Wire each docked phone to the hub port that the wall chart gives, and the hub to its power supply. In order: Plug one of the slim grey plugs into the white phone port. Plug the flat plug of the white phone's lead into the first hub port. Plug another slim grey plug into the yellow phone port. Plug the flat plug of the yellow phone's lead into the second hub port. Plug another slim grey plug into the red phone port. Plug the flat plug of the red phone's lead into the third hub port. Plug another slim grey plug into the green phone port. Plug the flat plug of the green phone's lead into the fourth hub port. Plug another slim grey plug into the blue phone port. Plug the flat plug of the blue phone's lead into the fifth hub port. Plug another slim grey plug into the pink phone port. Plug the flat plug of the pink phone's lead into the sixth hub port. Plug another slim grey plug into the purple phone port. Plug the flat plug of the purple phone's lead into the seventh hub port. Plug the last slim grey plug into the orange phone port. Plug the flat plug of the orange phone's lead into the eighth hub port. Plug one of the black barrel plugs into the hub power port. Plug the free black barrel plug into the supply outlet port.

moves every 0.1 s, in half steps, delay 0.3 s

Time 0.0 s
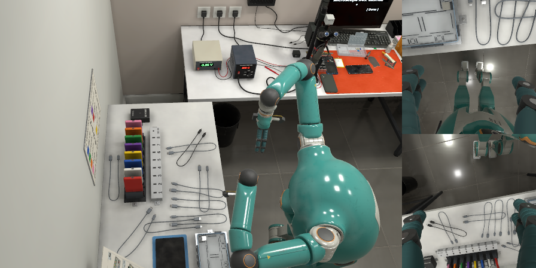C552 R578836513500600500495500400126t500425646i512574647m488574647e624792571 L559871445500600500505500600126t500575645i512426647m488426647e551828373

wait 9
Rt500501500i500499500m500499500 Lt500499500i500501500m500501500
R500496500t500509500i500491500m500491500 L500496500t500491500i500509500m500509500
R500492500t500512500i500488500m500488500 L500492500t500488500i500512500m500512500
R500492500t500511499i500489499m500489499 L500492500t500489500i500511500m500511500
Rt500508499i500490499m500490499 Lt500492500i500511500m500511500
Rt500506500i500489500m500489500 Lt500494500i500511500m500511500
Rt500506500i500488500m500488500 Lt500494500i500511500m500511500
Rt500506500i500488499m500488499 Lt500494500i500511500m500511500
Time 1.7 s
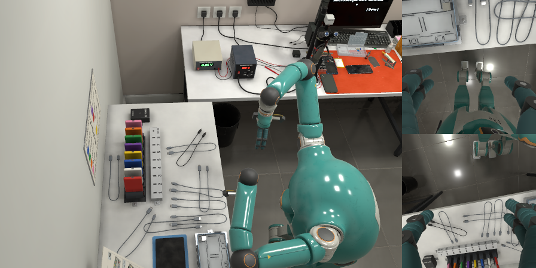C552 R578834513500600500495500400105t500438645i512560647m488560647e624791571 L559870445500600500505500600106t500562646i512439647m488439647e551827373

Rt500507500i500488494m500488494 Lt500493500i500511500m500511500 E502499
Rt500508500i500487488m500487488 Lt500492500i500511500m500511500 E519489
Rt500509499i500487486m500487486 Lt500492500i500512500m500512500 E547473
Rt500509495i500489490m500489490 Lt500491500i500512500m500512500 E575456
Rt500509491i500490495m500490495 Lt500491500i500512500m500512500 E587449
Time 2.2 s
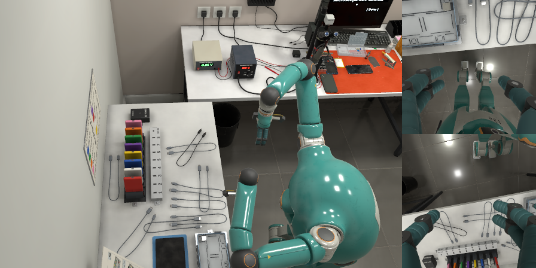C552 R578834513500600500495500400076t500448646i512541643m488541643e624791571 L559870445500600500505500600079t500552646i512456647m488456647e551827373

Rt500510489i500491499m500491499 Lt500491500i500512500m500512500 E577454
Rt500512489i500495500m500495500 Lt500489500i500506500m500506500 E550471
Rt500510493i500495500m500495500 Lt500488500i500506500m500506500
Rt500507496i500496500m500496500 Lt500487500i500504500m500504500
Rt500505499 Lt500498499i500503499m500503499
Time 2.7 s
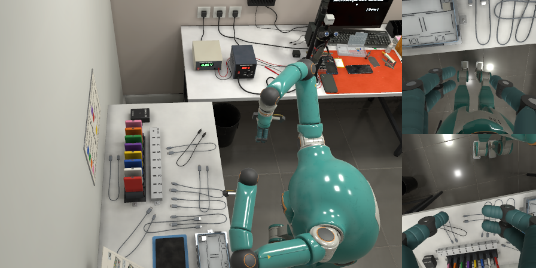C552 R578834513500600500495500400042t500464635i512524631m488524631e624791571 L559870445500600500505500600048t500539646i512474647m488474647e551827373

Rt500505500 Lt500497499i500505499m500505499
Rt500504500 Lt500497499
Rt500503499i500499499m500499499
Rt500504499i500498499m500498499 Lt500496499i500503499m500503499
Rt500506498i500495498m500495498 L500502502t500491497i500506498m500506498
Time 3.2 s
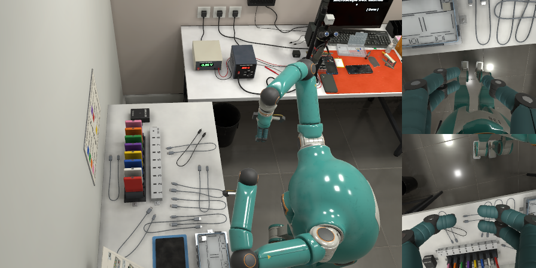C552 R578834513500600500495500400027t500475630i512519631m488519631e624791571 L559870445500600500505500600030t500528645i512480646m488480646e551827373

Rt500501500i500499500m500499500 L503504504502504496500t500499500i500498500m500498500
Rt500500501i500502501m500502501 L505508507507508495500t500497500i500501500m500501500e503500492
L509512511511512493500t500502502i500495502m500495502e506496487
L512514514513516491500e506498487
L514518518518520488500e506502481
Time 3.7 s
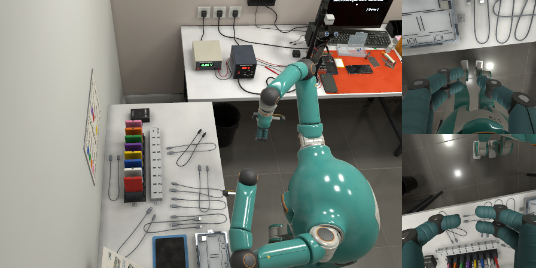C552 R578834513500600500495500400020t500480629i512517630m488517630e624791571 L560871446502600502508498600021t500521644i512483645m488483645e551828372

L514520522522522488500i500498500m500498500e509500479
L515520524525524489500e509502479
L515518528530524487500e511500475
L515518530534524488500e511504471
L510510533539524493500e513500471
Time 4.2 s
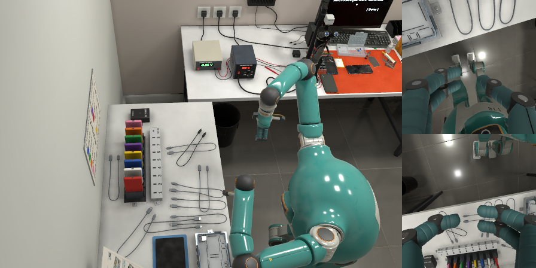C552 R578834513500600500495500400022t500480629i512519631m488519631e624791571 L564876452514597518526479594025t500522645i512479647m488479647e553827367

L508514533543522495500e514508467
L500506532548520502500e519506462
L492502531550516506500e521502460
L484500530551510510500e520504464
L473494527552506516500e520502464
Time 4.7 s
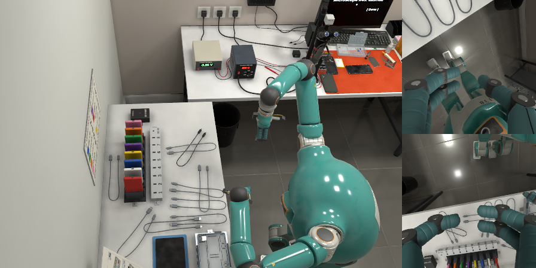C552 R578834513500600500495500400022t500480629i512519631m488519631e624791571 L566879461526584548542445572026t500522645i512479647m488479647e557828359

L460492517552500522500e525506463
L448488510549492530500e525502463
L438490499544486535500e524504465
L429492488538480539500e526508465
L422490475531474542500e528504465
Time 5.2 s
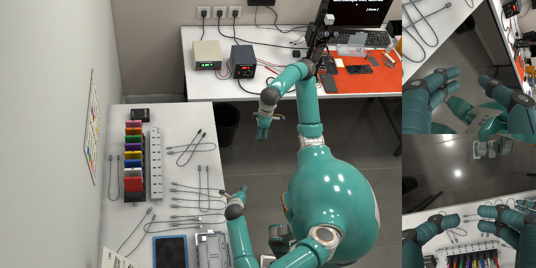C552 R578834513500600500495500400022t500480629i512519631m488519631e624791571 L559876468518559578554427542026t500522645i512479647m488479647e562829352

L418494462525468543500
L417498450519464545500e528502471
L419500438511462546500e527500475
L420504426501460544500e529496473
L429504419495460542500e527500479
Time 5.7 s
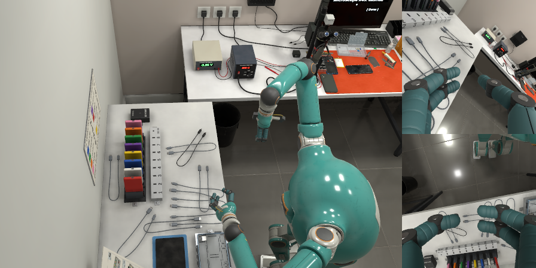C552 R578834513500600500495500400022t500480629i512519631m488519631e624791571 L537874462480533592571440537026t500522645i512479647m488479647e569830343

L437510416490460537500e524502481
L446508415486462535500
L456514416485464528500
L463510419483466524500
L473512426483470520500
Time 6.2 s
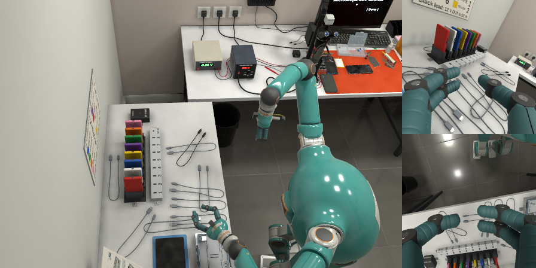C552 R578834513500600500495500400022t500480629i512519631m488519631e624792571 L515875438435518573569474568026t500522645i512479647m488479647e578830335

L481508437484476516500
L486508448487480510500
L491506461491484509500
L495504475493490505500
L497502488496496502500
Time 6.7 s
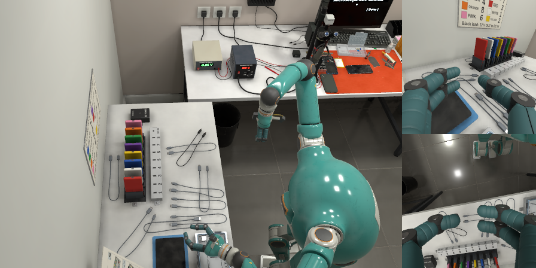C552 R578834513500600500495500400022t500480629i512519631m488519631e624792571 L508878419415514551551496586026t500522645i512479647m488479647e583830331

hold
hold
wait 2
R500502498498500500500
R500502496492502499500
R499504494486502498500e505508513
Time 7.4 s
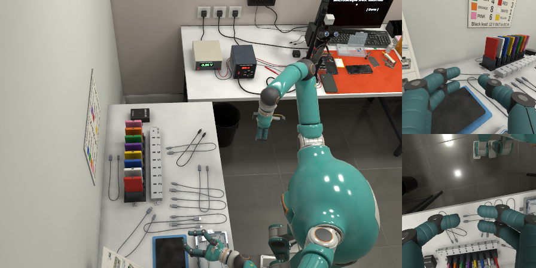C552 R578834513500600500495500400022t500480629i512519631m488519631e624792571 L507878415413514547547500588026t500522645i512479647m488479647e584831331

R499506492480504498500
R497506488474506495500e508518521
R496506485466506494500e509526525
R494502481460506495500e508532531
R493498477456508495500e506538535
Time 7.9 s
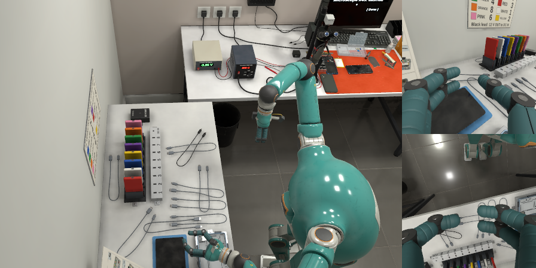C552 R578835511501599488492488401022t500480629i512519631m488519631e625794573 L507878415413514547547500588026t500522645i512479647m488479647e584830331

R489494475451512492500e506544535
R485490472445514489500e504552537
R479482469441514489500e499560538
R473474471435516488500e497566538
R467468476431518486500e494572537
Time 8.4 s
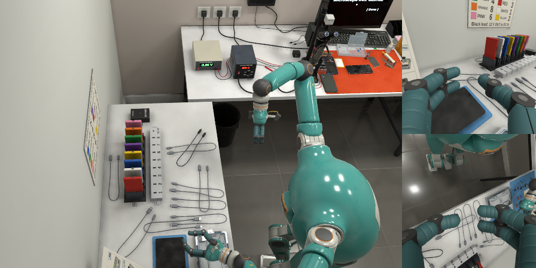C552 R576835504505586449482451415022t500480629i512519631m488519631e627803582 L507879415413514547547500588026t500522645i512479647m488479647e584830331

R458462479430520482500e488578535
R450462484428522477500e480586530
R439462489427522473500e473592525
R430466494427524467500e466592516
R420478496430524459500
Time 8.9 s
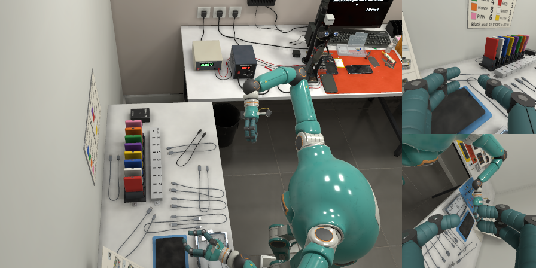C552 R567825496501539408461415464022t500480629i512519631m488519631e626820591 L507879415413514547547500588026t500522645i512479647m488479647e584830331

R410488495435524452500e454592501
R401498488440522447500e443584489
R394510479447522441500e436574480
R393518471455522436500e435558474
R398524462469520436500e433532470
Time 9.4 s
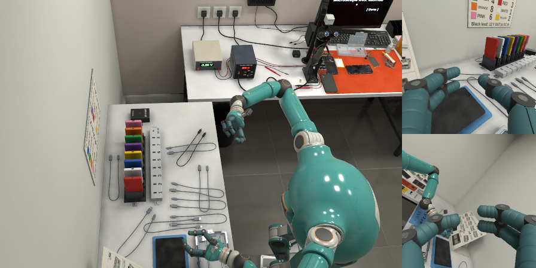C552 R545817495481478404430435529022t500480629i512519631m488519631e615845595 L507879415413514547547500588026t500522645i512479647m488479647e584830331

R410524457483518438500e437508470
R423528455497516441500
R437534452507512444500e445476471
R452542450515508445500e449468472
R466558450525504447500e451462470
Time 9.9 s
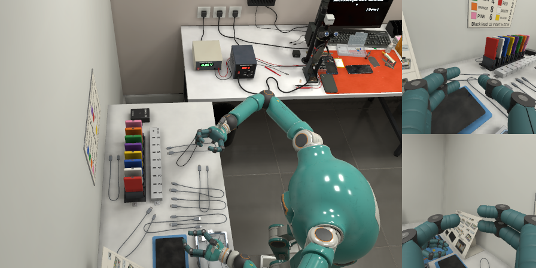C552 R515824484446475420417499556022t500480629i512519631m488519631e594856586 L507878415413514547547500588026t500522645i512479647m488479647e584830331

R478570451532502451500e453460468
R490580452537500456500e454456464
R497586459543496459500e456452461
R504588468549494462500e459452459
R511586479550492466500e461448455
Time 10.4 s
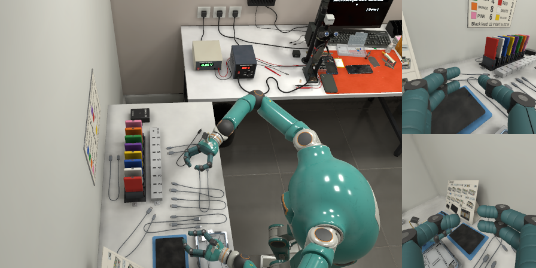C552 R506840472440516421424522562022t500480629i512519631m488519631e583849579 L507878415413514547547500588026t500522645i512479647m488479647e584830331

R515584492550490470500e465454456
R518570502549490474500e471450456
R521562513549490474500e475452457
R522548519547490477500e479450457
R521542525545492479500e483452460
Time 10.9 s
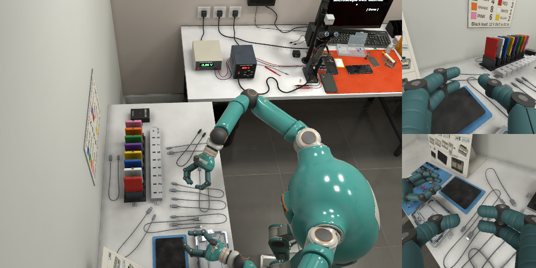C552 R510866466462570439426516566022t500480629i512519631m488519631e570834565 L507879415413514547547500588026t500522645i512479647m488479647e584831331

R521528529541492481500e489452460 Le500498500
R521516531536492482500e492456465
R520512533532494484500e494462467
R517502530528496485500e497464471
R515500528526496487500e497468471
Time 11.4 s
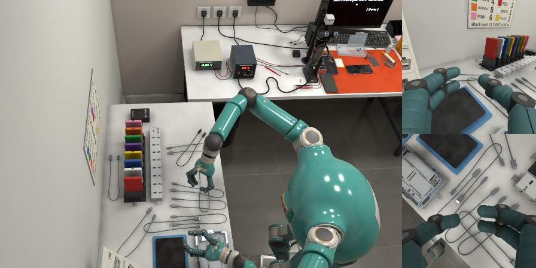C552 R516876473480592467423506564022t500480629i512519631m488519631e567823556 L507879415413514547547500588026t500522645i512479647m488479647e584830331

R511496524521496490500e499472476
R510496519517498492500e500478482
R508496517513498493500e499488488
R505496511509498495500e501490492
R503498504504500497500
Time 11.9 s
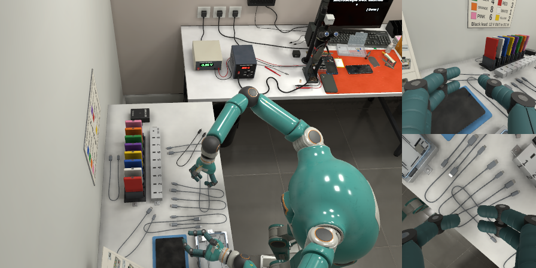C552 R520877481493599489421501561022t500480629i512519631m488519631e566814549 L507878415413514547547500588026t500522645i512479647m488479647e584830331

hold
hold
hold
R500530502
R500556502
R500542500
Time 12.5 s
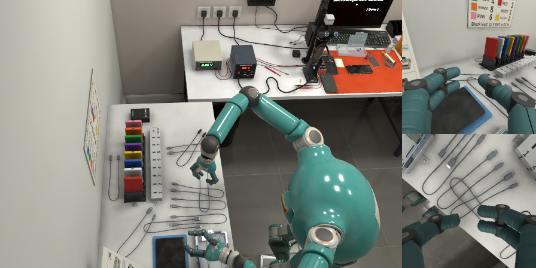C552 R522876483496600494420500561022t500480629i512519631m488519631e566812547 L507878415413514547547500588026t500522645i512479647m488479647e584830331

R500514500
hold
R500500500
B501500501
B510499508
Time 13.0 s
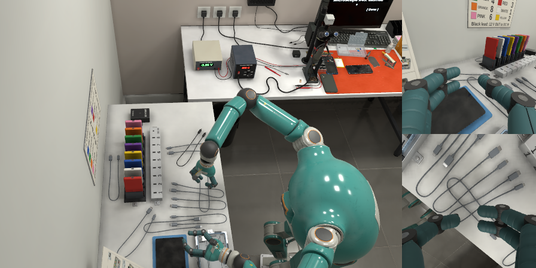C552 R521884483496600494420500561022t500480629i512519631m488519631e565815548 L507878415413514547547500588026t500522645i512479647m488479647e584830331

B525498520
B539497531
B547496537
B546497536
B537497529
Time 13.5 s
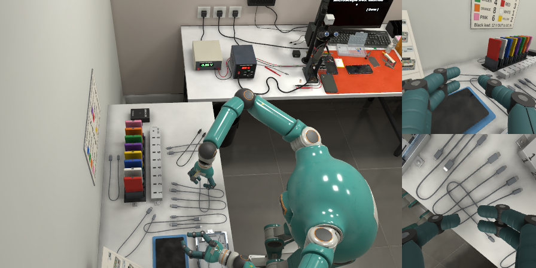C552 R517883480495600494419500558022t500480629i512519631m488519631e558815546 L505878412411514544545500589026t500522645i512479647m488479647e582830330

B521498517
hold
hold
hold
hold
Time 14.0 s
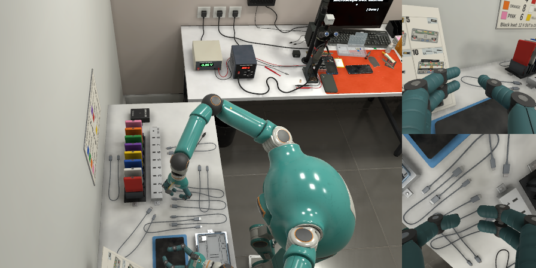C552 R492884467497600494413501549022t500480629i512519631m488519631e527815537 L488879398407515534535500594026t500522645i512479647m488479647e576830325

hold
hold
hold
R484508498
R461520492
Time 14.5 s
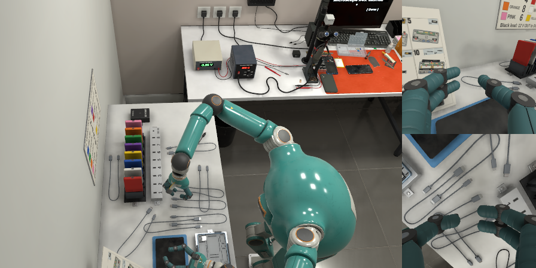C552 R494884467497600494413500549022t500480629i512519631m488519631e528815537 L489879398407514534535500594026t500522645i512479647m488479647e577830325

R437532487
R421540485
R413544483
R411544483e479542432
R417546486
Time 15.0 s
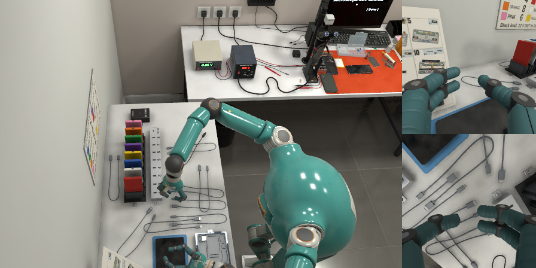C552 R486888466497600494413501549022t500480629i512519631m488519631e525819533 L489878398407514534535500594026t500522645i512479647m488479647e577830325

R426550489
R454562500
R481566509
R499556512
R504542509
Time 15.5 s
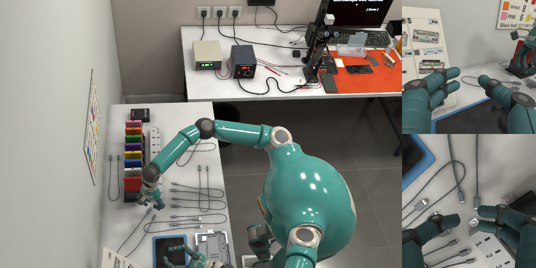C552 R462902462498600494413501549022t500480629i512519631m488519631e519835514 L489878398407514534535500594026t500522645i512479647m488479647e577830325

R502522507
hold
hold
hold
R503508505500502500500
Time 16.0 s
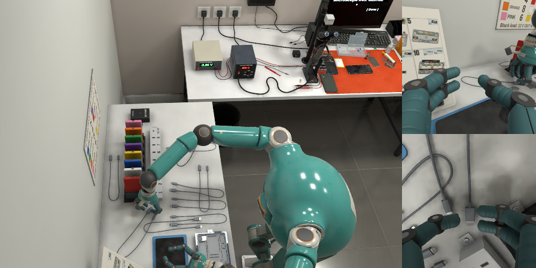C552 R462913464497600494413500549022t500480629i512519631m488519631e519840516 L489878398407514534535500594026t500522645i512479647m488479647e577830325

R506516510500506500500
R505524512500506500500
R502526509500506500500e501504504
R501524504
R500514500
R502510501
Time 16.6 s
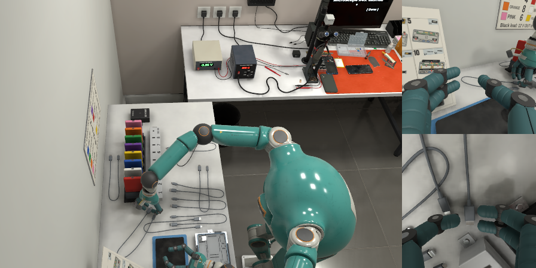C552 R462917466497600494415500552022t500480629i512519631m488519631e519841518 L489878398407514534535500594026t500522645i512479647m488479647e577830325

hold
hold
Rt500504500i500496500m500497501
Rt500505500i500495500m500496501
Ri500495500
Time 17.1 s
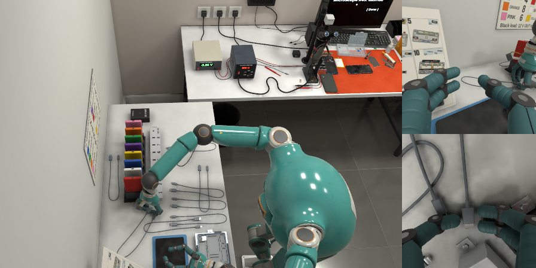C552 R462919466496600494415500553022t500480629i512519631m488519629e519842517 L489878398407514534535500594026t500522645i512479647m488479647e576830325

Rt500503501i500495500m500496501
Ri500495500
Rt500497501i500501500m500497502
Rt500499500i500499499m500501501
Rt500502499i500498498m500499500
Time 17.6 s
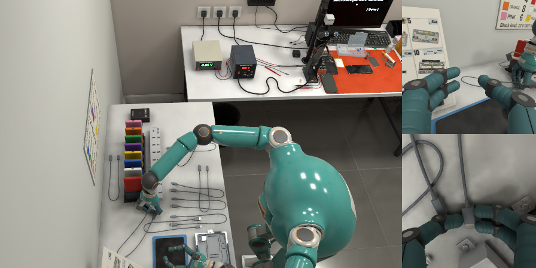C552 R462919466496600494415500553013t500485629i512514631m488515629e519842517 L489878398407514534535500594026t500522645i512479647m488479647e576830325

Rm500501500
Ri500497499m500499500
hold
hold
R500500500t500505498i500495498m500496499
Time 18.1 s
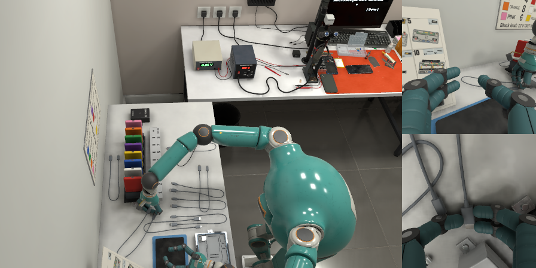C552 R463919466496600494415500553012t500485628i512513630m488514629e519842517 L489878398407514534535500594026t500522645i512479647m488479647e577830325

R500490500t500510495i500491496m500492497
R500474500t500512493i500489494m500491496
R500458500
R500436500t500513492i500488494m500491496
R502416501
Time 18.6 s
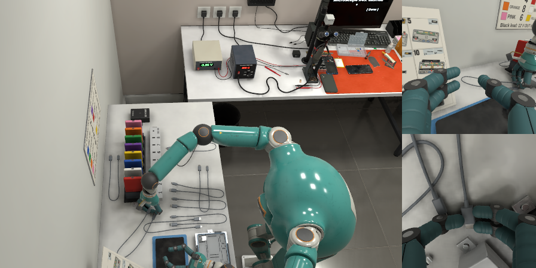C552 R463919466497600494415500553010t500485629i512512630m488513629e519842517 L489878398407514534535500594026t500522645i512479647m488479647e577830325

R502402501499500504500m500492497e509440513
R504398499500498508500
R510394501497498518500
R515392500493498525500
R516392502493498527500
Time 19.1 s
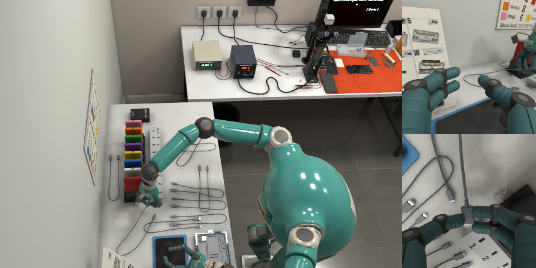C552 R463900466495600493415499553009t500486629i512512630m488511629e520831520 L489878398407514534535500594026t500522645i512479647m488479647e577830325

R516392500495496528500e534436544
R516392500494496530500e536440543
R516392500492498529500e537448541
R518394501488496528500e538458545
R518392501482492528500e540466552
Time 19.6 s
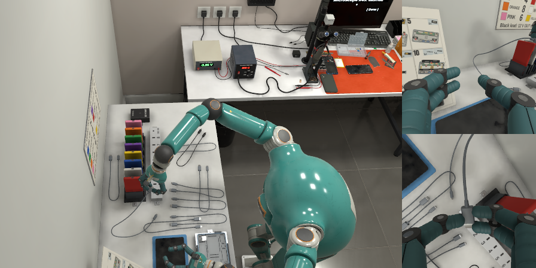C552 R466870466473596489416482551009t500486629i512512630m488511629e527813532 L489878398407514534535500594026t500522645i512479647m488479647e577830325

R520394503474490528500e541478563
R519396505468488529500e542490569
R520394503466486528500e540498567
R518396503466486526500e537502557
R512398501469486523500e530502543
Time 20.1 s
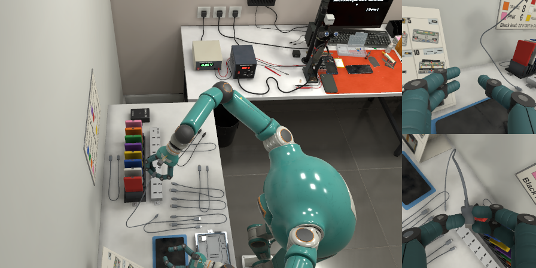C552 R470840466449582474421467551009t500486629i512512630m488511629e537803545 L489878398407514534535500594026t500522645i512479647m488479647e577830325

R508402502471488515500e521502528
R503408503475488508500e512502516
R499410502476488504500e505500505
R499412502477488502500e502498501
R501420502476488498500
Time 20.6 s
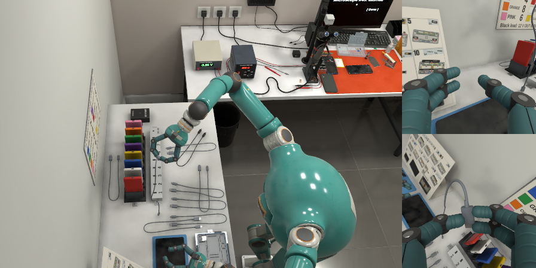C552 R474812467438557446422465552009t500486629i512512630m488511629e546802559 L489878398407514534535500594026t500522645i512479647m488479647e577830325

R505440505474482489500t500514490i500489495
R506464508470478480500
R509478513467474475500
R513486514468474473500
R513492512475480477500
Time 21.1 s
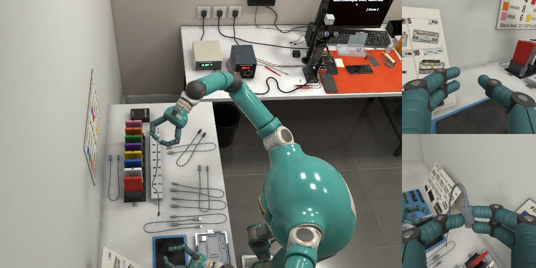C552 R475789467447543427415478548009t500486629i512512630m488511629e546803559 L489878398407514534535500594026t500522645i512479647m488479647e577830325

R511494507485486486500
R508498502493492494500
R502500501
R500500500
hold
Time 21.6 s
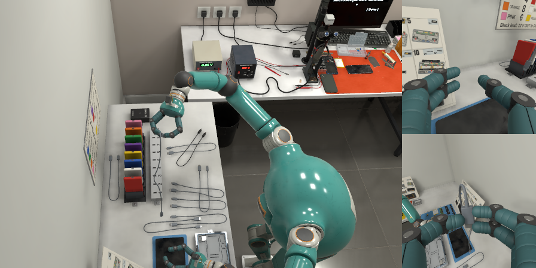C552 R479785470472531409405507531009t500486629i512512630m488511629e542811560 L489878398407514534535500594026t500522645i512479647m488479647e577830325

hold
hold
B499496500
B499490500
B498483500
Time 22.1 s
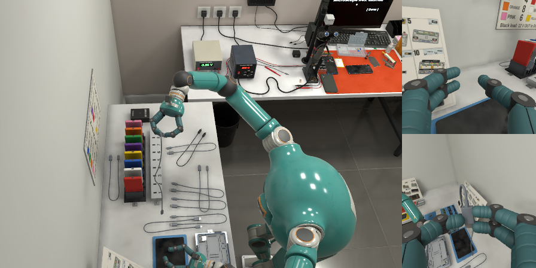C552 R479785470473531409405507531009t500486629i512512630m488511629e542811560 L489878398407514534535500594026t500522645i512479647m488479647e577830325

B497477500
B497472500
B497468499
B497466499
B496467500
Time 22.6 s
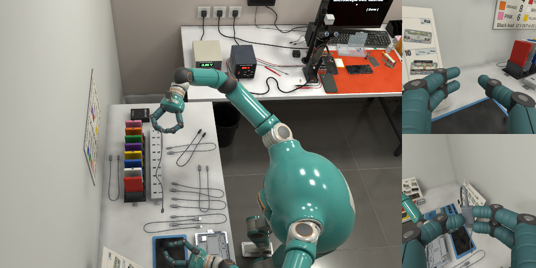C552 R480785478473531409405507531009t500486629i512512630m488511629e543811570 L489878406407514534535500594026t500522645i512479647m488479647e577830335

B496469500
B497472500
B498477500
B498483500
B499489500
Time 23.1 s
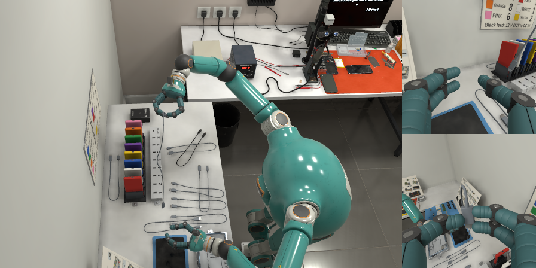C552 R480785495472531409405507531009t500486629i512512630m488511629e543811585 L490878423407514534535500594026t500522645i512479647m488479647e577830350

hold
hold
hold
hold
hold
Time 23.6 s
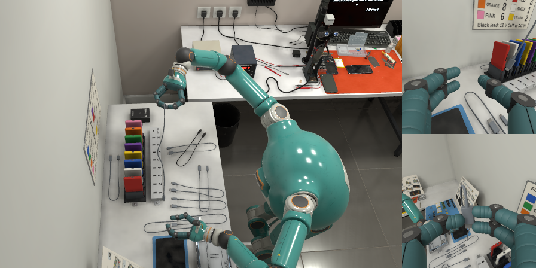C552 R480785503472530409405507531009t500486629i512512630m488511629e543811594 L490878431407514534535500594026t500522645i512479647m488479647e577830358

hold
hold
hold
L501500502
L501506519500498500500
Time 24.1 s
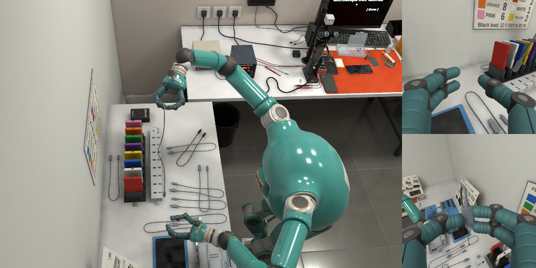C552 R480785502472531409405507531009t500486629i512512630m488511629e543811593 L490878431407514534535500594026t500522645i512479647m488479647e577830358

L502512538500496500500
L506520564500494500500
L507524584502492501500
L509528593502492501500
L508528595500492500500e401542584
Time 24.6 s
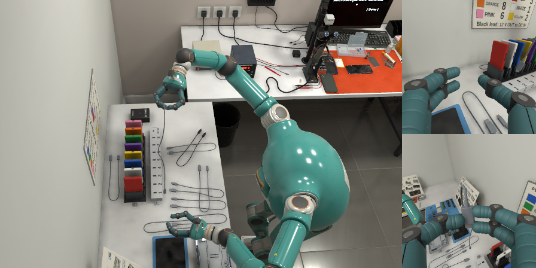C552 R480785502472531409405507531009t500486629i512512630m488511629e543811593 L490880435407514533533500594026t500522645i512479647m488479647e573831360

L510530596500492500500e407542595
L509528593500490500500e417548602
Rt500514489i500490496 L509528591500490500500e431554604
L510528589502492501500e446554602
L508522572502494501500
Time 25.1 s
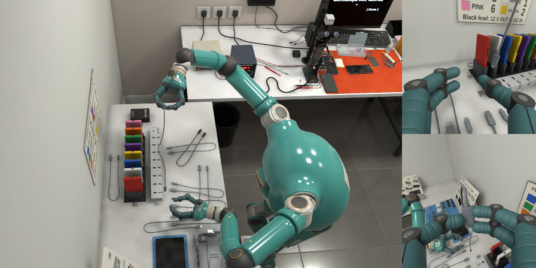C552 R480785502472531409405507531009t500486629i512512630m488511629e543810593 L492888461404514526526500597026t500522645i512479647m488479647e543844385

L506514549500496500500
L502508523
L500502506
hold
hold
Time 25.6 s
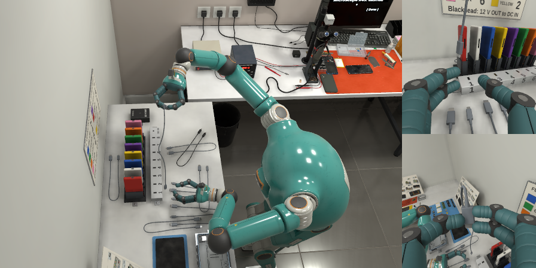C552 R480785503472531409405507531009t500486629i512512631m488511629e543810593 L494894480403514520520500598026t500522645i512479647m488479647e534854404

hold
hold
hold
hold
hold
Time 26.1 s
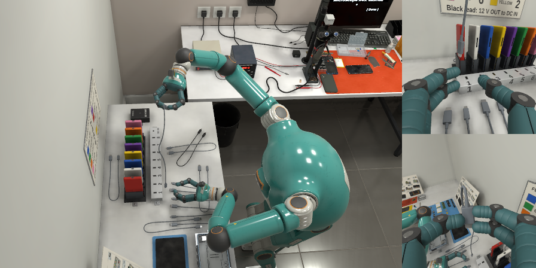C552 R480785502472531409405507531009t500486629i512512631m488511629e543810593 L494894480403514520520500598026t500522645i512479647m488479647e534854404

hold
hold
hold
hold
hold
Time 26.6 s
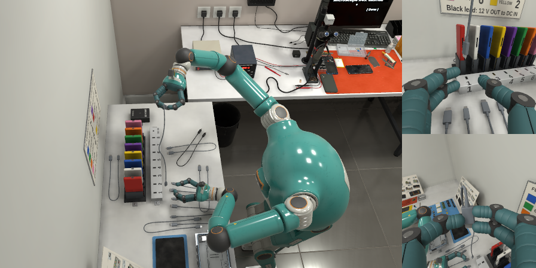C552 R480785502472531409405507531009t500486629i512512631m488511629e543810593 L494894480403514520520500598026t500522645i512479647m488479647e534854404

hold
hold
hold
hold
hold
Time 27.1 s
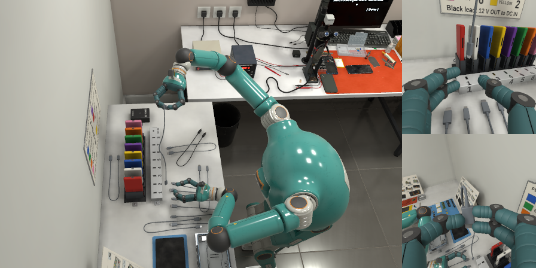C552 R480785502472531409405507531009t500486629i512512631m488511629e543810593 L494894480403514520520500598026t500522645i512479647m488479647e534854404

hold
hold
hold
hold
hold
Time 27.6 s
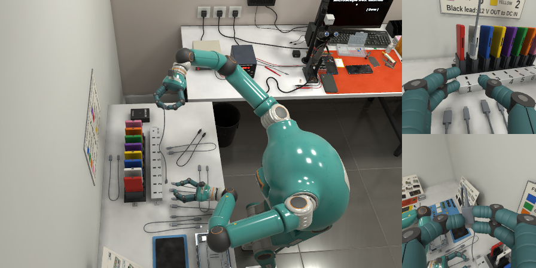C552 R480785502472531409405507531009t500486629i512512631m488511629e543810593 L494894480403514520520500598026t500522645i512479647m488479647e534854404

hold
hold
hold
hold
hold
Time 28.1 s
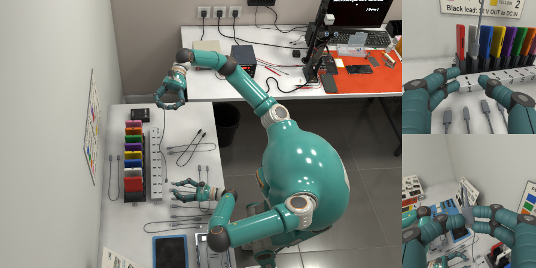C552 R480785502472531409405507531009t500486629i512512631m488511629e543810593 L494894480403514520520500598026t500522645i512479647m488479647e534854404

hold
hold
hold
hold
hold
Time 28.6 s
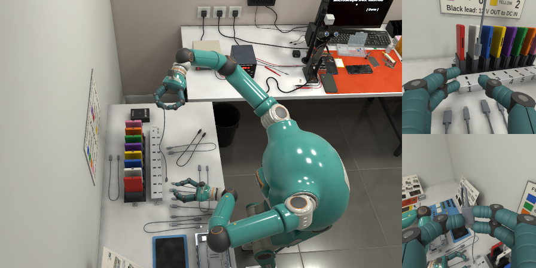C552 R480785502472531409405507531009t500486629i512512631m488511629e543810593 L494894480403514520520500598026t500522645i512479647m488479647e534854404

hold
hold
hold
hold
hold
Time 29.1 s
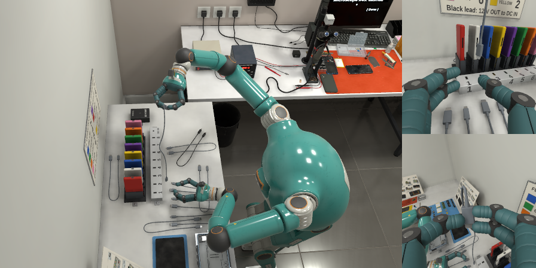C552 R480785502472531409405507531009t500486629i512512631m488511629e543810593 L494894480403514520520500598026t500522645i512479647m488479647e534854404

hold
hold
hold
hold
hold
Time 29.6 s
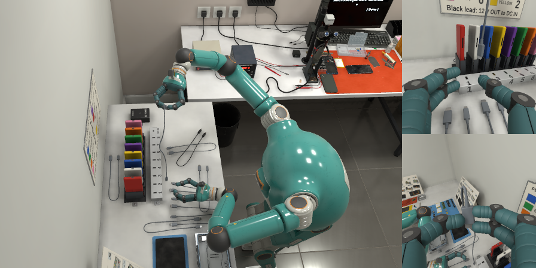C552 R480785502472531409405507531009t500486629i512512631m488511629e543810593 L494894480403514520520500598026t500522645i512479647m488479647e534854404

hold
hold
hold
hold
hold
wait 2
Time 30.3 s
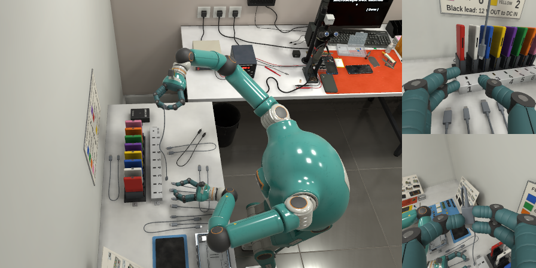C552 R480785502472531409405507531009t500486629i512512631m488511629e543810593 L494894480403514520520500598026t500522645i512479647m488479647e534854404

hold
hold
hold
Rm500493497
hold
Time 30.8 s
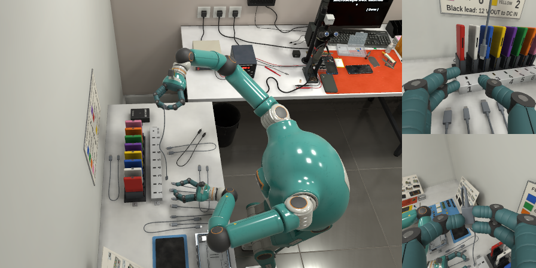C552 R480785502472531409405507531009t500486629i512512631m488511629e543810593 L494894480403514520520500598026t500522645i512479647m488479647e534854404

hold
hold
hold
hold
hold
hold
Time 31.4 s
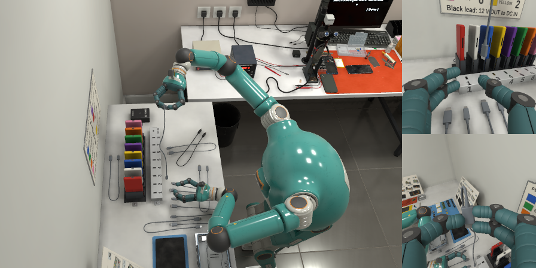C552 R480785502472531409405507531009t500486629i512512631m488511629e543810593 L494894480403514520520500598026t500522645i512479647m488479647e534854404

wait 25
L499492510500490500500
L500482523500478500500
L500470537500466500500e478510591
L499464549501460498500e477482626
L500470548501464498500e484416647
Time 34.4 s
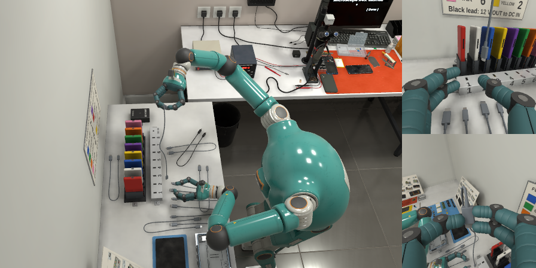C552 R480785502472531409405507531009t500486629i512512631m488511629e543810593 L494893481402514515515500599026t500522645i512479647m488479647e533854406

L496472532500470500500e499390630
L487474519499474502500e508424587
L473486507501484498500e508458541
Rt500515488i500490496 L464494497501494498500e505466512
L469498494e503474503
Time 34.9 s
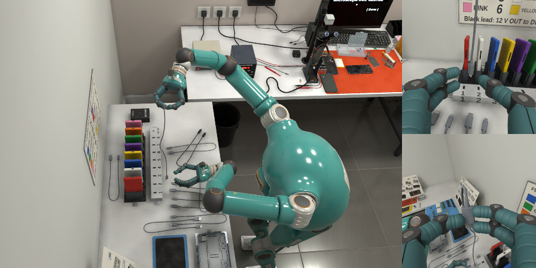C552 R480785503472531409405507531009t500486629i512512631m488511629e543811593 L493884490402513484484500599026t500522645i512479647m488479647e529841437

L478500496e502484501
Le501494502
L496498499
hold
hold
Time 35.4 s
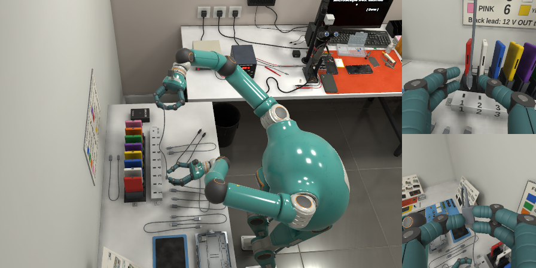C552 R480785502472531409405507531009t500486629i512512631m488512629e543811593 L485883490403514479479500598026t500522645i512479647m488479647e531833443

hold
L499500502500494500500
L499500504500484500500e506500533
L497502505500474500500e513494559
L496500507499466502500e518496571
L496500509499462502500e522500572
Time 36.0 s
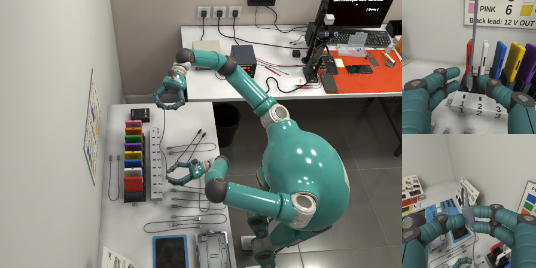C552 R480785502472531409405507531009t500486629i512512631m488512629e543811593 L485883490404514476476500597026t500522645i512479647m488479647e531833443

L496502507500462500500e526502573
L497502505500470500500e523502556
L499500504502480501500
hold
L498498499500498500500
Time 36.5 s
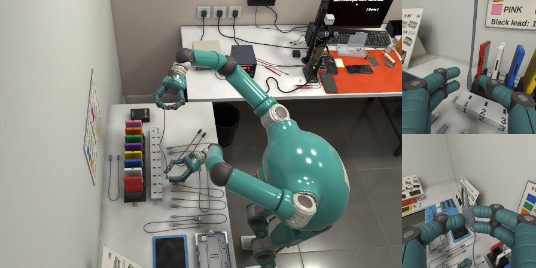C552 R480785502472531409405507531009t500486629i512512631m488512629e543811593 L484883491416513447446500584026t500522645i512479647m488479647e536832461

hold
hold
Rt500514489i500490496m500493497 L495506497499504502500e503494505
Rt500512490i500491497m500494498 L489510493499508502500t500496500i500504500m500504500e502488501
Ri500492497m500495498 L493508494t500495500i500505500m500505500
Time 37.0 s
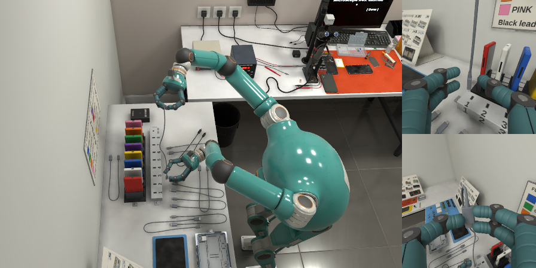C552 R480785502472531409405507531009t500486629i512512631m488512629e543811593 L484883491420513441441499581026t500522645i512479647m488479647e538834466

Rt500511491i500492497m500495498 L499504498t500495500i500505500m500505500
Ri500493497m500495498 Lt500495500i500505500m500505500
Rt500510492i500493498 Lt500495500i500505500m500505500
Rm500495498 Lt500495500i500505500m500505500
Lt500495500i500505500m500505500
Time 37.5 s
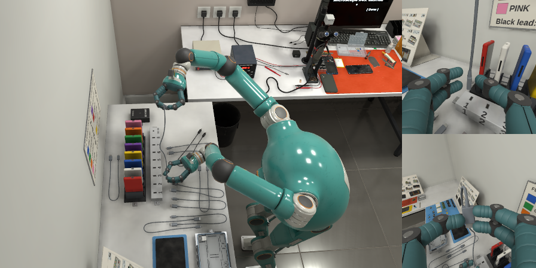C552 R480785502472531409405507531009t500486629i512513631m488512630e543811593 L483885490418512444444499583016t500517645i512484647m488484647e538832466

Ri500492497 Lt500495500i500505500m500505500
Lt500495500i500505500m500505500
Lt500497499i500502499m500502499
Lt500490496i500508497m500508497
Rt500509493m500495498 Lt500485493i500512495m500512495
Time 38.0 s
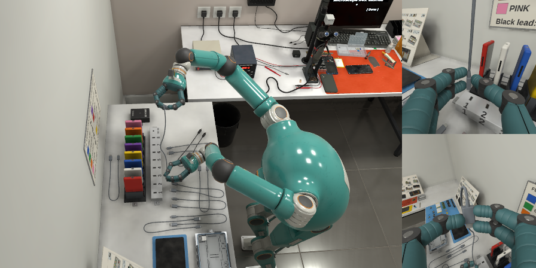C552 R480785502472531409405507531010t500486629i512513632m488512630e543811593 L483885490418512444444499583004t500511646i512490647m488490647e538832466

R500504500 Lt500484493i500513495m500513495
R500520500
R500532500
R499526502
hold
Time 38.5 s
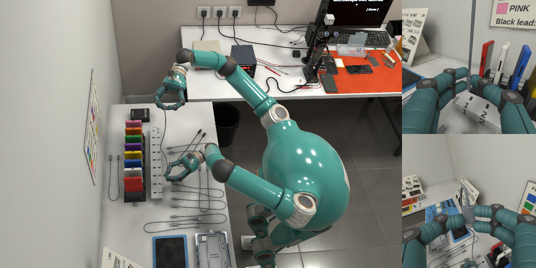C552 R480786502472531409405507531010t500486629i512513632m488512630e543811593 L483885490418512444444499583001t500509646i512491647m488491647e538832466

Rt500509494i500492496
hold
L498498499498502499500
R499500498495500495500 L489486503498508499500e504476499
R495502495489500489500 L478470505500516500500e510446494
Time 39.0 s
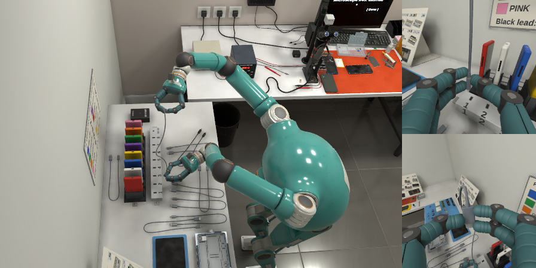C552 R480790502472531409405507531010t500486629i512513632m488512630e544813595 L483885490418512444444499583001t500509646i512491647m488491647e538832465

R492504490483498485500 L465450507499526498500
R491506487478498480500 L456438509497534495500
R491506487475498477500e484536500 L452432508499538496500
R491506487475498479500e482542499 L452430508499538496500e497442431
R491506487475500479500e482544497 L450434508497536495500e501448432
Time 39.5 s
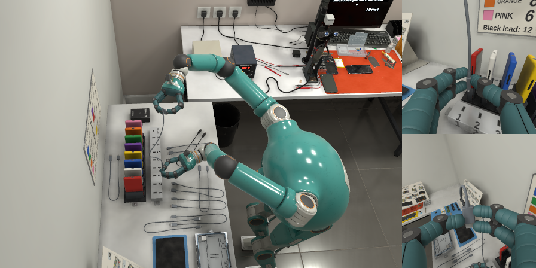C552 R479790501476524406406518529010t500486629i512513632m488512630e543815595 L477877492411512457457501590001t500509646i512491647m488491647e539823464

R491506487475500477500e483544495 L445442506499532498500e503460441
R493504488475498477500e481544495 L429462502498522499500
R493504488475498479500e483546493 L414488496498512499500e496504484
R491506487475498479500e484546492 L419516493e483536493
R490506489476498479500e484546490 L437532496
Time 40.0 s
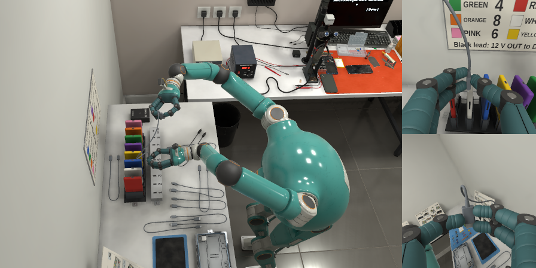C552 R477791497479506402413544521010t500486629i512513632m488512630e538826595 L462860494402515487487503599001t500509646i512491647m488491647e540808447

R492504490480498482500e488538491 L462538496
R496502493487500488500e490528491 L482532497
R499502498493500494500 L494520498
R501504498 L500508500
R500498500498500499500
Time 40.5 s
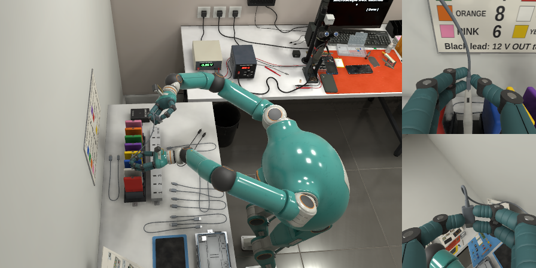C552 R475792494481489402422562509010t500486629i512513632m488512630e534837593 L445865493402516490491503600001t500509646i512491647m488491647e536816446

R500500500
R500500500
hold
hold
Rt500508495m500494497 L502510501501502498500
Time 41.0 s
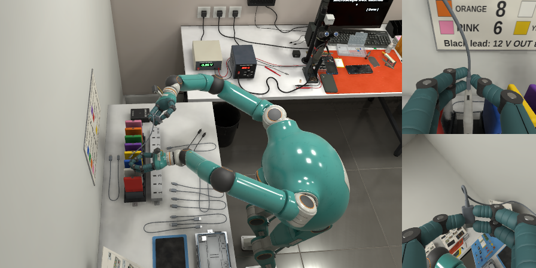C552 R475792494481488403423564507010t500486629i512513632m488512630e533840592 L445867493402516490491503600001t500509646i512491647m488491647e535818446

L506520500
L504522499
L502516501498500499500
hold
hold
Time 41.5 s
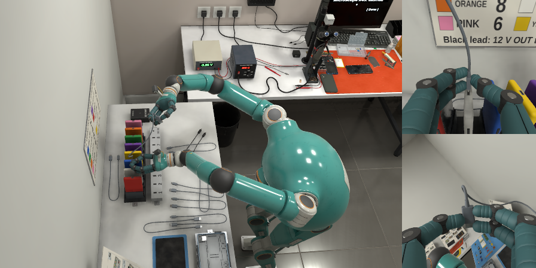C552 R475792494480488403423564507009t500486629i512513632m488512630e533840592 L446870493402517491492503600001t500509646i512491647m488491647e535818446

hold
L500504500
L500506500
hold
hold
L500502500
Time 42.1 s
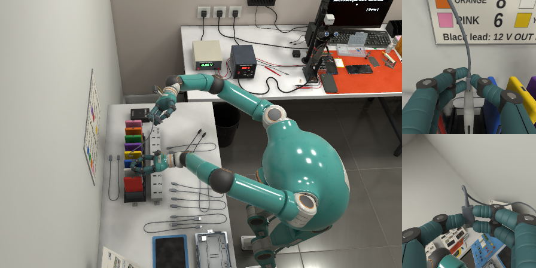C552 R475792494480488403423564507009t500486629i512513632m488512630e533840592 L446871493402516491492504600001t500509646i512491647m488491647e535820446

L500496500
L498496501
L496498501
L498504499
L498510499
hold
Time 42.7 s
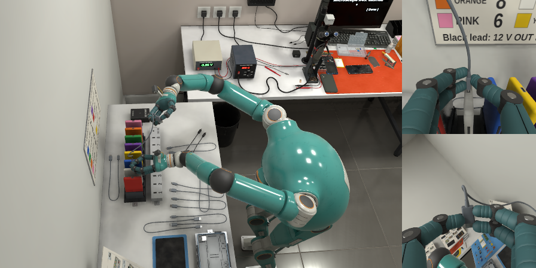C552 R475792494480488403423564507009t500486629i512513632m488512630e533840592 L445871493402517491492504600001t500509646i512491647m488491647e535819446

L500508500
hold
hold
L500516500t500482490i500515493m500515493
L500524500t500481490
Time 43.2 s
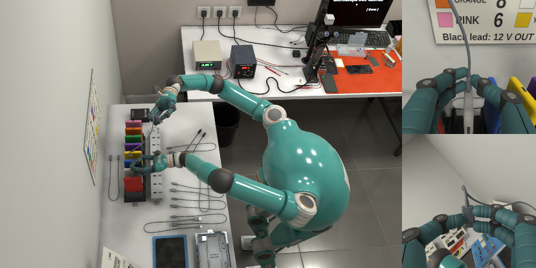C552 R475792494480488403423564507009t500486629i512513632m488512630e533840592 L445871493402516491492504600001t500509646i512491647m488491647e534820447

L500524500m500516493
hold
hold
hold
L500520500
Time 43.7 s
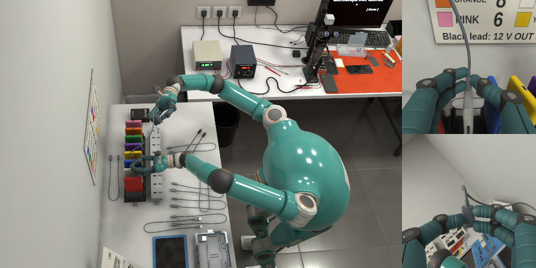C552 R475792494480488403423564507009t500486629i512513632m488512630e533840592 L445872493402515491492504600001t500509646i512491647m488491647e534821447

L500528500t500477487i500519491m500519491
L501538498t500476486i500520490m500520490
L498534499
L500534500
hold
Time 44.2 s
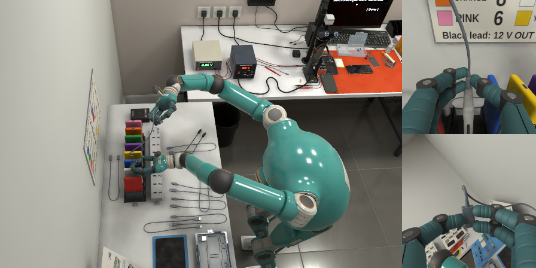C552 R475792494480488403423564507009t500486629i512513632m488512630e533840592 L445873493401514491491504600000t500508645i512491647m488491647e534822447

hold
L500524500t500478487i500519491m500519491
L500514500501500496500t500480489i500517492m500517492
L500506500500500500500t500481490i500516493m500516493
L500498500t500483491i500515493m500515493
L500498500500500500500t500483492i500514494m500514494
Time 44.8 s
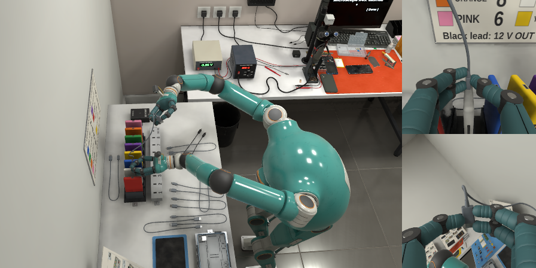C552 R475792494480488403423564507009t500486629i512513632m488512630e533840592 L445873493401514491491504600000t500508645i512491647m488491647e534822447

Lt500484492
Lt500489495i500510496m500510496
hold
Li500509496m500509496
Lt500493496i500505497m500505497
Rt500507496i500492496m500495496 Lt500502499i500498499m500498499
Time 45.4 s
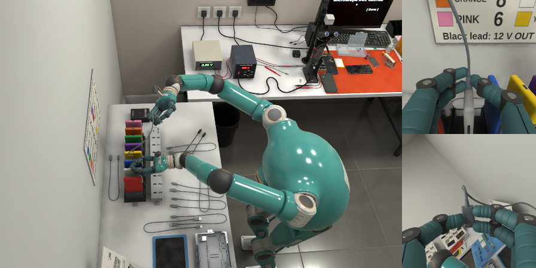C552 R475792494480488403423564507009t500486629i512513632m488512630e533840592 L445873493401514491491504600001t500509646i512491647m488491647e534822447

Lt500508500i500494500m500494500
Lt500508500i500493500m500493500
hold
hold
Li500499500m500499500
L502500499
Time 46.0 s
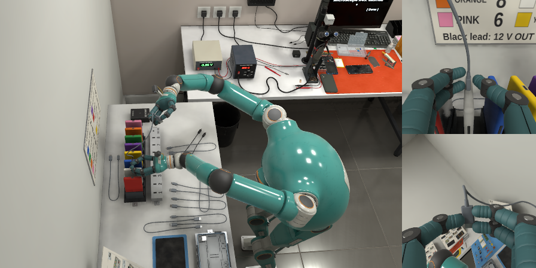C552 R475792494480488403423564507009t500485630i512512631m488511629e533839592 L445872493401514491491504600012t500516645i512486647m488486647e534822447

L515498500
Ri500494497m500496499 L531496502t500501500i500499500m500499500
L546494500503506497500
R500504500502500501500 L553490495507510496500
R502518501506502502500 L548488484512518493500
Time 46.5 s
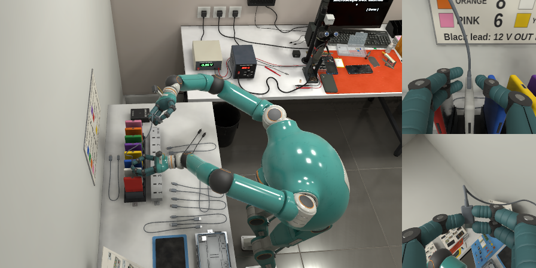C552 R475792494480488403423564507009t500485630i512512631m488511629e533840592 L449872493401514491491504600018t500518645i512483647m488483647e534820447

R501538504511504505500t500509495i500493497m500496498e506516510 L542492476516524488500
R500564506517506507500 L536492472516528486500
R502584509523506508500 L536492472516528486500
R503592511526508511500 L536492472516528486500
R504594509526508511500 L536492472518528486500
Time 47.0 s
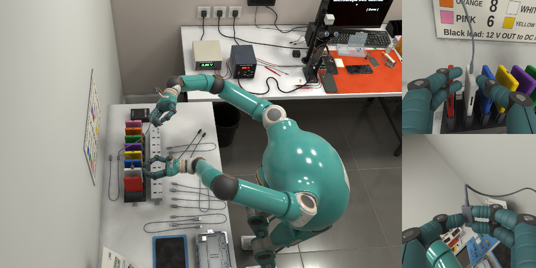C552 R475798495479493403422561513008t500486630i512512631m488511629e534841593 L460870490403521508507494600019t500519645i512482647m488482647e536811434

R504596509527508509500 L537492470518528486500
R504596509527508509500e524496527 L537494470516528486500
R504594509526508511500 L534492472516528486500
R504594509526508511500 L534494474516526486500
R500592506526508511500 L526494478513522489500
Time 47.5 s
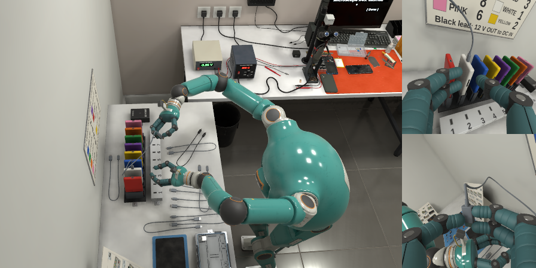C552 R475824497471514405419549532008t500486630i512512631m488511629e540845601 L471868483412529537530475592019t500519645i512482647m488482647e542807408

R498588499523504514500 L519496484510516492500
R496584491516498517500 L511498490505508497500
R494578484511496520500
R494558484510496517500e492520492
R495538488507496512500e492512492
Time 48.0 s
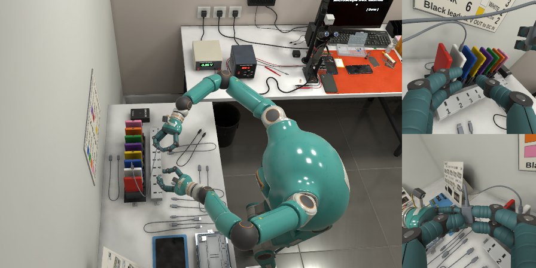C552 R475850499463530412416530546008t500486630i512512631m488511629e544845606 L479866478424532557544461581019t500519645i512482647m488482647e550810388

R497520495502498507500e495508495
hold
hold
R500500500
hold
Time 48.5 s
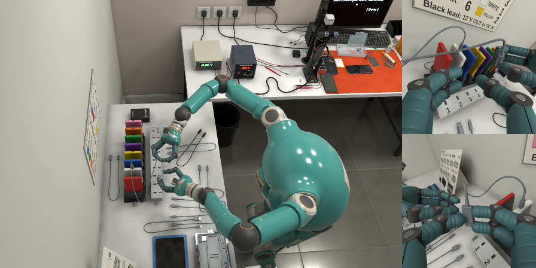C552 R474861496462531413412517544008t500486630i512512631m488511629e543850604 L479866478424531557544461581019t500519645i512482647m488482647e551811387

hold
hold
Rt500509493i500494498m500497499
L499496502500502500500t500499500i500502500m500501500
L501482511498506506500t500496499i500504499m500503499
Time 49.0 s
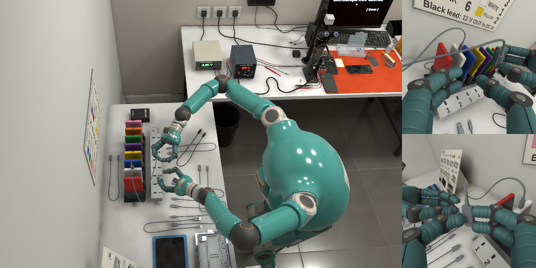C552 R474861496462531413412517545008t500486630i512512631m488511629e543850604 L479866478424531557544461581019t500519645i512482647m488482647e551810387

L503464519497508510500t500499500i500501500m500501500
L508456533496508509500
L507458543496506507500
L496474547
L485488540
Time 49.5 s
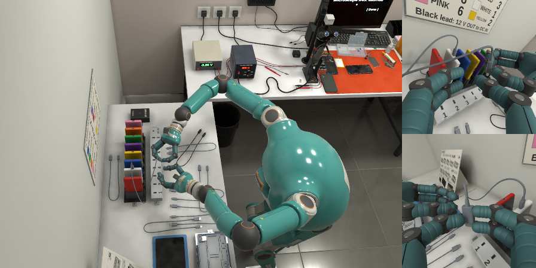C552 R474861496462531413412517545008t500486630i512512631m488511629e543850604 L479861481425529560550464579015t500517645i512484646m488484646e551809388

L482498528
L485500517
L492500508
L498498501501500502500
L500500500
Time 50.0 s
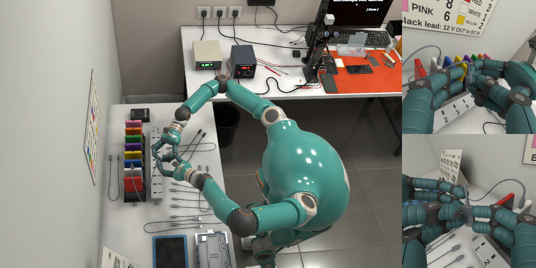C552 R474861496462531413412517545008t500486630i512512631m488511629e543850604 L477856492426528561552466579016t500518645i512484647m488483647e548804397

L500502500500500500500
hold
L500500500
hold
hold
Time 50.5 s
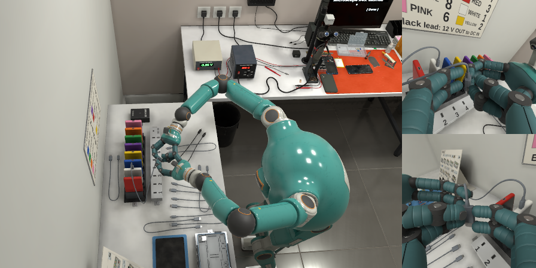C552 R474861496462531413412517545008t500486630i512512631m488511629e543850604 L477856492426527561552467579017t500518645i512484647m488483647e547805397

hold
hold
hold
L498506501505508503500
L496510501509512506500t500497500i500504500m500504500
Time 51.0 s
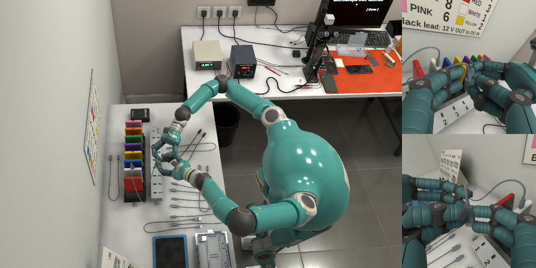C552 R474861496462531413412517545008t500486630i512512631m488511629e543850604 L477856492426527561552467579017t500518645i512484647m488483647e547805397

L495508497507508504500t500496500i500505500m500505500
Lt500496500i500505500m500505500
Lt500495500i500506500m500505500
Lt500495500i500505500m500502500
Lt500495500i500506500m500500499
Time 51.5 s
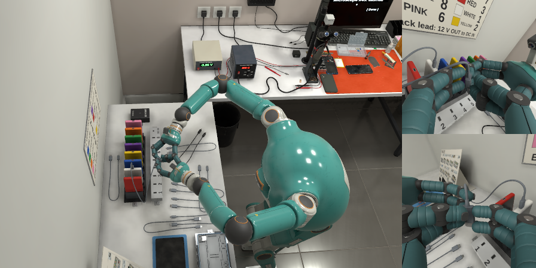C552 R474862495462531413412517545008t500486630i512512631m488511629e543850604 L476857492429522566557465574011t500515645i512487647m488487647e546811393

Lt500494500i500501500
Lt500498499i500502499m500502499
Lt500495497i500505497m500505499
Lt500492496i500509497m500508498
Lt500490496i500509497m500509498
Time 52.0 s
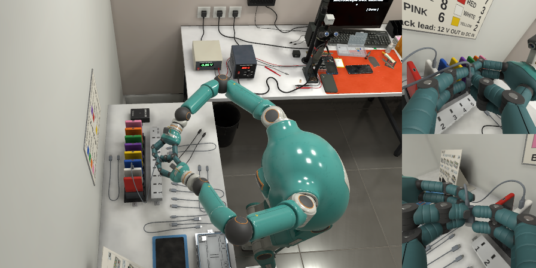C552 R474861496462531413412517545008t500486630i512512631m488511630e543850604 L476857492429522566558465574005t500511647i512491648m488488646e546812393

Lt500491497i500508497m500507498
Lt500492497i500506497m500506498
Lt500493497m500505498
hold
hold
Rt500507494i500496499m500497499 Lt500492496i500507497m500506497
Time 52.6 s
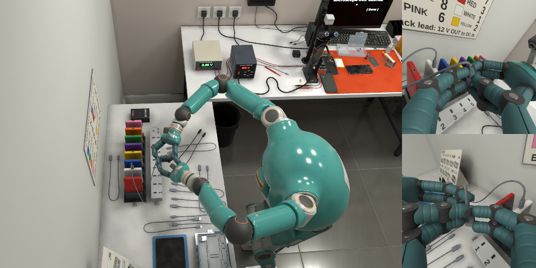C552 R474861496462531413412517545008t500486630i512512631m488511630e543850604 L476857492429522566557465574003t500511646i512492647m488490647e546812393

Rt500503498i500498500m500499500 Lt500489496i500509497m500508497
Rt500499500i500501500m500501500 Lt500489495i500509496
Rt500498500i500502500m500502500
Rt500496500i500504500m500504500 Lt500488495i500510496m500509497
Rt500495500i500505500m500505500 Lt500487494i500511495m500511496
Rt500493500i500507500m500506500 Lt500490496i500509497m500508497
Rt500494500i500505500
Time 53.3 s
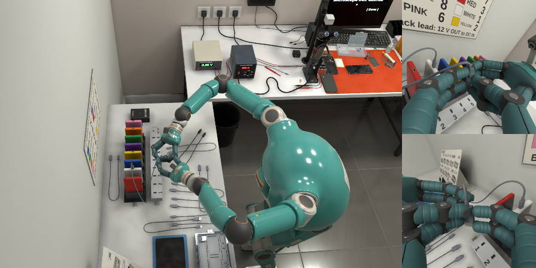C552 R474861496462531413412517545011t500485630i512513631m488513630e543850604 L476857492429522566558465574002t500511646i512492647m488489647e546812393

Rt500495500m500503501
Li500509496
Lt500489495m500508497
R503508503m500501500
R510514511t500500499
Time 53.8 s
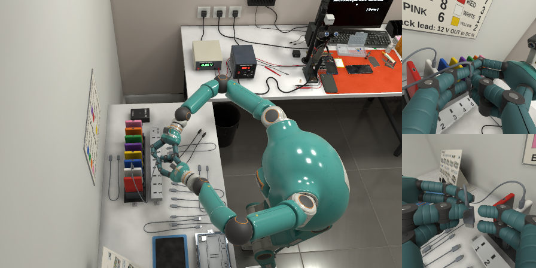C552 R474861496462531413412517545025t500478630i512520631m488519630e543850604 L476857492429522567558465574002t500511646i512493647m488490647e546812393

R519510536t500502500
R527502561
R533496573502496501500t500502500
R531494572505492503500
R518498557511484507500t500501500
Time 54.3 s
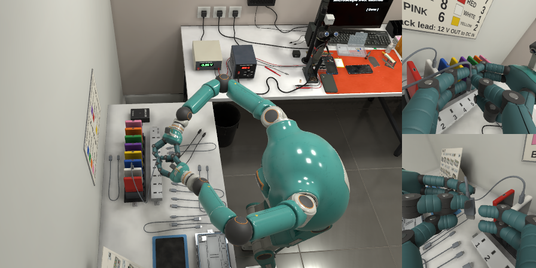C552 R476863499462531413412517545026t500477629i512520631m488520631e546851607 L476857492429522566558465574002t500511646i512493647m488490647e546812393

R509504537514474510500
R504508526515470512500 L497506497496494501500
R500510523517470513500 L496512491493486502500
R500508525517470513500e477502484 L495520486491478504500
R502508523517470513500 L492526481486472505500
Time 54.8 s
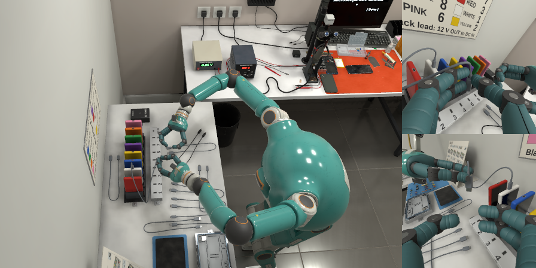C552 R483863515470536411407509535024t500479629i512520631m488520630e556852615 L476857492429522566558465574002t500511646i512493647m488490647e546812393

R502510523519470513500 L491528479484468504500
R500510523519470513500 L491528479484468504500
R500508523517470513500 L491530479486468505500t500488494i500510495m500509496e485488558
R500510523517470513500 L491530479486468505500t500489495i500509496m500508497
R500510523519470513500 L491528481484468504500t500488495i500510496m500509497
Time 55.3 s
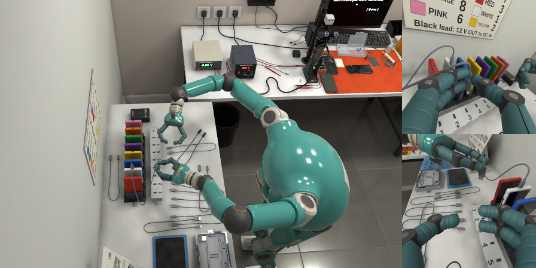C552 R484865522491548413400494507024t500479629i512520631m488520630e551854611 L474862487416526547541475587002t500511646i512493647m488490647e544807402

R503508521520470511500 L491528481484466504500t500489495i500509496
R503508521518470511500 L489530479486466505500
R503508521517472513500 L489532479486468505500t500487494i500510495m500510495
R501508521517472513500 L491530479484468504500t500489495i500509496m500508496
R501508521517472513500 L491532485487470503500
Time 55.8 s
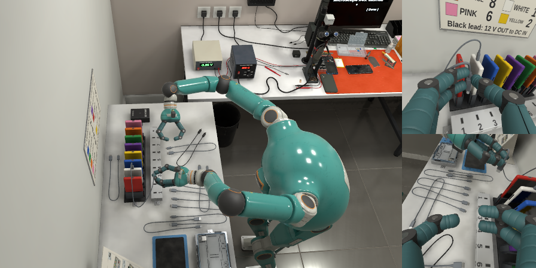C552 R485868529508562422404483477024t500479629i512520631m488520630e544853605 L471870481405526516514489598002t500511645i512493647m488490647e540806418

R502508517516476510500 L494540507491476504500m500508497
R501504513511482507500 L499550529493484502500
R500502506505490503500 L504562540496492501500
L508566541
L510556525
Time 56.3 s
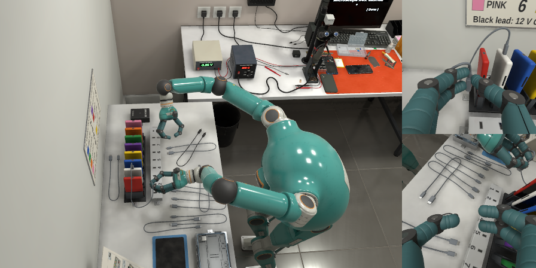C552 R485871535519574436416478450024t500479629i512520631m488520630e539850600 L468880476404523486486502599002t500511645i512493647m488490647e535814433

L510538509
L506520502
hold
hold
hold
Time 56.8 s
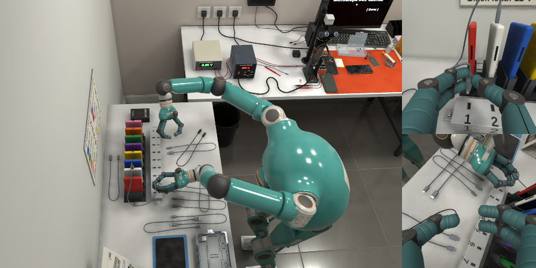C552 R486871536521576438419478446024t500479629i512520631m488520630e538850599 L470894484404522482483504598002t500511645i512493647m488490647e532827445

L500506500502496499500
L500516500502492499500
L499526502504488499500
L499532502504484499500
L499530502504486499500
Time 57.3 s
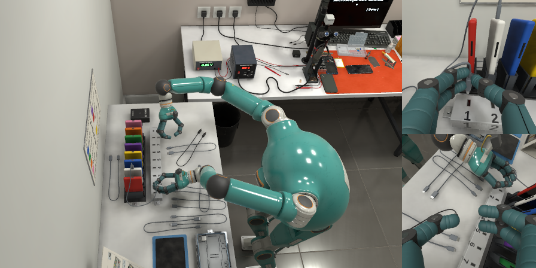C552 R486871535521576438419478446024t500479629i512520631m488520630e538850599 L470895484404522481482503598002t500511645i512493647m488490647e532828445

L499524502504492499500
L500516500
L500510500500498500500
hold
Lt500488495i500510496m500509496
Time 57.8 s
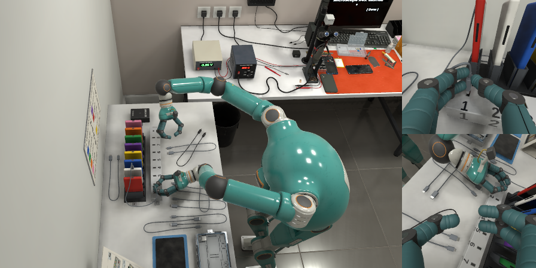C552 R485871536521576438419478446024t500479629i512520631m488520630e538850599 L470903484407524472471500596002t500511645i512493647m488489647e532836449

Lt500487494i500511495m500511496
Lt500485493i500512494m500512495
Lt500483492i500514494m500513495
L500514500t500482491i500515493m500514494
L500522500
L501522498t500482491
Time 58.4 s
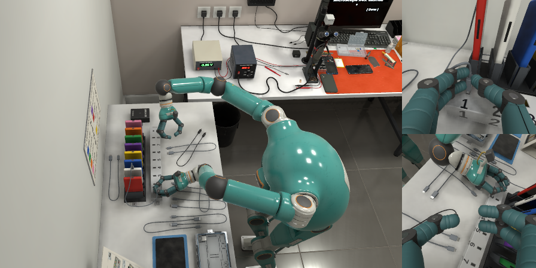C552 R486871535521576438419478446024t500479629i512520631m488520630e538850599 L470904484407524471470499595002t500510645i512493647m488490647e532837450

L501518498
hold
hold
L501522498t500478488i500518491m500518492
L501528498t500477487i500519490m500519491
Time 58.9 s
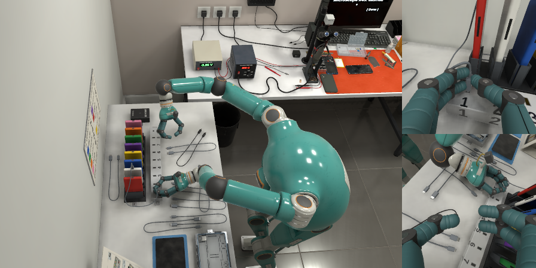C552 R486871535521576438419478446024t500479629i512520631m488520630e538850599 L470905484407523471470499595001t500510645i512493647m488490647e532839450

L498526499
L500532500t500477487
hold
hold
R496502501 L501522498500502494500t500478488i500518491m500518491
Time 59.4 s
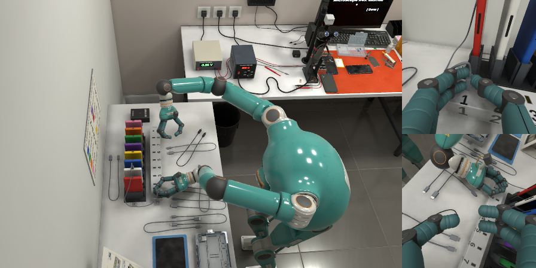C552 R486871535521576438419478446024t500479629i512520631m488520630e538850599 L470906484407522470469499595001t500510645i512493647m488490647e532840451

L501514498501502496500t500481490i500516492m500516493
L499506498501500498500t500482491i500515493m500515493
L498498499500498500500t500483492i500514494m500514494
L500498500t500484492m500513494
Lt500484493i500513494m500512495
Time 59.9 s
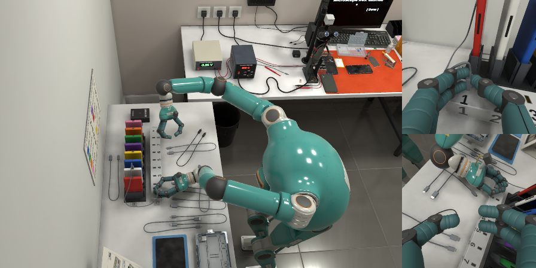C552 R486871536521576438419478446024t500479629i512520631m488520630e538850599 L470906484407521471470499595001t500510645i512493647m488490647e532840451

Lt500489496i500509496m500509497
hold
Rt500504500i500496500m500496500 Lt500489495m500508496
Rt500505500i500495500m500495500 Lt500493496i500505497m500505497
Ri500495500m500495500 Lt500501499i500497499m500499499
Rt500503500i500495500m500495500 Lt500506500i500492500m500495500
Rt500503500i500495500m500495500 Lt500507500i500492500m500494500
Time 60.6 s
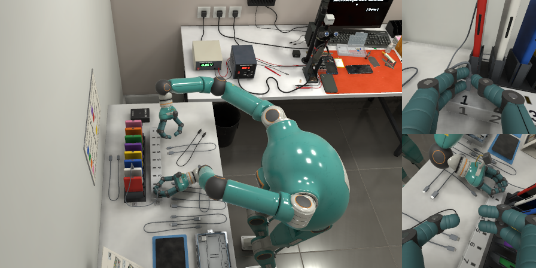C552 R486871536521576438419478446023t500480629i512520631m488519630e538850599 L470906484407521470469499595002t500510646i512493647m488490647e532840451

Rt500503500i500495500m500495500 Lt500506500
Rt500503500i500495500m500495500 Lt500503500m500498500
Rt500504500i500495500m500495500
Rt500504500i500495500m500495500 L500500500
Rt500504500i500495500m500495500 Lt500499500
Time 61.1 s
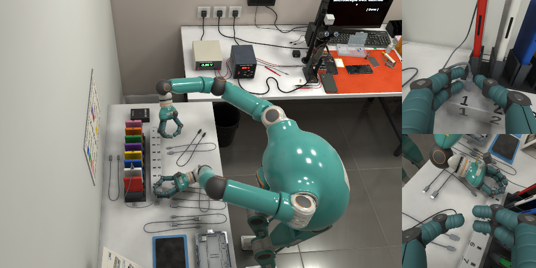C552 R486871536521576438419478446009t500486630i512512631m488511631e538850599 L470905484407521470469499595016t500517645i512485647m488484646e532840451

Rt500504500m500497500 L502500501
Rt500505500 L514498502
R501502498499500502500t500501499i500498499m500498499 L531494502
R504504491499490510500t500503497i500496498m500496498 L549480503e504474507
R509506482499478518500t500506496i500494497m500494497 L558466499500502500500t500505500i500495500m500496500
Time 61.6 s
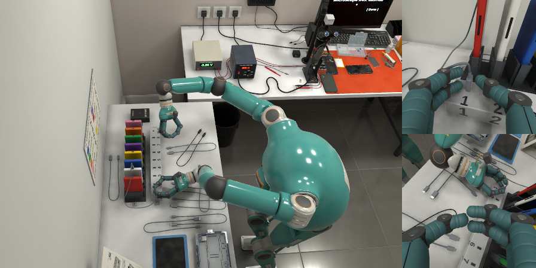C552 R486871536521576438419478446000t500491630i512505631m488505631e538850599 L470905484407521470469499595017t500518645i512484647m488483646e532840451

R516510471499466529500t500507495i500494496m500494496 L551456480499508502500
R518516463499456537500t500503499i500498499m500498499e499506498 L536456451499514502500
R519516458498452541500t500499500i500501500m500501500 L520460425499520502500i500499500m500498500
R519514458498450539500 L510468406499526504500
R521514458499448537500 L509474397499528504500
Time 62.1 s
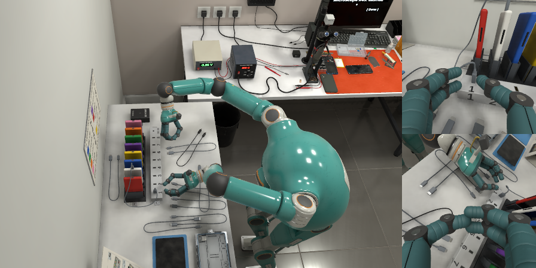C552 R488873531519579441436465432000t500495628i512502629m488502629e538851599 L483897481406521474474499596024t500521645i512480647m488480646e532828446

R521514458499448537500t500501500 L509474397499528504500e516466368
R521514458500448537500 L509472397499528504500e530484332
R519514458501448535500 L509474395497528503500e553494315
R519514458500448533500m500499500 L509474397497528503500e581496317
R518514461500448533500 L508472399499528504500e604488339
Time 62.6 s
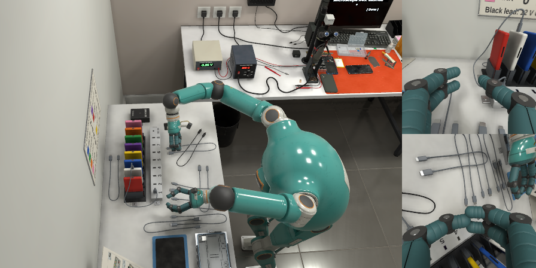C552 R493877521516584448484450415000t500493629i512503630m488503630e536854596 L486889459402518496496498600026t500522645i512479647m488479646e534817422

R520516464503448530500 L509474403499528504500e627498349
R520510464503450530500 L509472409499526504500e641514364
R520514462503450528500 L509482418498522501500e636528391
R519516459503446528500 L507486436498518501500e613532424
R518514461503444528500 L502490459e568522460
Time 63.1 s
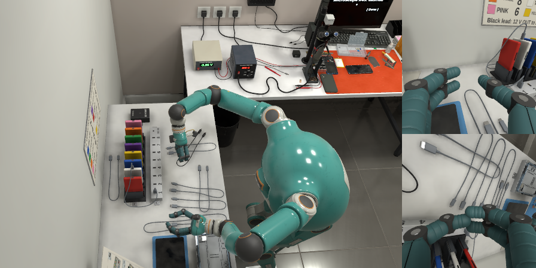C552 R498881510512589456542455421000t500494629i512503630m488503630e533857590 L489882433404515522522499598026t500522645i512479647m488479647e558815376

R521516460503444528500 L501496482500504500500
R521514460504442526500
R519516459505442526500
R519516458506442524500
R521514458506440524500
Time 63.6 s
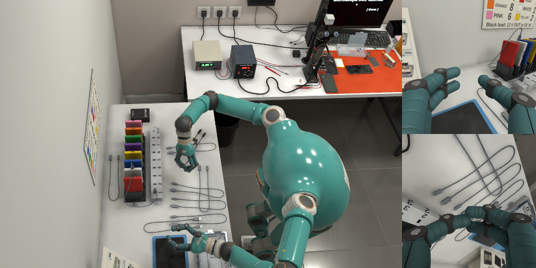C552 R504885498508593465588477458000t500494629i512503630m488503630e527859580 L491878419407514534535500594026t500522645i512479647m488479647e583821358

R521514460505440522500
R521516460507440520500
R519516458507440520500
R519516458508440519500
R521514460508440517500
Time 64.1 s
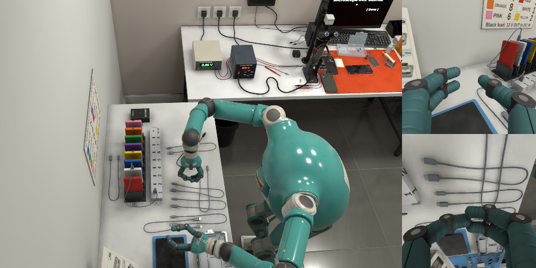C552 R509889488505596473600497507000t500494629i512503630m488503630e524859571 L491878419407514534535500594026t500522645i512479647m488479647e582820358

R521514460508440517500e491488454
R521516458508440517500
R521516458510438515500
R521516460511438513500
R519514459509438513500
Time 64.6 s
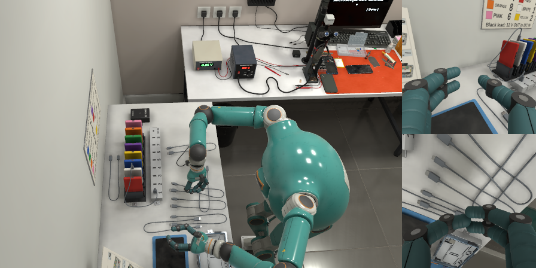C552 R515894476500599483575511565000t500494629i512503630m488503630e521857555 L491878419407514534534500594026t500522645i512479647m488479647e582820359

R521516460510438511500
R521516460512438509500
R517514465510448509500
R510510476507466506500
R508508484505476503500e501482480
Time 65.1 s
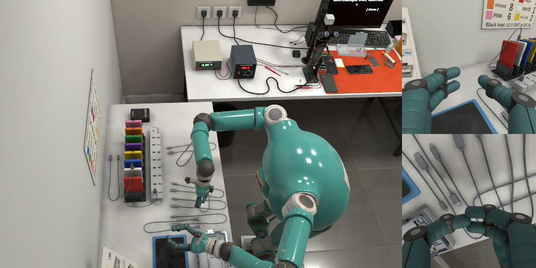C552 R520898466497600491530509595000t500494629i512503630m488503630e520855544 L491878419407514534534500594026t500522645i512479647m488479647e582820359

R510506486504478501500e497414487
R504502493502488501500e499396498
hold
R499500502
hold
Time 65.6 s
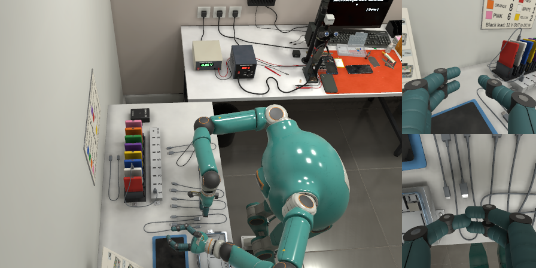C552 R523901459494600497496503600000t500494629i512503630m488503630e520847535 L491878419407514534534500594026t500522645i512479647m488479647e582820358

hold
hold
R505516497500502500500 L500500500
R509534496502506501500
R514556493504510501500
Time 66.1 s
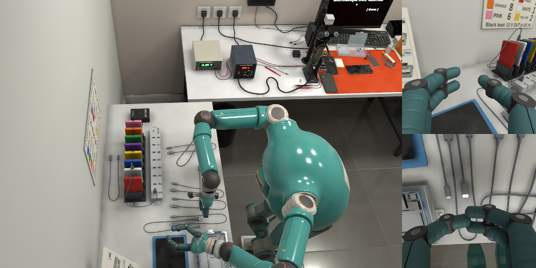C552 R523901459494600497495503600000t500494629i512503630m488503630e520840535 L491878419407514534535500594026t500522645i512479647m488479647e582820359

R519568492503514503500
R517564492501512502500
R512550495502508501500
R505534497
R500520500
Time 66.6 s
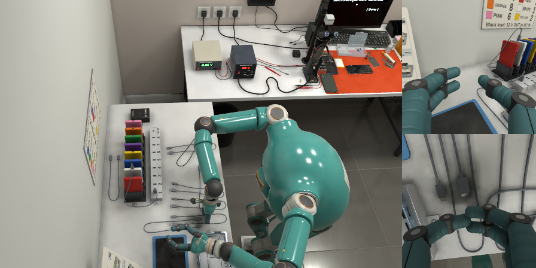C552 R526914458493600500503500600000t500494629i512503630m488503630e521846532 L491878419407514534534500594026t500522645i512479647m488479647e582820359

R500508500i500498500m500498500
Rt500501499
Rt500496500i500504500m500504501
Rt500486502i500511500m500512501
Rt500483501i500522501m500523502
Rt500481502i500521501m500522503
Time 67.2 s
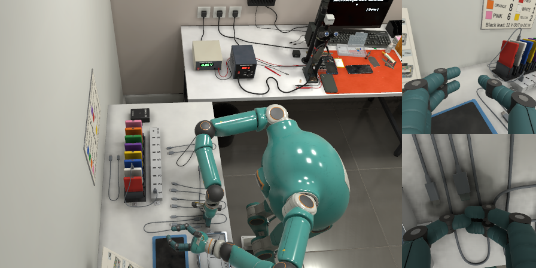C552 R527919457493600501506500600000t500494629i512503630m488502629e521851530 L491878419407514534534500594026t500522645i512479647m488479647e582820359

Rt500483502i500519500m500520502
Rt500487502i500514500m500515502
Rt500490502i500510500m500513502
Rt500489505i500504500m500506502
Rt500496504i500496500m500498501
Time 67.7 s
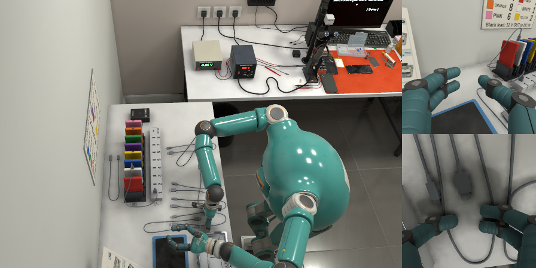C552 R527919457493600500506500600031t500475628i512524630m488522629e522851530 L491878419407514534535500594026t500522645i512479647m488479647e582820359

Rt500501504i500492500m500494501
Rt500503502i500492499m500494500
Rt500503501i500493500m500493500
R499502504t500504498i500495500
R497494503t500504498i500496500m500495500
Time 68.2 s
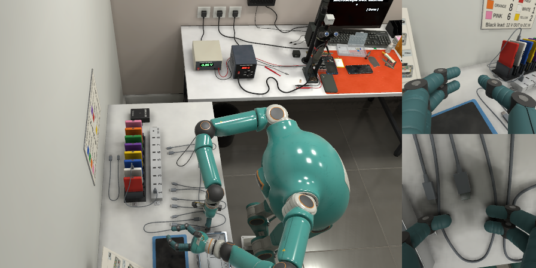C552 R527919457493600500506501600040t500469630i512527630m488525629e521850530 L491878419407514534534500594026t500522645i512479647m488479647e582820359

R489484501t500505498i500496499m500496499e499482498
R482476499t500504499i500496499m500496499
R468478498t500504500i500496500m500496500
R455484497t500502502i500500502m500502502
R459490498t500501501m500502501
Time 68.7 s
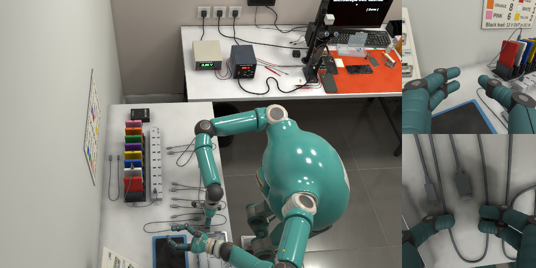C552 R526917457493600500506500600029t500473628i512520629m488519629e521849530 L491878419407514534535500594026t500522645i512479647m488479647e582820358

R472494497t500503500i500499500m500500501
R486498498t500503500i500501500m500501501
hold
hold
R500500500
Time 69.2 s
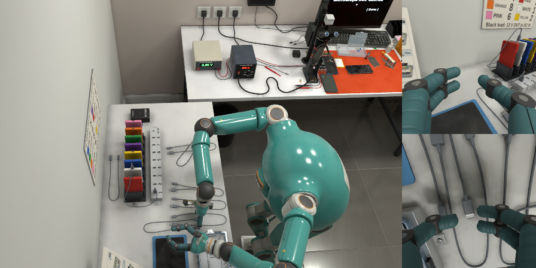C552 R517914457493600501506500600023t500477629i512518630m488518630e521847530 L491878419407514534534500594026t500522645i512479647m488479647e582821358

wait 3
R500508500
R502518501500502500500
R502526501
R500528500
R500524500
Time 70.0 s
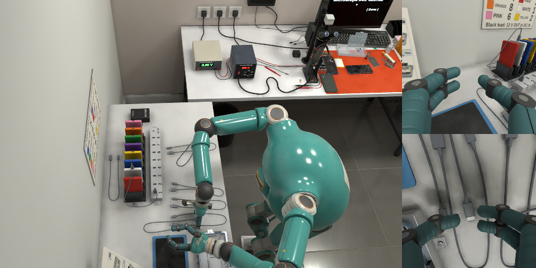C552 R517915457493600501506500600022t500480629i512519630m488518631e521847530 L491878419407514534535500594026t500522645i512479647m488479647e582821358

R500514500
R501514502
Rt500503501i500496500m500496500
Rt500504501i500495500m500495500
Rt500504501
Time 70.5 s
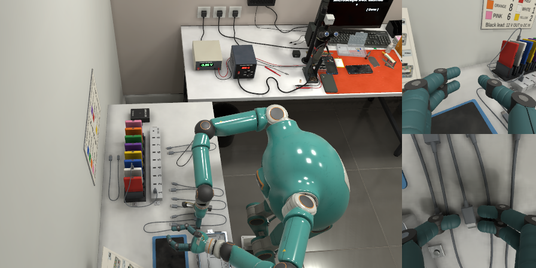C552 R517919456493600499507501600021t500480628i512519630m488518630e521850530 L491878419407514534535500594026t500522645i512479647m488479647e582821358

Rt500504501i500495500m500495500
Rt500504501i500495500m500495500
Rt500504500i500495500
Rt500499500i500498500m500501500
Rt500502499i500499499m500498499
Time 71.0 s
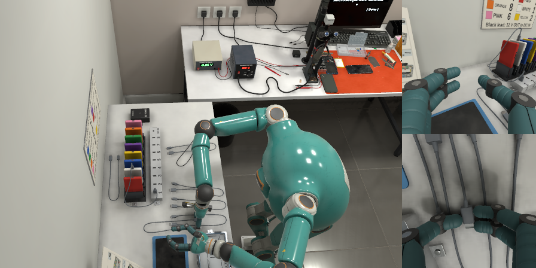C552 R517919456493600499507502600013t500483629i512513630m488513630e521850530 L491878419407514534535500594026t500522645i512479647m488479647e582821358

Rt500504499i500498499m500497499
Rt500505499i500498499
hold
hold
hold
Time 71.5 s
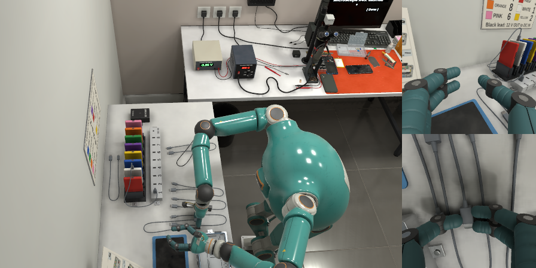C552 R517919456493600499507502600011t500483629i512511630m488512630e521850530 L491878419407514534535500594026t500522645i512479647m488479647e582821358

R501506502t500507497i500495498m500495498
R501496502t500512494i500492495m500491495
R499482502t500515492i500489494m500489494
R500462500502502501500m500488494
R500448500498510499500
R498442501496522501500
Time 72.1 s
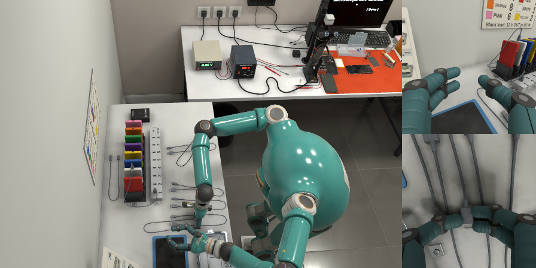C552 R517918457493600500507500600010t500484629i512511630m488512630e521850530 L491878419407514534535500594026t500522645i512479647m488479647e582821358

R494450500494542500500
R494464500492558500500e499478510
R493472502488566499500e498482516
R493472502488566499500
R493474502488568497500
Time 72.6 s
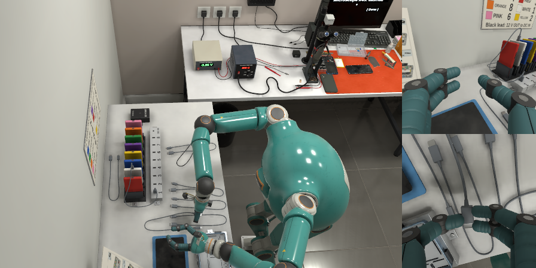C552 R516904457492600498536505593009t500485629i512511631m488512631e521843532 L491878419407514534535500594026t500522645i512479647m488479647e582820358

R492472500486568496500
R492474500486568496500
R492472500487568494500
R491472502487566494500e499486512
R493472502487566494500e500480516
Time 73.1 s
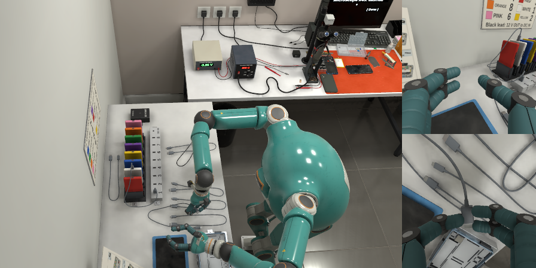C552 R514897457491599491581512558010t500485629i512511631m488512631e520840536 L491878419407514534535500594026t500522645i512479647m488479647e582820358

R494472500486568492500
R494470500486568492500
R493474502486566490500
R492472500486566490500
R492474500485566488500
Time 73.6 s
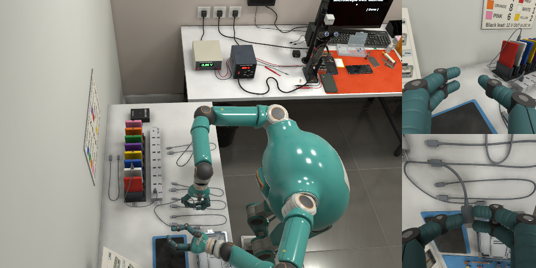C552 R512889457489598485599510496010t500485629i512511631m488512631e520837539 L491878419407514534535500594026t500522645i512479647m488479647e582821358

R491472502485566488500
R493472502485566488500e501486513
R494472500485566488500e501484511
R494472500485566486500e501488511
R494472500484566483500e501490511
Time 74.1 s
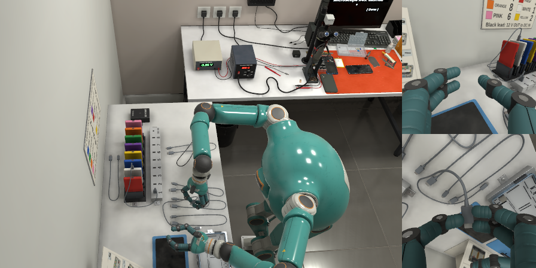C552 R510881457488597478574494433010t500485629i512511631m488512631e520834543 L491878419407514534535500594026t500522645i512479647m488479647e582821358

R491472502484564483500
R489472501484564481500
R485464502481560476500
R483460502478552474500
R489474501484532481500
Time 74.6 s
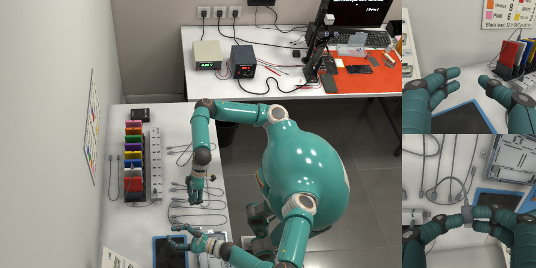C552 R508874457487595472527477406010t500485630i512511631m488512631e520832546 L491878419407514534535500594026t500522645i512479647m488479647e582821358

R496492501
hold
hold
R489478501488522484500
R478456505475542469500
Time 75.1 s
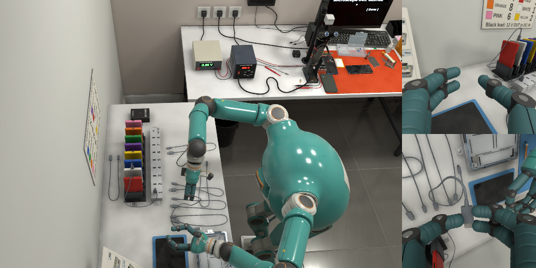C552 R505867457491593464492464407010t500485630i512511631m488512631e520832549 L491878419407514534535500594026t500522645i512479647m488479647e582821358

R472446505472550464500e503498530
R472446503470550463500
R475446502470550463500
R474448504470550463500
R474448504470550463500
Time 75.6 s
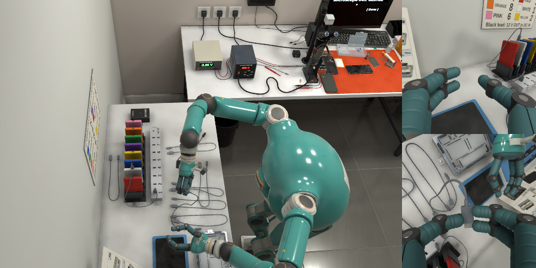C552 R501858458498587451457455422010t500485630i512511631m488512631e521832553 L491878419407514534535500594026t500522645i512479647m488479647e582821358

R476448506470550463500
R476448504470550463500
R477448502470550463500e507492529
R477448502470550463500
R477446502470550463500
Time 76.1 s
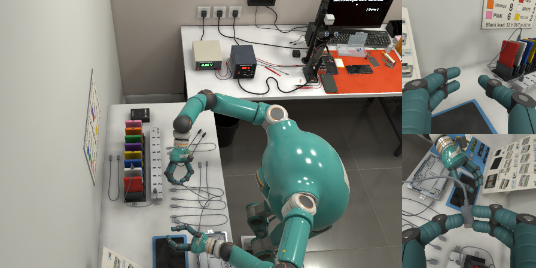C552 R494843458496571429414462466010t500485630i512511631m488512631e521834561 L491878419407514534535500594026t500522645i512479647m488479647e583821358

R477450502470550463500
R479448503470548465500
R483450502474536474500
R489452501479524484500
R496452501483512493500
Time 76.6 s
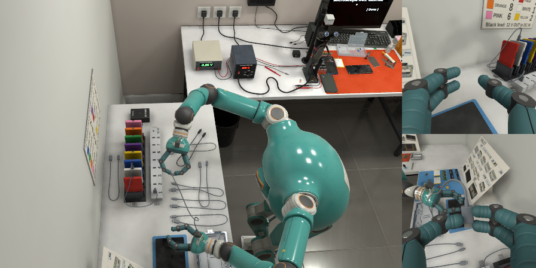C552 R487828459481553417402493518010t500485630i512511631m488512631e523831568 L491878419407514534535500594026t500522645i512479647m488479647e582820358

R500454500485504500500
R500452500487500503500
R499446502488498505500e502484499
R500434500489498503500e503474495
R500422500489500503500 L501502502
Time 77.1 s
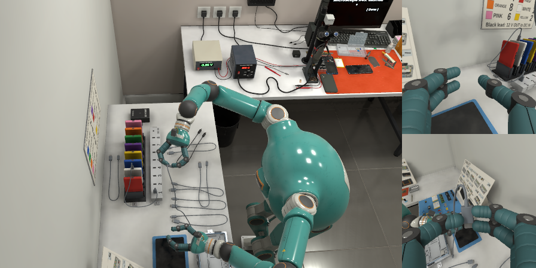C552 R485815459472540413406507533010t500485630i512511631m488512631e524829570 L491878419407514534535500594026t500522645i512479647m488479647e582820358

R500420500491500502500 L508514517500496500500
R500430500496500501500 L516532535500492500500e453516514
R500442500 L525552554502486501500e423542525
R500452500 L532564566502482501500e404566535
R498464499e504486491 L530558560502484501500e414574537
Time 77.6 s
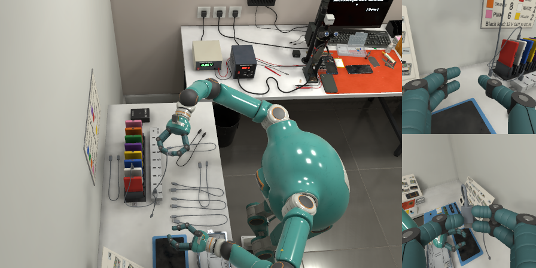C552 R485796459472531409405507531010t500485630i512511631m488512631e525822567 L492880422406514532533500595026t500522645i512479647m488479647e580821359

R500474500e503486490 L522542543500488500500e440564530
R500488500 L513522522500492500500e471540515
R500498500 Le490514506
hold
hold
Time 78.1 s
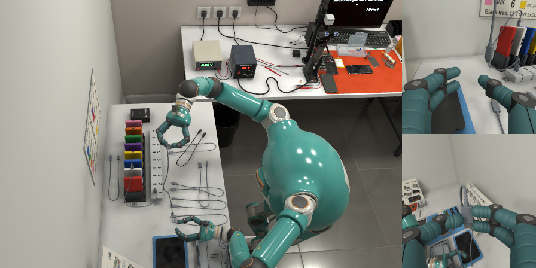C552 R485785459472531409405507531010t500485630i512511631m488512631e526816562 L499895435403515519519500598026t500522645i512479647m488479647e559838368

hold
hold
hold
hold
hold
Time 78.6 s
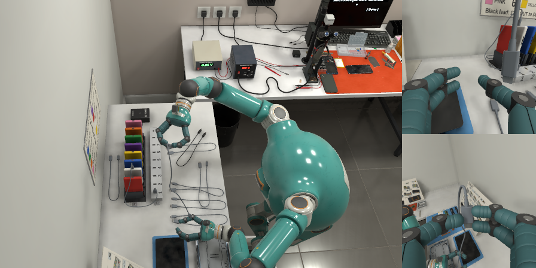C552 R485785459472531409405507531010t500485630i512511631m488512631e526816562 L499894435403514519519500598026t500522645i512479647m488479647e559838368

hold
hold
hold
hold
hold
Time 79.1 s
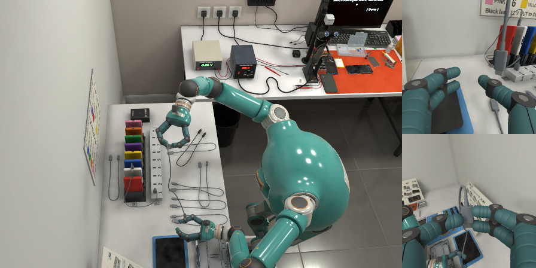C552 R485785459472531409405507531010t500485630i512511631m488512631e526816562 L499894435403514519519500598026t500522645i512479647m488479647e559838368

hold
hold
hold
hold
hold
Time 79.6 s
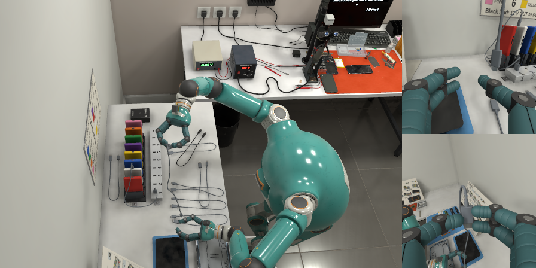C552 R485785459472531409405507531010t500485630i512511631m488512631e526816562 L499894435403514519519500598026t500522645i512479647m488479647e559838368

hold
hold
hold
hold
hold
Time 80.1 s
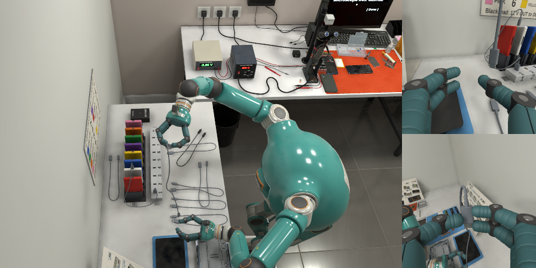C552 R485785459472531409405507531010t500485630i512511631m488512631e526816562 L499894435403514519519500598026t500522645i512479647m488479647e559838368

hold
hold
hold
hold
hold
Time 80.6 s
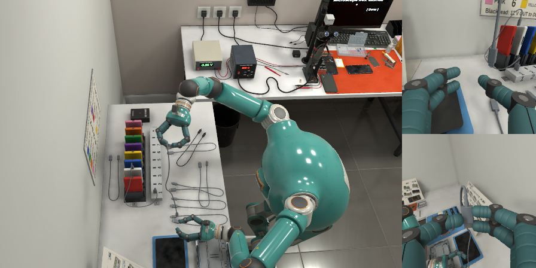C552 R485785459472531409405507531010t500485630i512511631m488512631e526816562 L499894435403514519519500598026t500522645i512479647m488479647e559838368

hold
hold
hold
hold
hold
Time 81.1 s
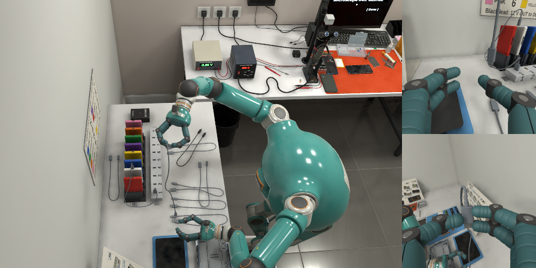C552 R485785459472531409405507531010t500485630i512511631m488512631e526816562 L499894435403514519519500598026t500522645i512479647m488479647e559838368

hold
hold
hold
hold
hold
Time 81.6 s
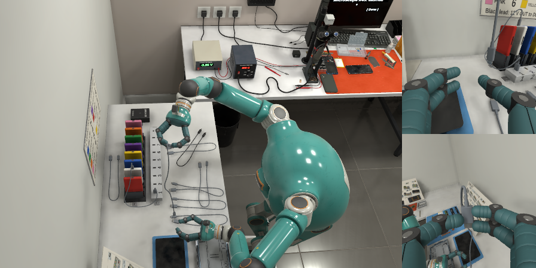C552 R485785459472531409405507531010t500485630i512511631m488512631e526816562 L499894435403514519519500598026t500522645i512479647m488479647e559838368

hold
hold
hold
hold
hold
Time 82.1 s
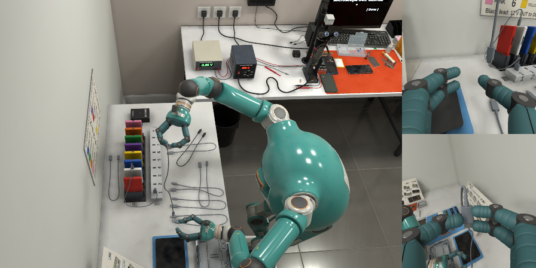C552 R485785459472531409405507531010t500485630i512511631m488512631e526816562 L499894435403514519519500598026t500522645i512479647m488479647e559838368

hold
hold
hold
hold
hold
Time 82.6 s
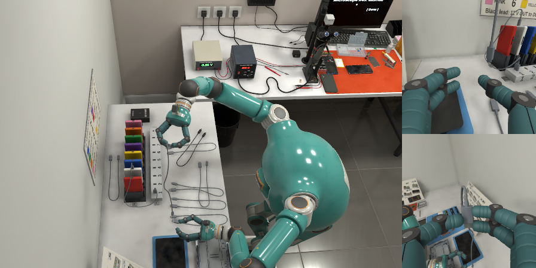C552 R485785459472531409405507531010t500485630i512511631m488512631e526816562 L499894435403514519519500598026t500522645i512479647m488479647e559838368

hold
hold
hold
hold
hold
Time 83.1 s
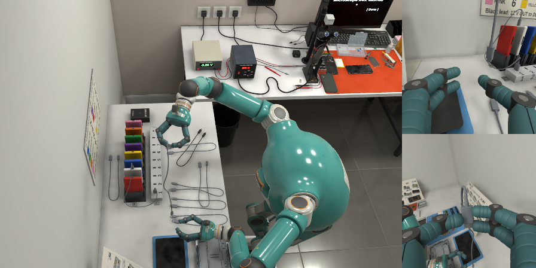C552 R485785459472531409405507531010t500485630i512511631m488512631e526816562 L499894435403514519519500598026t500522645i512479647m488479647e559838368

L501490513499492502500
L503480528501480502500
L505470545502466501500
L505466551502458499500
L506472541501466498500
L502482523500478500500
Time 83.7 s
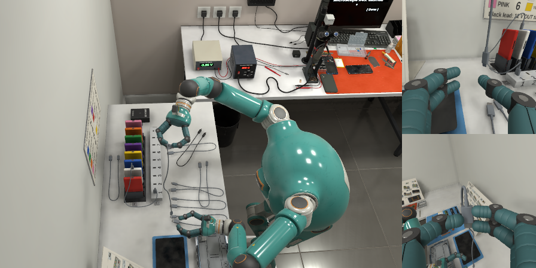C552 R485785459472531409405507531010t500485630i512511631m488512631e526816562 L499891438401513509509500600026t500522645i512479647m488479647e554839372

L500488523499486502500e479536532
L502492533500490500500e500596508
L498490516500486500500e526642486
L482490489499484502500e528598480
L467492485499490502500e508520492
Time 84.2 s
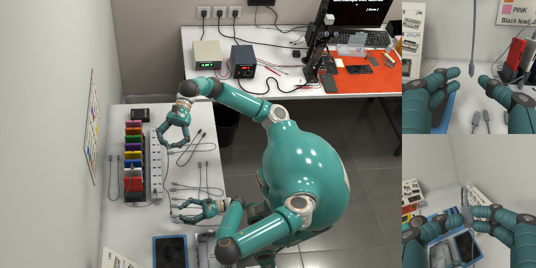C552 R485785459472531409405507531010t500485630i512511631m488512631e526816562 L500885447402514486486500599026t500522645i512479647m488479647e540847389

L465494493e497476497
L472498495e497474497
L485500496e499484498
L494500498
L498500499
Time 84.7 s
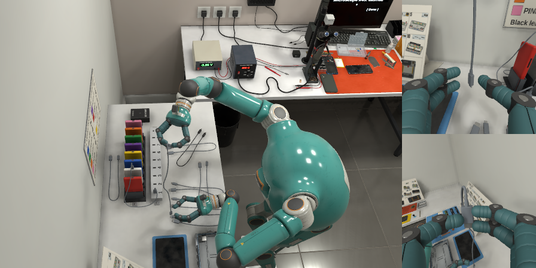C552 R485785459472531409405507531010t500485630i512511631m488512631e526815563 L493883447403514478478500597026t500522645i512479647m488479647e543862387

hold
hold
Le492478506
L501500502e481448516
Le477432523
L499500502e478430527
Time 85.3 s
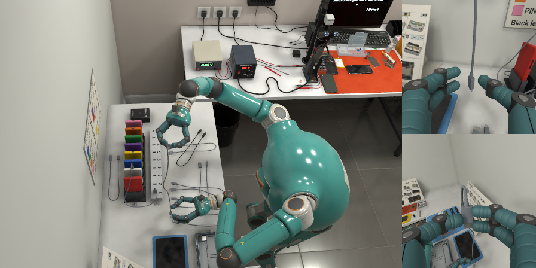C552 R485785459472531409405507531010t500485630i512511631m488512631e526815563 L492884446403514478478500598026t500522645i512479647m488479647e543861387

Le481432534
Le483432539
L499498502e485430540
Le488432546
L500500500501500498500e492434546
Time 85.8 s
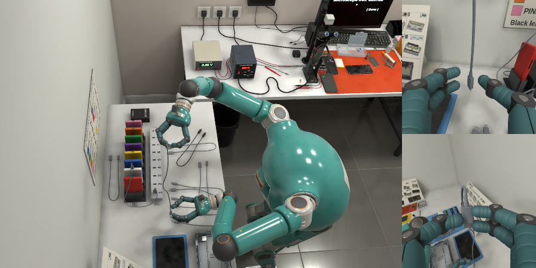C552 R485785459472531409405507531010t500485630i512511631m488512631e526815563 L492884446403513478478500597026t500522645i512479647m488479647e537841395

L499500502e494434554
Le495438559
L499500502500500500500e500438564
Le503442567
Le507444574
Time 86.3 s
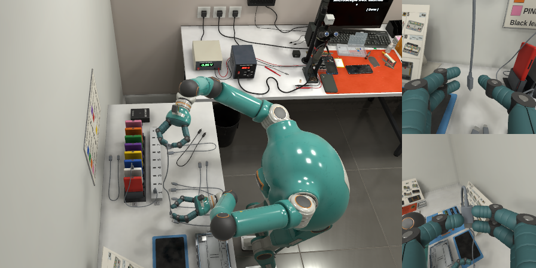C552 R485785459472531409405507531010t500485630i512511631m488512631e526815563 L492884447403514478478500598026t500522645i512479647m488479647e535823410

L502500501e511448577
L501500502501500498500e515454583
Le518460579
L498500501500492500500e512478557
L497500503500484500500
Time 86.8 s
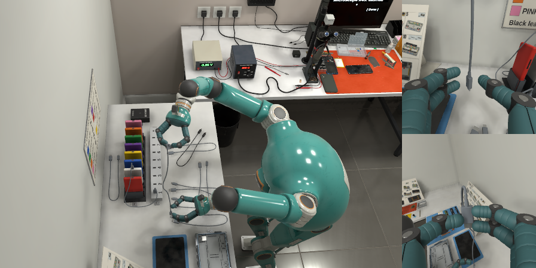C552 R485785459472531409405507531010t500485630i512511631m488512631e526816562 L492884446403513478478500598026t500522645i512479647m488479647e536811426

L496500507501474498500
L496502509501466498500
L496502509502462499500
L496502509502462499500
L496500507501470498500
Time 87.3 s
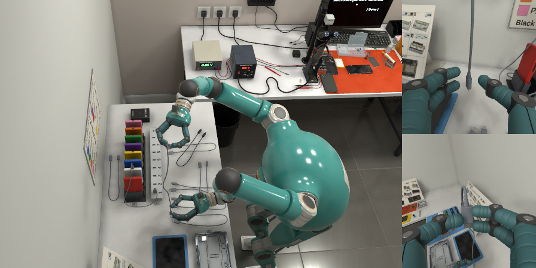C552 R485785459472531409405507531010t500485630i512511631m488512631e526816562 L492884447406514468467499595026t500522645i512479647m488479647e538807439

L497500505500480500500
L499500502500490500500
hold
hold
hold
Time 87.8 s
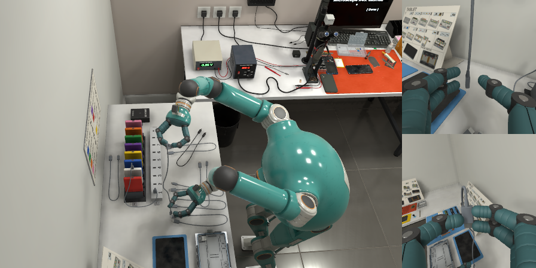C552 R485785459472531409405507531010t500485630i512511631m488512631e526815562 L491884448420515442441499581026t500522645i512479647m488479647e537812444

L495502497499500502500
Ri500490495m500490494 L492506492499500504500
Rt500512492 L490508491498500506500
Rt500511493i500491496m500491495 L492506492
Ri500492496m500492495 L495504495499500502500
Rt500510494
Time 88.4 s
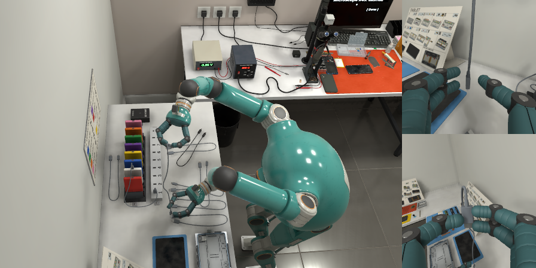C552 R485785459472531409405507531010t500485630i512512631m488512631e526816562 L490884447421513441440498580026t500522645i512479647m488479647e536814444

hold
Rm500492496 Lt500496500i500504500m500504500
Li500505500m500505500
Rm500493496 Lt500496500i500505500m500505500
Lt500496500i500505500m500505500
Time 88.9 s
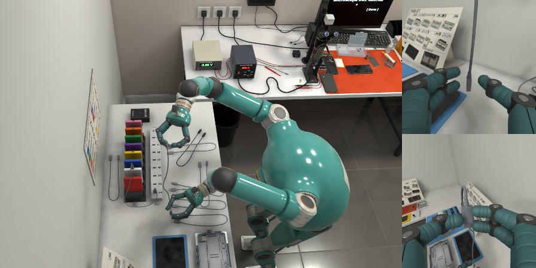C552 R485785459472531409405507531010t500485630i512512631m488512631e526816562 L489885446420512441440498580026t500522645i512479647m488479646e536815444

Lt500496500i500505500m500505500
Lt500496500i500505500m500505500
Lt500496500i500505500m500505500
Lt500496500i500505500m500505500
Lt500496500i500505500m500505500
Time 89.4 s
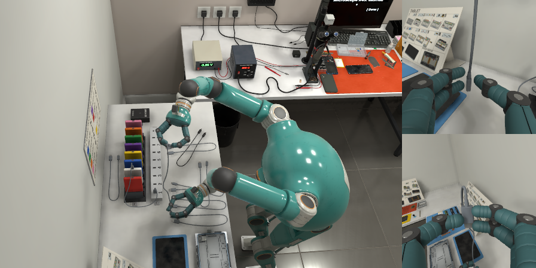C552 R485785459472531409405507531010t500485630i512512631m488512631e526816562 L489885446420512441440498580010t500515645i512488647m488487647e536815444

Rt500509494i500493496 Lt500501500i500506500m500505500
Lt500497499i500504499m500503499
Lt500490496i500507496m500507496
Lt500484494i500510495m500510495
Lt500484493i500511495m500511495
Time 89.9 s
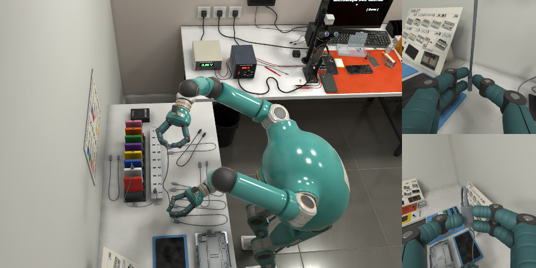C552 R485785459472531409405507531010t500485629i512512631m488512631e526816562 L489885446420512441440498580004t500513646i512493648m488492647e536814444

R500504500
R500520500
R500534500
R500524500 L500500500
R500508500
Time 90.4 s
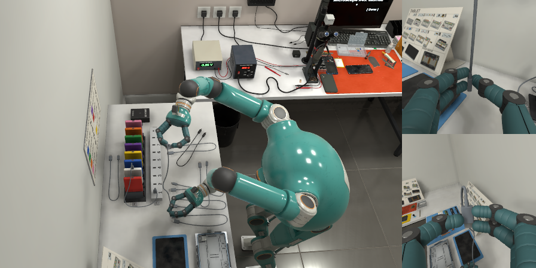C552 R485786459472531409405507531010t500485629i512512631m488512631e526816563 L489885446420512441440498580001t500511645i512493647m488492646e536814444

R500500500
hold
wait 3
B500495500
B500488500
B500480500
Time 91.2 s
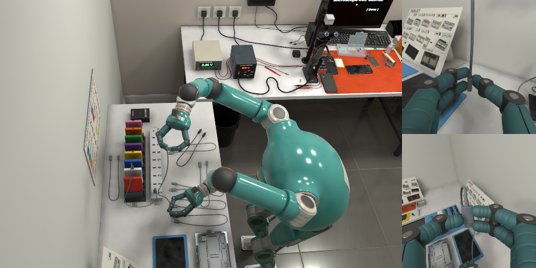C552 R485790459472531409405507531010t500485629i512512631m488512631e526819564 L489885446420512441440498580001t500511645i512493647m488492646e536814444

B501474501
B501470501
B500469501
B500470500
B501474500
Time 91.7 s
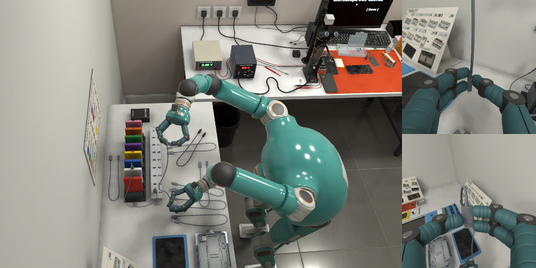C552 R484790466472531409405507531010t500485629i512512631m488512631e525819572 L489885454420512441440497580001t500511645i512493647m488492646e535814452

B501479500
B500487501
hold
hold
hold
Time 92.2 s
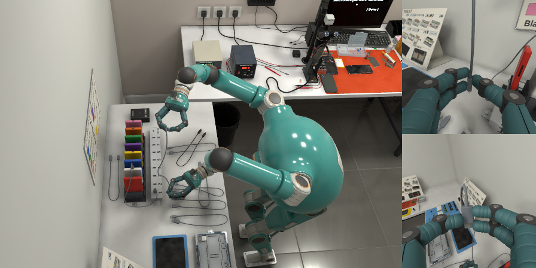C552 R483790482472531409405507531010t500485629i512512631m488512631e523819587 L487885469421512440440498580001t500511645i512493647m488492646e534814467

hold
hold
hold
hold
hold
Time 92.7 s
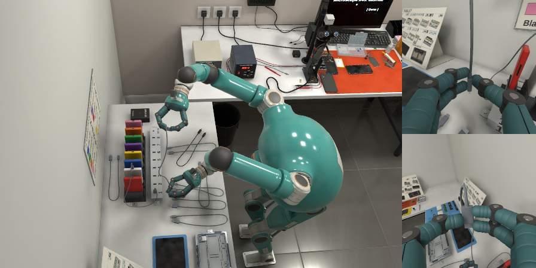C552 R483790482473531409405507531010t500485629i512512631m488512631e523819588 L487885469421512440440497580001t500511645i512493647m488492646e534814468

hold
hold
R497500510495500497500 L491492518500506500500
R494502521490500491500 L481482539498514499500
R491502535485498486500 L471472563496520499500
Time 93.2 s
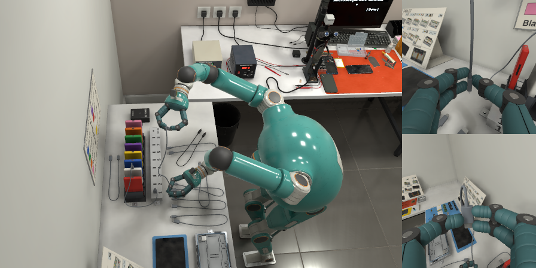C552 R483790482473531409405507531010t500485629i512512631m488512631e523819588 L487885470421512440440498580001t500511645i512493647m488492646e534814468

R489504543482498483500 L460466578496526499500
R486504546480498482500 L456462586496530499500
R486504546479498480500 L458460588499530498500
R486504546479498480500 L458462586499530498500e503490495
R486504546479498480500 L456460586496530499500e497498487
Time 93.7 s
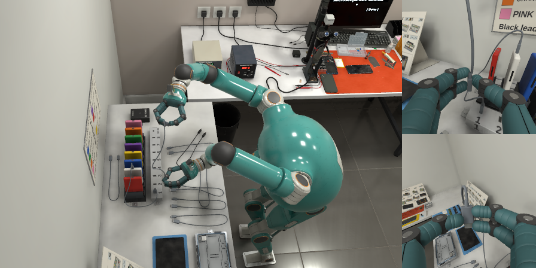C552 R481790489476524406406519529010t500485629i512512631m488512631e523824594 L480880482413511452451500587001t500511645i512493647m488492646e536811472

R484504543478500482500 L455462581496530499500e493504480
R486504544480500482500 L454464581496530499500e497502489
R488504546480498482500 L442476563498524499500
R488504546479498480500 L431488542498518499500
R486506544479498480500 L421502516
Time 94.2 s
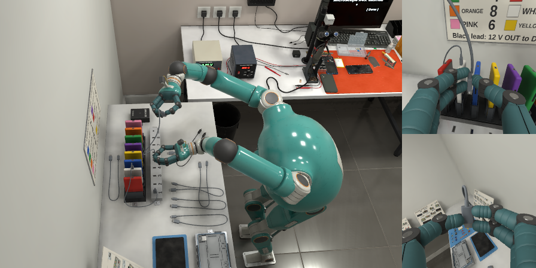C552 R477791501480508402412541522010t500485629i512512631m488512631e524835602 L468869507403512477477503597001t500511645i512493647m488492646e537808471

R487506542480498482500 L422510498
R489504534483498485500 L440512492
R493500525489500489500e508514515 L462508494
R496500514493500494500e506504510 L481504495
hold
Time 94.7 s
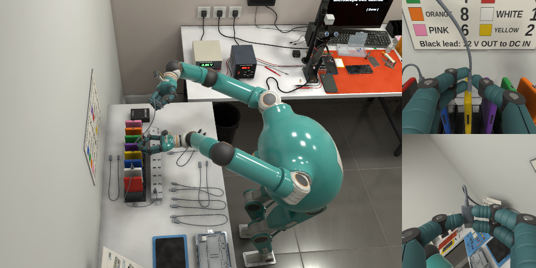C552 R474792513481493402420559511010t500485629i512512631m488512631e526845609 L449866517401513490490504599001t500511645i512493647m488492646e535814472

hold
hold
L500502500
hold
hold
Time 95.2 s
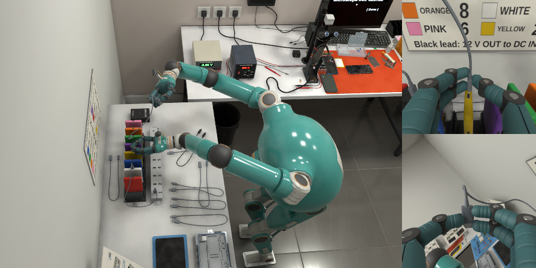C552 R473792517481488403424564507010t500485629i512512631m488512631e527848611 L444867516401513490491504599001t500511645i512493647m488492646e534816472

hold
hold
hold
L494508498499502496500
L491518495498502491500
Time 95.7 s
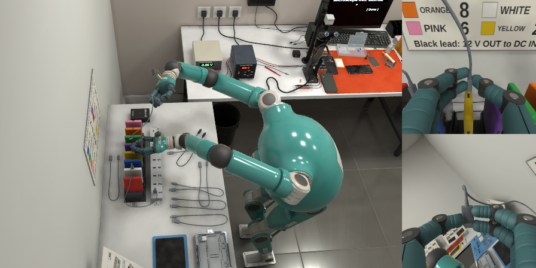C552 R473792517481488403424564507010t500485629i512512631m488512631e527847611 L444868516401513490491504599001t500511645i512493647m488492646e534817472

L493520496
L498514499
hold
L500506500
hold
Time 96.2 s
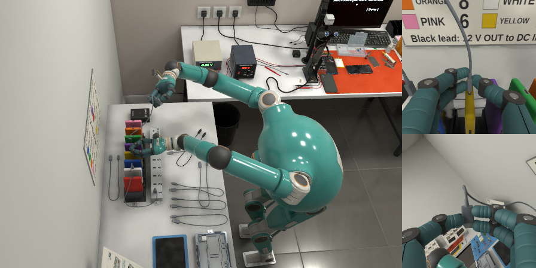C552 R473792517481488403424564507010t500485629i512512631m488512631e527847611 L442871515402516491492505600001t500511645i512493647m488492646e533818471

hold
hold
hold
L502516501t500484492i500513494m500513494
L502524501t500483491i500514493
L502524501t500482491m500514493
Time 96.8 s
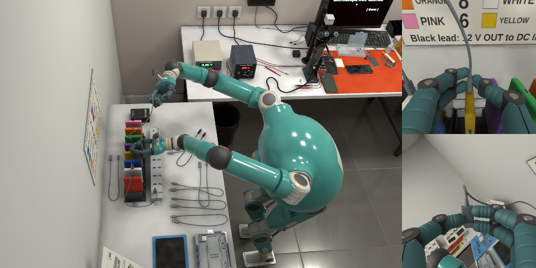C552 R473792517481488403424564507010t500485629i512512631m488512631e527847611 L442871515402516491492505600001t500511645i512493647m488492646e533818471

L500522500
L500520500
hold
hold
hold
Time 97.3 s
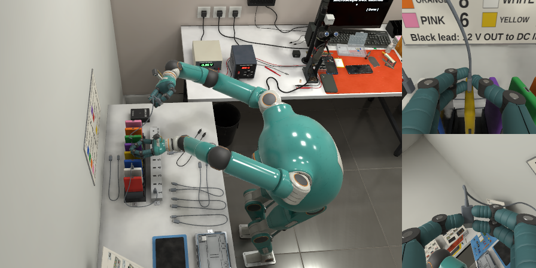C552 R473792517481488403423564507010t500485629i512512631m488512631e527847611 L442872515402515491491505600000t500510645i512493647m488492646e533820472

hold
L500530500t500478488i500518491m500517491
L502538501m500518491
L502534501t500477487i500519490
hold
hold
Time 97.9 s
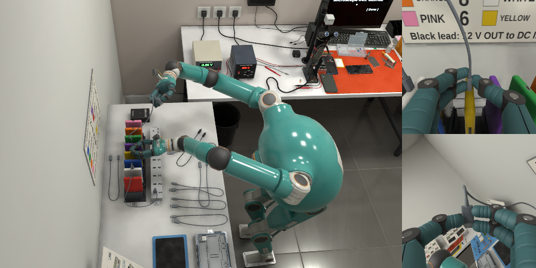C552 R473792517481488403423564507010t500485629i512512631m488512631e527848611 L442873515401514491491505599000t500510645i512493647m488493646e533820472

hold
L502524501
L500514500499500496500t500480490i500517492m500516493
L499506502500500500500t500482491i500515493m500515494
L501500502t500483492i500514493m500514494
L500498500t500484493i500513494m500513495
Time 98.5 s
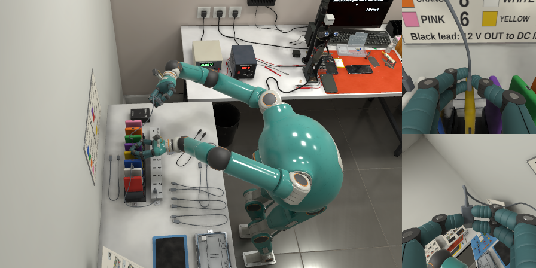C552 R473792517481488403423564507010t500485629i512512631m488512631e527848611 L442873515401514491491505599000t500510645i512493647m488493646e532821472

Lt500485493
Li500512494m500512495
Lt500486493
Rt500508496i500492496 Li500512495m500511495
Lt500491495i500507496m500507496
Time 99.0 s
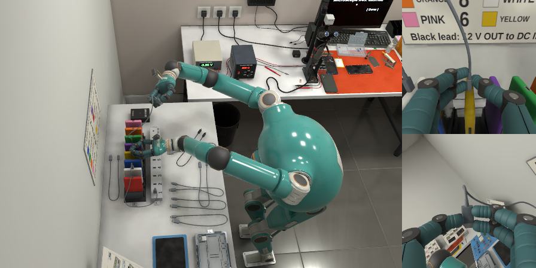C552 R473792517481488403423564507010t500485629i512512631m488512631e527847611 L443872515401514491491505599001t500510645i512493647m488492647e533820472

Lt500500499i500498499m500498499
Lt500506500i500492499m500492500
Lt500507501i500491500m500491501
Lt500507501
Lt500503500m500497500
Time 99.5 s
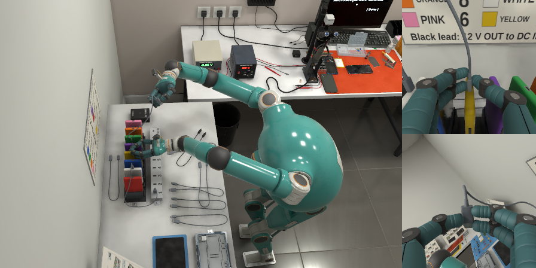C552 R473792517481488403423564507010t500485630i512511631m488512631e527847611 L442872515401514491491505599004t500512645i512491646m488491646e533820472

Li500499500
L504500501t500499500
L516498502
L531496502t500501500i500499500m500499500
L544494497502506499500
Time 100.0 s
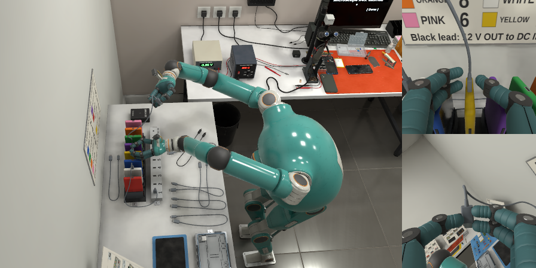C552 R473792517481488403424564507010t500485630i512511631m488512631e527847611 L442872515401514490491505599018t500518645i512483646m488483647e533820472

R500504500 L552490491507510496500m500499500
R502518501506502502500 L548490482513518491500i500499500
R501538504511504505500 L542492476516524488500
R500564506517506507500 L537492471516526486500
R499586510523508508500 L537492471516528486500
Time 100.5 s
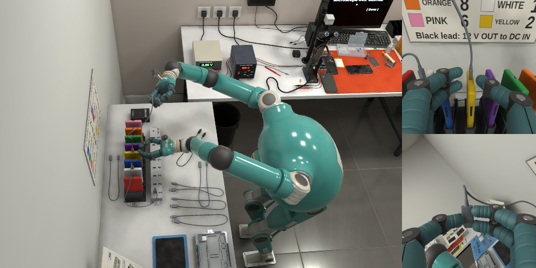C552 R473793517481488403423564508010t500485630i512511631m488512631e527848611 L453870515401516497497501600019t500519645i512483646m488482647e534814468

R501592511526508511500 L537492471518528486500
R501594511526508511500 L537494471518528486500
R502596509526508511500 L537494471516528486500
R502596509527508509500e525504531 L537494471516528486500
R501594511527508509500e527498532 L537494471518528486500
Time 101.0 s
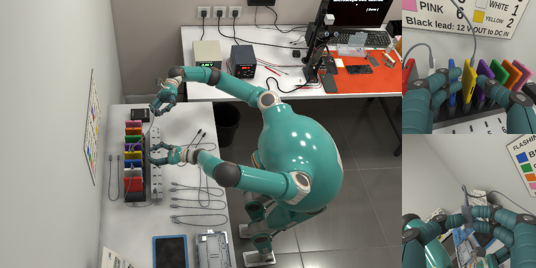C552 R473813519474505404420554524010t500485630i512511631m488512631e532851618 L464868508407527525521483596020t500519645i512482646m488482647e538805444

R501594511526506511500 L535494470518526486500
R501592504525506513500 L527494476513522489500
R498592499523504514500 L519498482508516492500
R496584493518498517500 L510498492
R494576484511494520500
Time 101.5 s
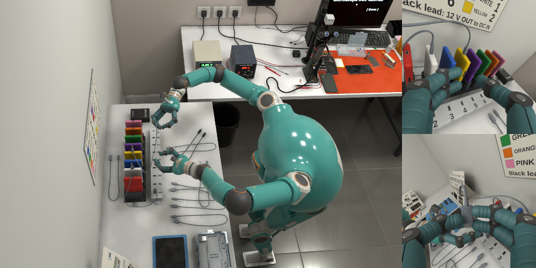C552 R473840522466525409417538542010t500485630i512511631m488512631e538853626 L475867501420531552540464584020t500519645i512482646m488482647e546807417

R492560483508496517500
R493540488505498512500
R498520493504498507500
hold
hold
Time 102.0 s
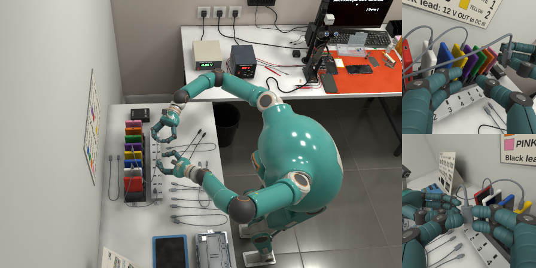C552 R472860519463531412412518544010t500485630i512511631m488512631e539861625 L477866500424532557544461581020t500519645i512482646m488482647e549809411

hold
L504484509502498501500t500499500i500501500m500501500
L509464521501496502500t500495499i500504499m500504499
L515450537501494502500t500498500i500501500m500502500
L514450547501492502500t500495499i500505499m500505499
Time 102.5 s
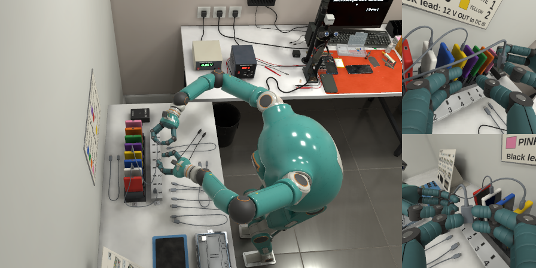C552 R472861518463531413412516544010t500485630i512511631m488512631e539862625 L477866500424532556544461581020t500519645i512482646m488482647e549809411

L502466548t500502501i500499501m500499501
L487486542
L480498528
L479500515t500501500i500499500
L488500507m500499500
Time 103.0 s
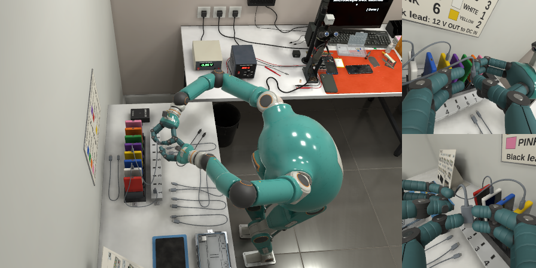C552 R472861519463531413412516544010t500485630i512511631m488512631e539862625 L478856511421530553541461583014t500516645i512485646m488485646e549799421

hold
L500500500
hold
L498502499
L495506503502498501500
L494510507503498503500
L495508505
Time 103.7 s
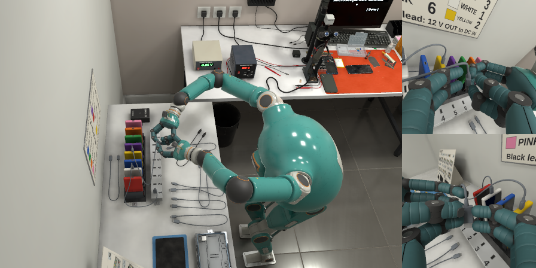C552 R472861518463531413412516544010t500485630i512511631m488512631e539862625 L475855514421530553541461583017t500518645i512483647m488483647e547800425

hold
hold
Lt500496500i500504500m500505500
Lt500495500i500505500m500506500
Lt500495500i500505500m500506500
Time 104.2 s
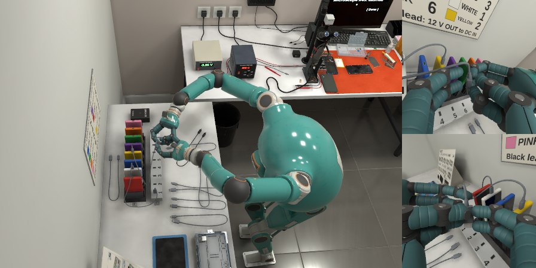C552 R472861518463531413412516544010t500485630i512511631m488512631e539862625 L474857515420528553540460582017t500518645i512483647m488483647e545802426

Lt500495500i500505500m500506500
Lt500495500i500505500m500506500
Lt500501500i500505500m500501499
Li500506500m500501499
Lt500497499i500502499m500504499
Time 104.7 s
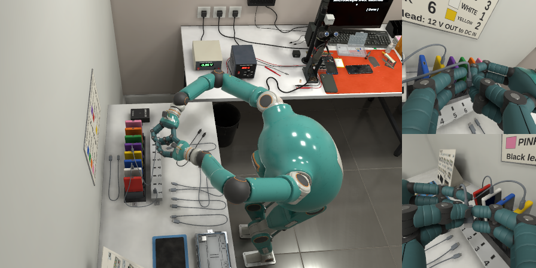C552 R472861518463531413412516544010t500485630i512511631m488512631e539862625 L474857515420528553540460582005t500512646i512489647m488490647e545802426

Lt500492498i500503498m500507498
Lt500489496i500505497m500509497
Lt500489496i500507497
hold
Lm500509496
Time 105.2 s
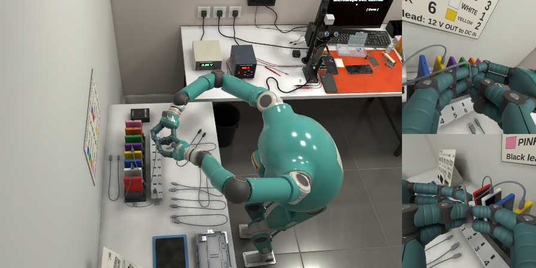C552 R472861519463531413412516544010t500485630i512511631m488512631e539862625 L474857514420528553540460582004t500512646i512491647m488491647e545802426

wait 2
Rt500508495i500494497m500494497
Rt500504498i500497499m500497499 Lt500486494i500510496m500512495
Rt500499500i500500501m500501500 Lt500485493i500511495m500513495
Rt500498500i500502500m500502500
Rt500497500i500503500m500503500 Lt500485493m500513494
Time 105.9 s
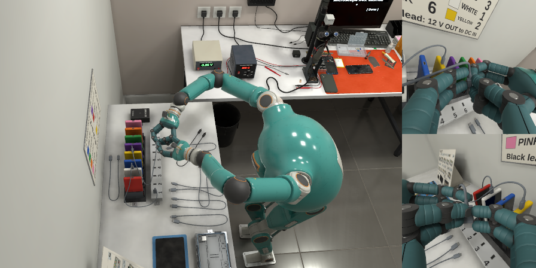C552 R472861518463531413412516544010t500485630i512511631m488512631e539862625 L474857514420528553540460583003t500511646i512492647m488491647e545802426

Rt500496500i500504500m500504500
Rt500494500i500507500m500507500
Ri500506499m500506499
Rt500499499
Rt500501500
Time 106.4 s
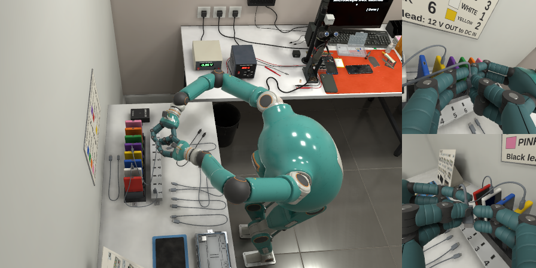C552 R472861518463531413412516544016t500481630i512514631m488514631e539862625 L474857515420528553540460582002t500511646i512492647m488491647e545802426

hold
R501504502
R505512505
R514512524
R526506550
R531498568500498500500e553488551
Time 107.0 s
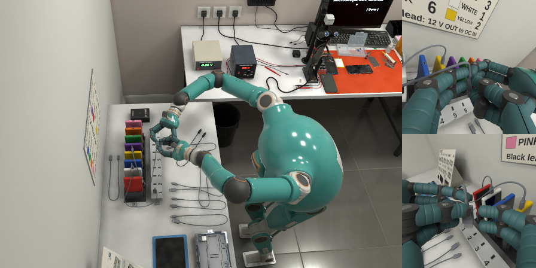C552 R472862519463531413412516544025t500479630i512520631m488520631e539862625 L474857514420528553540460582002t500511646i512492647m488491647e545802426

R534492575502494501500
R526494559507486506500
R512502534512478509500
R504508518516472510500 L497506495498496499500
R501508513517470513500 L495512486493490502500
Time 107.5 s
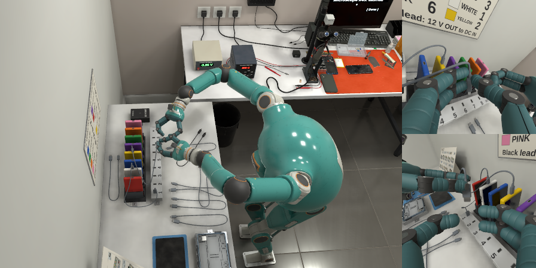C552 R478862532464532412411516542024t500479630i512520631m488520631e550860636 L474857515420528553540460582002t500511646i512492647m488491647e545802426

R501510511517470513500 L494518476488484505500
R503508511517470513500 L493526465484478506500e494496521
R501508511519470513500 L491532458481472507500e487504524
R501510511519470513500 L491534458481470507500e485504531
R501510511517470513500 L491534458481470507500e484506537
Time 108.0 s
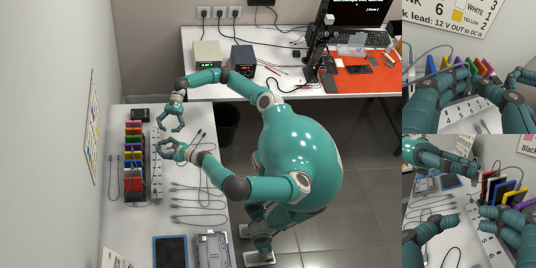C552 R481864539482541411402501520024t500479630i512520631m488520631e548863633 L473859511416529546535465587002t500511646i512492647m488491647e545801428

R501510511517470513500 L491534458480472505500e485506541
R501506511517470513500 L489534458480472505500
R502508509519470513500 L489534458481470507500
R501510511519472513500 L489536458481470507500
R501510511517472513500 L490536460481472507500
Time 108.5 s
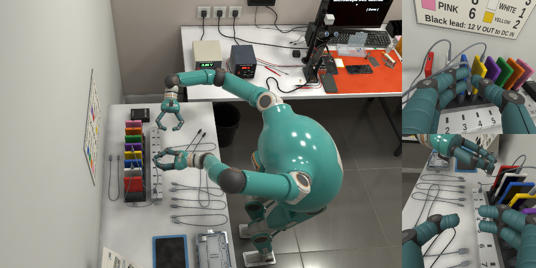C552 R482867542501554416401488491024t500479630i512520631m488520631e541861627 L470868499406529517512484598002t500511646i512492647m488491647e541802437

R503508511517470513500 L493542481484476506500
R504508509519470513500 L495550511489482503500
R502508509516474510500 L500558531
R500506506512480509500 L508566539498496501500
R501502502507488506500 L510560532
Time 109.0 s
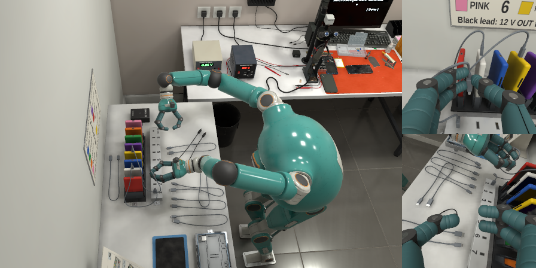C552 R483870545515568429410480461024t500479630i512520631m488520631e534857620 L467878488404523487487501599002t500511646i512492647m488491647e535809449

R501500502 L510546515
L507526504
hold
L500502500
hold
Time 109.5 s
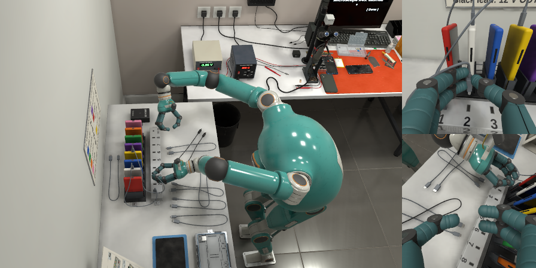C552 R483871547521576438419478446024t500479630i512520631m488520631e531855616 L468893495404522482482504598002t500511646i512492647m488491647e530823461

hold
L500506500
L501516498
L501526498502498501500
L501534498501498502500
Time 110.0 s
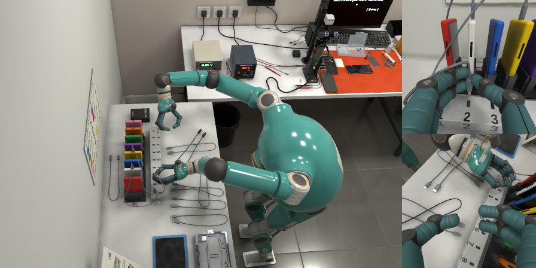C552 R483871547521576438419478446024t500479630i512520631m488520631e531855617 L469895495404522482482504598002t500511646i512492647m488491647e530824461

L502532501
L502526501500498500500
L500514500
L500508500
L500506500
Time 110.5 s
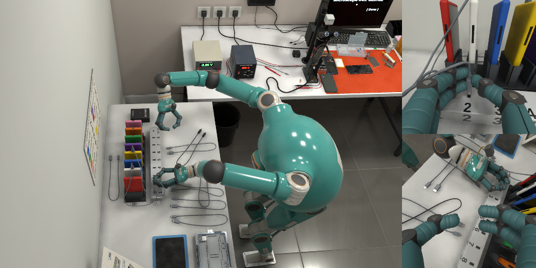C552 R483871547521576438419478446024t500479630i512520631m488520631e531855617 L469903495404521481481503598002t500511646i512492647m488491647e529831463

hold
hold
L500514500t500482491i500513494m500516493
L502524501i500514494
L502524501t500482491
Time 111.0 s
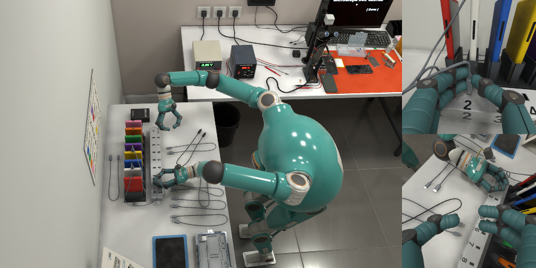C552 R483871547521576438419478446024t500479630i512520631m488520631e531855617 L469904495404521480480503598002t500511646i512492647m488491647e528832463

Li500514493
hold
hold
L501516498t500479489i500516492m500519491
L499522498t500477487i500518491m500521489
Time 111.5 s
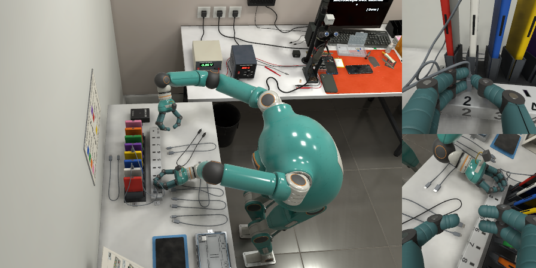C552 R484871547521576438419478446024t500479630i512520631m488520631e531855617 L469906495404520480480503598001t500510645i512492646m488491647e528834464

L499528498
L501532498t500477487
L501532498
hold
hold
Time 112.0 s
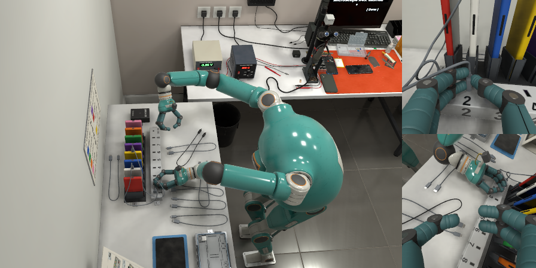C552 R484871547521576438419478446024t500479630i512520631m488520631e531855617 L469906495404518480480502598001t500510645i512492646m488491647e528835464

L501522498501502496500t500480489i500516492m500519491
L501514498t500481491i500515493m500518492
L500506500499500498500t500483492i500513494m500517493
L500498500t500484492m500516493
L498498499500500500500t500484492i500512494m500515493
L498498499t500485493i500512495
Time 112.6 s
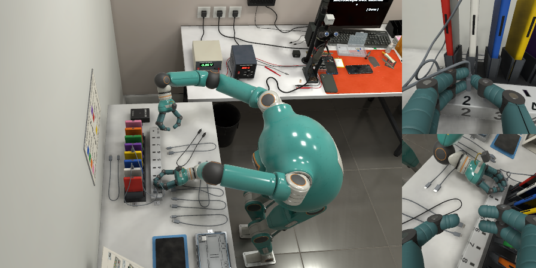C552 R484871547521576438419478446024t500479630i512520631m488520631e531855617 L469906495403518481481502598001t500510645i512492646m488491647e528835464

Li500511495m500515494
Lm500514494
hold
Lt500486493
hold
L498498499
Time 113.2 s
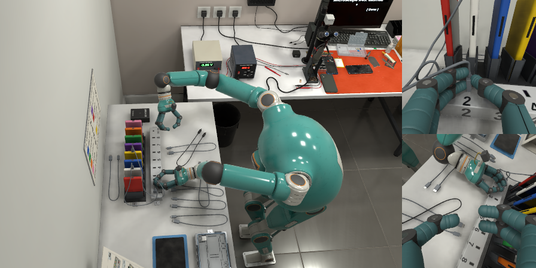C552 R483871547521576438419478446024t500479630i512520631m488520631e531855617 L469906495404518480480502598002t500510645i512492646m488491648e528835465

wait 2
Rt500501500i500499500m500499500 L498498499t500488495i500509496m500512495
Lt500495497i500502498m500504497
Lt500504500i500495500m500496499
Lt500507500i500492500m500493499
Lt500507501i500492501m500493500
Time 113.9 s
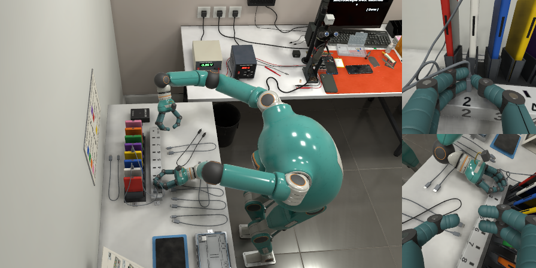C552 R483871547521576438419478446024t500479630i512520630m488520631e531855617 L469905495404518480480502598002t500510645i512492647m488490648e528835464

Li500495500m500496500
Li500498500
hold
L510500501t500499500
L524498502
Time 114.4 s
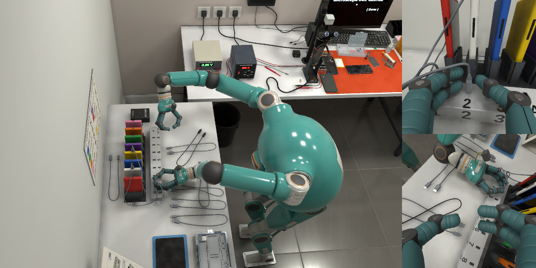C552 R483871547521576438419478446023t500480630i512519630m488519630e531855617 L469905495404518480480502598017t500518646i512483647m488483647e528834464

R501504488504498501500 L541486503
R504508468507492504500 L557468503
R509512442512486509500 L556456486500504500500t500505500i500496500m500496500
R513516419515482512500 L540450459500510500500
R515520405519478513500e464488432 L523454430501518502500
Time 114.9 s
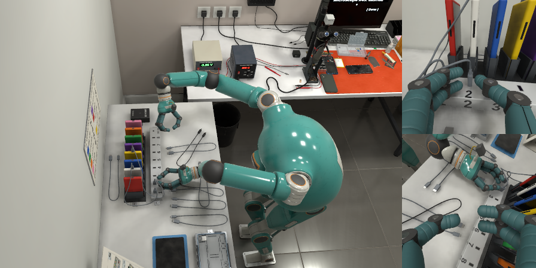C552 R484872544522577441420479443023t500480630i512519630m488519630e530855614 L477902496404518481481502598016t500517646i512483647m488483647e529831465

R514522402521478514500e464484424 L513462406501524502500m500498500e517452382
R514522402521478514500e466484416 L508468394499528502500e527472337
R516522403521478514500 L508468392499528502500e551484317
R515518407519478515500 L509468397501526502500e575488319
R515518415517480513500 L509470405501526502500e590484348
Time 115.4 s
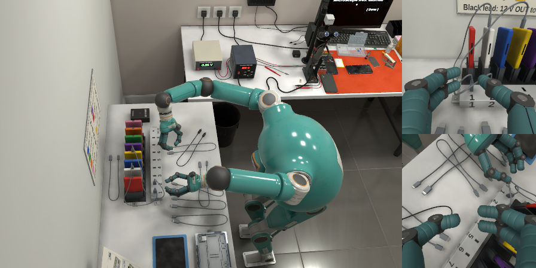C552 R487877523522588457434481427023t500480630i512519630m488519630e523853600 L484891479402517496496502600025t500522646i512479647m488479647e531819448

R512516423515482512500 L507472413499524502500e608490361
R512522423515482512500 L507476413499524502500e631512359
R513518421515482512500 L507474411499524502500e645524375
R515518413517480513500 L508478417499520502500e638528402
R516520409519478513500 L505482433499516502500e608532438
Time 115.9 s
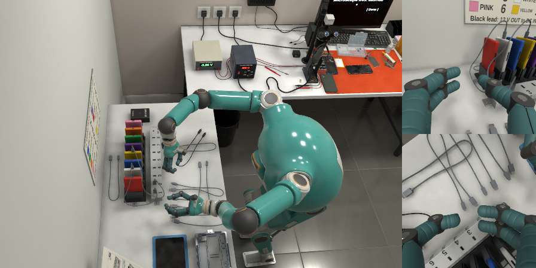C552 R490883500517596477452488413023t500480630i512519630m488519630e517849576 L486883455403516519520500598026t500522646i512479647m488479647e552815404

R513518419517482513500 L503490457500510500500e569522465
R508516438514486510500 L501496482
R505508464509490506500 L499498498500502500500
R504504486
hold
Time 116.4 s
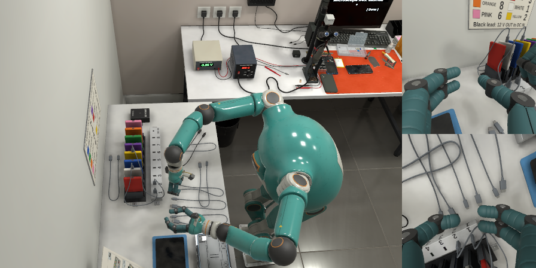C552 R494888477509600496469499405023t500480630i512519630m488519630e520844548 L488878438407514534534500594026t500522646i512479647m488479647e583822381

hold
hold
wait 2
L502502501
hold
hold
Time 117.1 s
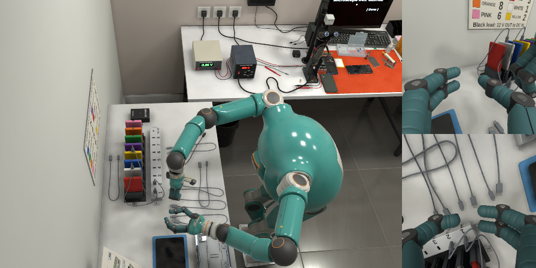C552 R494889474507600498472500404023t500480630i512519630m488519630e523842541 L488878438407514534535500594026t500522646i512479647m488479647e584822380

hold
B500503500
B500509500
B500517500
B500524500
B499528500
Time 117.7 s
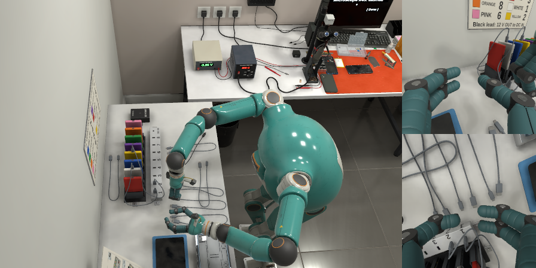C552 R494888474507600498472500404023t500480630i512519630m488519630e523843540 L488878438407514534535500594026t500522646i512479647m488479647e584822380

B499530500
R500500500 B499529500
B500525501
B500519501
B500511500
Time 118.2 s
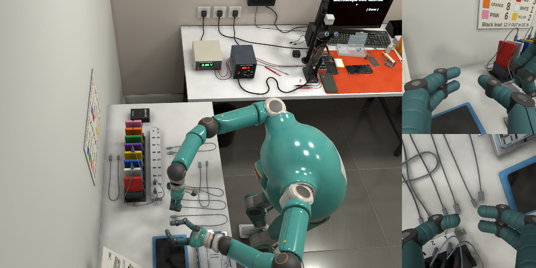C552 R496889459507600498472500404023t500480630i512519630m488519630e524843528 L490878424407514534535500594026t500522646i512479647m488479647e585822367

hold
hold
hold
hold
hold
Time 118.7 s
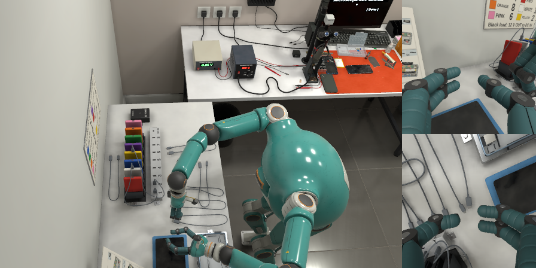C552 R497889452507600499472501404023t500480630i512519630m488519630e525842519 L490878416407514534535500594026t500522646i512479647m488479647e586822358

hold
hold
R498516501
R496534501
R492554500
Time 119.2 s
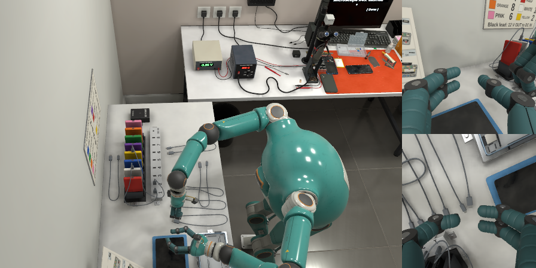C552 R496889452507600498472500404023t500480630i512519630m488519630e525843519 L490878417407514534534500594026t500522646i512479647m488479647e586822359

R489570501
R489578503
R489574501
R491560502
R496542501
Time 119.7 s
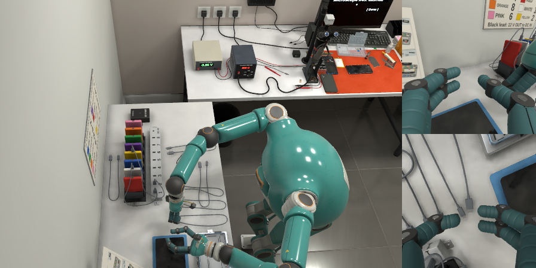C552 R494902453507600499472501404023t500480630i512519630m488519630e525849519 L490878417407514534534500594026t500522646i512479647m488479647e586822359

R498520499
hold
hold
R519504497501496504500t500504500i500496500m500496500
R539512492502490509500t500505500i500495500m500495500
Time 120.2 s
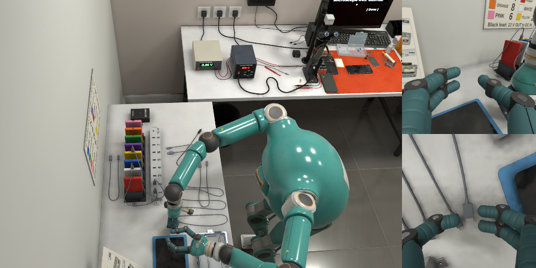C552 R493914453507600498472500404023t500480630i512519630m488519630e526856518 L490878417407514534534500594026t500522646i512479647m488479647e586822359

R539522492501490511500i500495500m500495500e495512517
R529528493502494509500t500503500i500495500m500495500e499510510
R518524496501496502500t500503500i500495500m500495500e501510502
R507516496500498500500t500503500i500495500m500495500
R503508490t500504500i500495500m500495500
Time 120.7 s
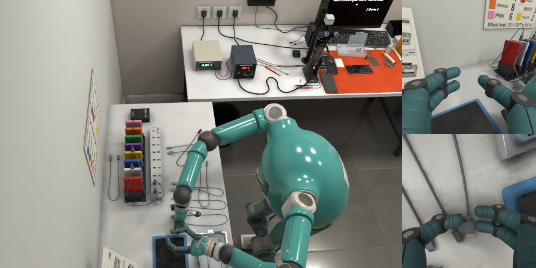C552 R500918451500600500478500403012t500485630i512514631m488514631e525859521 L490878417407514534534500594026t500522646i512479647m488479647e586822359

R505506483i500495500m500495500
R506502477t500503501i500496501m500496501
R504494476501502498500t500495501i500508501m500508501
R488480491499512496500t500488501i500514500m500514500
R469468506498524493500t500490500i500513500m500513500
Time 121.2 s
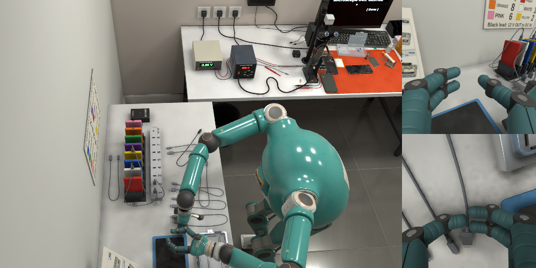C552 R502919448500600500479500402000t500490629i512506630m488506630e526859518 L490878417407514534534500594026t500522646i512479647m488479647e586822359

R458472516496530493500t500495499i500507500m500507500
R462486517496528493500m500502500
R477496510497518495500
hold
hold
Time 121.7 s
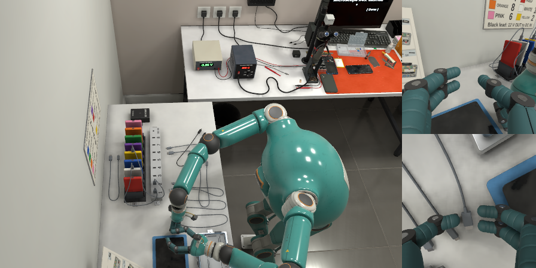C552 R496914449505600498462500408023t500479629i512519631m488519631e527856516 L490878417407514534534500594026t500522646i512479647m488479647e586822359

hold
R500504500502492501500
R498506501502484501500
R495510503500476500500
R495512503500472500500
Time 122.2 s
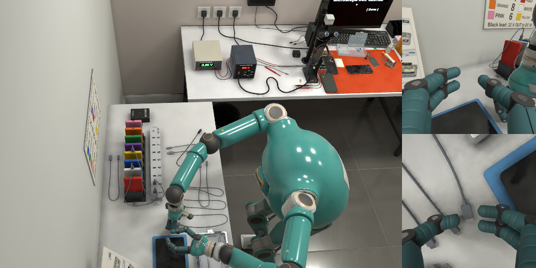C552 R494914450506600497457500410023t500479629i512519631m488519631e527856516 L490878417407514534534500594026t500522646i512479647m488479647e586822359

R498520501500480500500
R499524502500488500500
R499522502
R500514500
R500510500t500501501
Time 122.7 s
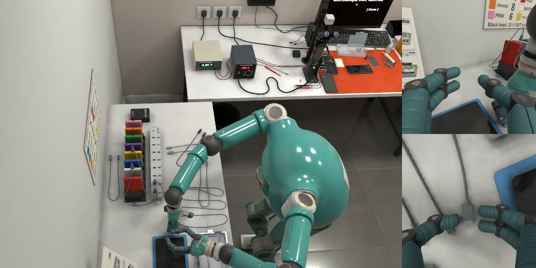C552 R493918450507600498476500403023t500479629i512519631m488519631e528857515 L490878417407514534534500594026t500522646i512479647m488479647e586822359

hold
Rm500501502
Rt500505500i500495500m500496501
hold
Ri500495500
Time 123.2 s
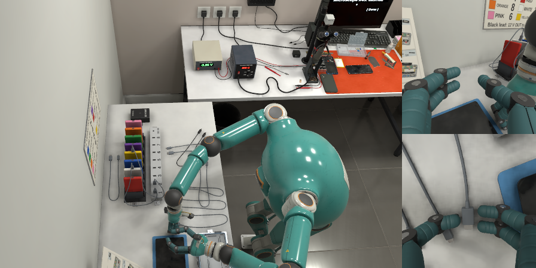C552 R493919450507600499477500403022t500480629i512519630m488519629e528858514 L491878417407514534534500594026t500522646i512479647m488479647e586822359

Rt500503500i500495500m500496501
Rt500503500i500495500m500496501
Rt500498501i500501500m500496501
Rt500500499i500499500m500501501
Rt500502499i500498499m500500499
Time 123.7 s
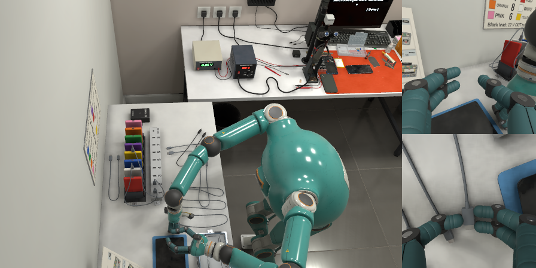C552 R493919450507600499477500403012t500484629i512513631m488513630e528858514 L491878417407514534534500594026t500522646i512479647m488479647e586822359

hold
Rt500503499i500497499m500499500
hold
hold
R498500501t500505498i500495498m500496499
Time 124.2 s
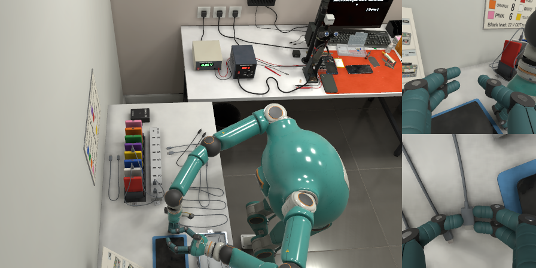C552 R493919450507600498478500403012t500484628i512513630m488513629e528859514 L491878417407514534534500594026t500522646i512479647m488479647e586822359

R498492501t500510496i500491496m500492498
R499478502t500512494i500489495m500490496
R499462502t500511494i500491495m500492496
R499444502498508499500t500509495i500492496m500493497e491468512
R499430502494518498500e487462519
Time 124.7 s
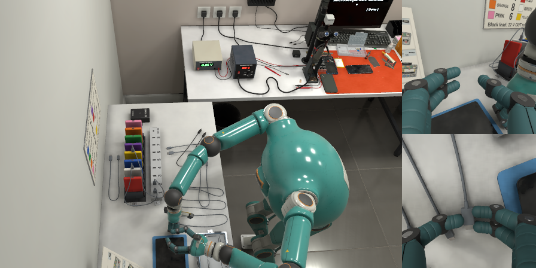C552 R493917450507600499477500403010t500485629i512512630m488512630e528858515 L490878417407514534534500594026t500522646i512479647m488479647e586822359

R497422505490536497500
R495422511487554494500
R494424513485562494500
R495422511483564495500
R495422509483564495500
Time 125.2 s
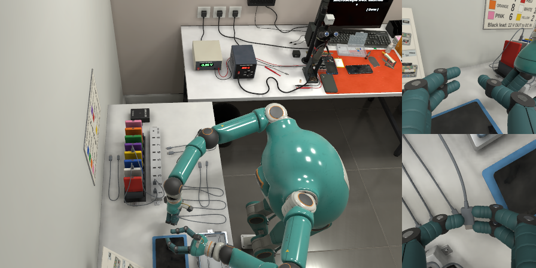C552 R492898451507599490453495412009t500485629i512512630m488512630e524849522 L490878417407514534534500594026t500522646i512479647m488479647e586822359

R495422511483564493500e488474544
R495422511481562493500e490472545
R494418513477560492500
R491410518468552489500
R488406522460542487500
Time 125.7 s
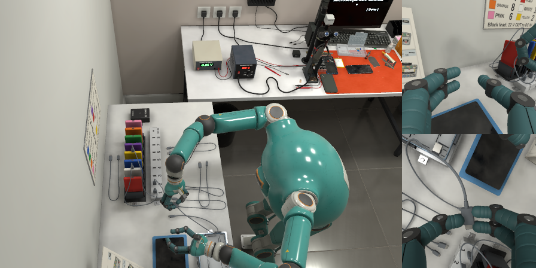C552 R491877454500596472411487456009t500485629i512512630m488512630e520843535 L490879417407514534535500594026t500522646i512479647m488479647e586822359

R487402525454536488500t500510494m500492496
R487400525450536487500t500509495i500493497m500493497
R487400525450536487500t500510494i500492497m500492496
R487400524449534488500e505506559
R490402522451532489500m500493496
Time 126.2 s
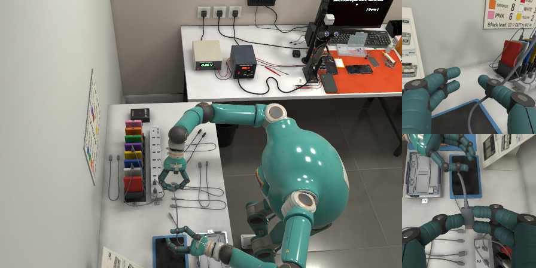C552 R488853459493582443401488496009t500485629i512512630m488512630e519842549 L490878417407514534535500594026t500522646i512479647m488479647e587822359

R490406522453530489500
R491422516463522492500
R496436507474512497500
R499450502483506502500
R500456500486502505500
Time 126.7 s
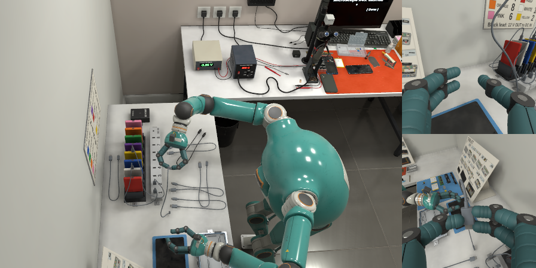C552 R485826464478551417404505529009t500485629i512511631m488512630e520844564 L490878417407514534534500594026t500522646i512479647m488479647e586822359

R500452500486500505500
R500444500488500505500 L501502502
R500432500490500506500 L504510516500498500500
R500422500491500504500 L510520532500494500500e464510511
R500426500493500502500 L516532556502490501500e442526515
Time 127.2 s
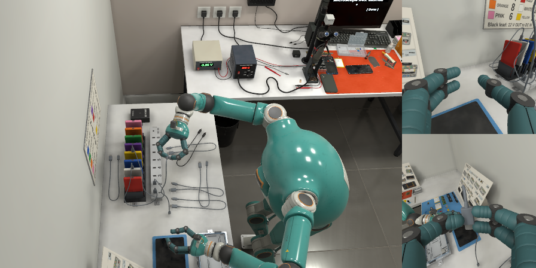C552 R484810465473536411405507531009t500485629i512511631m488512630e520842564 L490879417407514534534500594026t500522646i512479647m488479647e586822359

R500434500496500501500 L522544572502488501500e421546524
R500444500496502501500 L526550580500486500500e409558531
R500454500 L525548577500486500500
R499466502 L521538561502488501500
R499476502 L514524541502492501500
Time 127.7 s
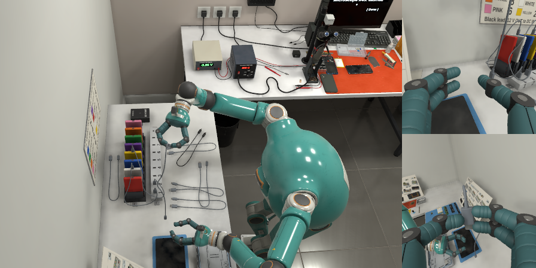C552 R484792465473531409405507531009t500485629i512511631m488512630e521833560 L494887429405514526527500596026t500522646i512479647m488479647e574827362

L507512520
R501496498
hold
L500500500
hold
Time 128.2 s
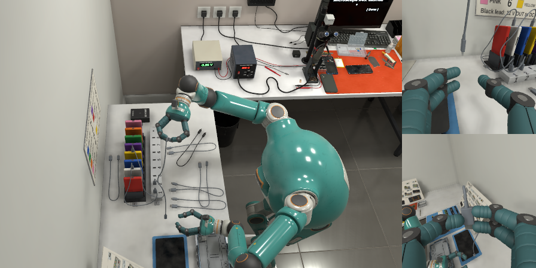C552 R484785465472530409405507531009t500485629i512511631m488512630e521827558 L498894441403514519519500598026t500522646i512479647m488479647e556839372

hold
hold
hold
hold
hold
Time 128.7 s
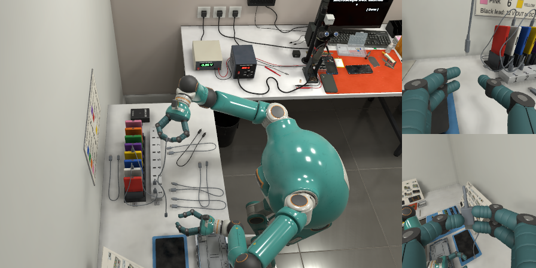C552 R484785465472530409405507532009t500485629i512511631m488512630e521827558 L498894441403514519519500598026t500522646i512479647m488479647e556839372

hold
hold
hold
hold
hold
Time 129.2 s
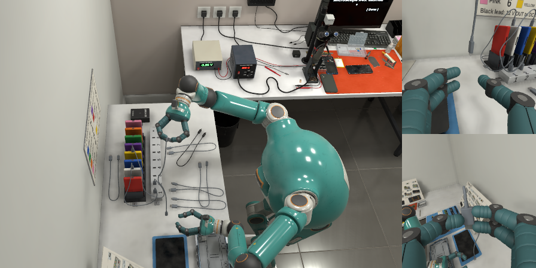C552 R484785465472530409405507532009t500485629i512511631m488512630e521827558 L498894441403514519519500598026t500522646i512479647m488479647e556839372

hold
hold
hold
hold
Ri500493497
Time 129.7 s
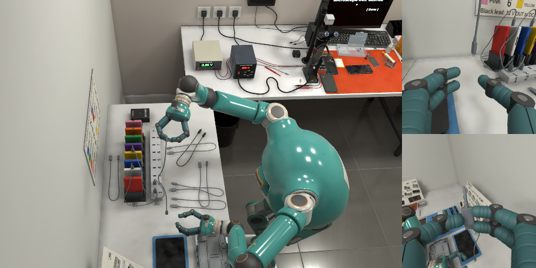C552 R484785465472530409405507532009t500485629i512511631m488512630e521827558 L498894441403514519519500598026t500522646i512479647m488479647e556839372

hold
hold
hold
hold
hold
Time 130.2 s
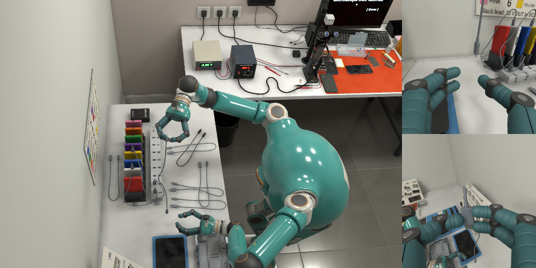C552 R484785465472530409405507532009t500485629i512512631m488512630e521827558 L498894441403514519519500598026t500522646i512479647m488479647e556839372

hold
hold
hold
hold
hold
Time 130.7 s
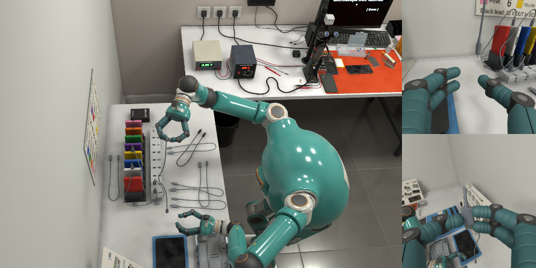C552 R484785465472530409405507532009t500485629i512512631m488512630e521827558 L498894441403514519519500598026t500522646i512479647m488479647e556839372

hold
hold
hold
hold
hold
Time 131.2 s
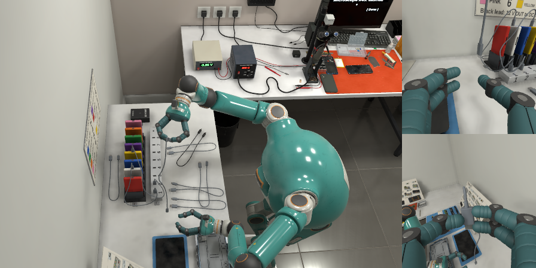C552 R484785465472530409405507532009t500485629i512512631m488512630e521827558 L498894441403514519519500598026t500522646i512479647m488479647e556839372

hold
hold
hold
hold
hold
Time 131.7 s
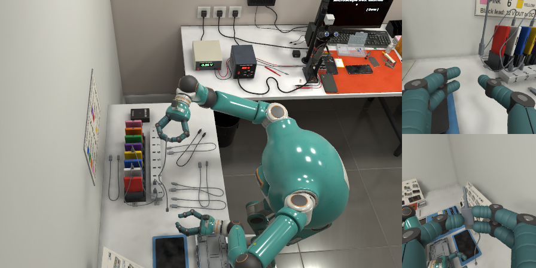C552 R484785465472530409405507532009t500485629i512512631m488512630e521827558 L498894441403514519519500598026t500522646i512479647m488479647e556839372

hold
hold
hold
hold
hold
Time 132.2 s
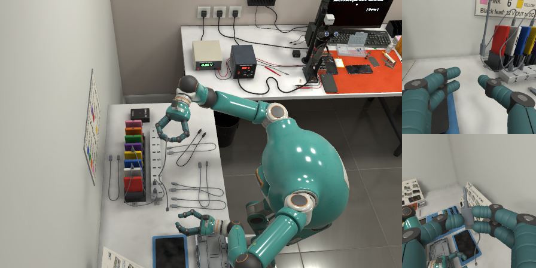C552 R484785465472530409405507532009t500485629i512512631m488512630e521827558 L498894441403514519519500598026t500522646i512479647m488479647e556839372

hold
hold
hold
hold
hold
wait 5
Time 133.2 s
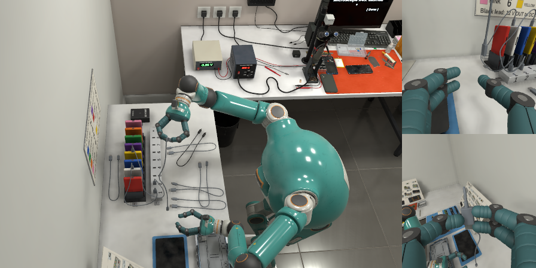C552 R484785465472530409405507532009t500485629i512512631m488512630e521827558 L498894441403514519519500598026t500522646i512479647m488479647e556839372

Ri500494498
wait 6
L495492511500492500500
L491480525500482500500
L489468542500470500500
L485462554502462501500
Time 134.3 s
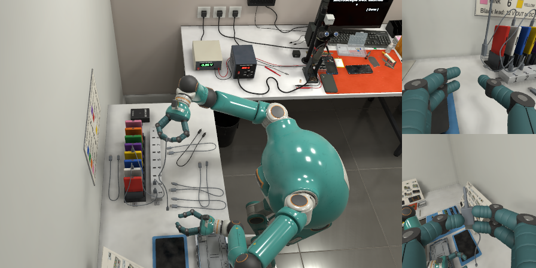C552 R484785465472530409405507532009t500485629i512512631m488512630e521827558 L498893442402514517517500599026t500522646i512479647m488479647e555839374

L481464549500466500500
L474472534500474500500
L467484516500484500500
L462494502
L468498497
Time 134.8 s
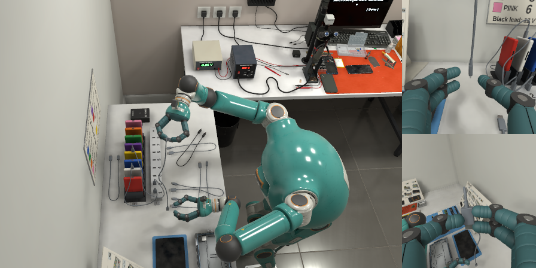C552 R484785465472530409405507532009t500485629i512512631m488512630e521827558 L493885452402514490490500599026t500522646i512479647m488479647e539842393

L480500497
L490500499
hold
L500500500
hold
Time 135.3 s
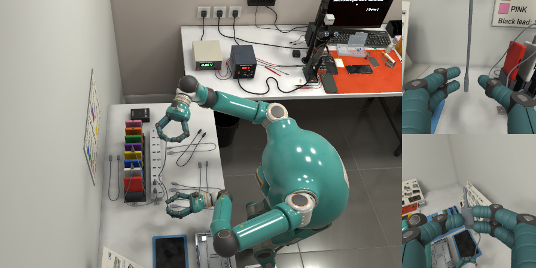C552 R484785465472530409405507532009t500485629i512512631m488512630e521827558 L486884452402514487487500599026t500522646i512479647m488479647e539842395

Rt500509494
Rt500508495i500495498 L505504495503500505500
Rm500494496 L508506492504502509500t500495500i500504500m500504500
Rt500507496i500496499 Lt500494500i500505500m500505500
Rm500495497 Lt500494500i500505500m500505500
L500500500499500502500t500494500i500505500m500505500
Rt500506496 Lt500494500i500505500m500505500
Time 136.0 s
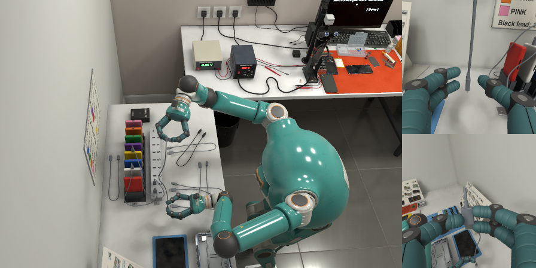C552 R484785465472530409405507532009t500485629i512512631m488512630e521827558 L487885451401511488488498599024t500521646i512480647m488480647e539843394

Lt500494500i500505500m500505500
Lt500494500i500505500m500505500
Lt500494500i500505500m500505500
Lt500499500i500506500m500501500
Lt500493497i500505498m500506498
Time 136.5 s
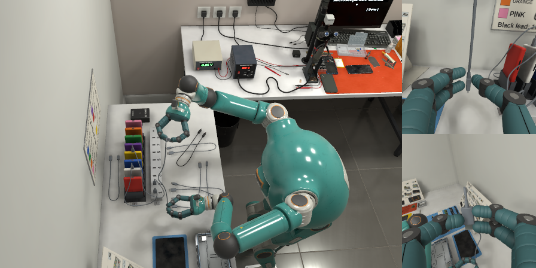C552 R484785465472530409405507532010t500485629i512512631m488512630e521827558 L487885451401509488488498599006t500511646i512488647m488487647e539843394

Lt500487494i500510496m500510496
Lt500483492i500512494m500514494
R500504500
R500520500
R500534500
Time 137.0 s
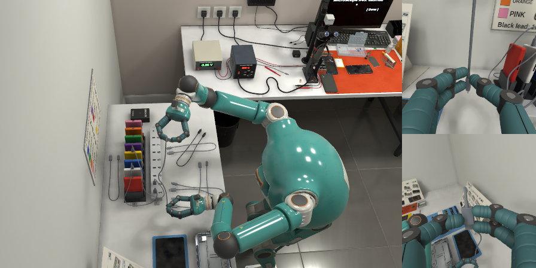C552 R484785465472530409405507532010t500485629i512512631m488512630e521827558 L487885451401509488488498599001t500508646i512491647m488489647e539843394

R500526500m500496498
hold
hold
hold
hold
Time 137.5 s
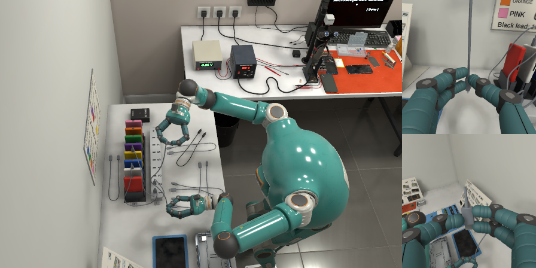C552 R484790465472530409405507532010t500485629i512512631m488512630e521831560 L487885451401510488488498599000t500507646i512491647m488489647e539843394

R499500502501498498500 L499498504
R497500505495498495500 L490490516
R494502513490500491500 L479480534499498498500
R490504520483500485500 L465468555497494497500
R486504527479498480500 L455458569497492497500e472476575
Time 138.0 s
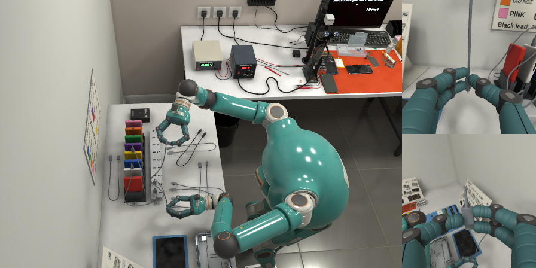C552 R484790465472530409405508531010t500485629i512512631m488512630e521831559 L487885451401510488488498599000t500507646i512491647m488489647e539843394

R486506529475498477500 L448452577497492495500e473460586
R488504528475498477500e500540523 L448452579497492495500e480440596
R487504525475498479500 L450454578497492497500e488428605
R488502528475498479500 L447452573497492497500e497440596
R486506527475498477500 L438470554497494497500e499474566
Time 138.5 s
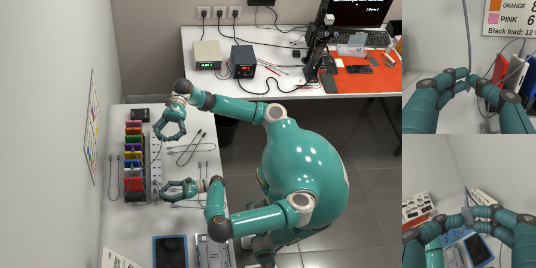C552 R481791471478517404408530527010t500485629i512512631m488512630e520841565 L475874468402512482482501598000t500507646i512491647m488489647e532834415

R487506525477498477500 L427486532499496498500
R487506524477498479500 L421502510
R489500524476498481500 L424506496
R490504520480498482500 L444510493
R494504515485498486500 L464508495
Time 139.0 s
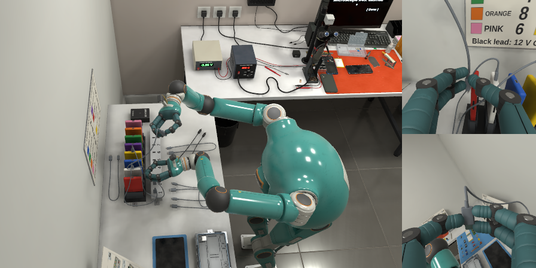C552 R478792478481501402416551517010t500485629i512512631m488512630e521851567 L460866482404513476476504597000t500507646i512491647m488489647e531827431

R498502508 L482504497
hold
hold
hold
hold
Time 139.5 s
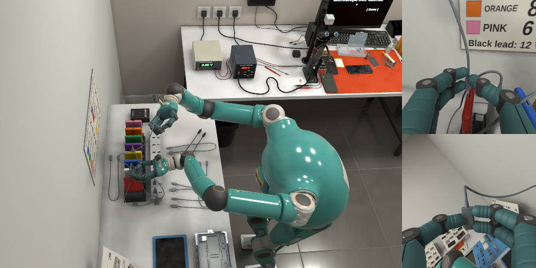C552 R477792482481488402423564507010t500485629i512512631m488512630e522858569 L447868482404514476476504597000t500507646i512491647m488489647e530831434

hold
hold
L500502500500502500500
L498506499502506501500
L498510501504510499500
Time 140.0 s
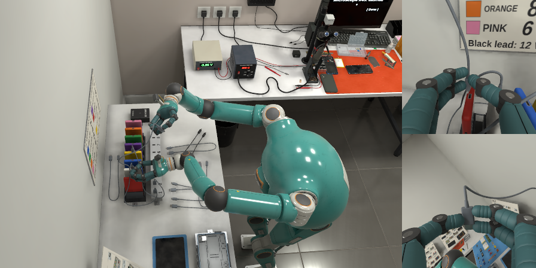C552 R477792482481488402423564507010t500485629i512512631m488512630e522858569 L447868482404514476476504597000t500507646i512491647m488489647e530831434

L497514503506510500500
L497516503506510500500
L498514501
L500516500500504500500
hold
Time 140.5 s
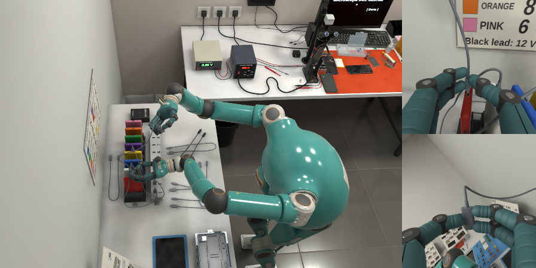C552 R477792482481488402423564507010t500485629i512512631m488512630e522858569 L446869482403514482482501598000t500507646i512491647m488489647e530832431

hold
hold
hold
hold
L498506499
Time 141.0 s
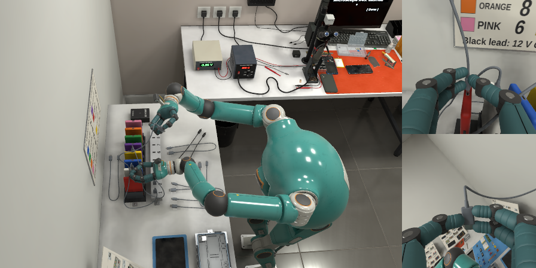C552 R477792482481488402423564507010t500485629i512512631m488512630e522858569 L446870482402513486485499599000t500507646i512491647m488489647e530832429

L498498499
L496498501
hold
Rt500506497i500495497 L498504501
L499510502
hold
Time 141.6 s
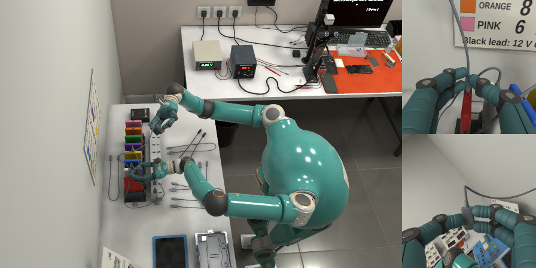C552 R477792482481488402423564507010t500485629i512512631m488512630e522858569 L446870482402514486485500599000t500507646i512491647m488489647e530832429

hold
hold
hold
hold
hold
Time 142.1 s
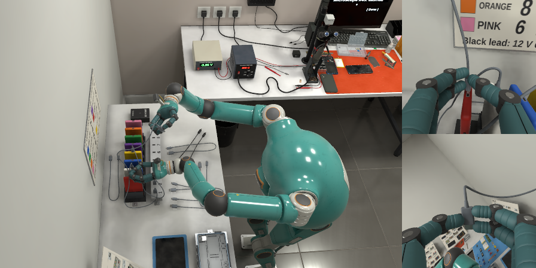C552 R477792482481488402423564507010t500485629i512512631m488512630e522858569 L446870483402513485485499599000t500506645i512492646m488489647e530832430

hold
hold
L499502502
L499498502
L502496501501500498500
L504498501
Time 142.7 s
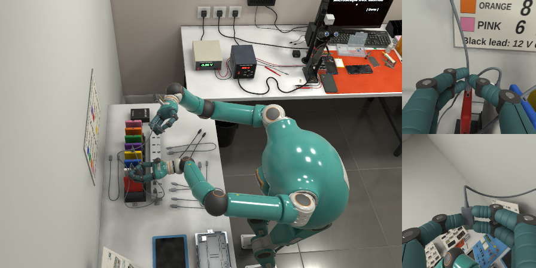C552 R477792482481488402423564507010t500485629i512512631m488512630e522858569 L446870483402513485485500599000t500506645i512492646m488489647e530832430

L502504501
L500510500
hold
L500508500
hold
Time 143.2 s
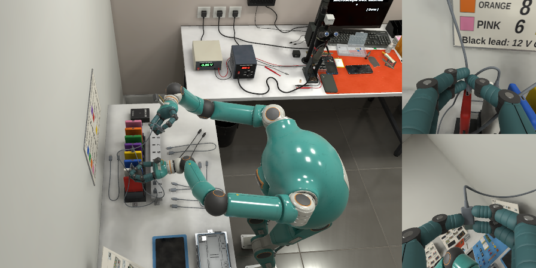C552 R477792482481488402423564507010t500485629i512512631m488512630e522858569 L446870483402514485485499599000t500505645i512493646m488489647e530832429

hold
hold
L499502502t500485492i500513494m500516493
L499500502t500484491
L501498502
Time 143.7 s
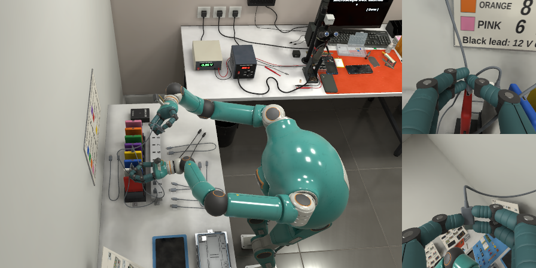C552 R477792482481488402423564507010t500485629i512512631m488512630e522858569 L446870483402514485485499599000t500505645i512492646m488489647e530832429

hold
L502502501t500490495i500509496m500513495
L500508500
L500516500
L501524502t500489494i500510495m500513494
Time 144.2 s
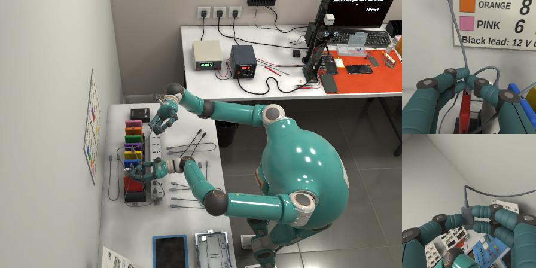C552 R477792482481488402423564507010t500485629i512512631m488512630e522858569 L446870483402514485485499599000t500504644i512493646m488489647e530832430

L501524502t500487493i500512494m500514493
Lt500485492i500513494m500515493
Lm500515494
hold
hold
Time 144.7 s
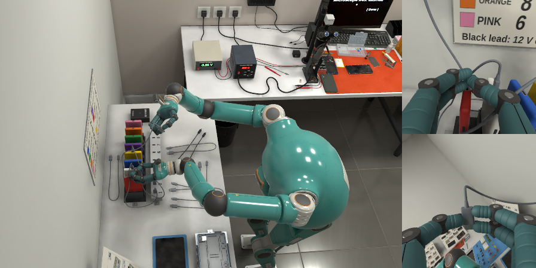C552 R477792482481488402423564507010t500485629i512512631m488512630e522858569 L446872483402514485485499599000t500504644i512497644m488491646e530834430

hold
hold
hold
hold
L500510500
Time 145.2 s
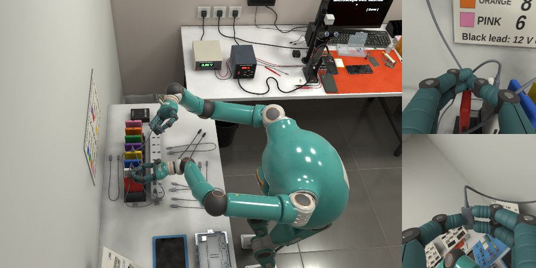C552 R477792482481488402423564507010t500485629i512512631m488512630e522858569 L446872483402514485485499599000t500504644i512497644m488491647e530834430

L500518500t500481488i500511494m500518491
L500526500t500480488i500512494m500519491
L502528501
hold
hold
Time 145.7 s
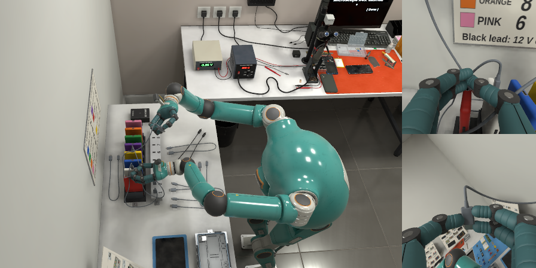C552 R477792482481488402423564507010t500485629i512512631m488512630e522858569 L446872483402512485485499599000t500503644i512498644m488491646e530834430

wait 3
L501524502
L501514502t500482489i500509495m500517492
L499502502t500484491i500508496m500515494
L499500502t500485492i500507497m500514494
Lt500486493i500506497
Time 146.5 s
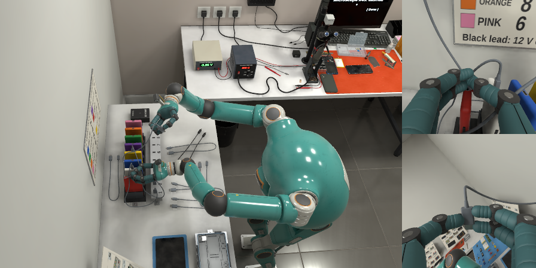C552 R477792482481488402423564507010t500485629i512512631m488512630e522858569 L446872483402512485485499599000t500504644i512498644m488491646e530834430

Lt500487493m500513495
L500502500i500506497
L500500500t500488493i500505497m500512495
R499500504505502503500 L502490501m500513495
R502500509510502509500 L508480500500502500500t500490495i500504498m500511496
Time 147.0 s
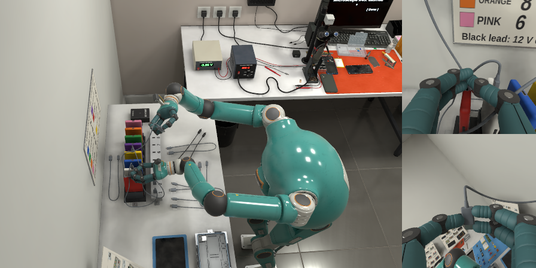C552 R477792482481488402423564507010t500485629i512512631m488512630e522858569 L446872483402514485485500599000t500504645i512498645m488491647e530833430

R504496516516502517500 L533480501500510500500t500494497i500501499m500508497
R504496518523502521500 L562488502500518500500
R504496518525502521500 L584500502500524500500t500493497
R504496518525500521500 L595512503500528500500t500492496i500503499m500509497
R503496519525500523500 L598516504499528502500t500490495i500504498m500510496
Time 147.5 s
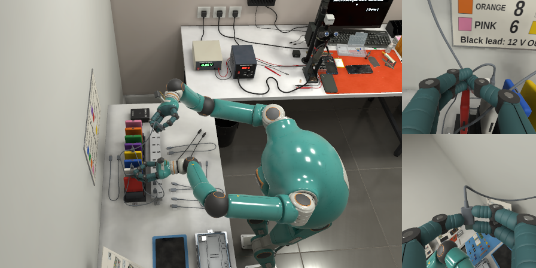C552 R477791485481498402417554515010t500485629i512512631m488512630e522853571 L454869484401514493492500600000t500504645i512496645m488491647e531829424

R503496519525502523500 L594522505499526502500t500489494i500506497m500511495
R505496520523502521500t500506496i500496499m500496499 L572542503500520500500t500488494m500513495
R505496520523502521500 L545562502500514500500
R503496519525502521500 L520564501m500512495
R504496518525502521500 L508552502
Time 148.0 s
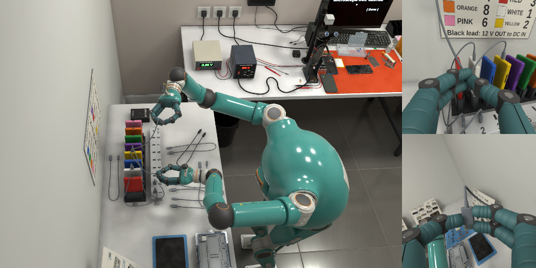C552 R478791490478514403409532525010t500485629i512512631m488512630e523845574 L477873485402514515515500599000t500504645i512497644m488491647e533827414

R504498516520502518500 L502530501
R503498511513502512500
R501498504507500506500
hold
hold
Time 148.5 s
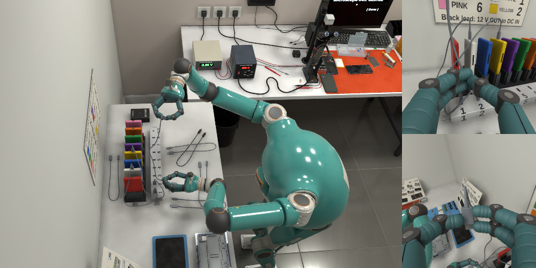C552 R479790495473529408405509531010t500485629i512512631m488512630e524836576 L481885485403514519519500598000t500504645i512497644m488491647e532836414

R500500500
R502496501
R502480501
R500466500 Lt500491495i500504498m500509496
R501474498 Lt500497499i500501500m500503499
Lt500501500i500499500m500499500
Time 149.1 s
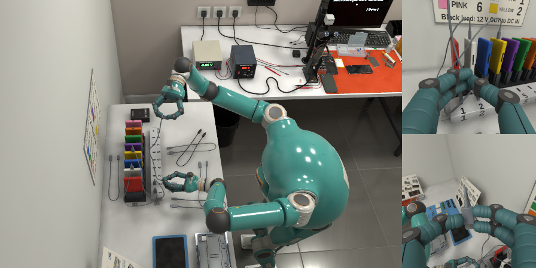C552 R479790495472531409405507531010t500485629i512512631m488512630e524835576 L481885485403514519519500598000t500504645i512497644m488491647e532836414

Lt500502500i500498500m500498500
Lt500506500i500496500m500496500
Lt500515501i500486501m500488500
Lt500515501i500486502m500490500
Li500488501
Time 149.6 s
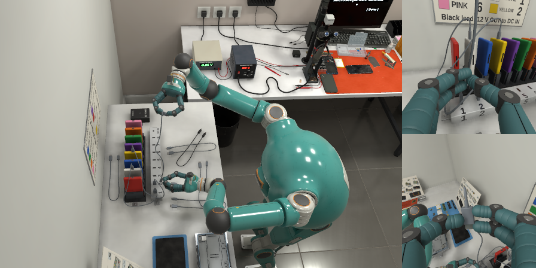C552 R479785495473531409405508531010t500485629i512512632m488512630e524831574 L481885485403514519519500598000t500505645i512496645m488490647e532836414

Lt500505500i500494501
hold
L501500498
L509500496i500499500
L520502495
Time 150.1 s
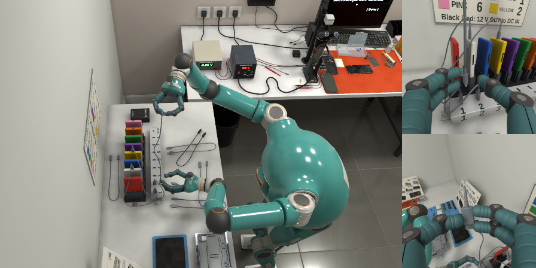C552 R479785495472531409405508531010t500485629i512512632m488512630e524831574 L481885485403514519519500598024t500521646i512481646m488479647e532836414

L535506487
L542514474e503504488
L539528457
L532536444500500500500
L524536450
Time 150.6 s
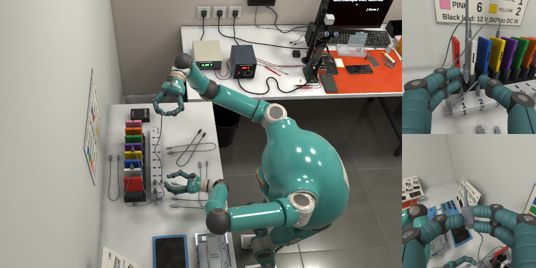C552 R479785495472531409405508531010t500485629i512512632m488512630e524831574 L486886483403514519519500598026t500522646i512479646m488479647e532836412

L516524465
L507514483
Rt500506497i500495497m500496497 L502504494
hold
hold
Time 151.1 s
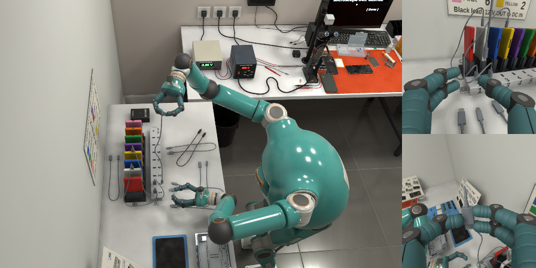C552 R479785495472531409405508531010t500485629i512512632m488512630e524831574 L493894472403514519519500598026t500522646i512479646m488479647e534840405

hold
hold
L495488519500492500500
L490474539500480500500
L483462555500470500500
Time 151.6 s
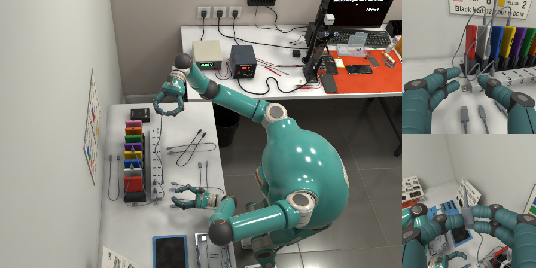C552 R479785495472531409405508531010t500485629i512512631m488512630e524831574 L493894471403514519519500598026t500522646i512479646m488479647e534840404

L477458562500466500500
L469468546500474500500
L461484521500488500500
L462494504500496500500
L469498498
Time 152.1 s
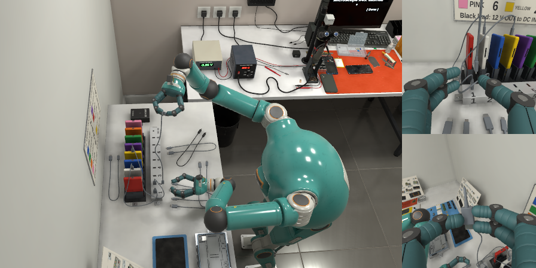C552 R479785495472531409405508531010t500485629i512512631m488512630e524831574 L489887481401514500500500600026t500522646i512479646m488479647e530842420

L484500498
hold
L500500500
hold
hold
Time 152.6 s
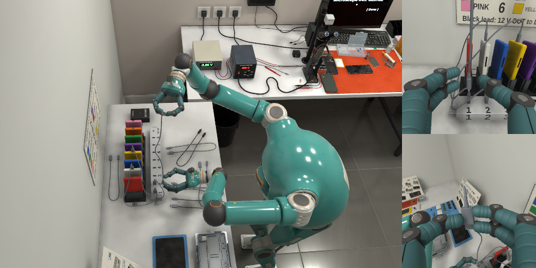C552 R479785495472531409405508531010t500485629i512512631m488512630e524831574 L481885484401514494494500600026t500522646i512479646m488479647e530841424

L494504498507504506500
L490508497512508509500t500495500i500504500m500505500
L492508498509506506500i500505500m500506500
Lt500495500m500506500
Lt500495500i500505500m500506500
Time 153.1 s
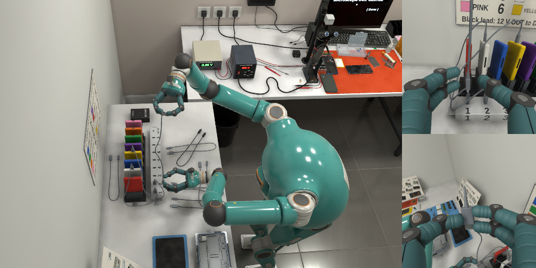C552 R479785495472531409405508531010t500485629i512512631m488512630e524831574 L481885484401512495495498600026t500522646i512479646m488479647e530842423

Lt500495500i500505500m500506500
Lt500495500i500505500m500506500
Lt500495500i500505500m500506499
Lt500495500i500505500m500506499
Lt500499500i500505500m500501500
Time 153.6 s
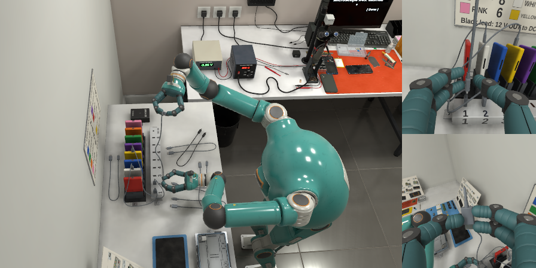C552 R479785495472531409405508531010t500485629i512512631m488512630e524831574 L480886484400509498498494600010t500514646i512486647m488487647e530843422

Lt500496498i500503499m500504499
Lt500489496i500507497m500509497
Lt500484493i500511495m500512495
R500504500 Lt500484493m500513495
R500520500 Lm500513494
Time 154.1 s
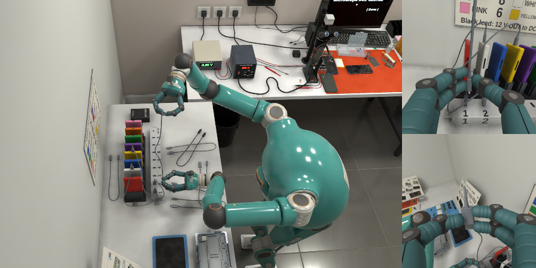C552 R479785495472531409405508531010t500485629i512512631m488512630e524831574 L480886484400510498498494600003t500511646i512490647m488491647e530843422

R499534502
R499524502
R500508500
hold
hold
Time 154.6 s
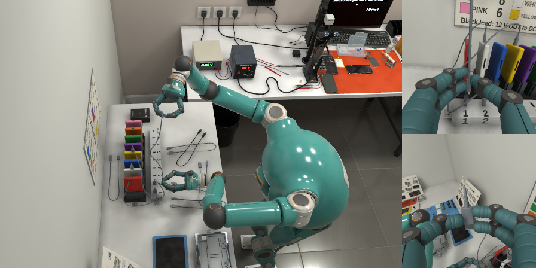C552 R479789495472531409405508531010t500485629i512512631m488512630e524834576 L480886484400510498498494600001t500509646i512491647m488491647e530843422

hold
hold
R499500496495500497500 L492486500498496499500
R498502491488500491500 L479468501496492499500
R497504489483498485500 L464448503494490500500
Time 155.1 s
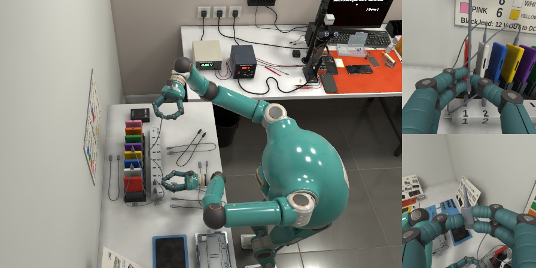C552 R479790495472531409405508531010t500485629i512512631m488512630e524835576 L480886484400510498498494600001t500509646i512491647m488491647e530843422

R496504484479498480500 L454434502490486499500
R494504482475498477500 L448430502490484497500e504440530
R494504482475498477500 L444436501490486497500e507438537
R496504482475498479500 L434458499492490500500
R497504481475498479500 L425484494496494499500
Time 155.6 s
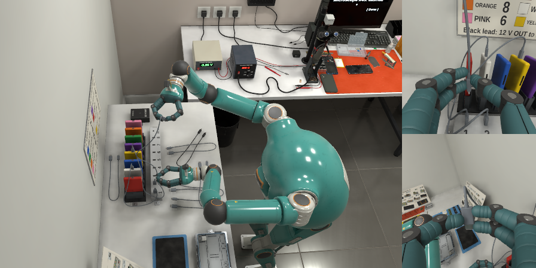C552 R479790493476522406407521529010t500485629i512512631m488512630e523840575 L473875484401509490490499599001t500509646i512491647m488491647e530836424

R495506480475498477500 L427504493
R494504482475498477500 L436508493
R496506482477498479500 L454508496
R496504482477498479500 L469506498
R498502485480500482500 L486502498
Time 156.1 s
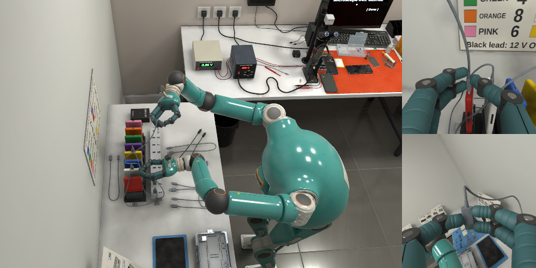C552 R478791487481504402414546519010t500485629i512512631m488512630e522850572 L454866483402510481481505598001t500509646i512491647m488492647e531830430

R499504489487500488500e502518501
R499502496493500494500 L500500500
hold
hold
hold
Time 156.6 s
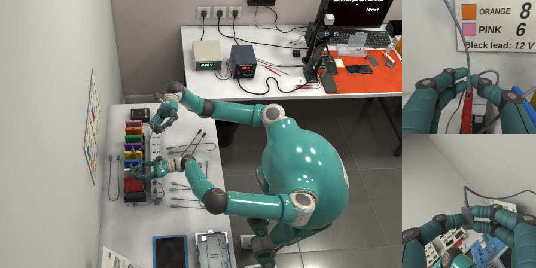C552 R477792483481489402423563508010t500485629i512512631m488512630e522858570 L447868482402510481481505598001t500509646i512491647m488492647e530832431

hold
L500502500
L499508498496504499500
Rt500506496m500496499 L497516497495508497500
L497518497497506497500
L498514499
hold
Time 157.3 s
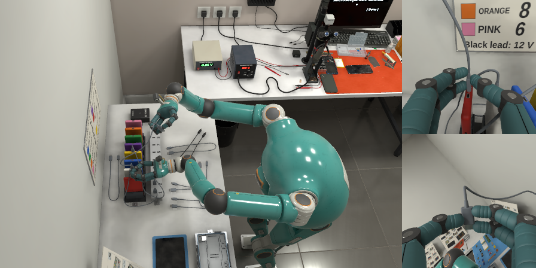C552 R476792483481488403423564507010t500485629i512512631m488512630e522858570 L447868482402510482483506598001t500509646i512491647m488492647e530832431

R500500500
L500506500
hold
hold
hold
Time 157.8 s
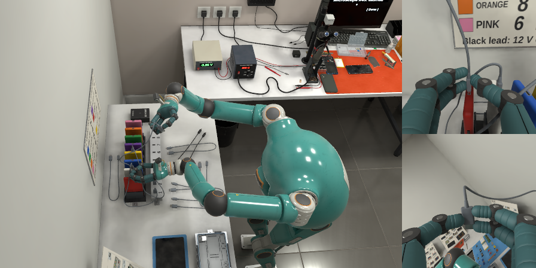C552 R477792483481488403423564507010t500485629i512512631m488512630e522858570 L446870482402511485485507599001t500509646i512491647m488492647e530833430

hold
L500516500
L500524500t500482491i500514494m500515493
Lt500482490i500515493
L502520501m500516492
Lt500482490
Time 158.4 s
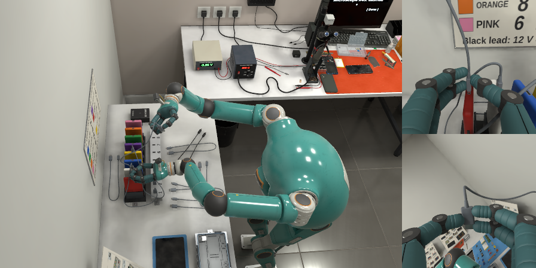C552 R477792483481488403423564507010t500485629i512512631m488512630e522858570 L446871482402510485485507599001t500509646i512491647m488491647e530833430

L500518500
hold
L500520500t500479489i500517492m500519491
L502528501t500477487i500519491m500520490
L502536501m500521490
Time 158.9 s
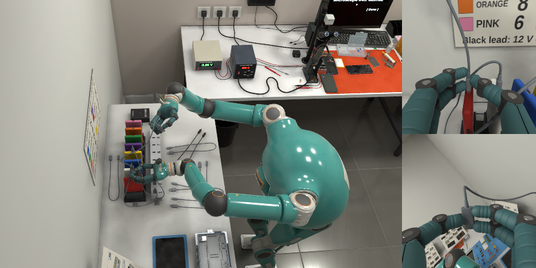C552 R477792483481488403423564507010t500485629i512512631m488512630e522858570 L446871482402510484485507599001t500509645i512491647m488491647e530834430

L500532500
Lt500477487
hold
hold
L500522500t500478487i500518491m500520490
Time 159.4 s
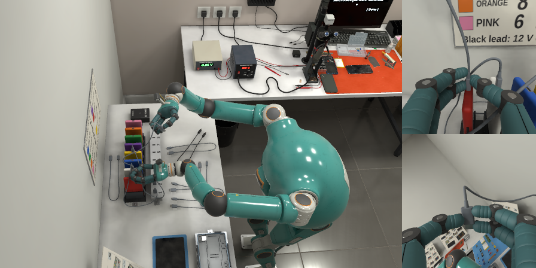C552 R477792483481488403423564507010t500485629i512512631m488512630e522858570 L446872482402508484485507599000t500508645i512491647m488491647e530835431

L500514500499500496500t500480489i500516492m500518491
L500504500501500498500t500482490i500515493m500517492
L500498500500500500500t500483491i500514494m500516493
L500498500t500484492i500513494m500515493
L500498500m500514494
Lt500485493i500512495
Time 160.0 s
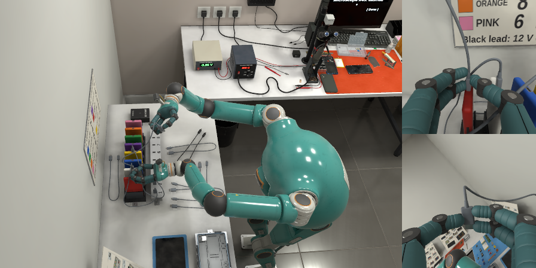C552 R477792483481488403423564507010t500485629i512512631m488512630e522858570 L446872482402509484485507599001t500509645i512491647m488491647e530835430

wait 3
Lt500487494i500510496m500512495
Lt500496497i500503498m500504497
Lt500505500i500496500m500495499
Lt500508500i500493500m500493499
Lt500508500i500493500m500492500
Li500496500m500495500
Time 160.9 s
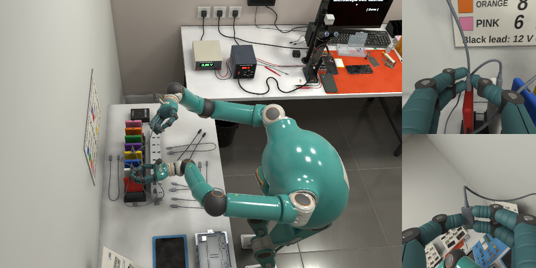C552 R477792483481488403423564507010t500485629i512512631m488512630e522858570 L446872482402509484485507599002t500510645i512490647m488491647e530834430

Lt500502500m500498500
hold
L508500500
L524498502
L539494502502504499500t500501500i500498500m500499500
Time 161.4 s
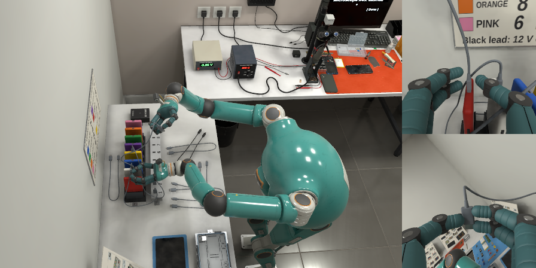C552 R477792483481488403423564507010t500485629i512512631m488512630e522858570 L446872482402509484485507599017t500518645i512483647m488483646e530834430

L551492497507508498500
R500510500502500501500 L552492485510514492500i500499500
R499528502507500504500 L546492477514520487500
R501552504515502506500 L541492472518524486500
R500574508520504510500 L539492471520528487500
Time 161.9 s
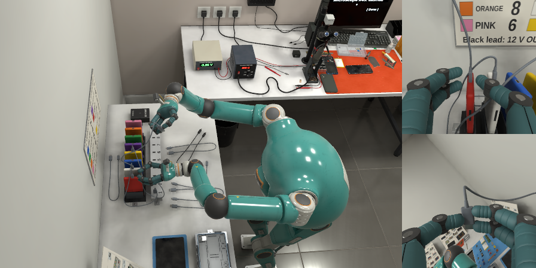C552 R477793483481489403423564508010t500485629i512512631m488512630e522858570 L457870481401512491491503600019t500519645i512482647m488482646e531830423

R499590512524506511500 L537494471519528484500
R501596511526504511500 L537494471519528484500
R501596511526504511500 L537494471519528484500
R501594511526504511500 L537494471518528486500
R499594512526506511500 L537494471518526486500
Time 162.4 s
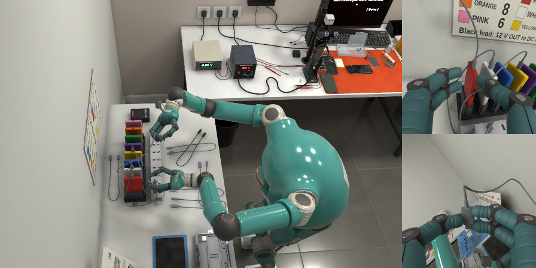C552 R477813485477505403419554522010t500485629i512512631m488512630e526865577 L468869474405525519515485598020t500519645i512482647m488482646e540825398

R499594510526506511500 L537496469519526484500
R500594508524504513500 L534496474516524486500
R501592504523502514500 L526496480513520489500
R497588495519498515500 L516498488508512494500
R493580486513496520500t500505497i500496498m500496497
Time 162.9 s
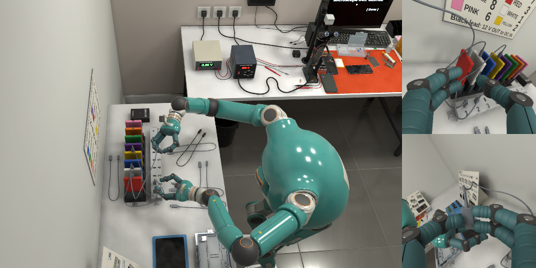C552 R476840488471525408415538537010t500485629i512512631m488512630e532873585 L479867467417531545534465587020t500519645i512482647m488482646e555824377

R493568481509494519500
R496550484506494516500
R498530491504498509500
R499512496
hold
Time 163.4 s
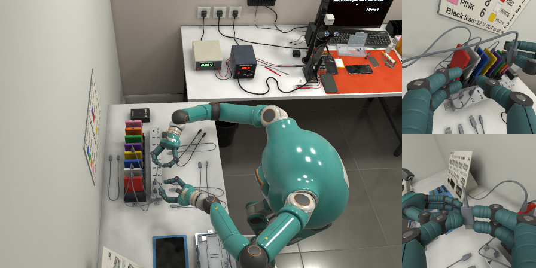C552 R475860485470531410409519537010t500485629i512512631m488512630e535881585 L481867466420532551538461584020t500519645i512482647m488482646e559824374

hold
hold
hold
hold
hold
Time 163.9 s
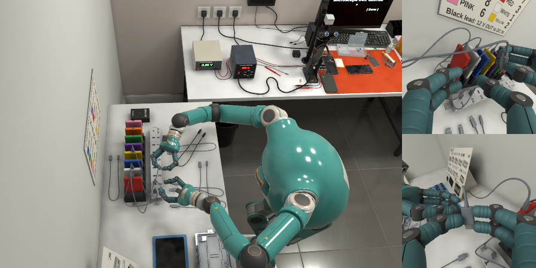C552 R475861485469531410409517537010t500485629i512512631m488512630e536882585 L481867466420532551538461584020t500519645i512482647m488482646e559824374

hold
L505484512503500503500t500499500i500501500m500501500
L508466525506500508500t500495499i500504499m500504499
L512456540508498508500t500498500i500502500m500502500
L512454549506498508500t500494498i500505499m500505499
L501466550505498505500t500502501i500499501m500499501
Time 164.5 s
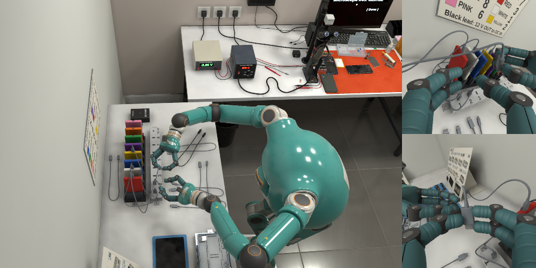C552 R475861485469531410409517537010t500485629i512512631m488512630e536882585 L482863469419528552539460583017t500518645i512483646m488483646e558824374

L487482542
L478496529500500500500
L479500517t500503501i500499500
R500500500 L488500507t500501500m500499500
hold
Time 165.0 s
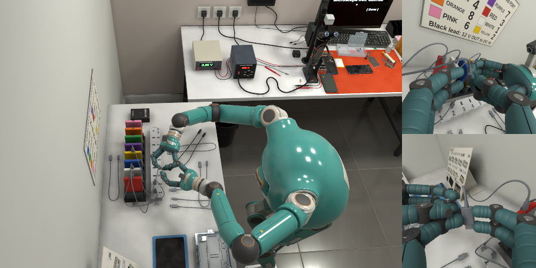C552 R475861485469531410409517538010t500485629i512512631m488512630e536882585 L481856479417523551539459582015t500517645i512484647m488484647e552822381

hold
hold
L495506503
L492508508t500496500i500505500m500505500
L494506507t500495500
Lt500495500i500505500m500506500
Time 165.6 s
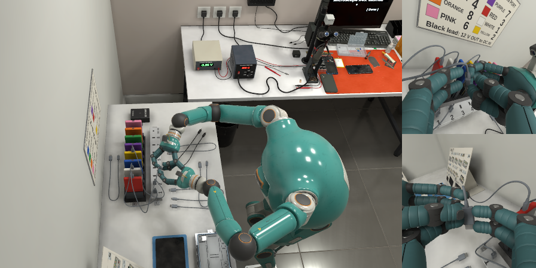C552 R475861485469531410409517537010t500485629i512512631m488512630e536882585 L479856481417523551540459582017t500518646i512484647m488483647e550822384

Lt500495500i500506500m500506500
Lt500495500i500506500m500501500
Lt500495500i500506500
Lt500498499i500503499m500504499
Lt500494497i500506497m500508497
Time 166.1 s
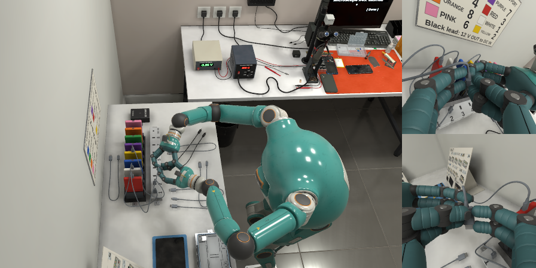C552 R475861485469531410409517538010t500485629i512512631m488512630e536882585 L478857482417523551539459582006t500512646i512490647m488489648e549823385

Lt500491496i500508496m500510497
Lt500489495i500509496m500510496
Lt500492497i500506498m500508498
hold
hold
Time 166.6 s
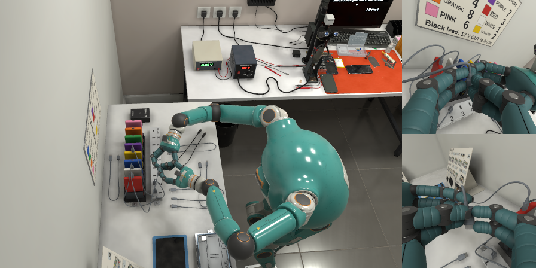C552 R475861485469531410409517538010t500485629i512512630m488512630e536882585 L478857482417523551539459582003t500511646i512492647m488490647e549823385

hold
Rt500503498i500498499m500498499 Lt500489496i500509497m500510496
Rt500501500i500499500m500499500 Lt500489495i500509496
Rt500498500i500501500m500501500
Rt500497500i500503500m500503500 Lt500489495i500509496
Rt500496500i500504500m500504500 Lt500487495i500510496m500512495
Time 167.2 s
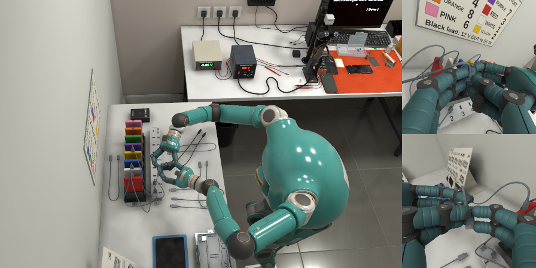C552 R475861485469531410409517538010t500485629i512512630m488513629e536882585 L478857482417524551539459582003t500511646i512492647m488490648e549823385

Rt500494500i500507500m500506500 Lt500489495i500509496m500510495
Rm500505501
Rt500496500 L498500499m500510496
hold
Rt500501500
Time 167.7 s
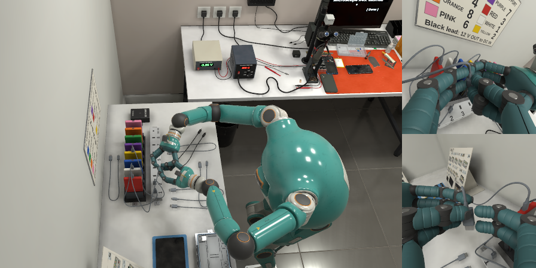C552 R475861485469531410409517537021t500479629i512517631m488518630e536882585 L478857482418524551540459582002t500511646i512492647m488490647e549823385

R501504502
R505510505
R511512522t500501500
R520508549
R524500571501498502500
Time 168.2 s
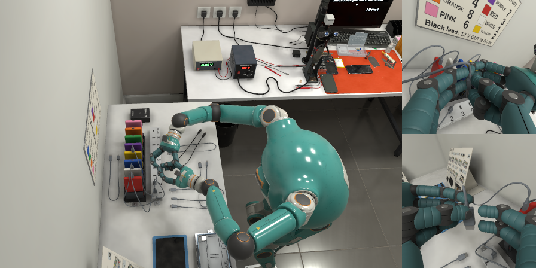C552 R475862485469531410409517537025t500478629i512520631m488520630e536882585 L478857482417524551540459582002t500511646i512492647m488490647e549823385

R528492582501494502500
R522494580505488503500
R510502571512480507500
R501506565515474512500 L497504503498498501500
R498508560515472514500 L494510509494492500500
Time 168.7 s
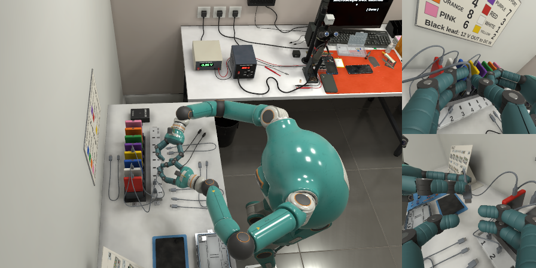C552 R481862499470531410408516536024t500479629i512520631m488520630e544883596 L478857482417523551540459582002t500511646i512492647m488490647e549823385

R499508558517470513500 L490518516489484501500
R498508560517470513500 L486526521484476504500
R498508560517470513500 L485532525480472505500
R499510558517470513500 L484534527480472505500t500488495e458496586
R499510558519472515500 L483534526480472505500
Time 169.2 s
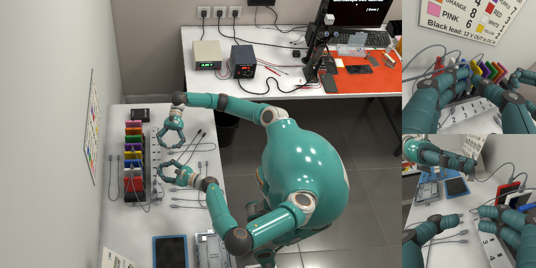C552 R483864517487541410401502515024t500479629i512520631m488520630e545879601 L477859484414525545535463586002t500511646i512492647m488490647e546822389

R499510558519472515500 L483534526480472505500t500489495
R499510558517470513500 L484534527481472503500t500488494i500510495m500511495
R499510558517470513500 L483534526479470503500t500488495i500509496
R500508556519472513500e489458501 L483536526478472504500t500489495m500510496
R500508556519472513500e492446508 L484536527480472505500t500488495m500511496
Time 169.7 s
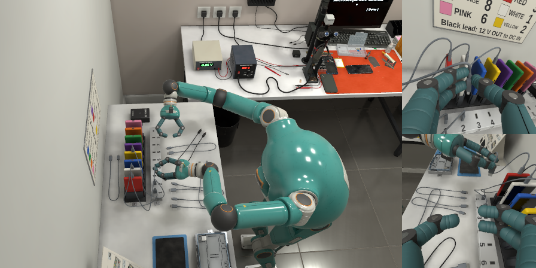C552 R483867533505555416402488487024t500479629i512520631m488520630e542871601 L471868490405527517512482598002t500511646i512492647m488490647e535823413

R499508558517472513500e495442511 L489540534484476504500t500489495m500510496
R499510558517470513500e498444508 L493550548489484503500
R501508550515474512500e498452506 L499556551493490502500
R500506537512480509500e503462505 L506562547t500488495
R500504523509488506500 L510560534t500489496
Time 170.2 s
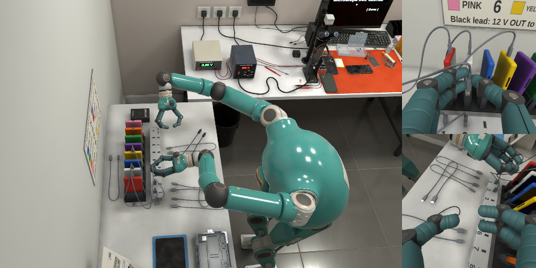C552 R483870549519569430411481458024t500479629i512520631m488520630e539859602 L467878497404524487487501599002t500511646i512492647m488490647e531831439

R499500510 L510548515
L507528504t500489495
L504512499
hold
hold
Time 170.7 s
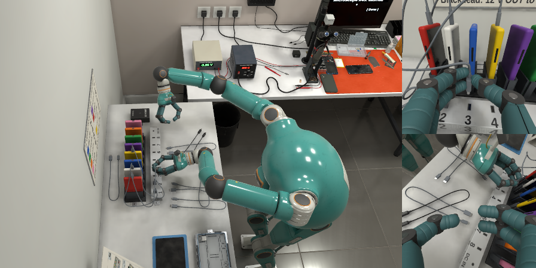C552 R483871559524576440420480443024t500479629i512520631m488520630e539851603 L468893507404522482482504598002t500511646i512492647m488490647e532844454

hold
L498508501
L498516501
L498526501502502499500
L498534501
L498532501
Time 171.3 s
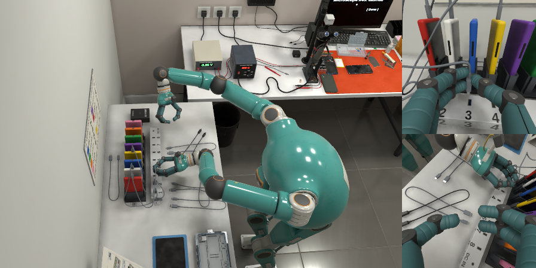C552 R483871559524576440420480443024t500479629i512520631m488520630e539851603 L468895507404522482483503598002t500511646i512492647m488490647e532845454

L499524502
L500516500502500499500
L500508500
L500506500t500488495
Lt500487494i500510496m500512495
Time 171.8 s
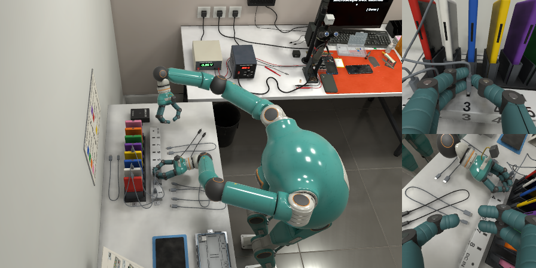C552 R483871558524576440420480443024t500479629i512520631m488520630e539851603 L467903507404523483483502599002t500511646i512492647m488490647e532850455

Lt500486493i500512495m500513494
Lt500485493
L500506500t500483492i500514494m500515493
L500514500t500482491i500515493m500516493
L502524501t500481491
L502524499
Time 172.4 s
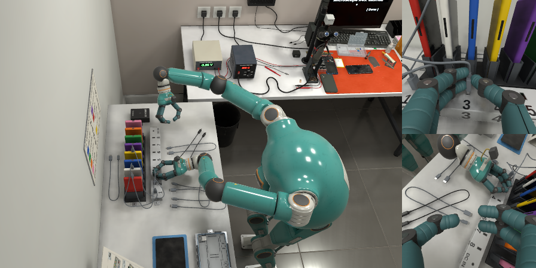C552 R483871558524576440420480443024t500479629i512520631m488520630e539851603 L467904507404523483483501599002t500510646i512492647m488490647e533851455

hold
hold
L500510500499500498500
hold
hold
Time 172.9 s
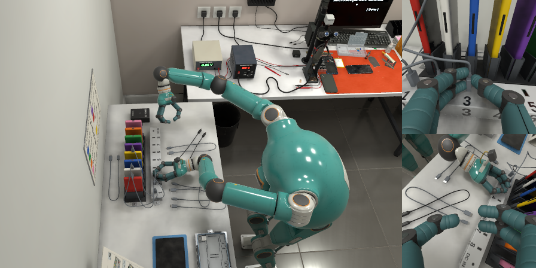C552 R483871558524576440420480443024t500479629i512520631m488520630e539851603 L468906507404522483483501599001t500510645i512492647m488490647e533853455

hold
hold
L500516500t500477487i500518491m500520490
L500522500t500476487i500519491m500521490
L500528500
L500532500t500476487
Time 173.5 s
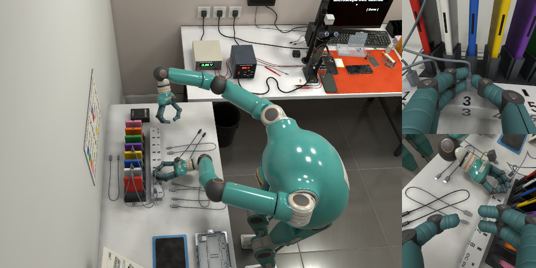C552 R483871558524576440420480443024t500479629i512520631m488520630e539851603 L468906507404522483483502599001t500510645i512492647m488490647e533853456

L501532498
L501532498
hold
hold
L500522500500500494500t500479489i500517492m500519491
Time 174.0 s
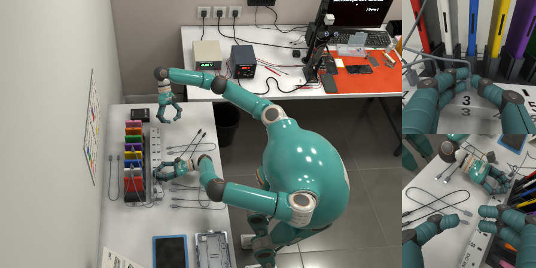C552 R484871558524576440420480443024t500479629i512520631m488520630e539851603 L467906507404520483483501599001t500510645i512492647m488490647e533854456

L500514500501500496500t500481490i500516493m500517492
L500506500501500498500t500482491i500515493m500516493
L500498500500500500500t500483492i500514494
L500498500t500484492i500513494m500515493
hold
Lt500489495i500509496m500511495
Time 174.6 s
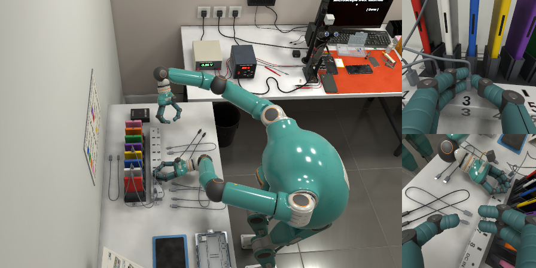C552 R483871558524576440420480443024t500479629i512520631m488520630e539851603 L468906507404520483483501598001t500510645i512492647m488490647e533854456

hold
Lm500510495
Lt500493497i500505498m500507497
Lt500501499i500497499m500499499
Lt500506500i500492500m500494499
Lt500507500i500492500m500494499
Lt500506500
Lt500503500
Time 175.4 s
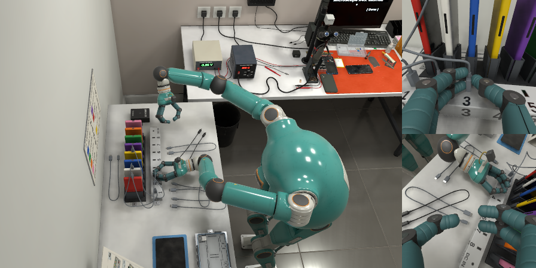C552 R483871559524576440420480443024t500479629i512520631m488520630e539851603 L468906507404520483483501598007t500513645i512489646m488488647e533853456

Li500499500
L502500501
L516498500t500499500
L533494501t500504500i500496500m500495500
L554486498t500513500i500487500m500487500
L569476492t500521500i500480500m500480500
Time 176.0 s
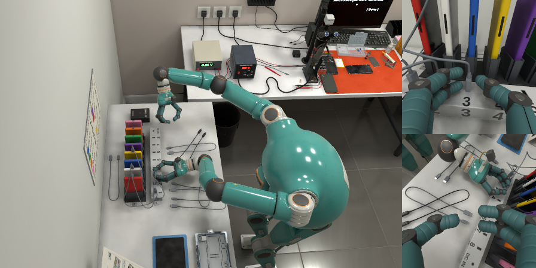C552 R483871558524576440420480443024t500479629i512520631m488520630e539851603 L468905507404520483483501598018t500518645i512483647m488483646e533853456

L565470468499502502500t500525500i500475500m500475500
L553468440499506504500t500526500i500473500m500473500
L539474415501508504500t500527500i500472500m500473500
L528480402501508504500t500527499i500475499m500473499
L524484397500508506500t500517500i500481499m500480499
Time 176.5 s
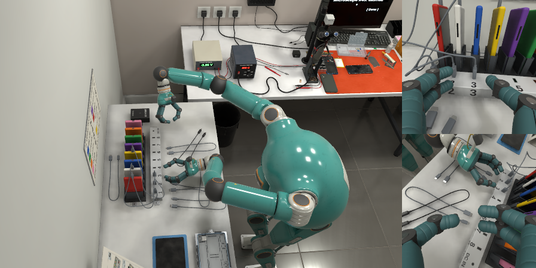C552 R483871559524576440420480443024t500479629i512520631m488520630e539851603 L482900504403520484484501599056t500538646i512464647m488464647e532848452

L524484397500508506500i500488499m500488499
L524484397498510506500t500504500m500495500
L523484400498510506500t500504499
L519488420501506504500t500502499
L513490443501504504500t500501500
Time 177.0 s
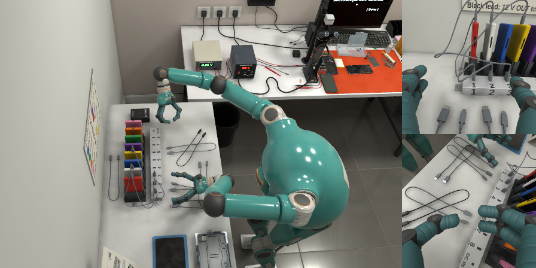C552 R483871558524576440420480443024t500479629i512520631m488520630e539851603 L491894479402516493492500600126t500572646i512428647m488427646e529838430

L508496471
L502500492
hold
hold
L500500500 B501500500
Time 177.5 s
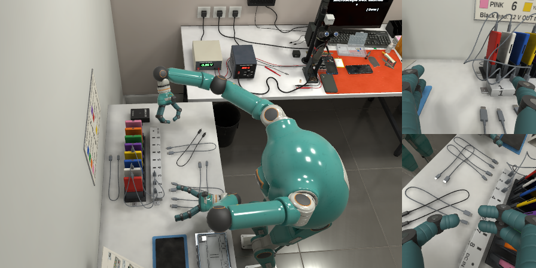C552 R483871558524576440420480443024t500479629i512520631m488520630e539851603 L496891460401512499499500600126t500575645i512426646m488426647e532832414

B508500500
B518500500
B523500500
B517500500
hold
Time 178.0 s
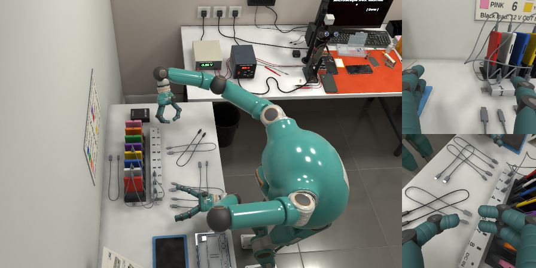C552 R483871558524576440420480443024t500479629i512520631m488520630e538851603 L495891460401512498498500600126t500575646i512426646m488426647e531832414

hold
hold
hold
hold
hold
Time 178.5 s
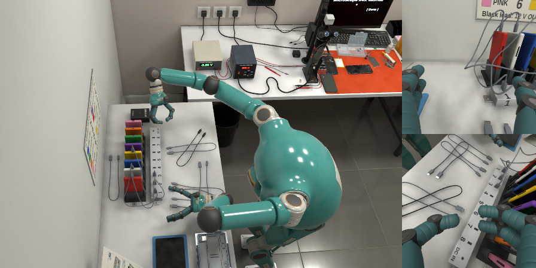C552 R476871558524576440420480443024t500479629i512520631m488520630e531851602 L489891460401512498498500600126t500575646i512426647m488426647e525832413

hold
L489498480500502500500
L474498460499506502500e518490441
L457494435499510502500e539496394
L448494416499510502500e559502367
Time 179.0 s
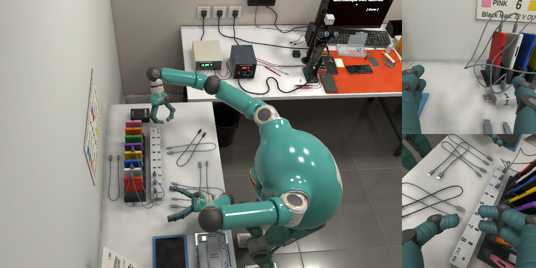C552 R476871558524576440420480443024t500479629i512520631m488520630e531851602 L488891460401512498498500600126t500575646i512426647m488426647e525832413

L444490408499512504500e575508367
L441492410499514504500e577506390
L433496424498514501500e554486436
L421502446499516498500e528480472
L407504469499518496500
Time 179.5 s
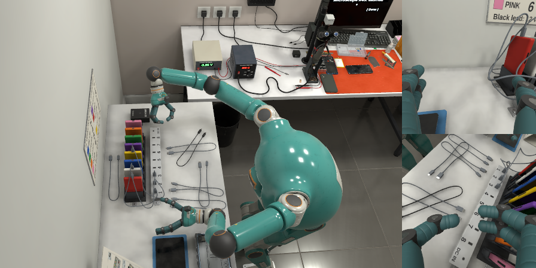C552 R476871558524576440420480443024t500479629i512520631m488520630e531851602 L477890442401510506506500600126t500575646i512426647m488426647e537832386

L399510483498518493500
L397510491498518493500
L396512493498516493500
L400514496498516491500e469528531
L405516499497514487500e467526537
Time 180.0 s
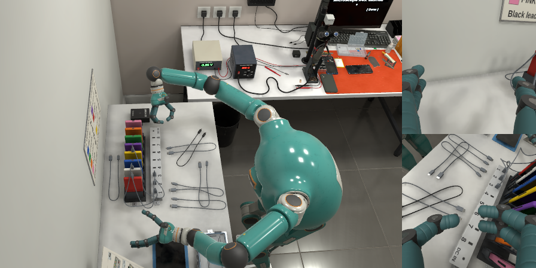C552 R476871558524576440420480443024t500479629i512520631m488520630e531851602 L454890430403512521521500598126t500575646i512426647m488426647e543830378

L428520507492508477500e467502547
L454528519485500465500e467480555
L469522529480496457500e465452576
L481530532479494453500
L480526534479492455500
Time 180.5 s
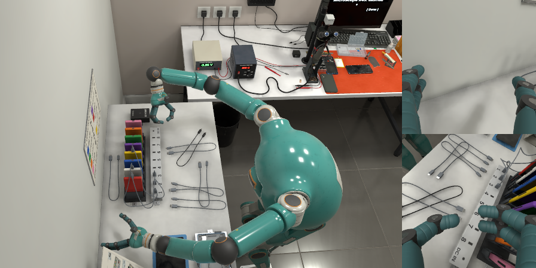C552 R475871558524576440420480443024t500479629i512520631m488520630e531851602 L429895429409524533534501594126t500575646i512426647m488426647e536835387

L477530539482494458500
L477522539489498472500i500506503
Re500502500 L480518534494500484500i500511505e487524532
L483516518492500490500i500518509e491526512
L485516502488500492500i500524511e493526504
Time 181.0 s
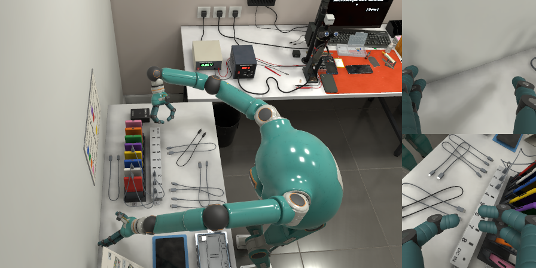C552 R476871558524576440420480443024t500479629i512520631m488520630e531851602 L425902435424562518527505596126t500575646i512417642m488426647e527822414

L486522498486500492500i500528512e493530502
L487530503484496490500i500531513e490536514
L487532511485494488500i500533513e491542518
L489530510488498491500i500531510e489542510
L492518514496502493500i500526507e494532498
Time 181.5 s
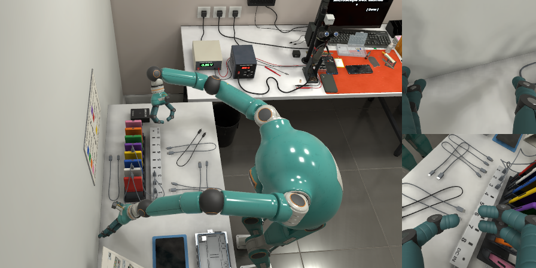C552 R476871558524576440420480443024t500479629i512520631m488520630e531851602 L422903446429569512519502598126t500575646i512411639m488426647e524824427

Li500525507e494524490
L495508511i500516504
Li500512503
Li500509502
L495506509502508501500i500506502
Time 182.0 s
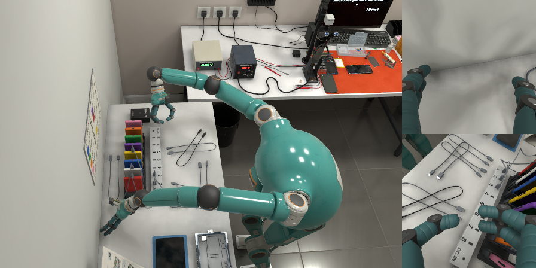C552 R476871558524576440420480443024t500479629i512520631m488520630e531851602 L420907449434575500509508599126t500575646i512435649m488426647e523830434

L498508516502506501500i500504501
L499512527501504498500i500502501e499516498
L499514535501500496500i500501500e495526503
L498514537501498496500i500498499e497530510
L498512539501500496500i500494498e496532514
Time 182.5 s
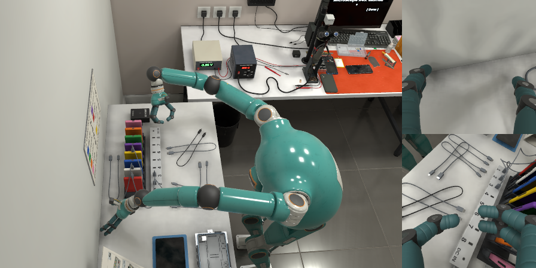C552 R476871558524576440420480443024t500479629i512520631m488520630e531851602 L420908450434575500510508599126t500575646i512436650m488426647e523830435

L496508532i500491497e497530512
L499516520i500492497e497528505
L497514510500500500500i500494498
L501516504
L499510502
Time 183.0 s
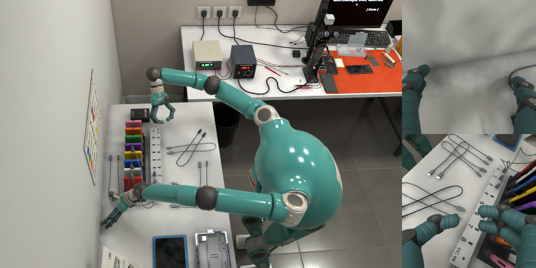C552 R476871558524576440420480443024t500479629i512520631m488520630e531851602 L420911460436577500509508599126t500575646i512432649m488426647e522838438

L500504500
hold
hold
L502502494498498499500
L504502486t500499500e501494488
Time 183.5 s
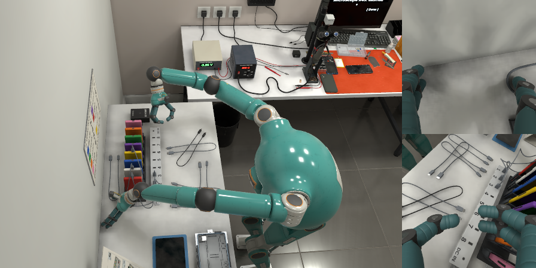C552 R476871558524576440420480443024t500479629i512520631m488520630e531851602 L419913461436577500509508599126t500576645i512426647m488426647e522841438

L506500479496494501500e501492482
L508498471495492503500e499486479
L508496463493492504500t500497501e501478482
L506494454489492503500e501482480
L507494450487490503500e501490473
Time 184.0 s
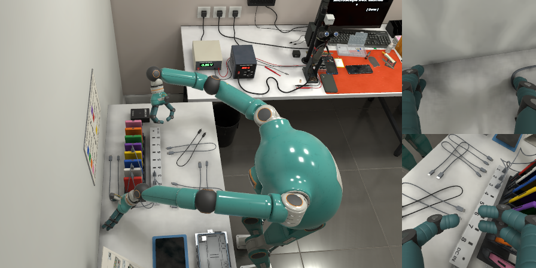C552 R476871558524576440420480443024t500479629i512520631m488520630e531851602 L420913458436577497506509599126t500577645i512426647m488426647e522840436

L507494444487490503500t500497501e503492468
L507494442487490503500e503494466
L508494440485490502500e504500464
L507494442485490502500t500498501e504500468
L508494440485490502500e504500470
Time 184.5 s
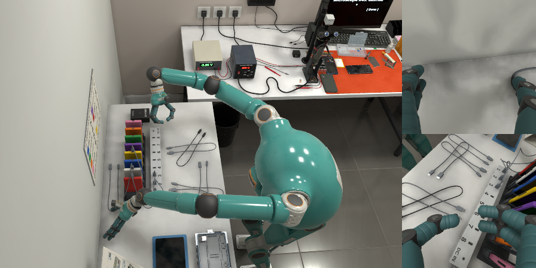C552 R476871558524576440420480443024t500479629i512520631m488520630e531851602 L423911444435574484497518598126t500575645i512426647m488426647e522835429

L513494443485490500500e503498472
L516492446484490500500e503492482
L524490450478488498500e503492488
L531488454476486498500t500499501e504494485
L537490464480488497500
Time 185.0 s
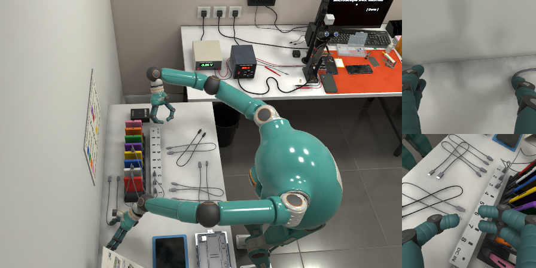C552 R476871558524576440420480443024t500479629i512520631m488520630e531851602 L426909429435570469488530595126t500575645i512426647m488426647e523835419

L542492474485490496500
L551496487491490495500
L556498500497492495500
L557500505499494496500t500501500
L558500507501496496500t500501499
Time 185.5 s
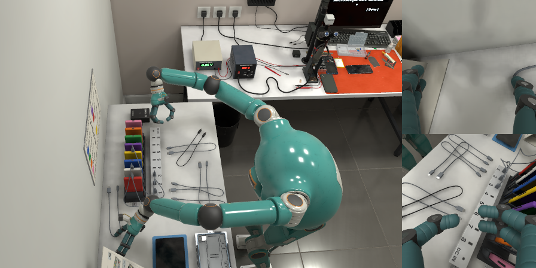C552 R476871558524576440420480443024t500479629i512520631m488520630e531851602 L436906418441565452480546586126t500574646i512426647m488426647e524831415

L558500509501496496500t500501499
L557500513501496496500t500501499
L556500515501496496500
L554500516501498496500
L544500514499498496500e506482500
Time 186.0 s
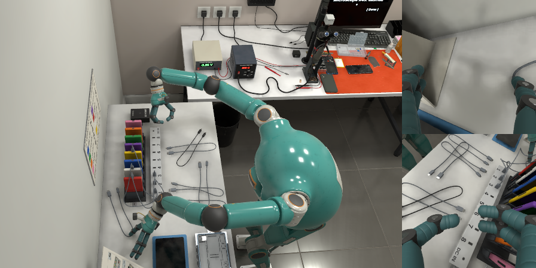C552 R476871558524576440420480443024t500479629i512520631m488520630e531851602 L453906421446567449477546585126t500575646i512426647m488426647e528822410

L530500510e503488503
L515500506e502494501
Le500500500
hold
hold
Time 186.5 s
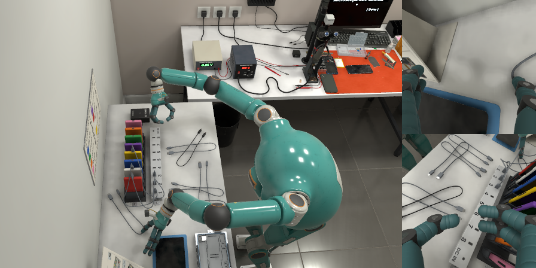C552 R476871558524576440420480443024t500479629i512520631m488520630e531851602 L464906424448568448477547585126t500575645i512426647m488426647e529819409

L510500501501500498500
L520502501
L532500504501498496500
L540500505502496494500
L544500506502496494500
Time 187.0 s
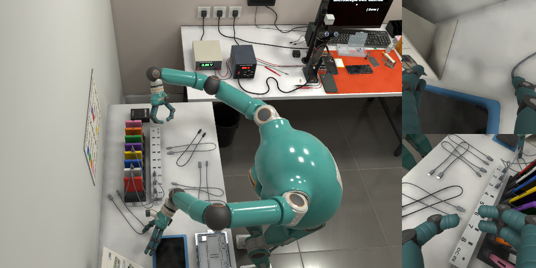C552 R475871558524576440420480443024t500479629i512520631m488520630e531851602 L465906424449569448477547585126t500575645i512426647m488426647e529819409

L546500506502498494500e506484500
L548500507502498492500
L550500507502496492500
L552500508503494490500
L552500508501494490500t500501500
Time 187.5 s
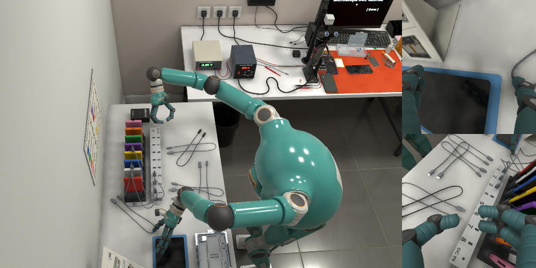C552 R476871558524576440420480443024t500479629i512520631m488520630e531851602 L478906426454572449477546586126t500575645i512426647m488426647e531815407

L552500508501494490500
L552500506503494490500
L552502506503494490500
L554502508503494490500e504490501
L554502508501496488500e503490503
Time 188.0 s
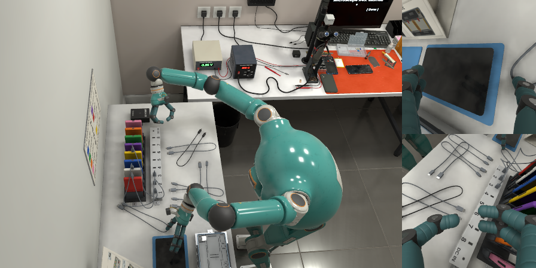C552 R476871558524576440420480443024t500479629i512520631m488520630e531851602 L491906427462576448477547585126t500576646i512426647m488426647e533813406

L555502511502496486500e503492503
L558502514504494486500e502496501
L561502519504494485500e500496506
L561502520503494482500
L562500523503494482500
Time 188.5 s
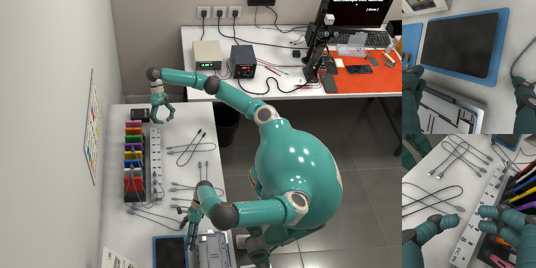C552 R476871558524576440420480443024t500479629i512520631m488520630e531851602 L508906430473582449477546586126t500575646i512426647m488426647e534810405

L565500522503496482500t500500499
L563502521503496482500
L563502521503496482500
L563502521503496482500e495498517
L563502521503496482500t500501500
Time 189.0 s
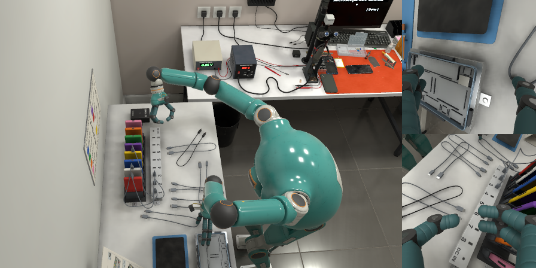C552 R476871558524576440420480443024t500479629i512520631m488520630e531851602 L524906436487586450480547586126t500575645i512426647m488426647e534810407

L561500520502496484500
L546494514503498488500
L525482509t500495501i500504500m500504500
L493458502505502503500t500487501i500512500m500512500
L468438497507506512500t500488500i500511500m500512500
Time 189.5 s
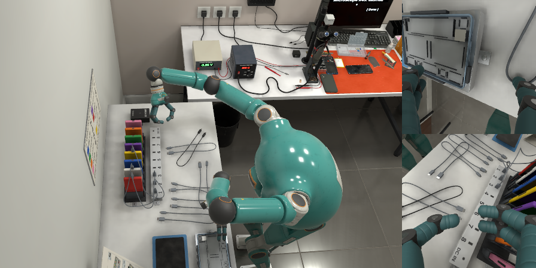C552 R476871558524576440420480443024t500479629i512520631m488520630e531851602 L541906441502588453484547587126t500575645i512426647m488426647e533810410

L443430489512514526500t500491499i500511499m500511499e551452448
L425432486517520538500t500494499i500511499m500511499e561458436
L417434484517522544500t500495500i500511500m500511500
L418438482517522544500t500494500i500512500m500512500
L432448484513518537500t500493500i500513500m500513500
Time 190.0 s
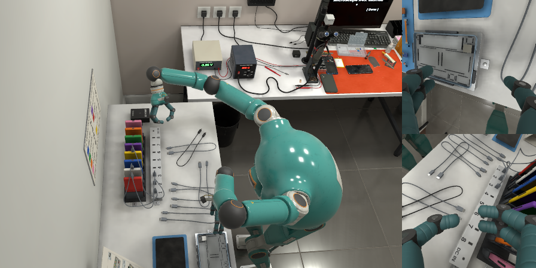C552 R476871558524576440420480443024t500479629i512520631m488520630e531851602 L531890441482591463485535592100t500560645i512443646m488443646e544799399

L454464488509514527500t500492500i500512500m500512500
L476482496504508516500t500491500i500512500m500512500
Lt500491500i500512500m500512500
Lt500491500i500512500m500512500
L500500500t500491500i500512500m500512500
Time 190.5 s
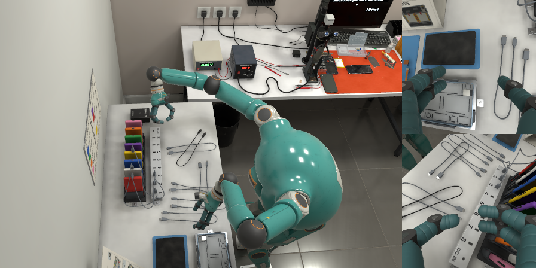C552 R476871558524576440420480443024t500479629i512520631m488520630e531851602 L515878438452585478491521597071t500550646i512461647m488461647e555800384

Lt500489500i500511500m500510500
Lt500488500i500505500m500505500
Lt500488500i500504500m500504500
Lt500488500m500502500
Lt500498499i500504499m500504499
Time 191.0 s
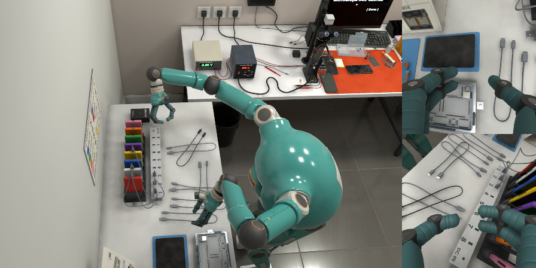C552 R476871558524576440420480443024t500479629i512520631m488520630e531851602 L515878438451584477491521597042t500536646i512477647m488477647e555799384

Lt500499500i500501500m500501500
L500502500502500499500t500497500i500501500m500501500
L505508503503502495500t500491498i500504499m500504499
L512518507507506489500t500487496i500508497m500508497
L521528516511510482500t500500501i500498500m500498500
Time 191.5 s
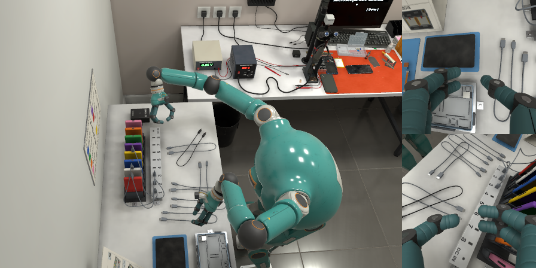C552 R476871558524576440420480443024t500479629i512520631m488520630e531851602 L515878438452584477491521597029t500526645i512480646m488480646e555799384

L529534522517514476500t500504502
L538536529524518471500m500495502
L546538537532522467500i500498501
L548534546538524467500t500501500
L548522554545524471500
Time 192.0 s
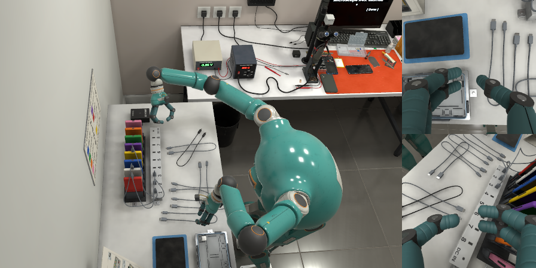C552 R476871558524576440420480443024t500479629i512520631m488520630e531851602 L521885442464593491503511599023t500521645i512480646m488480646e555803381

L542508559554522475500
L529494562560520483500
L512480557562518494500
L491470547562512506500
L470466535559506520500e537532469
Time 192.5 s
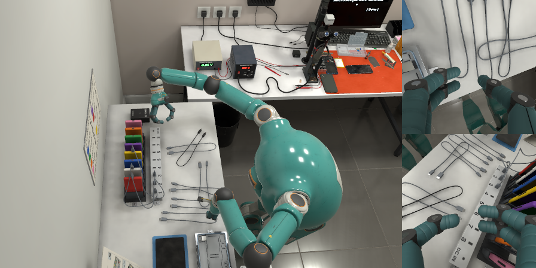C552 R476871558524576440420480443024t500479629i512520631m488520630e531851602 L533891458492593536521467592025t500522645i512479647m488479647e560813371

L451464520552500531500e536522472
L437466504543494539500e530522479
L427472487533488546500e527520483
L421478470523484552500e525516484
L418484457513480553500
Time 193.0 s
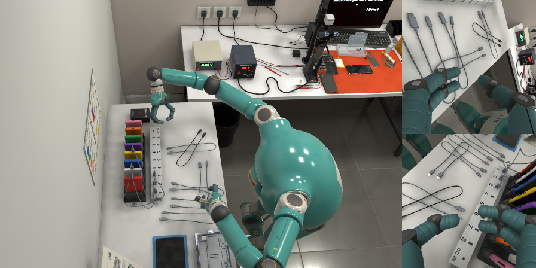C552 R476871558524576440420480443024t500479629i512520631m488520630e531851602 L526881469483561578536430562025t500522645i512479647m488479647e569822362

L419490445504474555500
L426496435496472553500e517510492
L431498424489470549500e519510491
L439506417484468543500e517512490
L448506416479468538500
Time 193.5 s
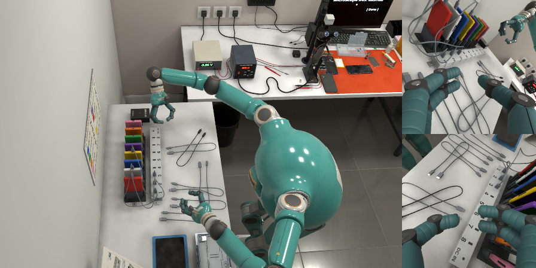C552 R476871558524576440420480443024t500479629i512520631m488520630e531851602 L503875458446532578557445562025t500522645i512479647m488479647e575826358

L458508418477468533500
L467508423476470529500
L474510429478474521500
L481508439479478517500
L489508449482482512500
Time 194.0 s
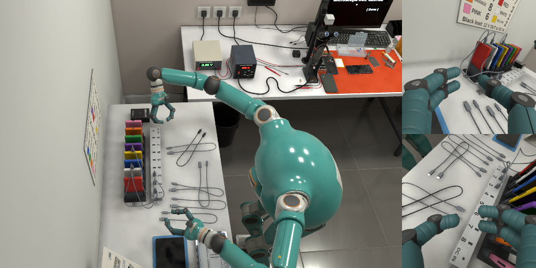C552 R476871558524576440420480443024t500479629i512520631m488520630e531851602 L488876435417518553549479585025t500522645i512479647m488479647e579829356

L491506462487486509500
L494504478492492506500
L498502491
L501500498500498500500
hold
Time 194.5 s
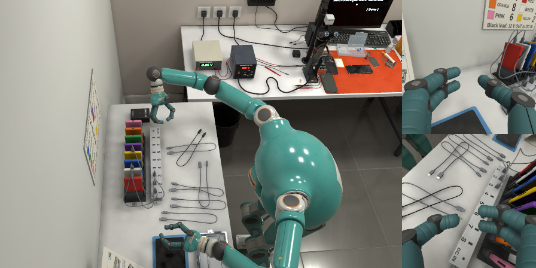C552 R476871558524576440420480443024t500479629i512520631m488520630e531851602 L484878420407514534535499594025t500522645i512479647m488479647e581830355

L500500500500500500500
Rt500501500i500499500m500499500 L500500500
R501504488501498502500e499492502
R503508468505492505500t500503499i500497499m500497499e497490497
R503514441508486508500t500501500i500499500m500500501e489494487
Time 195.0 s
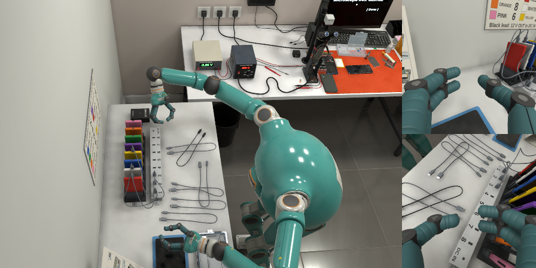C552 R476871558524576440420480443024t500479629i512520631m488520630e531851602 L484878419407514533534500594025t500522645i512479647m488479647e581830355

R504524416510482509500m500501500
R506528402511478511500i500501500m500501500
R507528398513476514500i500501500
R508526401513476514500t500499500
R508526401513478514500
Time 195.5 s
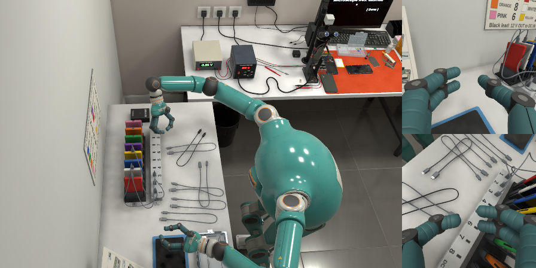C552 R476875543525581448429479433021t500481629i512518630m488519631e529850599 L484878419407514533534500594025t500522645i512479647m488479647e581829355

R507528398513478512500
R507528398511476511500
R507526398511476513500e470496426
R508526401513478514500
R508528401513478514500
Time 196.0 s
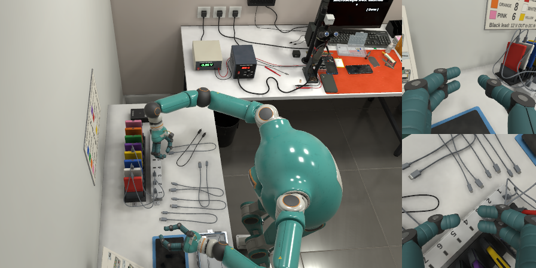C552 R478884513525591466451482415022t500480629i512519630m488519630e517854579 L484878419407514533534500594025t500522645i512479647m488479647e581830355

R506530400513478514500
R506528400513478514500
R509526399513476514500
R509526399513476514500
R508528401511478513500
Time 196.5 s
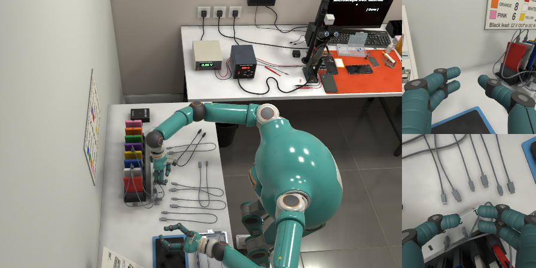C552 R480891489520596481470487405022t500480629i512519630m488519630e512853560 L484878419407514533534500594025t500522645i512479647m488479647e581829355

R507530405511478513500
R506534408511478513500
R498544429510484511500
R488558460504492507500
R484558483501496504500
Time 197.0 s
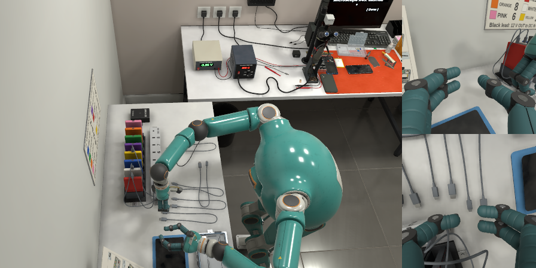C552 R482899462511599496493497400022t500480629i512519630m488519630e514851530 L484878419407514533534500594025t500522645i512479647m488479647e581829355

R486548496
R492530500
R496514501
hold
hold
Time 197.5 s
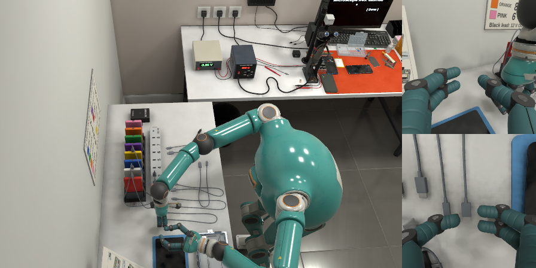C552 R479913454507600500499500400022t500480629i512519630m488519630e520854514 L484878420407514533534500594025t500522645i512479647m488479647e581829355

R500500500
R499508502500502500500
R497516503500504500500
R497522505
R499526504500502500500
R499522502
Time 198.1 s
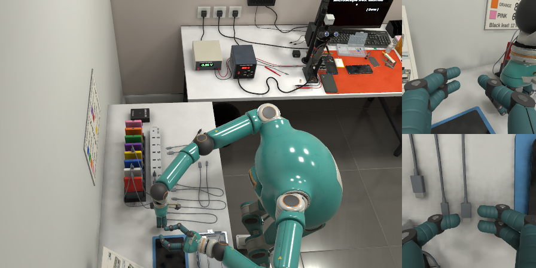C552 R478915455507600500498500400022t500480629i512519630m488519630e520856514 L484878419407514533534500594025t500522645i512479647m488479647e581829355

R500516500
Rt500499502
Rt500503502i500496500m500496500
Ri500495500m500495500
Rt500503502
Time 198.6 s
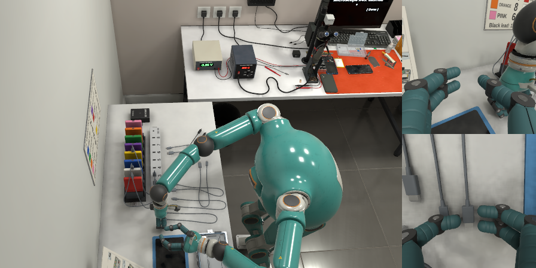C552 R478918455507600500497500400021t500481627i512519630m488519630e520858513 L484878420407514533534500594025t500522645i512479647m488479647e581829355

Rt500502502i500495500m500495500
Rt500502502i500495500m500495500
Rt500502502i500495500m500495500
Rt500499502i500499500m500500499
Rt500501500i500499499m500499499
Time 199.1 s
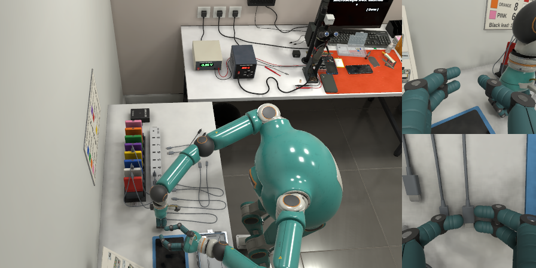C552 R478919455507600501497501400012t500484628i512514630m488514630e520858513 L484878420407514533534500594025t500522645i512479647m488479647e581829355

R500514500i500498498m500498498
Rm500498499
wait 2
R500506500t500505499i500496498m500496498
R500498500t500509496i500492496m500492496e494492507
R500482500t500512494i500490495m500490495
R500462500498502499500t500512493m500489494
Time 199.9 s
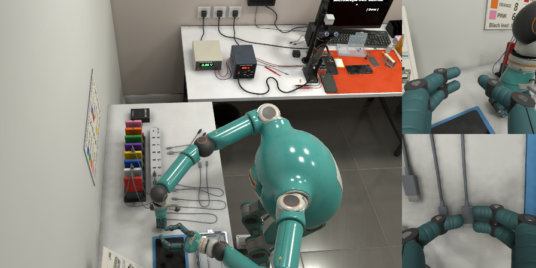C552 R478919455507600501497501400011t500484628i512512630m488512630e520858513 L484878420407514533534500594025t500522645i512479647m488479647e581829355

R500442500496508499500t500513493i500488495m500488494
R499430502494520498500i500488494
R499426502491540495500t500513492
R499426504489556495500
R499428504487564494500
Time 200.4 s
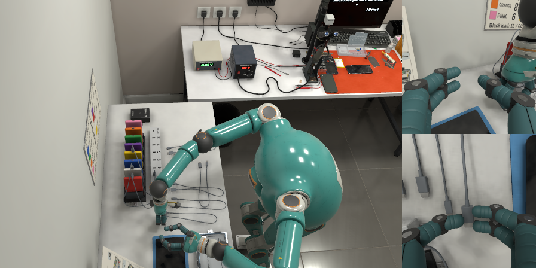C552 R478909455507600498492499400010t500485629i512512631m488512631e519853515 L484878419407514533534500594025t500522645i512479647m488479647e581830355

R499428504485566496500
R501430504485566496500e485478548
R501430502485566494500
R501428502483566493500
R499426502481564493500
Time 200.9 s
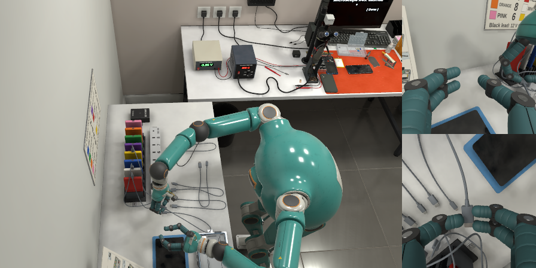C552 R478889456505598483441489420010t500485629i512512631m488512631e514847526 L484878419407514534534500594025t500522645i512479647m488479647e581830355

R499416504474558489500
R500408506462552486500
R500402508455546484500e495496565
R500398508449542482500
R500394508446540484500
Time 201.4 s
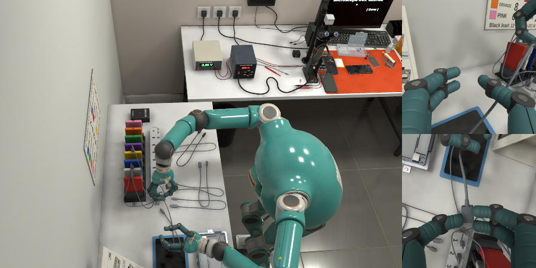C552 R478867456497593462406484469010t500485629i512512631m488512631e512842537 L484878419407514534534500594025t500522645i512479647m488479647e581829355

R500396506446540484500
R500396506448538484500
R500402506450536485500
R501414504457528491500
R501430502468518496500e503498521
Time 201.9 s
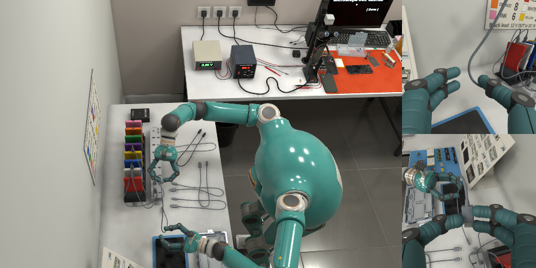C552 R478838457486566426401495514010t500485629i512512631m488512631e511843553 L484878420407514534534500594025t500522645i512479647m488479647e581829355

R500444500479508501500
R500452500485502502500
R500452500487500503500
R500446500488500505500
R500434500488500505500
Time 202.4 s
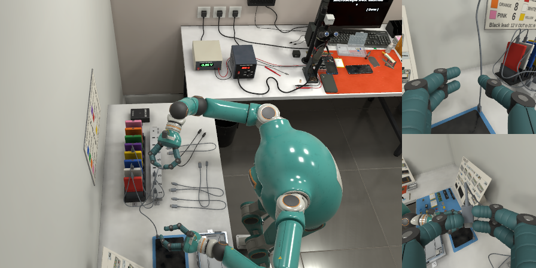C552 R478817458474542413405507531010t500485629i512512631m488512631e512843560 L484878419407514533534500594025t500522645i512479647m488479647e581830355

R500422500489500503500 L501502502
R500424500493500502500 L508516517500496500500
R500432500495500503500 L516532531500492500500
R500444500 L524550550500486500500
R500454500 L531562562499482502500
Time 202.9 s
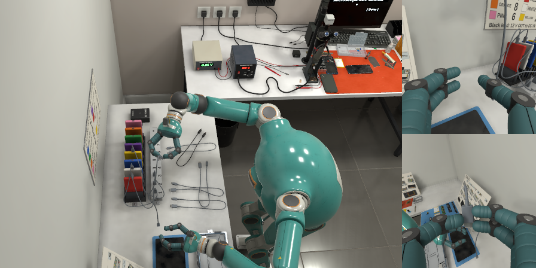C552 R478799458473532409405508531010t500485629i512512631m488512631e512837557 L484879420407514533533500594025t500522645i512479647m488479647e581830355

R500464500 L529558555500484500500
R500476500 L523540539500488500500
R502486501t500514491i500489494 L511520520
L504506507502498501500
R500500500
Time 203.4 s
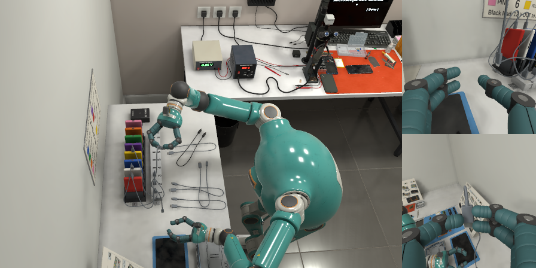C552 R477786458473530409405507530010t500485629i512512631m488512631e513827553 L491893433403514521521500598025t500522645i512479647m488479647e562839362

L500500500500500500500
hold
hold
hold
hold
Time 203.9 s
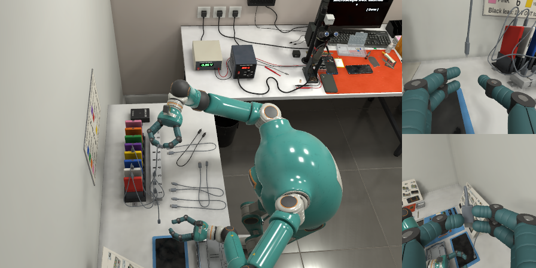C552 R478785458473530409405507530010t500485629i512512631m488512631e514826552 L492894434403514519519500598025t500522645i512479647m488479647e558843364

hold
hold
hold
hold
hold
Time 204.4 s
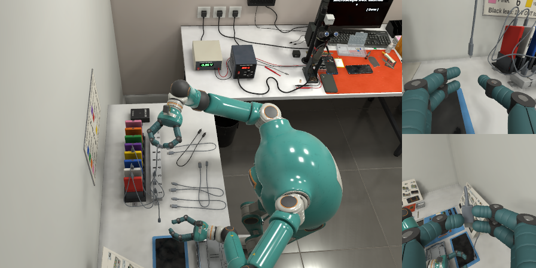C552 R478785458473530409405507530010t500485629i512512631m488512631e514826552 L492894434403514519519500598025t500522645i512479647m488479647e558843364

hold
hold
hold
hold
hold
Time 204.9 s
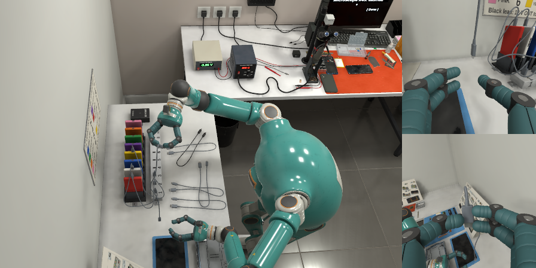C552 R478785458473530409405507530010t500485629i512512631m488512631e514826552 L492894434403514519519500598025t500522645i512479647m488479647e558843364

hold
hold
hold
hold
hold
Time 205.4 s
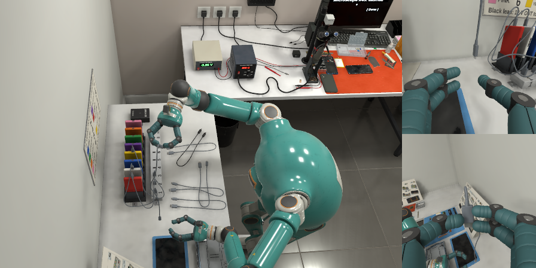C552 R478785458473530409405507530010t500485629i512512631m488512631e514826552 L492894434403514519519500598025t500522645i512479647m488479647e558843364

hold
hold
hold
hold
hold
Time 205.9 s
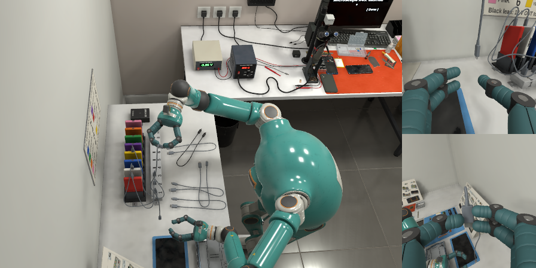C552 R478785458473530409405507530010t500485629i512512631m488512631e514826552 L492894434403514519519500598025t500522645i512479647m488479647e558843364

hold
hold
hold
Rt500514490i500490495
hold
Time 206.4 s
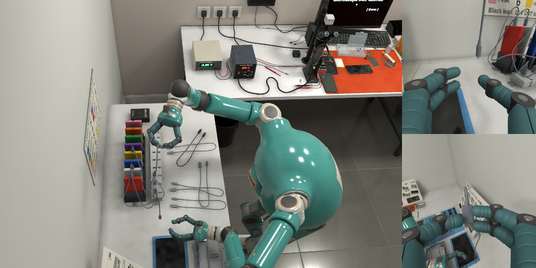C552 R478785458473530409405507530010t500485629i512512631m488512631e514826552 L492894434403514519519500598025t500522645i512479647m488479647e558843364

hold
hold
hold
hold
hold
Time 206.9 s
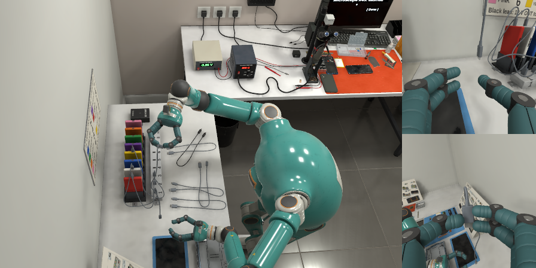C552 R478785458473530409405507530010t500485629i512512631m488512632e514826552 L492894434403514519519500598025t500522645i512479647m488479647e558843364

hold
hold
hold
hold
hold
hold
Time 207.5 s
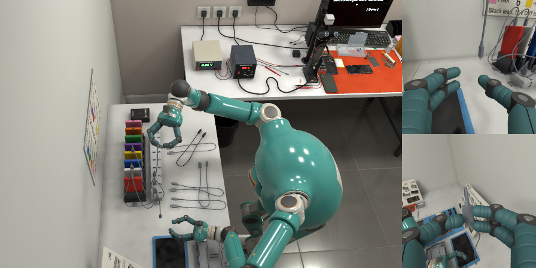C552 R478785458473530409405507530010t500485629i512512631m488512632e514826552 L492894434403514519519500598025t500522645i512479647m488479647e558843364

hold
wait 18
L497488512500494500500
L492474523500490500500
L483462533500484500500
L476456537500482500500
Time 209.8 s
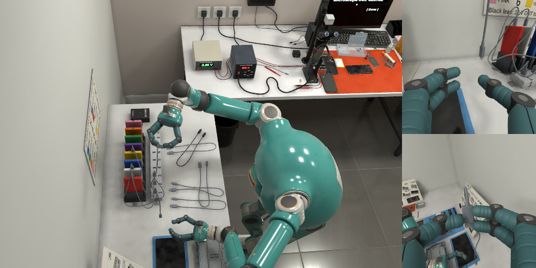C552 R478785458473530409405507530010t500485629i512512631m488512632e514826552 L492894434403514518518500598025t500522645i512479647m488479647e558843364

L471468532500486500500
L466482518500492500500
L469492508
L477498502
hold
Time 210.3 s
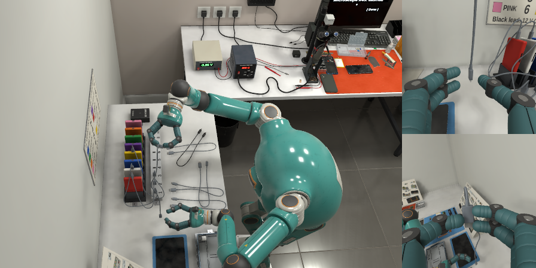C552 R478785458473530409405507530010t500485629i512512631m488512632e514826552 L485885442401514506506501600025t500522645i512479647m488479647e546842374

hold
L500498500
hold
L498500499502498501500
Rt500512492i500491496m500489493 L498504501503490505500
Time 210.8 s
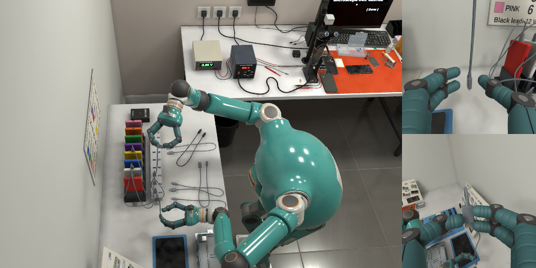C552 R478785458473530409405507530010t500485629i512512631m488512632e514826552 L482885443401514505505500600025t500522645i512479647m488479647e545842374

Rt500511493i500492496m500490494 L495506505504484507500
Rt500510493 L494506507504480507500
Rt500510494i500493497 L495504505504480507500
Rt500509494m500491495 L498504501503488505500
hold
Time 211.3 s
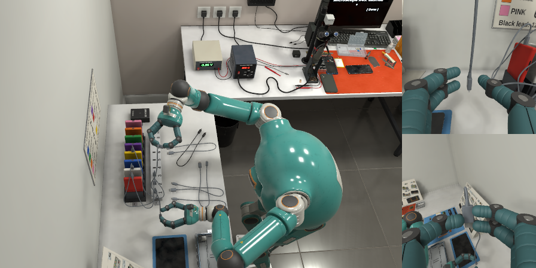C552 R478785458473530409405507530010t500485629i512512632m488512632e514826552 L481885443401510497497498600025t500522645i512479647m488479647e542845378

Ri500494497 L500500500
Lt500496500i500504500m500504500
Lt500495500i500505500m500505500
Lt500495500i500505500m500505500
Lt500495500i500505500m500505500
Lt500495500i500505500m500505500
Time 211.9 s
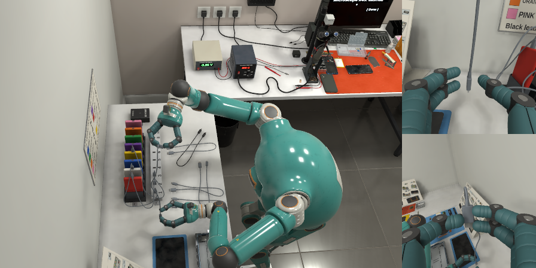C552 R478785458473530409405507530010t500485629i512512632m488512632e514826552 L480886443401508490490496599024t500521645i512480647m488480647e538849382

Lt500495500i500505500m500505500
Lt500495500i500505500m500505500
Lt500495500i500505500m500505500
Rm500492495 Lt500495500i500505500m500505500
Lt500499499i500501499m500502499
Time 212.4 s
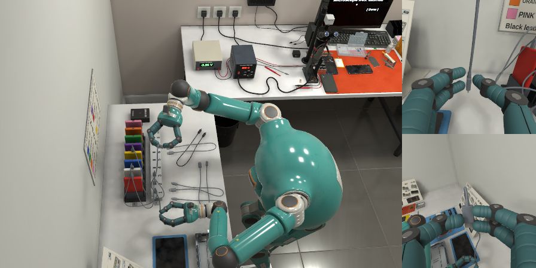C552 R478785458473530409405507530010t500485629i512512632m488512632e514826552 L480886443401508490490496599008t500513645i512488647m488488647e538849382

Rt500508495 Lt500493497i500506497m500507497
Lt500487494i500510495m500511495
R500504500 Lt500484493i500512495m500513495
R500520500
R500534500
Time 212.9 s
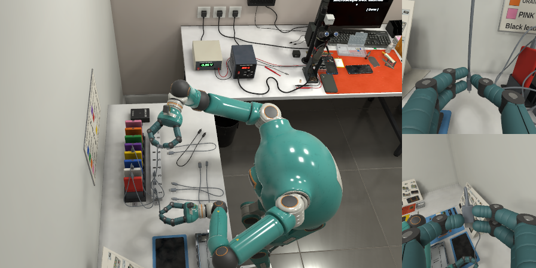C552 R478785458473530409405507530010t500485629i512512632m488512632e514826552 L480886443401508490490497599002t500510646i512491647m488491647e538849382

R500524500
R500508500
hold
R500500500
hold
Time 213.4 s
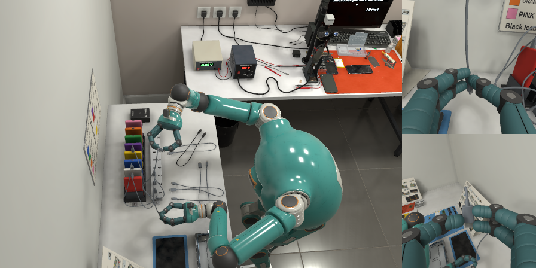C552 R478790458473530409405507531010t500485629i512512632m488512632e513830554 L480886443401508490490497599000t500507645i512494646m488491648e538849382

R500496500
R500480500
R500466500 Lt500488494m500513494
R501474498 Lt500494496i500504498m500507496
Lt500506499i500493500m500497498
Lt500514501i500486501m500489499
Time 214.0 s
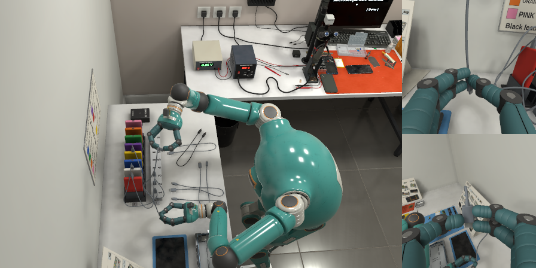C552 R478787458473530409405507530010t500485629i512512632m488512632e513827553 L480886443401508490490497599000t500507645i512494646m488491648e538849382

R499500502 Lt500515502i500485502m500488500
Lt500510501i500490501
Li500496500m500496500
Lt500501500m500499500
hold
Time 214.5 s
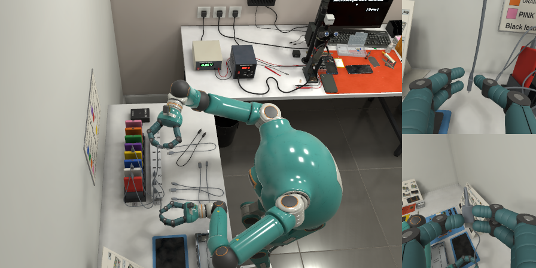C552 R478785458473530409405507530010t500485629i512512632m488512632e513826552 L480886443401508490490497599018t500518645i512483646m488482646e538849382

L508500500
L520502501
L532506496500502500500
L538510490501508498500
L533516470499516498500
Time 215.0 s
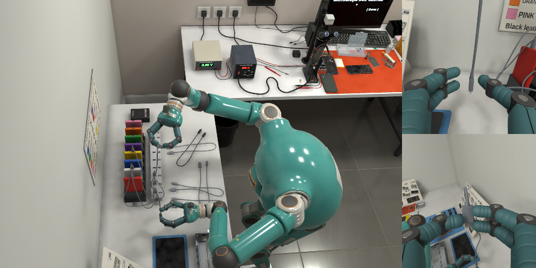C552 R478785458473530409405507530010t500485629i512512632m488512632e513826552 L481886443401508490490496599026t500522646i512479647m488479647e538849382

L526522455495524497500e561468434
L520526447493528494500
L518526447495528495500
L514524456497524495500
L510516470497516495500
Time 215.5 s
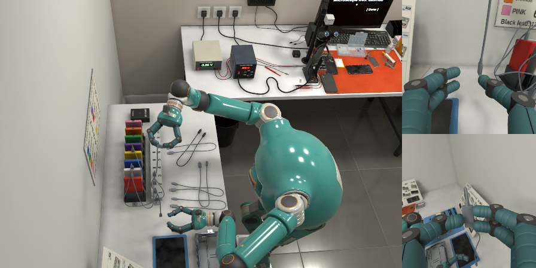C552 R478785458473530409405507530010t500485629i512512632m488512632e513826552 L489889438400510501501498600026t500522646i512479647m488479647e547847373

L504508485
L501502496
L500500500500502500500
hold
L500500500
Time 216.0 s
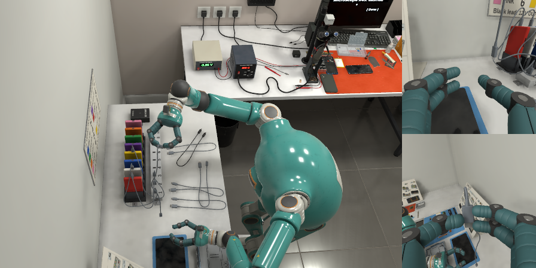C552 R478785458473530409405507530010t500485629i512512632m488512632e513826552 L493894429403514518518500598026t500522646i512479647m488479647e563840361

L499498504500498500500
L498492514500492500500
L496482530500486500500
L492470552502476501500
L489464565502470501500
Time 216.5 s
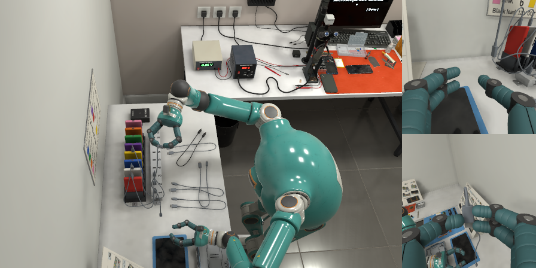C552 R478785458473530409405507530010t500485629i512512632m488512632e513826552 L493894429403514518519500598026t500522646i512479647m488479647e563840361

L485468562500470500500
L480474551500476500500e426514582
L470484527500484500500e457500551
L463492507
L467498499
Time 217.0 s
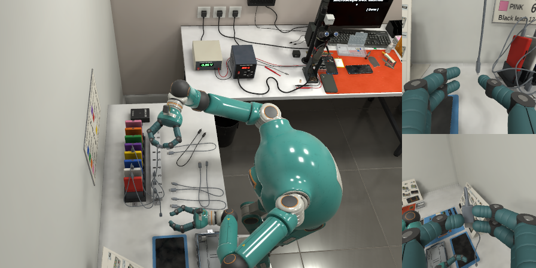C552 R477785458473530409405507530010t500485629i512512632m488512632e513826552 L490887441401514498498500600026t500522646i512479647m488479647e543846376

L478498498
L490500499
hold
hold
L494508500505502505500
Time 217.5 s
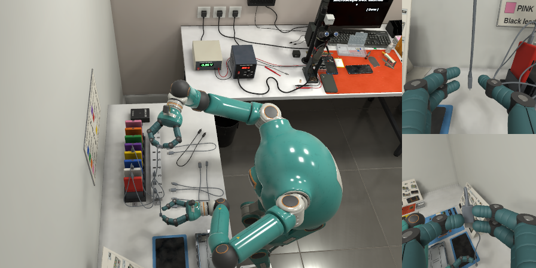C552 R478785458473530409405507530010t500485629i512512632m488512632e513826552 L482885444401514491491500600026t500522646i512479647m488479647e538845383

L489512501508504510500t500496500i500504500m500504500
L492510500506502510500t500495500i500505500m500505500
Lt500495500i500505500m500505500
Lt500495500i500505500m500505500
Lt500495500i500505500m500505500
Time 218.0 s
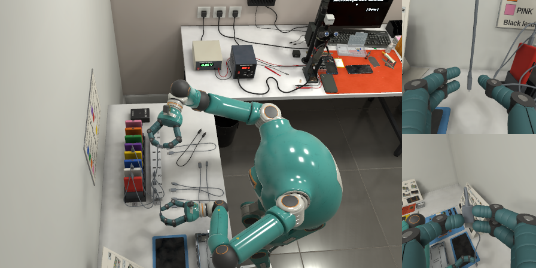C552 R478785458473530409405507530010t500485629i512512632m488512632e513826552 L481886444401510493492497600024t500521646i512480647m488479647e538847383

Lt500495500i500505500m500505500
Lt500495500i500505500m500505500
Lt500495500i500505500m500505500
Lt500495500i500505500m500505500
Lt500499500i500501500m500501500
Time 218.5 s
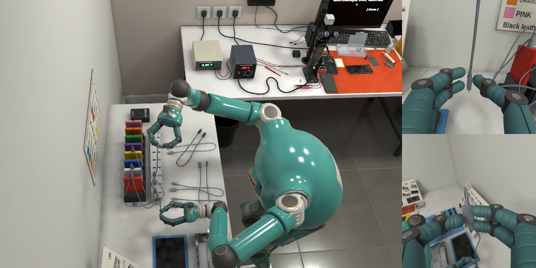C552 R478785458473530409405507530010t500485629i512512632m488512632e513826552 L480886444401508493492496600009t500513646i512487647m488487647e538848383

Lt500493497i500506498m500506498
Lt500487494i500510496m500511496
R500504500 Lt500484492i500513494m500513494
R500520500
R500534500 Lm500513494
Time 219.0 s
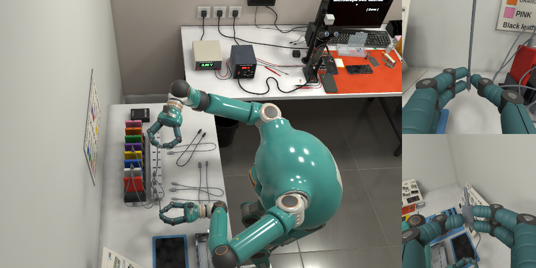C552 R478785458473530409405507530010t500485629i512512632m488512632e513826552 L480886444401508493492496600003t500510646i512491647m488490648e538848383

R500524500
R500508500
hold
hold
hold
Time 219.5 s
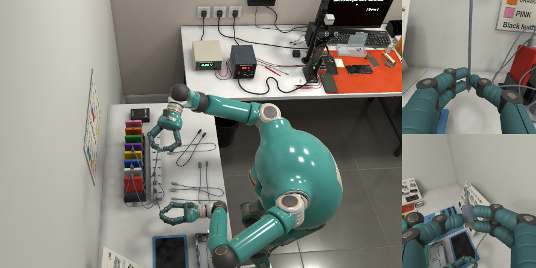C552 R477790458473530409405507531010t500485629i512512632m488512632e513830554 L480886444401508493492496600000t500508645i512492647m488490647e538848383

hold
R500480500
R500464500 Li500511495
R502472499 Lt500492496i500506497m500508496
Lt500503499i500497499m500499498
L499500502t500510500i500491499m500493499
Lt500511501i500491500m500492500
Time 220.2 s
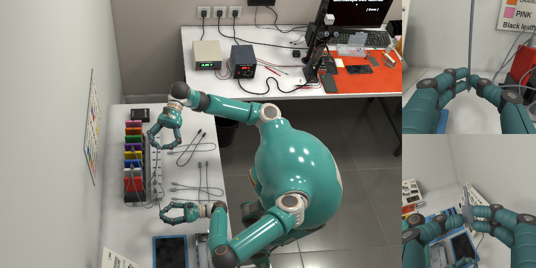C552 R478786458473530409405507530010t500485629i512512632m488512632e513827552 L480886444401508493492496600000t500508645i512492647m488490647e538848383

Lt500509501
Lt500503500
hold
hold
hold
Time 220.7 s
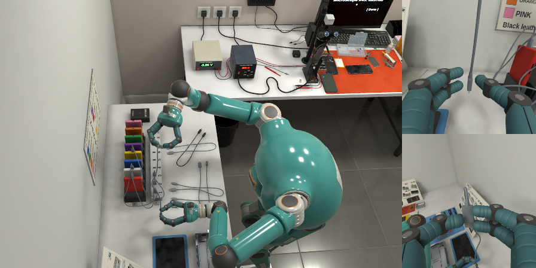C552 R478785458473530409405507530010t500485629i512512632m488512632e513826552 L480886444401508493492496600020t500520646i512483646m488483647e538848383

hold
hold
hold
hold
hold
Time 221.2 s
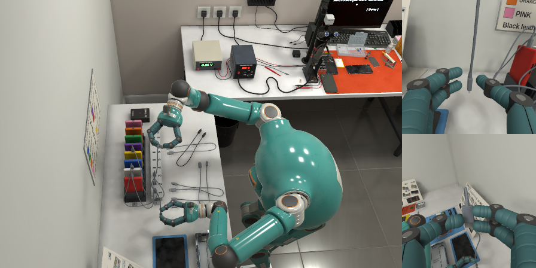C552 R478785458473530409405507530010t500485629i512512632m488512632e513826552 L480886445401508493492496600020t500519645i512482646m488482647e538848383

Rm500491494
hold
hold
hold
L499500502501494498500
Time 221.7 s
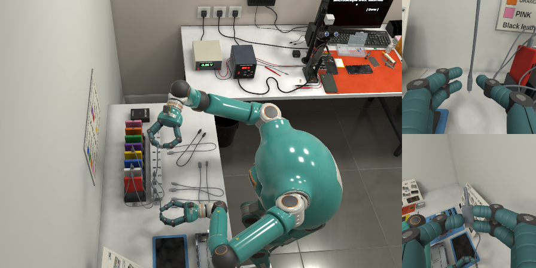C552 R478785458473530409405507530010t500485629i512512632m488512631e513826552 L480886445401508493492496600020t500519645i512482646m488482647e538848383

L499502504499488496500t500497500i500504500m500505500
R499500502 L499502504499490498500t500496500i500505500
Lt500496500i500505500m500506500
Lt500496500i500505500m500506500
Lt500496500i500505500m500506500
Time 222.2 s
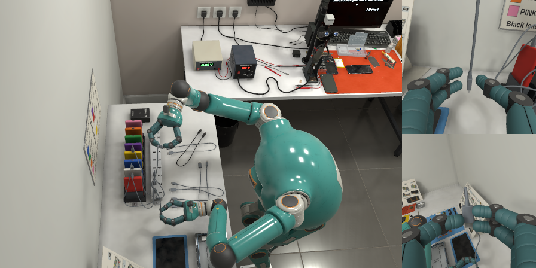C552 R478785458473530409405507530010t500485629i512512632m488512631e513826552 L480886445401510487487496599016t500518645i512484647m488484647e536849385

Lt500496500i500505500m500506500
Lt500496500i500505500m500506499
Lt500501500i500505500m500501499
Lt500496499i500503499m500504499
Lt500490496i500507497m500508497
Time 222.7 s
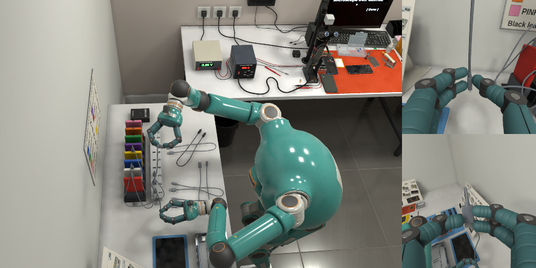C552 R478785458473530409405507530010t500485629i512512632m488512631e513826552 L480886445401510487486496599004t500512645i512491647m488492647e536849386

Lt500485494i500510495m500512495
Lt500485493m500513494
R500504500 Li500511495
R500520500e498508514
R500532500e497520518
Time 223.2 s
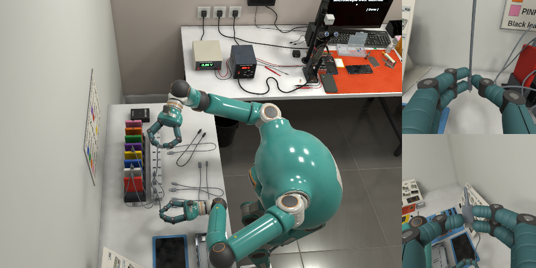C552 R478785458473530409405507530010t500485629i512512632m488512631e513826552 L480886445401510487486496599001t500511645i512493647m488493647e536849386

R500526500
hold
hold
hold
hold
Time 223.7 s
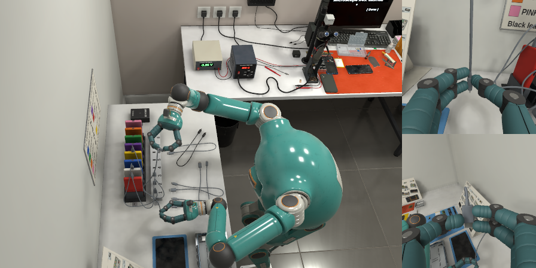C552 R478790458473530409405507530010t500485629i512512632m488512631e513830555 L480886445401510487486496599001t500511645i512493647m488493647e536849386

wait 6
B499497500
B498491500
B497485500
B497479500
B496474499
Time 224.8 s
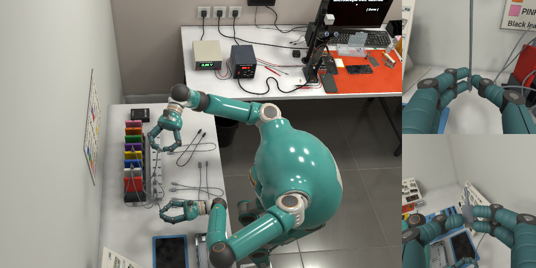C552 R478790458473530409405507530010t500485629i512512632m488512631e513830555 L480887445401510487486496599001t500511645i512493647m488493647e536849386

B495470499
B494467499
B493465500
B493465500
B494466499
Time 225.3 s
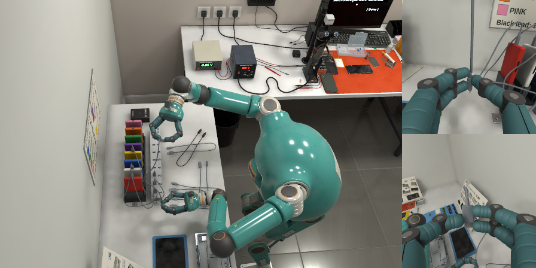C552 R478790470473530409405507531010t500485629i512512632m488512631e514830567 L481887457401510487486496599001t500511645i512493647m488493647e536849399

B495468499
B495471500
B495475500
B496480500
B498486500
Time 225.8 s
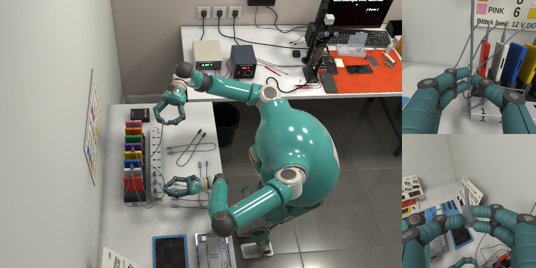C552 R480790490473530409405507531010t500485629i512512632m488512631e516830586 L483886477401510487487496599001t500511645i512493647m488493647e538849418

B499492500
hold
hold
hold
hold
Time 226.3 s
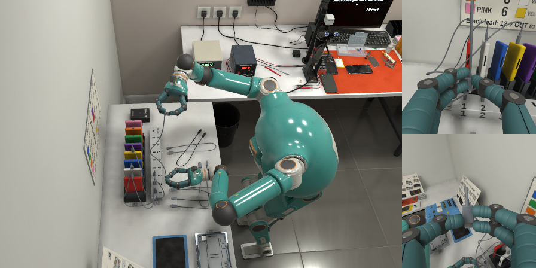C552 R481790500473530409405507531010t500485629i512512632m488512631e517830596 L484886487401510487487496599001t500511645i512493647m488493647e539849428

hold
hold
R497500510497500497500 L493494517
R494502521492500492500 L484484537498498499500
R490504537487500488500 L473474561496498499500
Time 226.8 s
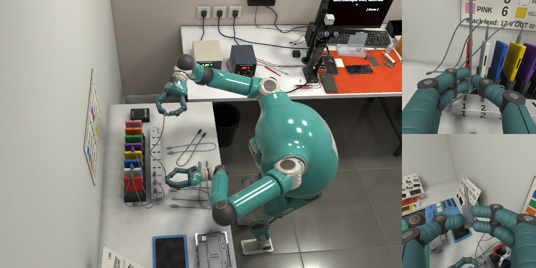C552 R481790500473530409405507531010t500485629i512512632m488512631e517830596 L484886487401510487487496599001t500511645i512493647m488493647e539849428

R488502544483498485500 L469470579496498499500
R486502546482498483500 L466466588496498499500e460478587
R486502546482498483500 L464466588496498499500e464450598
R488504546482498483500 L464464588496498499500e472430606
R490504547482500483500m500492495 L464464588496498499500e482428607
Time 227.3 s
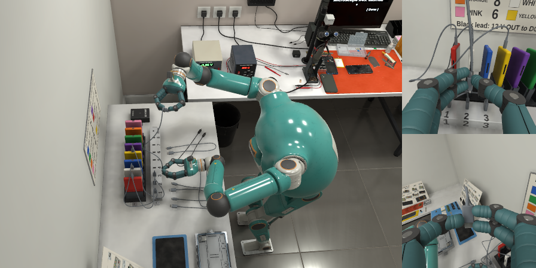C552 R480790507475524406406517529010t500485629i512512632m488512631e517835601 L479882499402510486485499599001t500511645i512493647m488493647e533848439

R488504546481500485500 L466466588497498497500e494426608
R488504546481498485500 L465466586497498497500e502444602
R488502546482498483500 L463464585496498499500
R486504546482498483500 L461472579494500498500
R486502544482498483500 L448480557496500499500
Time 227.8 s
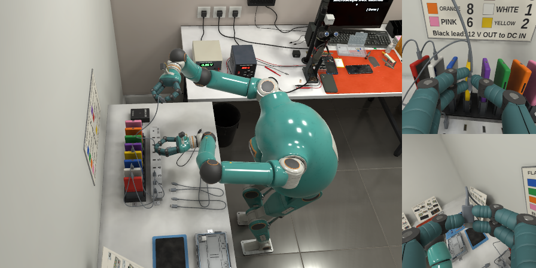C552 R476791519479511403410537524010t500485629i512512632m488512631e517845609 L469872523402510483483503599001t500511645i512493647m488493647e526832468

R488504544482500483500 L434494532
R488504544482500483500 L425504511
R488504544481498485500 L428510498
R490504537485498488500 L446510494
R493502525490500491500 L465508493
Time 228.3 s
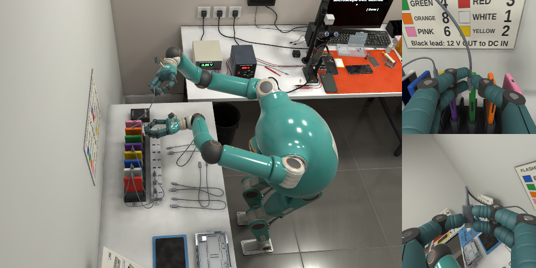C552 R473792533481496402418556514010t500485629i512512632m488512631e520856616 L453866541402511481481506598001t500511645i512493647m488493647e527831487

R497498512495500495500 L483502495
hold
hold
R500502500
hold
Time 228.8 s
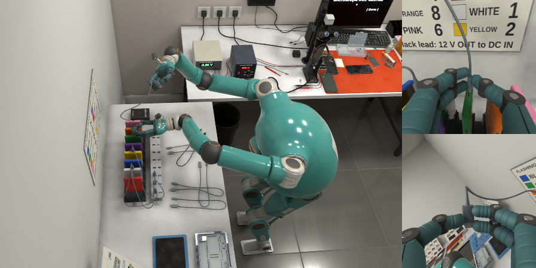C552 R471792540481488403424564507010t500485629i512512632m488512631e521859617 L442867540402510481482506598001t500511645i512493647m488493647e527834488

R500500500
hold
hold
hold
hold
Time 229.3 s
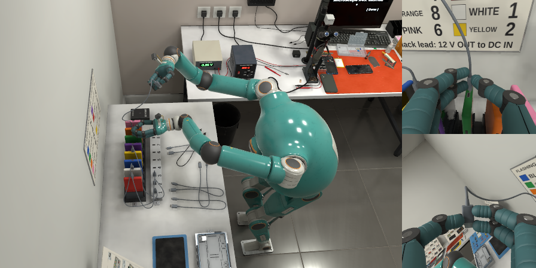C552 R471792540481488403424564507010t500485629i512512632m488512631e521859618 L442867540402510481482506598001t500511645i512493647m488493647e527834488

hold
L497510497499504502500
L493520494499506502500
L495520495499506502500
L498512499
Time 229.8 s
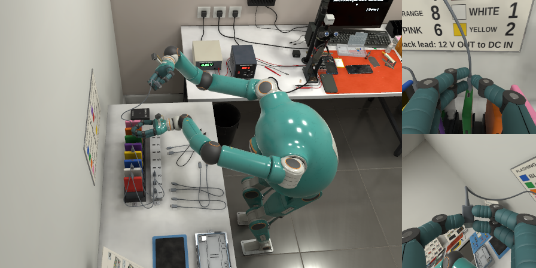C552 R471792540481488403423564507010t500485629i512512632m488512631e521859617 L442868540402510481482506598001t500511645i512493647m488493647e527834488

L499510502
hold
hold
L500516500t500484492i500512494m500515493
L500524500t500483492i500513494m500516493
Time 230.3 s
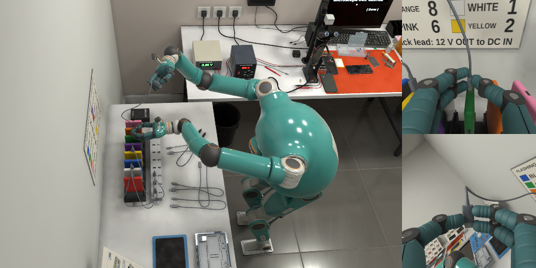C552 R471792540481488403423564507010t500485629i512512632m488512631e521859617 L441871539401508485485505599001t500511645i512493647m488493647e527836486

Ri500493496m500492496 L500526500i500514493
hold
hold
hold
hold
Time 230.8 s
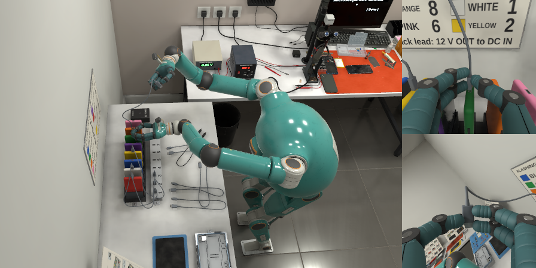C552 R471792540481488403423564507010t500485629i512512632m488512631e521859618 L441871539401507485485505599000t500510645i512493646m488493647e527837487

L498530501
L498540501t500478488i500517491m500520490
L500540500i500518491
Lt500477487m500521489
hold
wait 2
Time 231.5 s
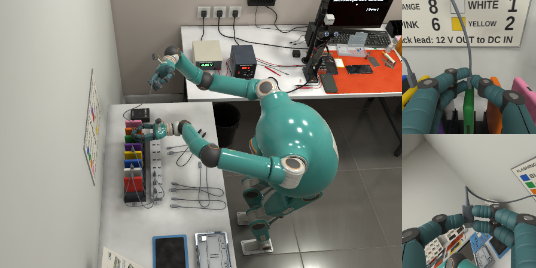C552 R471792540481488403423564507010t500485629i512512632m488512631e521859617 L441873539401506485485505599000t500510645i512493646m488493647e526838487

L498522501t500480490i500516493m500519491
L498514501501500496500t500482491i500514493m500517492
L499506502500500500500t500483492i500513494m500516493
L499500502t500484492i500512494m500515493
L500498500t500485493i500512495
L500498500500500500500i500511495m500514493
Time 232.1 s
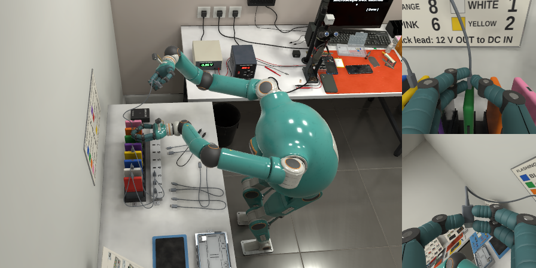C552 R471792540481488403423564507010t500485629i512512632m488512631e521859617 L441873539401507485485505599000t500510645i512493646m488493647e526838487

Lt500486493
hold
hold
L500500500t500486494i500510495m500513494
Lt500491496i500506497m500508496
Lt500500499i500497499m500498498
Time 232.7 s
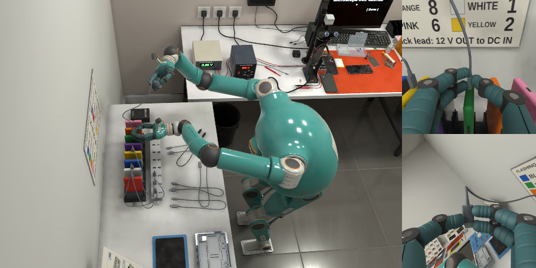C552 R471792540481488403423564507010t500485629i512512632m488512631e521859617 L441872539401506485485505599001t500511645i512493646m488493647e526838487

Rm500493497 Lt500506500i500491500m500492499
Lt500507500i500491500m500491499
Lt500507501i500493501
Lt500503501i500497501
Lm500499500
L502500501t500499500
L514498502
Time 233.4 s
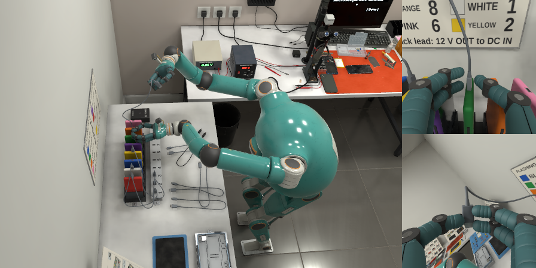C552 R471792540481488403423564507010t500485629i512512632m488512631e521859617 L441872539401506485485505599016t500517645i512484646m488484646e527838487

L528496503t500501500i500499500m500499501
L543494501503504497500
L549492494505510495500
L545492487510518492500
R500504500 L536492481514524487500
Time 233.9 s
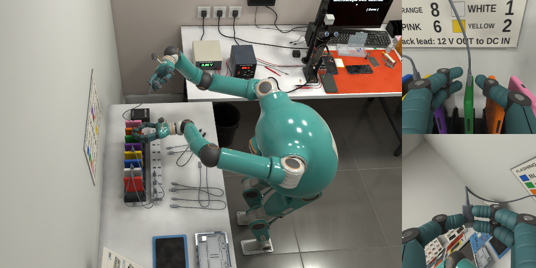C552 R471792541481488403423564507010t500485629i512512632m488512631e521859617 L447871540401507486486505599019t500519646i512483647m488482647e526835485

R499518502506502502500 L531492475514526485500
R501538504511504505500 L529494475514528485500
R502564507517506507500 L529494475514528485500
R502586509523508508500 L529494475514528485500
R501594511527510509500 L529494475514528485500
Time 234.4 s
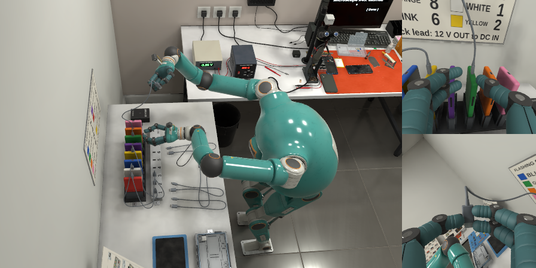C552 R471795541480490403423563510010t500485629i512512632m488512631e522860618 L457870535402517506505495600020t500519646i512482647m488482647e527829469

R501594511526510511500 L529494475516528486500
R501594511526510511500 L529494475516528486500
R501596511527510509500 L529494475514528485500
R502596509527510509500 L529494475514528485500
R502594509527508509500 L527496476514526485500
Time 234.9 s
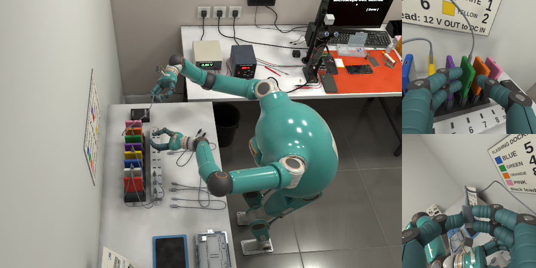C552 R471821544470512405419550531010t500485629i512512632m488512631e529870629 L467868529411528537531476592020t500519646i512482647m488482647e535824441

R500592506526506511500 L522496481511522489500
R498590501523504514500 L514498485508516492500
R496584491518500517500 L508500492
R492576481513496520500
R492558483508494517500
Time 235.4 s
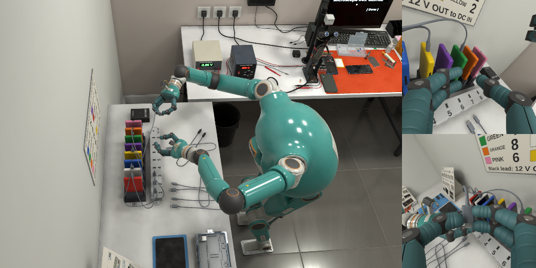C552 R471845546462528412418534546010t500485629i512512632m488512631e535875635 L473867524424531557545462581020t500519646i512482647m488482647e543824427

R495540488505496512500
R497520495
R499506498501500502500
hold
hold
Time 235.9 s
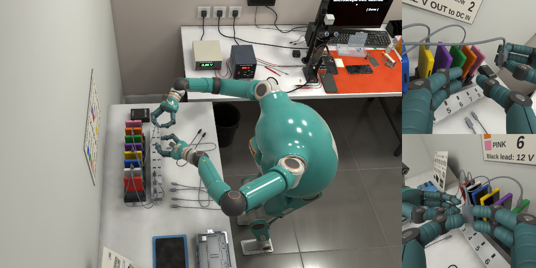C552 R470861542460531414413517546010t500485629i512512632m488512631e539884634 L474867524426532559546461579020t500519646i512482647m488482647e545824425

L502482509501498498500t500499500i500501500m500501500
L507462520503496497500
L511448536505494495500
L511450546503494495500
L500464546
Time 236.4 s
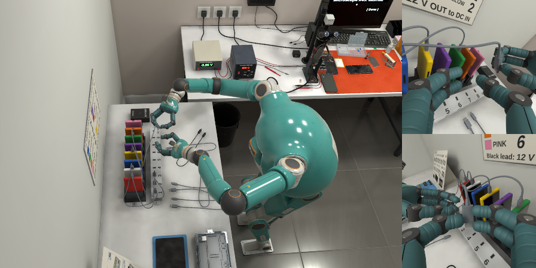C552 R469861542460531414413517546010t500485629i512512632m488512631e539884634 L474864525425532558545460580019t500519646i512483647m488482647e544823426

L487484540500498500500
L480498528
L481502518
L488502507
hold
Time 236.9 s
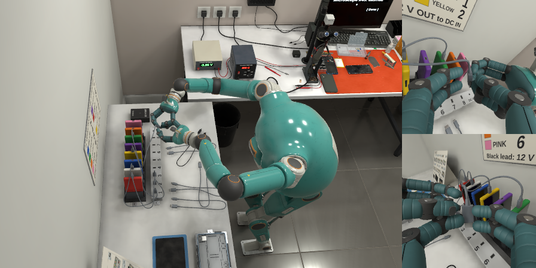C552 R469861542460531414413517547010t500485629i512512632m488512631e539884634 L474855536424533556541458580018t500518646i512483647m488483647e541814435

hold
hold
L499506502505496497500
L497510505509492496500t500495500i500505500m500505500
Lt500494500i500506500m500506500
L499502502t500494500i500506500m500506500
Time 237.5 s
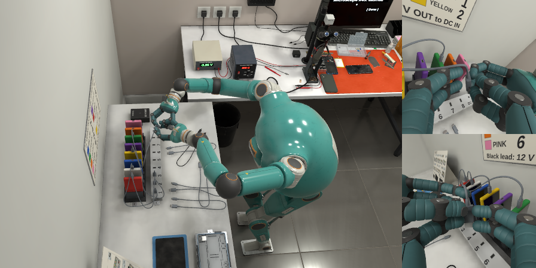C552 R469861542460531414413517546010t500485629i512512632m488512631e539884634 L472856537424533556542457580018t500518646i512483647m488483647e540815438

L500500500502500501500t500494500i500506500m500506500
Lt500494500i500506500m500506500
Lt500500499i500506499m500501499
Lt500494498i500505498m500505498
Lt500490496i500507497m500508497
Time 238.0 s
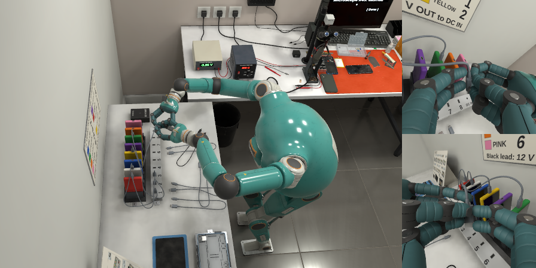C552 R469861542460531414413517546010t500485629i512512632m488512631e539884634 L471857538423531555538453580006t500512646i512489647m488489647e538817438

Lt500487495i500509496m500510496
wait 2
Rt500504498i500496498m500497498 Lt500484493i500511495m500512495
Rt500499500i500499500m500499500 Li500512495m500513495
Rt500498500i500502500m500502500 Lt500483492
Rt500497500i500503500m500503500
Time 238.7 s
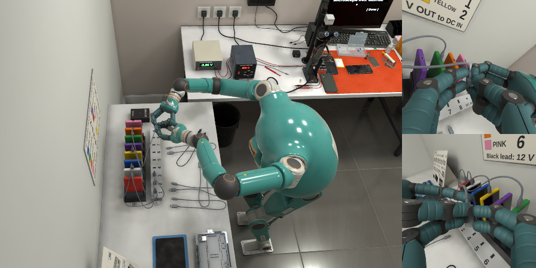C552 R469861542460531414413517547010t500485629i512512632m488512631e539884634 L471857538423531555538453580003t500511646i512492647m488490647e538818438

Rt500496500i500505500m500505500
Rt500494500i500508500m500507500 Lm500514494
Rt500496500i500506499 Li500513494
Rt500499500
Rm500501499
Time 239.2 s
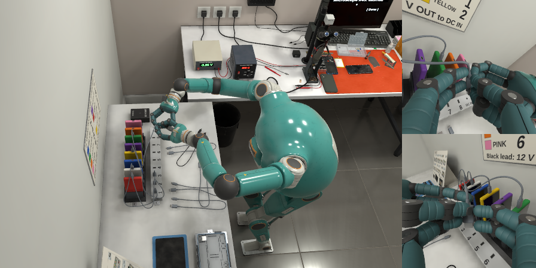C552 R469861542460531414413517546016t500482629i512515632m488515631e539884634 L471857538423531555538453580002t500510646i512491647m488490648e538818438

Rt500500501
R503504503
R507512506
R513512522
R525506548i500499500
R534500567500498500500
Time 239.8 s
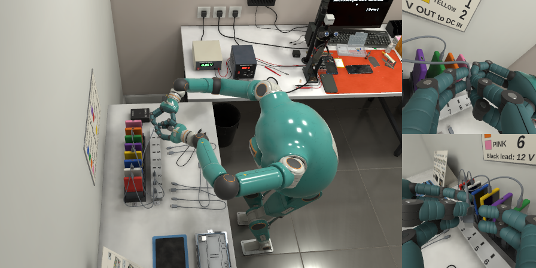C552 R470862542460531414413517546024t500479629i512521631m488520630e539884635 L471857538423531555538453580002t500510646i512491647m488490648e538818438

R537494572501494502500
R527494561507488506500
R513500537514478510500
R505506520516472510500 L499504496498496501500
R503508513518470511500 L497512487493492502500
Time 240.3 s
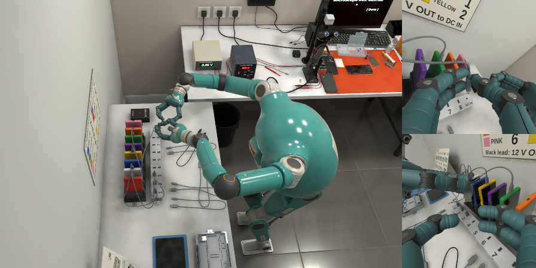C552 R477863555461531413412516545024t500478630i512520631m488520630e549885644 L471857538423531555538453580002t500510646i512491647m488490648e538818438

R503510511517470513500 L496518476486484505500
R503508511517470513500 L492526467481478508500
R503510511519470513500 L492532461479474509500
R501508511519470513500 L490532458479472509500
R501508511517470513500 L490532458477470508500
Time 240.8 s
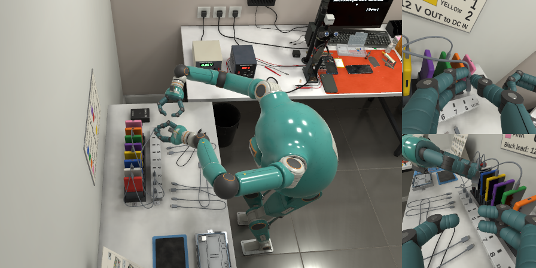C552 R480864562479541411403501523024t500478630i512520631m488520630e546881645 L471859535419532548534458584002t500510646i512491647m488490648e538817439

R503510511517470513500 L490534460477472510500
R503510511519470513500 L490534460477472510500
R503508511520470511500 L490534458479470509500
R503508511518470511500 L490534458479470509500
R503508511517470513500 L488536460477472508500
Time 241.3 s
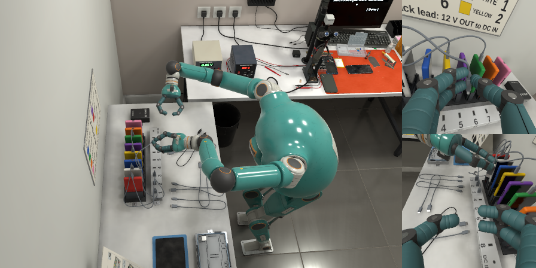C552 R481867565498554416401487494024t500478630i512520631m488520630e539875641 L468868523407532519513479597002t500510646i512491647m488490648e535818446

R503508511519470513500 L490540475480476507500
R504510509519470513500e481470487 L494546500486480507500
R504508509515474512500e487468494 L500556525491488504500
R502506509512480509500e492470500 L506566541
R501502504507488504500e494480498 L511564538
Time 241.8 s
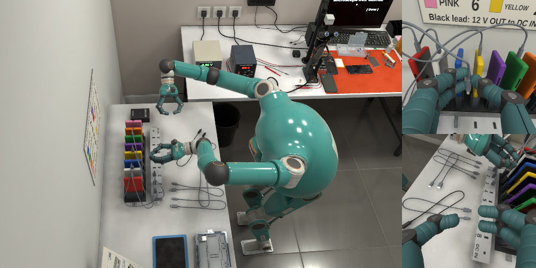C552 R482870569515570430411479460024t500478630i512520631m488520630e532866635 L465879512404524487487501599002t500510646i512491647m488490648e528826460

R501502502504496501500 L511552520
L509532504
R500500500
hold
hold
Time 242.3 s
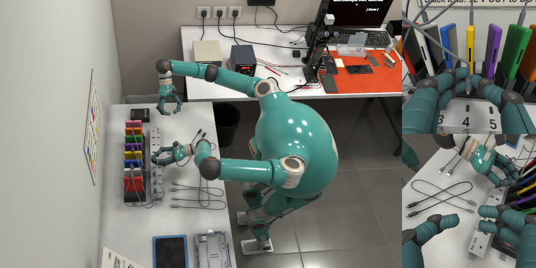C552 R483871571520576438418478447024t500478630i512520631m488520630e531862635 L466893519404522483483504598002t500510646i512491647m488490648e526836470

hold
hold
hold
hold
hold
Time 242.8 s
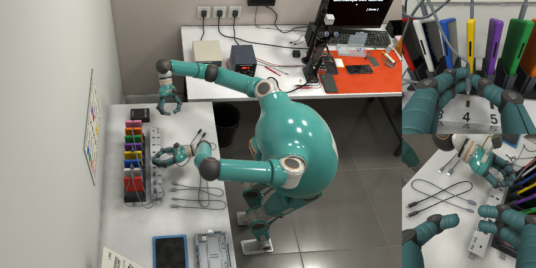C552 R483871571519576438418478447024t500478630i512520631m488520630e531862635 L466895519404523483483504598002t500510646i512491647m488490648e525837470

L500508500501498502500
L500516500
L502528499501500502500
L504534499501500502500
L504534499501500502500
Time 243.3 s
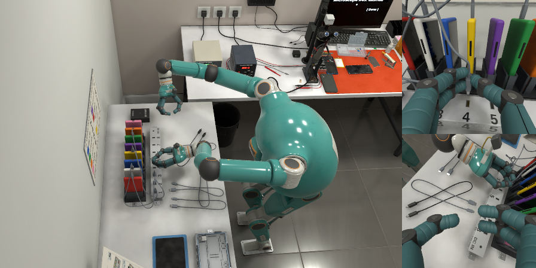C552 R483871571519576438418478447024t500478630i512520631m488520630e531862635 L466896519404522482482503598002t500510646i512491647m488490648e525838471

L502526501501498502500
L500516500
L500508500
hold
hold
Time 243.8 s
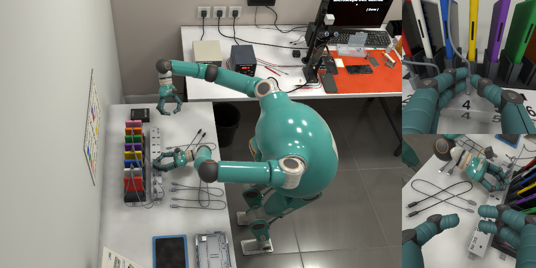C552 R483871571519576438418478447024t500478630i512520631m488520630e531862635 L467903519404520481481502598002t500510646i512491647m488490648e525844473

hold
hold
L500506500
L500514500t500481491i500515493m500517493
L500522500t500481490m500517492
L502522499t500481490i500516493
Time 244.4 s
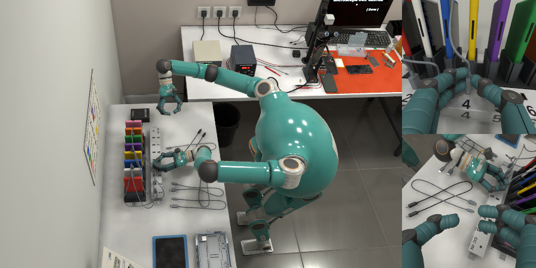C552 R483871571519576438418478448024t500478630i512520631m488520630e531862635 L467904518404519481481502598002t500510646i512491647m488490648e525845473

L501518498
hold
hold
hold
hold
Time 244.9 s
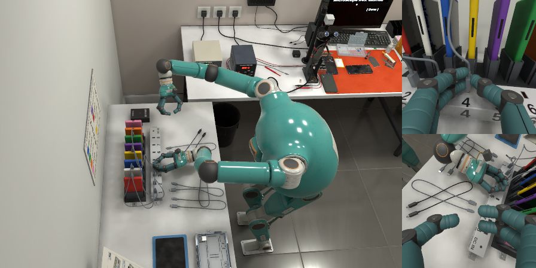C552 R483871571519576438418478448024t500478630i512520631m488520630e531862635 L467905519403518481481501598001t500509646i512492647m488490648e525847474

L500516500t500478488i500518491m500520490
L500522500t500476486i500520490m500522489
L500526500
L501532498t500476486
hold
L501532498500502494500
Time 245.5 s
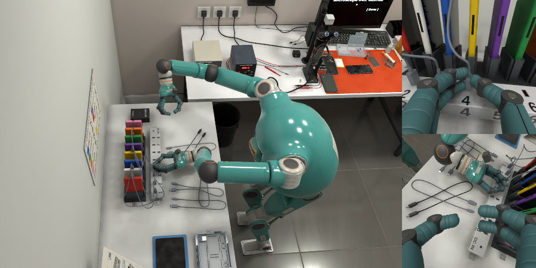C552 R483871571519576438418478447024t500478630i512520631m488520630e531862635 L467906519403518481481501598001t500509645i512492647m488490648e525848474

hold
hold
L500522500500500494500t500478488i500518491m500520490
L500512500499500496500t500480490i500517492m500519492
L500504500501500498500t500482491i500516493m500517492
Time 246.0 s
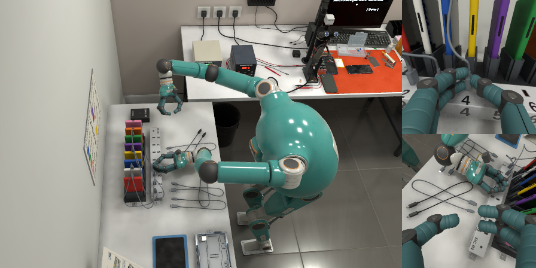C552 R483871571519576438418478448024t500478630i512520631m488520630e531862635 L467906519403516481481501598001t500509645i512491647m488490648e525848474

L500498500500500500500t500483491i500515493
L500496500t500483492i500514494m500516493
Lt500484492
Lm500515493
Li500513494
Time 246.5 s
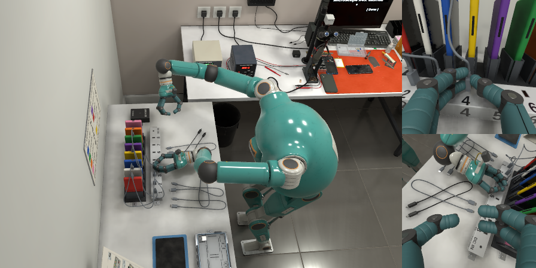C552 R483871571519576438418478448024t500478630i512520631m488520630e531862635 L467906519403517481481501598001t500509645i512491647m488489648e525848474

hold
L499498502t500485493m500515494
Rt500502499i500499500m500499500 Lt500487494i500511495m500513495
Rt500504498i500497499m500498499 Lt500495497i500504497m500506497
Rt500501500i500499500m500499500 Lt500505499i500495499m500497498
Lt500508500i500493500m500495499
Lt500508500i500492500m500495499
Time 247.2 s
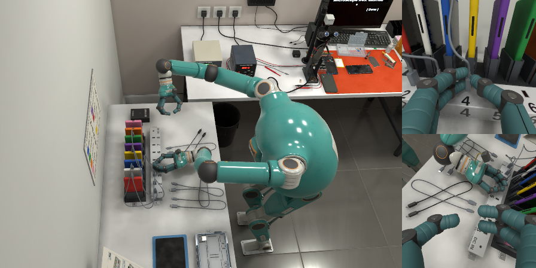C552 R483871571519576438418478447023t500479629i512519630m488519630e531862635 L467906519403517481481501598002t500509646i512491647m488489648e525848474

Ri500501500 Li500495500m500496499
Lt500502500i500498500m500498500
hold
L508500500t500499500
L524498502m500501500
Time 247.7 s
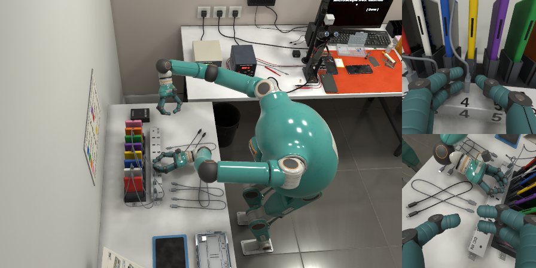C552 R483871571519576438418478448022t500480630i512519630m488519630e531862635 L467905519403517481481501598018t500518645i512483647m488483646e525847474

R506504493502502501500 L541486502i500501500
R518512480508506500500 L557470503500502500500
R530522465515512500500 L555456486502506501500t500505500i500496500m500496500
R542532449521518499500 L542448457501514502500
R551540439525522498500 L525448430499522502500
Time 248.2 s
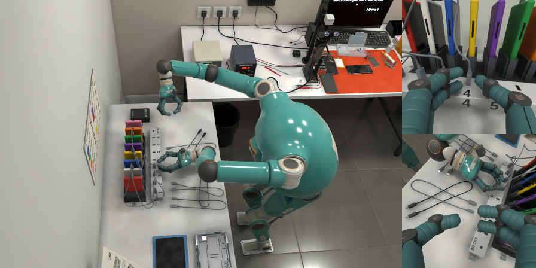C552 R485872569518577439417479449022t500480630i512519630m488519630e531863636 L475902519403517482482501598017t500517645i512483647m488483646e525845474

R555540434525524498500 L514454409499530502500e529420390
R555540434525522500500 L511458397499534502500e547418368
R554540436525522498500 L511460395499534502500e568426359
R556542436527524499500 L511462395499534502500
R554536436527524501500 L509454395499534502500
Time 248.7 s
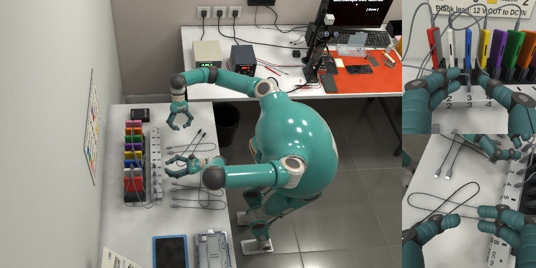C552 R496881555509588454409489461022t500480630i512519630m488519630e531864635 L482890503401515501501500600026t500522645i512479647m488479647e528831456

R554544436525522498500 L510470406498530499500
R552540435525522498500e466486425 L508476430500524500500e612496397
R551542439525522498500e469476423 L505484456500514500500e580512432
R550544443523522498500e474482419 L501492480498506499500
R539552463519518499500e484488442
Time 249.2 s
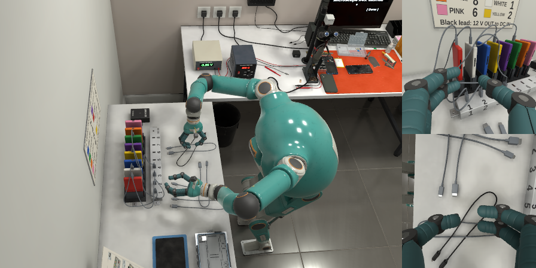C552 R511893538502597476402497480022t500480630i512519630m488519630e524865621 L486880478406514530530500595026t500522645i512479647m488479647e555815418

R521564489511510499500e497504479
R509562506504504499500e505520505
R501550511
R500532508
hold
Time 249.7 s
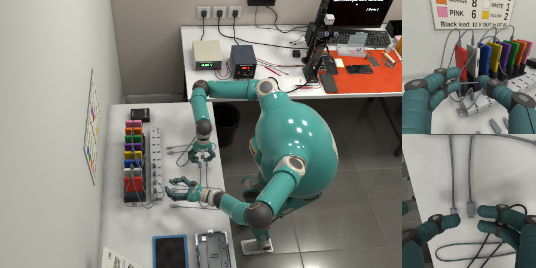C552 R520908528500600493400500494022t500480630i512519630m488519630e518862605 L486878474407514534535500594026t500522645i512479647m488479647e565816410

hold
hold
hold
R495508505
R492516508500498500500
R494524507500496500500
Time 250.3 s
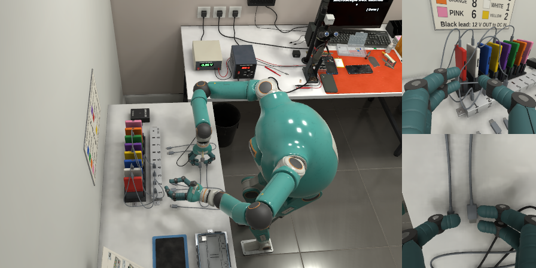C552 R521913530500600493400500495022t500480630i512519630m488519630e520866607 L486878475407514534535500594026t500522645i512479647m488479647e565816410

R495526505
R497524503
R498516501
R500514500 L500502500
Rt500503502i500496500m500496500
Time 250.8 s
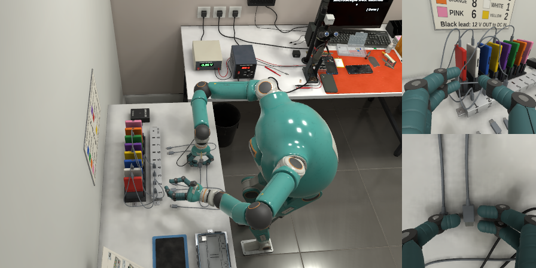C552 R519918531501600493400500493021t500481629i512519630m488519630e521868609 L486878475407514534535500594026t500522645i512479647m488479647e565816410

Rt500504502i500495500m500495500
R499512502
Rt500503502i500495500m500495500
Ri500495500m500495500
Rt500498501i500500501m500495500
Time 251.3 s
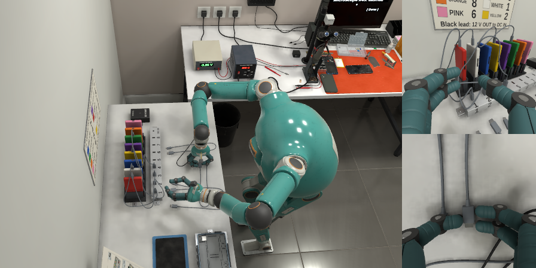C552 R519919531502600493400501493013t500484628i512515630m488515630e521869609 L487878475407514534535500594026t500522645i512479647m488479647e565816410

Rt500499500i500499499m500499499
Rt500502499i500498498m500499498
hold
Ri500498499
Rm500498500
hold
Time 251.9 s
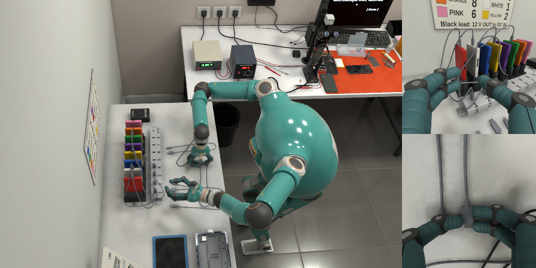C552 R519919531501600493400501493011t500485627i512513630m488512630e521869609 L486878475407514534535500594026t500522645i512479647m488479647e565816410

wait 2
R501504502t500506499i500496498m500495498
R501496502t500507498i500494498m500494497
R499484502t500508497m500493496
R498466499t500508496i500493497m500492496
R496444499498502501500t500509496i500492497
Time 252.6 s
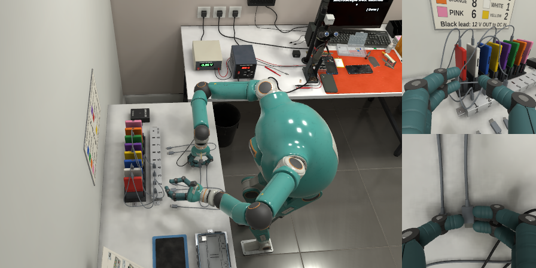C552 R519919531501600493400501493010t500485628i512513630m488512631e521868609 L486878474407514534535500594026t500522645i512479647m488479647e565816410

R493426502494504500500t500509495i500492496m500491495
R482412504487510501500t500510495
R474406504481518501500
R468402502479520503500t500511494i500491495m500490494
R468402504477520502500e504456530
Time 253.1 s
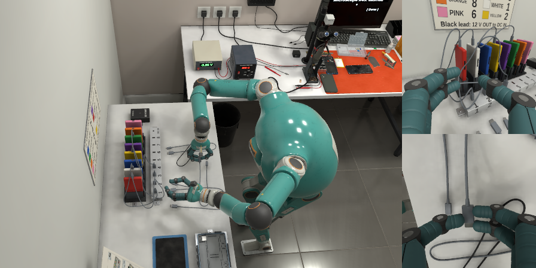C552 R518905532500599489400499495010t500485629i512513631m488512631e520863610 L486878474407514534535500594026t500522645i512479647m488479647e565816410

R466402503477520502500
R466404503475520502500t500512492i500490494m500489493
R460406504470516503500
R453410506465514505500t500513492i500489494m500488493
R451412506464510505500
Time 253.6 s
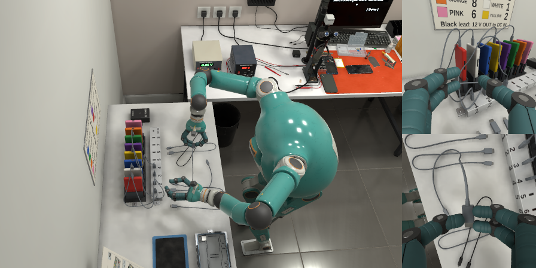C552 R509878532494595469401498514010t500486629i512513631m488513631e520852617 L486878475407514534535500594026t500522645i512479647m488479647e565816410

R449412505464508505500
R447412505461508506500
R449414505461508506500
R449414505461508506500
R447414505461508506500
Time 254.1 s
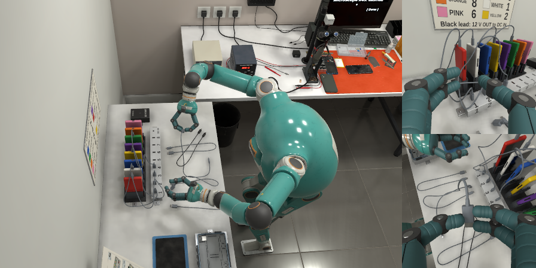C552 R496852533485580442403501526010t500486629i512513631m488513631e523848625 L486878475407514534535500594026t500522645i512479647m488479647e565816410

R451416504463508507500
R458422503465508505500
R472434503472506505500
R485446500480502505500
R494454500486502505500
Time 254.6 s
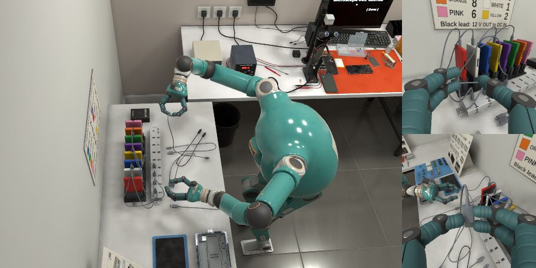C552 R482828533476553419405505531010t500486629i512513631m488513631e524848627 L486878475407514534535500594026t500522645i512479647m488479647e565816410

R500456500489502503500 L501500502
R500452500489500503500 L504506516500498500500e486512505
R500444500489500503500 L505516535502496501500e465524514
R500432500489500503500 L510526556502494501500e443542526
R500424500491500504500 L513532576501490502500e423560540
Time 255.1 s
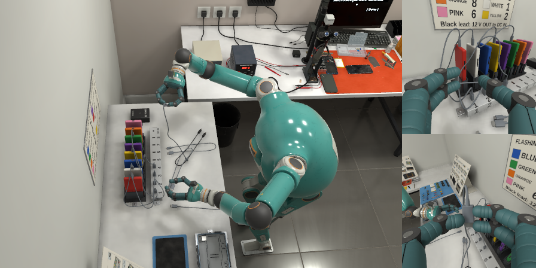C552 R479814533473539412406507532010t500486629i512513631m488513631e523847625 L486878475407514534534500594026t500522645i512479647m488479647e565816410

R500426500493500502500e498456485 L517538585502488501500e407562562
R500438500 L519540586500490500500e410558584
R501446502498500501500 L516536587500490500500e417556596
R500460500 L516538581502490501500e428560599
R498468499 L512528563502492501500e450546578
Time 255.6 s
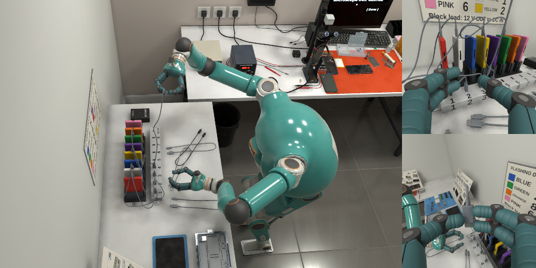C552 R479793533472531409405507531010t500486629i512513631m488513631e522836620 L490887495404514526526500596026t500522645i512479647m488479647e543831424

R500474500 L509516544500494500500e472532552
R502486501 L505508522
L502504507
hold
hold
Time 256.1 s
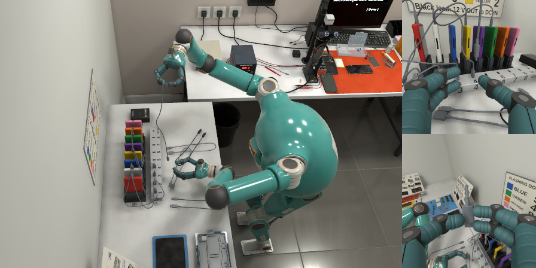C552 R479785534472530409405507531010t500486629i512513631m488513631e522830618 L493894509403514520520500598026t500522645i512479647m488479647e532841441

hold
hold
hold
hold
Rt500514491i500489495m500487492
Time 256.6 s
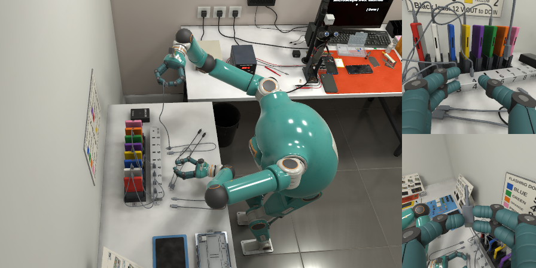C552 R479785534472530409405507531010t500486629i512513631m488513631e522830618 L493894510403514520520500598026t500522645i512479647m488479647e532842442

hold
hold
hold
hold
hold
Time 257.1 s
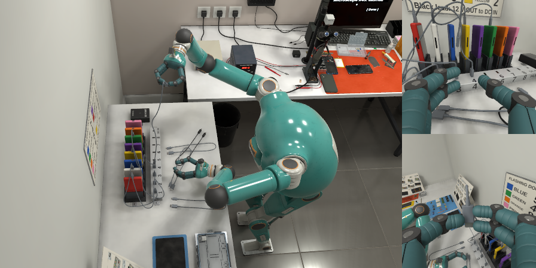C552 R479785534472530409405507531010t500486629i512513631m488513631e522830618 L493894510403514520520500598026t500522645i512479647m488479647e532842442

hold
hold
hold
hold
hold
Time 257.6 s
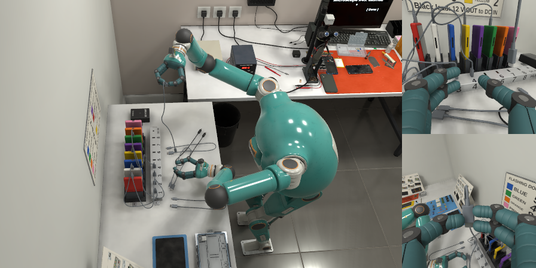C552 R479785534472530409405507531010t500486629i512513631m488513631e522830618 L493894510403514520520500598026t500522645i512479647m488479647e532842442

hold
hold
hold
hold
hold
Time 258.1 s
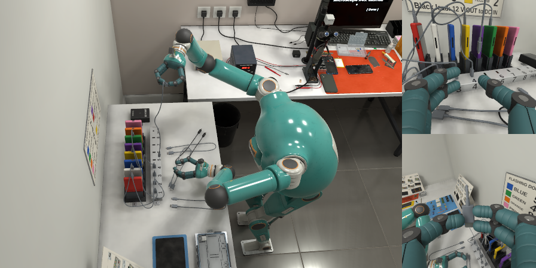C552 R479785534472530409405507531010t500486629i512513631m488513631e522830618 L493894509403514520520500598026t500522645i512479647m488479647e532842442

hold
hold
hold
hold
hold
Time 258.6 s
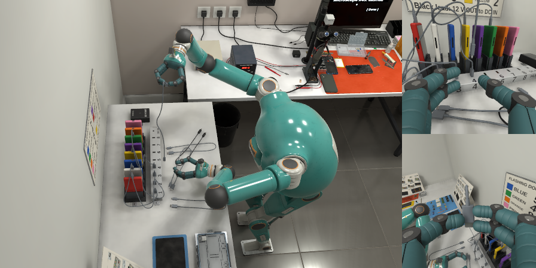C552 R479785534472530409405507531010t500486629i512513631m488513631e522830618 L493894509403514520520500598026t500522645i512479647m488479647e532842442

hold
hold
hold
hold
hold
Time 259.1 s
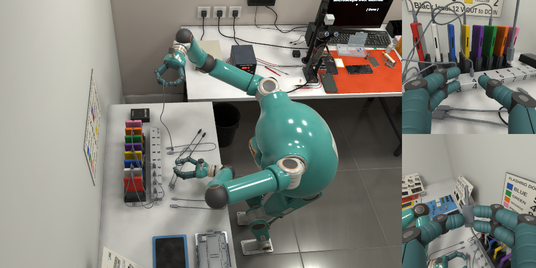C552 R479785534472530409405507531010t500486629i512513631m488513631e522830618 L493894510403514520520500598026t500522645i512479647m488479647e532842442

hold
hold
hold
hold
hold
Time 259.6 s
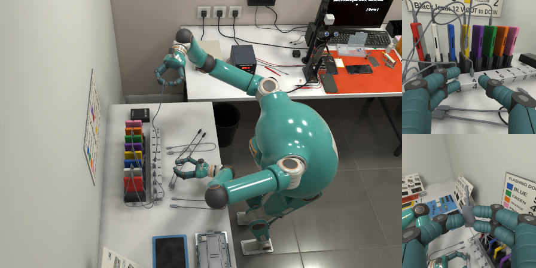C552 R479785534472530409405507531010t500486629i512513631m488513631e522830618 L493894510403514520520500598026t500522645i512479647m488479647e532842442

hold
hold
hold
hold
hold
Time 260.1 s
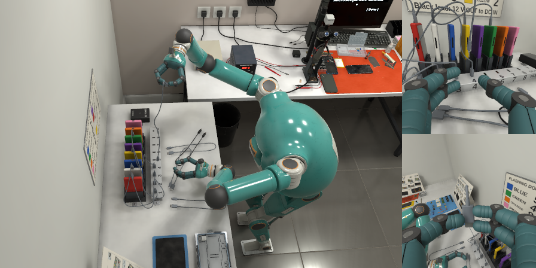C552 R479785534472530409405507531010t500486629i512513631m488513631e522830618 L493894510403514520520500598026t500522645i512479647m488479647e532842442

hold
hold
Ri500490496m500487491
hold
hold
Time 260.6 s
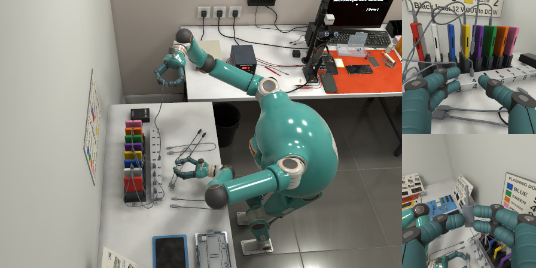C552 R479785534472530409405507531010t500486629i512513631m488513631e522830618 L493894510403514520520500598026t500522645i512479647m488479647e532842442

hold
hold
hold
hold
hold
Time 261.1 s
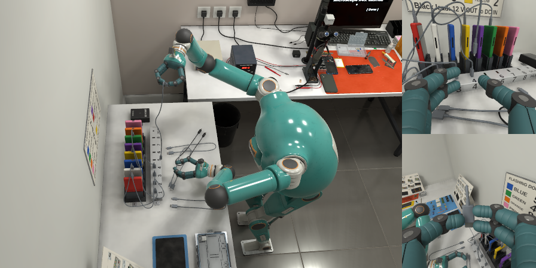C552 R479785534472530409405507531010t500486629i512513632m488513631e522830618 L493894510403514520520500598026t500522645i512479647m488479647e532842442

hold
hold
hold
hold
hold
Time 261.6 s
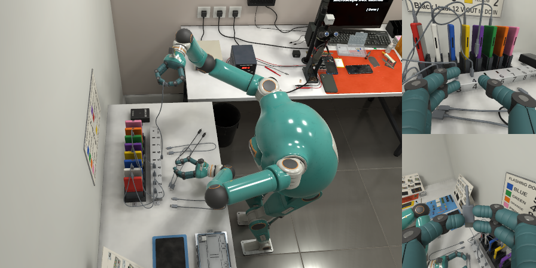C552 R479785534472530409405507531010t500486629i512513632m488513631e522830618 L493894510403514520520500598026t500522645i512479647m488479647e532842442

hold
hold
hold
hold
hold
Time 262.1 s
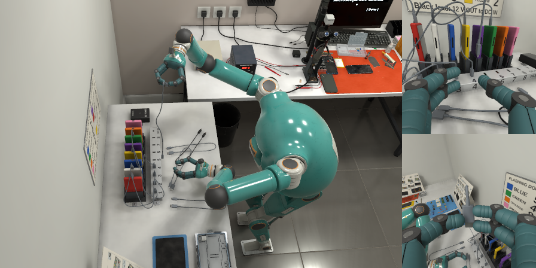C552 R479785534472530409405507531010t500486629i512513632m488513631e522830618 L493894510403514520520500598026t500522645i512479647m488479647e532842442

hold
hold
hold
hold
hold
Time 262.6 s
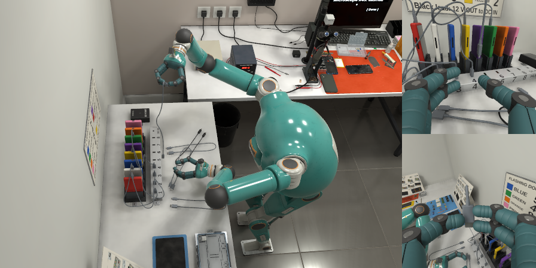C552 R479785534472530409405507531010t500486629i512513632m488513631e522830618 L493894510403514520520500598026t500522645i512479647m488479647e532842442

hold
hold
hold
hold
hold
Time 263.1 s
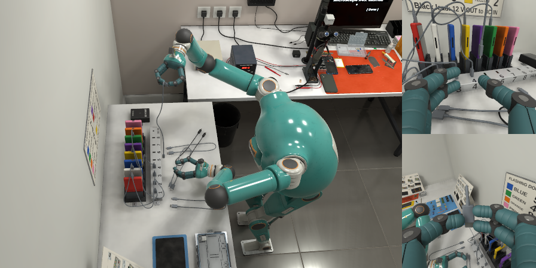C552 R479785534472530409405507531010t500486629i512513632m488513631e522830618 L493894510403514520520500598026t500522645i512479647m488479647e532842442

hold
hold
hold
hold
hold
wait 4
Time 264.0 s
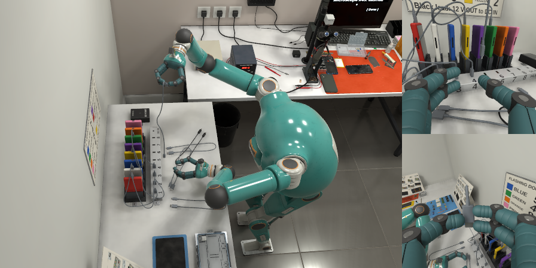C552 R479785534472530409405507531010t500486629i512513632m488513631e522830618 L493894510403514520520500598026t500522645i512479647m488479647e532842442

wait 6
L494486513500494500500
L489472526500490500500
R500500500 L481460540500486500500
L474456545500484500500
L465468532500490500500
L459484516500496500500
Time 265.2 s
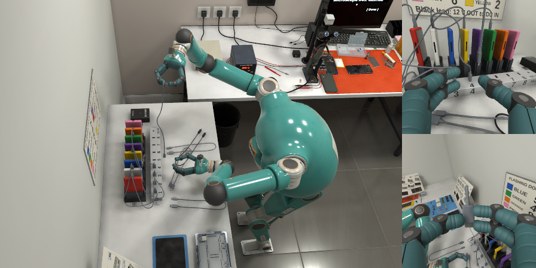C552 R479785534472530409405507531010t500486629i512513632m488513631e522830618 L491890513402514515515500599026t500522645i512479647m488479647e530841445

L464496505
L472500503
L485500500
hold
hold
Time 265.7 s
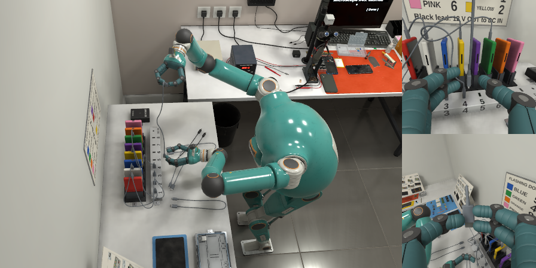C552 R479785533472530409405507531010t500486629i512513632m488513631e522830617 L482885519401514508509500600026t500522645i512479647m488479647e528838452

L500500500
Rt500512492i500490495 L500500500500498500500
Rt500511493i500491496m500488493 L497502503502490501500
Rt500510493i500492496m500489493 L495506505501482502500
Rt500510494 L493508504501476502500
Rt500509494i500493496m500490493 L493506504501478502500
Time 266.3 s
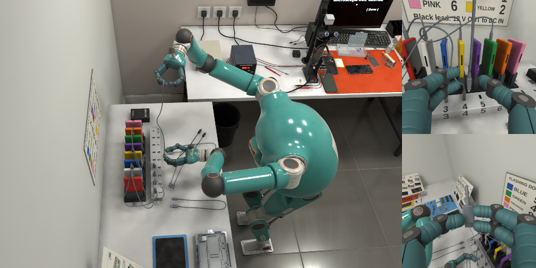C552 R479785533472530409405507531010t500486629i512513632m488513631e522830617 L481884519401514507507500600026t500522645i512479647m488479647e528838452

Ri500493497 L495504503499486502500
Ri500494497m500490494
Rt500508495m500491494
Lt500497500i500504500m500504500
Lt500496500i500505500m500505500
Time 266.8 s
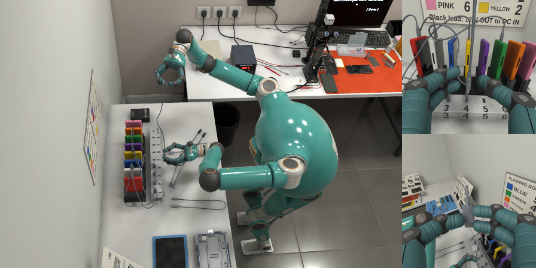C552 R479785534472530409405507531010t500486629i512513631m488513631e522830617 L479886520401512491491500600026t500522645i512479647m488479647e526843462

Lt500496500i500505500m500505500
Lt500496500i500505500m500505500
Lt500496500i500505500m500505500
Lt500496500i500505500m500505500
Lt500496501i500506500m500505500
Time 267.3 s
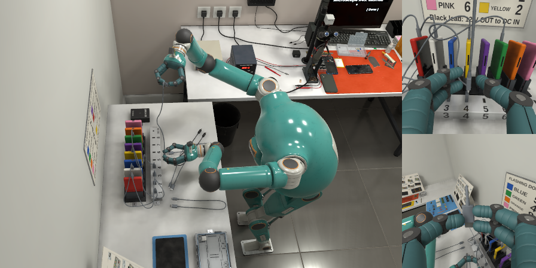C552 R479785534472530409405507531010t500486629i512513631m488513631e522830617 L479886520401512491491500600017t500518645i512484647m488484647e526843461

Lt500496501i500506500m500505500
Lt500495500i500506500m500505500
Lt500499500i500505500m500505500
Lt500493497i500505498m500505498
Lt500487495i500509496m500509496
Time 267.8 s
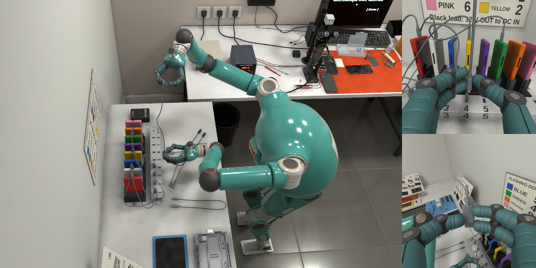C552 R479785534472530409405507531010t500486629i512513631m488513631e522830617 L479886520401512491491500600004t500513646i512491647m488491647e526843461

R500504500 Lt500482492i500512494m500512494
R500520500
R500532500
R499526502 Lt500484493
hold
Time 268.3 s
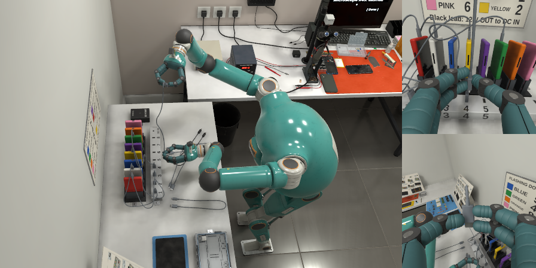C552 R479786533472530409405507531010t500486629i512513631m488513631e522830618 L479886520401512491491500600001t500511646i512493647m488493647e526843461

R500500500
hold
hold
hold
R501500498 L499498498
R498500491495500495500 L490486491500498500500
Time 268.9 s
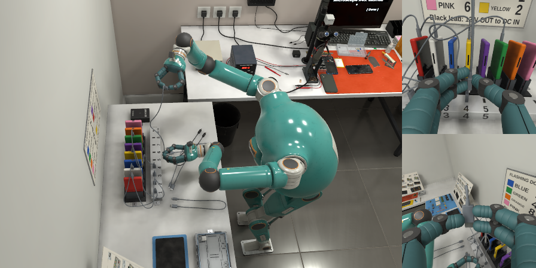C552 R479790534472530409405507531010t500486629i512513631m488513631e522834619 L479886520401512491491500600001t500511646i512493647m488493647e526843461

R496502482490500489500 L477470484500494500500
R493504471483500485500 L462452473501488498500
R493504463478498482500 L451436464501486496500
R492506459475498479500 L447430459501484496500e512428487
R493504457475498477500 L442434460501484498500e512432493
R492504459475498477500 L433454470501490498500
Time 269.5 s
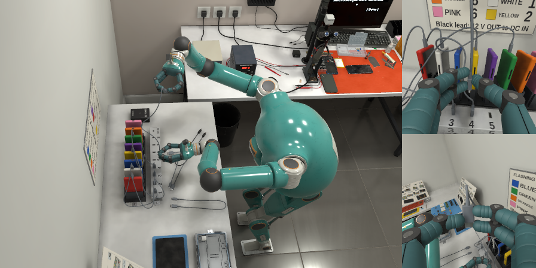C552 R478790529475524406406518530010t500486629i512513631m488513631e521836617 L473878515402512485485500599001t500511646i512493647m488493647e527839459

R492504459475498479500 L423480478501494498500
R492508459475498477500 L422498483
R494504459477498477500 L430506492
R494504459477498479500 L449508497
R494504459477500479500 L468506498498500499500
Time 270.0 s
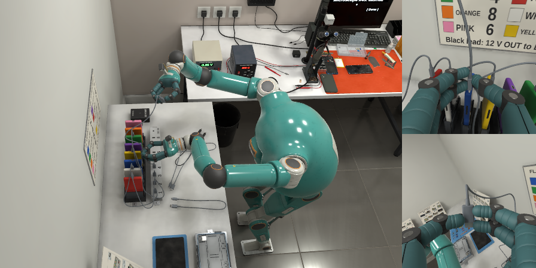C552 R476791516480504402414547519010t500486629i512513631m488513631e518847609 L452866506404515475474499597001t500511646i512493647m488493647e529828456

R494504467480500482500 L484504498
R496504476485498488500
hold
R499500498
R500500500500502500500
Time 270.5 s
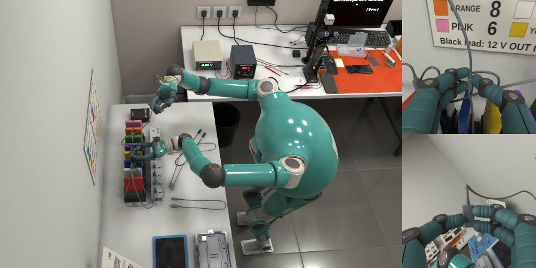C552 R474792506481489402423563508010t500486629i512513631m488513631e517854602 L444867505404515475474500597001t500511646i512493647m488493647e528830458

hold
hold
hold
hold
L498490499
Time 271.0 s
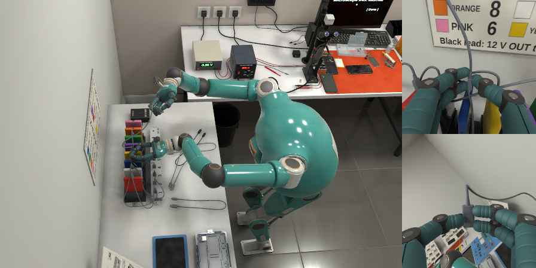C552 R474792506480488403423564508010t500486629i512513631m488513631e517855602 L444867505404515475474500597001t500511646i512493647m488493647e528830458

L498484499
L500488500
L500496500
hold
hold
hold
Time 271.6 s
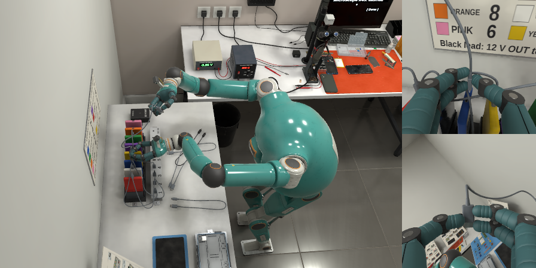C552 R474792506480488403423564508010t500486629i512513631m488513631e517855602 L444865505404515475474500597001t500511646i512493647m488493647e528829458

L506500502
L514502502
L522504502
L531506502
L539504502
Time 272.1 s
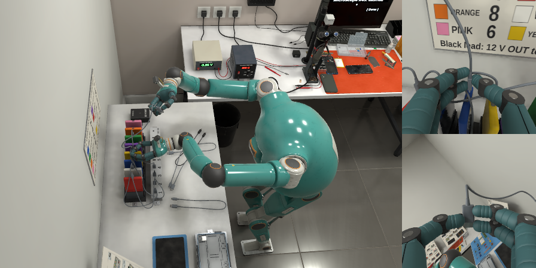C552 R474792506480488403423564508010t500486629i512513631m488513631e517855602 L445865506404515475474500597001t500511646i512493647m488493647e528829458

L540500504
L540498504
L538496504
L534484503
L529472501
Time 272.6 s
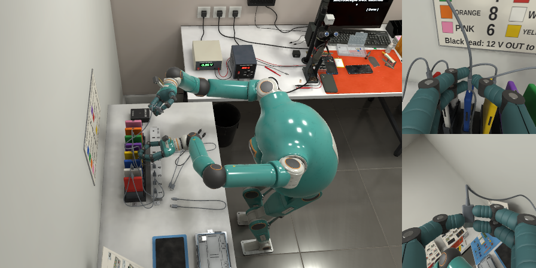C552 R474792506480488403423564508010t500486629i512513631m488513631e517855602 L455866506404515475475500597001t500511646i512493647m488493647e529828456

L520472501e506474500
L514480502e505474503
L506488502e505484503
Le501494504
hold
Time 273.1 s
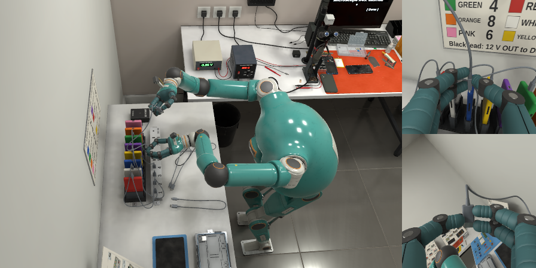C552 R474792506480488403423564508010t500486629i512513631m488513631e517855602 L463861507404515475475500597001t500511646i512493647m488493647e530824455

hold
hold
hold
hold
L486500498
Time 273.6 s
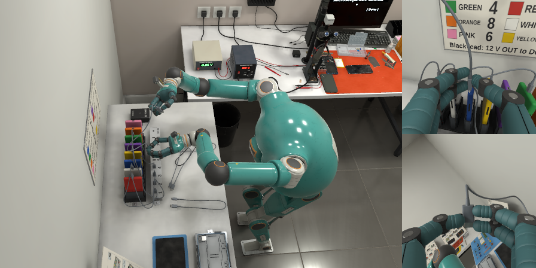C552 R474792506480488403423564508010t500486629i512513631m488513631e517855602 L463860507404515474474500597001t500511646i512493647m488493647e530821455

L469502498
L455504496
L450508495
L453518496
L462526496
L464520497
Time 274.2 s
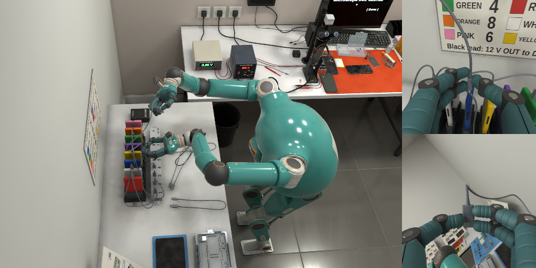C552 R474792506480488403423564508010t500486629i512513631m488513631e517855602 L456860506404515474474500597001t500511646i512493647m488493647e530823456

L464514497
L468512498
L473514499
L485516502
L497520505
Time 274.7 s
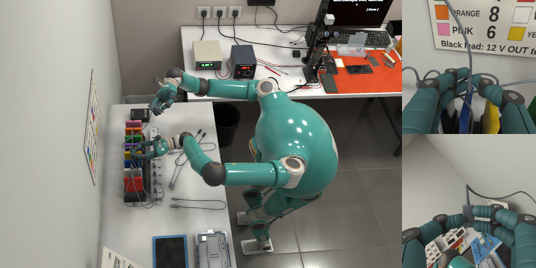C552 R474792506480488403423564508010t500486629i512513631m488513631e517855602 L445865505404515474474500597001t500511646i512493647m488493647e528827458

L507516504
L516510502
L526502503
L532500502
L534500503
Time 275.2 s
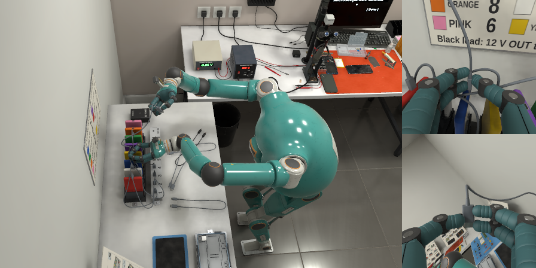C552 R474792506480488403423564508010t500486629i512513631m488513631e517855602 L444870506404515475474500597001t500511646i512493647m488493647e527831460

L534500503
L536500503
L536502503
L532506504
L526512503
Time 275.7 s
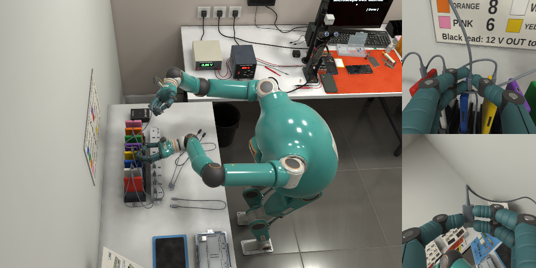C552 R474792506480488403423564508010t500486629i512513631m488513631e517855602 L452870507404515475475500597001t500511646i512493647m488493647e528829458

L522520502
L518524501
L514526502
L510522501
L506514500
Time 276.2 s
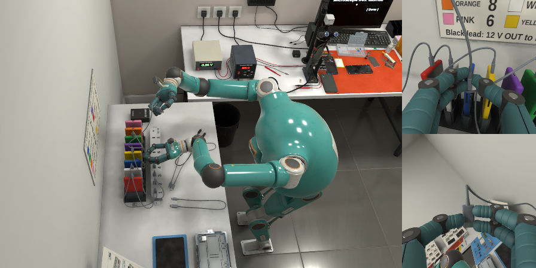C552 R474792506480488403423564508010t500486629i512513631m488513631e517855602 L460873508404515475474500597001t500511646i512493647m488493647e528830458

L502502499
L499484498
L495466497
L493458496
L493458496
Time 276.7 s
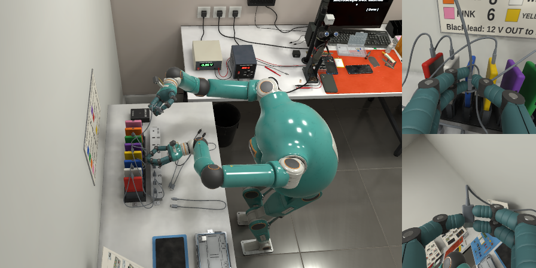C552 R474792506480488403423564508010t500486629i512513631m488513631e517855602 L461875508404515475474500597001t500511646i512493647m488493647e528832458

L495466497
L496476499
L498486499
hold
hold
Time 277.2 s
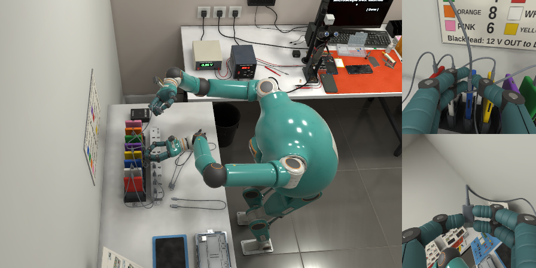C552 R474792506480488403423564508010t500486629i512513631m488513631e517855602 L460866507404515475474500597001t500511646i512493647m488493647e529827456

hold
L492502498
L486506498
L486514498
L486518498
L488518499
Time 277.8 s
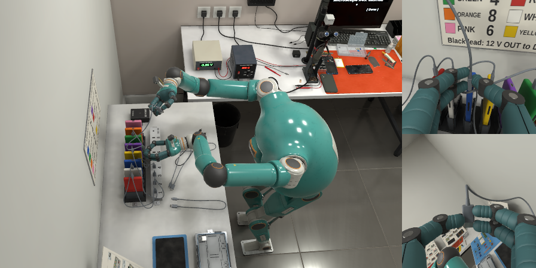C552 R474792506480488403423564508010t500486629i512513631m488513631e517855602 L459865506404515475474500597001t500511646i512493647m488493647e529826456

L489516501
L485510500
L480502499
L474498497
L472500497
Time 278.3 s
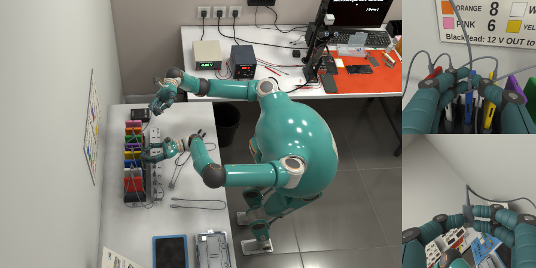C552 R474792506480488403423564508010t500486629i512513631m488513631e517855602 L456869506404515474474500597001t500511646i512493647m488493647e528829457

L470500496
L470500496
L471500499
L473498499
L478498498
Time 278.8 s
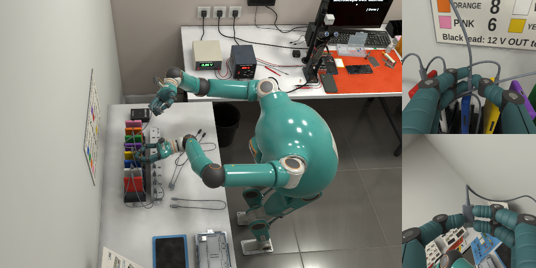C552 R474792506480488403423564508010t500486629i512513631m488513631e517855602 L448870505404515474474500597001t500511646i512493647m488493647e528830458

L484500498
L490500499
hold
L500500500
hold
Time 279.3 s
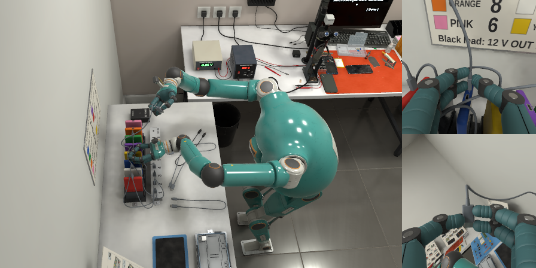C552 R474792506480488403423564508010t500486629i512513631m488513631e517855602 L442870505404515475474500597001t500511646i512493647m488493647e527831459

L501500498500502500500
L504500499498506499500
L511500499496510499500
L513498497496512499500
L513500497496512499500
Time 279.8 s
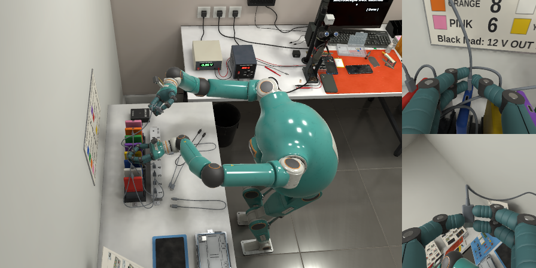C552 R474792506480488403423564508010t500486629i512513631m488513631e517855602 L442870505404515476475500597001t500511646i512493647m488493647e527831459

L508504500
L504506499
L502508501
L500508500
hold
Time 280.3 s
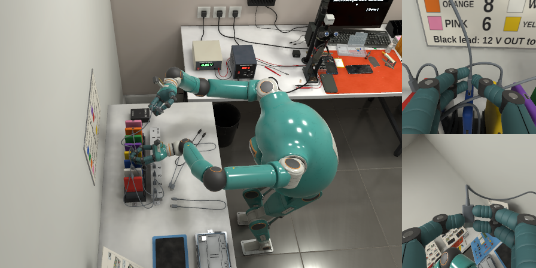C552 R474792506480488403423564508010t500486629i512513631m488513631e517855602 L445870505403515483484503599001t500511646i512493647m488493647e529829454

hold
hold
L500514500t500481491i500514493m500514494
L500522500t500481490i500515493m500515493
L500522500
Lt500481490
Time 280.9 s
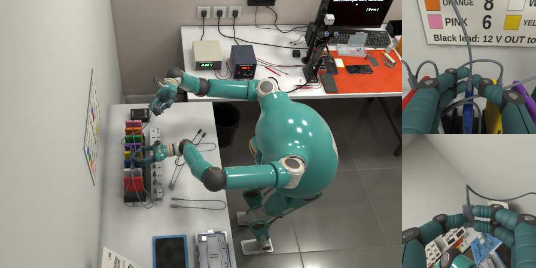C552 R474792506480488403423564508010t500486629i512513631m488513631e517855602 L445871505402515483484503599001t500511646i512493647m488493647e529830454

hold
hold
L500518500
L500528500t500477488i500519491m500518491
L498536499t500476486i500519490m500519490
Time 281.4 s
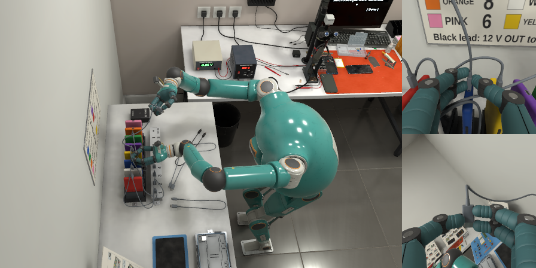C552 R475792506480488403423564508010t500486629i512513631m488513631e517855602 L445872505402513483483503599001t500510646i512493647m488492647e528831454

L499534498i500520490
hold
L500530500500502494500
hold
Lt500477487i500519490m500518491
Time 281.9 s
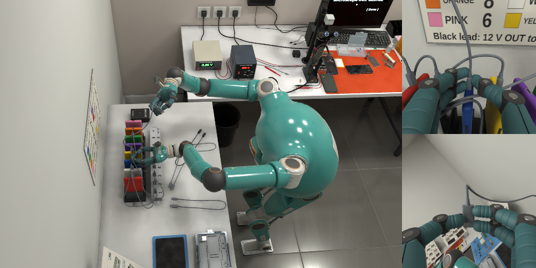C552 R475792506480488403423564508010t500486629i512513631m488513631e517855602 L445873505402512483483503599000t500510645i512493647m488492647e528832455

L500522500499500496500t500479489i500517491m500517492
L500512500t500481490i500516492m500515493
L500504500501500498500t500482491i500515493
L500498500502500501500t500483492i500514493m500514494
L500496500t500484492m500513494
L500496500499500502500i500513494
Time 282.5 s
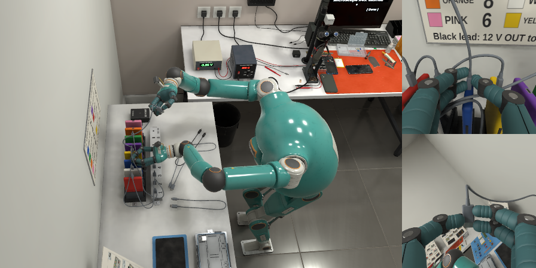C552 R475792506480488403423564508010t500486629i512513631m488513631e517855602 L445873505402513483483503599000t500510645i512493647m488492647e528832455

Lt500484493
R500500500 Lm500512495
L500502500t500483492i500514494m500514494
L500510500t500481491i500515493
L500520500t500481490m500515493
L500520500
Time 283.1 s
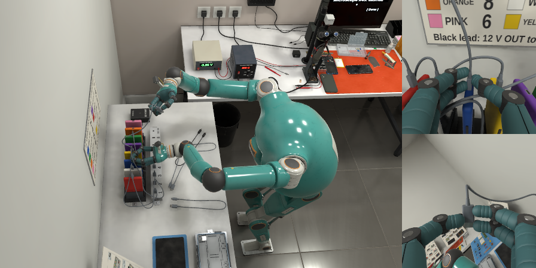C552 R474792506480488403423564508010t500486629i512513631m488513631e517855602 L445872505402512483483503599001t500511646i512493647m488492647e528832455

L500520500
L500510500
L500502500
L500500500
hold
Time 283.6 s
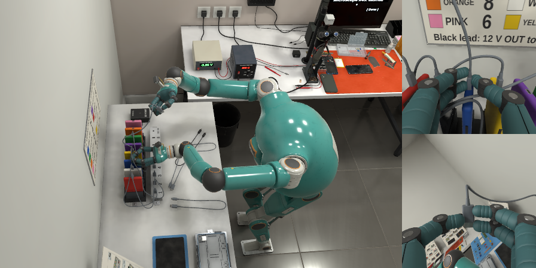C552 R475792506480488403423564508010t500486629i512513631m488513631e517855602 L445873505402511483483502599001t500510645i512493647m488492647e528833455

hold
Lt500483492i500513493m500513494
Lt500493496i500505497m500504497
Lt500503499i500495499m500495499
Lt500507500i500491500m500492500
Rt500507496 Lt500508501i500491500m500492501
Li500494500
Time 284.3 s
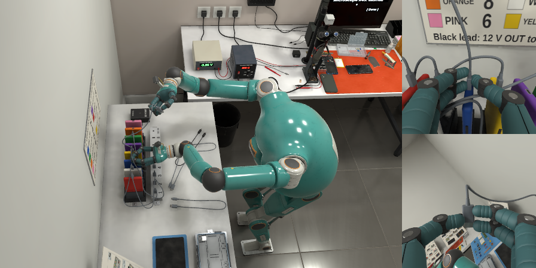C552 R474792506480488403423564508010t500486629i512513631m488513631e517855601 L445872505402512483483503599002t500511645i512492647m488491646e528832455

Lt500502500i500498500m500498500
hold
L508498502t500499500
L524494502e502486499
L542490499502502499500t500501500i500498500m500498500
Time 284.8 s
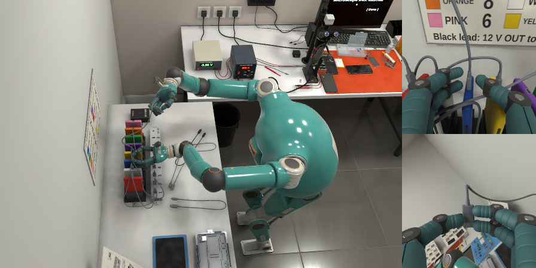C552 R474792506480488403423564508010t500486629i512513631m488513631e517855602 L445873505402512483483503599018t500518646i512483646m488483647e528832455

L555490494507508496500
R500508500502500501500 L558488484513516491500i500499500m500499500
R499528502507500504500e503506513 L553492473518522488500
R498552506513498507500e506514522 L548492467520526487500
R499576510520498509500e508524525 L548492467520528487500
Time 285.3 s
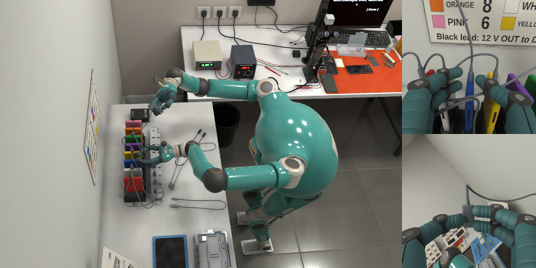C552 R474792506480488403423564508010t500486629i512513631m488513631e517855601 L453871505402514486486501599019t500519646i512482646m488482647e530828451

R499590510524500511500e510530525 L548492467522528487500
R499596512526500513500e511530528 L546492467523528485500
R499594512526498513500e511526528 L546492467521528485500
R499596512526498513500 L548494467520528487500
R499594510526500513500 L543494470518524488500
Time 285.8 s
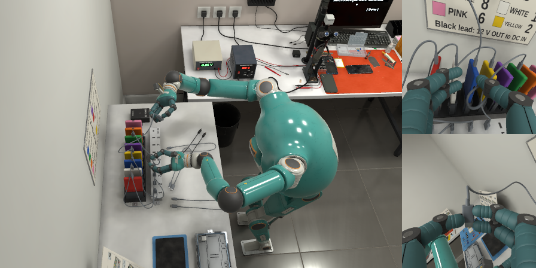C552 R474808508481501402419557516010t500486629i512513631m488513631e518860607 L467869498404525513509482598020t500519646i512482646m488482647e544823426

R499592510526500513500 L533494476515520490500
R497594510524498512500 L520498487510512494500
R497592505521498514500 L508500494
R497588495518496517500 L500500500501502498500
R496582484513494522500 L498500499
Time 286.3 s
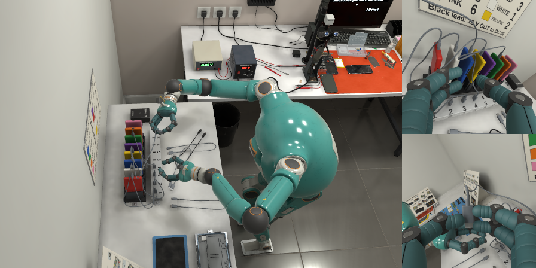C552 R474834511480521404413541527010t500486629i512513631m488513631e522867614 L480867490414531540527463589020t500519646i512482646m488482647e565823407

R497568481507494520500
R498548485504496516500
R498530491501498511500
R499514496501498504500
hold
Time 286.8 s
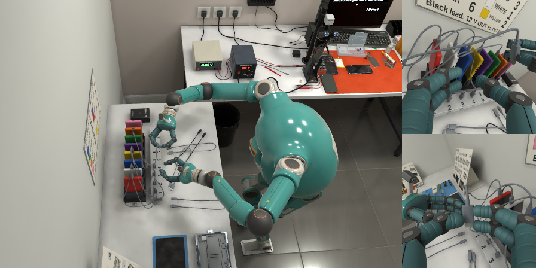C552 R473857509479531407406521528010t500486629i512513631m488513631e525876615 L481867490415532542529461587020t500519646i512482646m488482647e567823406

R500498500
hold
L500490506502500501500t500497499i500502499m500502499
L504472516504498499500t500494498i500504499m500504499
L507456529507496498500t500498500i500501500m500501500
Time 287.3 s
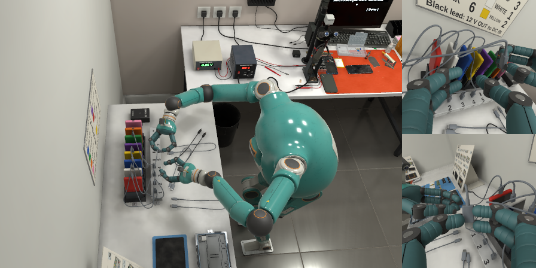C552 R473861508479531407405517527010t500486629i512513631m488513631e525878614 L480867490415532542529461587020t500519646i512482646m488482647e567823406

L510446542507496498500t500497499i500502499m500503499
L502452548505498497500t500503501i500499501m500499501
L488472544
L477492533502500501500
L474502520
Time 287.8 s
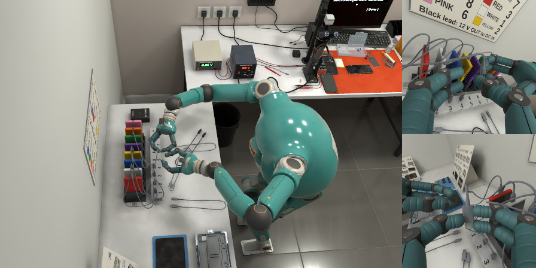C552 R473861508479531407405517527010t500486629i512513631m488513631e525878614 L482857497415531542527457586013t500515644i512485646m488485646e565818409

L481502509
hold
hold
hold
hold
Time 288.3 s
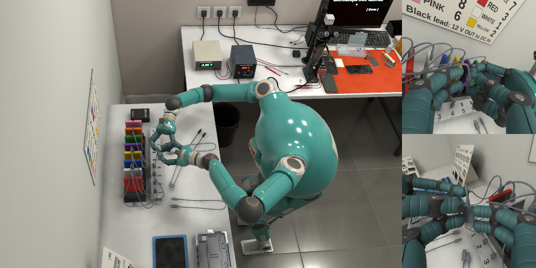C552 R473861508479531407405517527010t500486629i512513631m488513631e525878614 L477855503415531542526456586017t500518645i512483647m488483647e558816415

L495508505500498500500
L491514510499496502500t500496500i500505500m500505500
L494510509m500506500
Lt500495500i500506500m500506500
Lt500495500i500506500m500506500
Lt500495500i500506500m500506500
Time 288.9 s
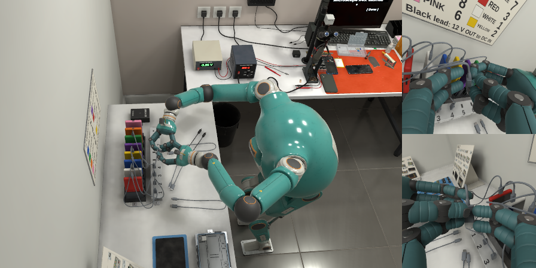C552 R473861508479531407405517527010t500486629i512513631m488513631e525878614 L476857505414530541525456586013t500516645i512485647m488486647e556817416

Lt500500501i500506499m500501499
Lt500497499i500503499m500504498
Lt500493497i500506497m500507497
Lt500490496i500508497m500510497
Lt500490496i500508497
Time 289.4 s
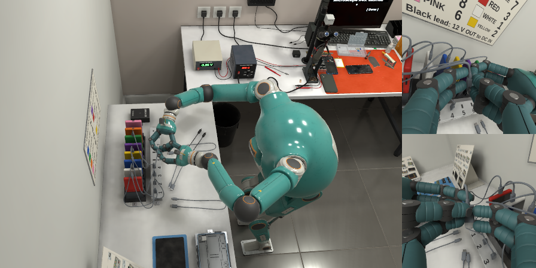C552 R473861508479531407405517527010t500486629i512513631m488513631e525878614 L476857505414530540525456586005t500513646i512491647m488490647e555817417

Lt500490496
hold
Lm500509496
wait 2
Rt500504498i500497499m500496498 Lt500486494i500511495m500512495
Rt500500501i500499500m500499500 Lt500485493i500512494m500513494
Rt500498500i500502500m500502500
Rt500497500i500503500m500503500 Li500512495
Rt500496500i500505500m500505500
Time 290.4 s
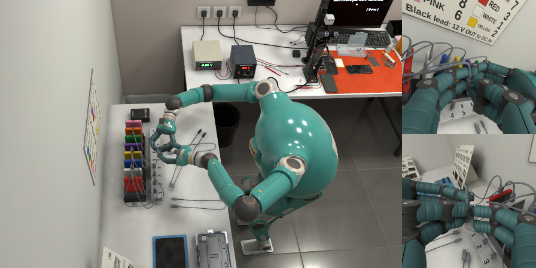C552 R473861508479531407405517527010t500485629i512513631m488513631e525878614 L476857505414530540525456586002t500511646i512492647m488491647e555817417

Rt500494500i500507500m500507500
Rt500496500
Rt500498500m500503500
Ri500501499m500501499
hold
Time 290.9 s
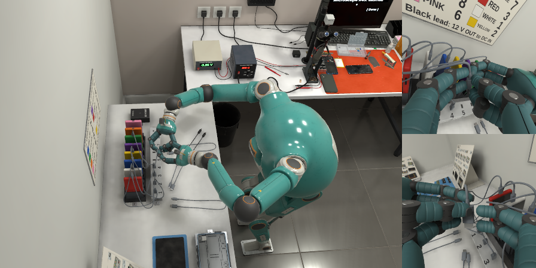C552 R473861508479531407405517527022t500480630i512519631m488518631e525878614 L476857505414530541525456586002t500511646i512492647m488491647e555817417

R501504502
R502510507
R506512522
R513508545
R519500567
R519492584501496502500e530496566
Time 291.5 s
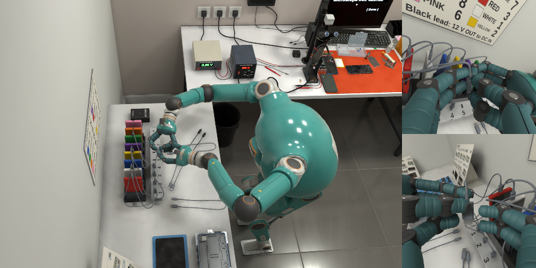C552 R473863509479531407405517527025t500479630i512520630m488520630e526879615 L476857505414530541525456586002t500511646i512492647m488491647e555817417

R515494583505490505500
R510500573510482509500
R506506564513476512500 L497506503498496501500
R503508561515472512500 L493514511493492502500
R501510560515472512500 L489524520486486505500
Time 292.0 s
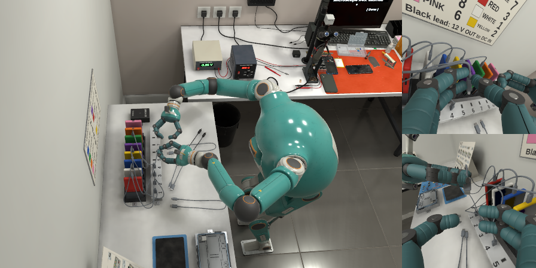C552 R478863530484534407403512521025t500479630i512520630m488520630e533878631 L476857505414530541525456586002t500511646i512492647m488491647e555817417

R501508558517472515500 L483532526480480507500
R501508558517472515500 L480538530476476506500
R501508558517472515500 L479538532473474507500
R503510559517472515500 L481540532473474507500
R504510557517472515500 L481542534475474508500
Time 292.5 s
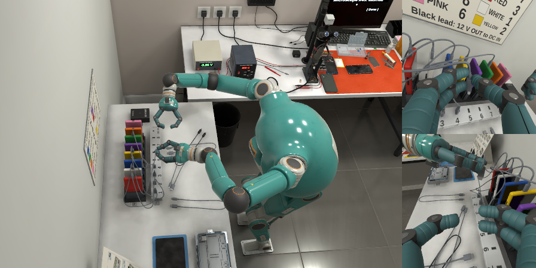C552 R479865545501545411400499498025t500479630i512520630m488520630e533875633 L472863509408531526516468593002t500511646i512492647m488491647e547818425

R504510557517472513500 L479542532475474508500
R502508556517472513500 L479542532473474507500e463526608
R501508558517472515500 L483544539478478506500e470532604
R503510559517472515500 L489550549484484506500e478542598
R504510557517472515500e497464505 L496560553489490503500
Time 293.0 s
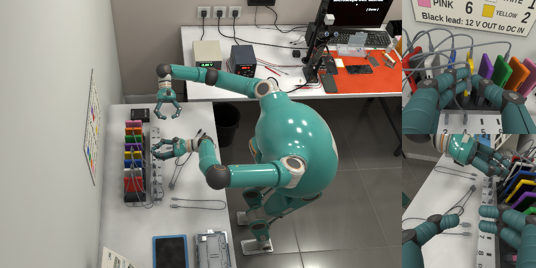C552 R480868562517559421405488471025t500479630i512520630m488520630e532868634 L466874516404527496493493600002t500511646i512492647m488491647e531822452

R504506555517472515500e501452513 L505566551
R504512549516474510500e504456516 L511568538
R502504538512480509500e503460513 L509548519
R502504523507488506500e504476509 L509532504
R499500510503496503500
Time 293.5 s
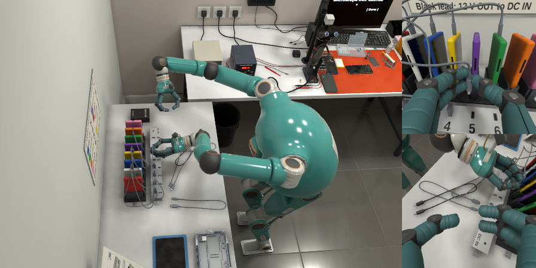C552 R482870578527573437418482445025t500479630i512520630m488520630e531859636 L465890529404522482483504598002t500511645i512492647m488491647e526834477

R499500502
hold
hold
hold
L500508500
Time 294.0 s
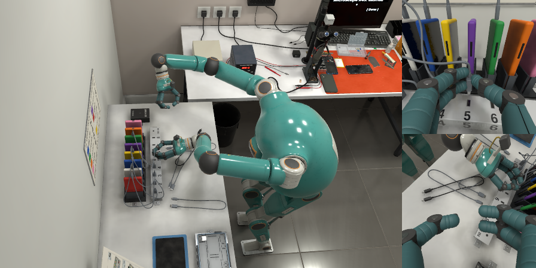C552 R482871582528577442423482438025t500479630i512520630m488520630e531853638 L466895530404522482483504598002t500511645i512492647m488491647e525840480

L500516500
L498528499
L498534499498500501500
L500532500
L502524501
L501516498
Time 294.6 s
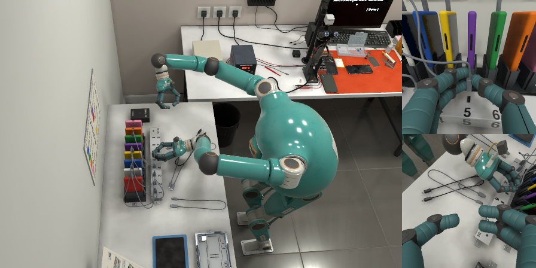C552 R482871582528577442423482438025t500479630i512520630m488520630e531853638 L466899530404522482483504598002t500511645i512492647m488491647e525842481

L500510500
L500506500
hold
hold
hold
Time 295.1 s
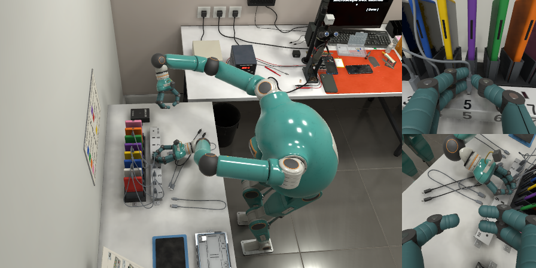C552 R482871582528577442423482438025t500479630i512520630m488520630e531853638 L466904530404521482483505598002t500511645i512492647m488491647e526847482

L500514500t500484492i500513494m500515494
L500524500t500482491i500515493m500516493
L502524501
hold
hold
hold
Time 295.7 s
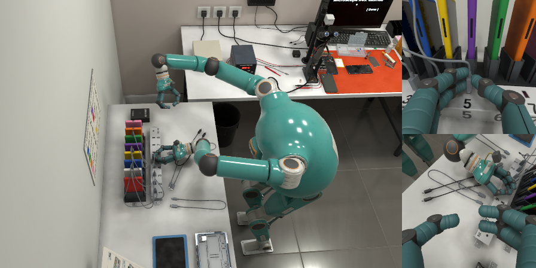C552 R482871582528577442423482438025t500479630i512520630m488520630e531853638 L466905530404520482483505598001t500510645i512492647m488491647e526848482

hold
hold
hold
L498516499t500478488i500518491m500520490
L498522499t500477487i500519490m500521489
L501528498t500477487
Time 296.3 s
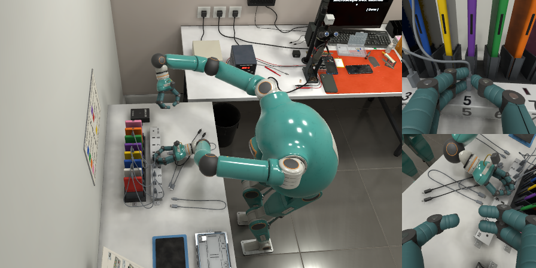C552 R482871582528577442423482438025t500479630i512520630m488520630e531853638 L466906530404520482483505598001t500510645i512492647m488491647e526848483

L501532498
hold
L501532498
hold
hold
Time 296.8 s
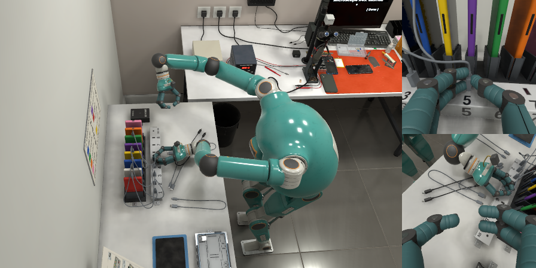C552 R482871582528577442423482438025t500479630i512520630m488520630e531853638 L466906530403518482482504598001t500510645i512492647m488491647e526850483

L501522498500502494500t500480489i500517492m500519491
L500514500499502496500t500482491i500516493m500518492
L498506499501500498500t500483492i500515494m500516493
L500498500500500500500t500484492i500514494
Lt500485493i500513494m500515493
L498498499
Lm500514494
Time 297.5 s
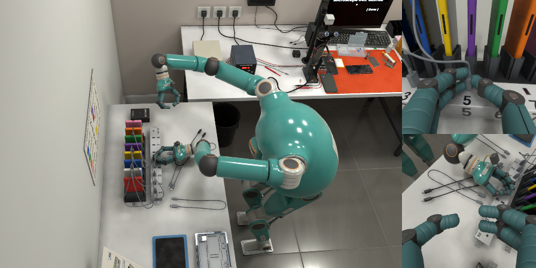C552 R482871582528577442423482438025t500479630i512520630m488520630e531853638 L466906530403518482483504598001t500510645i512492647m488491647e526849483

Lt500485493
hold
Lt500486493i500512494
Rt500502500i500499500m500499500 Lt500488494i500510495m500512494
Rt500504498i500497499m500498499 Lt500495497i500503497m500504497
Rt500501500i500499500m500499500 Lt500504500i500495500m500496499
Lt500507501i500492500m500493500
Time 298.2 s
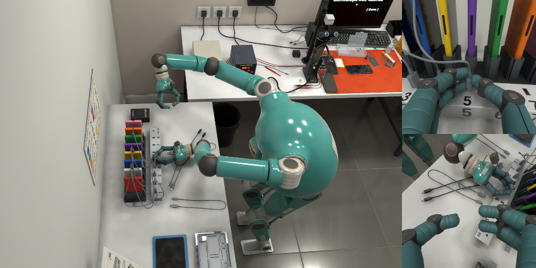C552 R482871582528577442423482438024t500479630i512520630m488520630e531853638 L466906530403519482483504598002t500510645i512492647m488491647e526849483

Lt500507501i500492500m500493500
Li500495500m500496500
Li500498500
hold
L510500503
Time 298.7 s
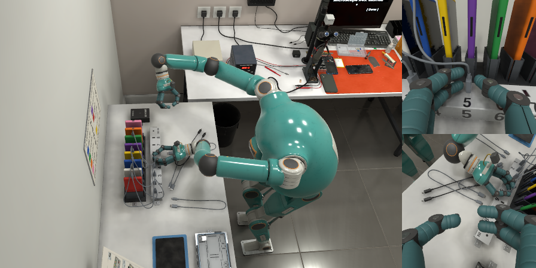C552 R482871582528577442423482438022t500480629i512519630m488519630e531853638 L465905530403518482483504598017t500518646i512483646m488483647e526849483

L526498503t500499500
R500504492499494502500 L543486503
R502508476500484506500e489492487 L557468503
R504516455501470513500e480488474 L555456488500502500500t500505500i500496500m500496500
R505522435502456517500e472482457 L540452457501508502500t500505500
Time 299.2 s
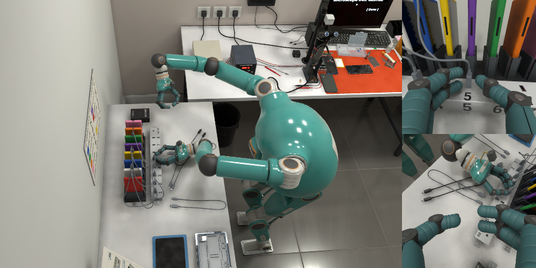C552 R482871582528577442424482438022t500480629i512519630m488519630e531853638 L469905530403518483483504598017t500518646i512483646m488483647e526848483

R504528422503448519500e465486443 L524458426501516502500
R503526418503446521500e465484437 L514466407501520502500
R505528419503446521500e468490434 L511472395501522502500
R507526419503444521500e471492428 L510472393501522502500
R509530420503444521500e475486429 L510474393502522501500
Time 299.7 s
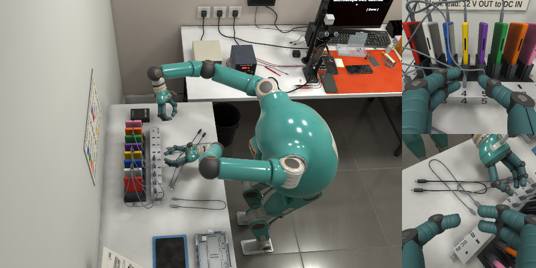C552 R483877567537582456454474415022t500480629i512519630m488519630e525850629 L481894519402518491492504600025t500522646i512480646m488480647e525838472

R507528419503446521500e480484428 L510474393500522500500e571468349
R506526421503446521500 L510474391499522502500e598492332
R507528419503446521500 L511474389501522502500e622494342
R509528420503446521500 L510472391501522502500
R508528422503446521500 L511474395501522502500e650498385
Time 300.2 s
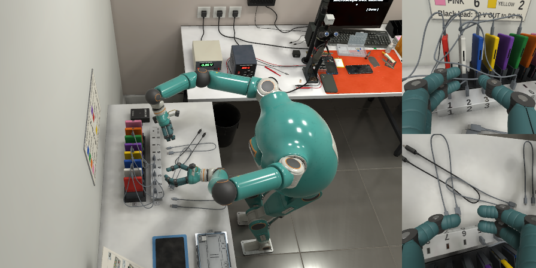C552 R485885543537591480514473405022t500480629i512519630m488519630e517846605 L484886488402516514514502599026t500522646i512479646m488479647e543824427

R508526423501448521500 L511478406499520502500e649518405
R508528422501448521500 L510484424500516500500e617520440
R508530422503446521500 L505490450500510500500e575512468
R508526422503444521500 L500494477500506500500
R508530423503446521500
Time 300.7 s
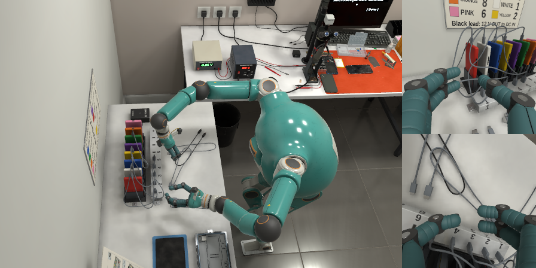C552 R487893524526597496559481421022t500480629i512519630m488519630e515846587 L487879465406514531531500595026t500522646i512479646m488479647e574824402

R507532425501450521500
R504542437502460517500
R500556452501476511500
R496560468499490504500
R494550482499496502500
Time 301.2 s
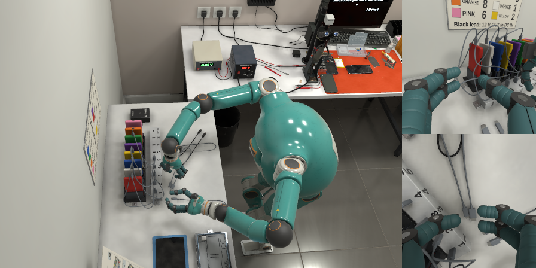C552 R488903502505600507593498462022t500480629i512519630m488519630e520847564 L487878461407514535535500594026t500522646i512479646m488479647e584826398

R496534491
hold
hold
hold
R500500500
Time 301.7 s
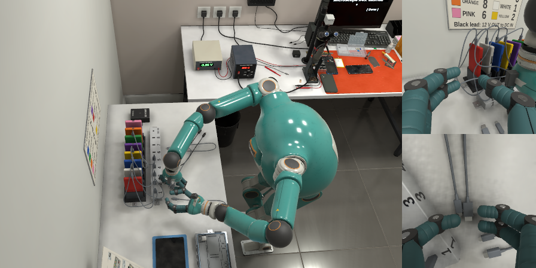C552 R487914497502600507594500467022t500480629i512519630m488519630e523853557 L487878461407514535535500594026t500522646i512479646m488479647e584826398

R501500498500508500500t500504500i500495500m500495500
R497500495500522500500
R497498489498538499500t500504500
R494498484498556499500t500501499i500499500m500499500
R492498481500568500500t500501500i500499500m500499500
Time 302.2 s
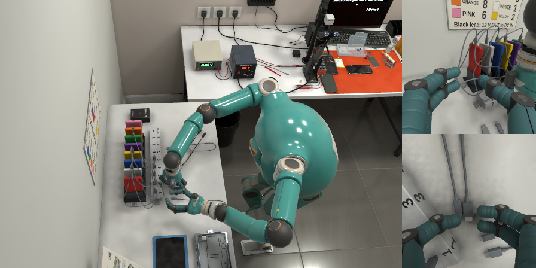C552 R487914496502600507593500463018t500482630i512517630m488517630e523853557 L487878461407514535535500594026t500522646i512479646m488479647e584826398

R493498480500570500500t500500499
R492498481499568502500t500501500
R490502483499564502500
R487510486500548500500
R487516493500526500500
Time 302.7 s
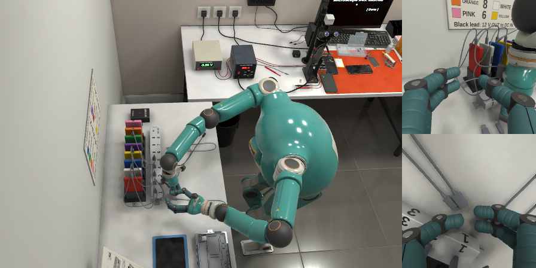C552 R485913492506600504558500419013t500485629i512514630m488514630e527853550 L487878461407514535535500594026t500522646i512479646m488479647e584826398

R494512498
hold
hold
hold
hold
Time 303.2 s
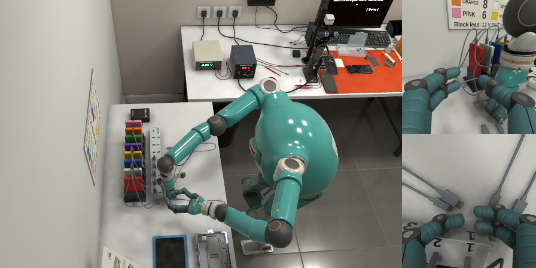C552 R483916489507600502532500405012t500485629i512514630m488514630e534852539 L487878461407514535535500594026t500522646i512479646m488479647e584826398

hold
R492506498496502507500
R494514498493502513500e451514570
R497520503493502511500e461512562
R499520502494500509500
R504514501497500505500
R508508502
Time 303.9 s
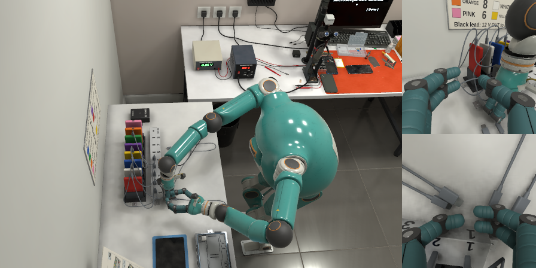C552 R482917489502600500531499405012t500485629i512514630m488514630e529854547 L487878461407514535535500594026t500522646i512479646m488479647e583826398

R516508502i500501501
R526508503i500502502
R532508504
R534508505t500499500
R532508504i500502502 L500500500
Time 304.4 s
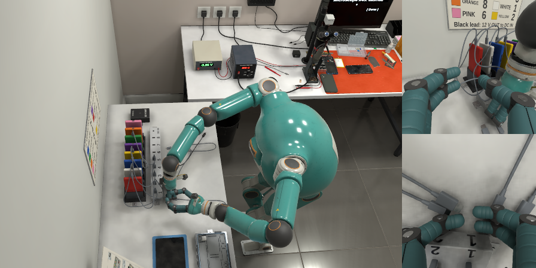C552 R483919489497600496531497405011t500485629i512513629m488514630e524855555 L487878461407514535535500594026t500522646i512479646m488479647e583826398

R531508502i500502502
R524504502t500500501i500501502m500501502
R514496502502498499500t500495501i500505501m500507503
R506488502502488499500t500494500i500507500m500509502
R501480502502474499500t500496500m500508501
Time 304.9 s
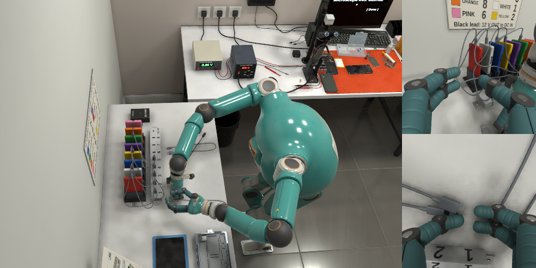C552 R492919490497600496530498405012t500485629i512514631m488512629e521857561 L488878461407514535535500594026t500522646i512479646m488479647e583826398

R498482508504454499500i500502499m500503500
R497490510507438498500i500499500m500499500
R497494510507432498500i500499500m500498499
R499496510507430498500i500499500e501488498
R499496510507430498500e501486498
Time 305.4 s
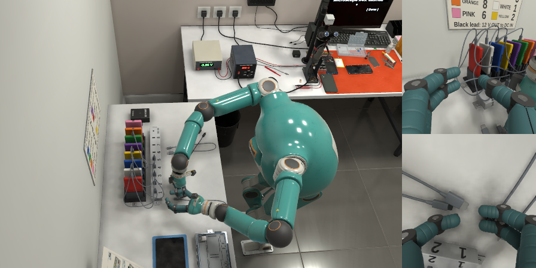C552 R493916492499600499554500416024t500479630i512520631m488521631e521855561 L488878461407514535535500594026t500522646i512479646m488479647e584826398

R499496510507428498500
R499496510507428498500
R499496510505432497500
R500496508505446497500
R500498506504462499500
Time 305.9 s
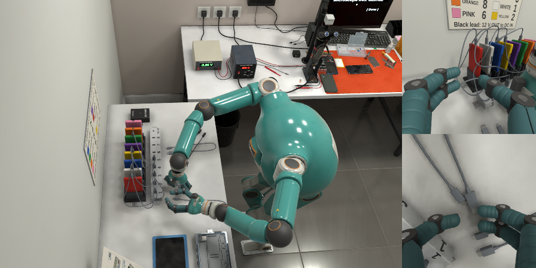C552 R493914494500600504592501461023t500479630i512519631m488519630e521852561 L487878461407514535535500594026t500522646i512479646m488479647e583826398

R499500502502478501500
R500500500
hold
hold
R509502519496512499500t500504500i500495500m500496500
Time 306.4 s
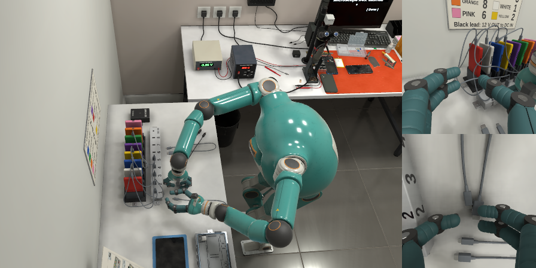C552 R493914496499600507600501505023t500479630i512519631m488519630e521852561 L487878461407514535535500594026t500522646i512479646m488479647e583826398

R517506536492522500500t500505500m500495500
R519516544490526499500i500495500m500495500e481512573
R519526538492524500500t500503500i500495500m500495500e487514563
R513528522496514499500t500503500i500495500m500495500
R507522506t500503500i500495500m500495500
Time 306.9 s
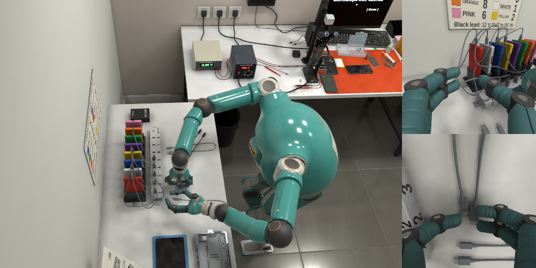C552 R495914500499600504600501497017t500483630i512516631m488516631e519853568 L487878461407514535535500594026t500522646i512479646m488479647e584826398

R506516502t500502501i500494500m500500499
R511512499t500502501i500494500m500501500
R525508498t500498501i500495500m500502500
R538508498i500495500
R545508495t500498501i500498500
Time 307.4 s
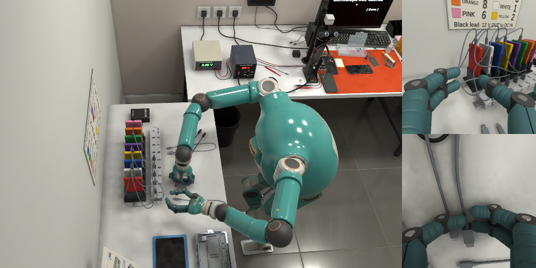C552 R498919505499600500599501486005t500488628i512509631m488511630e517856577 L488878461407514535535500594026t500522646i512479646m488479647e583826398

R543506495501500498500t500501501i500501500m500499500
R533496494501502498500t500499501i500506500m500501500
R519486492501506498500t500496502i500512501m500505501
R500476477505520497500t500494501i500514500m500507500
R485474463507534498500i500511500m500506500
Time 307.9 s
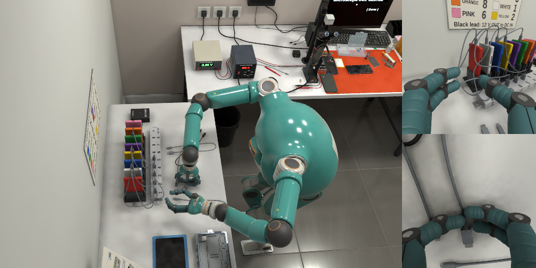C552 R506919505499600500599501485004t500486628i512502630m488512630e517857578 L487878461407514535535500594026t500522646i512479646m488479647e583826398

R484482460509536498500t500497500
R485492469507528498500
R492496483504516499500
hold
hold
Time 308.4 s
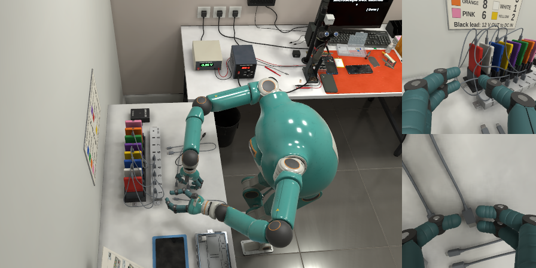C552 R506914497502600506593500463021t500480629i512518630m488518630e520854566 L487878461407514535535500594026t500522646i512479646m488479647e583826398

hold
R500502500500492500500
R500504500500484500500
R502506499500474500500
R502508499500466500500e500496500
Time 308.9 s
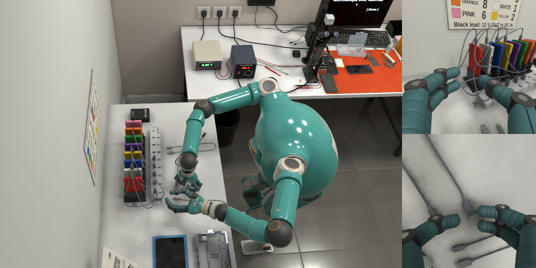C552 R505914496503600507591500459022t500480629i512519630m488519630e520853564 L487878461407514535535500594026t500522646i512479646m488479647e583826398

R502508501500464500500
R502508501500466500500
R502516501500474500500
R502522501500486500500
R500520500500494500500
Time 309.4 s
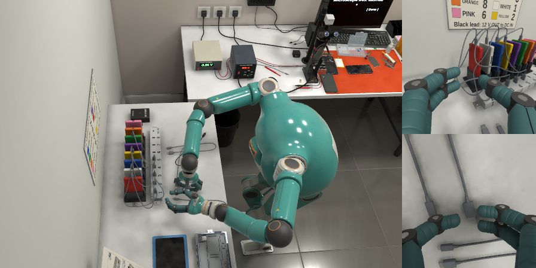C552 R505915496501600507599500485022t500480629i512519630m488519630e520853564 L487878461407514535535500594026t500522646i512479646m488479647e583826398

R500516500
R500510500
Rm500501502
Rt500505501i500496501m500497502
hold
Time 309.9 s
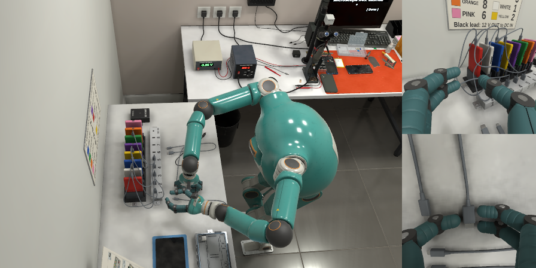C552 R506919496500600507600500496021t500480629i512518630m488518629e520855564 L488878461407514535535500594026t500522646i512479646m488479647e583826398

Ri500495501m500497502
Rt500503500i500495500m500496501
Ri500498500m500496501
R498510501t500498500i500501500m500496501
Rt500500499i500498499m500501500
Rt500502499i500497499m500500501
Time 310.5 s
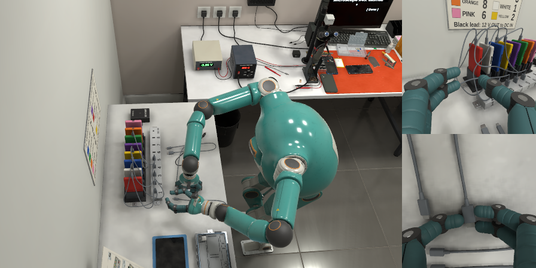C552 R506919496500600507600500496013t500485629i512514631m488515629e520855564 L488878461407514535535500594026t500522646i512479646m488479647e583826398

Rm500501501
Rm500500501
Rm500499501
hold
hold
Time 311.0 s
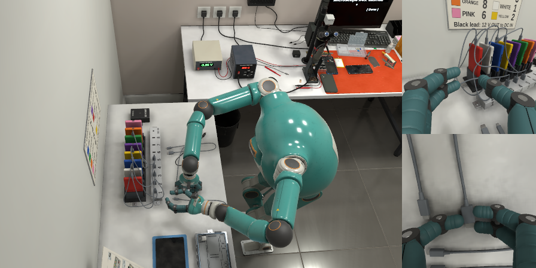C552 R506919496500600507600500496012t500485628i512513630m488514629e520855564 L488878461407514535535500594026t500522646i512479646m488479647e583826398

R498502501t500505498i500495498m500496500
R498494501t500510495i500491496m500493498
R499478502t500512493i500489494m500491496
R500462500500502500500
R499448502498508499500t500513492i500488494m500491496
R497440503498518499500
R494446507497538497500i500488495e494470515
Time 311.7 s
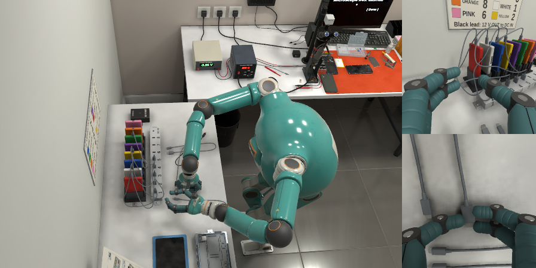C552 R505916496500600507600500495009t500486629i512512630m488512629e520853565 L487878461407514535535500594026t500522646i512479646m488479647e584826398

R492454508493556496500e492476521
R491458512491564496500
R491458512491566496500
R491462512491566496500
R491462512491566496500
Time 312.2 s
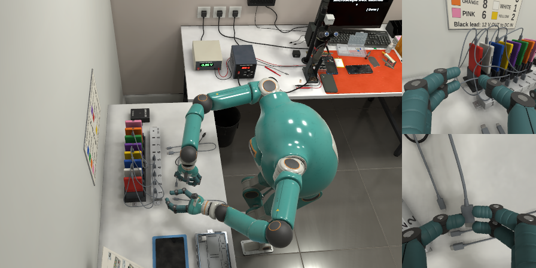C552 R504902497503600502593498463009t500486629i512512630m488511629e518847570 L487878461407514535535500594026t500522646i512479646m488479647e584826398

R493462513489566495500
R493462513491566496500e495484536
R491462512491566496500e496480532
R491460510491566496500e498482531
R493460511491566496500e498484531
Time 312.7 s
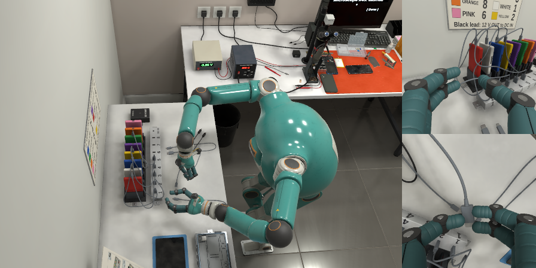C552 R502892500505599491559490420008t500486629i512512630m488511629e516845577 L487878461407514535535500594026t500522646i512479646m488479647e584826398

R493462513491566496500e499484529
R493462513491566496500e499484527
R491458510489566495500e501478527
R491460512489566493500e502482525
R488454515486564490500
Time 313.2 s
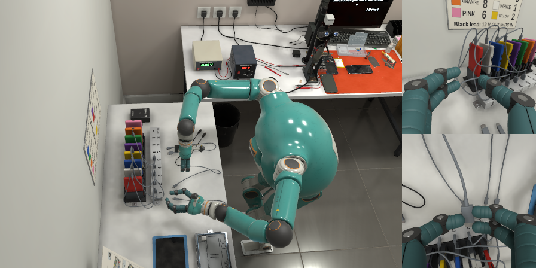C552 R500882503500598481500481402008t500486629i512512630m488511629e516840585 L487878461407514535535500594026t500522646i512479646m488479647e583826398

R484448523479558484500
R478440529471552478500
R474434535465548474500
R472432536462548471500
R471430538462548471500
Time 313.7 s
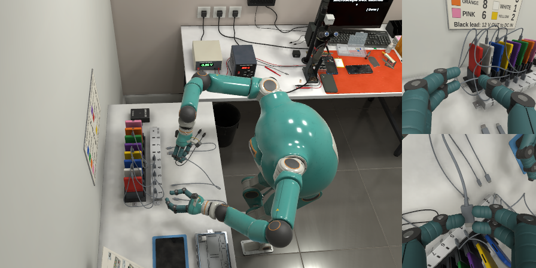C552 R497869507493595470443472423008t500486629i512512630m488511629e516836594 L487878461407514535535500594026t500522646i512479646m488479647e583826398

R471432538462546473500
R474432537462546473500e517502562
R474432535460548473500
R474430535460548473500
R476432535462546471500
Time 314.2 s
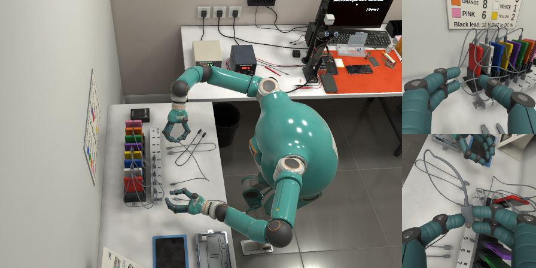C552 R489850516496581441410471468008t500486629i512512630m488511629e518838611 L487878461407514535535500594026t500522646i512479646m488479647e583826398

R476432535462544473500
R477434531463542476500
R484442523471530484500t500514490m500493497
R491448512477518492500
R497454505482508497500
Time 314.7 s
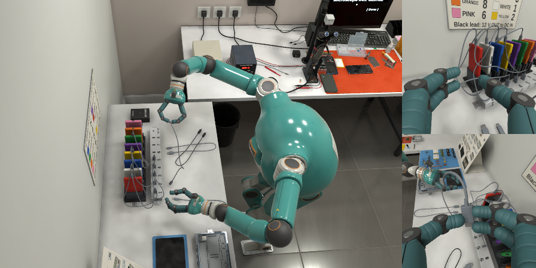C552 R482830525482557420402494518008t500486629i512512630m488511629e524838626 L487878461407514535535500594026t500522646i512479646m488479647e583826398

R499456502485502502500e503494505 L501502504
R500452500486500505500e502486501 L503508521500498500500
R500444500488500505500 L505514545500494500500e455512513
R500430500489500503500 L509524575502492501500
R498426499489500501500 L512536596500490500500
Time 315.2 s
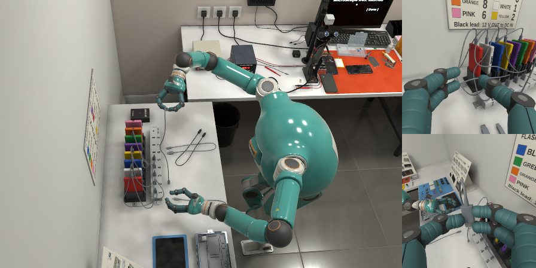C552 R480816529473541413406507533009t500486629i512512630m488511629e526837630 L488878461407514535535500594026t500522646i512479646m488479647e583826398

R500422500491500504500 L512534604499490502500
R500434500495500503500 L516536605502490501500
R500444500 L516536605502490501500e380548601
R500454500 L515534599500490500500e394546613
R500466500 L512528582500490500500e423544595
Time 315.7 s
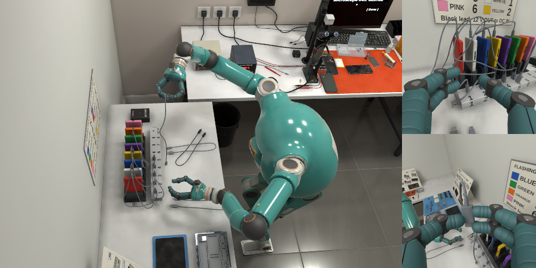C552 R479797529472531409406507532009t500486629i512512630m488511629e525831626 L490885481405514528528501596026t500522646i512479646m488479647e560832408

R500478500 L509522558e455542569
R502488499 L504510530502496501500e476518535
Le493506513
R500498500 L500498500500500500500
hold
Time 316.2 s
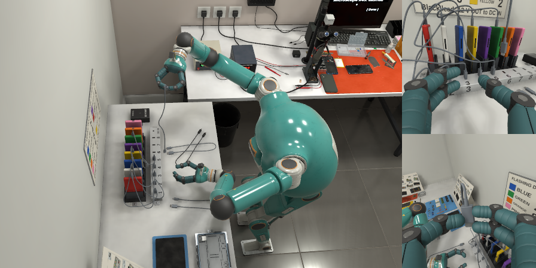C552 R480785529472531409405507532009t500486629i512512630m488511629e525824621 L493894505403514520520500598026t500522646i512479646m488479647e535845434

hold
hold
hold
hold
hold
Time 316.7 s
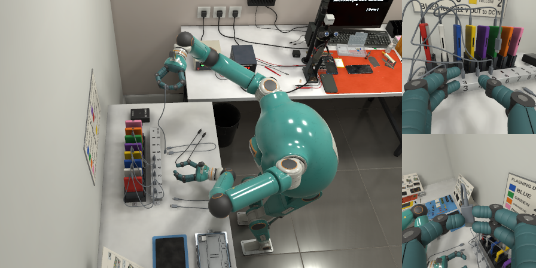C552 R480785529471531409406507532009t500486629i512512630m488511629e525823621 L493894505403514519520500598026t500522646i512479646m488479647e535845434

hold
hold
hold
hold
hold
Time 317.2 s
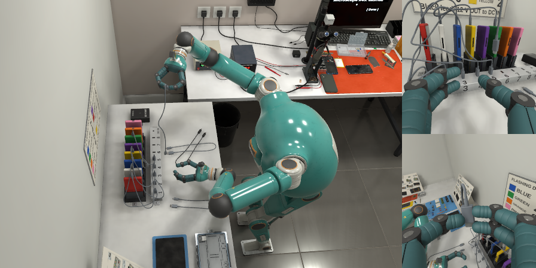C552 R480785529471531409406507532009t500486629i512512630m488511629e525823621 L493894505403514520520500598026t500522646i512479646m488479647e535845434

hold
hold
hold
hold
hold
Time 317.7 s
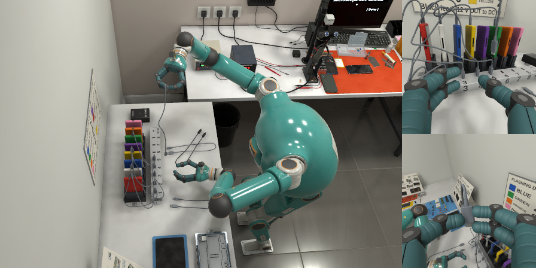C552 R480785529471531409406507532009t500486629i512512630m488511629e525823621 L493894505403514520520500598026t500522646i512479646m488479647e535845434

hold
hold
hold
hold
hold
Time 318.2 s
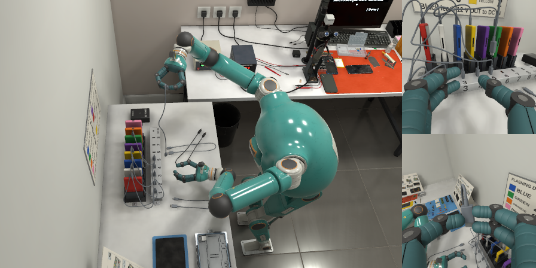C552 R480785529471531409406507532009t500486629i512512630m488511629e525823621 L493894505403514519520500598026t500522646i512479646m488479647e535845434

hold
hold
hold
hold
Rt500514489m500493498
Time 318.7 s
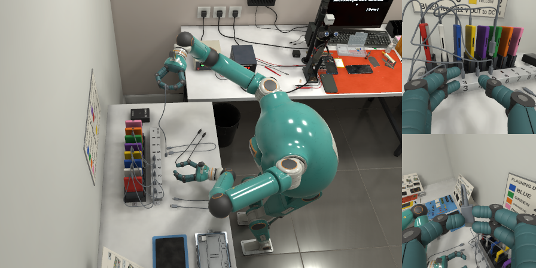C552 R480785529471531409406507532009t500486629i512512630m488511629e525823621 L493894505403514520520500598026t500522646i512479646m488479647e535845434

hold
hold
hold
hold
hold
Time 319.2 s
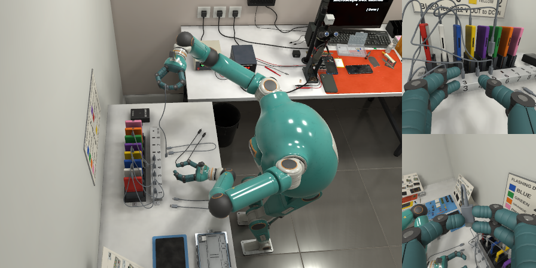C552 R480785529471531409406507532009t500486629i512512630m488512630e525823621 L493894505403514520520500598026t500522646i512479646m488479647e535845434

hold
hold
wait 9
L498492514500492500500
L497480528500480500500
Ri500489495m500492496 L496466547500468500500
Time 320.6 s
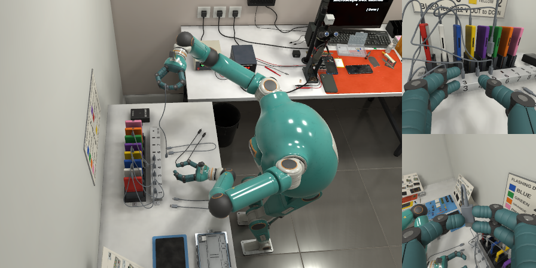C552 R480785529471531409406507532009t500486629i512512630m488512630e525823621 L493894505403514520520500598026t500522646i512479646m488479647e535845434

L495458559501460498500e461514618
L493462556501462498500e465468631
L490470547501472498500e482398646
L480476528500480500500e501378622
L467484506499486502500e510420565
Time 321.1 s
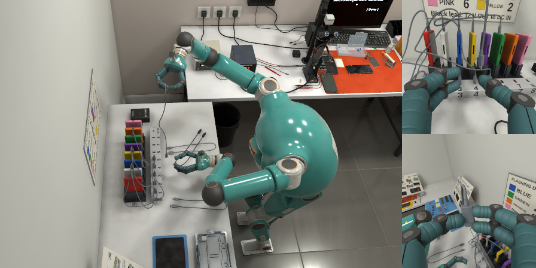C552 R480785529471531409406507532009t500486629i512512631m488511630e525823621 L492887514401514498498500600026t500522646i512479646m488479647e528848451

L464494495
L470500494
L483504495
hold
hold
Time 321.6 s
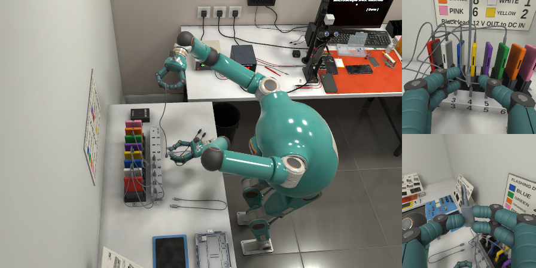C552 R480785529471530409405507532009t500486629i512512631m488511629e525823621 L486882519403513481481500598026t500522646i512479646m488479647e527827475

L500500500
hold
Rt500512491i500491496m500494497 L498500499500498500500
Ri500492497m500495498 L498502501502492501500
Rt500511492 L498504501502486501500
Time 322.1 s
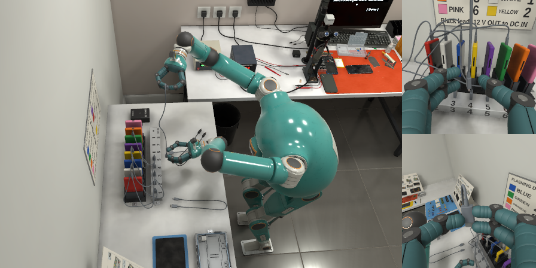C552 R480785529471531409406507532009t500486629i512512631m488511629e525823621 L483882518403514482481500598026t500522646i512479646m488479647e527827474

Rt500510492i500493497m500496498 L493504502502480501500e500506537
Rt500510493 L491504502504474501500e504496549
L493504502504472501500e507496553
Rt500509493m500496498 L493504502504476501500e507498545
Ri500493497 L496506501502484501500e504502530
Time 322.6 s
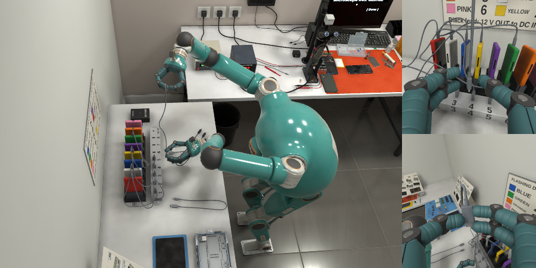C552 R479785528471531409406507532009t500486629i512512631m488512630e525823621 L482883518406513470469499595026t500522646i512479646m488479647e527829478

L498502499502490501500
hold
hold
hold
Lt500494500i500505500m500505500
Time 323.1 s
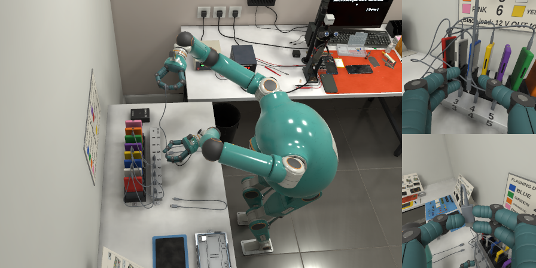C552 R480785529471531409406507532009t500486629i512512631m488512630e525823621 L481884518412513455454496589026t500522646i512479646m488479647e528829488

hold
Lt500494500i500505500m500505500
Rt500509494 Lt500494500i500505500m500505500
Lt500494500i500505500m500505500
Lt500494500i500505500m500505500
Lt500494500i500505500m500505500
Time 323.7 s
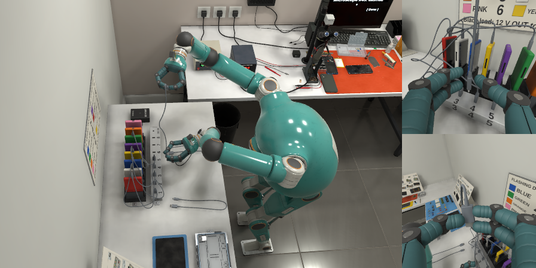C552 R480785529471531409406507532009t500486629i512512631m488512630e525823621 L481884518412513455454496589014t500516646i512484647m488484647e528829488

Lt500494500i500505500m500505500
Lt500497498i500502499m500502499
Lt500490496i500507497m500508497
Lt500485493i500512495m500512495
Lt500483492i500513495m500513495
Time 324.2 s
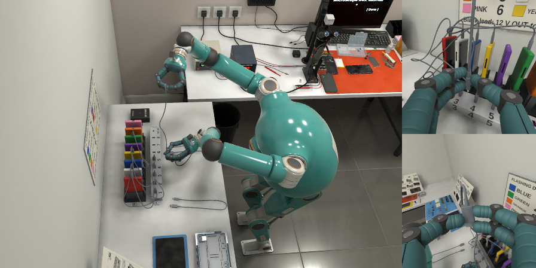C552 R480785529471531409406507532009t500486629i512512631m488512630e525823621 L481884518412513455454496589003t500510647i512489647m488489648e528829488

R500510500
R500530500
R499532502
R499516502
hold
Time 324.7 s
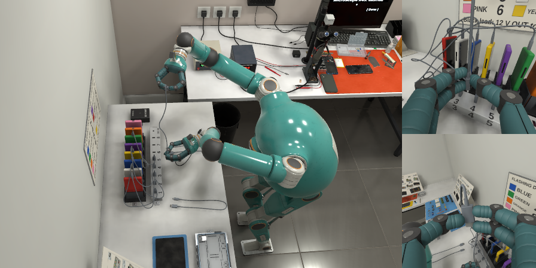C552 R480788528471531409406507532009t500486629i512512631m488512630e525825623 L481884518412513455454496589001t500508646i512490647m488490647e528829488

hold
hold
hold
hold
B500498500
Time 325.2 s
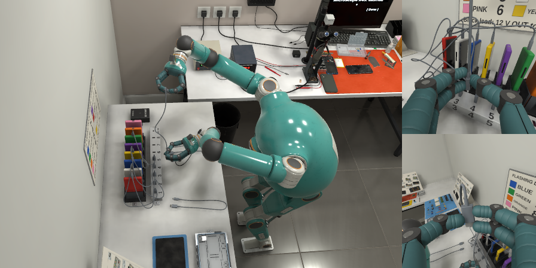C552 R480790529471531409406507532009t500486629i512512631m488512630e525827624 L481884518412513455454496589001t500508646i512490647m488490647e528829488

B500492500
L499500502 B501485501
B501477501
B501472501
B501469501
B501468501
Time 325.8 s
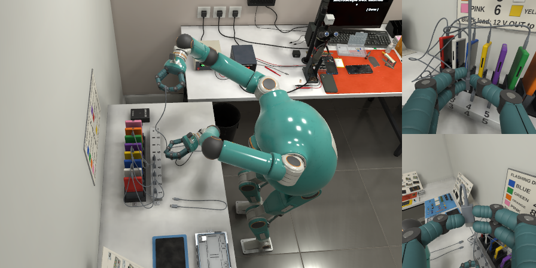C552 R479790532472531409405507532009t500486629i512512631m488512630e524827627 L481884522412513455454496589001t500508646i512490647m488490647e528829491

B501470501
B501474501
B500479500
B500485500
hold
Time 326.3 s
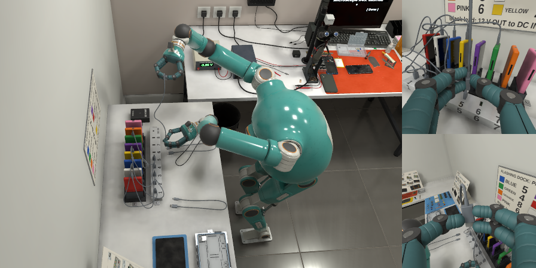C552 R477790551472530409405507532009t500486629i512512631m488512630e522827645 L478884540412513454454496588001t500508646i512490647m488490647e526829510

hold
L499500496500500500500
R501500496
hold
hold
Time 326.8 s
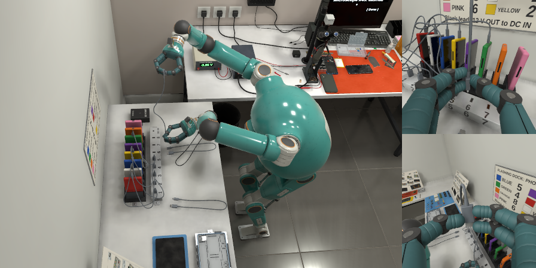C552 R477790554472531409405507532009t500486629i512512631m488512630e521827649 L478884544412513454454496588001t500508646i512490647m488490647e525829514

hold
hold
hold
R497500503495500495500 L488488513500506500500e506478508
R494502507489500489500 L474472528499514498500e513454514
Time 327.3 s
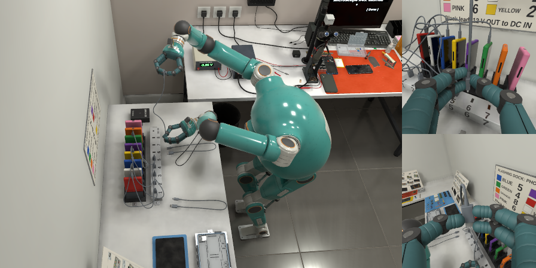C552 R477790554472531409405507532009t500486629i512512631m488512630e521827649 L478884544412513454454496588001t500508646i512490647m488490647e525829514

R491504512481498485500 L457456544497520497500e514452510
R486506515478498482500 L446448556497526495500e513456499
R486502515475498479500 L441440559499528496500
R486504513475498477500 L439442556499528496500
R488506513475498477500 L430458545497524497500
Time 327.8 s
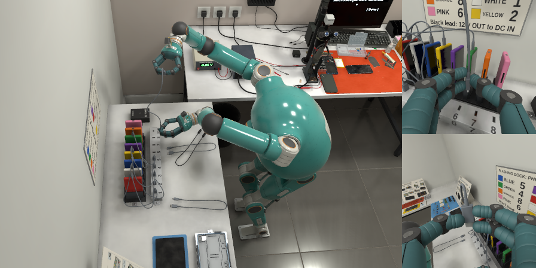C552 R475791556475524406406518530009t500486629i512512631m488512630e521830650 L471877551408514464464498593001t500508646i512490647m488490647e527822516

R488504515475498477500 L420476528499516498500
R486506515475498477500 L416496511501510498500
R486506513477498479500 L422508498500504500500
R486504513477498479500 L439510494
R488504513477498479500 L462508496
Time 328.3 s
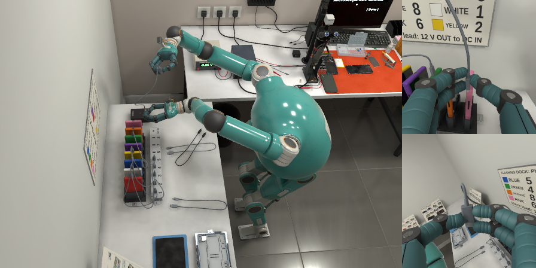C552 R472791559480506402413544521009t500486629i512512631m488512630e521840652 L452866563403517483483500598001t500508646i512490647m488490647e529816515

R491504512480498482500 L482506497
R494504509485498488500
hold
R498500499499500498500
hold
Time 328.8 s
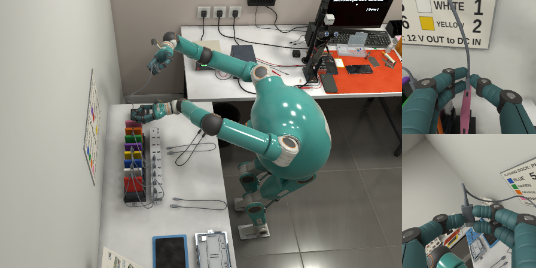C552 R468792563481489402423563507009t500486629i512512631m488512630e521850653 L440867562403517484484500599001t500508646i512490647m488490647e527822515

R500500500
hold
L500502500
L496510499497504497500
L494518500493506496500
L496518499495504497500
L499514502
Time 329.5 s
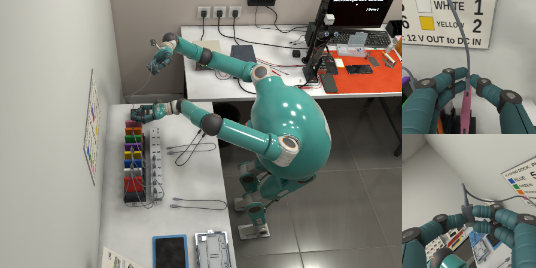C552 R468792563481488402424564507009t500486629i512512631m488512630e521851653 L440868562403517484484500599001t500508646i512490647m488490647e527822515

L500506500
Rt500508495m500495498
hold
L500504500
hold
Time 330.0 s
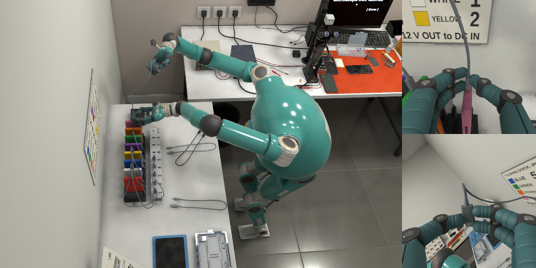C552 R468792563481488402424564507009t500486629i512512631m488512630e521851653 L439871562403519486487503599001t500508646i512490647m488490647e527823515

L500508500t500482491i500514494m500515494
L500516500t500481490i500515493m500516493
L500524500
hold
hold
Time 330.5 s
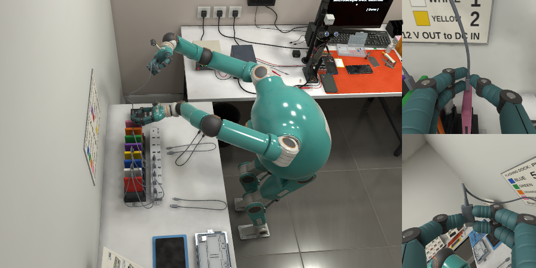C552 R468792563481488402424564507009t500486629i512512631m488512630e521851653 L439871562403518486487503599001t500508646i512490647m488490647e527823515

hold
hold
L500528500
L500536500t500477487i500519492m500520491
L500532500t500476486i500520491m500521490
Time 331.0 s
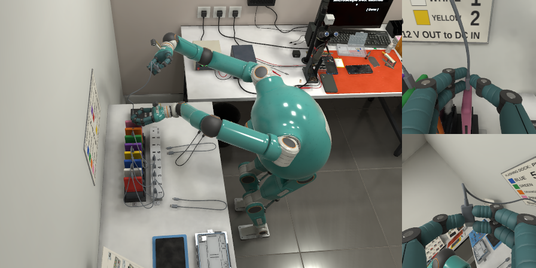C552 R469792563481488402423564507009t500486629i512512631m488512630e521851653 L439872562403517486486503599001t500508646i512490647m488490647e526824515

hold
hold
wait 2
L500522500t500477487i500519491m500519491
L500514500501500496500t500479489i500517492m500518492
L500506500500500500500t500481490i500516493m500516493
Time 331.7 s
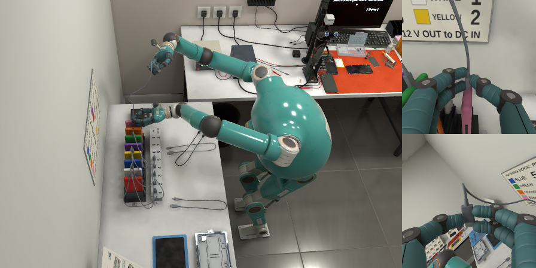C552 R469792563481488402423564507009t500486629i512512631m488512630e521851653 L439873562402516486486503599000t500508645i512490647m488490647e526825515

L500498500t500482491i500515494
L500498500500500500500t500483491i500514494m500515494
L500498500t500483492m500514494
Lt500484492i500513494
hold
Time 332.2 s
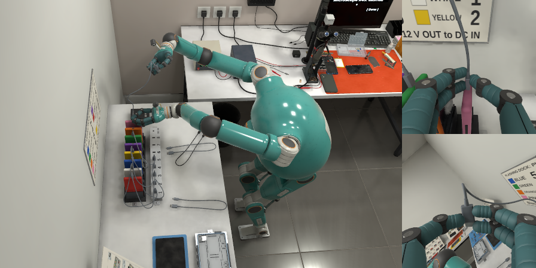C552 R468792563481488402424564507009t500486629i512512631m488512630e521851653 L439872562402517486486503599001t500508646i512490647m488490647e526825515

Lm500513494
Lt500490495i500508496m500509496
Lt500501498i500500498m500500498
Lt500509500i500494500m500494500
Lt500509500i500493500m500493500
Lt500508500
Lt500503500i500498500m500498500
hold
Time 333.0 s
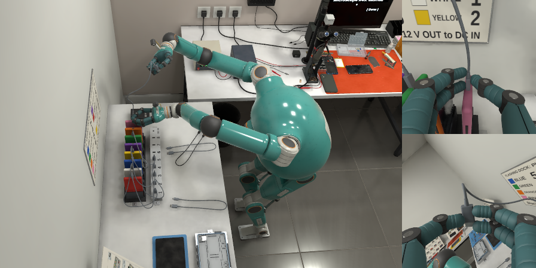C552 R468792563481488402424564507009t500486629i512512631m488512630e521850653 L439872562402516486486503599006t500511645i512488646m488488646e526825515

L502500501
L516498502
L532496503t500501500i500499500m500499500
L546494498504506499500
R500504500 L552492491507512496500
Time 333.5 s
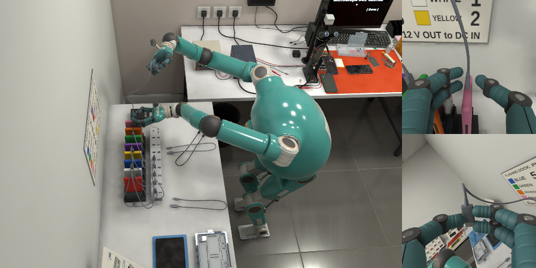C552 R468792563481488402424564507009t500486629i512512631m488512630e521851653 L439872562402516486486503599017t500518645i512483646m488483647e526824515

R500518500506502502500 L549492480511520491500i500499500
R501538502511504505500 L540492474515526490500e510456418
R502564507517506507500 L535492470518530488500
R501586511523508508500 L535494470518530488500
R501594511526508511500e525516538 L537496471516530486500
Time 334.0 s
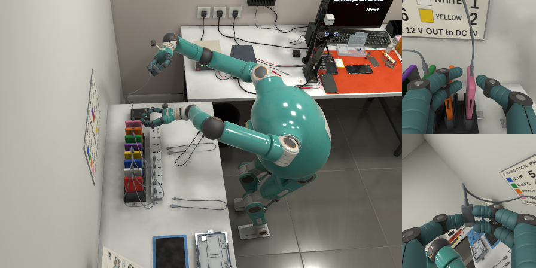C552 R468795563480491402423563509009t500486629i512512631m488512630e522851654 L452870560402521498498497600019t500519645i512482647m488482647e527817506

R502594509526508511500e527510538 L537494471516530486500
R502594509527508509500 L536492468518530488500
R501596511527508509500 L536494468518530488500
R501596511526510511500 L536496468518530488500
R502594509526510511500 L533494472516528488500
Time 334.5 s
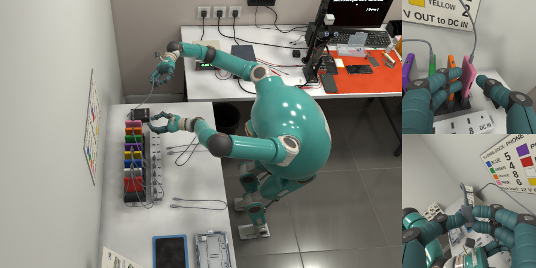C552 R469821566472512405419550530009t500486629i512512631m488512630e529856665 L464868552410530533526477594020t500519645i512482647m488482647e534810474

R501592504526506511500 L527496476513524491500
R498590499521504514500 L519496482510518494500
R494584490518500517500 L509500490
R492576483513496520500
R494558484508494517500
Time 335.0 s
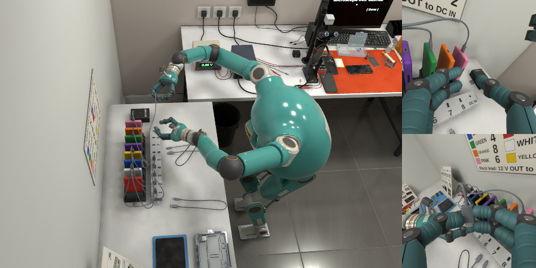C552 R469847568463529412417532546009t500486629i512512631m488512630e535860671 L472867546424531556544462581020t500519645i512482647m488482647e544814454

R495542488505496512500
R498520493504498507500
hold
hold
hold
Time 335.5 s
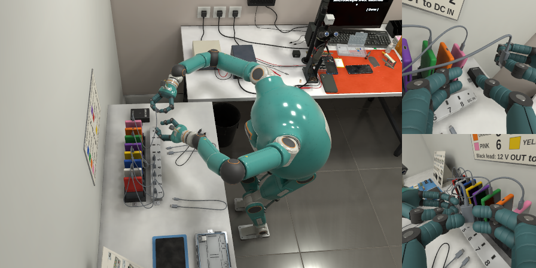C552 R467861564462531413412517545009t500486629i512512631m488512630e535866669 L472867546424531557545461581020t500519645i512482647m488482647e544814453

L503484511498498501500m500501500
L508464523497496505500t500496499i500503499m500503499
L512448539494494509500t500499500i500501500m500501500
L512444549494494509500t500497499i500502499m500502499
L503460551497496505500t500501500i500500501m500499500
L489482542
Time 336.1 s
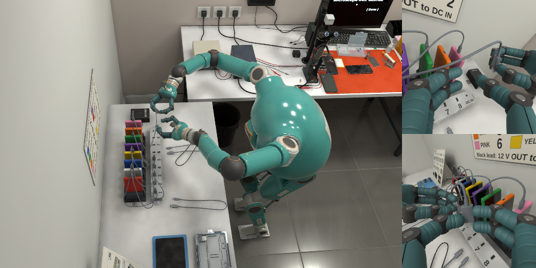C552 R467861564462531413412517545009t500486629i512512631m488512630e535866669 L473862549422530555544464582017t500517645i512483646m488484646e544808458

L480496530t500501501
L479500517
R500500500 L486502507
hold
hold
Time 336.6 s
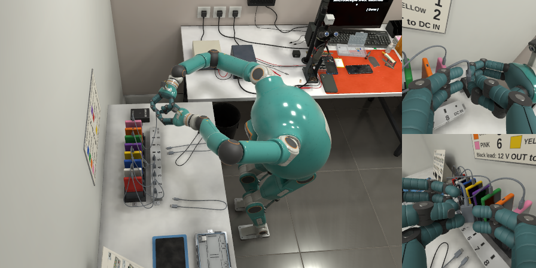C552 R467861564462531413412517545009t500486629i512512631m488512630e535866669 L472855559420529552543467584017t500518645i512483647m488483646e541803467

hold
L497506503501498502500
L496512507503496503500t500495500i500505500m500503501
L497510505i500506500m500504501
L499504502502500501500t500494500i500506500m500505500
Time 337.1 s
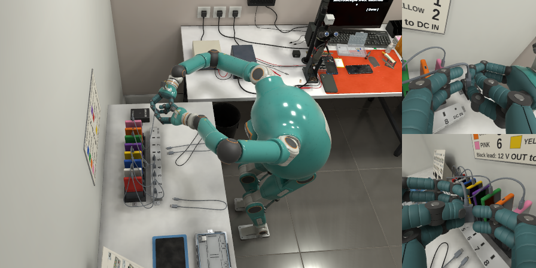C552 R467861564462531413412517545009t500486629i512512631m488512630e535866669 L470855560420528552543467584017t500518646i512483647m488483646e540804469

L500500500t500494500i500506500m500506500
Lt500494500i500506500m500506500
Lt500498499i500502499m500502499
L500500500t500494498i500506498m500505498
Lt500490496i500509497m500508497
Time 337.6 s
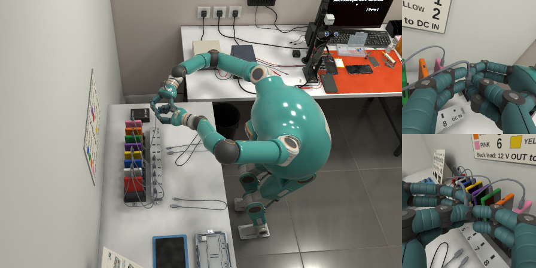C552 R467861564462531413412517545009t500486629i512512631m488512630e535866669 L470856561419527552542466584005t500511646i512490648m488488647e538806470

Lt500488495i500510496m500509496
Lm500509497
Rt500507496m500495497 Lt500490496i500508497m500508497
Lt500492497i500507497m500507498
hold
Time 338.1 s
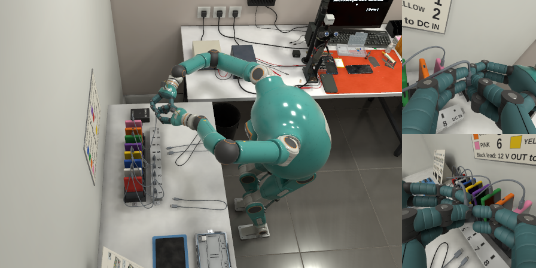C552 R467861564462531413412517545009t500486629i512512631m488512630e535866669 L470856561419527552542466584003t500510646i512491647m488489647e538806469

Rt500506497i500495498m500497498 Lt500490496i500508497m500508497
Rt500502499i500498499m500499499 Lt500488495i500510496m500509496
Rt500499500i500501500m500501500 Lm500510496
Rt500498500i500502500m500502500
Rt500497500i500503500m500503500
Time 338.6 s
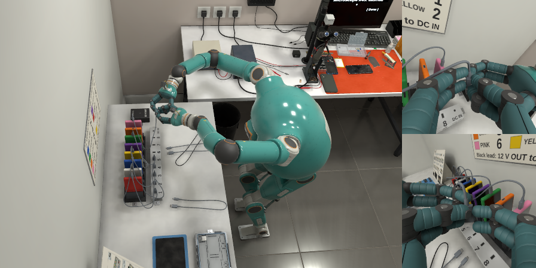C552 R467861564462531413412517545009t500486630i512512631m488512630e535866669 L470856561419527552542466584003t500510646i512491647m488489647e538806469

Rt500496500i500504500m500504500
Rt500494500i500507499m500505500
Rt500496500i500505500m500504501
Ri500503500m500503501
hold
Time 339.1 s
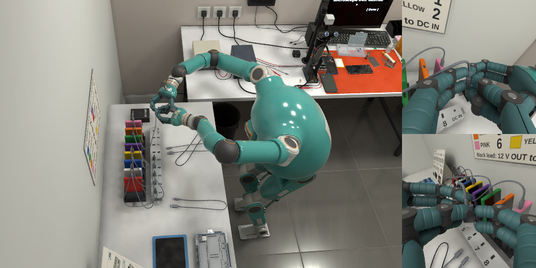C552 R467861564462531413412517545020t500480630i512517631m488517630e535866669 L470856561419527552542466584002t500510646i512491647m488489647e538806469

hold
R503508505e506498508
R509514513e513500514
R520510534t500501500e529500531
R527502559e546494546
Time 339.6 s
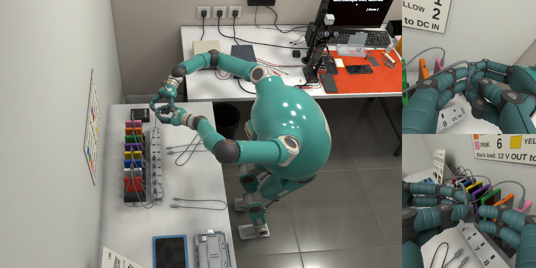C552 R467861564462531413412517545025t500478630i512520631m488519631e535866669 L470856561419527552542466584002t500510646i512491647m488489647e538806469

R532496573501496502500e553490550
R531492570503492503500
R520498549509484506500
R507504527514474510500 L499500498
R502508515518470511500 L496508491498494501500
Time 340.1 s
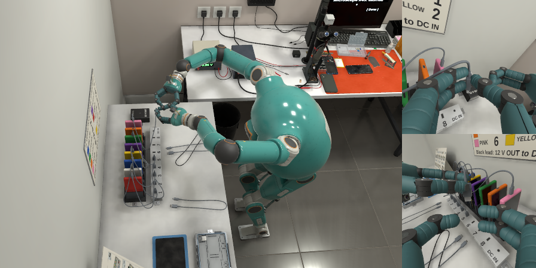C552 R474863578463532413411515543024t500479630i512520631m488519631e544865678 L470856561419527552543466584002t500510646i512491647m488489647e538806469

R501508511517470513500 L495516482493488502500
R501508511517470513500 L495524472488480505500
R501508513517470513500 L492530461484474506500
R501510511517470513500 L491534456484470506500
R501510511519470513500 L489536456484470506500
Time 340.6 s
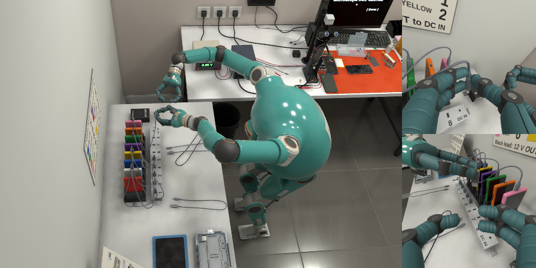C552 R476864584481541411402501521024t500479630i512520631m488520631e544866678 L469859558415528546537470588002t500510646i512491647m488489647e538806470

R501508511519470513500 L489538456482470505500t500488495i500511496
R501508511519470513500 L489536456482470505500i500510496
R501510511517470513500 L489536458484470504500
R501510511517470513500 L489538458484470504500
R501508511517470513500 L489538458484470506500
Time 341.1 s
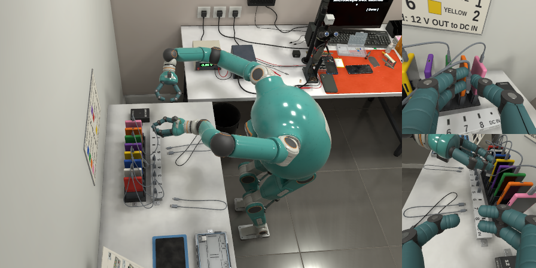C552 R477867588502556417402486489024t500479630i512520631m488520631e536863671 L466869544405527513510488599002t500510646i512491648m488489647e534807480

R502508509519470513500 L491538464484472506500
R502508509519470513500 L493546494489480503500
R504508509517472513500 L498554522493486502500
R502508509514478510500 L505562536
R500504506511484507500 L508564538
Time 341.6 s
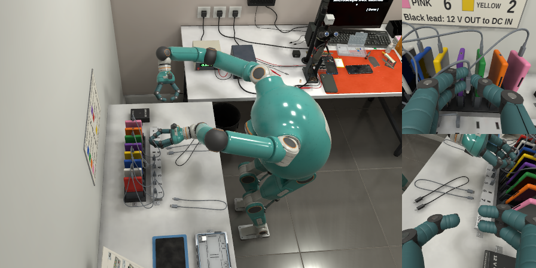C552 R478870591516570430411479459024t500479630i512520631m488520631e529859664 L463880534404523486486502599002t500510646i512491648m488489647e528815491

R501502502505492503500 L510552523
R500500500 L508536508
R500500500 L506518502
L502508501
hold
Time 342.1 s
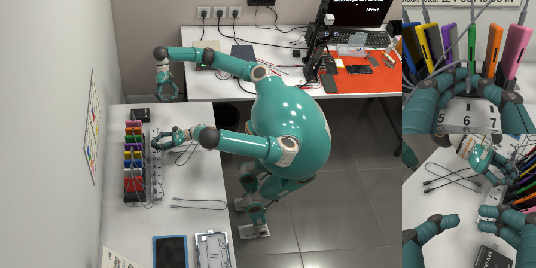C552 R479871593520576438419478446024t500479630i512520631m488520631e527857661 L464894541404522482483504598002t500510646i512491648m488489647e524828502

hold
L500506500502498501500
L500514500504496501500
L502526501506494500500
L502532501510492501500
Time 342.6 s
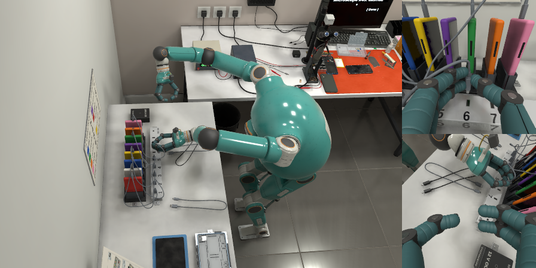C552 R479871593520576438419478446024t500479630i512520631m488520631e527857661 L465895541404522482483503598002t500510646i512491648m488489647e524828502

L502532501508494500500
L502524501504496501500
L500516500502498501500
L500510500
hold
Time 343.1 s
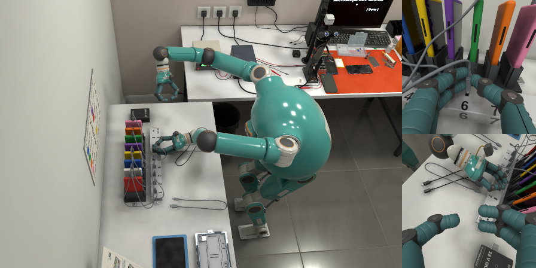C552 R479871593520576438419478446024t500479630i512520631m488520631e527857661 L465903541405523478477497597002t500510646i512491648m488489647e523835503

Lt500487494i500511495m500511495
Lt500486493i500512494m500512495
Lt500484492i500513494m500513494
L500506500t500482491i500514493m500515493
L500514500t500481490i500516493m500516493
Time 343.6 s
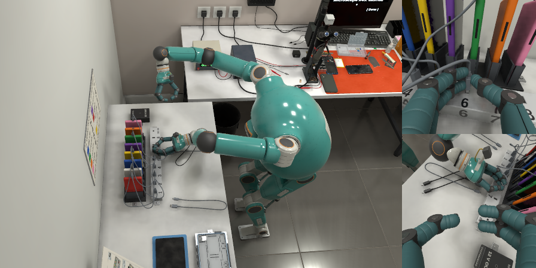C552 R479871593520576438419478446024t500479630i512520631m488520631e527857661 L465904541405523478477496597002t500510646i512492647m488489647e523837504

L500522500
L502522501
hold
hold
L501522498t500478488i500518491m500519491
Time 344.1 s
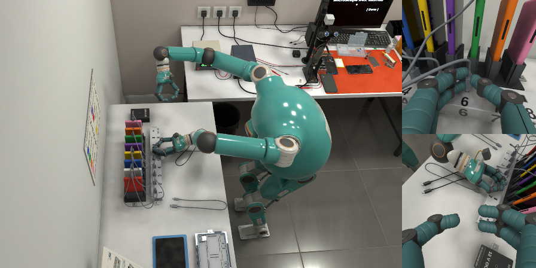C552 R479871593520576438419478446024t500479630i512520631m488520631e527857661 L465905541405522478476496597001t500509645i512492647m488489647e523838504

L500526500t500476486i500520490m500520490
L500526500m500521490
L501530498
L501532498
hold
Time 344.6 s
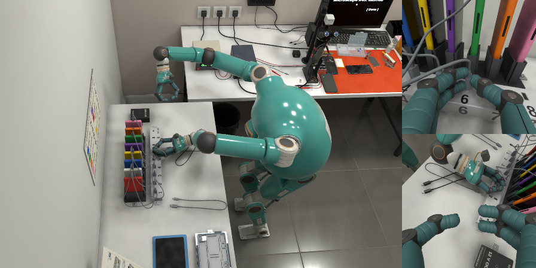C552 R479871593520576438419478446024t500479630i512520631m488520631e527857661 L465906541405521478476496597001t500509645i512492647m488489647e523840505

hold
L501522498t500479488i500518491m500519491
L501512498501500496500t500481490i500517492m500517492
L500504500500500500500t500482491i500516493m500516493e500494506
L500498500t500483491i500515493
L500496500500500500500t500483492i500514494m500515494
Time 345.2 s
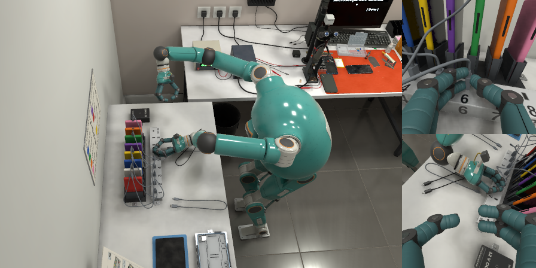C552 R479871593520576438419478446024t500479630i512520631m488520631e527857661 L465906541405520478476496597001t500509645i512492647m488489647e523840505

Lt500484492
Lt500488495i500510496m500511496
Lt500489495
hold
Lm500511496
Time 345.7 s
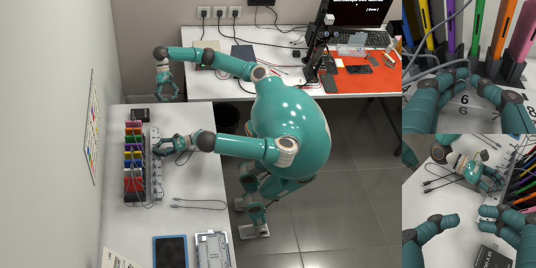C552 R479871593520576438419478446024t500479630i512520631m488520631e526857661 L465906541405520477476496597002t500509646i512492647m488489648e523839506

hold
L500496500
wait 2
L500508500t500487494i500512495m500512495
L500518500t500486494m500513495
L500520500t500485493i500513494m500513494
Lt500483492i500514494m500515494
L500510500t500482491i500515493m500516493
L500500500t500481490i500516492
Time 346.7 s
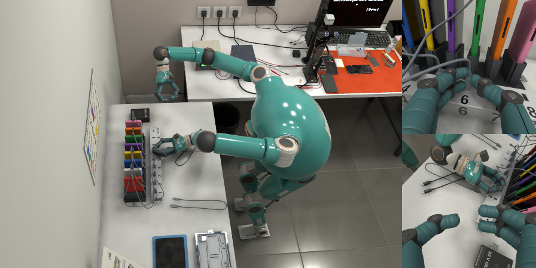C552 R479871593520576438419478446024t500479630i512520631m488520631e527857661 L465906541404519477476495597002t500509646i512492647m488489647e523840506

L500498500
Lm500517493
Lt500486494i500512495m500513495
hold
hold
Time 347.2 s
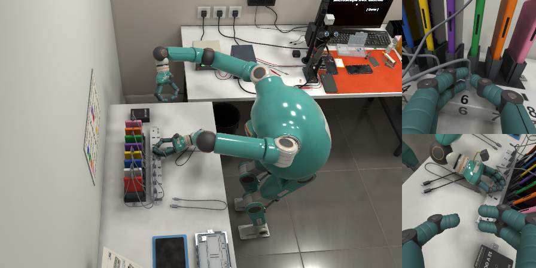C552 R478871593520576438419478446024t500479630i512520631m488520631e526857661 L465906541405520477476496597001t500509645i512492647m488489647e523839506

hold
hold
L500502500
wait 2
Rt500501500i500499500 Lt500488494i500510495m500511495
Lt500496497i500503497m500505497
Lt500505499i500495499m500497499
Lt500508500i500492500m500495499
Lt500508500i500492500
Li500495500m500497500
Lt500501500i500498500
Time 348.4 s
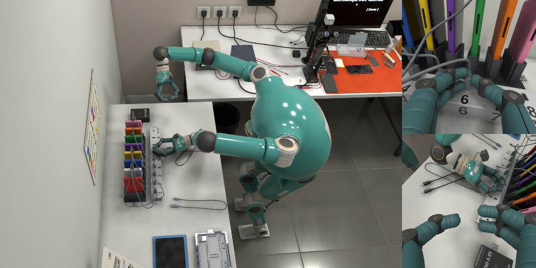C552 R479871593520576438419478446022t500480630i512519631m488520631e527857661 L465906541405520477476496597005t500511645i512490646m488488647e523839506

hold
L508498500
L524496502
R502504494503494503500 L541484503
R503512480507486506500 L557466503
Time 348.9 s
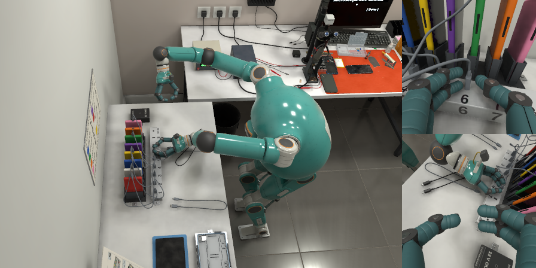C552 R479871593520576438419478446022t500480630i512519631m488520631e527857661 L465906541405520477476496597017t500518645i512483646m488484646e523839506

R504522462509476511500 L556452486500506500500t500505500i500496500m500495500
R506532446514466516500 L540446461499516502500
R510540434518460519500e470494444 L520448433497524503500
R511540430519458522500 L509456411497532505500
R510540432519458522500 L506458400497536505500e539446357
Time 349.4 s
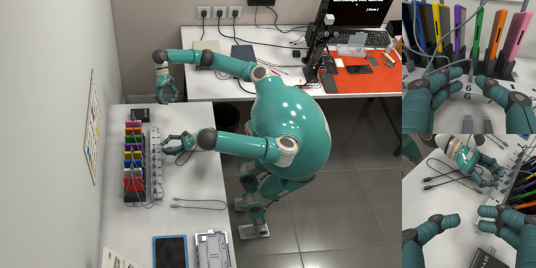C552 R479874589523579443426477437022t500480630i512519631m488520631e524857657 L477899541404520480478496598019t500519645i512482647m488483646e523833504

R510542432520458520500 L507460398497536503500e561464320
R510538434518460519500 L508462403497534503500e580466335
R510534441516464519500e484482446 L508466415497532505500e590466367
R510534449514466516500e486482451 L506470425497530503500e603484372
R511534445516464519500 L503474435497526503500e606504384
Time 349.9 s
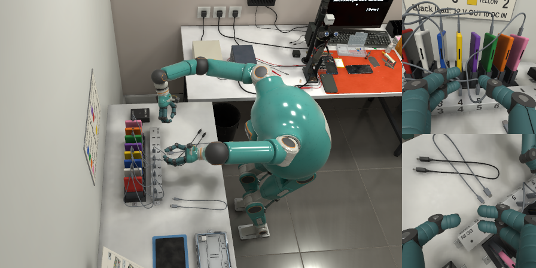C552 R482885571525591468460479411022t500480630i512519631m488520631e516856640 L480887519402517508507497600026t500522645i512479647m488479646e532817471

R511538435518460519500 L503478443497520503500e597514408
R510544434518460519500 L503488466498512501500e562510448
R507546444516464519500 Le524504480
R498556460511474513500
R488566476504486507500
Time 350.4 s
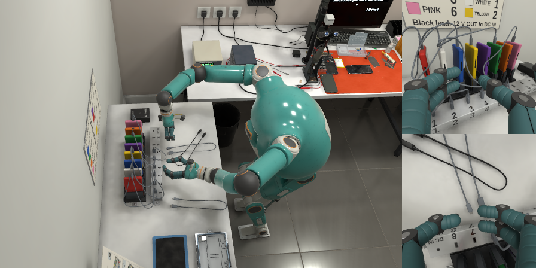C552 R484895555516598490497491400022t500480630i512519631m488520631e513854623 L482879500406514532532500595026t500522645i512479647m488479646e559815439

R486560490501494502500
R488542497
R492524498
hold
hold
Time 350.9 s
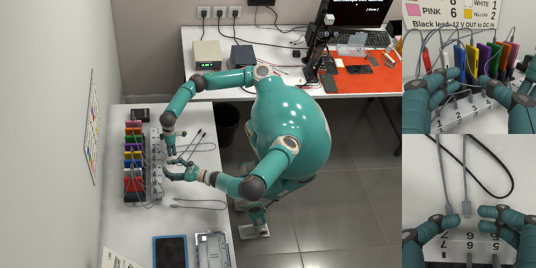C552 R482912546507600502519500402022t500480630i512519631m488520631e513859610 L482878499407514534534500594026t500522645i512479647m488479646e562815436

hold
R501508502
R501516504500498500500
R499524504500496500500
R499526504
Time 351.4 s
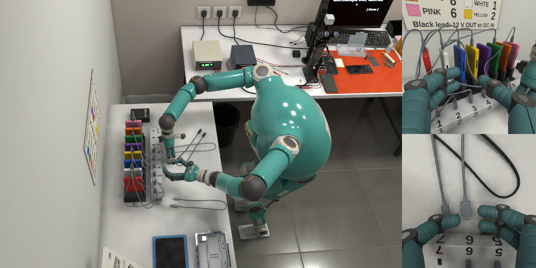C552 R482914546507600501519500402022t500480630i512519631m488520631e514860610 L483878499407514534534500594026t500522645i512479647m488479646e562815436

R501522502
R502516501
R500516500
Rt500502502i500496500m500496500
Rt500503502i500495500m500495500
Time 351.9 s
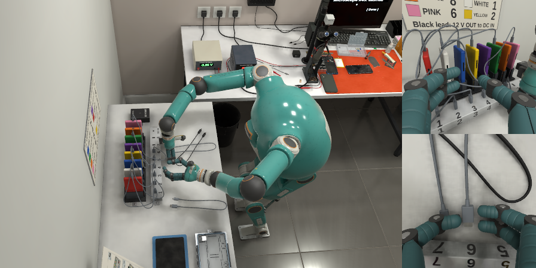C552 R482918546506600502520500402021t500481628i512519631m488520631e514862610 L483878499407514534534500594026t500522645i512479647m488479646e562815436

Ri500495500m500495500
Rt500502502i500495500m500495500
Rt500502502i500495500m500495500
Rt500498502i500495500m500495500
R502514501i500500499m500495500
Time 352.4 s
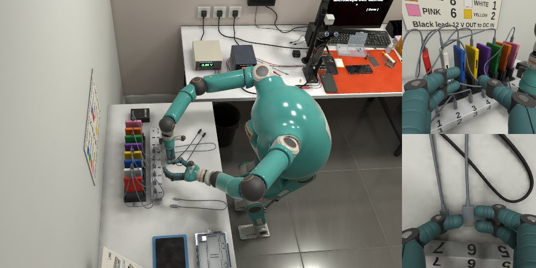C552 R482918547506600502520501402013t500484628i512514631m488515631e514862610 L483878499407514534534500594026t500522645i512479647m488479646e561815436

Rt500500501i500498498m500499499
Rt500503500i500497498
Ri500497499m500500499
Rm500499499
Rm500498499
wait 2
R502506501t500505499i500495498m500496498
R502498501t500509496i500491496m500492496
R502482501t500512494i500489494m500490494
R502464501t500512493
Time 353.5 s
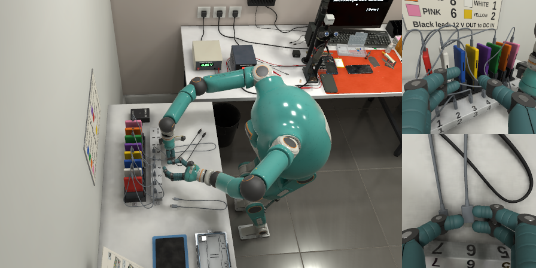C552 R482919546506600502520501402010t500485628i512512631m488511630e514862610 L483878499407514534534500594026t500522645i512479647m488479646e562815436

R500444500498508499500t500514492i500487494m500490495
R498432501496520499500
R497430505492538498500i500487493e494466521
R498434508489554495500
R495436509487564494500 L500500500
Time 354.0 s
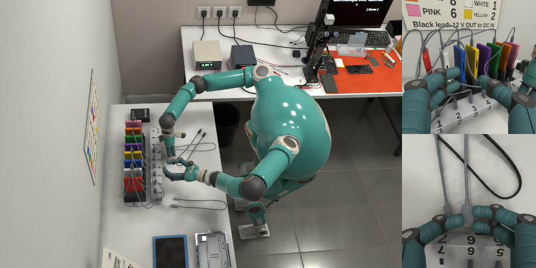C552 R482911546507600501518500402009t500485629i512512631m488510630e513859611 L483878499407514534534500594026t500522645i512479647m488479646e562815436

R495438509487566494500
R496438507487566494500
R496436507487566494500
R496436507487566494500
R498436508487566494500e502476532
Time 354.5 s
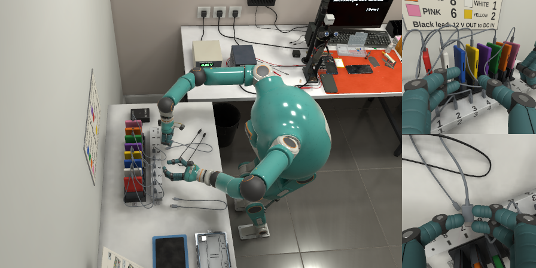C552 R481893548507599487469490406009t500485629i512512632m488510630e512852618 L483878499407514534534500594026t500522645i512479647m488479646e562815436

R497434510485564494500
R495430511480560490500
R492420514469554485500
R491410518457548482500
R488406520453544481500
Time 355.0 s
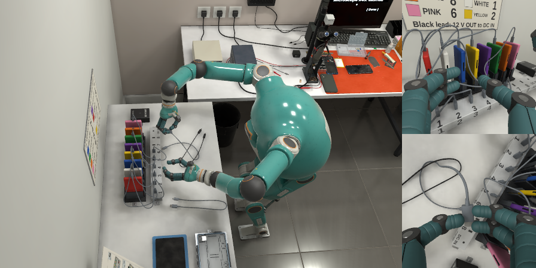C552 R480875550499596473419483443009t500485629i512512632m488510630e513847627 L482878499407514534534500594026t500522645i512479647m488479646e562815436

R488404520451542481500
R490404520449542482500
R490404520449542482500e519504553
R490404520451540483500
R491408518453538483500
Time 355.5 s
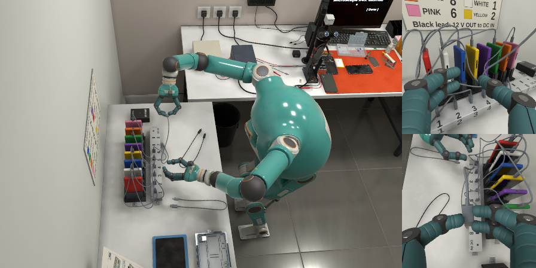C552 R477850554494580440401486492009t500485629i512512632m488510630e515846639 L483878499407514534534500594026t500522645i512479647m488479646e562815436

R494424513461528490500
R496436507472516495500t500514490m500490495
R499446504481506501500
R500454500484502504500 L501500502
R500452500486500505500 L504508516500498500500e486510505
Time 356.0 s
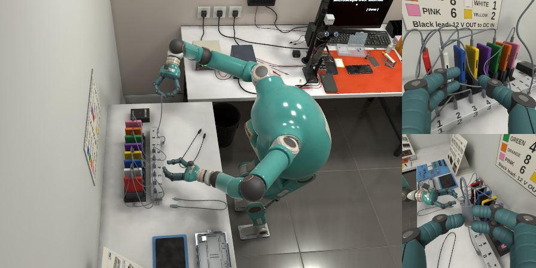C552 R475823558476548416405506530009t500485629i512512632m488510630e520847651 L483878499407514534534500594026t500522645i512479647m488479646e562815436

R500446500489500503500 L505516535500496500500e467522514
R500432500489500503500 L509526558500492500500e443538526
R500422500491502504500 L514532578502490501500e425556540
R499424502493502504500 L516538587502490501500e411558561
R498436499495500503500 L516538587502490501500
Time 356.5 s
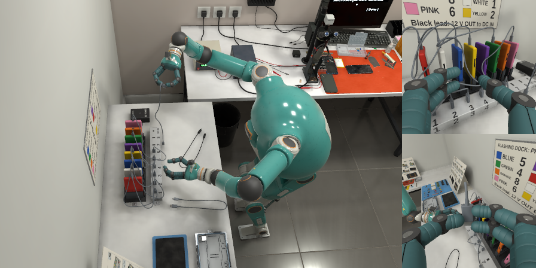C552 R475810558474537411405508531009t500485629i512512632m488510630e519845650 L483880503406514532533500595026t500522645i512479647m488479646e558818438

R500444500t500514489m500491496 L516536587502488501500
R500454500 L515534583500488500500
R500464500 L511528565500492500500
R500474500 L508520546502496501500
R501488498 L504510522500498500500
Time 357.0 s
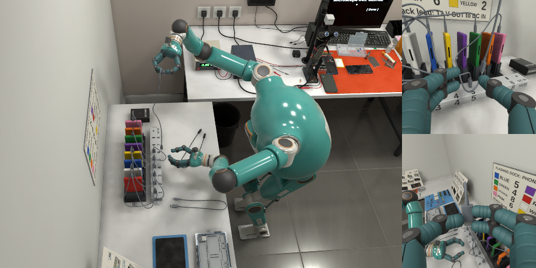C552 R475791558473531409405507531008t500485629i512512631m488510631e518834644 L487890525404514523523500597026t500522645i512479647m488479646e536833456

L502502507
R500500500 L499500502500500500500
L500500500
hold
hold
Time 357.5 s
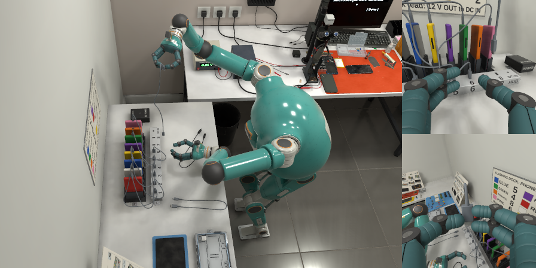C552 R475785558473531409405507531008t500485629i512512632m488510631e518829642 L489894535403514519519500598026t500522645i512479647m488479646e529841468

hold
hold
hold
hold
hold
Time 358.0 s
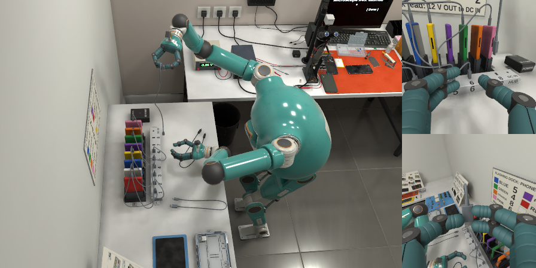C552 R475785558473531409405507531009t500485629i512512632m488510631e518830642 L489894535403514519519500598026t500522645i512479647m488479646e529841468

hold
hold
hold
hold
hold
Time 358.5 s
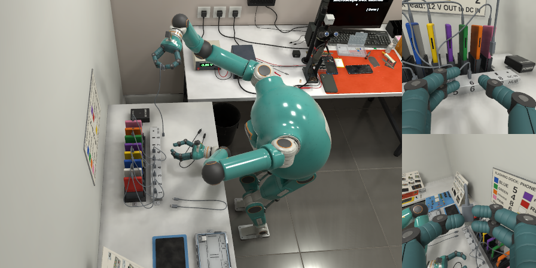C552 R475785558473531409405507531009t500485629i512512632m488510631e518830642 L489894535403514519519500598026t500522645i512479647m488479646e529841468

hold
hold
hold
hold
hold
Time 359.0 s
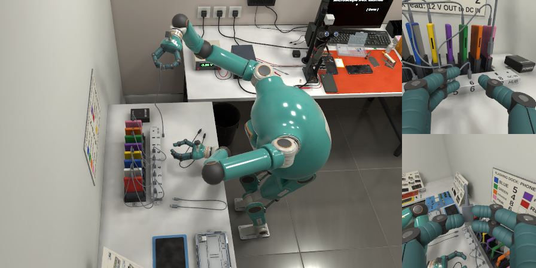C552 R475785558473531409405507531009t500485629i512512632m488510631e518830642 L489894535403514519519500598026t500522645i512479647m488479646e529841468

hold
hold
hold
hold
hold
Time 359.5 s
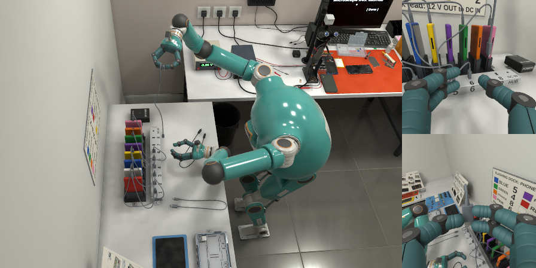C552 R475785558473531409405507531009t500485629i512512632m488510631e518830642 L489894535403514519519500598026t500522645i512479647m488479646e529841468

hold
hold
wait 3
L496486515500494500500
L492470531500490500500
L487456546500484500500
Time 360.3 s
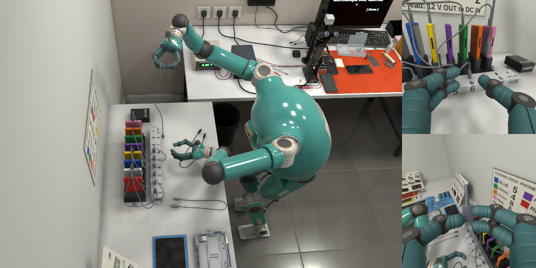C552 R475785558473531409405507531009t500485629i512512632m488510631e518830642 L489894535403514519519500598026t500522645i512479647m488479646e529841468

L482450553500482500500
L468462541500488500500
L459480522500494500500
L463494507
L473500501
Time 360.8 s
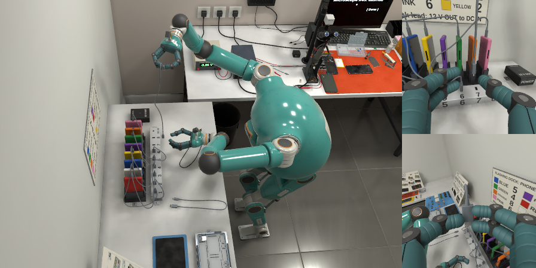C552 R475785559473531409405507531009t500485629i512512632m488510631e518830642 L485884545401514507508500600026t500522645i512479647m488479646e525839479

L485500500
hold
hold
hold
hold
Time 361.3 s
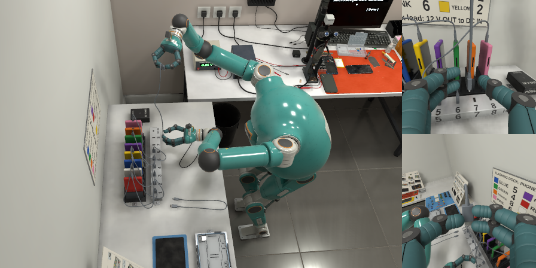C552 R475785558473531409405507531009t500485629i512512632m488510631e518830642 L477883547401514506506500600026t500522645i512479647m488479646e525837481

Ri500488494m500492496 L493506502506486502500
Rt500513490i500490494m500493496 L488510505512474503500t500496500i500504500m500504500
Rt500512491i500490495m500494497 L492508506510482503500i500505500m500505500
Rt500511492 Lt500496500i500505500
Ri500491495 Lt500496500i500505500m500505500
Rt500510493m500494497 Lt500496500i500505500m500505500
Lt500496500i500505500m500505500
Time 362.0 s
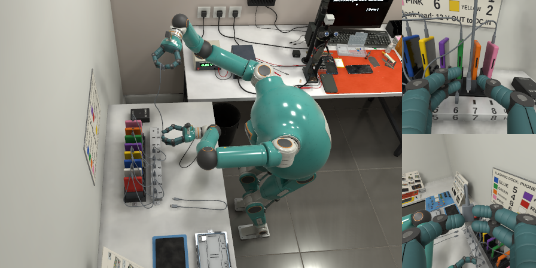C552 R474785559473531409405507531009t500486629i512512632m488511631e518830642 L476884547401512495494495600021t500520645i512482647m488481646e523842486

Rt500509493 Lt500496500i500505500m500505500
Rm500495497 Lt500496500i500505500m500505500
Lt500496500i500505500m500505500
Lt500498500i500505500m500505500
Lt500498499i500502499m500502499
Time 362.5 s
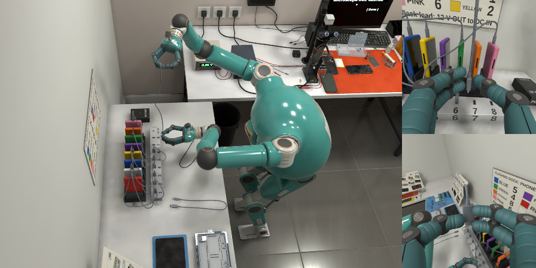C552 R474785559473531409405507531009t500486628i512513632m488511632e518830642 L476884547401512495494495600007t500513645i512490647m488489647e523842486

Rt500507496m500493496 Lt500491497i500507497m500507497
Lt500485494i500511495m500511495
Lt500485493i500512495m500512495
R500502500t500506499i500489493
R500518500t500505499
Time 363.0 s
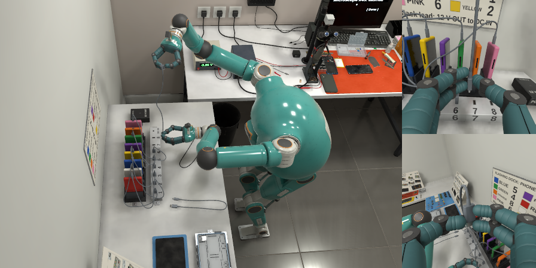C552 R475785558473531409405507531008t500488625i512513633m488512632e518830642 L476884547401512495494495600003t500512646i512492647m488492647e523842486

R500534500
R500526500
R500510500
hold
R500500500
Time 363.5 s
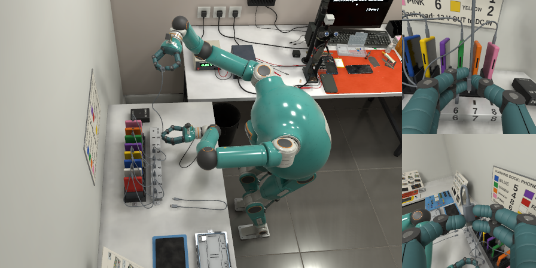C552 R475790558473531409405507531008t500487627i512513633m488512632e518834644 L476884547401512495494495600001t500510645i512492647m488492647e523842486

hold
R500500500498500499500 L499500498
R498500491495500495500 L491488489498498499500
R497502479491500489500 L479472478498494499500
R497504466483498485500 L465454460496492499500
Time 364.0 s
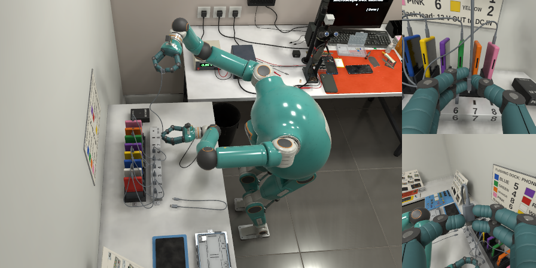C552 R475790558473531409405507531009t500487627i512513633m488511632e518834644 L476884547401512495494495600001t500510645i512492647m488492647e523842486

R494506459479498480500 L454442446494492498500
R496504455475498477500 L451436445494490498500
R496504453475498479500e493528481 L448438447494490498500
R496504455475498479500e493528479 L437458458497492497500
R496504455475498477500 L425480469
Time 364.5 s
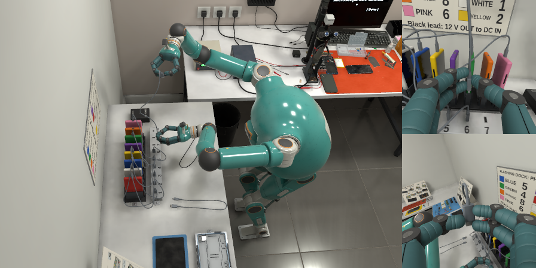C552 R474791552476522405406521528009t500486627i512513633m488511632e516838640 L469875539401512489489498599001t500510645i512492647m488492647e526834479

R494506453475498477500t500506498i500489493m500492495 L422498481498498499500
R494506455475500479500 L428508489
R496504455477500479500 L447508496
R497504456477498479500 L465506499
R497504464480498482500t500509495i500492495m500495497 L484504500
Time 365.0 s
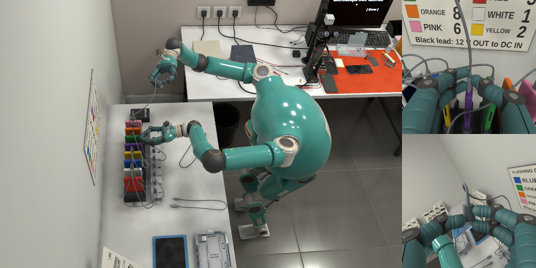C552 R473791539481504402413547519009t500486628i512513632m488511632e514846634 L451866528402514483483500598001t500510645i512492647m488492647e528828474

R499502475487498488500
R499500487493500494500
hold
hold
hold
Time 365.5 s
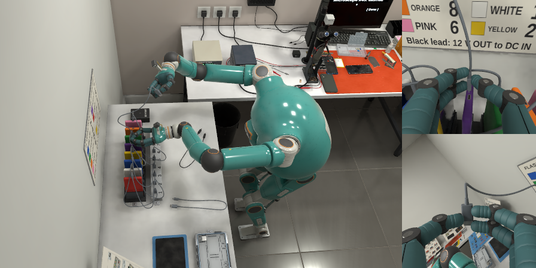C552 R472792529482489402423563507009t500485630i512511631m488510631e513853626 L442867528402513483483501598001t500510645i512492647m488492647e527830476

hold
L500510500498502499500
Rt500509493i500493496 L500518500497502497500
L500518500
L499514502
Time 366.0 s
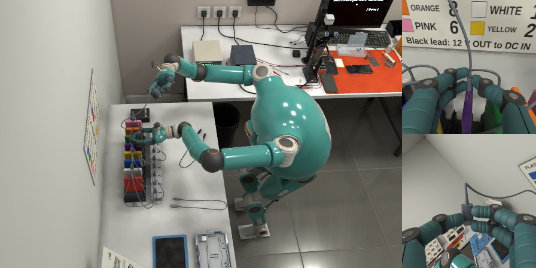C552 R471792528481488402423564507009t500485630i512511631m488510631e513853626 L442868528402513483483501599001t500510645i512492647m488492647e527831476

hold
L500506500
hold
hold
L500514500
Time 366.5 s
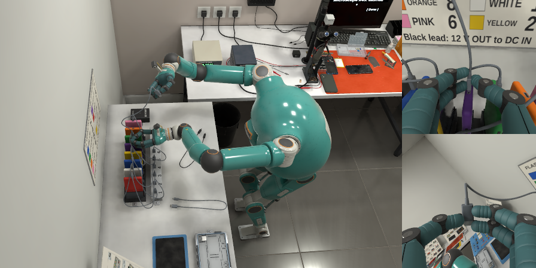C552 R472792528481488402423564507009t500485629i512512631m488510631e513853626 L442871528402514484484502599001t500510645i512492647m488492647e527832476

L500524500t500483492i500514494m500514494
Li500515493m500514493
L501520498t500483491m500515493
hold
hold
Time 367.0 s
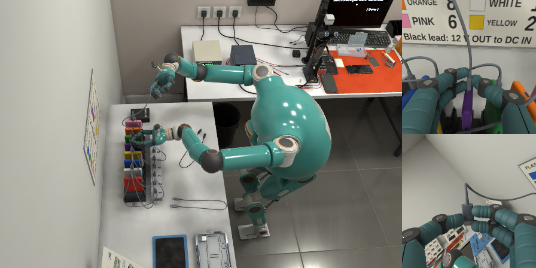C552 R472792528481488402423564507009t500485629i512512631m488510631e513853626 L442871528402513483484502599001t500510645i512492647m488492647e527833477

hold
hold
L498528499t500480490i500517492m500517492
L498536499t500478488i500519491m500519491
L501536498i500519490
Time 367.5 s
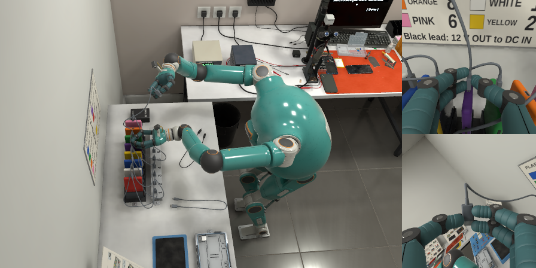C552 R472792528481488402423564507009t500485629i512512631m488510631e513853626 L443872528402513483484502599001t500510645i512492647m488492647e527833477

R496502499 Lt500477487
Rt500509493i500493497 Lm500519490
hold
hold
hold
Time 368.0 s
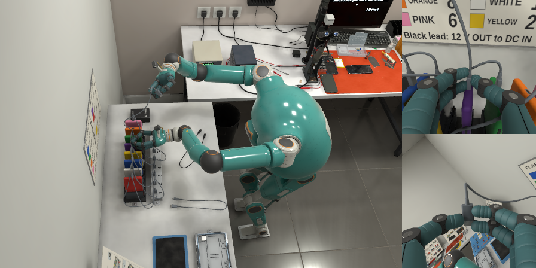C552 R472792528481488402423564507009t500485629i512512631m488510631e513853626 L442873528402512483483502599000t500510645i512493647m488492647e526834477

hold
hold
L498522499499500496500t500479488i500518491m500518491
L500514500t500481490i500516492m500516492
L500506500501500498500t500483491i500515493m500515493
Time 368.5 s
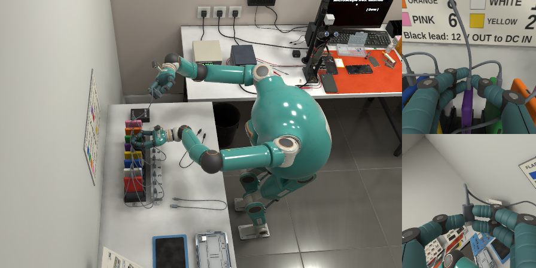C552 R472792528481488402423564507009t500486628i512513632m488511632e513853626 L442873528402512483483502599000t500510645i512493647m488492647e526834477

Rt500507496i500491495m500493496 L500498500t500484492i500514493m500514493
L500498500500500500500t500485493i500514494m500513494
Li500513494
L500498500t500486493
Lm500512495
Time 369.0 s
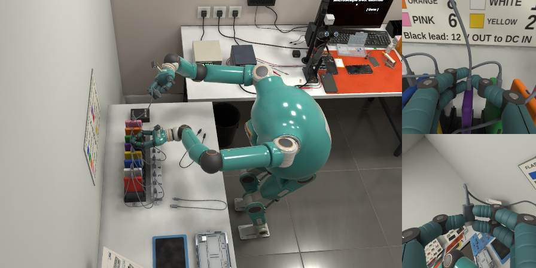C552 R471792528481488402423564507009t500486627i512513632m488511632e513853626 L442872528402512483483502599001t500510645i512492647m488492647e526834477

Li500512495
Lt500486494
Lt500488494i500510495m500510495
Lt500496497i500503497m500503497
Lt500504499i500494499m500495499
Rt500506497 Lt500507501i500491500m500492500
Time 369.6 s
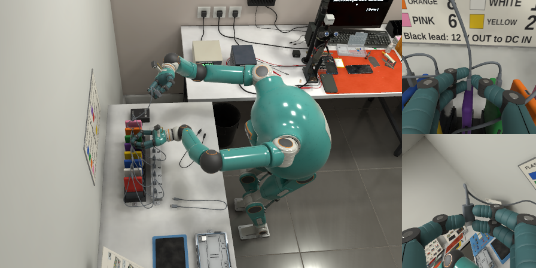C552 R471792528481488402423564507009t500486627i512513632m488511632e513853626 L442872528402512483483502599001t500510645i512492647m488492647e526834477

Lt500507502i500491501m500492501
Lt500504501i500495501m500495501
L508502500m500498500
L522498502
L541494501502502499500t500501500i500497500m500499500
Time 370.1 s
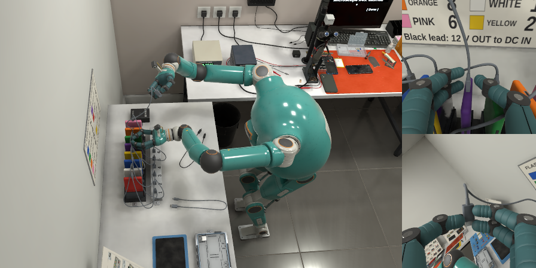C552 R472792528481488402423564507009t500486628i512513632m488511632e513853626 L442872528402512483483502599016t500517646i512484646m488484646e526833477

L555492496507508496500i500498500
R500510500502500501500 L558492487512514493500t500501500i500499500
R499528502507500504500 L552490475517522490500
R498552506512500508500 L550490470520526487500
R497574510518498509500 L548490467521526485500
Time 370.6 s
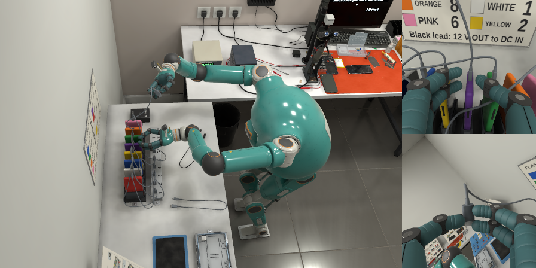C552 R471792528481488402423564507009t500486628i512513632m488511632e513853626 L452870528402514488488499599019t500518646i512482647m488483646e528831473

R498590514524498511500 L548492469521526485500
R498594514525498513500 L548492469523528485500
R499596512525498513500 L548492467522528487500
R499596510525500513500 L548492467520528487500
R499596512525500513500e511520530 L541492472518524486500
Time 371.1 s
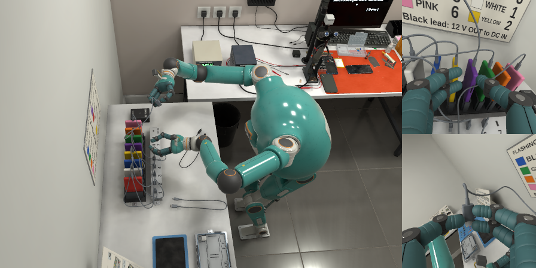C552 R471810531483503402418555516009t500486628i512513632m488511632e514859630 L466868521405526515510480597019t500519646i512482647m488482646e542826449

R499596512525498513500e511518528 L530494479513518489500
R497594510523498515500 L520496487508512494500
R499590504521498516500
R497588495518496517500
R495580486513494522500
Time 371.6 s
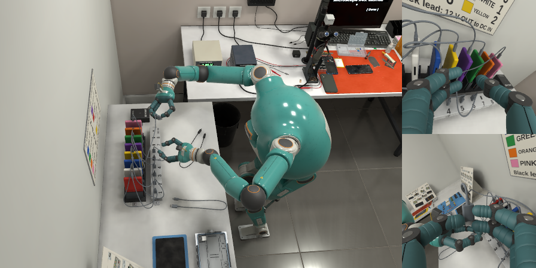C552 R471837534482523404412539526009t500486628i512513632m488511632e518866638 L478866514413531539526462589019t500519646i512482647m488482646e563824432

R496568482507492521500t500506498i500491494m500493495
R498550485504494516500
R499530489502498509500
hold
Rt500508495i500493497m500495497
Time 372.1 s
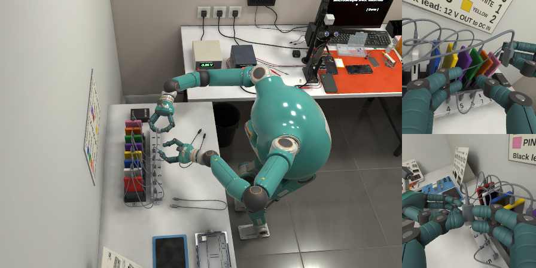C552 R470860531481531407405518525009t500485630i512512631m488510631e521876638 L478866514414532540527461588019t500519646i512482647m488482646e565824431

R500500500
hold
L501492504t500497499i500502499m500501499
L505474514498500501500t500494498i500504499m500504499
L505456526496498501500t500498500i500501500m500501500
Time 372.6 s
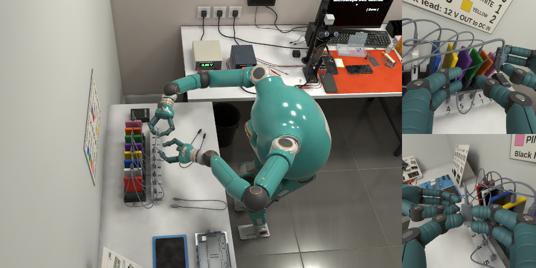C552 R470861531481531407405517525009t500484630i512511631m488509630e521877638 L478866514414532540527461588019t500519646i512482647m488482646e565824431

Rt500509494i500494497m500496498 L506448539496496501500t500502501e481460526
L498456545496498501500t500503501
L485476541
L476492529
L475502516
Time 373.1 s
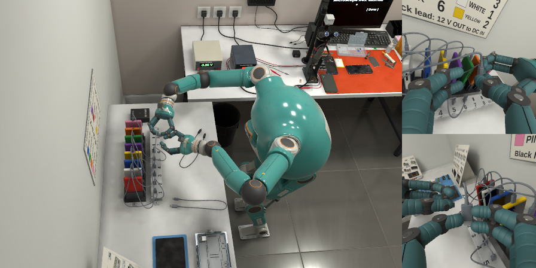C552 R470861530481531407405517525009t500485630i512511631m488510630e521877638 L479857521413532538526464590015t500517645i512484646m488484646e563819434

L483504508
L493502504
hold
hold
hold
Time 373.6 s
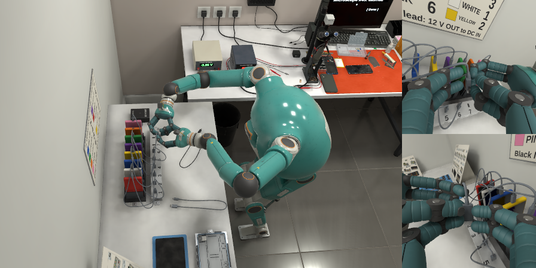C552 R470861530481531407405517525009t500485630i512512631m488510631e521877638 L474855526413533538526465590017t500518645i512484646m488484646e556816440

L498506501503494503500
L495510503505490503500t500496500i500504500m500503500
L495508503505494503500t500495500m500504500
Lt500495500i500505500
L500500500500500500500t500495500i500505500m500504500
Rt500509493i500494498 Lt500495500i500505500m500504500
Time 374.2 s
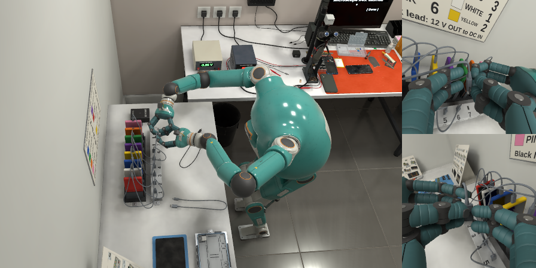C552 R470861531481531407405517525009t500485630i512512631m488510631e521877638 L473857527411530535523463590012t500515645i512486646m488486646e553818441

Lt500499500i500505500m500504500
Lt500501500i500502500m500499500
Lt500495498i500503499m500502499
Lt500490496i500505497m500505498
Lt500488495i500507497m500507498
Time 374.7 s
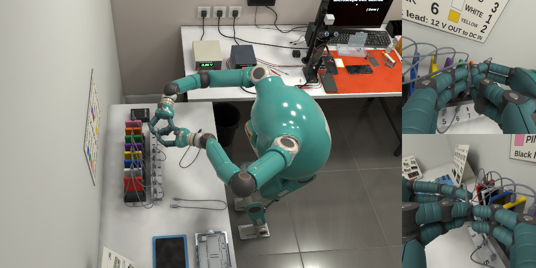C552 R470861531481531407405517525009t500486629i512512632m488511631e521877638 L473857527411530535523463590005t500513646i512490647m488490647e553818441

hold
hold
Rt500504498i500496498m500497499 Lt500486494i500510496m500509497
Rt500499500i500499500m500499500 Lt500485493i500511495m500509496
Rt500498500i500502500m500502500 Lt500485493m500510496
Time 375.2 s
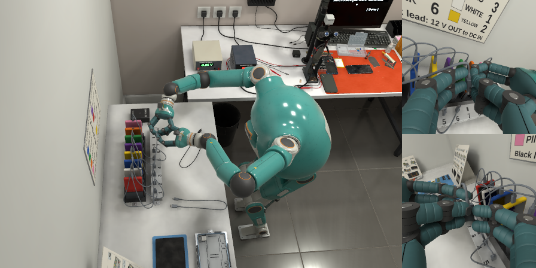C552 R470861530481531407405517525009t500486628i512512632m488511631e521877638 L473857527411530535523463590003t500511646i512491647m488490646e553818441

Rt500497500i500504500m500504500
Rt500496500i500505500m500505500
Rt500494500i500508499m500508500
Rt500496501i500506499
Ri500503499
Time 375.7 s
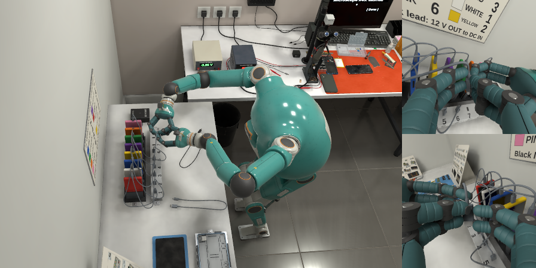C552 R470861531481531407405517525014t500483629i512515632m488513631e521877638 L473857527411530535523463590002t500509645i512491647m488490647e553818441

Rm500502499
hold
R501504502
R503510505
R506512522
R512508547
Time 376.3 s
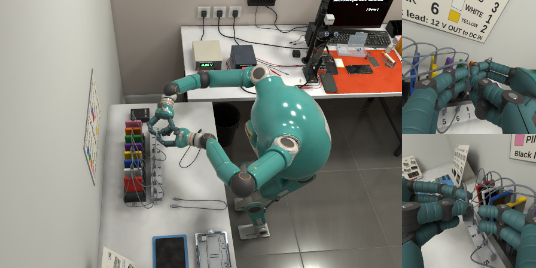C552 R470861531481531407405517525025t500479630i512520631m488520631e521877638 L473857527411530535523463590002t500509645i512491647m488489647e553818441

R517500569501498502500
R519492582501496502500
R515494583505490503500
R507500574510482509500
R501504565513476512500 L497506503498498499500
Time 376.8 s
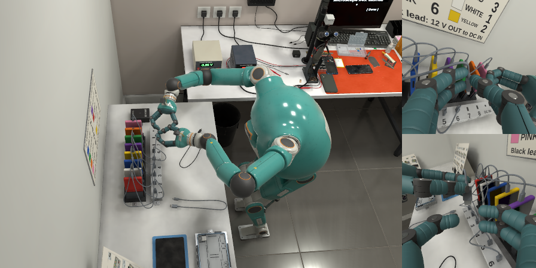C552 R473863542481531407404516525025t500479630i512520631m488520630e525879646 L473857527411530535523463590002t500509645i512491647m488489647e553818441

R500508560515472512500 L493514511493492502500
R501508558515470514500 L488524520487486503500
R501510558517472515500 L484534529482480505500
R501510558517472515500 L480538534479478507500
R501510558517472515500 L480542534478476506500
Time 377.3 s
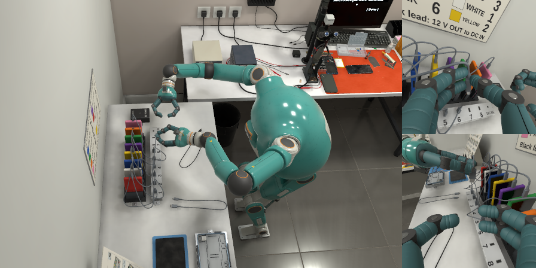C552 R475864561496540408400505507025t500479630i512520631m488520630e529876656 L472859528410530530520466592002t500509645i512491647m488489647e551818443

R501510558517472515500 L480544534478476506500
R501508558517472515500 L480544536478476506500
R501508556517472513500 L480544536478476506500
R501508556517472513500 L480544534478476506500
R501510558517472515500 L485548541480480505500
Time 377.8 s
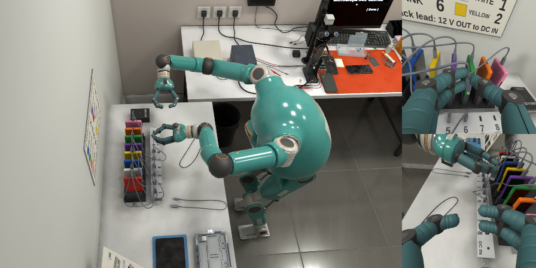C552 R476866578512554417402491480025t500479630i512520631m488520630e527870657 L466870536404528505501486599002t500509645i512491647m488489647e534822464

R501510558517472515500 L492554554486486505500
R501510556517472515500e498462508 L499560556493492502500
R501508556517472515500e502450517 L506564545
R503506551515476512500e502454515 L511556530
R502506538510482509500e502470509 L511546513
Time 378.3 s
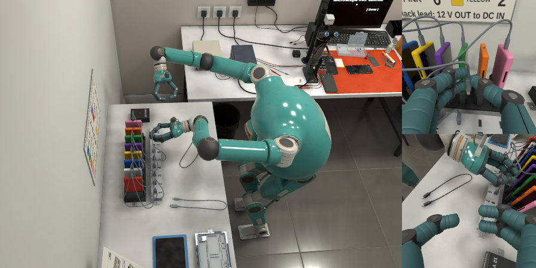C552 R477870595526569433415483451025t500479630i512520631m488520630e525860658 L462885549404522482483504598002t500509645i512491647m488489647e523835495

R501502521507488506500e503482505 L505526503
R502504509 L502514501
hold
R500498500
hold
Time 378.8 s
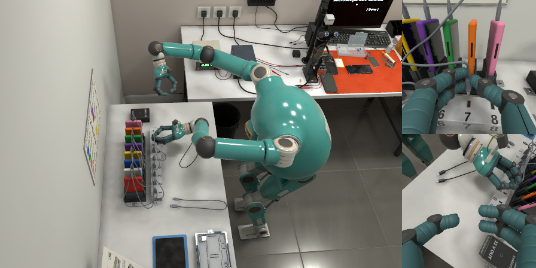C552 R477871604530577443424482437025t500479630i512520631m488520630e526853661 L464895553404522482483504598002t500509645i512491647m488489647e522842501

L500504500
L500510500
L502520501498498501500
L499530502496498501500
L499534504
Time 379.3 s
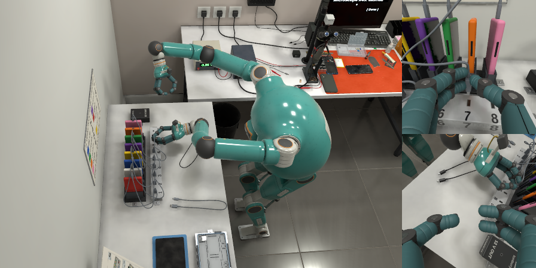C552 R477871604529577443424482437025t500479630i512520631m488520630e526853661 L464896553404523482483503598002t500509645i512491647m488489647e522843501

L499530502498498499500
L502522501
L500510500
L500508500
hold
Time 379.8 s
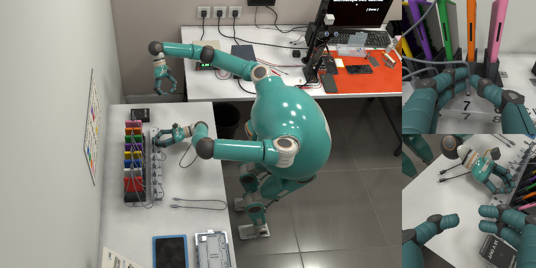C552 R477871604529577443424482437025t500479630i512520631m488520630e526853661 L464903553404522480481506598002t500509645i512491647m488489647e523848504

hold
hold
L500514500t500484492i500514494m500513494
L500522500t500483492m500514494
L501522498
L501518498
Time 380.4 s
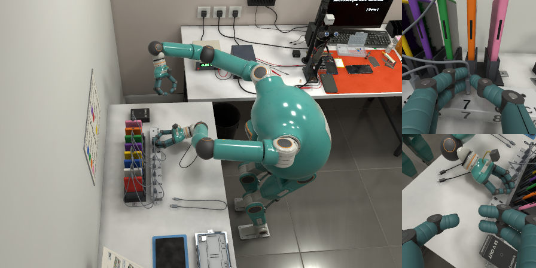C552 R478871604529577443424482437025t500479630i512520631m488520630e526853661 L464904553404521480481506598002t500509645i512491647m488489647e523849505

hold
hold
L501522498t500479488i500518491m500518491
L501528498t500478488i500519491m500519491
L500528500
L501530498
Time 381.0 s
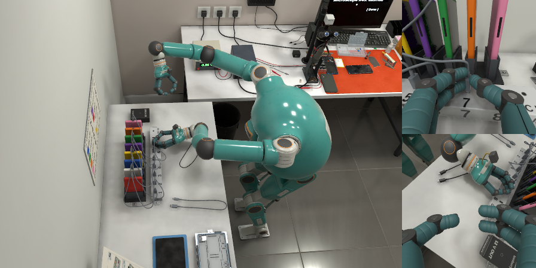C552 R478871604529577443424482437025t500479630i512520631m488520630e526853661 L464905553404520480481505598001t500508645i512491647m488489647e523850505

L499532498
hold
hold
L501522498499502496500t500481490i500517492m500517492
L501512498t500483491i500515493m500516493
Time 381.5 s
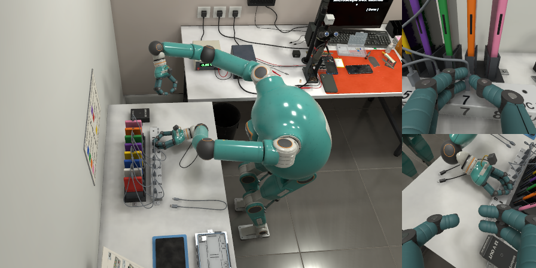C552 R478871604529577443424482437025t500479630i512520631m488520630e526853661 L464906553404519480480505598001t500508644i512491646m488489647e523852506

L498504499501500498500t500484492i500514494m500515493
L500496500t500485493m500514494
L500496500t500486493i500513494m500513494
L498498499500500500500t500486493
R500500500 Lt500487494i500512495
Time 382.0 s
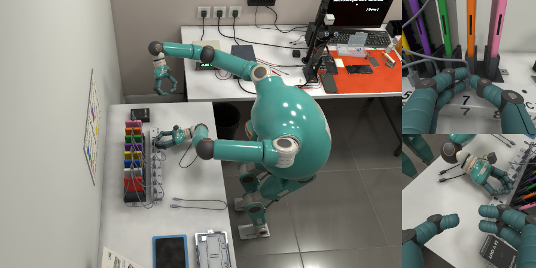C552 R478871604529577443424482437025t500479630i512520631m488520630e526853661 L464906553404519480481505598001t500508644i512490647m488489647e523851506

Lm500512495
Rt500501500i500499499
Rm500499500 L500498500t500492496i500507496m500508496
Rt500501500i500499500 Lt500502499i500499499m500501498
Lt500508501i500494500m500496500
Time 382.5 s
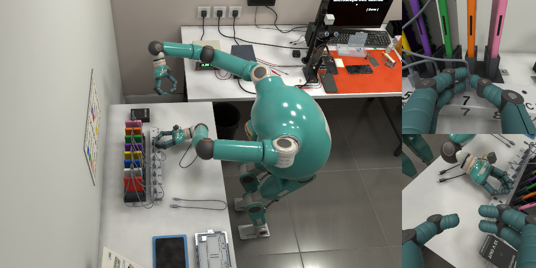C552 R477871604529577443424482437025t500479630i512520631m488520630e526853661 L464905553404519480481505598001t500508645i512490647m488489647e523851505

Lt500509501i500493500m500495500
Lt500508501m500495500
Lt500503500i500498500m500498500
L500502500
L502502501
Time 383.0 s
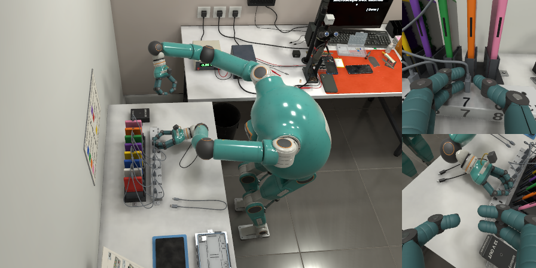C552 R477871604529577443424482437023t500480630i512519631m488520630e526853661 L464905553404519480481505598016t500517646i512484646m488484647e523851505

L516500502
R501502496 L532494503
R501506482503494505500e495492495 L548478505
R502510461508486508500e492484485 L558464499t500504500i500495500m500496500
R505514437511480513500e478486467 L550456476502506501500
R504518416514476516500 L533452449501514502500
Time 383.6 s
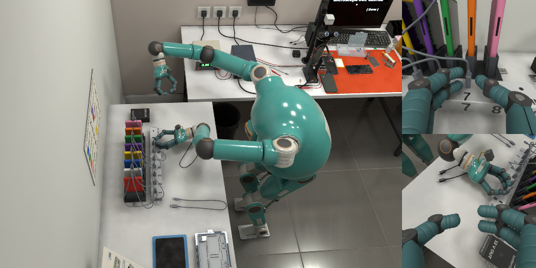C552 R477871604529577443424482437023t500480630i512519631m488520630e526853661 L467905554404519480481505598017t500518645i512484646m488483647e523850505

R504520408516472519500 L517456422501522502500m500498500
R506522408518470519500 L509464405503526503500
R508522411518472519500 L507468396503528503500
R508522411516472519500e477476434 L507468396501528502500
R506522410516472519500e478468428 L507468396501528502500
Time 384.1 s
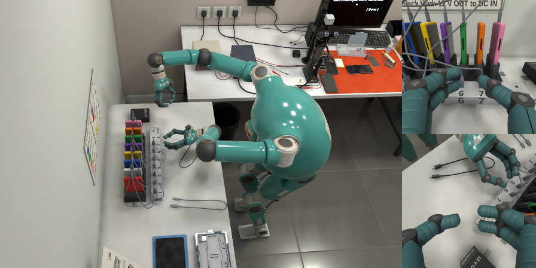C552 R478876584529587460443482420023t500480630i512519631m488519630e518850646 L479892542402518493493504600025t500522645i512479646m488479647e524835485

R506520410516472519500 L507468396501528502500
R508522411516472517500 L507468396501528502500
R508522411516472519500 L506470400501528502500
R508522411516472519500 L507478419501522502500
R506520415516474519500 L505484441500514500500e588506437
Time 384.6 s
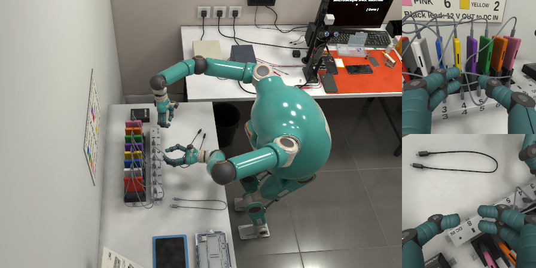C552 R480882560521596481470488405023t500480630i512519631m488520630e512845624 L481883514403516519520501598026t500522645i512479646m488479647e546821447

R504518431512478516500 L500492469500508500500e551508464
R503514451509484511500 Le518506486
R502508476505492505500
L500500500
hold
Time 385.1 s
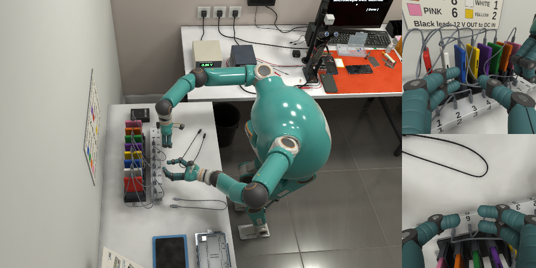C552 R481888540509600497493498400023t500480630i512519631m488520630e513843605 L483878499407514533534500594026t500522645i512479646m488479647e565821432

hold
hold
B500503500
B499507500
B499511500
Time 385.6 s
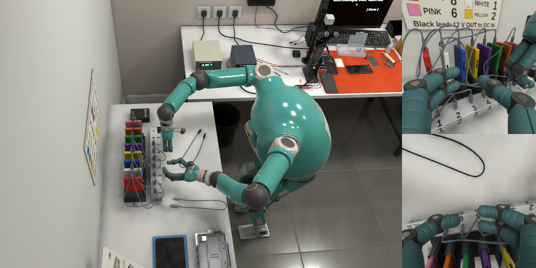C552 R481889537507600500496500400023t500480630i512519631m488519630e513843601 L483878499407514534534500594026t500522645i512479646m488479647e565821432

B499515500
B498519500
B498523500
B498527499
B497530499
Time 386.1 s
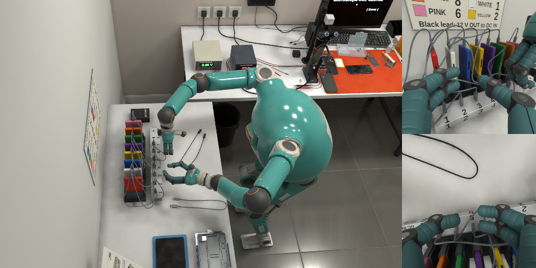C552 R482889532507600500496500400023t500480630i512519631m488519630e514843597 L483878494407514534534500594026t500522645i512479646m488479647e566821427

B497532500
B497534500
B496536500
B496537499
B497538499
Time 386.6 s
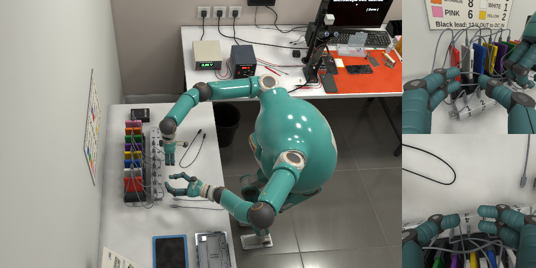C552 R485889516507600500496500400023t500480630i512519631m488519630e517843582 L486878478407514534534500594026t500522645i512479646m488479647e569821413

B497538500
B497537500
B497535500
B497533500
B497531500
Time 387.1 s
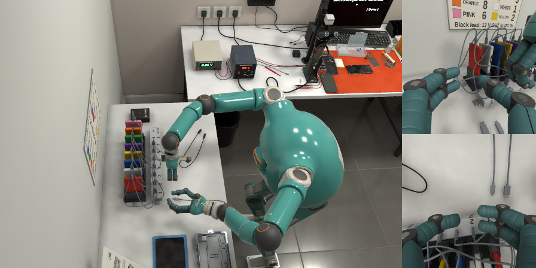C552 R489889494507600500496500400023t500480630i512519631m488519630e521843558 L490878456407514534534500594026t500522645i512479646m488479647e573821388

B497529499
B497526499
B498522500
B498518500
B499514500
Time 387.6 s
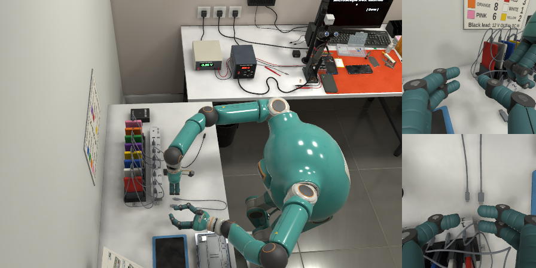C552 R492889479507600500496500400023t500480630i512519631m488519630e524843544 L493878441407514534534500594026t500522645i512479646m488479647e575821375

B499509500
B500505500
hold
hold
hold
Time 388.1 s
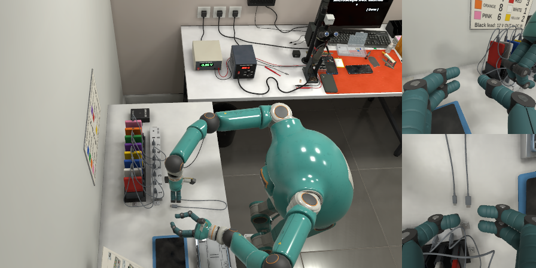C552 R493889471507600500496500400023t500480630i512519631m488520630e526843535 L494878433407514534534500594026t500522645i512479646m488479647e577821366

hold
hold
R498516499
R496534501
R492554500
R490568499
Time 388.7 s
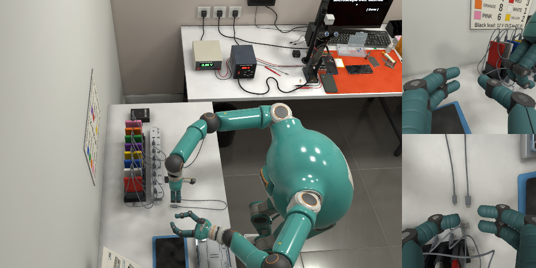C552 R493889471507600500496500400023t500480630i512519631m488519630e525843535 L494878433407514534534500594026t500522645i512479646m488479647e577821365

R490578499
R490576499
R492560500
R494540500
R498520501
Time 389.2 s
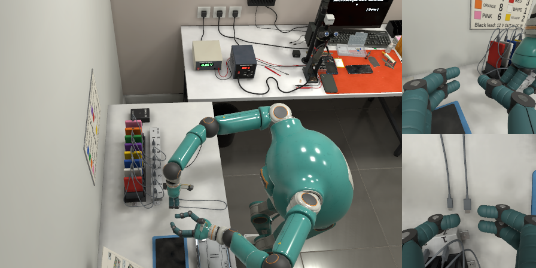C552 R491906471507600500495500400023t500480630i512519631m488519630e526853534 L494878433407514534534500594026t500522645i512479646m488479647e577821365

R498506499
hold
R500500500
hold
R499508502500502500500
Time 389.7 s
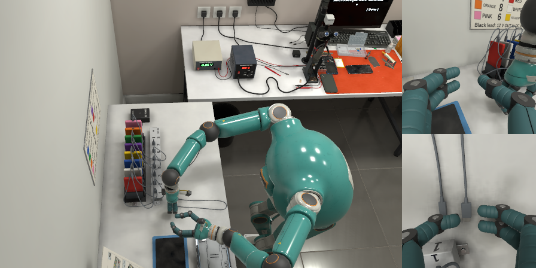C552 R490914471507600500495500400023t500480630i512519631m488519630e527856533 L494878433407514534534500594026t500522645i512479646m488479647e577821365

R499516504
R499524504500502500500
R497526503500502500500
R499522502
R500514500
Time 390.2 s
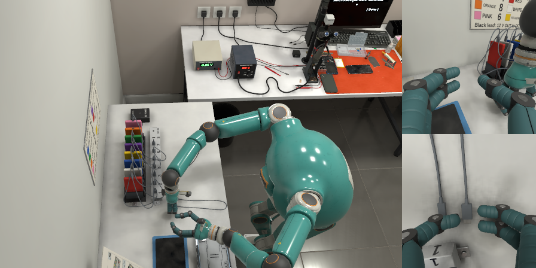C552 R490916472507600500495500400023t500480630i512519631m488519630e527857534 L494878433407514534534500594026t500522645i512479646m488479647e577821365

hold
Rt500503501i500496500m500496500
Rt500504501i500495500m500495500
R501512498i500495500m500495500
Rt500503501i500495500m500495500
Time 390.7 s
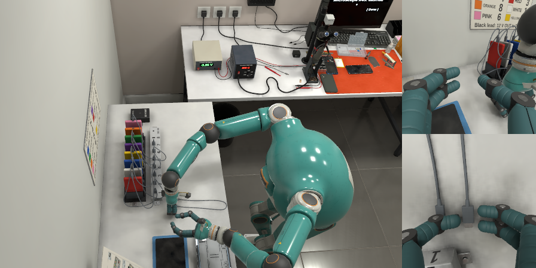C552 R489919472507600500494501400022t500480628i512519631m488519630e527859533 L494878433407514534534500594026t500522645i512479646m488479647e577821365

Rt500503501i500495500m500495500
Rt500504501i500495500m500495500
Rt500499500i500500499m500495500
Rt500501500i500499499m500500499
Rt500503498i500497498m500499498
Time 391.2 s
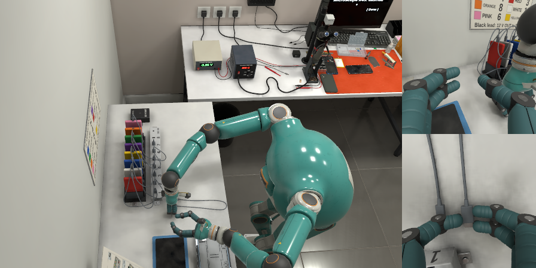C552 R489919472507600501494501400010t500484630i512512631m488511631e527859533 L494878433407514534534500594026t500522645i512479646m488479647e577821365

Rm500499499
Rt500504499
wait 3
R502502499
R502494499i500497499m500498499
R501478498t500504499e497482505
R500460500498502499500i500496499m500497499
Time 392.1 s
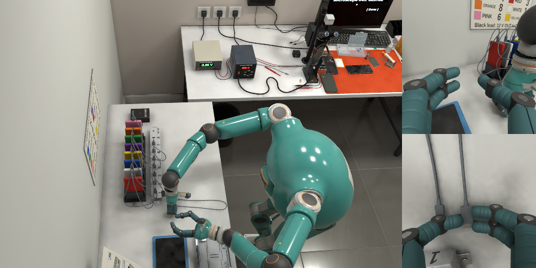C552 R489919472507600500494501400010t500484628i512511630m488511630e527859533 L494878433407514534534500594026t500522645i512479646m488479647e577821365

R499442504498510499500t500504498
R499430504496520499500i500495498
R498424508490540497500t500505498m500497499
R499426512486556496500
R498428514485564494500t500507497i500494497m500496498
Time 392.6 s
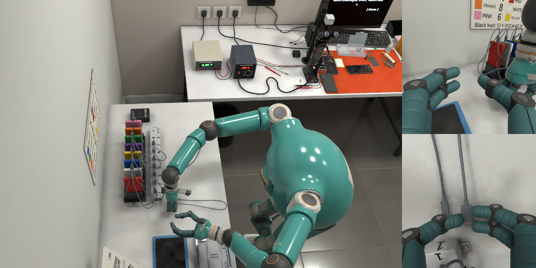C552 R489909472507600498489499401009t500484629i512511631m488510630e526853536 L494878433407514534534500594026t500522645i512479646m488479647e577822365

R499428512485566494500e496474547
R499428512485566494500t500508496i500493497m500495498
R499426512485566494500
R501428513485566494500t500509495i500492496m500494498
R500426515481564493500
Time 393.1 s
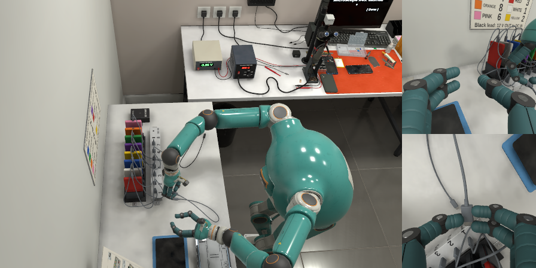C552 R489888475505598482438489422009t500485630i512511631m488510630e524846548 L494878433407514534534500594026t500522645i512479646m488479647e577822365

R497416520472558490500t500510494i500491495m500493497
R495408526462550488500
R496402530455542484500e512492571
R496400530448540484500t500511492i500490494m500492495
R496398530448538484500
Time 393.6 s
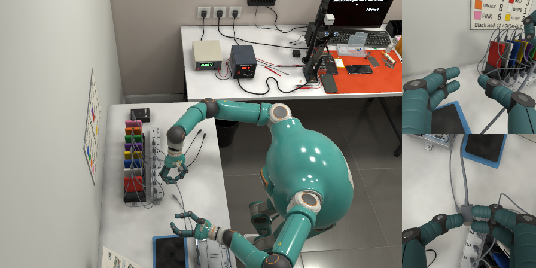C552 R488866479496592462405484472009t500485630i512511631m488510631e525842562 L494878433407514534534500594026t500522645i512479646m488479647e577822365

R498398531448538484500
R498398531448538486500t500513492i500488494m500491495
R499402529450536487500
R499416520459526489500t500514491
R499432512470516496500
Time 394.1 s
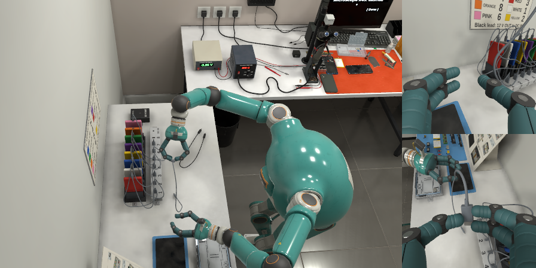C552 R487841486487570429401493511009t500485630i512511631m488510631e529843577 L494878433407514534534500594026t500522645i512479646m488479647e577822365

R498444506479508501500t500515489i500487492m500490494
R499452502485504502500 L499502502
R500452500486502505500 L502506515500498500500
R500446500486500505500 L506514531500496500500e470520511
R500432500488500505500 L510524554500494500500e446538525
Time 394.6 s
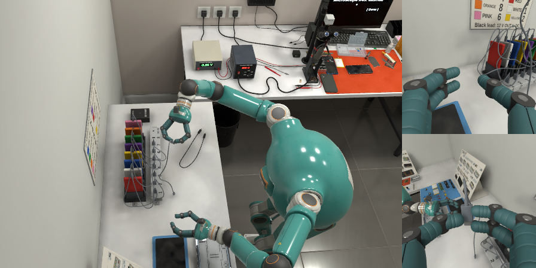C552 R487819490474544414406507532008t500485630i512511632m488510631e533844586 L494878433407514534534500594026t500522645i512479646m488479647e577822365

R500422500491500504500 L514534572502490501500e417544546
R500426500493500502500 L518538581502490501500e405544568
R500432500495500503500 L517538583500490500500
R500444500 L516536581500490500500
R500452500 L515534576502490501500e425548594
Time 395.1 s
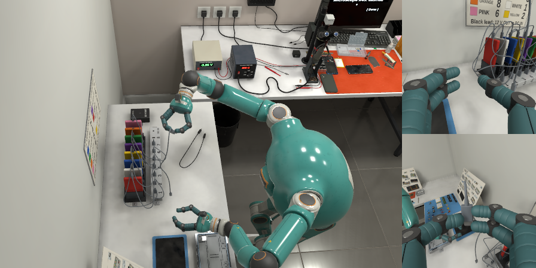C552 R487801490472533410405507532009t500485630i512511632m488510631e532838583 L496883444405514529530500595026t500522645i512479646m488479647e565828371

R500464500 L513528559500492500500e445536581
R500476500 L510518542500494500500e467526555
R502486499 L505508520
hold
L500500500
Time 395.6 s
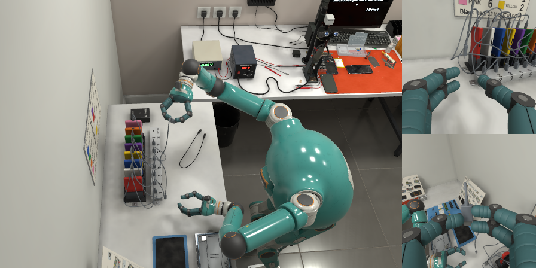C552 R487787490472531409405507532009t500485630i512511632m488510631e531829578 L500893464403514521521500598026t500522645i512479646m488479647e544840394

R498500499
hold
R500500500
hold
hold
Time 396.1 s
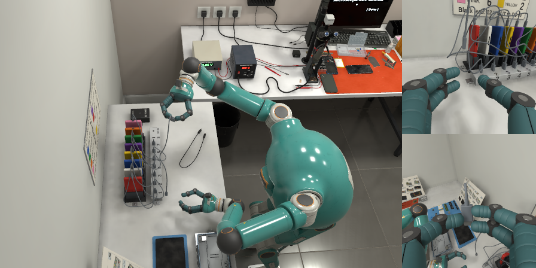C552 R487785490472531409405507532009t500485630i512511632m488510631e531828577 L501894466403514520520500598026t500522645i512479646m488479647e542842397

hold
hold
hold
hold
Rt500516488m500491495
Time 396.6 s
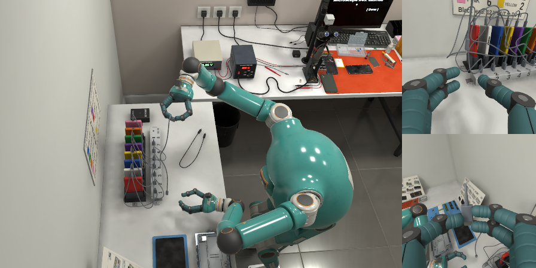C552 R487785490472531409405507532009t500485630i512511632m488510631e531828577 L501894466403514520520500598026t500522645i512479646m488479647e542842397

hold
hold
hold
hold
hold
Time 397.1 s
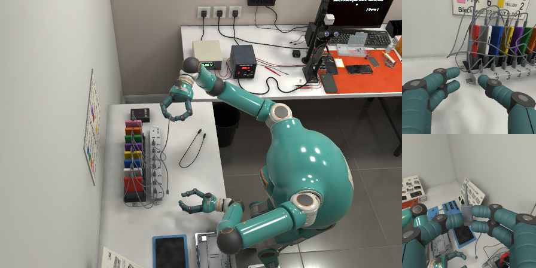C552 R487785490472531409405507532009t500485630i512511632m488510631e531828577 L501894466403514520520500598026t500522645i512479646m488479647e542842397

hold
hold
hold
hold
hold
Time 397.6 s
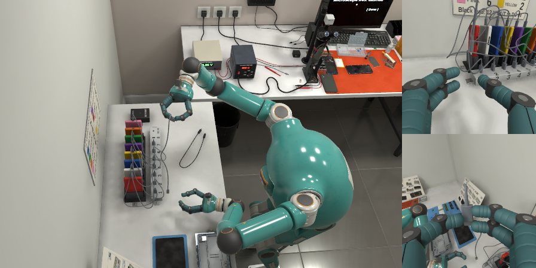C552 R487785490472531409405507532009t500485630i512511632m488510631e531828577 L501894466403514520520500598026t500522645i512479646m488479647e542842397

hold
hold
hold
hold
hold
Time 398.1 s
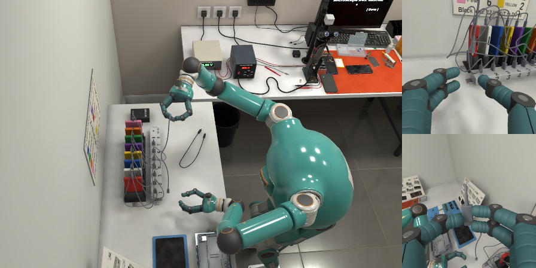C552 R487785490472531409405507532009t500485630i512511632m488510631e531828577 L501894466403514520520500598026t500522645i512479646m488479647e542842397

hold
hold
hold
hold
hold
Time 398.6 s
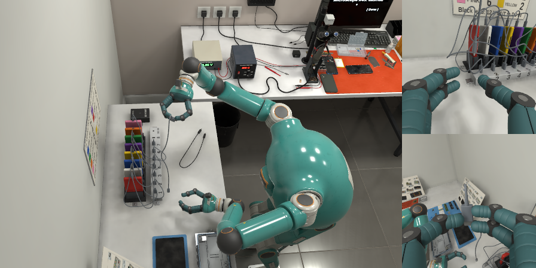C552 R487785490472531409405507532009t500485630i512511632m488510631e531828577 L501894466403514520520500598026t500522645i512479646m488479647e542842397

hold
hold
hold
hold
hold
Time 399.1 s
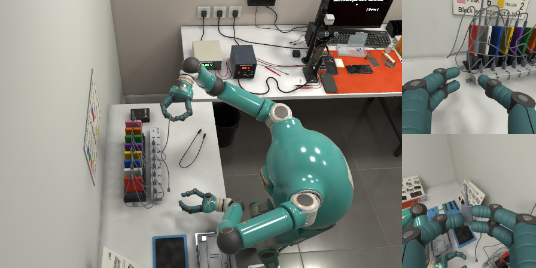C552 R487785490472531409405507532009t500485630i512511632m488510631e531828577 L501894466403514520520500598026t500522645i512479646m488479647e542842397

hold
Rt500516487i500487493m500491496
hold
hold
hold
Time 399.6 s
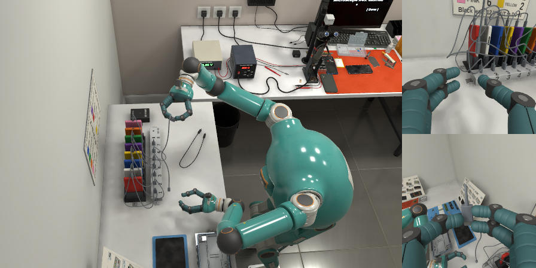C552 R487785490472531409405507532009t500485630i512511632m488510631e531828577 L501894466403514520520500598026t500522645i512479646m488479647e542842397

hold
hold
hold
hold
Rt500515489i500486491
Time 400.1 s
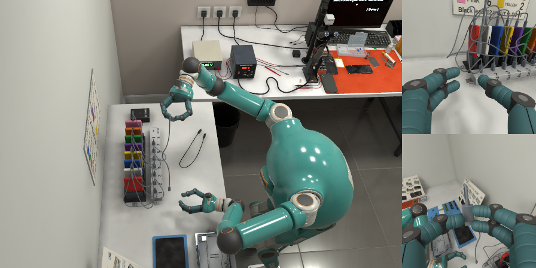C552 R487785490472531409405507532008t500486630i512512633m488510632e531828577 L501894466403514520520500598026t500522645i512479646m488479647e542842397

hold
hold
hold
hold
hold
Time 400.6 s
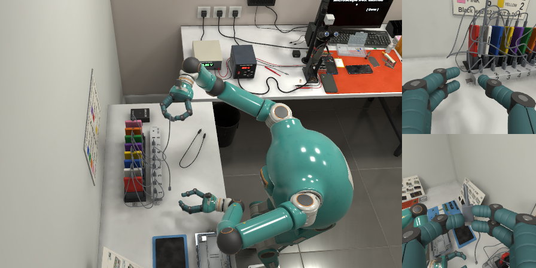C552 R487785490472531409405507532008t500486630i512512633m488510632e531828577 L501894466403514520520500598026t500522645i512479646m488479647e542842397

hold
hold
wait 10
Rt500514490i500485490m500490494 L499484512500494500500
L498468524500486500500
L497454534500480500500
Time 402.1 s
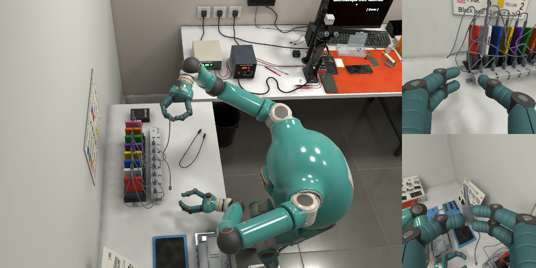C552 R487785490472531409405507532008t500486630i512512633m488510632e531828577 L501894466403514520520500598026t500522645i512479646m488479647e542842397

L490448539500476500500
L476462529500482500500
L463482513500492500500
L464492503
L473498499
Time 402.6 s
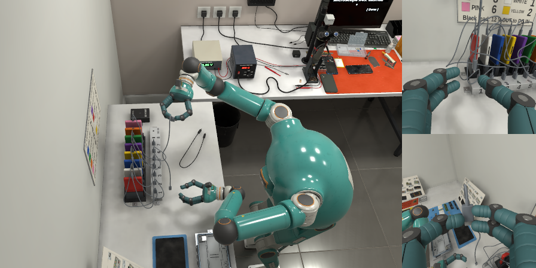C552 R487785490472531409405507532009t500485630i512512632m488510632e531828577 L500885473401514507507500600026t500522645i512479646m488479647e538840407

L487500501
hold
hold
hold
Rt500513491i500486491m500491495 L496504501500492500500
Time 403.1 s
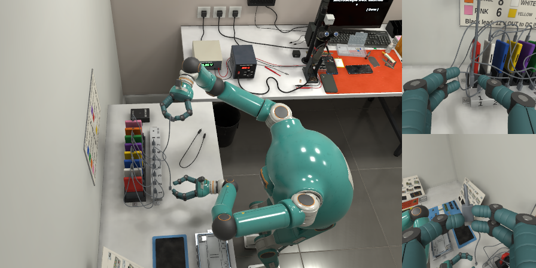C552 R487785490472531409405507532009t500485630i512512632m488510632e531828577 L492883474401514503503500600026t500522645i512479646m488479647e538839409

Rt500512492i500487491m500492495 L490506506501484502500
Rt500511493i500488492m500493496 L487508511501474502500
L483508510501468504500
Rt500510493i500489493m500494497 L485508509501472504500e490522560
L490506506501480502500e495506544
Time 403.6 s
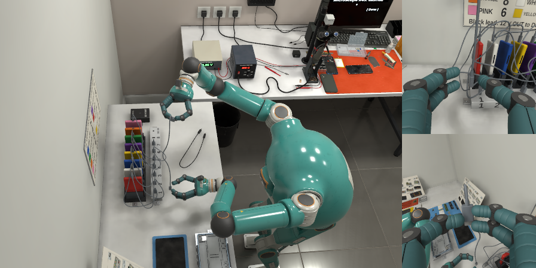C552 R487785490472531409405507532009t500485630i512512632m488510631e531828577 L490884475401513492492499600026t500522645i512479646m488479647e536842416

hold
Ri500490493m500495497 L500502500500496500500
hold
Lt500495500i500504500m500505500
Ri500490494
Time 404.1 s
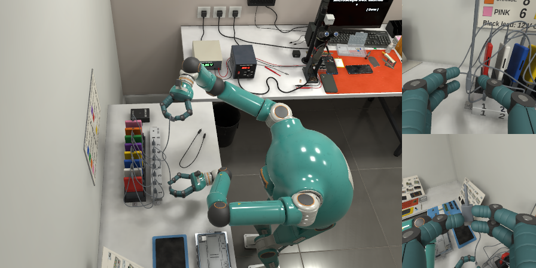C552 R487785490472531409405507532009t500485630i512511632m488510631e531827577 L488885476403510477477498597026t500522645i512479646m488479647e534845425

Rm500495498 Lt500495500i500504500m500505500
Lt500495500i500505500m500506500
Lt500496500m500505500
Lt500495500i500505500m500506500
Lt500495500i500505500m500506500
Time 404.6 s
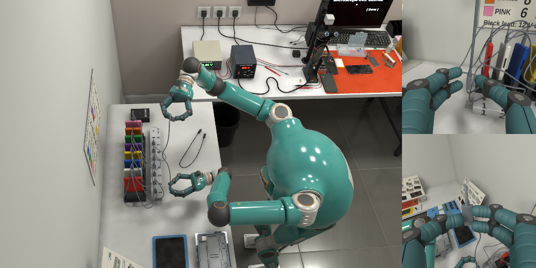C552 R487785490472531409405507532009t500485630i512512632m488510631e531827577 L488885476403511476476499597016t500517645i512483646m488484647e534845425

Lt500495500i500505500m500506500
Lt500495500i500505500m500506499
Lt500499500i500501500m500502499
Lt500492497i500506498m500507497
Lt500487494i500510496m500512495
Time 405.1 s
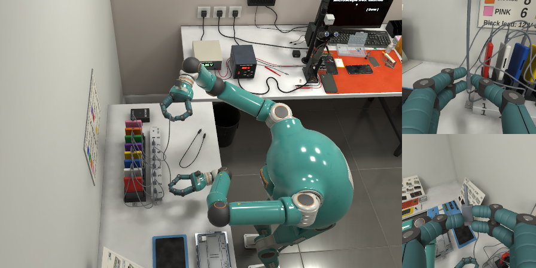C552 R487785490472531409405507532009t500485630i512512632m488510631e531827577 L488885476403511476476499597004t500511646i512489647m488491648e534845425

Lt500484492i500512495m500514494
hold
R500510500
R500528500
R499532502
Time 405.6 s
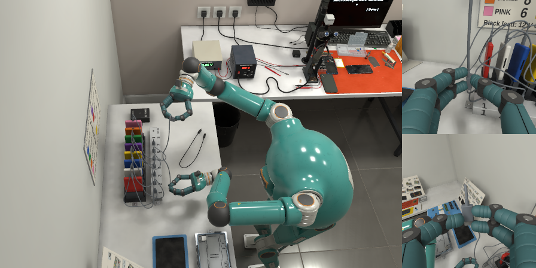C552 R487785490472531409405507532009t500485630i512512632m488510631e531827577 L488885476403511476476499597001t500509646i512490647m488492647e534845425

hold
R500502500
hold
hold
hold
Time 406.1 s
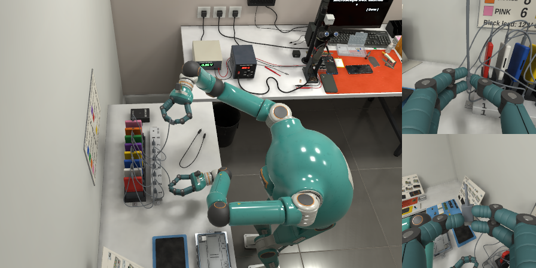C552 R487790490472530409405507532009t500485630i512512632m488510631e531831579 L488885476403511476476499597001t500509646i512490647m488492647e534845425

hold
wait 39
B500499500
B500496500
B500493500
B500490500
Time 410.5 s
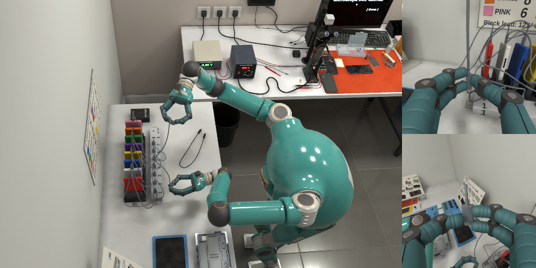C552 R487790490472531409405507532009t500485630i512512632m488510631e531831579 L488885476403511476476499597001t500509646i512490647m488492647e534845425

B500486500
B500483500
B500481500
B500479500
B500476501
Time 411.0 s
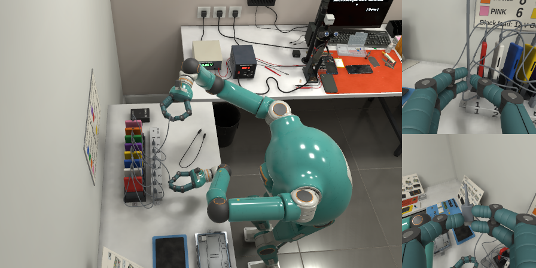C552 R486790495472531409405507532009t500485630i512512632m488510631e531831583 L487885481403511476476498597001t500509646i512490647m488492647e534845429

B500473501
B500471500
B500469500
B500467500
B500465500
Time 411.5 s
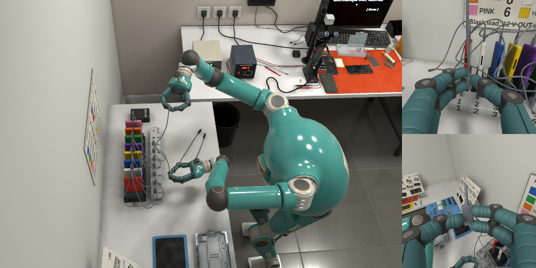C552 R485790510472531409405507532009t500485630i512512632m488510631e529831599 L486885496403511476476499597001t500509646i512490647m488492647e533845445

L499500502 B500464500
B500463501
B500462501
B500462501
B500461500
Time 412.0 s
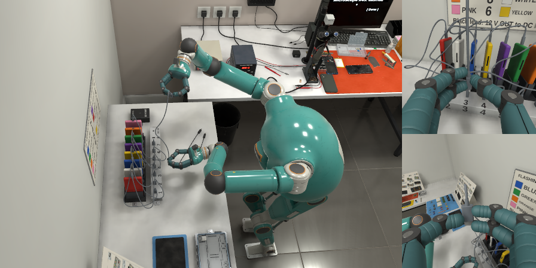C552 R484790527472531409405507532009t500485630i512512632m488510631e528831614 L485885513403511476476499597001t500509646i512490647m488492647e531845460

B500461500
B500461500
B500462500
B501462501
B501463501
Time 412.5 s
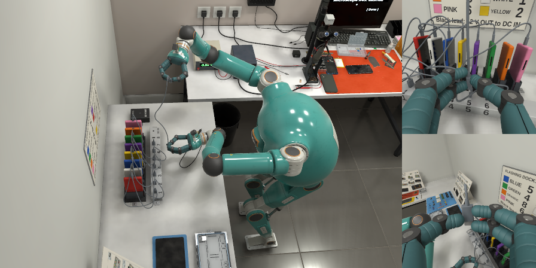C552 R482790550472531409405507531009t500485630i512512632m488510631e526831639 L483885536403511476476499597001t500509646i512490647m488492647e529845485

B500464500
B500465500
B500467500
B500469501
B500471501
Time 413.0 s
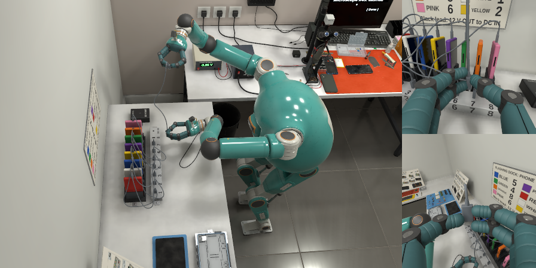C552 R480790568472531409405507531009t500485630i512512632m488510631e524831655 L481885554404511476476499597001t500509646i512490647m488492647e528845501

B500472500
B500475500
B500478500
R501500498 B500481500
B500483500
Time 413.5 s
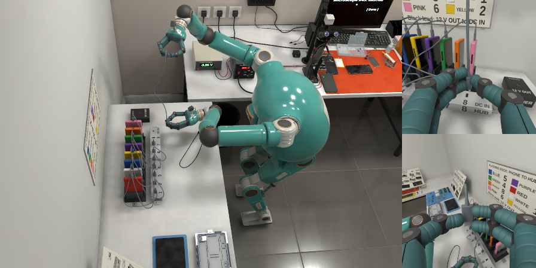C552 R478790584472531409405507531009t500485630i512512632m488510631e522831672 L479885570404511476475499597001t500509646i512490647m488492647e526845518

B500486500
B500489500
B500493500
B500496500
hold
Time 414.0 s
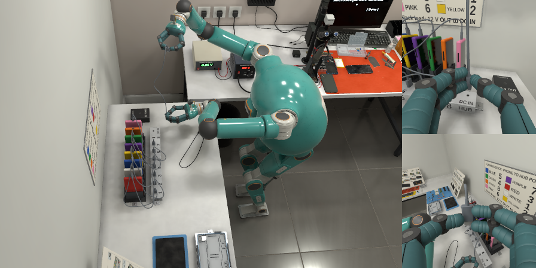C552 R478790594472530409405507531009t500485630i512512632m488510631e521831682 L479885580404510476475499597001t500509646i512490647m488492647e526845528

hold
hold
R501500498 L499498498
R497500487495500495500 L491490487498502499500
R495502472488500491500 L481480472496502499500
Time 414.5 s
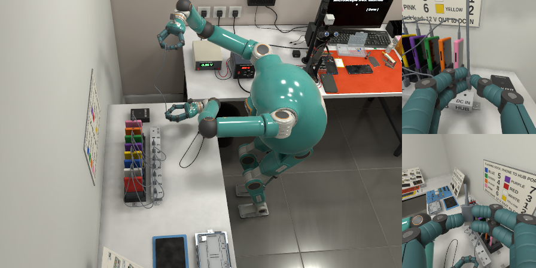C552 R477790595472531409405507531009t500485630i512512632m488510631e521831684 L479885581404511476475499597001t500509646i512490647m488492647e525845530

R490504452483498485500 L468468452494504498500
R490504439479498480500 L457456437490506499500
R489504433475498477500 L453450429490506499500
R489506435475498477500 L452450431490506497500
R489506435475498479500 L450450432490506497500
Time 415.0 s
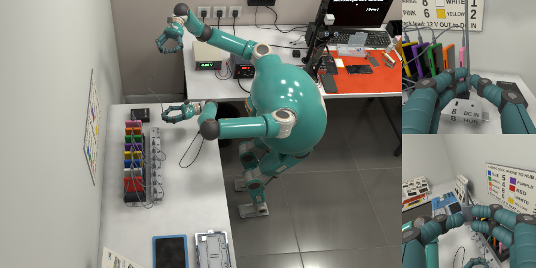C552 R476790587476524406406518529009t500485630i512512632m488510631e519833680 L473879573403510477478502597001t500509646i512490647m488492647e526840523

R489506435475498479500 L447456436490504497500
R489504435475498477500 L437472450492504498500
R489504435475498477500 L428490466
R489506435475500479500 L426502482
R490506437477500479500 L430508491
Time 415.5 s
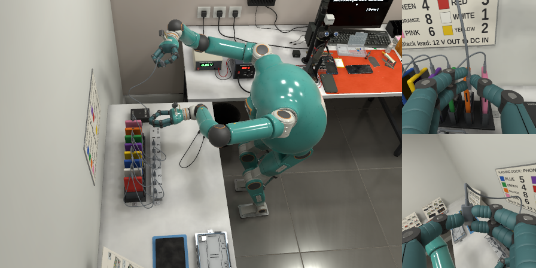C552 R473791567481504402413546519009t500485630i512512632m488510631e515842665 L457867554402511482483512598001t500509645i512490647m488492647e535826503

R493504450482498483500 L447508496
R494502463487498488500e501510473 L469506498
R497500481491500494500 L485502500
hold
hold
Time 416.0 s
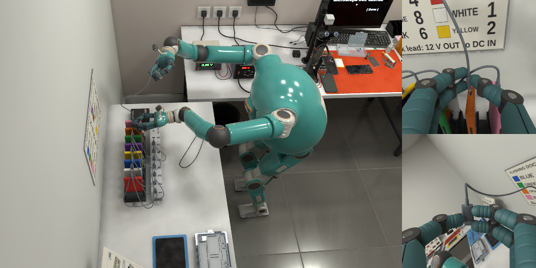C552 R470792553482490402422562508009t500485630i512512632m488510631e514847655 L442868551402511482483512598001t500509645i512490647m488492647e534829505

hold
hold
hold
hold
hold
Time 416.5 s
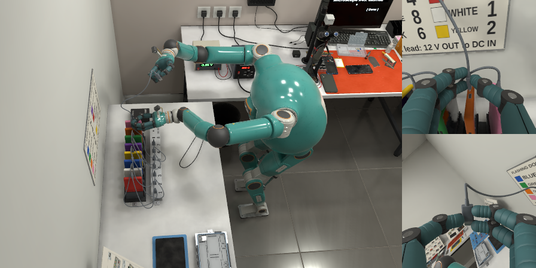C552 R470792551482488402423564506009t500485630i512512632m488510631e514848653 L441868551402511482483512598001t500509645i512490647m488492647e533829506

hold
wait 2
L500510500502500501500
L500520500504500501500
Ri500491495m500494497 L500520500
L500514500
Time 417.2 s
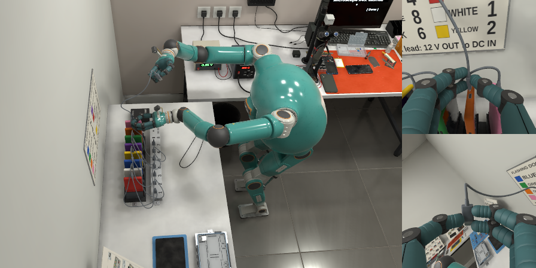C552 R470792551482488402423564506009t500485630i512512632m488510631e514848653 L441868551402511482483512598001t500509645i512490647m488492647e533829506

L500508500
hold
hold
L500516500t500483491i500513494m500515493
L500524500t500482491i500514494m500516493
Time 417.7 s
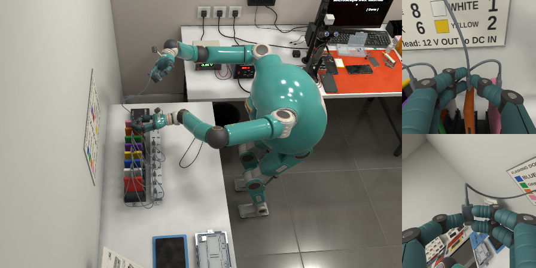C552 R470792552482488402423564506009t500485630i512512632m488510631e514848653 L441871551402510482483510598001t500509645i512490647m488492647e533832506

hold
L501520498
hold
hold
L500518500
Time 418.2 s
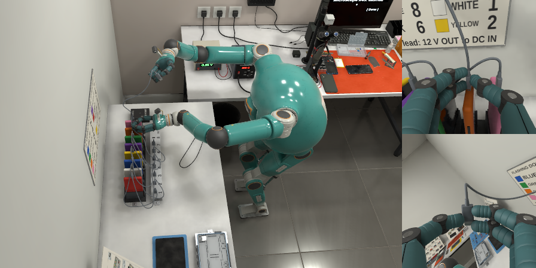C552 R470792552482488402423564506009t500485630i512512632m488510631e514848653 L441872551402509482483510598001t500509645i512490647m488491647e533833506

hold
L500520500t500479489i500517493m500519491
L500530500t500477487i500518491m500521490
L500536500i500519491
L501534498m500521489
hold
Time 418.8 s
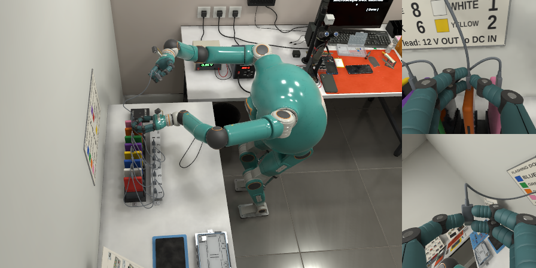C552 R470792552482488402423564506009t500485630i512512632m488510631e514848653 L441873551402509482483510598000t500508645i512490647m488491647e532833507

hold
L500530500
L500522500t500479489i500517492m500519491
L500514500501500496500t500481490i500515493m500518492
L500506500500500500500t500482491i500514494m500517493
L500498500t500483492i500513494m500516493
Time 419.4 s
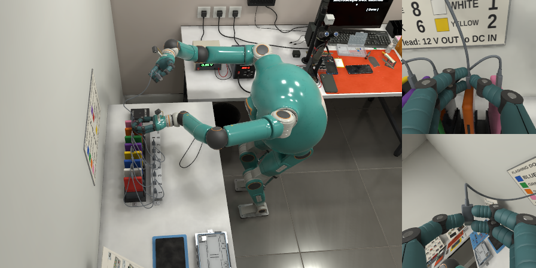C552 R471792552482488402423564506009t500485630i512512632m488510631e514848653 L441873551402508482483510598000t500508645i512491647m488491647e532834507

Lt500484492m500515493
L500498500i500512494
Lt500485493i500512495
Lm500514494
Li500511495
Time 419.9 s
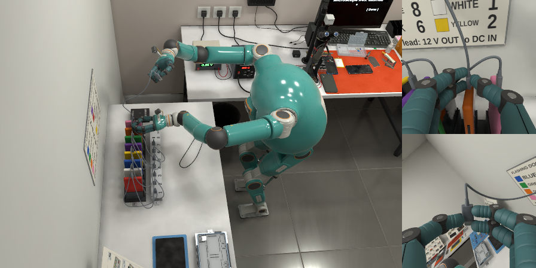C552 R470792551482488402423564506009t500485630i512512632m488510631e514848653 L441873551402508482483510598001t500509645i512491647m488492647e532833506

Lt500491495i500507497m500509496
Lt500501498i500499499m500499498
Lt500507500i500494500m500493499
Lt500508500i500493500m500492499
Rt500509494i500491496 Li500494500m500492500
Li500497500m500496500
Lt500501500
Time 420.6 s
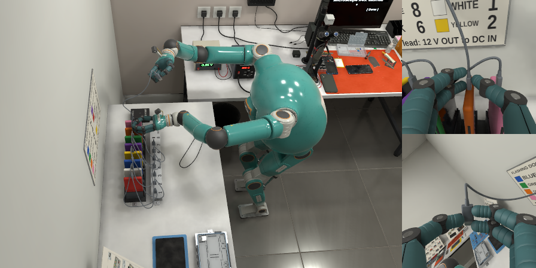C552 R470792552482488402423564506009t500485630i512512632m488510631e514848653 L441872551402508482483510598008t500513645i512487646m488488646e532833506

L502502499
L516498500
L533496501t500501500i500498500m500498501
L549492497505504497500
R500504500 L560490492512510495500m500499500
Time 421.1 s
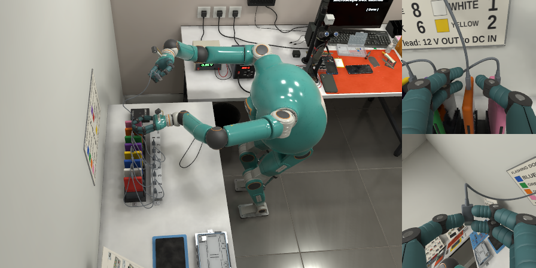C552 R470792552482488402423564506009t500485630i512512632m488510631e514848653 L442872551402508482483510598017t500518645i512484646m488483646e532833506

R499518502505500504500 L559488481519516491500
R499538504511498505500 L553490473523520485500
R497564510516496509500 L552490471525522484500
R497586512522494512500 L552492471527522485500
R497594512523494515500 L552492471527522485500
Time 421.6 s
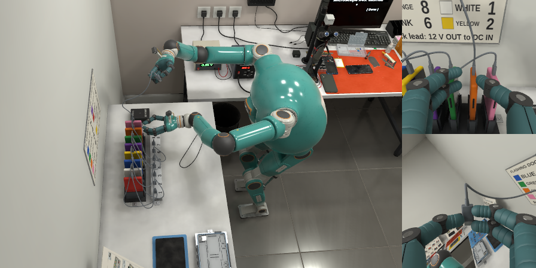C552 R470794552482490402422562508009t500485630i512512632m488510631e514848654 L456870549401515492492500600020t500519645i512482646m488482646e539829496

R499594512525494515500 L550492468525522484500
R499596512525494515500 L550492468525522484500
R499596512525494515500 L550492470525522486500
R497596512525494513500e505520520 L542494476520518489500
R497594512524494513500e505518520 L529496483515512492500
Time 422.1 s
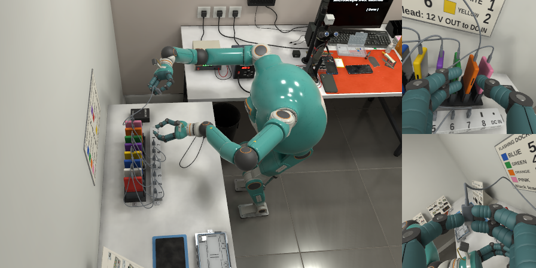C552 R470818555487509401415550516009t500485630i512512632m488510631e515856659 L470868541405528517510475596020t500519645i512482646m488482646e560825475

R496594507521494514500 L515498492
R498590501518494517500 L503500497502502499500
R498586491513492522500
R499574481508492523500
R497558481505494518500
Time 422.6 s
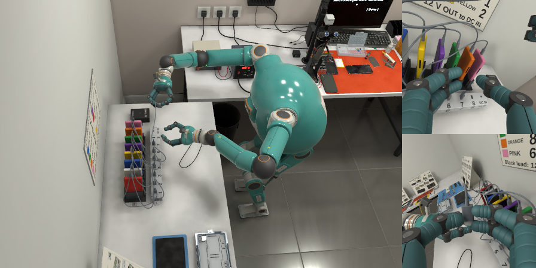C552 R469845557490528404408534520009t500485630i512512632m488510631e517863663 L479867537411531532519461590020t500519645i512482646m488482646e576824466

R497540487503496513500
R500520494
R501506498499500502500
hold
hold
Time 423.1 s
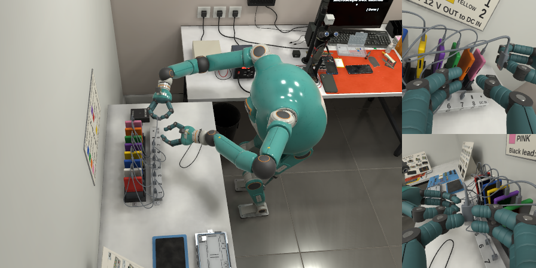C552 R468861554490532406403517516009t500485630i512512632m488510631e519872661 L479867537411531532519461590020t500519645i512482646m488482646e577824466

hold
L501482513496498501500t500498500i500501500m500501500
L503462526491494502500t500494498i500504499m500504499
L504448540489490503500t500498500i500501500m500501500
L501446550489490503500t500495498i500504499m500505499e457462536
L489462547493494502500t500503501i500500501m500499501
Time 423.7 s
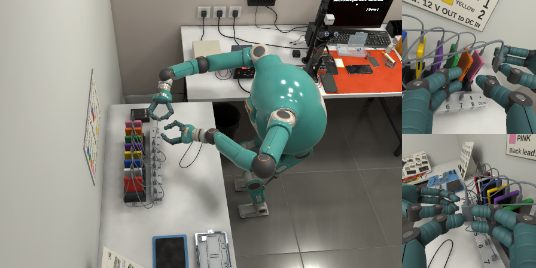C552 R469861554490531406403517516009t500485630i512512632m488510631e519872661 L479864539410532531518463591018t500518645i512482646m488482646e576823466

L478482535t500503501
L472498519
L475502508m500499500
L485502502
hold
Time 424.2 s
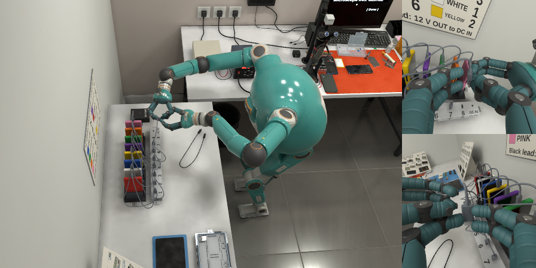C552 R469861554490531406403517516009t500485630i512512632m488510631e519872661 L476855550408532523513469594016t500517645i512484647m488484647e566816474

hold
hold
L493510502501500502500
L488516505505500504500t500496500i500505500m500504500
L493512504m500505500
Lt500495500i500506500m500505500
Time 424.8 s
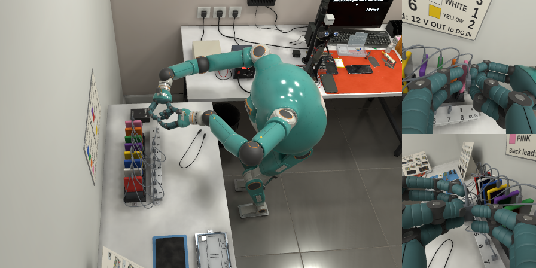C552 R469861554490531406403517516009t500485630i512512632m488510631e519872661 L473855550408532523513469594017t500518645i512484647m488483647e564816475

Lt500495500i500506500m500505500
L500500500t500495500i500506500m500505500
Lt500495500i500506500m500501500
Lt500498499i500503499m500502499
Lt500494497i500506497m500506498
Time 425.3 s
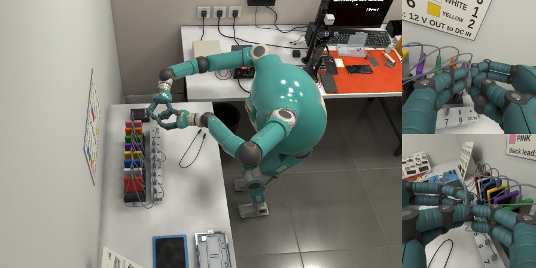C552 R469861554490531406403517516009t500485630i512512632m488510631e519872661 L472857551408530524514467593007t500513646i512490647m488488647e562818476

Lt500490496i500509496m500509497
Lt500489496i500509496m500509497
hold
Lt500491496i500508497m500507497
Lt500492497i500507498m500507498
Lt500491496i500508497m500507497
Lt500492497i500507497
Rt500507496i500493496m500496498 Lt500491496i500508496
Rt500502499i500498499m500499499 Lt500489496i500509496m500509497
Rt500499500i500501500m500501500 Lt500489495i500510496
Rt500498500i500502500m500502500
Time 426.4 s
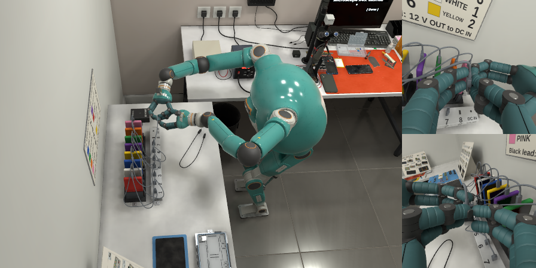C552 R469861554490531406403517516009t500485630i512512632m488510631e519872661 L472857551408530524514467593003t500511646i512492647m488490647e562818476

Rt500496500i500504500m500504500
Rt500495500i500505500m500505500
Rt500492501i500508500m500509500
Rt500493500i500505499
Rt500495500m500504500
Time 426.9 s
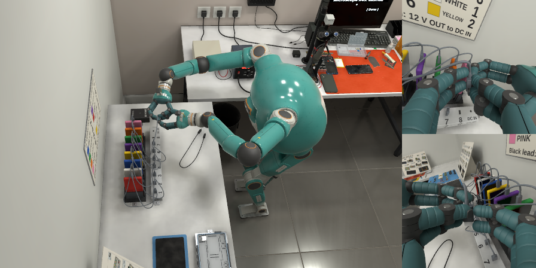C552 R469861554490531406403517516014t500482630i512514632m488513631e519872661 L472857551408530524514467593002t500511646i512492647m488490647e562818476

Rt500499499
R500502500t500502499
R501508504
R505514514
R507510541t500502500
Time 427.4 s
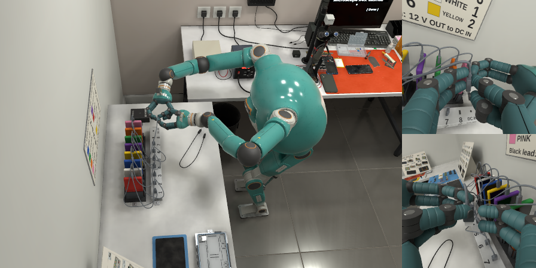C552 R469861554490531406403517516027t500476630i512520631m488520631e519872661 L472857551408530524514467593002t500511646i512492647m488490647e562818476

R510502569
R512496586501496502500
R511492590503490505500e515496566
R511498580508482508500e509488550
R510504569513476512500 L498502499
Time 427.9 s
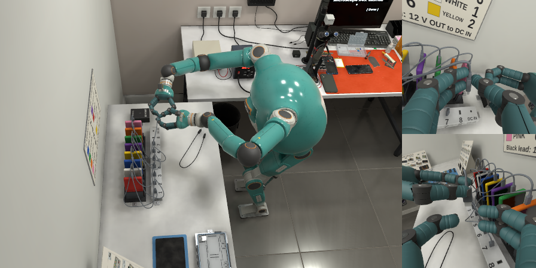C552 R471863565490531406403517516024t500478629i512520631m488520631e521875669 L472857551408530524514467593002t500511646i512492647m488490647e562818476

R510510563517472515500 L494512500495496503500
R508508562518470517500 L490522506489490503500
R508512562516468517500 L483536510482484504500
R508510562516470517500 L476546510478480506500
R508510562517470515500 L474552512476478506500
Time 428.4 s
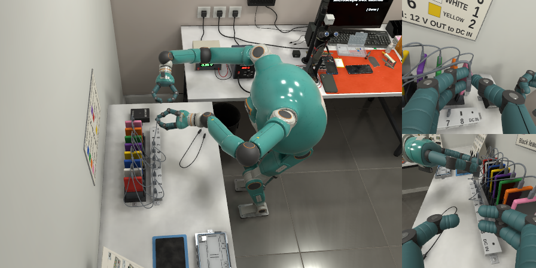C552 R474864585504541409400505497024t500479629i512520631m488520631e523872681 L471859551407529521512470595002t500511646i512492647m488490647e561819477

R510510561519470515500 L474552512476476506500
R510510561518470517500 L474554512476476506500
R510510561516470517500 L477554516476478506500e438530583
R508508560516470517500 L483558533480484505500
R510510561519470515500 L491560547489490503500t500489495m500510496
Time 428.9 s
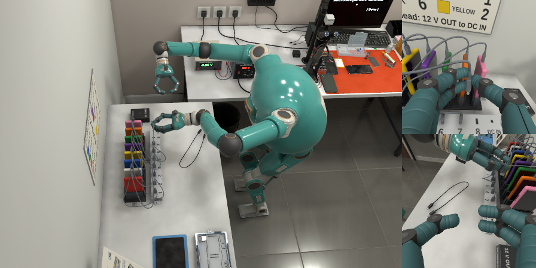C552 R477867602521557420405492469024t500479629i512520631m488520631e522866684 L464872553404527497494491599002t500511646i512492647m488490647e544823490

R510510561519472515500 L500564546496494501500m500509496
R511510559516472517500e505466520 L508564539
R508506548513476514500e506462522 L510554525
R506504533510484509500e504468518 L510540509
R504506516505492504500e502484509 L506524500500500500500
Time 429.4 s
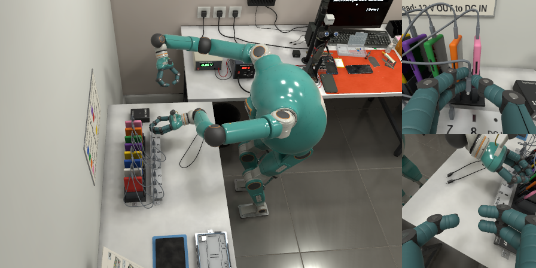C552 R480870620531572438419485443024t500479629i512520631m488520631e522860687 L461888562404523483483504598002t500511646i512492647m488490647e531834510

hold
hold
R500504500
hold
hold
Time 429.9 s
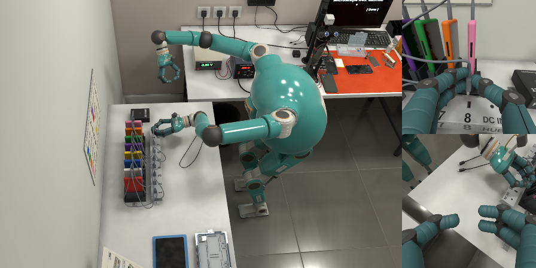C552 R481871626533577445427484434024t500479629i512520631m488520631e523853691 L463895564404522482483503598002t500511646i512492647m488490647e529840515

L502506501501500502500
L502516501501502502500
L502528501503504505500
L502534501505504505500
L502532501503502505500
L500526500501502504500
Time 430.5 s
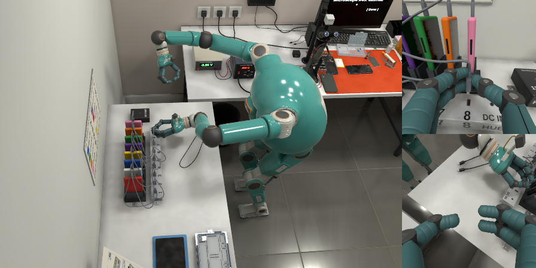C552 R481871626533577445427484434024t500479629i512520631m488520631e523853691 L463897564404521484484503599002t500511646i512492647m488490647e529843515

L500516500
L500510500502500501500
hold
Lm500510496
Lt500487494i500511495m500511495
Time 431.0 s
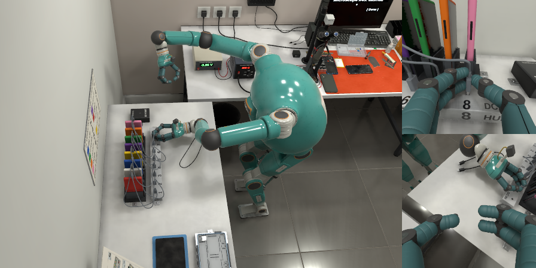C552 R481871626533577445427484434024t500479629i512520631m488520631e523853691 L463904564403518486486500599002t500511646i512492647m488490647e528848515

Lt500486494i500512495m500512495
Lt500485493i500513494
L500500500
L500496500
L498496499
L496498499t500490495i500509496m500509496
L496504499
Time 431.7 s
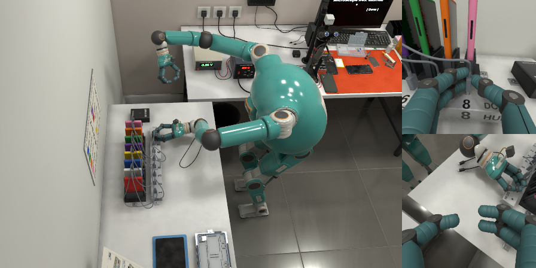C552 R481871626533577445427484434024t500479629i512520631m488520631e523853691 L463904564403518486485499599002t500510645i512492647m488490647e528848515

L498510499
hold
L502508501t500488495i500510496m500510496
Lt500486494i500511495m500511495
Lt500485494i500512495m500512495
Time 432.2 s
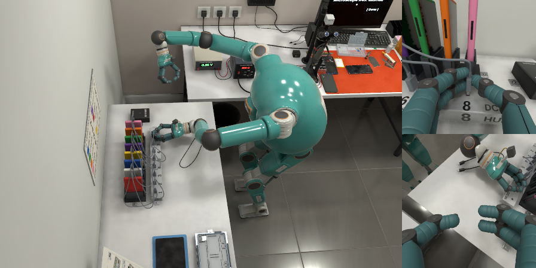C552 R481871626533577445427484434024t500479629i512520631m488520631e523853691 L462904564403517486485499599002t500511645i512492647m488490647e528848516

L500508500t500483492i500514494m500514494
L500516500t500482491i500515493m500515493
L500522500
L501522498t500482491m500516493
L501520498
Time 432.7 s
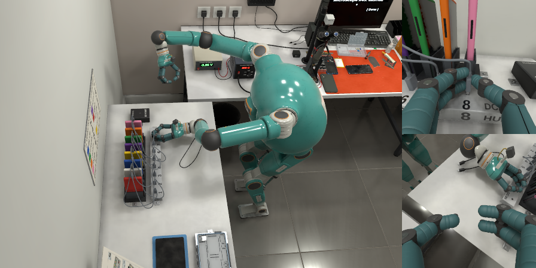C552 R481871626533577445427484434024t500479629i512520631m488520631e523853691 L462904564403517486485499599002t500510645i512492647m488490647e528849516

hold
hold
L501524498t500477488i500519491m500519491
L501530498t500476487i500520490m500520491
L500528500
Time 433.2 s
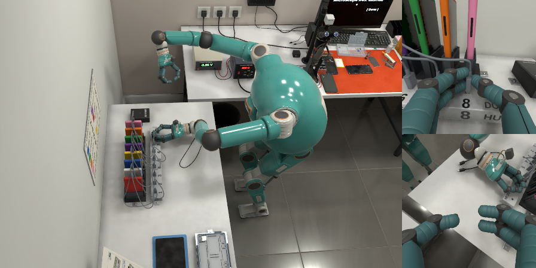C552 R482871626533577445427484434024t500479629i512520631m488520631e523853691 L462905564402516486485499599002t500510645i512492647m488490647e528850516

L500532500
L500532500
L501532498
hold
hold
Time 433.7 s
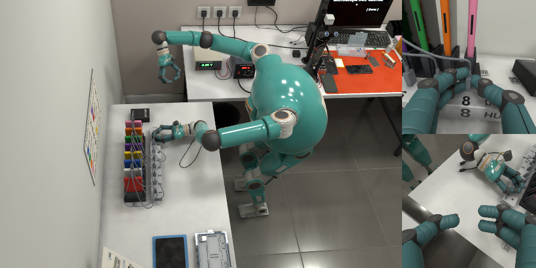C552 R482871626533577445427484434024t500479629i512520631m488520631e523853691 L462906564402515485485499599001t500510645i512492647m488490647e528851517

L500522500500500494500t500479489i500518491m500518492
L500514500499500496500t500481490i500516492m500517492
L500504500501500498500t500483491i500515493m500516493
L500498500500500500500t500483492m500515494
L500496500t500484493i500514494m500514494
Lt500485493
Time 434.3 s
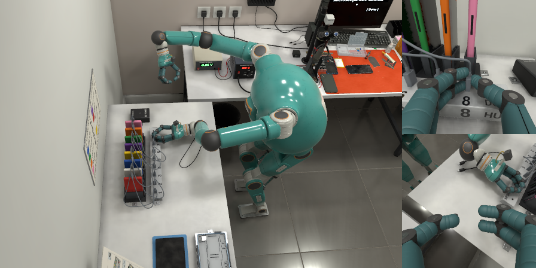C552 R482871626533577445427484434024t500479629i512520631m488520631e523853691 L463906564402515485485499599001t500510645i512492647m488490647e528851517

Lt500489495i500510496m500510496
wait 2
Li500510496
L499498502
L499496502
hold
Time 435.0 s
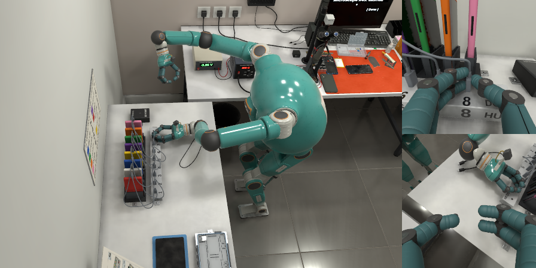C552 R481871626533577445427484434024t500479629i512520631m488520631e523853691 L463906564402515485485499599002t500510645i512492647m488490647e528851516

hold
L499508502t500487494i500511495m500511495
L499518502i500512495m500512495
L502520501500502500500t500486494m500513495
Lt500484492i500514493m500514494
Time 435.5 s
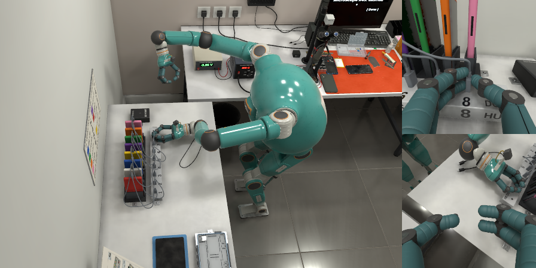C552 R481871626533577445427484434024t500479629i512520631m488520631e523853691 L463906564402515485485499599002t500510645i512492647m488490647e528851517

L500510500t500483492i500515493m500516494
L500500500t500482491i500516493m500516493
L500498500
hold
hold
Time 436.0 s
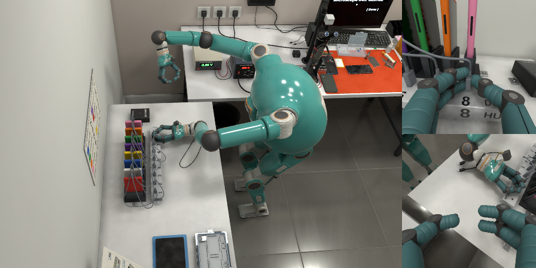C552 R481871626533577445427484434024t500479629i512520631m488520631e523853691 L462906565402514486485499599002t500510645i512492647m488489647e528852517

hold
Rt500503500i500497500m500498499
Rt500502499i500498499 Lt500488494i500510495m500511495
Rt500502500i500498500 Lt500499498i500500498m500501498
Rt500502499i500498499m500498499 Lt500507500i500492499m500495499
Rt500501500i500499500m500499500 Lt500508501i500491500m500494500
Rt500501499i500498499m500498499 Lt500507501m500495500
Rt500500501i500500501m500500501 Lt500503500i500497500
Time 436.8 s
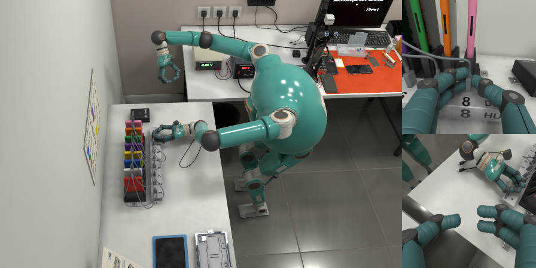C552 R481871626533577445427484434020t500481629i512518630m488518630e523853691 L462906564402515486485499599003t500511645i512491647m488489647e528851516

Lm500499500
L502502501
L514498502
R502500499502500501500 L529494502
R512506487506506500500 L545480502
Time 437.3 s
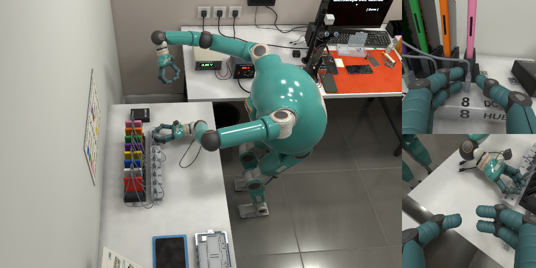C552 R481871626533577445427484434019t500482629i512517631m488517631e523853691 L462906565402515486486499599018t500518645i512483646m488483646e528851516

R522514471512514501500 L554468500t500504500i500496500m500496500
R538524452520524501500 L551456487500504500500
R550530437527532501500 L542448468500510500500
R556532430529534502500 L529452438499518502500i500498500
R556534430529536502500 L521462417499524502500
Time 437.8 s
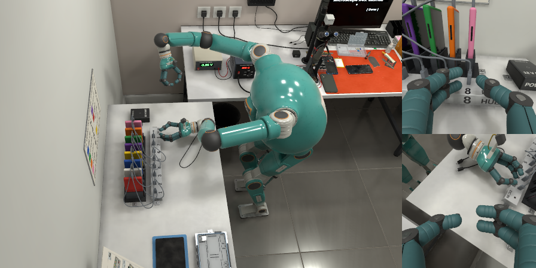C552 R485873622528581448422488438019t500482629i512517631m488518631e524854692 L473901565402515487486499599021t500520645i512482646m488481647e529848515

R554534430529536502500 L519466408499526502500
R557534428531536502500 L519464408498526501500
R556534430531536500500 L519466408498526499500
R556534430529536500500 L519468408498526499500e643474388
R554534430529536502500 L519468406498528499500e660494401
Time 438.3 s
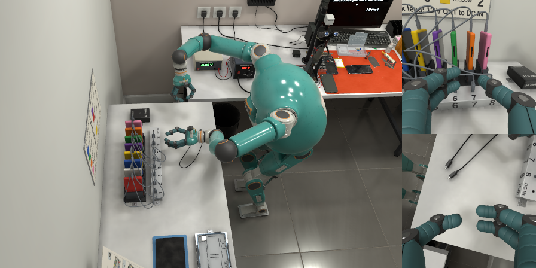C552 R499883603512593466406500465019t500482630i512517631m488518631e522854688 L481889546401514506505499600026t500522645i512479646m488479647e541834491

R554536430531536502500e480484397 L519468408498526499500e652496428
R554536430531536502500 L516474426498520499500
R552534431529536502500 L511484451498514499500
R551538435529534502500e503480389 L505494474
R546542444527530501500e511478399 L500498492500502500500
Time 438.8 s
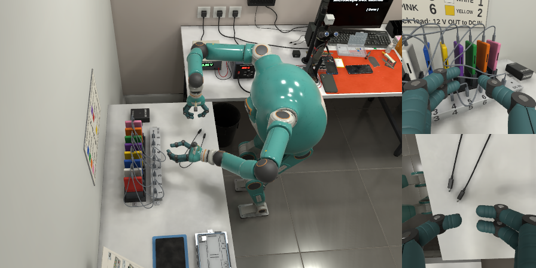C552 R514893584504600492400504499019t500482630i512517631m488518631e515851665 L486879523405514529529500596026t500522645i512479646m488479647e579827464

R536554468516522500500e511506439 L498498499
R520564495506512500500e505530481
R508558510502504501500
R506542510
R503522505
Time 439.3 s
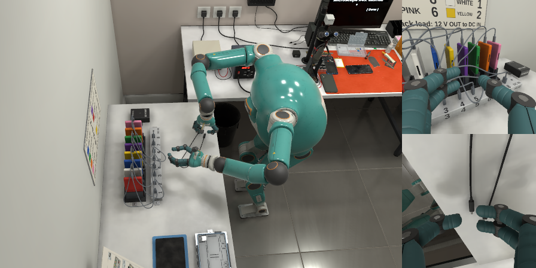C552 R526906571504599513403500526019t500482630i512517631m488518631e516848638 L487878518407514533534500594026t500522645i512479646m488479647e589827461

hold
hold
R500500500
hold
L500502500
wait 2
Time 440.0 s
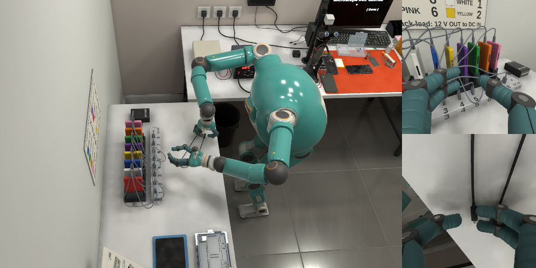C552 R527913573504599513404500527019t500482630i512517631m488518631e516854639 L487878518407514533534500594026t500522645i512479646m488479647e589827461

hold
R496506505500496500500
R494514509500490500500
R492524508500490500500
R494528507500492500500
R497524503
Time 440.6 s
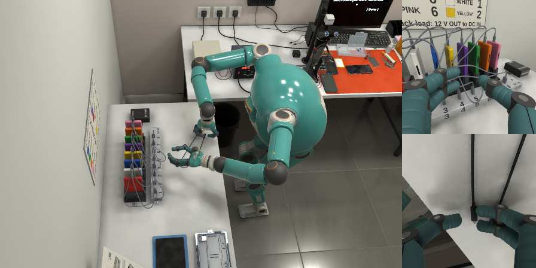C552 R526914574503599514403500524019t500482630i512517631m488518631e516854640 L487878518407514533534500594026t500522645i512479646m488479647e589827461

R498514501
R500510500
Ri500502501
Rt500504500i500497501m500496499
Rm500495500
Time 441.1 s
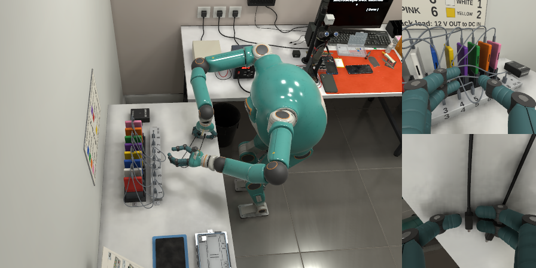C552 R525919575502599513402500520018t500482629i512516630m488517631e516857641 L487878519407514533534500594026t500522645i512479646m488479647e589827461

Rt500504501m500495500
Rt500503501i500497502m500495500
Rt500503501i500497502m500495500
Ri500497502m500495500
Rt500498500i500496501m500500499
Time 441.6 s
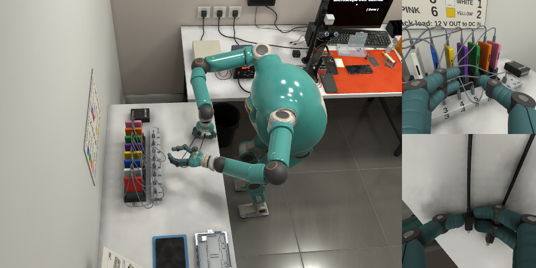C552 R525919575502599513402499520011t500486629i512514629m488514631e516857641 L487878518407514533534500594026t500522645i512479646m488479647e588827461

Rt500501499i500500501m500498498
Rt500503498i500499500m500497498
hold
hold
Rm500497499
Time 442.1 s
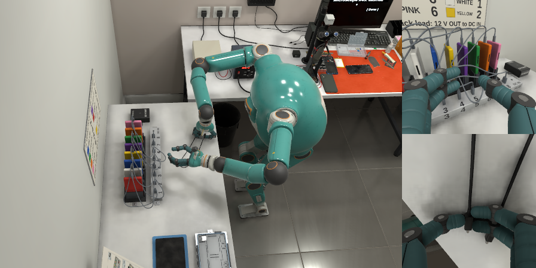C552 R525919575502599513402499520007t500487629i512510629m488511630e516857641 L487878519407514533534500594026t500522645i512479646m488479647e588827461

hold
hold
R504504501
R504500501t500506497i500496499m500494497
R502492501t500510494i500493497m500491495
R500476500t500513492i500491496m500489494
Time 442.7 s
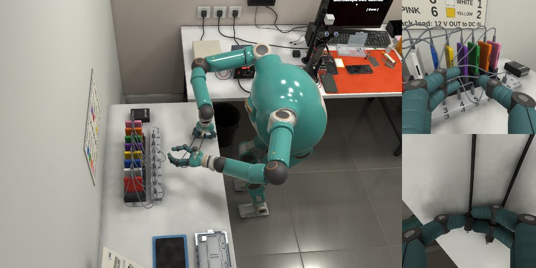C552 R525919575502599513402499520006t500487629i512511629m488510630e516857641 L487878518407514533534500594026t500522645i512479646m488479647e589827461

R500460500i500491496m500488494
R496440501498502501500t500510495i500494498m500491496
R489424501494504500500t500509495
R478410504489506503500e493448527
R467404506484508506500e494444538
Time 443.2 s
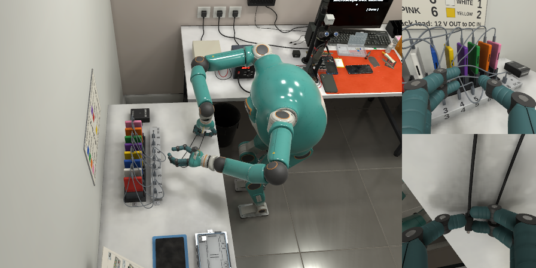C552 R525913575502599513402500520004t500488629i512509629m488510630e516854641 L487878518407514533534500594026t500522645i512479646m488479647e589827461

R463400506479510509500
R461400506477510508500
R461402506478510506500
R459402507477510508500
R452406508475508510500
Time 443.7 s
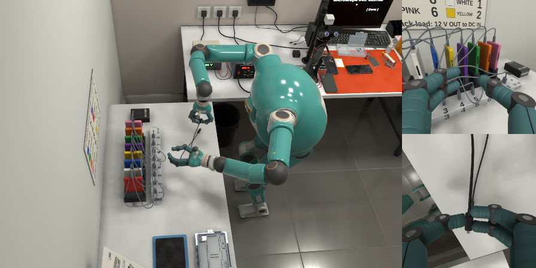C552 R516884576496600496404498528004t500488629i512510630m488510631e515839651 L487878519407514533534500594026t500522645i512479646m488479647e589827461

R446410508470506511500
R442414509466504509500
R441414511464504511500
R441414511466504511500e510484548
R439414510466504511500
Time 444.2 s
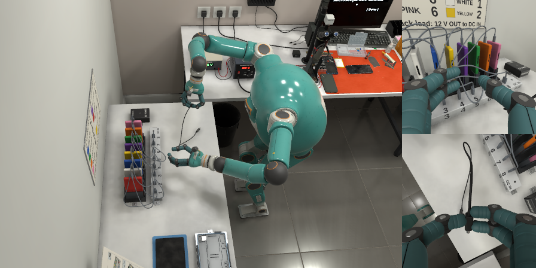C552 R504861577488596474406498535004t500488629i512510630m488510631e515832660 L487878518407514533534500594026t500522645i512479646m488479647e589827461

R440414508464504511500
R439416510464504511500
R441418511466504511500
R446420508468504512500
R461430506473502509500
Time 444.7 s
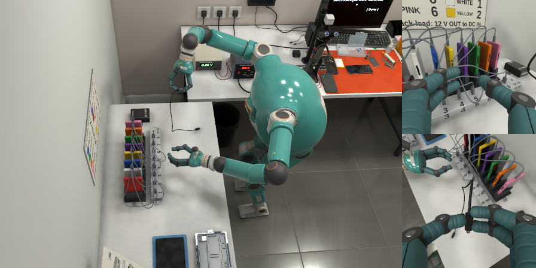C552 R488837579477580445408501538004t500488629i512510630m488510631e518829672 L487878518407514533534500594026t500522645i512479646m488479647e589827461

R478442504479502507500
R491450502484502506500
R498452499486500506500 L501502502
R500452500488500505500 L503508519500498500500
R500446500491500504500 L504516540502496501500
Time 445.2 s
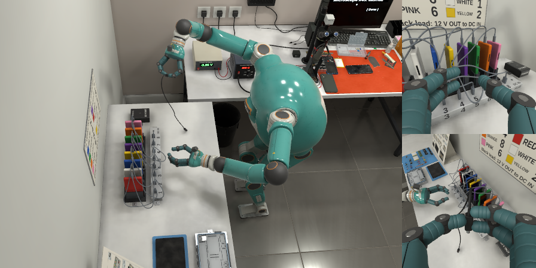C552 R477816581470561427409503540004t500488629i512510630m488510631e519829675 L487878518407514533534500594026t500522645i512479646m488479647e589827461

R500432500491500504500 L505524566502494501500
R500422500491500504500e508458486 L508532585501492502500e399514535
R502426501493500504500 L510536594501490502500
R500434500495500503500 L511538596500488500500
R500446500 L511538596500488500500
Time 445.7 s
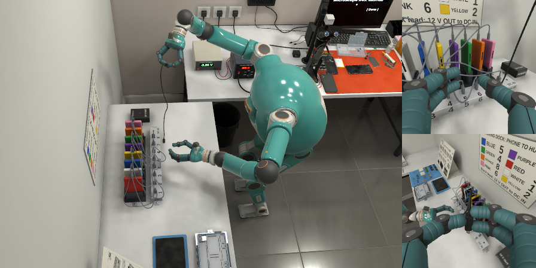C552 R477801581468553421408503540004t500488629i512510630m488510631e519825673 L488882529406513530530500595026t500522645i512479646m488479647e580829463

R500454500 L510534592501490502500e395554579
R500466500 L507528572501492502500e420546572
R500476500 L505518551502494501500
R500488500 L503510526500496500500
hold
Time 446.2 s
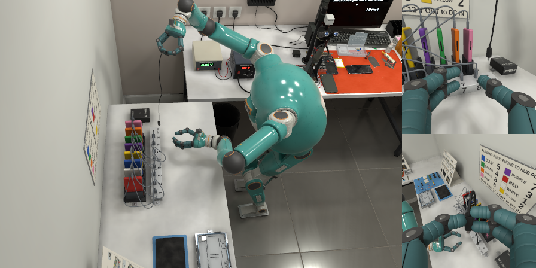C552 R477785581467550420408503539004t500488629i512510630m488510631e521814668 L491892554403512521521500598026t500522645i512479646m488479647e550839480

hold
hold
R500500500
hold
hold
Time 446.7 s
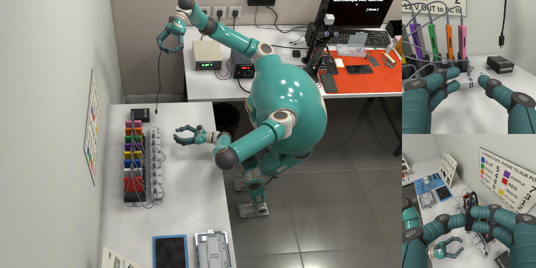C552 R477783581467550420408503540004t500488629i512510630m488510631e522812666 L491894558402512518518500598026t500522645i512479646m488479647e543844488

hold
hold
hold
hold
hold
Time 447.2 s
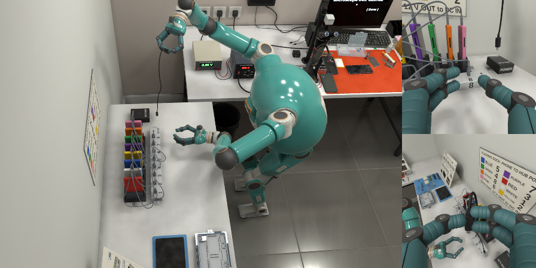C552 R477783581467550420408503540004t500488629i512510630m488510631e522812666 L491894558402512518519500598026t500522645i512479646m488479647e543844488

hold
hold
hold
hold
hold
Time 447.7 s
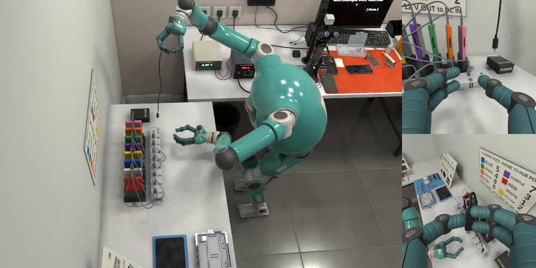C552 R477783581467550420408503540004t500488629i512510630m488510631e522812666 L491894558402512518519500598026t500522645i512479646m488479647e543844488

hold
hold
hold
hold
hold
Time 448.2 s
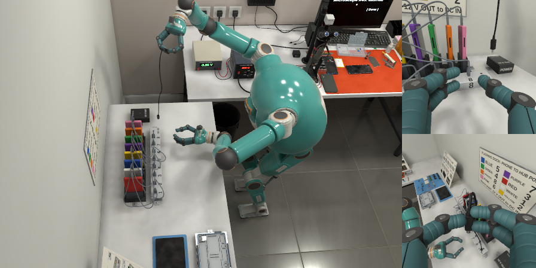C552 R477783581467550420408503540004t500488629i512510630m488510631e522812666 L491894558402512518519500598026t500522645i512479646m488479647e543844488

hold
hold
hold
hold
hold
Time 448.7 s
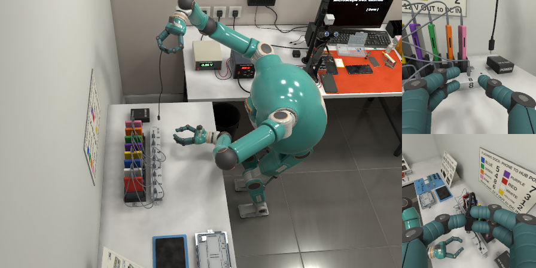C552 R477783581467550420408503540004t500488629i512510630m488510631e522812666 L491894558402512518519500598026t500522645i512479646m488479647e543844488

hold
hold
hold
hold
hold
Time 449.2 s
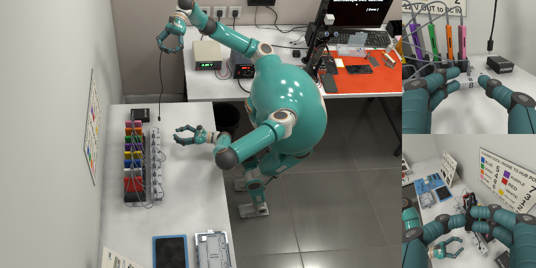C552 R477783581467550420408503540004t500488629i512510630m488510631e522812666 L491894558402512518519500598026t500522645i512479646m488479647e543844488

hold
hold
hold
hold
hold
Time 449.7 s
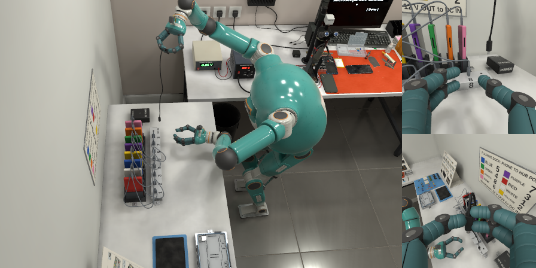C552 R477783581467550420408503540004t500488629i512510630m488510631e522812666 L491894558402512518519500598026t500522645i512479646m488479647e543844488

hold
hold
hold
hold
hold
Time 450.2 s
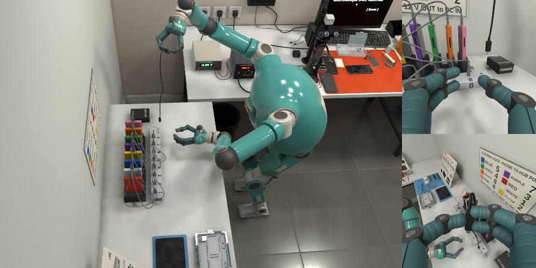C552 R477783581467550420408503540004t500488629i512510630m488510631e522812666 L491894558402512518519500598026t500522645i512479646m488479647e543844488

hold
hold
hold
hold
hold
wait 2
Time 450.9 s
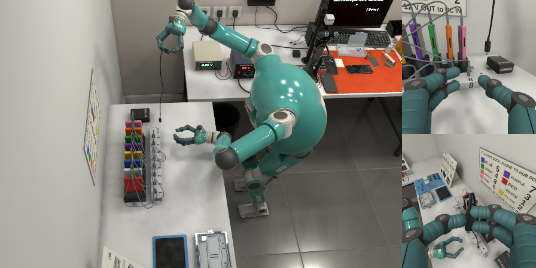C552 R477783581467550420408503540004t500488629i512510630m488510631e522812666 L491894558402512518519500598026t500522645i512479646m488479647e543844488

hold
hold
hold
hold
hold
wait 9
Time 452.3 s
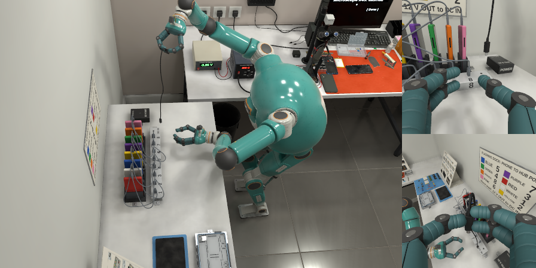C552 R477783581467550420408503540004t500488629i512510630m488510631e522812666 L491894558402512518519500598026t500522645i512479646m488479647e543844488

L494490509
L486480521
L476466535
L468456543
L464460540
L462470533
L461484522
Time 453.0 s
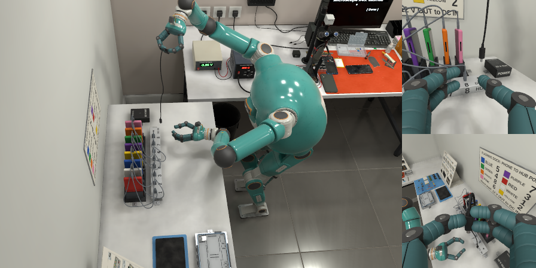C552 R477783581467550420408503540004t500488629i512510630m488510631e522812666 L487889564402512518519500598026t500522645i512479646m488479647e539840492

L461494512
L469498506
L481500503
L489500501
hold
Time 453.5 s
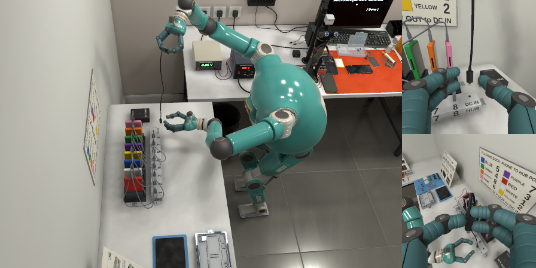C552 R477783581467550420408503540004t500488629i512510630m488510631e522812666 L478883570402512518518500598026t500522645i512479646m488479647e537837497

hold
hold
L499500502502494501500
Rt500508495i500495497m500492496 L497502503503486503500
Rt500507496i500495498 L495504505505478504500
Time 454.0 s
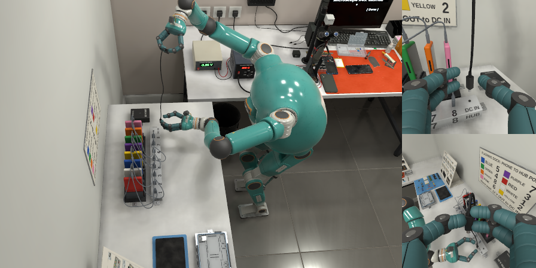C552 R477783581467550420408503540004t500488629i512510630m488510631e522812666 L475883571403512519519500598026t500522645i512479646m488479647e537837497

Ri500496498m500493497 L492506506507472504500e473524553
L492506506507468506500
Rt500506496 L494504507507468506500
Ri500496498 L496504507505476504500
L497502503503482503500
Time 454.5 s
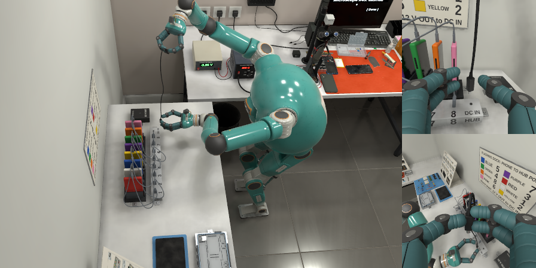C552 R477783581467550420408503540005t500488629i512510630m488510631e522812666 L473884571400509501501496600026t500522645i512479646m488479647e532841505

L498502501
hold
L500500500
Lt500496500i500504500m500504500
Lm500505500
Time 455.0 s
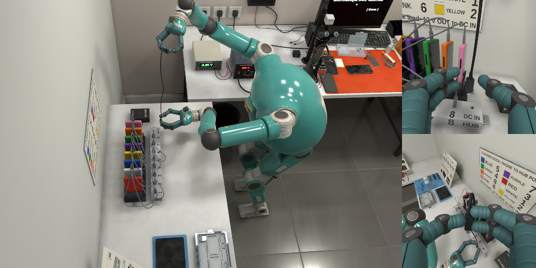C552 R477783581467550420408503540005t500488629i512510630m488510631e522812666 L472885572401506484484493598026t500522645i512479646m488479647e528847515

Lt500496500i500505500m500505500
Lt500496500i500505500m500505500
Rm500494497 Lt500496500i500505500m500505500
Lt500496500i500505500m500505500
Lt500496500i500505500m500505500
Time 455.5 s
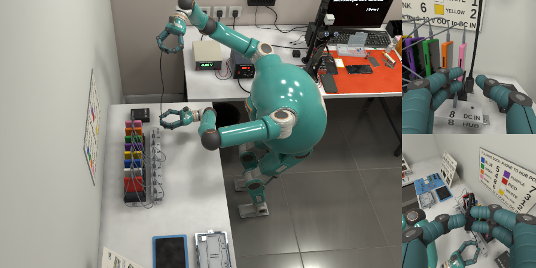C552 R477783581467550420408503540005t500488629i512510630m488510631e522812666 L472885572401506485484493598017t500518645i512483646m488484647e528847515

Lt500496500i500505500m500505500
Lt500501500i500505500m500501500
Lt500501500i500506500
Lt500496498i500503498m500504498
Lt500489496i500505497m500508497
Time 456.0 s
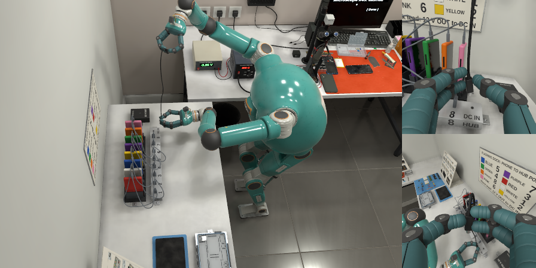C552 R477783581467550420408503540005t500488629i512510630m488510631e522812666 L472885572401506485484493598007t500514646i512490647m488489647e528847515

Lt500485494i500508495m500512495
Lt500485494i500510495m500512495
R500502500
R500518500
R500534500
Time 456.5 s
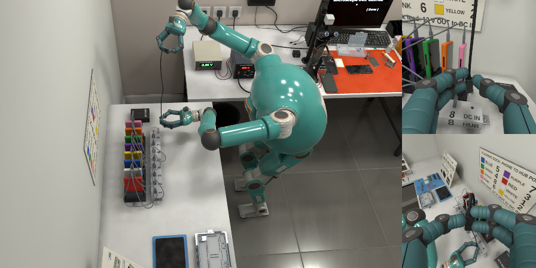C552 R477783581467550420408503540005t500488629i512510630m488510631e522812666 L472885572401506485484493598004t500512645i512491646m488490647e528847515

R500526500
R500508500
hold
hold
hold
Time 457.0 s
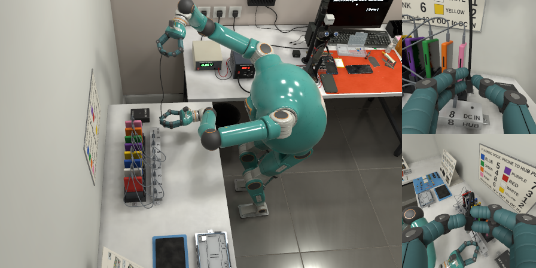C552 R477788581467550420408503540005t500488629i512510630m488510631e521815669 L472885572401506485484493598004t500512645i512491646m488490647e528847515

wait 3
R496512499495500495500 L494510507495500496500
R493526496489500489500 L486522513489502495500
R487544494481498485500 L475534516486504492500
R483552493478498482500 L464544517484504489500
R483556493477498477500 L463548513488504492500
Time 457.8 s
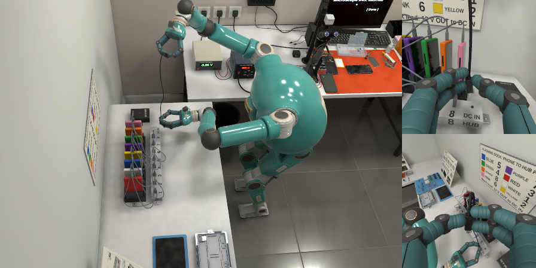C552 R476789580468549419408507539005t500488629i512510630m488510631e521816669 L471886573401507485484496599004t500512645i512491646m488490647e528847516

R486556492475498477500 L468548504
R484558489475498477500e493566517 L480540499
R484558489475498477500e496568514 L490526499498500499500
R484558491475498479500 L498514499
R486556490475498479500
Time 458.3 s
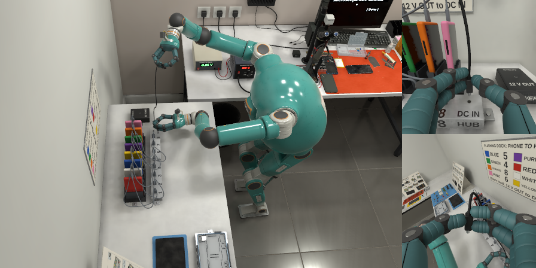C552 R472804578478536409412532534005t500488629i512510630m488510631e517833673 L462898575402511486487506599004t500512645i512491646m488490647e527852521

R484558489477498477500 L500502500
R486554490477498479500
R487546494480498482500
R491534495487498488500
R495516496493500494500
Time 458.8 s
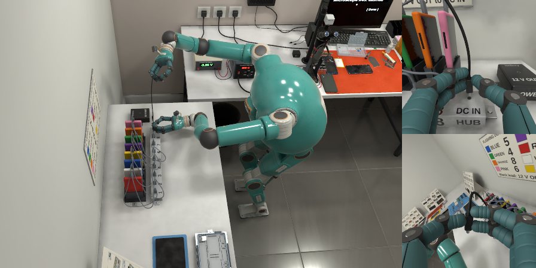C552 R468819575485518403421556523005t500488629i512510630m488510631e517852675 L462901575402511486487507599004t500512645i512491646m488490647e527854522

R499506498
hold
hold
L496510499500498500500
L492520498501496498500
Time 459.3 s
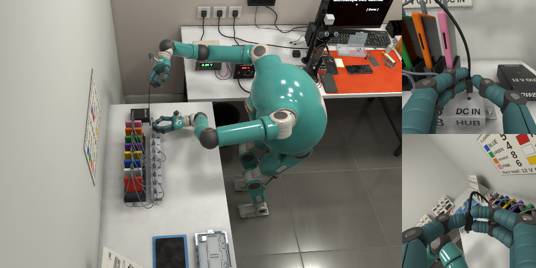C552 R467825574487511401425564517005t500488629i512510630m488510631e518862674 L462901575402511486487507599004t500512645i512491646m488490647e527854522

L492520498
L496514499
hold
L500508500
hold
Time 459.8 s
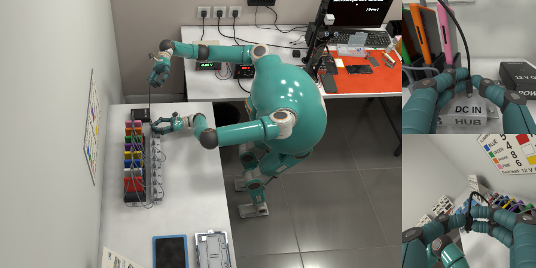C552 R467825574487511401425564517005t500488629i512510630m488510631e518862674 L460903575402512484485507599004t500512645i512491646m488490647e527856523

hold
R500500500
hold
L502508501t500485493i500512495m500514494
L504508501t500483492i500513494m500515494
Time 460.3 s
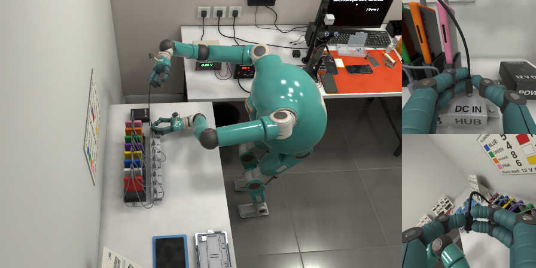C552 R467825574487511401425564517005t500488629i512510630m488510631e518862674 L460904575402511484485507599004t500512645i512491646m488490647e527857523

L508510500
L508516500
L506524500
hold
hold
L502518499
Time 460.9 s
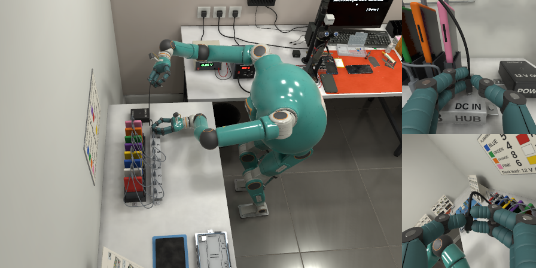C552 R467824574487511401425564517005t500488629i512510630m488510631e518862674 L461904575402511485485506599003t500511645i512491646m488490647e527857523

hold
hold
hold
L504524499
L504530499t500479489i500517492m500520491
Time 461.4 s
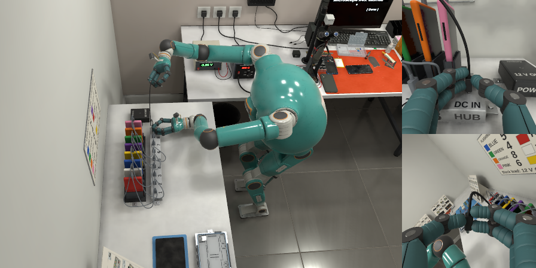C552 R467825574487511401425564517005t500488629i512510630m488510631e518862674 L461905575402510485485506599003t500511645i512491646m488489647e527858524

L502530499t500478488m500520490
L505534497i500518492m500521490
L505534497
hold
hold
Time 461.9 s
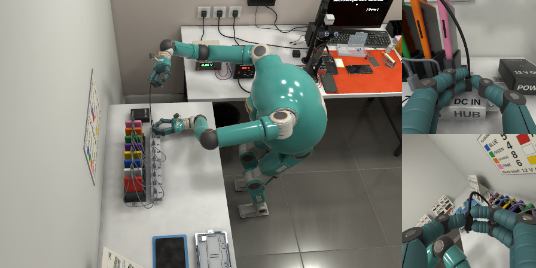C552 R467824574487511401425564517005t500488629i512510630m488510631e518862674 L461906575402509484485506599003t500511645i512491646m488489647e527859524

hold
hold
L501512498499500498500t500480489i500516492m500519490
L500498500500500500500t500482491i500515493m500517492
L500496500t500486493i500512495m500514493
Lt500490495i500509496m500511495
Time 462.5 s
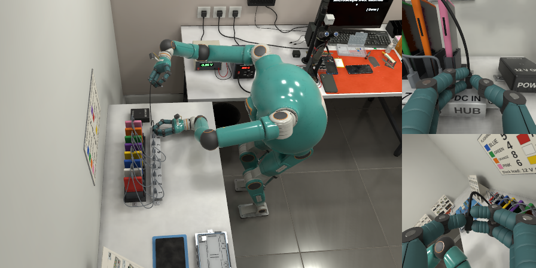C552 R467824574487511401425564517005t500488629i512510630m488510631e518862674 L462907575402509484485506599002t500510644i512492646m488490647e527860525

Lt500494498i500505498m500508497
Lt500496499i500503499m500506498
hold
Lt500494498
Lt500493497i500505498m500507497
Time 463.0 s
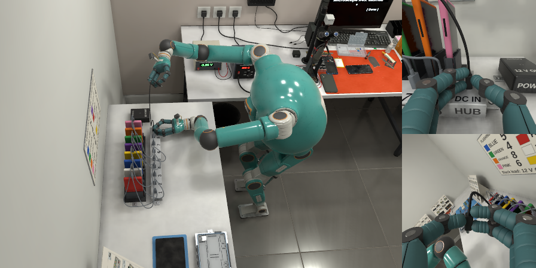C552 R467824574487511401425564517005t500488629i512510630m488510631e518862674 L462906575402509484485506599003t500511645i512492646m488490647e527859524

Lt500492497m500508497
Li500506497m500509496
Lt500491496i500507497
Lt500490496m500510496
Lt500493497i500505498m500508497
L500504500t500495498i500503499m500506497
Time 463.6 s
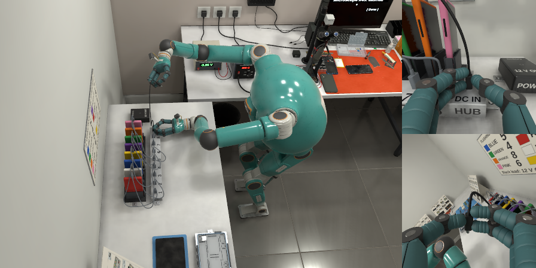C552 R467824574487511401425564517005t500488629i512510630m488510631e518862674 L462906575402509484485506599003t500511645i512492646m488490647e527859524

L502514501
L502520501i500504499m500507497
L502522501t500494497i500505498
L502514501t500493497i500506498m500508497
L500504500
L498498499
Lt500496499i500504499m500506498
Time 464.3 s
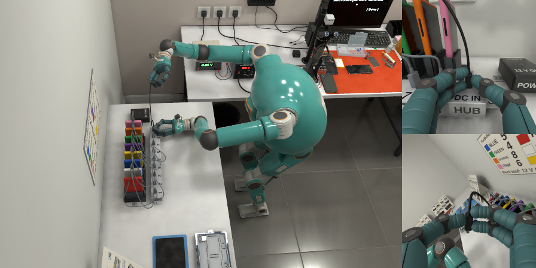C552 R467824574487511401425564517005t500488629i512510630m488510631e518862674 L462907575402507484485506599004t500511645i512491646m488489647e527861525

hold
hold
hold
R492518508501500504500 Li500503499m500505498
R483540518503502511500 L502500501t500500499i500498499m500501498
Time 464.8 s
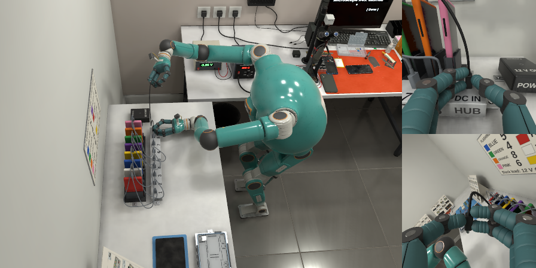C552 R467824574487511401425564517005t500488629i512510630m488510631e518862674 L462907575402509484485506599004t500511645i512491647m488489647e527860524

R471564529505502520500 L516498502t500504500i500494500m500496499
R463580538505502526500 L532494505500502500500t500506500i500493500m500494499
R460588539507500529500 L538492512502508501500i500494501
R460588539507502529500 L536490520502514499500
R460590539509502529500 L522492533503524497500
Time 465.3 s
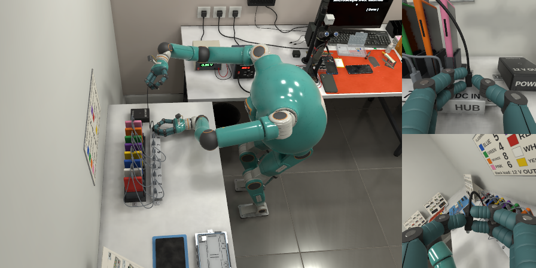C552 R462835579485512402419555519005t500488629i512510630m488510631e520866675 L465906576402509485485506599008t500514645i512488646m488488646e527860524

R460590539509502529500 L505494543505532497500i500499500m500500501
R458588538507502529500 L496496545505536497500
R460588541507502529500 L496498545505536497500
R460588539509502527500e511522497 L496498536505530497500
R460588539509502527500e508518494 L498498524502522499500
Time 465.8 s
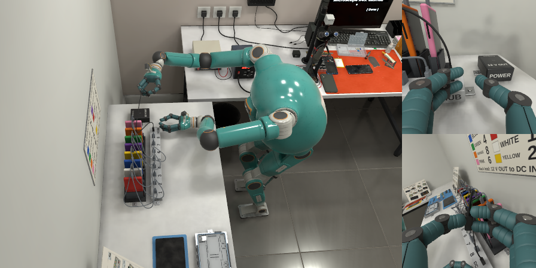C552 R451859590480514403407529523005t500488629i512510630m488510631e524879677 L470904585401511506506503600017t500518645i512484647m488483647e527856521

R466586534506502524500e506518487 L498500514
R472582528505502520500 L501500504500504500500
R483572516505502514500 L500500500
R495568505
R500552500
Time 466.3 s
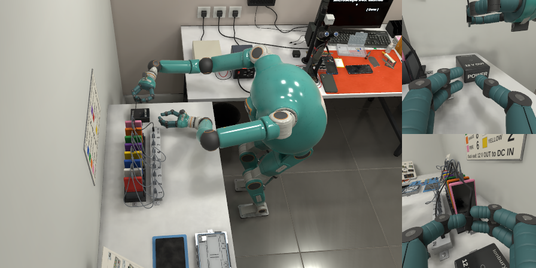C552 R440885601475514404403503526005t500488629i512510630m488510631e527886674 L470904592404512526526500597017t500518645i512483647m488484647e528852518

R500534500
R499518502
R500506500
hold
hold
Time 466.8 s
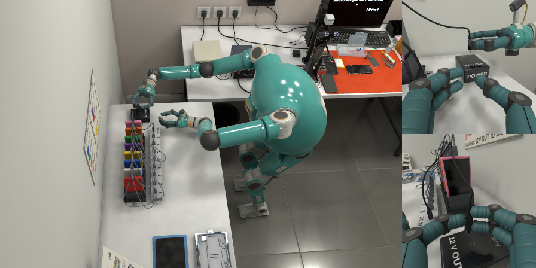C552 R439897602474514405404500526005t500488629i512510630m488510631e528889671 L470904592404512526526500597017t500518645i512483647m488484647e528852518

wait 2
R498510499t500509495i500494497m500492496
R496518499t500510494m500491495
R496524499i500493497
R496524499
R498524499
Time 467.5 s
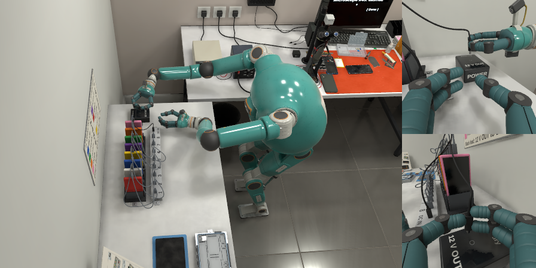C552 R439898602474514405404500526005t500488629i512510630m488510631e528889670 L470904592404512526526500597017t500518645i512483647m488484647e528852518

R500520500m500490495
R500522500t500511493i500493496
R500526500t500512492i500492495m500489494
R502528501t500513492i500491495m500488494
Rt500514491i500490494m500488493
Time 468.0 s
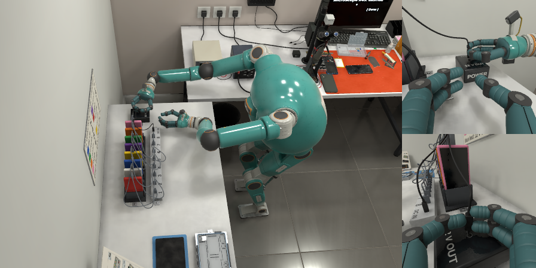C552 R438902601474513404404500526004t500488629i512509630m488510631e527889667 L470903592404512526526500597017t500518645i512483647m488484647e528852518

hold
hold
R501520504
R501510504
R499496504
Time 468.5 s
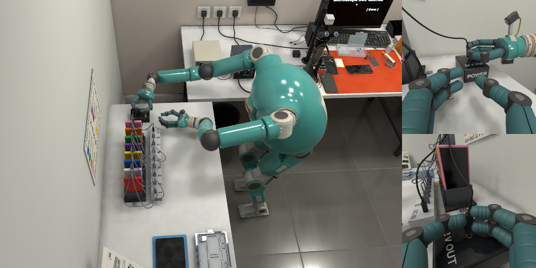C552 R438902601474513404404499526004t500489629i512510630m488510630e527889667 L470904592404512526526500597017t500518645i512483647m488484647e528853518

R496482505
R495474503
R498476501t500510493i500493496m500490495
R500488500t500510494i500494497m500491496
hold
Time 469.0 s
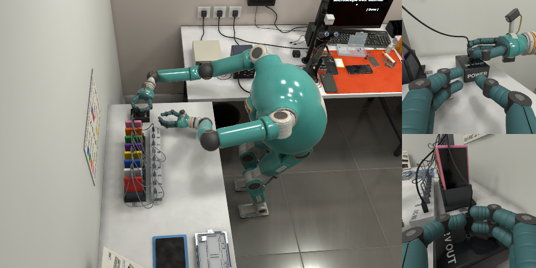C552 R438901602474514405404500526004t500489629i512509629m488510630e527889668 L470904592404512526526500597017t500518645i512483647m488484647e528853518

hold
R502508501498500501500
R504516499496500501500
R506522500496500501500
R504522499
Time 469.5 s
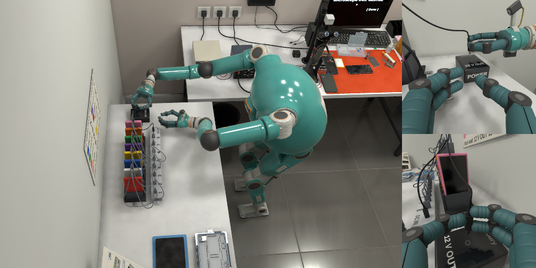C552 R438898602474514405404500526004t500489629i512509630m488510631e527888668 L470904592404512526526500597017t500518645i512483647m488484647e528852518

R502522499
R501520498
R500522500i500493496m500490495
R500526500t500512492i500491495m500489494
R502526501t500513491m500488493
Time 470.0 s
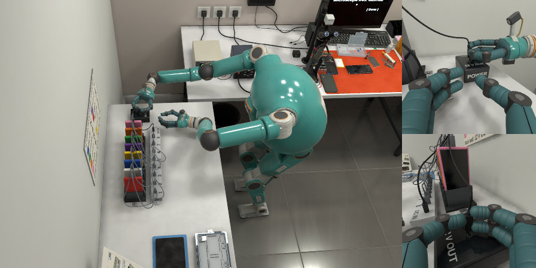C552 R439902602474511404404500526004t500488629i512510630m488510631e528890667 L470904592404512526526500597017t500518645i512483647m488484647e528852518

Rt500514491i500490494
hold
hold
R501518502
R499510502
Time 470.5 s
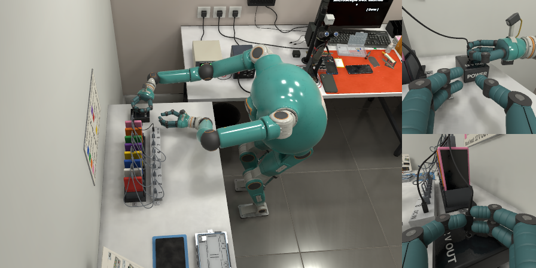C552 R438902601474510404404499526004t500489629i512510630m488510630e527889666 L470904592404512526526500597017t500518645i512483647m488484647e528853518

R497494503
R497480503
R495472503t500512492i500491496m500489494
R498478501t500510494i500493497m500491496
R500490500
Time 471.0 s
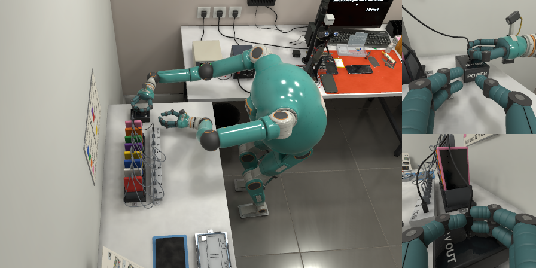C552 R438901602474512404404500526004t500489629i512509629m488510631e527889667 L470904592404512526526500597017t500518645i512483647m488484647e528853518

R500498500
Rm500490495
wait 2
R502508499
R505516497
R505520497
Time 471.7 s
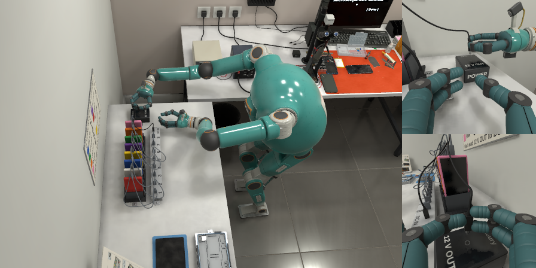C552 R438898602474512404404500526004t500489630i512510630m488510631e527888668 L470904592404512526526500597017t500518645i512483647m488484647e528852518

R504522499
R502522499
R500520500
R500520500t500511493i500492496 L500500500
R500524500t500512492i500491495m500489494
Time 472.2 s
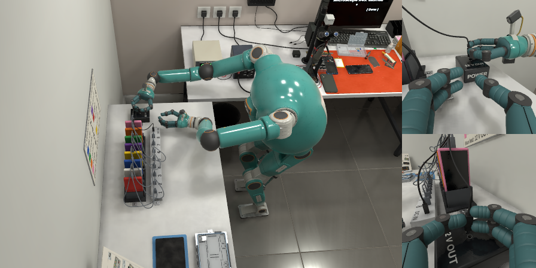C552 R439902602474511404404500526004t500489630i512510630m488510631e528890667 L470904592404512526526500597017t500518645i512483647m488484647e528852518

Rt500513491i500490494m500488493
R502524501t500514491i500489494
Rm500488493
hold
hold
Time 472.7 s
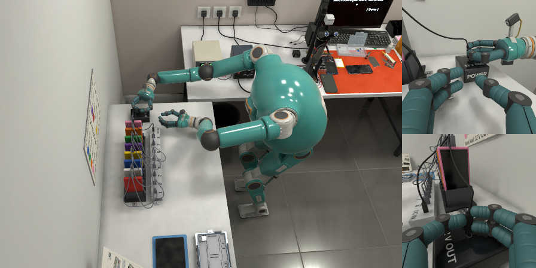C552 R438902601474511404404499526004t500489629i512510630m488509631e527889666 L470904592404512526526500597017t500518645i512483647m488484647e528852518

R501516502
R499508502
R497494503
R495478503e495488511
R495470503t500513492i500491495m500489494e495486511
R498476501t500510494i500493496m500491495e496492505
Re498498501
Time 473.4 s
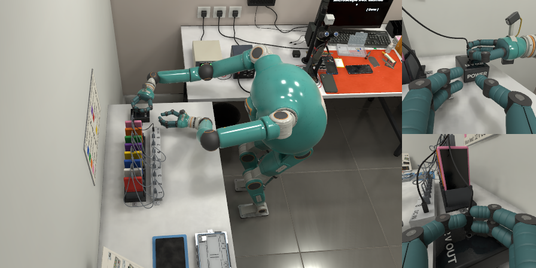C552 R438902602474512404404500526004t500489630i512509630m488509631e527889666 L470904592404512526526500597017t500518645i512483647m488484647e528853518

hold
hold
hold
R502500501497498503500
R503502503495498509500
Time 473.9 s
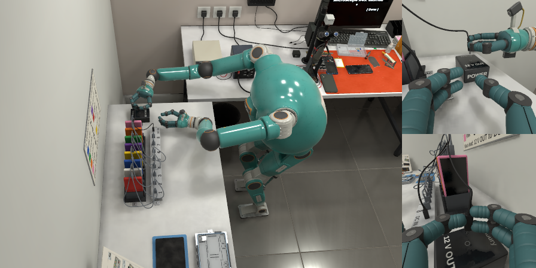C552 R437898602474512404404500526004t500489630i512509630m488509631e527887668 L470904592404512526526500597017t500518645i512483647m488484647e528852518

R505506504494500515500
R507508504491500518500
R506512502491500516500
R503512503495500511500
R502514501498500506500
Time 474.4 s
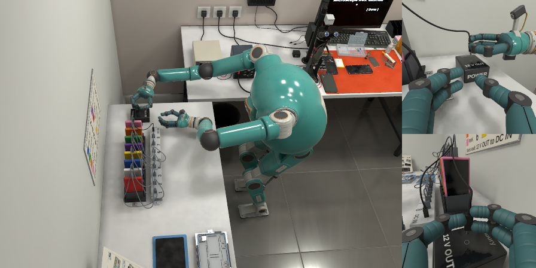C552 R438898603474506404404493526004t500489630i512509630m488509631e527889668 L470904592404512526526500597017t500518645i512483647m488484647e528852518

R502512501
hold
hold
hold
R498504499
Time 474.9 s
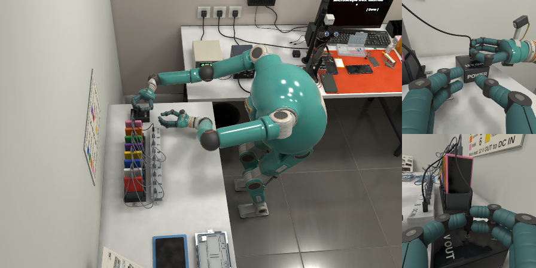C552 R439901603474501404404487526004t500489630i512509630m488509631e528891666 L470904592404512526526500597017t500518645i512483647m488484647e528852518

R498508499
R501512498
R500516500
R500520500t500511493i500492496m500490495
R500520500t500512492i500491495m500489494
Rt500514491i500490494m500488493
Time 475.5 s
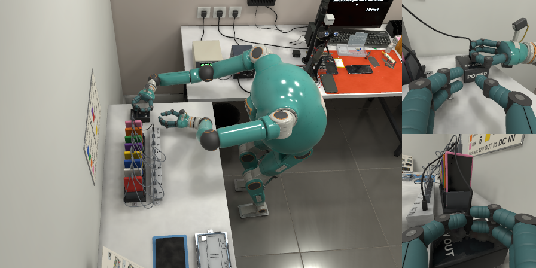C552 R439902603473500404404487526004t500489630i512509630m488510631e528890665 L470904592404512526526500597017t500518645i512483647m488484647e528852518

R502518501i500489494m500487493
hold
hold
R500522500t500515490
R500528500i500489493m500486492
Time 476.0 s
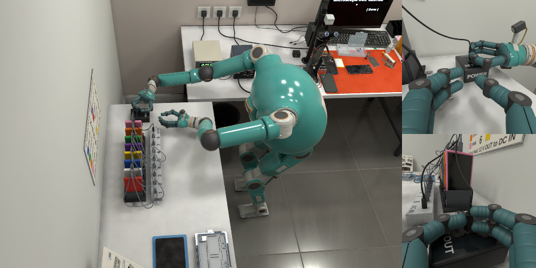C552 R439903603474500404404486526004t500489630i512510630m488510631e527890664 L470904592404512526526500597017t500518645i512483647m488484647e528852518

R502534501i500488493
R502534501
hold
hold
hold
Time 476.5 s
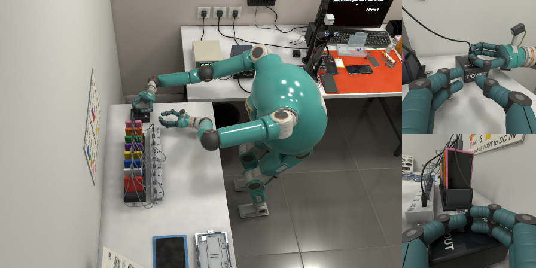C552 R439904603474499404405486526003t500489630i512510630m488509631e527889663 L470903592404512526526500597017t500518645i512483647m488484647e528852518

R502524501
R502514501501500498500
R500504500
R500498500500500500500
R500496500
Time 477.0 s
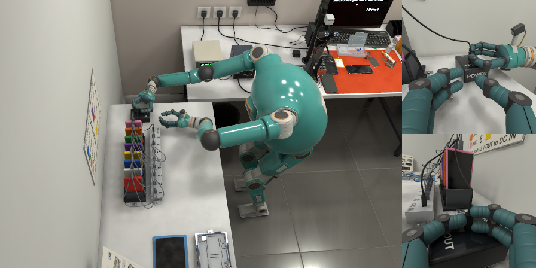C552 R439904603474500404405486526003t500489630i512509630m488509631e527889663 L470904592404512526526500597017t500518645i512483647m488484647e528853518

hold
Rt500512492i500492495m500489494
Ri500491495
Rt500513491m500488494 L502500501t500501500i500499500m500498500
Rt500509494i500495497m500492496 L511492497
R502496501t500500498i500502500m500501499 L523482492t500501500i500499500
R502492507t500494500i500507501m500506500 L535468487
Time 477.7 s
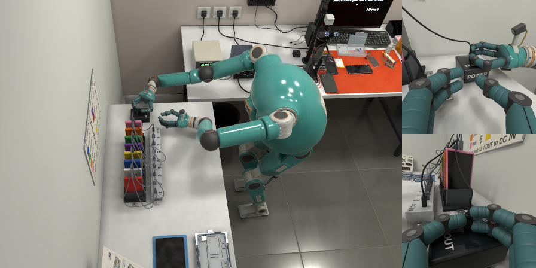C552 R439904603474499404405486526003t500489630i512509630m488509631e528890664 L470903592404512526526500597017t500518645i512483647m488484647e528852518

R504486516t500497500i500505501m500504499 L545460481t500504500i500496500m500497500
R511478530504500499500t500488500i500512501m500512500 L548462468500502500500t500505500i500495500m500495500
R514466539509500496500t500491500m500510500 L544468452500506500500i500495500e519462445
R520444541518500496500 L538472428500510500500
R524424540524500494500e514484585 L535478408500512500500t500501500
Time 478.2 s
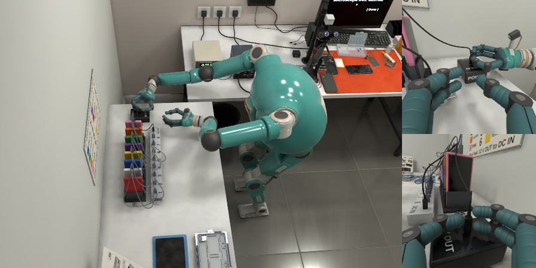C552 R440901605474500404405486526013t500484630i512514630m488514630e529892668 L479896589404512526526500596023t500521645i512481647m488480647e530846511

R529416539527500491500m500501500e506460585 L534480397498514499500
R531414538529500491500 L532482397498514499500
R529412537529500493500 L532480399500514500500
R527418536527498491500 L532482397501514498500
R521432531521498493500 L532482397499514498500e647480403
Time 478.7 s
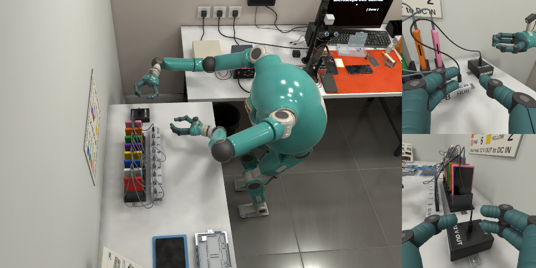C552 R445886615474518405404486524030t500476629i512523631m488523631e532889685 L488890569407513535535500594030t500524645i512477647m488477647e541837491

R513452520516500496500 L535482395498514499500
R508478510 L535482395498514499500
L531482401499512498500
L526488418499510498500
L518492441498508499500
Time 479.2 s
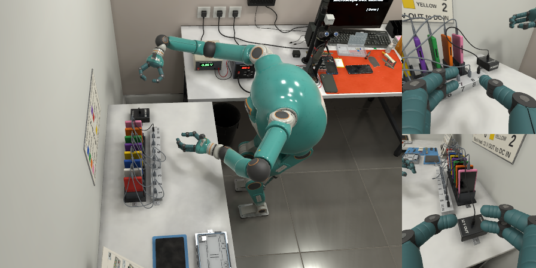C552 R452866624475541412403487521030t500476630i512523631m488523631e531872697 L499883539413513547548500588030t500524645i512477647m488477647e585829462

L508496469
hold
hold
hold
hold
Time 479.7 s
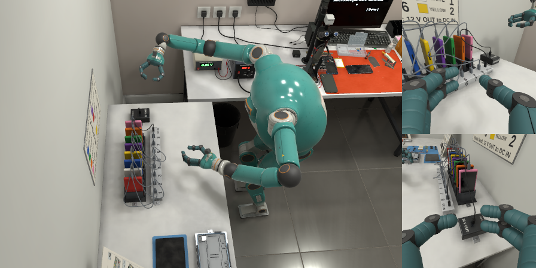C552 R452866624476541412403487521030t500476630i512523631m488523631e531872697 L504881524417514553554500584030t500524645i512477647m488477647e602828459

hold
hold
hold
hold
hold
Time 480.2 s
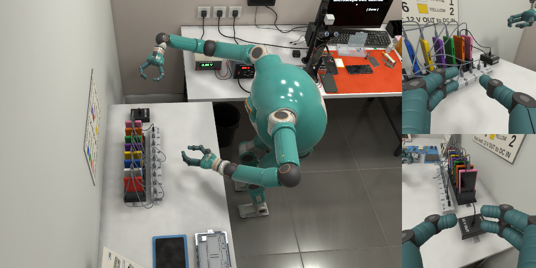C552 R452866624476541412403487521030t500476630i512523631m488523631e531872697 L504881524417514553554500584030t500524645i512477647m488477647e601828459

hold
hold
hold
hold
hold
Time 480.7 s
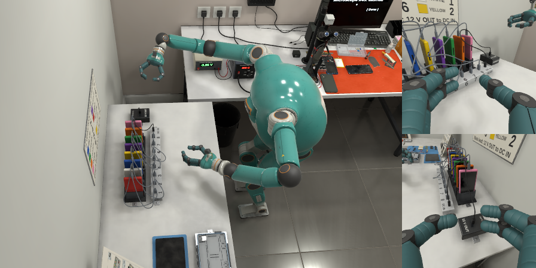C552 R452866624476541412403487521030t500476630i512523631m488523631e531872697 L504881524417514553554500584030t500524645i512477647m488477647e601828459

done
